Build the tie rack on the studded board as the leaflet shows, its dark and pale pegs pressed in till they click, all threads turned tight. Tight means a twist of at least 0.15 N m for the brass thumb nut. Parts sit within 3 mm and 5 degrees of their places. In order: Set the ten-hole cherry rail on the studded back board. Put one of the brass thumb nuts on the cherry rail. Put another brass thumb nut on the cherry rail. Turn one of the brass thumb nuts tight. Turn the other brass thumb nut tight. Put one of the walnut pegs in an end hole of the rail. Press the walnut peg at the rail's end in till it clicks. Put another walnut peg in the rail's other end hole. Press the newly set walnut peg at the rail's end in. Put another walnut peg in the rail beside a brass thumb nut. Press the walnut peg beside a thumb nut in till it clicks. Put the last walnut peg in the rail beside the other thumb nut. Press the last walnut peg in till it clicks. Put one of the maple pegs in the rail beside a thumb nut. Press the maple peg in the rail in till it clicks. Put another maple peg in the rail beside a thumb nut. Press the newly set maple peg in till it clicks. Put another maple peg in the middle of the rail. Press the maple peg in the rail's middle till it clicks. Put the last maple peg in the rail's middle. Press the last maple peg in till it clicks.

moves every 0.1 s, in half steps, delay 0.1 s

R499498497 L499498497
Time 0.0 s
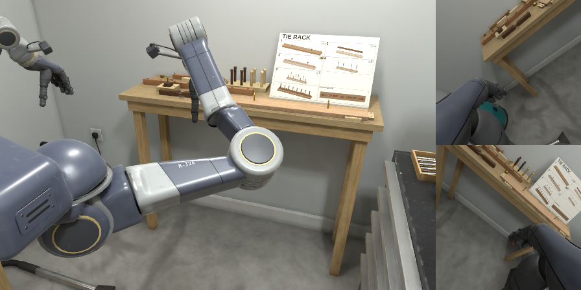C527 R488580461500600500531500595096t515488623i521606624m504606625r487607622l472604602e513572378 L373583501500600500469500405096t515512623i521394624m504394625r487393622l472396602e305576451

Lm500502500
Li498500500m500519499r500511501l500502501
Li496500500m500544485r500542494l502524507
Li495500500m501554462r502563467l506554496
Lm502540457r503550448l507560468
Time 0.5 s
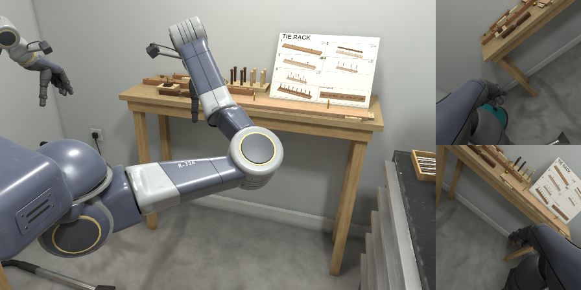C527 R488580461500600500531500595096t515488623i521606624m504606625r487607622l472604602e513572378 L373583501500600500469500405085t515512623i518395624m504429617r487424620l473412608e305576451

Li498500500m502517470l505537455
Lm501504488l501510466
Lm500501494l500500486
Lm500500495r500499495l500499494
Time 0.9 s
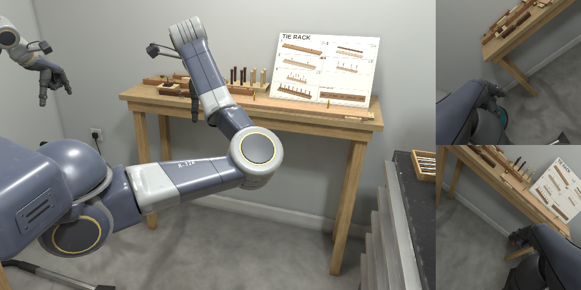C527 R488580461500600500531500595096t515488623i521606624m504606625r487607622l472604602e513572378 L373583501500600500469500405072t515512623i515395624m506457578r490461571l479462564e305576451

Rm500498500
Ri498500500m500481499r500489501l500498501
Ri496500500m500456485r500458494l502476507
Ri495500500m502445462r502437467l506446496
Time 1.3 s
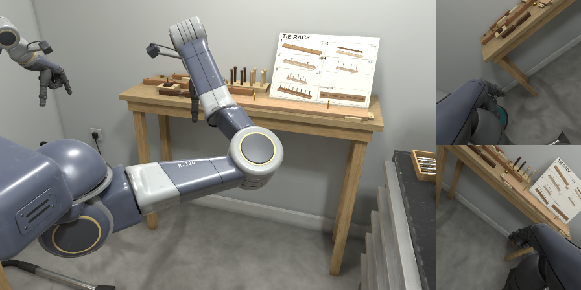C527 R488580461500600500531500595096t515488623i520606624m504593625r487599622l472602604e513572378 L373583501500600500469500405072t515512623i515394624m506457574r490460566l479461560e305576451

Rm502460457r503451448l507440468
Ri498500500m502484470l505463455
Rl501490466
Rm500499494l500500486
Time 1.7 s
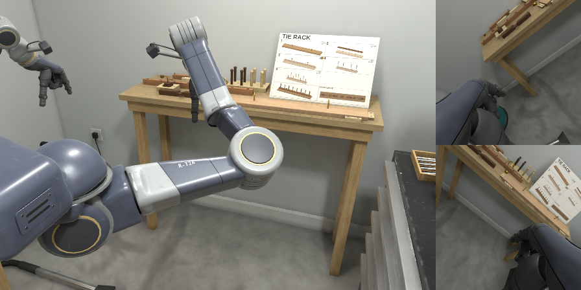C527 R488580461500600500531500595072t515488623i516605624m506544580r490540572l479538570e513572378 L373583501500600500469500405072t515512623i515394624m506457574r490460566l479461560e305576451

Rm500500495r500500495l500501494
R499496497 L499496497
R499488497e499490502 L499488497e502490501
R498476499e499476502 L498476499e502476501
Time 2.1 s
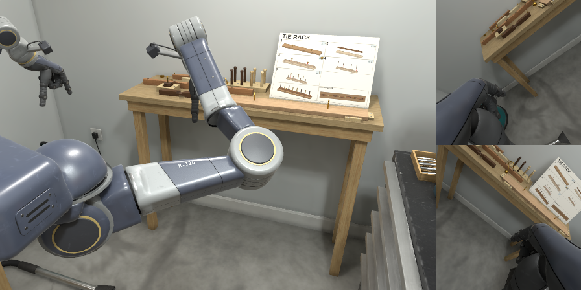C527 R488580461500600500531500595072t515488623i515606624m506544574r490540567l479539560e513571378 L373582501500600500469500405072t515512623i515394624m506457574r490460566l479461560e305575451

R498464499e499466502 L498464499e502466501
R499454497e497462505 L499456497e504460502
R499456497e498464504 L499458497e505462503
R499462497e498466504 L501462498e504466502
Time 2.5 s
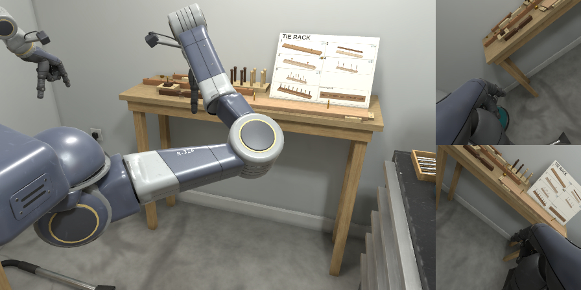C527 R488571461500600500531500595072t515488623i515606624m506544574r490540566l479539560e512563379 L373574501500600500469500405072t515512623i515394624m506457574r490460566l479461560e305567451

R498470499e499470502 L501468498e501470503
R498466499e501468503 L499466497e502468501
R499458497e499460502 L499458497e502462501
R499462497e499464502 L499462497e502464501
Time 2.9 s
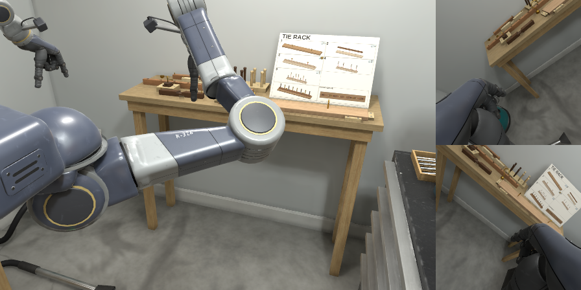C527 R488564461500600500531500595072t515488623i515606624m506544574r490540566l479539560e512555379 L373566501500600500469500405072t515512623i515394624m506457574r490460566l479461560e306559451

R499466497e499466502 L499466497e502466501
R499468497e499468502 L498468499e500468500
R499470497e499470502 L498470499e500470500
R499470497e501472503 L499470497e502472501
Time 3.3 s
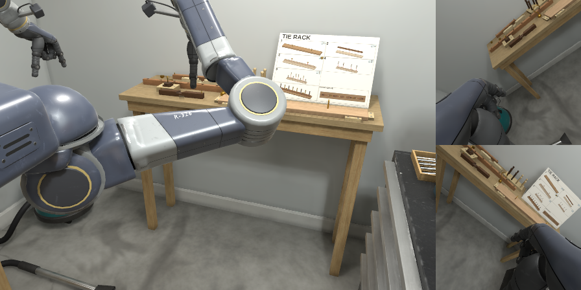C527 R488556461500600500531500595072t515488623i515606624m506544574r490540566l479539560e512548378 L373559501500600500469500405072t515512623i515394624m506457574r490460566l479461560e305552451

R499462497e501464503 L499460497e502464501
R499456497e499458502 L499456497e502458501
R499458497e499460502 L499458497e502462501
R499460497e498462504 L499462497e502464501
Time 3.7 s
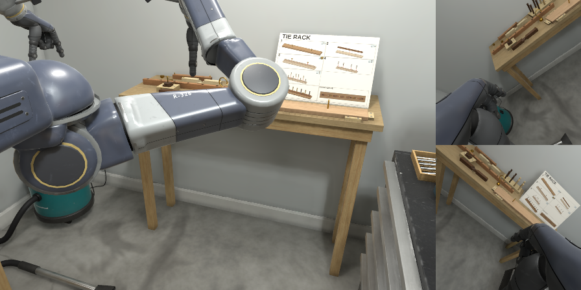C527 R488548461500600500531500595072t515488623i515606624m506544574r490540566l479539560e512539378 L373551501500600500469500405072t515512623i515394624m506457574r490460566l479461560e306543451

R498466499e499466502 L499466497e502466501
R498468499e499470502 L498468499e502468501
R499470497e501472503 L499470497e502472501
R499464497e501466503 L499466497e502466501
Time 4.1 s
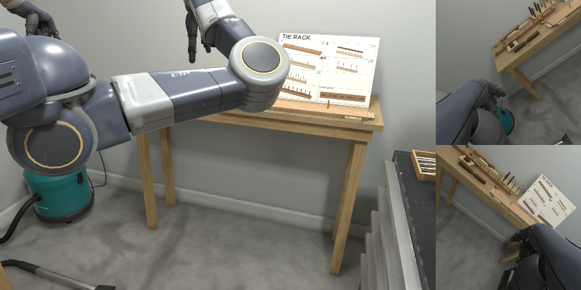C527 R488541461500600500531500595072t515488623i515606624m506544574r490540566l479539560e512532379 L373543501500600500469500405072t515512623i515394624m506457574r490460566l479461560e306536451

R499464497e500462500 L499464497e499462502
R499472497e501468498 L499472497e498468499
R499484497e500482500 L499482497e500482500
hold
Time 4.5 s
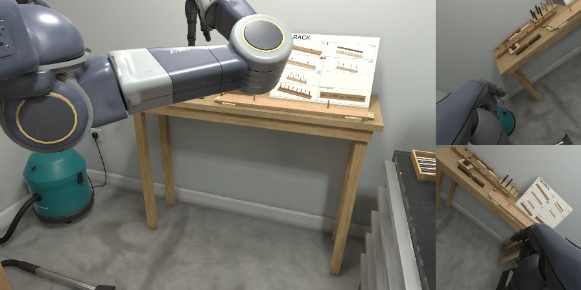C527 R488534461500600500531500595072t515488623i515606624m506544574r490540566l479539560e513526378 L373537501500600500469500405072t515512623i515394624m506457574r490460566l479461560e305530451

hold
R487508502t500502501i500498501 L488514501t500498501i500502501
R471518508t500510502i500490502 L476532503t500490502i500510502
R450534514t500512501i500488501 L460552508t500488501i500512501
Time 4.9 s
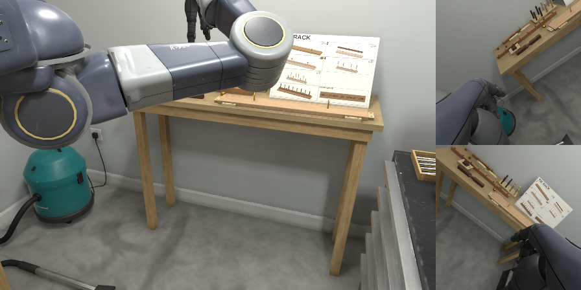C527 R487536461500600500531500595070t515489623i515604624m506544574r490540566l479539560e512527379 L372539501500600500469500405070t515511623i515396624m506457574r490460566l479461560e303533450

R431546520t500513501i500489500 L448570513t500487501i500511500
R424554524i500494499 L440582516i500506499e456564463
R422556525i500491499 L440582516i500509499e461558462
R423556523t500503498i500489500 L441582514t500497498i500511500e467558460
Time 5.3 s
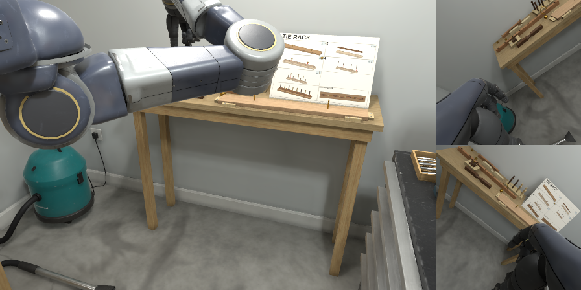C527 R472546466500600500531500595048t515504626i515589626m506544574r490540566l479539560e509530388 L360555505500600500469500405048t515496626i515410626m506457574r490460566l479461560e294545443

R424556524t500507499i500489500 L441582514t500493499i500511500e472562458
R424556524t500510500i500495500 L441582514502502501500t500490500i500505500e476560456
R423558523t500511500i500495500 L442582515t500489500i500505500e480556456
R423556523t500503500i500495500 L442580515t500497500i500505500e487550460
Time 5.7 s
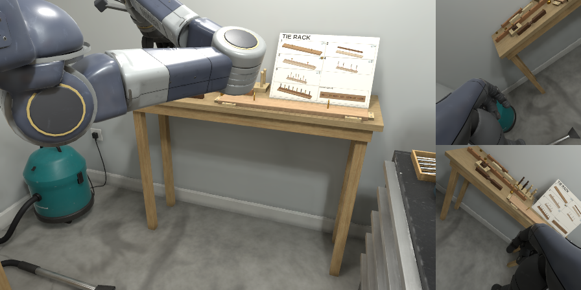C527 R455559472500600499531501595034t515512625i515578625m506544574r490540566l479539560e502534399 L348574509500600500468500405034t515488625i515422625m506457574r490460566l479461560e289558433

R424556524t501514498i502481497m500500498r500501498l500500498 L446574512t501486498i502519497m500500498r500500498l500500498e492544464
R427556523500502500500t500503500i500499500m500499500r500501500l501500500 L460556508t500497500i500501500m500500501r499500500l501500500e494532472
R425556522t500503500i500499500m500500501 L475536505t500497500i500501500m500500501r499500500e498520483
R424556524t499497501i498508501r500500501l500500501 L487516502t499503501i498492501r500500501l500500501
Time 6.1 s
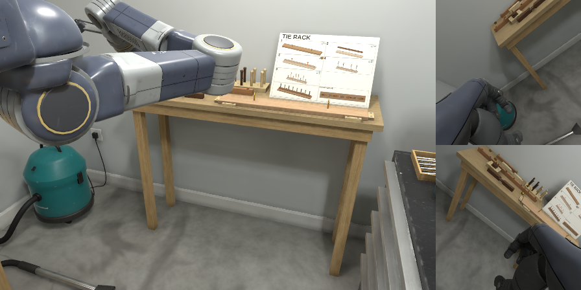C527 R438572478500600499532501595020t516521624i516569625m506543573r490541566l479539559e492538410 L337588512500600500468500405020t516479624i516431625m506457574r490460566l479461559e287566427

R427556523i499504500 L496502498500500500500i499496500
R430554522e444518538
R433550519
R450538514
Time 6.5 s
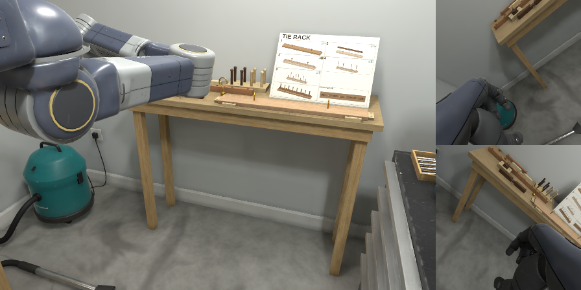C527 R422584483500600499532501595025t515519625i515574625m506544574r490541566l479539560e480543418 L336590512500600500468500405025t515481625i515426625m506457574r490460566l478461560e287566426

R467524507502500501500
R485510503
hold
hold
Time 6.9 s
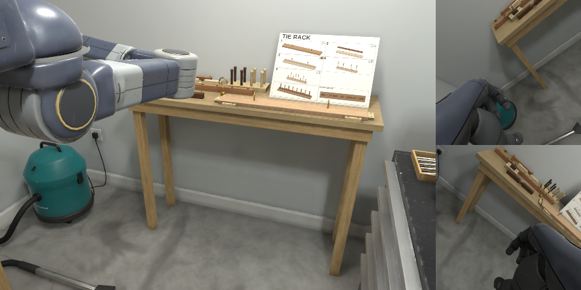C527 R415589485500600500532500595025t515519625i515574625m506544574r490541566l479539560e476545420 L336589512500600500468500405025t515481625i515426625m506457574r490460566l478461560e287566426

hold
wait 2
R503498495
L502496496
hold
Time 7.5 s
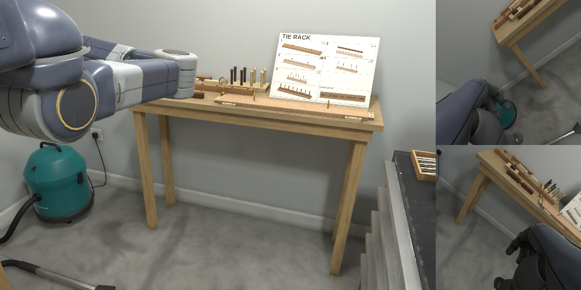C527 R416589485500600500532500595025t515519625i515574625m506544574r490541566l479539560e476545420 L336589512500600500468500405025t515481625i515426625m506457574r490460566l478461560e287566426

R502498496
hold
hold
B501500500
B504500500
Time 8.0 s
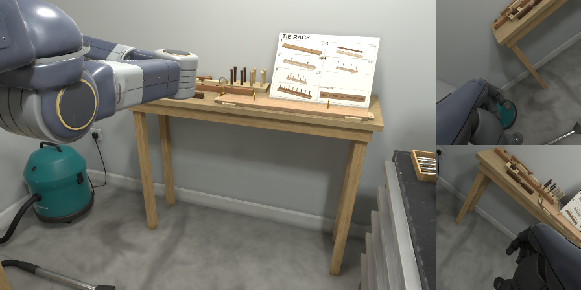C527 R416589485500600500532500595025t515519625i515574625m506544574r490541566l479539560e476545420 L336589512500600500468500405025t515481625i515426625m506457574r490460566l478461560e287566427

B508499500
L503500499 B513498500
B517498499
B521498499
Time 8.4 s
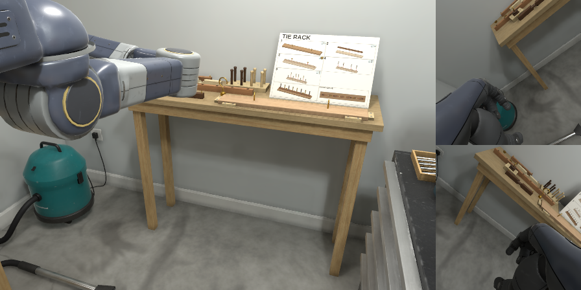C527 R418589490500600500532500595025t515519625i515574625m506544574r490541566l479539560e478545425 L339589516500600500468500405025t515481625i515426625m506457574r490460566l478461560e289566431

B525497499
B529497499
B533496499
B536496499
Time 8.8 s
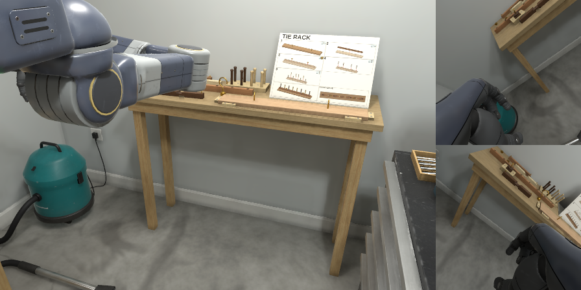C527 R424589501500600500532500595025t515519625i515574625m506544574r490541566l479539560e484545436 L344589528500600500468500405025t515481625i515426625m506457574r490460566l478461560e295566443

B540496499
B543495499
B546495499
B548495499
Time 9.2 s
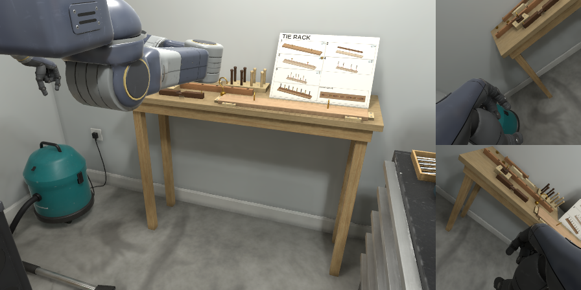C527 R432589518500600500532500595025t515519625i515574625m506544574r490541566l479539560e492545453 L353589545500600500467500405025t515481625i515426625m506457574r490460566l478461560e303566460

B550494498
B553494498
B555494498
B556494499
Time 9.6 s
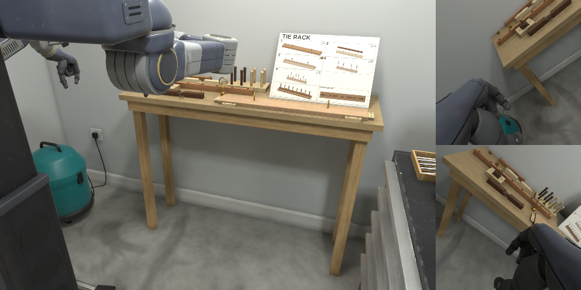C527 R442589539500600500533500594025t515519625i515574625m506544574r490541566l479539560e502545473 L363589566500600500467500406025t515481625i515426625m506457574r490460566l478461560e313566482

B557493499
B559493498
B560494498
B560494498
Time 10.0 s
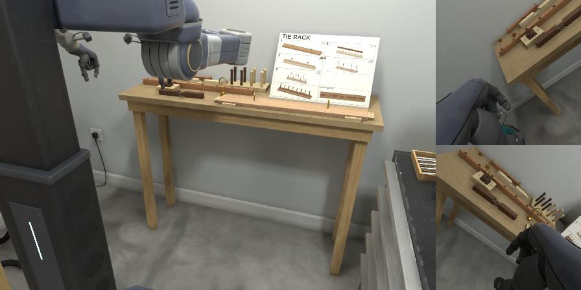C527 R454589562500600500533500594025t515519625i515574625m506544574r490541566l479539560e513545496 L375589590500600500466500406025t515481625i515426625m506457574r490460566l478461560e324566506

B559493498
B559493498
B558494499
B558494499
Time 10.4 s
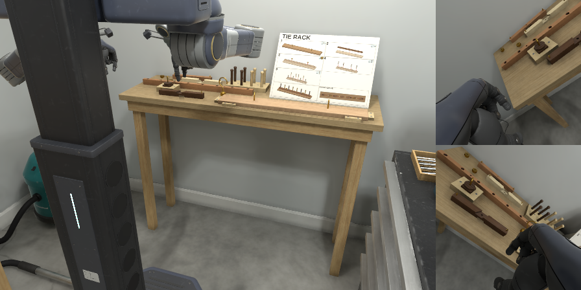C527 R466589585500600500534500594025t515519625i515574625m506544574r490541566l479539560e525545519 L387589614500600500466500406025t515481625i515426625m506457574r490460566l478461560e336566530

B556493498
B555493498
B553494498
B551495499
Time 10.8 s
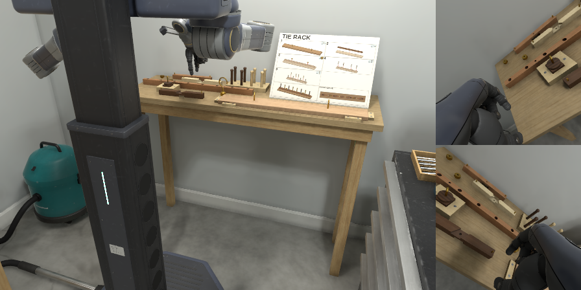C527 R477589607500600500534500594025t515519625i515574625m506544574r490541566l479539560e536545541 L399589636500600500466500406025t515481625i515426625m506457574r490460566l478461560e347566552

B548495499
B546495499
B543495498
B540495499
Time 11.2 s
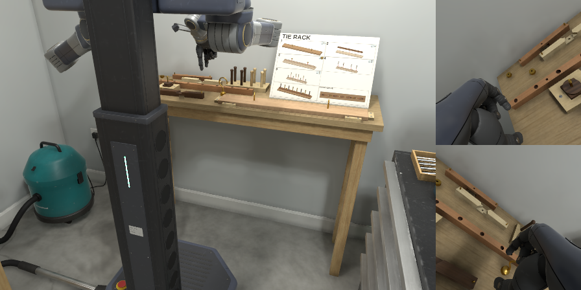C527 R487589626500600500535500594025t515519625i515574625m506544574r490541566l479539560e545545559 L408589655500600500465500406025t515481625i515426625m506457574r490460566l478461560e356566571

B537496499
B533497499
B529497499
B525497499
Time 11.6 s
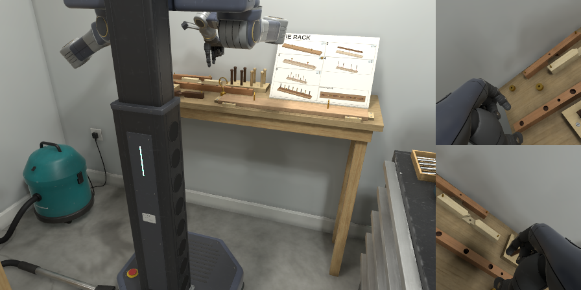C527 R494589639500600500535500594025t515519625i515574625m506544574r490541566l479539560e552545572 L415589668500600500465500406025t515481625i515426625m506457574r490460566l478461560e363566585

B521498499
B517498500
B513498500
B509499500
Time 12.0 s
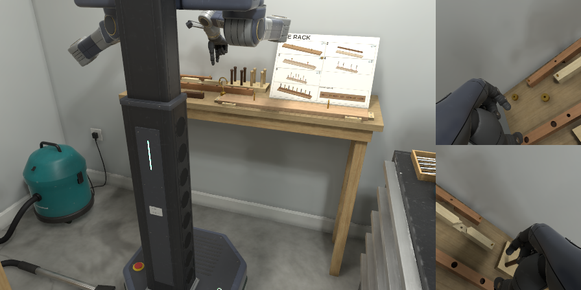C527 R497589646500600500535500594025t515519625i515574625m506544574r490541566l479539560e555545579 L419589675500600500465500406025t515481625i515426625m506457574r490460566l478461560e366566592

hold
hold
hold
hold
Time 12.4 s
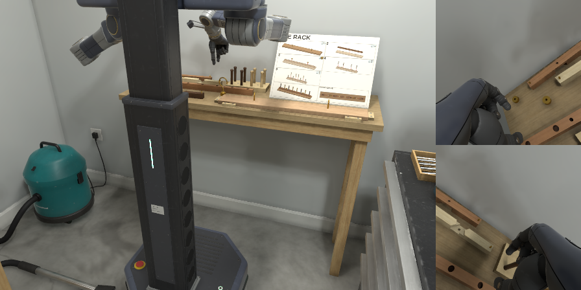C527 R498589646500600500535500594025t515519625i515574625m506544574r490541566l479539560e556545580 L419589676500600500465500406025t515481625i515426625m506457574r490460566l478461560e367566593

hold
R503502499 L503502499
R497512496 L502512496
R492526494 L500526491
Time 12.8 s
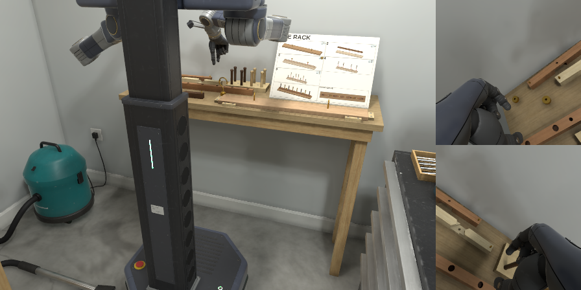C527 R498590647500600500535500594025t515519625i515574625m506544574r490541566l479539560e555545580 L419590676500600500465500406025t515481625i515426625m506457574r490460566l478461560e367567592

R487548491 L501546485
R483564489 L502562483
R483572489e487532500 L502570483
R485568490e487528500 L502566483
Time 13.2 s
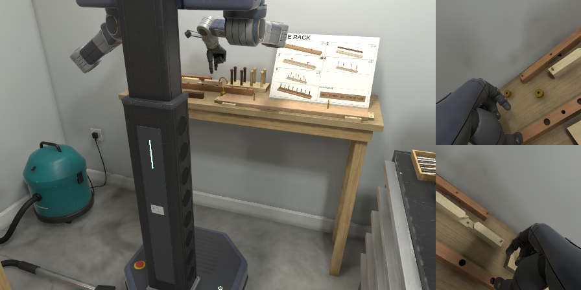C527 R494603645500600500535500594025t515519625i515574625m506544574r490541566l479539560e553552579 L419603673500600500465500406025t515481625i515426625m506457574r490460566l478461560e368575587

R489550492e489524499 L503550486
R492532494e491516500 L501532489
R497516494 L501514494
hold
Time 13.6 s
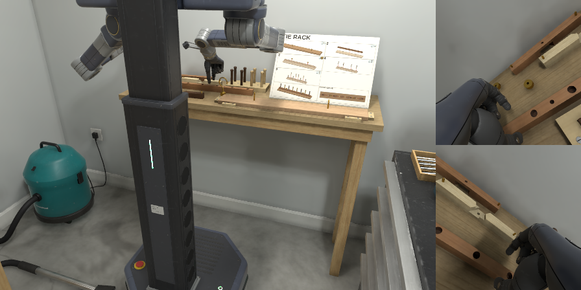C527 R492612644500600500535500594025t515519625i515574625m506544574r490541566l479539560e551556579 L420611671500600500465500406025t515481625i515426625m506457574r490460566l478461560e369579583

hold
hold
R501506498t500507499i500496500 L502508496t500493499i500504500
R501516498500502500500 L502518496
R499524497t500506500i500496500 L501524498t500494500i500504500e502504496
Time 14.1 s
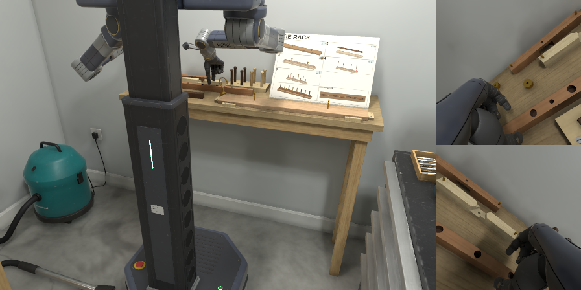C527 R492613644500600500535500594021t515522624i515572625m506544574r490541566l479539560e551557579 L420613671500600500465500406021t515478624i515428625m506457574r490460566l478461560e370580582

R499526497t500503500i500496500 L499526497t500497500i500504500
R502526496t500503500i500496500 L499524497t500497500i500504500
R500522496t500504500i500496500 L502520496500502500500t500496500i500504500
Ri500496500 L502510496i500504500
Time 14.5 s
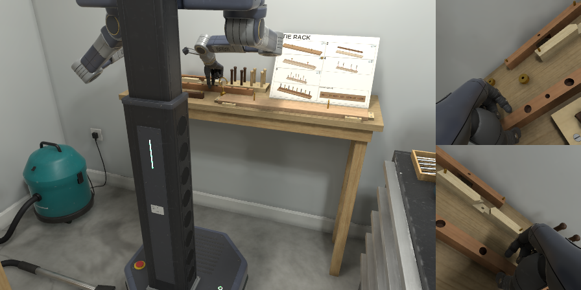C527 R492619644500600500536500593014t515527624i516568625m506544574r490541566l479539560e550559578 L419619671500600500465500406013t515473624i515432625m506457574r490460566l478461560e370582581

R501502498t500504500i500496500 Lt500496500i500504500
Rt500504500i500496500 Lt500496500i500504500
Rt500504500i500495500 Lt500496500i500505500
Rt499500500i500499500 Lt499500500i500501500
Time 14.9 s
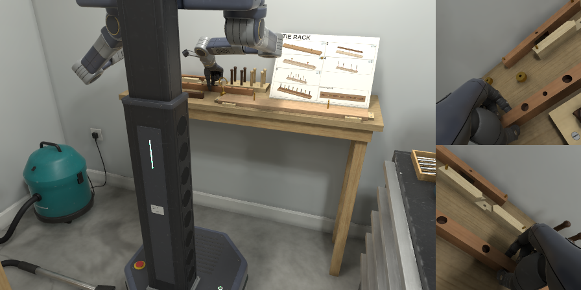C527 R492620644500600500536500593008t515531625i516564626m506544574r490541566l479539560e550560578 L419620671500600500464500407008t515469625i515436626m506457574r490460566l478461560e371582581

R501496498t500508497i501492497m500500499r500500499l500500499 L501496498t500492497i501508497m500500499r500500499l500500499
R501484498t501516494i502484494m500500497r500500497l501500497 L501484498t501484494i502516494m500500497r500500497l501500497
R502466496t502521492i503480492 L501466498t502479492i503520492
R502442496t502520493i503481493m500500497r500500497l501501497e508472506 L502444496t502480493m500500497r500500497l501499497
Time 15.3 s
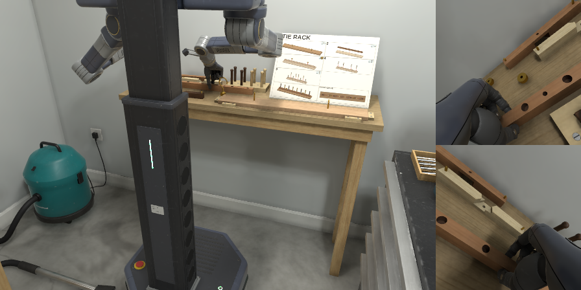C527 R492616644500600500536500593006t515533624i515562625m506544572r490540564l479539558e550559579 L419616671500600500464500407005t515467624i515438625m506456572r490460564l479461557e370581582

R502424496m500500497r500500497l501500497e507464508 L502424496m500500497r500500497l501500497
R501412498m500500497l500500498e507458508 L501412498m500500497r500500497l501500498
R505408496m500500497r500500497l500500498e508458506 L505408496m500500497r500500497l500500498
R516412486e518458500 L516412486
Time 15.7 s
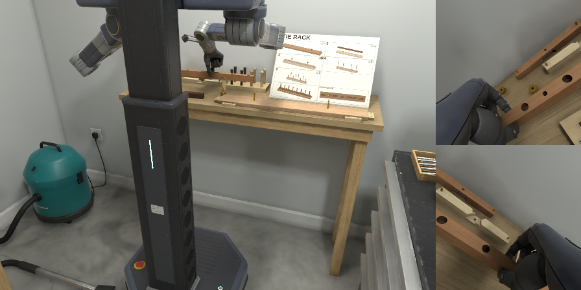C527 R492598644500600500536500593006t515533624i515562625m506544569r491540561l479539555e552550580 L420599671500600500464500407005t515467624i515438625m506456569r490460560l479461555e367573587

R529420475m500500497r500500497l500501498e532464490 L531420476m500500497r500499497l500500498
R550446461e549478476 L550444461
R565472448m500500497r499501498l500501498e563494461 L565470448m500500497l500499498
R574494441e573506448 L572494440
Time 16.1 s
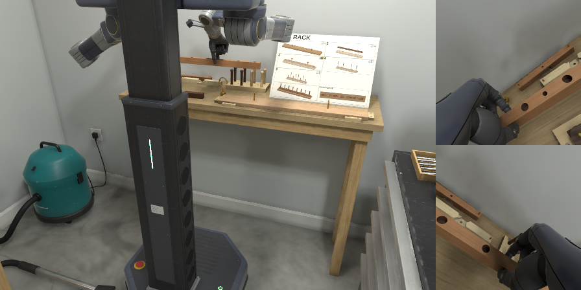C527 R502587636500600500536500593006t515533624i515562625m506544565r490541558l479541552e562545575 L430587664500600500464500407005t515467624i515438625m507456565r490460558l479460552e367568592

R574506441m500501497r500501499l500501499e569512441 L574506441m500499498r499499499
R574510441e566514435 L574510441
R574510441r500501499l500501499e562514429 L572510440m500499499r500499499l500499499
R574510441e559512422 L572510440
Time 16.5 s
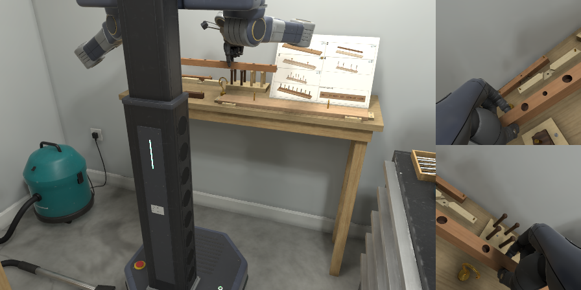C527 R518588624500600500536500593006t515533624i515562625m506545563r490542557l478542551e577548561 L446589651500600500464500407006t515467624i515438625m507455563r490459557l478459551e372570595

R574510441e556512414 L574510441500498500500
R574510441e550510409 L574510441r500498499
R573510443e545512402 L574508441
R573510443500498500500e539510392 L571508442
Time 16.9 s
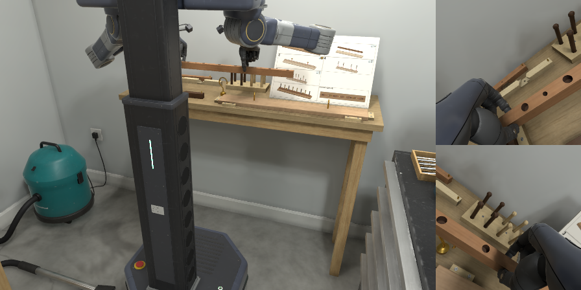C527 R534591611500600500536500593006t515533624i515562625m506545562r490542556l478542551e588550541 L462591639500600500465500406006t515467624i515438625m507455563r490457556l478458551e381572603

R573510443e529506389 L571510442
R573510443e519506386 L573510443
R574510444e508504385 L574510444
R575510447e499502385 L575512447
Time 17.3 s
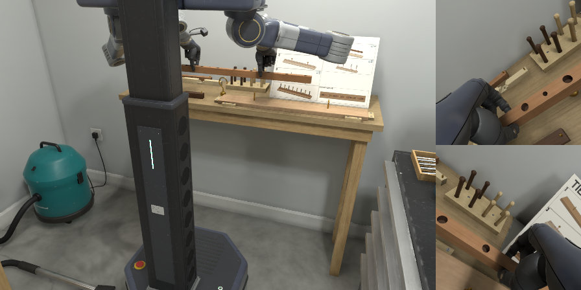C527 R550594599500600500535500594006t515533624i515562625m506545562r490542556l478542551e593552515 L478593627500600500465500406006t515467624i515438625m507455563r490457556l478458551e396572611

R576510449e490500389 L576510449
R578510450e481496398 L577510452
R579508453 L579510453
R580508456 L580510456e593494508
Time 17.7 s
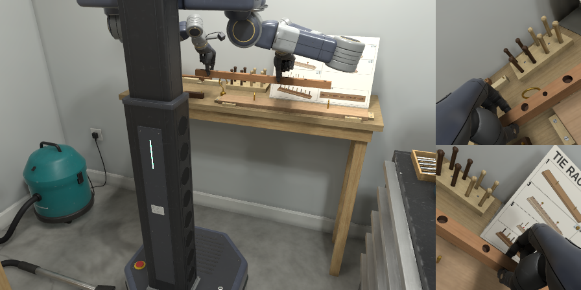C527 R567596589500600500535500594006t515533624i515562625m506545562r490542556l478542551e589551491 L495596616500600500465500406006t515467624i515438625m507455563r490457556l478458551e417572616

R580510459 L579510458e591492503
R579510460 L579510458e590492495
R579510460 L579510460e587492489
R573510464 L573512464e575492485
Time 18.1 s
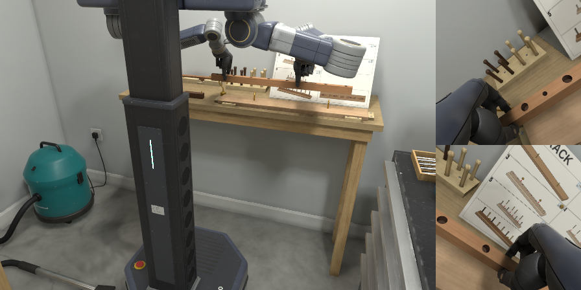C527 R585599580499600500535500594006t515533624i515562625m506545562r490542556l478542551e583550477 L513598607499600500465500406006t515467624i515438625m507455563r490457556l478458551e437570615

R564512468 L561516469
R538518479 L538520479
R514522491 L514522491
R501514498 L499514497
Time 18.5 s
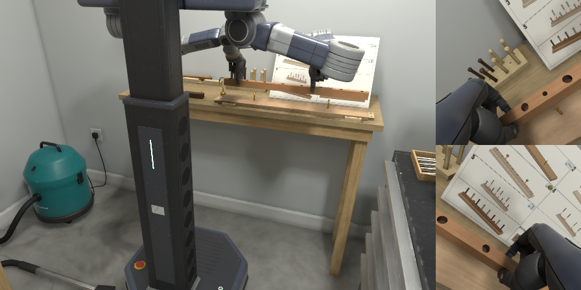C527 R595603576499600500535500594006t515533624i515562625m506545562r490542556l478542551e580552473 L523603602499600500465500406006t515467624i515438625m507455563r490457556l478458551e445571612

hold
hold
hold
hold
hold
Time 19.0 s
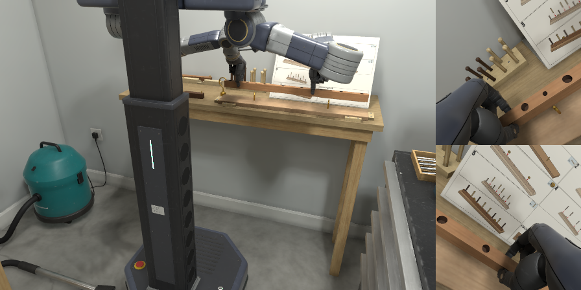C527 R595604576500600500535500594006t515533624i515562625m506545562r490542556l478542551e580552473 L523603602500600500465500406006t515467624i515438625m507455563r490457556l478458551e445571612

hold
R494496499 L493500501
hold
hold
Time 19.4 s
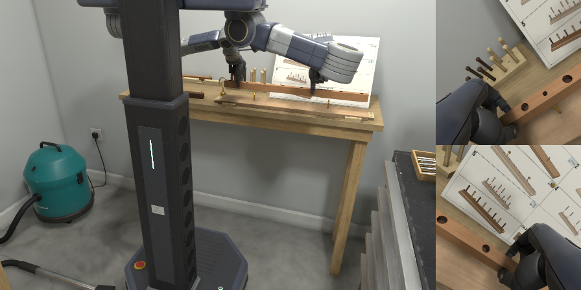C527 R595604576500600500535500594006t515533624i515562625m506545562r490542556l478542551e580552473 L522604603500600500465500406006t515467624i515438625m507455563r490457556l478458551e445571612

R498498499
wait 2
R496498495 L496498495
R495498493 L495500493
R495500493 L493502492
R493500492 L494502490500498500500
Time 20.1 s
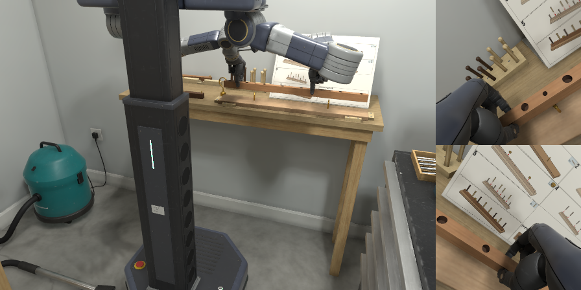C527 R594604575500600500535500594006t515533624i515562625m506545562r490542556l478542551e579553472 L522604602500600500465500406006t515467624i515438625m507455563r490457556l478458551e445572612

R493500492 L493502492
R495500493 L495502493
R496504495 L496504495
R496506498 L497508496
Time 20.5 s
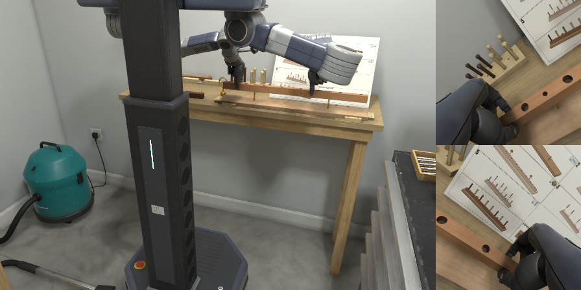C527 R594605574500600500535500594006t515533624i515562625m506545562r490542556l478542551e578553471 L521605600500600500466500406006t515467624i515438625m507455563r490457556l478458551e445573611

R498508499 L498510499
R498508499 L498508499
R498508499 L498508499
R498508499 L496508498
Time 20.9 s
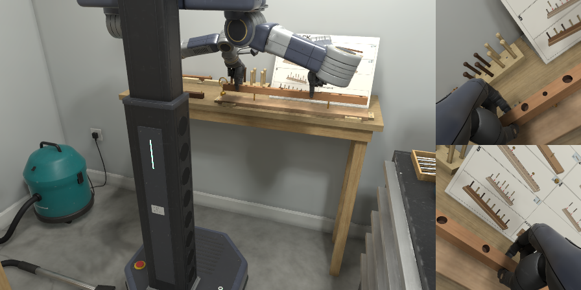C527 R594607574500600500535500594006t515533624i515562625m506545562r490542556l478542551e577555471 L521607600500600500466500406006t515467624i515438625m507455563r490457556l478458551e444574610

R496508498 L496510500
R496506498e502498501 L496510498
R498506499 L498508499
R498508499 L498508499e499498502
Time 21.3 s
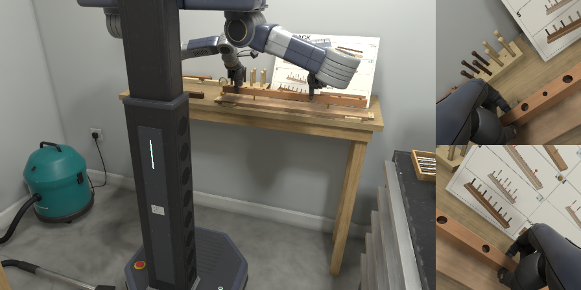C527 R594609574500600500535500594006t515533624i515562625m506545562r490542556l478542551e577555471 L521609600500600500466500406006t515467624i515438625m507455563r490457556l478458551e444575610

R498508499 L498508499
R496508498 L496508498
R496508498 L496510498
R498508499 L496510498
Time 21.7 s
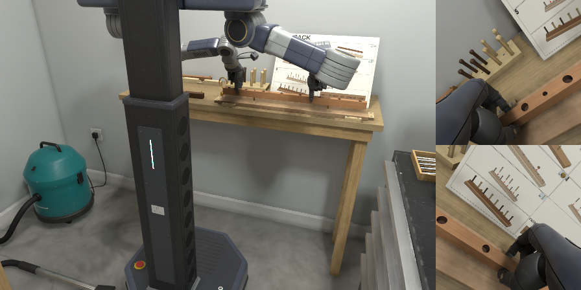C527 R594612574500600500535500594006t515533624i515562625m506545562r490542556l478542551e577556471 L521612600500600500466500406006t515467624i515438625m507455563r490457556l478458551e443575610

R498508499 L498508499
R498508499 L498508499
R498508499 L498510499
R496508498 L496510498
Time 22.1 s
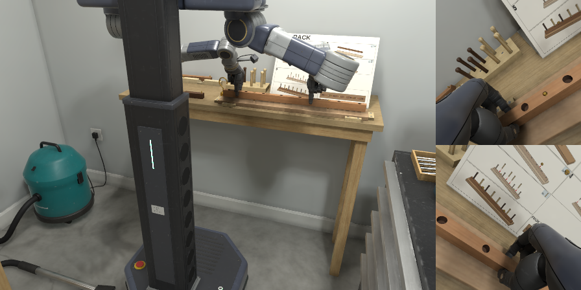C527 R594614574500600500535500594006t515533624i515562625m506545562r490542556l478542551e577558471 L521614600500600500466500406006t515467624i515438625m507455563r490457556l478458551e443576609

R496506498 L496508500
R496506498 L497508501
R498506499
R498498499 L498498499
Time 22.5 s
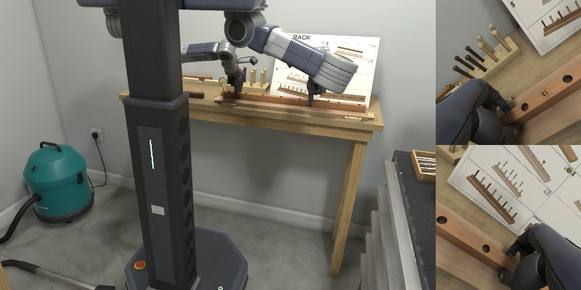C527 R594615574500600501535499594006t515533624i515562625m506545562r490542556l478542551e576558471 L521615600500600500466500406006t515468624i515439625m507455563r490457556l478458551e442577609

hold
hold
hold
hold
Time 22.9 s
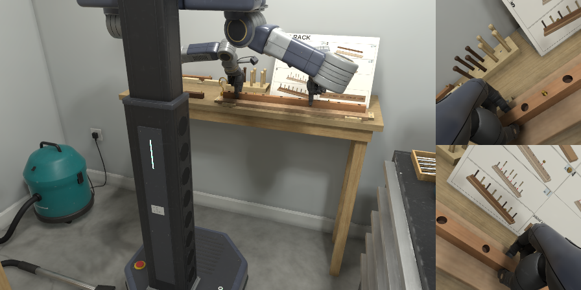C527 R594615574500600500535500594006t515533624i515562625m506545562r490542556l478542551e576558471 L521615600500600500466500406006t515468624i515439625m507455563r490457556l478458551e442577609

hold
Rt501513496i502487496r500501500 Lt502487496i502512496
Rt500503499i500497499r500501500 Lt500497499i500503499
Rt500499500i500501500r500499500 Lt500501500i500499500
Rt500498500i500502500r500499500 Lt500502500i500498500
Rt500497500i500503500 Lt500503500i500497500
Rt500494500i500505500m500500501r500500501l500500501 Lt500506500i500495500m500500501r500501501l500500501
Rt500491500i500508500m500499505r500500503l500498504 Lt500509500i500492500m500502504r500502504l500501504
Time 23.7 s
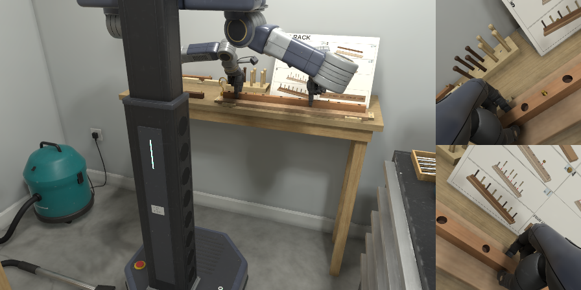C527 R594615574500600500535500594013t515528624i515566625m506545563r490542556l478542551e576558471 L521615600500600500466500406013t515472624i515434625m507455563r490457556l478458551e442577609

Rm500499506r500499504l500499503 Lm500500506l501503504
Rm500500506r500499507l501498505 Lm500500506r500502506l500501504
Rm500500506l500500503 Lm500500506r500501504l500500503
Ri500501500m500499505r500500504l500500503 Li500499501m500501505l500500503
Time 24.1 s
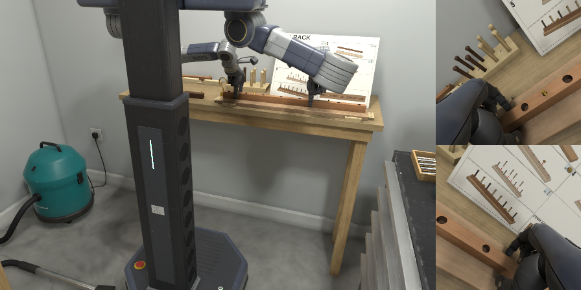C527 R594615574500600500535500594022t515521624i515573625m506544570r490540563l478540556e576558471 L521615600500600500466500406022t515479624i515428625m507456571r490460562l478460556e442577609

Rm500499504r500500502l500500502 Lr500500502
R496492498l501499503 L496492498r500500502l501500502
R496474498r500500501l501499502 L496476498r500500502
R491456504500498500500 L495454502r500500502
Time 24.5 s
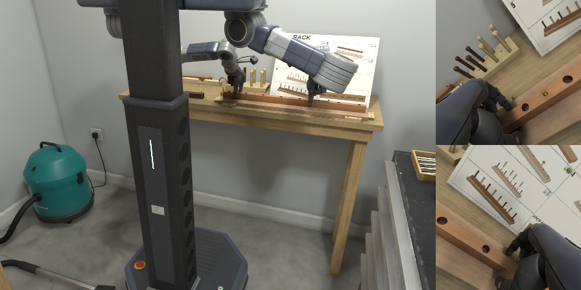C527 R594613574500600500535500594023t515521624i515573625m506543574r490540566l479539559e577557471 L521613600500600500466500406023t515479624i515427626m507457574r490460565l479460559e443576610

R468448522500494500500 L484430510l500501501
R445452541500492500500 L467422521e485470524
R425466553500490500500 L441442539e452478527
R414478561500488500500 L423466557e422492525
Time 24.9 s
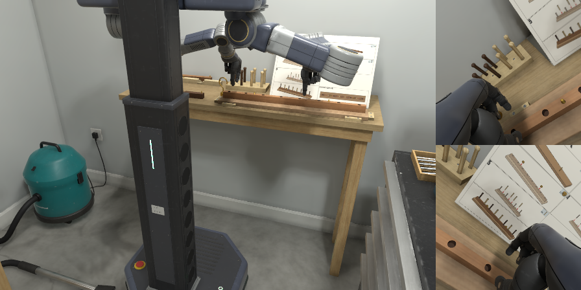C527 R583603581499600500530500595023t515521624i515573625m506543574r490540566l479539560e582554478 L514599605500600500466500406023t515479624i515427626m507457574r490460566l479461560e438571614

R409484565500486500500 L417480567e408500517
R412484565500486500500 L423486575500498500500e407500510
R412484565500486500500 L430488578e410498503
R412486565500486500500 L434488583e416496497
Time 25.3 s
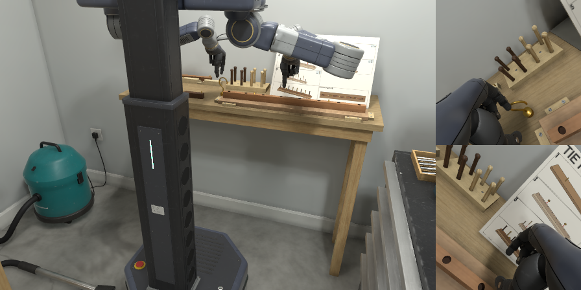C527 R564600596499600500520500598023t515521624i515573625m506543574r490540566l479539560e590555498 L498595621500600500466500406023t515479624i515427626m507457574r490460566l479461560e418571616

R416486566501488498500 L436488584e421494492
R416484569501488498500 L435488586500498500500e426492491
R417484572500486500500 L433488585e434492488
R419484573502486501500 L434490583e441492487
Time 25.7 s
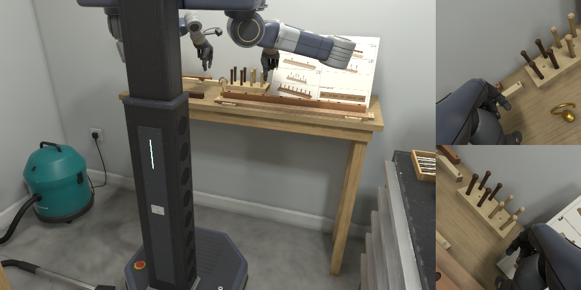C527 R546597612500600499510501600023t515521624i515573625m506543574r490540566l479539560e592554523 L484593640500600499467499406023t515479624i515427626m507457574r490460566l479461560e402570614

R421486574502488501500 L436488584e448492487
R422486576502488501500 L436488584e455488488
R423484577502486501500 L436488584502498501500
R424484576500486500500e456482597 L436488584
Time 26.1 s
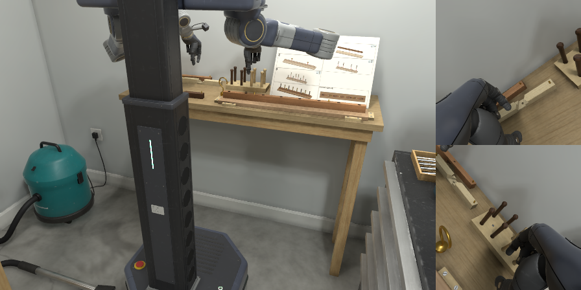C527 R529594629500600500500500600023t515521624i515573625m506543574r490540566l479539560e585552546 L470591659499600499468499405023t515479624i515427626m507457574r490460566l479461560e391567612

R424486576500486500500e450480591 L438488585501498498500
R425484578503486499500e441484587 L439488583
R426486576502488501500e436488579 L439488581
R426484576502488501500e432486573 L444488572
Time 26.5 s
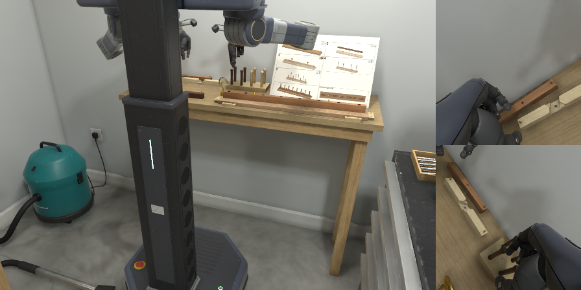C527 R513591646500600499490501599023t515521624i515573625m506543574r490540566l479539560e573547566 L457589678500600499468499405023t515479624i515427626m507457574r490460566l479461560e387564611

R426486576502486501500e426488568 L459492553502498501500
R427484575503486499500e420488562 L474494532
R428484573503488499500e414488557 L489496512
R436488566502490501500e417488547
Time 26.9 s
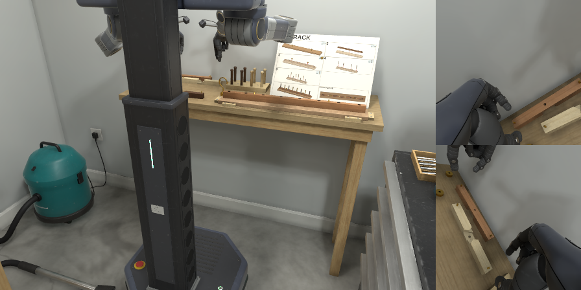C527 R496588663500600499480501598023t515521624i515573625m506543574r490540566l479539560e555544580 L450588687500600500469500405023t515479624i515427626m507457574r490460566l479461560e386561612

R453490550502492501500
R473492531502494501500
R490496511
hold
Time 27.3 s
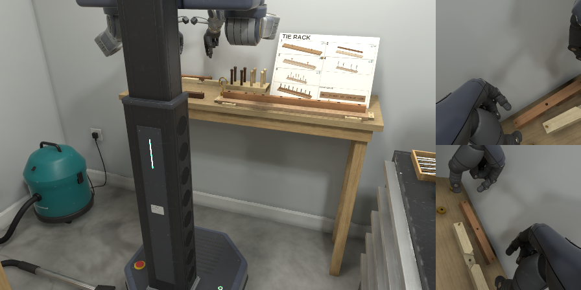C527 R489587671500600499475501597023t515521624i515573625m506543574r490540566l479539560e545543585 L450588687500600500469500405023t515479624i515427626m507457574r490460566l479461560e386561612

hold
hold
R501500498
hold
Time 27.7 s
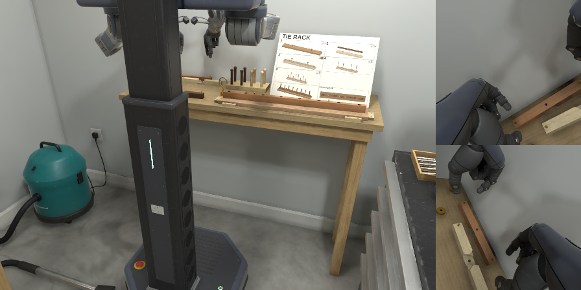C527 R489587671500600500476500597023t515521624i515573625m506543574r490540566l479539560e545543584 L450588687500600500469500405023t515479624i515427626m507457574r490460566l479461560e386561612

L505498496
hold
L505498496
hold
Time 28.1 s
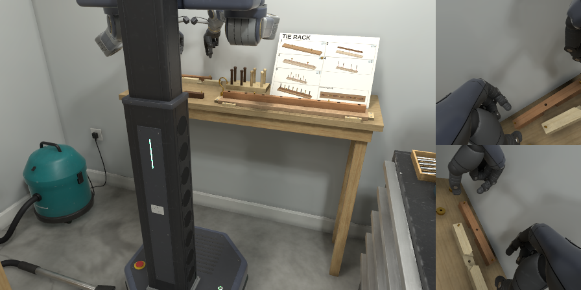C527 R489587671500600500476500597023t515521624i515573625m506543574r490540566l479539560e545543584 L450588687500600500469500405023t515479624i515427626m507457574r490460566l479461560e386561612

hold
hold
B501501505
B503503519
B505506538
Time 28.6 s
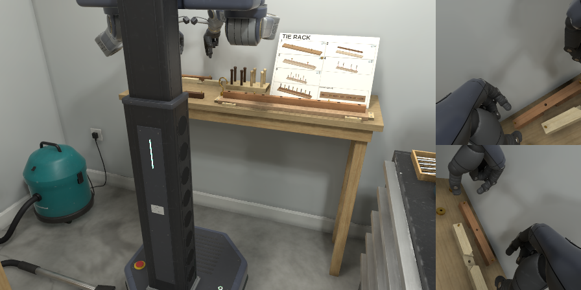C527 R487587672499600500474500597023t515521624i515573625m506543574r490540566l479539560e543543587 L449587687500600500470500405023t515479624i515427626m507457574r490460566l479461560e384562611

B507508553
B508510560
B508511562
B507510557
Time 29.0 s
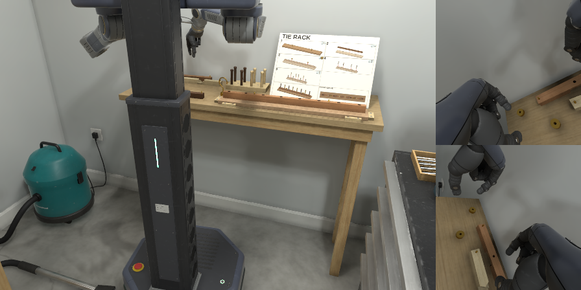C527 R459587678499600500459500591023t515521624i515573625m506543574r490540566l479539560e527543604 L418588686500600500486500401023t515479624i515427626m507457574r490460566l479461560e365561600

B506507546
B504504529
B501502512
hold
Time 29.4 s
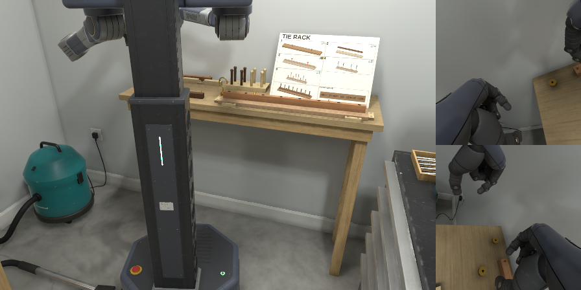C527 R436587679500600500448500586023t515521624i515573625m506543574r490540566l479539560e516543612 L395588683500600500498500400023t515479624i515427626m507457574r490460566l479461560e356562592

hold
hold
hold
hold
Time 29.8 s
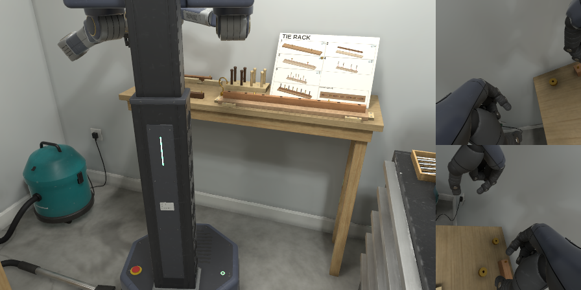C527 R437587679500600500449500586023t515521624i515573625m506543574r490540566l479539560e516543612 L396587682500600500498500400023t515479624i515427626m507457574r490460566l479461560e356561593

hold
hold
R504500497 L503498499
R503516499 L503498511
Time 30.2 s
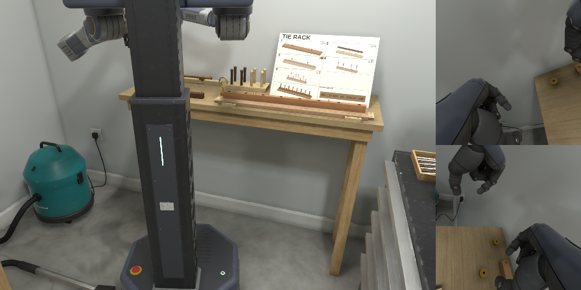C527 R437587679500600500449500586023t515521624i515573625m506543574r490540566l479539560e516543612 L396588682500600500498500400023t515479624i515427626m507457574r490460566l479461560e356561593

R503536504 L505500521
R504560509 L505510521
R504580513 L504516513
R506588514 L503512504
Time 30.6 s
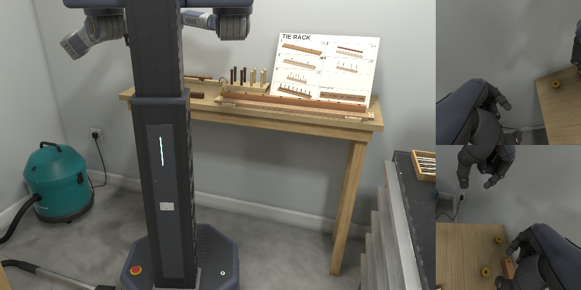C527 R437597681500600499449500586023t515521624i515573625m506543574r490540566l479539560e514550611 L396589687500600500498500400023t515479624i515427626m507457574r490460566l479461560e359561595

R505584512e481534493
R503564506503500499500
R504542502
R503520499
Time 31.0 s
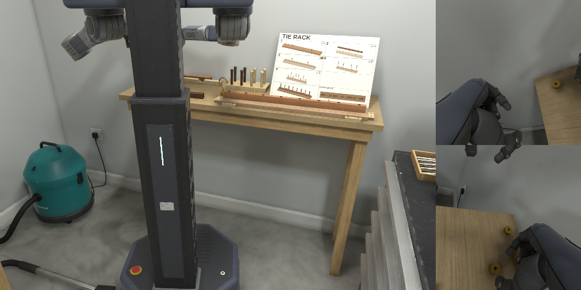C527 R438614684500600500448500586023t515521624i515573625m506543574r490540566l479539560e511556610 L396590687500600500498500400023t515479624i515427626m507457574r490460566l479461560e359562595

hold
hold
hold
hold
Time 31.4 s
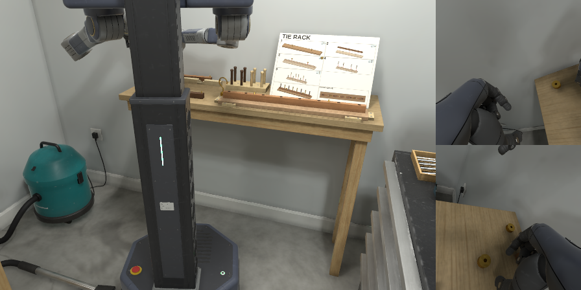C527 R438616684500600500448500586023t515521624i515573625m506543574r490540566l479539560e511556610 L396590687500600500498500400023t515479624i515427626m507457574r490460566l479461560e359562595

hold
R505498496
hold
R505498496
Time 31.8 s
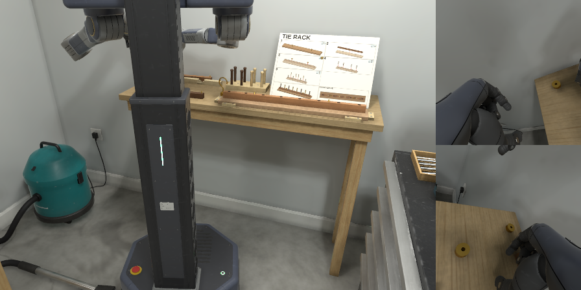C527 R438615684500600500449500586023t515521624i515573625m506543574r490540566l479539560e512556610 L396590687500600500498500400023t515479624i515427626m507457574r490460566l479461560e359562595

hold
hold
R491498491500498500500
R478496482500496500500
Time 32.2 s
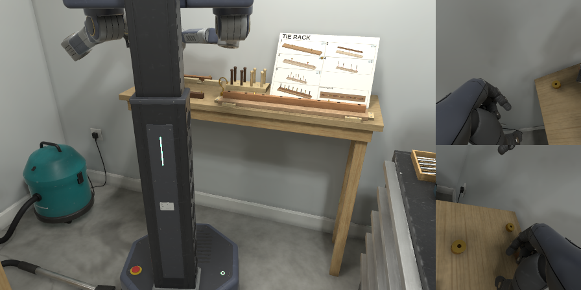C527 R438615683500600500448500586023t515521624i515573625m506543574r490540566l479539560e512556610 L396590687500600500498500400023t515479624i515427626m507457574r490460566l479461560e359562595

R462494469500492500500
R452494462500490500500
R446496456500490500500
R450496458500492500500
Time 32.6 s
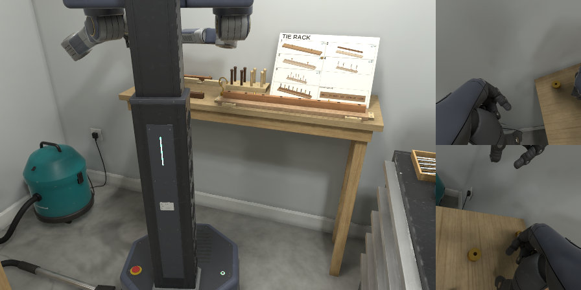C527 R429615677500600500443500582023t515521624i515573625m506543574r490540566l479539560e508556609 L396590687500600500498500400023t515479624i515427626m507457574r490460566l479461560e359562595

R464500470500494500500
R480504483e485496499
R493504492499498502500
hold
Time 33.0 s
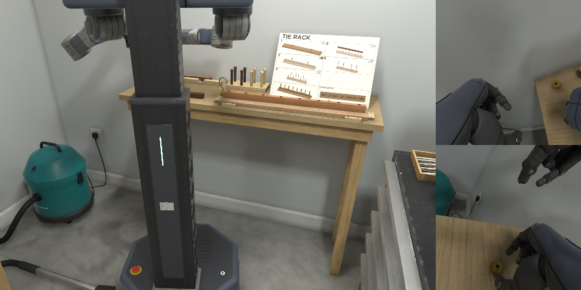C527 R422615672500600500440500580023t515521624i515573625m506543574r490540566l479539560e505556609 L396590687500600500498500400023t515479624i515427626m507457574r490460566l479461560e359562595

hold
hold
R504512497t501504500i500496500
R504524497
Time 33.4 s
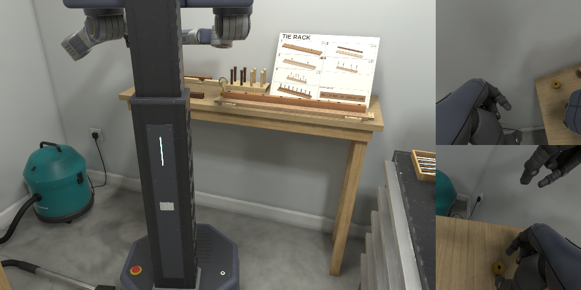C527 R422616672500600500440500580022t515521624i515573625m506543574r490540566l479539560e505557609 L396590687500600500498500400023t515479624i515427626m507457574r490460566l479461560e359562595

R504530497i500496500
R503526499t500503500i500496500
R503514499i500496500
Rt500503500i500496500
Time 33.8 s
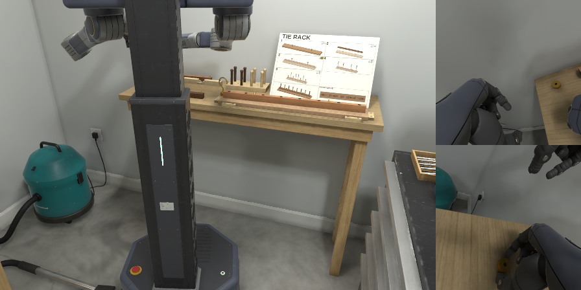C527 R422622672500600500440500580015t515525624i515568625m506543574r490540566l479539560e504559608 L396590687500600500498500400023t515479624i515427626m507457574r490460566l479461560e359562595

Ri500496500
Rt500503500i500496500
Rt500503500i500496500
R502500496i500495500
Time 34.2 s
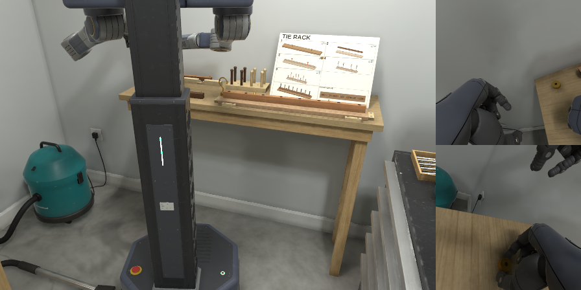C527 R422622672500600500440500580010t516528624i516564625m506543574r490540566l479539560e504559608 L396590687500600500498500400023t515479624i515427626m507457574r490460566l479461560e359562595

Rt499503500i500495500
R504496497t500503499i501496498 L504500500
R504480497t501509498i502491497m500500497r500500497l500500498 L514508507500496500500
R505458496t501514496i502487495 L530520516500492500500
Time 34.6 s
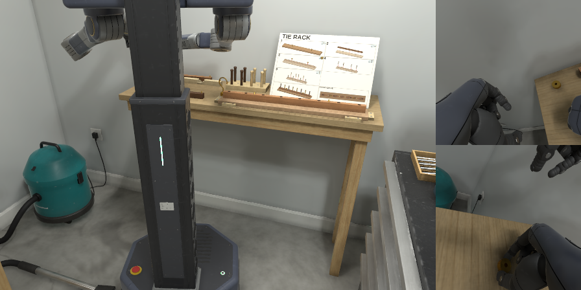C527 R422621672500600500440500580008t515529624i516561625m506543574r490540566l479539560e504559608 L397591687500600500498500400023t515479624i515427626m507457574r490460566l479461560e360562596

R519434490500502500500i501488496m500500497r500500497l501500497 L549536528502488501500
R540422485500506500500t501514496i502487496m500500497r500500497e553464512 L564548538502482501500
R567438472500512500500m500500497l501501497 L572554544500480500500
R590464461500518500500m500500497r500500497 L573556545500480500500
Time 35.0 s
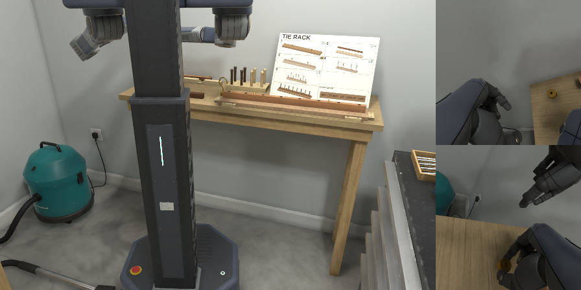C527 R428608670500600500442500582007t515530624i516561625m507544570r491540562l479539556e516553610 L408600695500600500509500400023t515479624i515427626m507457574r490460566l479461560e371563604

R600480460500520500500m500500497l500500498 L570554543502480501500e582494543
R599486457500520500500m500500497r499500497l500500498 L564552538502482501500e583492536
R600488455498520499500 L542542527502488501500e565496523
R599488457498520499500m500500497r500501498l500501498 L521534511502494501500
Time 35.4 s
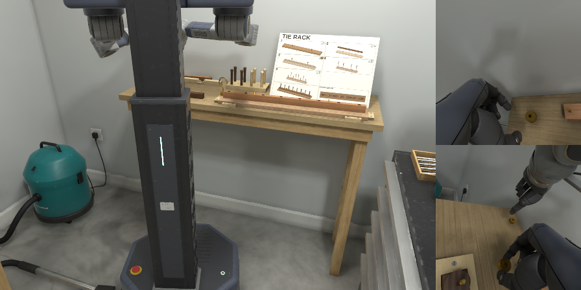C527 R449603661499600501455499589007t515530624i516561625m507544566r490540559l479540553e537554606 L422612704500600499522499403023t515479624i515427626m507457574r490460566l479461560e387562611

R599488457498518499500e583500462 L506518501
R599488457498518499500e581496457 L501506498
R599486457498520499500m500501499r499501499l500501499e578498450
R599488457498520499500e572502445
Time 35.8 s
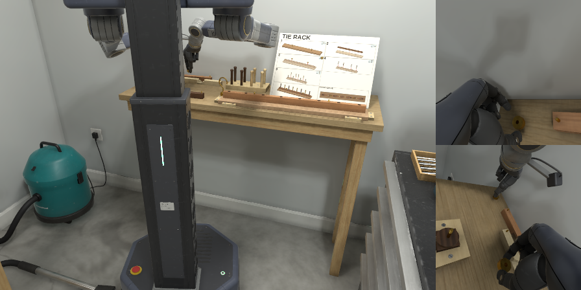C527 R471600652499600501469499595007t515531624i516561625m507544564r490541557l479541552e555554596 L423616705499600500524500403023t515479624i515427626m507457574r490460566l479461560e389563611

R601488458498520499500e568502439
R600488460498520499500r500502499e567500433 Li499500499
R598488459498518499500e563498427
R598488459498518499500e556496423
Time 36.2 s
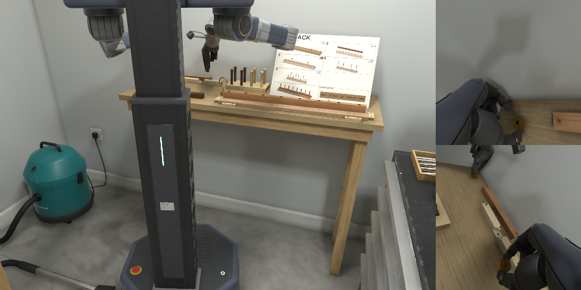C527 R492598644500600501483499599007t515531624i516561625m507545563r490543556l478542551e570554580 L424616705499600500524500403022t515479624i515428625m507457574r490460566l479461560e389563611

R598486459500520500500e550496418 Li500498500
R596486458500520500500e546496411
R596486458498518499500e538496409
R598486459498518499500e531492406
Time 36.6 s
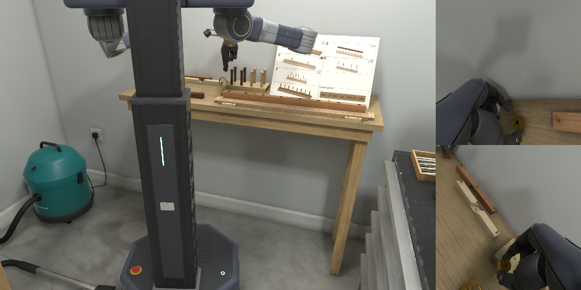C527 R514595635499600501498499600007t515531624i516561625m507545563r490543556l478542551e581554560 L424616705499600500524500403022t515479624i515428625m507457574r490460566l479461560e389563611

R598486459498520499500e526490403
R598486459500520500500e519488399 Li500498501
R598486459501518498500
R597486461499518497500
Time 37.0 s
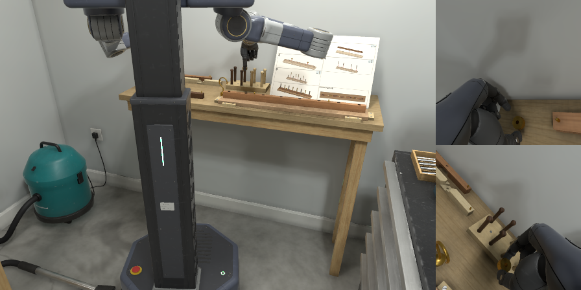C527 R536592626499600501512499599007t515531624i516561625m507545563r490543556l478542551e585552537 L424616705499600500524500403023t515479624i515426626m507457574r490460566l479461560e389563611

R596486460498520499500
R596486460500520500500t502513496e491492414 Li501500500
R596486460500518500500e486490423 L499498497
R590486461500518500500e484492440
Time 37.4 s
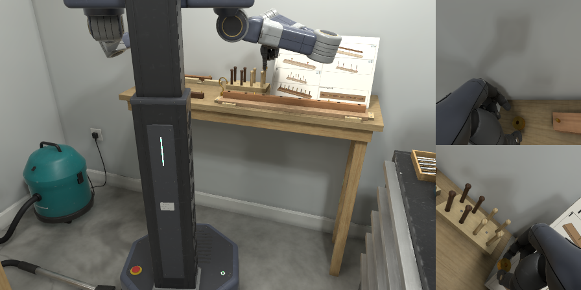C527 R557589618500600501527500596007t516531624i516561625m507545563r490543556l478542551e583550518 L424615705499600500524500403023t515479624i515426626m507457574r490460566l479461560e389563611

R568490470500514500500e488494458 Li500500499
R544494480498508499500
R521496491
R504496497501502498500
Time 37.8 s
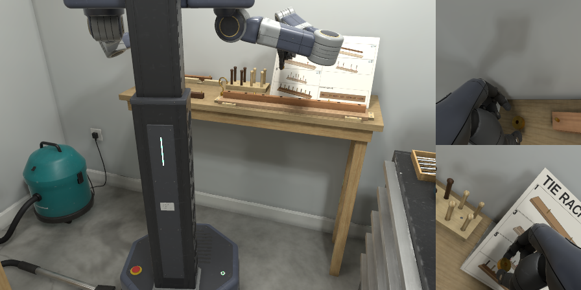C527 R571588612500600500535500594007t516531624i516561625m507545563r490543556l478542551e581549511 L424615705499600500524500403022t515479624i515428625m507457574r490460566l479461560e389563611

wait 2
Li500498501
Li500497501
R496500498
R494500499
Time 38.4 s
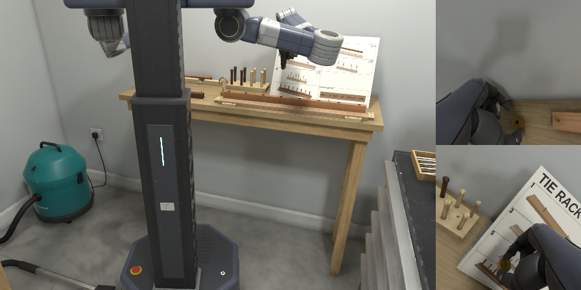C527 R571587612500600500535500594007t516531624i516561625m507545563r490543556l478542551e581550511 L424615705499600500524500403023t515479624i515426626m507457574r490460566l479461560e389563611

hold
hold
Li500499500
hold
L498504499t500496501i500506500
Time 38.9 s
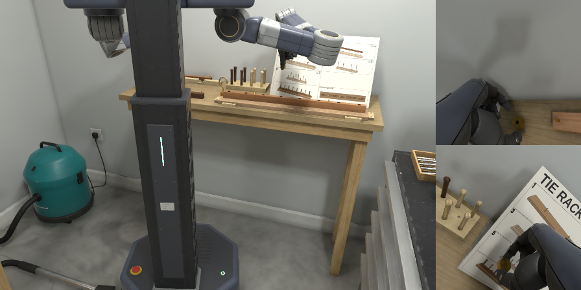C527 R571588612500600500535500594007t516531624i516561625m507545563r490543556l478542551e581550512 L424615705499600500524500403023t515479624i515426626m507457574r490460566l479461560e389563611

L498514499
L496526498t500496500i500507499
L495530497t500494500i500507500
L497524496
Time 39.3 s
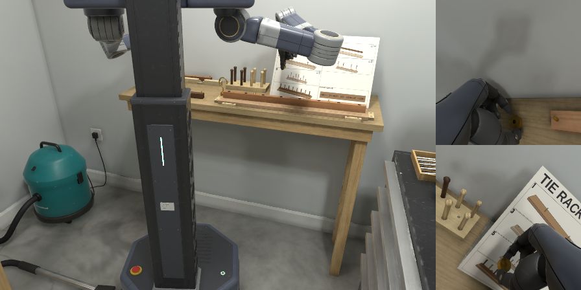C527 R571588612500600500535500594007t516531624i516561625m507545563r490543556l478542551e581550512 L423620705499600500524500403014t515474625i515434625m507457574r490460566l479461560e390565611

L497512496t500495500i500505500
Lt500495500i501507500
Lt500495500
Lt500497499i500504499
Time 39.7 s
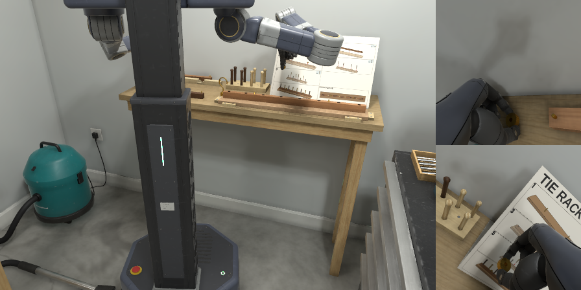C527 R571588612500600500535500594007t516531624i516561625m507545563r490543556l478542551e581550512 L423621705499600500524501403008t515470625i515438627m507457574r490460566l479461560e390566610

Lt500492497i501509496m500500499r500500498l500499498
Lt501486495i502514494m500500497r500500497l501500497
Lt502485495i503515495l501499497
L499492497m500500497r500500497l501499497
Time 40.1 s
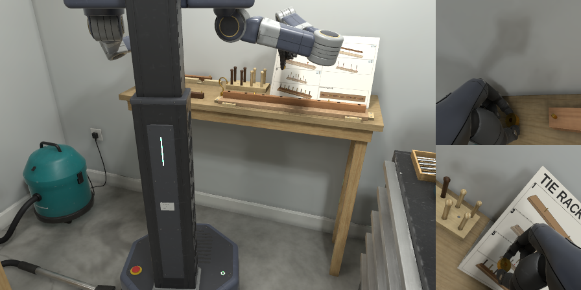C527 R571588612500600500535500594007t516531624i516561625m507545563r490543556l478542551e581550512 L423622705499600500524500403007t515469624i516439625m507456571r491460563l479461557e390566610

L499474497m500500497r500500497
L507456490501502498500m500500497l500500498
L525448466500506500500m500500497r499500497l500500498e477490497
L544450442500512500500e473496495
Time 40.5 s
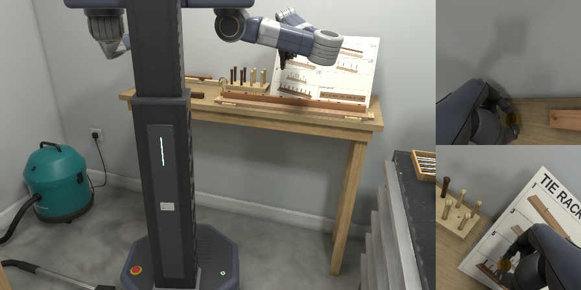C527 R571588612500600500535500594007t516531624i516561625m507545563r490543556l478542551e581550511 L426614702500600500522500402006t515469624i517439626m507456568r490460560l479460554e387564610

L559460427500516500500m500500497r500499497l500499498
L565470419498516499500
L568474418498518499500m500500497r500499498l500499498
L568474418500518500500e497506496
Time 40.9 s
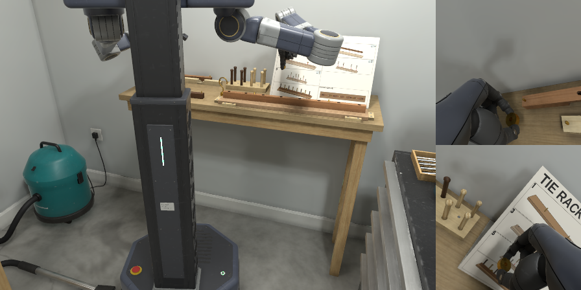C527 R571588612500600500535500594007t516531624i516561625m507545563r490543556l478542551e581550511 L440607686500600501510501400006t515469624i517439626m507456565r490459557l479459552e383567607

L568474418500518500500e503502499
L568474418497518501500m500499499r500498499e510500503
L569474416497518501500e517500507
L568472418498518499500e520500508
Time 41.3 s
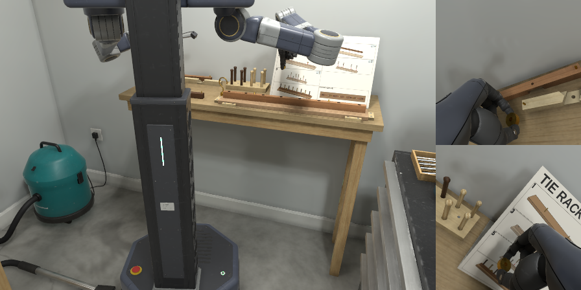C527 R571588612500600500535500594007t516531624i516561625m507545563r490543556l478542551e581550512 L455601668499600500497500400007t515469624i517439626m507455563r490457556l478459551e384567608

L567472420498518499500e527498509
L567474420500518500500e532494512
L568474418500518500500e538492513
L568474418498518499500e543492513
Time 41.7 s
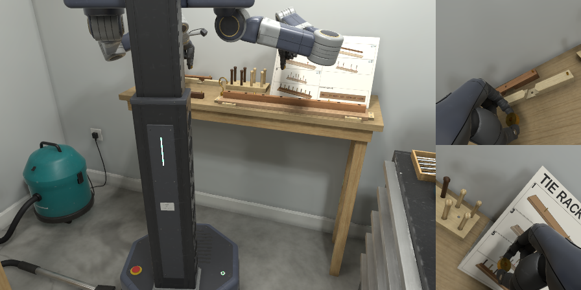C527 R571588612500600500535500594007t516531624i516561625m507545563r490543556l478542551e581550512 L470596651499600501483500401007t515469624i517439626m507455563r490457556l478459551e391566610

L567472420498518499500e549490514
L565474419500516500500t503486497i501515495e553488514
L563474422500516500500e557486512
L557476430500516500500e554486508
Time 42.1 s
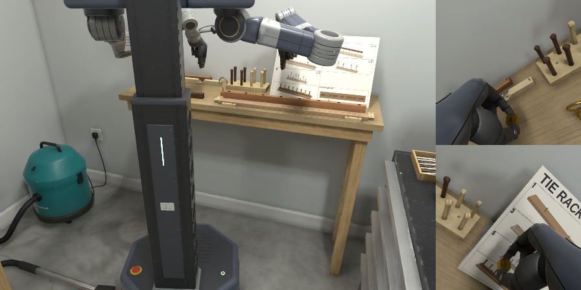C527 R571588612500600500535500594007t516531624i516561625m507545563r490543556l478542551e581550512 L485590634499600500471500404007t516469625i515439626m507455563r490457556l478459551e402564613

L543482448498512499500
L525488466498506499500
L508494484
L500498496500502500500
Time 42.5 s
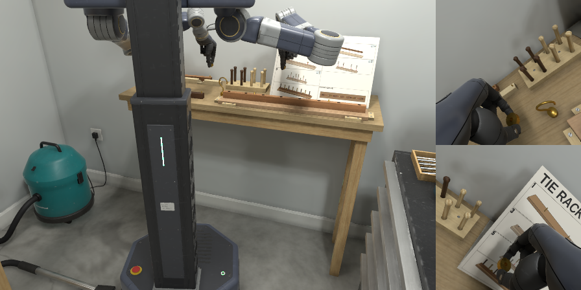C527 R571588612500600500535500594007t516531624i516561625m507545563r490543556l478542551e581550512 L492587626500600500465500406007t517469625i515439626m507455563r490457556l478459551e409562614

hold
Lt500486495
hold
hold
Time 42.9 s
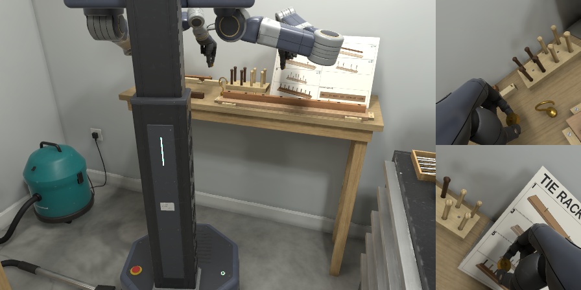C527 R571588612500600500535500594007t516531624i516561625m507545563r490543556l478542551e581550512 L492587626499600500465500407007t516469624i515439626m507455563r490457556l478459551e409562614

L494500499
hold
hold
hold
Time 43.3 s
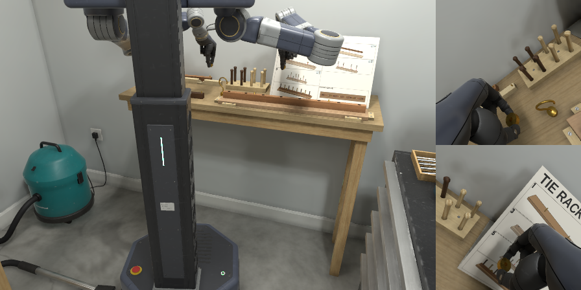C527 R571588612500600500535500594007t516531624i516561625m507545563r490543556l478542551e581550512 L491588626499600500465500407007t516469624i515439626m507455563r490457556l478459551e409562614

B498498498
B492490490
B483478479
B475466468
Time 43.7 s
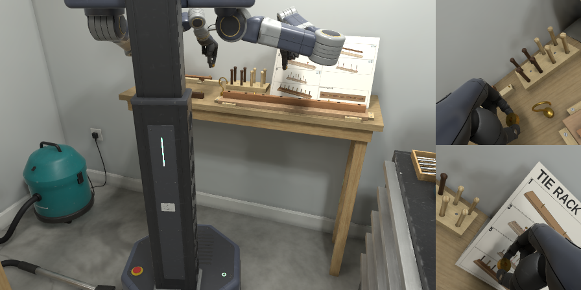C527 R576587606501600500538500592007t516531624i516561625m507545563r490543556l478542551e584550504 L497588622500600499462499408007t516469624i515439626m507455563r490457556l478459551e416562611

R511502488501500503500 B469459460
B466457458
R501500498 B468460461
B474467468
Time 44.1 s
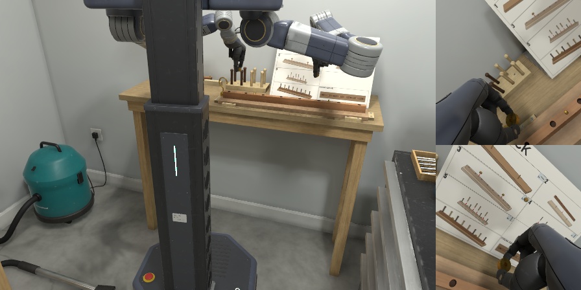C527 R605588573499600500549500587007t516531624i516561625m507545563r490543556l478542551e598550473 L529588599499600500451500413007t516469624i515439626m507455563r490457556l478459551e444562600

B483478477
B493491490
hold
hold
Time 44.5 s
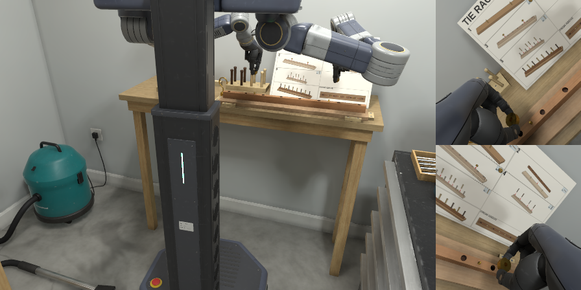C527 R611588563500600500553500585007t516531624i516561625m507545563r490543556l478542551e602550463 L536587592499600500447500415007t516469624i515439626m507455563r490457556l478459551e452563596

hold
hold
hold
hold
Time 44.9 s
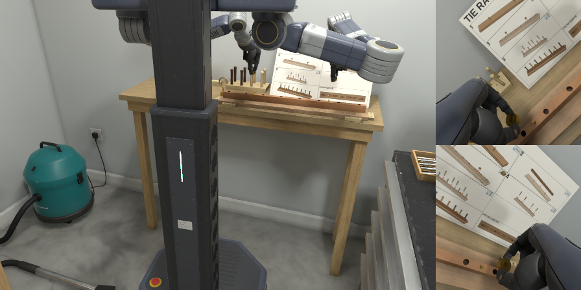C527 R611588564500600500552500585007t516531624i516561625m507545563r490543556l478542551e602550463 L536588592499600500447500415007t516469624i515439626m507455563r490457556l478459551e453562596

hold
hold
hold
R499516502 L499516502
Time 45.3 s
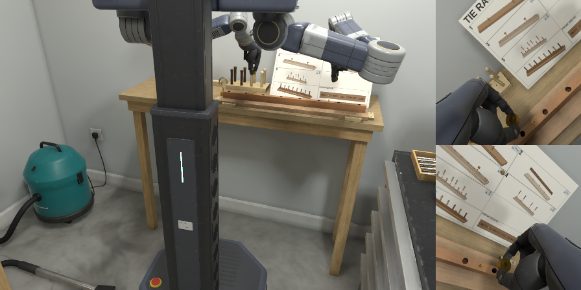C527 R611588564500600500552500585007t516531624i516561625m507545563r490543556l478542551e602550463 L536588593499600500447500415007t516469624i515439626m507455563r490457556l478459551e452562596

R501536507 L503536508
R502558517 L503558515
R504570522 L503572520
R500560518e499530515 L501564516e482526491
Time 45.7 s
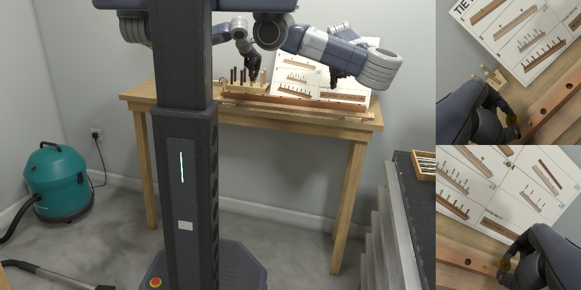C527 R612600567499600500552500585007t516531624i516561625m507545563r490543556l478542551e602557466 L537600596499600500447499415007t516469624i515439626m507455563r490457556l478459551e450568594

R498540508 L500544509t500486496e489514494
R497520501 L499520502501500498500
Rt500513497
hold
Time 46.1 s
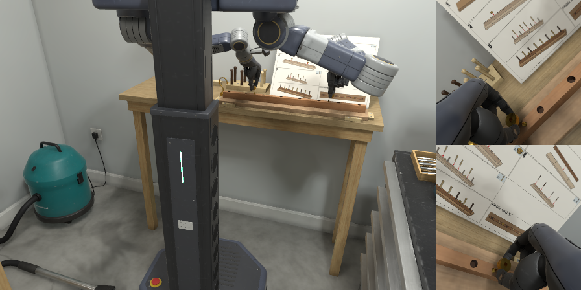C527 R612606569500600500552500585007t516531624i516561625m507545563r490543556l478542551e601559467 L537606597500600500447500415007t515469624i515439626m507455563r490457556l478459551e448571593

hold
hold
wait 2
R499496497
hold
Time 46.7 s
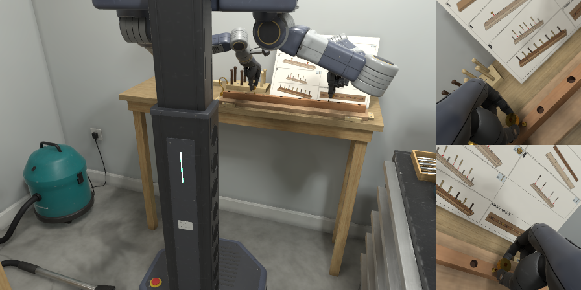C527 R612606569500600500552500585007t516531624i516561625m507545563r490543556l478542551e601559467 L537606597500600500447500415007t515469624i515439626m507455563r490457556l478459551e448571593

hold
R498498499
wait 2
R496498498 L497500496
R493500496 L499500493
R491502495 L501500489
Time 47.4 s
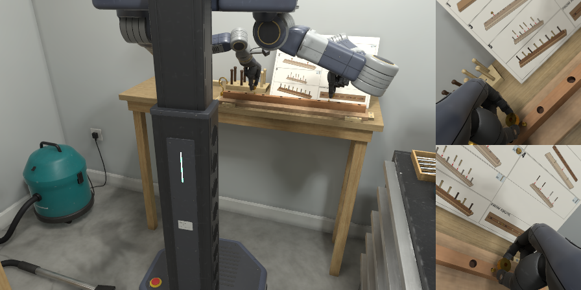C527 R612605569500600500552500585007t516531624i516561625m507545563r490543556l478542551e601559467 L537606597500600500447500415007t515469624i515439626m507455563r490457556l478459551e448571593

R488502496 L502502488
R488502496 L501502489
R490502497 L501502489
R493502496 L500502491
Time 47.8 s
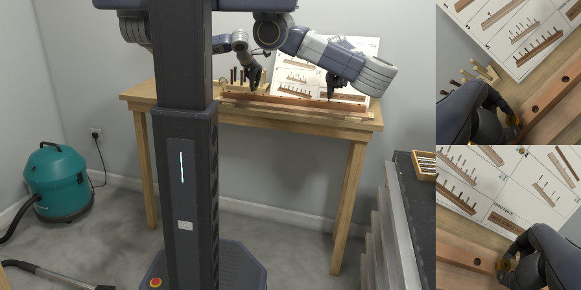C527 R611606568500600500553500585007t516531624i516561625m507545563r490543556l478542551e600560466 L538606595500600500447500415007t515469624i515439626m507455563r490457556l478459551e450571593

R495504497 L498504495
R496506498 L496506498
R496506498 L496508498
R498504499 L498506499
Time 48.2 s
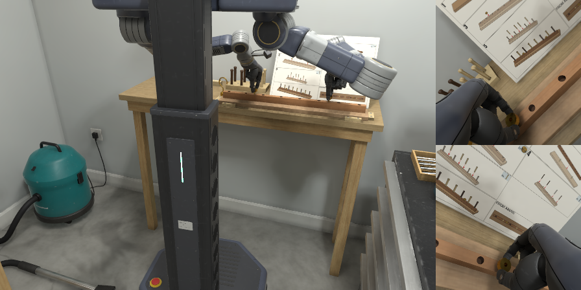C527 R610608568500600500552500585007t516531624i516561625m507545563r490543556l478542551e600561466 L538608594500600500447500415007t515469624i515439626m507455563r490457556l478459551e449572592

R498504499 L498506499
hold
hold
R493494487t501511496i501489496 L489494490t502488497i502513496
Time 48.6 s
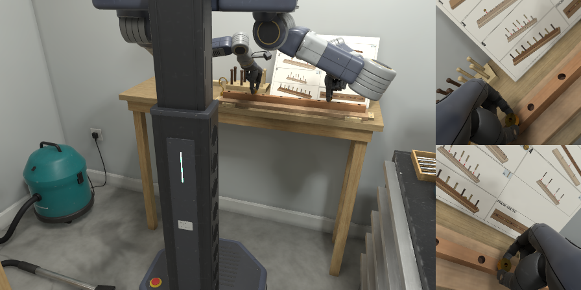C527 R610609568500600500552500585007t515531624i516561625m507545563r490543556l478542551e600562466 L539609594500600500447500415007t514469624i515439626m507455563r490457556l478459551e449572592

R491492479t500505499i500495499 L482492484t501495499i501506499
R497492471t500499500i500499500e490488477 L472494485t500501500i500501500
R504496466t500496501i501500500e499458472 L465498489t499504500i500500499
R495498466t500494501i501499499e517404477 L466500482t499506500i500501498
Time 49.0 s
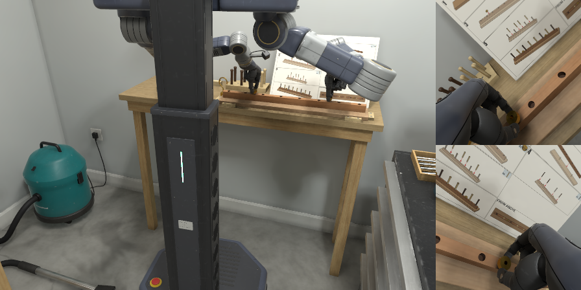C527 R610608565500600501552500585008t516532624i515566626m507545563r490543556l478542551e598558461 L535608593500600500447500415008t515468624i515434627m507455563r490457556l478459551e446573592

R484500469t500494500i501499499e521384486 L479500475t499506500i500499499
R481502476t500490500i501504498m500499504r500498504l500499503e512418495 L495500484t500510500i500492499m500501504r500501504l500500502
R480500487i501503498m500499507r500499503e505456498 L506500497i500490499l500501503
R479498496i500505499m500499507r500498507l501498506e504480505 L516498499i501491499m500500506r500503504l501502506
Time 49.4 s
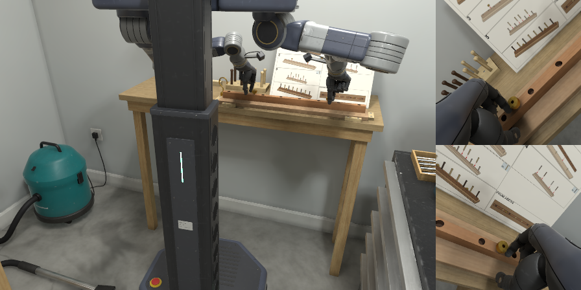C527 R608608559500600500553500585020t516523624i515572625m507544565r490542558l478541553e600540459 L532608590499600500448500415019t514477624i514430625m507456565r490458558l478459552e445575592

R477498501t499498500m500500506r500499504 L521498499i501492500m499500506r500501505
R476500508m500500504r500500504l500500503 L524498492i501492501m499500506r500501505l500500503
R477500513r500500502l500500502 L524498483i502497501m500500504l500500502
R483498516i501505501m499500502r500500502 L519498481i503503501l500500502
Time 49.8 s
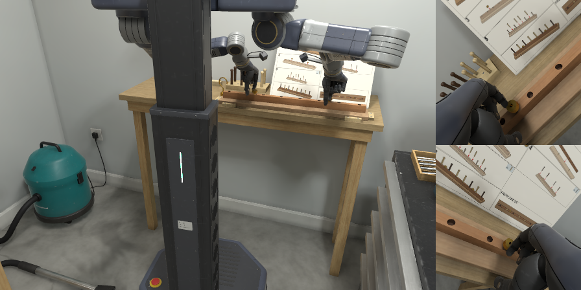C527 R604608559500600500553500585023t515519624i515572624m507543573r490541563l478540558e601541460 L535608590500600500448500415029t515481624i513417625m506456572r491460564l479460557e449574591

R486500518 L511500479i503508500m500500501r500500502e515496501
R492500516i500506501m500500501r500499501l501500501 L503500481i502510500e511496501
R496498516i500507501r500499501 L495498484i500510499
R504498513 L489498487i500509499
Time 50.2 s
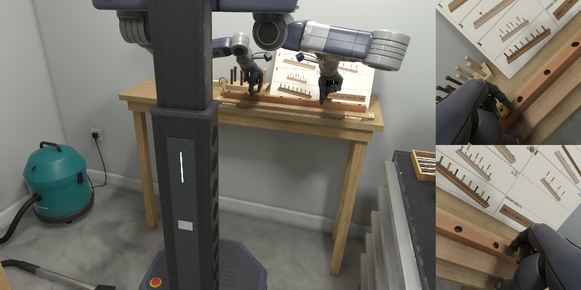C527 R602608562500600500553500585025t515519624i516575625m506543574r490541565l479539559e603542463 L538608586500600500447500415027t515481624i517421626m506456574r491460566l479460559e451573591

R510498507r500500501 L487500491
R514498503i499501501 L483500493i499502500
R519498499 L480500499
R520498492i498501500 L480498503i498499501
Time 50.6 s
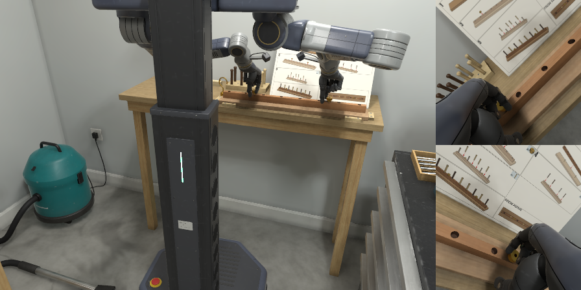C527 R604608564499600500552500585026t515519624i516577626m506543574r490540566l479539560e604542465 L535608585500600500447500415023t515481624i516429625m506456574r491460566l479460559e449574591

R522500484 L482498509
R519500481i498496499 L484500514500498500500i498496501
R512500477i498492499 L488500514
R503500477i499490499 L493500514i499494500
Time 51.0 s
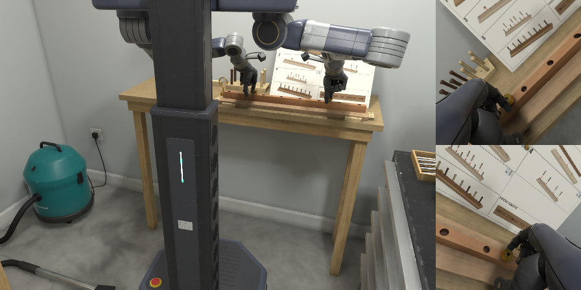C527 R608608563500600500552500585029t515519624i514583626m506543574r490540566l479539560e602541462 L532608587500600500448500415022t515481624i515431625m506456574r491460566l479460559e445575591

R496498482i500489499 L499500515i499493500
R489498487i501489499e496490491 L503500515i499492500
R482500491i501490499 L510500512i499490501
R479500496i501492500 L517498507
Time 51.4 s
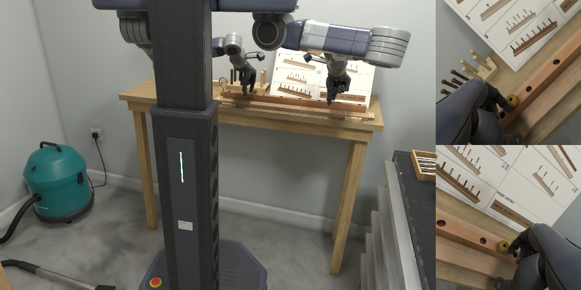C527 R608608559500600500553500585025t515519624i514575625m506543574r490540566l479539560e601539459 L532608590500600500448500415023t515481624i515430625m506456574r491460566l479460559e445575591

R478500500i501495500 L521498499i500491501e519490503
R477500506i501498500 L523498491e521490502
R477500509i501501500 L522500484i502499500
R482498509i500503500 L517500480i502503500
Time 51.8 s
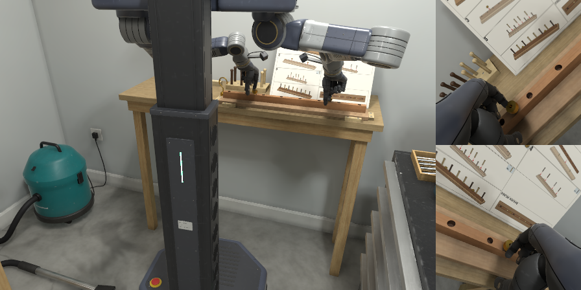C527 R604608560500600500553500585021t515519624i515568625m507543574r490540566l479539560e601541460 L535608590500600500448500414029t515481624i513417626m506456574r491460566l479460559e449573592

R487498511i500504501 L511498479i502506500
R493498514i500504501 L505498478i502509500
R497498514i499504500 L497500480i501510500
R503498511 L490500485i501510499
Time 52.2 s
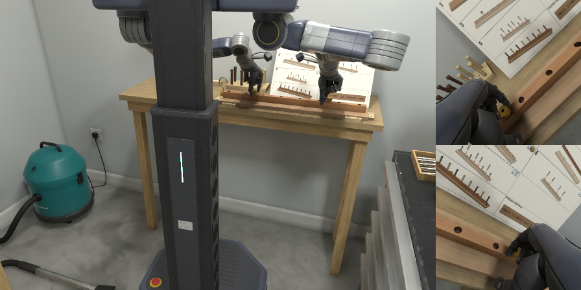C527 R602608563500600500552500585023t515519624i516571625m507543574r490540566l479539560e603543464 L538608586500600500448500415028t515481624i516419626m506456574r491460566l479460559e451573591

R510498507i499504500 L486500488i500510499
R514498503i499505501 L481500493i500509499
R517498498 L478500500
R523498491i499506501 L478500507i498502500
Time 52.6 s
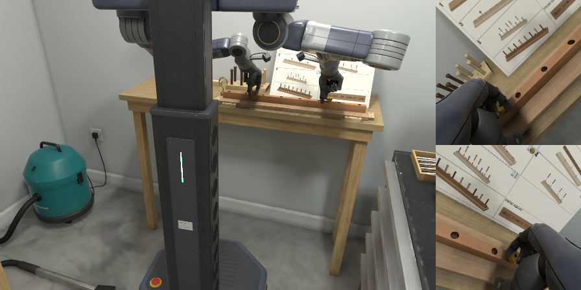C527 R604608564499600500552500585023t515519624i516571625m506543574r490540566l479539560e604542465 L535608584500600500447500415023t515481624i517430625m506456574r491460566l479460559e449575591

R525498486i498507500 L481500510i498499500
R528500481i497508500 L487500511i498497500
R529500475 L492500511i499496500
R522502471i495500499 L497498510i500496500e490492506
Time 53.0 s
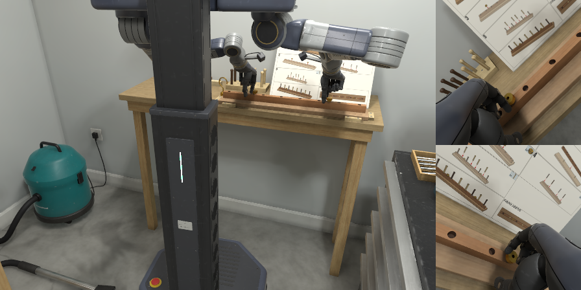C527 R607608564499600501551500586029t515519624i517583626m506543574r490540566l479539560e602541462 L531608588500600500448500415022t515481624i515431625m506456574r491460566l479460559e445575591

R504500475i497493499 L502498510i500494501
R489498483i499491500 L505498512i500492501
R484498492i500493500e497496496 L510498512i500490502
R480500499i501493500e501496498 L516500508i500489502
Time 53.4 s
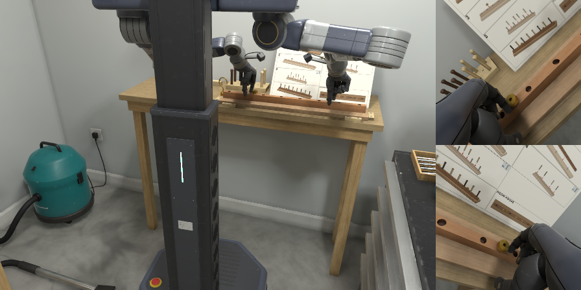C527 R608608558500600500553500585027t515519624i513578625m506543574r490540566l479539560e601540459 L532608589499600500448500415021t515481624i515433624m506456574r491460566l479460559e445574592

R478502502i501494500 L524500501i500488501
R474502507 L527500492i500489501
R476500512 L524498483i502495500
R482500513i501502500 L516498479i502502500
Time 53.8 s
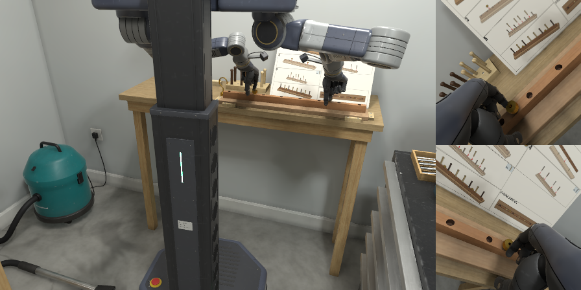C527 R605608559500600500553500585022t515519624i514569625m507543574r490540566l479539560e601541460 L536609590500600500448500414029t515481624i513417626m506456574r491460566l479460559e449573592

R483498516i501504500 L509498478i502505500
R490498515i500505500 L503500481i501508500
R497500514i500504500 L498500483i501509500
R503500511 L490500485i500510499
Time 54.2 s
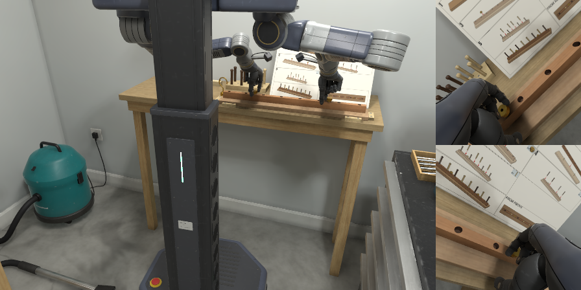C527 R602608563500600500553500585023t515519624i515572625m507543574r490540566l479539560e603543463 L538608586500600500448500415028t515481624i516419626m506456574r491460566l479460559e451574591

R510498507i499504501 L485498490i500508499
R514498503 L480498494i499507499
R517498498 L479500501
R523498491 L479500505
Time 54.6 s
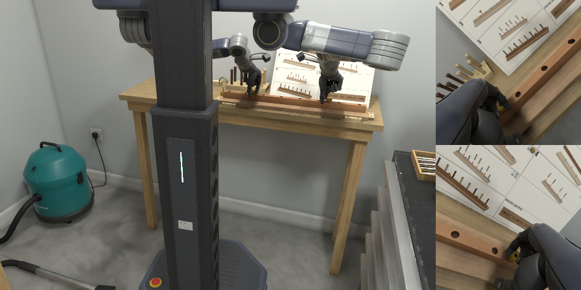C527 R604609564499600500552500585023t515519624i516571625m506543574r490540566l479539560e604543465 L535608585500600500448500415023t515481624i516429625m506456574r491460566l479460559e449575591

R525498486i498506500 L482500509i499499500
R528498481i497507500 L487500511i499497501e481496506
R529500475i497508500 L491500513i499496501
R528500472i495507500 L498498512i499497500
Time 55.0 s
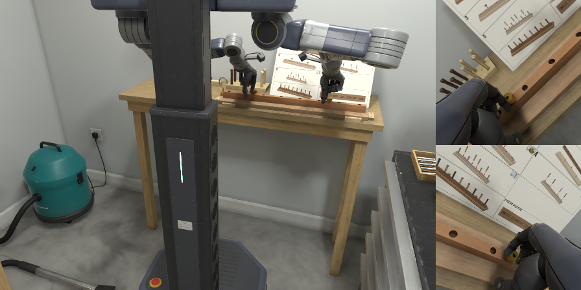C527 R605608564498600501550500586023t515519624i519572625m506543574r490540566l479539560e603541462 L531609587500600500448500415023t515481624i515429625m506456574r491460566l479460559e445574591

R526500471i493506500 L503498511i499497500
R524500472 L510498507i500499500
R521500473i491501499e493492487 L516500504
R515502476i491499499e496496495 L521500499
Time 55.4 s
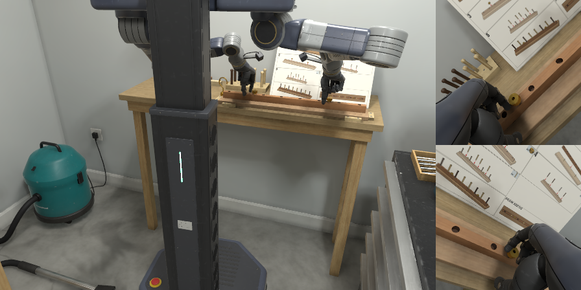C527 R604608561498600501549500587027t515519624i520580626m506543574r490540566l479539560e601540460 L531609590500600500448500415025t515481624i515426625m506456574r491460566l479460559e445574592

R511502483i490497499 L522498496
R508500489i491494499 L524498488i501499500
R504500493i492492498 L525500482
R504500497i493490498 L522500475
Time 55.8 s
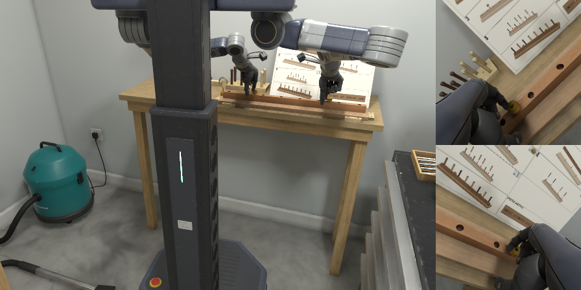C527 R602608561499600501550500587028t515519624i515581626m506543574r490540566l479539560e601541460 L535609591500600500449500414027t515481624i514422625m506456574r491460566l479460559e449573591

R504502502i495490498 L514500473i502506500
R505502503i497491499 L506500476i502508500
R504500505i497493499 L498500478i501509499
R508500506i497494499 L489500483i501509499
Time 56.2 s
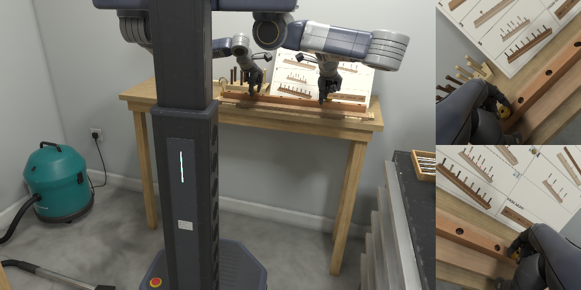C527 R602609563499600501551500586025t515519624i514574625m507543574r490540566l479539560e603543463 L538609587500600500448500415027t515481624i516422626m506456574r491460566l479460559e452574591

R511500506i497496499 L483500489i500506499
R515500501 L482500495
R520498497i497502500 L482500500i499501500
R518498496i496505500 Li499499500
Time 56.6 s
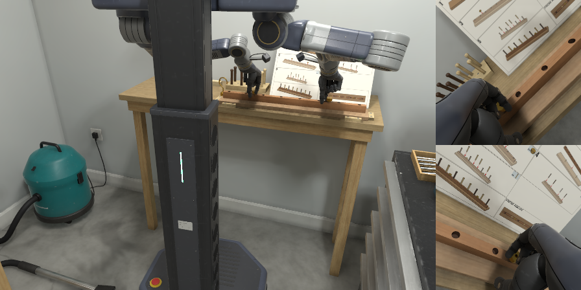C527 R603609564499600500552500586021t515519624i515566624m507543574r490540566l479539560e604543465 L535609585500600500448500415022t515481624i516431624m506456574r491460566l479460559e449575590

Ri496507501 L496500500i498497501
Ri496509501 Li498496501
Ri496511501 Li498495501
Ri496512501 Li498495500
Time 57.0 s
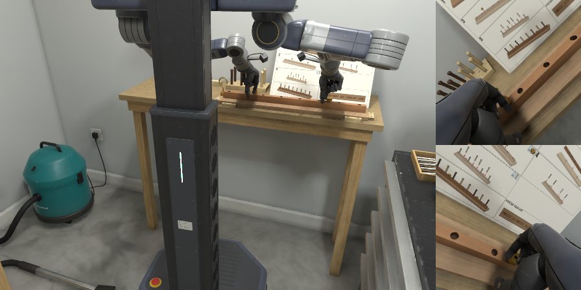C527 R604609565499600500551500586021t515519624i515567624m507543574r490540566l479539560e604543465 L534609585500600500447500415023t515481624i515430625m506456574r491460566l479460559e449575590

R515500492i496513501 L497500501i499494500
R521500491i496514501 L493500505e493494505
R524500488i496515501 L491500509i499494501
R528500485i495516501 L491500509i498493501
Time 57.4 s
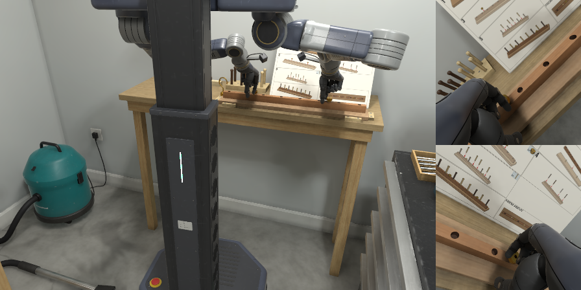C527 R604608564498600501551500586021t515519624i516568624m507543574r490540566l479539560e604542464 L533609585500600500447500415023t515481624i516429625m506456574r491460566l479460559e447574591

R529500484i495517501 L494500508
R532500483i494518500 L497500510i498493500
R533502479498506495500i493518500 L499500511
R504502497500500500500i492518500 L504500497i499494500
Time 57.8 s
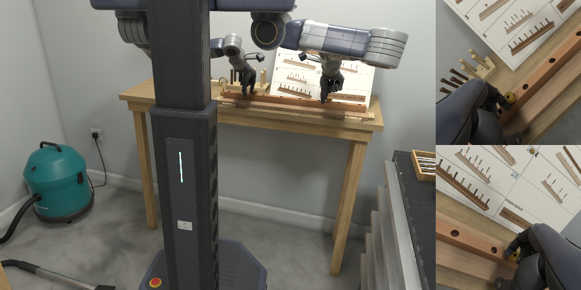C527 R604608563498600501550500587023t515519624i517571625m506543574r490540566l479539560e603542462 L531609587500600500448500415025t515481624i514426625m506456574r491460566l479460559e445574591

Ri492518500 Li500496500
Ri493513499 Li501502500
Ri497502499 Li502503500
Ri500492500 Li502502500
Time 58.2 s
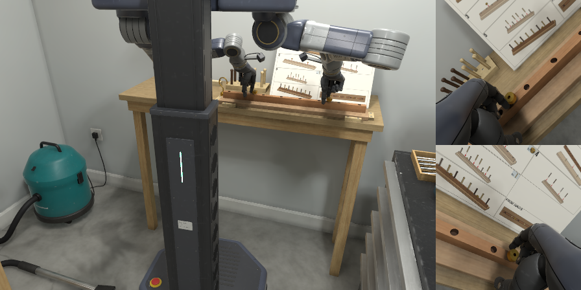C527 R605609563497600501550501587032t515519624i512589626m506543574r490540566l479539560e603542463 L531609587500600500449500414025t515481624i514424625m506456574r491460566l479460559e445575591

Ri502487500
Ri503485500
Ri503484499
Ri503484499 Li502499501
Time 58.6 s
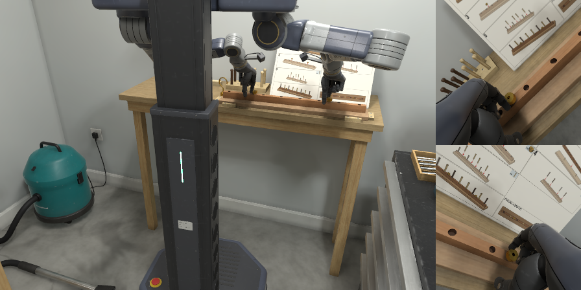C527 R605609564498600501550500587030t515519624i514584626m506543574r490540566l479539560e603542463 L531609587500600500449500414024t515481624i514427625m506456574r491460566l479460559e445575591

Ri502484498
Ri501484498
R501498489i500485498 L500500496
R507498486i500487498 L501500498
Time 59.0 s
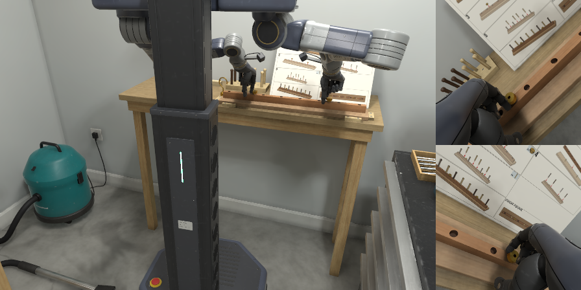C527 R604609564497600501550500587024t515519624i517574625m506543574r490540566l479539560e603542463 L531609587500600500449500414025t515481624i515426626m506456574r491460566l479460559e445575591

R511500483499504497500 L504500502i501499500
R514500482i498495499 L504500505
R501500498500500500500i498497500 L501500498500500500500
R499500506i497504501 Li500496500
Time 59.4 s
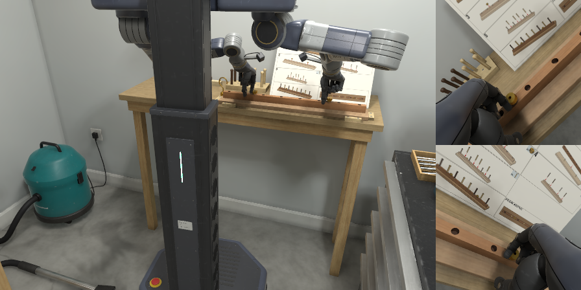C527 R605608562498600501550500587018t515519624i517562623m506543574r490540566l479539560e602542461 L531609588500600500448500415024t515481624i516428625m506456574r491460566l479460559e445575591

Ri497507501 L502500496i500496500
Ri497510502
Ri497513502 Li500496500
Ri498515502
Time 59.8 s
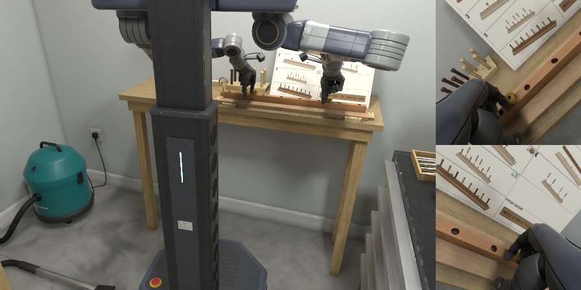C527 R604608563497600502549500587019t515519624i515563624m507543574r490540566l479539560e602542462 L531609587500600500449500414024t515481624i516427625m506456574r491460566l479460559e445575591

Ri498516502 L503500499500502500500
Ri498518502
Ri498518501
R510500498498504499500i497518501 Li499496501
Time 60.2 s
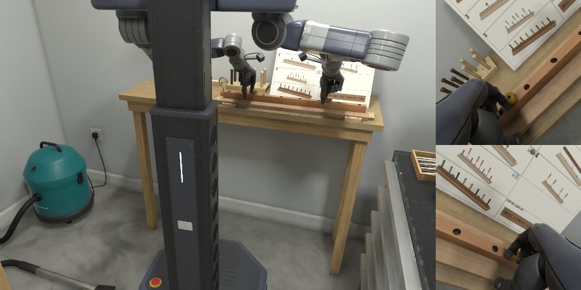C527 R603608563497600502549500587022t515519624i516570625m507543575r490540566l479539560e602542462 L531609587500600500448500415025t515481624i516426625m506456574r491460566l479460559e445575591

R512500495 L504500502
R515500490499504497500 L504500505
R513502484499504497500i498502499 L506500505
R510502485497504496500i498496499 L506500505i500493501
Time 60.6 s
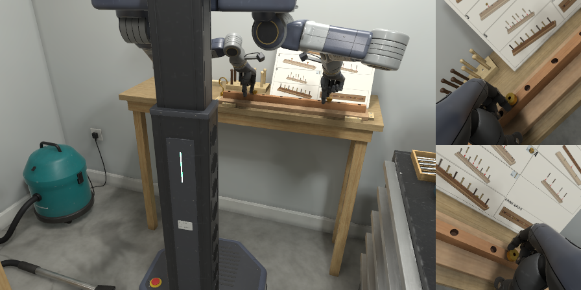C527 R605609563498600501550500586031t515519624i514588626m506543575r490540566l479539560e602542462 L531609588500600500448500415023t515481624i515429625m506456574r491460566l479460559e445575591

R510502485i499491500 L508500506i500491501
R508500484498504499500i500486500 L508500506i500489501
R507500483498504499500i500483500 L508500506i500488501
R504502484498504499500i501480500 L511500506i500487501
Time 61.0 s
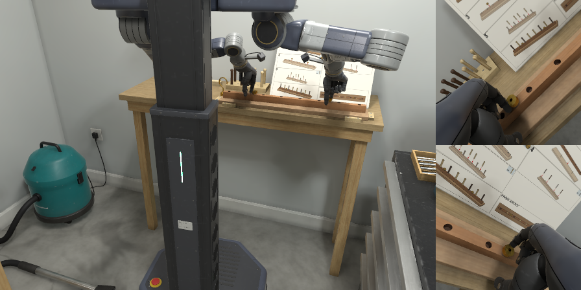C527 R607609561500600500552500585033t515519624i513590625m506543575r490540566l479539560e601542460 L532609590500600500448500414023t515481624i515429625m506456574r491460566l479460559e445574591

Ri503479499 L511500501
R489500492i503482498 L511498497i501496500
R481498497500500500500i502487498 L511498497i502501500
R481498501i502492499 L509498496i502504499
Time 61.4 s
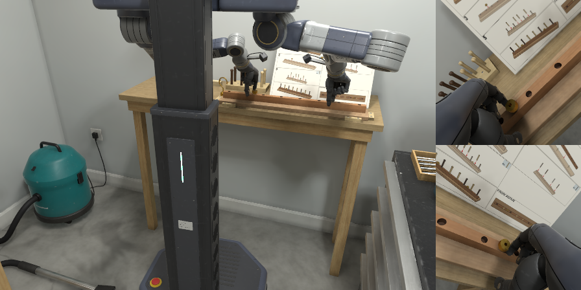C527 R608609559500600500554500584022t515519624i515569624m507543574r490540566l479539560e600542459 L535609590500600500448500414030t515481624i514416626m506456574r491460566l479460559e447574591

R482498504i501498500 L508498493i501506499
R487500504i500506502 L509498491i501507499
R488500505i499509502 L510498489i501509500
R488500505i499511502 L508500489i501510500
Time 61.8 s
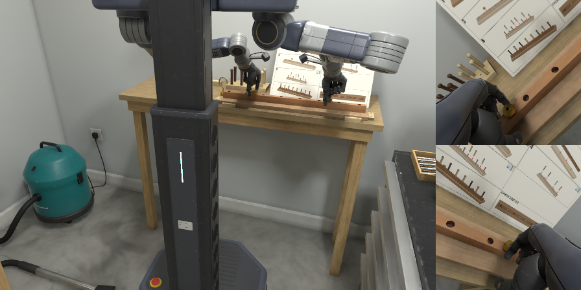C527 R605609560500600500554500584019t515519624i516564624m507543574r490540566l479539560e601544460 L537609590500600500448500415029t515481624i515418625m506456574r491460566l479460559e450574591

R490500511i499512502 L505500487i501511500
R492500511i499513502 L503500486i501511499
R496500512i499514501 L502500488i500512499
R499500511i499514501 L498500487i500511499
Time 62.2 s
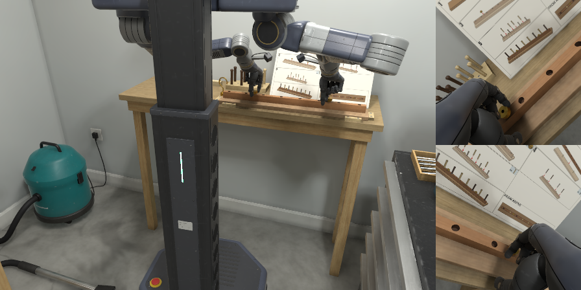C527 R603609561500600500554500584022t515519624i516569625m506543574r490540566l479539560e602545462 L538609588500600500448500415026t515481624i516423626m506456574r491460566l479460559e452574591

R502500513i499514500 L496500487i500509499
R508500511 L493500487500500500500
R510498507i498508500 L489500490
R510498503e505490507 L488500494i499495500
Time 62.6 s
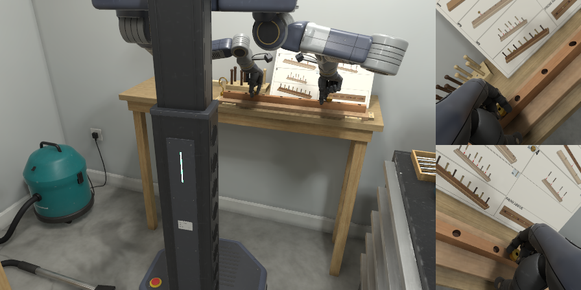C527 R604609564500600500553500585028t515519624i515581625m506543574r490540566l479539560e604545465 L538609585500600500448500415021t515481624i516433625m506456574r491460566l479460559e451575590

R510498498i499498500 L487498495i499494501
R508498497i501492500 L485498499i499494501
R509498496i501491500 L486500502
R510498494i501491500 L487500504i499497500e488496505
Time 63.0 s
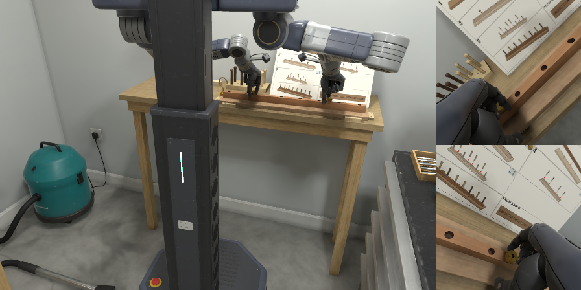C527 R606609565500600500553500585028t515519624i515581626m506543574r490540566l479539560e604544465 L536609584500600500447500415024t515481624i516428625m506456574r491460566l479460559e449575590

R511500492i500491499 L485500508
R509500491i500491499 L484500510i498496500
R506498488i499491499 L485500512i497494500
R505498487i500490499 L488500514i497492500
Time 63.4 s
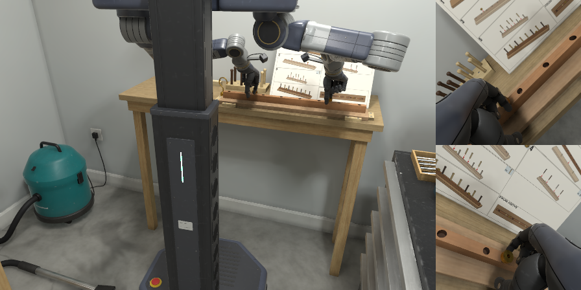C527 R609609564500600500553500585027t515519624i515578626m506543574r490540566l479539560e603543464 L534609585500600500447500415022t515481624i516430625m506456574r491460566l479460559e447575591

R503500486 L490502515i497491501
R500500487i501490498 L492502516i498489501
R498500487i501490498 L496502516i498487501
R495500488 L498502517i498486501
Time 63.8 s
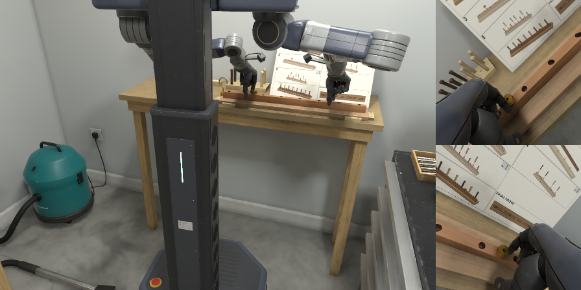C527 R610609561500600500554500584024t515519624i514574625m506543574r490540566l479539560e602542461 L532609587500600500447500415022t515481624i515432624m506456574r491460566l479460559e445575591

R491498491 L503502515i498484502
R489498492i501496500 L510502512i499484502
R486500493i501497500 L512500506i500488501
R484498496i501498500 L512498502i501496500
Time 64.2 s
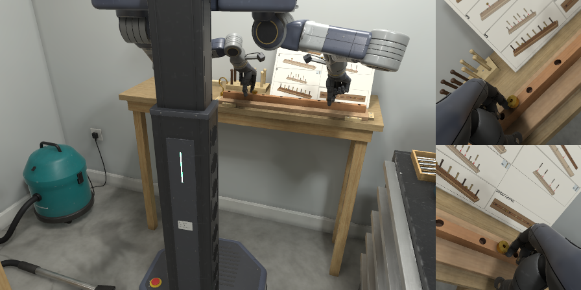C527 R609609559500600500554500584022t515519624i515570625m507543574r490540566l479539560e601542459 L533609590500600500448500415029t515481624i513417626m506456574r491460566l479460559e445575591

R481498497i501499500 L510498498i501503500
R480498499i501500501 L508498497i501509499
R480498503i501501501 L506498497i501510499
R480500508i501502501 L508498493i502510499
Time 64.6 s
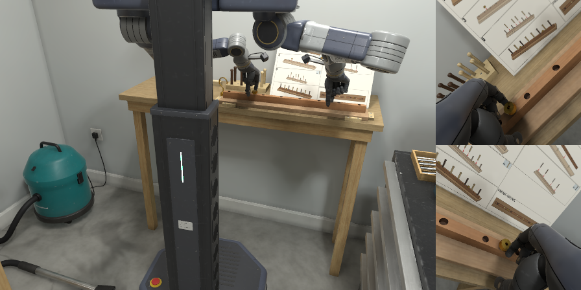C527 R607609559500600499554500584022t515519624i515569625m507543574r490540566l479539560e600543459 L535609590500600500448500415029t515481624i514418626m506456574r491460566l479460559e448574591

R482500509i501504501 L510498489i502510499
R484500510i501507501 L508498489i502511499
R485500510i500509501 L506498488i502512499
R486500513i500511501 L505498487i501512499
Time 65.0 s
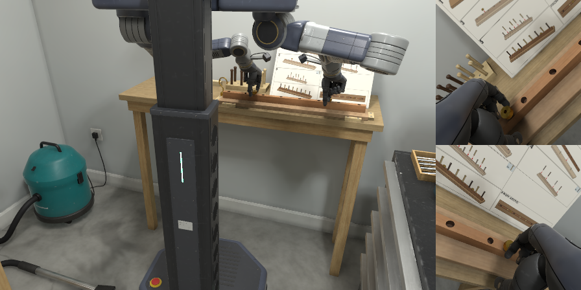C527 R605609560500600500554500584020t515519624i516566625m506543574r490540566l479539560e601544461 L538609589500600500448500415027t515481624i515421625m506456574r491460566l479460559e450574591

R491500513i500513501 L503500486i501512499
R495500513i499514501 L498500487
R500500513i499514501 L496500487
R505500512i498514500 L495500488
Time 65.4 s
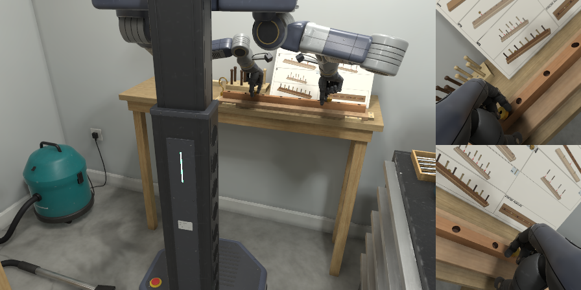C527 R603609562500600500553500585023t515519624i517571625m506543574r490540566l479539560e603546463 L538609587500600500448500415022t515481624i516432625m506456574r491460566l479460559e451574590

R511500508 L492500489i499496500e498496504
R512498506 L490500493i499493501
R512498502i498503500e505490507 L487498495
R510498498i498499500 L486498497
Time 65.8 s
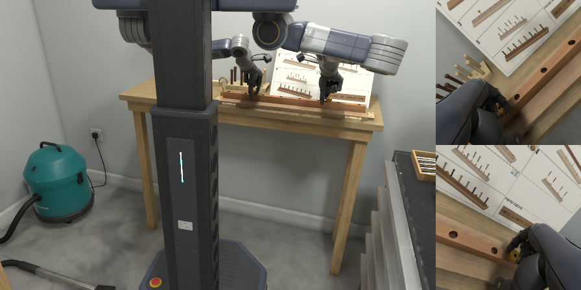C527 R605609565500600500553500585029t515519624i515583625m506543574r490540566l479539560e604545465 L537609585500600500448500415023t515481624i516428625m506456574r491460566l479460559e451574591

R506498497i500493500 L485498499i499498500
R507498495i501492500 L485500503
R508498493i501491500 L483500507i498498500
R509498491i500491500 L484500510
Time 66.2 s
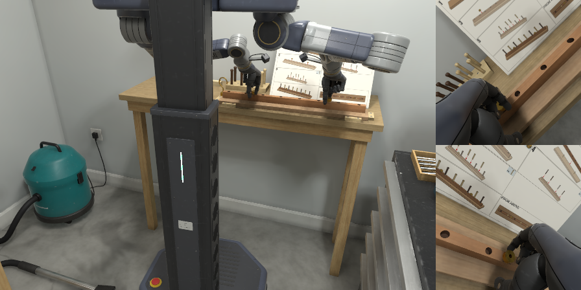C527 R607609564500600500553500585028t515519624i515580625m506543574r490540566l479539560e604544464 L535609584500600500447500415024t515481624i516428625m506456574r491460566l479460559e448575591

R507498490i500491500 L485500512
R506498489i500491499 L486500513i497493500
R504498488i501491499 L487500516i497491500
R501500489i501491499 L489502517i497489501
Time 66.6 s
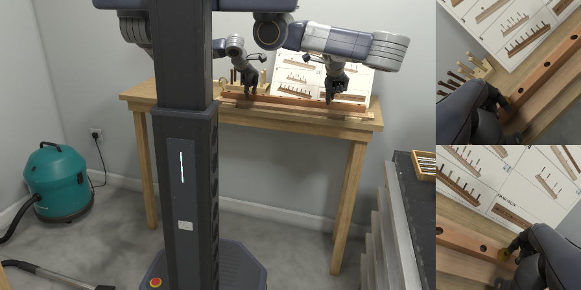C527 R609609563500600500554500584026t515519624i514576626m506543574r490540566l479539560e603543463 L533609586500600500447500415022t515481624i516432624m506456574r491460566l479460559e446575591

R498500487i501492499 L494502515i497487501
R496500487 L499502515i497486501
R495500488 L502502517i498485501
R499500502500500500500 L498500499500500500500i498483501
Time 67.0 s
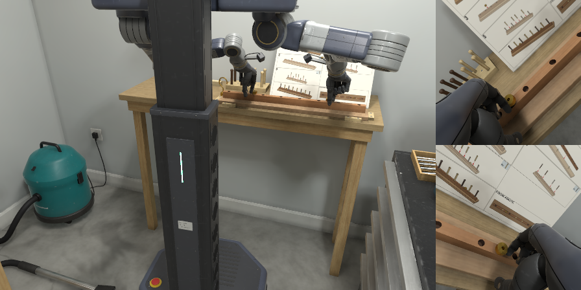C527 R610609560500600500554500584023t515519624i515571625m506543574r490540566l479539560e601542460 L531609588500600500447500415021t515481624i515433624m506456574r491460566l479460559e445575591

R502500505i500499500 Li498482501
Ri500502500 L504500497i499485501
Ri500505501
Ri500506501 Li500486501
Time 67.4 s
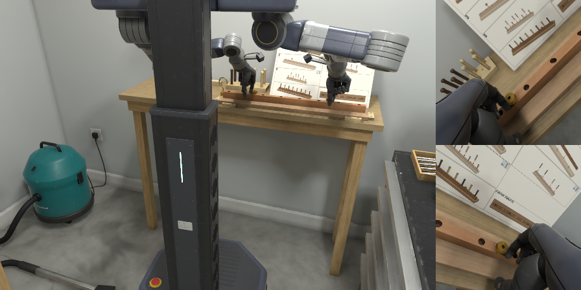C527 R610609560500600500554500584021t515519624i516567624m506543574r490540566l479539560e601543461 L531609587500600500448500415025t515481624i514426625m506456574r491460566l479460559e445575591

Ri500507501
Ri500507501
Ri499507501 Li501488500
Ri499507500
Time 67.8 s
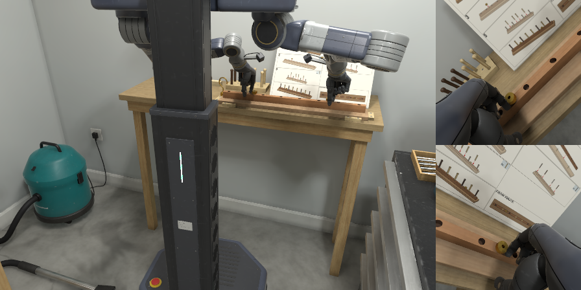C527 R610609560500600500554500584023t515519624i516571625m506543574r490540566l479539560e601543461 L531609587500600500448500415025t515481624i514425626m506456574r491460566l479460559e445575591

R498500499 L508502506i502488500
R496500495500498500500i500503500 L511502508
R492500494 L513502509
R491500495i501499500 L515502510
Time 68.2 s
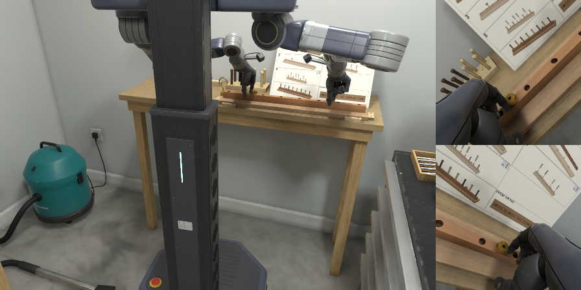C527 R609609560500600500553500585027t515519624i514579625m506543574r490540566l479539560e601543460 L531609588500600500448500415023t515481624i515429625m506456574r491460566l479460559e445575591

R490500497i501497500 L519502512i502482501
R489500499i501495500e500494496 L520502513
R505502503i501496500e501500503 L501500498500500500500i501477502
Ri502495500 Li501473502
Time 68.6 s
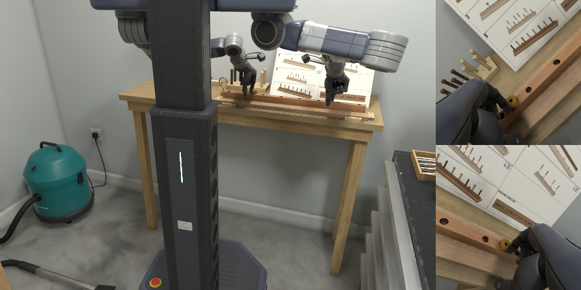C527 R608609559501600500554500584027t515519624i514578625m506543574r490540566l479539560e601543460 L532609589499600500448500414021t515481624i516434624m506456574r491460566l479460559e445575591

Ri502496500 Li501476500
hold
L504500497i502494499
Ri500501500 Li500507500
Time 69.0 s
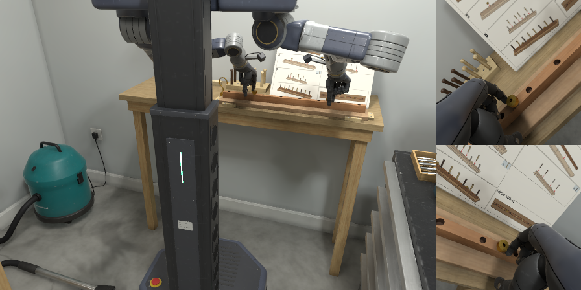C527 R609609560500600500553500585023t515519624i516572625m506543574r490540566l479539560e601543459 L532609589499600500448500414034t515481624i516407625m506456574r491460566l479460559e446575591

Ri500502500 Li499516500
Ri500502500 Li499518500
R496498500 Li499519500
R491498500i500503500 L500500496i501517499
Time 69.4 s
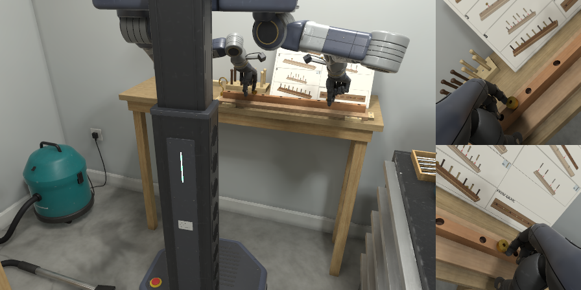C527 R609609559500600500553500585023t515519624i516572625m506543574r490540566l479539560e601543459 L532609589499600500448500414030t515481624i514416625m506456574r491460566l479460559e445575591

R487498500 L505498496i502515499
R485498499i500503501 L506498497i502513499
R482498500 L509498496i503512499
R480498499 L510498494
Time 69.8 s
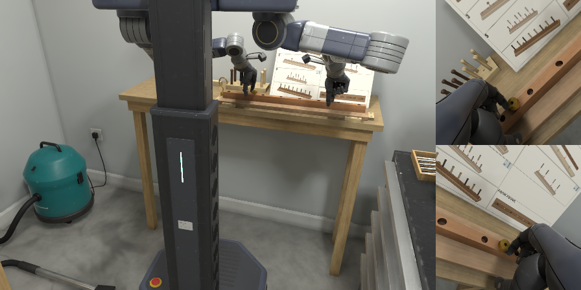C527 R608609559501600499554500584025t515519624i514576625m506543574r490540566l479539560e600543459 L532609590499600500449500414025t515481624i514425625m506456574r491460566l479460559e446575591

R479498501 L511498492i503510498
R500498500500500500500i502499500 L496498498500500500500
Ri503499500 L496498498499502497500i503508499
Ri502500500 Li502506499
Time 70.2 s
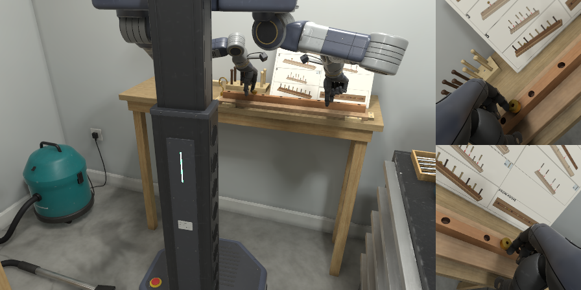C527 R607609558501600499555500584024t515519624i515574626m507543574r490540566l479539560e600544459 L532609591498600500450500413023t515481624i515430625m506456574r491460566l479460559e446575591

L501498494500504500500
Li501503499
Li501502500
R496498500i501502500 Li501502500
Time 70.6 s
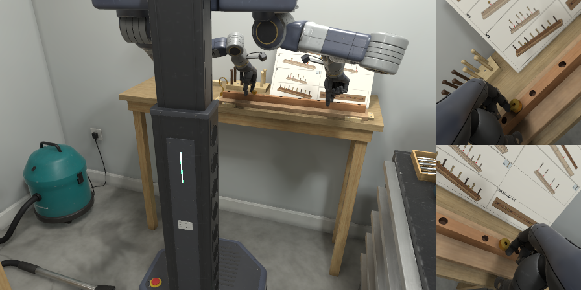C527 R608609558501600499555500584024t515519624i515573625m506543574r490540566l479539560e600544459 L532609592498600500449500414023t515481624i516429625m506456574r491460566l479460559e446575591

R492498503 L505498491499504497500i501501500
R489498503502498501500 L510500489i501501500
R486498506502496501500i501502500 L512500486499504497500i501501500
R483498507 L513498484i502501500
R480498508 L516500483
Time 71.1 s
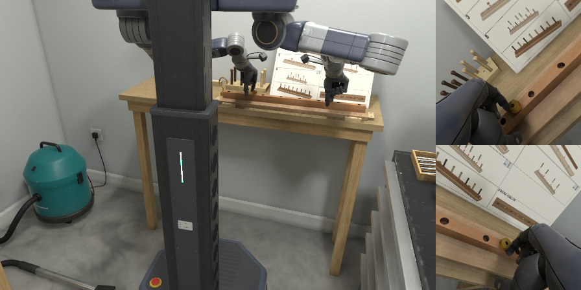C527 R607609558501600499555500584024t515519624i514573625m507543574r490540566l479539560e600544459 L533609591499600501449500414025t515481624i514424625m506456574r491460566l479460559e447575591

R479498509504496502500 L514500482499506497500
R481498510i502506501 L512500481i503510499
R485500508502496501500i501509502 L509500482i502512499
R487500507500496500500i501510502 L507500486498504499500i502514499
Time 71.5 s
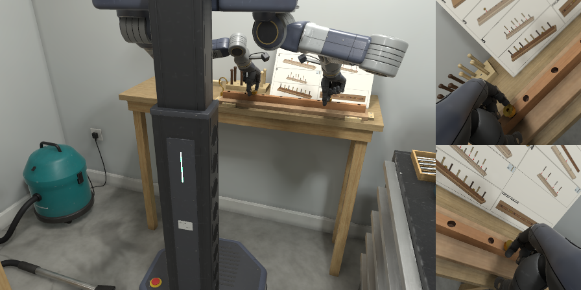C527 R604609560500600500553500584022t515519624i516569624m507543574r490540566l479539560e600545460 L537609589500600501447501415028t515481624i516419626m506456574r491460566l479460559e449575591

R490500506i500510501 L505500487i501515498
R494500508i499509501 L503500486i500513498
R496498512i499508500 L500500487i500510498
R499498511i499507500 L498498490i499502500
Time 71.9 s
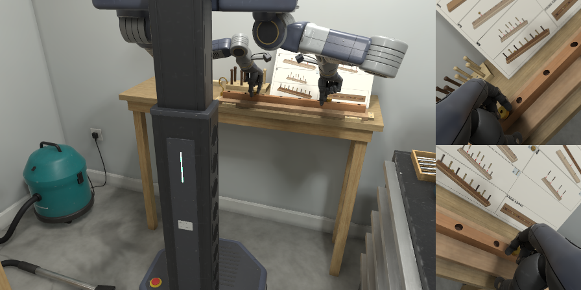C527 R602609562500600500552500585026t515519624i516576626m506543574r490540566l479539560e602546462 L538609587500600500446500416021t515481624i517433624m506456574r491460566l479460559e451575590

R502498510i499503500 L497498489i498494501
R504498509i499500500 L492500489i498492501
R506498505i499499500 L489500490
R508500502i499497500 L488498494
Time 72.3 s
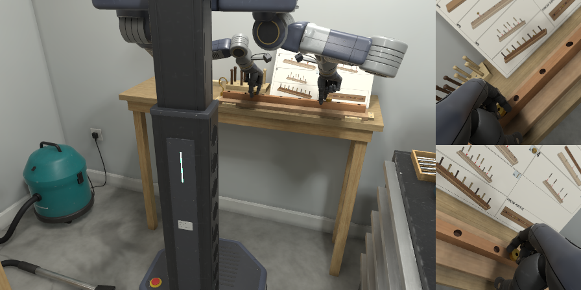C527 R603609564500600500552500585027t515519624i515580626m506543574r490540566l479539560e603547464 L537609585501600500446500416024t515481624i515428625m506456574r491460566l479460559e450576590

R509498500i499497500 L486498497
R511498497i499497500 L487500500
R513498493i499497499 L487500502i500499500
R515500492 L487500504
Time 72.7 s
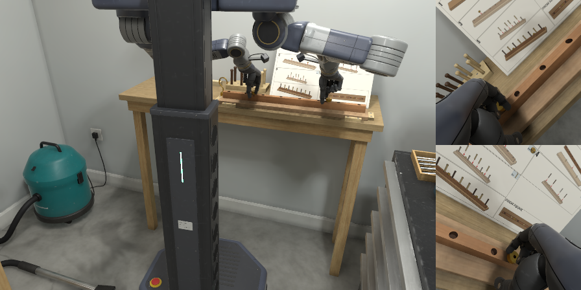C527 R604609565500600500552500586026t515519624i516576626m506543574r490540566l479539560e603546464 L535609584501600500446500416024t515481624i516427625m506456574r491460566l479460559e448576590

R496498500500500500500i498498499 L499500497500500500500i499498501
hold
L503498495i499498501
Ri500498500
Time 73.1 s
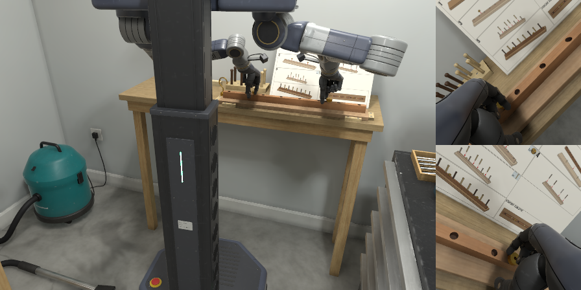C527 R604609565499600500551500586025t515519624i514575625m506543574r490540566l479539560e603546464 L535609584501600500446500416025t515481624i515426626m506456574r491460566l479460559e449576589

hold
Li500501499
Rt500501500i500499500 L496500500
R499498497t501506499i501495499m500500499r500500499l500500499 L492500503500498500500
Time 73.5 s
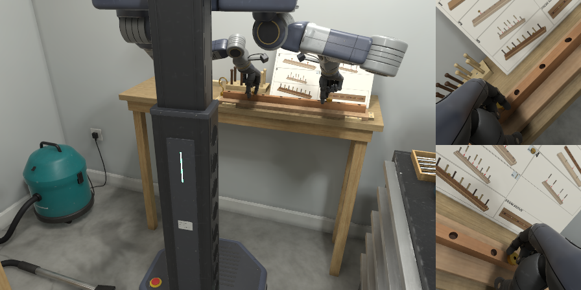C527 R604609565499600500551500586025t515519624i515575625m506543574r490540566l479539560e603546464 L535609584501600500446500416025t515481624i515426625m506456574r491460566l479460559e448577589

R499496497t501511498i501490498m500500497r500500497l500500497 L491500504
R498494499t501514497i501485497 L490498506
R496494498m500500497r500500497l501500497 L489500508
R497494496t500507499i501487498m500500497r500500497l501501498 L486500509502498501500i499497501
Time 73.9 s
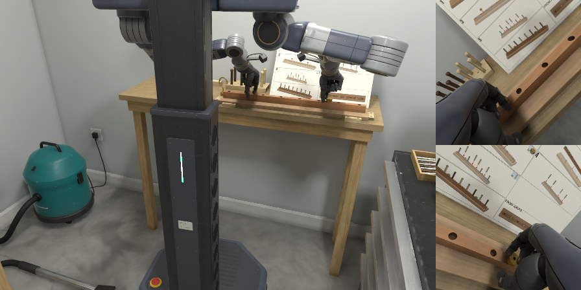C527 R604608565499600500551500586006t516533622i516565623m507543571r490540563l479539557e603546464 L534609585501600499446500416023t515481624i516429625m506456574r491460566l479460559e447577590

R497494496t499489503i499507502m500500502r500500502l500500502 L485500510i499495501
R497494501t499488503i498512503m500499503r500501503l500500502 L489500512i498494501
R496494503r500501503 L492500511499498502500
R500496504i498510501m500501502r500500502l500500502 L492502511i498493500
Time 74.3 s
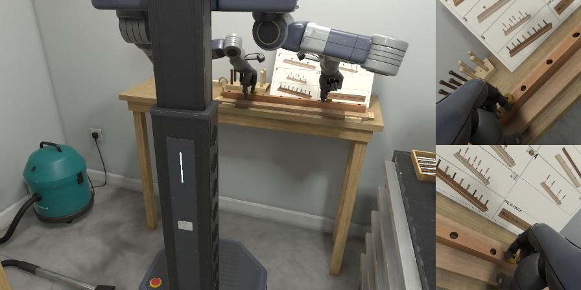C527 R604607565500600500551500586017t515524624i515568625m507542573r490541565l479540558e603546464 L531609587500600500447500415024t515481624i515428625m506456574r491460566l479460559e445577590

R503494504500494500500i499508501 L496502512500498500500i499493500
R502492501500488500500 L499500511
R502492501500484500500i500498500 L502498510
R504494502500478500500i500496500 L506498510i499492501
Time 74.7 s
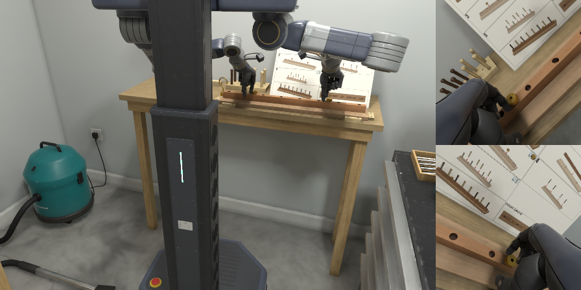C527 R605606565500600500545500589022t515522625i515575626m507544574r490540566l479540559e604543464 L531609589500600500448500415025t515481624i514426625m506456574r491460566l479460559e444577590

R505496503500474500500i500496499e503468499 L510500507
R508498502501474498500 L510500503i500498500
R505498503501476498500 L510500498i501496500
R505498503500478500500 L512498495i501499500
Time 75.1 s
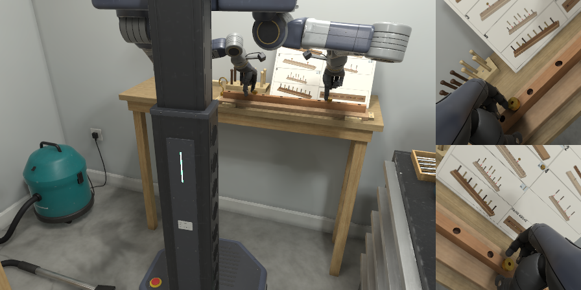C527 R606606566500600500527500596020t515522625i515571625m507544574r490540566l479540559e604537464 L533609591500600500448500414027t515481624i513422625m506456574r491460566l479460559e446576590

R506498501500478500500e506482505 L513498493i502500500
R504498500500480500500 L515498490i502502500
R505498498500480500500 L514498487i503503500
R507498499500480500500 L513498484i503505500
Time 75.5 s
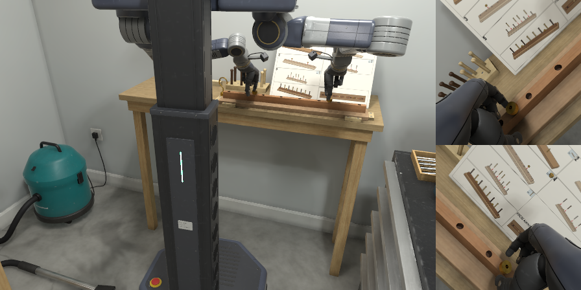C527 R608606567500600500512500599020t515522625i515571625m507544574r490540566l479540559e605535465 L536609590500600500448500414028t515481624i514419625m506456574r491460566l479460559e448576590

R506498501500480500500e504504505 L508498484i502508500
R504498502501478498500 L504498484i502509500
R502498501501480498500 L502500483i501511500e508494502
R500498500500486500500 L498500483i500511499
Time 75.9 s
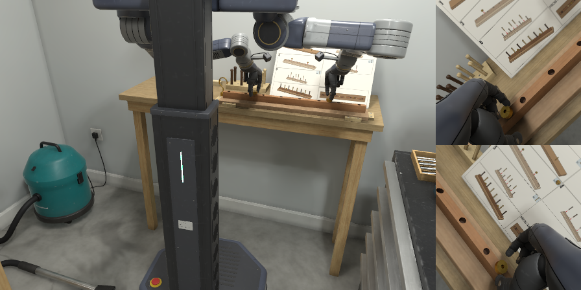C527 R610606568500600500496500600020t515522625i515571625m507544574r490540566l479540559e605537466 L538609588500600500448500415028t515481624i516420626m506456574r491460566l479460559e450575590

L496500482i500512499
L493500483
L489500487i500508499
L487500491i499503499
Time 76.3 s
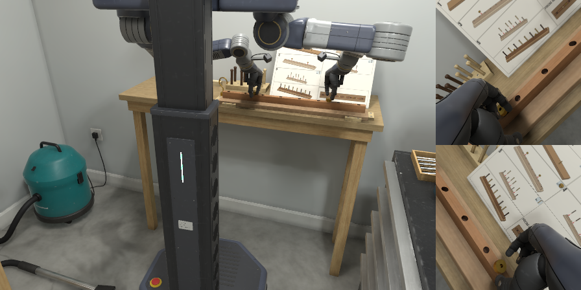C527 R610606568500600500494500600020t515522625i515571625m507544574r490540566l479540559e605538466 L537609585500600500448500415022t515481624i516432625m506456574r491460566l479460559e451576590

L488500496i499496500
L488498498i499494500
L488498498i499494501
L486498502i499495501
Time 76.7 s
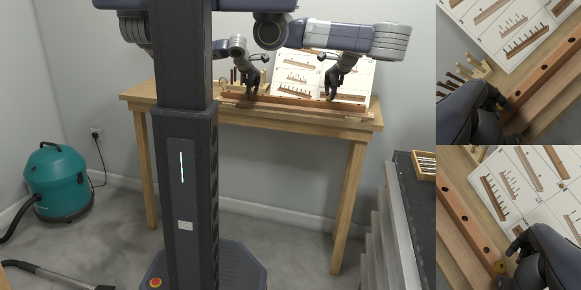C527 R610606568500600500494500600020t515522625i515571625m507544574r490540566l479540559e605538466 L535609584500600500447500415023t515481624i516429625m506456574r491460566l479460559e449577589

L486500506i499495500
L484500510i498495500
L486500509i498494500
R498498499 L488500510i498493501
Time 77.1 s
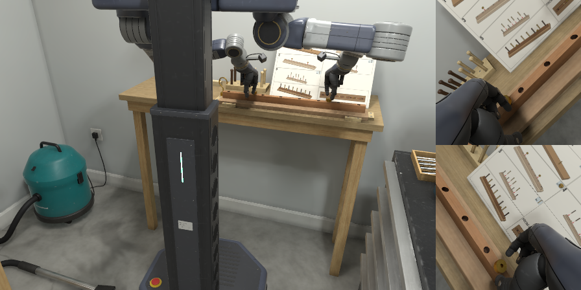C527 R610606568500600500494500600020t515522625i515571625m507544574r490540566l479540559e605538466 L532609585500600500447500415023t515481624i516429625m506456574r491460566l479460559e446577590

L491502513i498492501
L490502515i498491501
L492502516i498490501
L498500512i499491500
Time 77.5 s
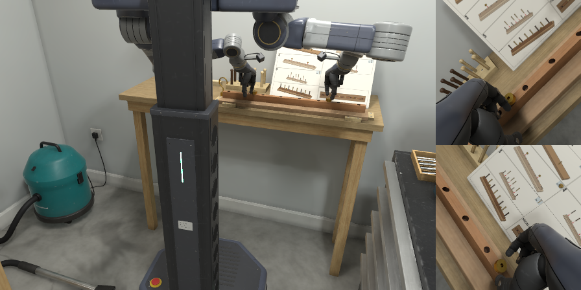C527 R610606568500600500494500600020t515522625i515571625m507544574r490540566l479540559e605538466 L531609588500600500447500415024t515481624i515428625m506456574r491460566l479460559e444577590

L502500513
L507500513i499490500
L511500510i499490501
L512498504i500494501
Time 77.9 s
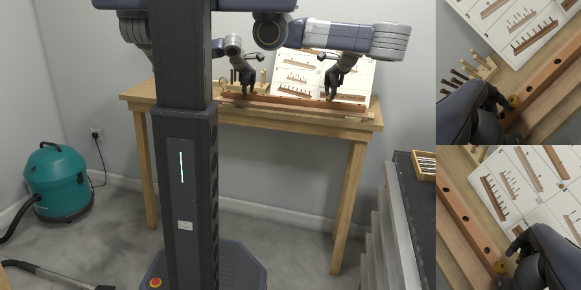C527 R610606568500600500494500600020t515522625i515571625m507544574r490540566l479540559e605538466 L532609590500600500448500415025t515481624i514426625m506456574r491460566l479460559e444577590

L512498502
L513500500i501493501
L498500499500500500500
hold
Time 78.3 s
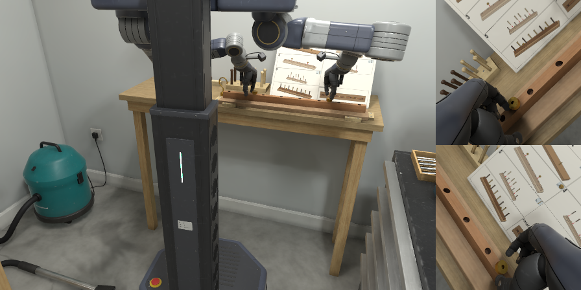C527 R609606568500600500494500600020t515522625i515571625m507544574r490540566l479540559e605538466 L532609590500600500449500414026t515481624i514423626m506456574r491460566l479460559e445577590

Li501495500
Li501499499
Li501502499
Li501504500
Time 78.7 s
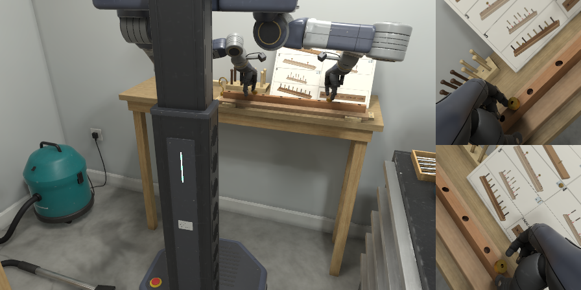C527 R610606568500600500494500600020t515522625i515571625m507544574r490540566l479540559e605538466 L532609590499600500449500414029t515481624i515418625m506456574r491460566l479460559e445577590

Li501505500
L499498497i501506500
Lt501499501i501500500
L498488499500498500500t500498500i500503500
L497478501500494500500t501494499i501507499m500500499r500500498l500500499
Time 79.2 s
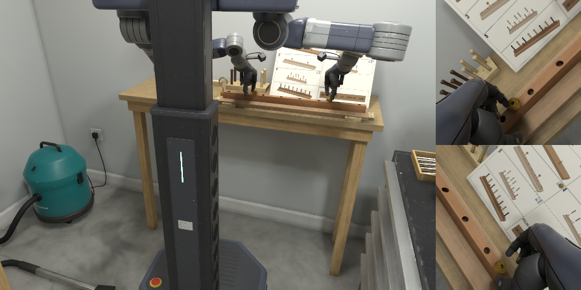C527 R610606568500600500494500600020t515522625i515571625m507544574r490540566l479540559e605538466 L532608591499600500449499414027t515480625i515420626m506456574r491460566l479460559e446576590

L501480503501486498500t501489498i501513498m500500497r500500497l500500497
L504490505500474500500t501486497i501514497l501500497
L508496506500468500500t501488498i501511498m500500497r500500497
L511498506500466500500t499506502i499495502m500500503r499500502l500501503
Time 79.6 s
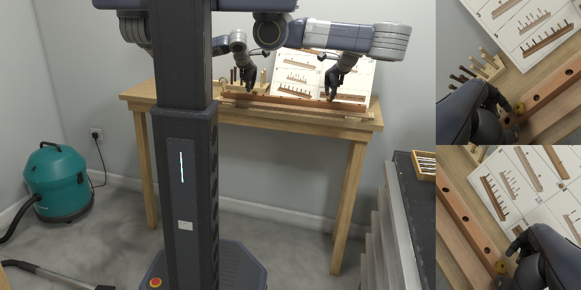C527 R610606568500600500494500600020t515522625i515571625m507544574r490540566l479540559e605538466 L534606592500600500464500407005t516466622i516436623m506456571r491460563l479460556e452576589

L511498506500466500500t499512502i499494502l500500502e544492494
L509498505502466501500t499511502i499494502m500500502r500500502l500500502e542490493
L509500505502466501500m500500501r500500501l500500501e541492490
L512500504500468500500e540494487
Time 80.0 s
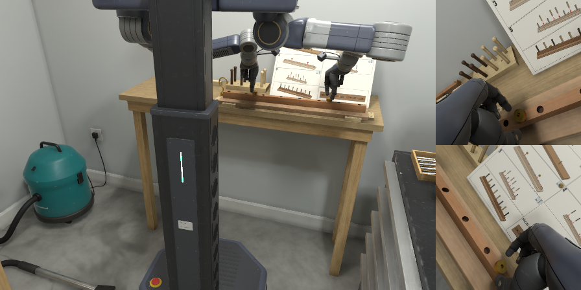C527 R610606568500600500494500600020t515522625i515571625m507544574r490540566l479540559e605538466 L536606593499600500489500401020t515477624i515428626m506457573r490460565l479461559e461574587

L510498503501472498500e535494489
L508498502501476498500
L504500502500484500500
hold
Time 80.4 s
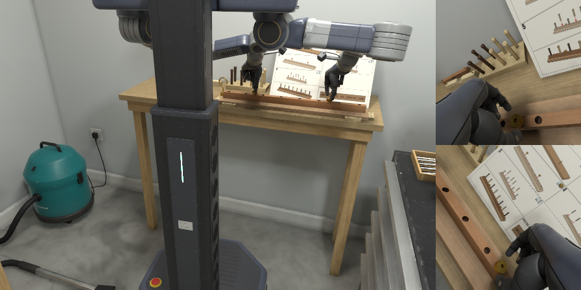C527 R610606568500600500494500600020t515522625i515571625m507544574r490540566l479540559e605538466 L539606594500600500507500400021t515478624i515428626m506457574r490460566l479461559e467573585

hold
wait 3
Lt500506501i501493501m500500506
Lt500518501i502482501m499490530
Lt500524501i506473500m499463547
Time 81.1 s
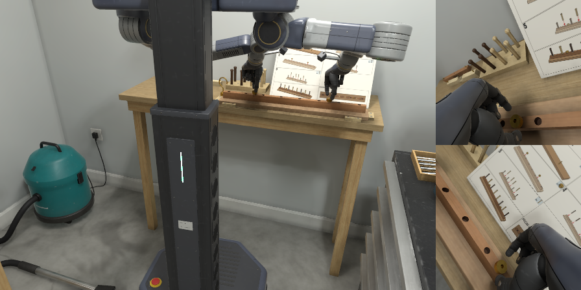C527 R610606568500600500494500600020t515522625i515571625m507544574r490540566l479540559e605538466 L539606594499600500507500400026t515481625i516424627m506457579r490460566l479461559e467573585

Lt501524498i507475497m498440540
Lt501516498i505488498m501448519
Lt500510497i503494498m501476502
Lm502491499
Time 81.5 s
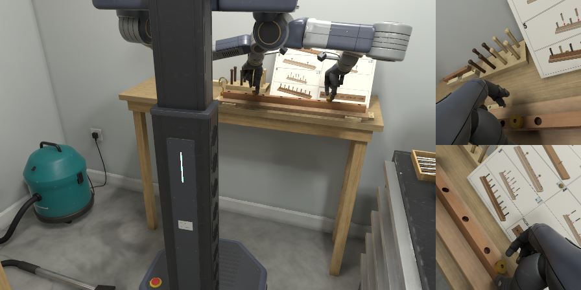C527 R610606568500600500494500600020t515522625i515571625m507544574r490540566l479540559e605538466 L539606594499600500507500400095t516508624i523399626m505398626r490460566l479461559e467573585

Li501496499
hold
Rt500499500i500502501m499500501
Rt500491501i502511502m499500512
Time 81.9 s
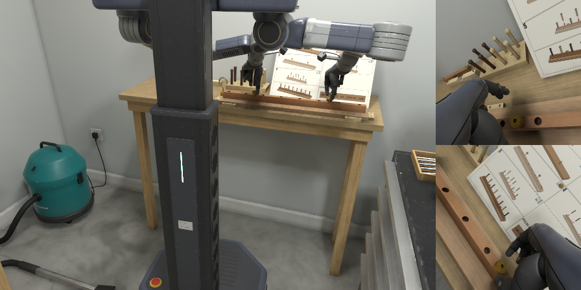C527 R610606568500600500494500600020t515522625i515571625m507544574r490540566l479540559e605538466 L539606594499600500507500400096t515512623i524395624m507394625r490460566l479461559e467573585

Rt500480502i504522502m498515536
Rt501475500i506523500m498547547
Rt501477497i506521497m501559535
Rt500484497i505513497m502545513
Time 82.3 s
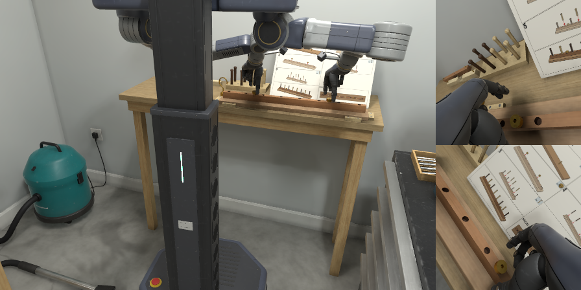C527 R610606568500600500494500600069t515500626i520596627m504573621r490540566l479540559e605538466 L539606594499600500507500400096t515512623i524394624m507394625r490460566l479461559e467573585

Rm502521501
Rm501507499
hold
Rt500507501i500497501m500497500 Lt500492502i500506501m500504500
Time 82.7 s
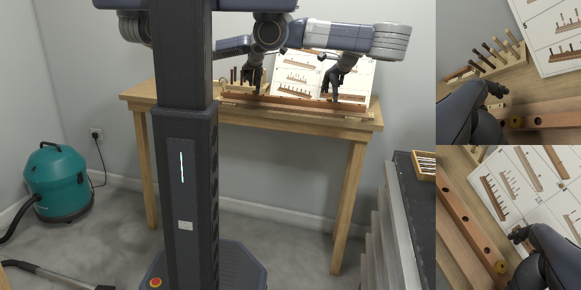C527 R610606568500600500494500600096t515488623i524605624m506606625r490540566l479540559e605538466 L539606594499600500507500400096t515512623i524394624m507394625r490460566l479461559e467573585

Rt500516501i500488501m500488500 Lt500482502i500514501m500512500
Rt500516501m500488500 Lt500483501i500514500m500513500
Rt500513500i500490500m500489500 Lt500488500i500511500m500513500
Rt500513500i500490500m500488500 Lt500488500i500512500m500512500
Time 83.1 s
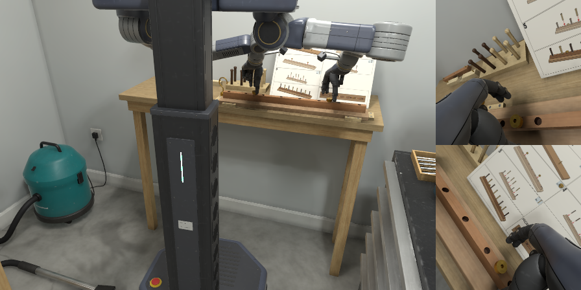C527 R610606568500600500494500600075t515504624i523593626m506594625r490540566l479540559e605538466 L539606594499600500507500400072t515495624i524409625m507406625r490460566l479461559e467573585

Rt500515500i500489500m500488500 Lt500485500i500513500m500512500
Rt500513500i500490500m500488500 Lt500487500i500512500m500512500
Rt500504500i500490500m500488500 Lt500497500m500512500
Rt500502500i500489500m500495500 Lt500498500i500505500m500505500
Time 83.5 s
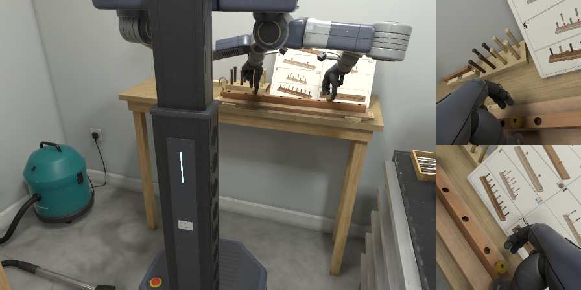C527 R610606568500600500494500600046t515520624i523581626m506579626r490540566l479540559e605538466 L539606594499600500507500400042t515480625i524424625m506421625r490460566l479461559e467573585

Rt500502500i500495500m500495500 Lt500498500i500504500m500505500
Ri500496500m500496500 Lt500501500i500501500m500501500
Ri500497499m500497499 Lt500496499i500503499m500503499r500500499l500500499
Rt500501500i500498500m500498500 Lt500498500i500501500m500501500r500499500l501500500
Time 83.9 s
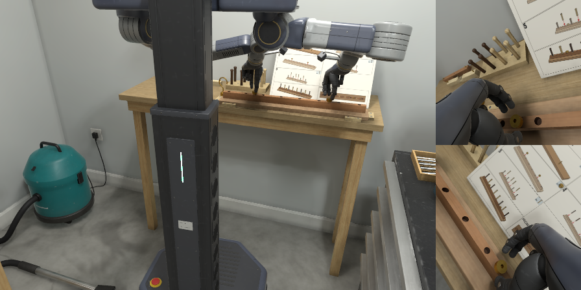C527 R610606568500600500494500600036t515521624i523572626m506572625r490540566l479540559e605538466 L539606594499600500507500400037t515480625i524428625m506427625r490460566l479461559e467573585

R498500499 Lt500495499i500502500m500502500
L498500499t501491499i499504500m500504500r500499498l500499498
Lt500501500i500499500m500500501r500500501l500500501
R496500498 Lr500501501l500500501
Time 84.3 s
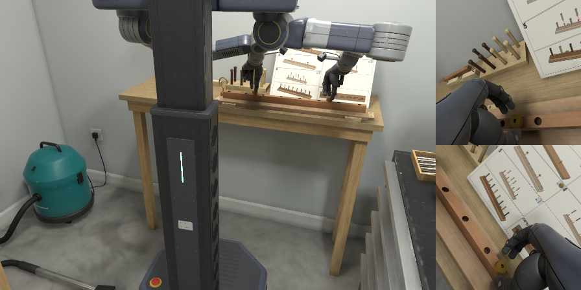C527 R610606568500600500494500600034t515522624i523571626m506571625r490540566l479540559e605538466 L539606594499600500507500400027t516472624i523431625m506431625r490459565l479460558e467573585

L496500498m500498500
R498500499 L496502498
R498500499
R498500499 L497500501
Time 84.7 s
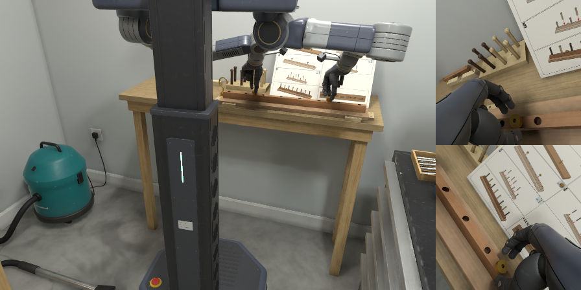C527 R610606568500600500494500600034t515522624i523571626m506571625r490540566l479540559e605538466 L539606594499600500507500400034t515478624i524428625m506429625r490460566l479461560e467574585

R498500499 L497500501
R498500499 L498502499
hold
R496500498
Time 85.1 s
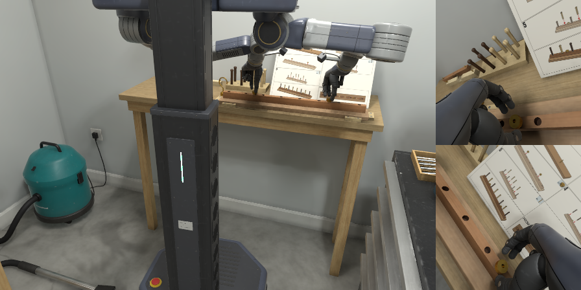C527 R610607568500600500494500600034t515522624i523571626m506571625r490540566l479540559e605538466 L539607594499600500507500400034t515478624i524428625m506429625r490460566l479461560e467574585

L496500498
R498500499
L498500499
R498500499 L498500499
hold
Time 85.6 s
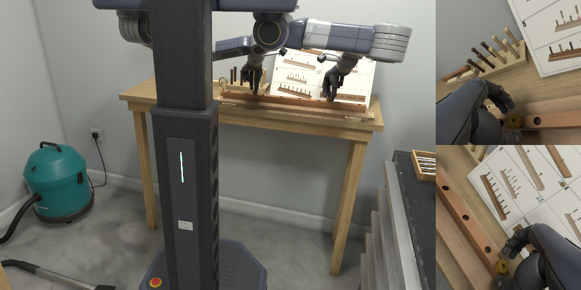C527 R610607568500600500494500600034t515522624i523571626m506571625r490540566l479540559e605539466 L539607594499600500507500400034t515478624i524428625m506429625r490460566l479461560e467574585

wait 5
R496498498
hold
hold
R498504499t500503500i500495500m500496500 L498504499t500497500i500503500m500503500
R498508499t500505500i500493500m500495500 L498508499t500495500i500504500m500505500
R498510499t500505500i500493500m500494500 L496512498i500504500
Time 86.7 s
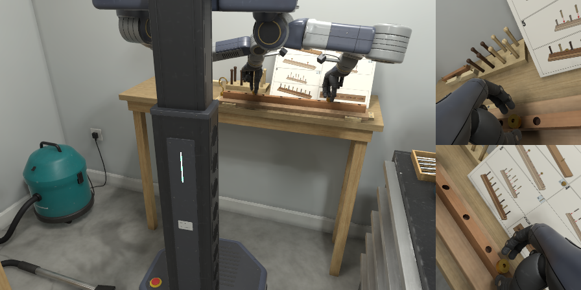C527 R610608568500600500494500600028t515524624i523567626m506568626r490540566l479540559e605539467 L539608594499600500507500400029t515475624i524431625m506431625r490460566l479461560e466574585

R498508499t500505500i500493500m500494500 L496510498t500496500i500504500m500505500
R496504498t500505500i500493500m500494500 L496506498t500497500i500504500m500505500
Rt500505500i500493500m500494500 Lt500497500i500504500m500505500
R496500498t500502500i500493499m500494500 Lt500496500i500505500m500505500
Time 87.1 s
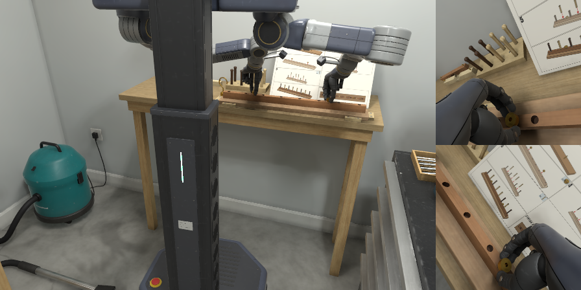C527 R610610568500600500494500600016t515529625i524560626m506561626r490540566l479540559e605540467 L538610594499600500507500400019t515471624i524436625m506437625r490460566l479461560e466575585

Rt501506498i499495498m500497498 L498498499i500505500m500505500
Rt502517494i498492496m499493495r500500497l500500498 Lt500501500i500505500m500501500
R497500496500502500500t503527490i497488495m499489494 L498500499500502500500i500505500
R499498497500516500500t503528489i498486494m499487494r500500497l501500497 L499500497500516500500t500494498i499502499m500503498
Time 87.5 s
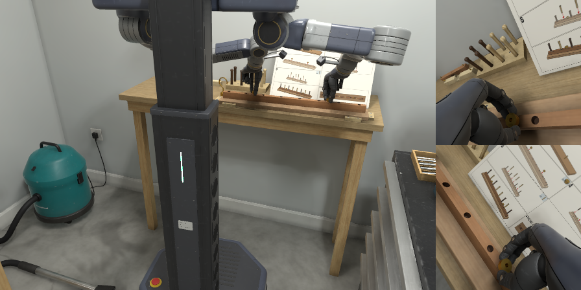C527 R610610568500600500494500600013t515531624i523558625m506560625r490540564l479540558e605540467 L538610594499600500507500400017t515472625i524440626m506439625r490460566l479461560e466575585

R498498499500530500500r500500497 L497498496500530500500t501482495i498506498m499508497r500500498l500500498
R498498499501538498500l501501498 L496498498500538500500t502478493i498508496m499511496r500500497
R496498498501538498500i496486495r500500497l500500498 L498498499501538498500i499510497r500500497l501500497e464496517
R498498499500538500500l500500498 L498498499501538498500t500480493i499510496r500500497
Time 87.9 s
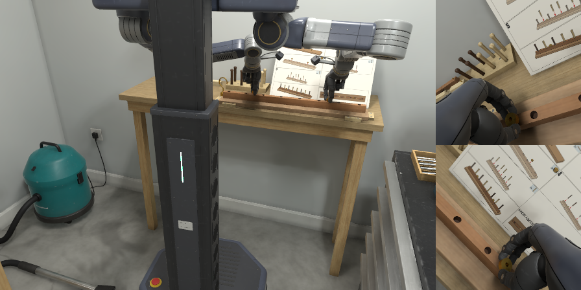C527 R610610568501600500519500598011t513532624i525557625m505559625r491540561l479540555e605536467 L538610594499600500482500402013t518468624i524440625m506441625r490460564l479461557e459575587

R498498499499538502500r500500497l500500498 L498498499500538500500t498479493i498511496r500500497l501499498
R498498499500540500500 L498498499500538500500t497476491i497512495m500510495r500500497l501500498
R499498497500540500500t507526490i497486494r499501498l500501498e502530505 L498498499498538499500t497474490i497513495m500511495r500500497l500500498
R499498497500538500500 L498498499498538499500t495473489i498514494r500500497l500500498
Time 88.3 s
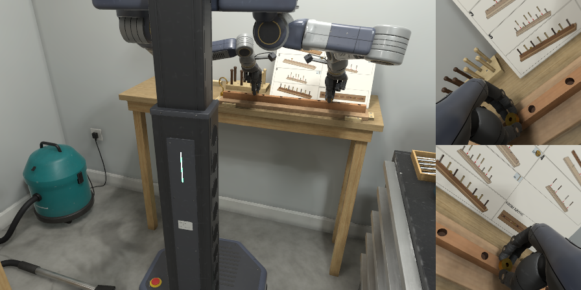C527 R610610568500600500547500588011t513532624i524557626m505559625r490540558l479540553e605542467 L538610594499600500455500411012t520468624i523440625m506442625r490460560l479460555e452575590

R498498499498538499500 L496498498500538500500l500500498
R498498499500538500500r500501499l500501499 L497498496500540500500t493474489r500499498l500499498e466492509
R498498499500538500500 L498498499500540500500
R498498499500538500500 L498498499501538498500
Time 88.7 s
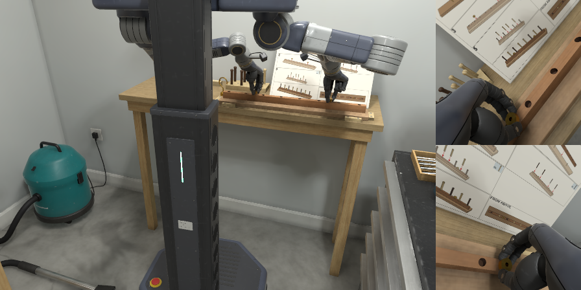C527 R610610568500600500570500572011t514532624i525557625m505559625r490542557l478542551e606549471 L538610594499600500431499428012t521468624i523439625m506443625r490460558l479459552e445574591

R498498499501538498500i496485494r500501499 L499498497499538497500t492474489m500509495r500499499l500499499
R496498498500538500500e509522539 L500498496498540499500
R498498499500538500500 L500498496500540500500
R498498499500538500500 L500498496500538500500i497516494m500507496r499499499e481484510
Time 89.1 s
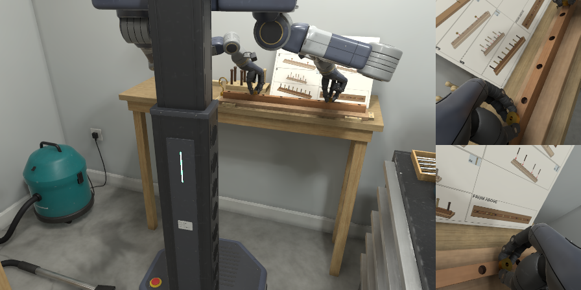C527 R610610568500600500587500549010t512532624i525556625m505559625r490542556l478542551e608554478 L538610594499600500413500450011t517467624i524439625m506444624r490459557l478459551e439573593

R497498496500536500500 L500498496500536500500
R497498496498522499500t509526490m500487494r500501500 L500498496500524500500
R497498496498508499500 Lt492474489m500505497r500498499
hold
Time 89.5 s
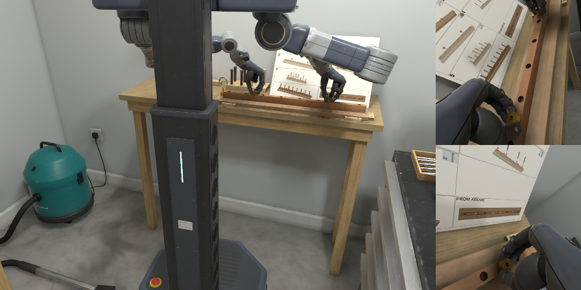C527 R610610568501600500594499533010t512533624i525556625m506560625r490543556l478542551e609557483 L538610595500600501406500465011t519467624i523438625m506446623r490458556l478458551e436571594

hold
Rt510526489i495485493 L499498497500500500500
Lt490474489i498517494m501505498
hold
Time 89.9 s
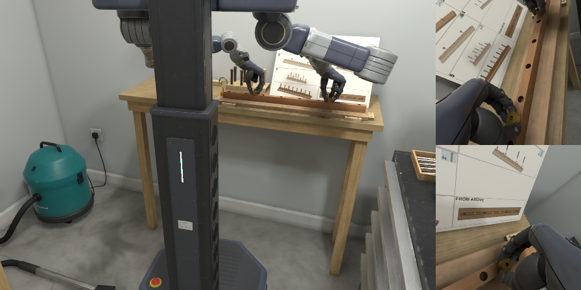C527 R610610568501600500594499533011t513533624i524557625m506560625r490543556l478542551e609557483 L538610595500600500406500465011t519467624i523438625m506445624r490457556l478458551e436571594

hold
Rt506516495i498490496m500492496 Lt502487496i498510497m500502499
Rt501503499i500498499m500499499 Lt511510505i499500500m500498501
Rt499499500i500501500m500502500 Lt511517506i500496501m500498501
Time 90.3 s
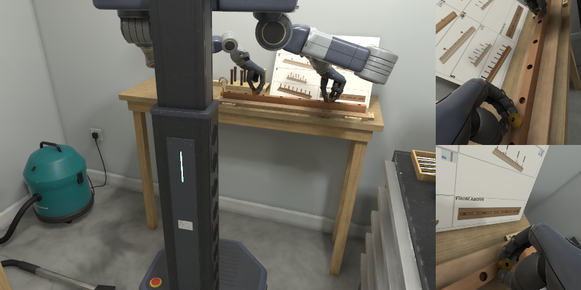C527 R610610568501600500594500533012t513531624i525557625m506560625r490543556l478542551e609557483 L539609595500600501406500465000t505454619i523441625m507445624r490457556l478458551e437571594

Rt499498500i499503500m500503500 Lt511517505i500495500m500497500
Rt500497500i500504500m500504500 Lt508517504i500494500m499496500
Rt501495500i500508500m500506500r500499501l500499501 Lt509512502i500493500m499491500r500501501l500501501
Rt501493500i500513499m500510500r500500503l500500503 Lt505510501i500492500m499486500r500501502l500501504
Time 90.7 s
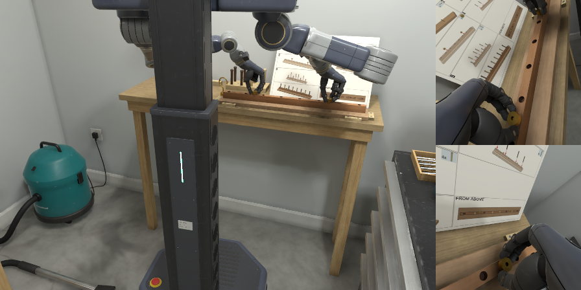C527 R610610567501600500594500533021t513528624i525563626m506565625r490543556l478542551e609557483 L538609594500600501406500466021t514472624i523433625m506439625r490457556l478459551e436571594

Rt502494500i499510499m500507500r500499504l500499504 Lt502506501i500495500m500486500r500502506l500501503
Ri499504500m500503500 Lt499502501i500498500m500493501r500501504l501501505
R497498501r500497504l501497504 Lt498500500m501499501r500501506l501501504
Rr500498504l501498503 Lr500501505l501501504
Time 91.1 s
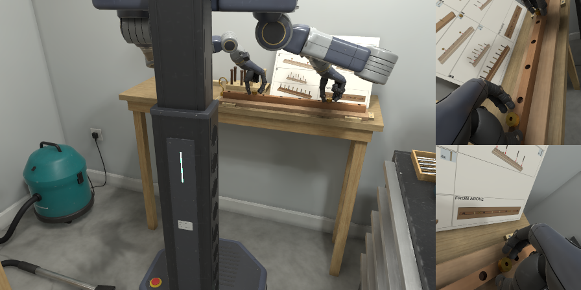C527 R610610568501600500594500533035t515522624i524572625m506571625r490541561l478540556e609557484 L538610594500600500406500466035t516478625i523428626m506427625r490459562l478460557e437571594

Rr500498503l501499503 Lr500501503
R498494499r500500502 L496496498r500500502
R496486498r500500502 L497486496r500500501l500500501
R496482498500486500500l500500501 L499482497500488500500
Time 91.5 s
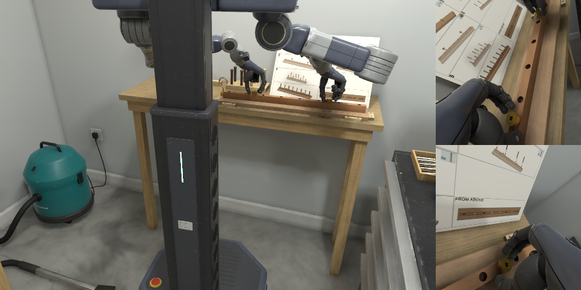C527 R610609568500600500594500533035t515522624i524571625m506571625r490540565l479539559e609556484 L538609594499600500406500465035t515478624i523429626m507428626r490460565l479461559e437571594

R498488499500454500500 L499488497500456500500
R499494497500426500500r500501501e485460429 L499496497500426500500
R497498496500414500500 L500498496500414500500
R497500496499414502500 L499498497501414498500e567506488
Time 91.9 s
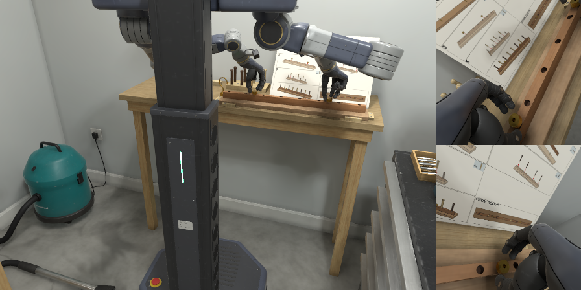C527 R610607568501600499569500572035t515522624i524571625m506571625r490540566l479539560e606549471 L538607594499600499432499427035t515478624i523429626m507428626r490460566l479461560e445573592

R498500499501420503500e495422470 L497500501503420499500
R497498501502426501500e505390496 L497500501502426501500e542500493
R498496499503436499500e505402512 L497500501500436500500
R501496498503444499500 L498498499501442503500
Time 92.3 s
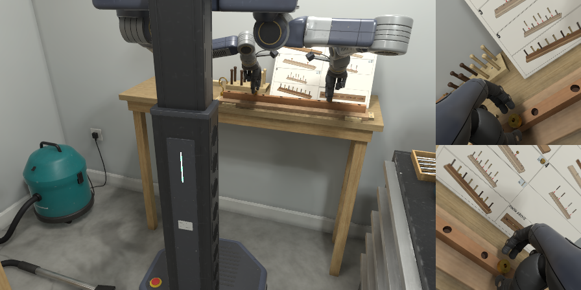C527 R609608568501600499521501598035t515522624i524571625m506571625r490540566l479539560e606529469 L538607594500600500480500402035t515478624i523429626m507428626r490460566l479461560e459573589

R501498498502448501500 L499498497501446503500
R498496499502462501500 L499498497502462501500
R496498498500482500500e501514498
hold
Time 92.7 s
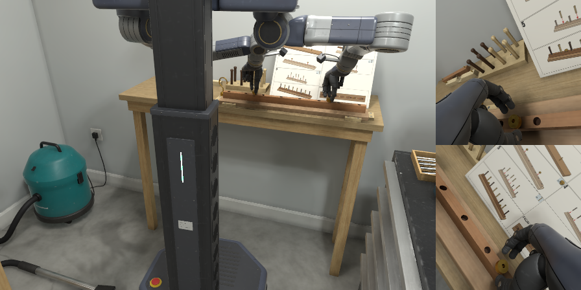C527 R610608568500600500494500600035t515522624i524571625m506571625r490540566l479539560e606533468 L539607594499600500508500400035t515478624i523429626m507428626r490460566l479461560e467573586

hold
R496502498i500499500m500499500 L496504498t500498500i500502500m500502500
R499508497t500504500i500495500m500496500 L499508497t500495500i500505500m500506500
R499510497m500496500 L498510499i500505500
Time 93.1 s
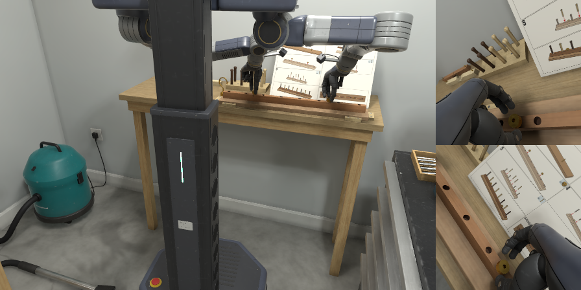C527 R610608568500600499494501600032t515523624i524570625m506570625r490540566l479539560e606533468 L538608594499600500507500400030t515476624i523431626m507431626r490460566l479461560e466573586

R496508498i500495500m500496500 L498510499t500495500i500506500m500506500
Rt500503500i500495500m500496500 Lt500496500i500506500m500506500
R496500498i500495500m500496500 Lt500496500i500506500m500506500
Rt500503500i500495500m500496500 Lt500496500i500506500m500501500
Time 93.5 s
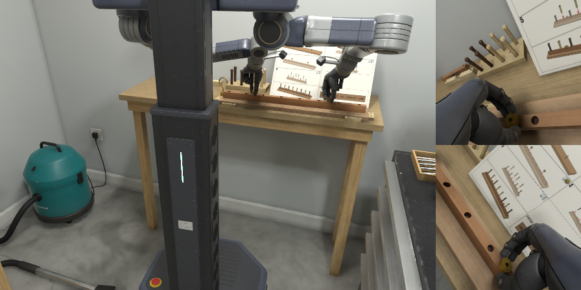C527 R610610568500600499494501600022t515527624i524563625m506564625r490540566l479539560e606534468 L538610594499600500507500400019t515471625i523438626m507436626r490460566l479461560e466574585

Rt500503500i500495500m500496500 Lt500501500i500506500
Rt500503500i500495500m500496500 Lt500495499i500503499m499505498
R498498499500502500500t500503500i500499499m500495500 L496500498498502499500t501484495i499508497m499510496r500500498l500500498
R496498498500516500500t500504499i499497499m500498499 L496500498498514499500t502473491i498512495m499514494r500500497l501500497
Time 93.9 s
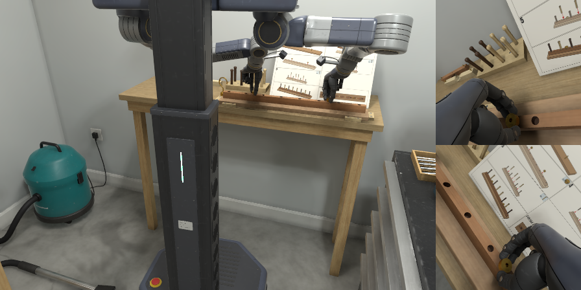C527 R610610568500600499494501600016t515529624i524560626m506561626r490540566l479539560e606534468 L538610594499600500507500400014t515470624i524440626m506441625r490460565l478461559e466574585

R497498496500530500500t501514496i498492497m500494497r500500498l500501498e502460513 L496498498500530500500t502476491r500500497
R496498498500538500500t503523492i498487496m500490495r500500497l501500497 L496498498500538500500t502481493i497510496m500507497r500500497l501499497
R498498499501538498500t503519494i498489496l501500497 L497498501501538498500r500500497
R498498499501538498500t503519494i498489496m499489495r500500497l501500497 L498498499501536498500t499482494r500500497l500500498
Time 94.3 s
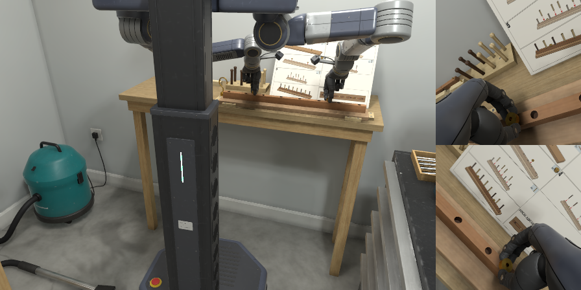C527 R609610568501600500519500598013t514532623i524558625m507561625r491540564l479539557e607525471 L538610594499600500482500402012t518468624i524440626m506442624r490460561l479460555e459575588

R499498497500540500500t504520493r500500497 L498498499500538500500t498480493i498512495r500500497l500500498e466494514
R499498497500540500500m499488494l500500498 L499498497500538500500t497478492i498514495m500507497l500500498
R499498497500540500500t506523491i497490496m499486493r499500497l500500498 L499498497500538500500t496475490i498515494m500508496r500499497l500499498
R500498496500540500500t507524491i497489496m499485493l500500498 L499498497498538499500t495474490i498516494l500499498
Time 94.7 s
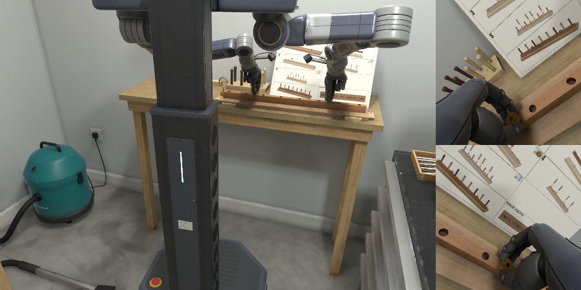C527 R609610568500600500546500589012t512532623i524557625m506562625r490540560l479539554e607532470 L538610594499600500455500411011t521467624i524439626m506444624r490460558l479460553e452574590

R500498496500538500500r500501497l500501498 L499498497498538499500t493475490
R500498496501538498500 L500498496501540498500r499499499l500499499e466492509
R499498497500540500500 L500498496501540498500
R501498498500540500500t508523491i498488495r499501498l500501499 L500498496500540500500t490475489m500505497r499498499
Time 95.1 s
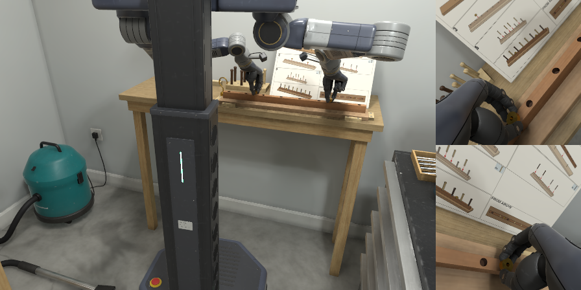C527 R609610568500600500570500572011t511533623i524557625m505561625r490541558l479540552e608541473 L538610595500600500432500427010t524467624i524439626m506446623r490458556l478459551e444573592

R500498496500538500500 L500498496500536500500
R500498496500538500500 L501498494498524499500t486475489i497518492m500503498
R500498496498540499500t512522491i497490496m500485492r500502499l500501499e513516545 Lt484475490i498517494m500503499
R500498496498540499500 Lt483476490
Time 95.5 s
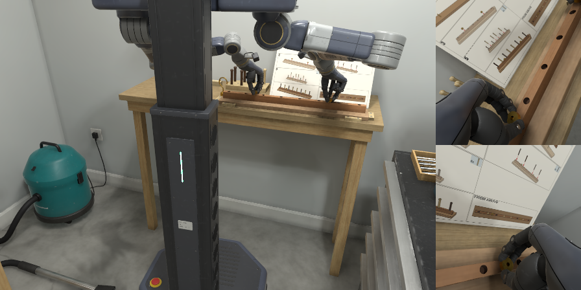C527 R609610568500600500587500549009t509534623i525555624m505562625r490542556l478541551e610546479 L538610595500600500421500439010t526467624i523438626m506446623r489457556l478458551e441573593

R500498496500538500500 Lt482475489i498518493
R500496496500524500500t514522491m500484492 Li498520492
hold
Rt516523491m500483492
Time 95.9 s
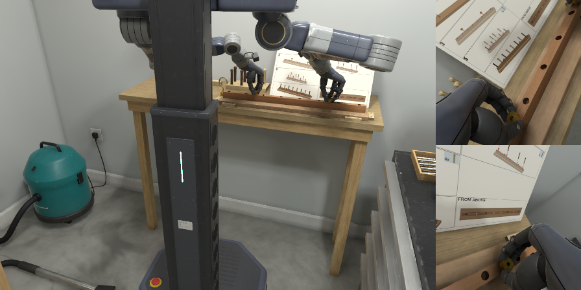C527 R609610568500600501594499533010t509534623i525555624m506562625r490543556l478542550e611549484 L538610595500600500421500439010t525467624i522438626m506445624r489457556l478458551e441573593

hold
R499498497500500500500 L499498497500500500500i499518493
hold
Rt517523490i496491496m498482491
hold
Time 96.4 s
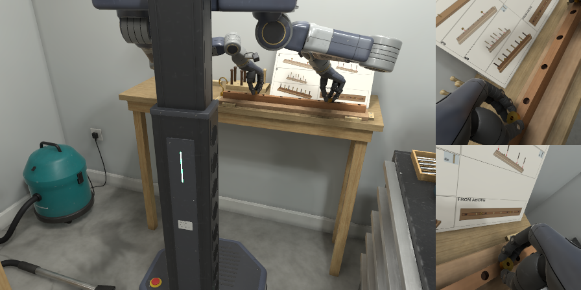C527 R609610568500600501594499534008t518535623i524554624m506562625r490543556l478542550e611549484 L538610595500600501422500438010t525467624i523438626m506445624r489457556l478458551e441573593

R498498495t508523491i497489496m499479491
Rt493512495m501485494
Rt492508496 L497498496
Rt492509495i497490496m503487494
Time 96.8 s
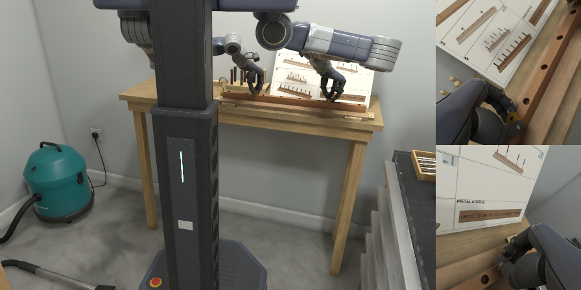C527 R610610569501600501594499533000t527548618i524553625m504558625r490543556l478542550e611549485 L538610595500600501422500438010t525467624i523438626m506445624r489457556l478458551e441573593

Rt495507496i497491496l500500501 Lt490483494i499512496m500502499
Rt494496500i499499499m501495497r500499502 Lt497496499i500503499m500501500
Rt491481504i501512501m501506499r500498506l501498505 Lt500501500i500499500m500499500
Rt490472506i501519502m500513500r500497509l501497507 Lt499502500i500497500m500497500
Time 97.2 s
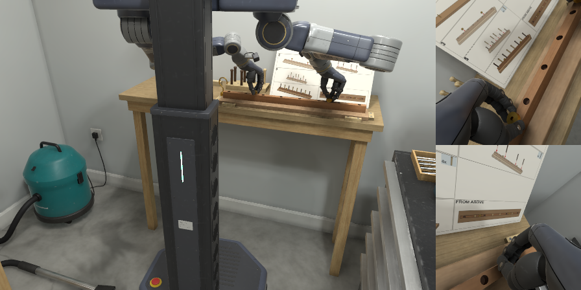C527 R610610569501600501594499533000t527547617i523557625m506560624r490542558l478541552e611549485 L538610595500600501421500438012t527469624i523438626m506445624r489457556l478458551e441573593

Rt489471507m500513501l500499504 Lt499503500i500496500m500496500
Rt487472506m500508501r500499505l500500502 Lt498505500i500494500m500493500r500501501l500500501
Rt494490501i500502499m500502500r500500502l500500502 Lt494509501i500492500m500486501r500502504
Rt498500500i500499499l501499503 Lt492506501i501495500m501486501r500501503l501502505
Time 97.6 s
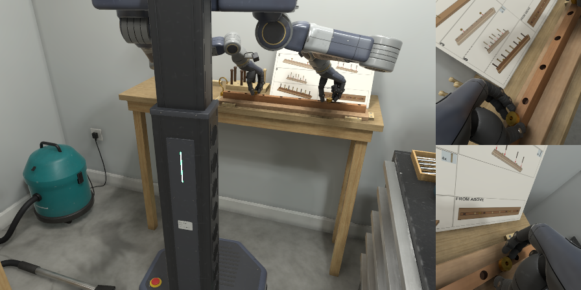C527 R609610567500600501594499533041t514516624i523573627m506572625r490540566l478540558e611549484 L538610594500600500421500439026t524474624i523431626m506436624r490458557l478458552e441573593

Rt501505500l501500501 Lt493504500m501493501r500501506l501501503
Rl501500501 Lt495501500l501503504
Lm500501500r500500504l501502503
Lt498500500r500500502
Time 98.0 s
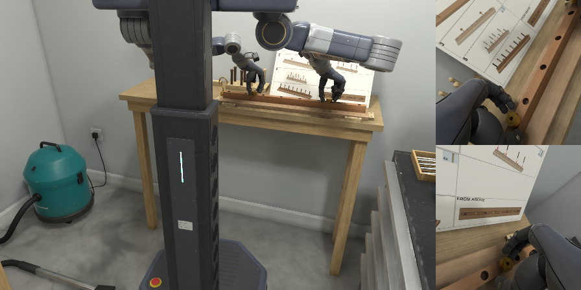C527 R609610568500600501594500533036t515521624i523572626m506572625r490540566l479539559e611549485 L538610595500600500421500439034t516478625i524429626m507428625r490459563l479462557e441573593

R498496499t500501500i501499499 L499496497r500500502l500500502
R499486497 L499488497500502500500r500500502
R500480496498490499500 L499482497500492500500l500499501
R499486497498458499500 L499486497500458500500
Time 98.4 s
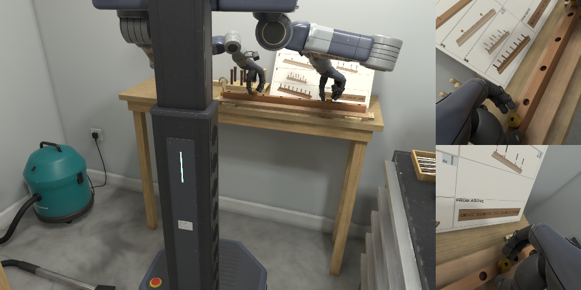C527 R610608568501600500593500536035t515522624i524571625m506572625r490540566l479539560e611548484 L538608594500600500422500437034t515478625i524429626m506428625r490459566l478462559e442572593

R499496497500428500500e484460431 L497494496500426500500e565504489
R498498495500416500500 L498498495500412500500
R497498496499416502500 L499498497502414501500
R497498501499424502500e489430474 L498500499502424501500e573498477
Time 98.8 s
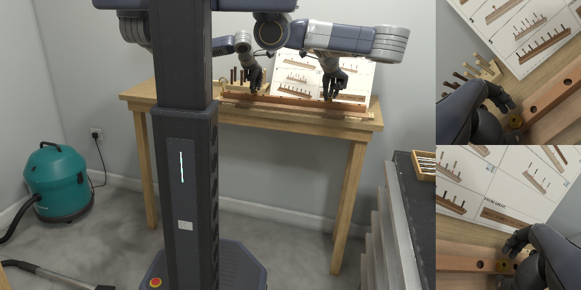C527 R609607567500600499558501581035t515522624i524571625m506572625r490540566l479539560e607537470 L538607594500600500471500404034t515478625i524429626m506428625r490459566l479461559e457574589

R496500500502432501500e496396507 L497500501500432500500
R496498500502442501500e499382533 L497500501500448500500
R500496500503452499500e498422530 L496500498502474501500
R503496499503458499500
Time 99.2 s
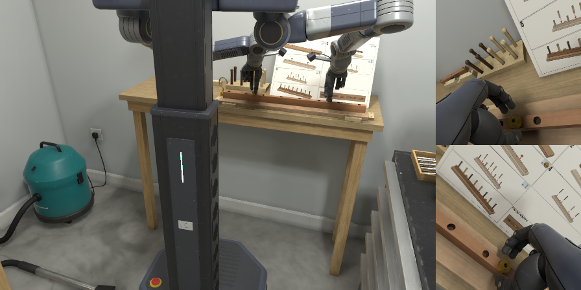C527 R609607568500600499518501598035t515522624i524571625m506572625r490540566l479539560e607517474 L538607594499600500508500400034t515478625i524429626m506428625r490459566l479461559e466573586

R501498498500458500500
R496496498500464500500
R496498498502480501500
hold
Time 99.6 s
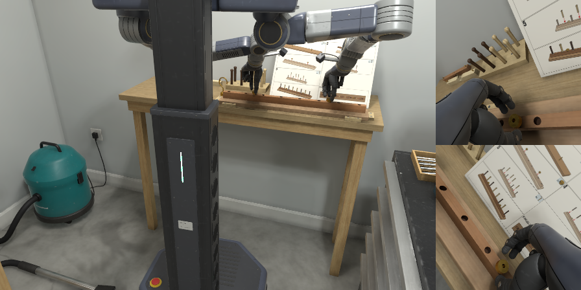C527 R610607567500600500494500600035t515522624i524571625m506572625r490540566l479539560e607526470 L538607594499600500508500400034t515478625i524429626m506428625r490459566l479461559e467573586

R496498500500498500500
hold
hold
R499504497t500504500i500496500m500495500 L499502497t500495500i500507499m500505500
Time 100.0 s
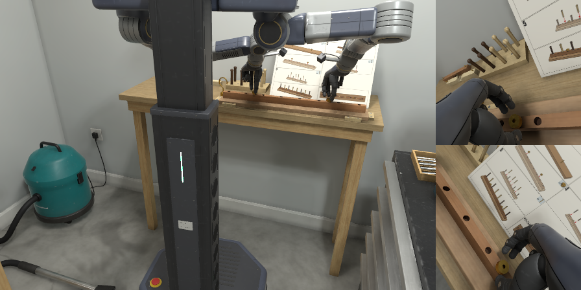C527 R610607568500600500493500600035t515522624i524571625m506572625r490540566l479539560e607527470 L538607594499600500508500400034t515478625i524429626m506428625r490459566l479461559e466573586

R499510497 L499508497
R498512499m500495500 L498510499t500495500i500506500m500505500
R497510501t500503500i500496500m500495500e504498509 L498510499t500495500i500504500m500505500
Rt500503500m500495500e503496511 Lt500495500i500504500m500505500
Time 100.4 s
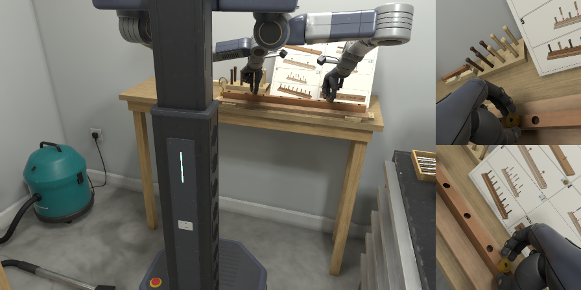C527 R610610568500600500493500600025t515526624i524567625m506565625r490540566l479539560e607528471 L539609594499600500508500400021t515472625i524436625m506435625r490459566l479461559e466574585

Ri500496500m500495500 Lt500495500i500505500m500505500
Rt500503500i500496500m500495500 Lt500501500i500505500m500505500
Rt500503500i500496500m500495500 Li499500500m500505500
Rt500503501i500496501m500500499 Lt500491498i499504499m500502499
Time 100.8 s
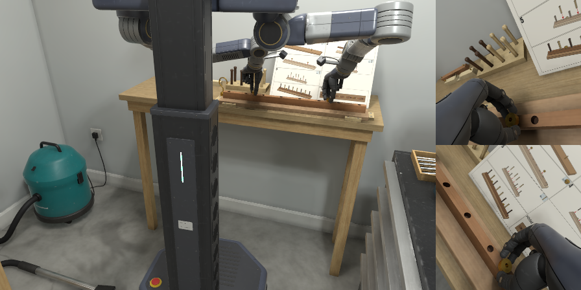C527 R610610568500600500493500600017t515529624i524562625m506560626r490540566l479539560e607527471 L539610594499600500508500400017t515472625i524439626m507440626r490459566l479461559e466574585

R497498496500504500500t500499500i499496500m500501499 L498500499500502500500t502477493i498509497m499507496r500500498l500500498
R497498496500516500500i499495500 L497500496500516500500t503472490i498512496m499509495r500500497l501500497
R499500497500530500500t500502500i500497500 L496498498500530500500i498512495m499510495
R498500499499536497500t501515497i499493498m500494498r500500499l500500499e501434537 L497498501498536499500i498513495r500500497l501499497
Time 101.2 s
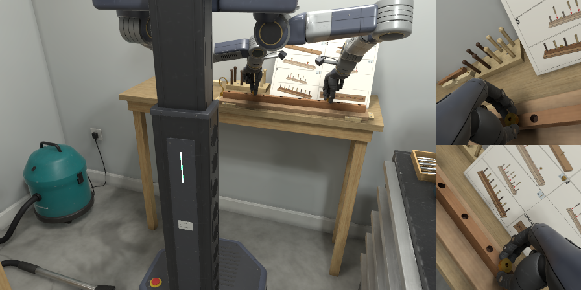C527 R610610568500600500505500600017t515528624i524558626m506562625r490540566l479539560e607521473 L539610594499600500496500400013t515468624i524440626m506441625r490459563l479461557e463575586

R496500498498536499500t503527491i497488495m499488495r500500497l500500497e501454528 L497498501498536499500t502474490i498515495m500511495r500500497
R496500498500536500500t504534485i496483492m499484492 L497498501500536500500t502471488i497516494m500512494l500499498
R499500497502538501500t505526489i497487494m499487494r500500497l501500497 L498498499500536500500t501469486i496517493m500513494r500499497l500500498e465494515
R501500498500540500500t507525490m500487494r500500497 L499498497501538498500t500468485i496518492l500499498
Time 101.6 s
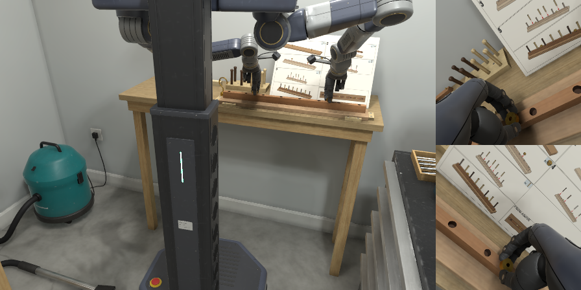C527 R609610568500600500531500595011t511533624i524556625m505561625r490540563l479539556e607518475 L538610594499600500469499405011t519467624i524440626m506442624r490459560l479460554e456574589

R501498498500540500500t509528488i497487494m500485493r500500497l501501498 L499498497501538498500t498468485r500499497l500499498
R504498497501540498500t510531487i497486494m500483492r500500497l500500498 L499498497500538500500r500499497l500499498
R504498497501540498500t506530487r500500497l500500498 L501498498500538500500
R505498496498540499500t505530487m499481491l500500498 L502498496500538500500t493469486m500510495r500499498l500499499
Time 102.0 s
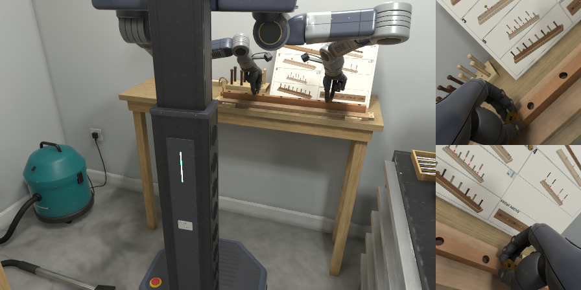C527 R609610568500600500557500582009t515534624i523554624m507562625r490540560l479540554e608531473 L538610594499600500444500417009t523466624i524439626m506444624r490458557l478459551e448574591

R505498496498538499500r500501498l500501498 L500498496498536499500e468490510
R505498494498538499500 L500498496498524499500t490469486i497520492m500508496
R505498494500538500500t508531486i498491496m496479490r500501498l500501499e509518530 Lt488470485m500507496
R505498494500526500500e507512522 L503498495t486470485
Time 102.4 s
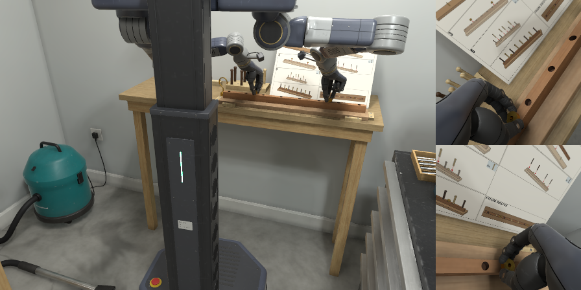C527 R608610569500600500577500563009t512534623i523551623m506564626r490541557l479541552e610537478 L538610595500600500431500428008t525465624i523438626m505446623r490457556l478458551e444573592

R506498492498512499500i498494497m499477489r499501499l500501499e504502509
Rt501525488i498492496r499502499 Lt485470485
hold
R499500497500500500500t500524489i498490496 L499498497500500500500t483470485m500506497
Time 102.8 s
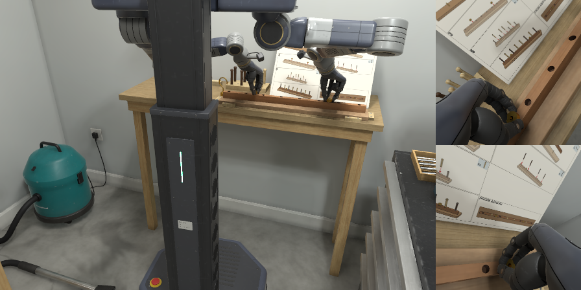C527 R608610569500600501580500560001t518538623i523548622m499561625r490542556l478542551e610537479 L538610594500600500431500428008t525465624i523438626m505446623r490457556l478458551e444573592

Rt499525488m506479489
R500498496i498492497
Rt498526488m505478488
hold
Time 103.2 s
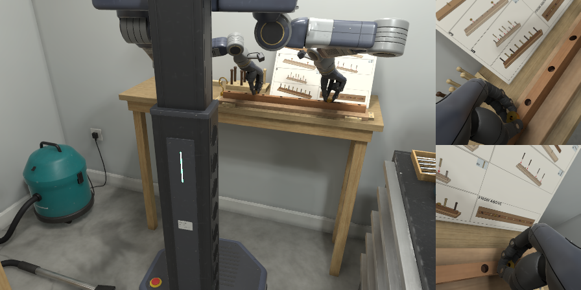C527 R609610568500600501580499560000t519538623i522544621m503562626r490543556l478542551e611538479 L538610594499600500432500427008t524465624i523438626m505446624r490457556l478458551e444573592

Rt496525489
R498498499500500500500t496524489i499497498 L498498499500500500500
Rt495524488i499498498m503476487
Rt494523488
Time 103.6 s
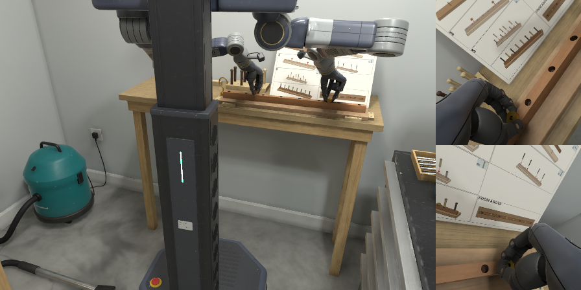C527 R609610568500600501580499559000t519538623i522544620m502562626r490543556l478542551e611538479 L538610594500600501432500426008t524465624i524438626m505445624r490457556l478458551e444573592

R499498497t493522488i499499499
Rt496519490i499500499m503477488 Lt489472487i497519492m500506497
Rt496507496i500502500m502490496 Lt494488496i499509497m500503499
Rt499495500i502505501m501500500 Lt500501500i500499500m500499500
Rt499493500i503507501m500502500 Lt499502500i500498500m500498500
Rt499493500i503509502m500502500 Lt498503500i500497500m500497500
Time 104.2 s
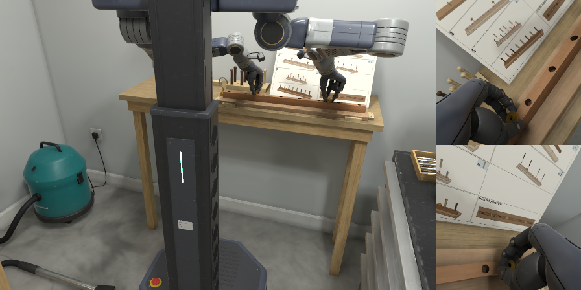C527 R608610568500600501580499559006t517534622i523546620m502565626r490543556l478542551e611538479 L538610595499600500432500427012t526467624i524436626m505444624r490457556l478458551e444573592

Rt500493500i502509502m500503499 Lt498503500i500496500m500496500
Rt499490501i504519504m501508499r500498502l500499501 L499500497t496509500i500492499m500487500r500501502l500501501
Rt498490502i504526506m501510499r500498506l501498505 Lt493510501m501484501r500502506l501502505
Ri501530506m504508499r500500505l500499504 Lt493507500i500496499m502488501r500501505l500502504
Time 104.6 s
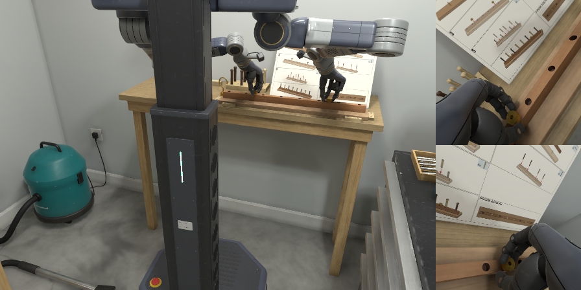C527 R609609568500600501580499559030t516523623i527564623m502573625r490541558l478541553e610538479 L538610595500600500432500427030t521475624i524429625m505432624r490459558l478459552e444573592

Ri498513502m503500500r500500503l501498504 Lm501496501r500501503l501502504
Rt499500500i498501500m503496500r500500502l501498503 Lt497500500i500501500r500500502l501502503
Ri499495500r500500502l501499503 Lm500501500r500500502l501501503
Rt500501500r500500502 Lr500500502
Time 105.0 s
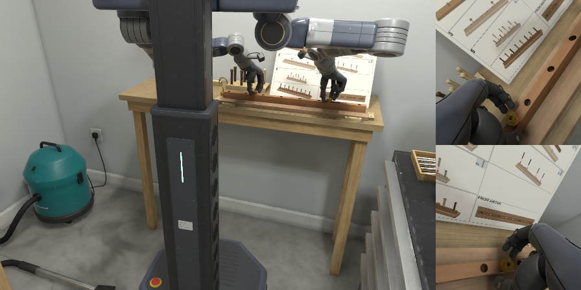C527 R609610568500600501580499560038t515520624i525575625m506572625r490541563l479538557e611538479 L538610594499600500432500427034t516478624i524428625m506428625r490459562l479462557e444573592

R499492497r500500502 L499486497500504500500r500500502
R503484495498500499500t500501500r500500502l500500501 L502468496r500500502l500500501
R503486495498474499500i500499500l500500501 L502470496r500500502l500500501
R499494497498438499500t500501501i499499500e485450463 L499486497
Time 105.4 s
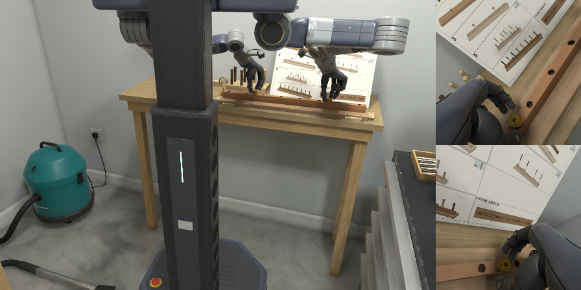C527 R609608568500600500576500566036t515521624i524572625m506572625r490541565l479539559e610535477 L538606594499600500430500428034t515477624i524429625m506428625r490459565l479462559e445571593

R497498496500428500500r500499501 Lr500501501l500499501
R497496496500438500500
R498498499499446502500t500501500e493424510
R498498499500448500500e494436520
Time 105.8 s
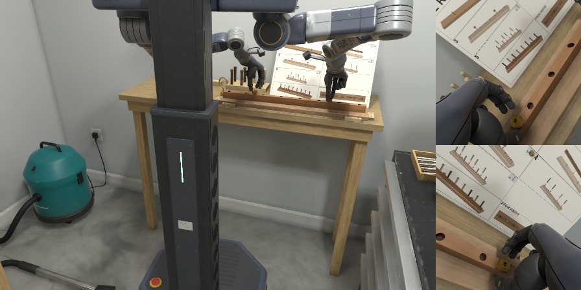C527 R609608567500600499536501593035t515522625i523572625m506572625r490540566l479539559e607520474 L538605594499600500430500428034t515477624i524429625m506428625r490460566l478461560e445571593

R500496500503454499500e495470509
R500498500502458501500
R499498497500458500500
R495498497500460500500
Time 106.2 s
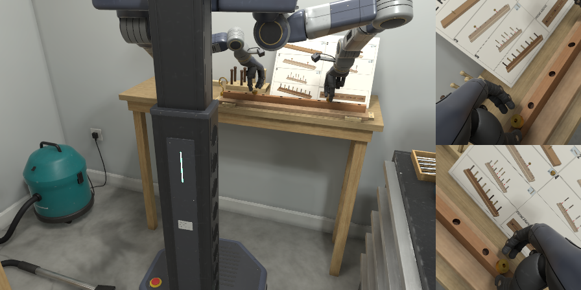C527 R610607568501600499505501600034t515522625i523572625m506572625r490540566l479539559e607521472 L538605594499600500431500428034t515477624i524429625m506428625r490460566l479461560e445571593

R494498499500476500500
R496498498500492500500
R496498498500498500500
hold
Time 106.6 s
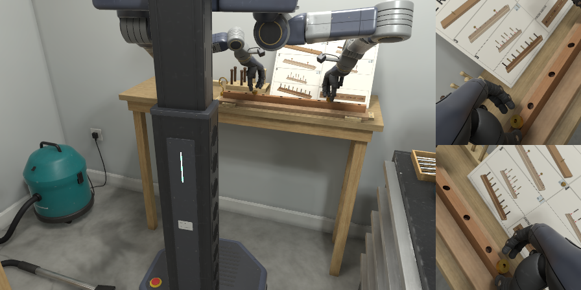C527 R610607568500600500494500600034t515522625i523572625m506572625r490540566l479539559e607527470 L538605594499600500431500428034t515477624i524429625m506428625r490460566l479461560e445571593

hold
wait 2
R498500499
L499498497
R499498497
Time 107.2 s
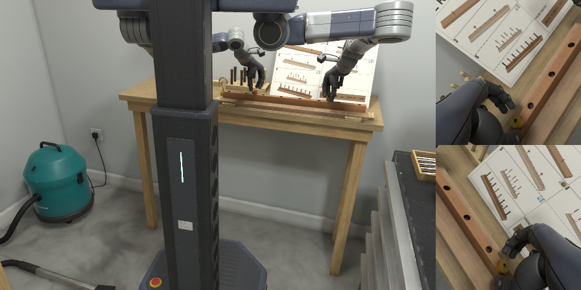C527 R610608568500600500494500600034t515522625i523572625m506572625r490540566l479539559e607527470 L538605594499600500431500428034t515477624i524429625m506428625r490460566l479461560e445571593

hold
hold
Rt500502500i500499500m500499500
R497502501t500506500i500495500m500495500
R497508501
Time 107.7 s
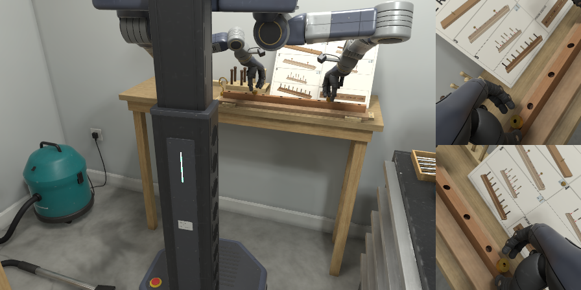C527 R610608567500600500494500600033t515523625i523571625m506571625r490540566l479539559e607527470 L539605594499600500431500428034t515477624i524429625m506428625r490460566l479461560e445571593

R498510499t500505500i500495500m500495500
R498508499t500505500i500495500m500495500
R498504499t500505500i500495500m500495500
Rt500505500i500495500m500495500
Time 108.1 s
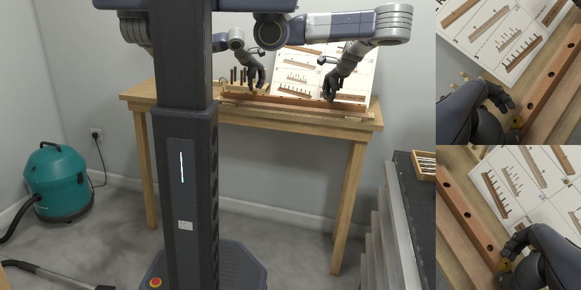C527 R610610568500600500494500600019t515530625i523564626m506564625r490540566l479539559e607528471 L539605594499600500431500428034t515477624i524429625m506428625r490460566l479461560e445571593

Rt500500499i500495500m500495500
Ri500494500m500500499
Rt501510497i500496498m500496498
R499500497500502500500t502526491i498491496m499490495r500500498l500501498
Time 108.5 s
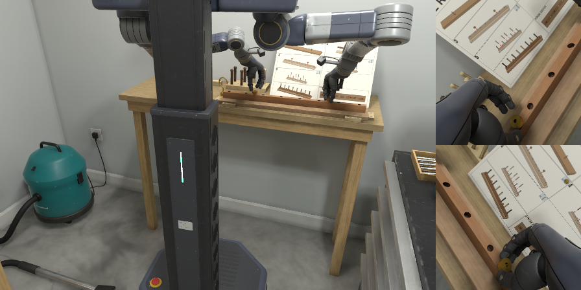C527 R610610568500600500494500600016t515530624i524560626m507562625r490540566l479539559e607528471 L539605594499600500431500428034t515477624i524429625m506428625r490460566l479461560e445571593

R499498497500516500500t504536485i497486494m499484493r500500497l501500497e502468514
R498498499501530498500t503529489i498488496m499488495r500500497l501501497
R500498500501536498500i498487495m499487494r500500497l501501497e501432537
R500498500500538500500t505529488i497487495m499486494r500500497e500454530
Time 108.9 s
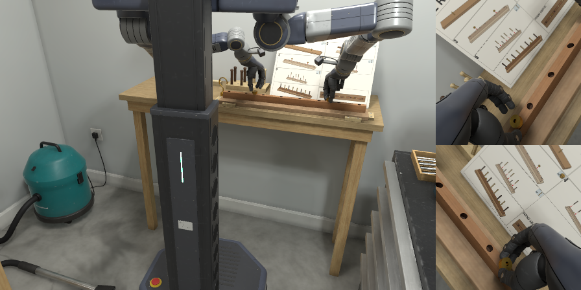C527 R610610568501600500508500600012t513534624i524559625m506561625r490540563l479540556e607518475 L539605594499600500431500428034t515477624i524429625m506428625r490460566l479461560e445571593

R497498501500538500500t507532485i496485493m499484492r500500497l500500498
R500498500500538500500t509535483i496484493m500482491r500500497l500500498
R502498501500540500500t511537482i497483493l500500498
R503498499501540498500t513537481i497484493m499481490r500501497l500501498
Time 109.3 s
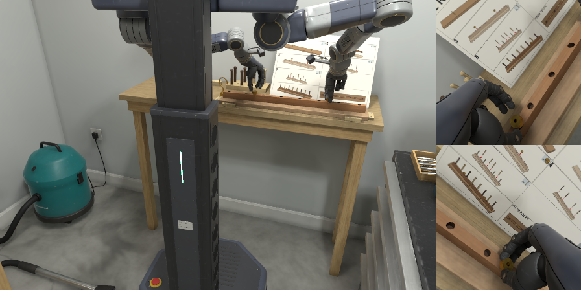C527 R609610568500600499535501594011t509534624i523558624m507562625r490540559l479540553e608521475 L539605594499600500431500428034t515477624i524429625m506428625r490460566l479461560e445571593

R501498498501540498500
R503498499500540500500t516537481l500501499
R505496498500540500500
R505496498501536498500r500502499l500501499
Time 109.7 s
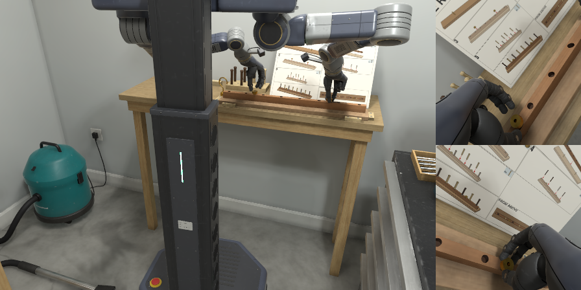C527 R609610568500600500560500580009t508535623i524557624m501560624r490541557l478541552e609532474 L538605594499600500431500428034t515477624i524429625m506428625r490460566l479461560e445571593

R504496500501524498500t511535482m504485492
Rt510536482i496481492m503492496
R497496501498502499500
hold
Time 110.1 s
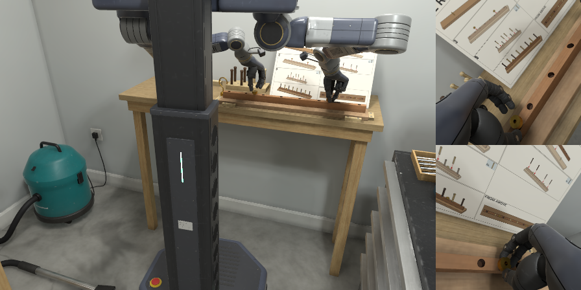C527 R610610568500600500571500571007t507536623i523560625m504556623r490542556l478542551e609535475 L539605594499600500430500428034t515477624i524429625m506428625r490460566l479461560e445571593

Rt512534483i497480491m501490495
Rt510527489i498484494m501492496
Rt503510497i500494498m500497499
Rt500499500i500501500m499501500
Rt500498500i499502500m499502500
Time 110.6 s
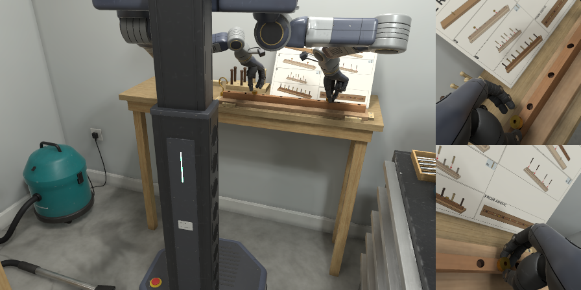C527 R610610568501600500571500571009t507535623i523562625m505556623r490542556l478542551e609535475 L539605594499600500431500428034t515477624i524429625m506428625r490460566l479461560e445571593

Rt500497500i499503500m500504500
Rt501497500i500504500m500504500
Rt505488500i500510500m500514501r500500503l500498504
Rt507488501i501507500m501511502r500499504l500499503
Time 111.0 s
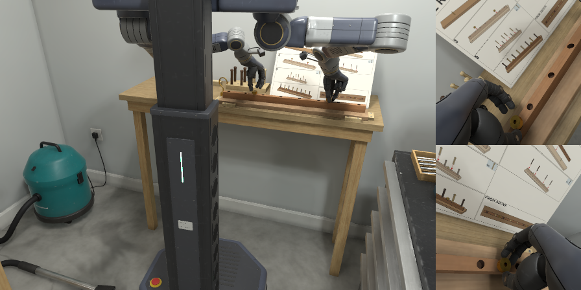C527 R610610568500600500571500571022t508529623i523568626m504563624r490542557l478541552e609534475 L539605594499600500431500428034t515477624i524429625m506428625r490460566l479461560e445571593

Rt506493501r500498507l501498506
Ri501500500l500500503
Rt502501500m501501500r499500503l500500503
Rr500500502l500500502
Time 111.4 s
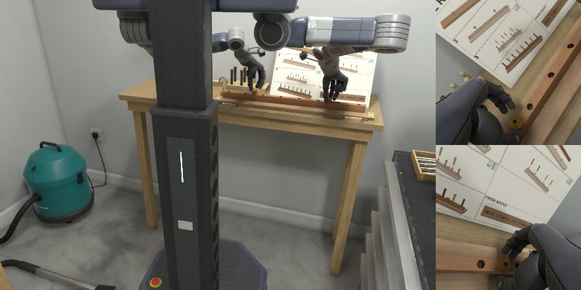C527 R610610568500600500571500571034t514522624i524571625m506571625r490541564l478540557e609534475 L539605594499600500431500428034t515477624i524429625m506428625r490460566l479461560e445571593

R498496499t501500500r500500502
R498482499
R496468498r500500501l501500501e499474502
R496476498e500478500
Rl500499501e501490503
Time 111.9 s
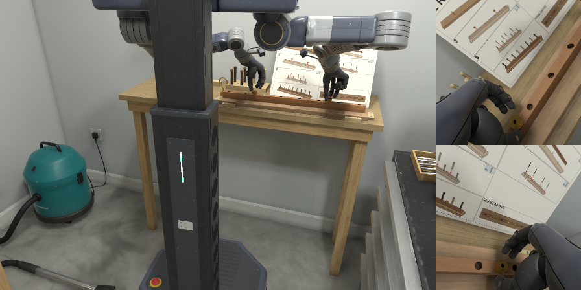C527 R610606568501600500571500571034t515522624i524571625m506571625r490541566l479540559e609531475 L539605594499600500431500428034t515477624i524429625m506428625r490460566l479461560e445571593

R498498499l500499501 L498500499
hold
hold
Rt500497501i499505501m500496498
Rt500486502i497517502m499483487
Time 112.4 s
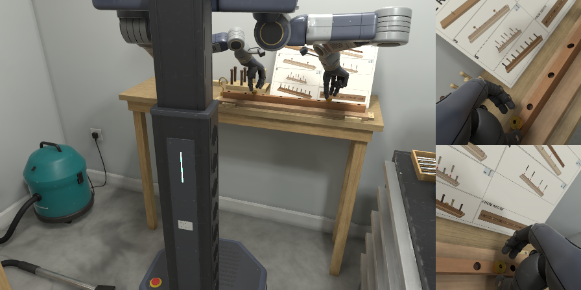C527 R610605568500600500571500571035t515522624i524571626m506571625r490541566l479539560e609530475 L539605594499600500431500428034t515477624i524429625m506428625r490460566l479461560e445571593

Rt500475501i494527500m499474469
Rt500472498i493526497m500478461
Rt501479497i495517496m501491470
Rm501498481
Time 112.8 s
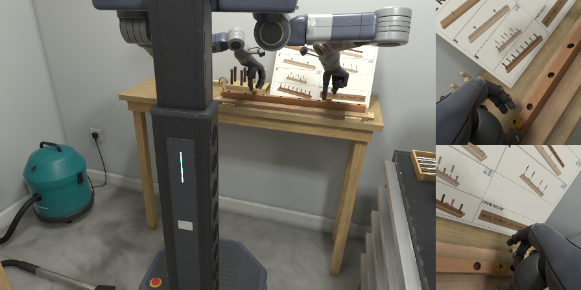C527 R610605568500600500571500571063t515495625i517601625m505544588r490541566l479539560e609530475 L539605594499600500431500428034t515477624i524429625m506428625r490460566l479461560e445571593

Rt500496499i499503499
Rm500500495
hold
hold
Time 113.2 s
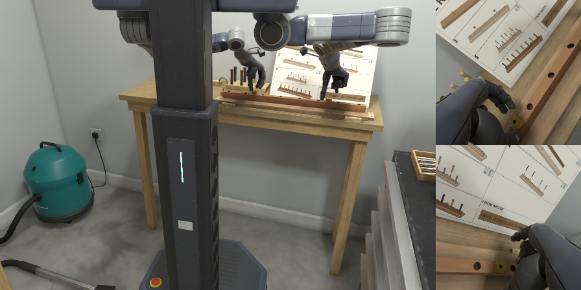C527 R610605568500600500571500571072t515488623i515606623m506543574r490541566l479539560e609530475 L539605594499600500431500428034t515477624i524429625m506428625r490460566l479461560e445571593

R484494510500496500500t500508502i500485502 L496480500500498500500t500497500m500501500
R466490525500490500500t500512502i500482502 L488460501500494500500t501486497i500506499m500506498r500499498l500500498
R446488544500484500500t500512501i500485501 L467448503500488500500t500497499i500501500m500501500r500499500l501500500e489480512
R429486558500478500500t500511500i500489500 L440446507500484500500t501487497i499507499m500506499r500500499l501500499e468482513
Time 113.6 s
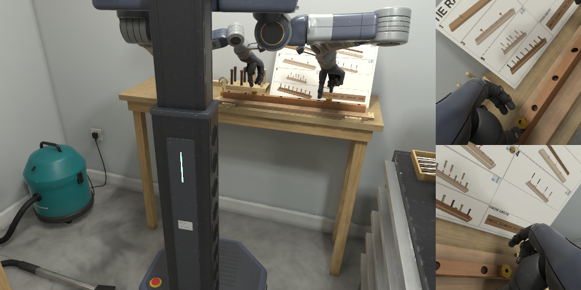C527 R604604573500600500566500575052t515499625i515589626m506544574r490541566l479539560e611531481 L536598594499600500434500425022t516469623i524432625m506432624r490459565l479461559e445569595

R419482564500476500500t500509500i500489500 L415458512500482500500t499506502i500500501m500500502r500500501l500500501e445494505
R416480566500476500500t500510500i500489500 L400476513500484500500t500496500i500502500m500502500r500500499l500500499e427506498
R416482566500474500500t500510500i500488500 L396482513500484500500t499508502i501498501m500498501r500500501l500500501e419512491
R418482566500474500500t500509500i500490500 L396484513500484500500e420512485
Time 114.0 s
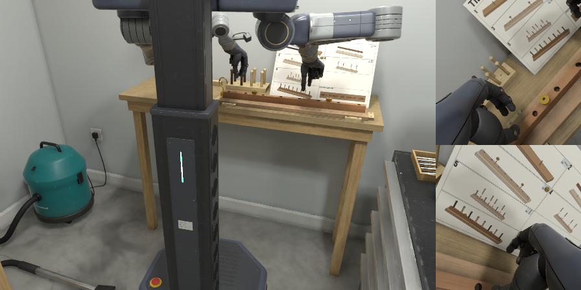C527 R586600588500600499550500587033t515511625i515575626m506543574r490541566l479539560e614531500 L516592598500600500444500417021t516469624i523433625m506433625r490459565l479461559e430569595

R421480565500476500500t500509500i500494500 L398484514499484502500i500498500e418508480
R418482566502476501500t500509500i500497500 L398484514499484502500e419508473
R420482567502476501500t500502500i500498500 L398484514500484500500e418508466
R420482567500474500500t501508498i501489497m500500499r500500499l500500499 L398484514500484500500e419508460
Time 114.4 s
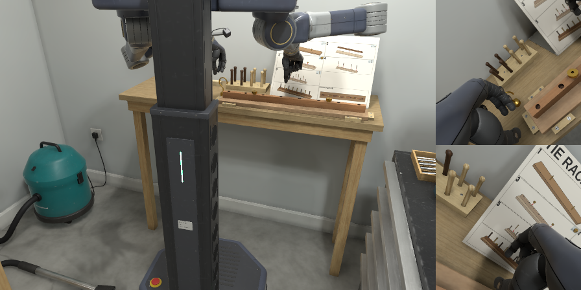C527 R569597603500600499533500594021t515520625i516569626m506543574r490541566l479539560e612530520 L494588601500600500455500411028t515474625i524432625m506432625r490460566l479461560e412571589

R421482569500474500500t500504500i500499500m500500501r500500501l501500500 L398482514499484502500e422506455
R424484573502476501500t500510498i500493498m500500499r500500499l500500499 L398484514499484502500e425506449
R427486575502476501500t501518495i502486495m500500497r500500497l500500498 L400484515500484500500e429506442
R429486576502474501500t499499500i499504500m500500501r500500501l500500501 L400482515500484500500e434506436
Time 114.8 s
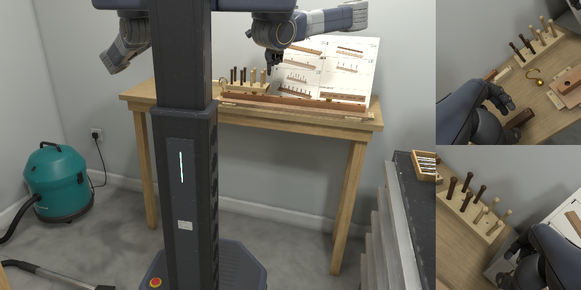C527 R552594619500600499515501599004t516532623i517558623m506543573r490541564l479539559e605530538 L472585605500600500466500406028t515474625i523432625m506432625r490460566l479461560e395573577

R432486578502474501500t499493502i498510503m500500502r500500502l500500501 L400482513500484500500e440506433
R434488578500476500500i498512503r500500502 L400484513499484502500e448504432
R436488579501476498500 L400484515499482502500e454504433
R437490578503476499500 L400484515500482500500e463504433
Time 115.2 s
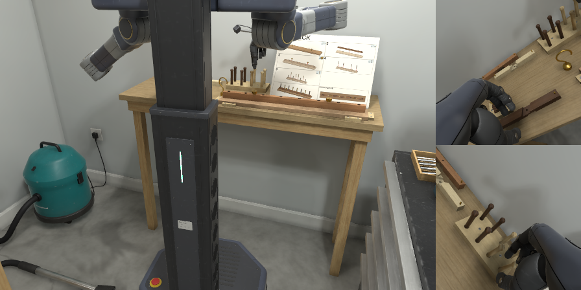C527 R538591637501600499496501600015t515526624i515568625m506543574r490540566l478539560e593531554 L450581608500600500478500402028t515474625i523432625m506432625r490460566l479461560e383574561

R447508567502478501500 L403484513500484500500e470504437
R460526551502482501500 L410484512500486500500e476500447
R478538529 L433488508499490502500
R495538509502498501500 L457490505499492502500
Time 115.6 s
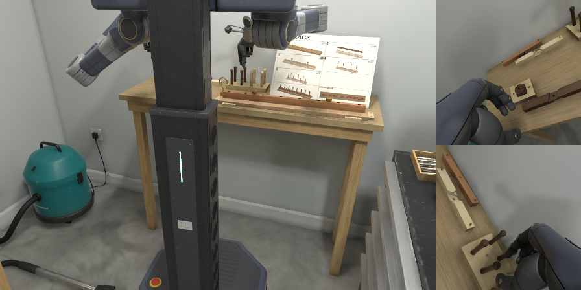C527 R528596649501600499483501599016t515525625i515568625m506543574r490540566l478539560e583536563 L430578611501600499488500401028t515474625i523432625m506432625r490460566l479461560e377575549

R503522499 L479494501
hold
L502498496502500501500
hold
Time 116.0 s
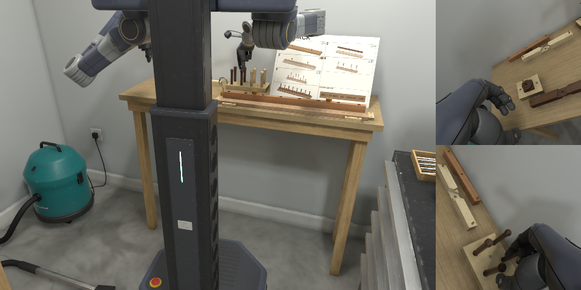C527 R528599649500600500483500599016t515525625i515568625m506543574r490540566l478539560e583538563 L428578612500600500490500400028t515474625i523432625m506432625r490460566l479461560e377575548

hold
L501500498
hold
R504500497
R505498498
R504498497
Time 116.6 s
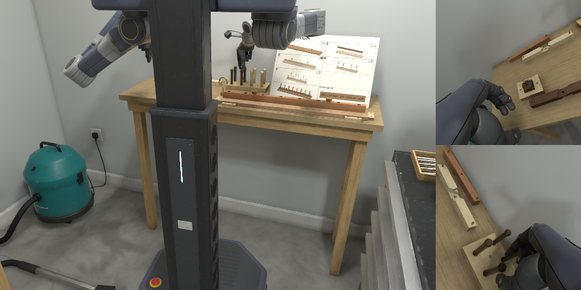C527 R528599649500600500483500599016t515525625i515568625m506543574r490540566l478539560e583538562 L428578612500600500490500400028t515474625i523432625m506432625r490460566l479461560e377575548

hold
hold
R500510496t500506500i500497500
R501520494t500507500i500496500
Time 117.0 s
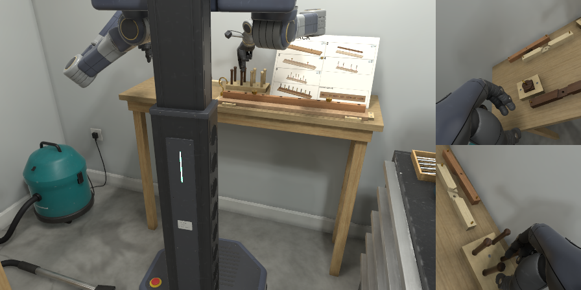C527 R529600649500600500483500599014t515526625i515567625m506543574r490540566l478539560e583538562 L428578612500600500490500400028t515474625i523432625m506432625r490460566l479461560e377575548

R501524494t500506500i500496500
R501520494t500505500i500496500
R500512496t500505500i500496500e496502503
Rt500505500i500496500
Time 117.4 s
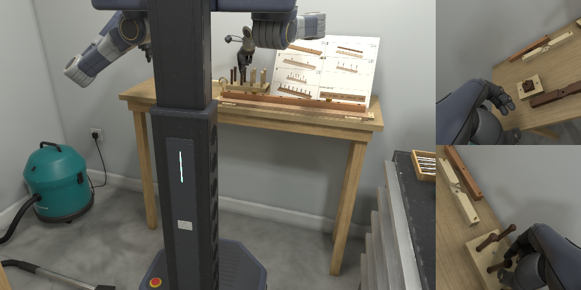C527 R529604648500600500483500599004t515534625i515562625m506543574r490540566l478539560e583540562 L428578612500600500490500400028t515474625i523432625m506432625r490460566l479461560e377575548

R501498498t500505500i500496500
Rt500505500i500495500
Rt501506498i501494498m500500499r500500499
Rt501513495i502488495m500500497r500500497l501501498
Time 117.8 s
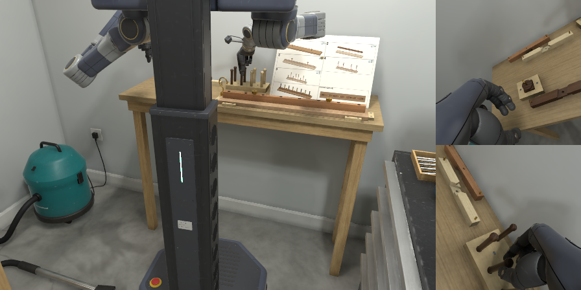C527 R528604648500600500483500599000t515537625i515560626m506543574r490540566l478539560e583540562 L428578612500600500490500400028t515474625i523432625m506432625r490460566l479461560e377575548

Rt502519492i503482493
R501496498i503483494m500500497r500500497l501501497
R501480498m500500497r500500497
R504462493i503482493m500500497r500500497l500500498
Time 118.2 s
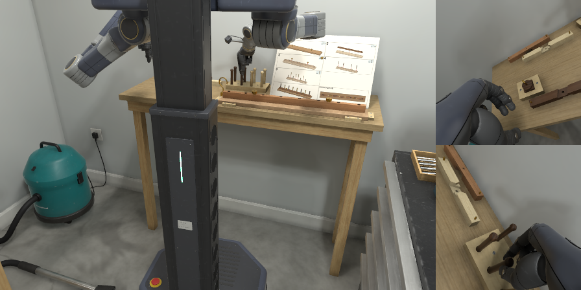C527 R529602649500600500483500599000t515538624i516560625m506544570r490540562l479540556e583539562 L428578612500600500490500400028t515474625i523432625m506432625r490460566l479461560e377575548

R515454472500506500500m500500497r500500497l500500498
R529454450500512500500e535466471
R544468428500516500500m500500497r500501497l500501498e551466454
R553486415500518500500e557476442
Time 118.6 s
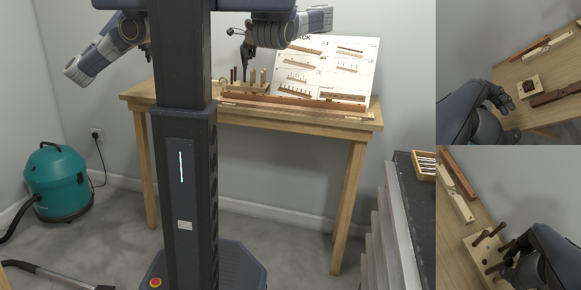C527 R534594639500600500490500600000t514538624i516560625m506544567r490541559l479540554e591533556 L428578612500600500490500400028t515474625i523432625m506432625r490460566l479461560e377575548

R558496411500518500500m500500497r500501498l500501498
R562496413500520500500
R568496418498520499500t503517493m500501497r499501498l500501498e550490427
R572496423497520501500e545488422
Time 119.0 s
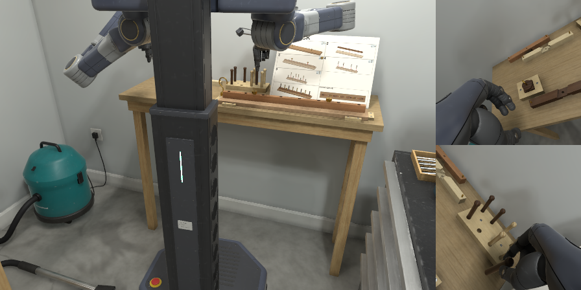C527 R548593621501600501505499600000t514538624i516560625m506544564r490542557l478542552e604530540 L428578612500600500490500400028t515474625i523432625m506432625r490460566l479461560e377575548

R577496430497520501500e541486418
R582496434498520499500e536488415
R584494438500520500500e528490413
R587494442500520500500e521490412
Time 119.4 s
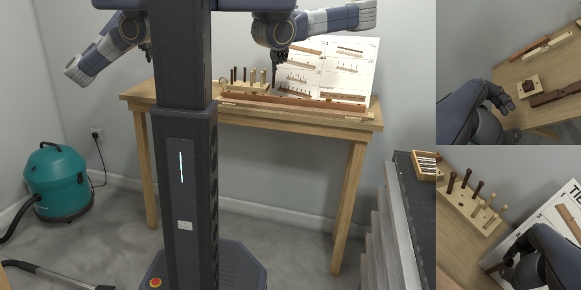C527 R565592606500600500520500598000t515538624i516559625m506545563r490542556l478542551e611527521 L428578612500600500490500400028t515474625i523432625m506432625r490460566l479461560e377575548

R587496442498520499500e514492413
R587494442498520499500e510494413
R587492442500520500500e502494413
R584494442500520500500e499488411
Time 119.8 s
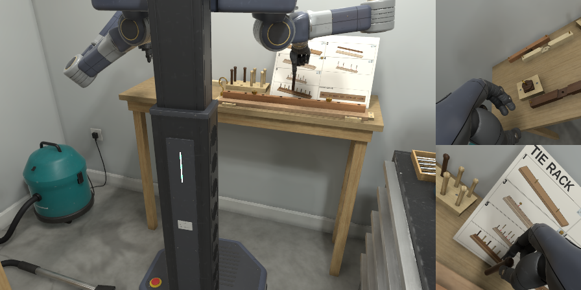C527 R584591594500600500535500594000t515538624i516559625m506545563r490542556l478542551e614526501 L428578612500600500490500400028t515474625i523432625m506432625r490460566l479461560e377575548

R585496441500520500500e491490418
R587494442500520500500e486490423
R587494442498520499500
R586494443498518499500
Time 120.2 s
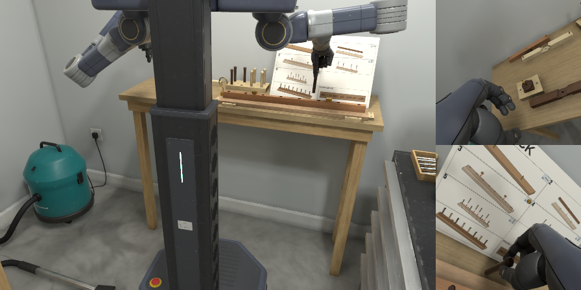C527 R603590581500600500549500587000t515538624i516559625m506545563r490542556l478542551e611524483 L428578612500600500490500400028t515474625i523432625m506432625r490460566l479461560e377575548

R586494443501518498500e479496437
R585494441501520498500e478496443
R585494441500520500500e478496448
R586494443500520500500e480496460
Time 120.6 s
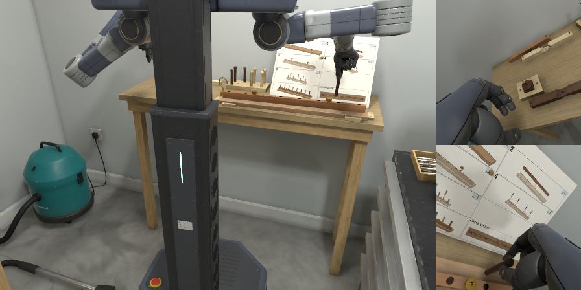C527 R622589569500600500561500579000t515538624i516559625m506545563r490542556l478542551e606524470 L428578612500600500490500400028t515474625i523432625m506432625r490460566l479461560e377575548

R583494444500520500500e482500466
R577496448500518500500e485502472
R553508462500512500500
R527518478498506499500
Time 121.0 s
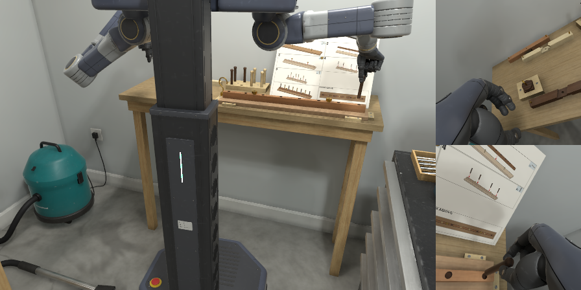C527 R638589558500600500571500571000t515538624i516559625m506545563r490542556l478542551e603524464 L428578612500600500490500400028t515474625i523432625m506432625r490460566l479461560e377575548

R509512491
R501502498501502498500
hold
hold
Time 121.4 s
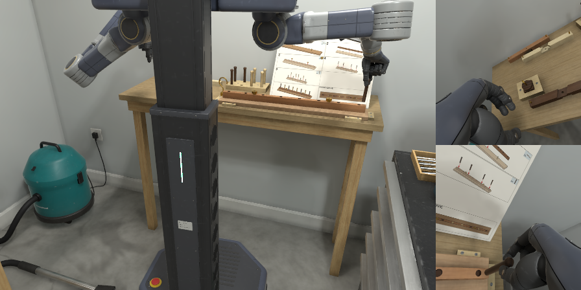C527 R640591558500600500572500570000t515538624i516559625m506545563r490542556l478542551e603525463 L428578612500600500490500400028t515474625i523432625m506432625r490460566l479461560e377575548

hold
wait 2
R498500499t504517494r500501500
R496500500
hold
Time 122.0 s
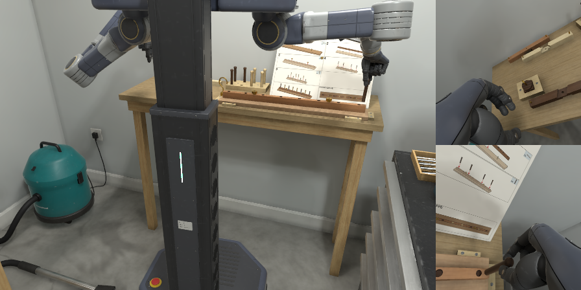C527 R640591558500600500572500570000t515538624i516559625m506545563r490543556l478542551e603525463 L428578612500600500490500400028t515474625i523432625m506432625r490460566l479461560e377575548

hold
R499498497
hold
R496500498
R491504500
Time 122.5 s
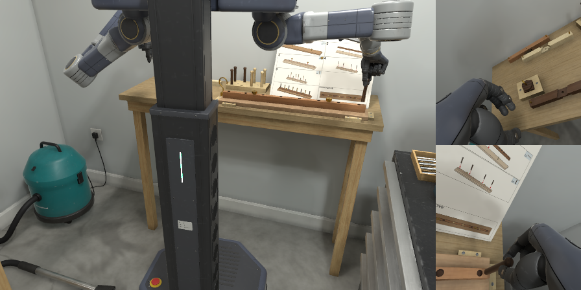C527 R639591558501600500572500570000t516538624i516559625m506545563r490543556l478542551e603525463 L428578612500600500490500400028t515474625i523432625m506432625r490460566l479461560e377575548

R486508502
R483508502
R488510501
R498512499
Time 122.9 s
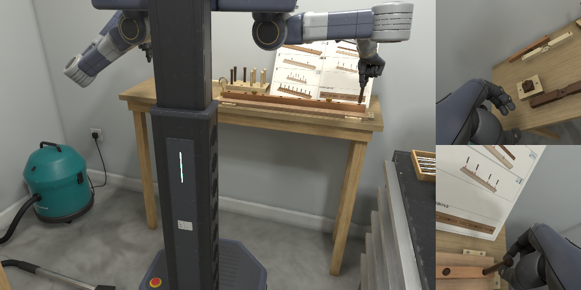C527 R637593558501600500572500570000t516538624i516559625m506545563r490543556l478542551e603527463 L428578612500600500490500400028t515474625i523432625m506432625r490460566l479461560e377575548

R503512499
R502510496
R497508496
R496510495
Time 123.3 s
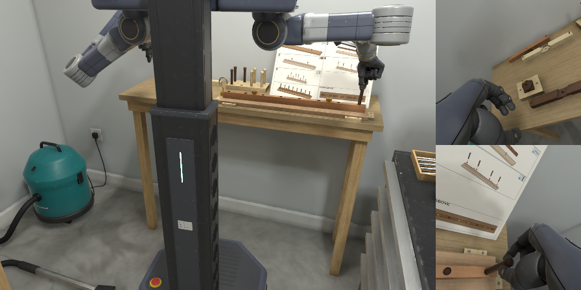C527 R637595558501600500572500570000t516538624i516559625m506545563r490543556l478542551e603528463 L428578612500600500490500400028t515474625i523432625m506432625r490460566l479461560e377575548

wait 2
R499504497
Rt501517494
hold
R499502497t501509497i502491497
R499500497t501500500i500499500
R499498497t501499500i500501500
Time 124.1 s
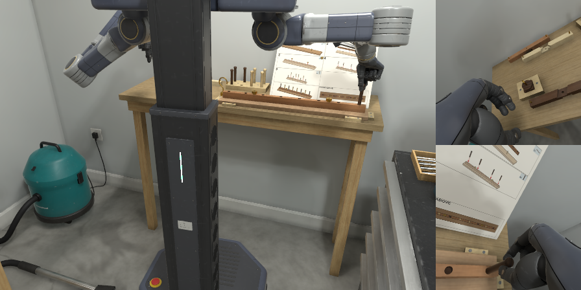C527 R637596558501600500572500570001t515536624i516560625m506545563r490543556l478542551e603529463 L428578612500600500490500400028t515474625i523432625m506432625r490460566l479461560e377575548

Rt500497500i499503500
Rt500497500i499503500
Rt500490500i500508500m500500502r500499502l500499501
R499490497i500506500m500497504r500497503l501498505e499486502
R499474497m500500505r500498506l500499503
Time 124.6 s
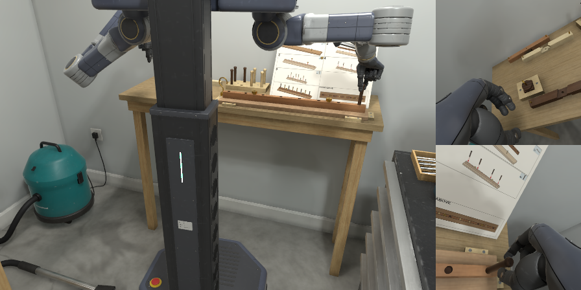C527 R637596558500600500572500570011t516530624i515566625m506545564r490542557l478541552e603527463 L428578612500600500490500400028t515474625i523432625m506432625r490460566l479461560e377575548

R496466498m500500506r500499504l501499505
R496466495m500500506l501499504
R493472492m500500505r500500502
R487480486m500500503r500500502l500500502
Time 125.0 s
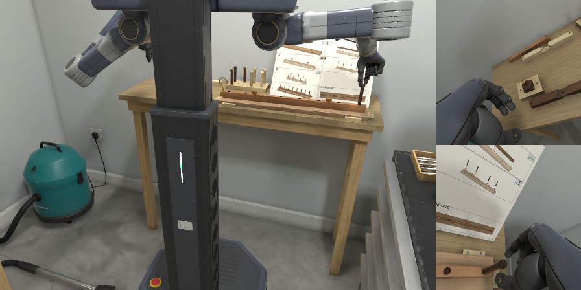C527 R636589558501600500572500570015t515526624i515569625m507543571r490540562l479539558e602524462 L428578612500600500490500400028t515474625i523432625m506432625r490460566l479461560e377575548

R484488483m500500502r500500502l500500502
R484496483r500500502e489484490
R488502489r500500502
R496508495
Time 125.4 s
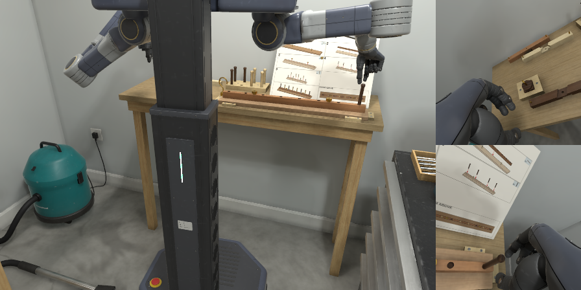C527 R633587554501600500572500570016t515526624i515569625m507543574r490540565l479539560e600521460 L428578612500600500490500400028t515474625i523432625m506432625r490460566l479461560e377575548

R498512499r500500501
R500512500
R499512497
R499514497
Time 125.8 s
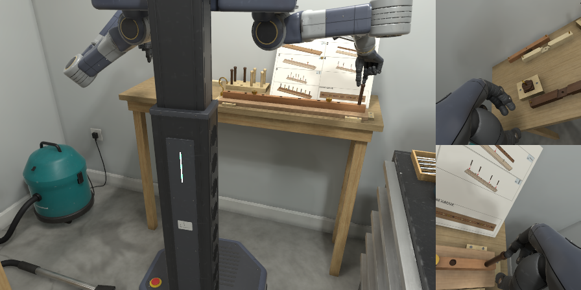C527 R633589555501600500572499570015t515526624i515568625m507543574r490540566l479539560e600523460 L428578612500600500490500400028t515474625i523432625m506432625r490460566l479461560e377575548

R500518496
R500520496
R501520494
hold
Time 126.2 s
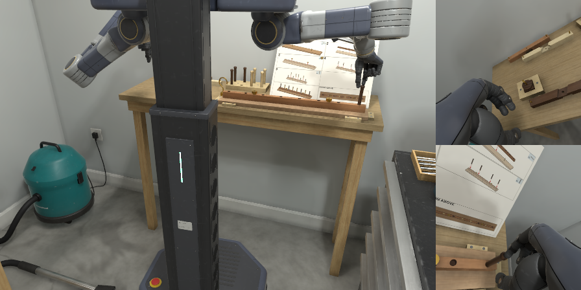C527 R633591555501600501572498570015t515526624i516567625m507543574r490540566l479539560e600524459 L428578612500600500490500400028t515474625i523432625m506432625r490460566l479461560e377575548

Ri499502501
R500514496i499503501
hold
R498508495
R497498494i499504502
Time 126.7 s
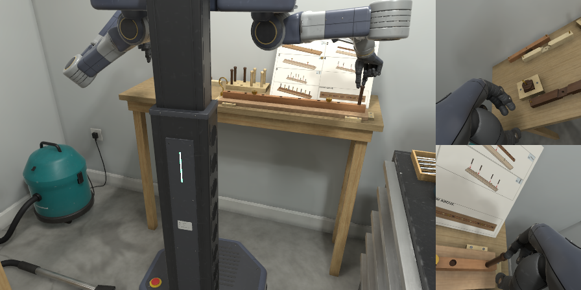C527 R633591555501600501572498570015t515525624i515567625m507543574r490540566l479539560e600524459 L428578612500600500490500400028t515474625i523432625m506432625r490460566l479461560e377575548

R493486496e498482504
R490470502497498501500e497472505
R474470520498494499500i500499499e505480512
R446484544500486500500i501498499e516490529
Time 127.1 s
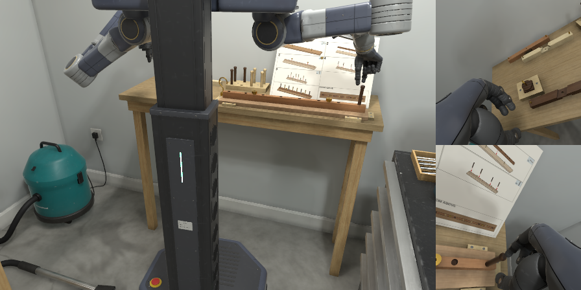C527 R630586556501600500570500571016t515525624i514570626m507543574r490540566l479539560e600520460 L428578612500600500490500400028t515474625i523432625m506432625r490460566l479461560e377575548

R426498560500482500500e527496548
R420506567500480500500e530498554
R420508567500480500500i500499500
R418506566500480500500
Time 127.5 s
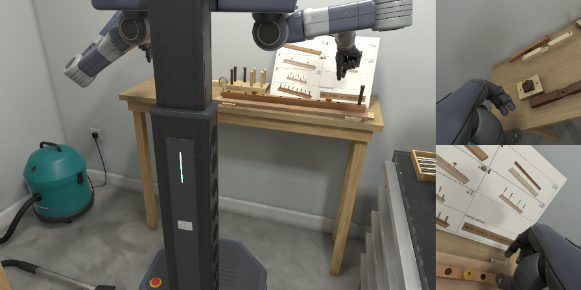C527 R614587570501600499559500581016t515525624i515569626m507543574r490540566l479539560e606520472 L428578612500600500490500400028t515474625i523432625m506432625r490460566l479461560e377575548

R418504566502480501500e528510576
R418506566502480501500e524506583
R420508567500480500500e523510586
R420506567500478500500e516510590
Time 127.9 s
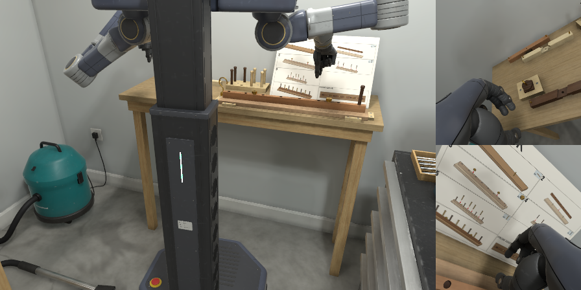C527 R596589585501600500546500589015t515525624i515568626m507543574r490540566l479539560e612522489 L428578612500600500490500400028t515474625i523432625m506432625r490460566l479461560e377575548

R420506567500480500500e511508591
R420506567500480500500e505510595
R420506567502480501500e497514596
R419506564502480501500e489512594
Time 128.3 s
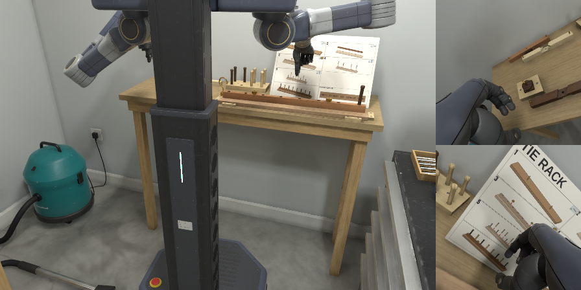C527 R579590601501600500532500595015t515525624i515568626m507543574r490540566l479539560e613524510 L428578612500600500490500400028t515474625i523432625m506432625r490460566l479461560e377575548

R419506564500480500500e482510595
R420506567500480500500e476512593
R420504567502478501500e472516587
R420506567502478501500e468518583
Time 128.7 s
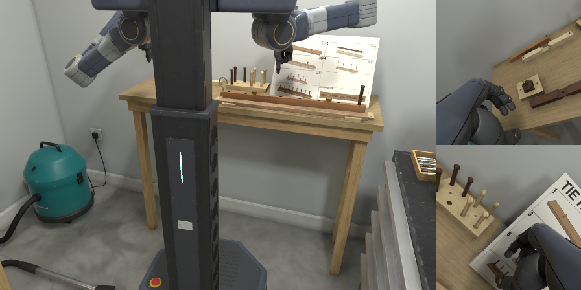C527 R561592615501600499516500599015t515525624i515568626m507543574r490540566l479539560e608526530 L428578612500600500490500400028t515474625i523432625m506432625r490460566l479461560e377575548

R421506565502480501500e459512582
R421506565500480500500
R420504567500480500500
R420506567502480501500e444520572
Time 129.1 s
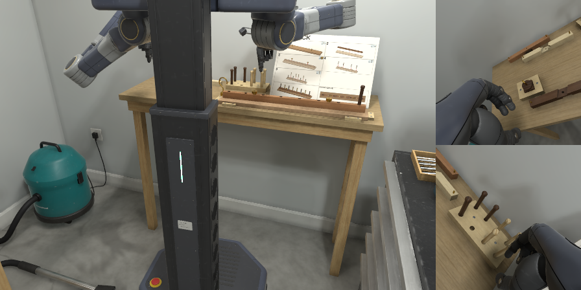C527 R543594630501600499501501600015t515525624i515568626m507543574r490540566l479539560e598530548 L428578612500600500490500400028t515474625i523432625m506432625r490460566l479461560e377575548

R421506565502480501500e441516566
R421506565502480501500e436516561
R421504565502480501500e432518557
R425504562502482501500e427520554
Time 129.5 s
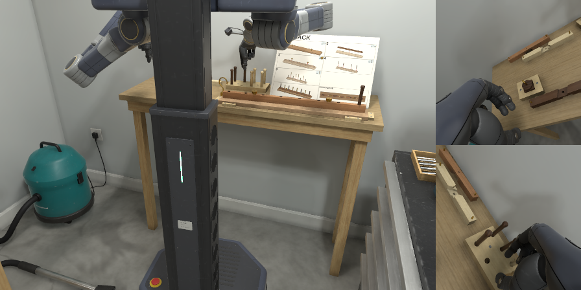C527 R526595645501600499486501599015t515525624i515568626m507543574r490540566l479539560e584533562 L428578612500600500490500400028t515474625i523432625m506432625r490460566l479461560e377575548

R440510550502484501500
R465520529
R487520511502496501500
R499508502
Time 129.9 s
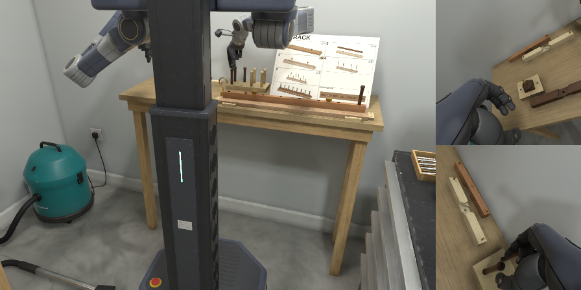C527 R516599653500600499478501597015t515525624i515568626m507543574r490540566l479539560e574537568 L427578612500600500490500400028t515474625i523432625m506432625r490460566l479461560e377575548

hold
hold
hold
hold
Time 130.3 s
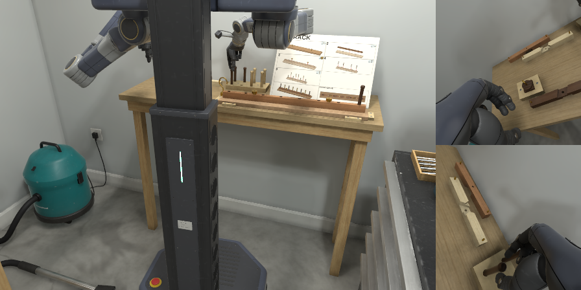C527 R517599653500600500478500597015t515525624i515568626m507543574r490540566l479539560e574538568 L428578612500600500490500400028t515474625i523432625m506432625r490460566l479461560e377575548

hold
R504498497
R505498496
hold
hold
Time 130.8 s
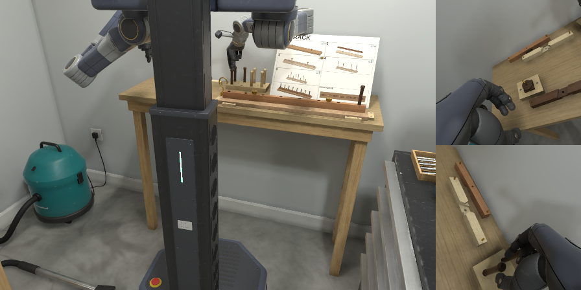C527 R517599653500600500478500597015t515525624i515568626m507543574r490540566l479539560e574538568 L428578612500600500490500400028t515474625i523432625m506432625r490460566l479461560e377575548

hold
R502508496t500505500i500494500
R503518495
R503522495i500494500
R500520496t499504500i500493500
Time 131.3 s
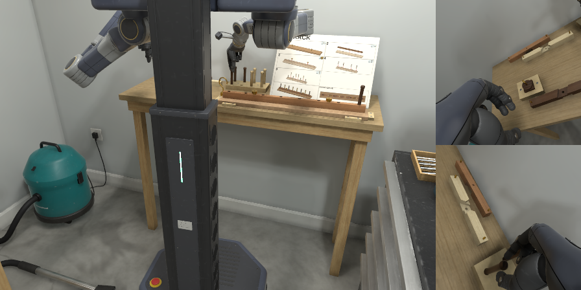C527 R517602653500600500478500597009t516530624i515563626m507543574r490540566l479539560e575540568 L428578612500600500490500400028t515474625i523432625m506432625r490460566l479461560e377575548

R500512496t499504500i500494500
Rt500504500i501493500
Rt500505500i501494500
Rt501506498i502492497l500500499
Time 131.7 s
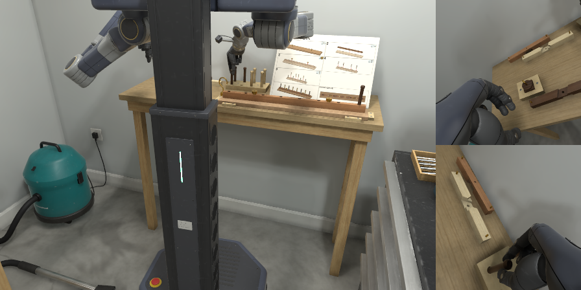C527 R517604653500600500478500597003t515533625i516557627m507543574r490540566l479539560e574540568 L428578612500600500490500400028t515474625i523432625m506432625r490460566l479461560e377575548

Rt501513496i502486494m500500497r500500497l500500497
Rt502519493i503481491l501500497
Ri503482492m500500497r500500497
R502496496t503520493i503481492m500500497r500500497l501501498
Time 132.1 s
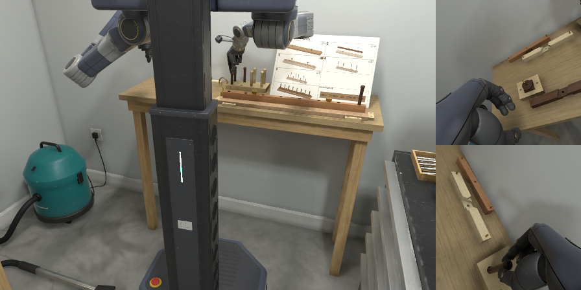C527 R517604653500600500478500597001t514534624i516555625m507543571r490540563l479539557e574540568 L428578612500600500490500400028t515474625i523432625m506432625r490460566l479461560e377575548

R502480496m500500497l501500498
R505462496m500500497r500500497l500500498e502476501
R517454477500504500500t505515495i492486494m500500497r500500497l500500498
R531454453500510500500
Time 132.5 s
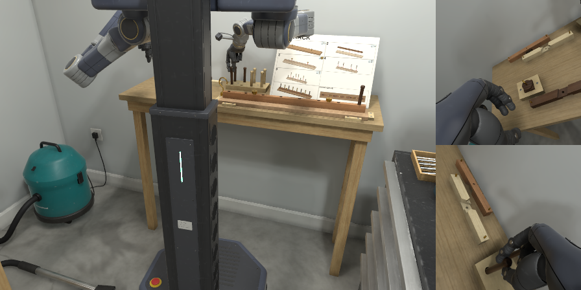C527 R518599652500600500478500598000t509542622i527550624m507543568r490540560l479540555e577536567 L428578612500600500490500400028t515474625i523432625m506432625r490460566l479461560e377575547

R547468432500514500500t510510497m500500497r500501497l500501498
R556484419500516500500i501481491l500501498e563476452
R559494413500518500500e563474445
R559496413498518499500t511516495m500501498r500501499l500501499e561480439
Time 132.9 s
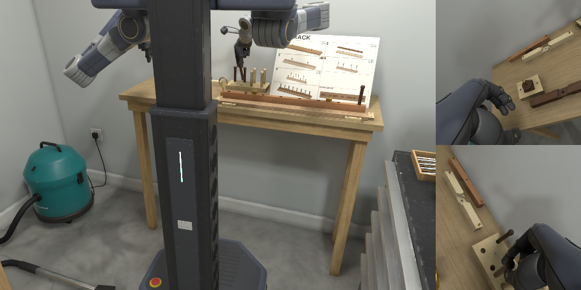C527 R528593637500600500489500599000t506536623i516553625m507544564r490541557l478541552e591530556 L428578612500600500490500400028t515474625i523432625m506432625r490460566l479461560e377575548

R561494414498518499500e555486438
R562494415498518499500t508518494m500501499r499502499l500501499e554482431
R565494419499518502500e550486427
R569496421499518502500e546486420
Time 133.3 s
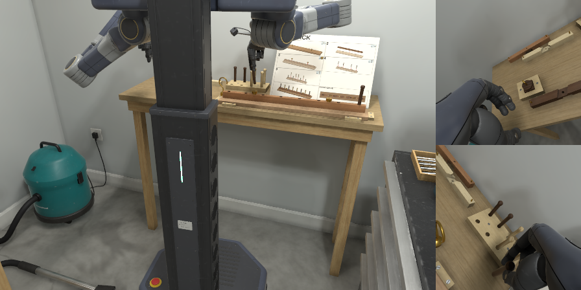C527 R541592619501600500502500600000t506535623i517552625m507545563r490542556l478542551e603527541 L428578612500600500490500400028t515474625i523432625m506432625r490460566l479461560e377575548

R573494425498518499500t508517495
R576494429498518499500
R578494433500518500500e530492408
R581494436500518500500t507514496i503486494e523488404
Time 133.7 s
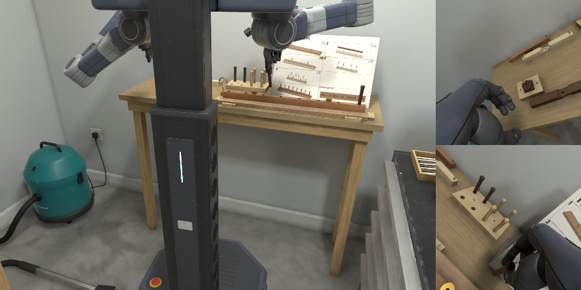C527 R557591603500600500516500599000t504535623i517552625m507545563r490543556l478542551e611524521 L428578612500600500490500400028t515474625i523432625m506432625r490460566l479461560e377575548

R583494440498518499500t506512497i503488495e516488405
R584494442498518499500t507506499i500494498e507486404
R583492444500518500500t511506500e501486403
R584492442500518500500e494490404
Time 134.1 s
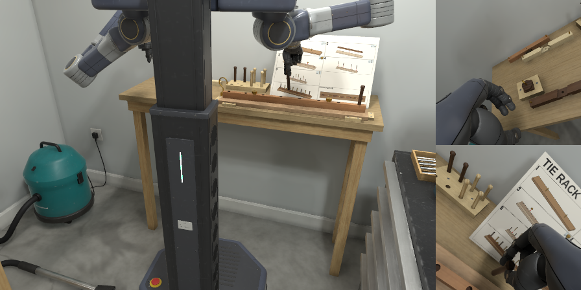C527 R576590590500600500530500595000t505536623i518552625m507545563r490543556l478542551e613522499 L428578612500600500490500400028t515474625i523432625m506432625r490460566l479461560e377575548

R584492442500518500500e487490408
R584494442498518499500t504509497e483490412
R582494446498516499500t504510497i501492497e479492424
R576496449500516500500t503507498i501494498e477492432
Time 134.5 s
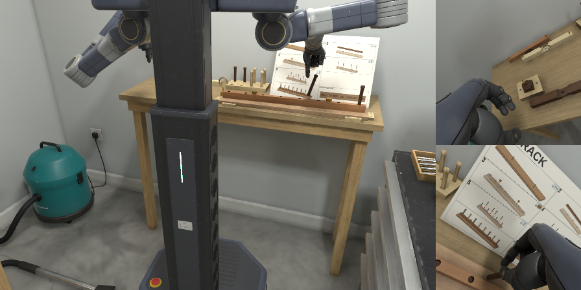C527 R594588578500600500543500590000t513538623i517549624m507545563r490543556l478542551e609520479 L428578612500600500490500400028t515474625i523432625m506432625r490460566l479461560e377575548

R553506464500512500500t502499501i500502501m499499511r500497510l501497509
R522510484t501501501
Rt501503501
Rm500500503
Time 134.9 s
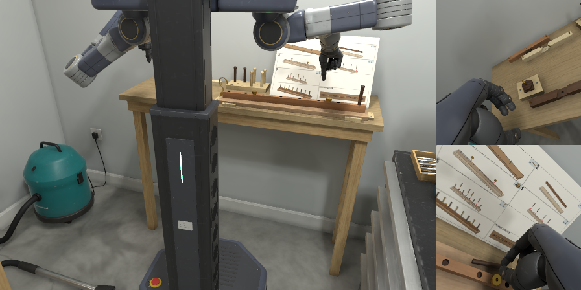C527 R603589572500600500548500587000t514538624i517551625m506543573r490540565l479539559e607520474 L428578612500600500490500400028t515474625i523432625m506432625r490460566l479461560e377575548

Rt501505500
R499498497t501506498i500495498
Rt502513495i502487495m500500497r500501498l500500497 Lt500502500i500497501m500501499
Rt503519492i503481492r500500497l501500497 Lt500512502i499487503m499512491
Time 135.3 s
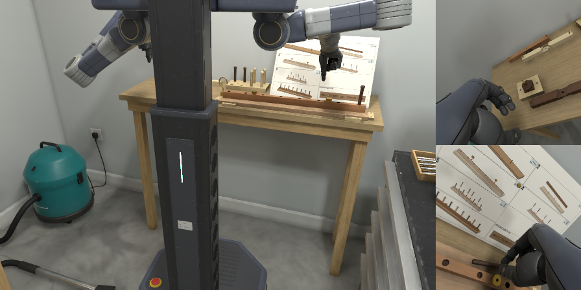C527 R603589572500600500548500588000t514541624i517551625m506543574r490540566l479539560e607520474 L428578612500600500490500400028t515474625i523431625m506432625r490460566l479461560e377575548

Rt503518493m500500497 Lt500525501i497477502m499524472
Rt503517493i503483493m500500497r500500497l501501497 Lt500531499i495470498m500521460
Rt503516493i502484493m500500497r500500497 Lt500526497i494477496m501510463
Ri503485493m500500497r500500497l500500498 Li494487496m501500479
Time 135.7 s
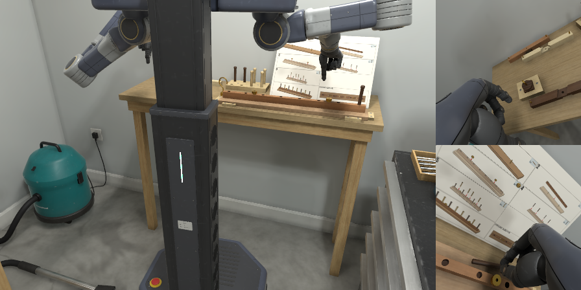C527 R603589572500600500548500588000t513541624i517550625m506543570r490540562l479540556e607520474 L428578612500600500490500400059t515503626i520402626m505456589r490460566l479461560e377575548

Rm501500497r500501497l500500498 Li497496498m501500491
Rt504516493m501500497l500500498
Rt503515492i503486493m500500497 Lt501499500i500502500
R500504500497498501500t503510494i503491495m500500499 Lt500491501i499508500
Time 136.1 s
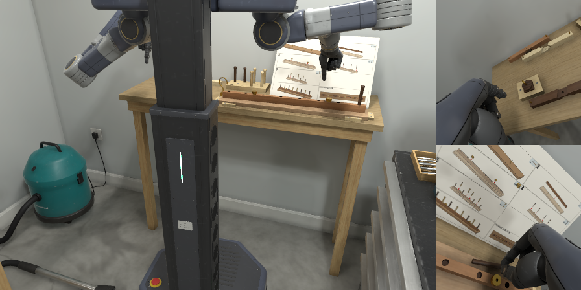C527 R603589572500600500548500588000t513541623i517549625m507544566r490541559l479540553e607520474 L428578612500600500490500400070t515512623i515399625m507457575r490460566l479461560e377575548

R503510504494494503500t502498498i501505500m500500504r500500502l500500503 Lt500484501i499510500
R507522508487490504500t501486501i499517502m500500506r500499506l500499503 Lt500485501i500509500
R511530513481484506500t500483501i497519502m500500506 Lt500487500i500510499
R511536517477482509500t500488501m500500505r500500504l501499503 Lt500487500i500510500
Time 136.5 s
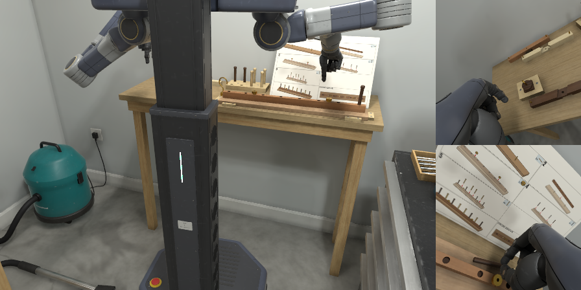C527 R604593574498600492543508590003t514533623i517560626m507543570r490540562l478539555e609521480 L428578612500600500490500400048t515496624i515410626m507457575r490460566l479461560e377575548

R511538517475482509500t500496501i499505500r500500502 Lt500487500i500511500
R510538515475480509500i499500500r500500502 Lt500489500i500512500
R510538515476480508500t501501501l500500502e512516563 Lt500491500i500512500
R510538515477480509500e510518564 Lt500492500i500506500
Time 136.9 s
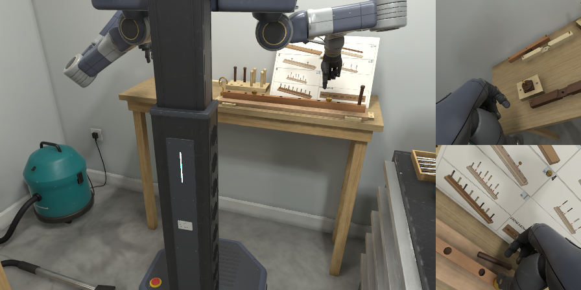C527 R607602577493596473528528592015t514526624i516568626m507543574r490540566l479538558e613524493 L428578612500600500490500400025t515481624i515425626m507457575r490460566l479461560e377575548

R509536514477482509500t501501500 Lt500498500i500505500
R506534510484488505500t500501500 Lt500497500
R503532504t500501500 Lt501496499i501507499m500500499l500500499
R500522500500498500500t500501500 Lt500498500i500501500l500501500
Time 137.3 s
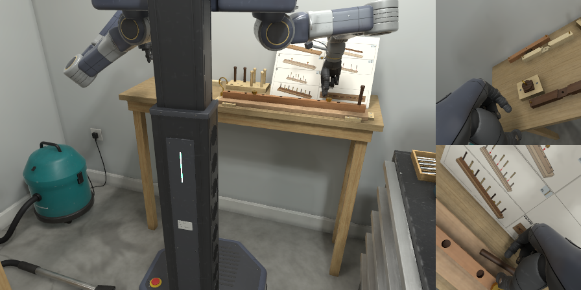C527 R609610579492591459517542589014t515527624i515568626m507543574r490540566l478538559e614529502 L428578612500600500490500400017t515476624i515432626m507457575r490460566l479461560e377575548

Li500499500
hold
Lm500500501
Rt500501500 Ll500499500
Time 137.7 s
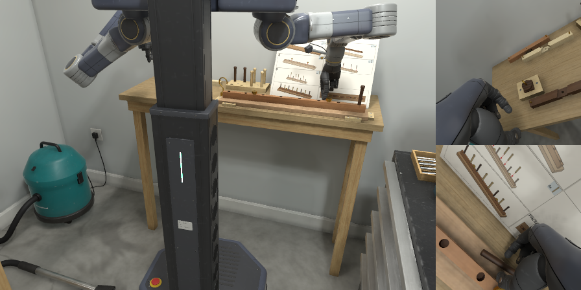C527 R609612579493591459516542589013t515528624i515568626m507543574r490540566l478538559e614530502 L428578612500600500490500400015t515475624i515432625m507457575r490460566l479461560e377575548

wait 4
R496498498
hold
hold
R498508499
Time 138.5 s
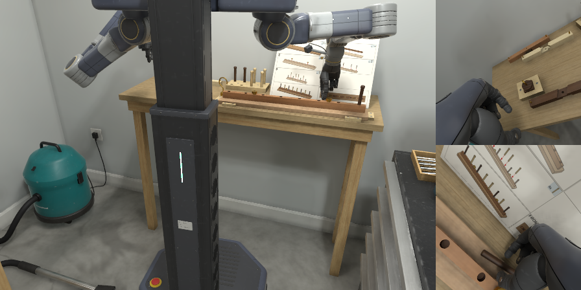C527 R608611579493591459516542589013t515528624i515568626m507543574r490540566l478538559e614530502 L428578612500600500490500400015t515475624i515432625m507457575r490460566l478461560e377575548

R498518499
R501520498
R501518498
R499516497
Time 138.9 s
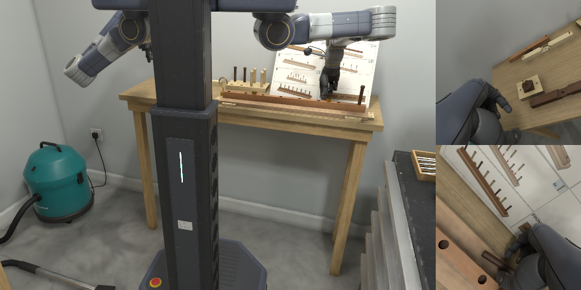C527 R609615579493591459516542589012t515528624i515568626m507543574r490540566l478538559e614533503 L428578612500600500490500400015t515475624i515432625m507457575r490460566l478461560e377575548

R499514497
hold
hold
hold
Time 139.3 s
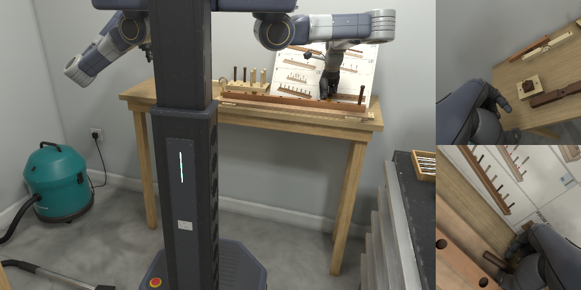C527 R608618579493591459516542589012t515528624i515568626m507543574r490540566l478538559e614534503 L428578612500600500490500400015t515475624i515432625m507457575r490460566l478461560e377575548

Rt500504500i500494500
hold
Ri500494500
Rt500503500i501494500
Rt500503501i501494500
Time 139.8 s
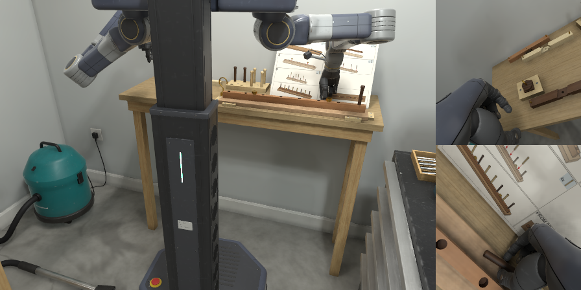C527 R608617579493591459516542589006t515532624i515562626m507543574r490540566l478538559e614534503 L428578612500600500490500400015t515475624i515432625m507457575r490460566l478461560e377575548

Rt500503500i500499499
R499500497t500504500i500499499
Rt500505500
Rt500503500
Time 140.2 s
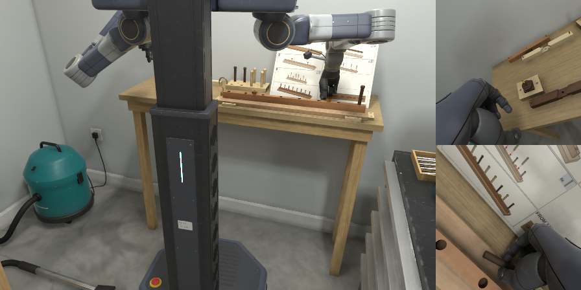C527 R609618579493591459516542589002t515535625i516561626m507543574r490540566l478538559e614534503 L428578612500600500490500400015t515475624i515432625m507457575r490460566l478461560e377575548

Rt500503498i501494498r500500499
Rt501507497i502489497m500500498r500500497l501501498
Rt501510496i502485495m500500497
Rm500500497r500500497l501501497
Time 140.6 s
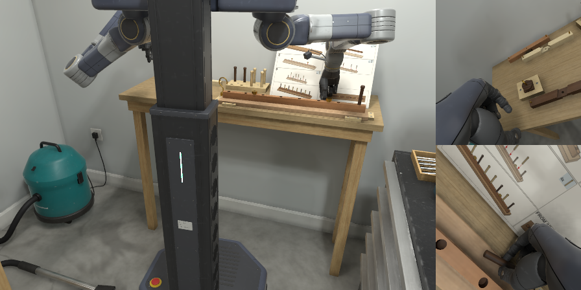C527 R609618579493591459516542589000t515537624i516560626m507543573r490540564l479539558e614534503 L428578612500600500490500400015t515475624i515432625m507457575r490460566l478461560e377575548

Ri502487496m500500497r500500497
Ri502488496m500500497r500500497l500500498
Rm500500497r500500497l500500498
Rm500500497r500500497l500500498
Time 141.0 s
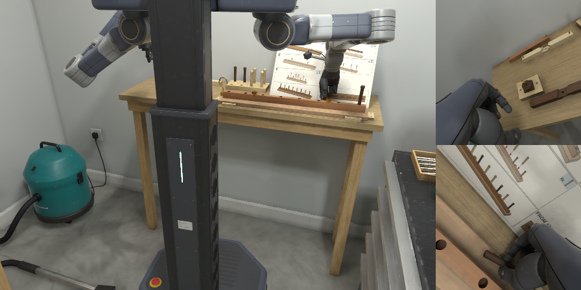C527 R609618579493591459516542589000t515537624i516559626m507544569r490540561l479540555e614534503 L428578612500600500490500400015t515475624i515432625m507457575r490460566l478461560e377575548

hold
R499498497m500500497r500501498l500501498
R499494497e500492504
R499490497m500500497r500501498l500501498
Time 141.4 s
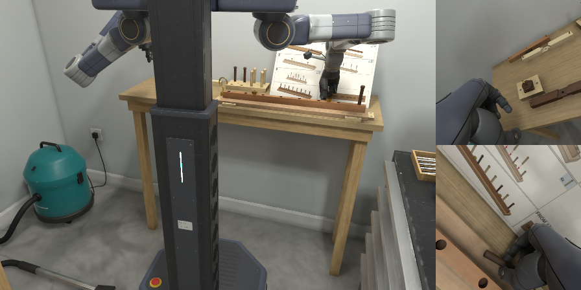C527 R609617579493591459516542589000t515537624i516559626m507544566r490540558l478540553e614533503 L428578612500600500490500400015t515475624i515432625m507457575r490460566l478461560e377575548

R499484497
R498480499
R498476499m500501499r499501499l500501499
R498476499
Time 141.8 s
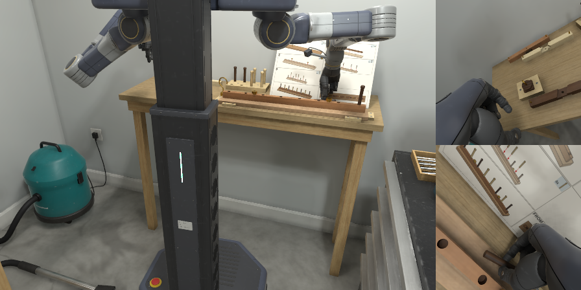C527 R608614579493591459516542589000t515536624i516559626m507544563r490541557l478541551e614531502 L428578612500600500490500400015t515475624i515432625m507457575r490460566l478461560e377575547

R498478499
R498484499r500502500
R499490497
hold
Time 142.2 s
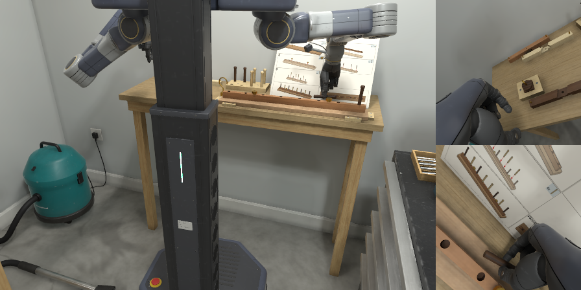C527 R608610579493591459516542589000t515536624i516559626m507545563r490543556l478542551e614529502 L428578612500600500490500400015t515475624i515432625m507457575r490460566l478461560e377575547

hold
R500500500
hold
hold
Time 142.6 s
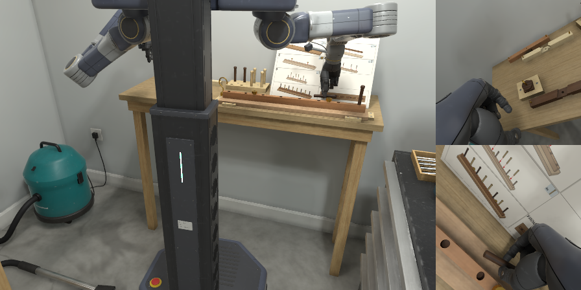C527 R608610579493591459516542589000t515536624i516559626m507545563r490543556l478542551e614529502 L428578612500600500490500400015t515475624i515432625m507457575r490460566l478461560e377575547

R499492497
R499478497
R492466498501498498500e497476496
R478458502505492496500e496472498
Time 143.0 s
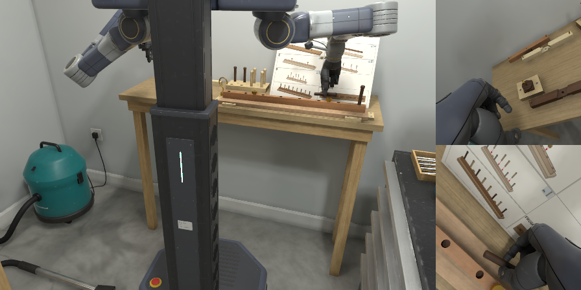C527 R608606579493591459516541590000t515536624i516559626m507545563r490543556l478542551e614527501 L428578612500600500490500400015t515475624i515432625m507457575r490460566l478461560e377575548

R462460507510484494500e497474494
R448468509514476491500
R438478511516472490500
R435480511516472490500
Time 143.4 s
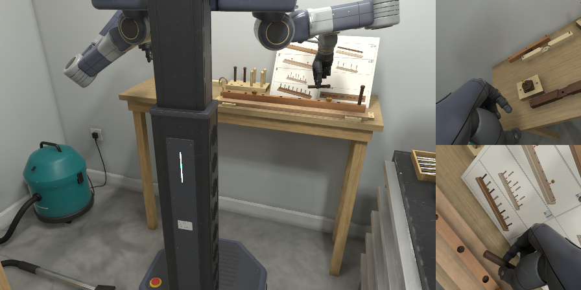C527 R598599582505595468503532595000t515536624i516559626m507545563r490543556l478542551e613523500 L428578612500600500490500400015t515475624i515432625m507457575r490460566l478461560e377575548

R435480511516472490500e497488505
R435480511517472489500e497486505
R436480510517472489500e498492508 L505496498498504499500
R436480510517472489500e500494509 L518492500496508498500
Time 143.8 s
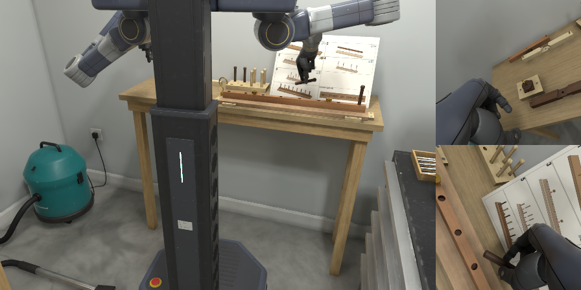C527 R585595585519597483485520597000t515536624i516559626m507545563r490543556l478542551e613520501 L428577612500600499489499401015t515475624i515432625m507457575r490460566l478461560e377575549

R436482510516472490500e500496513 L538488502495516497500
R436482510516470490500e499494515 L557482503493524496500
R438482511518470491500e497496519 L568476504491530495500
R438482511519472490500 L571474506489532494500e508454563
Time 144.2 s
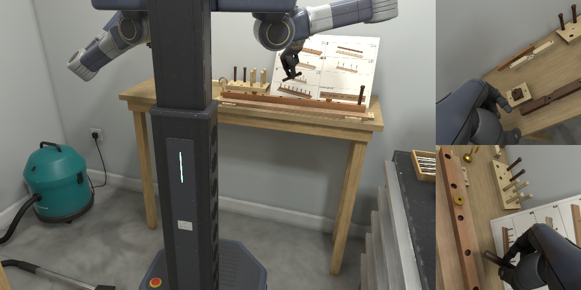C527 R571591589528596500465510593000t515536624i516559626m507545563r490543556l478542551e612519504 L440574613502600494473494404015t515475624i515432625m507457575r490460566l478461560e378570559

R436482510517472489500 L572474504488534494500e507444560
R437482508516472490500 L572474504488534494500e519454562
R439482509516472490500 L572474504489532494500e532468564
R438482511517470489500 L574474505489532494500e541472564
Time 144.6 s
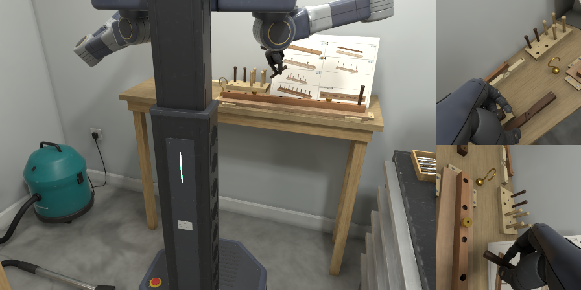C527 R558587592534592519446502584000t515536624i516559626m507545563r490543556l478542551e612519510 L456568614503599484450488415015t515475624i515432625m507457575r490460566l478461560e383560573

R438482511517470489500 L574476505489532494500
R441482510518472491500 L574476505489532494500
R439484509518472491500 L572474504489532494500
R439484509517472489500 L573474502489532492500
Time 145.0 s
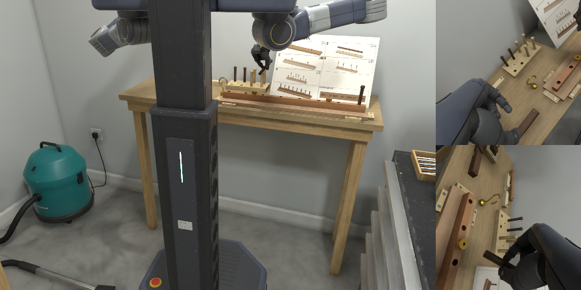C527 R544583595535586539429497570000t515536624i516559626m507545563r490543556l478542551e611522518 L472563615501597475430483431015t515475624i515432625m507457575r490460566l478461560e394554586

R439482509517472489500 L573476502489532492500
R440482511517470489500 L574476505489532494500e565474543
R441484510517470489500 L574476505489532494500e567470540
R441484510516472490500 L572476504489532494500
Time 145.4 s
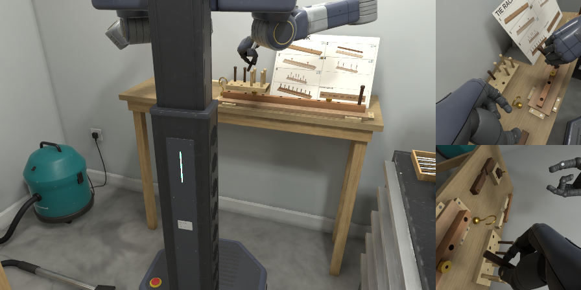C527 R531579599532576556415496552000t515536624i516559626m507545563r490543556l478542551e608523528 L488558616498594466414481452015t515475624i515432625m507457575r490460566l478461560e408549596

R441482510516472490500e480500543 L572476504489532494500
R441482510519472490500e480496542 L574474505489532494500
R443484509516472490500e481498537 L573474502489532494500
R448486509515474492500e483498532 L572476501490530493500
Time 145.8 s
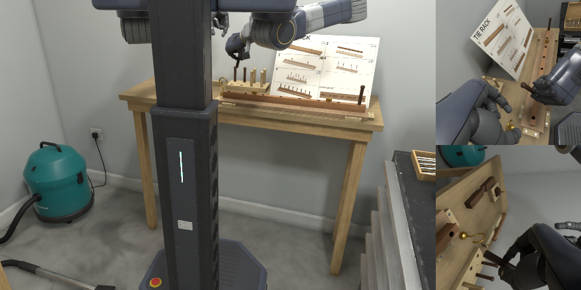C527 R518576602523566571406498533000t515536624i516559626m507545563r490543556l478542551e604523537 L504552617492591459405481477015t515475624i515432625m507457575r490460566l478461560e426542602

R460488508513480493500e481498528 L560480502492526494500
R471490503509486496500 L542486502495518497500
R482494500505492498500 L522492500496510498500
L508496497
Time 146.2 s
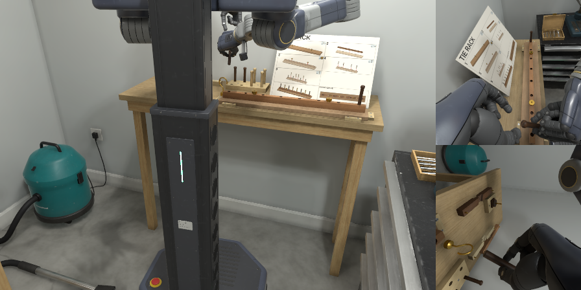C527 R511573604517560578402499522000t515536624i516559626m507545563r490543556l478542551e602523542 L515549618488589456402483492015t515475624i515432625m507457575r490460566l478461560e439538603

L499498497
R498498499
hold
R500500500501500498500
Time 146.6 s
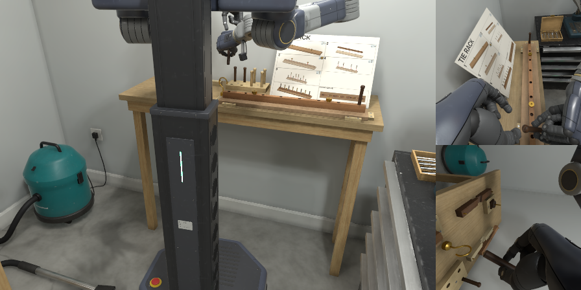C527 R511573604517560578402499522000t515536624i516559626m507545563r490543556l478542551e601523542 L515549617489589456402484492015t515475624i515432625m507457575r490460566l478461560e439538603

R501500498 L497502496
L496512491
L495524484
L494534481
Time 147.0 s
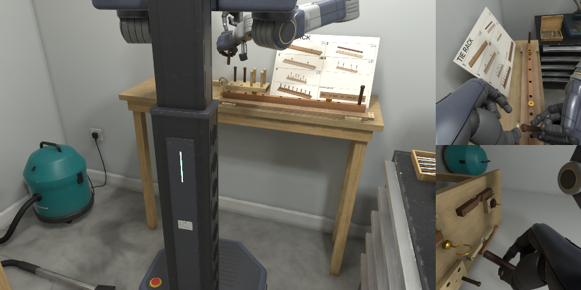C527 R511573604517560578402500522000t515536624i516559626m507545563r490543556l478542551e601523542 L514552616489589456402484492015t515475624i515432625m507457575r490460566l478461560e438540603

L493540478
L493536478
L495528484
L497514489
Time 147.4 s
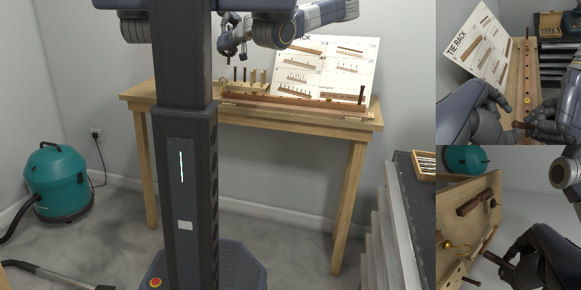C527 R511573604517560578402500522000t515536624i516559626m507545563r490543556l478542551e601523542 L513560612489589456402484492015t515475624i515432625m507457575r490460566l478461560e434547602

L498504495
hold
hold
L497506501492500498500
L495512504484498496500
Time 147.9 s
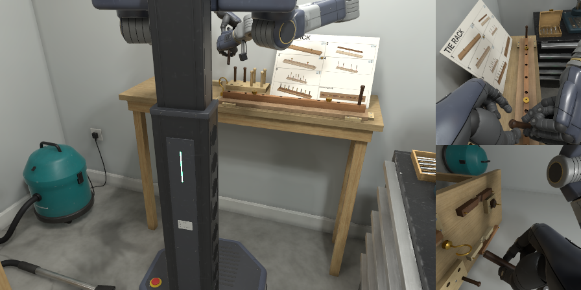C527 R511573604517560578402500522000t515536624i516559626m507545563r490543556l478542551e601523542 L513560612489589455402484492015t515475624i515432625m507457575r490460566l478461560e434549602

L495514506481496497500
L495514506483496498500e501510498
L496508503489498499500e498502499
hold
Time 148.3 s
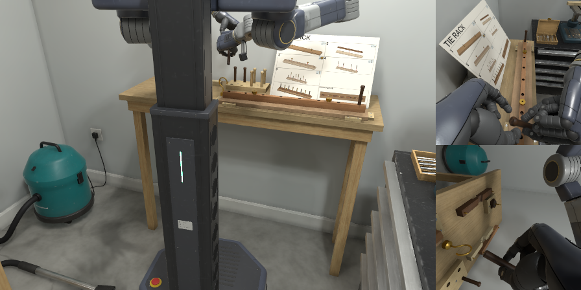C527 R511573604518560578402500522000t515536624i516559626m507545563r490543556l478542551e601523542 L512563613492582444402485492015t515475624i515432625m507457575r490460566l478461560e434551601

hold
hold
L497506492t500495500i500505500
L498514487
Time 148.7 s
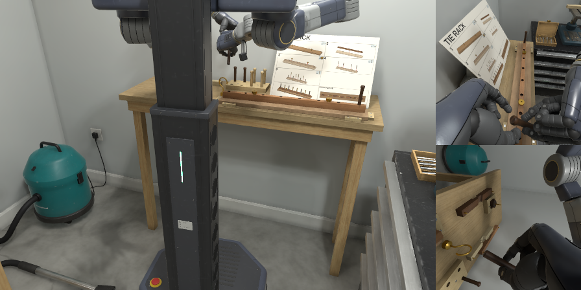C527 R511573604517560578402500522000t515536624i516559626m507545563r490543556l478542551e601523542 L512564613492582443402485492014t515474624i515433626m507457575r490460566l478461560e434551601

L496518487t500495500i500505500
L496516487t500495500i500505500
L498508490t500496500i500505500
Lt500495500i501506500
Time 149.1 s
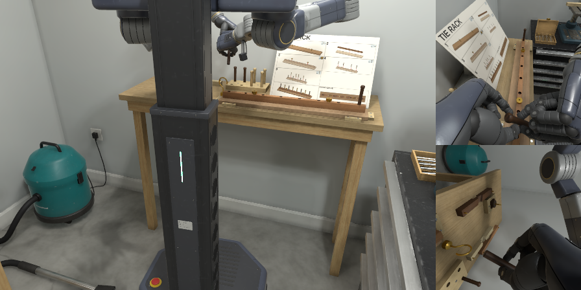C527 R511573604517560578402500522000t515536624i516559626m507545563r490543556l478542551e601523542 L512567611492582443402485492004t515467625i515440626m507457575r490460566l478461560e432554600

Lt500495500i501506500
Lt500499499i500502499
Lt500494497i501507497m500500499r500500499l501500499
Lt501488495i502513495m500500497r500500497l501500497
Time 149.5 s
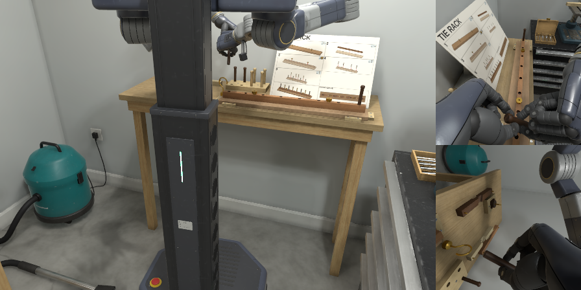C527 R511573604517560578402500522000t515536624i516559626m507545563r490543556l478542551e601523542 L512567611492582443402485492002t515466624i516442625m507457575r490460566l479461560e432554600

Lt502484494i503515494
Lt502485495m500500497r500500497l500500497
Lm500500497r500500497
Lm500500497l500500498
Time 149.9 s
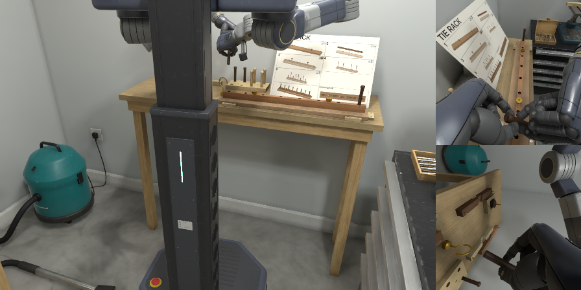C527 R511573604517560578402500522000t515537624i516559626m507545563r490543556l478542551e601523542 L512567611492582443402485492000t516465624i517443625m507457571r490460562l479461556e432555600

Lt501485495m500500497r500500497l501499498
hold
Rt501508497i501491497 Lm500500497r500500497l500499498
Rt500503499i500497499
Rt500499500i500501500 Lm500500497r499499498l500500498
Rt500498500i500502500
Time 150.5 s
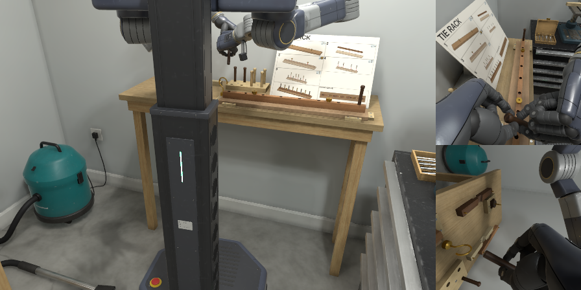C527 R511573604518560578402500522001t515536624i516560626m507545563r490543556l478542551e601523542 L512567611492582443402485492000t515465624i517443625m507456566r491460558l479459553e432555600

Rt500497500i500503500 Lt502485495m500499498l500499499
Rt500496500i499504500 Lm500499498r500499499
Rt500492500i499507499m500499505r500498503l501498504
Rm500499504r500499503l500499503
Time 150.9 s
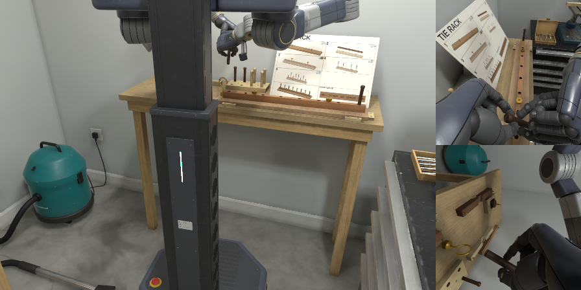C527 R511573604518560578402500522007t515532624i515564626m507545563r490543556l478542551e601523542 L512567611492582443402485492000t515465624i517443625m507455563r490458557l478459551e432554600

Ri500503500m499499508r500498506l501498506 Lr500498499l500500499
Rt500497500r500499504l500499503
Rm500501504l500500503
Rm500500502r500500502l500500502
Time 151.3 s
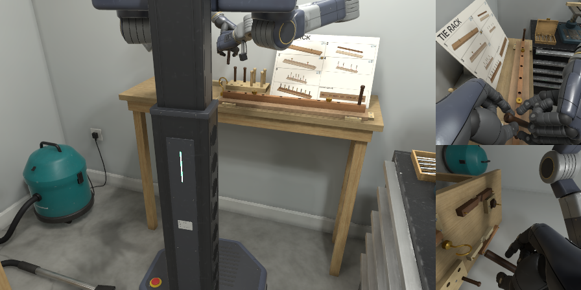C527 R511573604517560578402500522015t515526624i515569626m506543571r490541562l478539556e601523542 L512567611492582443402485492000t515465624i517443625m507455563r490457556l478458551e432554600

Rm500500502r500500502
Rm500500502r500500502
Rm500500502r500500502l501500501
hold
R498498495r500499501
R496492482l500500501
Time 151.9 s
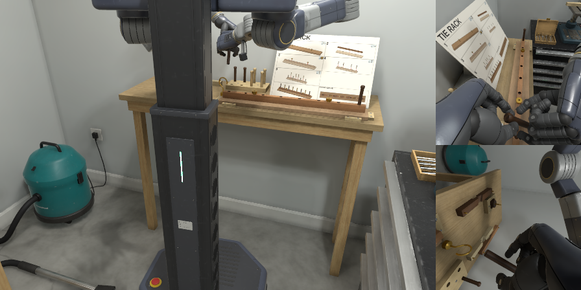C527 R511573604517560578402500522016t515525624i515568626m506543574r490541566l479539559e601523542 L512567611492582443402485492000t515465624i517443625m507455563r490457556l478458551e432554600

R493486467
R496482455497502501500 Lt503485495
R505484455496504503500
R515488467494512508500
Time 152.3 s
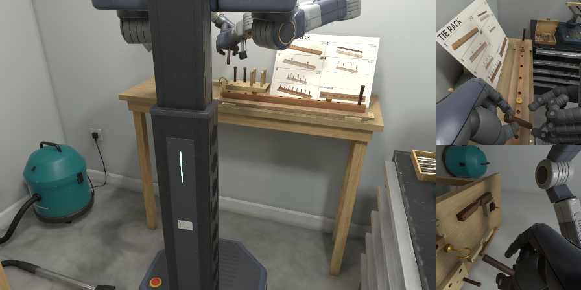C527 R511570596518561577403499523016t515525624i515568626m506543574r490540566l479539560e602520539 L512567611492582443402485492000t516465624i517443625m507455563r490457556l478458551e432554600

R524494483491522513500 L499500497
R531500496487528516500 L499504497504496500500
R538502502487528516500 L497508496509490500500
R540504501487528516500e518506469 L497514494514484503500
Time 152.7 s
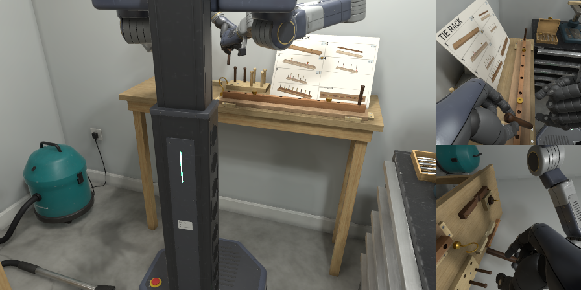C527 R518570594524570567409492541016t515525624i515568626m506543574r490540566l479539560e606523535 L512568610494584445402485488000t516465624i517443625m507455563r490457556l478458551e430556600

R541504499487528516500 L496518491518480505500
R540502501487528516500 L496522491521476504500
R542502502487526516500 L497524494522476505500
R542504502489526517500 L497524494522476505500
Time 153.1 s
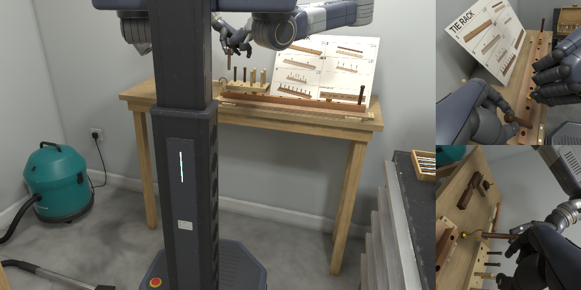C527 R528572594527579555421486560016t515525624i515568626m506543574r490540566l479539560e609525527 L512573610499591458406484469000t516465624i517443625m507455563r490457556l478458551e424559598

R542504502489528517500 L497524492521476504500
R542504502487528516500 L497524492521474504500e475504491
R542502502487528516500 L497524492522474505500
R542502502487526516500e507500470 L496524491522476505500
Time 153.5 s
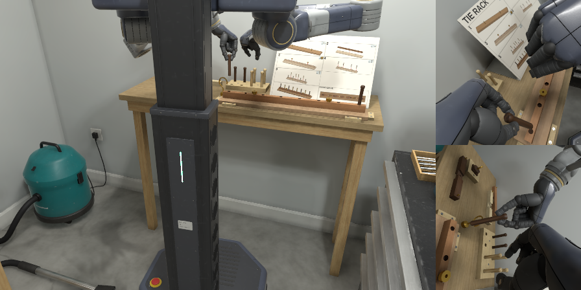C527 R537573594527587541438483576016t515525624i515568626m506543574r490540566l479539560e612527520 L511579609502596473414488450000t516465624i517443625m507455563r490457556l478458551e418560596

R542504502487526516500e506500471 L497524489522476505500
R544504503487528516500e508502472 L497524492522476505500
R542504502486528518500 L499526493522476505500
R542504502487528516500 L497524492521476504500
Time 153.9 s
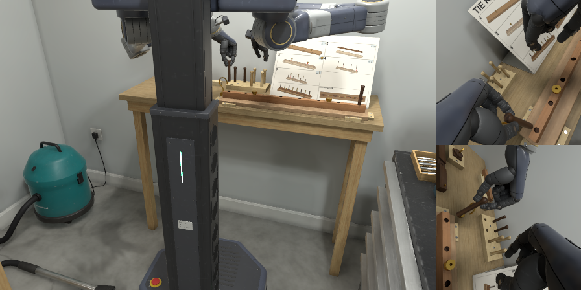C527 R547574594522594527457485589016t515525624i515568626m506543574r490540566l479539560e613528514 L511585608502599490426495433000t516465624i517443625m507455563r490457556l478458551e417561595

R545504501487528516500 L497522492518480505500
R545504501487526516500 L498526495512486504500
R544504503487526516500e504500479 L500526496506494501500
R542504502487528516500 L499516497
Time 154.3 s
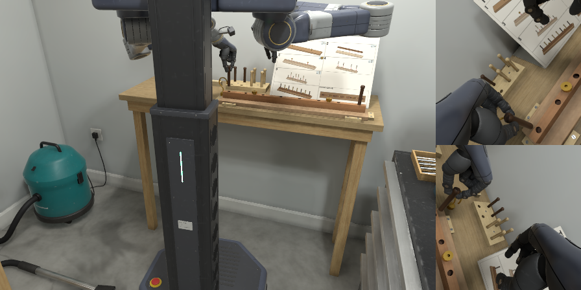C527 R556576594514598514478490597016t515525624i515568626m506543574r490540566l479539560e614529508 L511591608500600500433500426000t516465624i517443625m507455563r490457556l478458551e418563595

R542504502487528516500
R540504501487526516500
R540502501490524515500
R530502500492518511500
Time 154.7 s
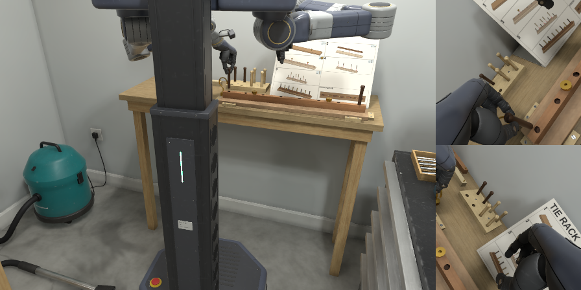C527 R565577594503600503498497600016t515525624i515568626m506543574r490540566l479539560e614530505 L511591608500600500433500426000t516465624i517443625m507455563r490457556l478458551e418564594

R519502499495512506500 Lt503485495
R508500497496506503500
hold
R498498499
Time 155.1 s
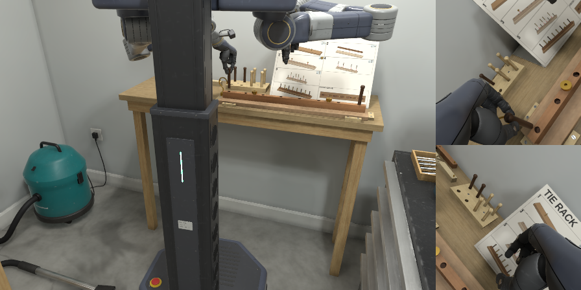C527 R568577594500600499504501600016t515525624i515568626m506543574r490540566l479539560e614531504 L511591608500600500433500426000t517465624i517443625m507455563r490457556l478458551e418564594

R498498499501500498500
hold
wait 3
R496500498
hold
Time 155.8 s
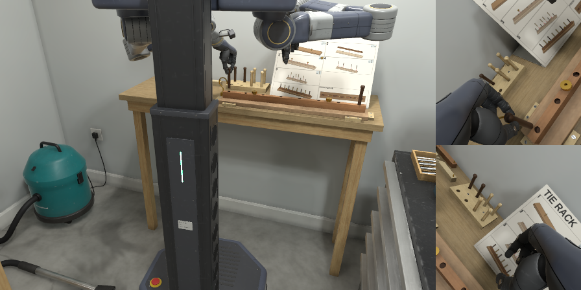C527 R568577594500600500504500600016t515525624i515568626m506543574r490540566l479539560e614531505 L511591608500600500433500426000t517465624i517443625m507455563r490457556l478458551e418564594

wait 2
L497502492
L497506485
L496508482
L497508485
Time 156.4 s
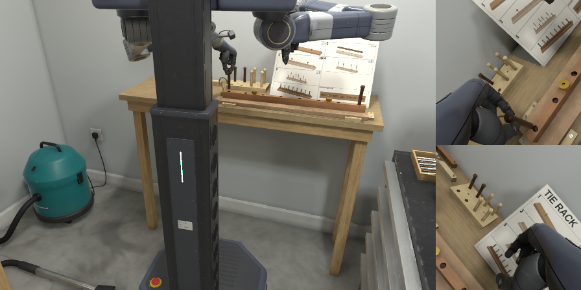C527 R568577594500600500504500600016t515525624i515568626m506543574r490540566l479539560e614531505 L511592606500600500433500426000t517465624i517443625m507455563r490457556l478458551e418565594

L497510494
L497512501
L499512502e496500500
Re499494502 L500510500
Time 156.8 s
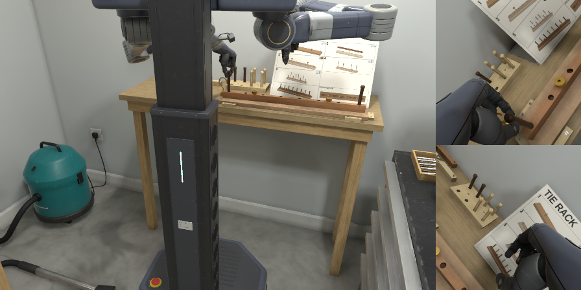C527 R568577594500600500504500600016t515525624i515568626m506543574r490540566l479539560e614531505 L511595605500600500433500426000t517465624i517443625m507455563r490457556l478458551e417566593

L499508497
R498498499 L500508496
L499506497
hold
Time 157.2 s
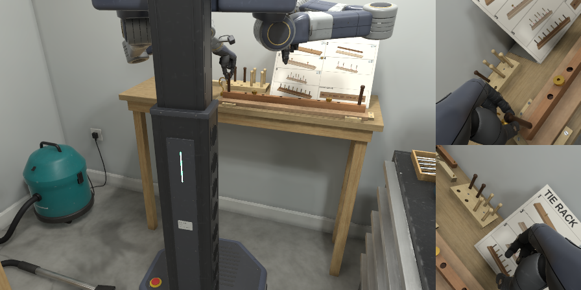C527 R568577594500600500504500600016t515525624i515568626m506543574r490540566l479539560e614530505 L511596605501600500433500426000t517465624i517443625m507455563r490457556l478458551e417566593

hold
L497502496t501493498i501507498
L497500496t500501500i500501500
Lt500502500i500499500
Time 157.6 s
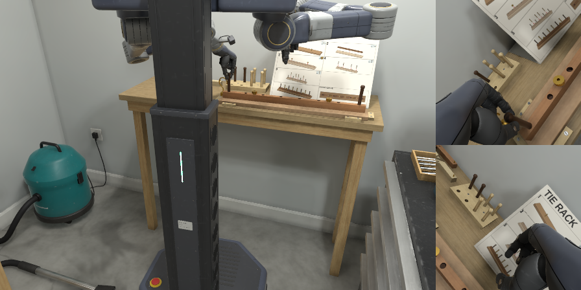C527 R568577594500600500504500600016t515525624i515568626m506543574r490540566l479539560e614530505 L511596605500600500433500426001t517465624i517442625m507455563r490457556l478458551e417566593

Lt500503500i500498500
Lt500503500i499496500
L498496499t500507500i499491500m500500502r500501502l500501501
L498480499t499506500m500503504r500504504l501502505
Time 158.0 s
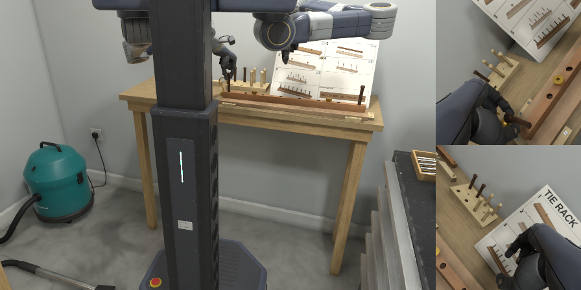C527 R568577595500600500504500600016t515525624i515568626m506543574r490540566l479539560e614530505 L511596605500600500433500426007t517469624i516439625m507455563r490457556l478459551e417566593

L499466497i499495500m500501507r500501505l500501504
L497464494m499500506r500501503l501502504
L493470492t499501500m499499506r500499504l501501504
L489476487m500501503l501500504
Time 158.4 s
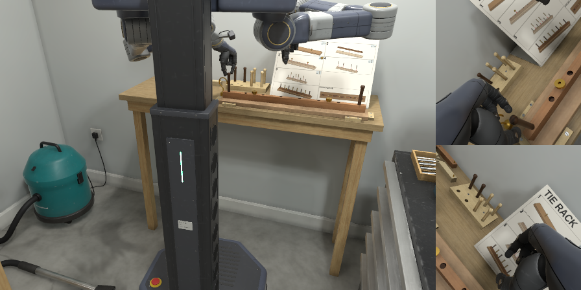C527 R568577595500600500504500600016t515525624i515568626m506543574r490540566l479539560e614530505 L511590604500600500433500426014t516474624i515432625m506457570r490459561l478461556e418563595

L484482483m500500502r500500503
L483490484m500499502
L485500485r500500502l500500501e486496497
L492508489r500501501e490498497
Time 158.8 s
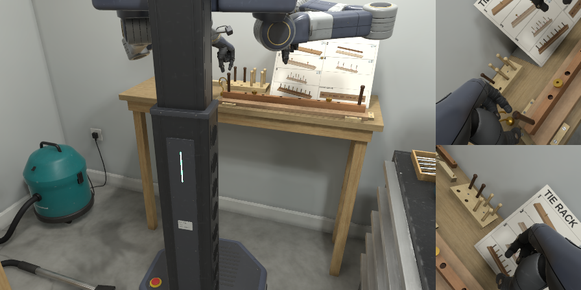C527 R568577594500600500504500600016t515525624i515568626m506543574r490540566l479539560e614530505 L508587601501600500433500426015t515474624i515432626m506457573r490459564l479461559e416563595

L497510496r500501501e495504497
L498512499
L498512499
L498514499
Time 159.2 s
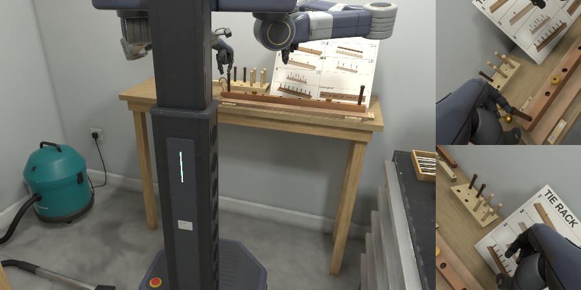C527 R568577594500600500504500600016t515525624i515568626m506543574r490540566l479539560e614530505 L507589601501600500433501426015t515474624i515432625m506456574r490460566l479461560e415563594

L498518499
L496520500i499498500
L496518500
L495518497i499497501
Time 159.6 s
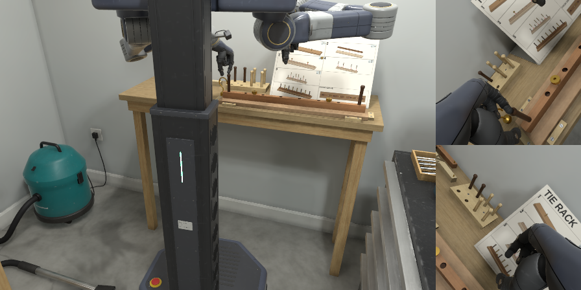C527 R568577594500600500504500600016t515525624i515568626m506543574r490540566l479539560e614530505 L508591601502600501433502426014t515474624i515434624m506456574r490460566l479461560e415565593

L495516497
Li499496502
hold
R496500503 Li499495501
R489504517 L494506495
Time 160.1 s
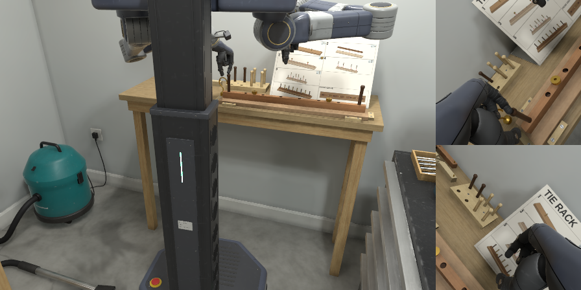C527 R568577594500600500504500600016t515525624i515568626m506543574r490540566l479539560e614530505 L508591601502600501433503426014t515474624i515434625m506456574r490460566l479461560e415565593

R479508536 L492496494i499494501
R466514561 L490480497i499496501
R456520581 L484468501499498502500i500498501
R449524589e471506607 L453470503500490500500i501502500
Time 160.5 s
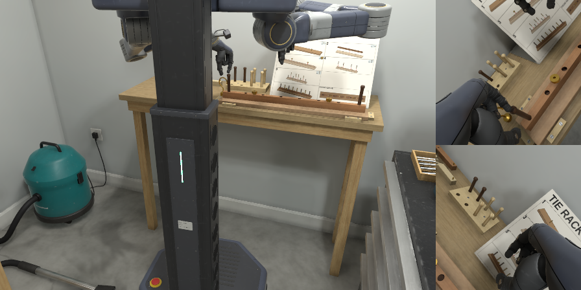C527 R563580605500600499504501600016t515525624i515568626m506543574r490540566l479539560e612531521 L506588601501600500433500425017t515474624i514428626m506456574r490460566l479461560e415563594

R448524590e465508601 L422478507500482500500i501504499
R448522590503502499500e454512600 L403484508500478500500i500503499
R448524590e448516595 L400488511500478500500
R447524592e442518589 L400490511499478502500
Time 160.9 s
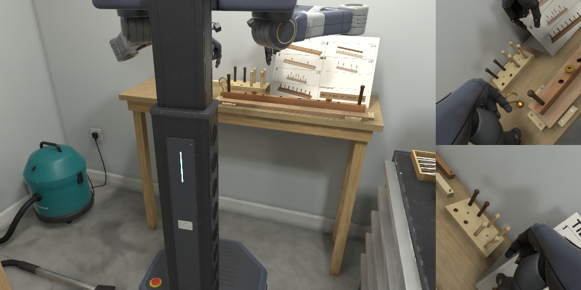C527 R552586625500600499505501600016t515525624i515568626m506543574r490540566l479539560e602533542 L489584603501600500444501417016t515474624i515431625m506456574r490460566l479461560e400564586

R449524593e436516584 L401488512499476502500
R452524592e431516577 L401490512500476500500
R452524592502502501500e424518573 L401490512500478500500e436508428
R451524589e417520567 L401488509499478502500e443502427
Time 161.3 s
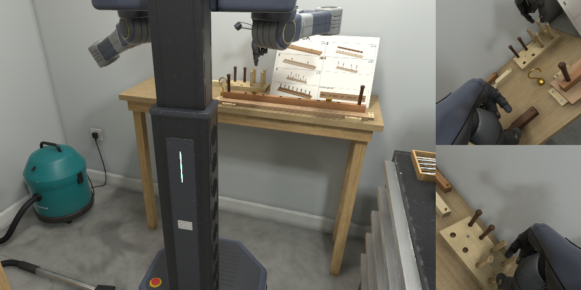C527 R541591646500600499505501600016t515525624i515568626m506543574r490540566l479539560e587537559 L468582606501600500459501409016t515474624i515431625m506456574r490460566l479461560e385566572

R455524582e415520559 L402488510499476502500e449504428
R470526557 L402490510500476500500e460510425
R487526529 L403490513500478500500e466508426
R497516510 L407488510499478502500
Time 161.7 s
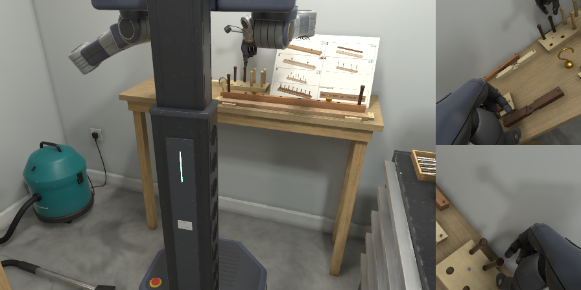C527 R533597661500600499505501600016t515525624i515568626m506543574r490540566l479539560e574540568 L446579608501600500476500403016t515474624i515431625m506456574r490460566l479461560e375568555

R502506501 L415488507501480503500
L435492507501484503500
L457494505500490500500
L479498501500496500500
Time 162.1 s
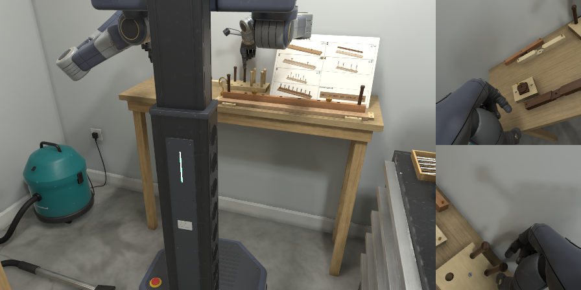C527 R532599662500600500506500600016t515525624i515568626m506543574r490540566l479539560e573541568 L429578611500600500489500401016t515474624i515431625m506456574r490460566l479461560e372569545

hold
hold
hold
hold
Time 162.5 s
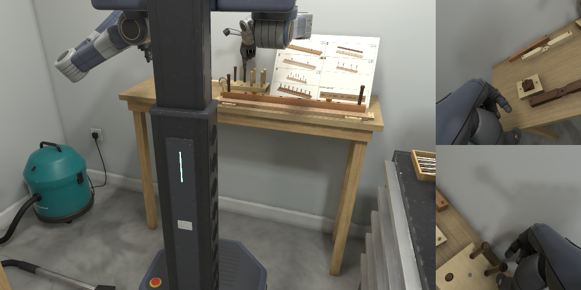C527 R532599662500600500506500600016t515525624i515568626m506543574r490540566l479539560e573541568 L427578611501600500490500400016t515474624i515431625m506456574r490460566l479461560e372569544

hold
R504498497 L504498497
hold
hold
R502498496
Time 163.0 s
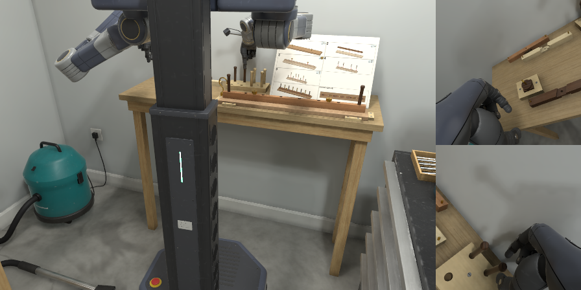C527 R533599662500600500506500600016t515525624i515568626m506543574r490540566l479539560e574541568 L428578611500600500490500400016t515474624i515431625m506456574r490460566l479461560e372569545

hold
R502500496t500503501i500495500
R502508496
R503518495t500504500i500494500
R505522496t500506500i500494500
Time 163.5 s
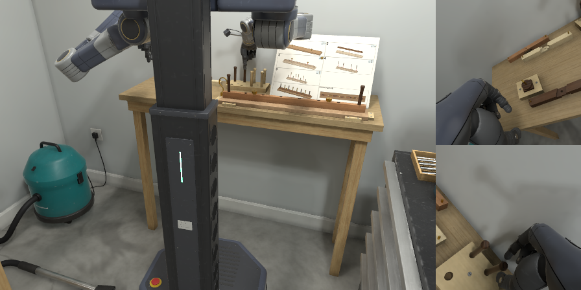C527 R533601662500600500505500600010t515528625i515563626m506543574r490540566l479539560e574542568 L428578611500600500490500400016t515474624i515431625m506456574r490460566l479461560e372569545

R505522496i501494500
R502514496t500505500i501494500
R502504496t500505500i501494500
Rt500501499i500498499
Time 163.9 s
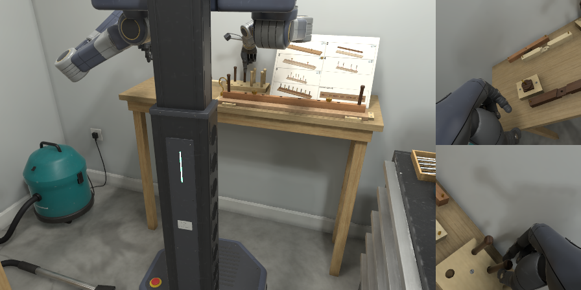C527 R533604661500600500505500600002t515533625i516558626m506543574r490540566l479539560e574544568 L428578611500600500490500400016t515474624i515431625m506456574r490460566l479461560e372569545

Rt501508498i501492497m500500499r500500499l500500499
Rt502515495i503485494m500500497r500500497l500500497
Rt502519493i503482492l501500497
Rm500500497r500500497
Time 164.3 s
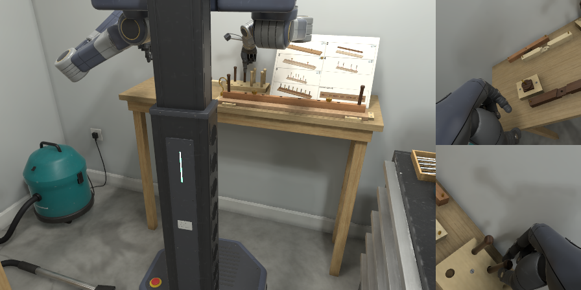C527 R533604661500600500505500600000t515535624i516556625m506543572r490540564l479539557e574544568 L428578611500600500490500400016t515474624i515431625m506456574r490460566l479461560e372569545

R501494498t502519493i503481492m500500497r500500497l501501498
R501480498m500500497l501500498
R502458496m500500497r500500497l500500498
R502432496m500500497l500500498e504462500
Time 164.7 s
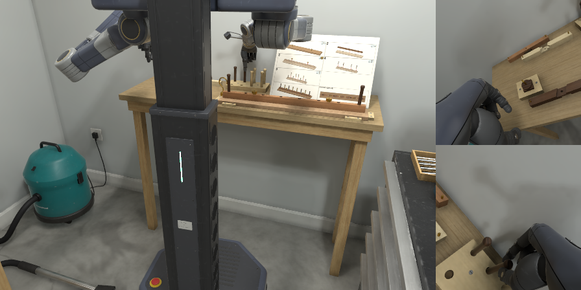C527 R534600661500600500506500600000t515535624i516556625m507544568r490540561l479540555e574542568 L428578611500600500490500400016t515474624i515431625m506456574r490460566l479461560e372569545

R502410496m500500497r500501497l500500498
R506400489
R511404479m500500497r500501498l500501498
R528426456500504500500e537462477
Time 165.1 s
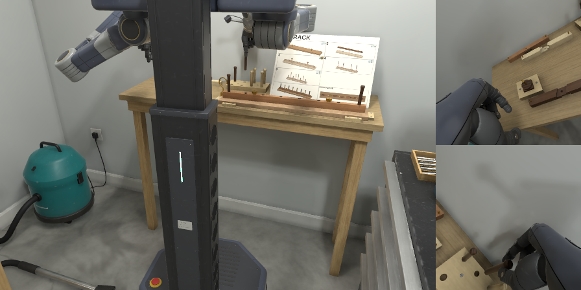C527 R534580660500600500506500600000t515535624i516556625m507544565r490541558l479540553e577532567 L428578611500600500490500400016t515474624i515431625m506456574r490460566l479461560e372569545

R545452431500510500500e561468457
R555482416499512502500m500501499r499501499l500501499e568478448
R555502412499512502500
R556512410498512499500
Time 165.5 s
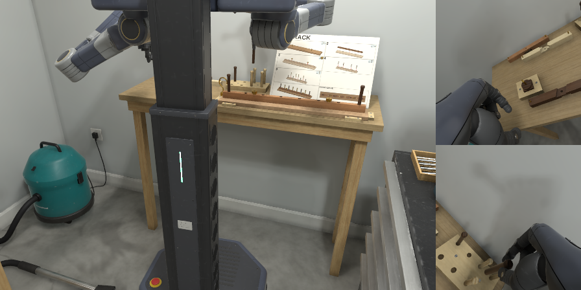C527 R545574643500600500514500599001t515535624i516556625m507545563r490541556l478542551e591527555 L428578611500600500490500400016t515474624i515431625m506456574r490460566l479461560e372569545

R557514412498512499500r500502499
R557516412499512502500e557502426
R559516413499512502500e552502421
R562514415498512499500e547504419
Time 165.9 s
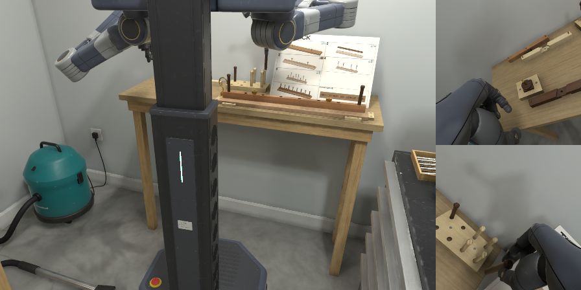C527 R557577625500600500523500597001t515535624i516556625m507545563r490543556l478542551e604527539 L428577611500600500490500400016t515474624i515431625m506456574r490460566l479461560e372569545

R564514416498512499500e538504418
R565514419500512500500e536508410
R566514422499512502500e528506408
R568514422497510501500
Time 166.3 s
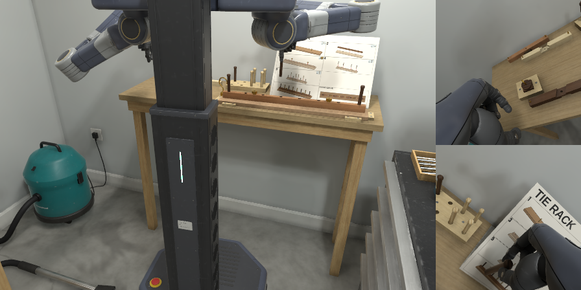C527 R572581607500600500532500595001t515535624i516556625m507545563r490543556l478542551e612529519 L428577611500600500490500400016t515474624i515431625m506456574r490460566l479461560e372569545

R569514423498510499500
R569514423500512500500e507510400
R569516423500512500500e500506396
R569516423500512500500
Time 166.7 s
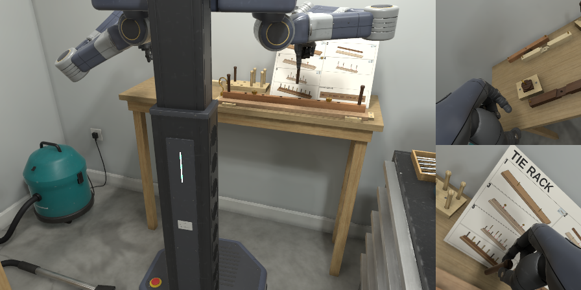C527 R587584591500600500539500592001t515535624i516556625m507545563r490543556l478542551e614531496 L428577611500600500490500400016t515474624i515431625m506456574r490460566l479461560e372569545

R568514425498512499500
R568512427498510499500
R560514432500510500500e474510416
R540520453500508500500e480508447
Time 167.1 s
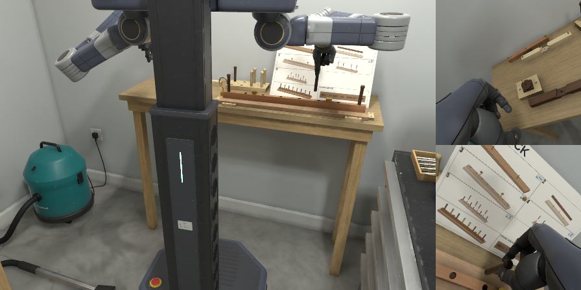C527 R602587575500600500547500588001t515535624i516556625m507545563r490543556l478542551e609534475 L428577611500600500490500400016t515474624i515431625m506456574r490460566l479461560e372569545

R522524475e491510475
R509516491
hold
hold
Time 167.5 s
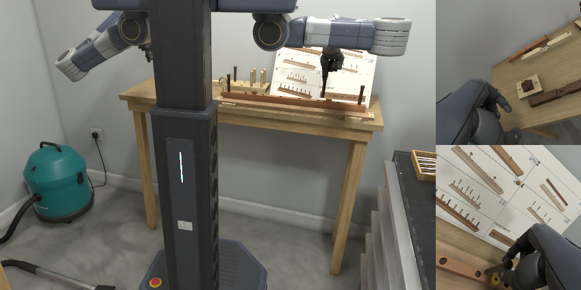C527 R605591572500600500548500588001t515535624i516556625m507545563r490543556l478542551e608536471 L428578611500600500490500400016t515474624i515431625m506456574r490460566l479461560e372569545

hold
L499498497
hold
R498500499
hold
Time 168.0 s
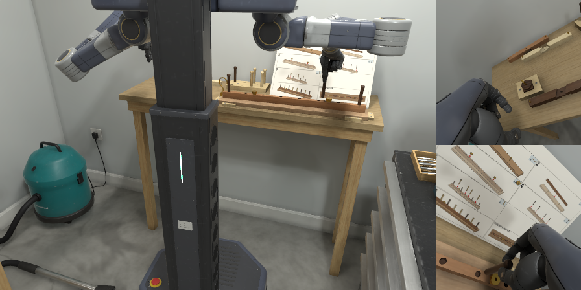C527 R605591572500600500548500588001t515535624i516556625m507545563r490543556l478542551e608536471 L428577611500600500490500400016t515474624i515431625m506456574r490460566l479461560e372569545

hold
hold
R490502497
R481508497
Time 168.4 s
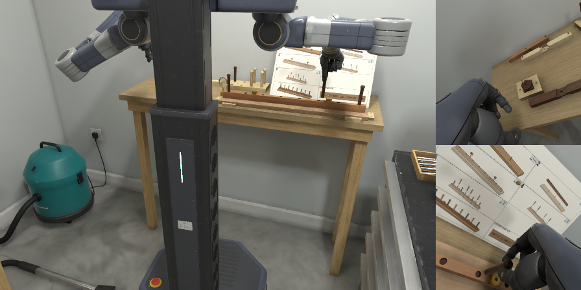C527 R604591572500600500548500588001t515535624i516556625m507545563r490543556l478542551e608536471 L428577611500600500490500400016t515474624i515431625m506456574r490460566l479461560e372569545

R479510496
R484510496
R492510498
R498512499
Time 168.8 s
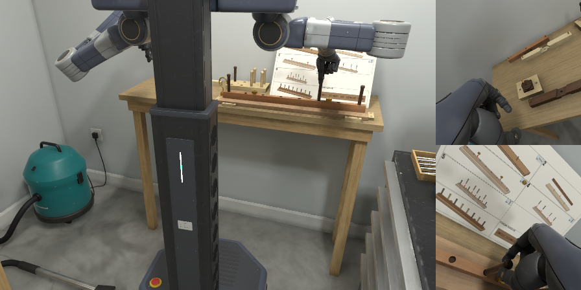C527 R601594572500600500548500588001t515535624i516556625m507545563r490543556l478542551e608538472 L428577611500600500490500400016t515474624i515431625m506456574r490460566l479461560e372569545

R503512499
R503510499
R502510496
R499512497
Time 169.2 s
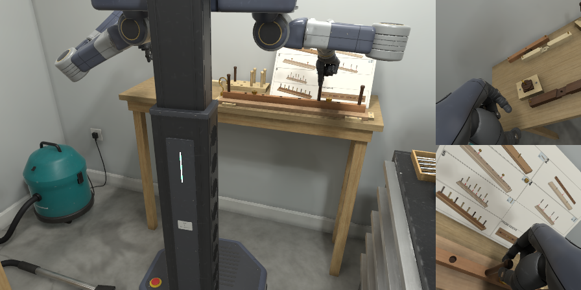C527 R601595572500600500548500588001t515535624i516556625m507545563r490543556l478542551e608539472 L428577611500600500490500400016t515474624i515431625m506456574r490460566l479461560e372569545

R499510497t503518494
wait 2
R500502496t502509497i502491497
R500500496t499500500i500499500
Rt500498500i500501500
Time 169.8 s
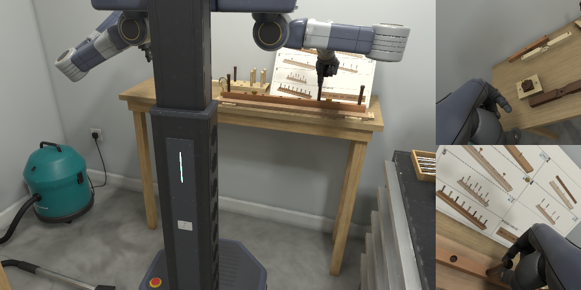C527 R601596572500600500548500588002t515534624i517557626m507545563r490543556l478542551e608539472 L428577611500600500490500400016t515474624i515431625m506456574r490460566l479461560e372569545

Rt500498500i499502500
Rt500497500i499504500
R499496497t500493500i499509500m500500502r500499502l500499501
R499482497i499510499m500499505r500496503l501497503
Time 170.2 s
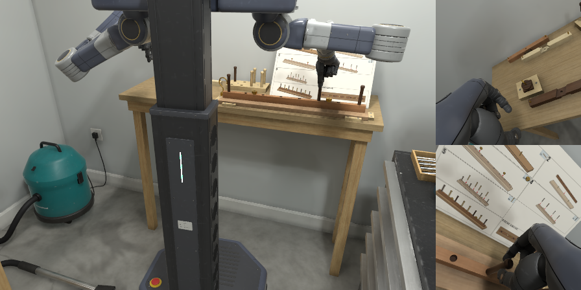C527 R601596572500600500548500588009t515530624i516562626m507545564r490543556l478542551e608539472 L428577611500600500490500400016t515474624i515431625m506456574r490460566l479461560e372569545

R499468497i499507500m500499504r500499505l500499504e501474503
R496466495m500499507r500499504l500499503
R493470492r500501505l500501504
R490476484i500499500m499500505l501499504
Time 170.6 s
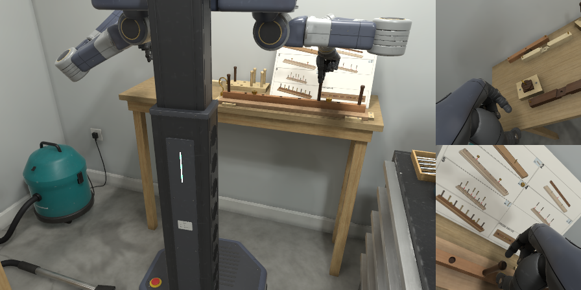C527 R600589571500600500548500588016t515526624i515569626m507543571r490541562l478540556e608535471 L428577611500600500490500400016t515474624i515431625m506456574r490460566l479461560e372569545

R489482478r500501503l501499504
R491492479r500500502
R490498484
R494506490r500499501
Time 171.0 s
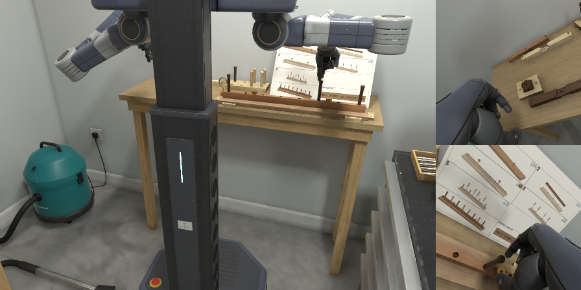C527 R598587567500600500548500588016t515525624i515569626m506543573r490541565l479539560e606534467 L428577611500600500490500400016t515474624i515431625m506456574r490460566l479461560e372569545

R499512497m500500501r500499501
R500512500
R500512500
R499512497
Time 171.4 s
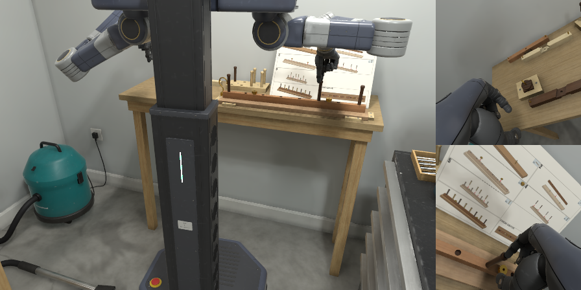C527 R598589567500600500548500588015t515525624i515568625m506543574r490540566l479539560e606536467 L428577611500600500490500400016t515474624i515431625m506456574r490460566l479461560e372569545

R500518496497500501500
R503522495i500501500
R505524496
hold
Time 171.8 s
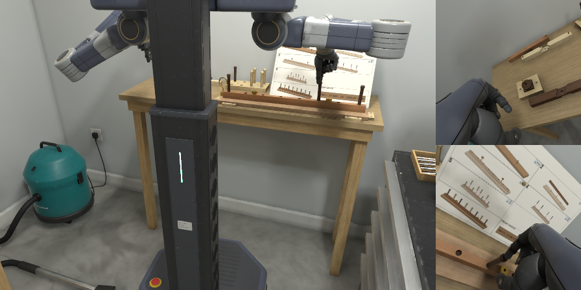C527 R598591567501600501548499588014t515525624i516565624m506543574r490540566l479539560e606537467 L427577611501600500490500400016t515474624i515431625m506456574r490460566l479461560e372569545

Ri499505501
Ri499506502
Ri499506502
R501514494i499506502e502492501
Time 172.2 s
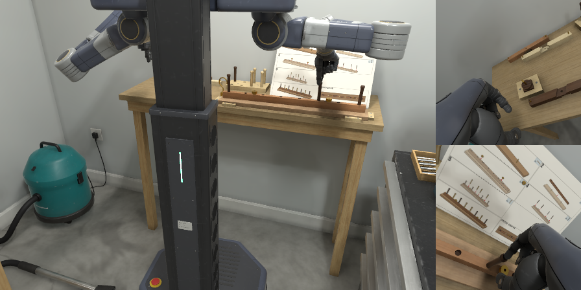C527 R598591568501600501548499588014t515525624i515566625m506543574r490540566l479539560e606537467 L428577611501600500490500400016t515474624i515431625m506456574r490460566l479461560e372569545

R499504493i499506501e502486501
R497494492i499506501
R494480499i499504501
R487468511500498500500i500499500
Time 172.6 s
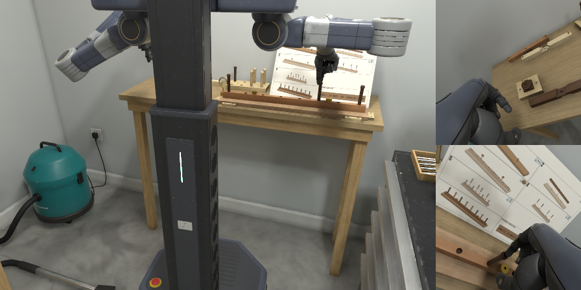C527 R598589567500600500548500588018t515525624i515573626m506543574r490540566l479539560e606534467 L428577611500600500490500400016t515474624i515431625m506456574r490460566l479461560e372569545

R468478535500494500500i500496499
R450494562500492500500
R440504577500492500500e535494615
R438508580500492500500i500499500
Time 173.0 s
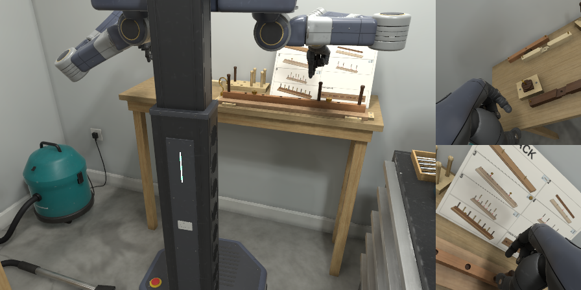C527 R588587579500600499544501590016t515525624i515569625m506543574r490540566l479539560e612533484 L428577611500600500490500400016t515474624i515431625m506456574r490460566l479461560e372569545

R436508579500490500500
R435506577500490500500
R437506578500490500500e498506612
R437506578502490501500e485502610
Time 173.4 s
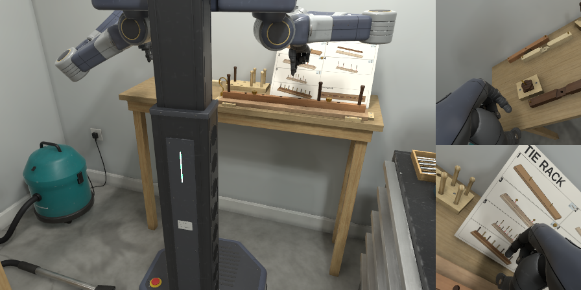C527 R574589597500600499537501593016t515525624i515569625m506543574r490540566l479539560e614534510 L428577611500600500490500400016t515474624i515431625m506456574r490460566l479461560e372569545

R436508579503492499500e480506607
R437508578503492499500e471508602
R439506579500490500500e467508593
R439506579500490500500e461508588
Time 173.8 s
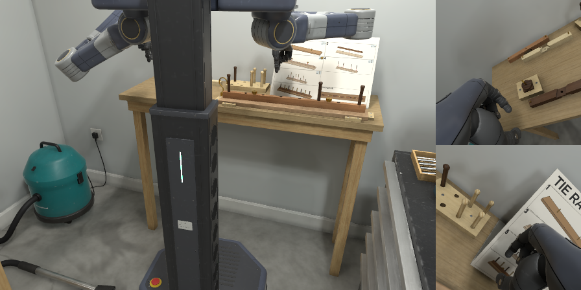C527 R561591615500600499530501595016t515525624i515569625m506543574r490540566l479539560e608535532 L428577611500600500490500400016t515474624i515431625m506456574r490460566l479461560e372569545

R437506578502490501500e454510584
R437508578502490501500e449506580
R437508578502492501500 Le497494501
R439506579503492499500
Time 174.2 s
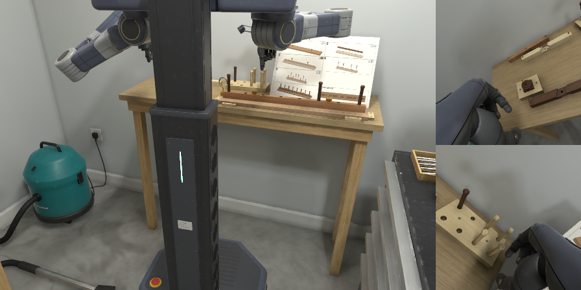C527 R547593632500600499524501597016t515525624i515569625m506543574r490540566l479539560e596536550 L428577611500600500490500400016t515474624i515431625m506456574r490460566l479461560e372568545

R439506579503490499500
R439506579502490501500
R439506579502492501500
R439506579502492501500e415508555
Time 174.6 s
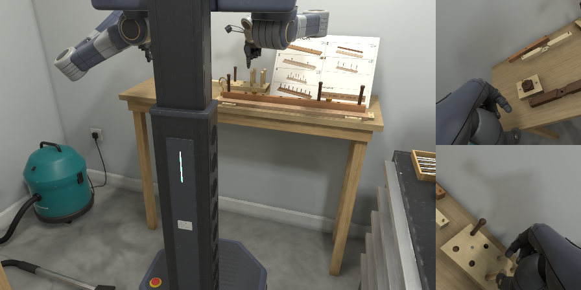C527 R533594650500600499517501599016t515525624i515569625m506543574r490540566l479539560e581539564 L428577611500600500490500400016t515474624i515431625m506456574r490460566l479461560e372568545

R440506575502490501500e411504550
R446508569503490499500e411506541
R464516547
R483520523502498501500
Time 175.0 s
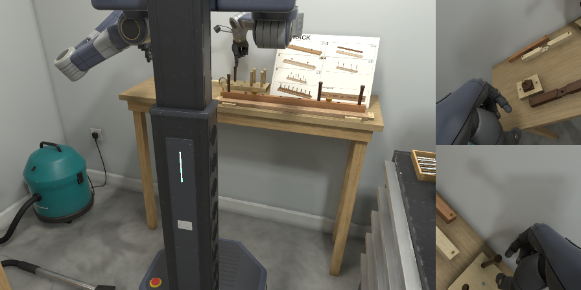C527 R521597665501600499511501599016t515525624i515569625m506543574r490540566l479539560e563540573 L427578611500600500490500400016t515474624i515431625m506456574r490460566l479461560e372568544

R498514508
hold
hold
hold
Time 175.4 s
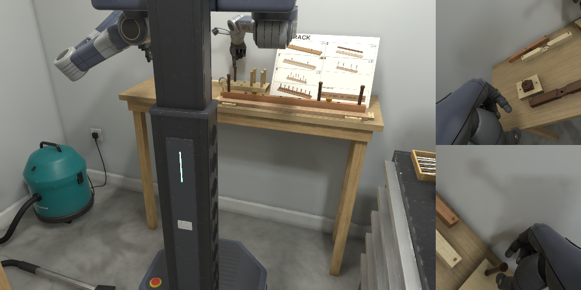C527 R521599666500600499510501599016t515525624i515569625m506543574r490540566l479539560e561542573 L428577611500600500490500401016t515474624i515431625m506456574r490460566l479461560e372568545

hold
hold
hold
R505498496
hold
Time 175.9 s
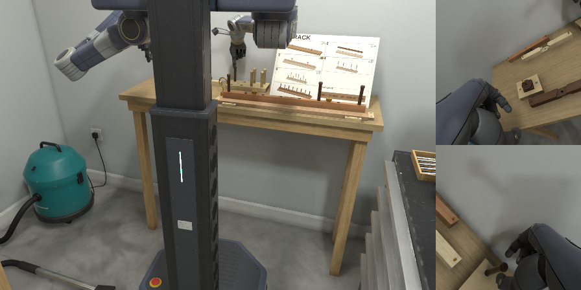C527 R521599666500600499510501599016t515525624i515569625m506543574r490540566l479539560e561542573 L428577611500600500490500400016t515474624i515431625m506456574r490460566l479461560e372568545

hold
hold
R502508496t500504500i500495500
R505518496
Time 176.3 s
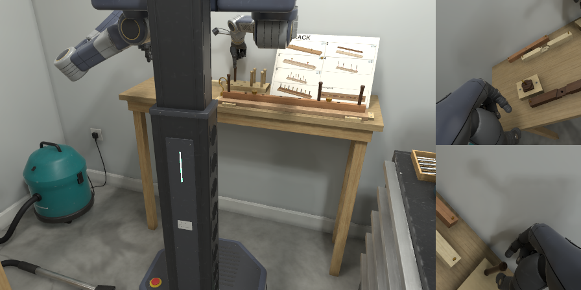C527 R521599666500600499510501599016t515525624i515569625m506543574r490540566l479539560e562542573 L428577611500600500490500400016t515474624i515431625m506456574r490460566l479461560e372568545

R505524496t500504500i500495500
R506522497t500504500i500495500
R504512497i500495500
Rt500503500i500494500
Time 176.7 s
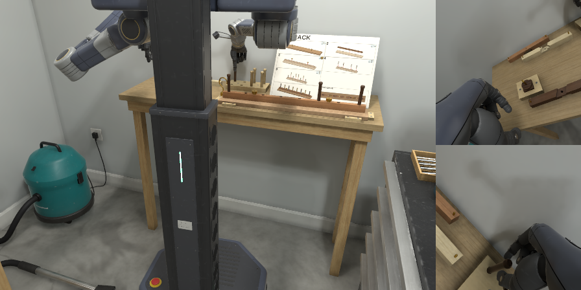C527 R522604666500600499510501599007t515531624i515562626m506543574r490540566l479539560e562544573 L428577611500600500490500400016t515474624i515431625m506456574r490460566l479461560e372568545

Rt500504500i501494500
Rt500504500i501494500
Rt500501500i500498499
Rt501507498i501492497m500500499r500500499l500501499
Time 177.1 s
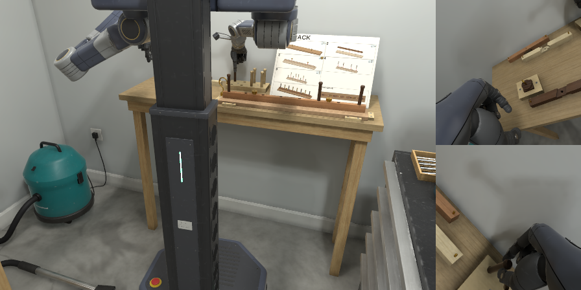C527 R522604666500600499510501599002t515533625i516558626m506543574r490540566l479539560e562544573 L428577611500600500490500400016t515474624i515431625m506456574r490460566l479461560e372568545

Rt502514495i503486494m500500497r500500497l501500497
R502496496t502518493i503482493l501500497
R502480496m500500497r500500497l501500497
R504460493t502518494i503482493m500500497r500500497l501500497
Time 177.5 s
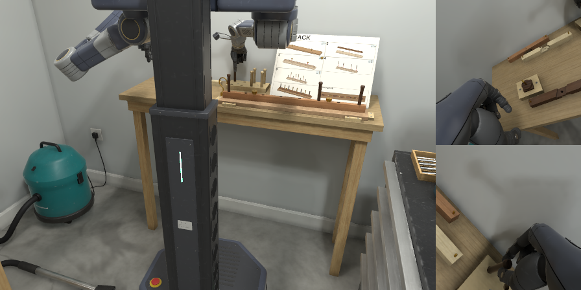C527 R522604666500600499510501599000t515534624i516556625m506543571r490540563l479539557e562544573 L428578611500600500490500400016t515474624i515431625m506456574r490460566l479461560e372568545

R511450470m500500497r500500497
R521450443500498500500m500500497r500500497l500500498e565472475
R533466420e583476462
R537482407500496500500t502517494m500500497r500501497l500501498e589484452
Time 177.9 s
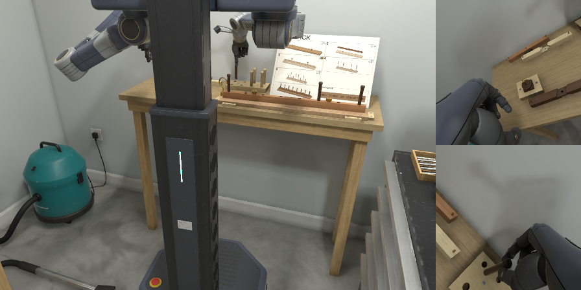C527 R525594658500600500510500600000t515535624i517556626m506543568r490540560l479539554e575539568 L428578611501600500490500400016t515474624i515431625m506456574r490460566l479461560e372568545

R540490401
R539492399m500500497
R539492399497496501500r499501499l500501499
R539492399e567492433
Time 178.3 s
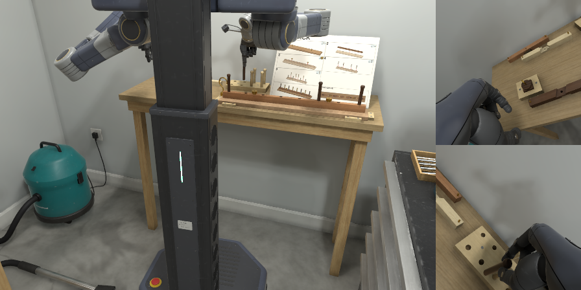C527 R533592637500600500508500600000t515535624i517556626m506543565r490541557l479540552e592538555 L428577611501600500490500401016t515474624i515431625m506456574r490460566l479461560e372568545

R538492398m500501499e561486430
R538492398500498500500r500501499l500501499
R539492399498496499500
R538492401497496501500e547494414
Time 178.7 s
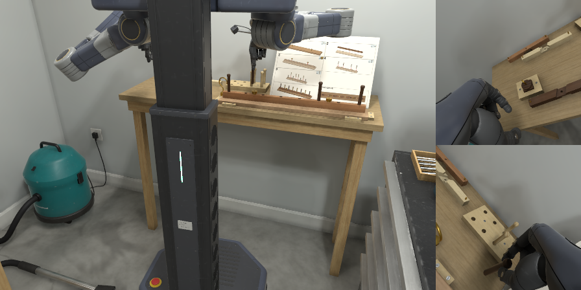C527 R541590615500600501506499600001t515535624i517556626m506544563r490542556l478541551e605536538 L428577611501600500490500400016t515474624i515431625m506456574r490460566l479461560e372568545

R538492402e540492410
R534494409500498500500e533494411
R524506436500496500500
R511516465
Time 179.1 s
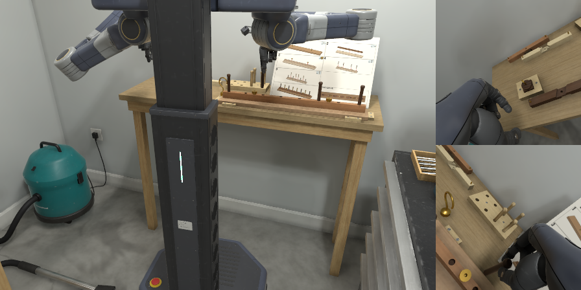C527 R549589596500600501504499600001t515535624i517556626m506544563r490542556l478542551e612535520 L428577611500600500490500400016t515474624i515431625m506456574r490460566l479461560e372568545

R505514487
R502506496
hold
hold
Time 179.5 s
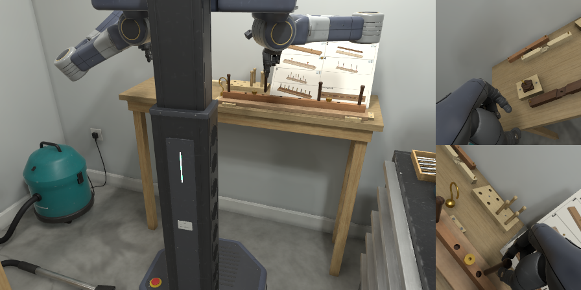C527 R550591593500600500503500600001t515535624i517556626m506544563r490542556l478542551e612536518 L428577611500600500490500400016t515474624i515431625m506456574r490460566l479461560e372568545

R495502493
R489504490t503517494m500501499r500501500
R487506491
R487508491
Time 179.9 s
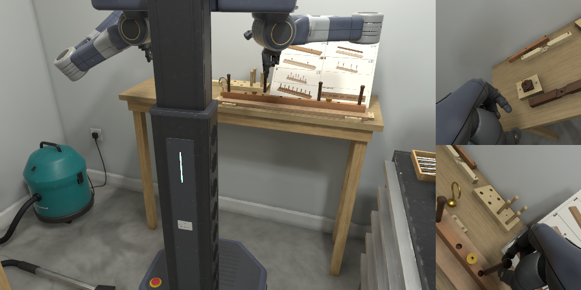C527 R549592592500600500503500600001t516535624i517556626m506545563r490543556l478542551e612537519 L428577611500600500490500400016t515474624i515431625m506456574r490460566l479461560e372568545

R494512495
R501512498
R504512500
R503510499
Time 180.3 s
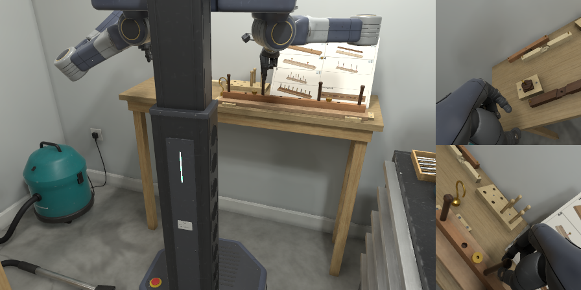C527 R548594592500600500503500600001t516535624i517556626m506545563r490543556l478542551e612539519 L428577611500600500490500400016t515474624i515431625m506456574r490460566l479461560e372568545

R502510496
R500510496
hold
hold
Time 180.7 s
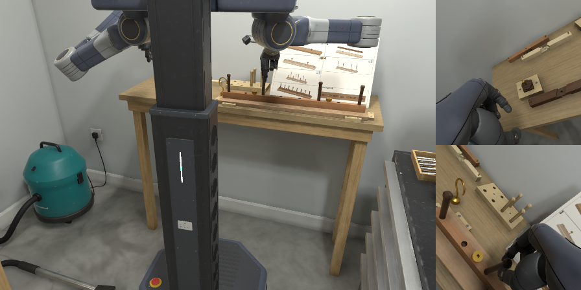C527 R548596592500600500503500600001t516535624i517556626m506545563r490543556l478542551e612540519 L428577611500600500490500400016t515474624i515431625m506456574r490460566l479461560e372568545

hold
R501502498t502509498i501491497
R501498498t500499500i500499500
Rt500499500i500501500
Rt500498500i500503500
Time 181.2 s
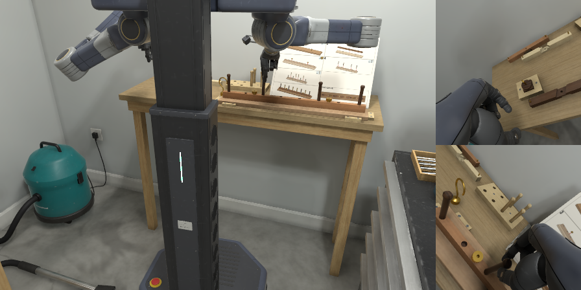C527 R548596592500600500503500600004t516533624i517557626m506545563r490543556l478542551e612540519 L428577611500600500490500400016t515474624i515431625m506456574r490460566l479461560e372568545

Rt500497500i500504500
R500496496t500492500i499510500m500500502r500499502l500499501
R499482497m500498506r500498504l501497503
R499470497t500496500i499506499m500499504r500499503l501498505e502476501
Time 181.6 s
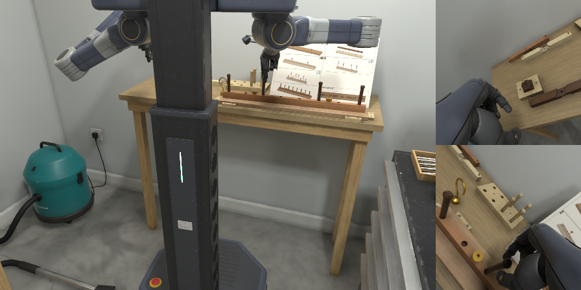C527 R548594592500600500503500600014t516526624i516566626m506545565r490542558l478540552e612539519 L428577611500600500490500400016t515474624i515431625m506456574r490460566l479461560e372568545

R497468492i499502499m500499506r500499506
R498470486i499501500m500501504l500500502
R499476479m500501504r500499505l500500502
R500484475m500500502r500500502
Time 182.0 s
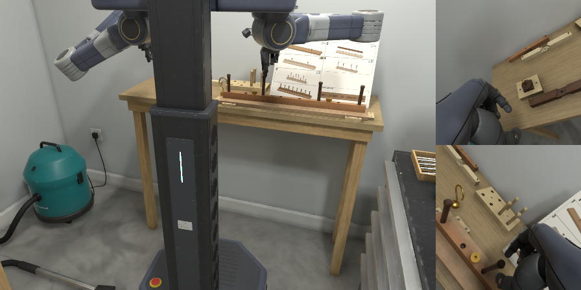C527 R548588589500600500503500600017t515525624i515569626m506545571r490540564l479539556e613535518 L428577611500600500490500400016t515474624i515431625m506456574r490460566l479461560e372568545

R499492477m500500502r500500502l500500502
R499498481m500500502
R499506488m500500502l500500502
R500512496
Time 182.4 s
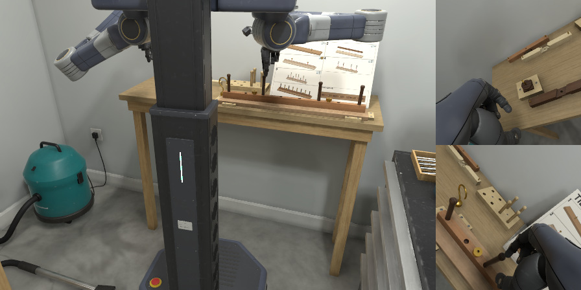C527 R547588585500600500503500600016t515525624i515569626m506544573r490540566l478539558e613535515 L428577611500600500490500400016t515474624i515431625m506456574r490460566l479461560e372568545

R501514498m500499501
R500512500
R501512498498500499500
R501518498
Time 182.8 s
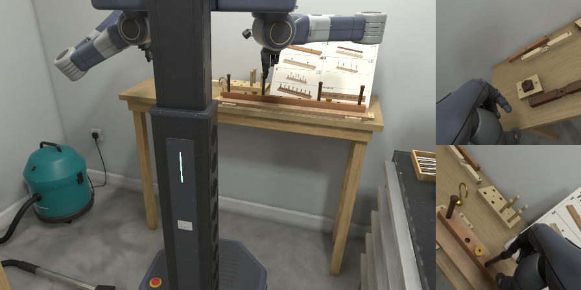C527 R547589586500600501503499600015t515525624i516567625m506543574r490540566l478539559e613536515 L428577611500600500490500400016t515474624i515431625m506456574r490460566l479461560e372568545

R504520497i499501500e503502499
R505522496
R505520496i499503501
Ri499505501
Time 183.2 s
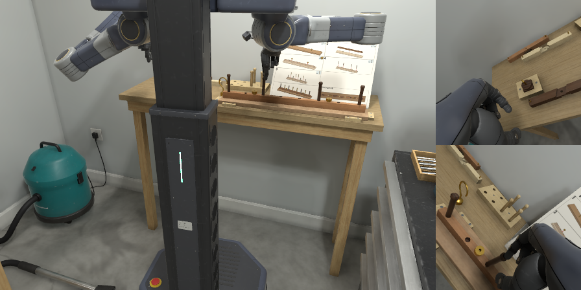C527 R547591586500600501503499600014t515525624i515565624m506543574r490540566l478539559e613537515 L428577611501600500490500400016t515474624i515431625m506456574r490460566l479461560e372568545

R503514495496500500500i499506502
hold
R503512495i499507502
R502504492
R500492491i499508502
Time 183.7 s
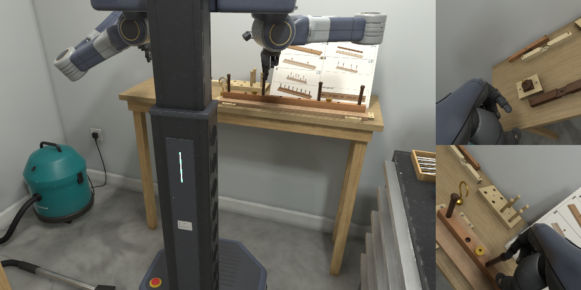C527 R547591586500600501502499600015t515525624i515566625m506543574r490540566l478539559e613536515 L428577611500600500490500400016t515474624i515431625m506456574r490460566l479461560e372568545

R500478500
R500464513498498499500i500501500
R502464544499496497500i500496499e494472533
R505468577501492494500e488474553
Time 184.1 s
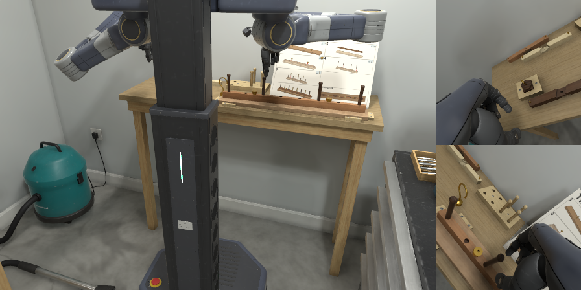C527 R548586588501600499502501600018t515525624i515572626m506543574r490540566l478539559e612532518 L428577611500600500490500400016t515474624i515431625m506456574r490460566l479461560e372568545

R506474596501490494500e479484566
R506476600501490494500e477490565
R506474600501492494500i500499500e472486567
R506476600501492494500e467486567
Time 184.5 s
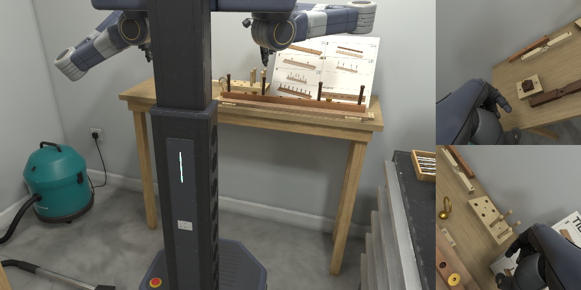C527 R549580609505600499495501600016t515525624i515569626m506543574r490540566l478539559e607529533 L428577611500600500490500400016t515474624i515431625m506456574r490460566l479461560e372568545

R506480600504490493500e464494565
R507490599504490493500e463504562
R508520588503492495500e463516557
R508552572502494496500
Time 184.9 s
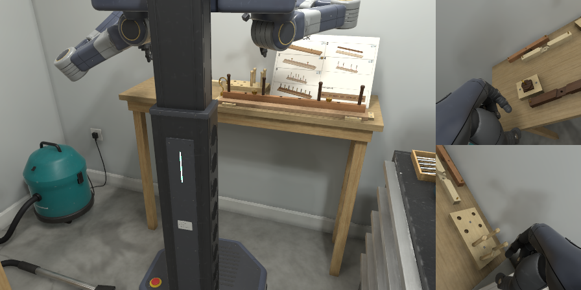C527 R551577632510599501488501599016t515525624i515569626m506543574r490540566l478539559e599529546 L428577611500600500490500400016t515474624i515431625m506456574r490460566l479461560e372568545

R505578543502496496500
R504588518
R501576503e495540504
R502550496e496524503
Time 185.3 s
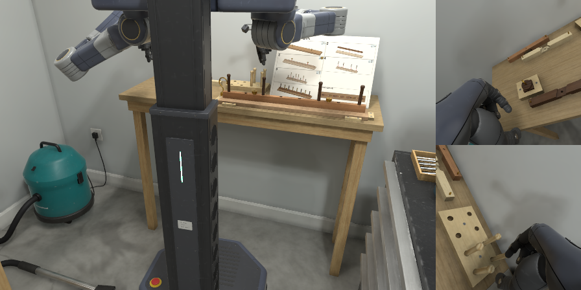C527 R551594640512599501485501599016t515525624i515569626m506543574r490540566l478539559e596538550 L428577611500600500490500400016t515474624i515431625m506456574r490460566l479461560e372568545

R500524496e501510498
hold
hold
hold
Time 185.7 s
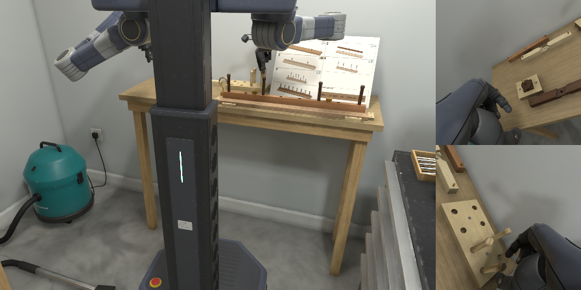C527 R551599640512599501485500599016t515525624i515569626m506543574r490540566l478539559e596539550 L428577611500600500490500401016t515474624i515431625m506456574r490460566l479461560e372568545

hold
R502510496t499504500i500495500
R504520497i500494500
R504524497t500505500i501493500
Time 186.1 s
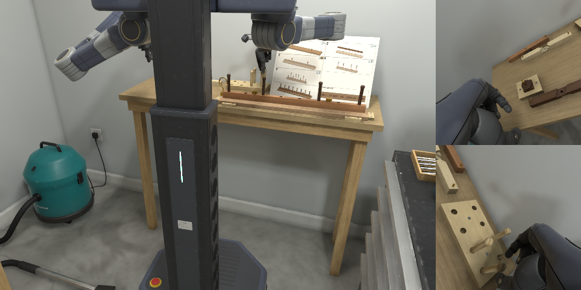C527 R551600640512599501485500599013t515527624i515566626m506543574r490540566l478539559e596541550 L428577611500600500490500400016t515474624i515431625m506456574r490460566l479461560e372568545

R503522495t500504500i501493500
R503514495t500504500i501494500
Rt500504500i501494500
Rt500504500i501494500
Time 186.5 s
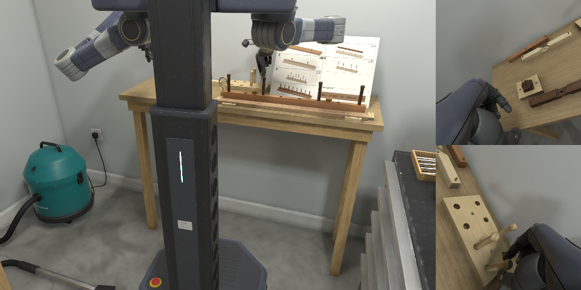C527 R552604640512599501485501599004t515532624i516558626m506543574r490540566l478539559e597543550 L428577611500600500490500400016t515474624i515431625m506456574r490460566l479461560e372568545

Rt500501500i500497499
Rt501508497i501491496m500500499r500500499l501500499
Rt501515495i502485494m500500497r500500497l501500497
Rt502519493i503482492
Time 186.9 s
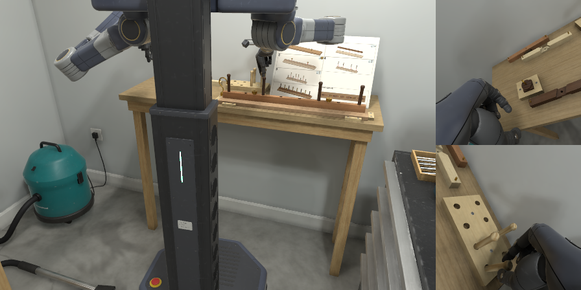C527 R552604640512599501485501599002t515533624i516556625m506543574r490540566l479539559e597543550 L428577611500600500490500400016t515474624i515431625m506456574r490460566l479461560e372568545

R501496498m500500497r500500497l501500497
R501480498t502519494i503482493m500500497r500500497
R501460498m500500497l500500498
R499432497m500500497r500500497l500500498e503466499
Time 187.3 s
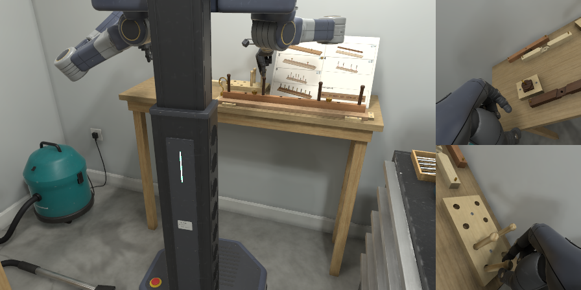C527 R552601640512599501485500599000t515534624i516556626m506543570r490540562l479539555e597541550 L428577611500600500490500400016t515474624i515431625m506456574r490460566l479461560e372568545

R500410496e502452501
R505400491i504481492m500500497r500500497l500501498e505450494
R513404480500502500500e510452485 Le500500504
R529428457500510500500t503517494m500500497r499501498e523460465
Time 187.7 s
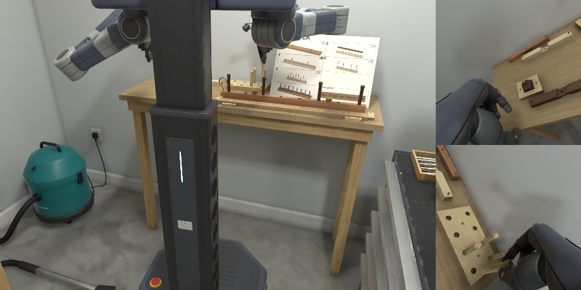C527 R553582639512599502486500599000t513536624i524555626m506544566r491540559l479540553e598530548 L428577611500600500490500400016t515474624i515431625m506456574r490460566l479461560e372568544

R548456435500520500500t507515494i493483491l500501499e532468447
R559482422499524502500t507512495i491489494m500501498e540482433
R562504415499524502500r500501499l500501499e539494426
R562514415500522500500i497485493m500501499e536502422
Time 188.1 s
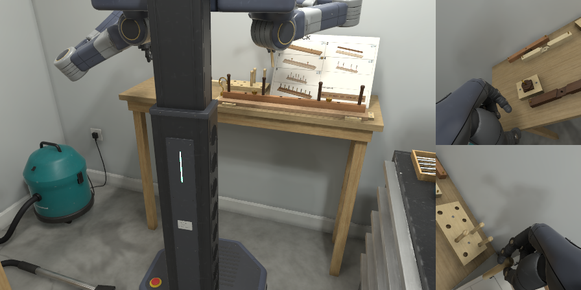C527 R563574625512599500500500600000t506537622i519554625m506544563r490541557l478541552e607526533 L428577611500600500490500400016t515474624i515431625m506456574r490460566l479461560e372568545

R561516417498522499500i503482492r500501499e530500421
R564516421498524499500e523498422
R566516422498524499500t507513496i497489495r500501499
R569514423500522500500t508508498i492494497
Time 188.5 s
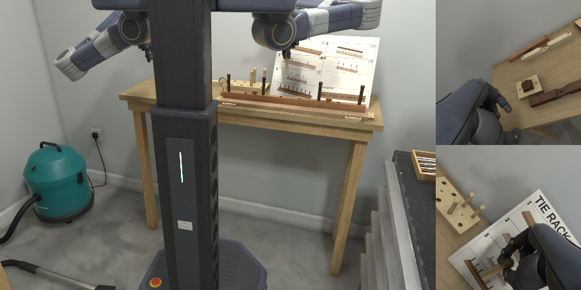C527 R577578607512599498518500598000t508539622i526549624m506545563r490542556l478542551e612526515 L428577611500600500490500400016t515474624i515431625m506456574r490460566l479461560e372568545

R570514426500522500500i494493497e511506411
R572516427498524499500t509506499i498490496e504504419
R575516431498524499500t507505499i500492497e499506420
R575516431500522500500t504506499e493510415
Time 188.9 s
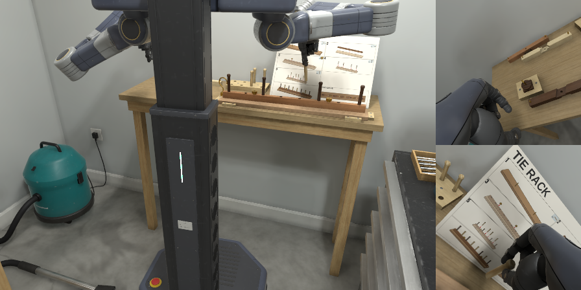C527 R593581591511599496535500594000t509534623i517555625m506545563r490543556l478541551e614528495 L428577611500600500490500400016t515474624i515431625m506456574r490460566l479461560e372568544

R575516431500522500500t502508498e487512421
R576514432498522499500e484510426
R576516432498522499500e481506429
R573516434500522500500e478506434
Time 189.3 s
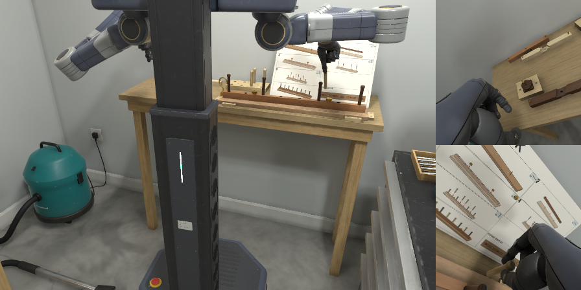C527 R609585576511599494550500587001t509534624i517554625m506545563r490543556l478541551e610530478 L428577611500600500490500400016t515474624i515431625m506456574r490460566l479461560e372568545

R566516439500522500500
R545520458500514500500
R524524476500506500500
R509516491
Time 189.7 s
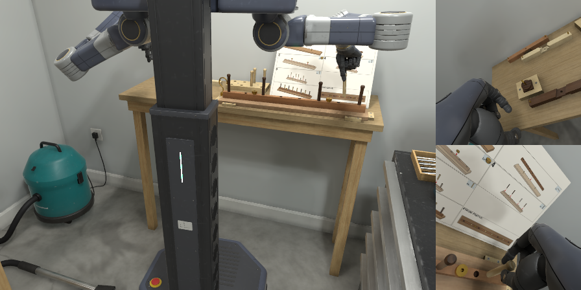C527 R621590565509599492560500580001t509534623i517554625m506545563r490543556l478541551e606533469 L428577611500600500490500400016t515474624i515431625m506456574r490460566l479461560e372568545

hold
hold
R499498497
hold
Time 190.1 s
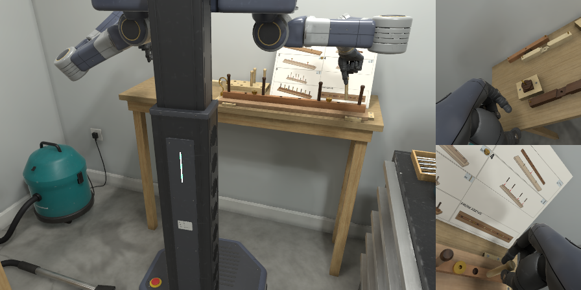C527 R622591565509599492561501579001t509534623i517554625m506545563r490543556l478541551e606534469 L428577611500600500490500400016t515474624i515431625m506456574r490460566l479461560e372568545

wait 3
R498498499
R496498500
hold
R498500499
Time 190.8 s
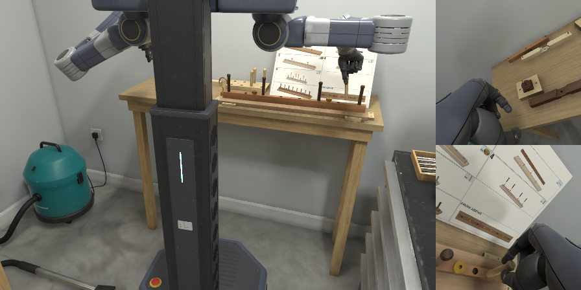C527 R622591565509599492561500579001t509534623i517554625m506545563r490543556l478541551e607534469 L428577611500600500490500400016t515474624i515431625m506456574r490460566l479461560e372568545

hold
hold
R500500500504500500500
R500500500508500502500
R498502499510500503500
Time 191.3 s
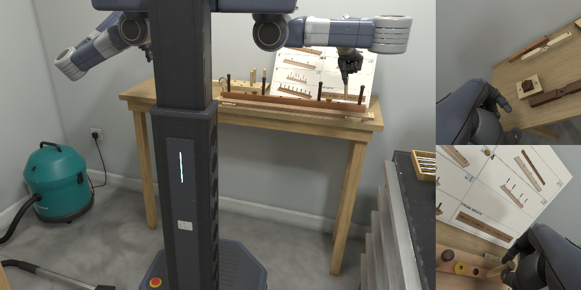C527 R622591566509599494561499579001t509534623i517554625m506545563r490543556l478541551e606535468 L428577611500600500490500400016t515474624i515431625m506456574r490460566l479461560e372568545

R498502499510500503500
R499502502510500503500
R499502502510500503500
hold
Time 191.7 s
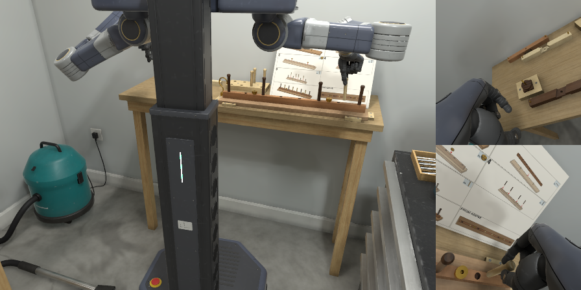C527 R622592566507600502561495579001t509534623i517554625m506545563r490543556l478541551e604539465 L428577611500600500490500400016t515474624i515431625m506456574r490460566l479461560e372568545

hold
hold
R488502496
R479504496
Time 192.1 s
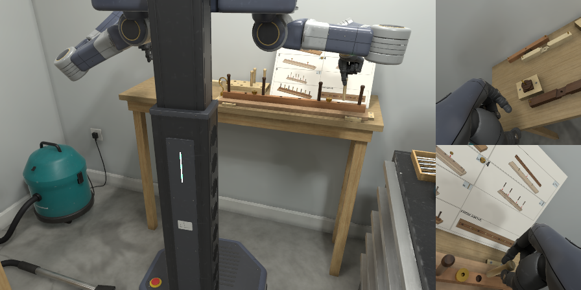C527 R622592566506600503561494579001t509534623i517554625m506545563r490543556l478541551e604539464 L428577611500600500490500400016t515474624i515431625m506456574r490460566l479461560e372568545

R475506496e500496500
R477508497e501498503
R488510496
R499512497
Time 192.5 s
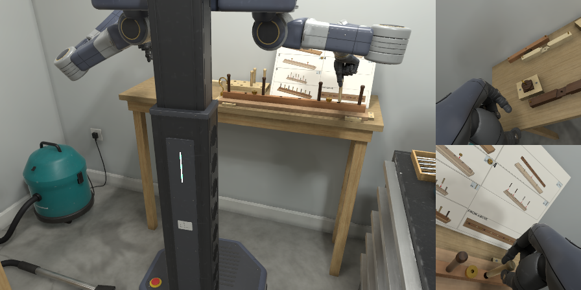C527 R617594566506600503561494579001t509534623i517554625m506545563r490543556l478541551e604540464 L428577611500600500490500400016t515474624i515431625m506456574r490460566l479461560e372568545

R507512499
R507512499
R505512498t501510497i501490496
R505510498t501512497i502489496
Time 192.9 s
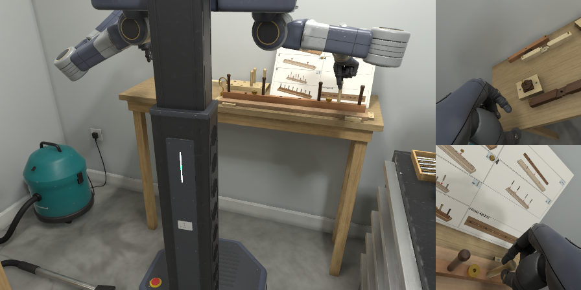C527 R618596566506600503561494579000t510537623i517550624m506545563r490543556l478541551e604542465 L428577611500600500490500400016t515474624i515431625m506456574r490460566l479461560e372568545

R504504497t505505499i500497499
Rt505497503i499504503m500499511r500498510l501498509
R499498497t505500502i499502502
Rt503502501
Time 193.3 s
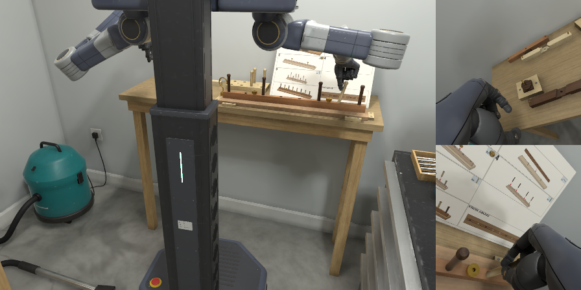C527 R619597566506600503561494579000t513538624i517551625m507543569r490541561l479540556e604542464 L428577611500600500490500400016t515474624i515431625m506456574r490460566l479461560e372568545

Rt501505500l500500502
Rt501496500i499508500m500500501
R498498499t501487500i498519501
R496496500t501486500i499515500
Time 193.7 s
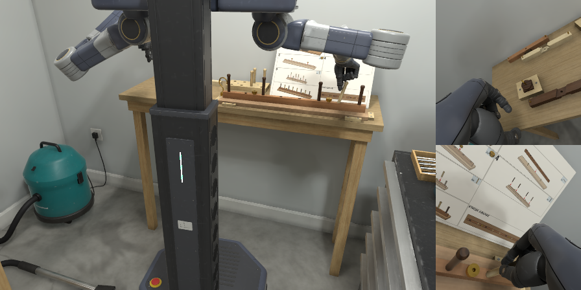C527 R619597566506600503561494579000t515538624i516555626m506544574r490541566l479539560e604542464 L428577611500600500490500400016t515474624i515431625m506456574r490460566l479461560e372568545

R496494500
R497494501i500502499
R498494499
R498494499
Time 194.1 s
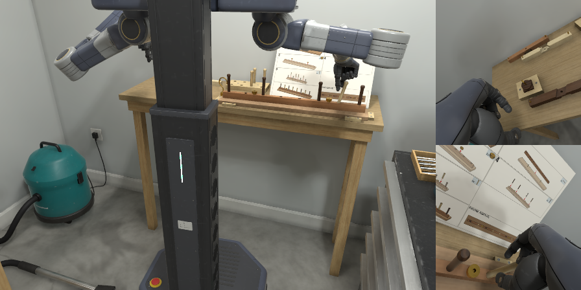C527 R618597566506600503561494579015t515526625i515568625m506544574r490541566l479539560e604541465 L428577611500600500490500400016t515474624i515431625m506456574r490460566l479461560e372568545

R498494499
R498492499
R499492497
R502494496499500502500
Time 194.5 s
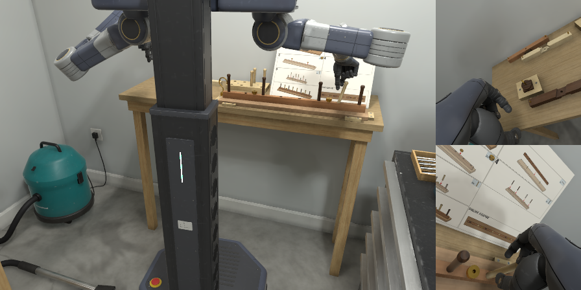C527 R618595567506600503561494579016t515525625i515568625m506544574r490541566l479539560e604541465 L428577611500600500490500400016t515474624i515431625m506456574r490460566l479461560e372568545

R506496497499500506500
R509500496497500510500
R512500495495500513500
R513500496494500515500
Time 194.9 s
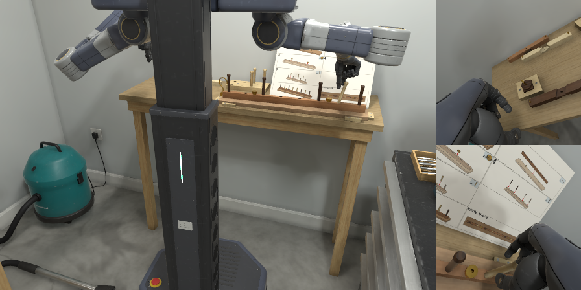C527 R619595566501600501561499579016t515525625i515568625m506544574r490541566l479539560e605539465 L428577611500600500490500400016t515474624i515431625m506456574r490460566l479461560e372568545

R515500497495500518500
R514500494495500518500e505486507
R513498493495500513500e504490509
R509498496497500510500e503498506
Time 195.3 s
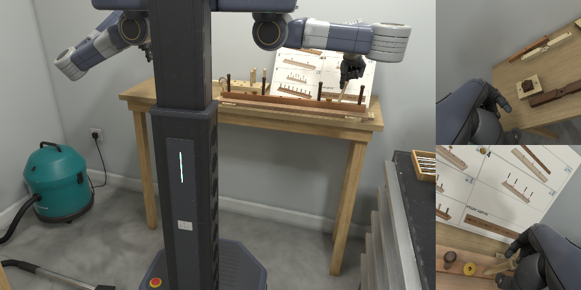C527 R622595565488599497561510579016t515525625i515568625m506544574r490541566l479539560e606537467 L428577611500600500490500400016t515474624i515431625m506456574r490460566l479461560e372568545

R504500497499500506500
hold
hold
R498498499
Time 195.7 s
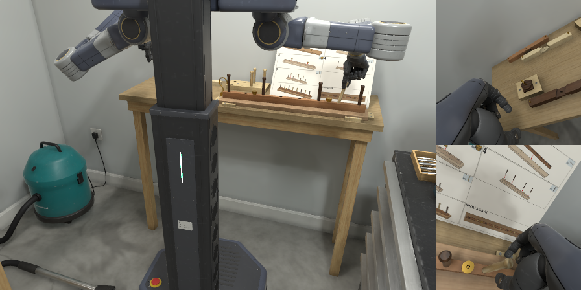C527 R623595565484599496560513579016t515525625i515568625m506544574r490541566l479539560e606537467 L428577611500600500490500400016t515474624i515431625m506456574r490460566l479461560e372568545

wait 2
R498498499t500506500i500496500
hold
R496498498t500506500i500496500
Rt500505500i500496500
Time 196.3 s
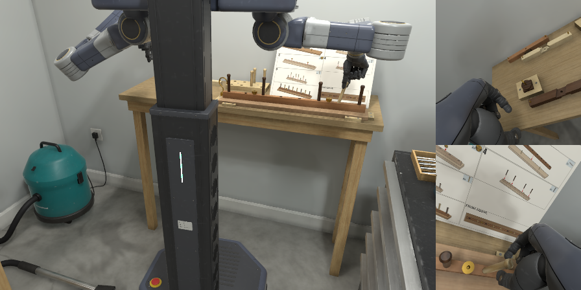C527 R623595565484599496560513579008t516531625i515564625m507544574r490541566l479539560e606537467 L428577611500600500490500400016t515474624i515431625m506456574r490460566l479461560e372568545

R499498497t499505500i500496500
Rt499505500i500495500
Rt500505500i501495500
Rt500501500i500499500
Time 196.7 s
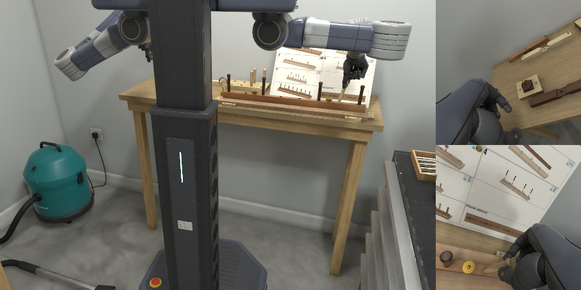C527 R623595565484599496560513579001t515536625i516560626m506544574r490541566l479539560e606537467 L428577611500600500490500400016t515474624i515431625m506456574r490460566l479461560e372568545

Rt501507497i501493497m500500499r500500499l500500499
Rt502514495i502487495m500500497r500500497l500500497
Rt502518493i503484494l501500497
Rt502517494m500500497r500500497
Rm500500497r500500497l501501498
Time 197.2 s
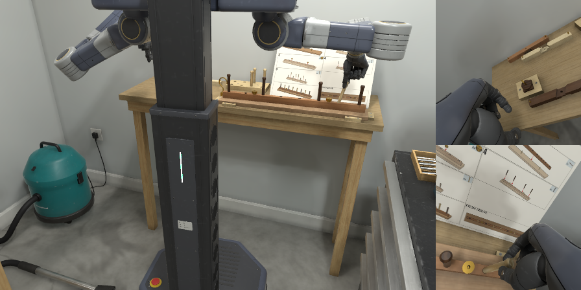C527 R623595565484599496560513579000t515537624i516559625m507544572r490541563l479539557e606537467 L428577611500600500490500400016t515474624i515431625m506456574r490460566l479461560e372568545

Ri502484494m500500497l500500498
Rm500500497r500500497l500500498
R496498498499500497500m500500497l500500498
R494498499501500494500m500500497r500501497l500501498
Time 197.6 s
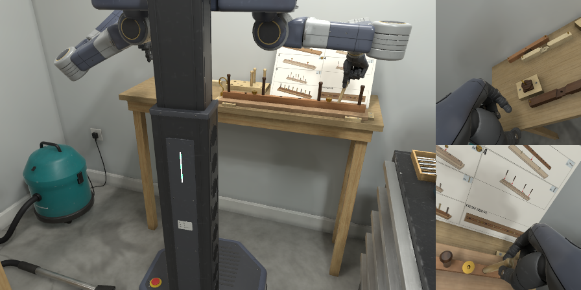C527 R623595565485599496560512579000t515537624i516559625m507544568r490540560l479540555e606537467 L428577611500600500490500400016t515474624i515431625m506456574r490460566l479461560e372568545

R489498499501500489500
R488498498498500486500m500500497r500501498l500501498
R488498498499500484500
R485498499500500482500
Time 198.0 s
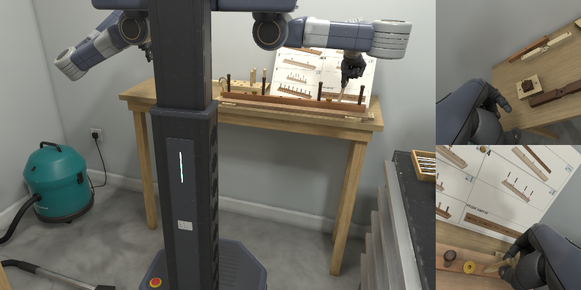C527 R621595565493600496561507579000t515537624i516559625m507544564r490541557l478541552e606536467 L428577611500600500490500400016t515474624i515431625m506456574r490460566l479461560e372568545

R486500497499500484500m500501499r499501499l500501499
R489500499500500487500e503492504
R492502498500500491500
hold
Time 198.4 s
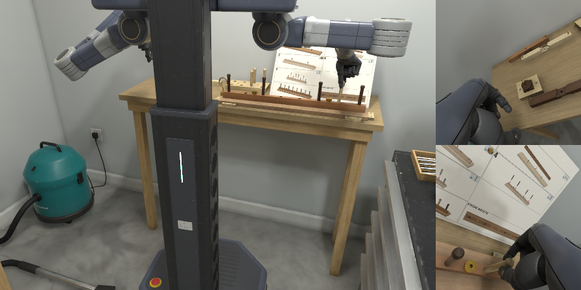C527 R619595565505600496562500579000t515537624i516559625m507545563r490542556l478542551e606535467 L428577611500600500490500400016t515474624i515431625m506456574r490460566l479461560e372568545

R498504499
R498506499500500500500
R499506497
R499506497
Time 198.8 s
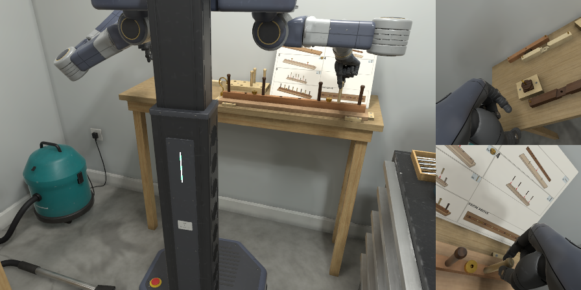C527 R619595565506600496561500579000t515537624i516559625m507545563r490542556l478542551e606535467 L428577611500600500490500400016t515474624i515431625m506456574r490460566l479461560e372568545

hold
hold
hold
R502502496t501508497i501492497
R502500496t500499500i500499500
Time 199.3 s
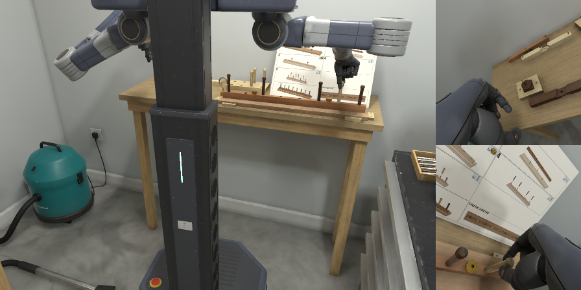C527 R618595565506600496561500579000t515537624i516559625m507545563r490542556l478542551e606535468 L428577611500600500490500400016t515474624i515431625m506456574r490460566l479461560e372568545

Rt500499500i500501500
R499500497t500498500i500503500
Rt500497500i500504500
R499496497t500490500i499508500m500500502r500499502l500499501
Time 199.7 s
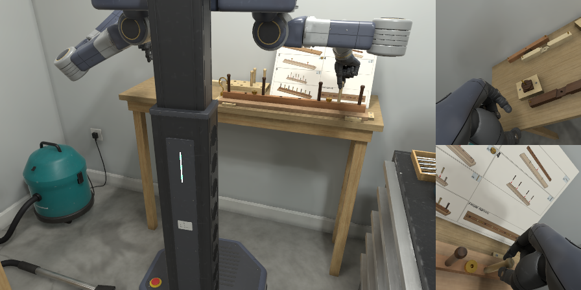C527 R619595565506600496561500579004t515535624i516561625m507545563r490542556l478542551e606535467 L428577611500600500490500400016t515474624i515431625m506456574r490460566l479461560e372568545

R499484497t500491500i499506500m500501504r501497503l501498505
R499472497m500500505r500499506l500499503
R497468496m499498507r500499504l501498503
R493472492m499498506r500500503l501498503
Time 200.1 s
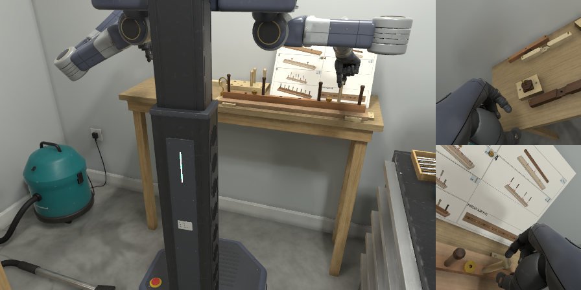C527 R619592565506600496561500579016t515526624i515568625m507545568r490540561l478540555e606533467 L428577611500600500490500400016t515474624i515431625m506456574r490460566l479461560e372568545

R489476487r500500502
R486482484m500500502r500500502l500500502
R489490483m500500502r500500502l500500502e491488486
R488500485r500500502
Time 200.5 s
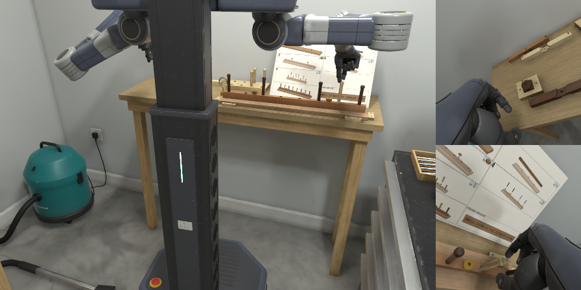C527 R616587562506600496561500579016t515525624i515569625m506543572r490540564l479539558e604530464 L428577611500600500490500400016t515474624i515431625m506456574r490460566l479461560e372568545

R494508490r500500502
R497512496m500501501l500501501
R501512498
R499512497
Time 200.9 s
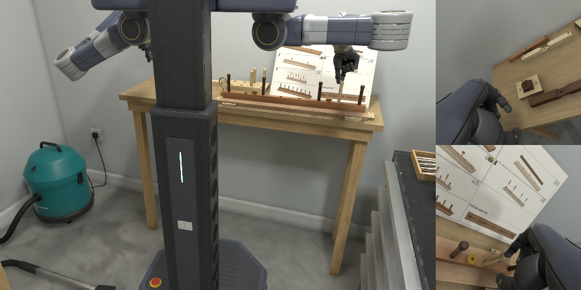C527 R615589561506600496561500579016t515525624i515568625m506543574r490540566l478539559e603531463 L428577611500600500490500400016t515474624i515431625m506456574r490460566l479461560e372568545

R501514498
R501516498
R502520496i500501501
R501524494
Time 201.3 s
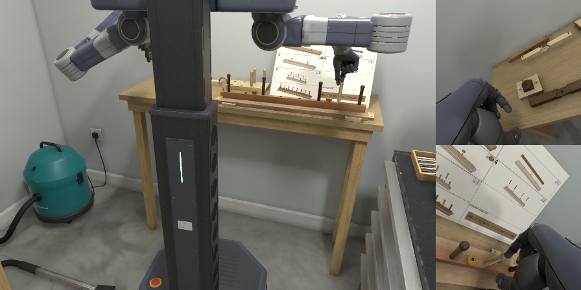C527 R616590561507600497561498579015t515525624i515567624m506544574r490540566l478539560e603533463 L428577611500600500490500400016t515474624i515431625m506456574r490460566l479461560e372568545

hold
hold
Ri500503501
Ri500504501
R500514496
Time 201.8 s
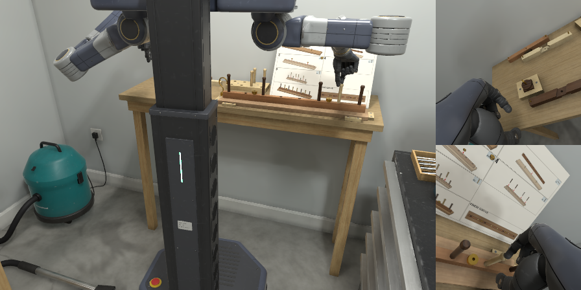C527 R616591561507600497561498579015t515525624i515566625m506544574r490540566l478539560e603534463 L428577611501600500490500400016t515474624i515431625m506456574r490460566l479461560e372568545

R498504495i500504502
R496494495i499504502
R493480501e503476504
R485468510499496502500
R460474533500488500500i500498499
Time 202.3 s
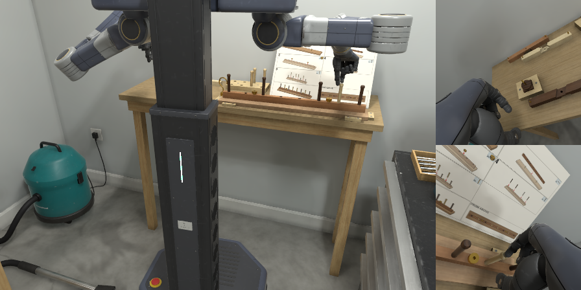C527 R615588561506600496561500579017t515525624i515571627m506544574r490540566l478539560e604530464 L428577611500600500490500400016t515474624i515431625m506456574r490460566l479461560e372568545

R436490557500480500500
R425500569501476503500i500498499e533500578
R424502573501476503500e532500586
R423502570501478503500e527502591
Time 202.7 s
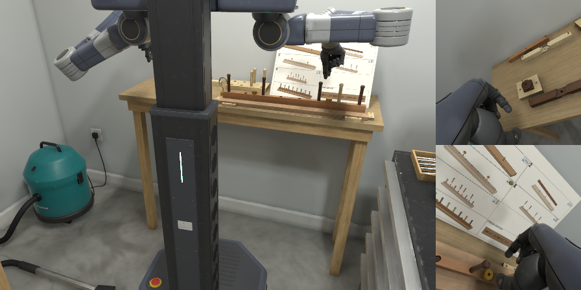C527 R601586574505600497549500587016t515525624i515569626m506544574r490540566l478539560e611530479 L428577611500600500490500400016t515474624i515431625m506456574r490460566l479461560e372568545

R423504570501478503500e521502594
R423504570501476503500
R423502570502476501500
R424502573502476501500
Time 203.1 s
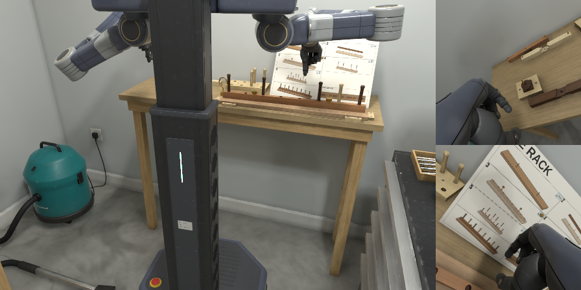C527 R584587590504600498532501595016t515525624i515568626m506544574r490540566l478539560e614531500 L428577611500600500490500400016t515474624i515431625m506456574r490460566l479461560e372568545

R424502573501476503500e493504600
R427502575501476503500e488504596
R429502576501478503500e479506595
R431504577502478501500e475510591
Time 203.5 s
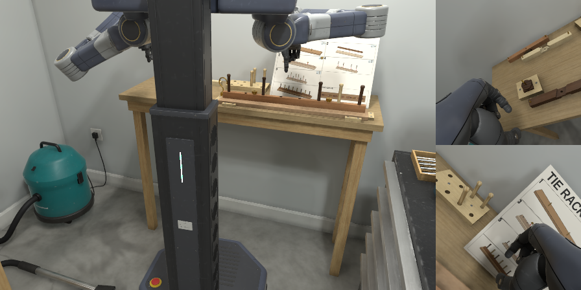C527 R568587607503600498515501599016t515525624i515568626m506544574r490540566l478539560e611532522 L428577611500600500490500400016t515474624i515431625m506456574r490460566l479461560e372568545

R434504578502476501500e467514589
R437500582503476504500e465510581
R439502583503476504500e459514578
R440502584502478501500e452514579
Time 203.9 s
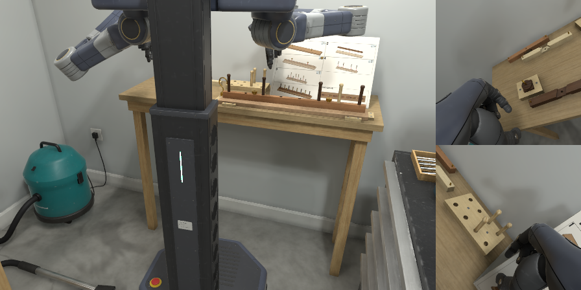C527 R553589625502600499497501600016t515525624i515568626m506544574r490540566l478539560e603534541 L428577611500600500490500400016t515474624i515431625m506456574r490460566l479461560e372568544

R443506583502478501500e449516572
R450520569501480503500e451524560
R464534551501484503500e459530544
R481540528e477526522
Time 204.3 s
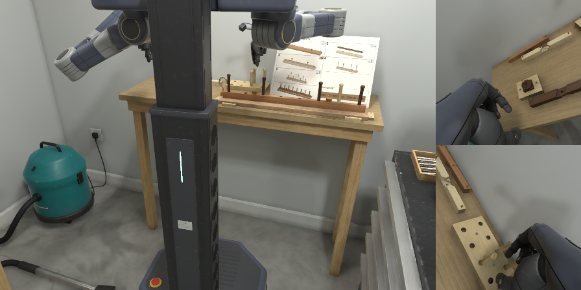C527 R541592642501600499481501598016t515525624i515568626m506544574r490540566l478539560e593539554 L428577611500600500490500400016t515474624i515431625m506456574r490460566l479461560e372568544

R495538509
R502522501
hold
hold
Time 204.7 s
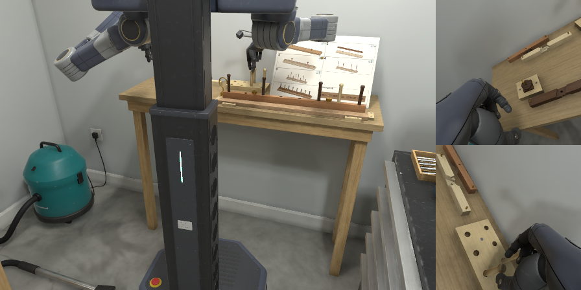C527 R540599645500600499479501598016t515525624i515568626m506544574r490540566l478539560e591542555 L428577611500600500490500401016t515474624i515431625m506456574r490460566l479461560e372568545

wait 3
R502498496
hold
R502498496
hold
hold
R502510496t500504500i500494500
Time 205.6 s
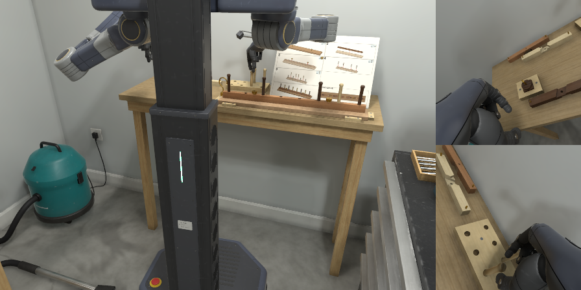C527 R540599645500600500480501598016t515525624i515568626m506544574r490540566l478539560e592542555 L428577611500600500490500400016t515474624i515431625m506456574r490460566l479461560e372568545

R503520495
R505524496t500504500i500494500
R505520496t500504500i501494500
R502512496i501494500
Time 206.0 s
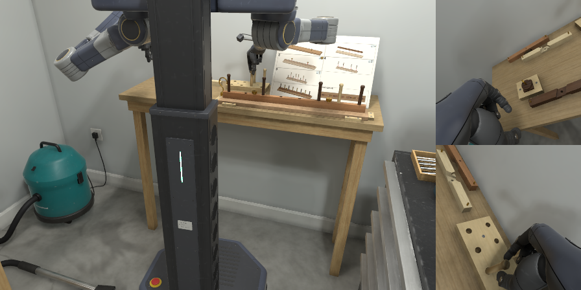C527 R540603644500600499480501598009t515529624i515562626m506544574r490540566l478539560e592544555 L428577611500600500490500400016t515474624i515431625m506456574r490460566l479461560e372568545

Rt500504500i501494500
R499500497t500504500i501494500
Rt500499500
Rt501506498i501492497m500500499r500500499l501500499
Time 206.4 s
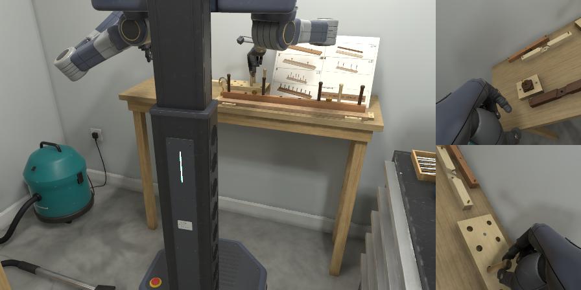C527 R540604644500600500480500598003t515532625i516557627m506544574r490540566l478539560e592545555 L428577611500600500490500400016t515474624i515431625m506456574r490460566l479461560e372568545

Rt501514495i502486493m500500497r500500497l501500497
Rt502520493i503483492
R501496498m500500497r500500497l501500497
R501478498m500500497r500500497
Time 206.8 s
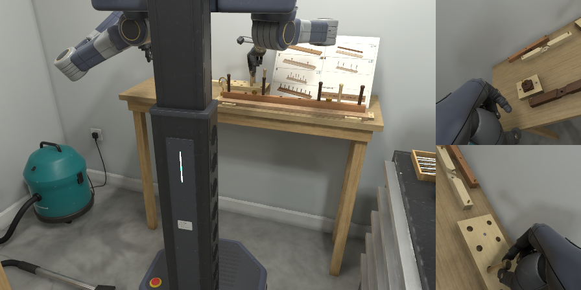C527 R541604644500600499480501598001t515533624i517555625m506544572r490540563l479539557e592545555 L428577611500600500490500400016t515474624i515431625m506456574r490460566l479461560e372568545

R502460492m500500497r500500497l500500498e506474497
R514452469502506501500m500500497r500500497l500500498
R529454445500512500500
R541466422500516500500i502482492m500500497r500501497l500501498
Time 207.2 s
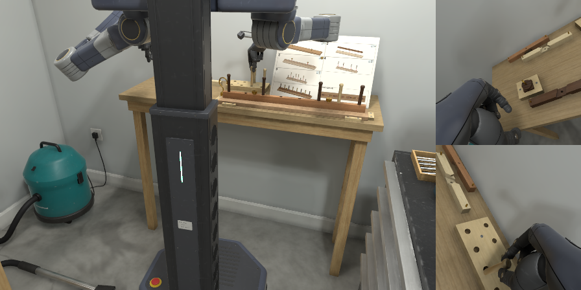C527 R542596640500600500483500598001t515534623i518555625m506544568r490540560l479539554e597539550 L428578611500600500490500400016t515474624i515431625m506456574r490460566l479461560e372568545

R546482407500520500500
R553492403500522500500t503517495m500500497l500501498e551484420
R554494406500522500500t507515495i494483492m500500497r499501499
R557494408498520499500t510513496i493482492m500501498l500501499
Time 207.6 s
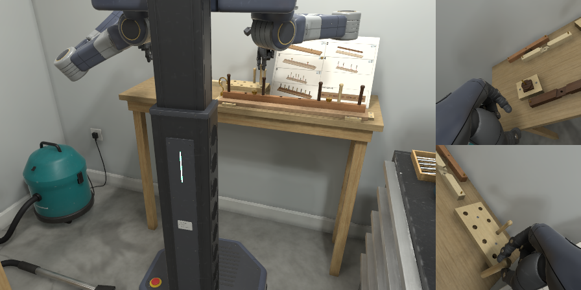C527 R553592621500600501498499600000t510538622i527552625m506544564r490540557l479541552e608536533 L428577611500600500490500400016t515474624i515431625m506456574r490460566l479461560e372568545

R559492409497520501500t511513496i493482491r500501499l500501499
R564492412497522501500t513513496r500501499e528492404
R567490415500522500500t513515494i499482491r500502499e520488402
R570490417500522500500e511486397
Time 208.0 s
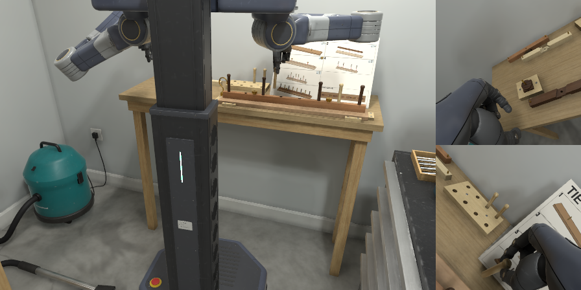C527 R566591602500600500514500599000t516534624i519554625m506545563r490542556l478542551e614534511 L428577611500600500490500400016t515474624i515431625m506456574r490460566l479461560e372568544

R569492419498520499500t498512496i499490496e504490394
R569492421498520499500t496513496i499489496e495494398
R562492429498518499500t495498502i497504502m500499511r500497510l501497509e488494406
R536496458500510500500t498501502i499502502e489494447
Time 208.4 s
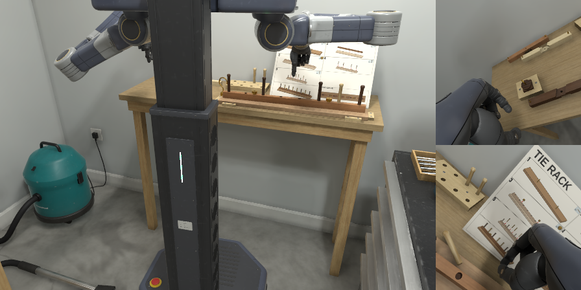C527 R581588585500600500529500596000t517538623i518549624m506545563r490543556l478542551e613533488 L428577611500600500490500400016t515474624i515431625m506456574r490460566l479461560e372568544

R509502487t499503501
Rt500505500
R500500500t500506498i501495498
R498502499500502500500t500508497i501492497m500500499r500500499l500501499
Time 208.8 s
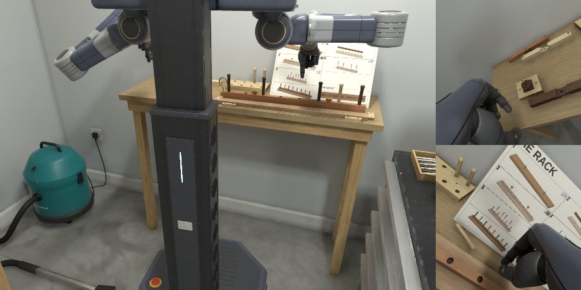C527 R584589581500600500532500595000t515540625i516552626m506544574r490540566l479539560e612533486 L428577611500600500490500400016t515474624i515431625m506456574r490460566l479461560e372568544

R492510507500506500500t500502498i500498499
R485520519500512500500t500494500i499508501m500499500r500501500
R481534535500522500500t500489500i498513500m500500501r500500501l500500501
R476546546500528500500i499512500r500500501
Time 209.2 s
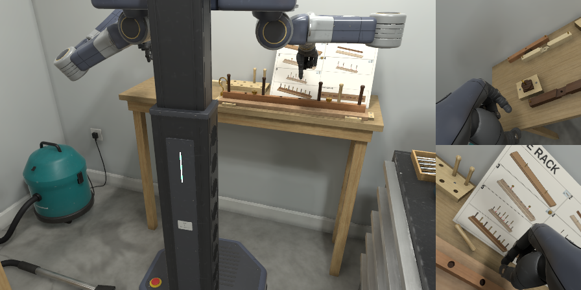C527 R582592584500600500538500592000t515537624i516555626m506543573r490540565l479540559e614537495 L428577611500600500490500400016t515474624i515431625m506456574r490460566l479461560e372568544

R471550550500528500500
R470550550500528500500
R471548546500530500500e481540596
R475548543501528498500e477534587
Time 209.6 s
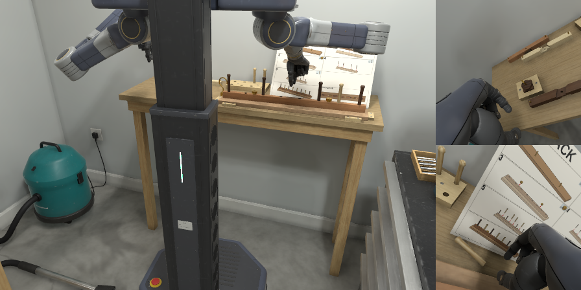C527 R576603596500600500557501582010t515529624i516564625m506544574r490540566l479539560e612546516 L428577611500600500490500400016t515474624i515431625m506456574r490460566l479461560e372568544

R481546533501520498500e478532563
R488542519500512500500e483528536
R496534507e490522515
R497528501502502501500e495514506
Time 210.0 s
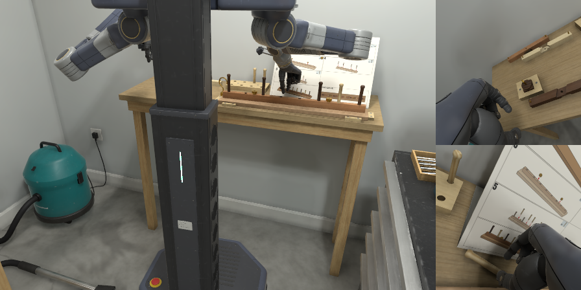C527 R573613602500600499568500574010t515529624i516564625m506544574r490540566l479539560e608552525 L428577611500600500490500400016t515474624i515431625m506456574r490460566l479461560e372568544

Re497510501
R499502497
hold
R501500498
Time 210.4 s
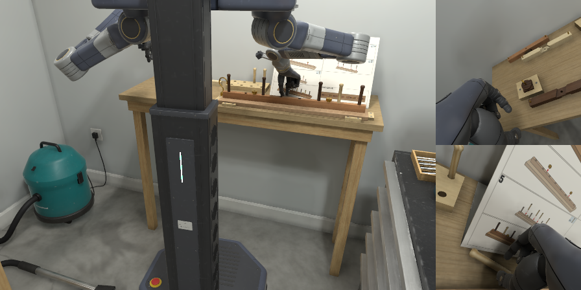C527 R573616602500600500568500573010t515529624i516564625m506544574r490540566l479539560e608553525 L428577611500600500490500400016t515474624i515431625m506456574r490460566l479461560e372568544

hold
hold
R501506498
R502514496
R502518496500498500500
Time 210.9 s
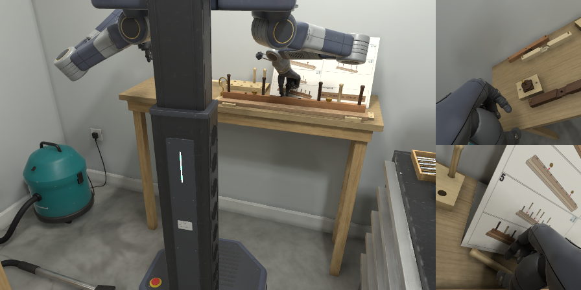C527 R573618602500600500568500573010t515529624i516564625m506544574r490540566l479539560e608554525 L428577611500600500490500400016t515474624i515431625m506456574r490460566l479461560e372568544

R499518497
R501516498
R501514498
R499510497
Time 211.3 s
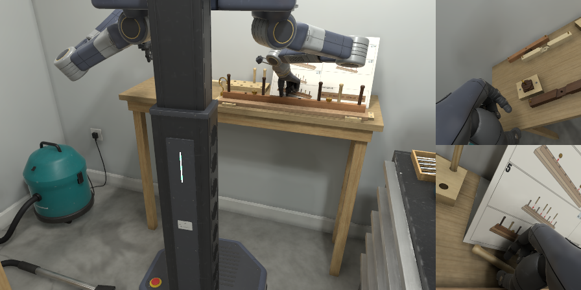C527 R573621602500600500567500574010t515529624i516564625m506544574r490540566l479539560e607556524 L428577611500600500490500400016t515474624i515431625m506456574r490460566l479461560e372568544

R499508497
hold
Ri499501500
hold
hold
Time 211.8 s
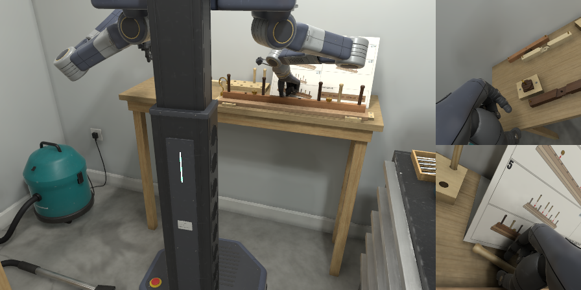C527 R573622602500600500567500574010t515529624i515564625m506544574r490540566l479539560e607557524 L428577611500600500490500400016t515474624i515431625m506456574r490460566l479461560e372568544

Rt500504500i500496500
hold
hold
R499504497t500504500i500495500
hold
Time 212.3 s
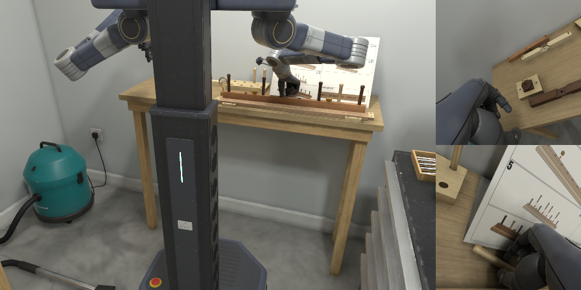C527 R573622602500600501567499574005t515533624i515562626m506544574r490540566l479539560e607557524 L428577611500600500490500400016t515474624i515431625m506456574r490460566l479461560e372568544

Rt500503500i501494500
Rt500504500i501493499
Rt500504500i501492499
Rt500501499i501494498
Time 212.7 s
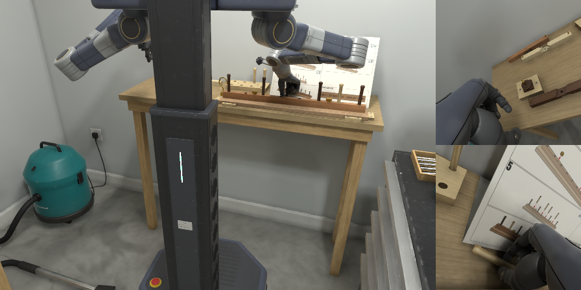C527 R573622603500600501568499574001t515536625i515560626m506544574r490540566l479539560e607557524 L428577611500600500490500400016t515474624i515431625m506456574r490460566l479461560e372568544

Rt501506498i502490497m500500498r500500499l500500498
Rt501511496i502486495m500500497r500500497
Rt501513496i502486495m500500497l501500497
Ri502486495m500500497r500500497
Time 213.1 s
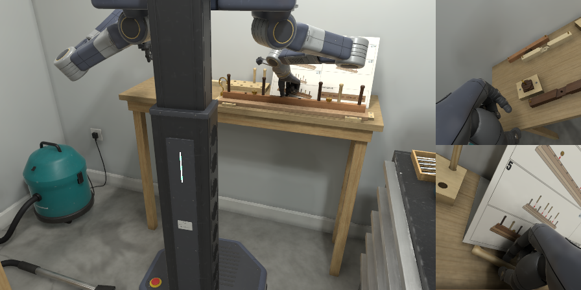C527 R573622603500600501568499574000t515536624i516558626m506544572r490540564l478539558e607557524 L428577611500600500490500400016t515474624i515431625m506456574r490460566l479461560e372568544

Rt502513496m500500497r500500497l501501498
Rm500500497r500500497l501500498
Rm500500497r500500497l500500498
hold
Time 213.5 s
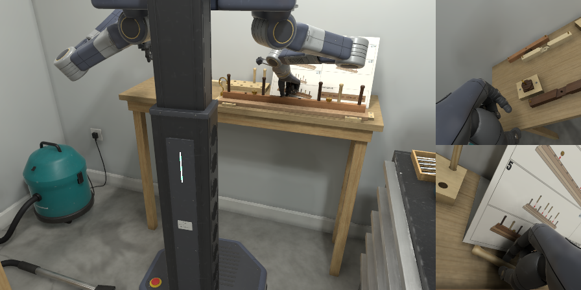C527 R573622603500600501568499574000t515537624i516558626m506544567r490540560l479540554e607557524 L428577611500600500490500400016t515474624i515431625m506456574r490460566l479461560e372568544

Rm500500497r500501497l500500498
R498502495
R498498495m500500497l500501498e499492506
R499492497
R499486497m500501498r499501499l500501499
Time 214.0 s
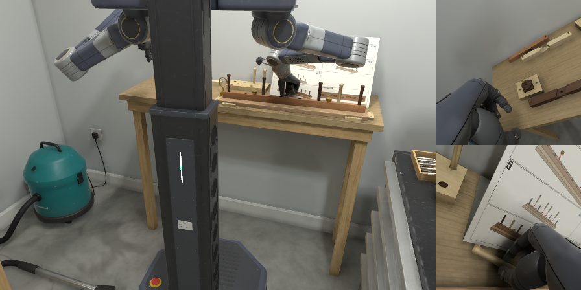C527 R573621602500600500567500574000t515537624i516558626m507544564r490541557l478541552e608555525 L428577611500600500490500400016t515474624i515431625m506456574r490460566l479461560e372568544

R501478498
R501472498
R501470498r500501499l500501499
R499468497
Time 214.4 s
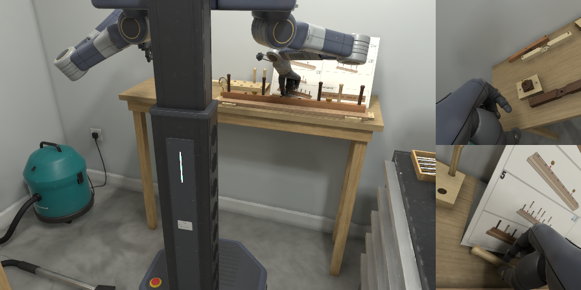C527 R573616602500600500568500574000t515537624i516558626m507545563r490542557l478541552e608553524 L428577611500600500490500400016t515474624i515431625m506456574r490460566l479461560e372568544

R499474497
hold
hold
hold
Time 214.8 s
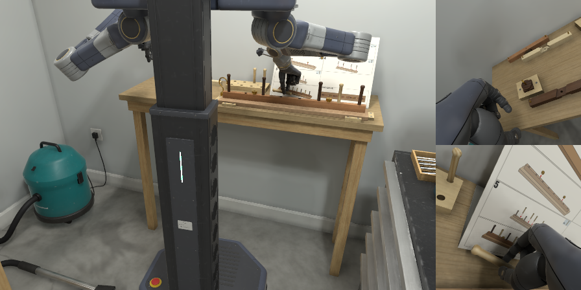C527 R573613602500600500567500574000t515537624i516558626m507545563r490542556l478542551e609552524 L428577611500600500490500400016t515474624i515431625m506456574r490460566l479461560e372568544

hold
hold
R498500499
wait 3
R501486498
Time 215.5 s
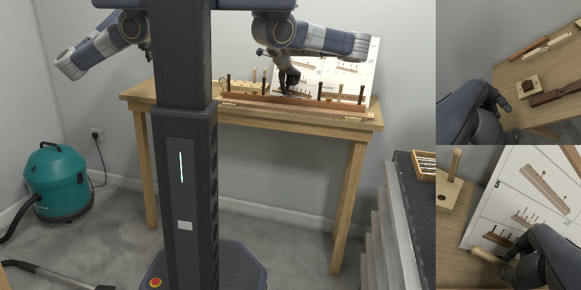C527 R573613602500600500567500574000t515537624i516558626m507545563r490542556l478542551e608552524 L428577611500600500490500400016t515474624i515431625m506456574r490460566l479461560e372568544

R498472499e505480503 L502498496
R488458498503498504500e505476503 L515492497501504494500
R474450498504494509500 L531484496502510488500
R455452499509490518500 L552474496503514481500
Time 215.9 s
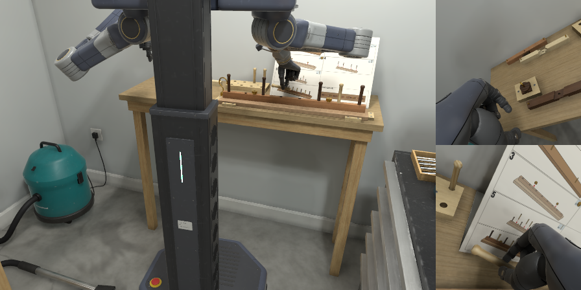C527 R570605602497600502566501575000t515537624i516558626m507545563r490542556l478542551e609548524 L431576611505600500487501401016t515474624i515431625m506456574r490460566l479461560e373569546

R437458499512486524500 L566466494503518477500
R431460498516484526500e500512487 L573464495502520474500
R432460501516484526500e502510488 L573464495503518472500
R430462500515484528500e497516492 L573464495503518472500
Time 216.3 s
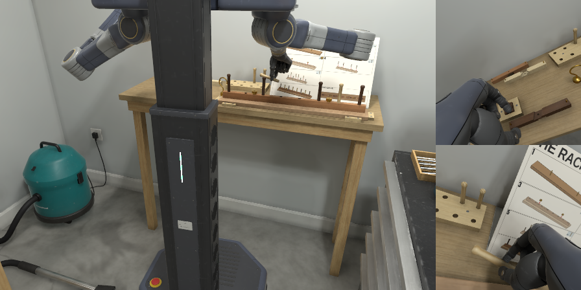C527 R555596603478597511557504582000t515537624i516558626m507545563r490542556l478542551e610550522 L447568610523597501474507404016t515474624i515431625m506456574r490460566l479461560e376570553

R430462500515482528500e494522495 L573464493503520472500
R430462500515482528500e493524496 L573464495503520472500
R430462500515484528500e491526500 L574464496503520472500
R429462501516484526500e491526504 L574464496503520472500
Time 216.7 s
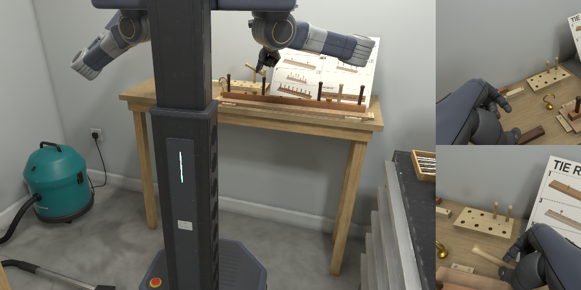C527 R539587604457589516545506589000t515537624i516558626m507545563r490542556l478542551e609555521 L464560609543590498462515409016t515474624i515431625m506456574r490460566l479461560e381572561

R429462501516484526500 L573464495505518473500
R430464500513484527500 L573466495505518473500
R432464501513484527500 L573468495503520472500e533514528
R436468501514486525500 L565480496501518476500
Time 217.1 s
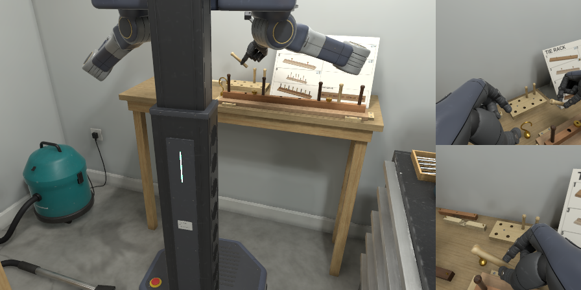C527 R523579604438576518533504594000t515537624i516558626m507545563r490542556l478542551e606562523 L481552608559580492453526416016t515474624i515431625m506456574r490460566l479461560e388575568

R445470501512488520500e487522511 L556494496503512481500
R460478499510490516500e492510507 L546508495502506488500
R474486498505494512500e493510505 L538518493
R486494497 L531524492
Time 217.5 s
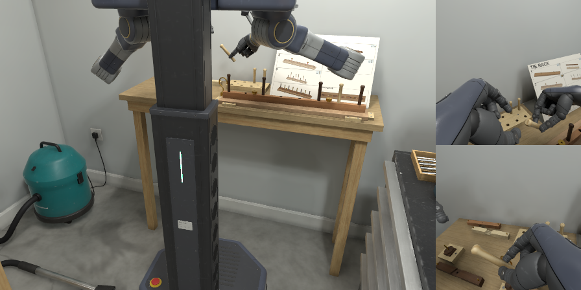C527 R513574605428567519525501597000t515537624i516558626m507545563r490542556l478542551e604565525 L492554608566574489451531419016t515474624i515431625m506456574r490460566l479461560e394579570

R495496497502498501500 L529528492502500501500
L524528492
L521522495
R501500498 L512512495
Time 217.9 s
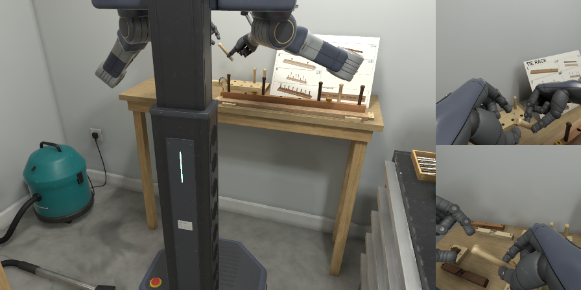C527 R513573605427566518525500597000t515537624i516558626m507545563r490542556l478542551e603566525 L498559607566575489451532419016t515474624i515431625m506456574r490460566l479461560e397583569

hold
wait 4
L498500499
hold
L498500499
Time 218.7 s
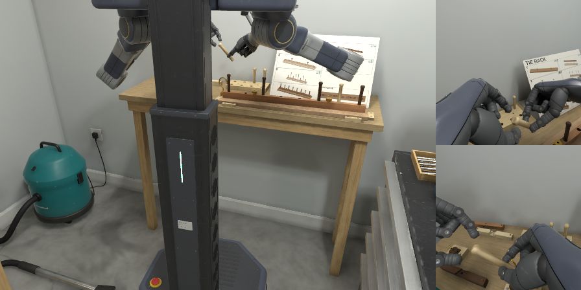C527 R513573605427566518525500597000t515537624i516558626m507545563r490542556l478542551e603566525 L498560607565575489451532419016t515474624i515431625m506456574r490460566l479461560e398584569

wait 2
L504504497t500497500i500504500
L511510497i500505500
L515514497t500497500i500505500
L515516497t500497500i500505500
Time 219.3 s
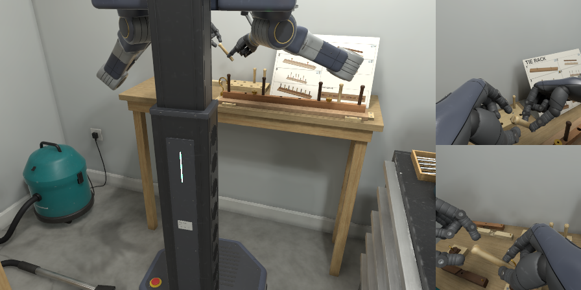C527 R513573605427566518525500597000t515537624i516558626m507545563r490542556l478542551e603566525 L500562607565575489451532419012t515472624i515435626m506456574r490460566l479461560e399585568

L514516498t500497500i501505500
L513514498t500497500i501506500
Lt500497500i501506500
Lt499497501i500506500
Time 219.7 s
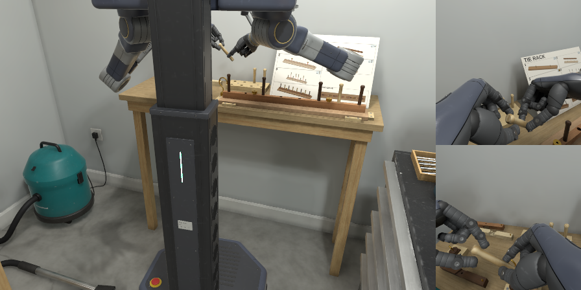C527 R513573605427566518525500597000t515537624i516558626m507545563r490542556l478542551e603566525 L503565607565575489451532419005t515469624i516441626m506456574r490460566l479461560e401587568

Lt500497501i500503500
Rt502514495i502487496r500501500 Lt500498499i500504498
Lt501492497i502510496m500500498r500500498l500500498
Lt502486495i503515494m500500497r500500497
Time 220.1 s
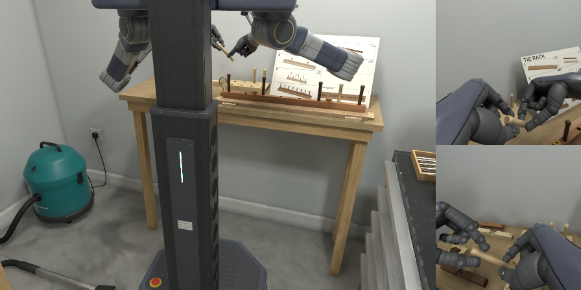C527 R513573605427566518525500597000t515537624i516558626m507545563r490543556l478542551e603566525 L502565607565575489451532419003t515468625i516443626m506456574r490460566l479461559e401587568

Lt502485495i503515494m500500497l501500497
Lt501485495i502516494m500500497r500500497
Lm500500497r500500497l501499498
Lm500500497r500500497l500500498
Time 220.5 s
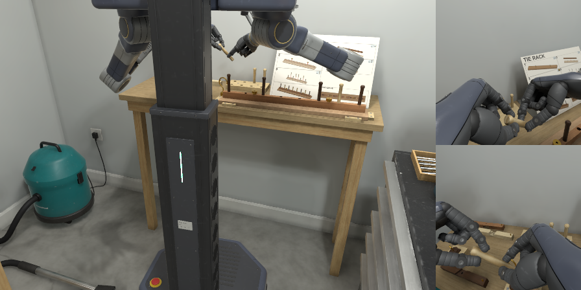C527 R513573605427566518525500597000t515537624i516558626m507545563r490543556l478542551e603566525 L503565607566575489451532419001t516466624i516444625m506456570r490460562l479461556e401587568

Lm500500497r500500497l500500498
hold
Rt502510497i502490497 Lm500500497r500499497l500499498
Rt501503499i501497499
Rt500499500i500501500 Lm500500497l500499498
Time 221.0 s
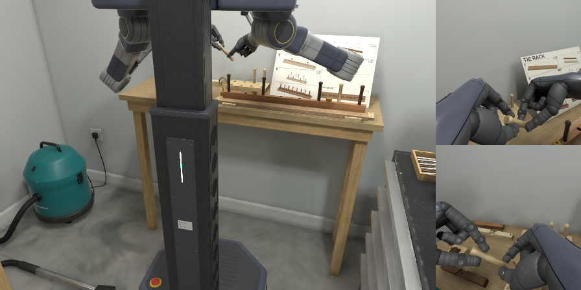C527 R513573605427566518525500597001t515536624i516558626m507545563r490543556l478542551e603566525 L503565607566575490451532419001t515466624i516445625m506456565r491459557l479460553e401587568

Rt499498500i499502500 L499500497r499499499
Rt500497500i499503500
Rt500496500i499505500
Rt500491500i499510499m500498503r500498503l501498502 Lm500499499r500498499l500499499
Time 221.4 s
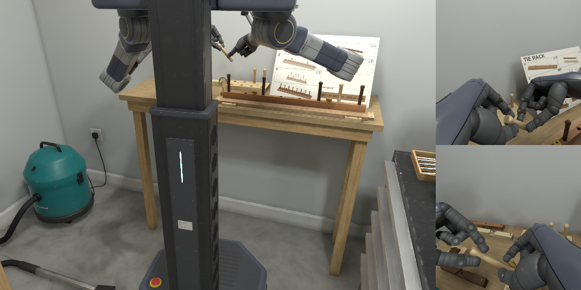C527 R513573605427566518525500597006t515532624i515561626m507545563r490543556l478542551e603566525 L503565607565575489451532419001t515466624i516445625m506456564r490458556l478459552e401587568

Rt500493500i500508499m500499504r500498506l500499503
Ri500504500m500500505r500499504l501498505
Ri500501500m500500504r500500502l500499503
Rm500498505r500500502
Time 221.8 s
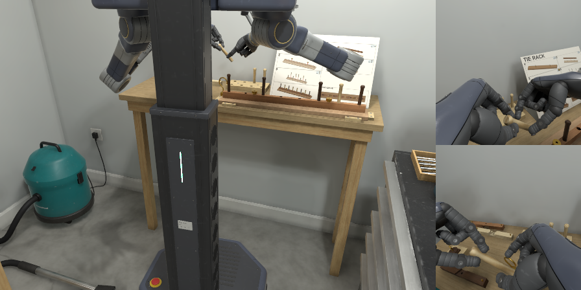C527 R513573605427566518525500597016t515526624i515569626m507544568r490541561l478540556e603566525 L503565607565575489451532419002t515466624i516445625m506455563r490457556l478458551e401587568

Rm500498504l500500502
Rm500499503r500500502
Ri500499500r500500502
Rm500501502r500500502l501500502
Rr500500502
R502498496
R512486495r500499501
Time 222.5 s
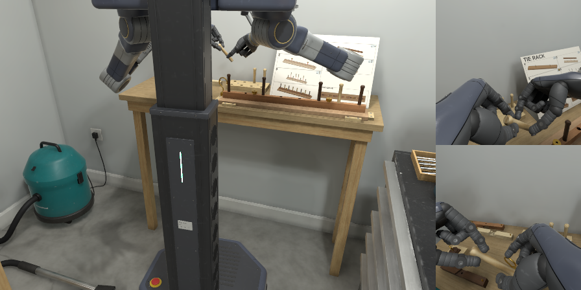C527 R513573605427566518525500597015t515525624i515568625m507543574r490541565l479539559e603566525 L503565607565575489451532419002t515466624i516445625m506455563r490457556l478458551e401587568

R527474492r500499501
R540470487499500497500
R550472486499500493500
R558484485498496483500e525454466
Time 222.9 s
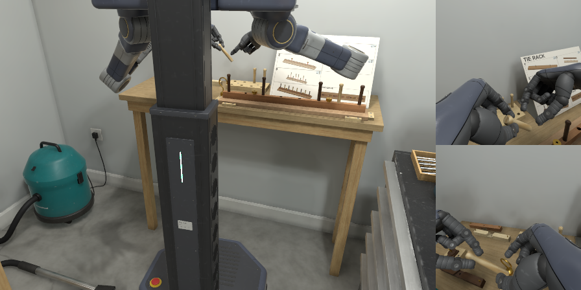C527 R520568603428567518525500597015t515525624i515568625m507543574r490540566l479539559e607561519 L503565607565575489451532419002t515466624i516445625m506455563r490457556l478458551e401587568

R561498487496494473500e524446472 L501500498
R566506487494494468500e520446474 L506504497502500505500t503485495i503515494
R566510487493492465500e517452477 L513510496503502511500
R566512487493492465500e515456476 L524516492505504516500
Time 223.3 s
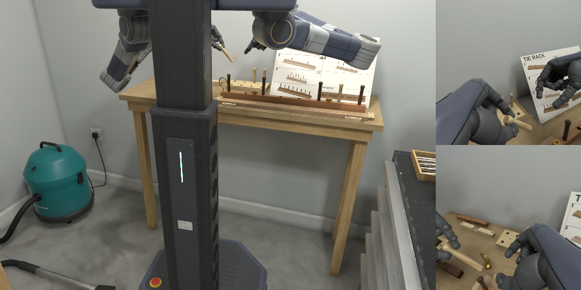C527 R534569600443581513521499598015t515525624i515568625m507543574r490540566l479539559e612550513 L504566606563577490450531419002t515466624i517445626m506455563r490457556l478458551e401585570

R564514486495492466500e509462478 L534524491506506523500
R564514486495492466500e506464480 L540530489508508529500
R566514487495494466500e506464480 L542532488508508531500
R565514484495494466500 L544532489508508531500
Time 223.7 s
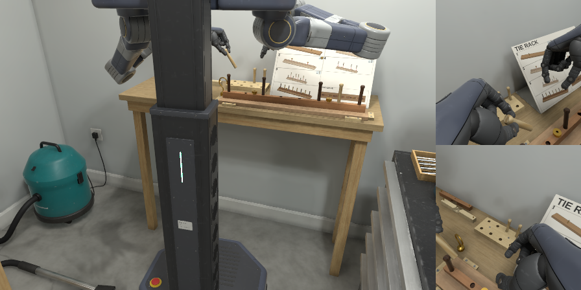C527 R549572597465593507514498599015t515525624i515568625m507543574r490540566l479539559e614541507 L511572605548587491440525424001t515466624i517445626m506455563r490457556l478458551e407577581

R562512485493492465500 L544530489508508529500e548452559
R561512487495492466500 L542530488508508529500
R557512487496494469500 L541532490508508531500
R544510489497496476500 L542534488508508531500
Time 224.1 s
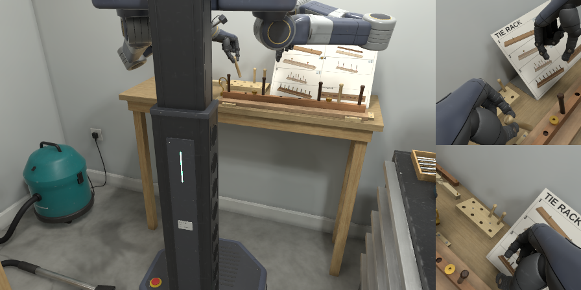C527 R564576594489599502508499600015t515525624i515568625m507543574r490540566l479539559e614536503 L520580603526596494431514429001t515466624i517445626m506455563r490457556l478458551e419567593

R529506492498498483500 L542532488509506530500
R513502496497498492500 L535530489508506527500
L527528492507506522500
L516526495504504513500
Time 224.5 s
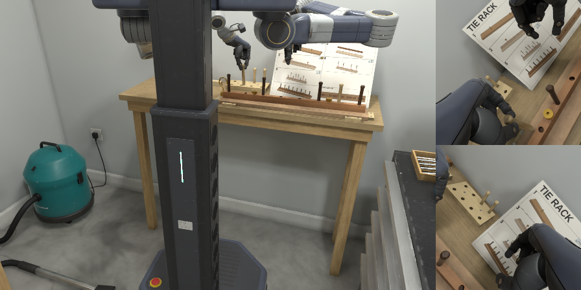C527 R571577593500600500506500600015t515525624i515568625m507543574r490540566l479539559e614535502 L528587601504600499426502433001t515466624i517445626m506455563r490457556l478458551e433561598

L506522497t504485495
hold
L496504498
hold
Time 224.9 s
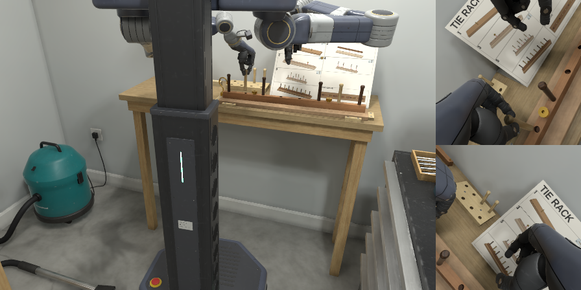C527 R570577593500600500506500600015t515525624i515568625m507543574r490540566l479539559e614534503 L529591601500600500425500434001t516466624i517445626m506455563r490457556l478458551e435562598

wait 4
R496498498
hold
R496498498
hold
hold
L499500493
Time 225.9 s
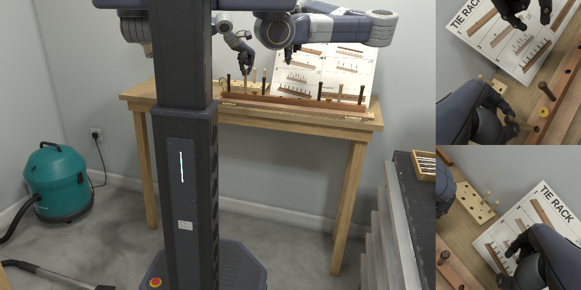C527 R570577593500600500506500600015t515525624i515568625m507543574r490540566l479539559e614535503 L529591601500600500425500434001t516466624i517445626m506455563r490457556l478458551e435562598

L500504487
L499506484500502500500
L498506486e498500499
L499508493e496500500
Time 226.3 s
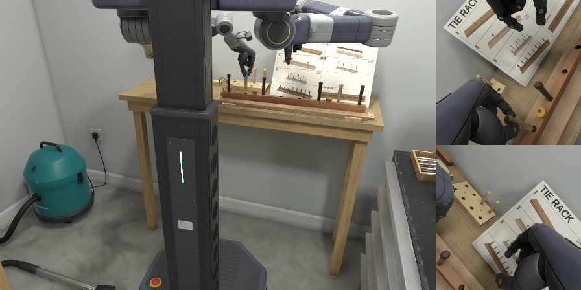C527 R570577593500600500506500600015t515525624i515568625m507543574r490540566l479539559e614534503 L530592599500600500425500434001t516466624i517445626m506455563r490457556l478458551e435562598

L497512501e494504499
L496514503
L497510501
L496510498
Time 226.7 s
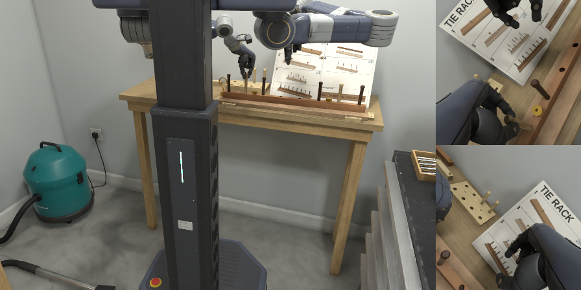C527 R570577593500600500506500600015t515525624i515568625m507543574r490540566l479539559e614534503 L530595599500600500425500434001t516466624i517445626m506455563r490457556l478458551e435563597

L497510496
L497510496
hold
hold
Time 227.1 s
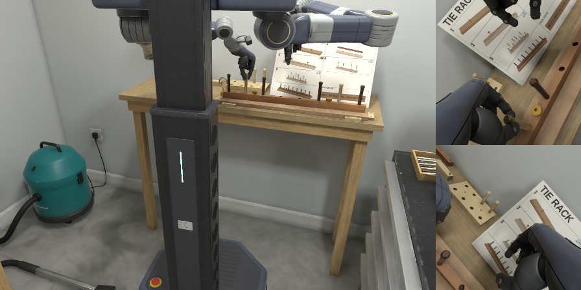C527 R570577593500600500506500600015t515525624i515568625m507543574r490540566l479539559e614534503 L530596598500600500425500434001t517466624i517445626m506455563r490457556l478458551e435564597

L496502498500500500500t502489497i501511496
L496498498t501496499i500504499
Lt500501500i500499500
Lt500502500i500498500
R496498498 Lt500503500i500497500
L496496498t500504500i500496500
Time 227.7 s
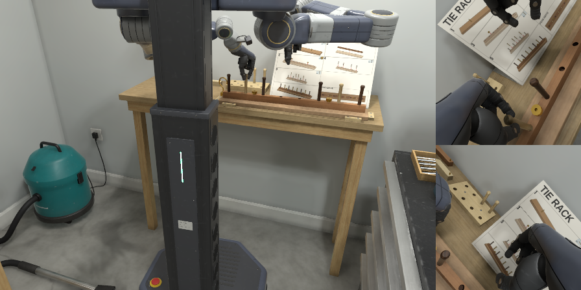C527 R570577593500600500506500600015t515525624i515568625m507543574r490540566l479539559e614534503 L530595598500600500425500434005t516468624i517442626m506455563r490457556l478458551e435564597

L496484498t500508500i499489499m500502503r500502504l500502504
L496470498t499505500m500501504l500501503
L494468495i498494500m500501508r500502507l501502506
L489472490m500501507r500500504l501500503
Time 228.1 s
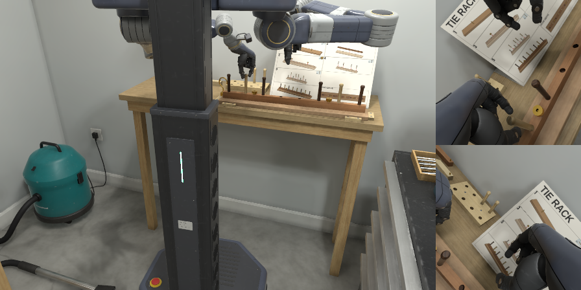C527 R570577593500600500506500600015t515525624i515568625m507543574r490540566l479539559e614534503 L529591598500600500425500434016t516475624i516432625m506456566r490459559l478460554e435562598

L484476487m500500506r500500504l500500503
L481482485m500500502l500500502
L481492485m500499502r500500502
L484498487r500500502e488498501
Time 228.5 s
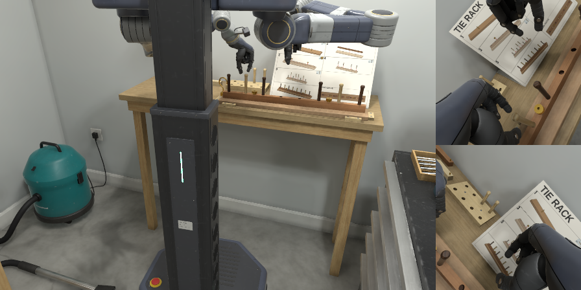C527 R570577593500600500506500600015t515525624i515568625m507543574r490540566l479539559e614534503 L526587596500600500425500434016t515475624i515431626m507457573r490459564l478460558e434561598

L490506493l501500501e491500500
L496512495r500501501e496502498
L499514497l500501501
L498512499
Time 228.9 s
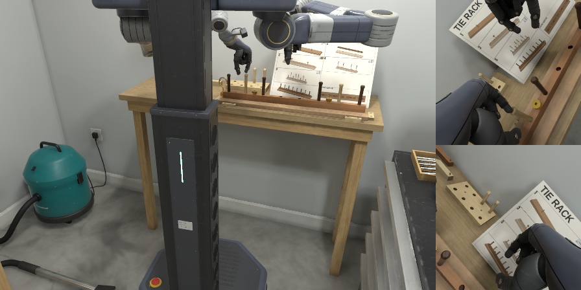C527 R570577593500600500506500600015t515525624i515568625m507543574r490540566l479539559e614534503 L525589594500600500425500434016t515475624i515432626m507456574r490460566l479460559e432561598

L497512501
L497518501
L496522500i500499500
L494524499i500498500
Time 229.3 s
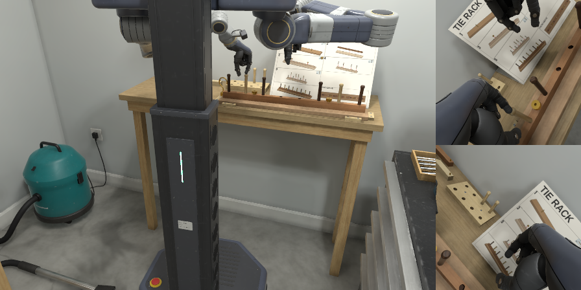C527 R570577593500600500506500600015t515525624i515568625m507543574r490540566l479539559e614534503 L526590595502600501425502434015t515475624i515434625m507456574r490460566l478461560e432562597

hold
Li499496501
L496514498i499495502
Li499494502
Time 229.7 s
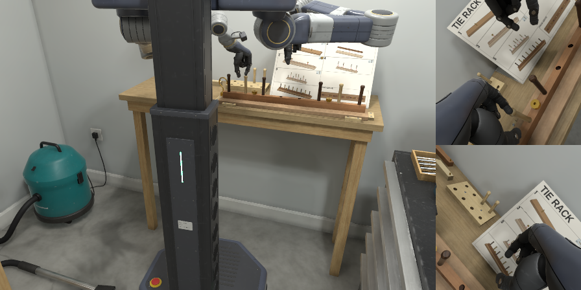C527 R570577593500600500506500600015t515525624i515568625m507543574r490540566l479539559e614534503 L525591595502600501424502434015t515475624i515435624m507456574r490460566l478461560e431563597

R501498498
R514498491501506498500e501496485 L495504497i499493502
R530500482500512500500e501496467 L493492496
R551500468500518500500e499500445 L496478503
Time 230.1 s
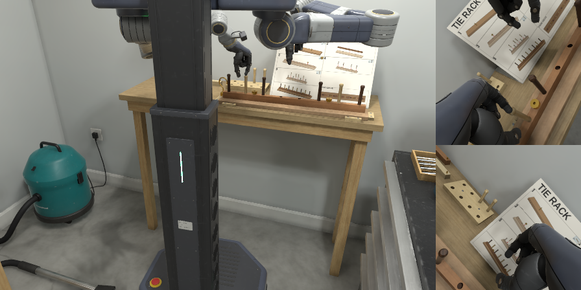C527 R574577591500600500511500599015t515525624i515568625m507543574r490540566l479539559e614534499 L525590595501600501425501434017t515475624i515429626m507456574r490460566l478461560e431562597

R571498456500524500500e494504429 L504468513500498500500i500499500
R579496449500526500500e490504425 L514476546500494500500i500503499
R582498446500528500500e483502428 L523492577500490500500
R583500449500528500500e481502433 L526500597500486500500i500503499
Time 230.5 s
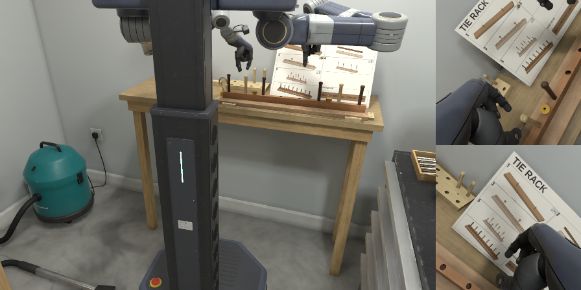C527 R591577581499600500530500596015t515525624i515568625m507543574r490540566l479539559e612535483 L528586604500600500428500431017t515475624i515430626m507456574r490460566l478461560e434559599

R584498451500528500500 L529504601500486500500
R583500449499528497500 L530506602500486500500i500501500
R584498447499528497500e479502450 L531504600501488498500e538484504
R583498449500528500500e478500455 L530504599503488499500e541480503
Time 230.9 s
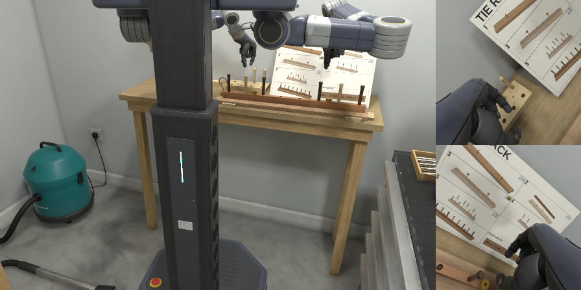C527 R610577570500600500549500587015t515525624i515568625m507543574r490540566l479539559e607536469 L535587627500600499435499424016t515475624i515432625m507456574r490460566l478461560e441555600

R583498449500528500500e481500463 L529504601503486499500e549478501
R580498451500528500500e484502471 L529506601501486498500e556478497
R573498455500526500500e487500477 L530508599501486498500e565476493
R555498463499520497500 L524522583503488499500
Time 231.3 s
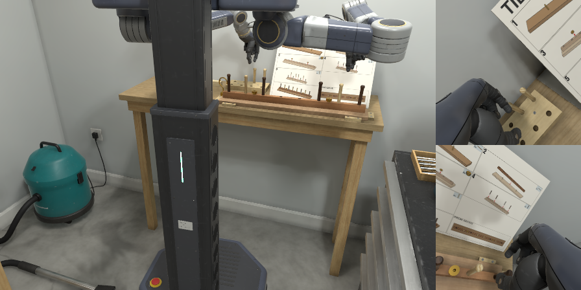C527 R628577560499600500566500575015t515525624i515568625m507543574r490540566l479539559e603536462 L542589649500600499443499418016t515475624i515432625m507456574r490460566l478461560e454550600

R535498476499512497500 L518536561503492499500
R515498488500506500500 L508542536
L502538514503498499500
L497524501
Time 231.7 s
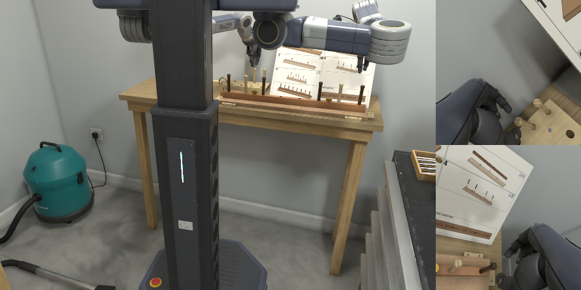C527 R633577557499600500570500571015t515525624i515568625m507543574r490540566l479539559e602537460 L545597658500600499446499416016t515475624i515432625m507456574r490460566l478461560e461551597

hold
hold
hold
L498510499t500497500i500504500
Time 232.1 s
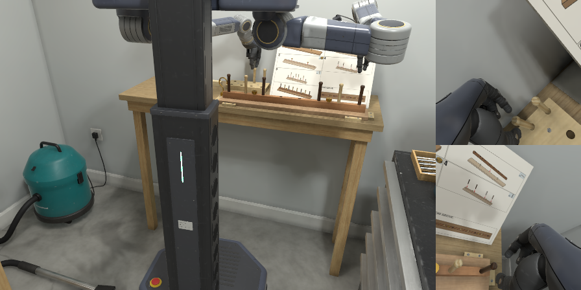C527 R633577557500600500570500571015t515525624i515568625m507543574r490540566l479539559e602537460 L545598658500600500446500416016t515475624i515432625m507456574r490460566l478461560e461552597

L499522497t499496500i500505500
L499526497i500505500
L499522497t500497500i501505500
L497512496t500497500i500505500
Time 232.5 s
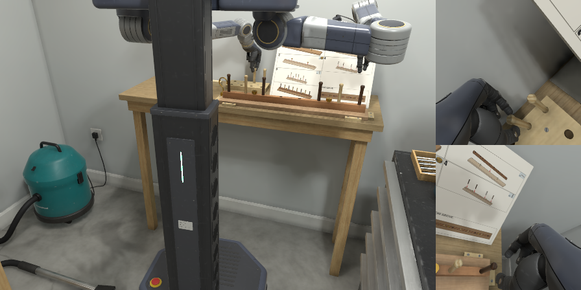C527 R633577557500600500570500571015t515525624i515568625m507543574r490540566l479539559e602537460 L545603658500600500446500416009t515471624i515437626m507456574r490460566l478461560e462554596

Lt500497500i500505500
Lt500496500i500505500
Lt500496500i501505500
Lt500496500
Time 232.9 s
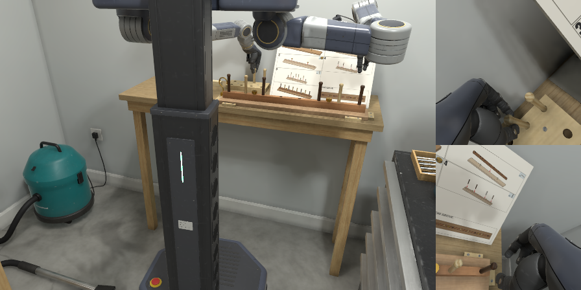C527 R633577557500600500570500571015t515525624i515568625m507543574r490540566l479539559e602537460 L545604658500600500446500416003t515468624i516442626m507456574r490460566l478461560e462554596

Lt500495498i501507497r500500499
Lt501488496i502513495m500500497r500500497l501499498
L498496499t502482493i503518492
L498482499m500500497r500500497l501499497
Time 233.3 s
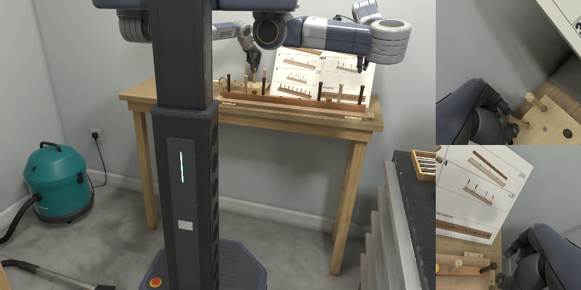C527 R633577557500600500570500571015t515525624i515568625m507543574r490540566l479539559e602537460 L545604658500600500446500416001t515466624i516444625m507456572r490460564l479461558e462554596

L497462496i503518493m500500497r500500497
L497440489501502498500m500500497r500500497l500500498
L500428478500506500500m500500497r500500497l500500498e491470509
L505448446500514500500e481484510
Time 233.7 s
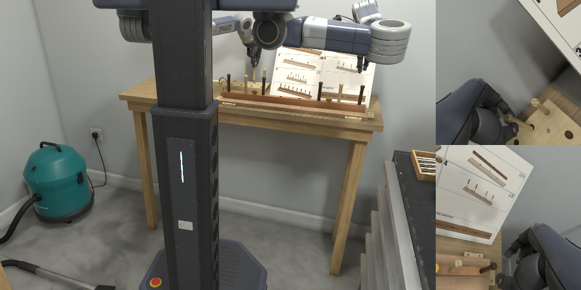C527 R633577557500600500570500571015t515525624i515568625m507543574r490540566l479539559e602537460 L545593656500600500445500417001t515466624i516444626m507456568r490460560l479460555e460550598

L510478415500522500500m500500497r500499497l500499498e471506508
L512498400498526499500
L513498398498526499500m500500497l500499498
L514498399500526500500m500500497r499499498l500499498
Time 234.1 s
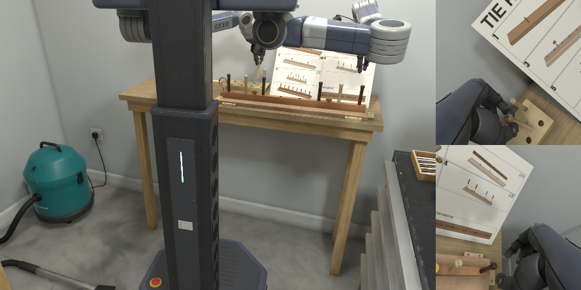C527 R633577557500600500570500571015t515525624i515568625m507543574r490540566l479539559e602537460 L548590636501600500431501428001t515466624i516444626m507456565r490459558l478459553e454553599

L516498400500526500500e496510498
L520498402499526502500e504504497
L528498404497526501500m500499499r500498499l500500499e516504495
L537498407498528499500e529504492
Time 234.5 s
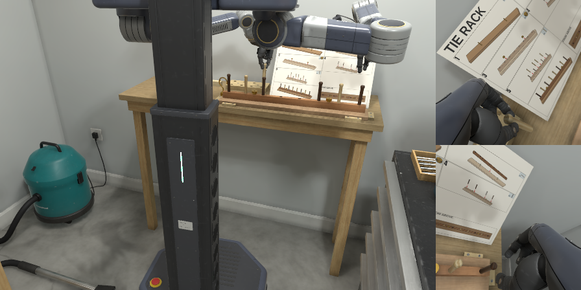C527 R633577557500600500570500571015t515525624i515568625m507543574r490540566l479539559e602537460 L553590615500600500418500443001t515466624i516444626m507455563r490458556l478458551e454555598

L545496413500528500500
L554496418500528500500
L561494421498528499500
L567494429500526500500
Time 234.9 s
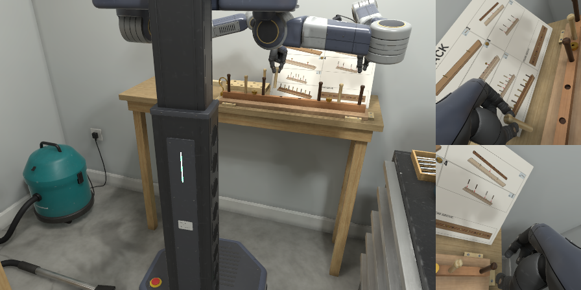C527 R633577557500600500570500571015t515525624i515568625m507543574r490540566l479539559e602537460 L565589597500600500408500462001t515466624i516444626m507455562r490457556l478458551e464555595

L571494433500526500500e568482473
L569496437501524498500e566484469
L564498443501522498500e561488466
L541508460498516499500e541496474
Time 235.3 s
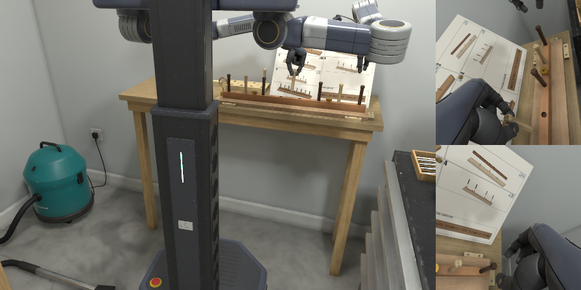C527 R633577557500600500570500571015t515525624i515568625m507543574r490540566l479539559e602537460 L581589583500600500402500479001t515466624i516444626m507455562r490457556l478458551e479551588

L519516481499508497500
L505514494501502498500
hold
hold
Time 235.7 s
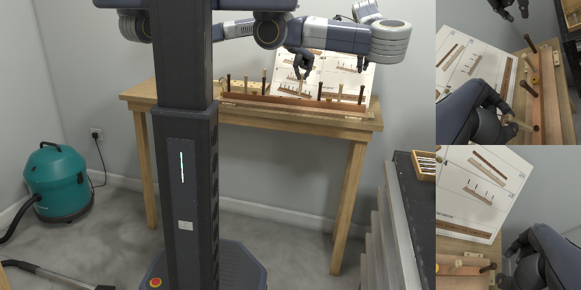C527 R633577557500600500570500571015t515525624i515568625m507543574r490540566l479539559e602536460 L584591581500600500401500483001t515466624i516444626m507455562r490457556l478458551e481552586

L496498498
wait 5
L496498498
hold
L496498500
hold
hold
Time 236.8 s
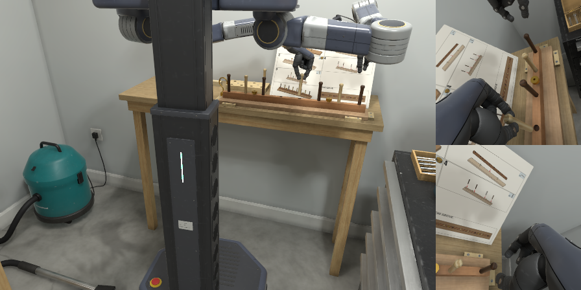C527 R633577557500600500570500571015t515525624i515568625m507543574r490540566l479539559e602537460 L584591581500600500402500483001t515466623i516444626m507455562r490457556l478458551e481552587

L497502492
L498506487
L498508483
L497506485500502500500
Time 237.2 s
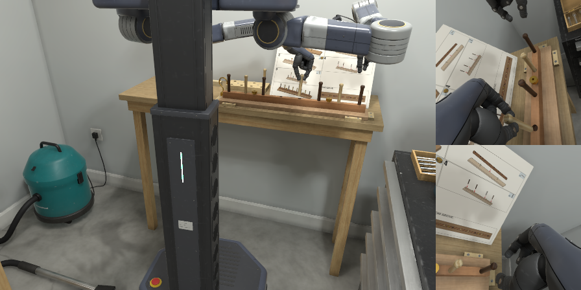C527 R633577557500600500570500571015t515525624i515568625m507543574r490540566l479539559e602537460 L584592579500600500402500483001t515466623i516444626m507455562r490457556l478458551e481553586

L499508493
L500510500
L498512504
L496510500
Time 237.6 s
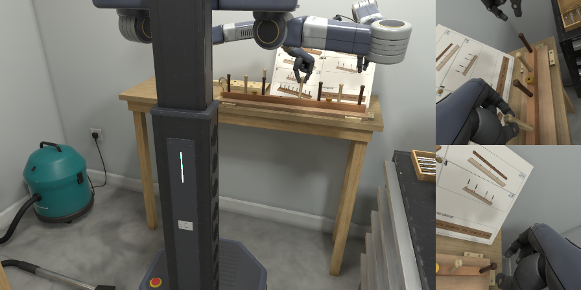C527 R633577557500600500570500571015t515525624i515568625m507543574r490540566l479539559e602536460 L584595578500600500401500484001t515466623i516444626m507455562r490457556l478458551e481554586

L494508499
L492508498
L494506499
hold
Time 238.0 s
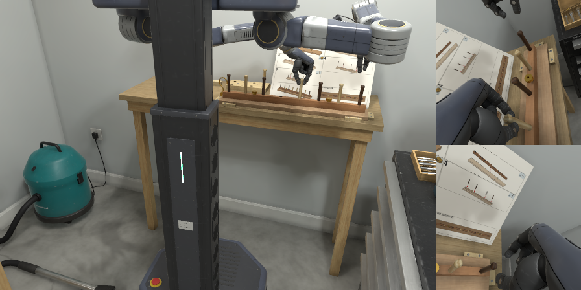C527 R633577557500600500570500571015t515525624i515568625m507543574r490540566l479539559e602536460 L583596578500600500401500484001t515466623i516444626m507455562r490457556l478458551e480555586

hold
L496502500t501492498i501510497
L496498500t500501500i500501500
Lt500502500i500499500
Lt500502500i500497500
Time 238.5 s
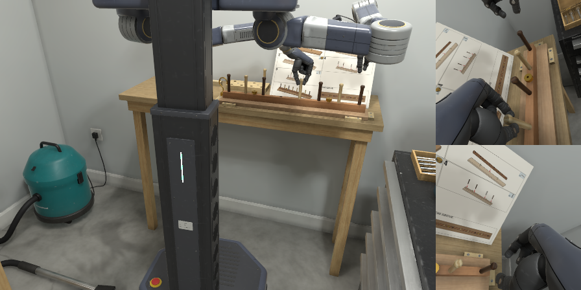C527 R633577557500600500570500571015t515525624i515568625m507543574r490540566l479539559e602537460 L583596578500600500401500484004t515468624i516443626m507455562r490457556l478458551e480555586

Lt500503500i500496500
L498496499t500507500i499489499m500500502r500501502l500501501
L498482499t500507500m500503504r500504504l501503503
L496466498t500503501m500502508r500501505l501502505
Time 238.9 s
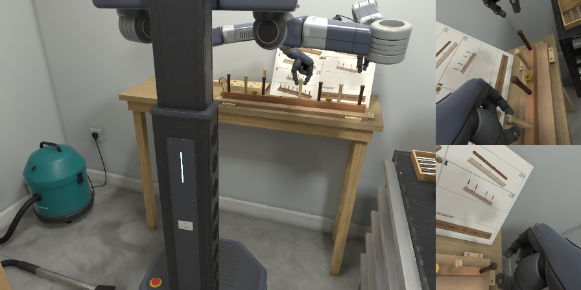C527 R633577557500600500570500571015t515525624i515568625m507543574r490540566l479539559e602537460 L583595579500600500401500484014t515474624i515434625m507456564r490459558l478460552e480555586

L490464497m500501504r500501503
L484470496m500500503r500499505
L480476494m499500502l500500502
L476482494
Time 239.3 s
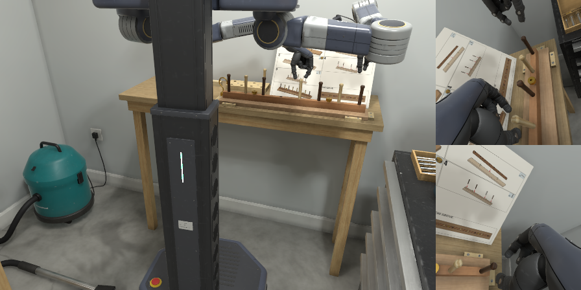C527 R633577557500600500570500571015t515525624i515568625m507543574r490540566l479539559e602536460 L581588578500600500401500484015t515474625i515431625m507457570r490459563l478461556e479552588

L478490495m500500502r500500502l500500502e485496510
L479498496m500500502e486500509
L488506496m500500502r500501501l501500502e491504504
L495512497m500500502r500501501
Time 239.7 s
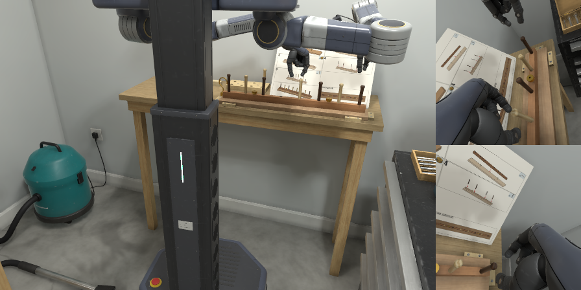C527 R633577557500600500570500571015t515525624i515568625m507543574r490540566l479539559e602537460 L577588578500600500401500484015t515474625i515431625m506457572r490459565l478461558e476553590

L499512497m500499502
L498512499
L498512499
L497516501500500500500i500500501
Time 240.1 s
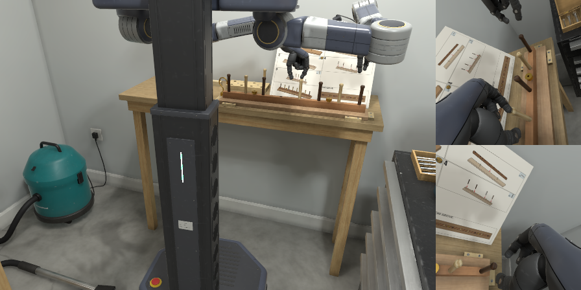C527 R633577557500600500570500571015t515525624i515568625m507543574r490540566l479539559e602537460 L578590578501600500401501484015t515474625i515432625m506457574r490460566l479461559e476554590

L497518501i500500501
L496520500
L496518500
hold
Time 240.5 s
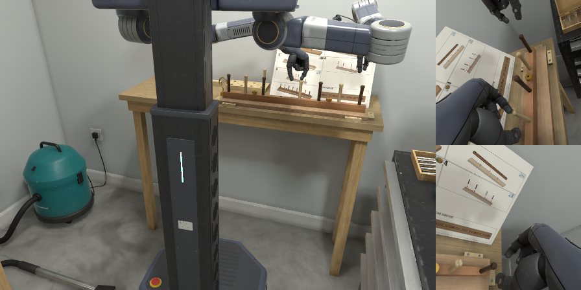C527 R633577557500600500570500571015t515525624i515568625m507543574r490540566l479539559e602537461 L578591578502600500401502484015t515474625i515433625m506457574r490460566l479461559e475555589

Li499498501
hold
L493514501i499497501
L491506500
L490494497i499497501
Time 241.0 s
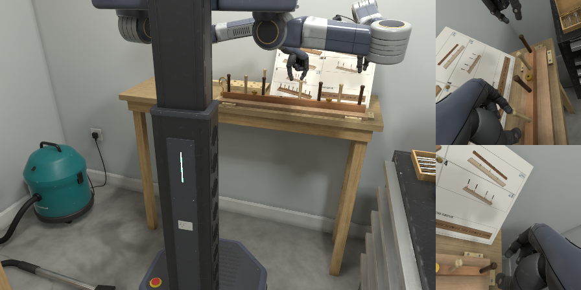C527 R633577557500600500570500571015t515525624i515568625m507543574r490540566l479539559e602537461 L578591578502600500401502484015t515474625i515432625m506456574r490460566l479461559e475555590

L492478498
L491458504i500499500
L481440519500492500500i500501499e494466512
L466432539500484500500
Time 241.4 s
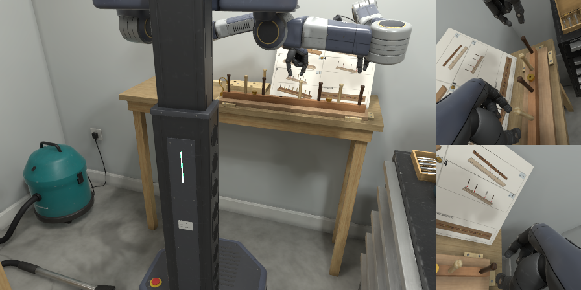C527 R633577557500600500570500571015t515525624i515568625m507543574r490540566l479539559e602537460 L576583580501600500402501481016t515474625i515431626m506456574r490460566l479461559e475551591

L453444559500480500500i500501500
L445460575500476500500
L443470583500472500500
L447472585500472500500e460482520
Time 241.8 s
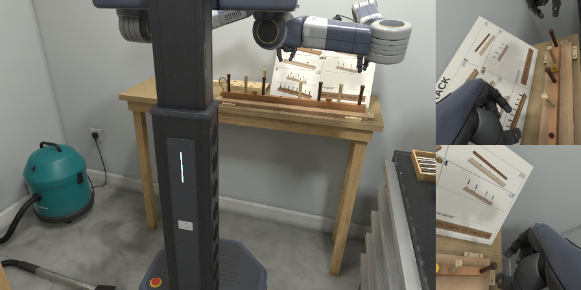C527 R633577557500600500570500571015t515525624i515568625m507543574r490540566l479539559e602536460 L565573595501600500407501464016t515474625i515431626m506456574r490460566l479461559e466547596

L456474588500472500500e469478516
L463476591499470502500
L473480594499470502500
L482480599502472501500
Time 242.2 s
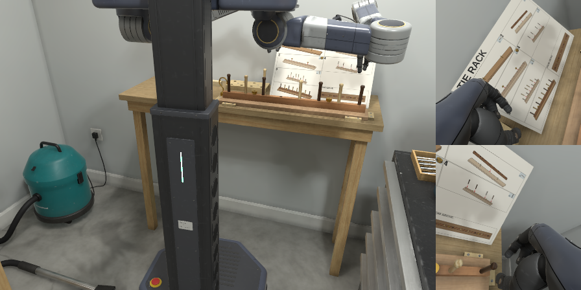C527 R633577557500600500570500571015t515525624i515568625m507543574r490540566l479539559e602537460 L557568615500600499417500444016t515474625i515431626m506456574r490460566l479461559e461543599

L490484601502472501500
L496486599503472499500e525468495
L498492598501472498500
L497500596501470498500
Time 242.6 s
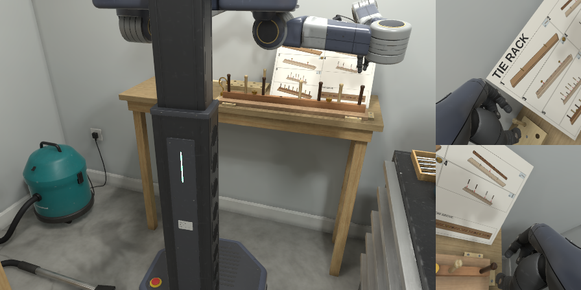C527 R633577557500600500570500571015t515525624i515568625m507543574r490540566l479539559e602537460 L556566638500600499431500428016t515474625i515431626m506456574r490460566l479461559e465537598

L499526583503474499500
L499554567502482501500
L498580542502490501500
L499594520
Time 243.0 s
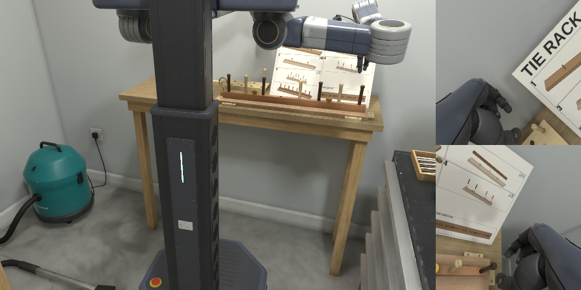C527 R633577557500600500570500571015t515525624i515568625m507543574r490540566l479539559e602537460 L556576653500600499442499419016t515474625i515431626m506456574r490460566l479461559e473538594

L500600504
L498592499e501542494
L497572496e503530495
L497546496e503518495
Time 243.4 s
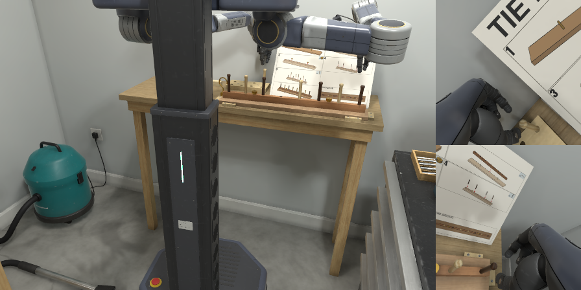C527 R633577557500600500570500571015t515525624i515568625m507543574r490540566l479539559e602537460 L556596654500600500442500419016t515474625i515431626m506456574r490460566l479461559e473547593

L497520496
L497504496
hold
L496498498
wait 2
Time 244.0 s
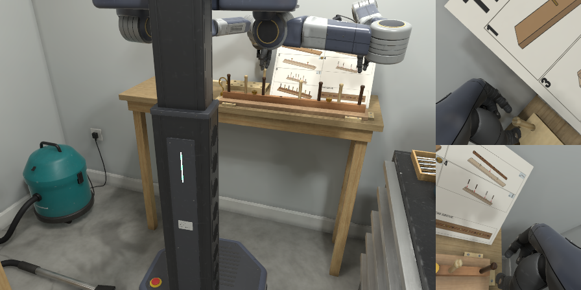C527 R633577557500600500570500571015t515525624i515568625m507543574r490540566l479539559e602537460 L557599654500600500442500419016t515474625i515431626m506456574r490460566l479461559e473548593

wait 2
L497508496t500493500i500507500
L498520495
L497524492t500494499i501507499
L497520494t500494499i501507499
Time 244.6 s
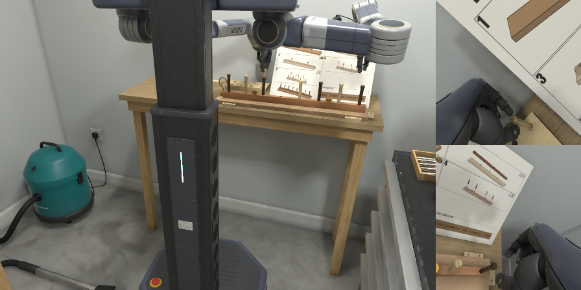C527 R633577557500600500570500571015t515525624i515568625m507543574r490540566l479539559e602537460 L557602653500600500442500419006t515468625i515438626m506456574r490460566l479461559e473550592

L497512496t500495500i501506500
hold
Lt500498499i500503499
Lt501492496i501508496m500500497r500500498l500500498
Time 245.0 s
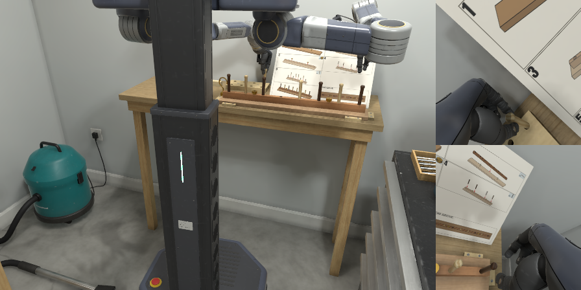C527 R633577557500600500570500571015t515525624i515568625m507543574r490540566l479539559e602537460 L557604653500600500442500419001t515465625i516442626m506456574r490460566l479461559e473551592

Lt502486494i503514494r500500497
Lt502485494i503514494m500500497r500500497l501500497
Lt502485495i502514495m500500497r500500497
L496496498t502485495i502515494m500500497r500500497l501499498
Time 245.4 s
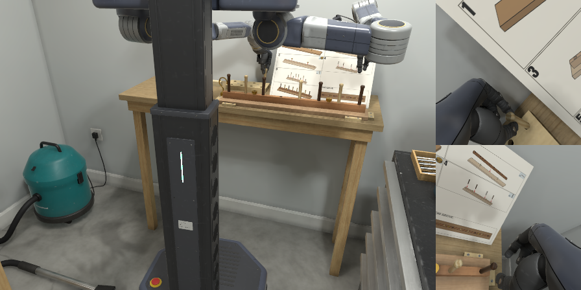C527 R633577557500600500570500571015t515525624i515568625m507543574r490540566l479539559e602537460 L557604653500600500442500419000t515464623i517443625m506456570r490460563l479461556e473551592

L496484498m500500497r500500497l500500498
L496466498t502484495m500500497r500500497l500500498
L496442498i501516493m500500497l500500498
L496422495m500500497r500499497l500499498
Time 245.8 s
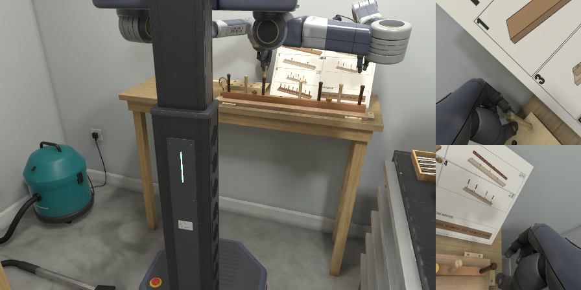C527 R633577557500600500570500571015t515525624i515568625m507543574r490540566l479539559e602537460 L557597653500600500442500419000t515464624i516443625m506456566r490460559l479460554e472548593

L494412486m500500497l500499498
L492414473500502500500
L486432450500508500500t503484494i503515494m500499498r499499499l500499499e461482518
L482454427498516499500e450496521
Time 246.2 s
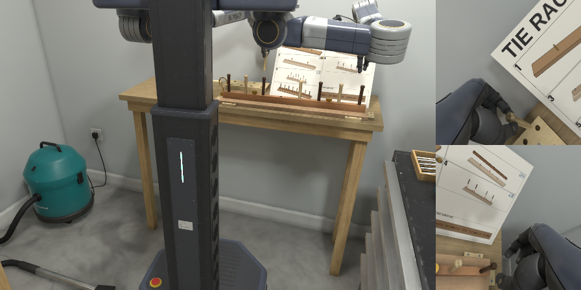C527 R633577557500600500570500571015t515525624i515568625m507543574r490540566l479539559e602537460 L556580647500600501440501420000t515464624i516443625m507456563r490459557l478459552e467543596

L477480414498520499500e448516518
L476496408500520500500r500498499e452522513
L477506407499518502500e460522508
L479508406497518501500e469524504
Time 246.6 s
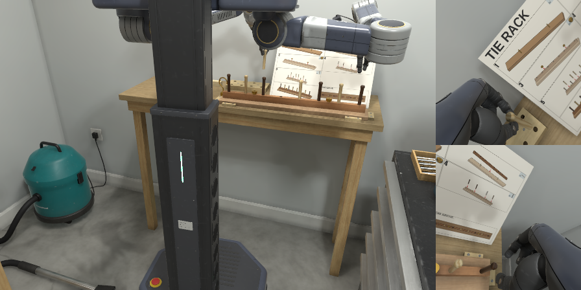C527 R633577557500600500570500571015t515525624i515568625m507543574r490540566l479539559e602537460 L551577629500600501429501429000t515464624i517443625m507455563r490457556l478459551e456546600

L488510406497520501500e479522501
L497512406497520501500e492518498
L511516409500520500500e507516495
L527522415500520500500e523514491
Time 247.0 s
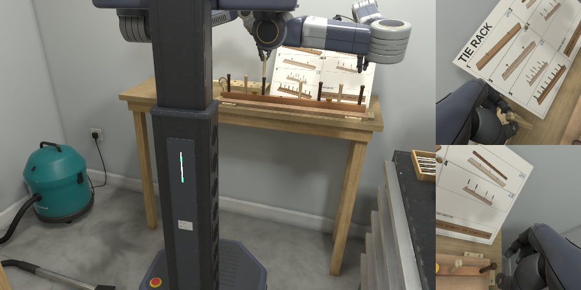C527 R633577557500600500570500571015t515525624i515568625m507543574r490540566l479539559e602537460 L551580609500600501420501440000t515464624i517443625m507455563r490457556l478459551e453551599

L540526419497520501500e535510489
L548526426498520499500
L549526433500518500500
L543526444500516500500
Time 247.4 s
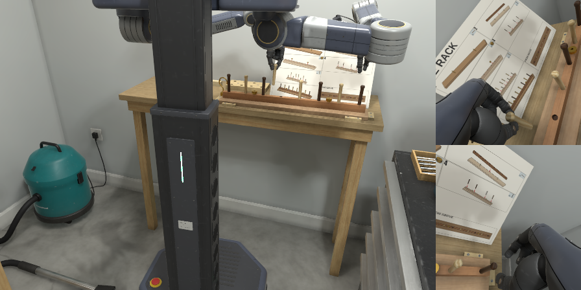C527 R633577557500600500570500571015t515525624i515568625m507543574r490540566l479539559e602537460 L561586593500600500412500453000t515464624i517443625m507455563r490457556l478459551e462553596

L528526463500510500500
L512524481
L501514494
hold
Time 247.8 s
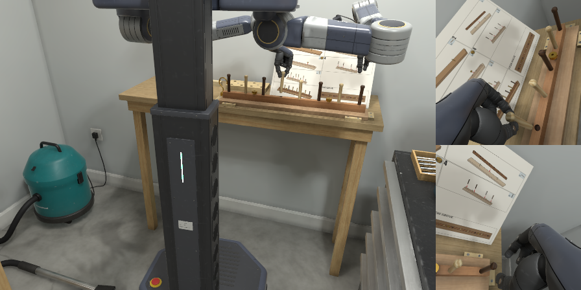C527 R633577557500600500570500571015t515525624i515568625m507543574r490540566l479539559e602537460 L565591587500600500410500457000t515464624i517443625m507455563r490457556l478459551e466555594

hold
hold
L497502492
L496506487t503487495i502513495
L497508485500502500500t503488496i501512496
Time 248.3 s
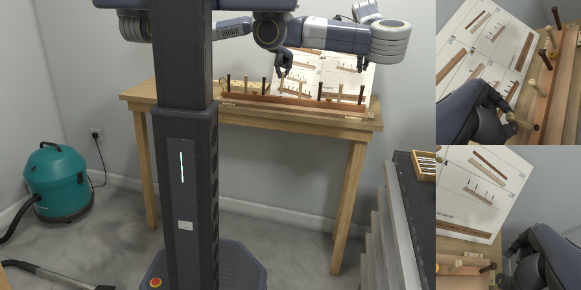C527 R633577557500600500570500571015t515525624i515568625m507543574r490540566l479539559e602537460 L565592587500600500410500457000t515464624i517443625m507455563r490457556l478459551e466556594

L496506487t503489496i501511496
L497504489t502489496i501511496
Lt501490497i501510496
hold
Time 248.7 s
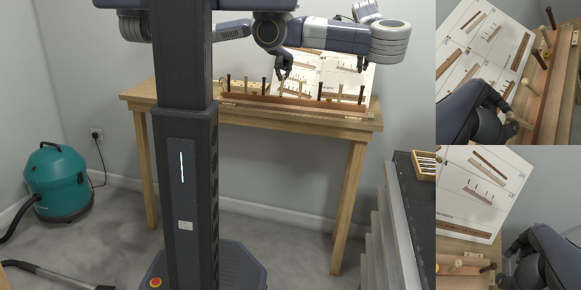C527 R633577557500600500570500571015t515525624i515568625m507543574r490540566l479539559e602537460 L565593585500600500410500457000t517464624i516443625m507455563r490457556l478459551e466557594

Lt500491497
hold
L499498502
L500500504
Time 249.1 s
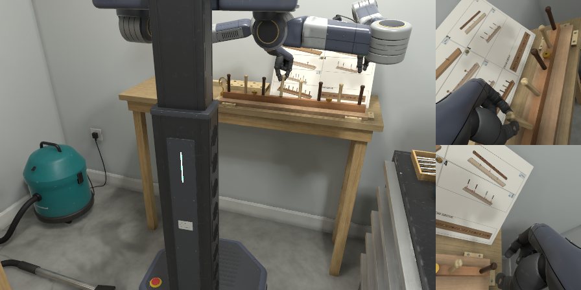C527 R633577557500600500570500571015t515525624i515568625m507543574r490540566l479539559e602537460 L565593585500600500410500457000t516464624i516443625m507455563r490457556l478459551e466557594

L501504503
L499506502
L497506501
L495506502
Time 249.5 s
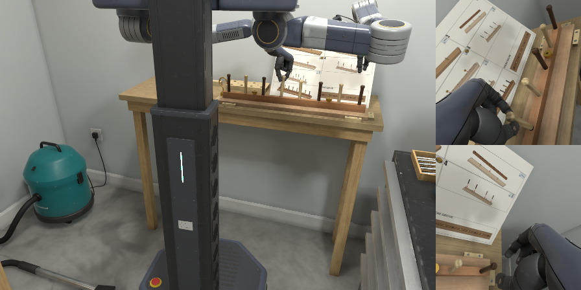C527 R633577557500600500570500571015t515525624i515568625m507543574r490540566l479539559e602537460 L566594586500600500410500457000t516464624i516443625m507455563r490457556l478459551e466557594

L493506501
L494504499t499496499i500503499
L494504499t498503502i499495503m500501512r500503510l501502508
Lt498502502i499497503
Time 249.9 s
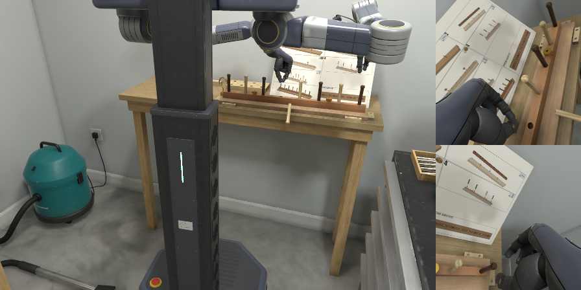C527 R633577557500600500570500571015t515525624i515568625m507543574r490540566l479539559e602537460 L565596586500600500410500457000t516460622i517447623m507455563r490457556l478459552e465558594

Lt500500502i500500502
Lt500497501i501505500
hold
Lt500494498i501507498m500500499
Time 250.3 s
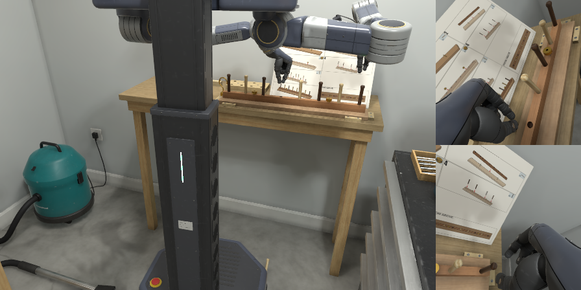C527 R633577557500600500570500571015t515525624i515568625m507543574r490540566l479539559e602537460 L565596586500600500410500457000t515460625i517447626m507456574r490460566l479461559e465558594

Lt501489496i502511496m500500497r500500497l500500498
Lt501491497i501510497l501500497
Lt501495498i501506498m500500497r500500497
Li501505498m500500497r500500497l500500498
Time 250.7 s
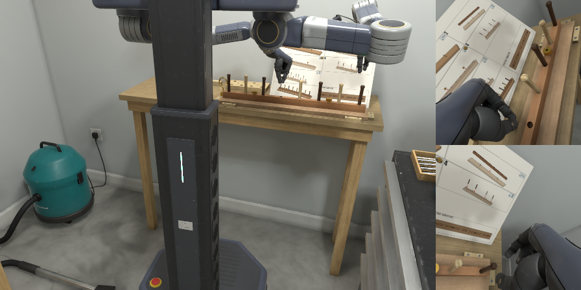C527 R633577557500600500570500571015t515525624i515568625m507543574r490540566l479539559e602537460 L565596586500600500410500457000t515459624i517448626m507456572r490460563l479461557e465558594

Lm500500497r500499498l500499498
Lt500495498r500499498
Li500504499
Lt500500499i499500500m500500501r500500501l500500501
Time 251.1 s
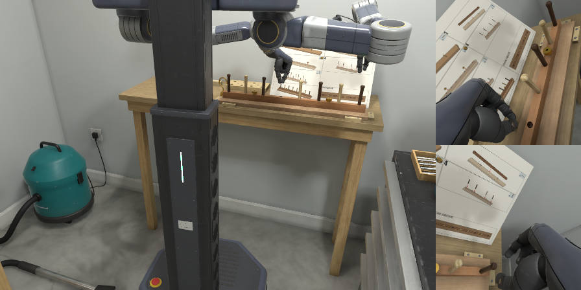C527 R633577557500600500570500571015t515525624i515568625m507543574r490540566l479539559e602537460 L565596586500600500410500457000t515459624i517448626m507456568r490459561l479460555e465558594

Lt500509500i499491501m500500503r500500502
Lt500515500i498481501m500500505r500501505l500500503
Lt500514500i498483500m500500505l500500502
Li499490498r500500502l500500502
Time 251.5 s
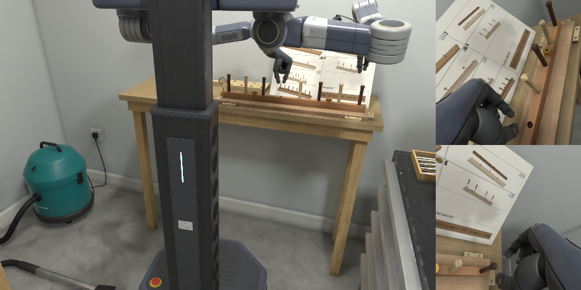C527 R633577557500600500570500571015t515525624i515568625m507543574r490540566l479539559e602537460 L565596586500600500410500457012t515472624i515434627m507456573r490460565l478460557e465558594

Lr500500501
Lt501501501
Ll500501501
Lt500499500
hold
Ll501500501
L496496498
L496482498
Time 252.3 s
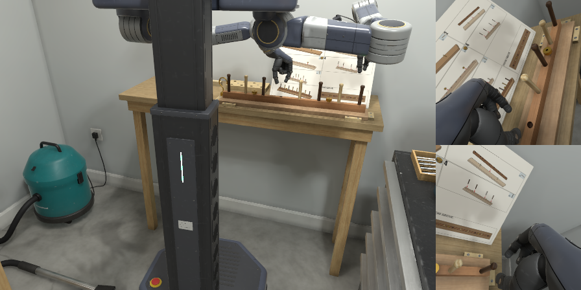C527 R633577557500600500570500571015t515525624i515568625m507543574r490540566l479539559e602537460 L565596586500600500410500457016t515475624i515431625m507456575r490460566l479461559e465558594

L496464500
L477450501500496500500
L453446503500492500500
L427462507500486500500e451490520
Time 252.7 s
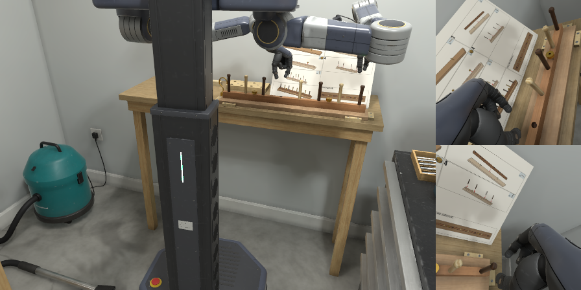C527 R633577557500600500570500571015t515525624i515568625m507543574r490540566l479539559e602537460 L561588586500600500410500456016t515475624i515431625m507456575r490460566l479461560e462555596

L407480510500482500500e433502519
L397492512500482500500e425512515
L395494511499482502500e423514509
L397492512499480502500e423512505
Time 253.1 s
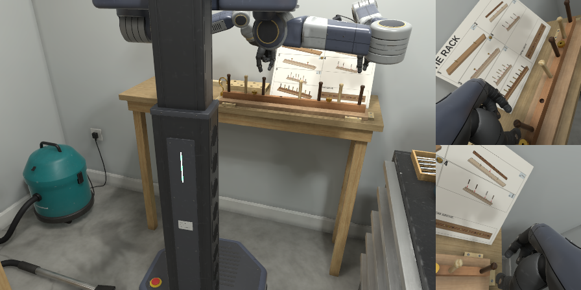C527 R633577557500600500570500571015t515525624i515568625m507543574r490540566l479539559e602537460 L542584589501600500417500445016t515475624i515431625m507456575r490460566l479461560e446557599

L397492512500480500500e421512499
L397494512499480502500e419512496
L395494511499480502500e420512490
L396494509499480502500e418512484
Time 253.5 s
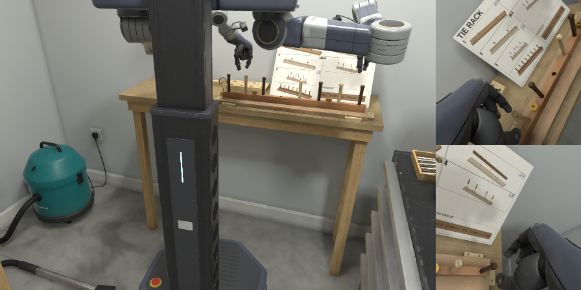C527 R633577557500600500570500571015t515525624i515568625m507543574r490540566l479539559e602537460 L520582592500600500426500433016t515475624i515431625m507456575r490460566l479461560e428560598

L398494510499482502500e416512479
L397492512500482500500e415512469
L397492512500480500500e414512462
L397492512499480502500e417512456
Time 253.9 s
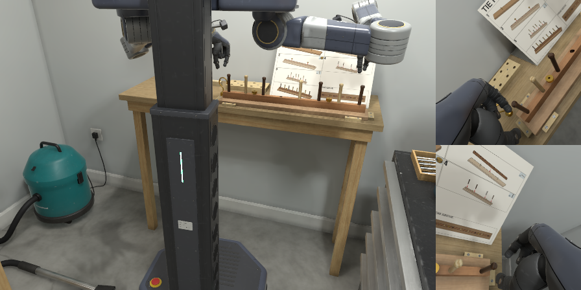C527 R633577557500600500570500571015t515525624i515568625m507543574r490540566l479539559e602537460 L498581594501600500437500423016t515475624i515431625m507456575r490460566l479461560e409563591

L397494512499480502500e417512448
L398494510499482502500
L398492510499482502500
L400492511500482500500
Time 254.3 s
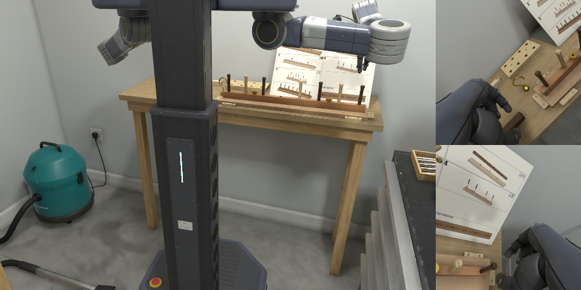C527 R633577557500600500570500571015t515525624i515568625m507543574r490540566l479539559e602537460 L475579597500600500449500414016t515475624i515431625m507456575r490460566l479461560e391566578

L407492510500482500500e439512423
L428494508499486502500
L453496505501490503500
L476498503
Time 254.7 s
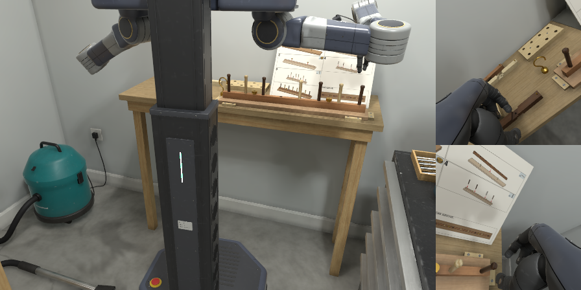C527 R632577557500600500570500571015t515525624i515568625m507543574r490540566l479539559e602537461 L458578599500600499459500409016t515475624i515431625m507456575r490460566l479461560e381569564

L491500500
hold
hold
hold
hold
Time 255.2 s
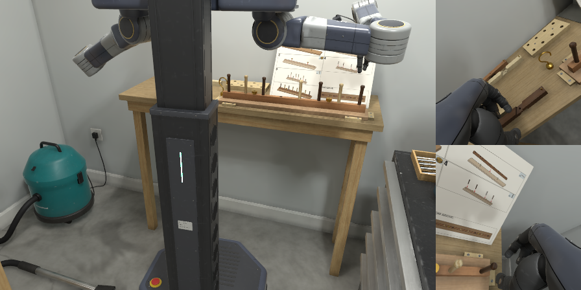C527 R633577557500600500570500571015t515525624i515568625m507543574r490540566l479539559e602537461 L456578599500600500460500408016t515475624i515431625m507456575r490460566l479461560e381569563

hold
L501500498
hold
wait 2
B498501500
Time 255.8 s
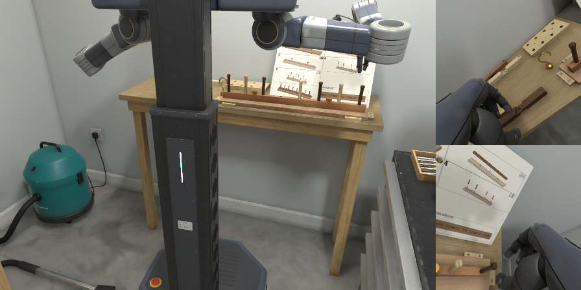C527 R633577557500600500570500571015t515525624i515568625m507543574r490540566l479539559e602537461 L456578599500600500460500408016t515475624i515431625m507456575r490460566l479461560e381569563

B489506500
B477513500
B465520500
B457525500
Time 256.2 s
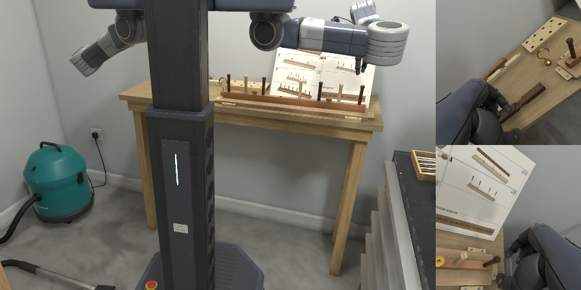C527 R626578550499600500570501571015t515525624i515568625m507543574r490540566l479539559e594537453 L450578593499600500460499408016t515475624i515431625m507456575r490460566l479461560e373569556

B451528501
B448529501
B449528500
B455525500
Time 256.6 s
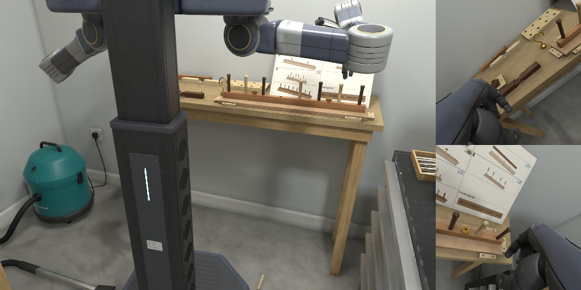C527 R608577531500600500570500571015t515525624i515568625m507543574r490540566l479539559e577537435 L431578573500600500460500408016t515475624i515431625m507456575r490460566l479461560e356569537

B463521500
B473515500
B484509500
hold
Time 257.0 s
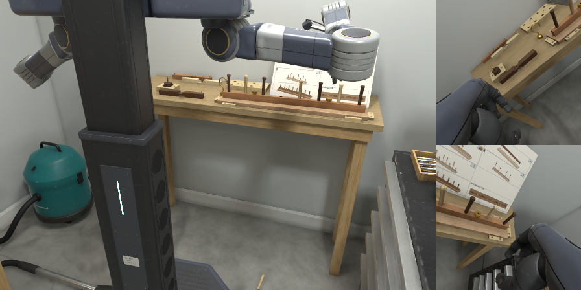C527 R597576520500600500570500571015t515525624i515568625m507543574r490540566l479539559e567537425 L420578562500600500460500408016t515475624i515431625m507456575r490460566l479461560e346569527

hold
L504500505
hold
hold
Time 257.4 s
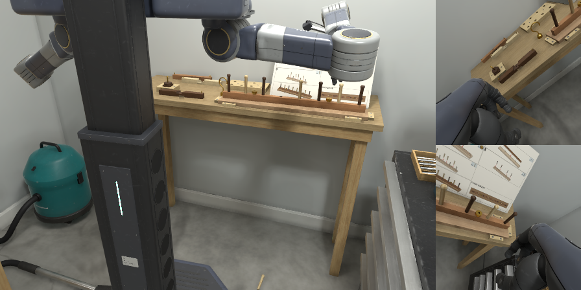C527 R599578522499600500570500571015t515525624i515568625m507543574r490540566l479539559e568537425 L422578564499600500460499408016t515475624i515431625m507456575r490460566l479461560e346569527

hold
hold
hold
hold
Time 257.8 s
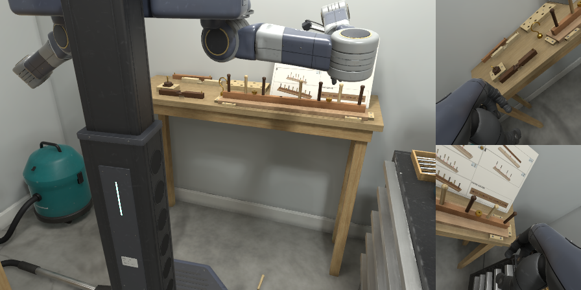C527 R598577521500600500570500571015t515525624i515568625m507543574r490540566l479539559e567537425 L421578563500600500460500408016t515475624i515431625m507456575r490460566l479461560e346569527

hold
L497500496
R497502496 L497504496
R497510496e500512500 L498510499e500512500
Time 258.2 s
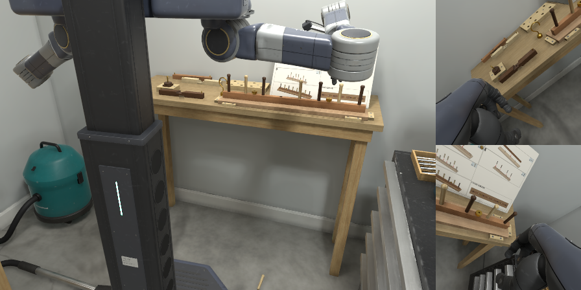C527 R598577521500600500570500571015t515525624i515568625m507543574r490540566l479539559e567537425 L421578563500600500460500408016t515475624i515431625m507456575r490460566l479461560e346569527

R498518499e502520501 L498518499e500520504
R498524499e502526501 L498524499e500526504
R498528499e502532501 L498530499e499530502
R499534497e500538500 L499536497e500536500
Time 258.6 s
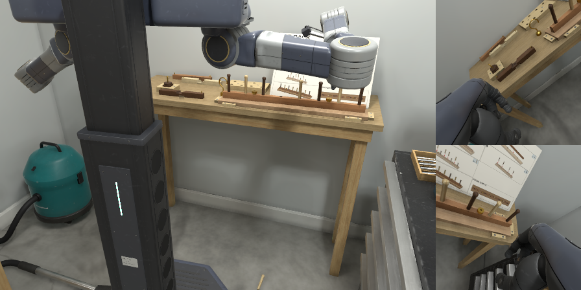C527 R598583521500600500570500571015t515525624i515568625m507543574r490540566l479539559e567543425 L421584563500600500460500408016t515475624i515431625m507456575r490460566l479461560e346575527

R499542497e500542500 L499542497e501542498
R499546497e500544500 L499546497e501546494
R498546499e500544500 L498546499e499546493
R498544499e500542500 L498544499e500544496
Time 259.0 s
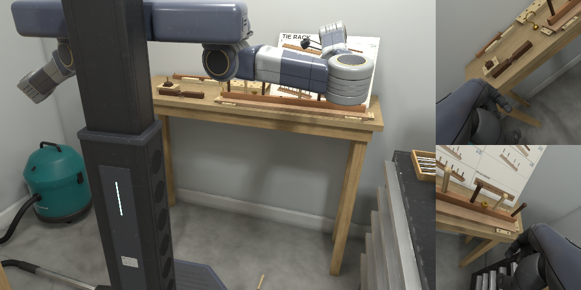C527 R598593521500600500570500571015t515525624i515568625m507543574r490540566l479539559e567552425 L421594563500600500460500408016t515475624i515431625m507456575r490460566l479461560e346585526

R498538499e502540501 L498540499e500540500
R498536499e502538501 L498538499e499538502
R498536499e502540501 L499538497e501540503
R499538497e500542500 L499538497e502542501
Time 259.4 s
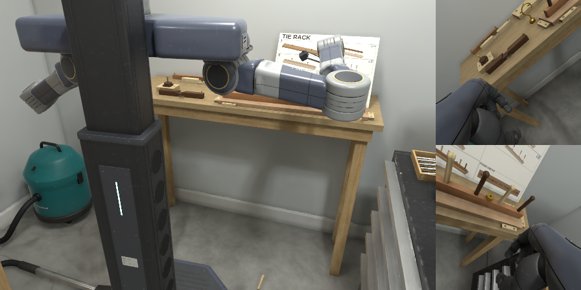C527 R598602521500600500570500571015t515525624i515568625m507543574r490540566l479539559e567561425 L421603563500600500460500408016t515475624i515431625m507456575r490460566l479461560e346594526

R499536497e500538500 L498536499e500538500
R499536497e500536500 L498536499e499536502
R498538499e502538501 L496540498e500538500
R498542499e502542501 L499542497e500542500
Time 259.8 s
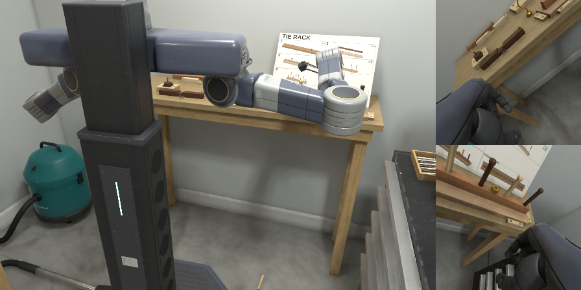C527 R598611521500600500570500571015t515525624i515568625m507543574r490540566l479539559e567570425 L421611563500600500460500408016t515475624i515431625m507456575r490460566l479461560e346602526

R498540499e500542500 L499540497e500542500
R498538499e500540500 L498538499e501540503
R498540499e500542500 L498540499e500542500
R498540499e500542500 L498542499e500540500
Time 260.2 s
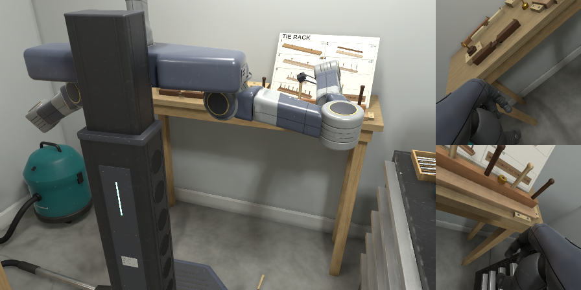C527 R598620521500600500570500571015t515525624i515568625m507543574r490540566l479539559e567579425 L421620563500600500460500408016t515475624i515431625m507456575r490460566l479461560e346611526

R499538497e500540500 L499540497e499540502
R499540497e500542500 L498542499e500542500
R499540497e500542500 L498540499e500542500
R498540499e502540501 L498540499e502540501
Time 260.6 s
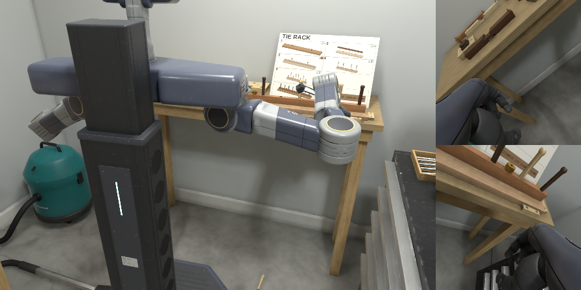C527 R598629521500600500570500571015t515525624i515568625m507543574r490540566l479539559e567588425 L421630563500600500460500408016t515475624i515431625m507456575r490460566l479461560e346621526

R498540499e502542501 L499542497e500542500
R498540499e502542501 L499542497e500542500
R498542499e500544500 L498542499e500544500
R498542499e500544500 L498542499e500544500
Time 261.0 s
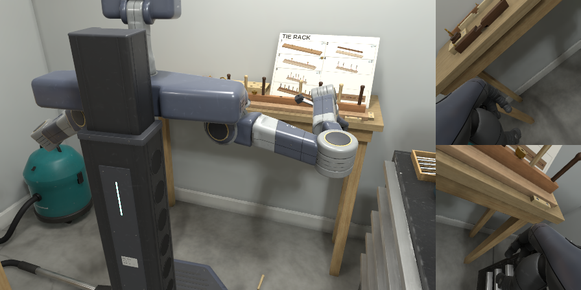C527 R598638521500600500570500571015t515525624i515568625m507543574r490540566l479539559e567597425 L421639563500600500460500408016t515475624i515431625m507456575r490460566l479461560e346630526

R498540499e500542500 L498540499e501542503
R499540497e500542500 L498540499e501542503
R501542498e500544500 L498542499e500542500
R500542500e500542500 L499542497e500542500
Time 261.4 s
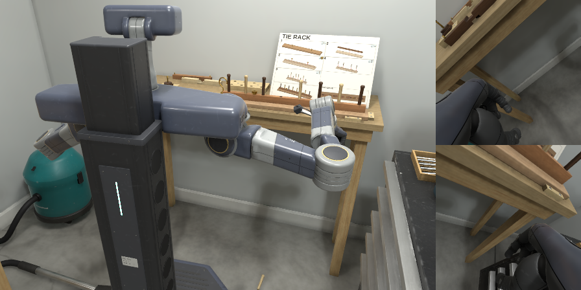C527 R598648521500600500570500571015t515525624i515568625m507543574r490540566l479539559e567607425 L421648563500600500460500408016t515475624i515431625m507456575r490460566l479461560e346639526

R498540499e502542501 L501542498e500542500
R498538499e500540500 L501540498e500540500
R498536499e500538500 L498538499e500540500
R499540497e500540500 L498540499e500542500
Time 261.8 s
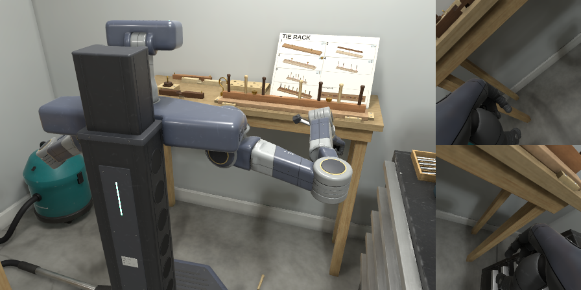C527 R598657521500600500570500571015t515525624i515568625m507543574r490540566l479539559e567615425 L421657563500600500460500408016t515475624i515431625m507456575r490460566l479461560e346648526

R499540497e500542500 L498542499e500542500
R498538499e500542500 L498540499e499540502
R498540499e502542501 L498540499e499542502
R498544499e500544500 L498542499e500544500
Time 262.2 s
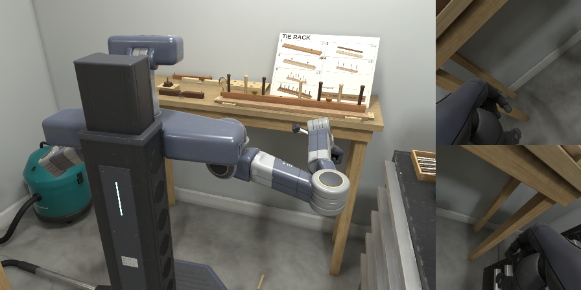C527 R598666521500600500570500571015t515525624i515568625m507543574r490540566l479539559e567625425 L421666563500600500460500408016t515475624i515431625m507456575r490460566l479461560e346657526

R500542500e500544500 L499542497e500544500
R500536500e502540501 L501538498e501540503
R498530499e502534501 L500532500e501532507
R499524497e500530500 L498526499e500526509
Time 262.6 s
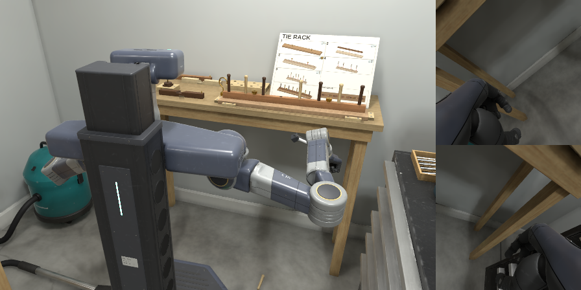C527 R598674521500600500570500571015t515525624i515568625m507543574r490540566l479539559e567633425 L421675563500600500460500408016t515475624i515431625m507456575r490460566l479461560e346666526

R499518497e500522500 L499518497e499520506
R498510499e500512500 L498510499e499512502
R498504499 L498506499
hold
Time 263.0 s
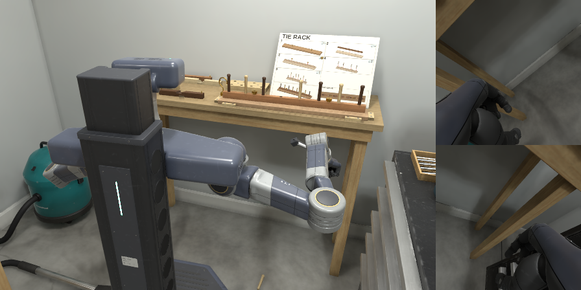C527 R598677521500600500570500571015t515525624i515568625m507543574r490540566l479539559e567637425 L421678563500600500460500408016t515475624i515431625m507456575r490460566l479461560e346669527

hold
hold
R500502500 L500502500
R500510500e500510500 L500510500e500510500
R498522499e500522500 L498522499e500522500
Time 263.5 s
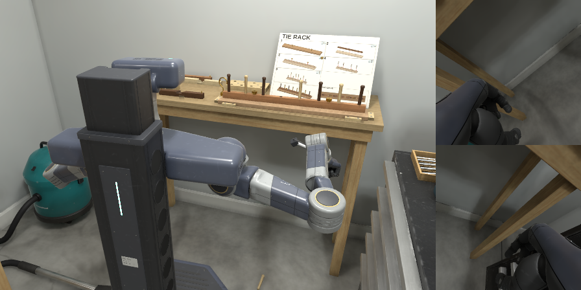C527 R598677521500600500570500571015t515525624i515568625m507543574r490540566l479539559e567637425 L421678563500600500460500408016t515475624i515431625m507456575r490460566l479461560e346670527

R498534499e500536500 L498534499e500536500
R498542499e500544500 L498542499e501544498
R499552497e500550500 L499552497e502552492
R499550497e500548500 L499552497e500550491
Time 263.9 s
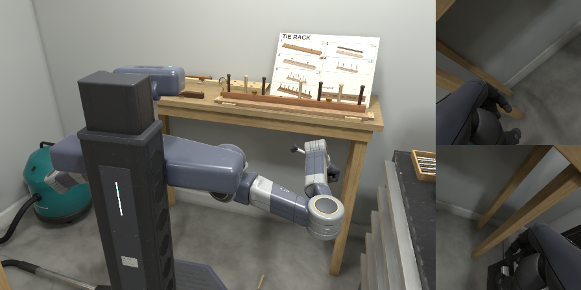C527 R598686521500600500570500571015t515525624i515568625m507543574r490540566l479539559e567647425 L421687563500600500461500408016t515475624i515431625m507456575r490460566l479461560e346679526

R500542500e500544500 L501544498e499544497
R500536500e502538501 L500536500e501538503
R500536500e500538500 L498538499e500538500
R498540499e500540500 L498540499e500540500
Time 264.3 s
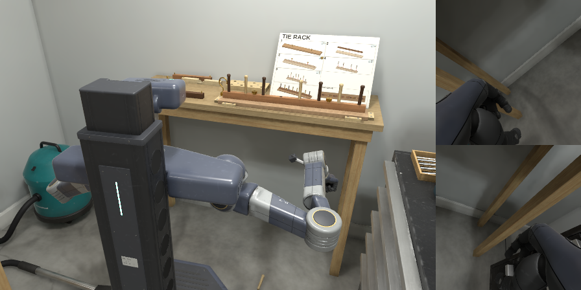C527 R598696521500600500570500571015t515525624i515568625m507543574r490540566l479539559e567656425 L421696563500600500460500408016t515475624i515431625m507456575r490460566l479461560e346688526

R498540499e500542500 L498540499e500542500
R499538497e500542500 L500540500e500540500
R501534498e500538500 L500536500e501536503
R500536500e500536500 L498536499e500538500
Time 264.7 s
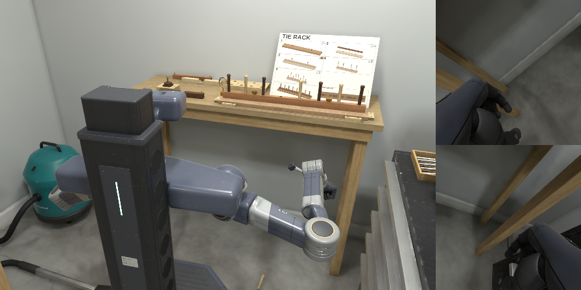C527 R598704521500600500570500571015t515525624i515568625m507543574r490540566l479539559e567665425 L421705563500600500460500408016t515475624i515431625m507456575r490460566l479461560e346697526

R498538499e500538500 L498538499e500540500
R498538499e500540500 L498540499e500540500
R498538499e500540500 L500538500e501540503
R500532500e502536501 L500532500e499534506
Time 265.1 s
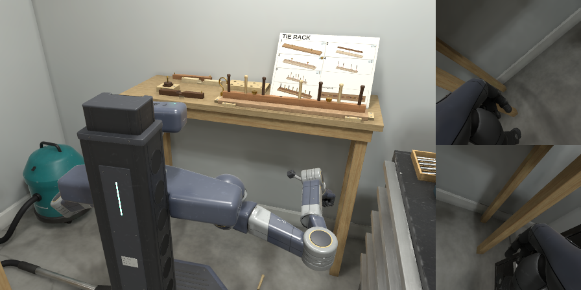C527 R598713521500600500570500571015t515525624i515568625m507543574r490540566l479539559e567673425 L421714563500600500460500408016t515475624i515431625m507456575r490460566l479461560e346706526

R500522500e502528501 L499522497e499524511
L499510497
R498500499
hold
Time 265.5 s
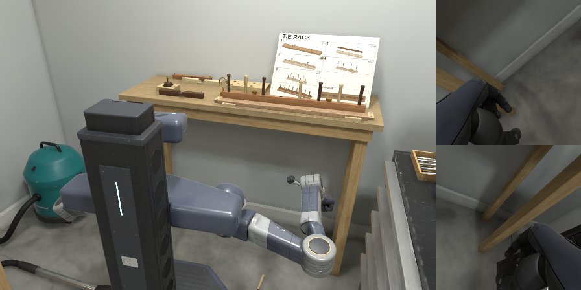C527 R598717521500600500570500571015t515525624i515568625m507543574r490540566l479539559e567676425 L421718563500600500460500408016t515475624i515431625m507456575r490460566l479461560e346709527

hold
hold
R490514502500506500500t500501500i500499500
R479532505500514500500
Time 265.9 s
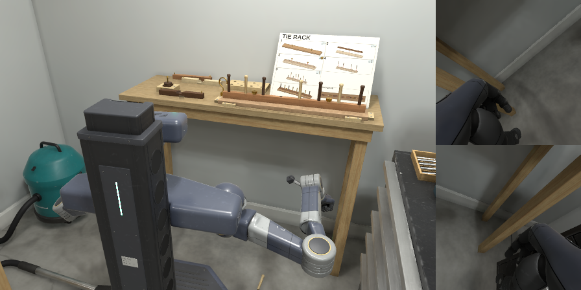C527 R597718521500600500572500570015t515526624i515568625m507543574r490540566l479539559e567677425 L421718563500600500460500408016t515475624i515431625m507456575r490460566l479461560e346709527

R468554510500522500500
R457572514500528500500
R451580515500532500500
R450582517500536500500e520542549
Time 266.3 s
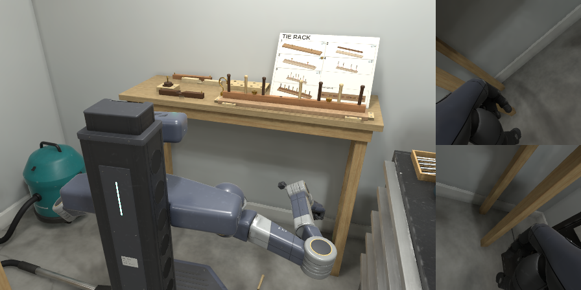C527 R588733524499600500584501555014t515526624i515568626m507543574r490540566l479539559e570684430 L421718563500600500460500408016t515475624i515431625m507456575r490460566l479461560e346709527

R450582517501536498500
R449582516501534498500
R449584516500536500500
R450584517500536500500e501566571
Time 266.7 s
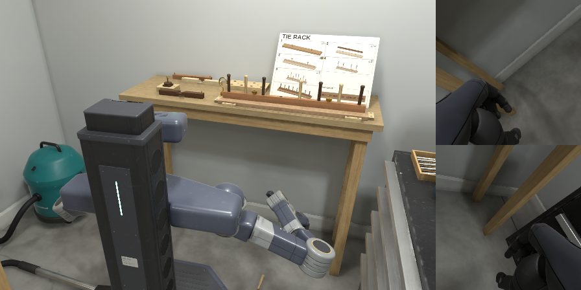C527 R577751528500600500595500530014t515526624i515568626m507543574r490540566l479539559e572697443 L421718563500600500460500408016t515475624i515431625m507456575r490460566l479461560e346709527

R451582515500534500500e493564569
R450582514500534500500e484566569
R449584516500536500500e476570568
R450582517500536500500e466570566
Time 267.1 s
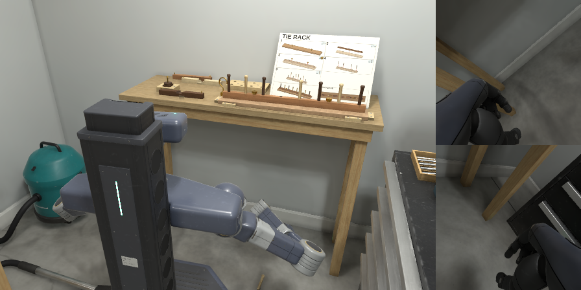C527 R566770531500600500600500504014t515526624i515568626m507543574r490540566l479539559e569712458 L421718563500600500460500408016t515475624i515431625m507456575r490460566l479461560e346709527

R450582517500534500500e460568560
R450582517500534500500e452564556
R451584515500534500500e448558552
R456584515500534500500e447552549
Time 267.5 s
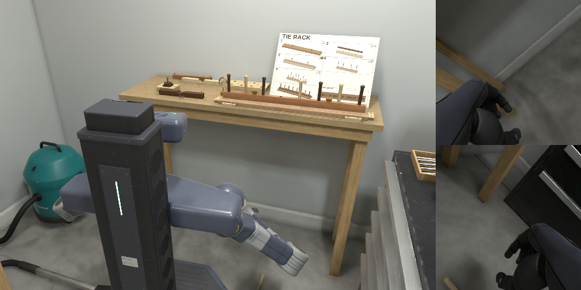C527 R556788535500600500598500478014t515526624i515568626m507543574r490540566l479539559e559726470 L421718563500600500460500408016t515475624i515431625m507456575r490460566l479461560e346709527

R464580513500530500500e452542540
R473572508500522500500e459532531
R482566504502512501500e467522521
R489564503e475516514
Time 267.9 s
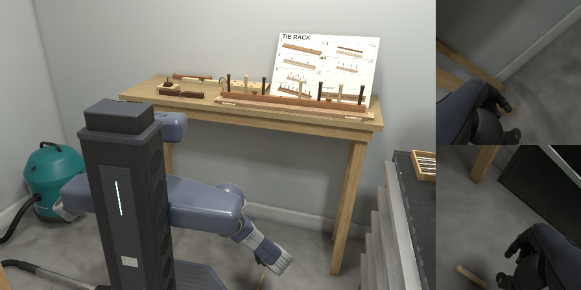C527 R549805537500600500592500462014t515526624i515568626m507543574r490540566l479539559e550733477 L421718563500600500460500408016t515475624i515431625m507456575r490460566l479461560e346709527

R494562503e479514514
R496560503e481512515
R497550501
R500538500
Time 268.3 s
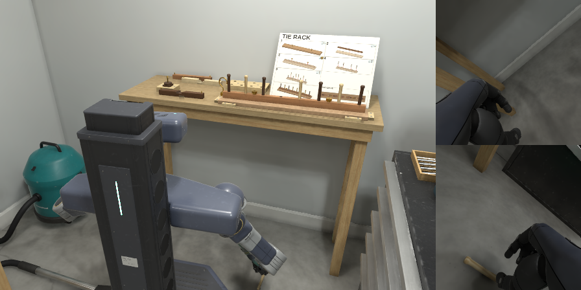C527 R548818537500600500592500462014t515526624i515568626m507543574r490540566l479539559e546736480 L421718563500600500460500408016t515475624i515431625m507456575r490460566l479461560e346709527

R500520500
hold
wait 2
R501500498
R501508498
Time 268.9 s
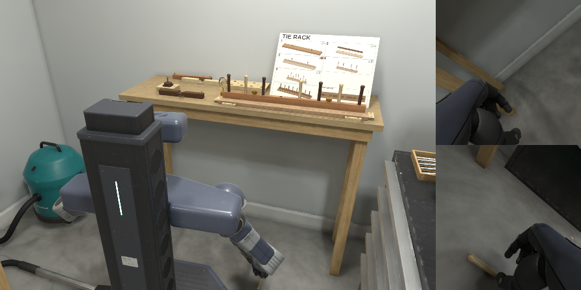C527 R548820537500600500592500462014t515526624i515568626m507543574r490540566l479539559e545736481 L421718563500600500460500408016t515475624i515431625m507456575r490460566l479461560e346709527

R498520499500502500500
R498532499
R499540497500502500500
R499540497
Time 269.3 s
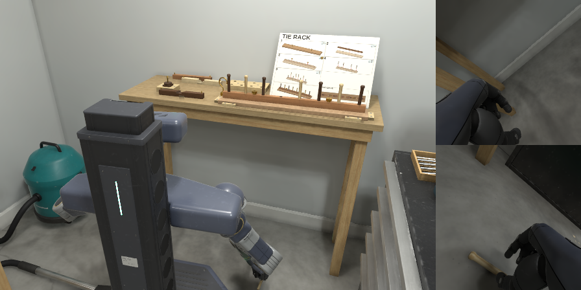C527 R548826537500600500592500461014t515526624i515568626m507543574r490540566l479539559e542738483 L421718563500600500460500408016t515475624i515431625m507456575r490460566l479461560e346709527

R499534497500502500500
R499528497
R500520500
R500514500
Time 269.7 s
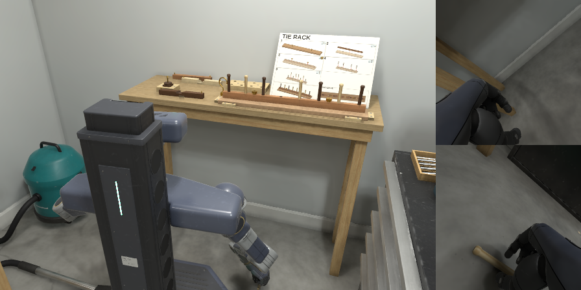C527 R548833536500600500592500460014t515526624i515568626m507543574r490540566l479539559e539739486 L421718563500600500460500408016t515475624i515431625m507456575r490460566l479461560e346709527

R500510500
R500508500
hold
hold
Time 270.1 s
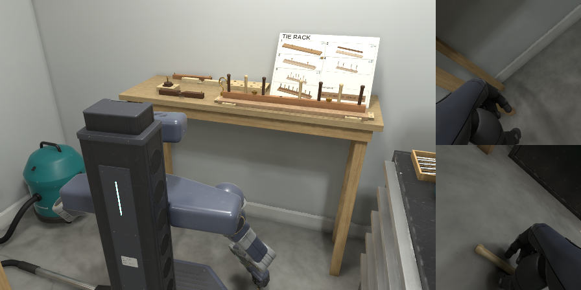C527 R548834537500600500592500460014t514526624i515567625m507543574r490540566l479539559e538739486 L421718563500600500460500408016t515475624i515431625m507456575r490460566l479461560e346709527

R498506499t501504500i500496500
R498504499i500495500
Rt501505500e503496506
Rt501505500i501494500
Rt500505500i501493500
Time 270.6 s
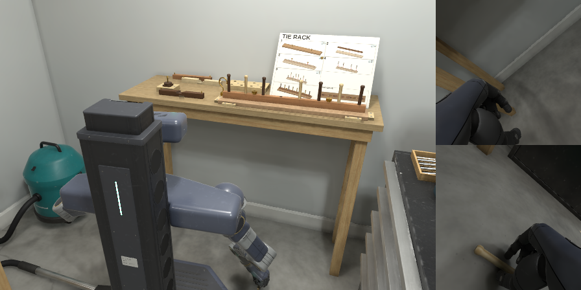C527 R549834537501600500592499460009t515530625i515565626m507543574r490540566l479539559e539738487 L421718563500600500460500408016t515475624i515431625m507456575r490460566l479461560e346709527

Rt500505500i501492500
Rt500505500i501491499
Rt500504500i502489499
Rt500505500i502488499
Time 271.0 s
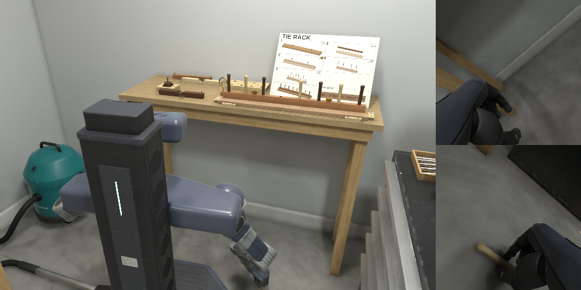C527 R549834536501600499592499460002t515536625i515563627m507543574r490540566l479539559e539738487 L421718563500600500460500408016t515475624i515431625m507456575r490460566l479461560e346709527

Rt500505500i502488498
R495502502t500502499
R497498501t500506497i502487496m500500499r500500499l500500499
R498492499t501513495i502485495m500500497r500500497l500500497
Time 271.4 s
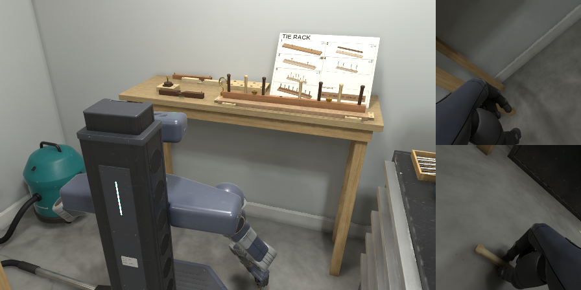C527 R548834537500600500592500460001t515534625i516556627m507543574r490540566l479539559e539738486 L421718563500600500460500408016t515475624i515431625m507456575r490460566l479461560e346709527

R500484500t502518494
R500476500t503517495m500500497r500500497
R500470500m500500497r500500497l501501498
R500468500i502490496m500500497r500500497l501501498
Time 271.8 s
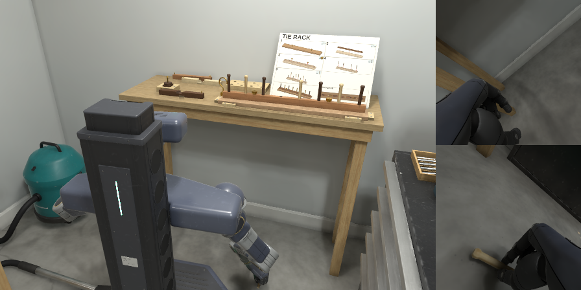C527 R548829537500600500592500460001t515532625i516554626m507543570r490540562l479540556e541738484 L421718563500600500460500408016t515475624i515431625m507456575r490460566l479461560e346709527

R500470500
R501482498m500500497r500500497l500500498
R501494498
Rm500500497r500501497l500500498
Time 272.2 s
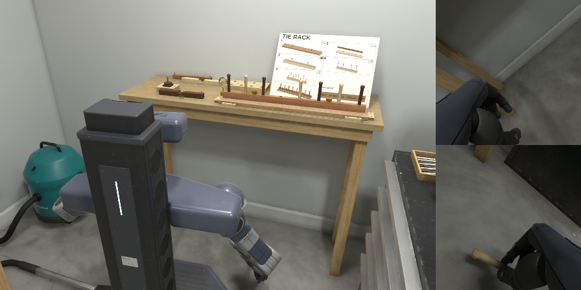C527 R548825536500600500592500460001t515532625i517554626m507543566r490540559l479540553e542737482 L421718563500600500460500408016t515475624i515431625m507456575r490460566l479461560e346709527

hold
Ri501491497m500501498l500501499
Rr499501499l500501499
R502500501
hold
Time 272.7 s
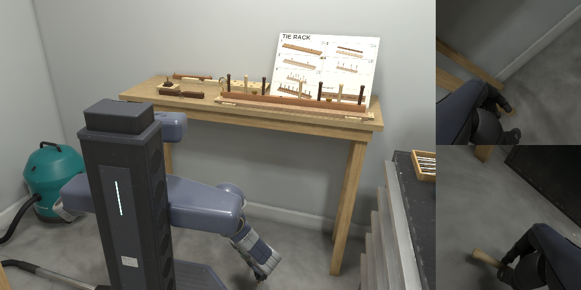C527 R548825536500600500592500460002t515532625i516554626m507544564r490541557l478541551e542737482 L421718563500600500460500408016t515475624i515431625m507456575r490460566l479461560e346709527

R502500501t503518495m500501499r500502499
hold
hold
hold
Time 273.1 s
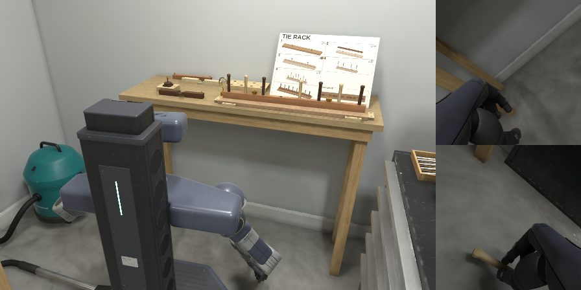C527 R549826537500600500592500460002t515533626i516554626m507545563r490543556l478541551e542737482 L421718563500600500460500408016t515475624i515431625m507456575r490460566l479461560e346709527

R500482500
R500462500
R498440499e524490485
R496422500e528484485
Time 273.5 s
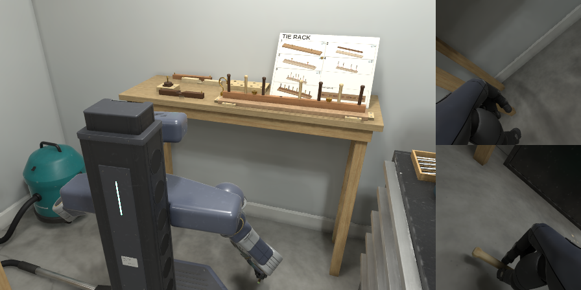C527 R549820537500600500592500460002t515533626i516554626m507545563r490543556l478541551e545736480 L421718563500600500460500408016t515475624i515431625m507456575r490460566l479461560e346709527

R493414501500490500500e530482482
R491418500500478500500e531482480
R487424500500470500500e533478481
R484430501500466500500e532474485
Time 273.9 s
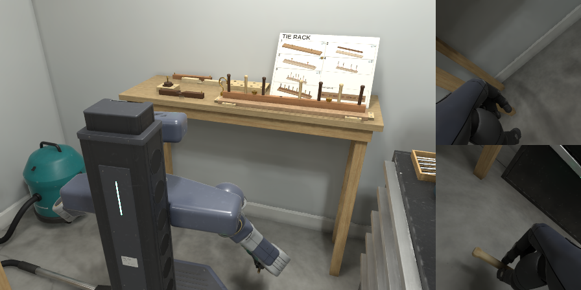C527 R547802537500600500595500470002t515533626i516554626m507545563r490543556l478541551e552732475 L421718563500600500460500408016t515475624i515431625m507456575r490460566l479461560e346709527

R482432500500464500500e532472490
R480432499498464499500e533470493
R480432499500464500500e532468494
R480434499500464500500e531466496
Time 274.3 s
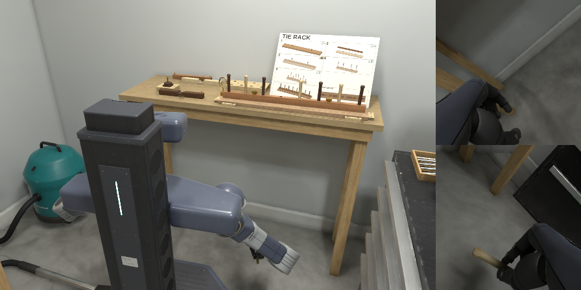C527 R543787537500600500600500497002t515533626i516554626m507545563r490543556l478541551e559725473 L421718563500600500460500408016t515475624i515431625m507456575r490460566l479461560e346709527

R480434499500462500500
R481432501500464500500
R481432501500464500500
R479432501500464500500e528460503
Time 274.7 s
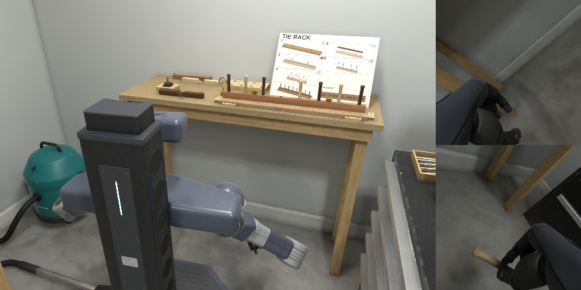C527 R539772537500600500597500524002t516533626i516554626m507545563r490543556l478541551e565718472 L421718563500600500460500408016t515475624i515431625m507456575r490460566l479461560e346709527

R479432501500464500500e528458503
R479434501500464500500e526458502
R482434500500464500500
R482432500499464502500
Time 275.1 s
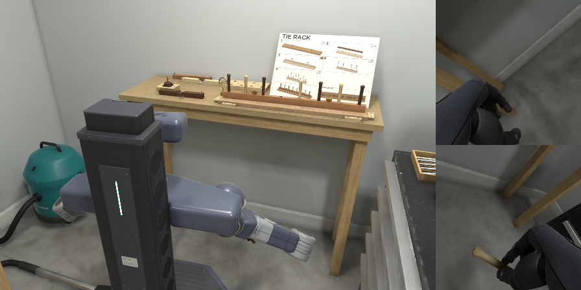C527 R534758537501600500587499550002t516533626i516554626m507545563r490543556l478541551e571709473 L421718563500600500460500408016t515475624i515431625m507456575r490460566l479461560e346709527

R480432499499464502500
R480432499500464500500e518458496
R481432501500464500500e518456496
R481432501500464500500e516458495
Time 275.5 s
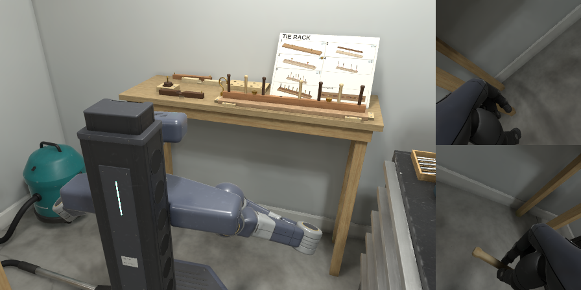C527 R530743537500600500570500572002t516533626i516554626m507545563r490543556l478541551e575700472 L421718563500600500460500408016t515475624i515431625m507456575r490460566l479461560e346709527

R480432499500464500500e513464493
R480434499500464500500e512466490
R482438500500466500500e509468491
R484446501502472501500e506474492
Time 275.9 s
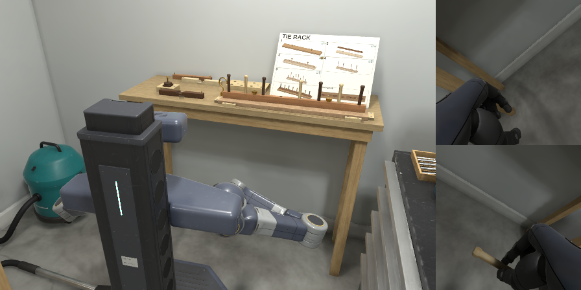C527 R526728537501600500547500588002t516533626i516554626m507545563r490543556l478541551e577692471 L421718563500600500460500408016t515475624i515431625m507456575r490460566l479461560e346709527

R489460499501480503500
R492474498499486502500
R496486500
R498496499500498500500
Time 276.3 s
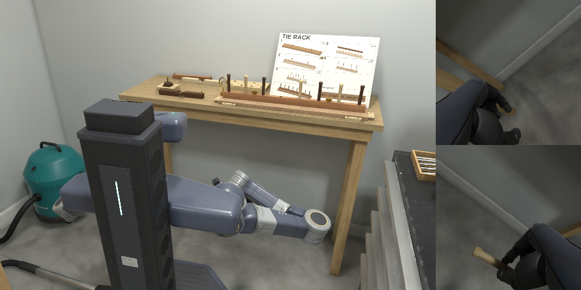C527 R524720537500600500534500594002t516533626i516554626m507545563r490543556l478541551e578689470 L421718563500600500460500408016t515475624i515431625m507456575r490460566l479461560e346709527

R500500500
hold
hold
R501496498 L500496500
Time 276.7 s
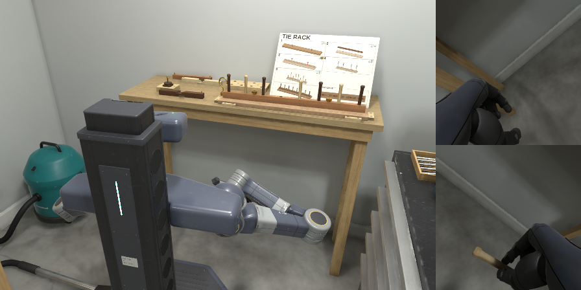C527 R524720537500600500534500594002t516533626i516554626m507545563r490543556l478541551e578689470 L421718563500600500460500408016t515475624i515431625m507456575r490460566l479461560e346709527

R501490498e500490500 L500490500e501492503
R500482500e500480500 L500482500e500484500
R500476500e500476500 L499476497e499478497
R498472499e500472500 L499472497e499472497
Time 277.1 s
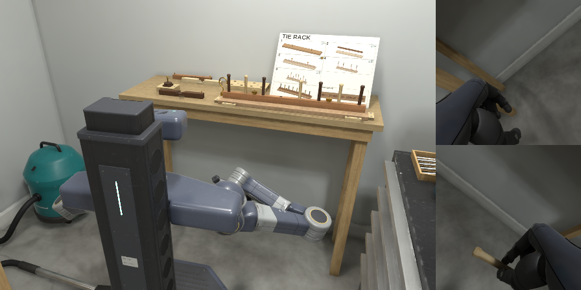C527 R524717537500600500534500594002t516533626i516554626m507545563r490543556l478541551e578685470 L421714563500600500460500408016t515475624i515431625m507456575r490460566l479461560e346706527

R499466497e500466500 L500466500e500466500
R501458498e500460500 L500460500e501460503
R500452500e501458503 L501454498e502456505
R500448500e500454504 L499448497e501452507
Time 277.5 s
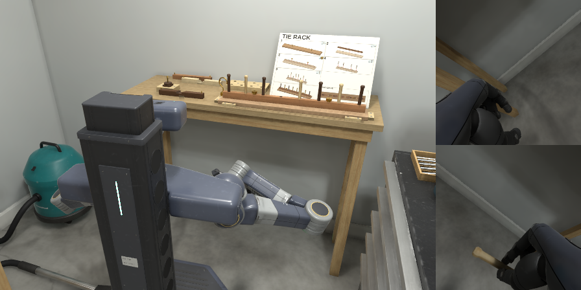C527 R524708537500600500534500594002t516533626i516554626m507545563r490543556l478541551e578677470 L421706563500600500460500408016t515475624i515431625m507456575r490460566l479461560e346697528

R498452499e501456503 L498450499e500454504
R498456499e500458500 L500456500e501458503
R500458500e500460500 L500460500e500460500
R501460498e500460500 L499460497e500460500
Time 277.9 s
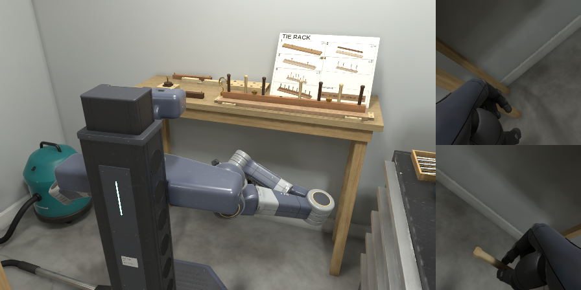C527 R524698537500600500534500594002t516533626i516554626m507545563r490543556l478541551e578667471 L421696563500600500460500408016t515475624i515431625m507456575r490460566l479461560e346687528

R499462497e500462500 L499462497e501464498
R498460499e500462500 L500460500e501462498
R500458500e500460500 L500458500e500458500
R501456498e500458500 L500456500e499458502
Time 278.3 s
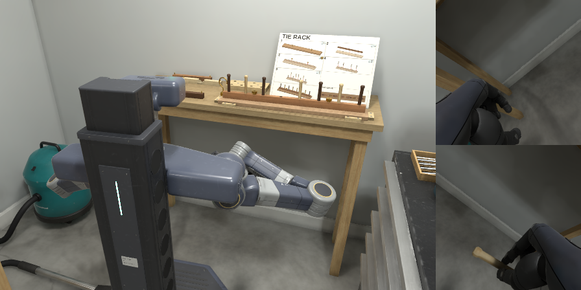C527 R524689537500600500534500594002t516533626i516554626m507545563r490543556l478541551e578659470 L421687563500600500460500408016t515475624i515431625m507456575r490460566l479461560e346678528

R501458498e500460500 L499458497e500460500
R498462499e500460500 L499460497e501462498
R498460499e500458500 L501458498e500460500
R498454499e500456500 L500456500e499456502
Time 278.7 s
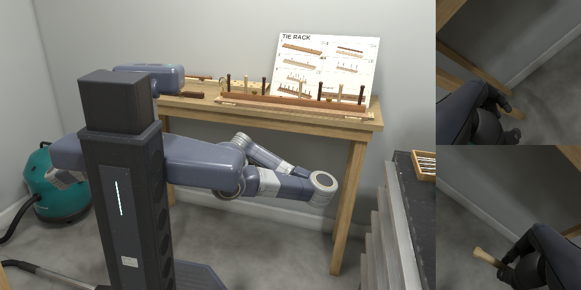C527 R524680537500600500534500594002t516533626i516554626m507545563r490543556l478541551e578650470 L421678563500600500460500408016t515475624i515431625m507456575r490460566l479461560e346669528

R501454498e500458500 L498456499e500458500
R501458498e500460500 L498458499e500460500
R500460500e500462500 L501460498e500460500
R498460499e500460500 L501462498e501460498
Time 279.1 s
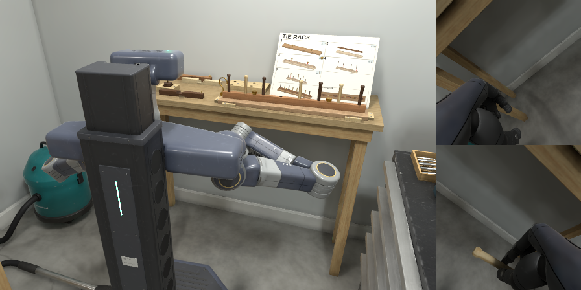C527 R524671537500600500534500594002t516533626i516554626m507545563r490543556l478541551e578640470 L421669563500600500460500408016t515475624i515431625m507456575r490460566l479461560e346660528

R499458497e500458500 L501458498e500458500
R499458497e500458500 L498456499e500458500
R500458500e500460500 L498458499e500460500
R500460500e500462500 L498460499e501462498
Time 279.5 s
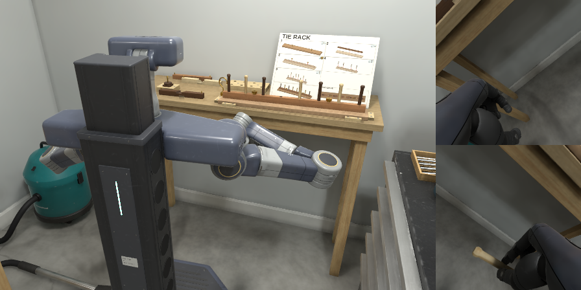C527 R524662537500600500534500594002t516533626i516554626m507545563r490543556l478541551e578631470 L421660563500600500460500408016t515475624i515431625m507456575r490460566l479461560e346651528

R501458498e500460500 L501458498e500458500
R499456497e500456500 L501456498e501456503
R499458497e500458500 L499458497e500458500
R498458499e499460502 L498458499e500460500
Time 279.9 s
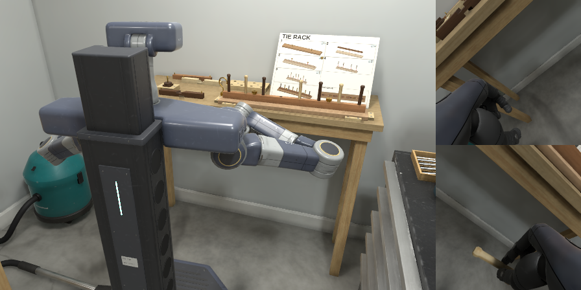C527 R524653537500600500534500594002t516533626i516554626m507545563r490543556l478541551e578622470 L421650563500600500460500408016t515475624i515431625m507456575r490460566l479461560e346642528

R500460500e500460500 L500460500e501462498
R500456500e500458500 L501456498e502458501
R499454497e500456500 L499454497e499454502
R499456497e499458502 L499456497e499456502
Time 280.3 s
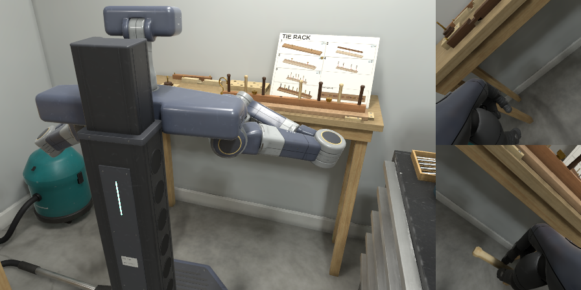C527 R524644537500600500534500594002t516533626i516554626m507545563r490543556l478541551e578613470 L421641563500600500460500408016t515475624i515431625m507456575r490460566l479461560e346633528

R499460497e500460500 L498460499e500462500
R500462500e500462500 L500462500e501464498
R500458500e500460500 L501460498e500460500
R499456497e500458500 L499456497e500458500
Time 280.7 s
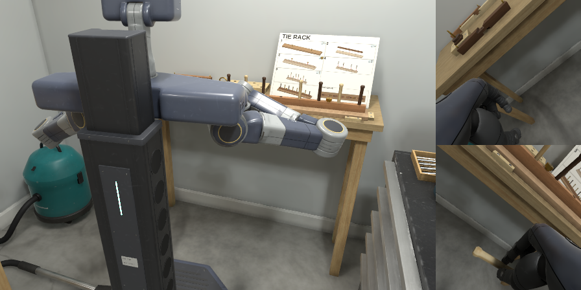C527 R524635537500600500534500594002t516533626i516554626m507545563r490543556l478541551e578604470 L421632563500600500460500408016t515475624i515431625m507456575r490460566l479461560e346624528

R499456497e500458500 L499456497e500458500
R499456497e500458500 L499456497e500458500
R500460500e500458500 L500460500e501460498
R500466500e499462497 L500464500e500464496
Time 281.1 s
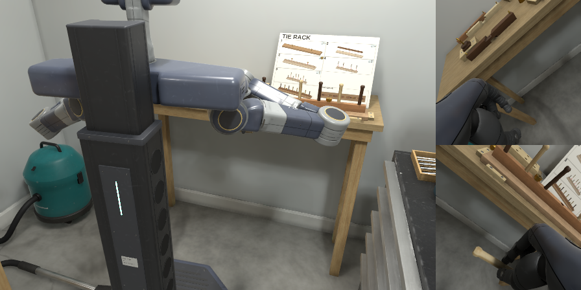C527 R524626537500600500534500594002t516533626i516554626m507545563r490543556l478541551e578595470 L421623563500600500460500408016t515475624i515431625m507456575r490460566l479461560e346615528

R499472497e500466496 L499472497e500468491
R499476497e499474497 L499478497e498476495
R499482497e500484500 L499484497e500484500
L500490500e501492503
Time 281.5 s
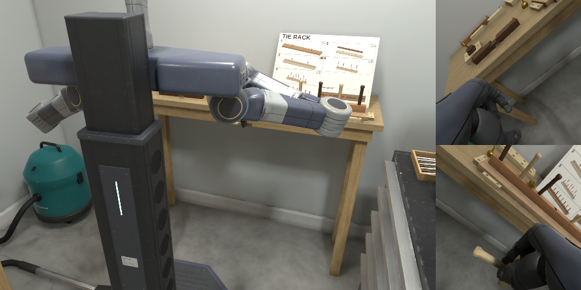C527 R524621537500600500534500594002t516533626i516555626m507545563r490543556l478541551e578589470 L421618563500600500460500408016t515475624i515431625m507456575r490460566l479461560e346610527

hold
hold
L499498497
R501496498
hold
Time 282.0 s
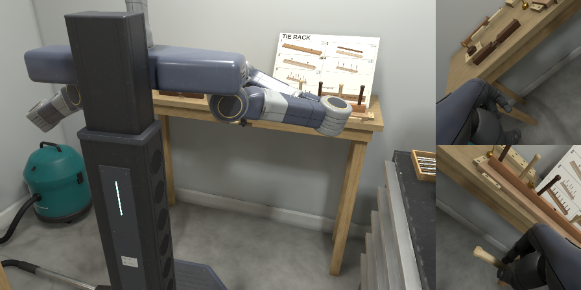C527 R524620537500600500534500594002t516533625i516555626m507545563r490543556l478541551e578589470 L421618563500600500460500408016t515475624i515431625m507456575r490460566l479461560e346609527

R500496500 L499496497
R498488499e499490502 L499486497e500488500
R499476497e500476500 L501474498e500476500
R499464497e500464500 L501464498e500464500
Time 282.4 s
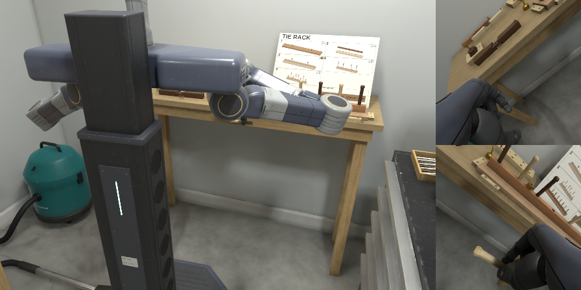C527 R524618537500600500534500594002t516534625i516555626m507545563r490543556l478541551e578586470 L421615563500600500460500408016t515475624i515431625m507456575r490460566l479461560e346606527

R499454497e501456503 L499454497e501456503
R499444497e502450505 L498444499e500448509
R500446500e500454504 L498448499e500450509
R500456500e499460502 L499458497e501460503
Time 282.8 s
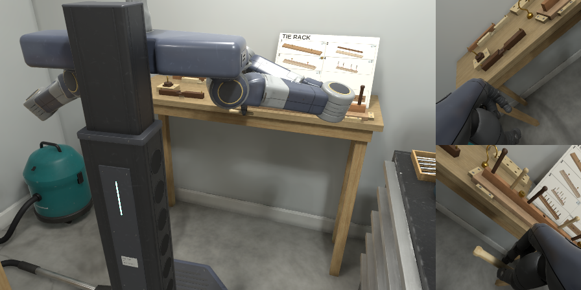C527 R524607537500600500534500594002t516534625i516555626m507545563r490543556l478541551e578576470 L421604563500600500460500408016t515475624i515431625m507456575r490460566l479461560e346596528

R499460497e500462500 L501462498e500462500
R499460497e500460500 L501460498e500460500
R499458497e500460500 L498456499e500458500
R499458497e500460500 L498456499e500460500
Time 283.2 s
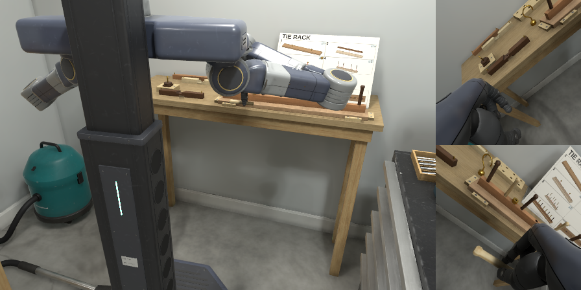C527 R524598537500600500534500594002t516534625i516555626m507545563r490543556l478541551e578567470 L421596563500600500460500408016t515475624i515431625m507456575r490460566l479461560e346587528

R498458499e500460500 L499460497e500460500
R498460499e500460500 L499462497e500462500
R501460498e500460500 L499460497e500460500
R501460498e500462500 L499458497e500460500
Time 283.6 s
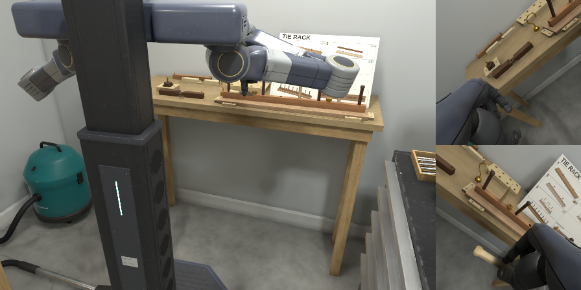C527 R524589537500600500534500594001t516534625i516555626m507545563r490543556l478541551e578559470 L421587563500600500460500408016t515475624i515431625m507456575r490460566l479461560e346578528

R499458497e500460500 L499458497e502460501
R499462497e500460500 L501462498e501462498
R498468499e499464497 L501468498e499466493
R498480499e499476497 L498480499e500478491
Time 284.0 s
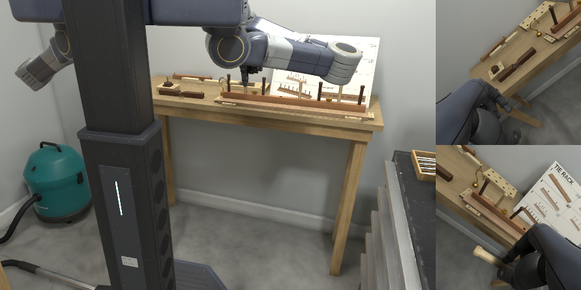C527 R524581537500600500534500594001t516534625i516555626m507545563r490543556l478541551e578550470 L421579563500600500460500408016t515475624i515431625m507456575r490460566l479461560e346570528

R499492497
hold
hold
hold
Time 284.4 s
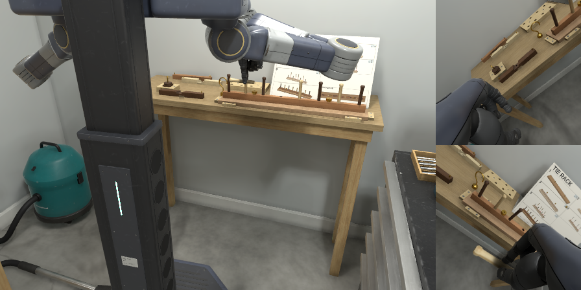C527 R524581537500600500534500594001t516534625i516555626m507545563r490543556l478541551e578549470 L421578563500600500460500408016t515475624i515431625m507456575r490460566l479461560e346569527

hold
B501499500
B508495500
L501498498 B520488500
B532481500
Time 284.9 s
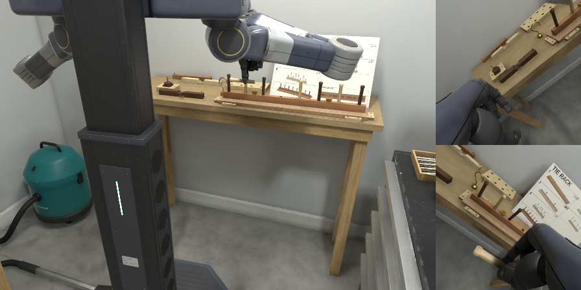C527 R525580538500600500534500594001t516534625i516555626m507545563r490543556l478541551e581549473 L422578564500600500460500408016t515475624i515431625m507456575r490460566l479461560e349569530

B541475500
B548471500
B551469500
B551470500
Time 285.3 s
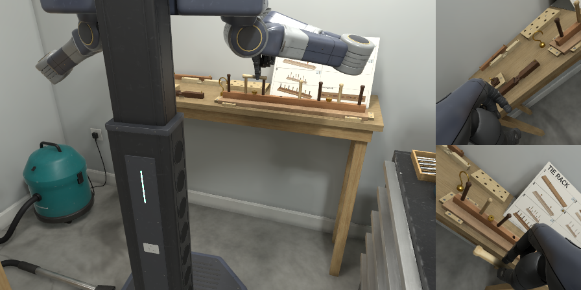C527 R541581555500600500534500594001t516534625i516555626m507545563r490543556l478541551e598549489 L439578580500600500460500408016t515475624i515431625m507456575r490460566l479461560e366569547

B547472500
B540476500
B530481500
B520488500
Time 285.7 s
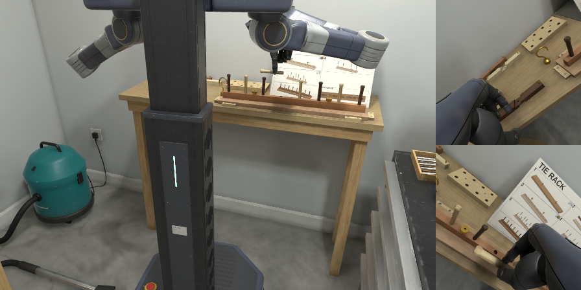C527 R558581571500600499534501594001t516534625i516555626m507545563r490543556l478541551e613549504 L455578597499600500460499408016t515475624i515431625m507456575r490460566l479461560e381569561

B508495500
hold
hold
hold
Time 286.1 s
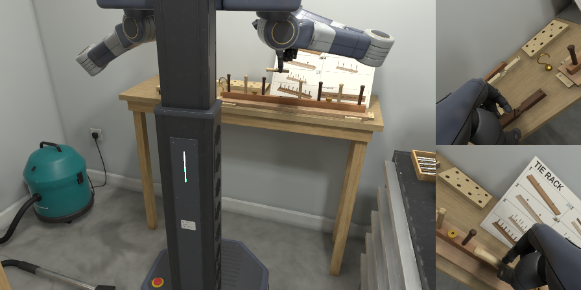C527 R560580573500600500534500594001t516534625i516555626m507545563r490543556l478541551e615549505 L457578599500600500460500408016t515475624i515431625m507456575r490460566l479461560e382569562

hold
hold
hold
hold
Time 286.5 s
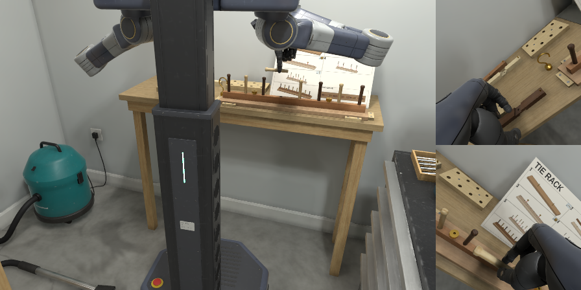C527 R560581573500600500534500594001t516534625i516555626m507545563r490543556l478541551e614549506 L458578599500600500460500408016t515475624i515431625m507456575r490460566l479461560e382569563

hold
hold
R490498506502500505500 L510492503498498495500
R479496514503498511500 L521482507496498487500
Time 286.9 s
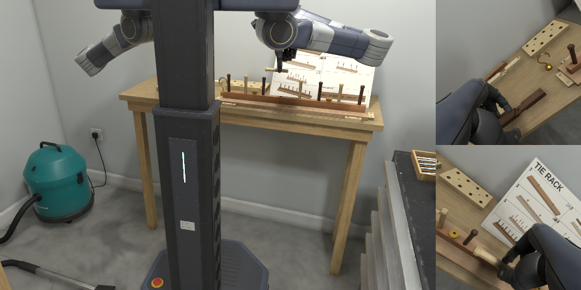C527 R560580573500600500534500594001t516534625i516555626m507545563r490543556l478541551e614549506 L458578599500600500461500408016t515475624i515431625m507456575r490460566l479461560e383569564

R465494524506498519500 L533472510493496478500
R451492533508498527500 L543464513492494473500
R442490537510496532500 L549460514491494470500
R441490539512496533500e485536524 L552458513489494469500
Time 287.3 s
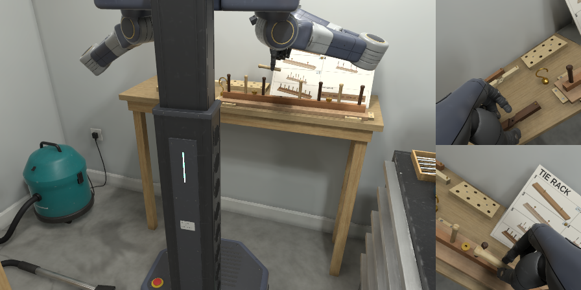C527 R550579580483599504532501595001t516534625i516555626m507545563r490543556l478541551e612556512 L467571602517598494464501407016t515475624i515431625m507456575r490460566l479461560e388569570

R440490541512496533500e486536522 L552458513490492468500
R438490540511496535500 L551460515490492468500
R438490540511496535500 L549462514490494468500
R440490541512496533500 L549462514492494469500
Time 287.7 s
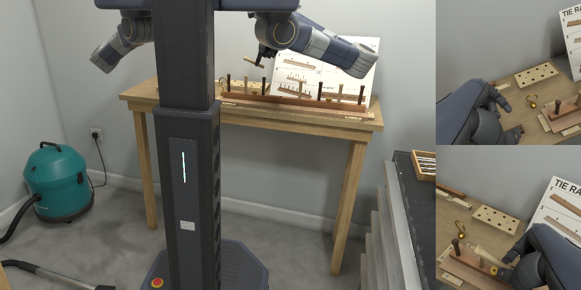C527 R536577589458590511529502596001t516534625i516555626m507545563r490543556l478541551e608565517 L479562605540591488469501405016t515475624i515431625m507456575r490460566l479461560e394570576

R440492541512496533500 L550464513492492469500e527506518
R438492540512498533500e469544520 L549470510491492470500e525510513
R442492537510498532500e470540518 L544484507492494476500
R448492534509496530500e468538515 L539500502495496484500
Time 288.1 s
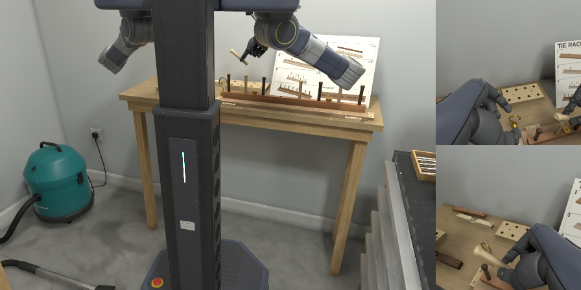C527 R522575599437576517526501596001t516534625i516555626m507545563r490543556l478541551e601574522 L490555608560579485474501403016t515475624i515431625m507456575r490460566l479461560e400573579

R462496525507498522500e474530511 L536514496
R475496514504500513500 L533524493501500498500
R488498505503500506500 L527526492
L521524491
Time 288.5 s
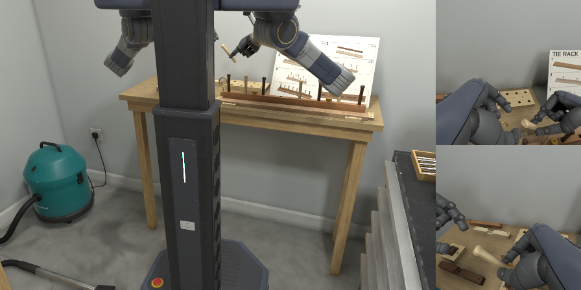C527 R514573604427566518525501597001t516534625i516555626m507545563r490543556l478541551e597579524 L498559608564575484475500403016t515475624i515431625m507456575r490460566l479461560e404576579

L512514495
L504504497
hold
hold
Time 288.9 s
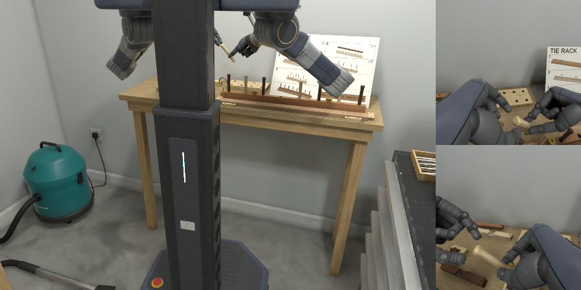C527 R514573604427565519525500597001t516534625i516555626m507545563r490543556l478541551e597579524 L500561607564575484475501403016t515475624i515431625m507456575r490460566l479461560e405578579

hold
R499498497
hold
R499498497
hold
R499498497
hold
L502500496t500496500i500503500
L507504495i500504500
L514508491t500496500i500504500
L515512492t500496500i500504500
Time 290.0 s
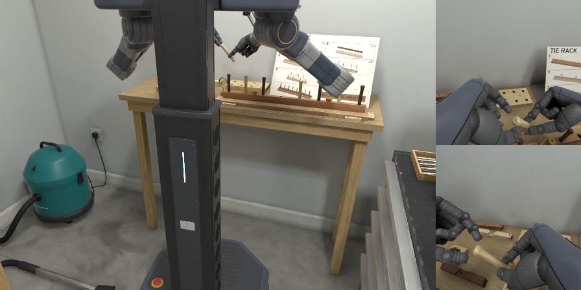C527 R514573604427565519525500597001t516534625i516555626m507545563r490543556l478541551e597579524 L502562607564575484476501403012t515472624i515434625m507456575r490460566l479461560e406578579

L514514494501500503500i500504500
L512512495t500497500i500505500
L509510496500500500500t500496500i500505500
L505506496t500496500i501505500
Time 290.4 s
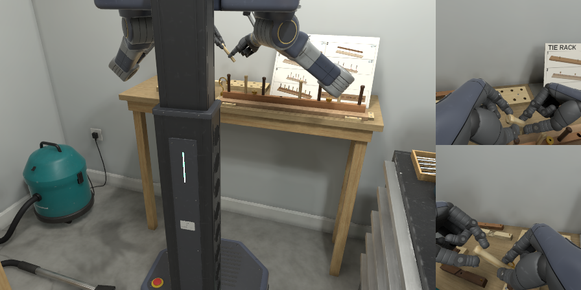C527 R514573604427565519525500597001t516534625i516555626m507545563r490543556l478541551e597579524 L505565606563576485475501403005t515468624i515439626m507456575r490460566l479461560e408579579

Lt500496500i501505500
Lt500499500i500502500
Lt501495498i501507497m500500498r500499499l500500499
R499498497 Lt501490496i502512495m500500497r500500497l500500497
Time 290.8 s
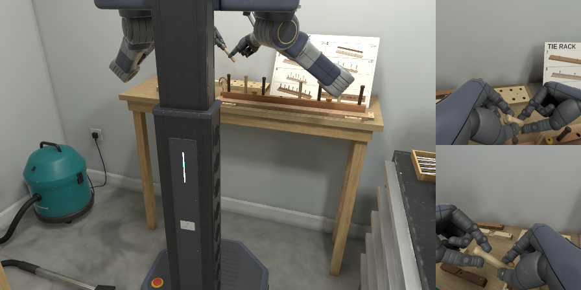C527 R514573604427565519525500597001t515534625i516555626m507545563r490543556l478541551e597579524 L505565606563576484475501403002t515466625i516441626m507456575r490460566l479461560e408580579

Lt501486495i502514494m500500497
Lm500500497r500500497l501500497
Li502513495m500500497r500500497
Lm500500497r500500497l501500498
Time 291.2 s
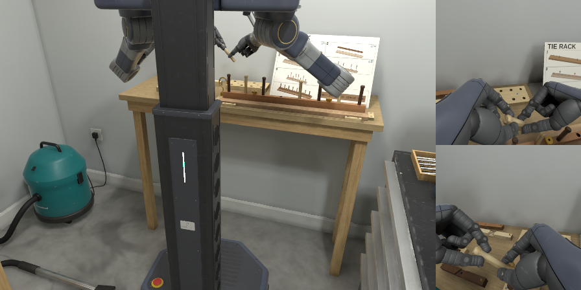C527 R514573604427565519525500597001t516534625i516555626m507545563r490543556l478541551e597579524 L505565606563576484475501403000t515465624i516443625m507456571r490460562l479461556e408580579

Lt502486495i503514495m500500497r500500497l500500498
Lm500500497r500500497l500500498
Li502514495m500500497l500500498
Rt501513496i501492498 Lm500500497r499499498l500499498
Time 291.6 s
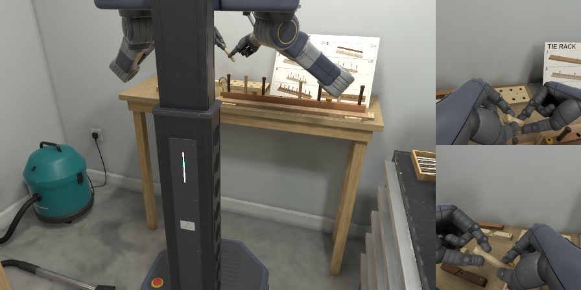C527 R514573604427565519525500597001t516534625i516555626m507545563r490543556l478541551e597579524 L505565606563576484476501403000t516464624i517443625m507456567r491460559l479460554e408580579

Rt500504499i500498500
Rt500499500i500501500 Lm500500497l500499499
Rt500498500i500502500 Lm500499498r500499499l500499499
Rt500497499i499504500
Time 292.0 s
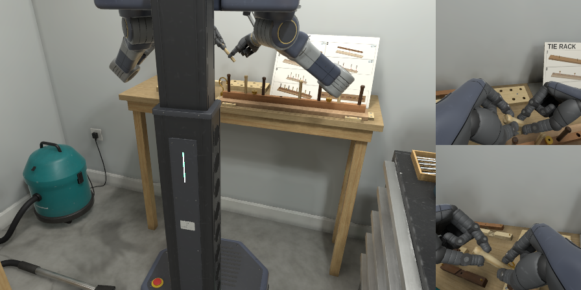C527 R514573604427565519525500597004t516532626i516555627m507545563r490543556l478541551e597579524 L505565606563576484475501403000t515464624i516443625m507455564r490459557l479459552e408580579

Rt500497499i499506500
Rt500491499i498519500m500499505r500498504l500500503 Lr500498499
Rt500491499i499517498m500498507r500499504l500499503
Rt500497500i500510498m500499507r500498507l501498506
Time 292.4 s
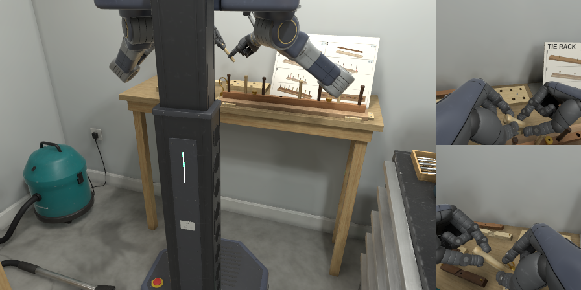C527 R514573604427565519525500597015t515525625i515565628m507544566r490542558l478541553e597579524 L505565606563576484475501403000t515464623i516443625m507455563r490458556l478459551e408580579

Rt499502500i500501499m500500505
Rt500503500i500498500m499500504r500500503l500500503
Rr500500502l500500502
Rt500501500m500500502r500500502
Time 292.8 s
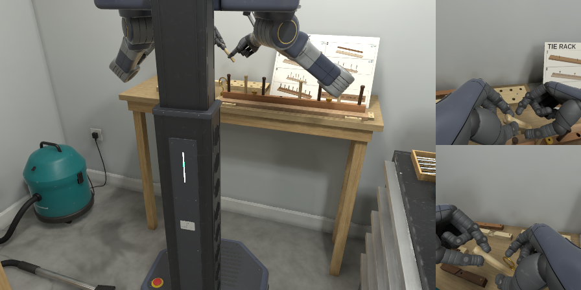C527 R514573604427565519525500597016t515525624i515569625m506543573r490541565l478539559e597579524 L505565606563576484475501403000t515464623i516443625m507455563r490457556l478459551e408580579

hold
Rr500500501l500500501
hold
R502498496
R514486494
R530474491
R545468483498500499500
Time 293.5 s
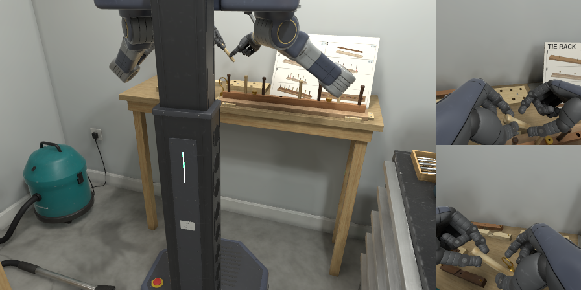C527 R517571603427565519525500597016t515525625i515569625m507543574r490541566l478539560e599578522 L505565606563576484475501403000t515464623i516443625m507455563r490457556l478459551e408580579

R559470477497502496500
R578482468495508488500e532470451
R590496461491512482500e533466441 L502500496
R597506456488512480500e525470434 L513500496503502504500
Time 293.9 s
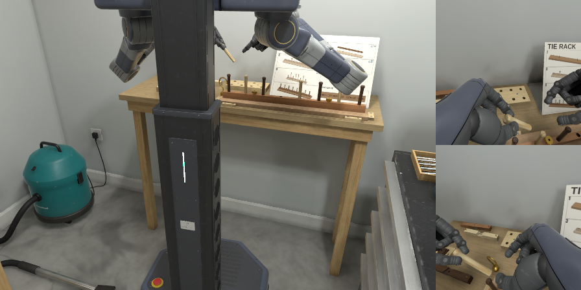C527 R534567597433572520530502595016t515525625i515569625m507543574r490541566l478539560e605572512 L505565606563576484475501403000t515464623i516443625m507455563r490457556l478459551e408580579

R597508456489512478500e519474433 L531502496504504509500
R599508457489512478500e513476432 L552504496505506516500
R599508457487512477500e511474436 L572508492507506522500
R599508457486512479500e507474438 L583508492510508523500
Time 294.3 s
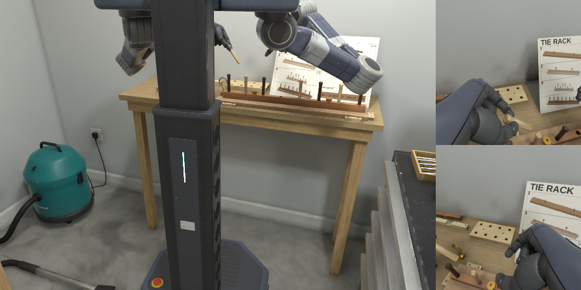C527 R556569588447583519540505592016t515525625i515569625m507543574r490541566l478539560e609567496 L516567605554583485471501404000t515464623i516443625m507455563r490457556l478459551e417572589

R599508457488512480500e501478442 L589508490510510523500
R597508456489512478500e497482442 L591508489511508526500
R596508455489512478500e495482445 L590510488511508526500
R597508456489514478500e494482452 L587514485511510526500
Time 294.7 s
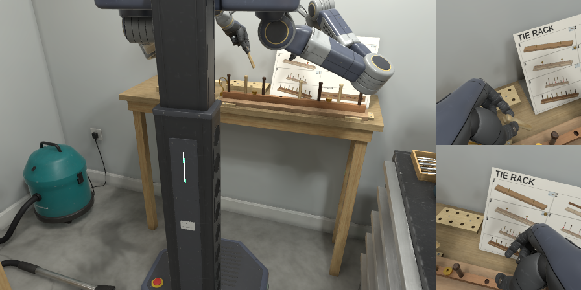C527 R579572579462591515549506587016t515525625i515569625m507543574r490541566l478539560e608563483 L535570603535593489464502407000t515464623i516443625m507455563r490457556l478459551e439559599

R596508458489514478500e494482456 L583518480509510525500
R596508458487512477500e493484458 L573522473510508523500
R595508457487512477500e492482464 L561526469509508521500
R594508459489514478500e491484466 L554530465510508519500
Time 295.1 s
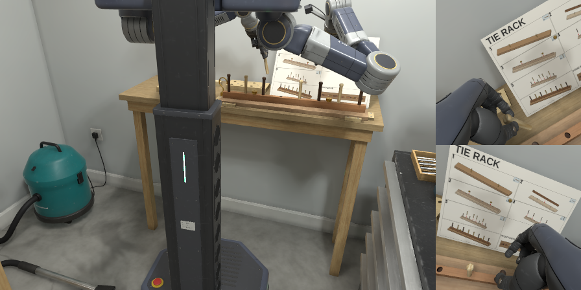C527 R602574569479597509558505581016t515525625i515569625m507543574r490541566l478539560e606559473 L551575598517598494458501409000t515464623i516443625m507455563r490457556l478459551e459550598

R594508459489514478500e492488469 L549534462510508519500
R594508459489512478500e492486471 L545536462508508520500
R587508462491512479500e493488478 L539538464507506517500
R567504472493510483500 L526538471505504512500
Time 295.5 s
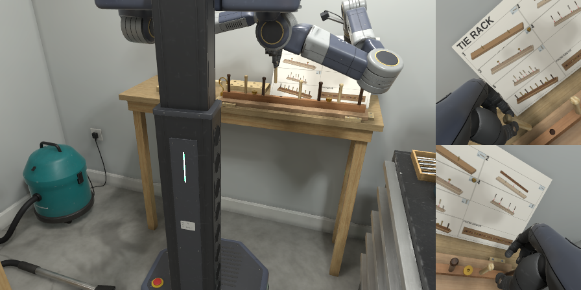C527 R623577560495600503566501575016t515525625i515569625m507543574r490541566l478539560e604556467 L561583591502600499452500412000t515464623i516443625m507455563r490457556l478459551e474548593

R542502479495506488500 L515538481
R519500490497502494500 L505534487
L500526491
L498514495
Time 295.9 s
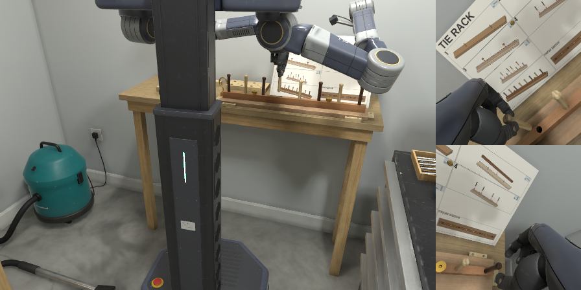C527 R630577558500600500568500574016t515525625i515569625m507543574r490541566l478539560e603556466 L564591588499600500452500412000t515464623i516443625m507455563r490457556l478459551e477551590

hold
hold
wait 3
R496498500 Lt501487496i503515494
R494498499 L496498498
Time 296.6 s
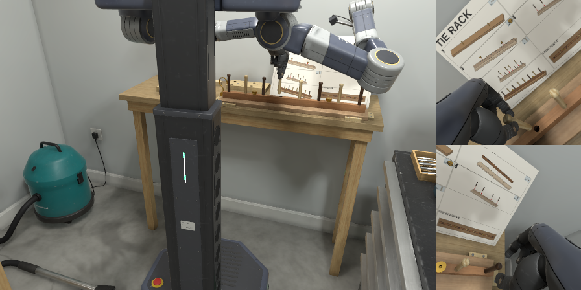C527 R629577558500600500568500573016t515525625i515569625m507543574r490541566l478539560e603556466 L564591587500600500452500412000t515464624i516443625m507455563r490457556l478459551e477552590

R496498500
hold
hold
L499502493
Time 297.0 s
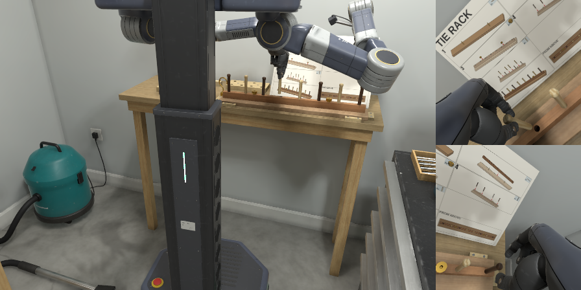C527 R629577558500600500568500573016t515525625i515569625m507543574r490541566l478539560e604556466 L564591587500600500452500412001t515465624i517443625m507455563r490457556l478459551e477552590

L503504486
L507506483
L506506485e510496494
L499508493
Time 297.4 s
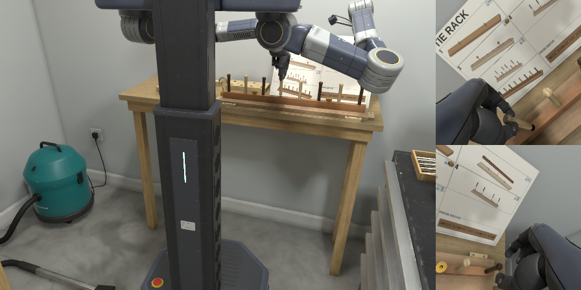C527 R629577558500600500568500573016t515525625i515569625m507543574r490541566l478539560e604556466 L565593585500600500452500412001t515465624i517443625m507455563r490457556l478459551e479552589

R496498498 L497510501
L496512503
L496510503t502486495
L497510501
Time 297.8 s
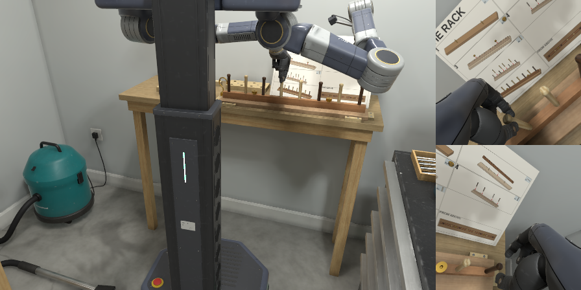C527 R629577558500600500568500574016t515525625i515569625m507543574r490541566l478539560e603556466 L565595585500600500452500412000t515464624i517443625m507455563r490457556l478459551e478553589

L498512499
hold
hold
Lt503487496
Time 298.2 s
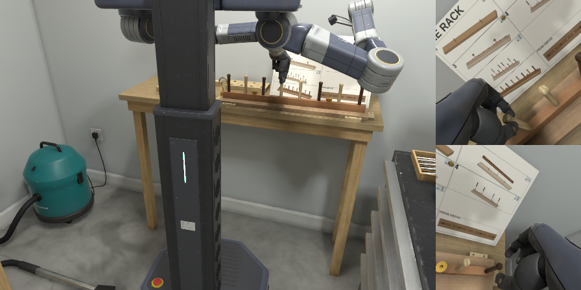C527 R629577558500600500568500574016t515525625i515569625m507543574r490541566l478539560e603556466 L565596585500600500452500412000t516464624i517443625m507455563r490457556l478459551e478553589

hold
Lt502490497i501511496
L496502498t500496499i500504499
L496498498t500501500i500499500
Lt500502500i500498500
Lt500503500i500497500
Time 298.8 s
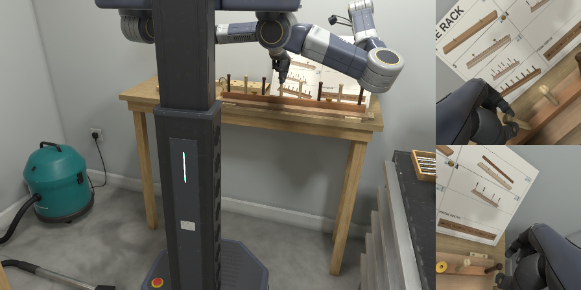C527 R629577558500600500568500574016t515525625i515569625m507543574r490541566l478539560e604556466 L565596585500600500452500412003t515466624i517441625m507455563r490457556l478459551e478553589

Lt500504500i500496500
L496496498t500507500i499491500m500502503r500500503l500501501
L496482498m500501506r500501504l500502505
L496470498i499495500r500502507l500501504
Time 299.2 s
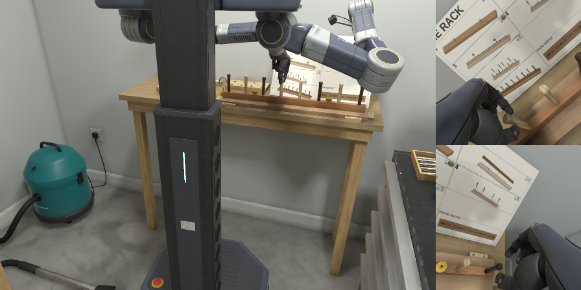C527 R629577558500600500568500574016t515525625i515569625m507543574r490541566l478539560e604556466 L565594585500600500452500412013t515473624i516433625m507456566r490458558l478460553e478553589

L494466495m499500506r500501504l500501503
L491470491i499500500m499500505r500499503l501500502
L489476487t500501501m500500502r500500502
L487482482m500500502l500500502e501488503
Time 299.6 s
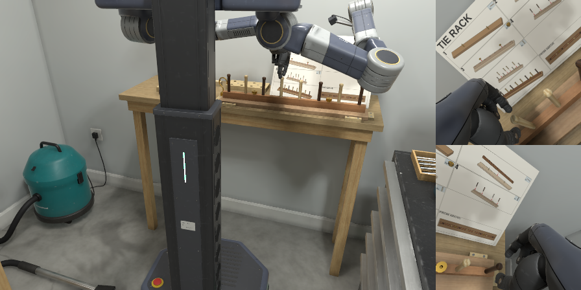C527 R629577558500600500568500574016t515525625i515569625m507543574r490541566l478539560e603556466 L564588583500600500452500412015t515474624i515432625m506456572r490458563l479460557e479550589

L488490480m500500502l500500502
L489500483r500501502
L492508489
L496512495m500500501l500500501
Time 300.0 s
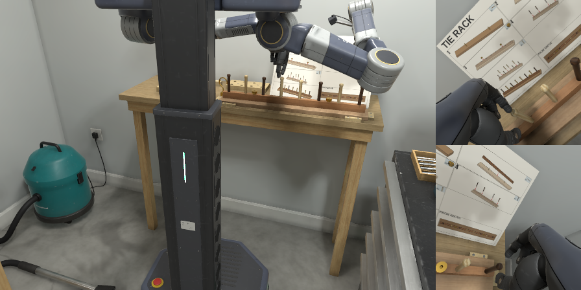C527 R629577558500600500568500574016t515525625i515569625m507543574r490541566l478539560e604556466 L562588580500600500452500412016t515475625i515432625m506456574r490460566l478460559e478550590

L498512499
L498510499
L497514501
L497518501i500499500
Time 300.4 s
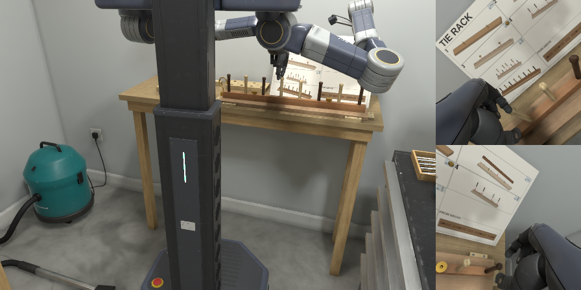C527 R629577558500600500568500574016t515525625i515569625m507543574r490541566l478539560e604556466 L562589580501600501452501412015t515475625i515433625m506457574r490460566l478461559e478551590

L496522500
L494524499
L494524499i499496502
Li499494502
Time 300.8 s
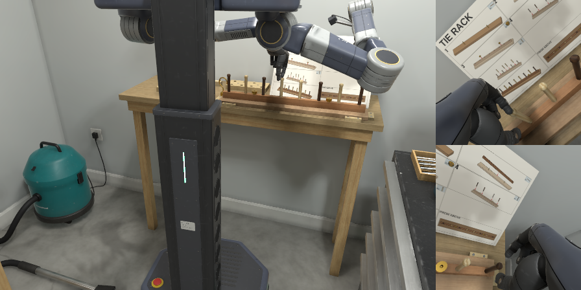C527 R629577558500600500568500574016t515525625i515569625m507543574r490541566l478539560e604556466 L562590581501600501452502412014t515475625i516435624m506457574r490460566l478461559e478552590

L495518497i499494502
Li499494502
L495514497i499494502
L494506495i499494502
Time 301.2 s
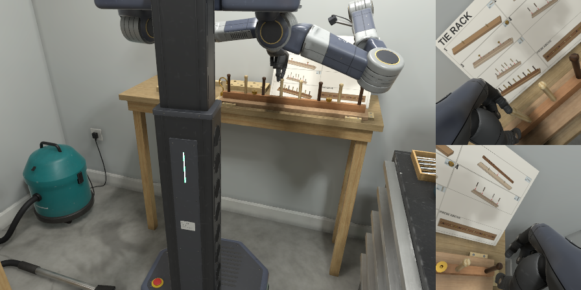C527 R629577558500600500568500574016t515525625i515569625m507543574r490541566l478539560e604556466 L562591581501600501452502412015t515475625i515433625m506457574r490460566l478461559e478552590

L494494495i499494501
L491480495
L482466495499502502500i500499500e496480507
L449464494500506500500i500503499e468484522
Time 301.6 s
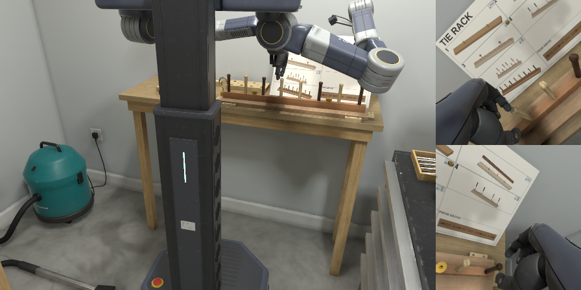C527 R629577558500600500568500574016t515525625i515569625m507543574r490541566l478539560e604556466 L560587580500600500451500413018t515475625i515428626m506456574r490460566l478461559e477550590

L416472492500508500500i500504499e440498532
L397478494500510500500i500503499e427508532
L395482495500510500500e419510530
L395482493499510502500e416508526
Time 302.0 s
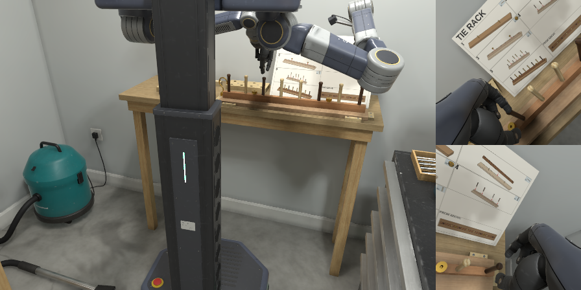C527 R629577558500600500568500574016t515525625i515569625m507543574r490541566l478539560e604556466 L541582579500600501445501416016t515475625i515431625m506456574r490460566l478461559e462551597

L396482491499510502500e418508518
L396482491499510502500e409492518
L394482492500512500500e395470515
L393482494500512500500e385456508
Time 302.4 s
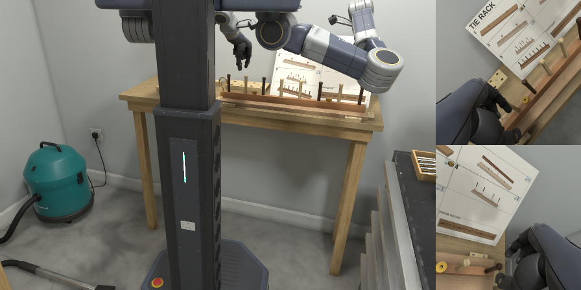C527 R629577558500600500568500574016t515525625i515569625m507543574r490541566l478539560e604556466 L519578577501600501439501421016t515475625i515432625m506456574r490460566l478461559e441549601

L394482492499510502500e384470498
L398482492499510502500e387494484
L404484493499510502500e390512472
L427488493499508502500e411512472
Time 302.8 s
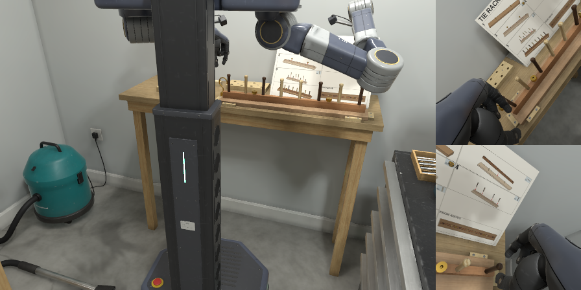C527 R629577558500600500568500574016t515525625i515569625m507543574r490541566l478539560e604556466 L497574576500600501433501426016t515475625i515432625m506456574r490460566l478461559e416546598

L453492496
L477496497
hold
hold
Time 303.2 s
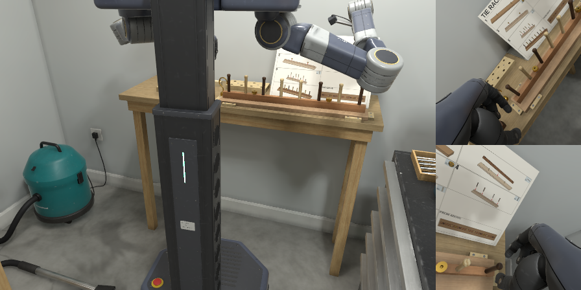C527 R629577558500600500568500574016t515525625i515569625m507543574r490541566l478539560e603556466 L490573576500600501432500427016t515475625i515432625m506456574r490460566l478461559e409547595

L498498499
hold
R495496497
R480494492500496500500
R459492483500490500500e489520492
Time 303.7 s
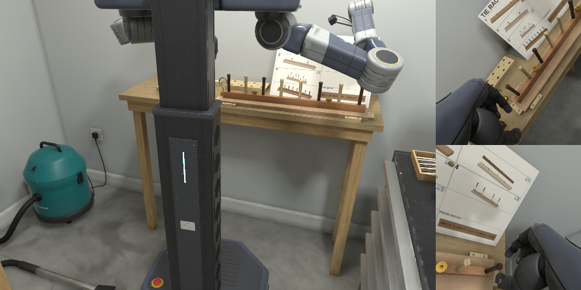C527 R628577558500600500568500574016t515525625i515569625m507543574r490541566l478539560e603556465 L490573576499600501432500427016t515475625i515432625m506456574r490460566l478461559e409547595

R432490474500484500500e478552495
R412486465500478500500e470572505
R401484460500476500500e468576515
R400484459500474500500e471558512
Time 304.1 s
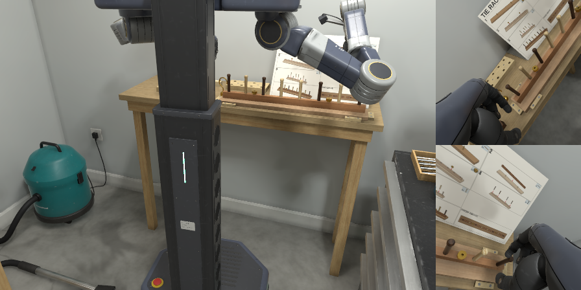C527 R613574552500600500557499582016t515525625i515569625m507543574r490541566l478539560e597570466 L490573576499600501432500427016t515475625i515432625m506456574r490460566l478461559e409547595

R401484462499474502500e479530501
R407486463497476501500e487514495
R428490469497482501500e493510501
R452494479499488502500e496508503
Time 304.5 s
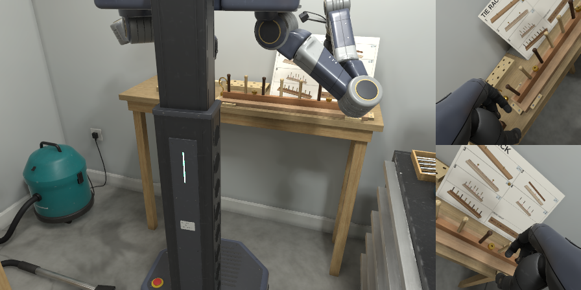C527 R593571544501600500542499591016t515525625i515569625m507543574r490541566l478539560e593575466 L490573576500600501432500427016t515475625i515432625m506456574r490460566l478461559e409547595

R474496489e501504503
hold
L498500499500502500500
R498498499500498500500
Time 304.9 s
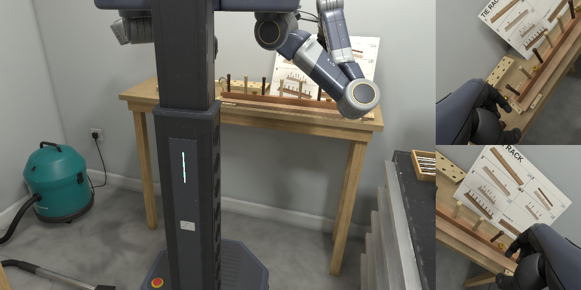C527 R589571542500600500538500592016t515525625i515569625m507543574r490541566l478539560e593575466 L490573576499600500432500427016t515475625i515432625m506456574r490460566l478461559e409547595

hold
R498500499500500500500
hold
R497500501
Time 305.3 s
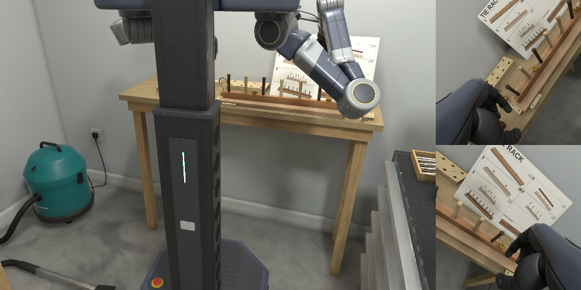C527 R589571542500600500538500593016t515525625i515569625m507543574r490541566l478539560e593576466 L490573576499600500431500427016t515475625i515432625m506456574r490460566l478461559e408548595

R490502511500498500500
R480508526500494500500
R468516544500492500500
R459520562500490500500
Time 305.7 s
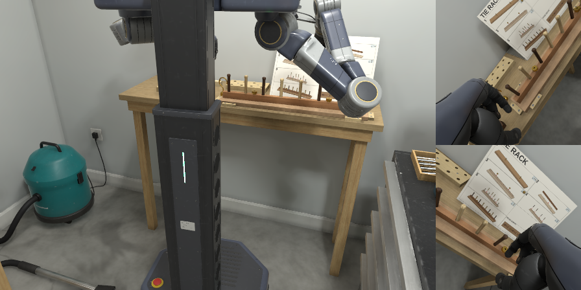C527 R585573548500600500535500594016t515525625i515569625m507543574r490541566l478539560e596575471 L490573576499600500431500427016t515475625i515432625m506456574r490460566l478461559e408548595

R451522572500488500500
R448524574501486498500
R448526574503486499500
R448524574502488501500e520492578
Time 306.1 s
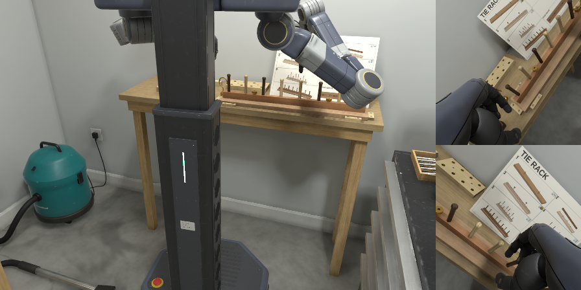C527 R574579565500600500525500597016t515525625i515569625m507543574r490541566l478539560e603574488 L490573576499600500431500427016t515475625i515432625m506456574r490460566l478461559e408548595

R450522571502488501500e516490578
R456522563501488498500
R470520545500492500500
R482516527502496501500 L499498497
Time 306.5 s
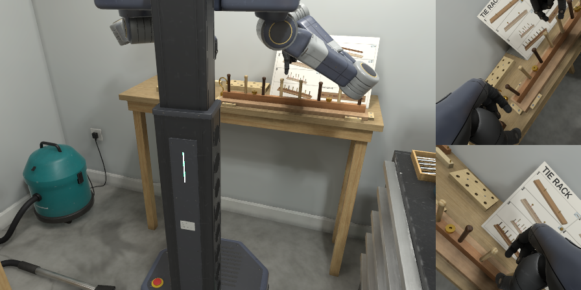C527 R565584578500600499517501599016t515525625i515569625m507543574r490541566l478539560e606572503 L490573576499600500431500427016t515475625i515432625m506456574r490460566l478461559e408548595

R491510509
hold
R499498497
hold
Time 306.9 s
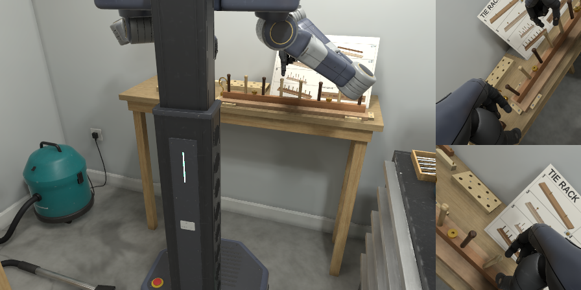C527 R564585580500600500517500599016t515525625i515569625m507543574r490541566l478539560e605574503 L490573576499600500431500427016t515475625i515432625m506456574r490460566l478461559e409547595

hold
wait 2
R502500496
hold
hold
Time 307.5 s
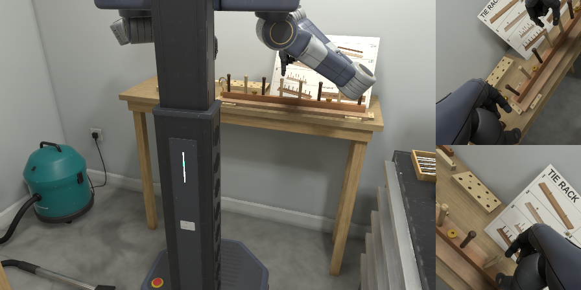C527 R564585580500600500517500599016t515525625i515569625m507543574r490541566l478539560e605574503 L490573576500600500431500427016t515475625i515432625m506456574r490460566l478461559e409547595

hold
R498502499
R498508499
R498510499
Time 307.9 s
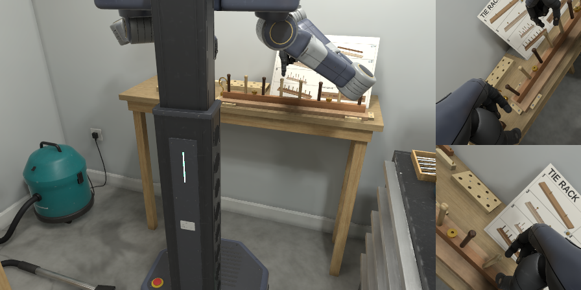C527 R564586580500600500517500599016t515525625i515569625m507543574r490541566l478539560e605574502 L490573576500600500431500427016t515475625i515432625m506456574r490460566l478461559e409547595

R498510499
R498510499
R499510497
R499510497
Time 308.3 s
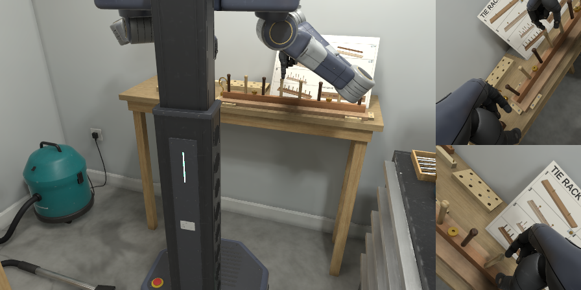C527 R564589580500600500517500599016t515525625i515569625m507543574r490541566l478539560e604576501 L490573576500600500431500427016t515475625i515432625m506456574r490460566l478461559e409547595

R498512499
R500512500
R500512500
R501512498
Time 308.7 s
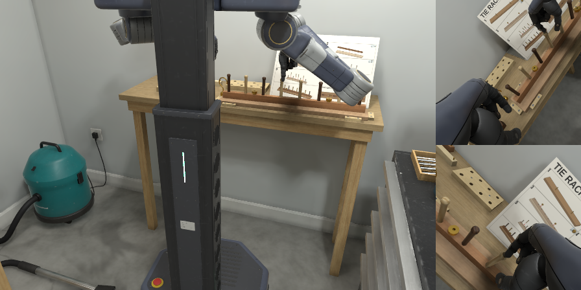C527 R564591580500600501517499599015t515525625i515568625m507543574r490541566l478539560e603578499 L490573576500600500431500427016t515475625i515432625m506456574r490460566l478461559e409547595

R502516496
hold
hold
R500514496
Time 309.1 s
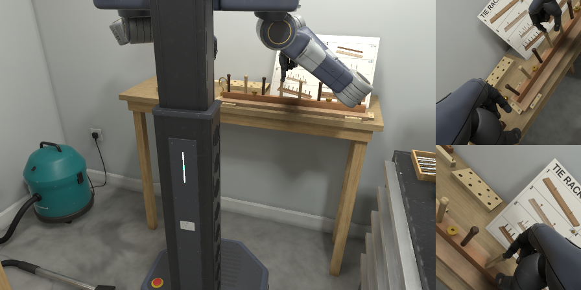C527 R565591580500600502517498599015t515525625i515567624m507543574r490541566l478539560e602578498 L490573575500600500431500427016t515475625i515432625m506456574r490460566l478461559e409548595

R501514494
R500514491i499503502
R500512491
R498504490
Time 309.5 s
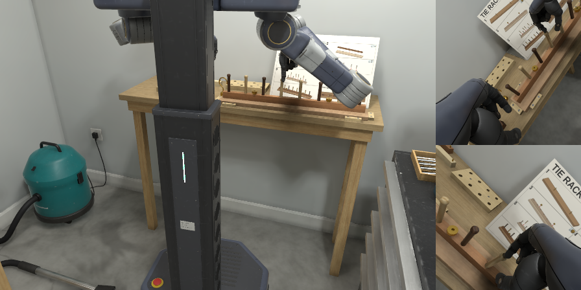C527 R565591580500600503516497599015t515525625i515568626m507543574r490541566l478539560e602579498 L490573576500600500431500427016t515475625i515432625m506456574r490460566l478461559e409548595

R498496490i500502501e510486507
R499486493
R497478496
R497472496i500498499
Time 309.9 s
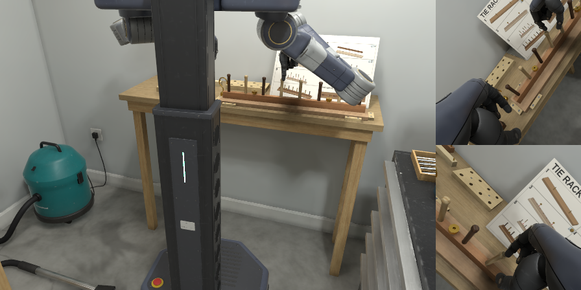C527 R565588579500600500517500599017t515525625i515570627m507543574r490541566l478539560e604576500 L490573576499600500431500427016t515475625i515432625m506456574r490460566l478461559e409548595

R497472496
R498482499
hold
hold
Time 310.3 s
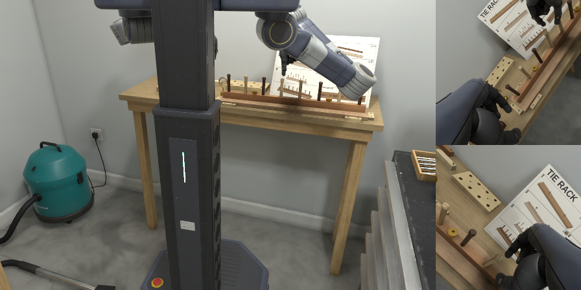C527 R564585579500600500517500599016t515525625i515568626m507543574r490541566l478539560e605574502 L490573576500600500431500427016t515475625i515432625m506456574r490460566l478461559e409547595

R499500497
hold
hold
R507494486500502500500
R518488471500504500500
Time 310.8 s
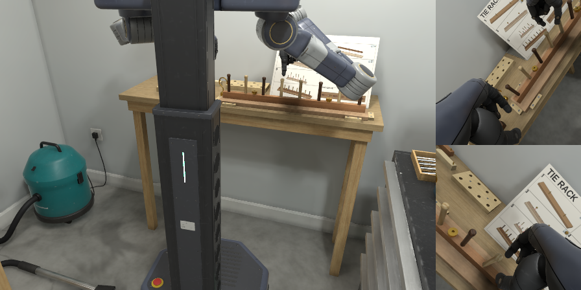C527 R565584578500600500517500599016t515525625i515568626m507543574r490541566l478539560e605574501 L490573576500600500431500427016t515475625i515432625m506456574r490460566l478461559e409547595

R529482452500508500500
R539478439500512500500
R544474428500512500500
R546472425500512500500e483498421
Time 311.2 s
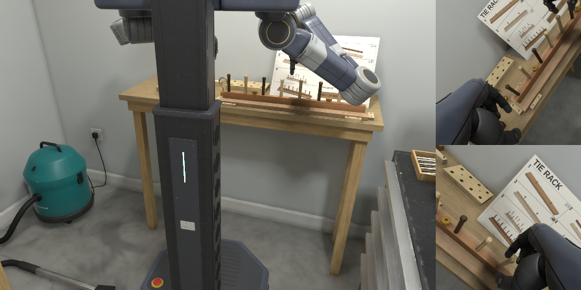C527 R573580565500600500524500597016t515525625i515568626m507543574r490541566l478539560e603575488 L490573576500600500431500427016t515475625i515432625m506456574r490460566l478461559e409547595

R548472426498512499500e478496421
R547472427498512499500e473498427
R544472428500512500500
R541476435500512500500
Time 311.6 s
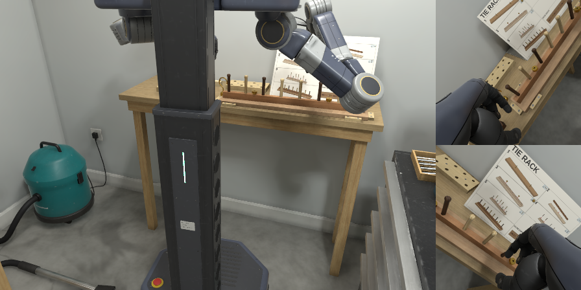C527 R584574550500600501533499594016t515525625i515568626m507543574r490541566l478539560e596575471 L490573576500600500431500427016t515475625i515432625m506456574r490460566l478461559e409547595

R530482450498510499500
R519488467498506499500
R508494484
hold
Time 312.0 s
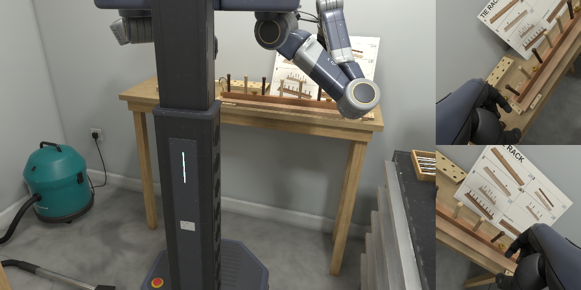C527 R589571542500600500538500593016t515525625i515568626m507543574r490541566l478539560e593575465 L490573576499600500431500427016t515475625i515432625m506456574r490460566l478461559e408547595

hold
hold
hold
hold
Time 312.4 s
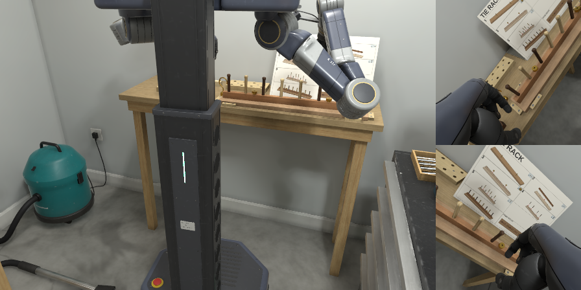C527 R589571542500600500538500593016t515525625i515568626m507543574r490541566l478539560e593575465 L490573576499600500431500427016t515475625i515432625m506456574r490460566l478461559e409547595

hold
hold
hold
hold
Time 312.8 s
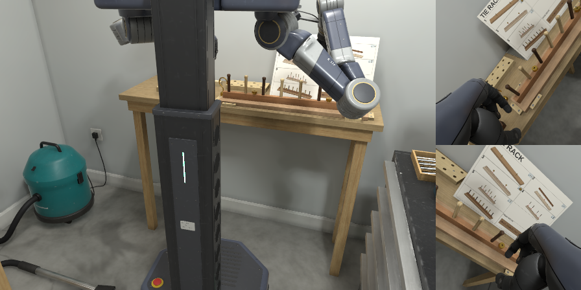C527 R589571542500600500538500592016t515525625i515568626m507543574r490541566l478539560e593575465 L490573576499600500431500427016t515475625i515432625m506456574r490460566l478461559e409547595

done
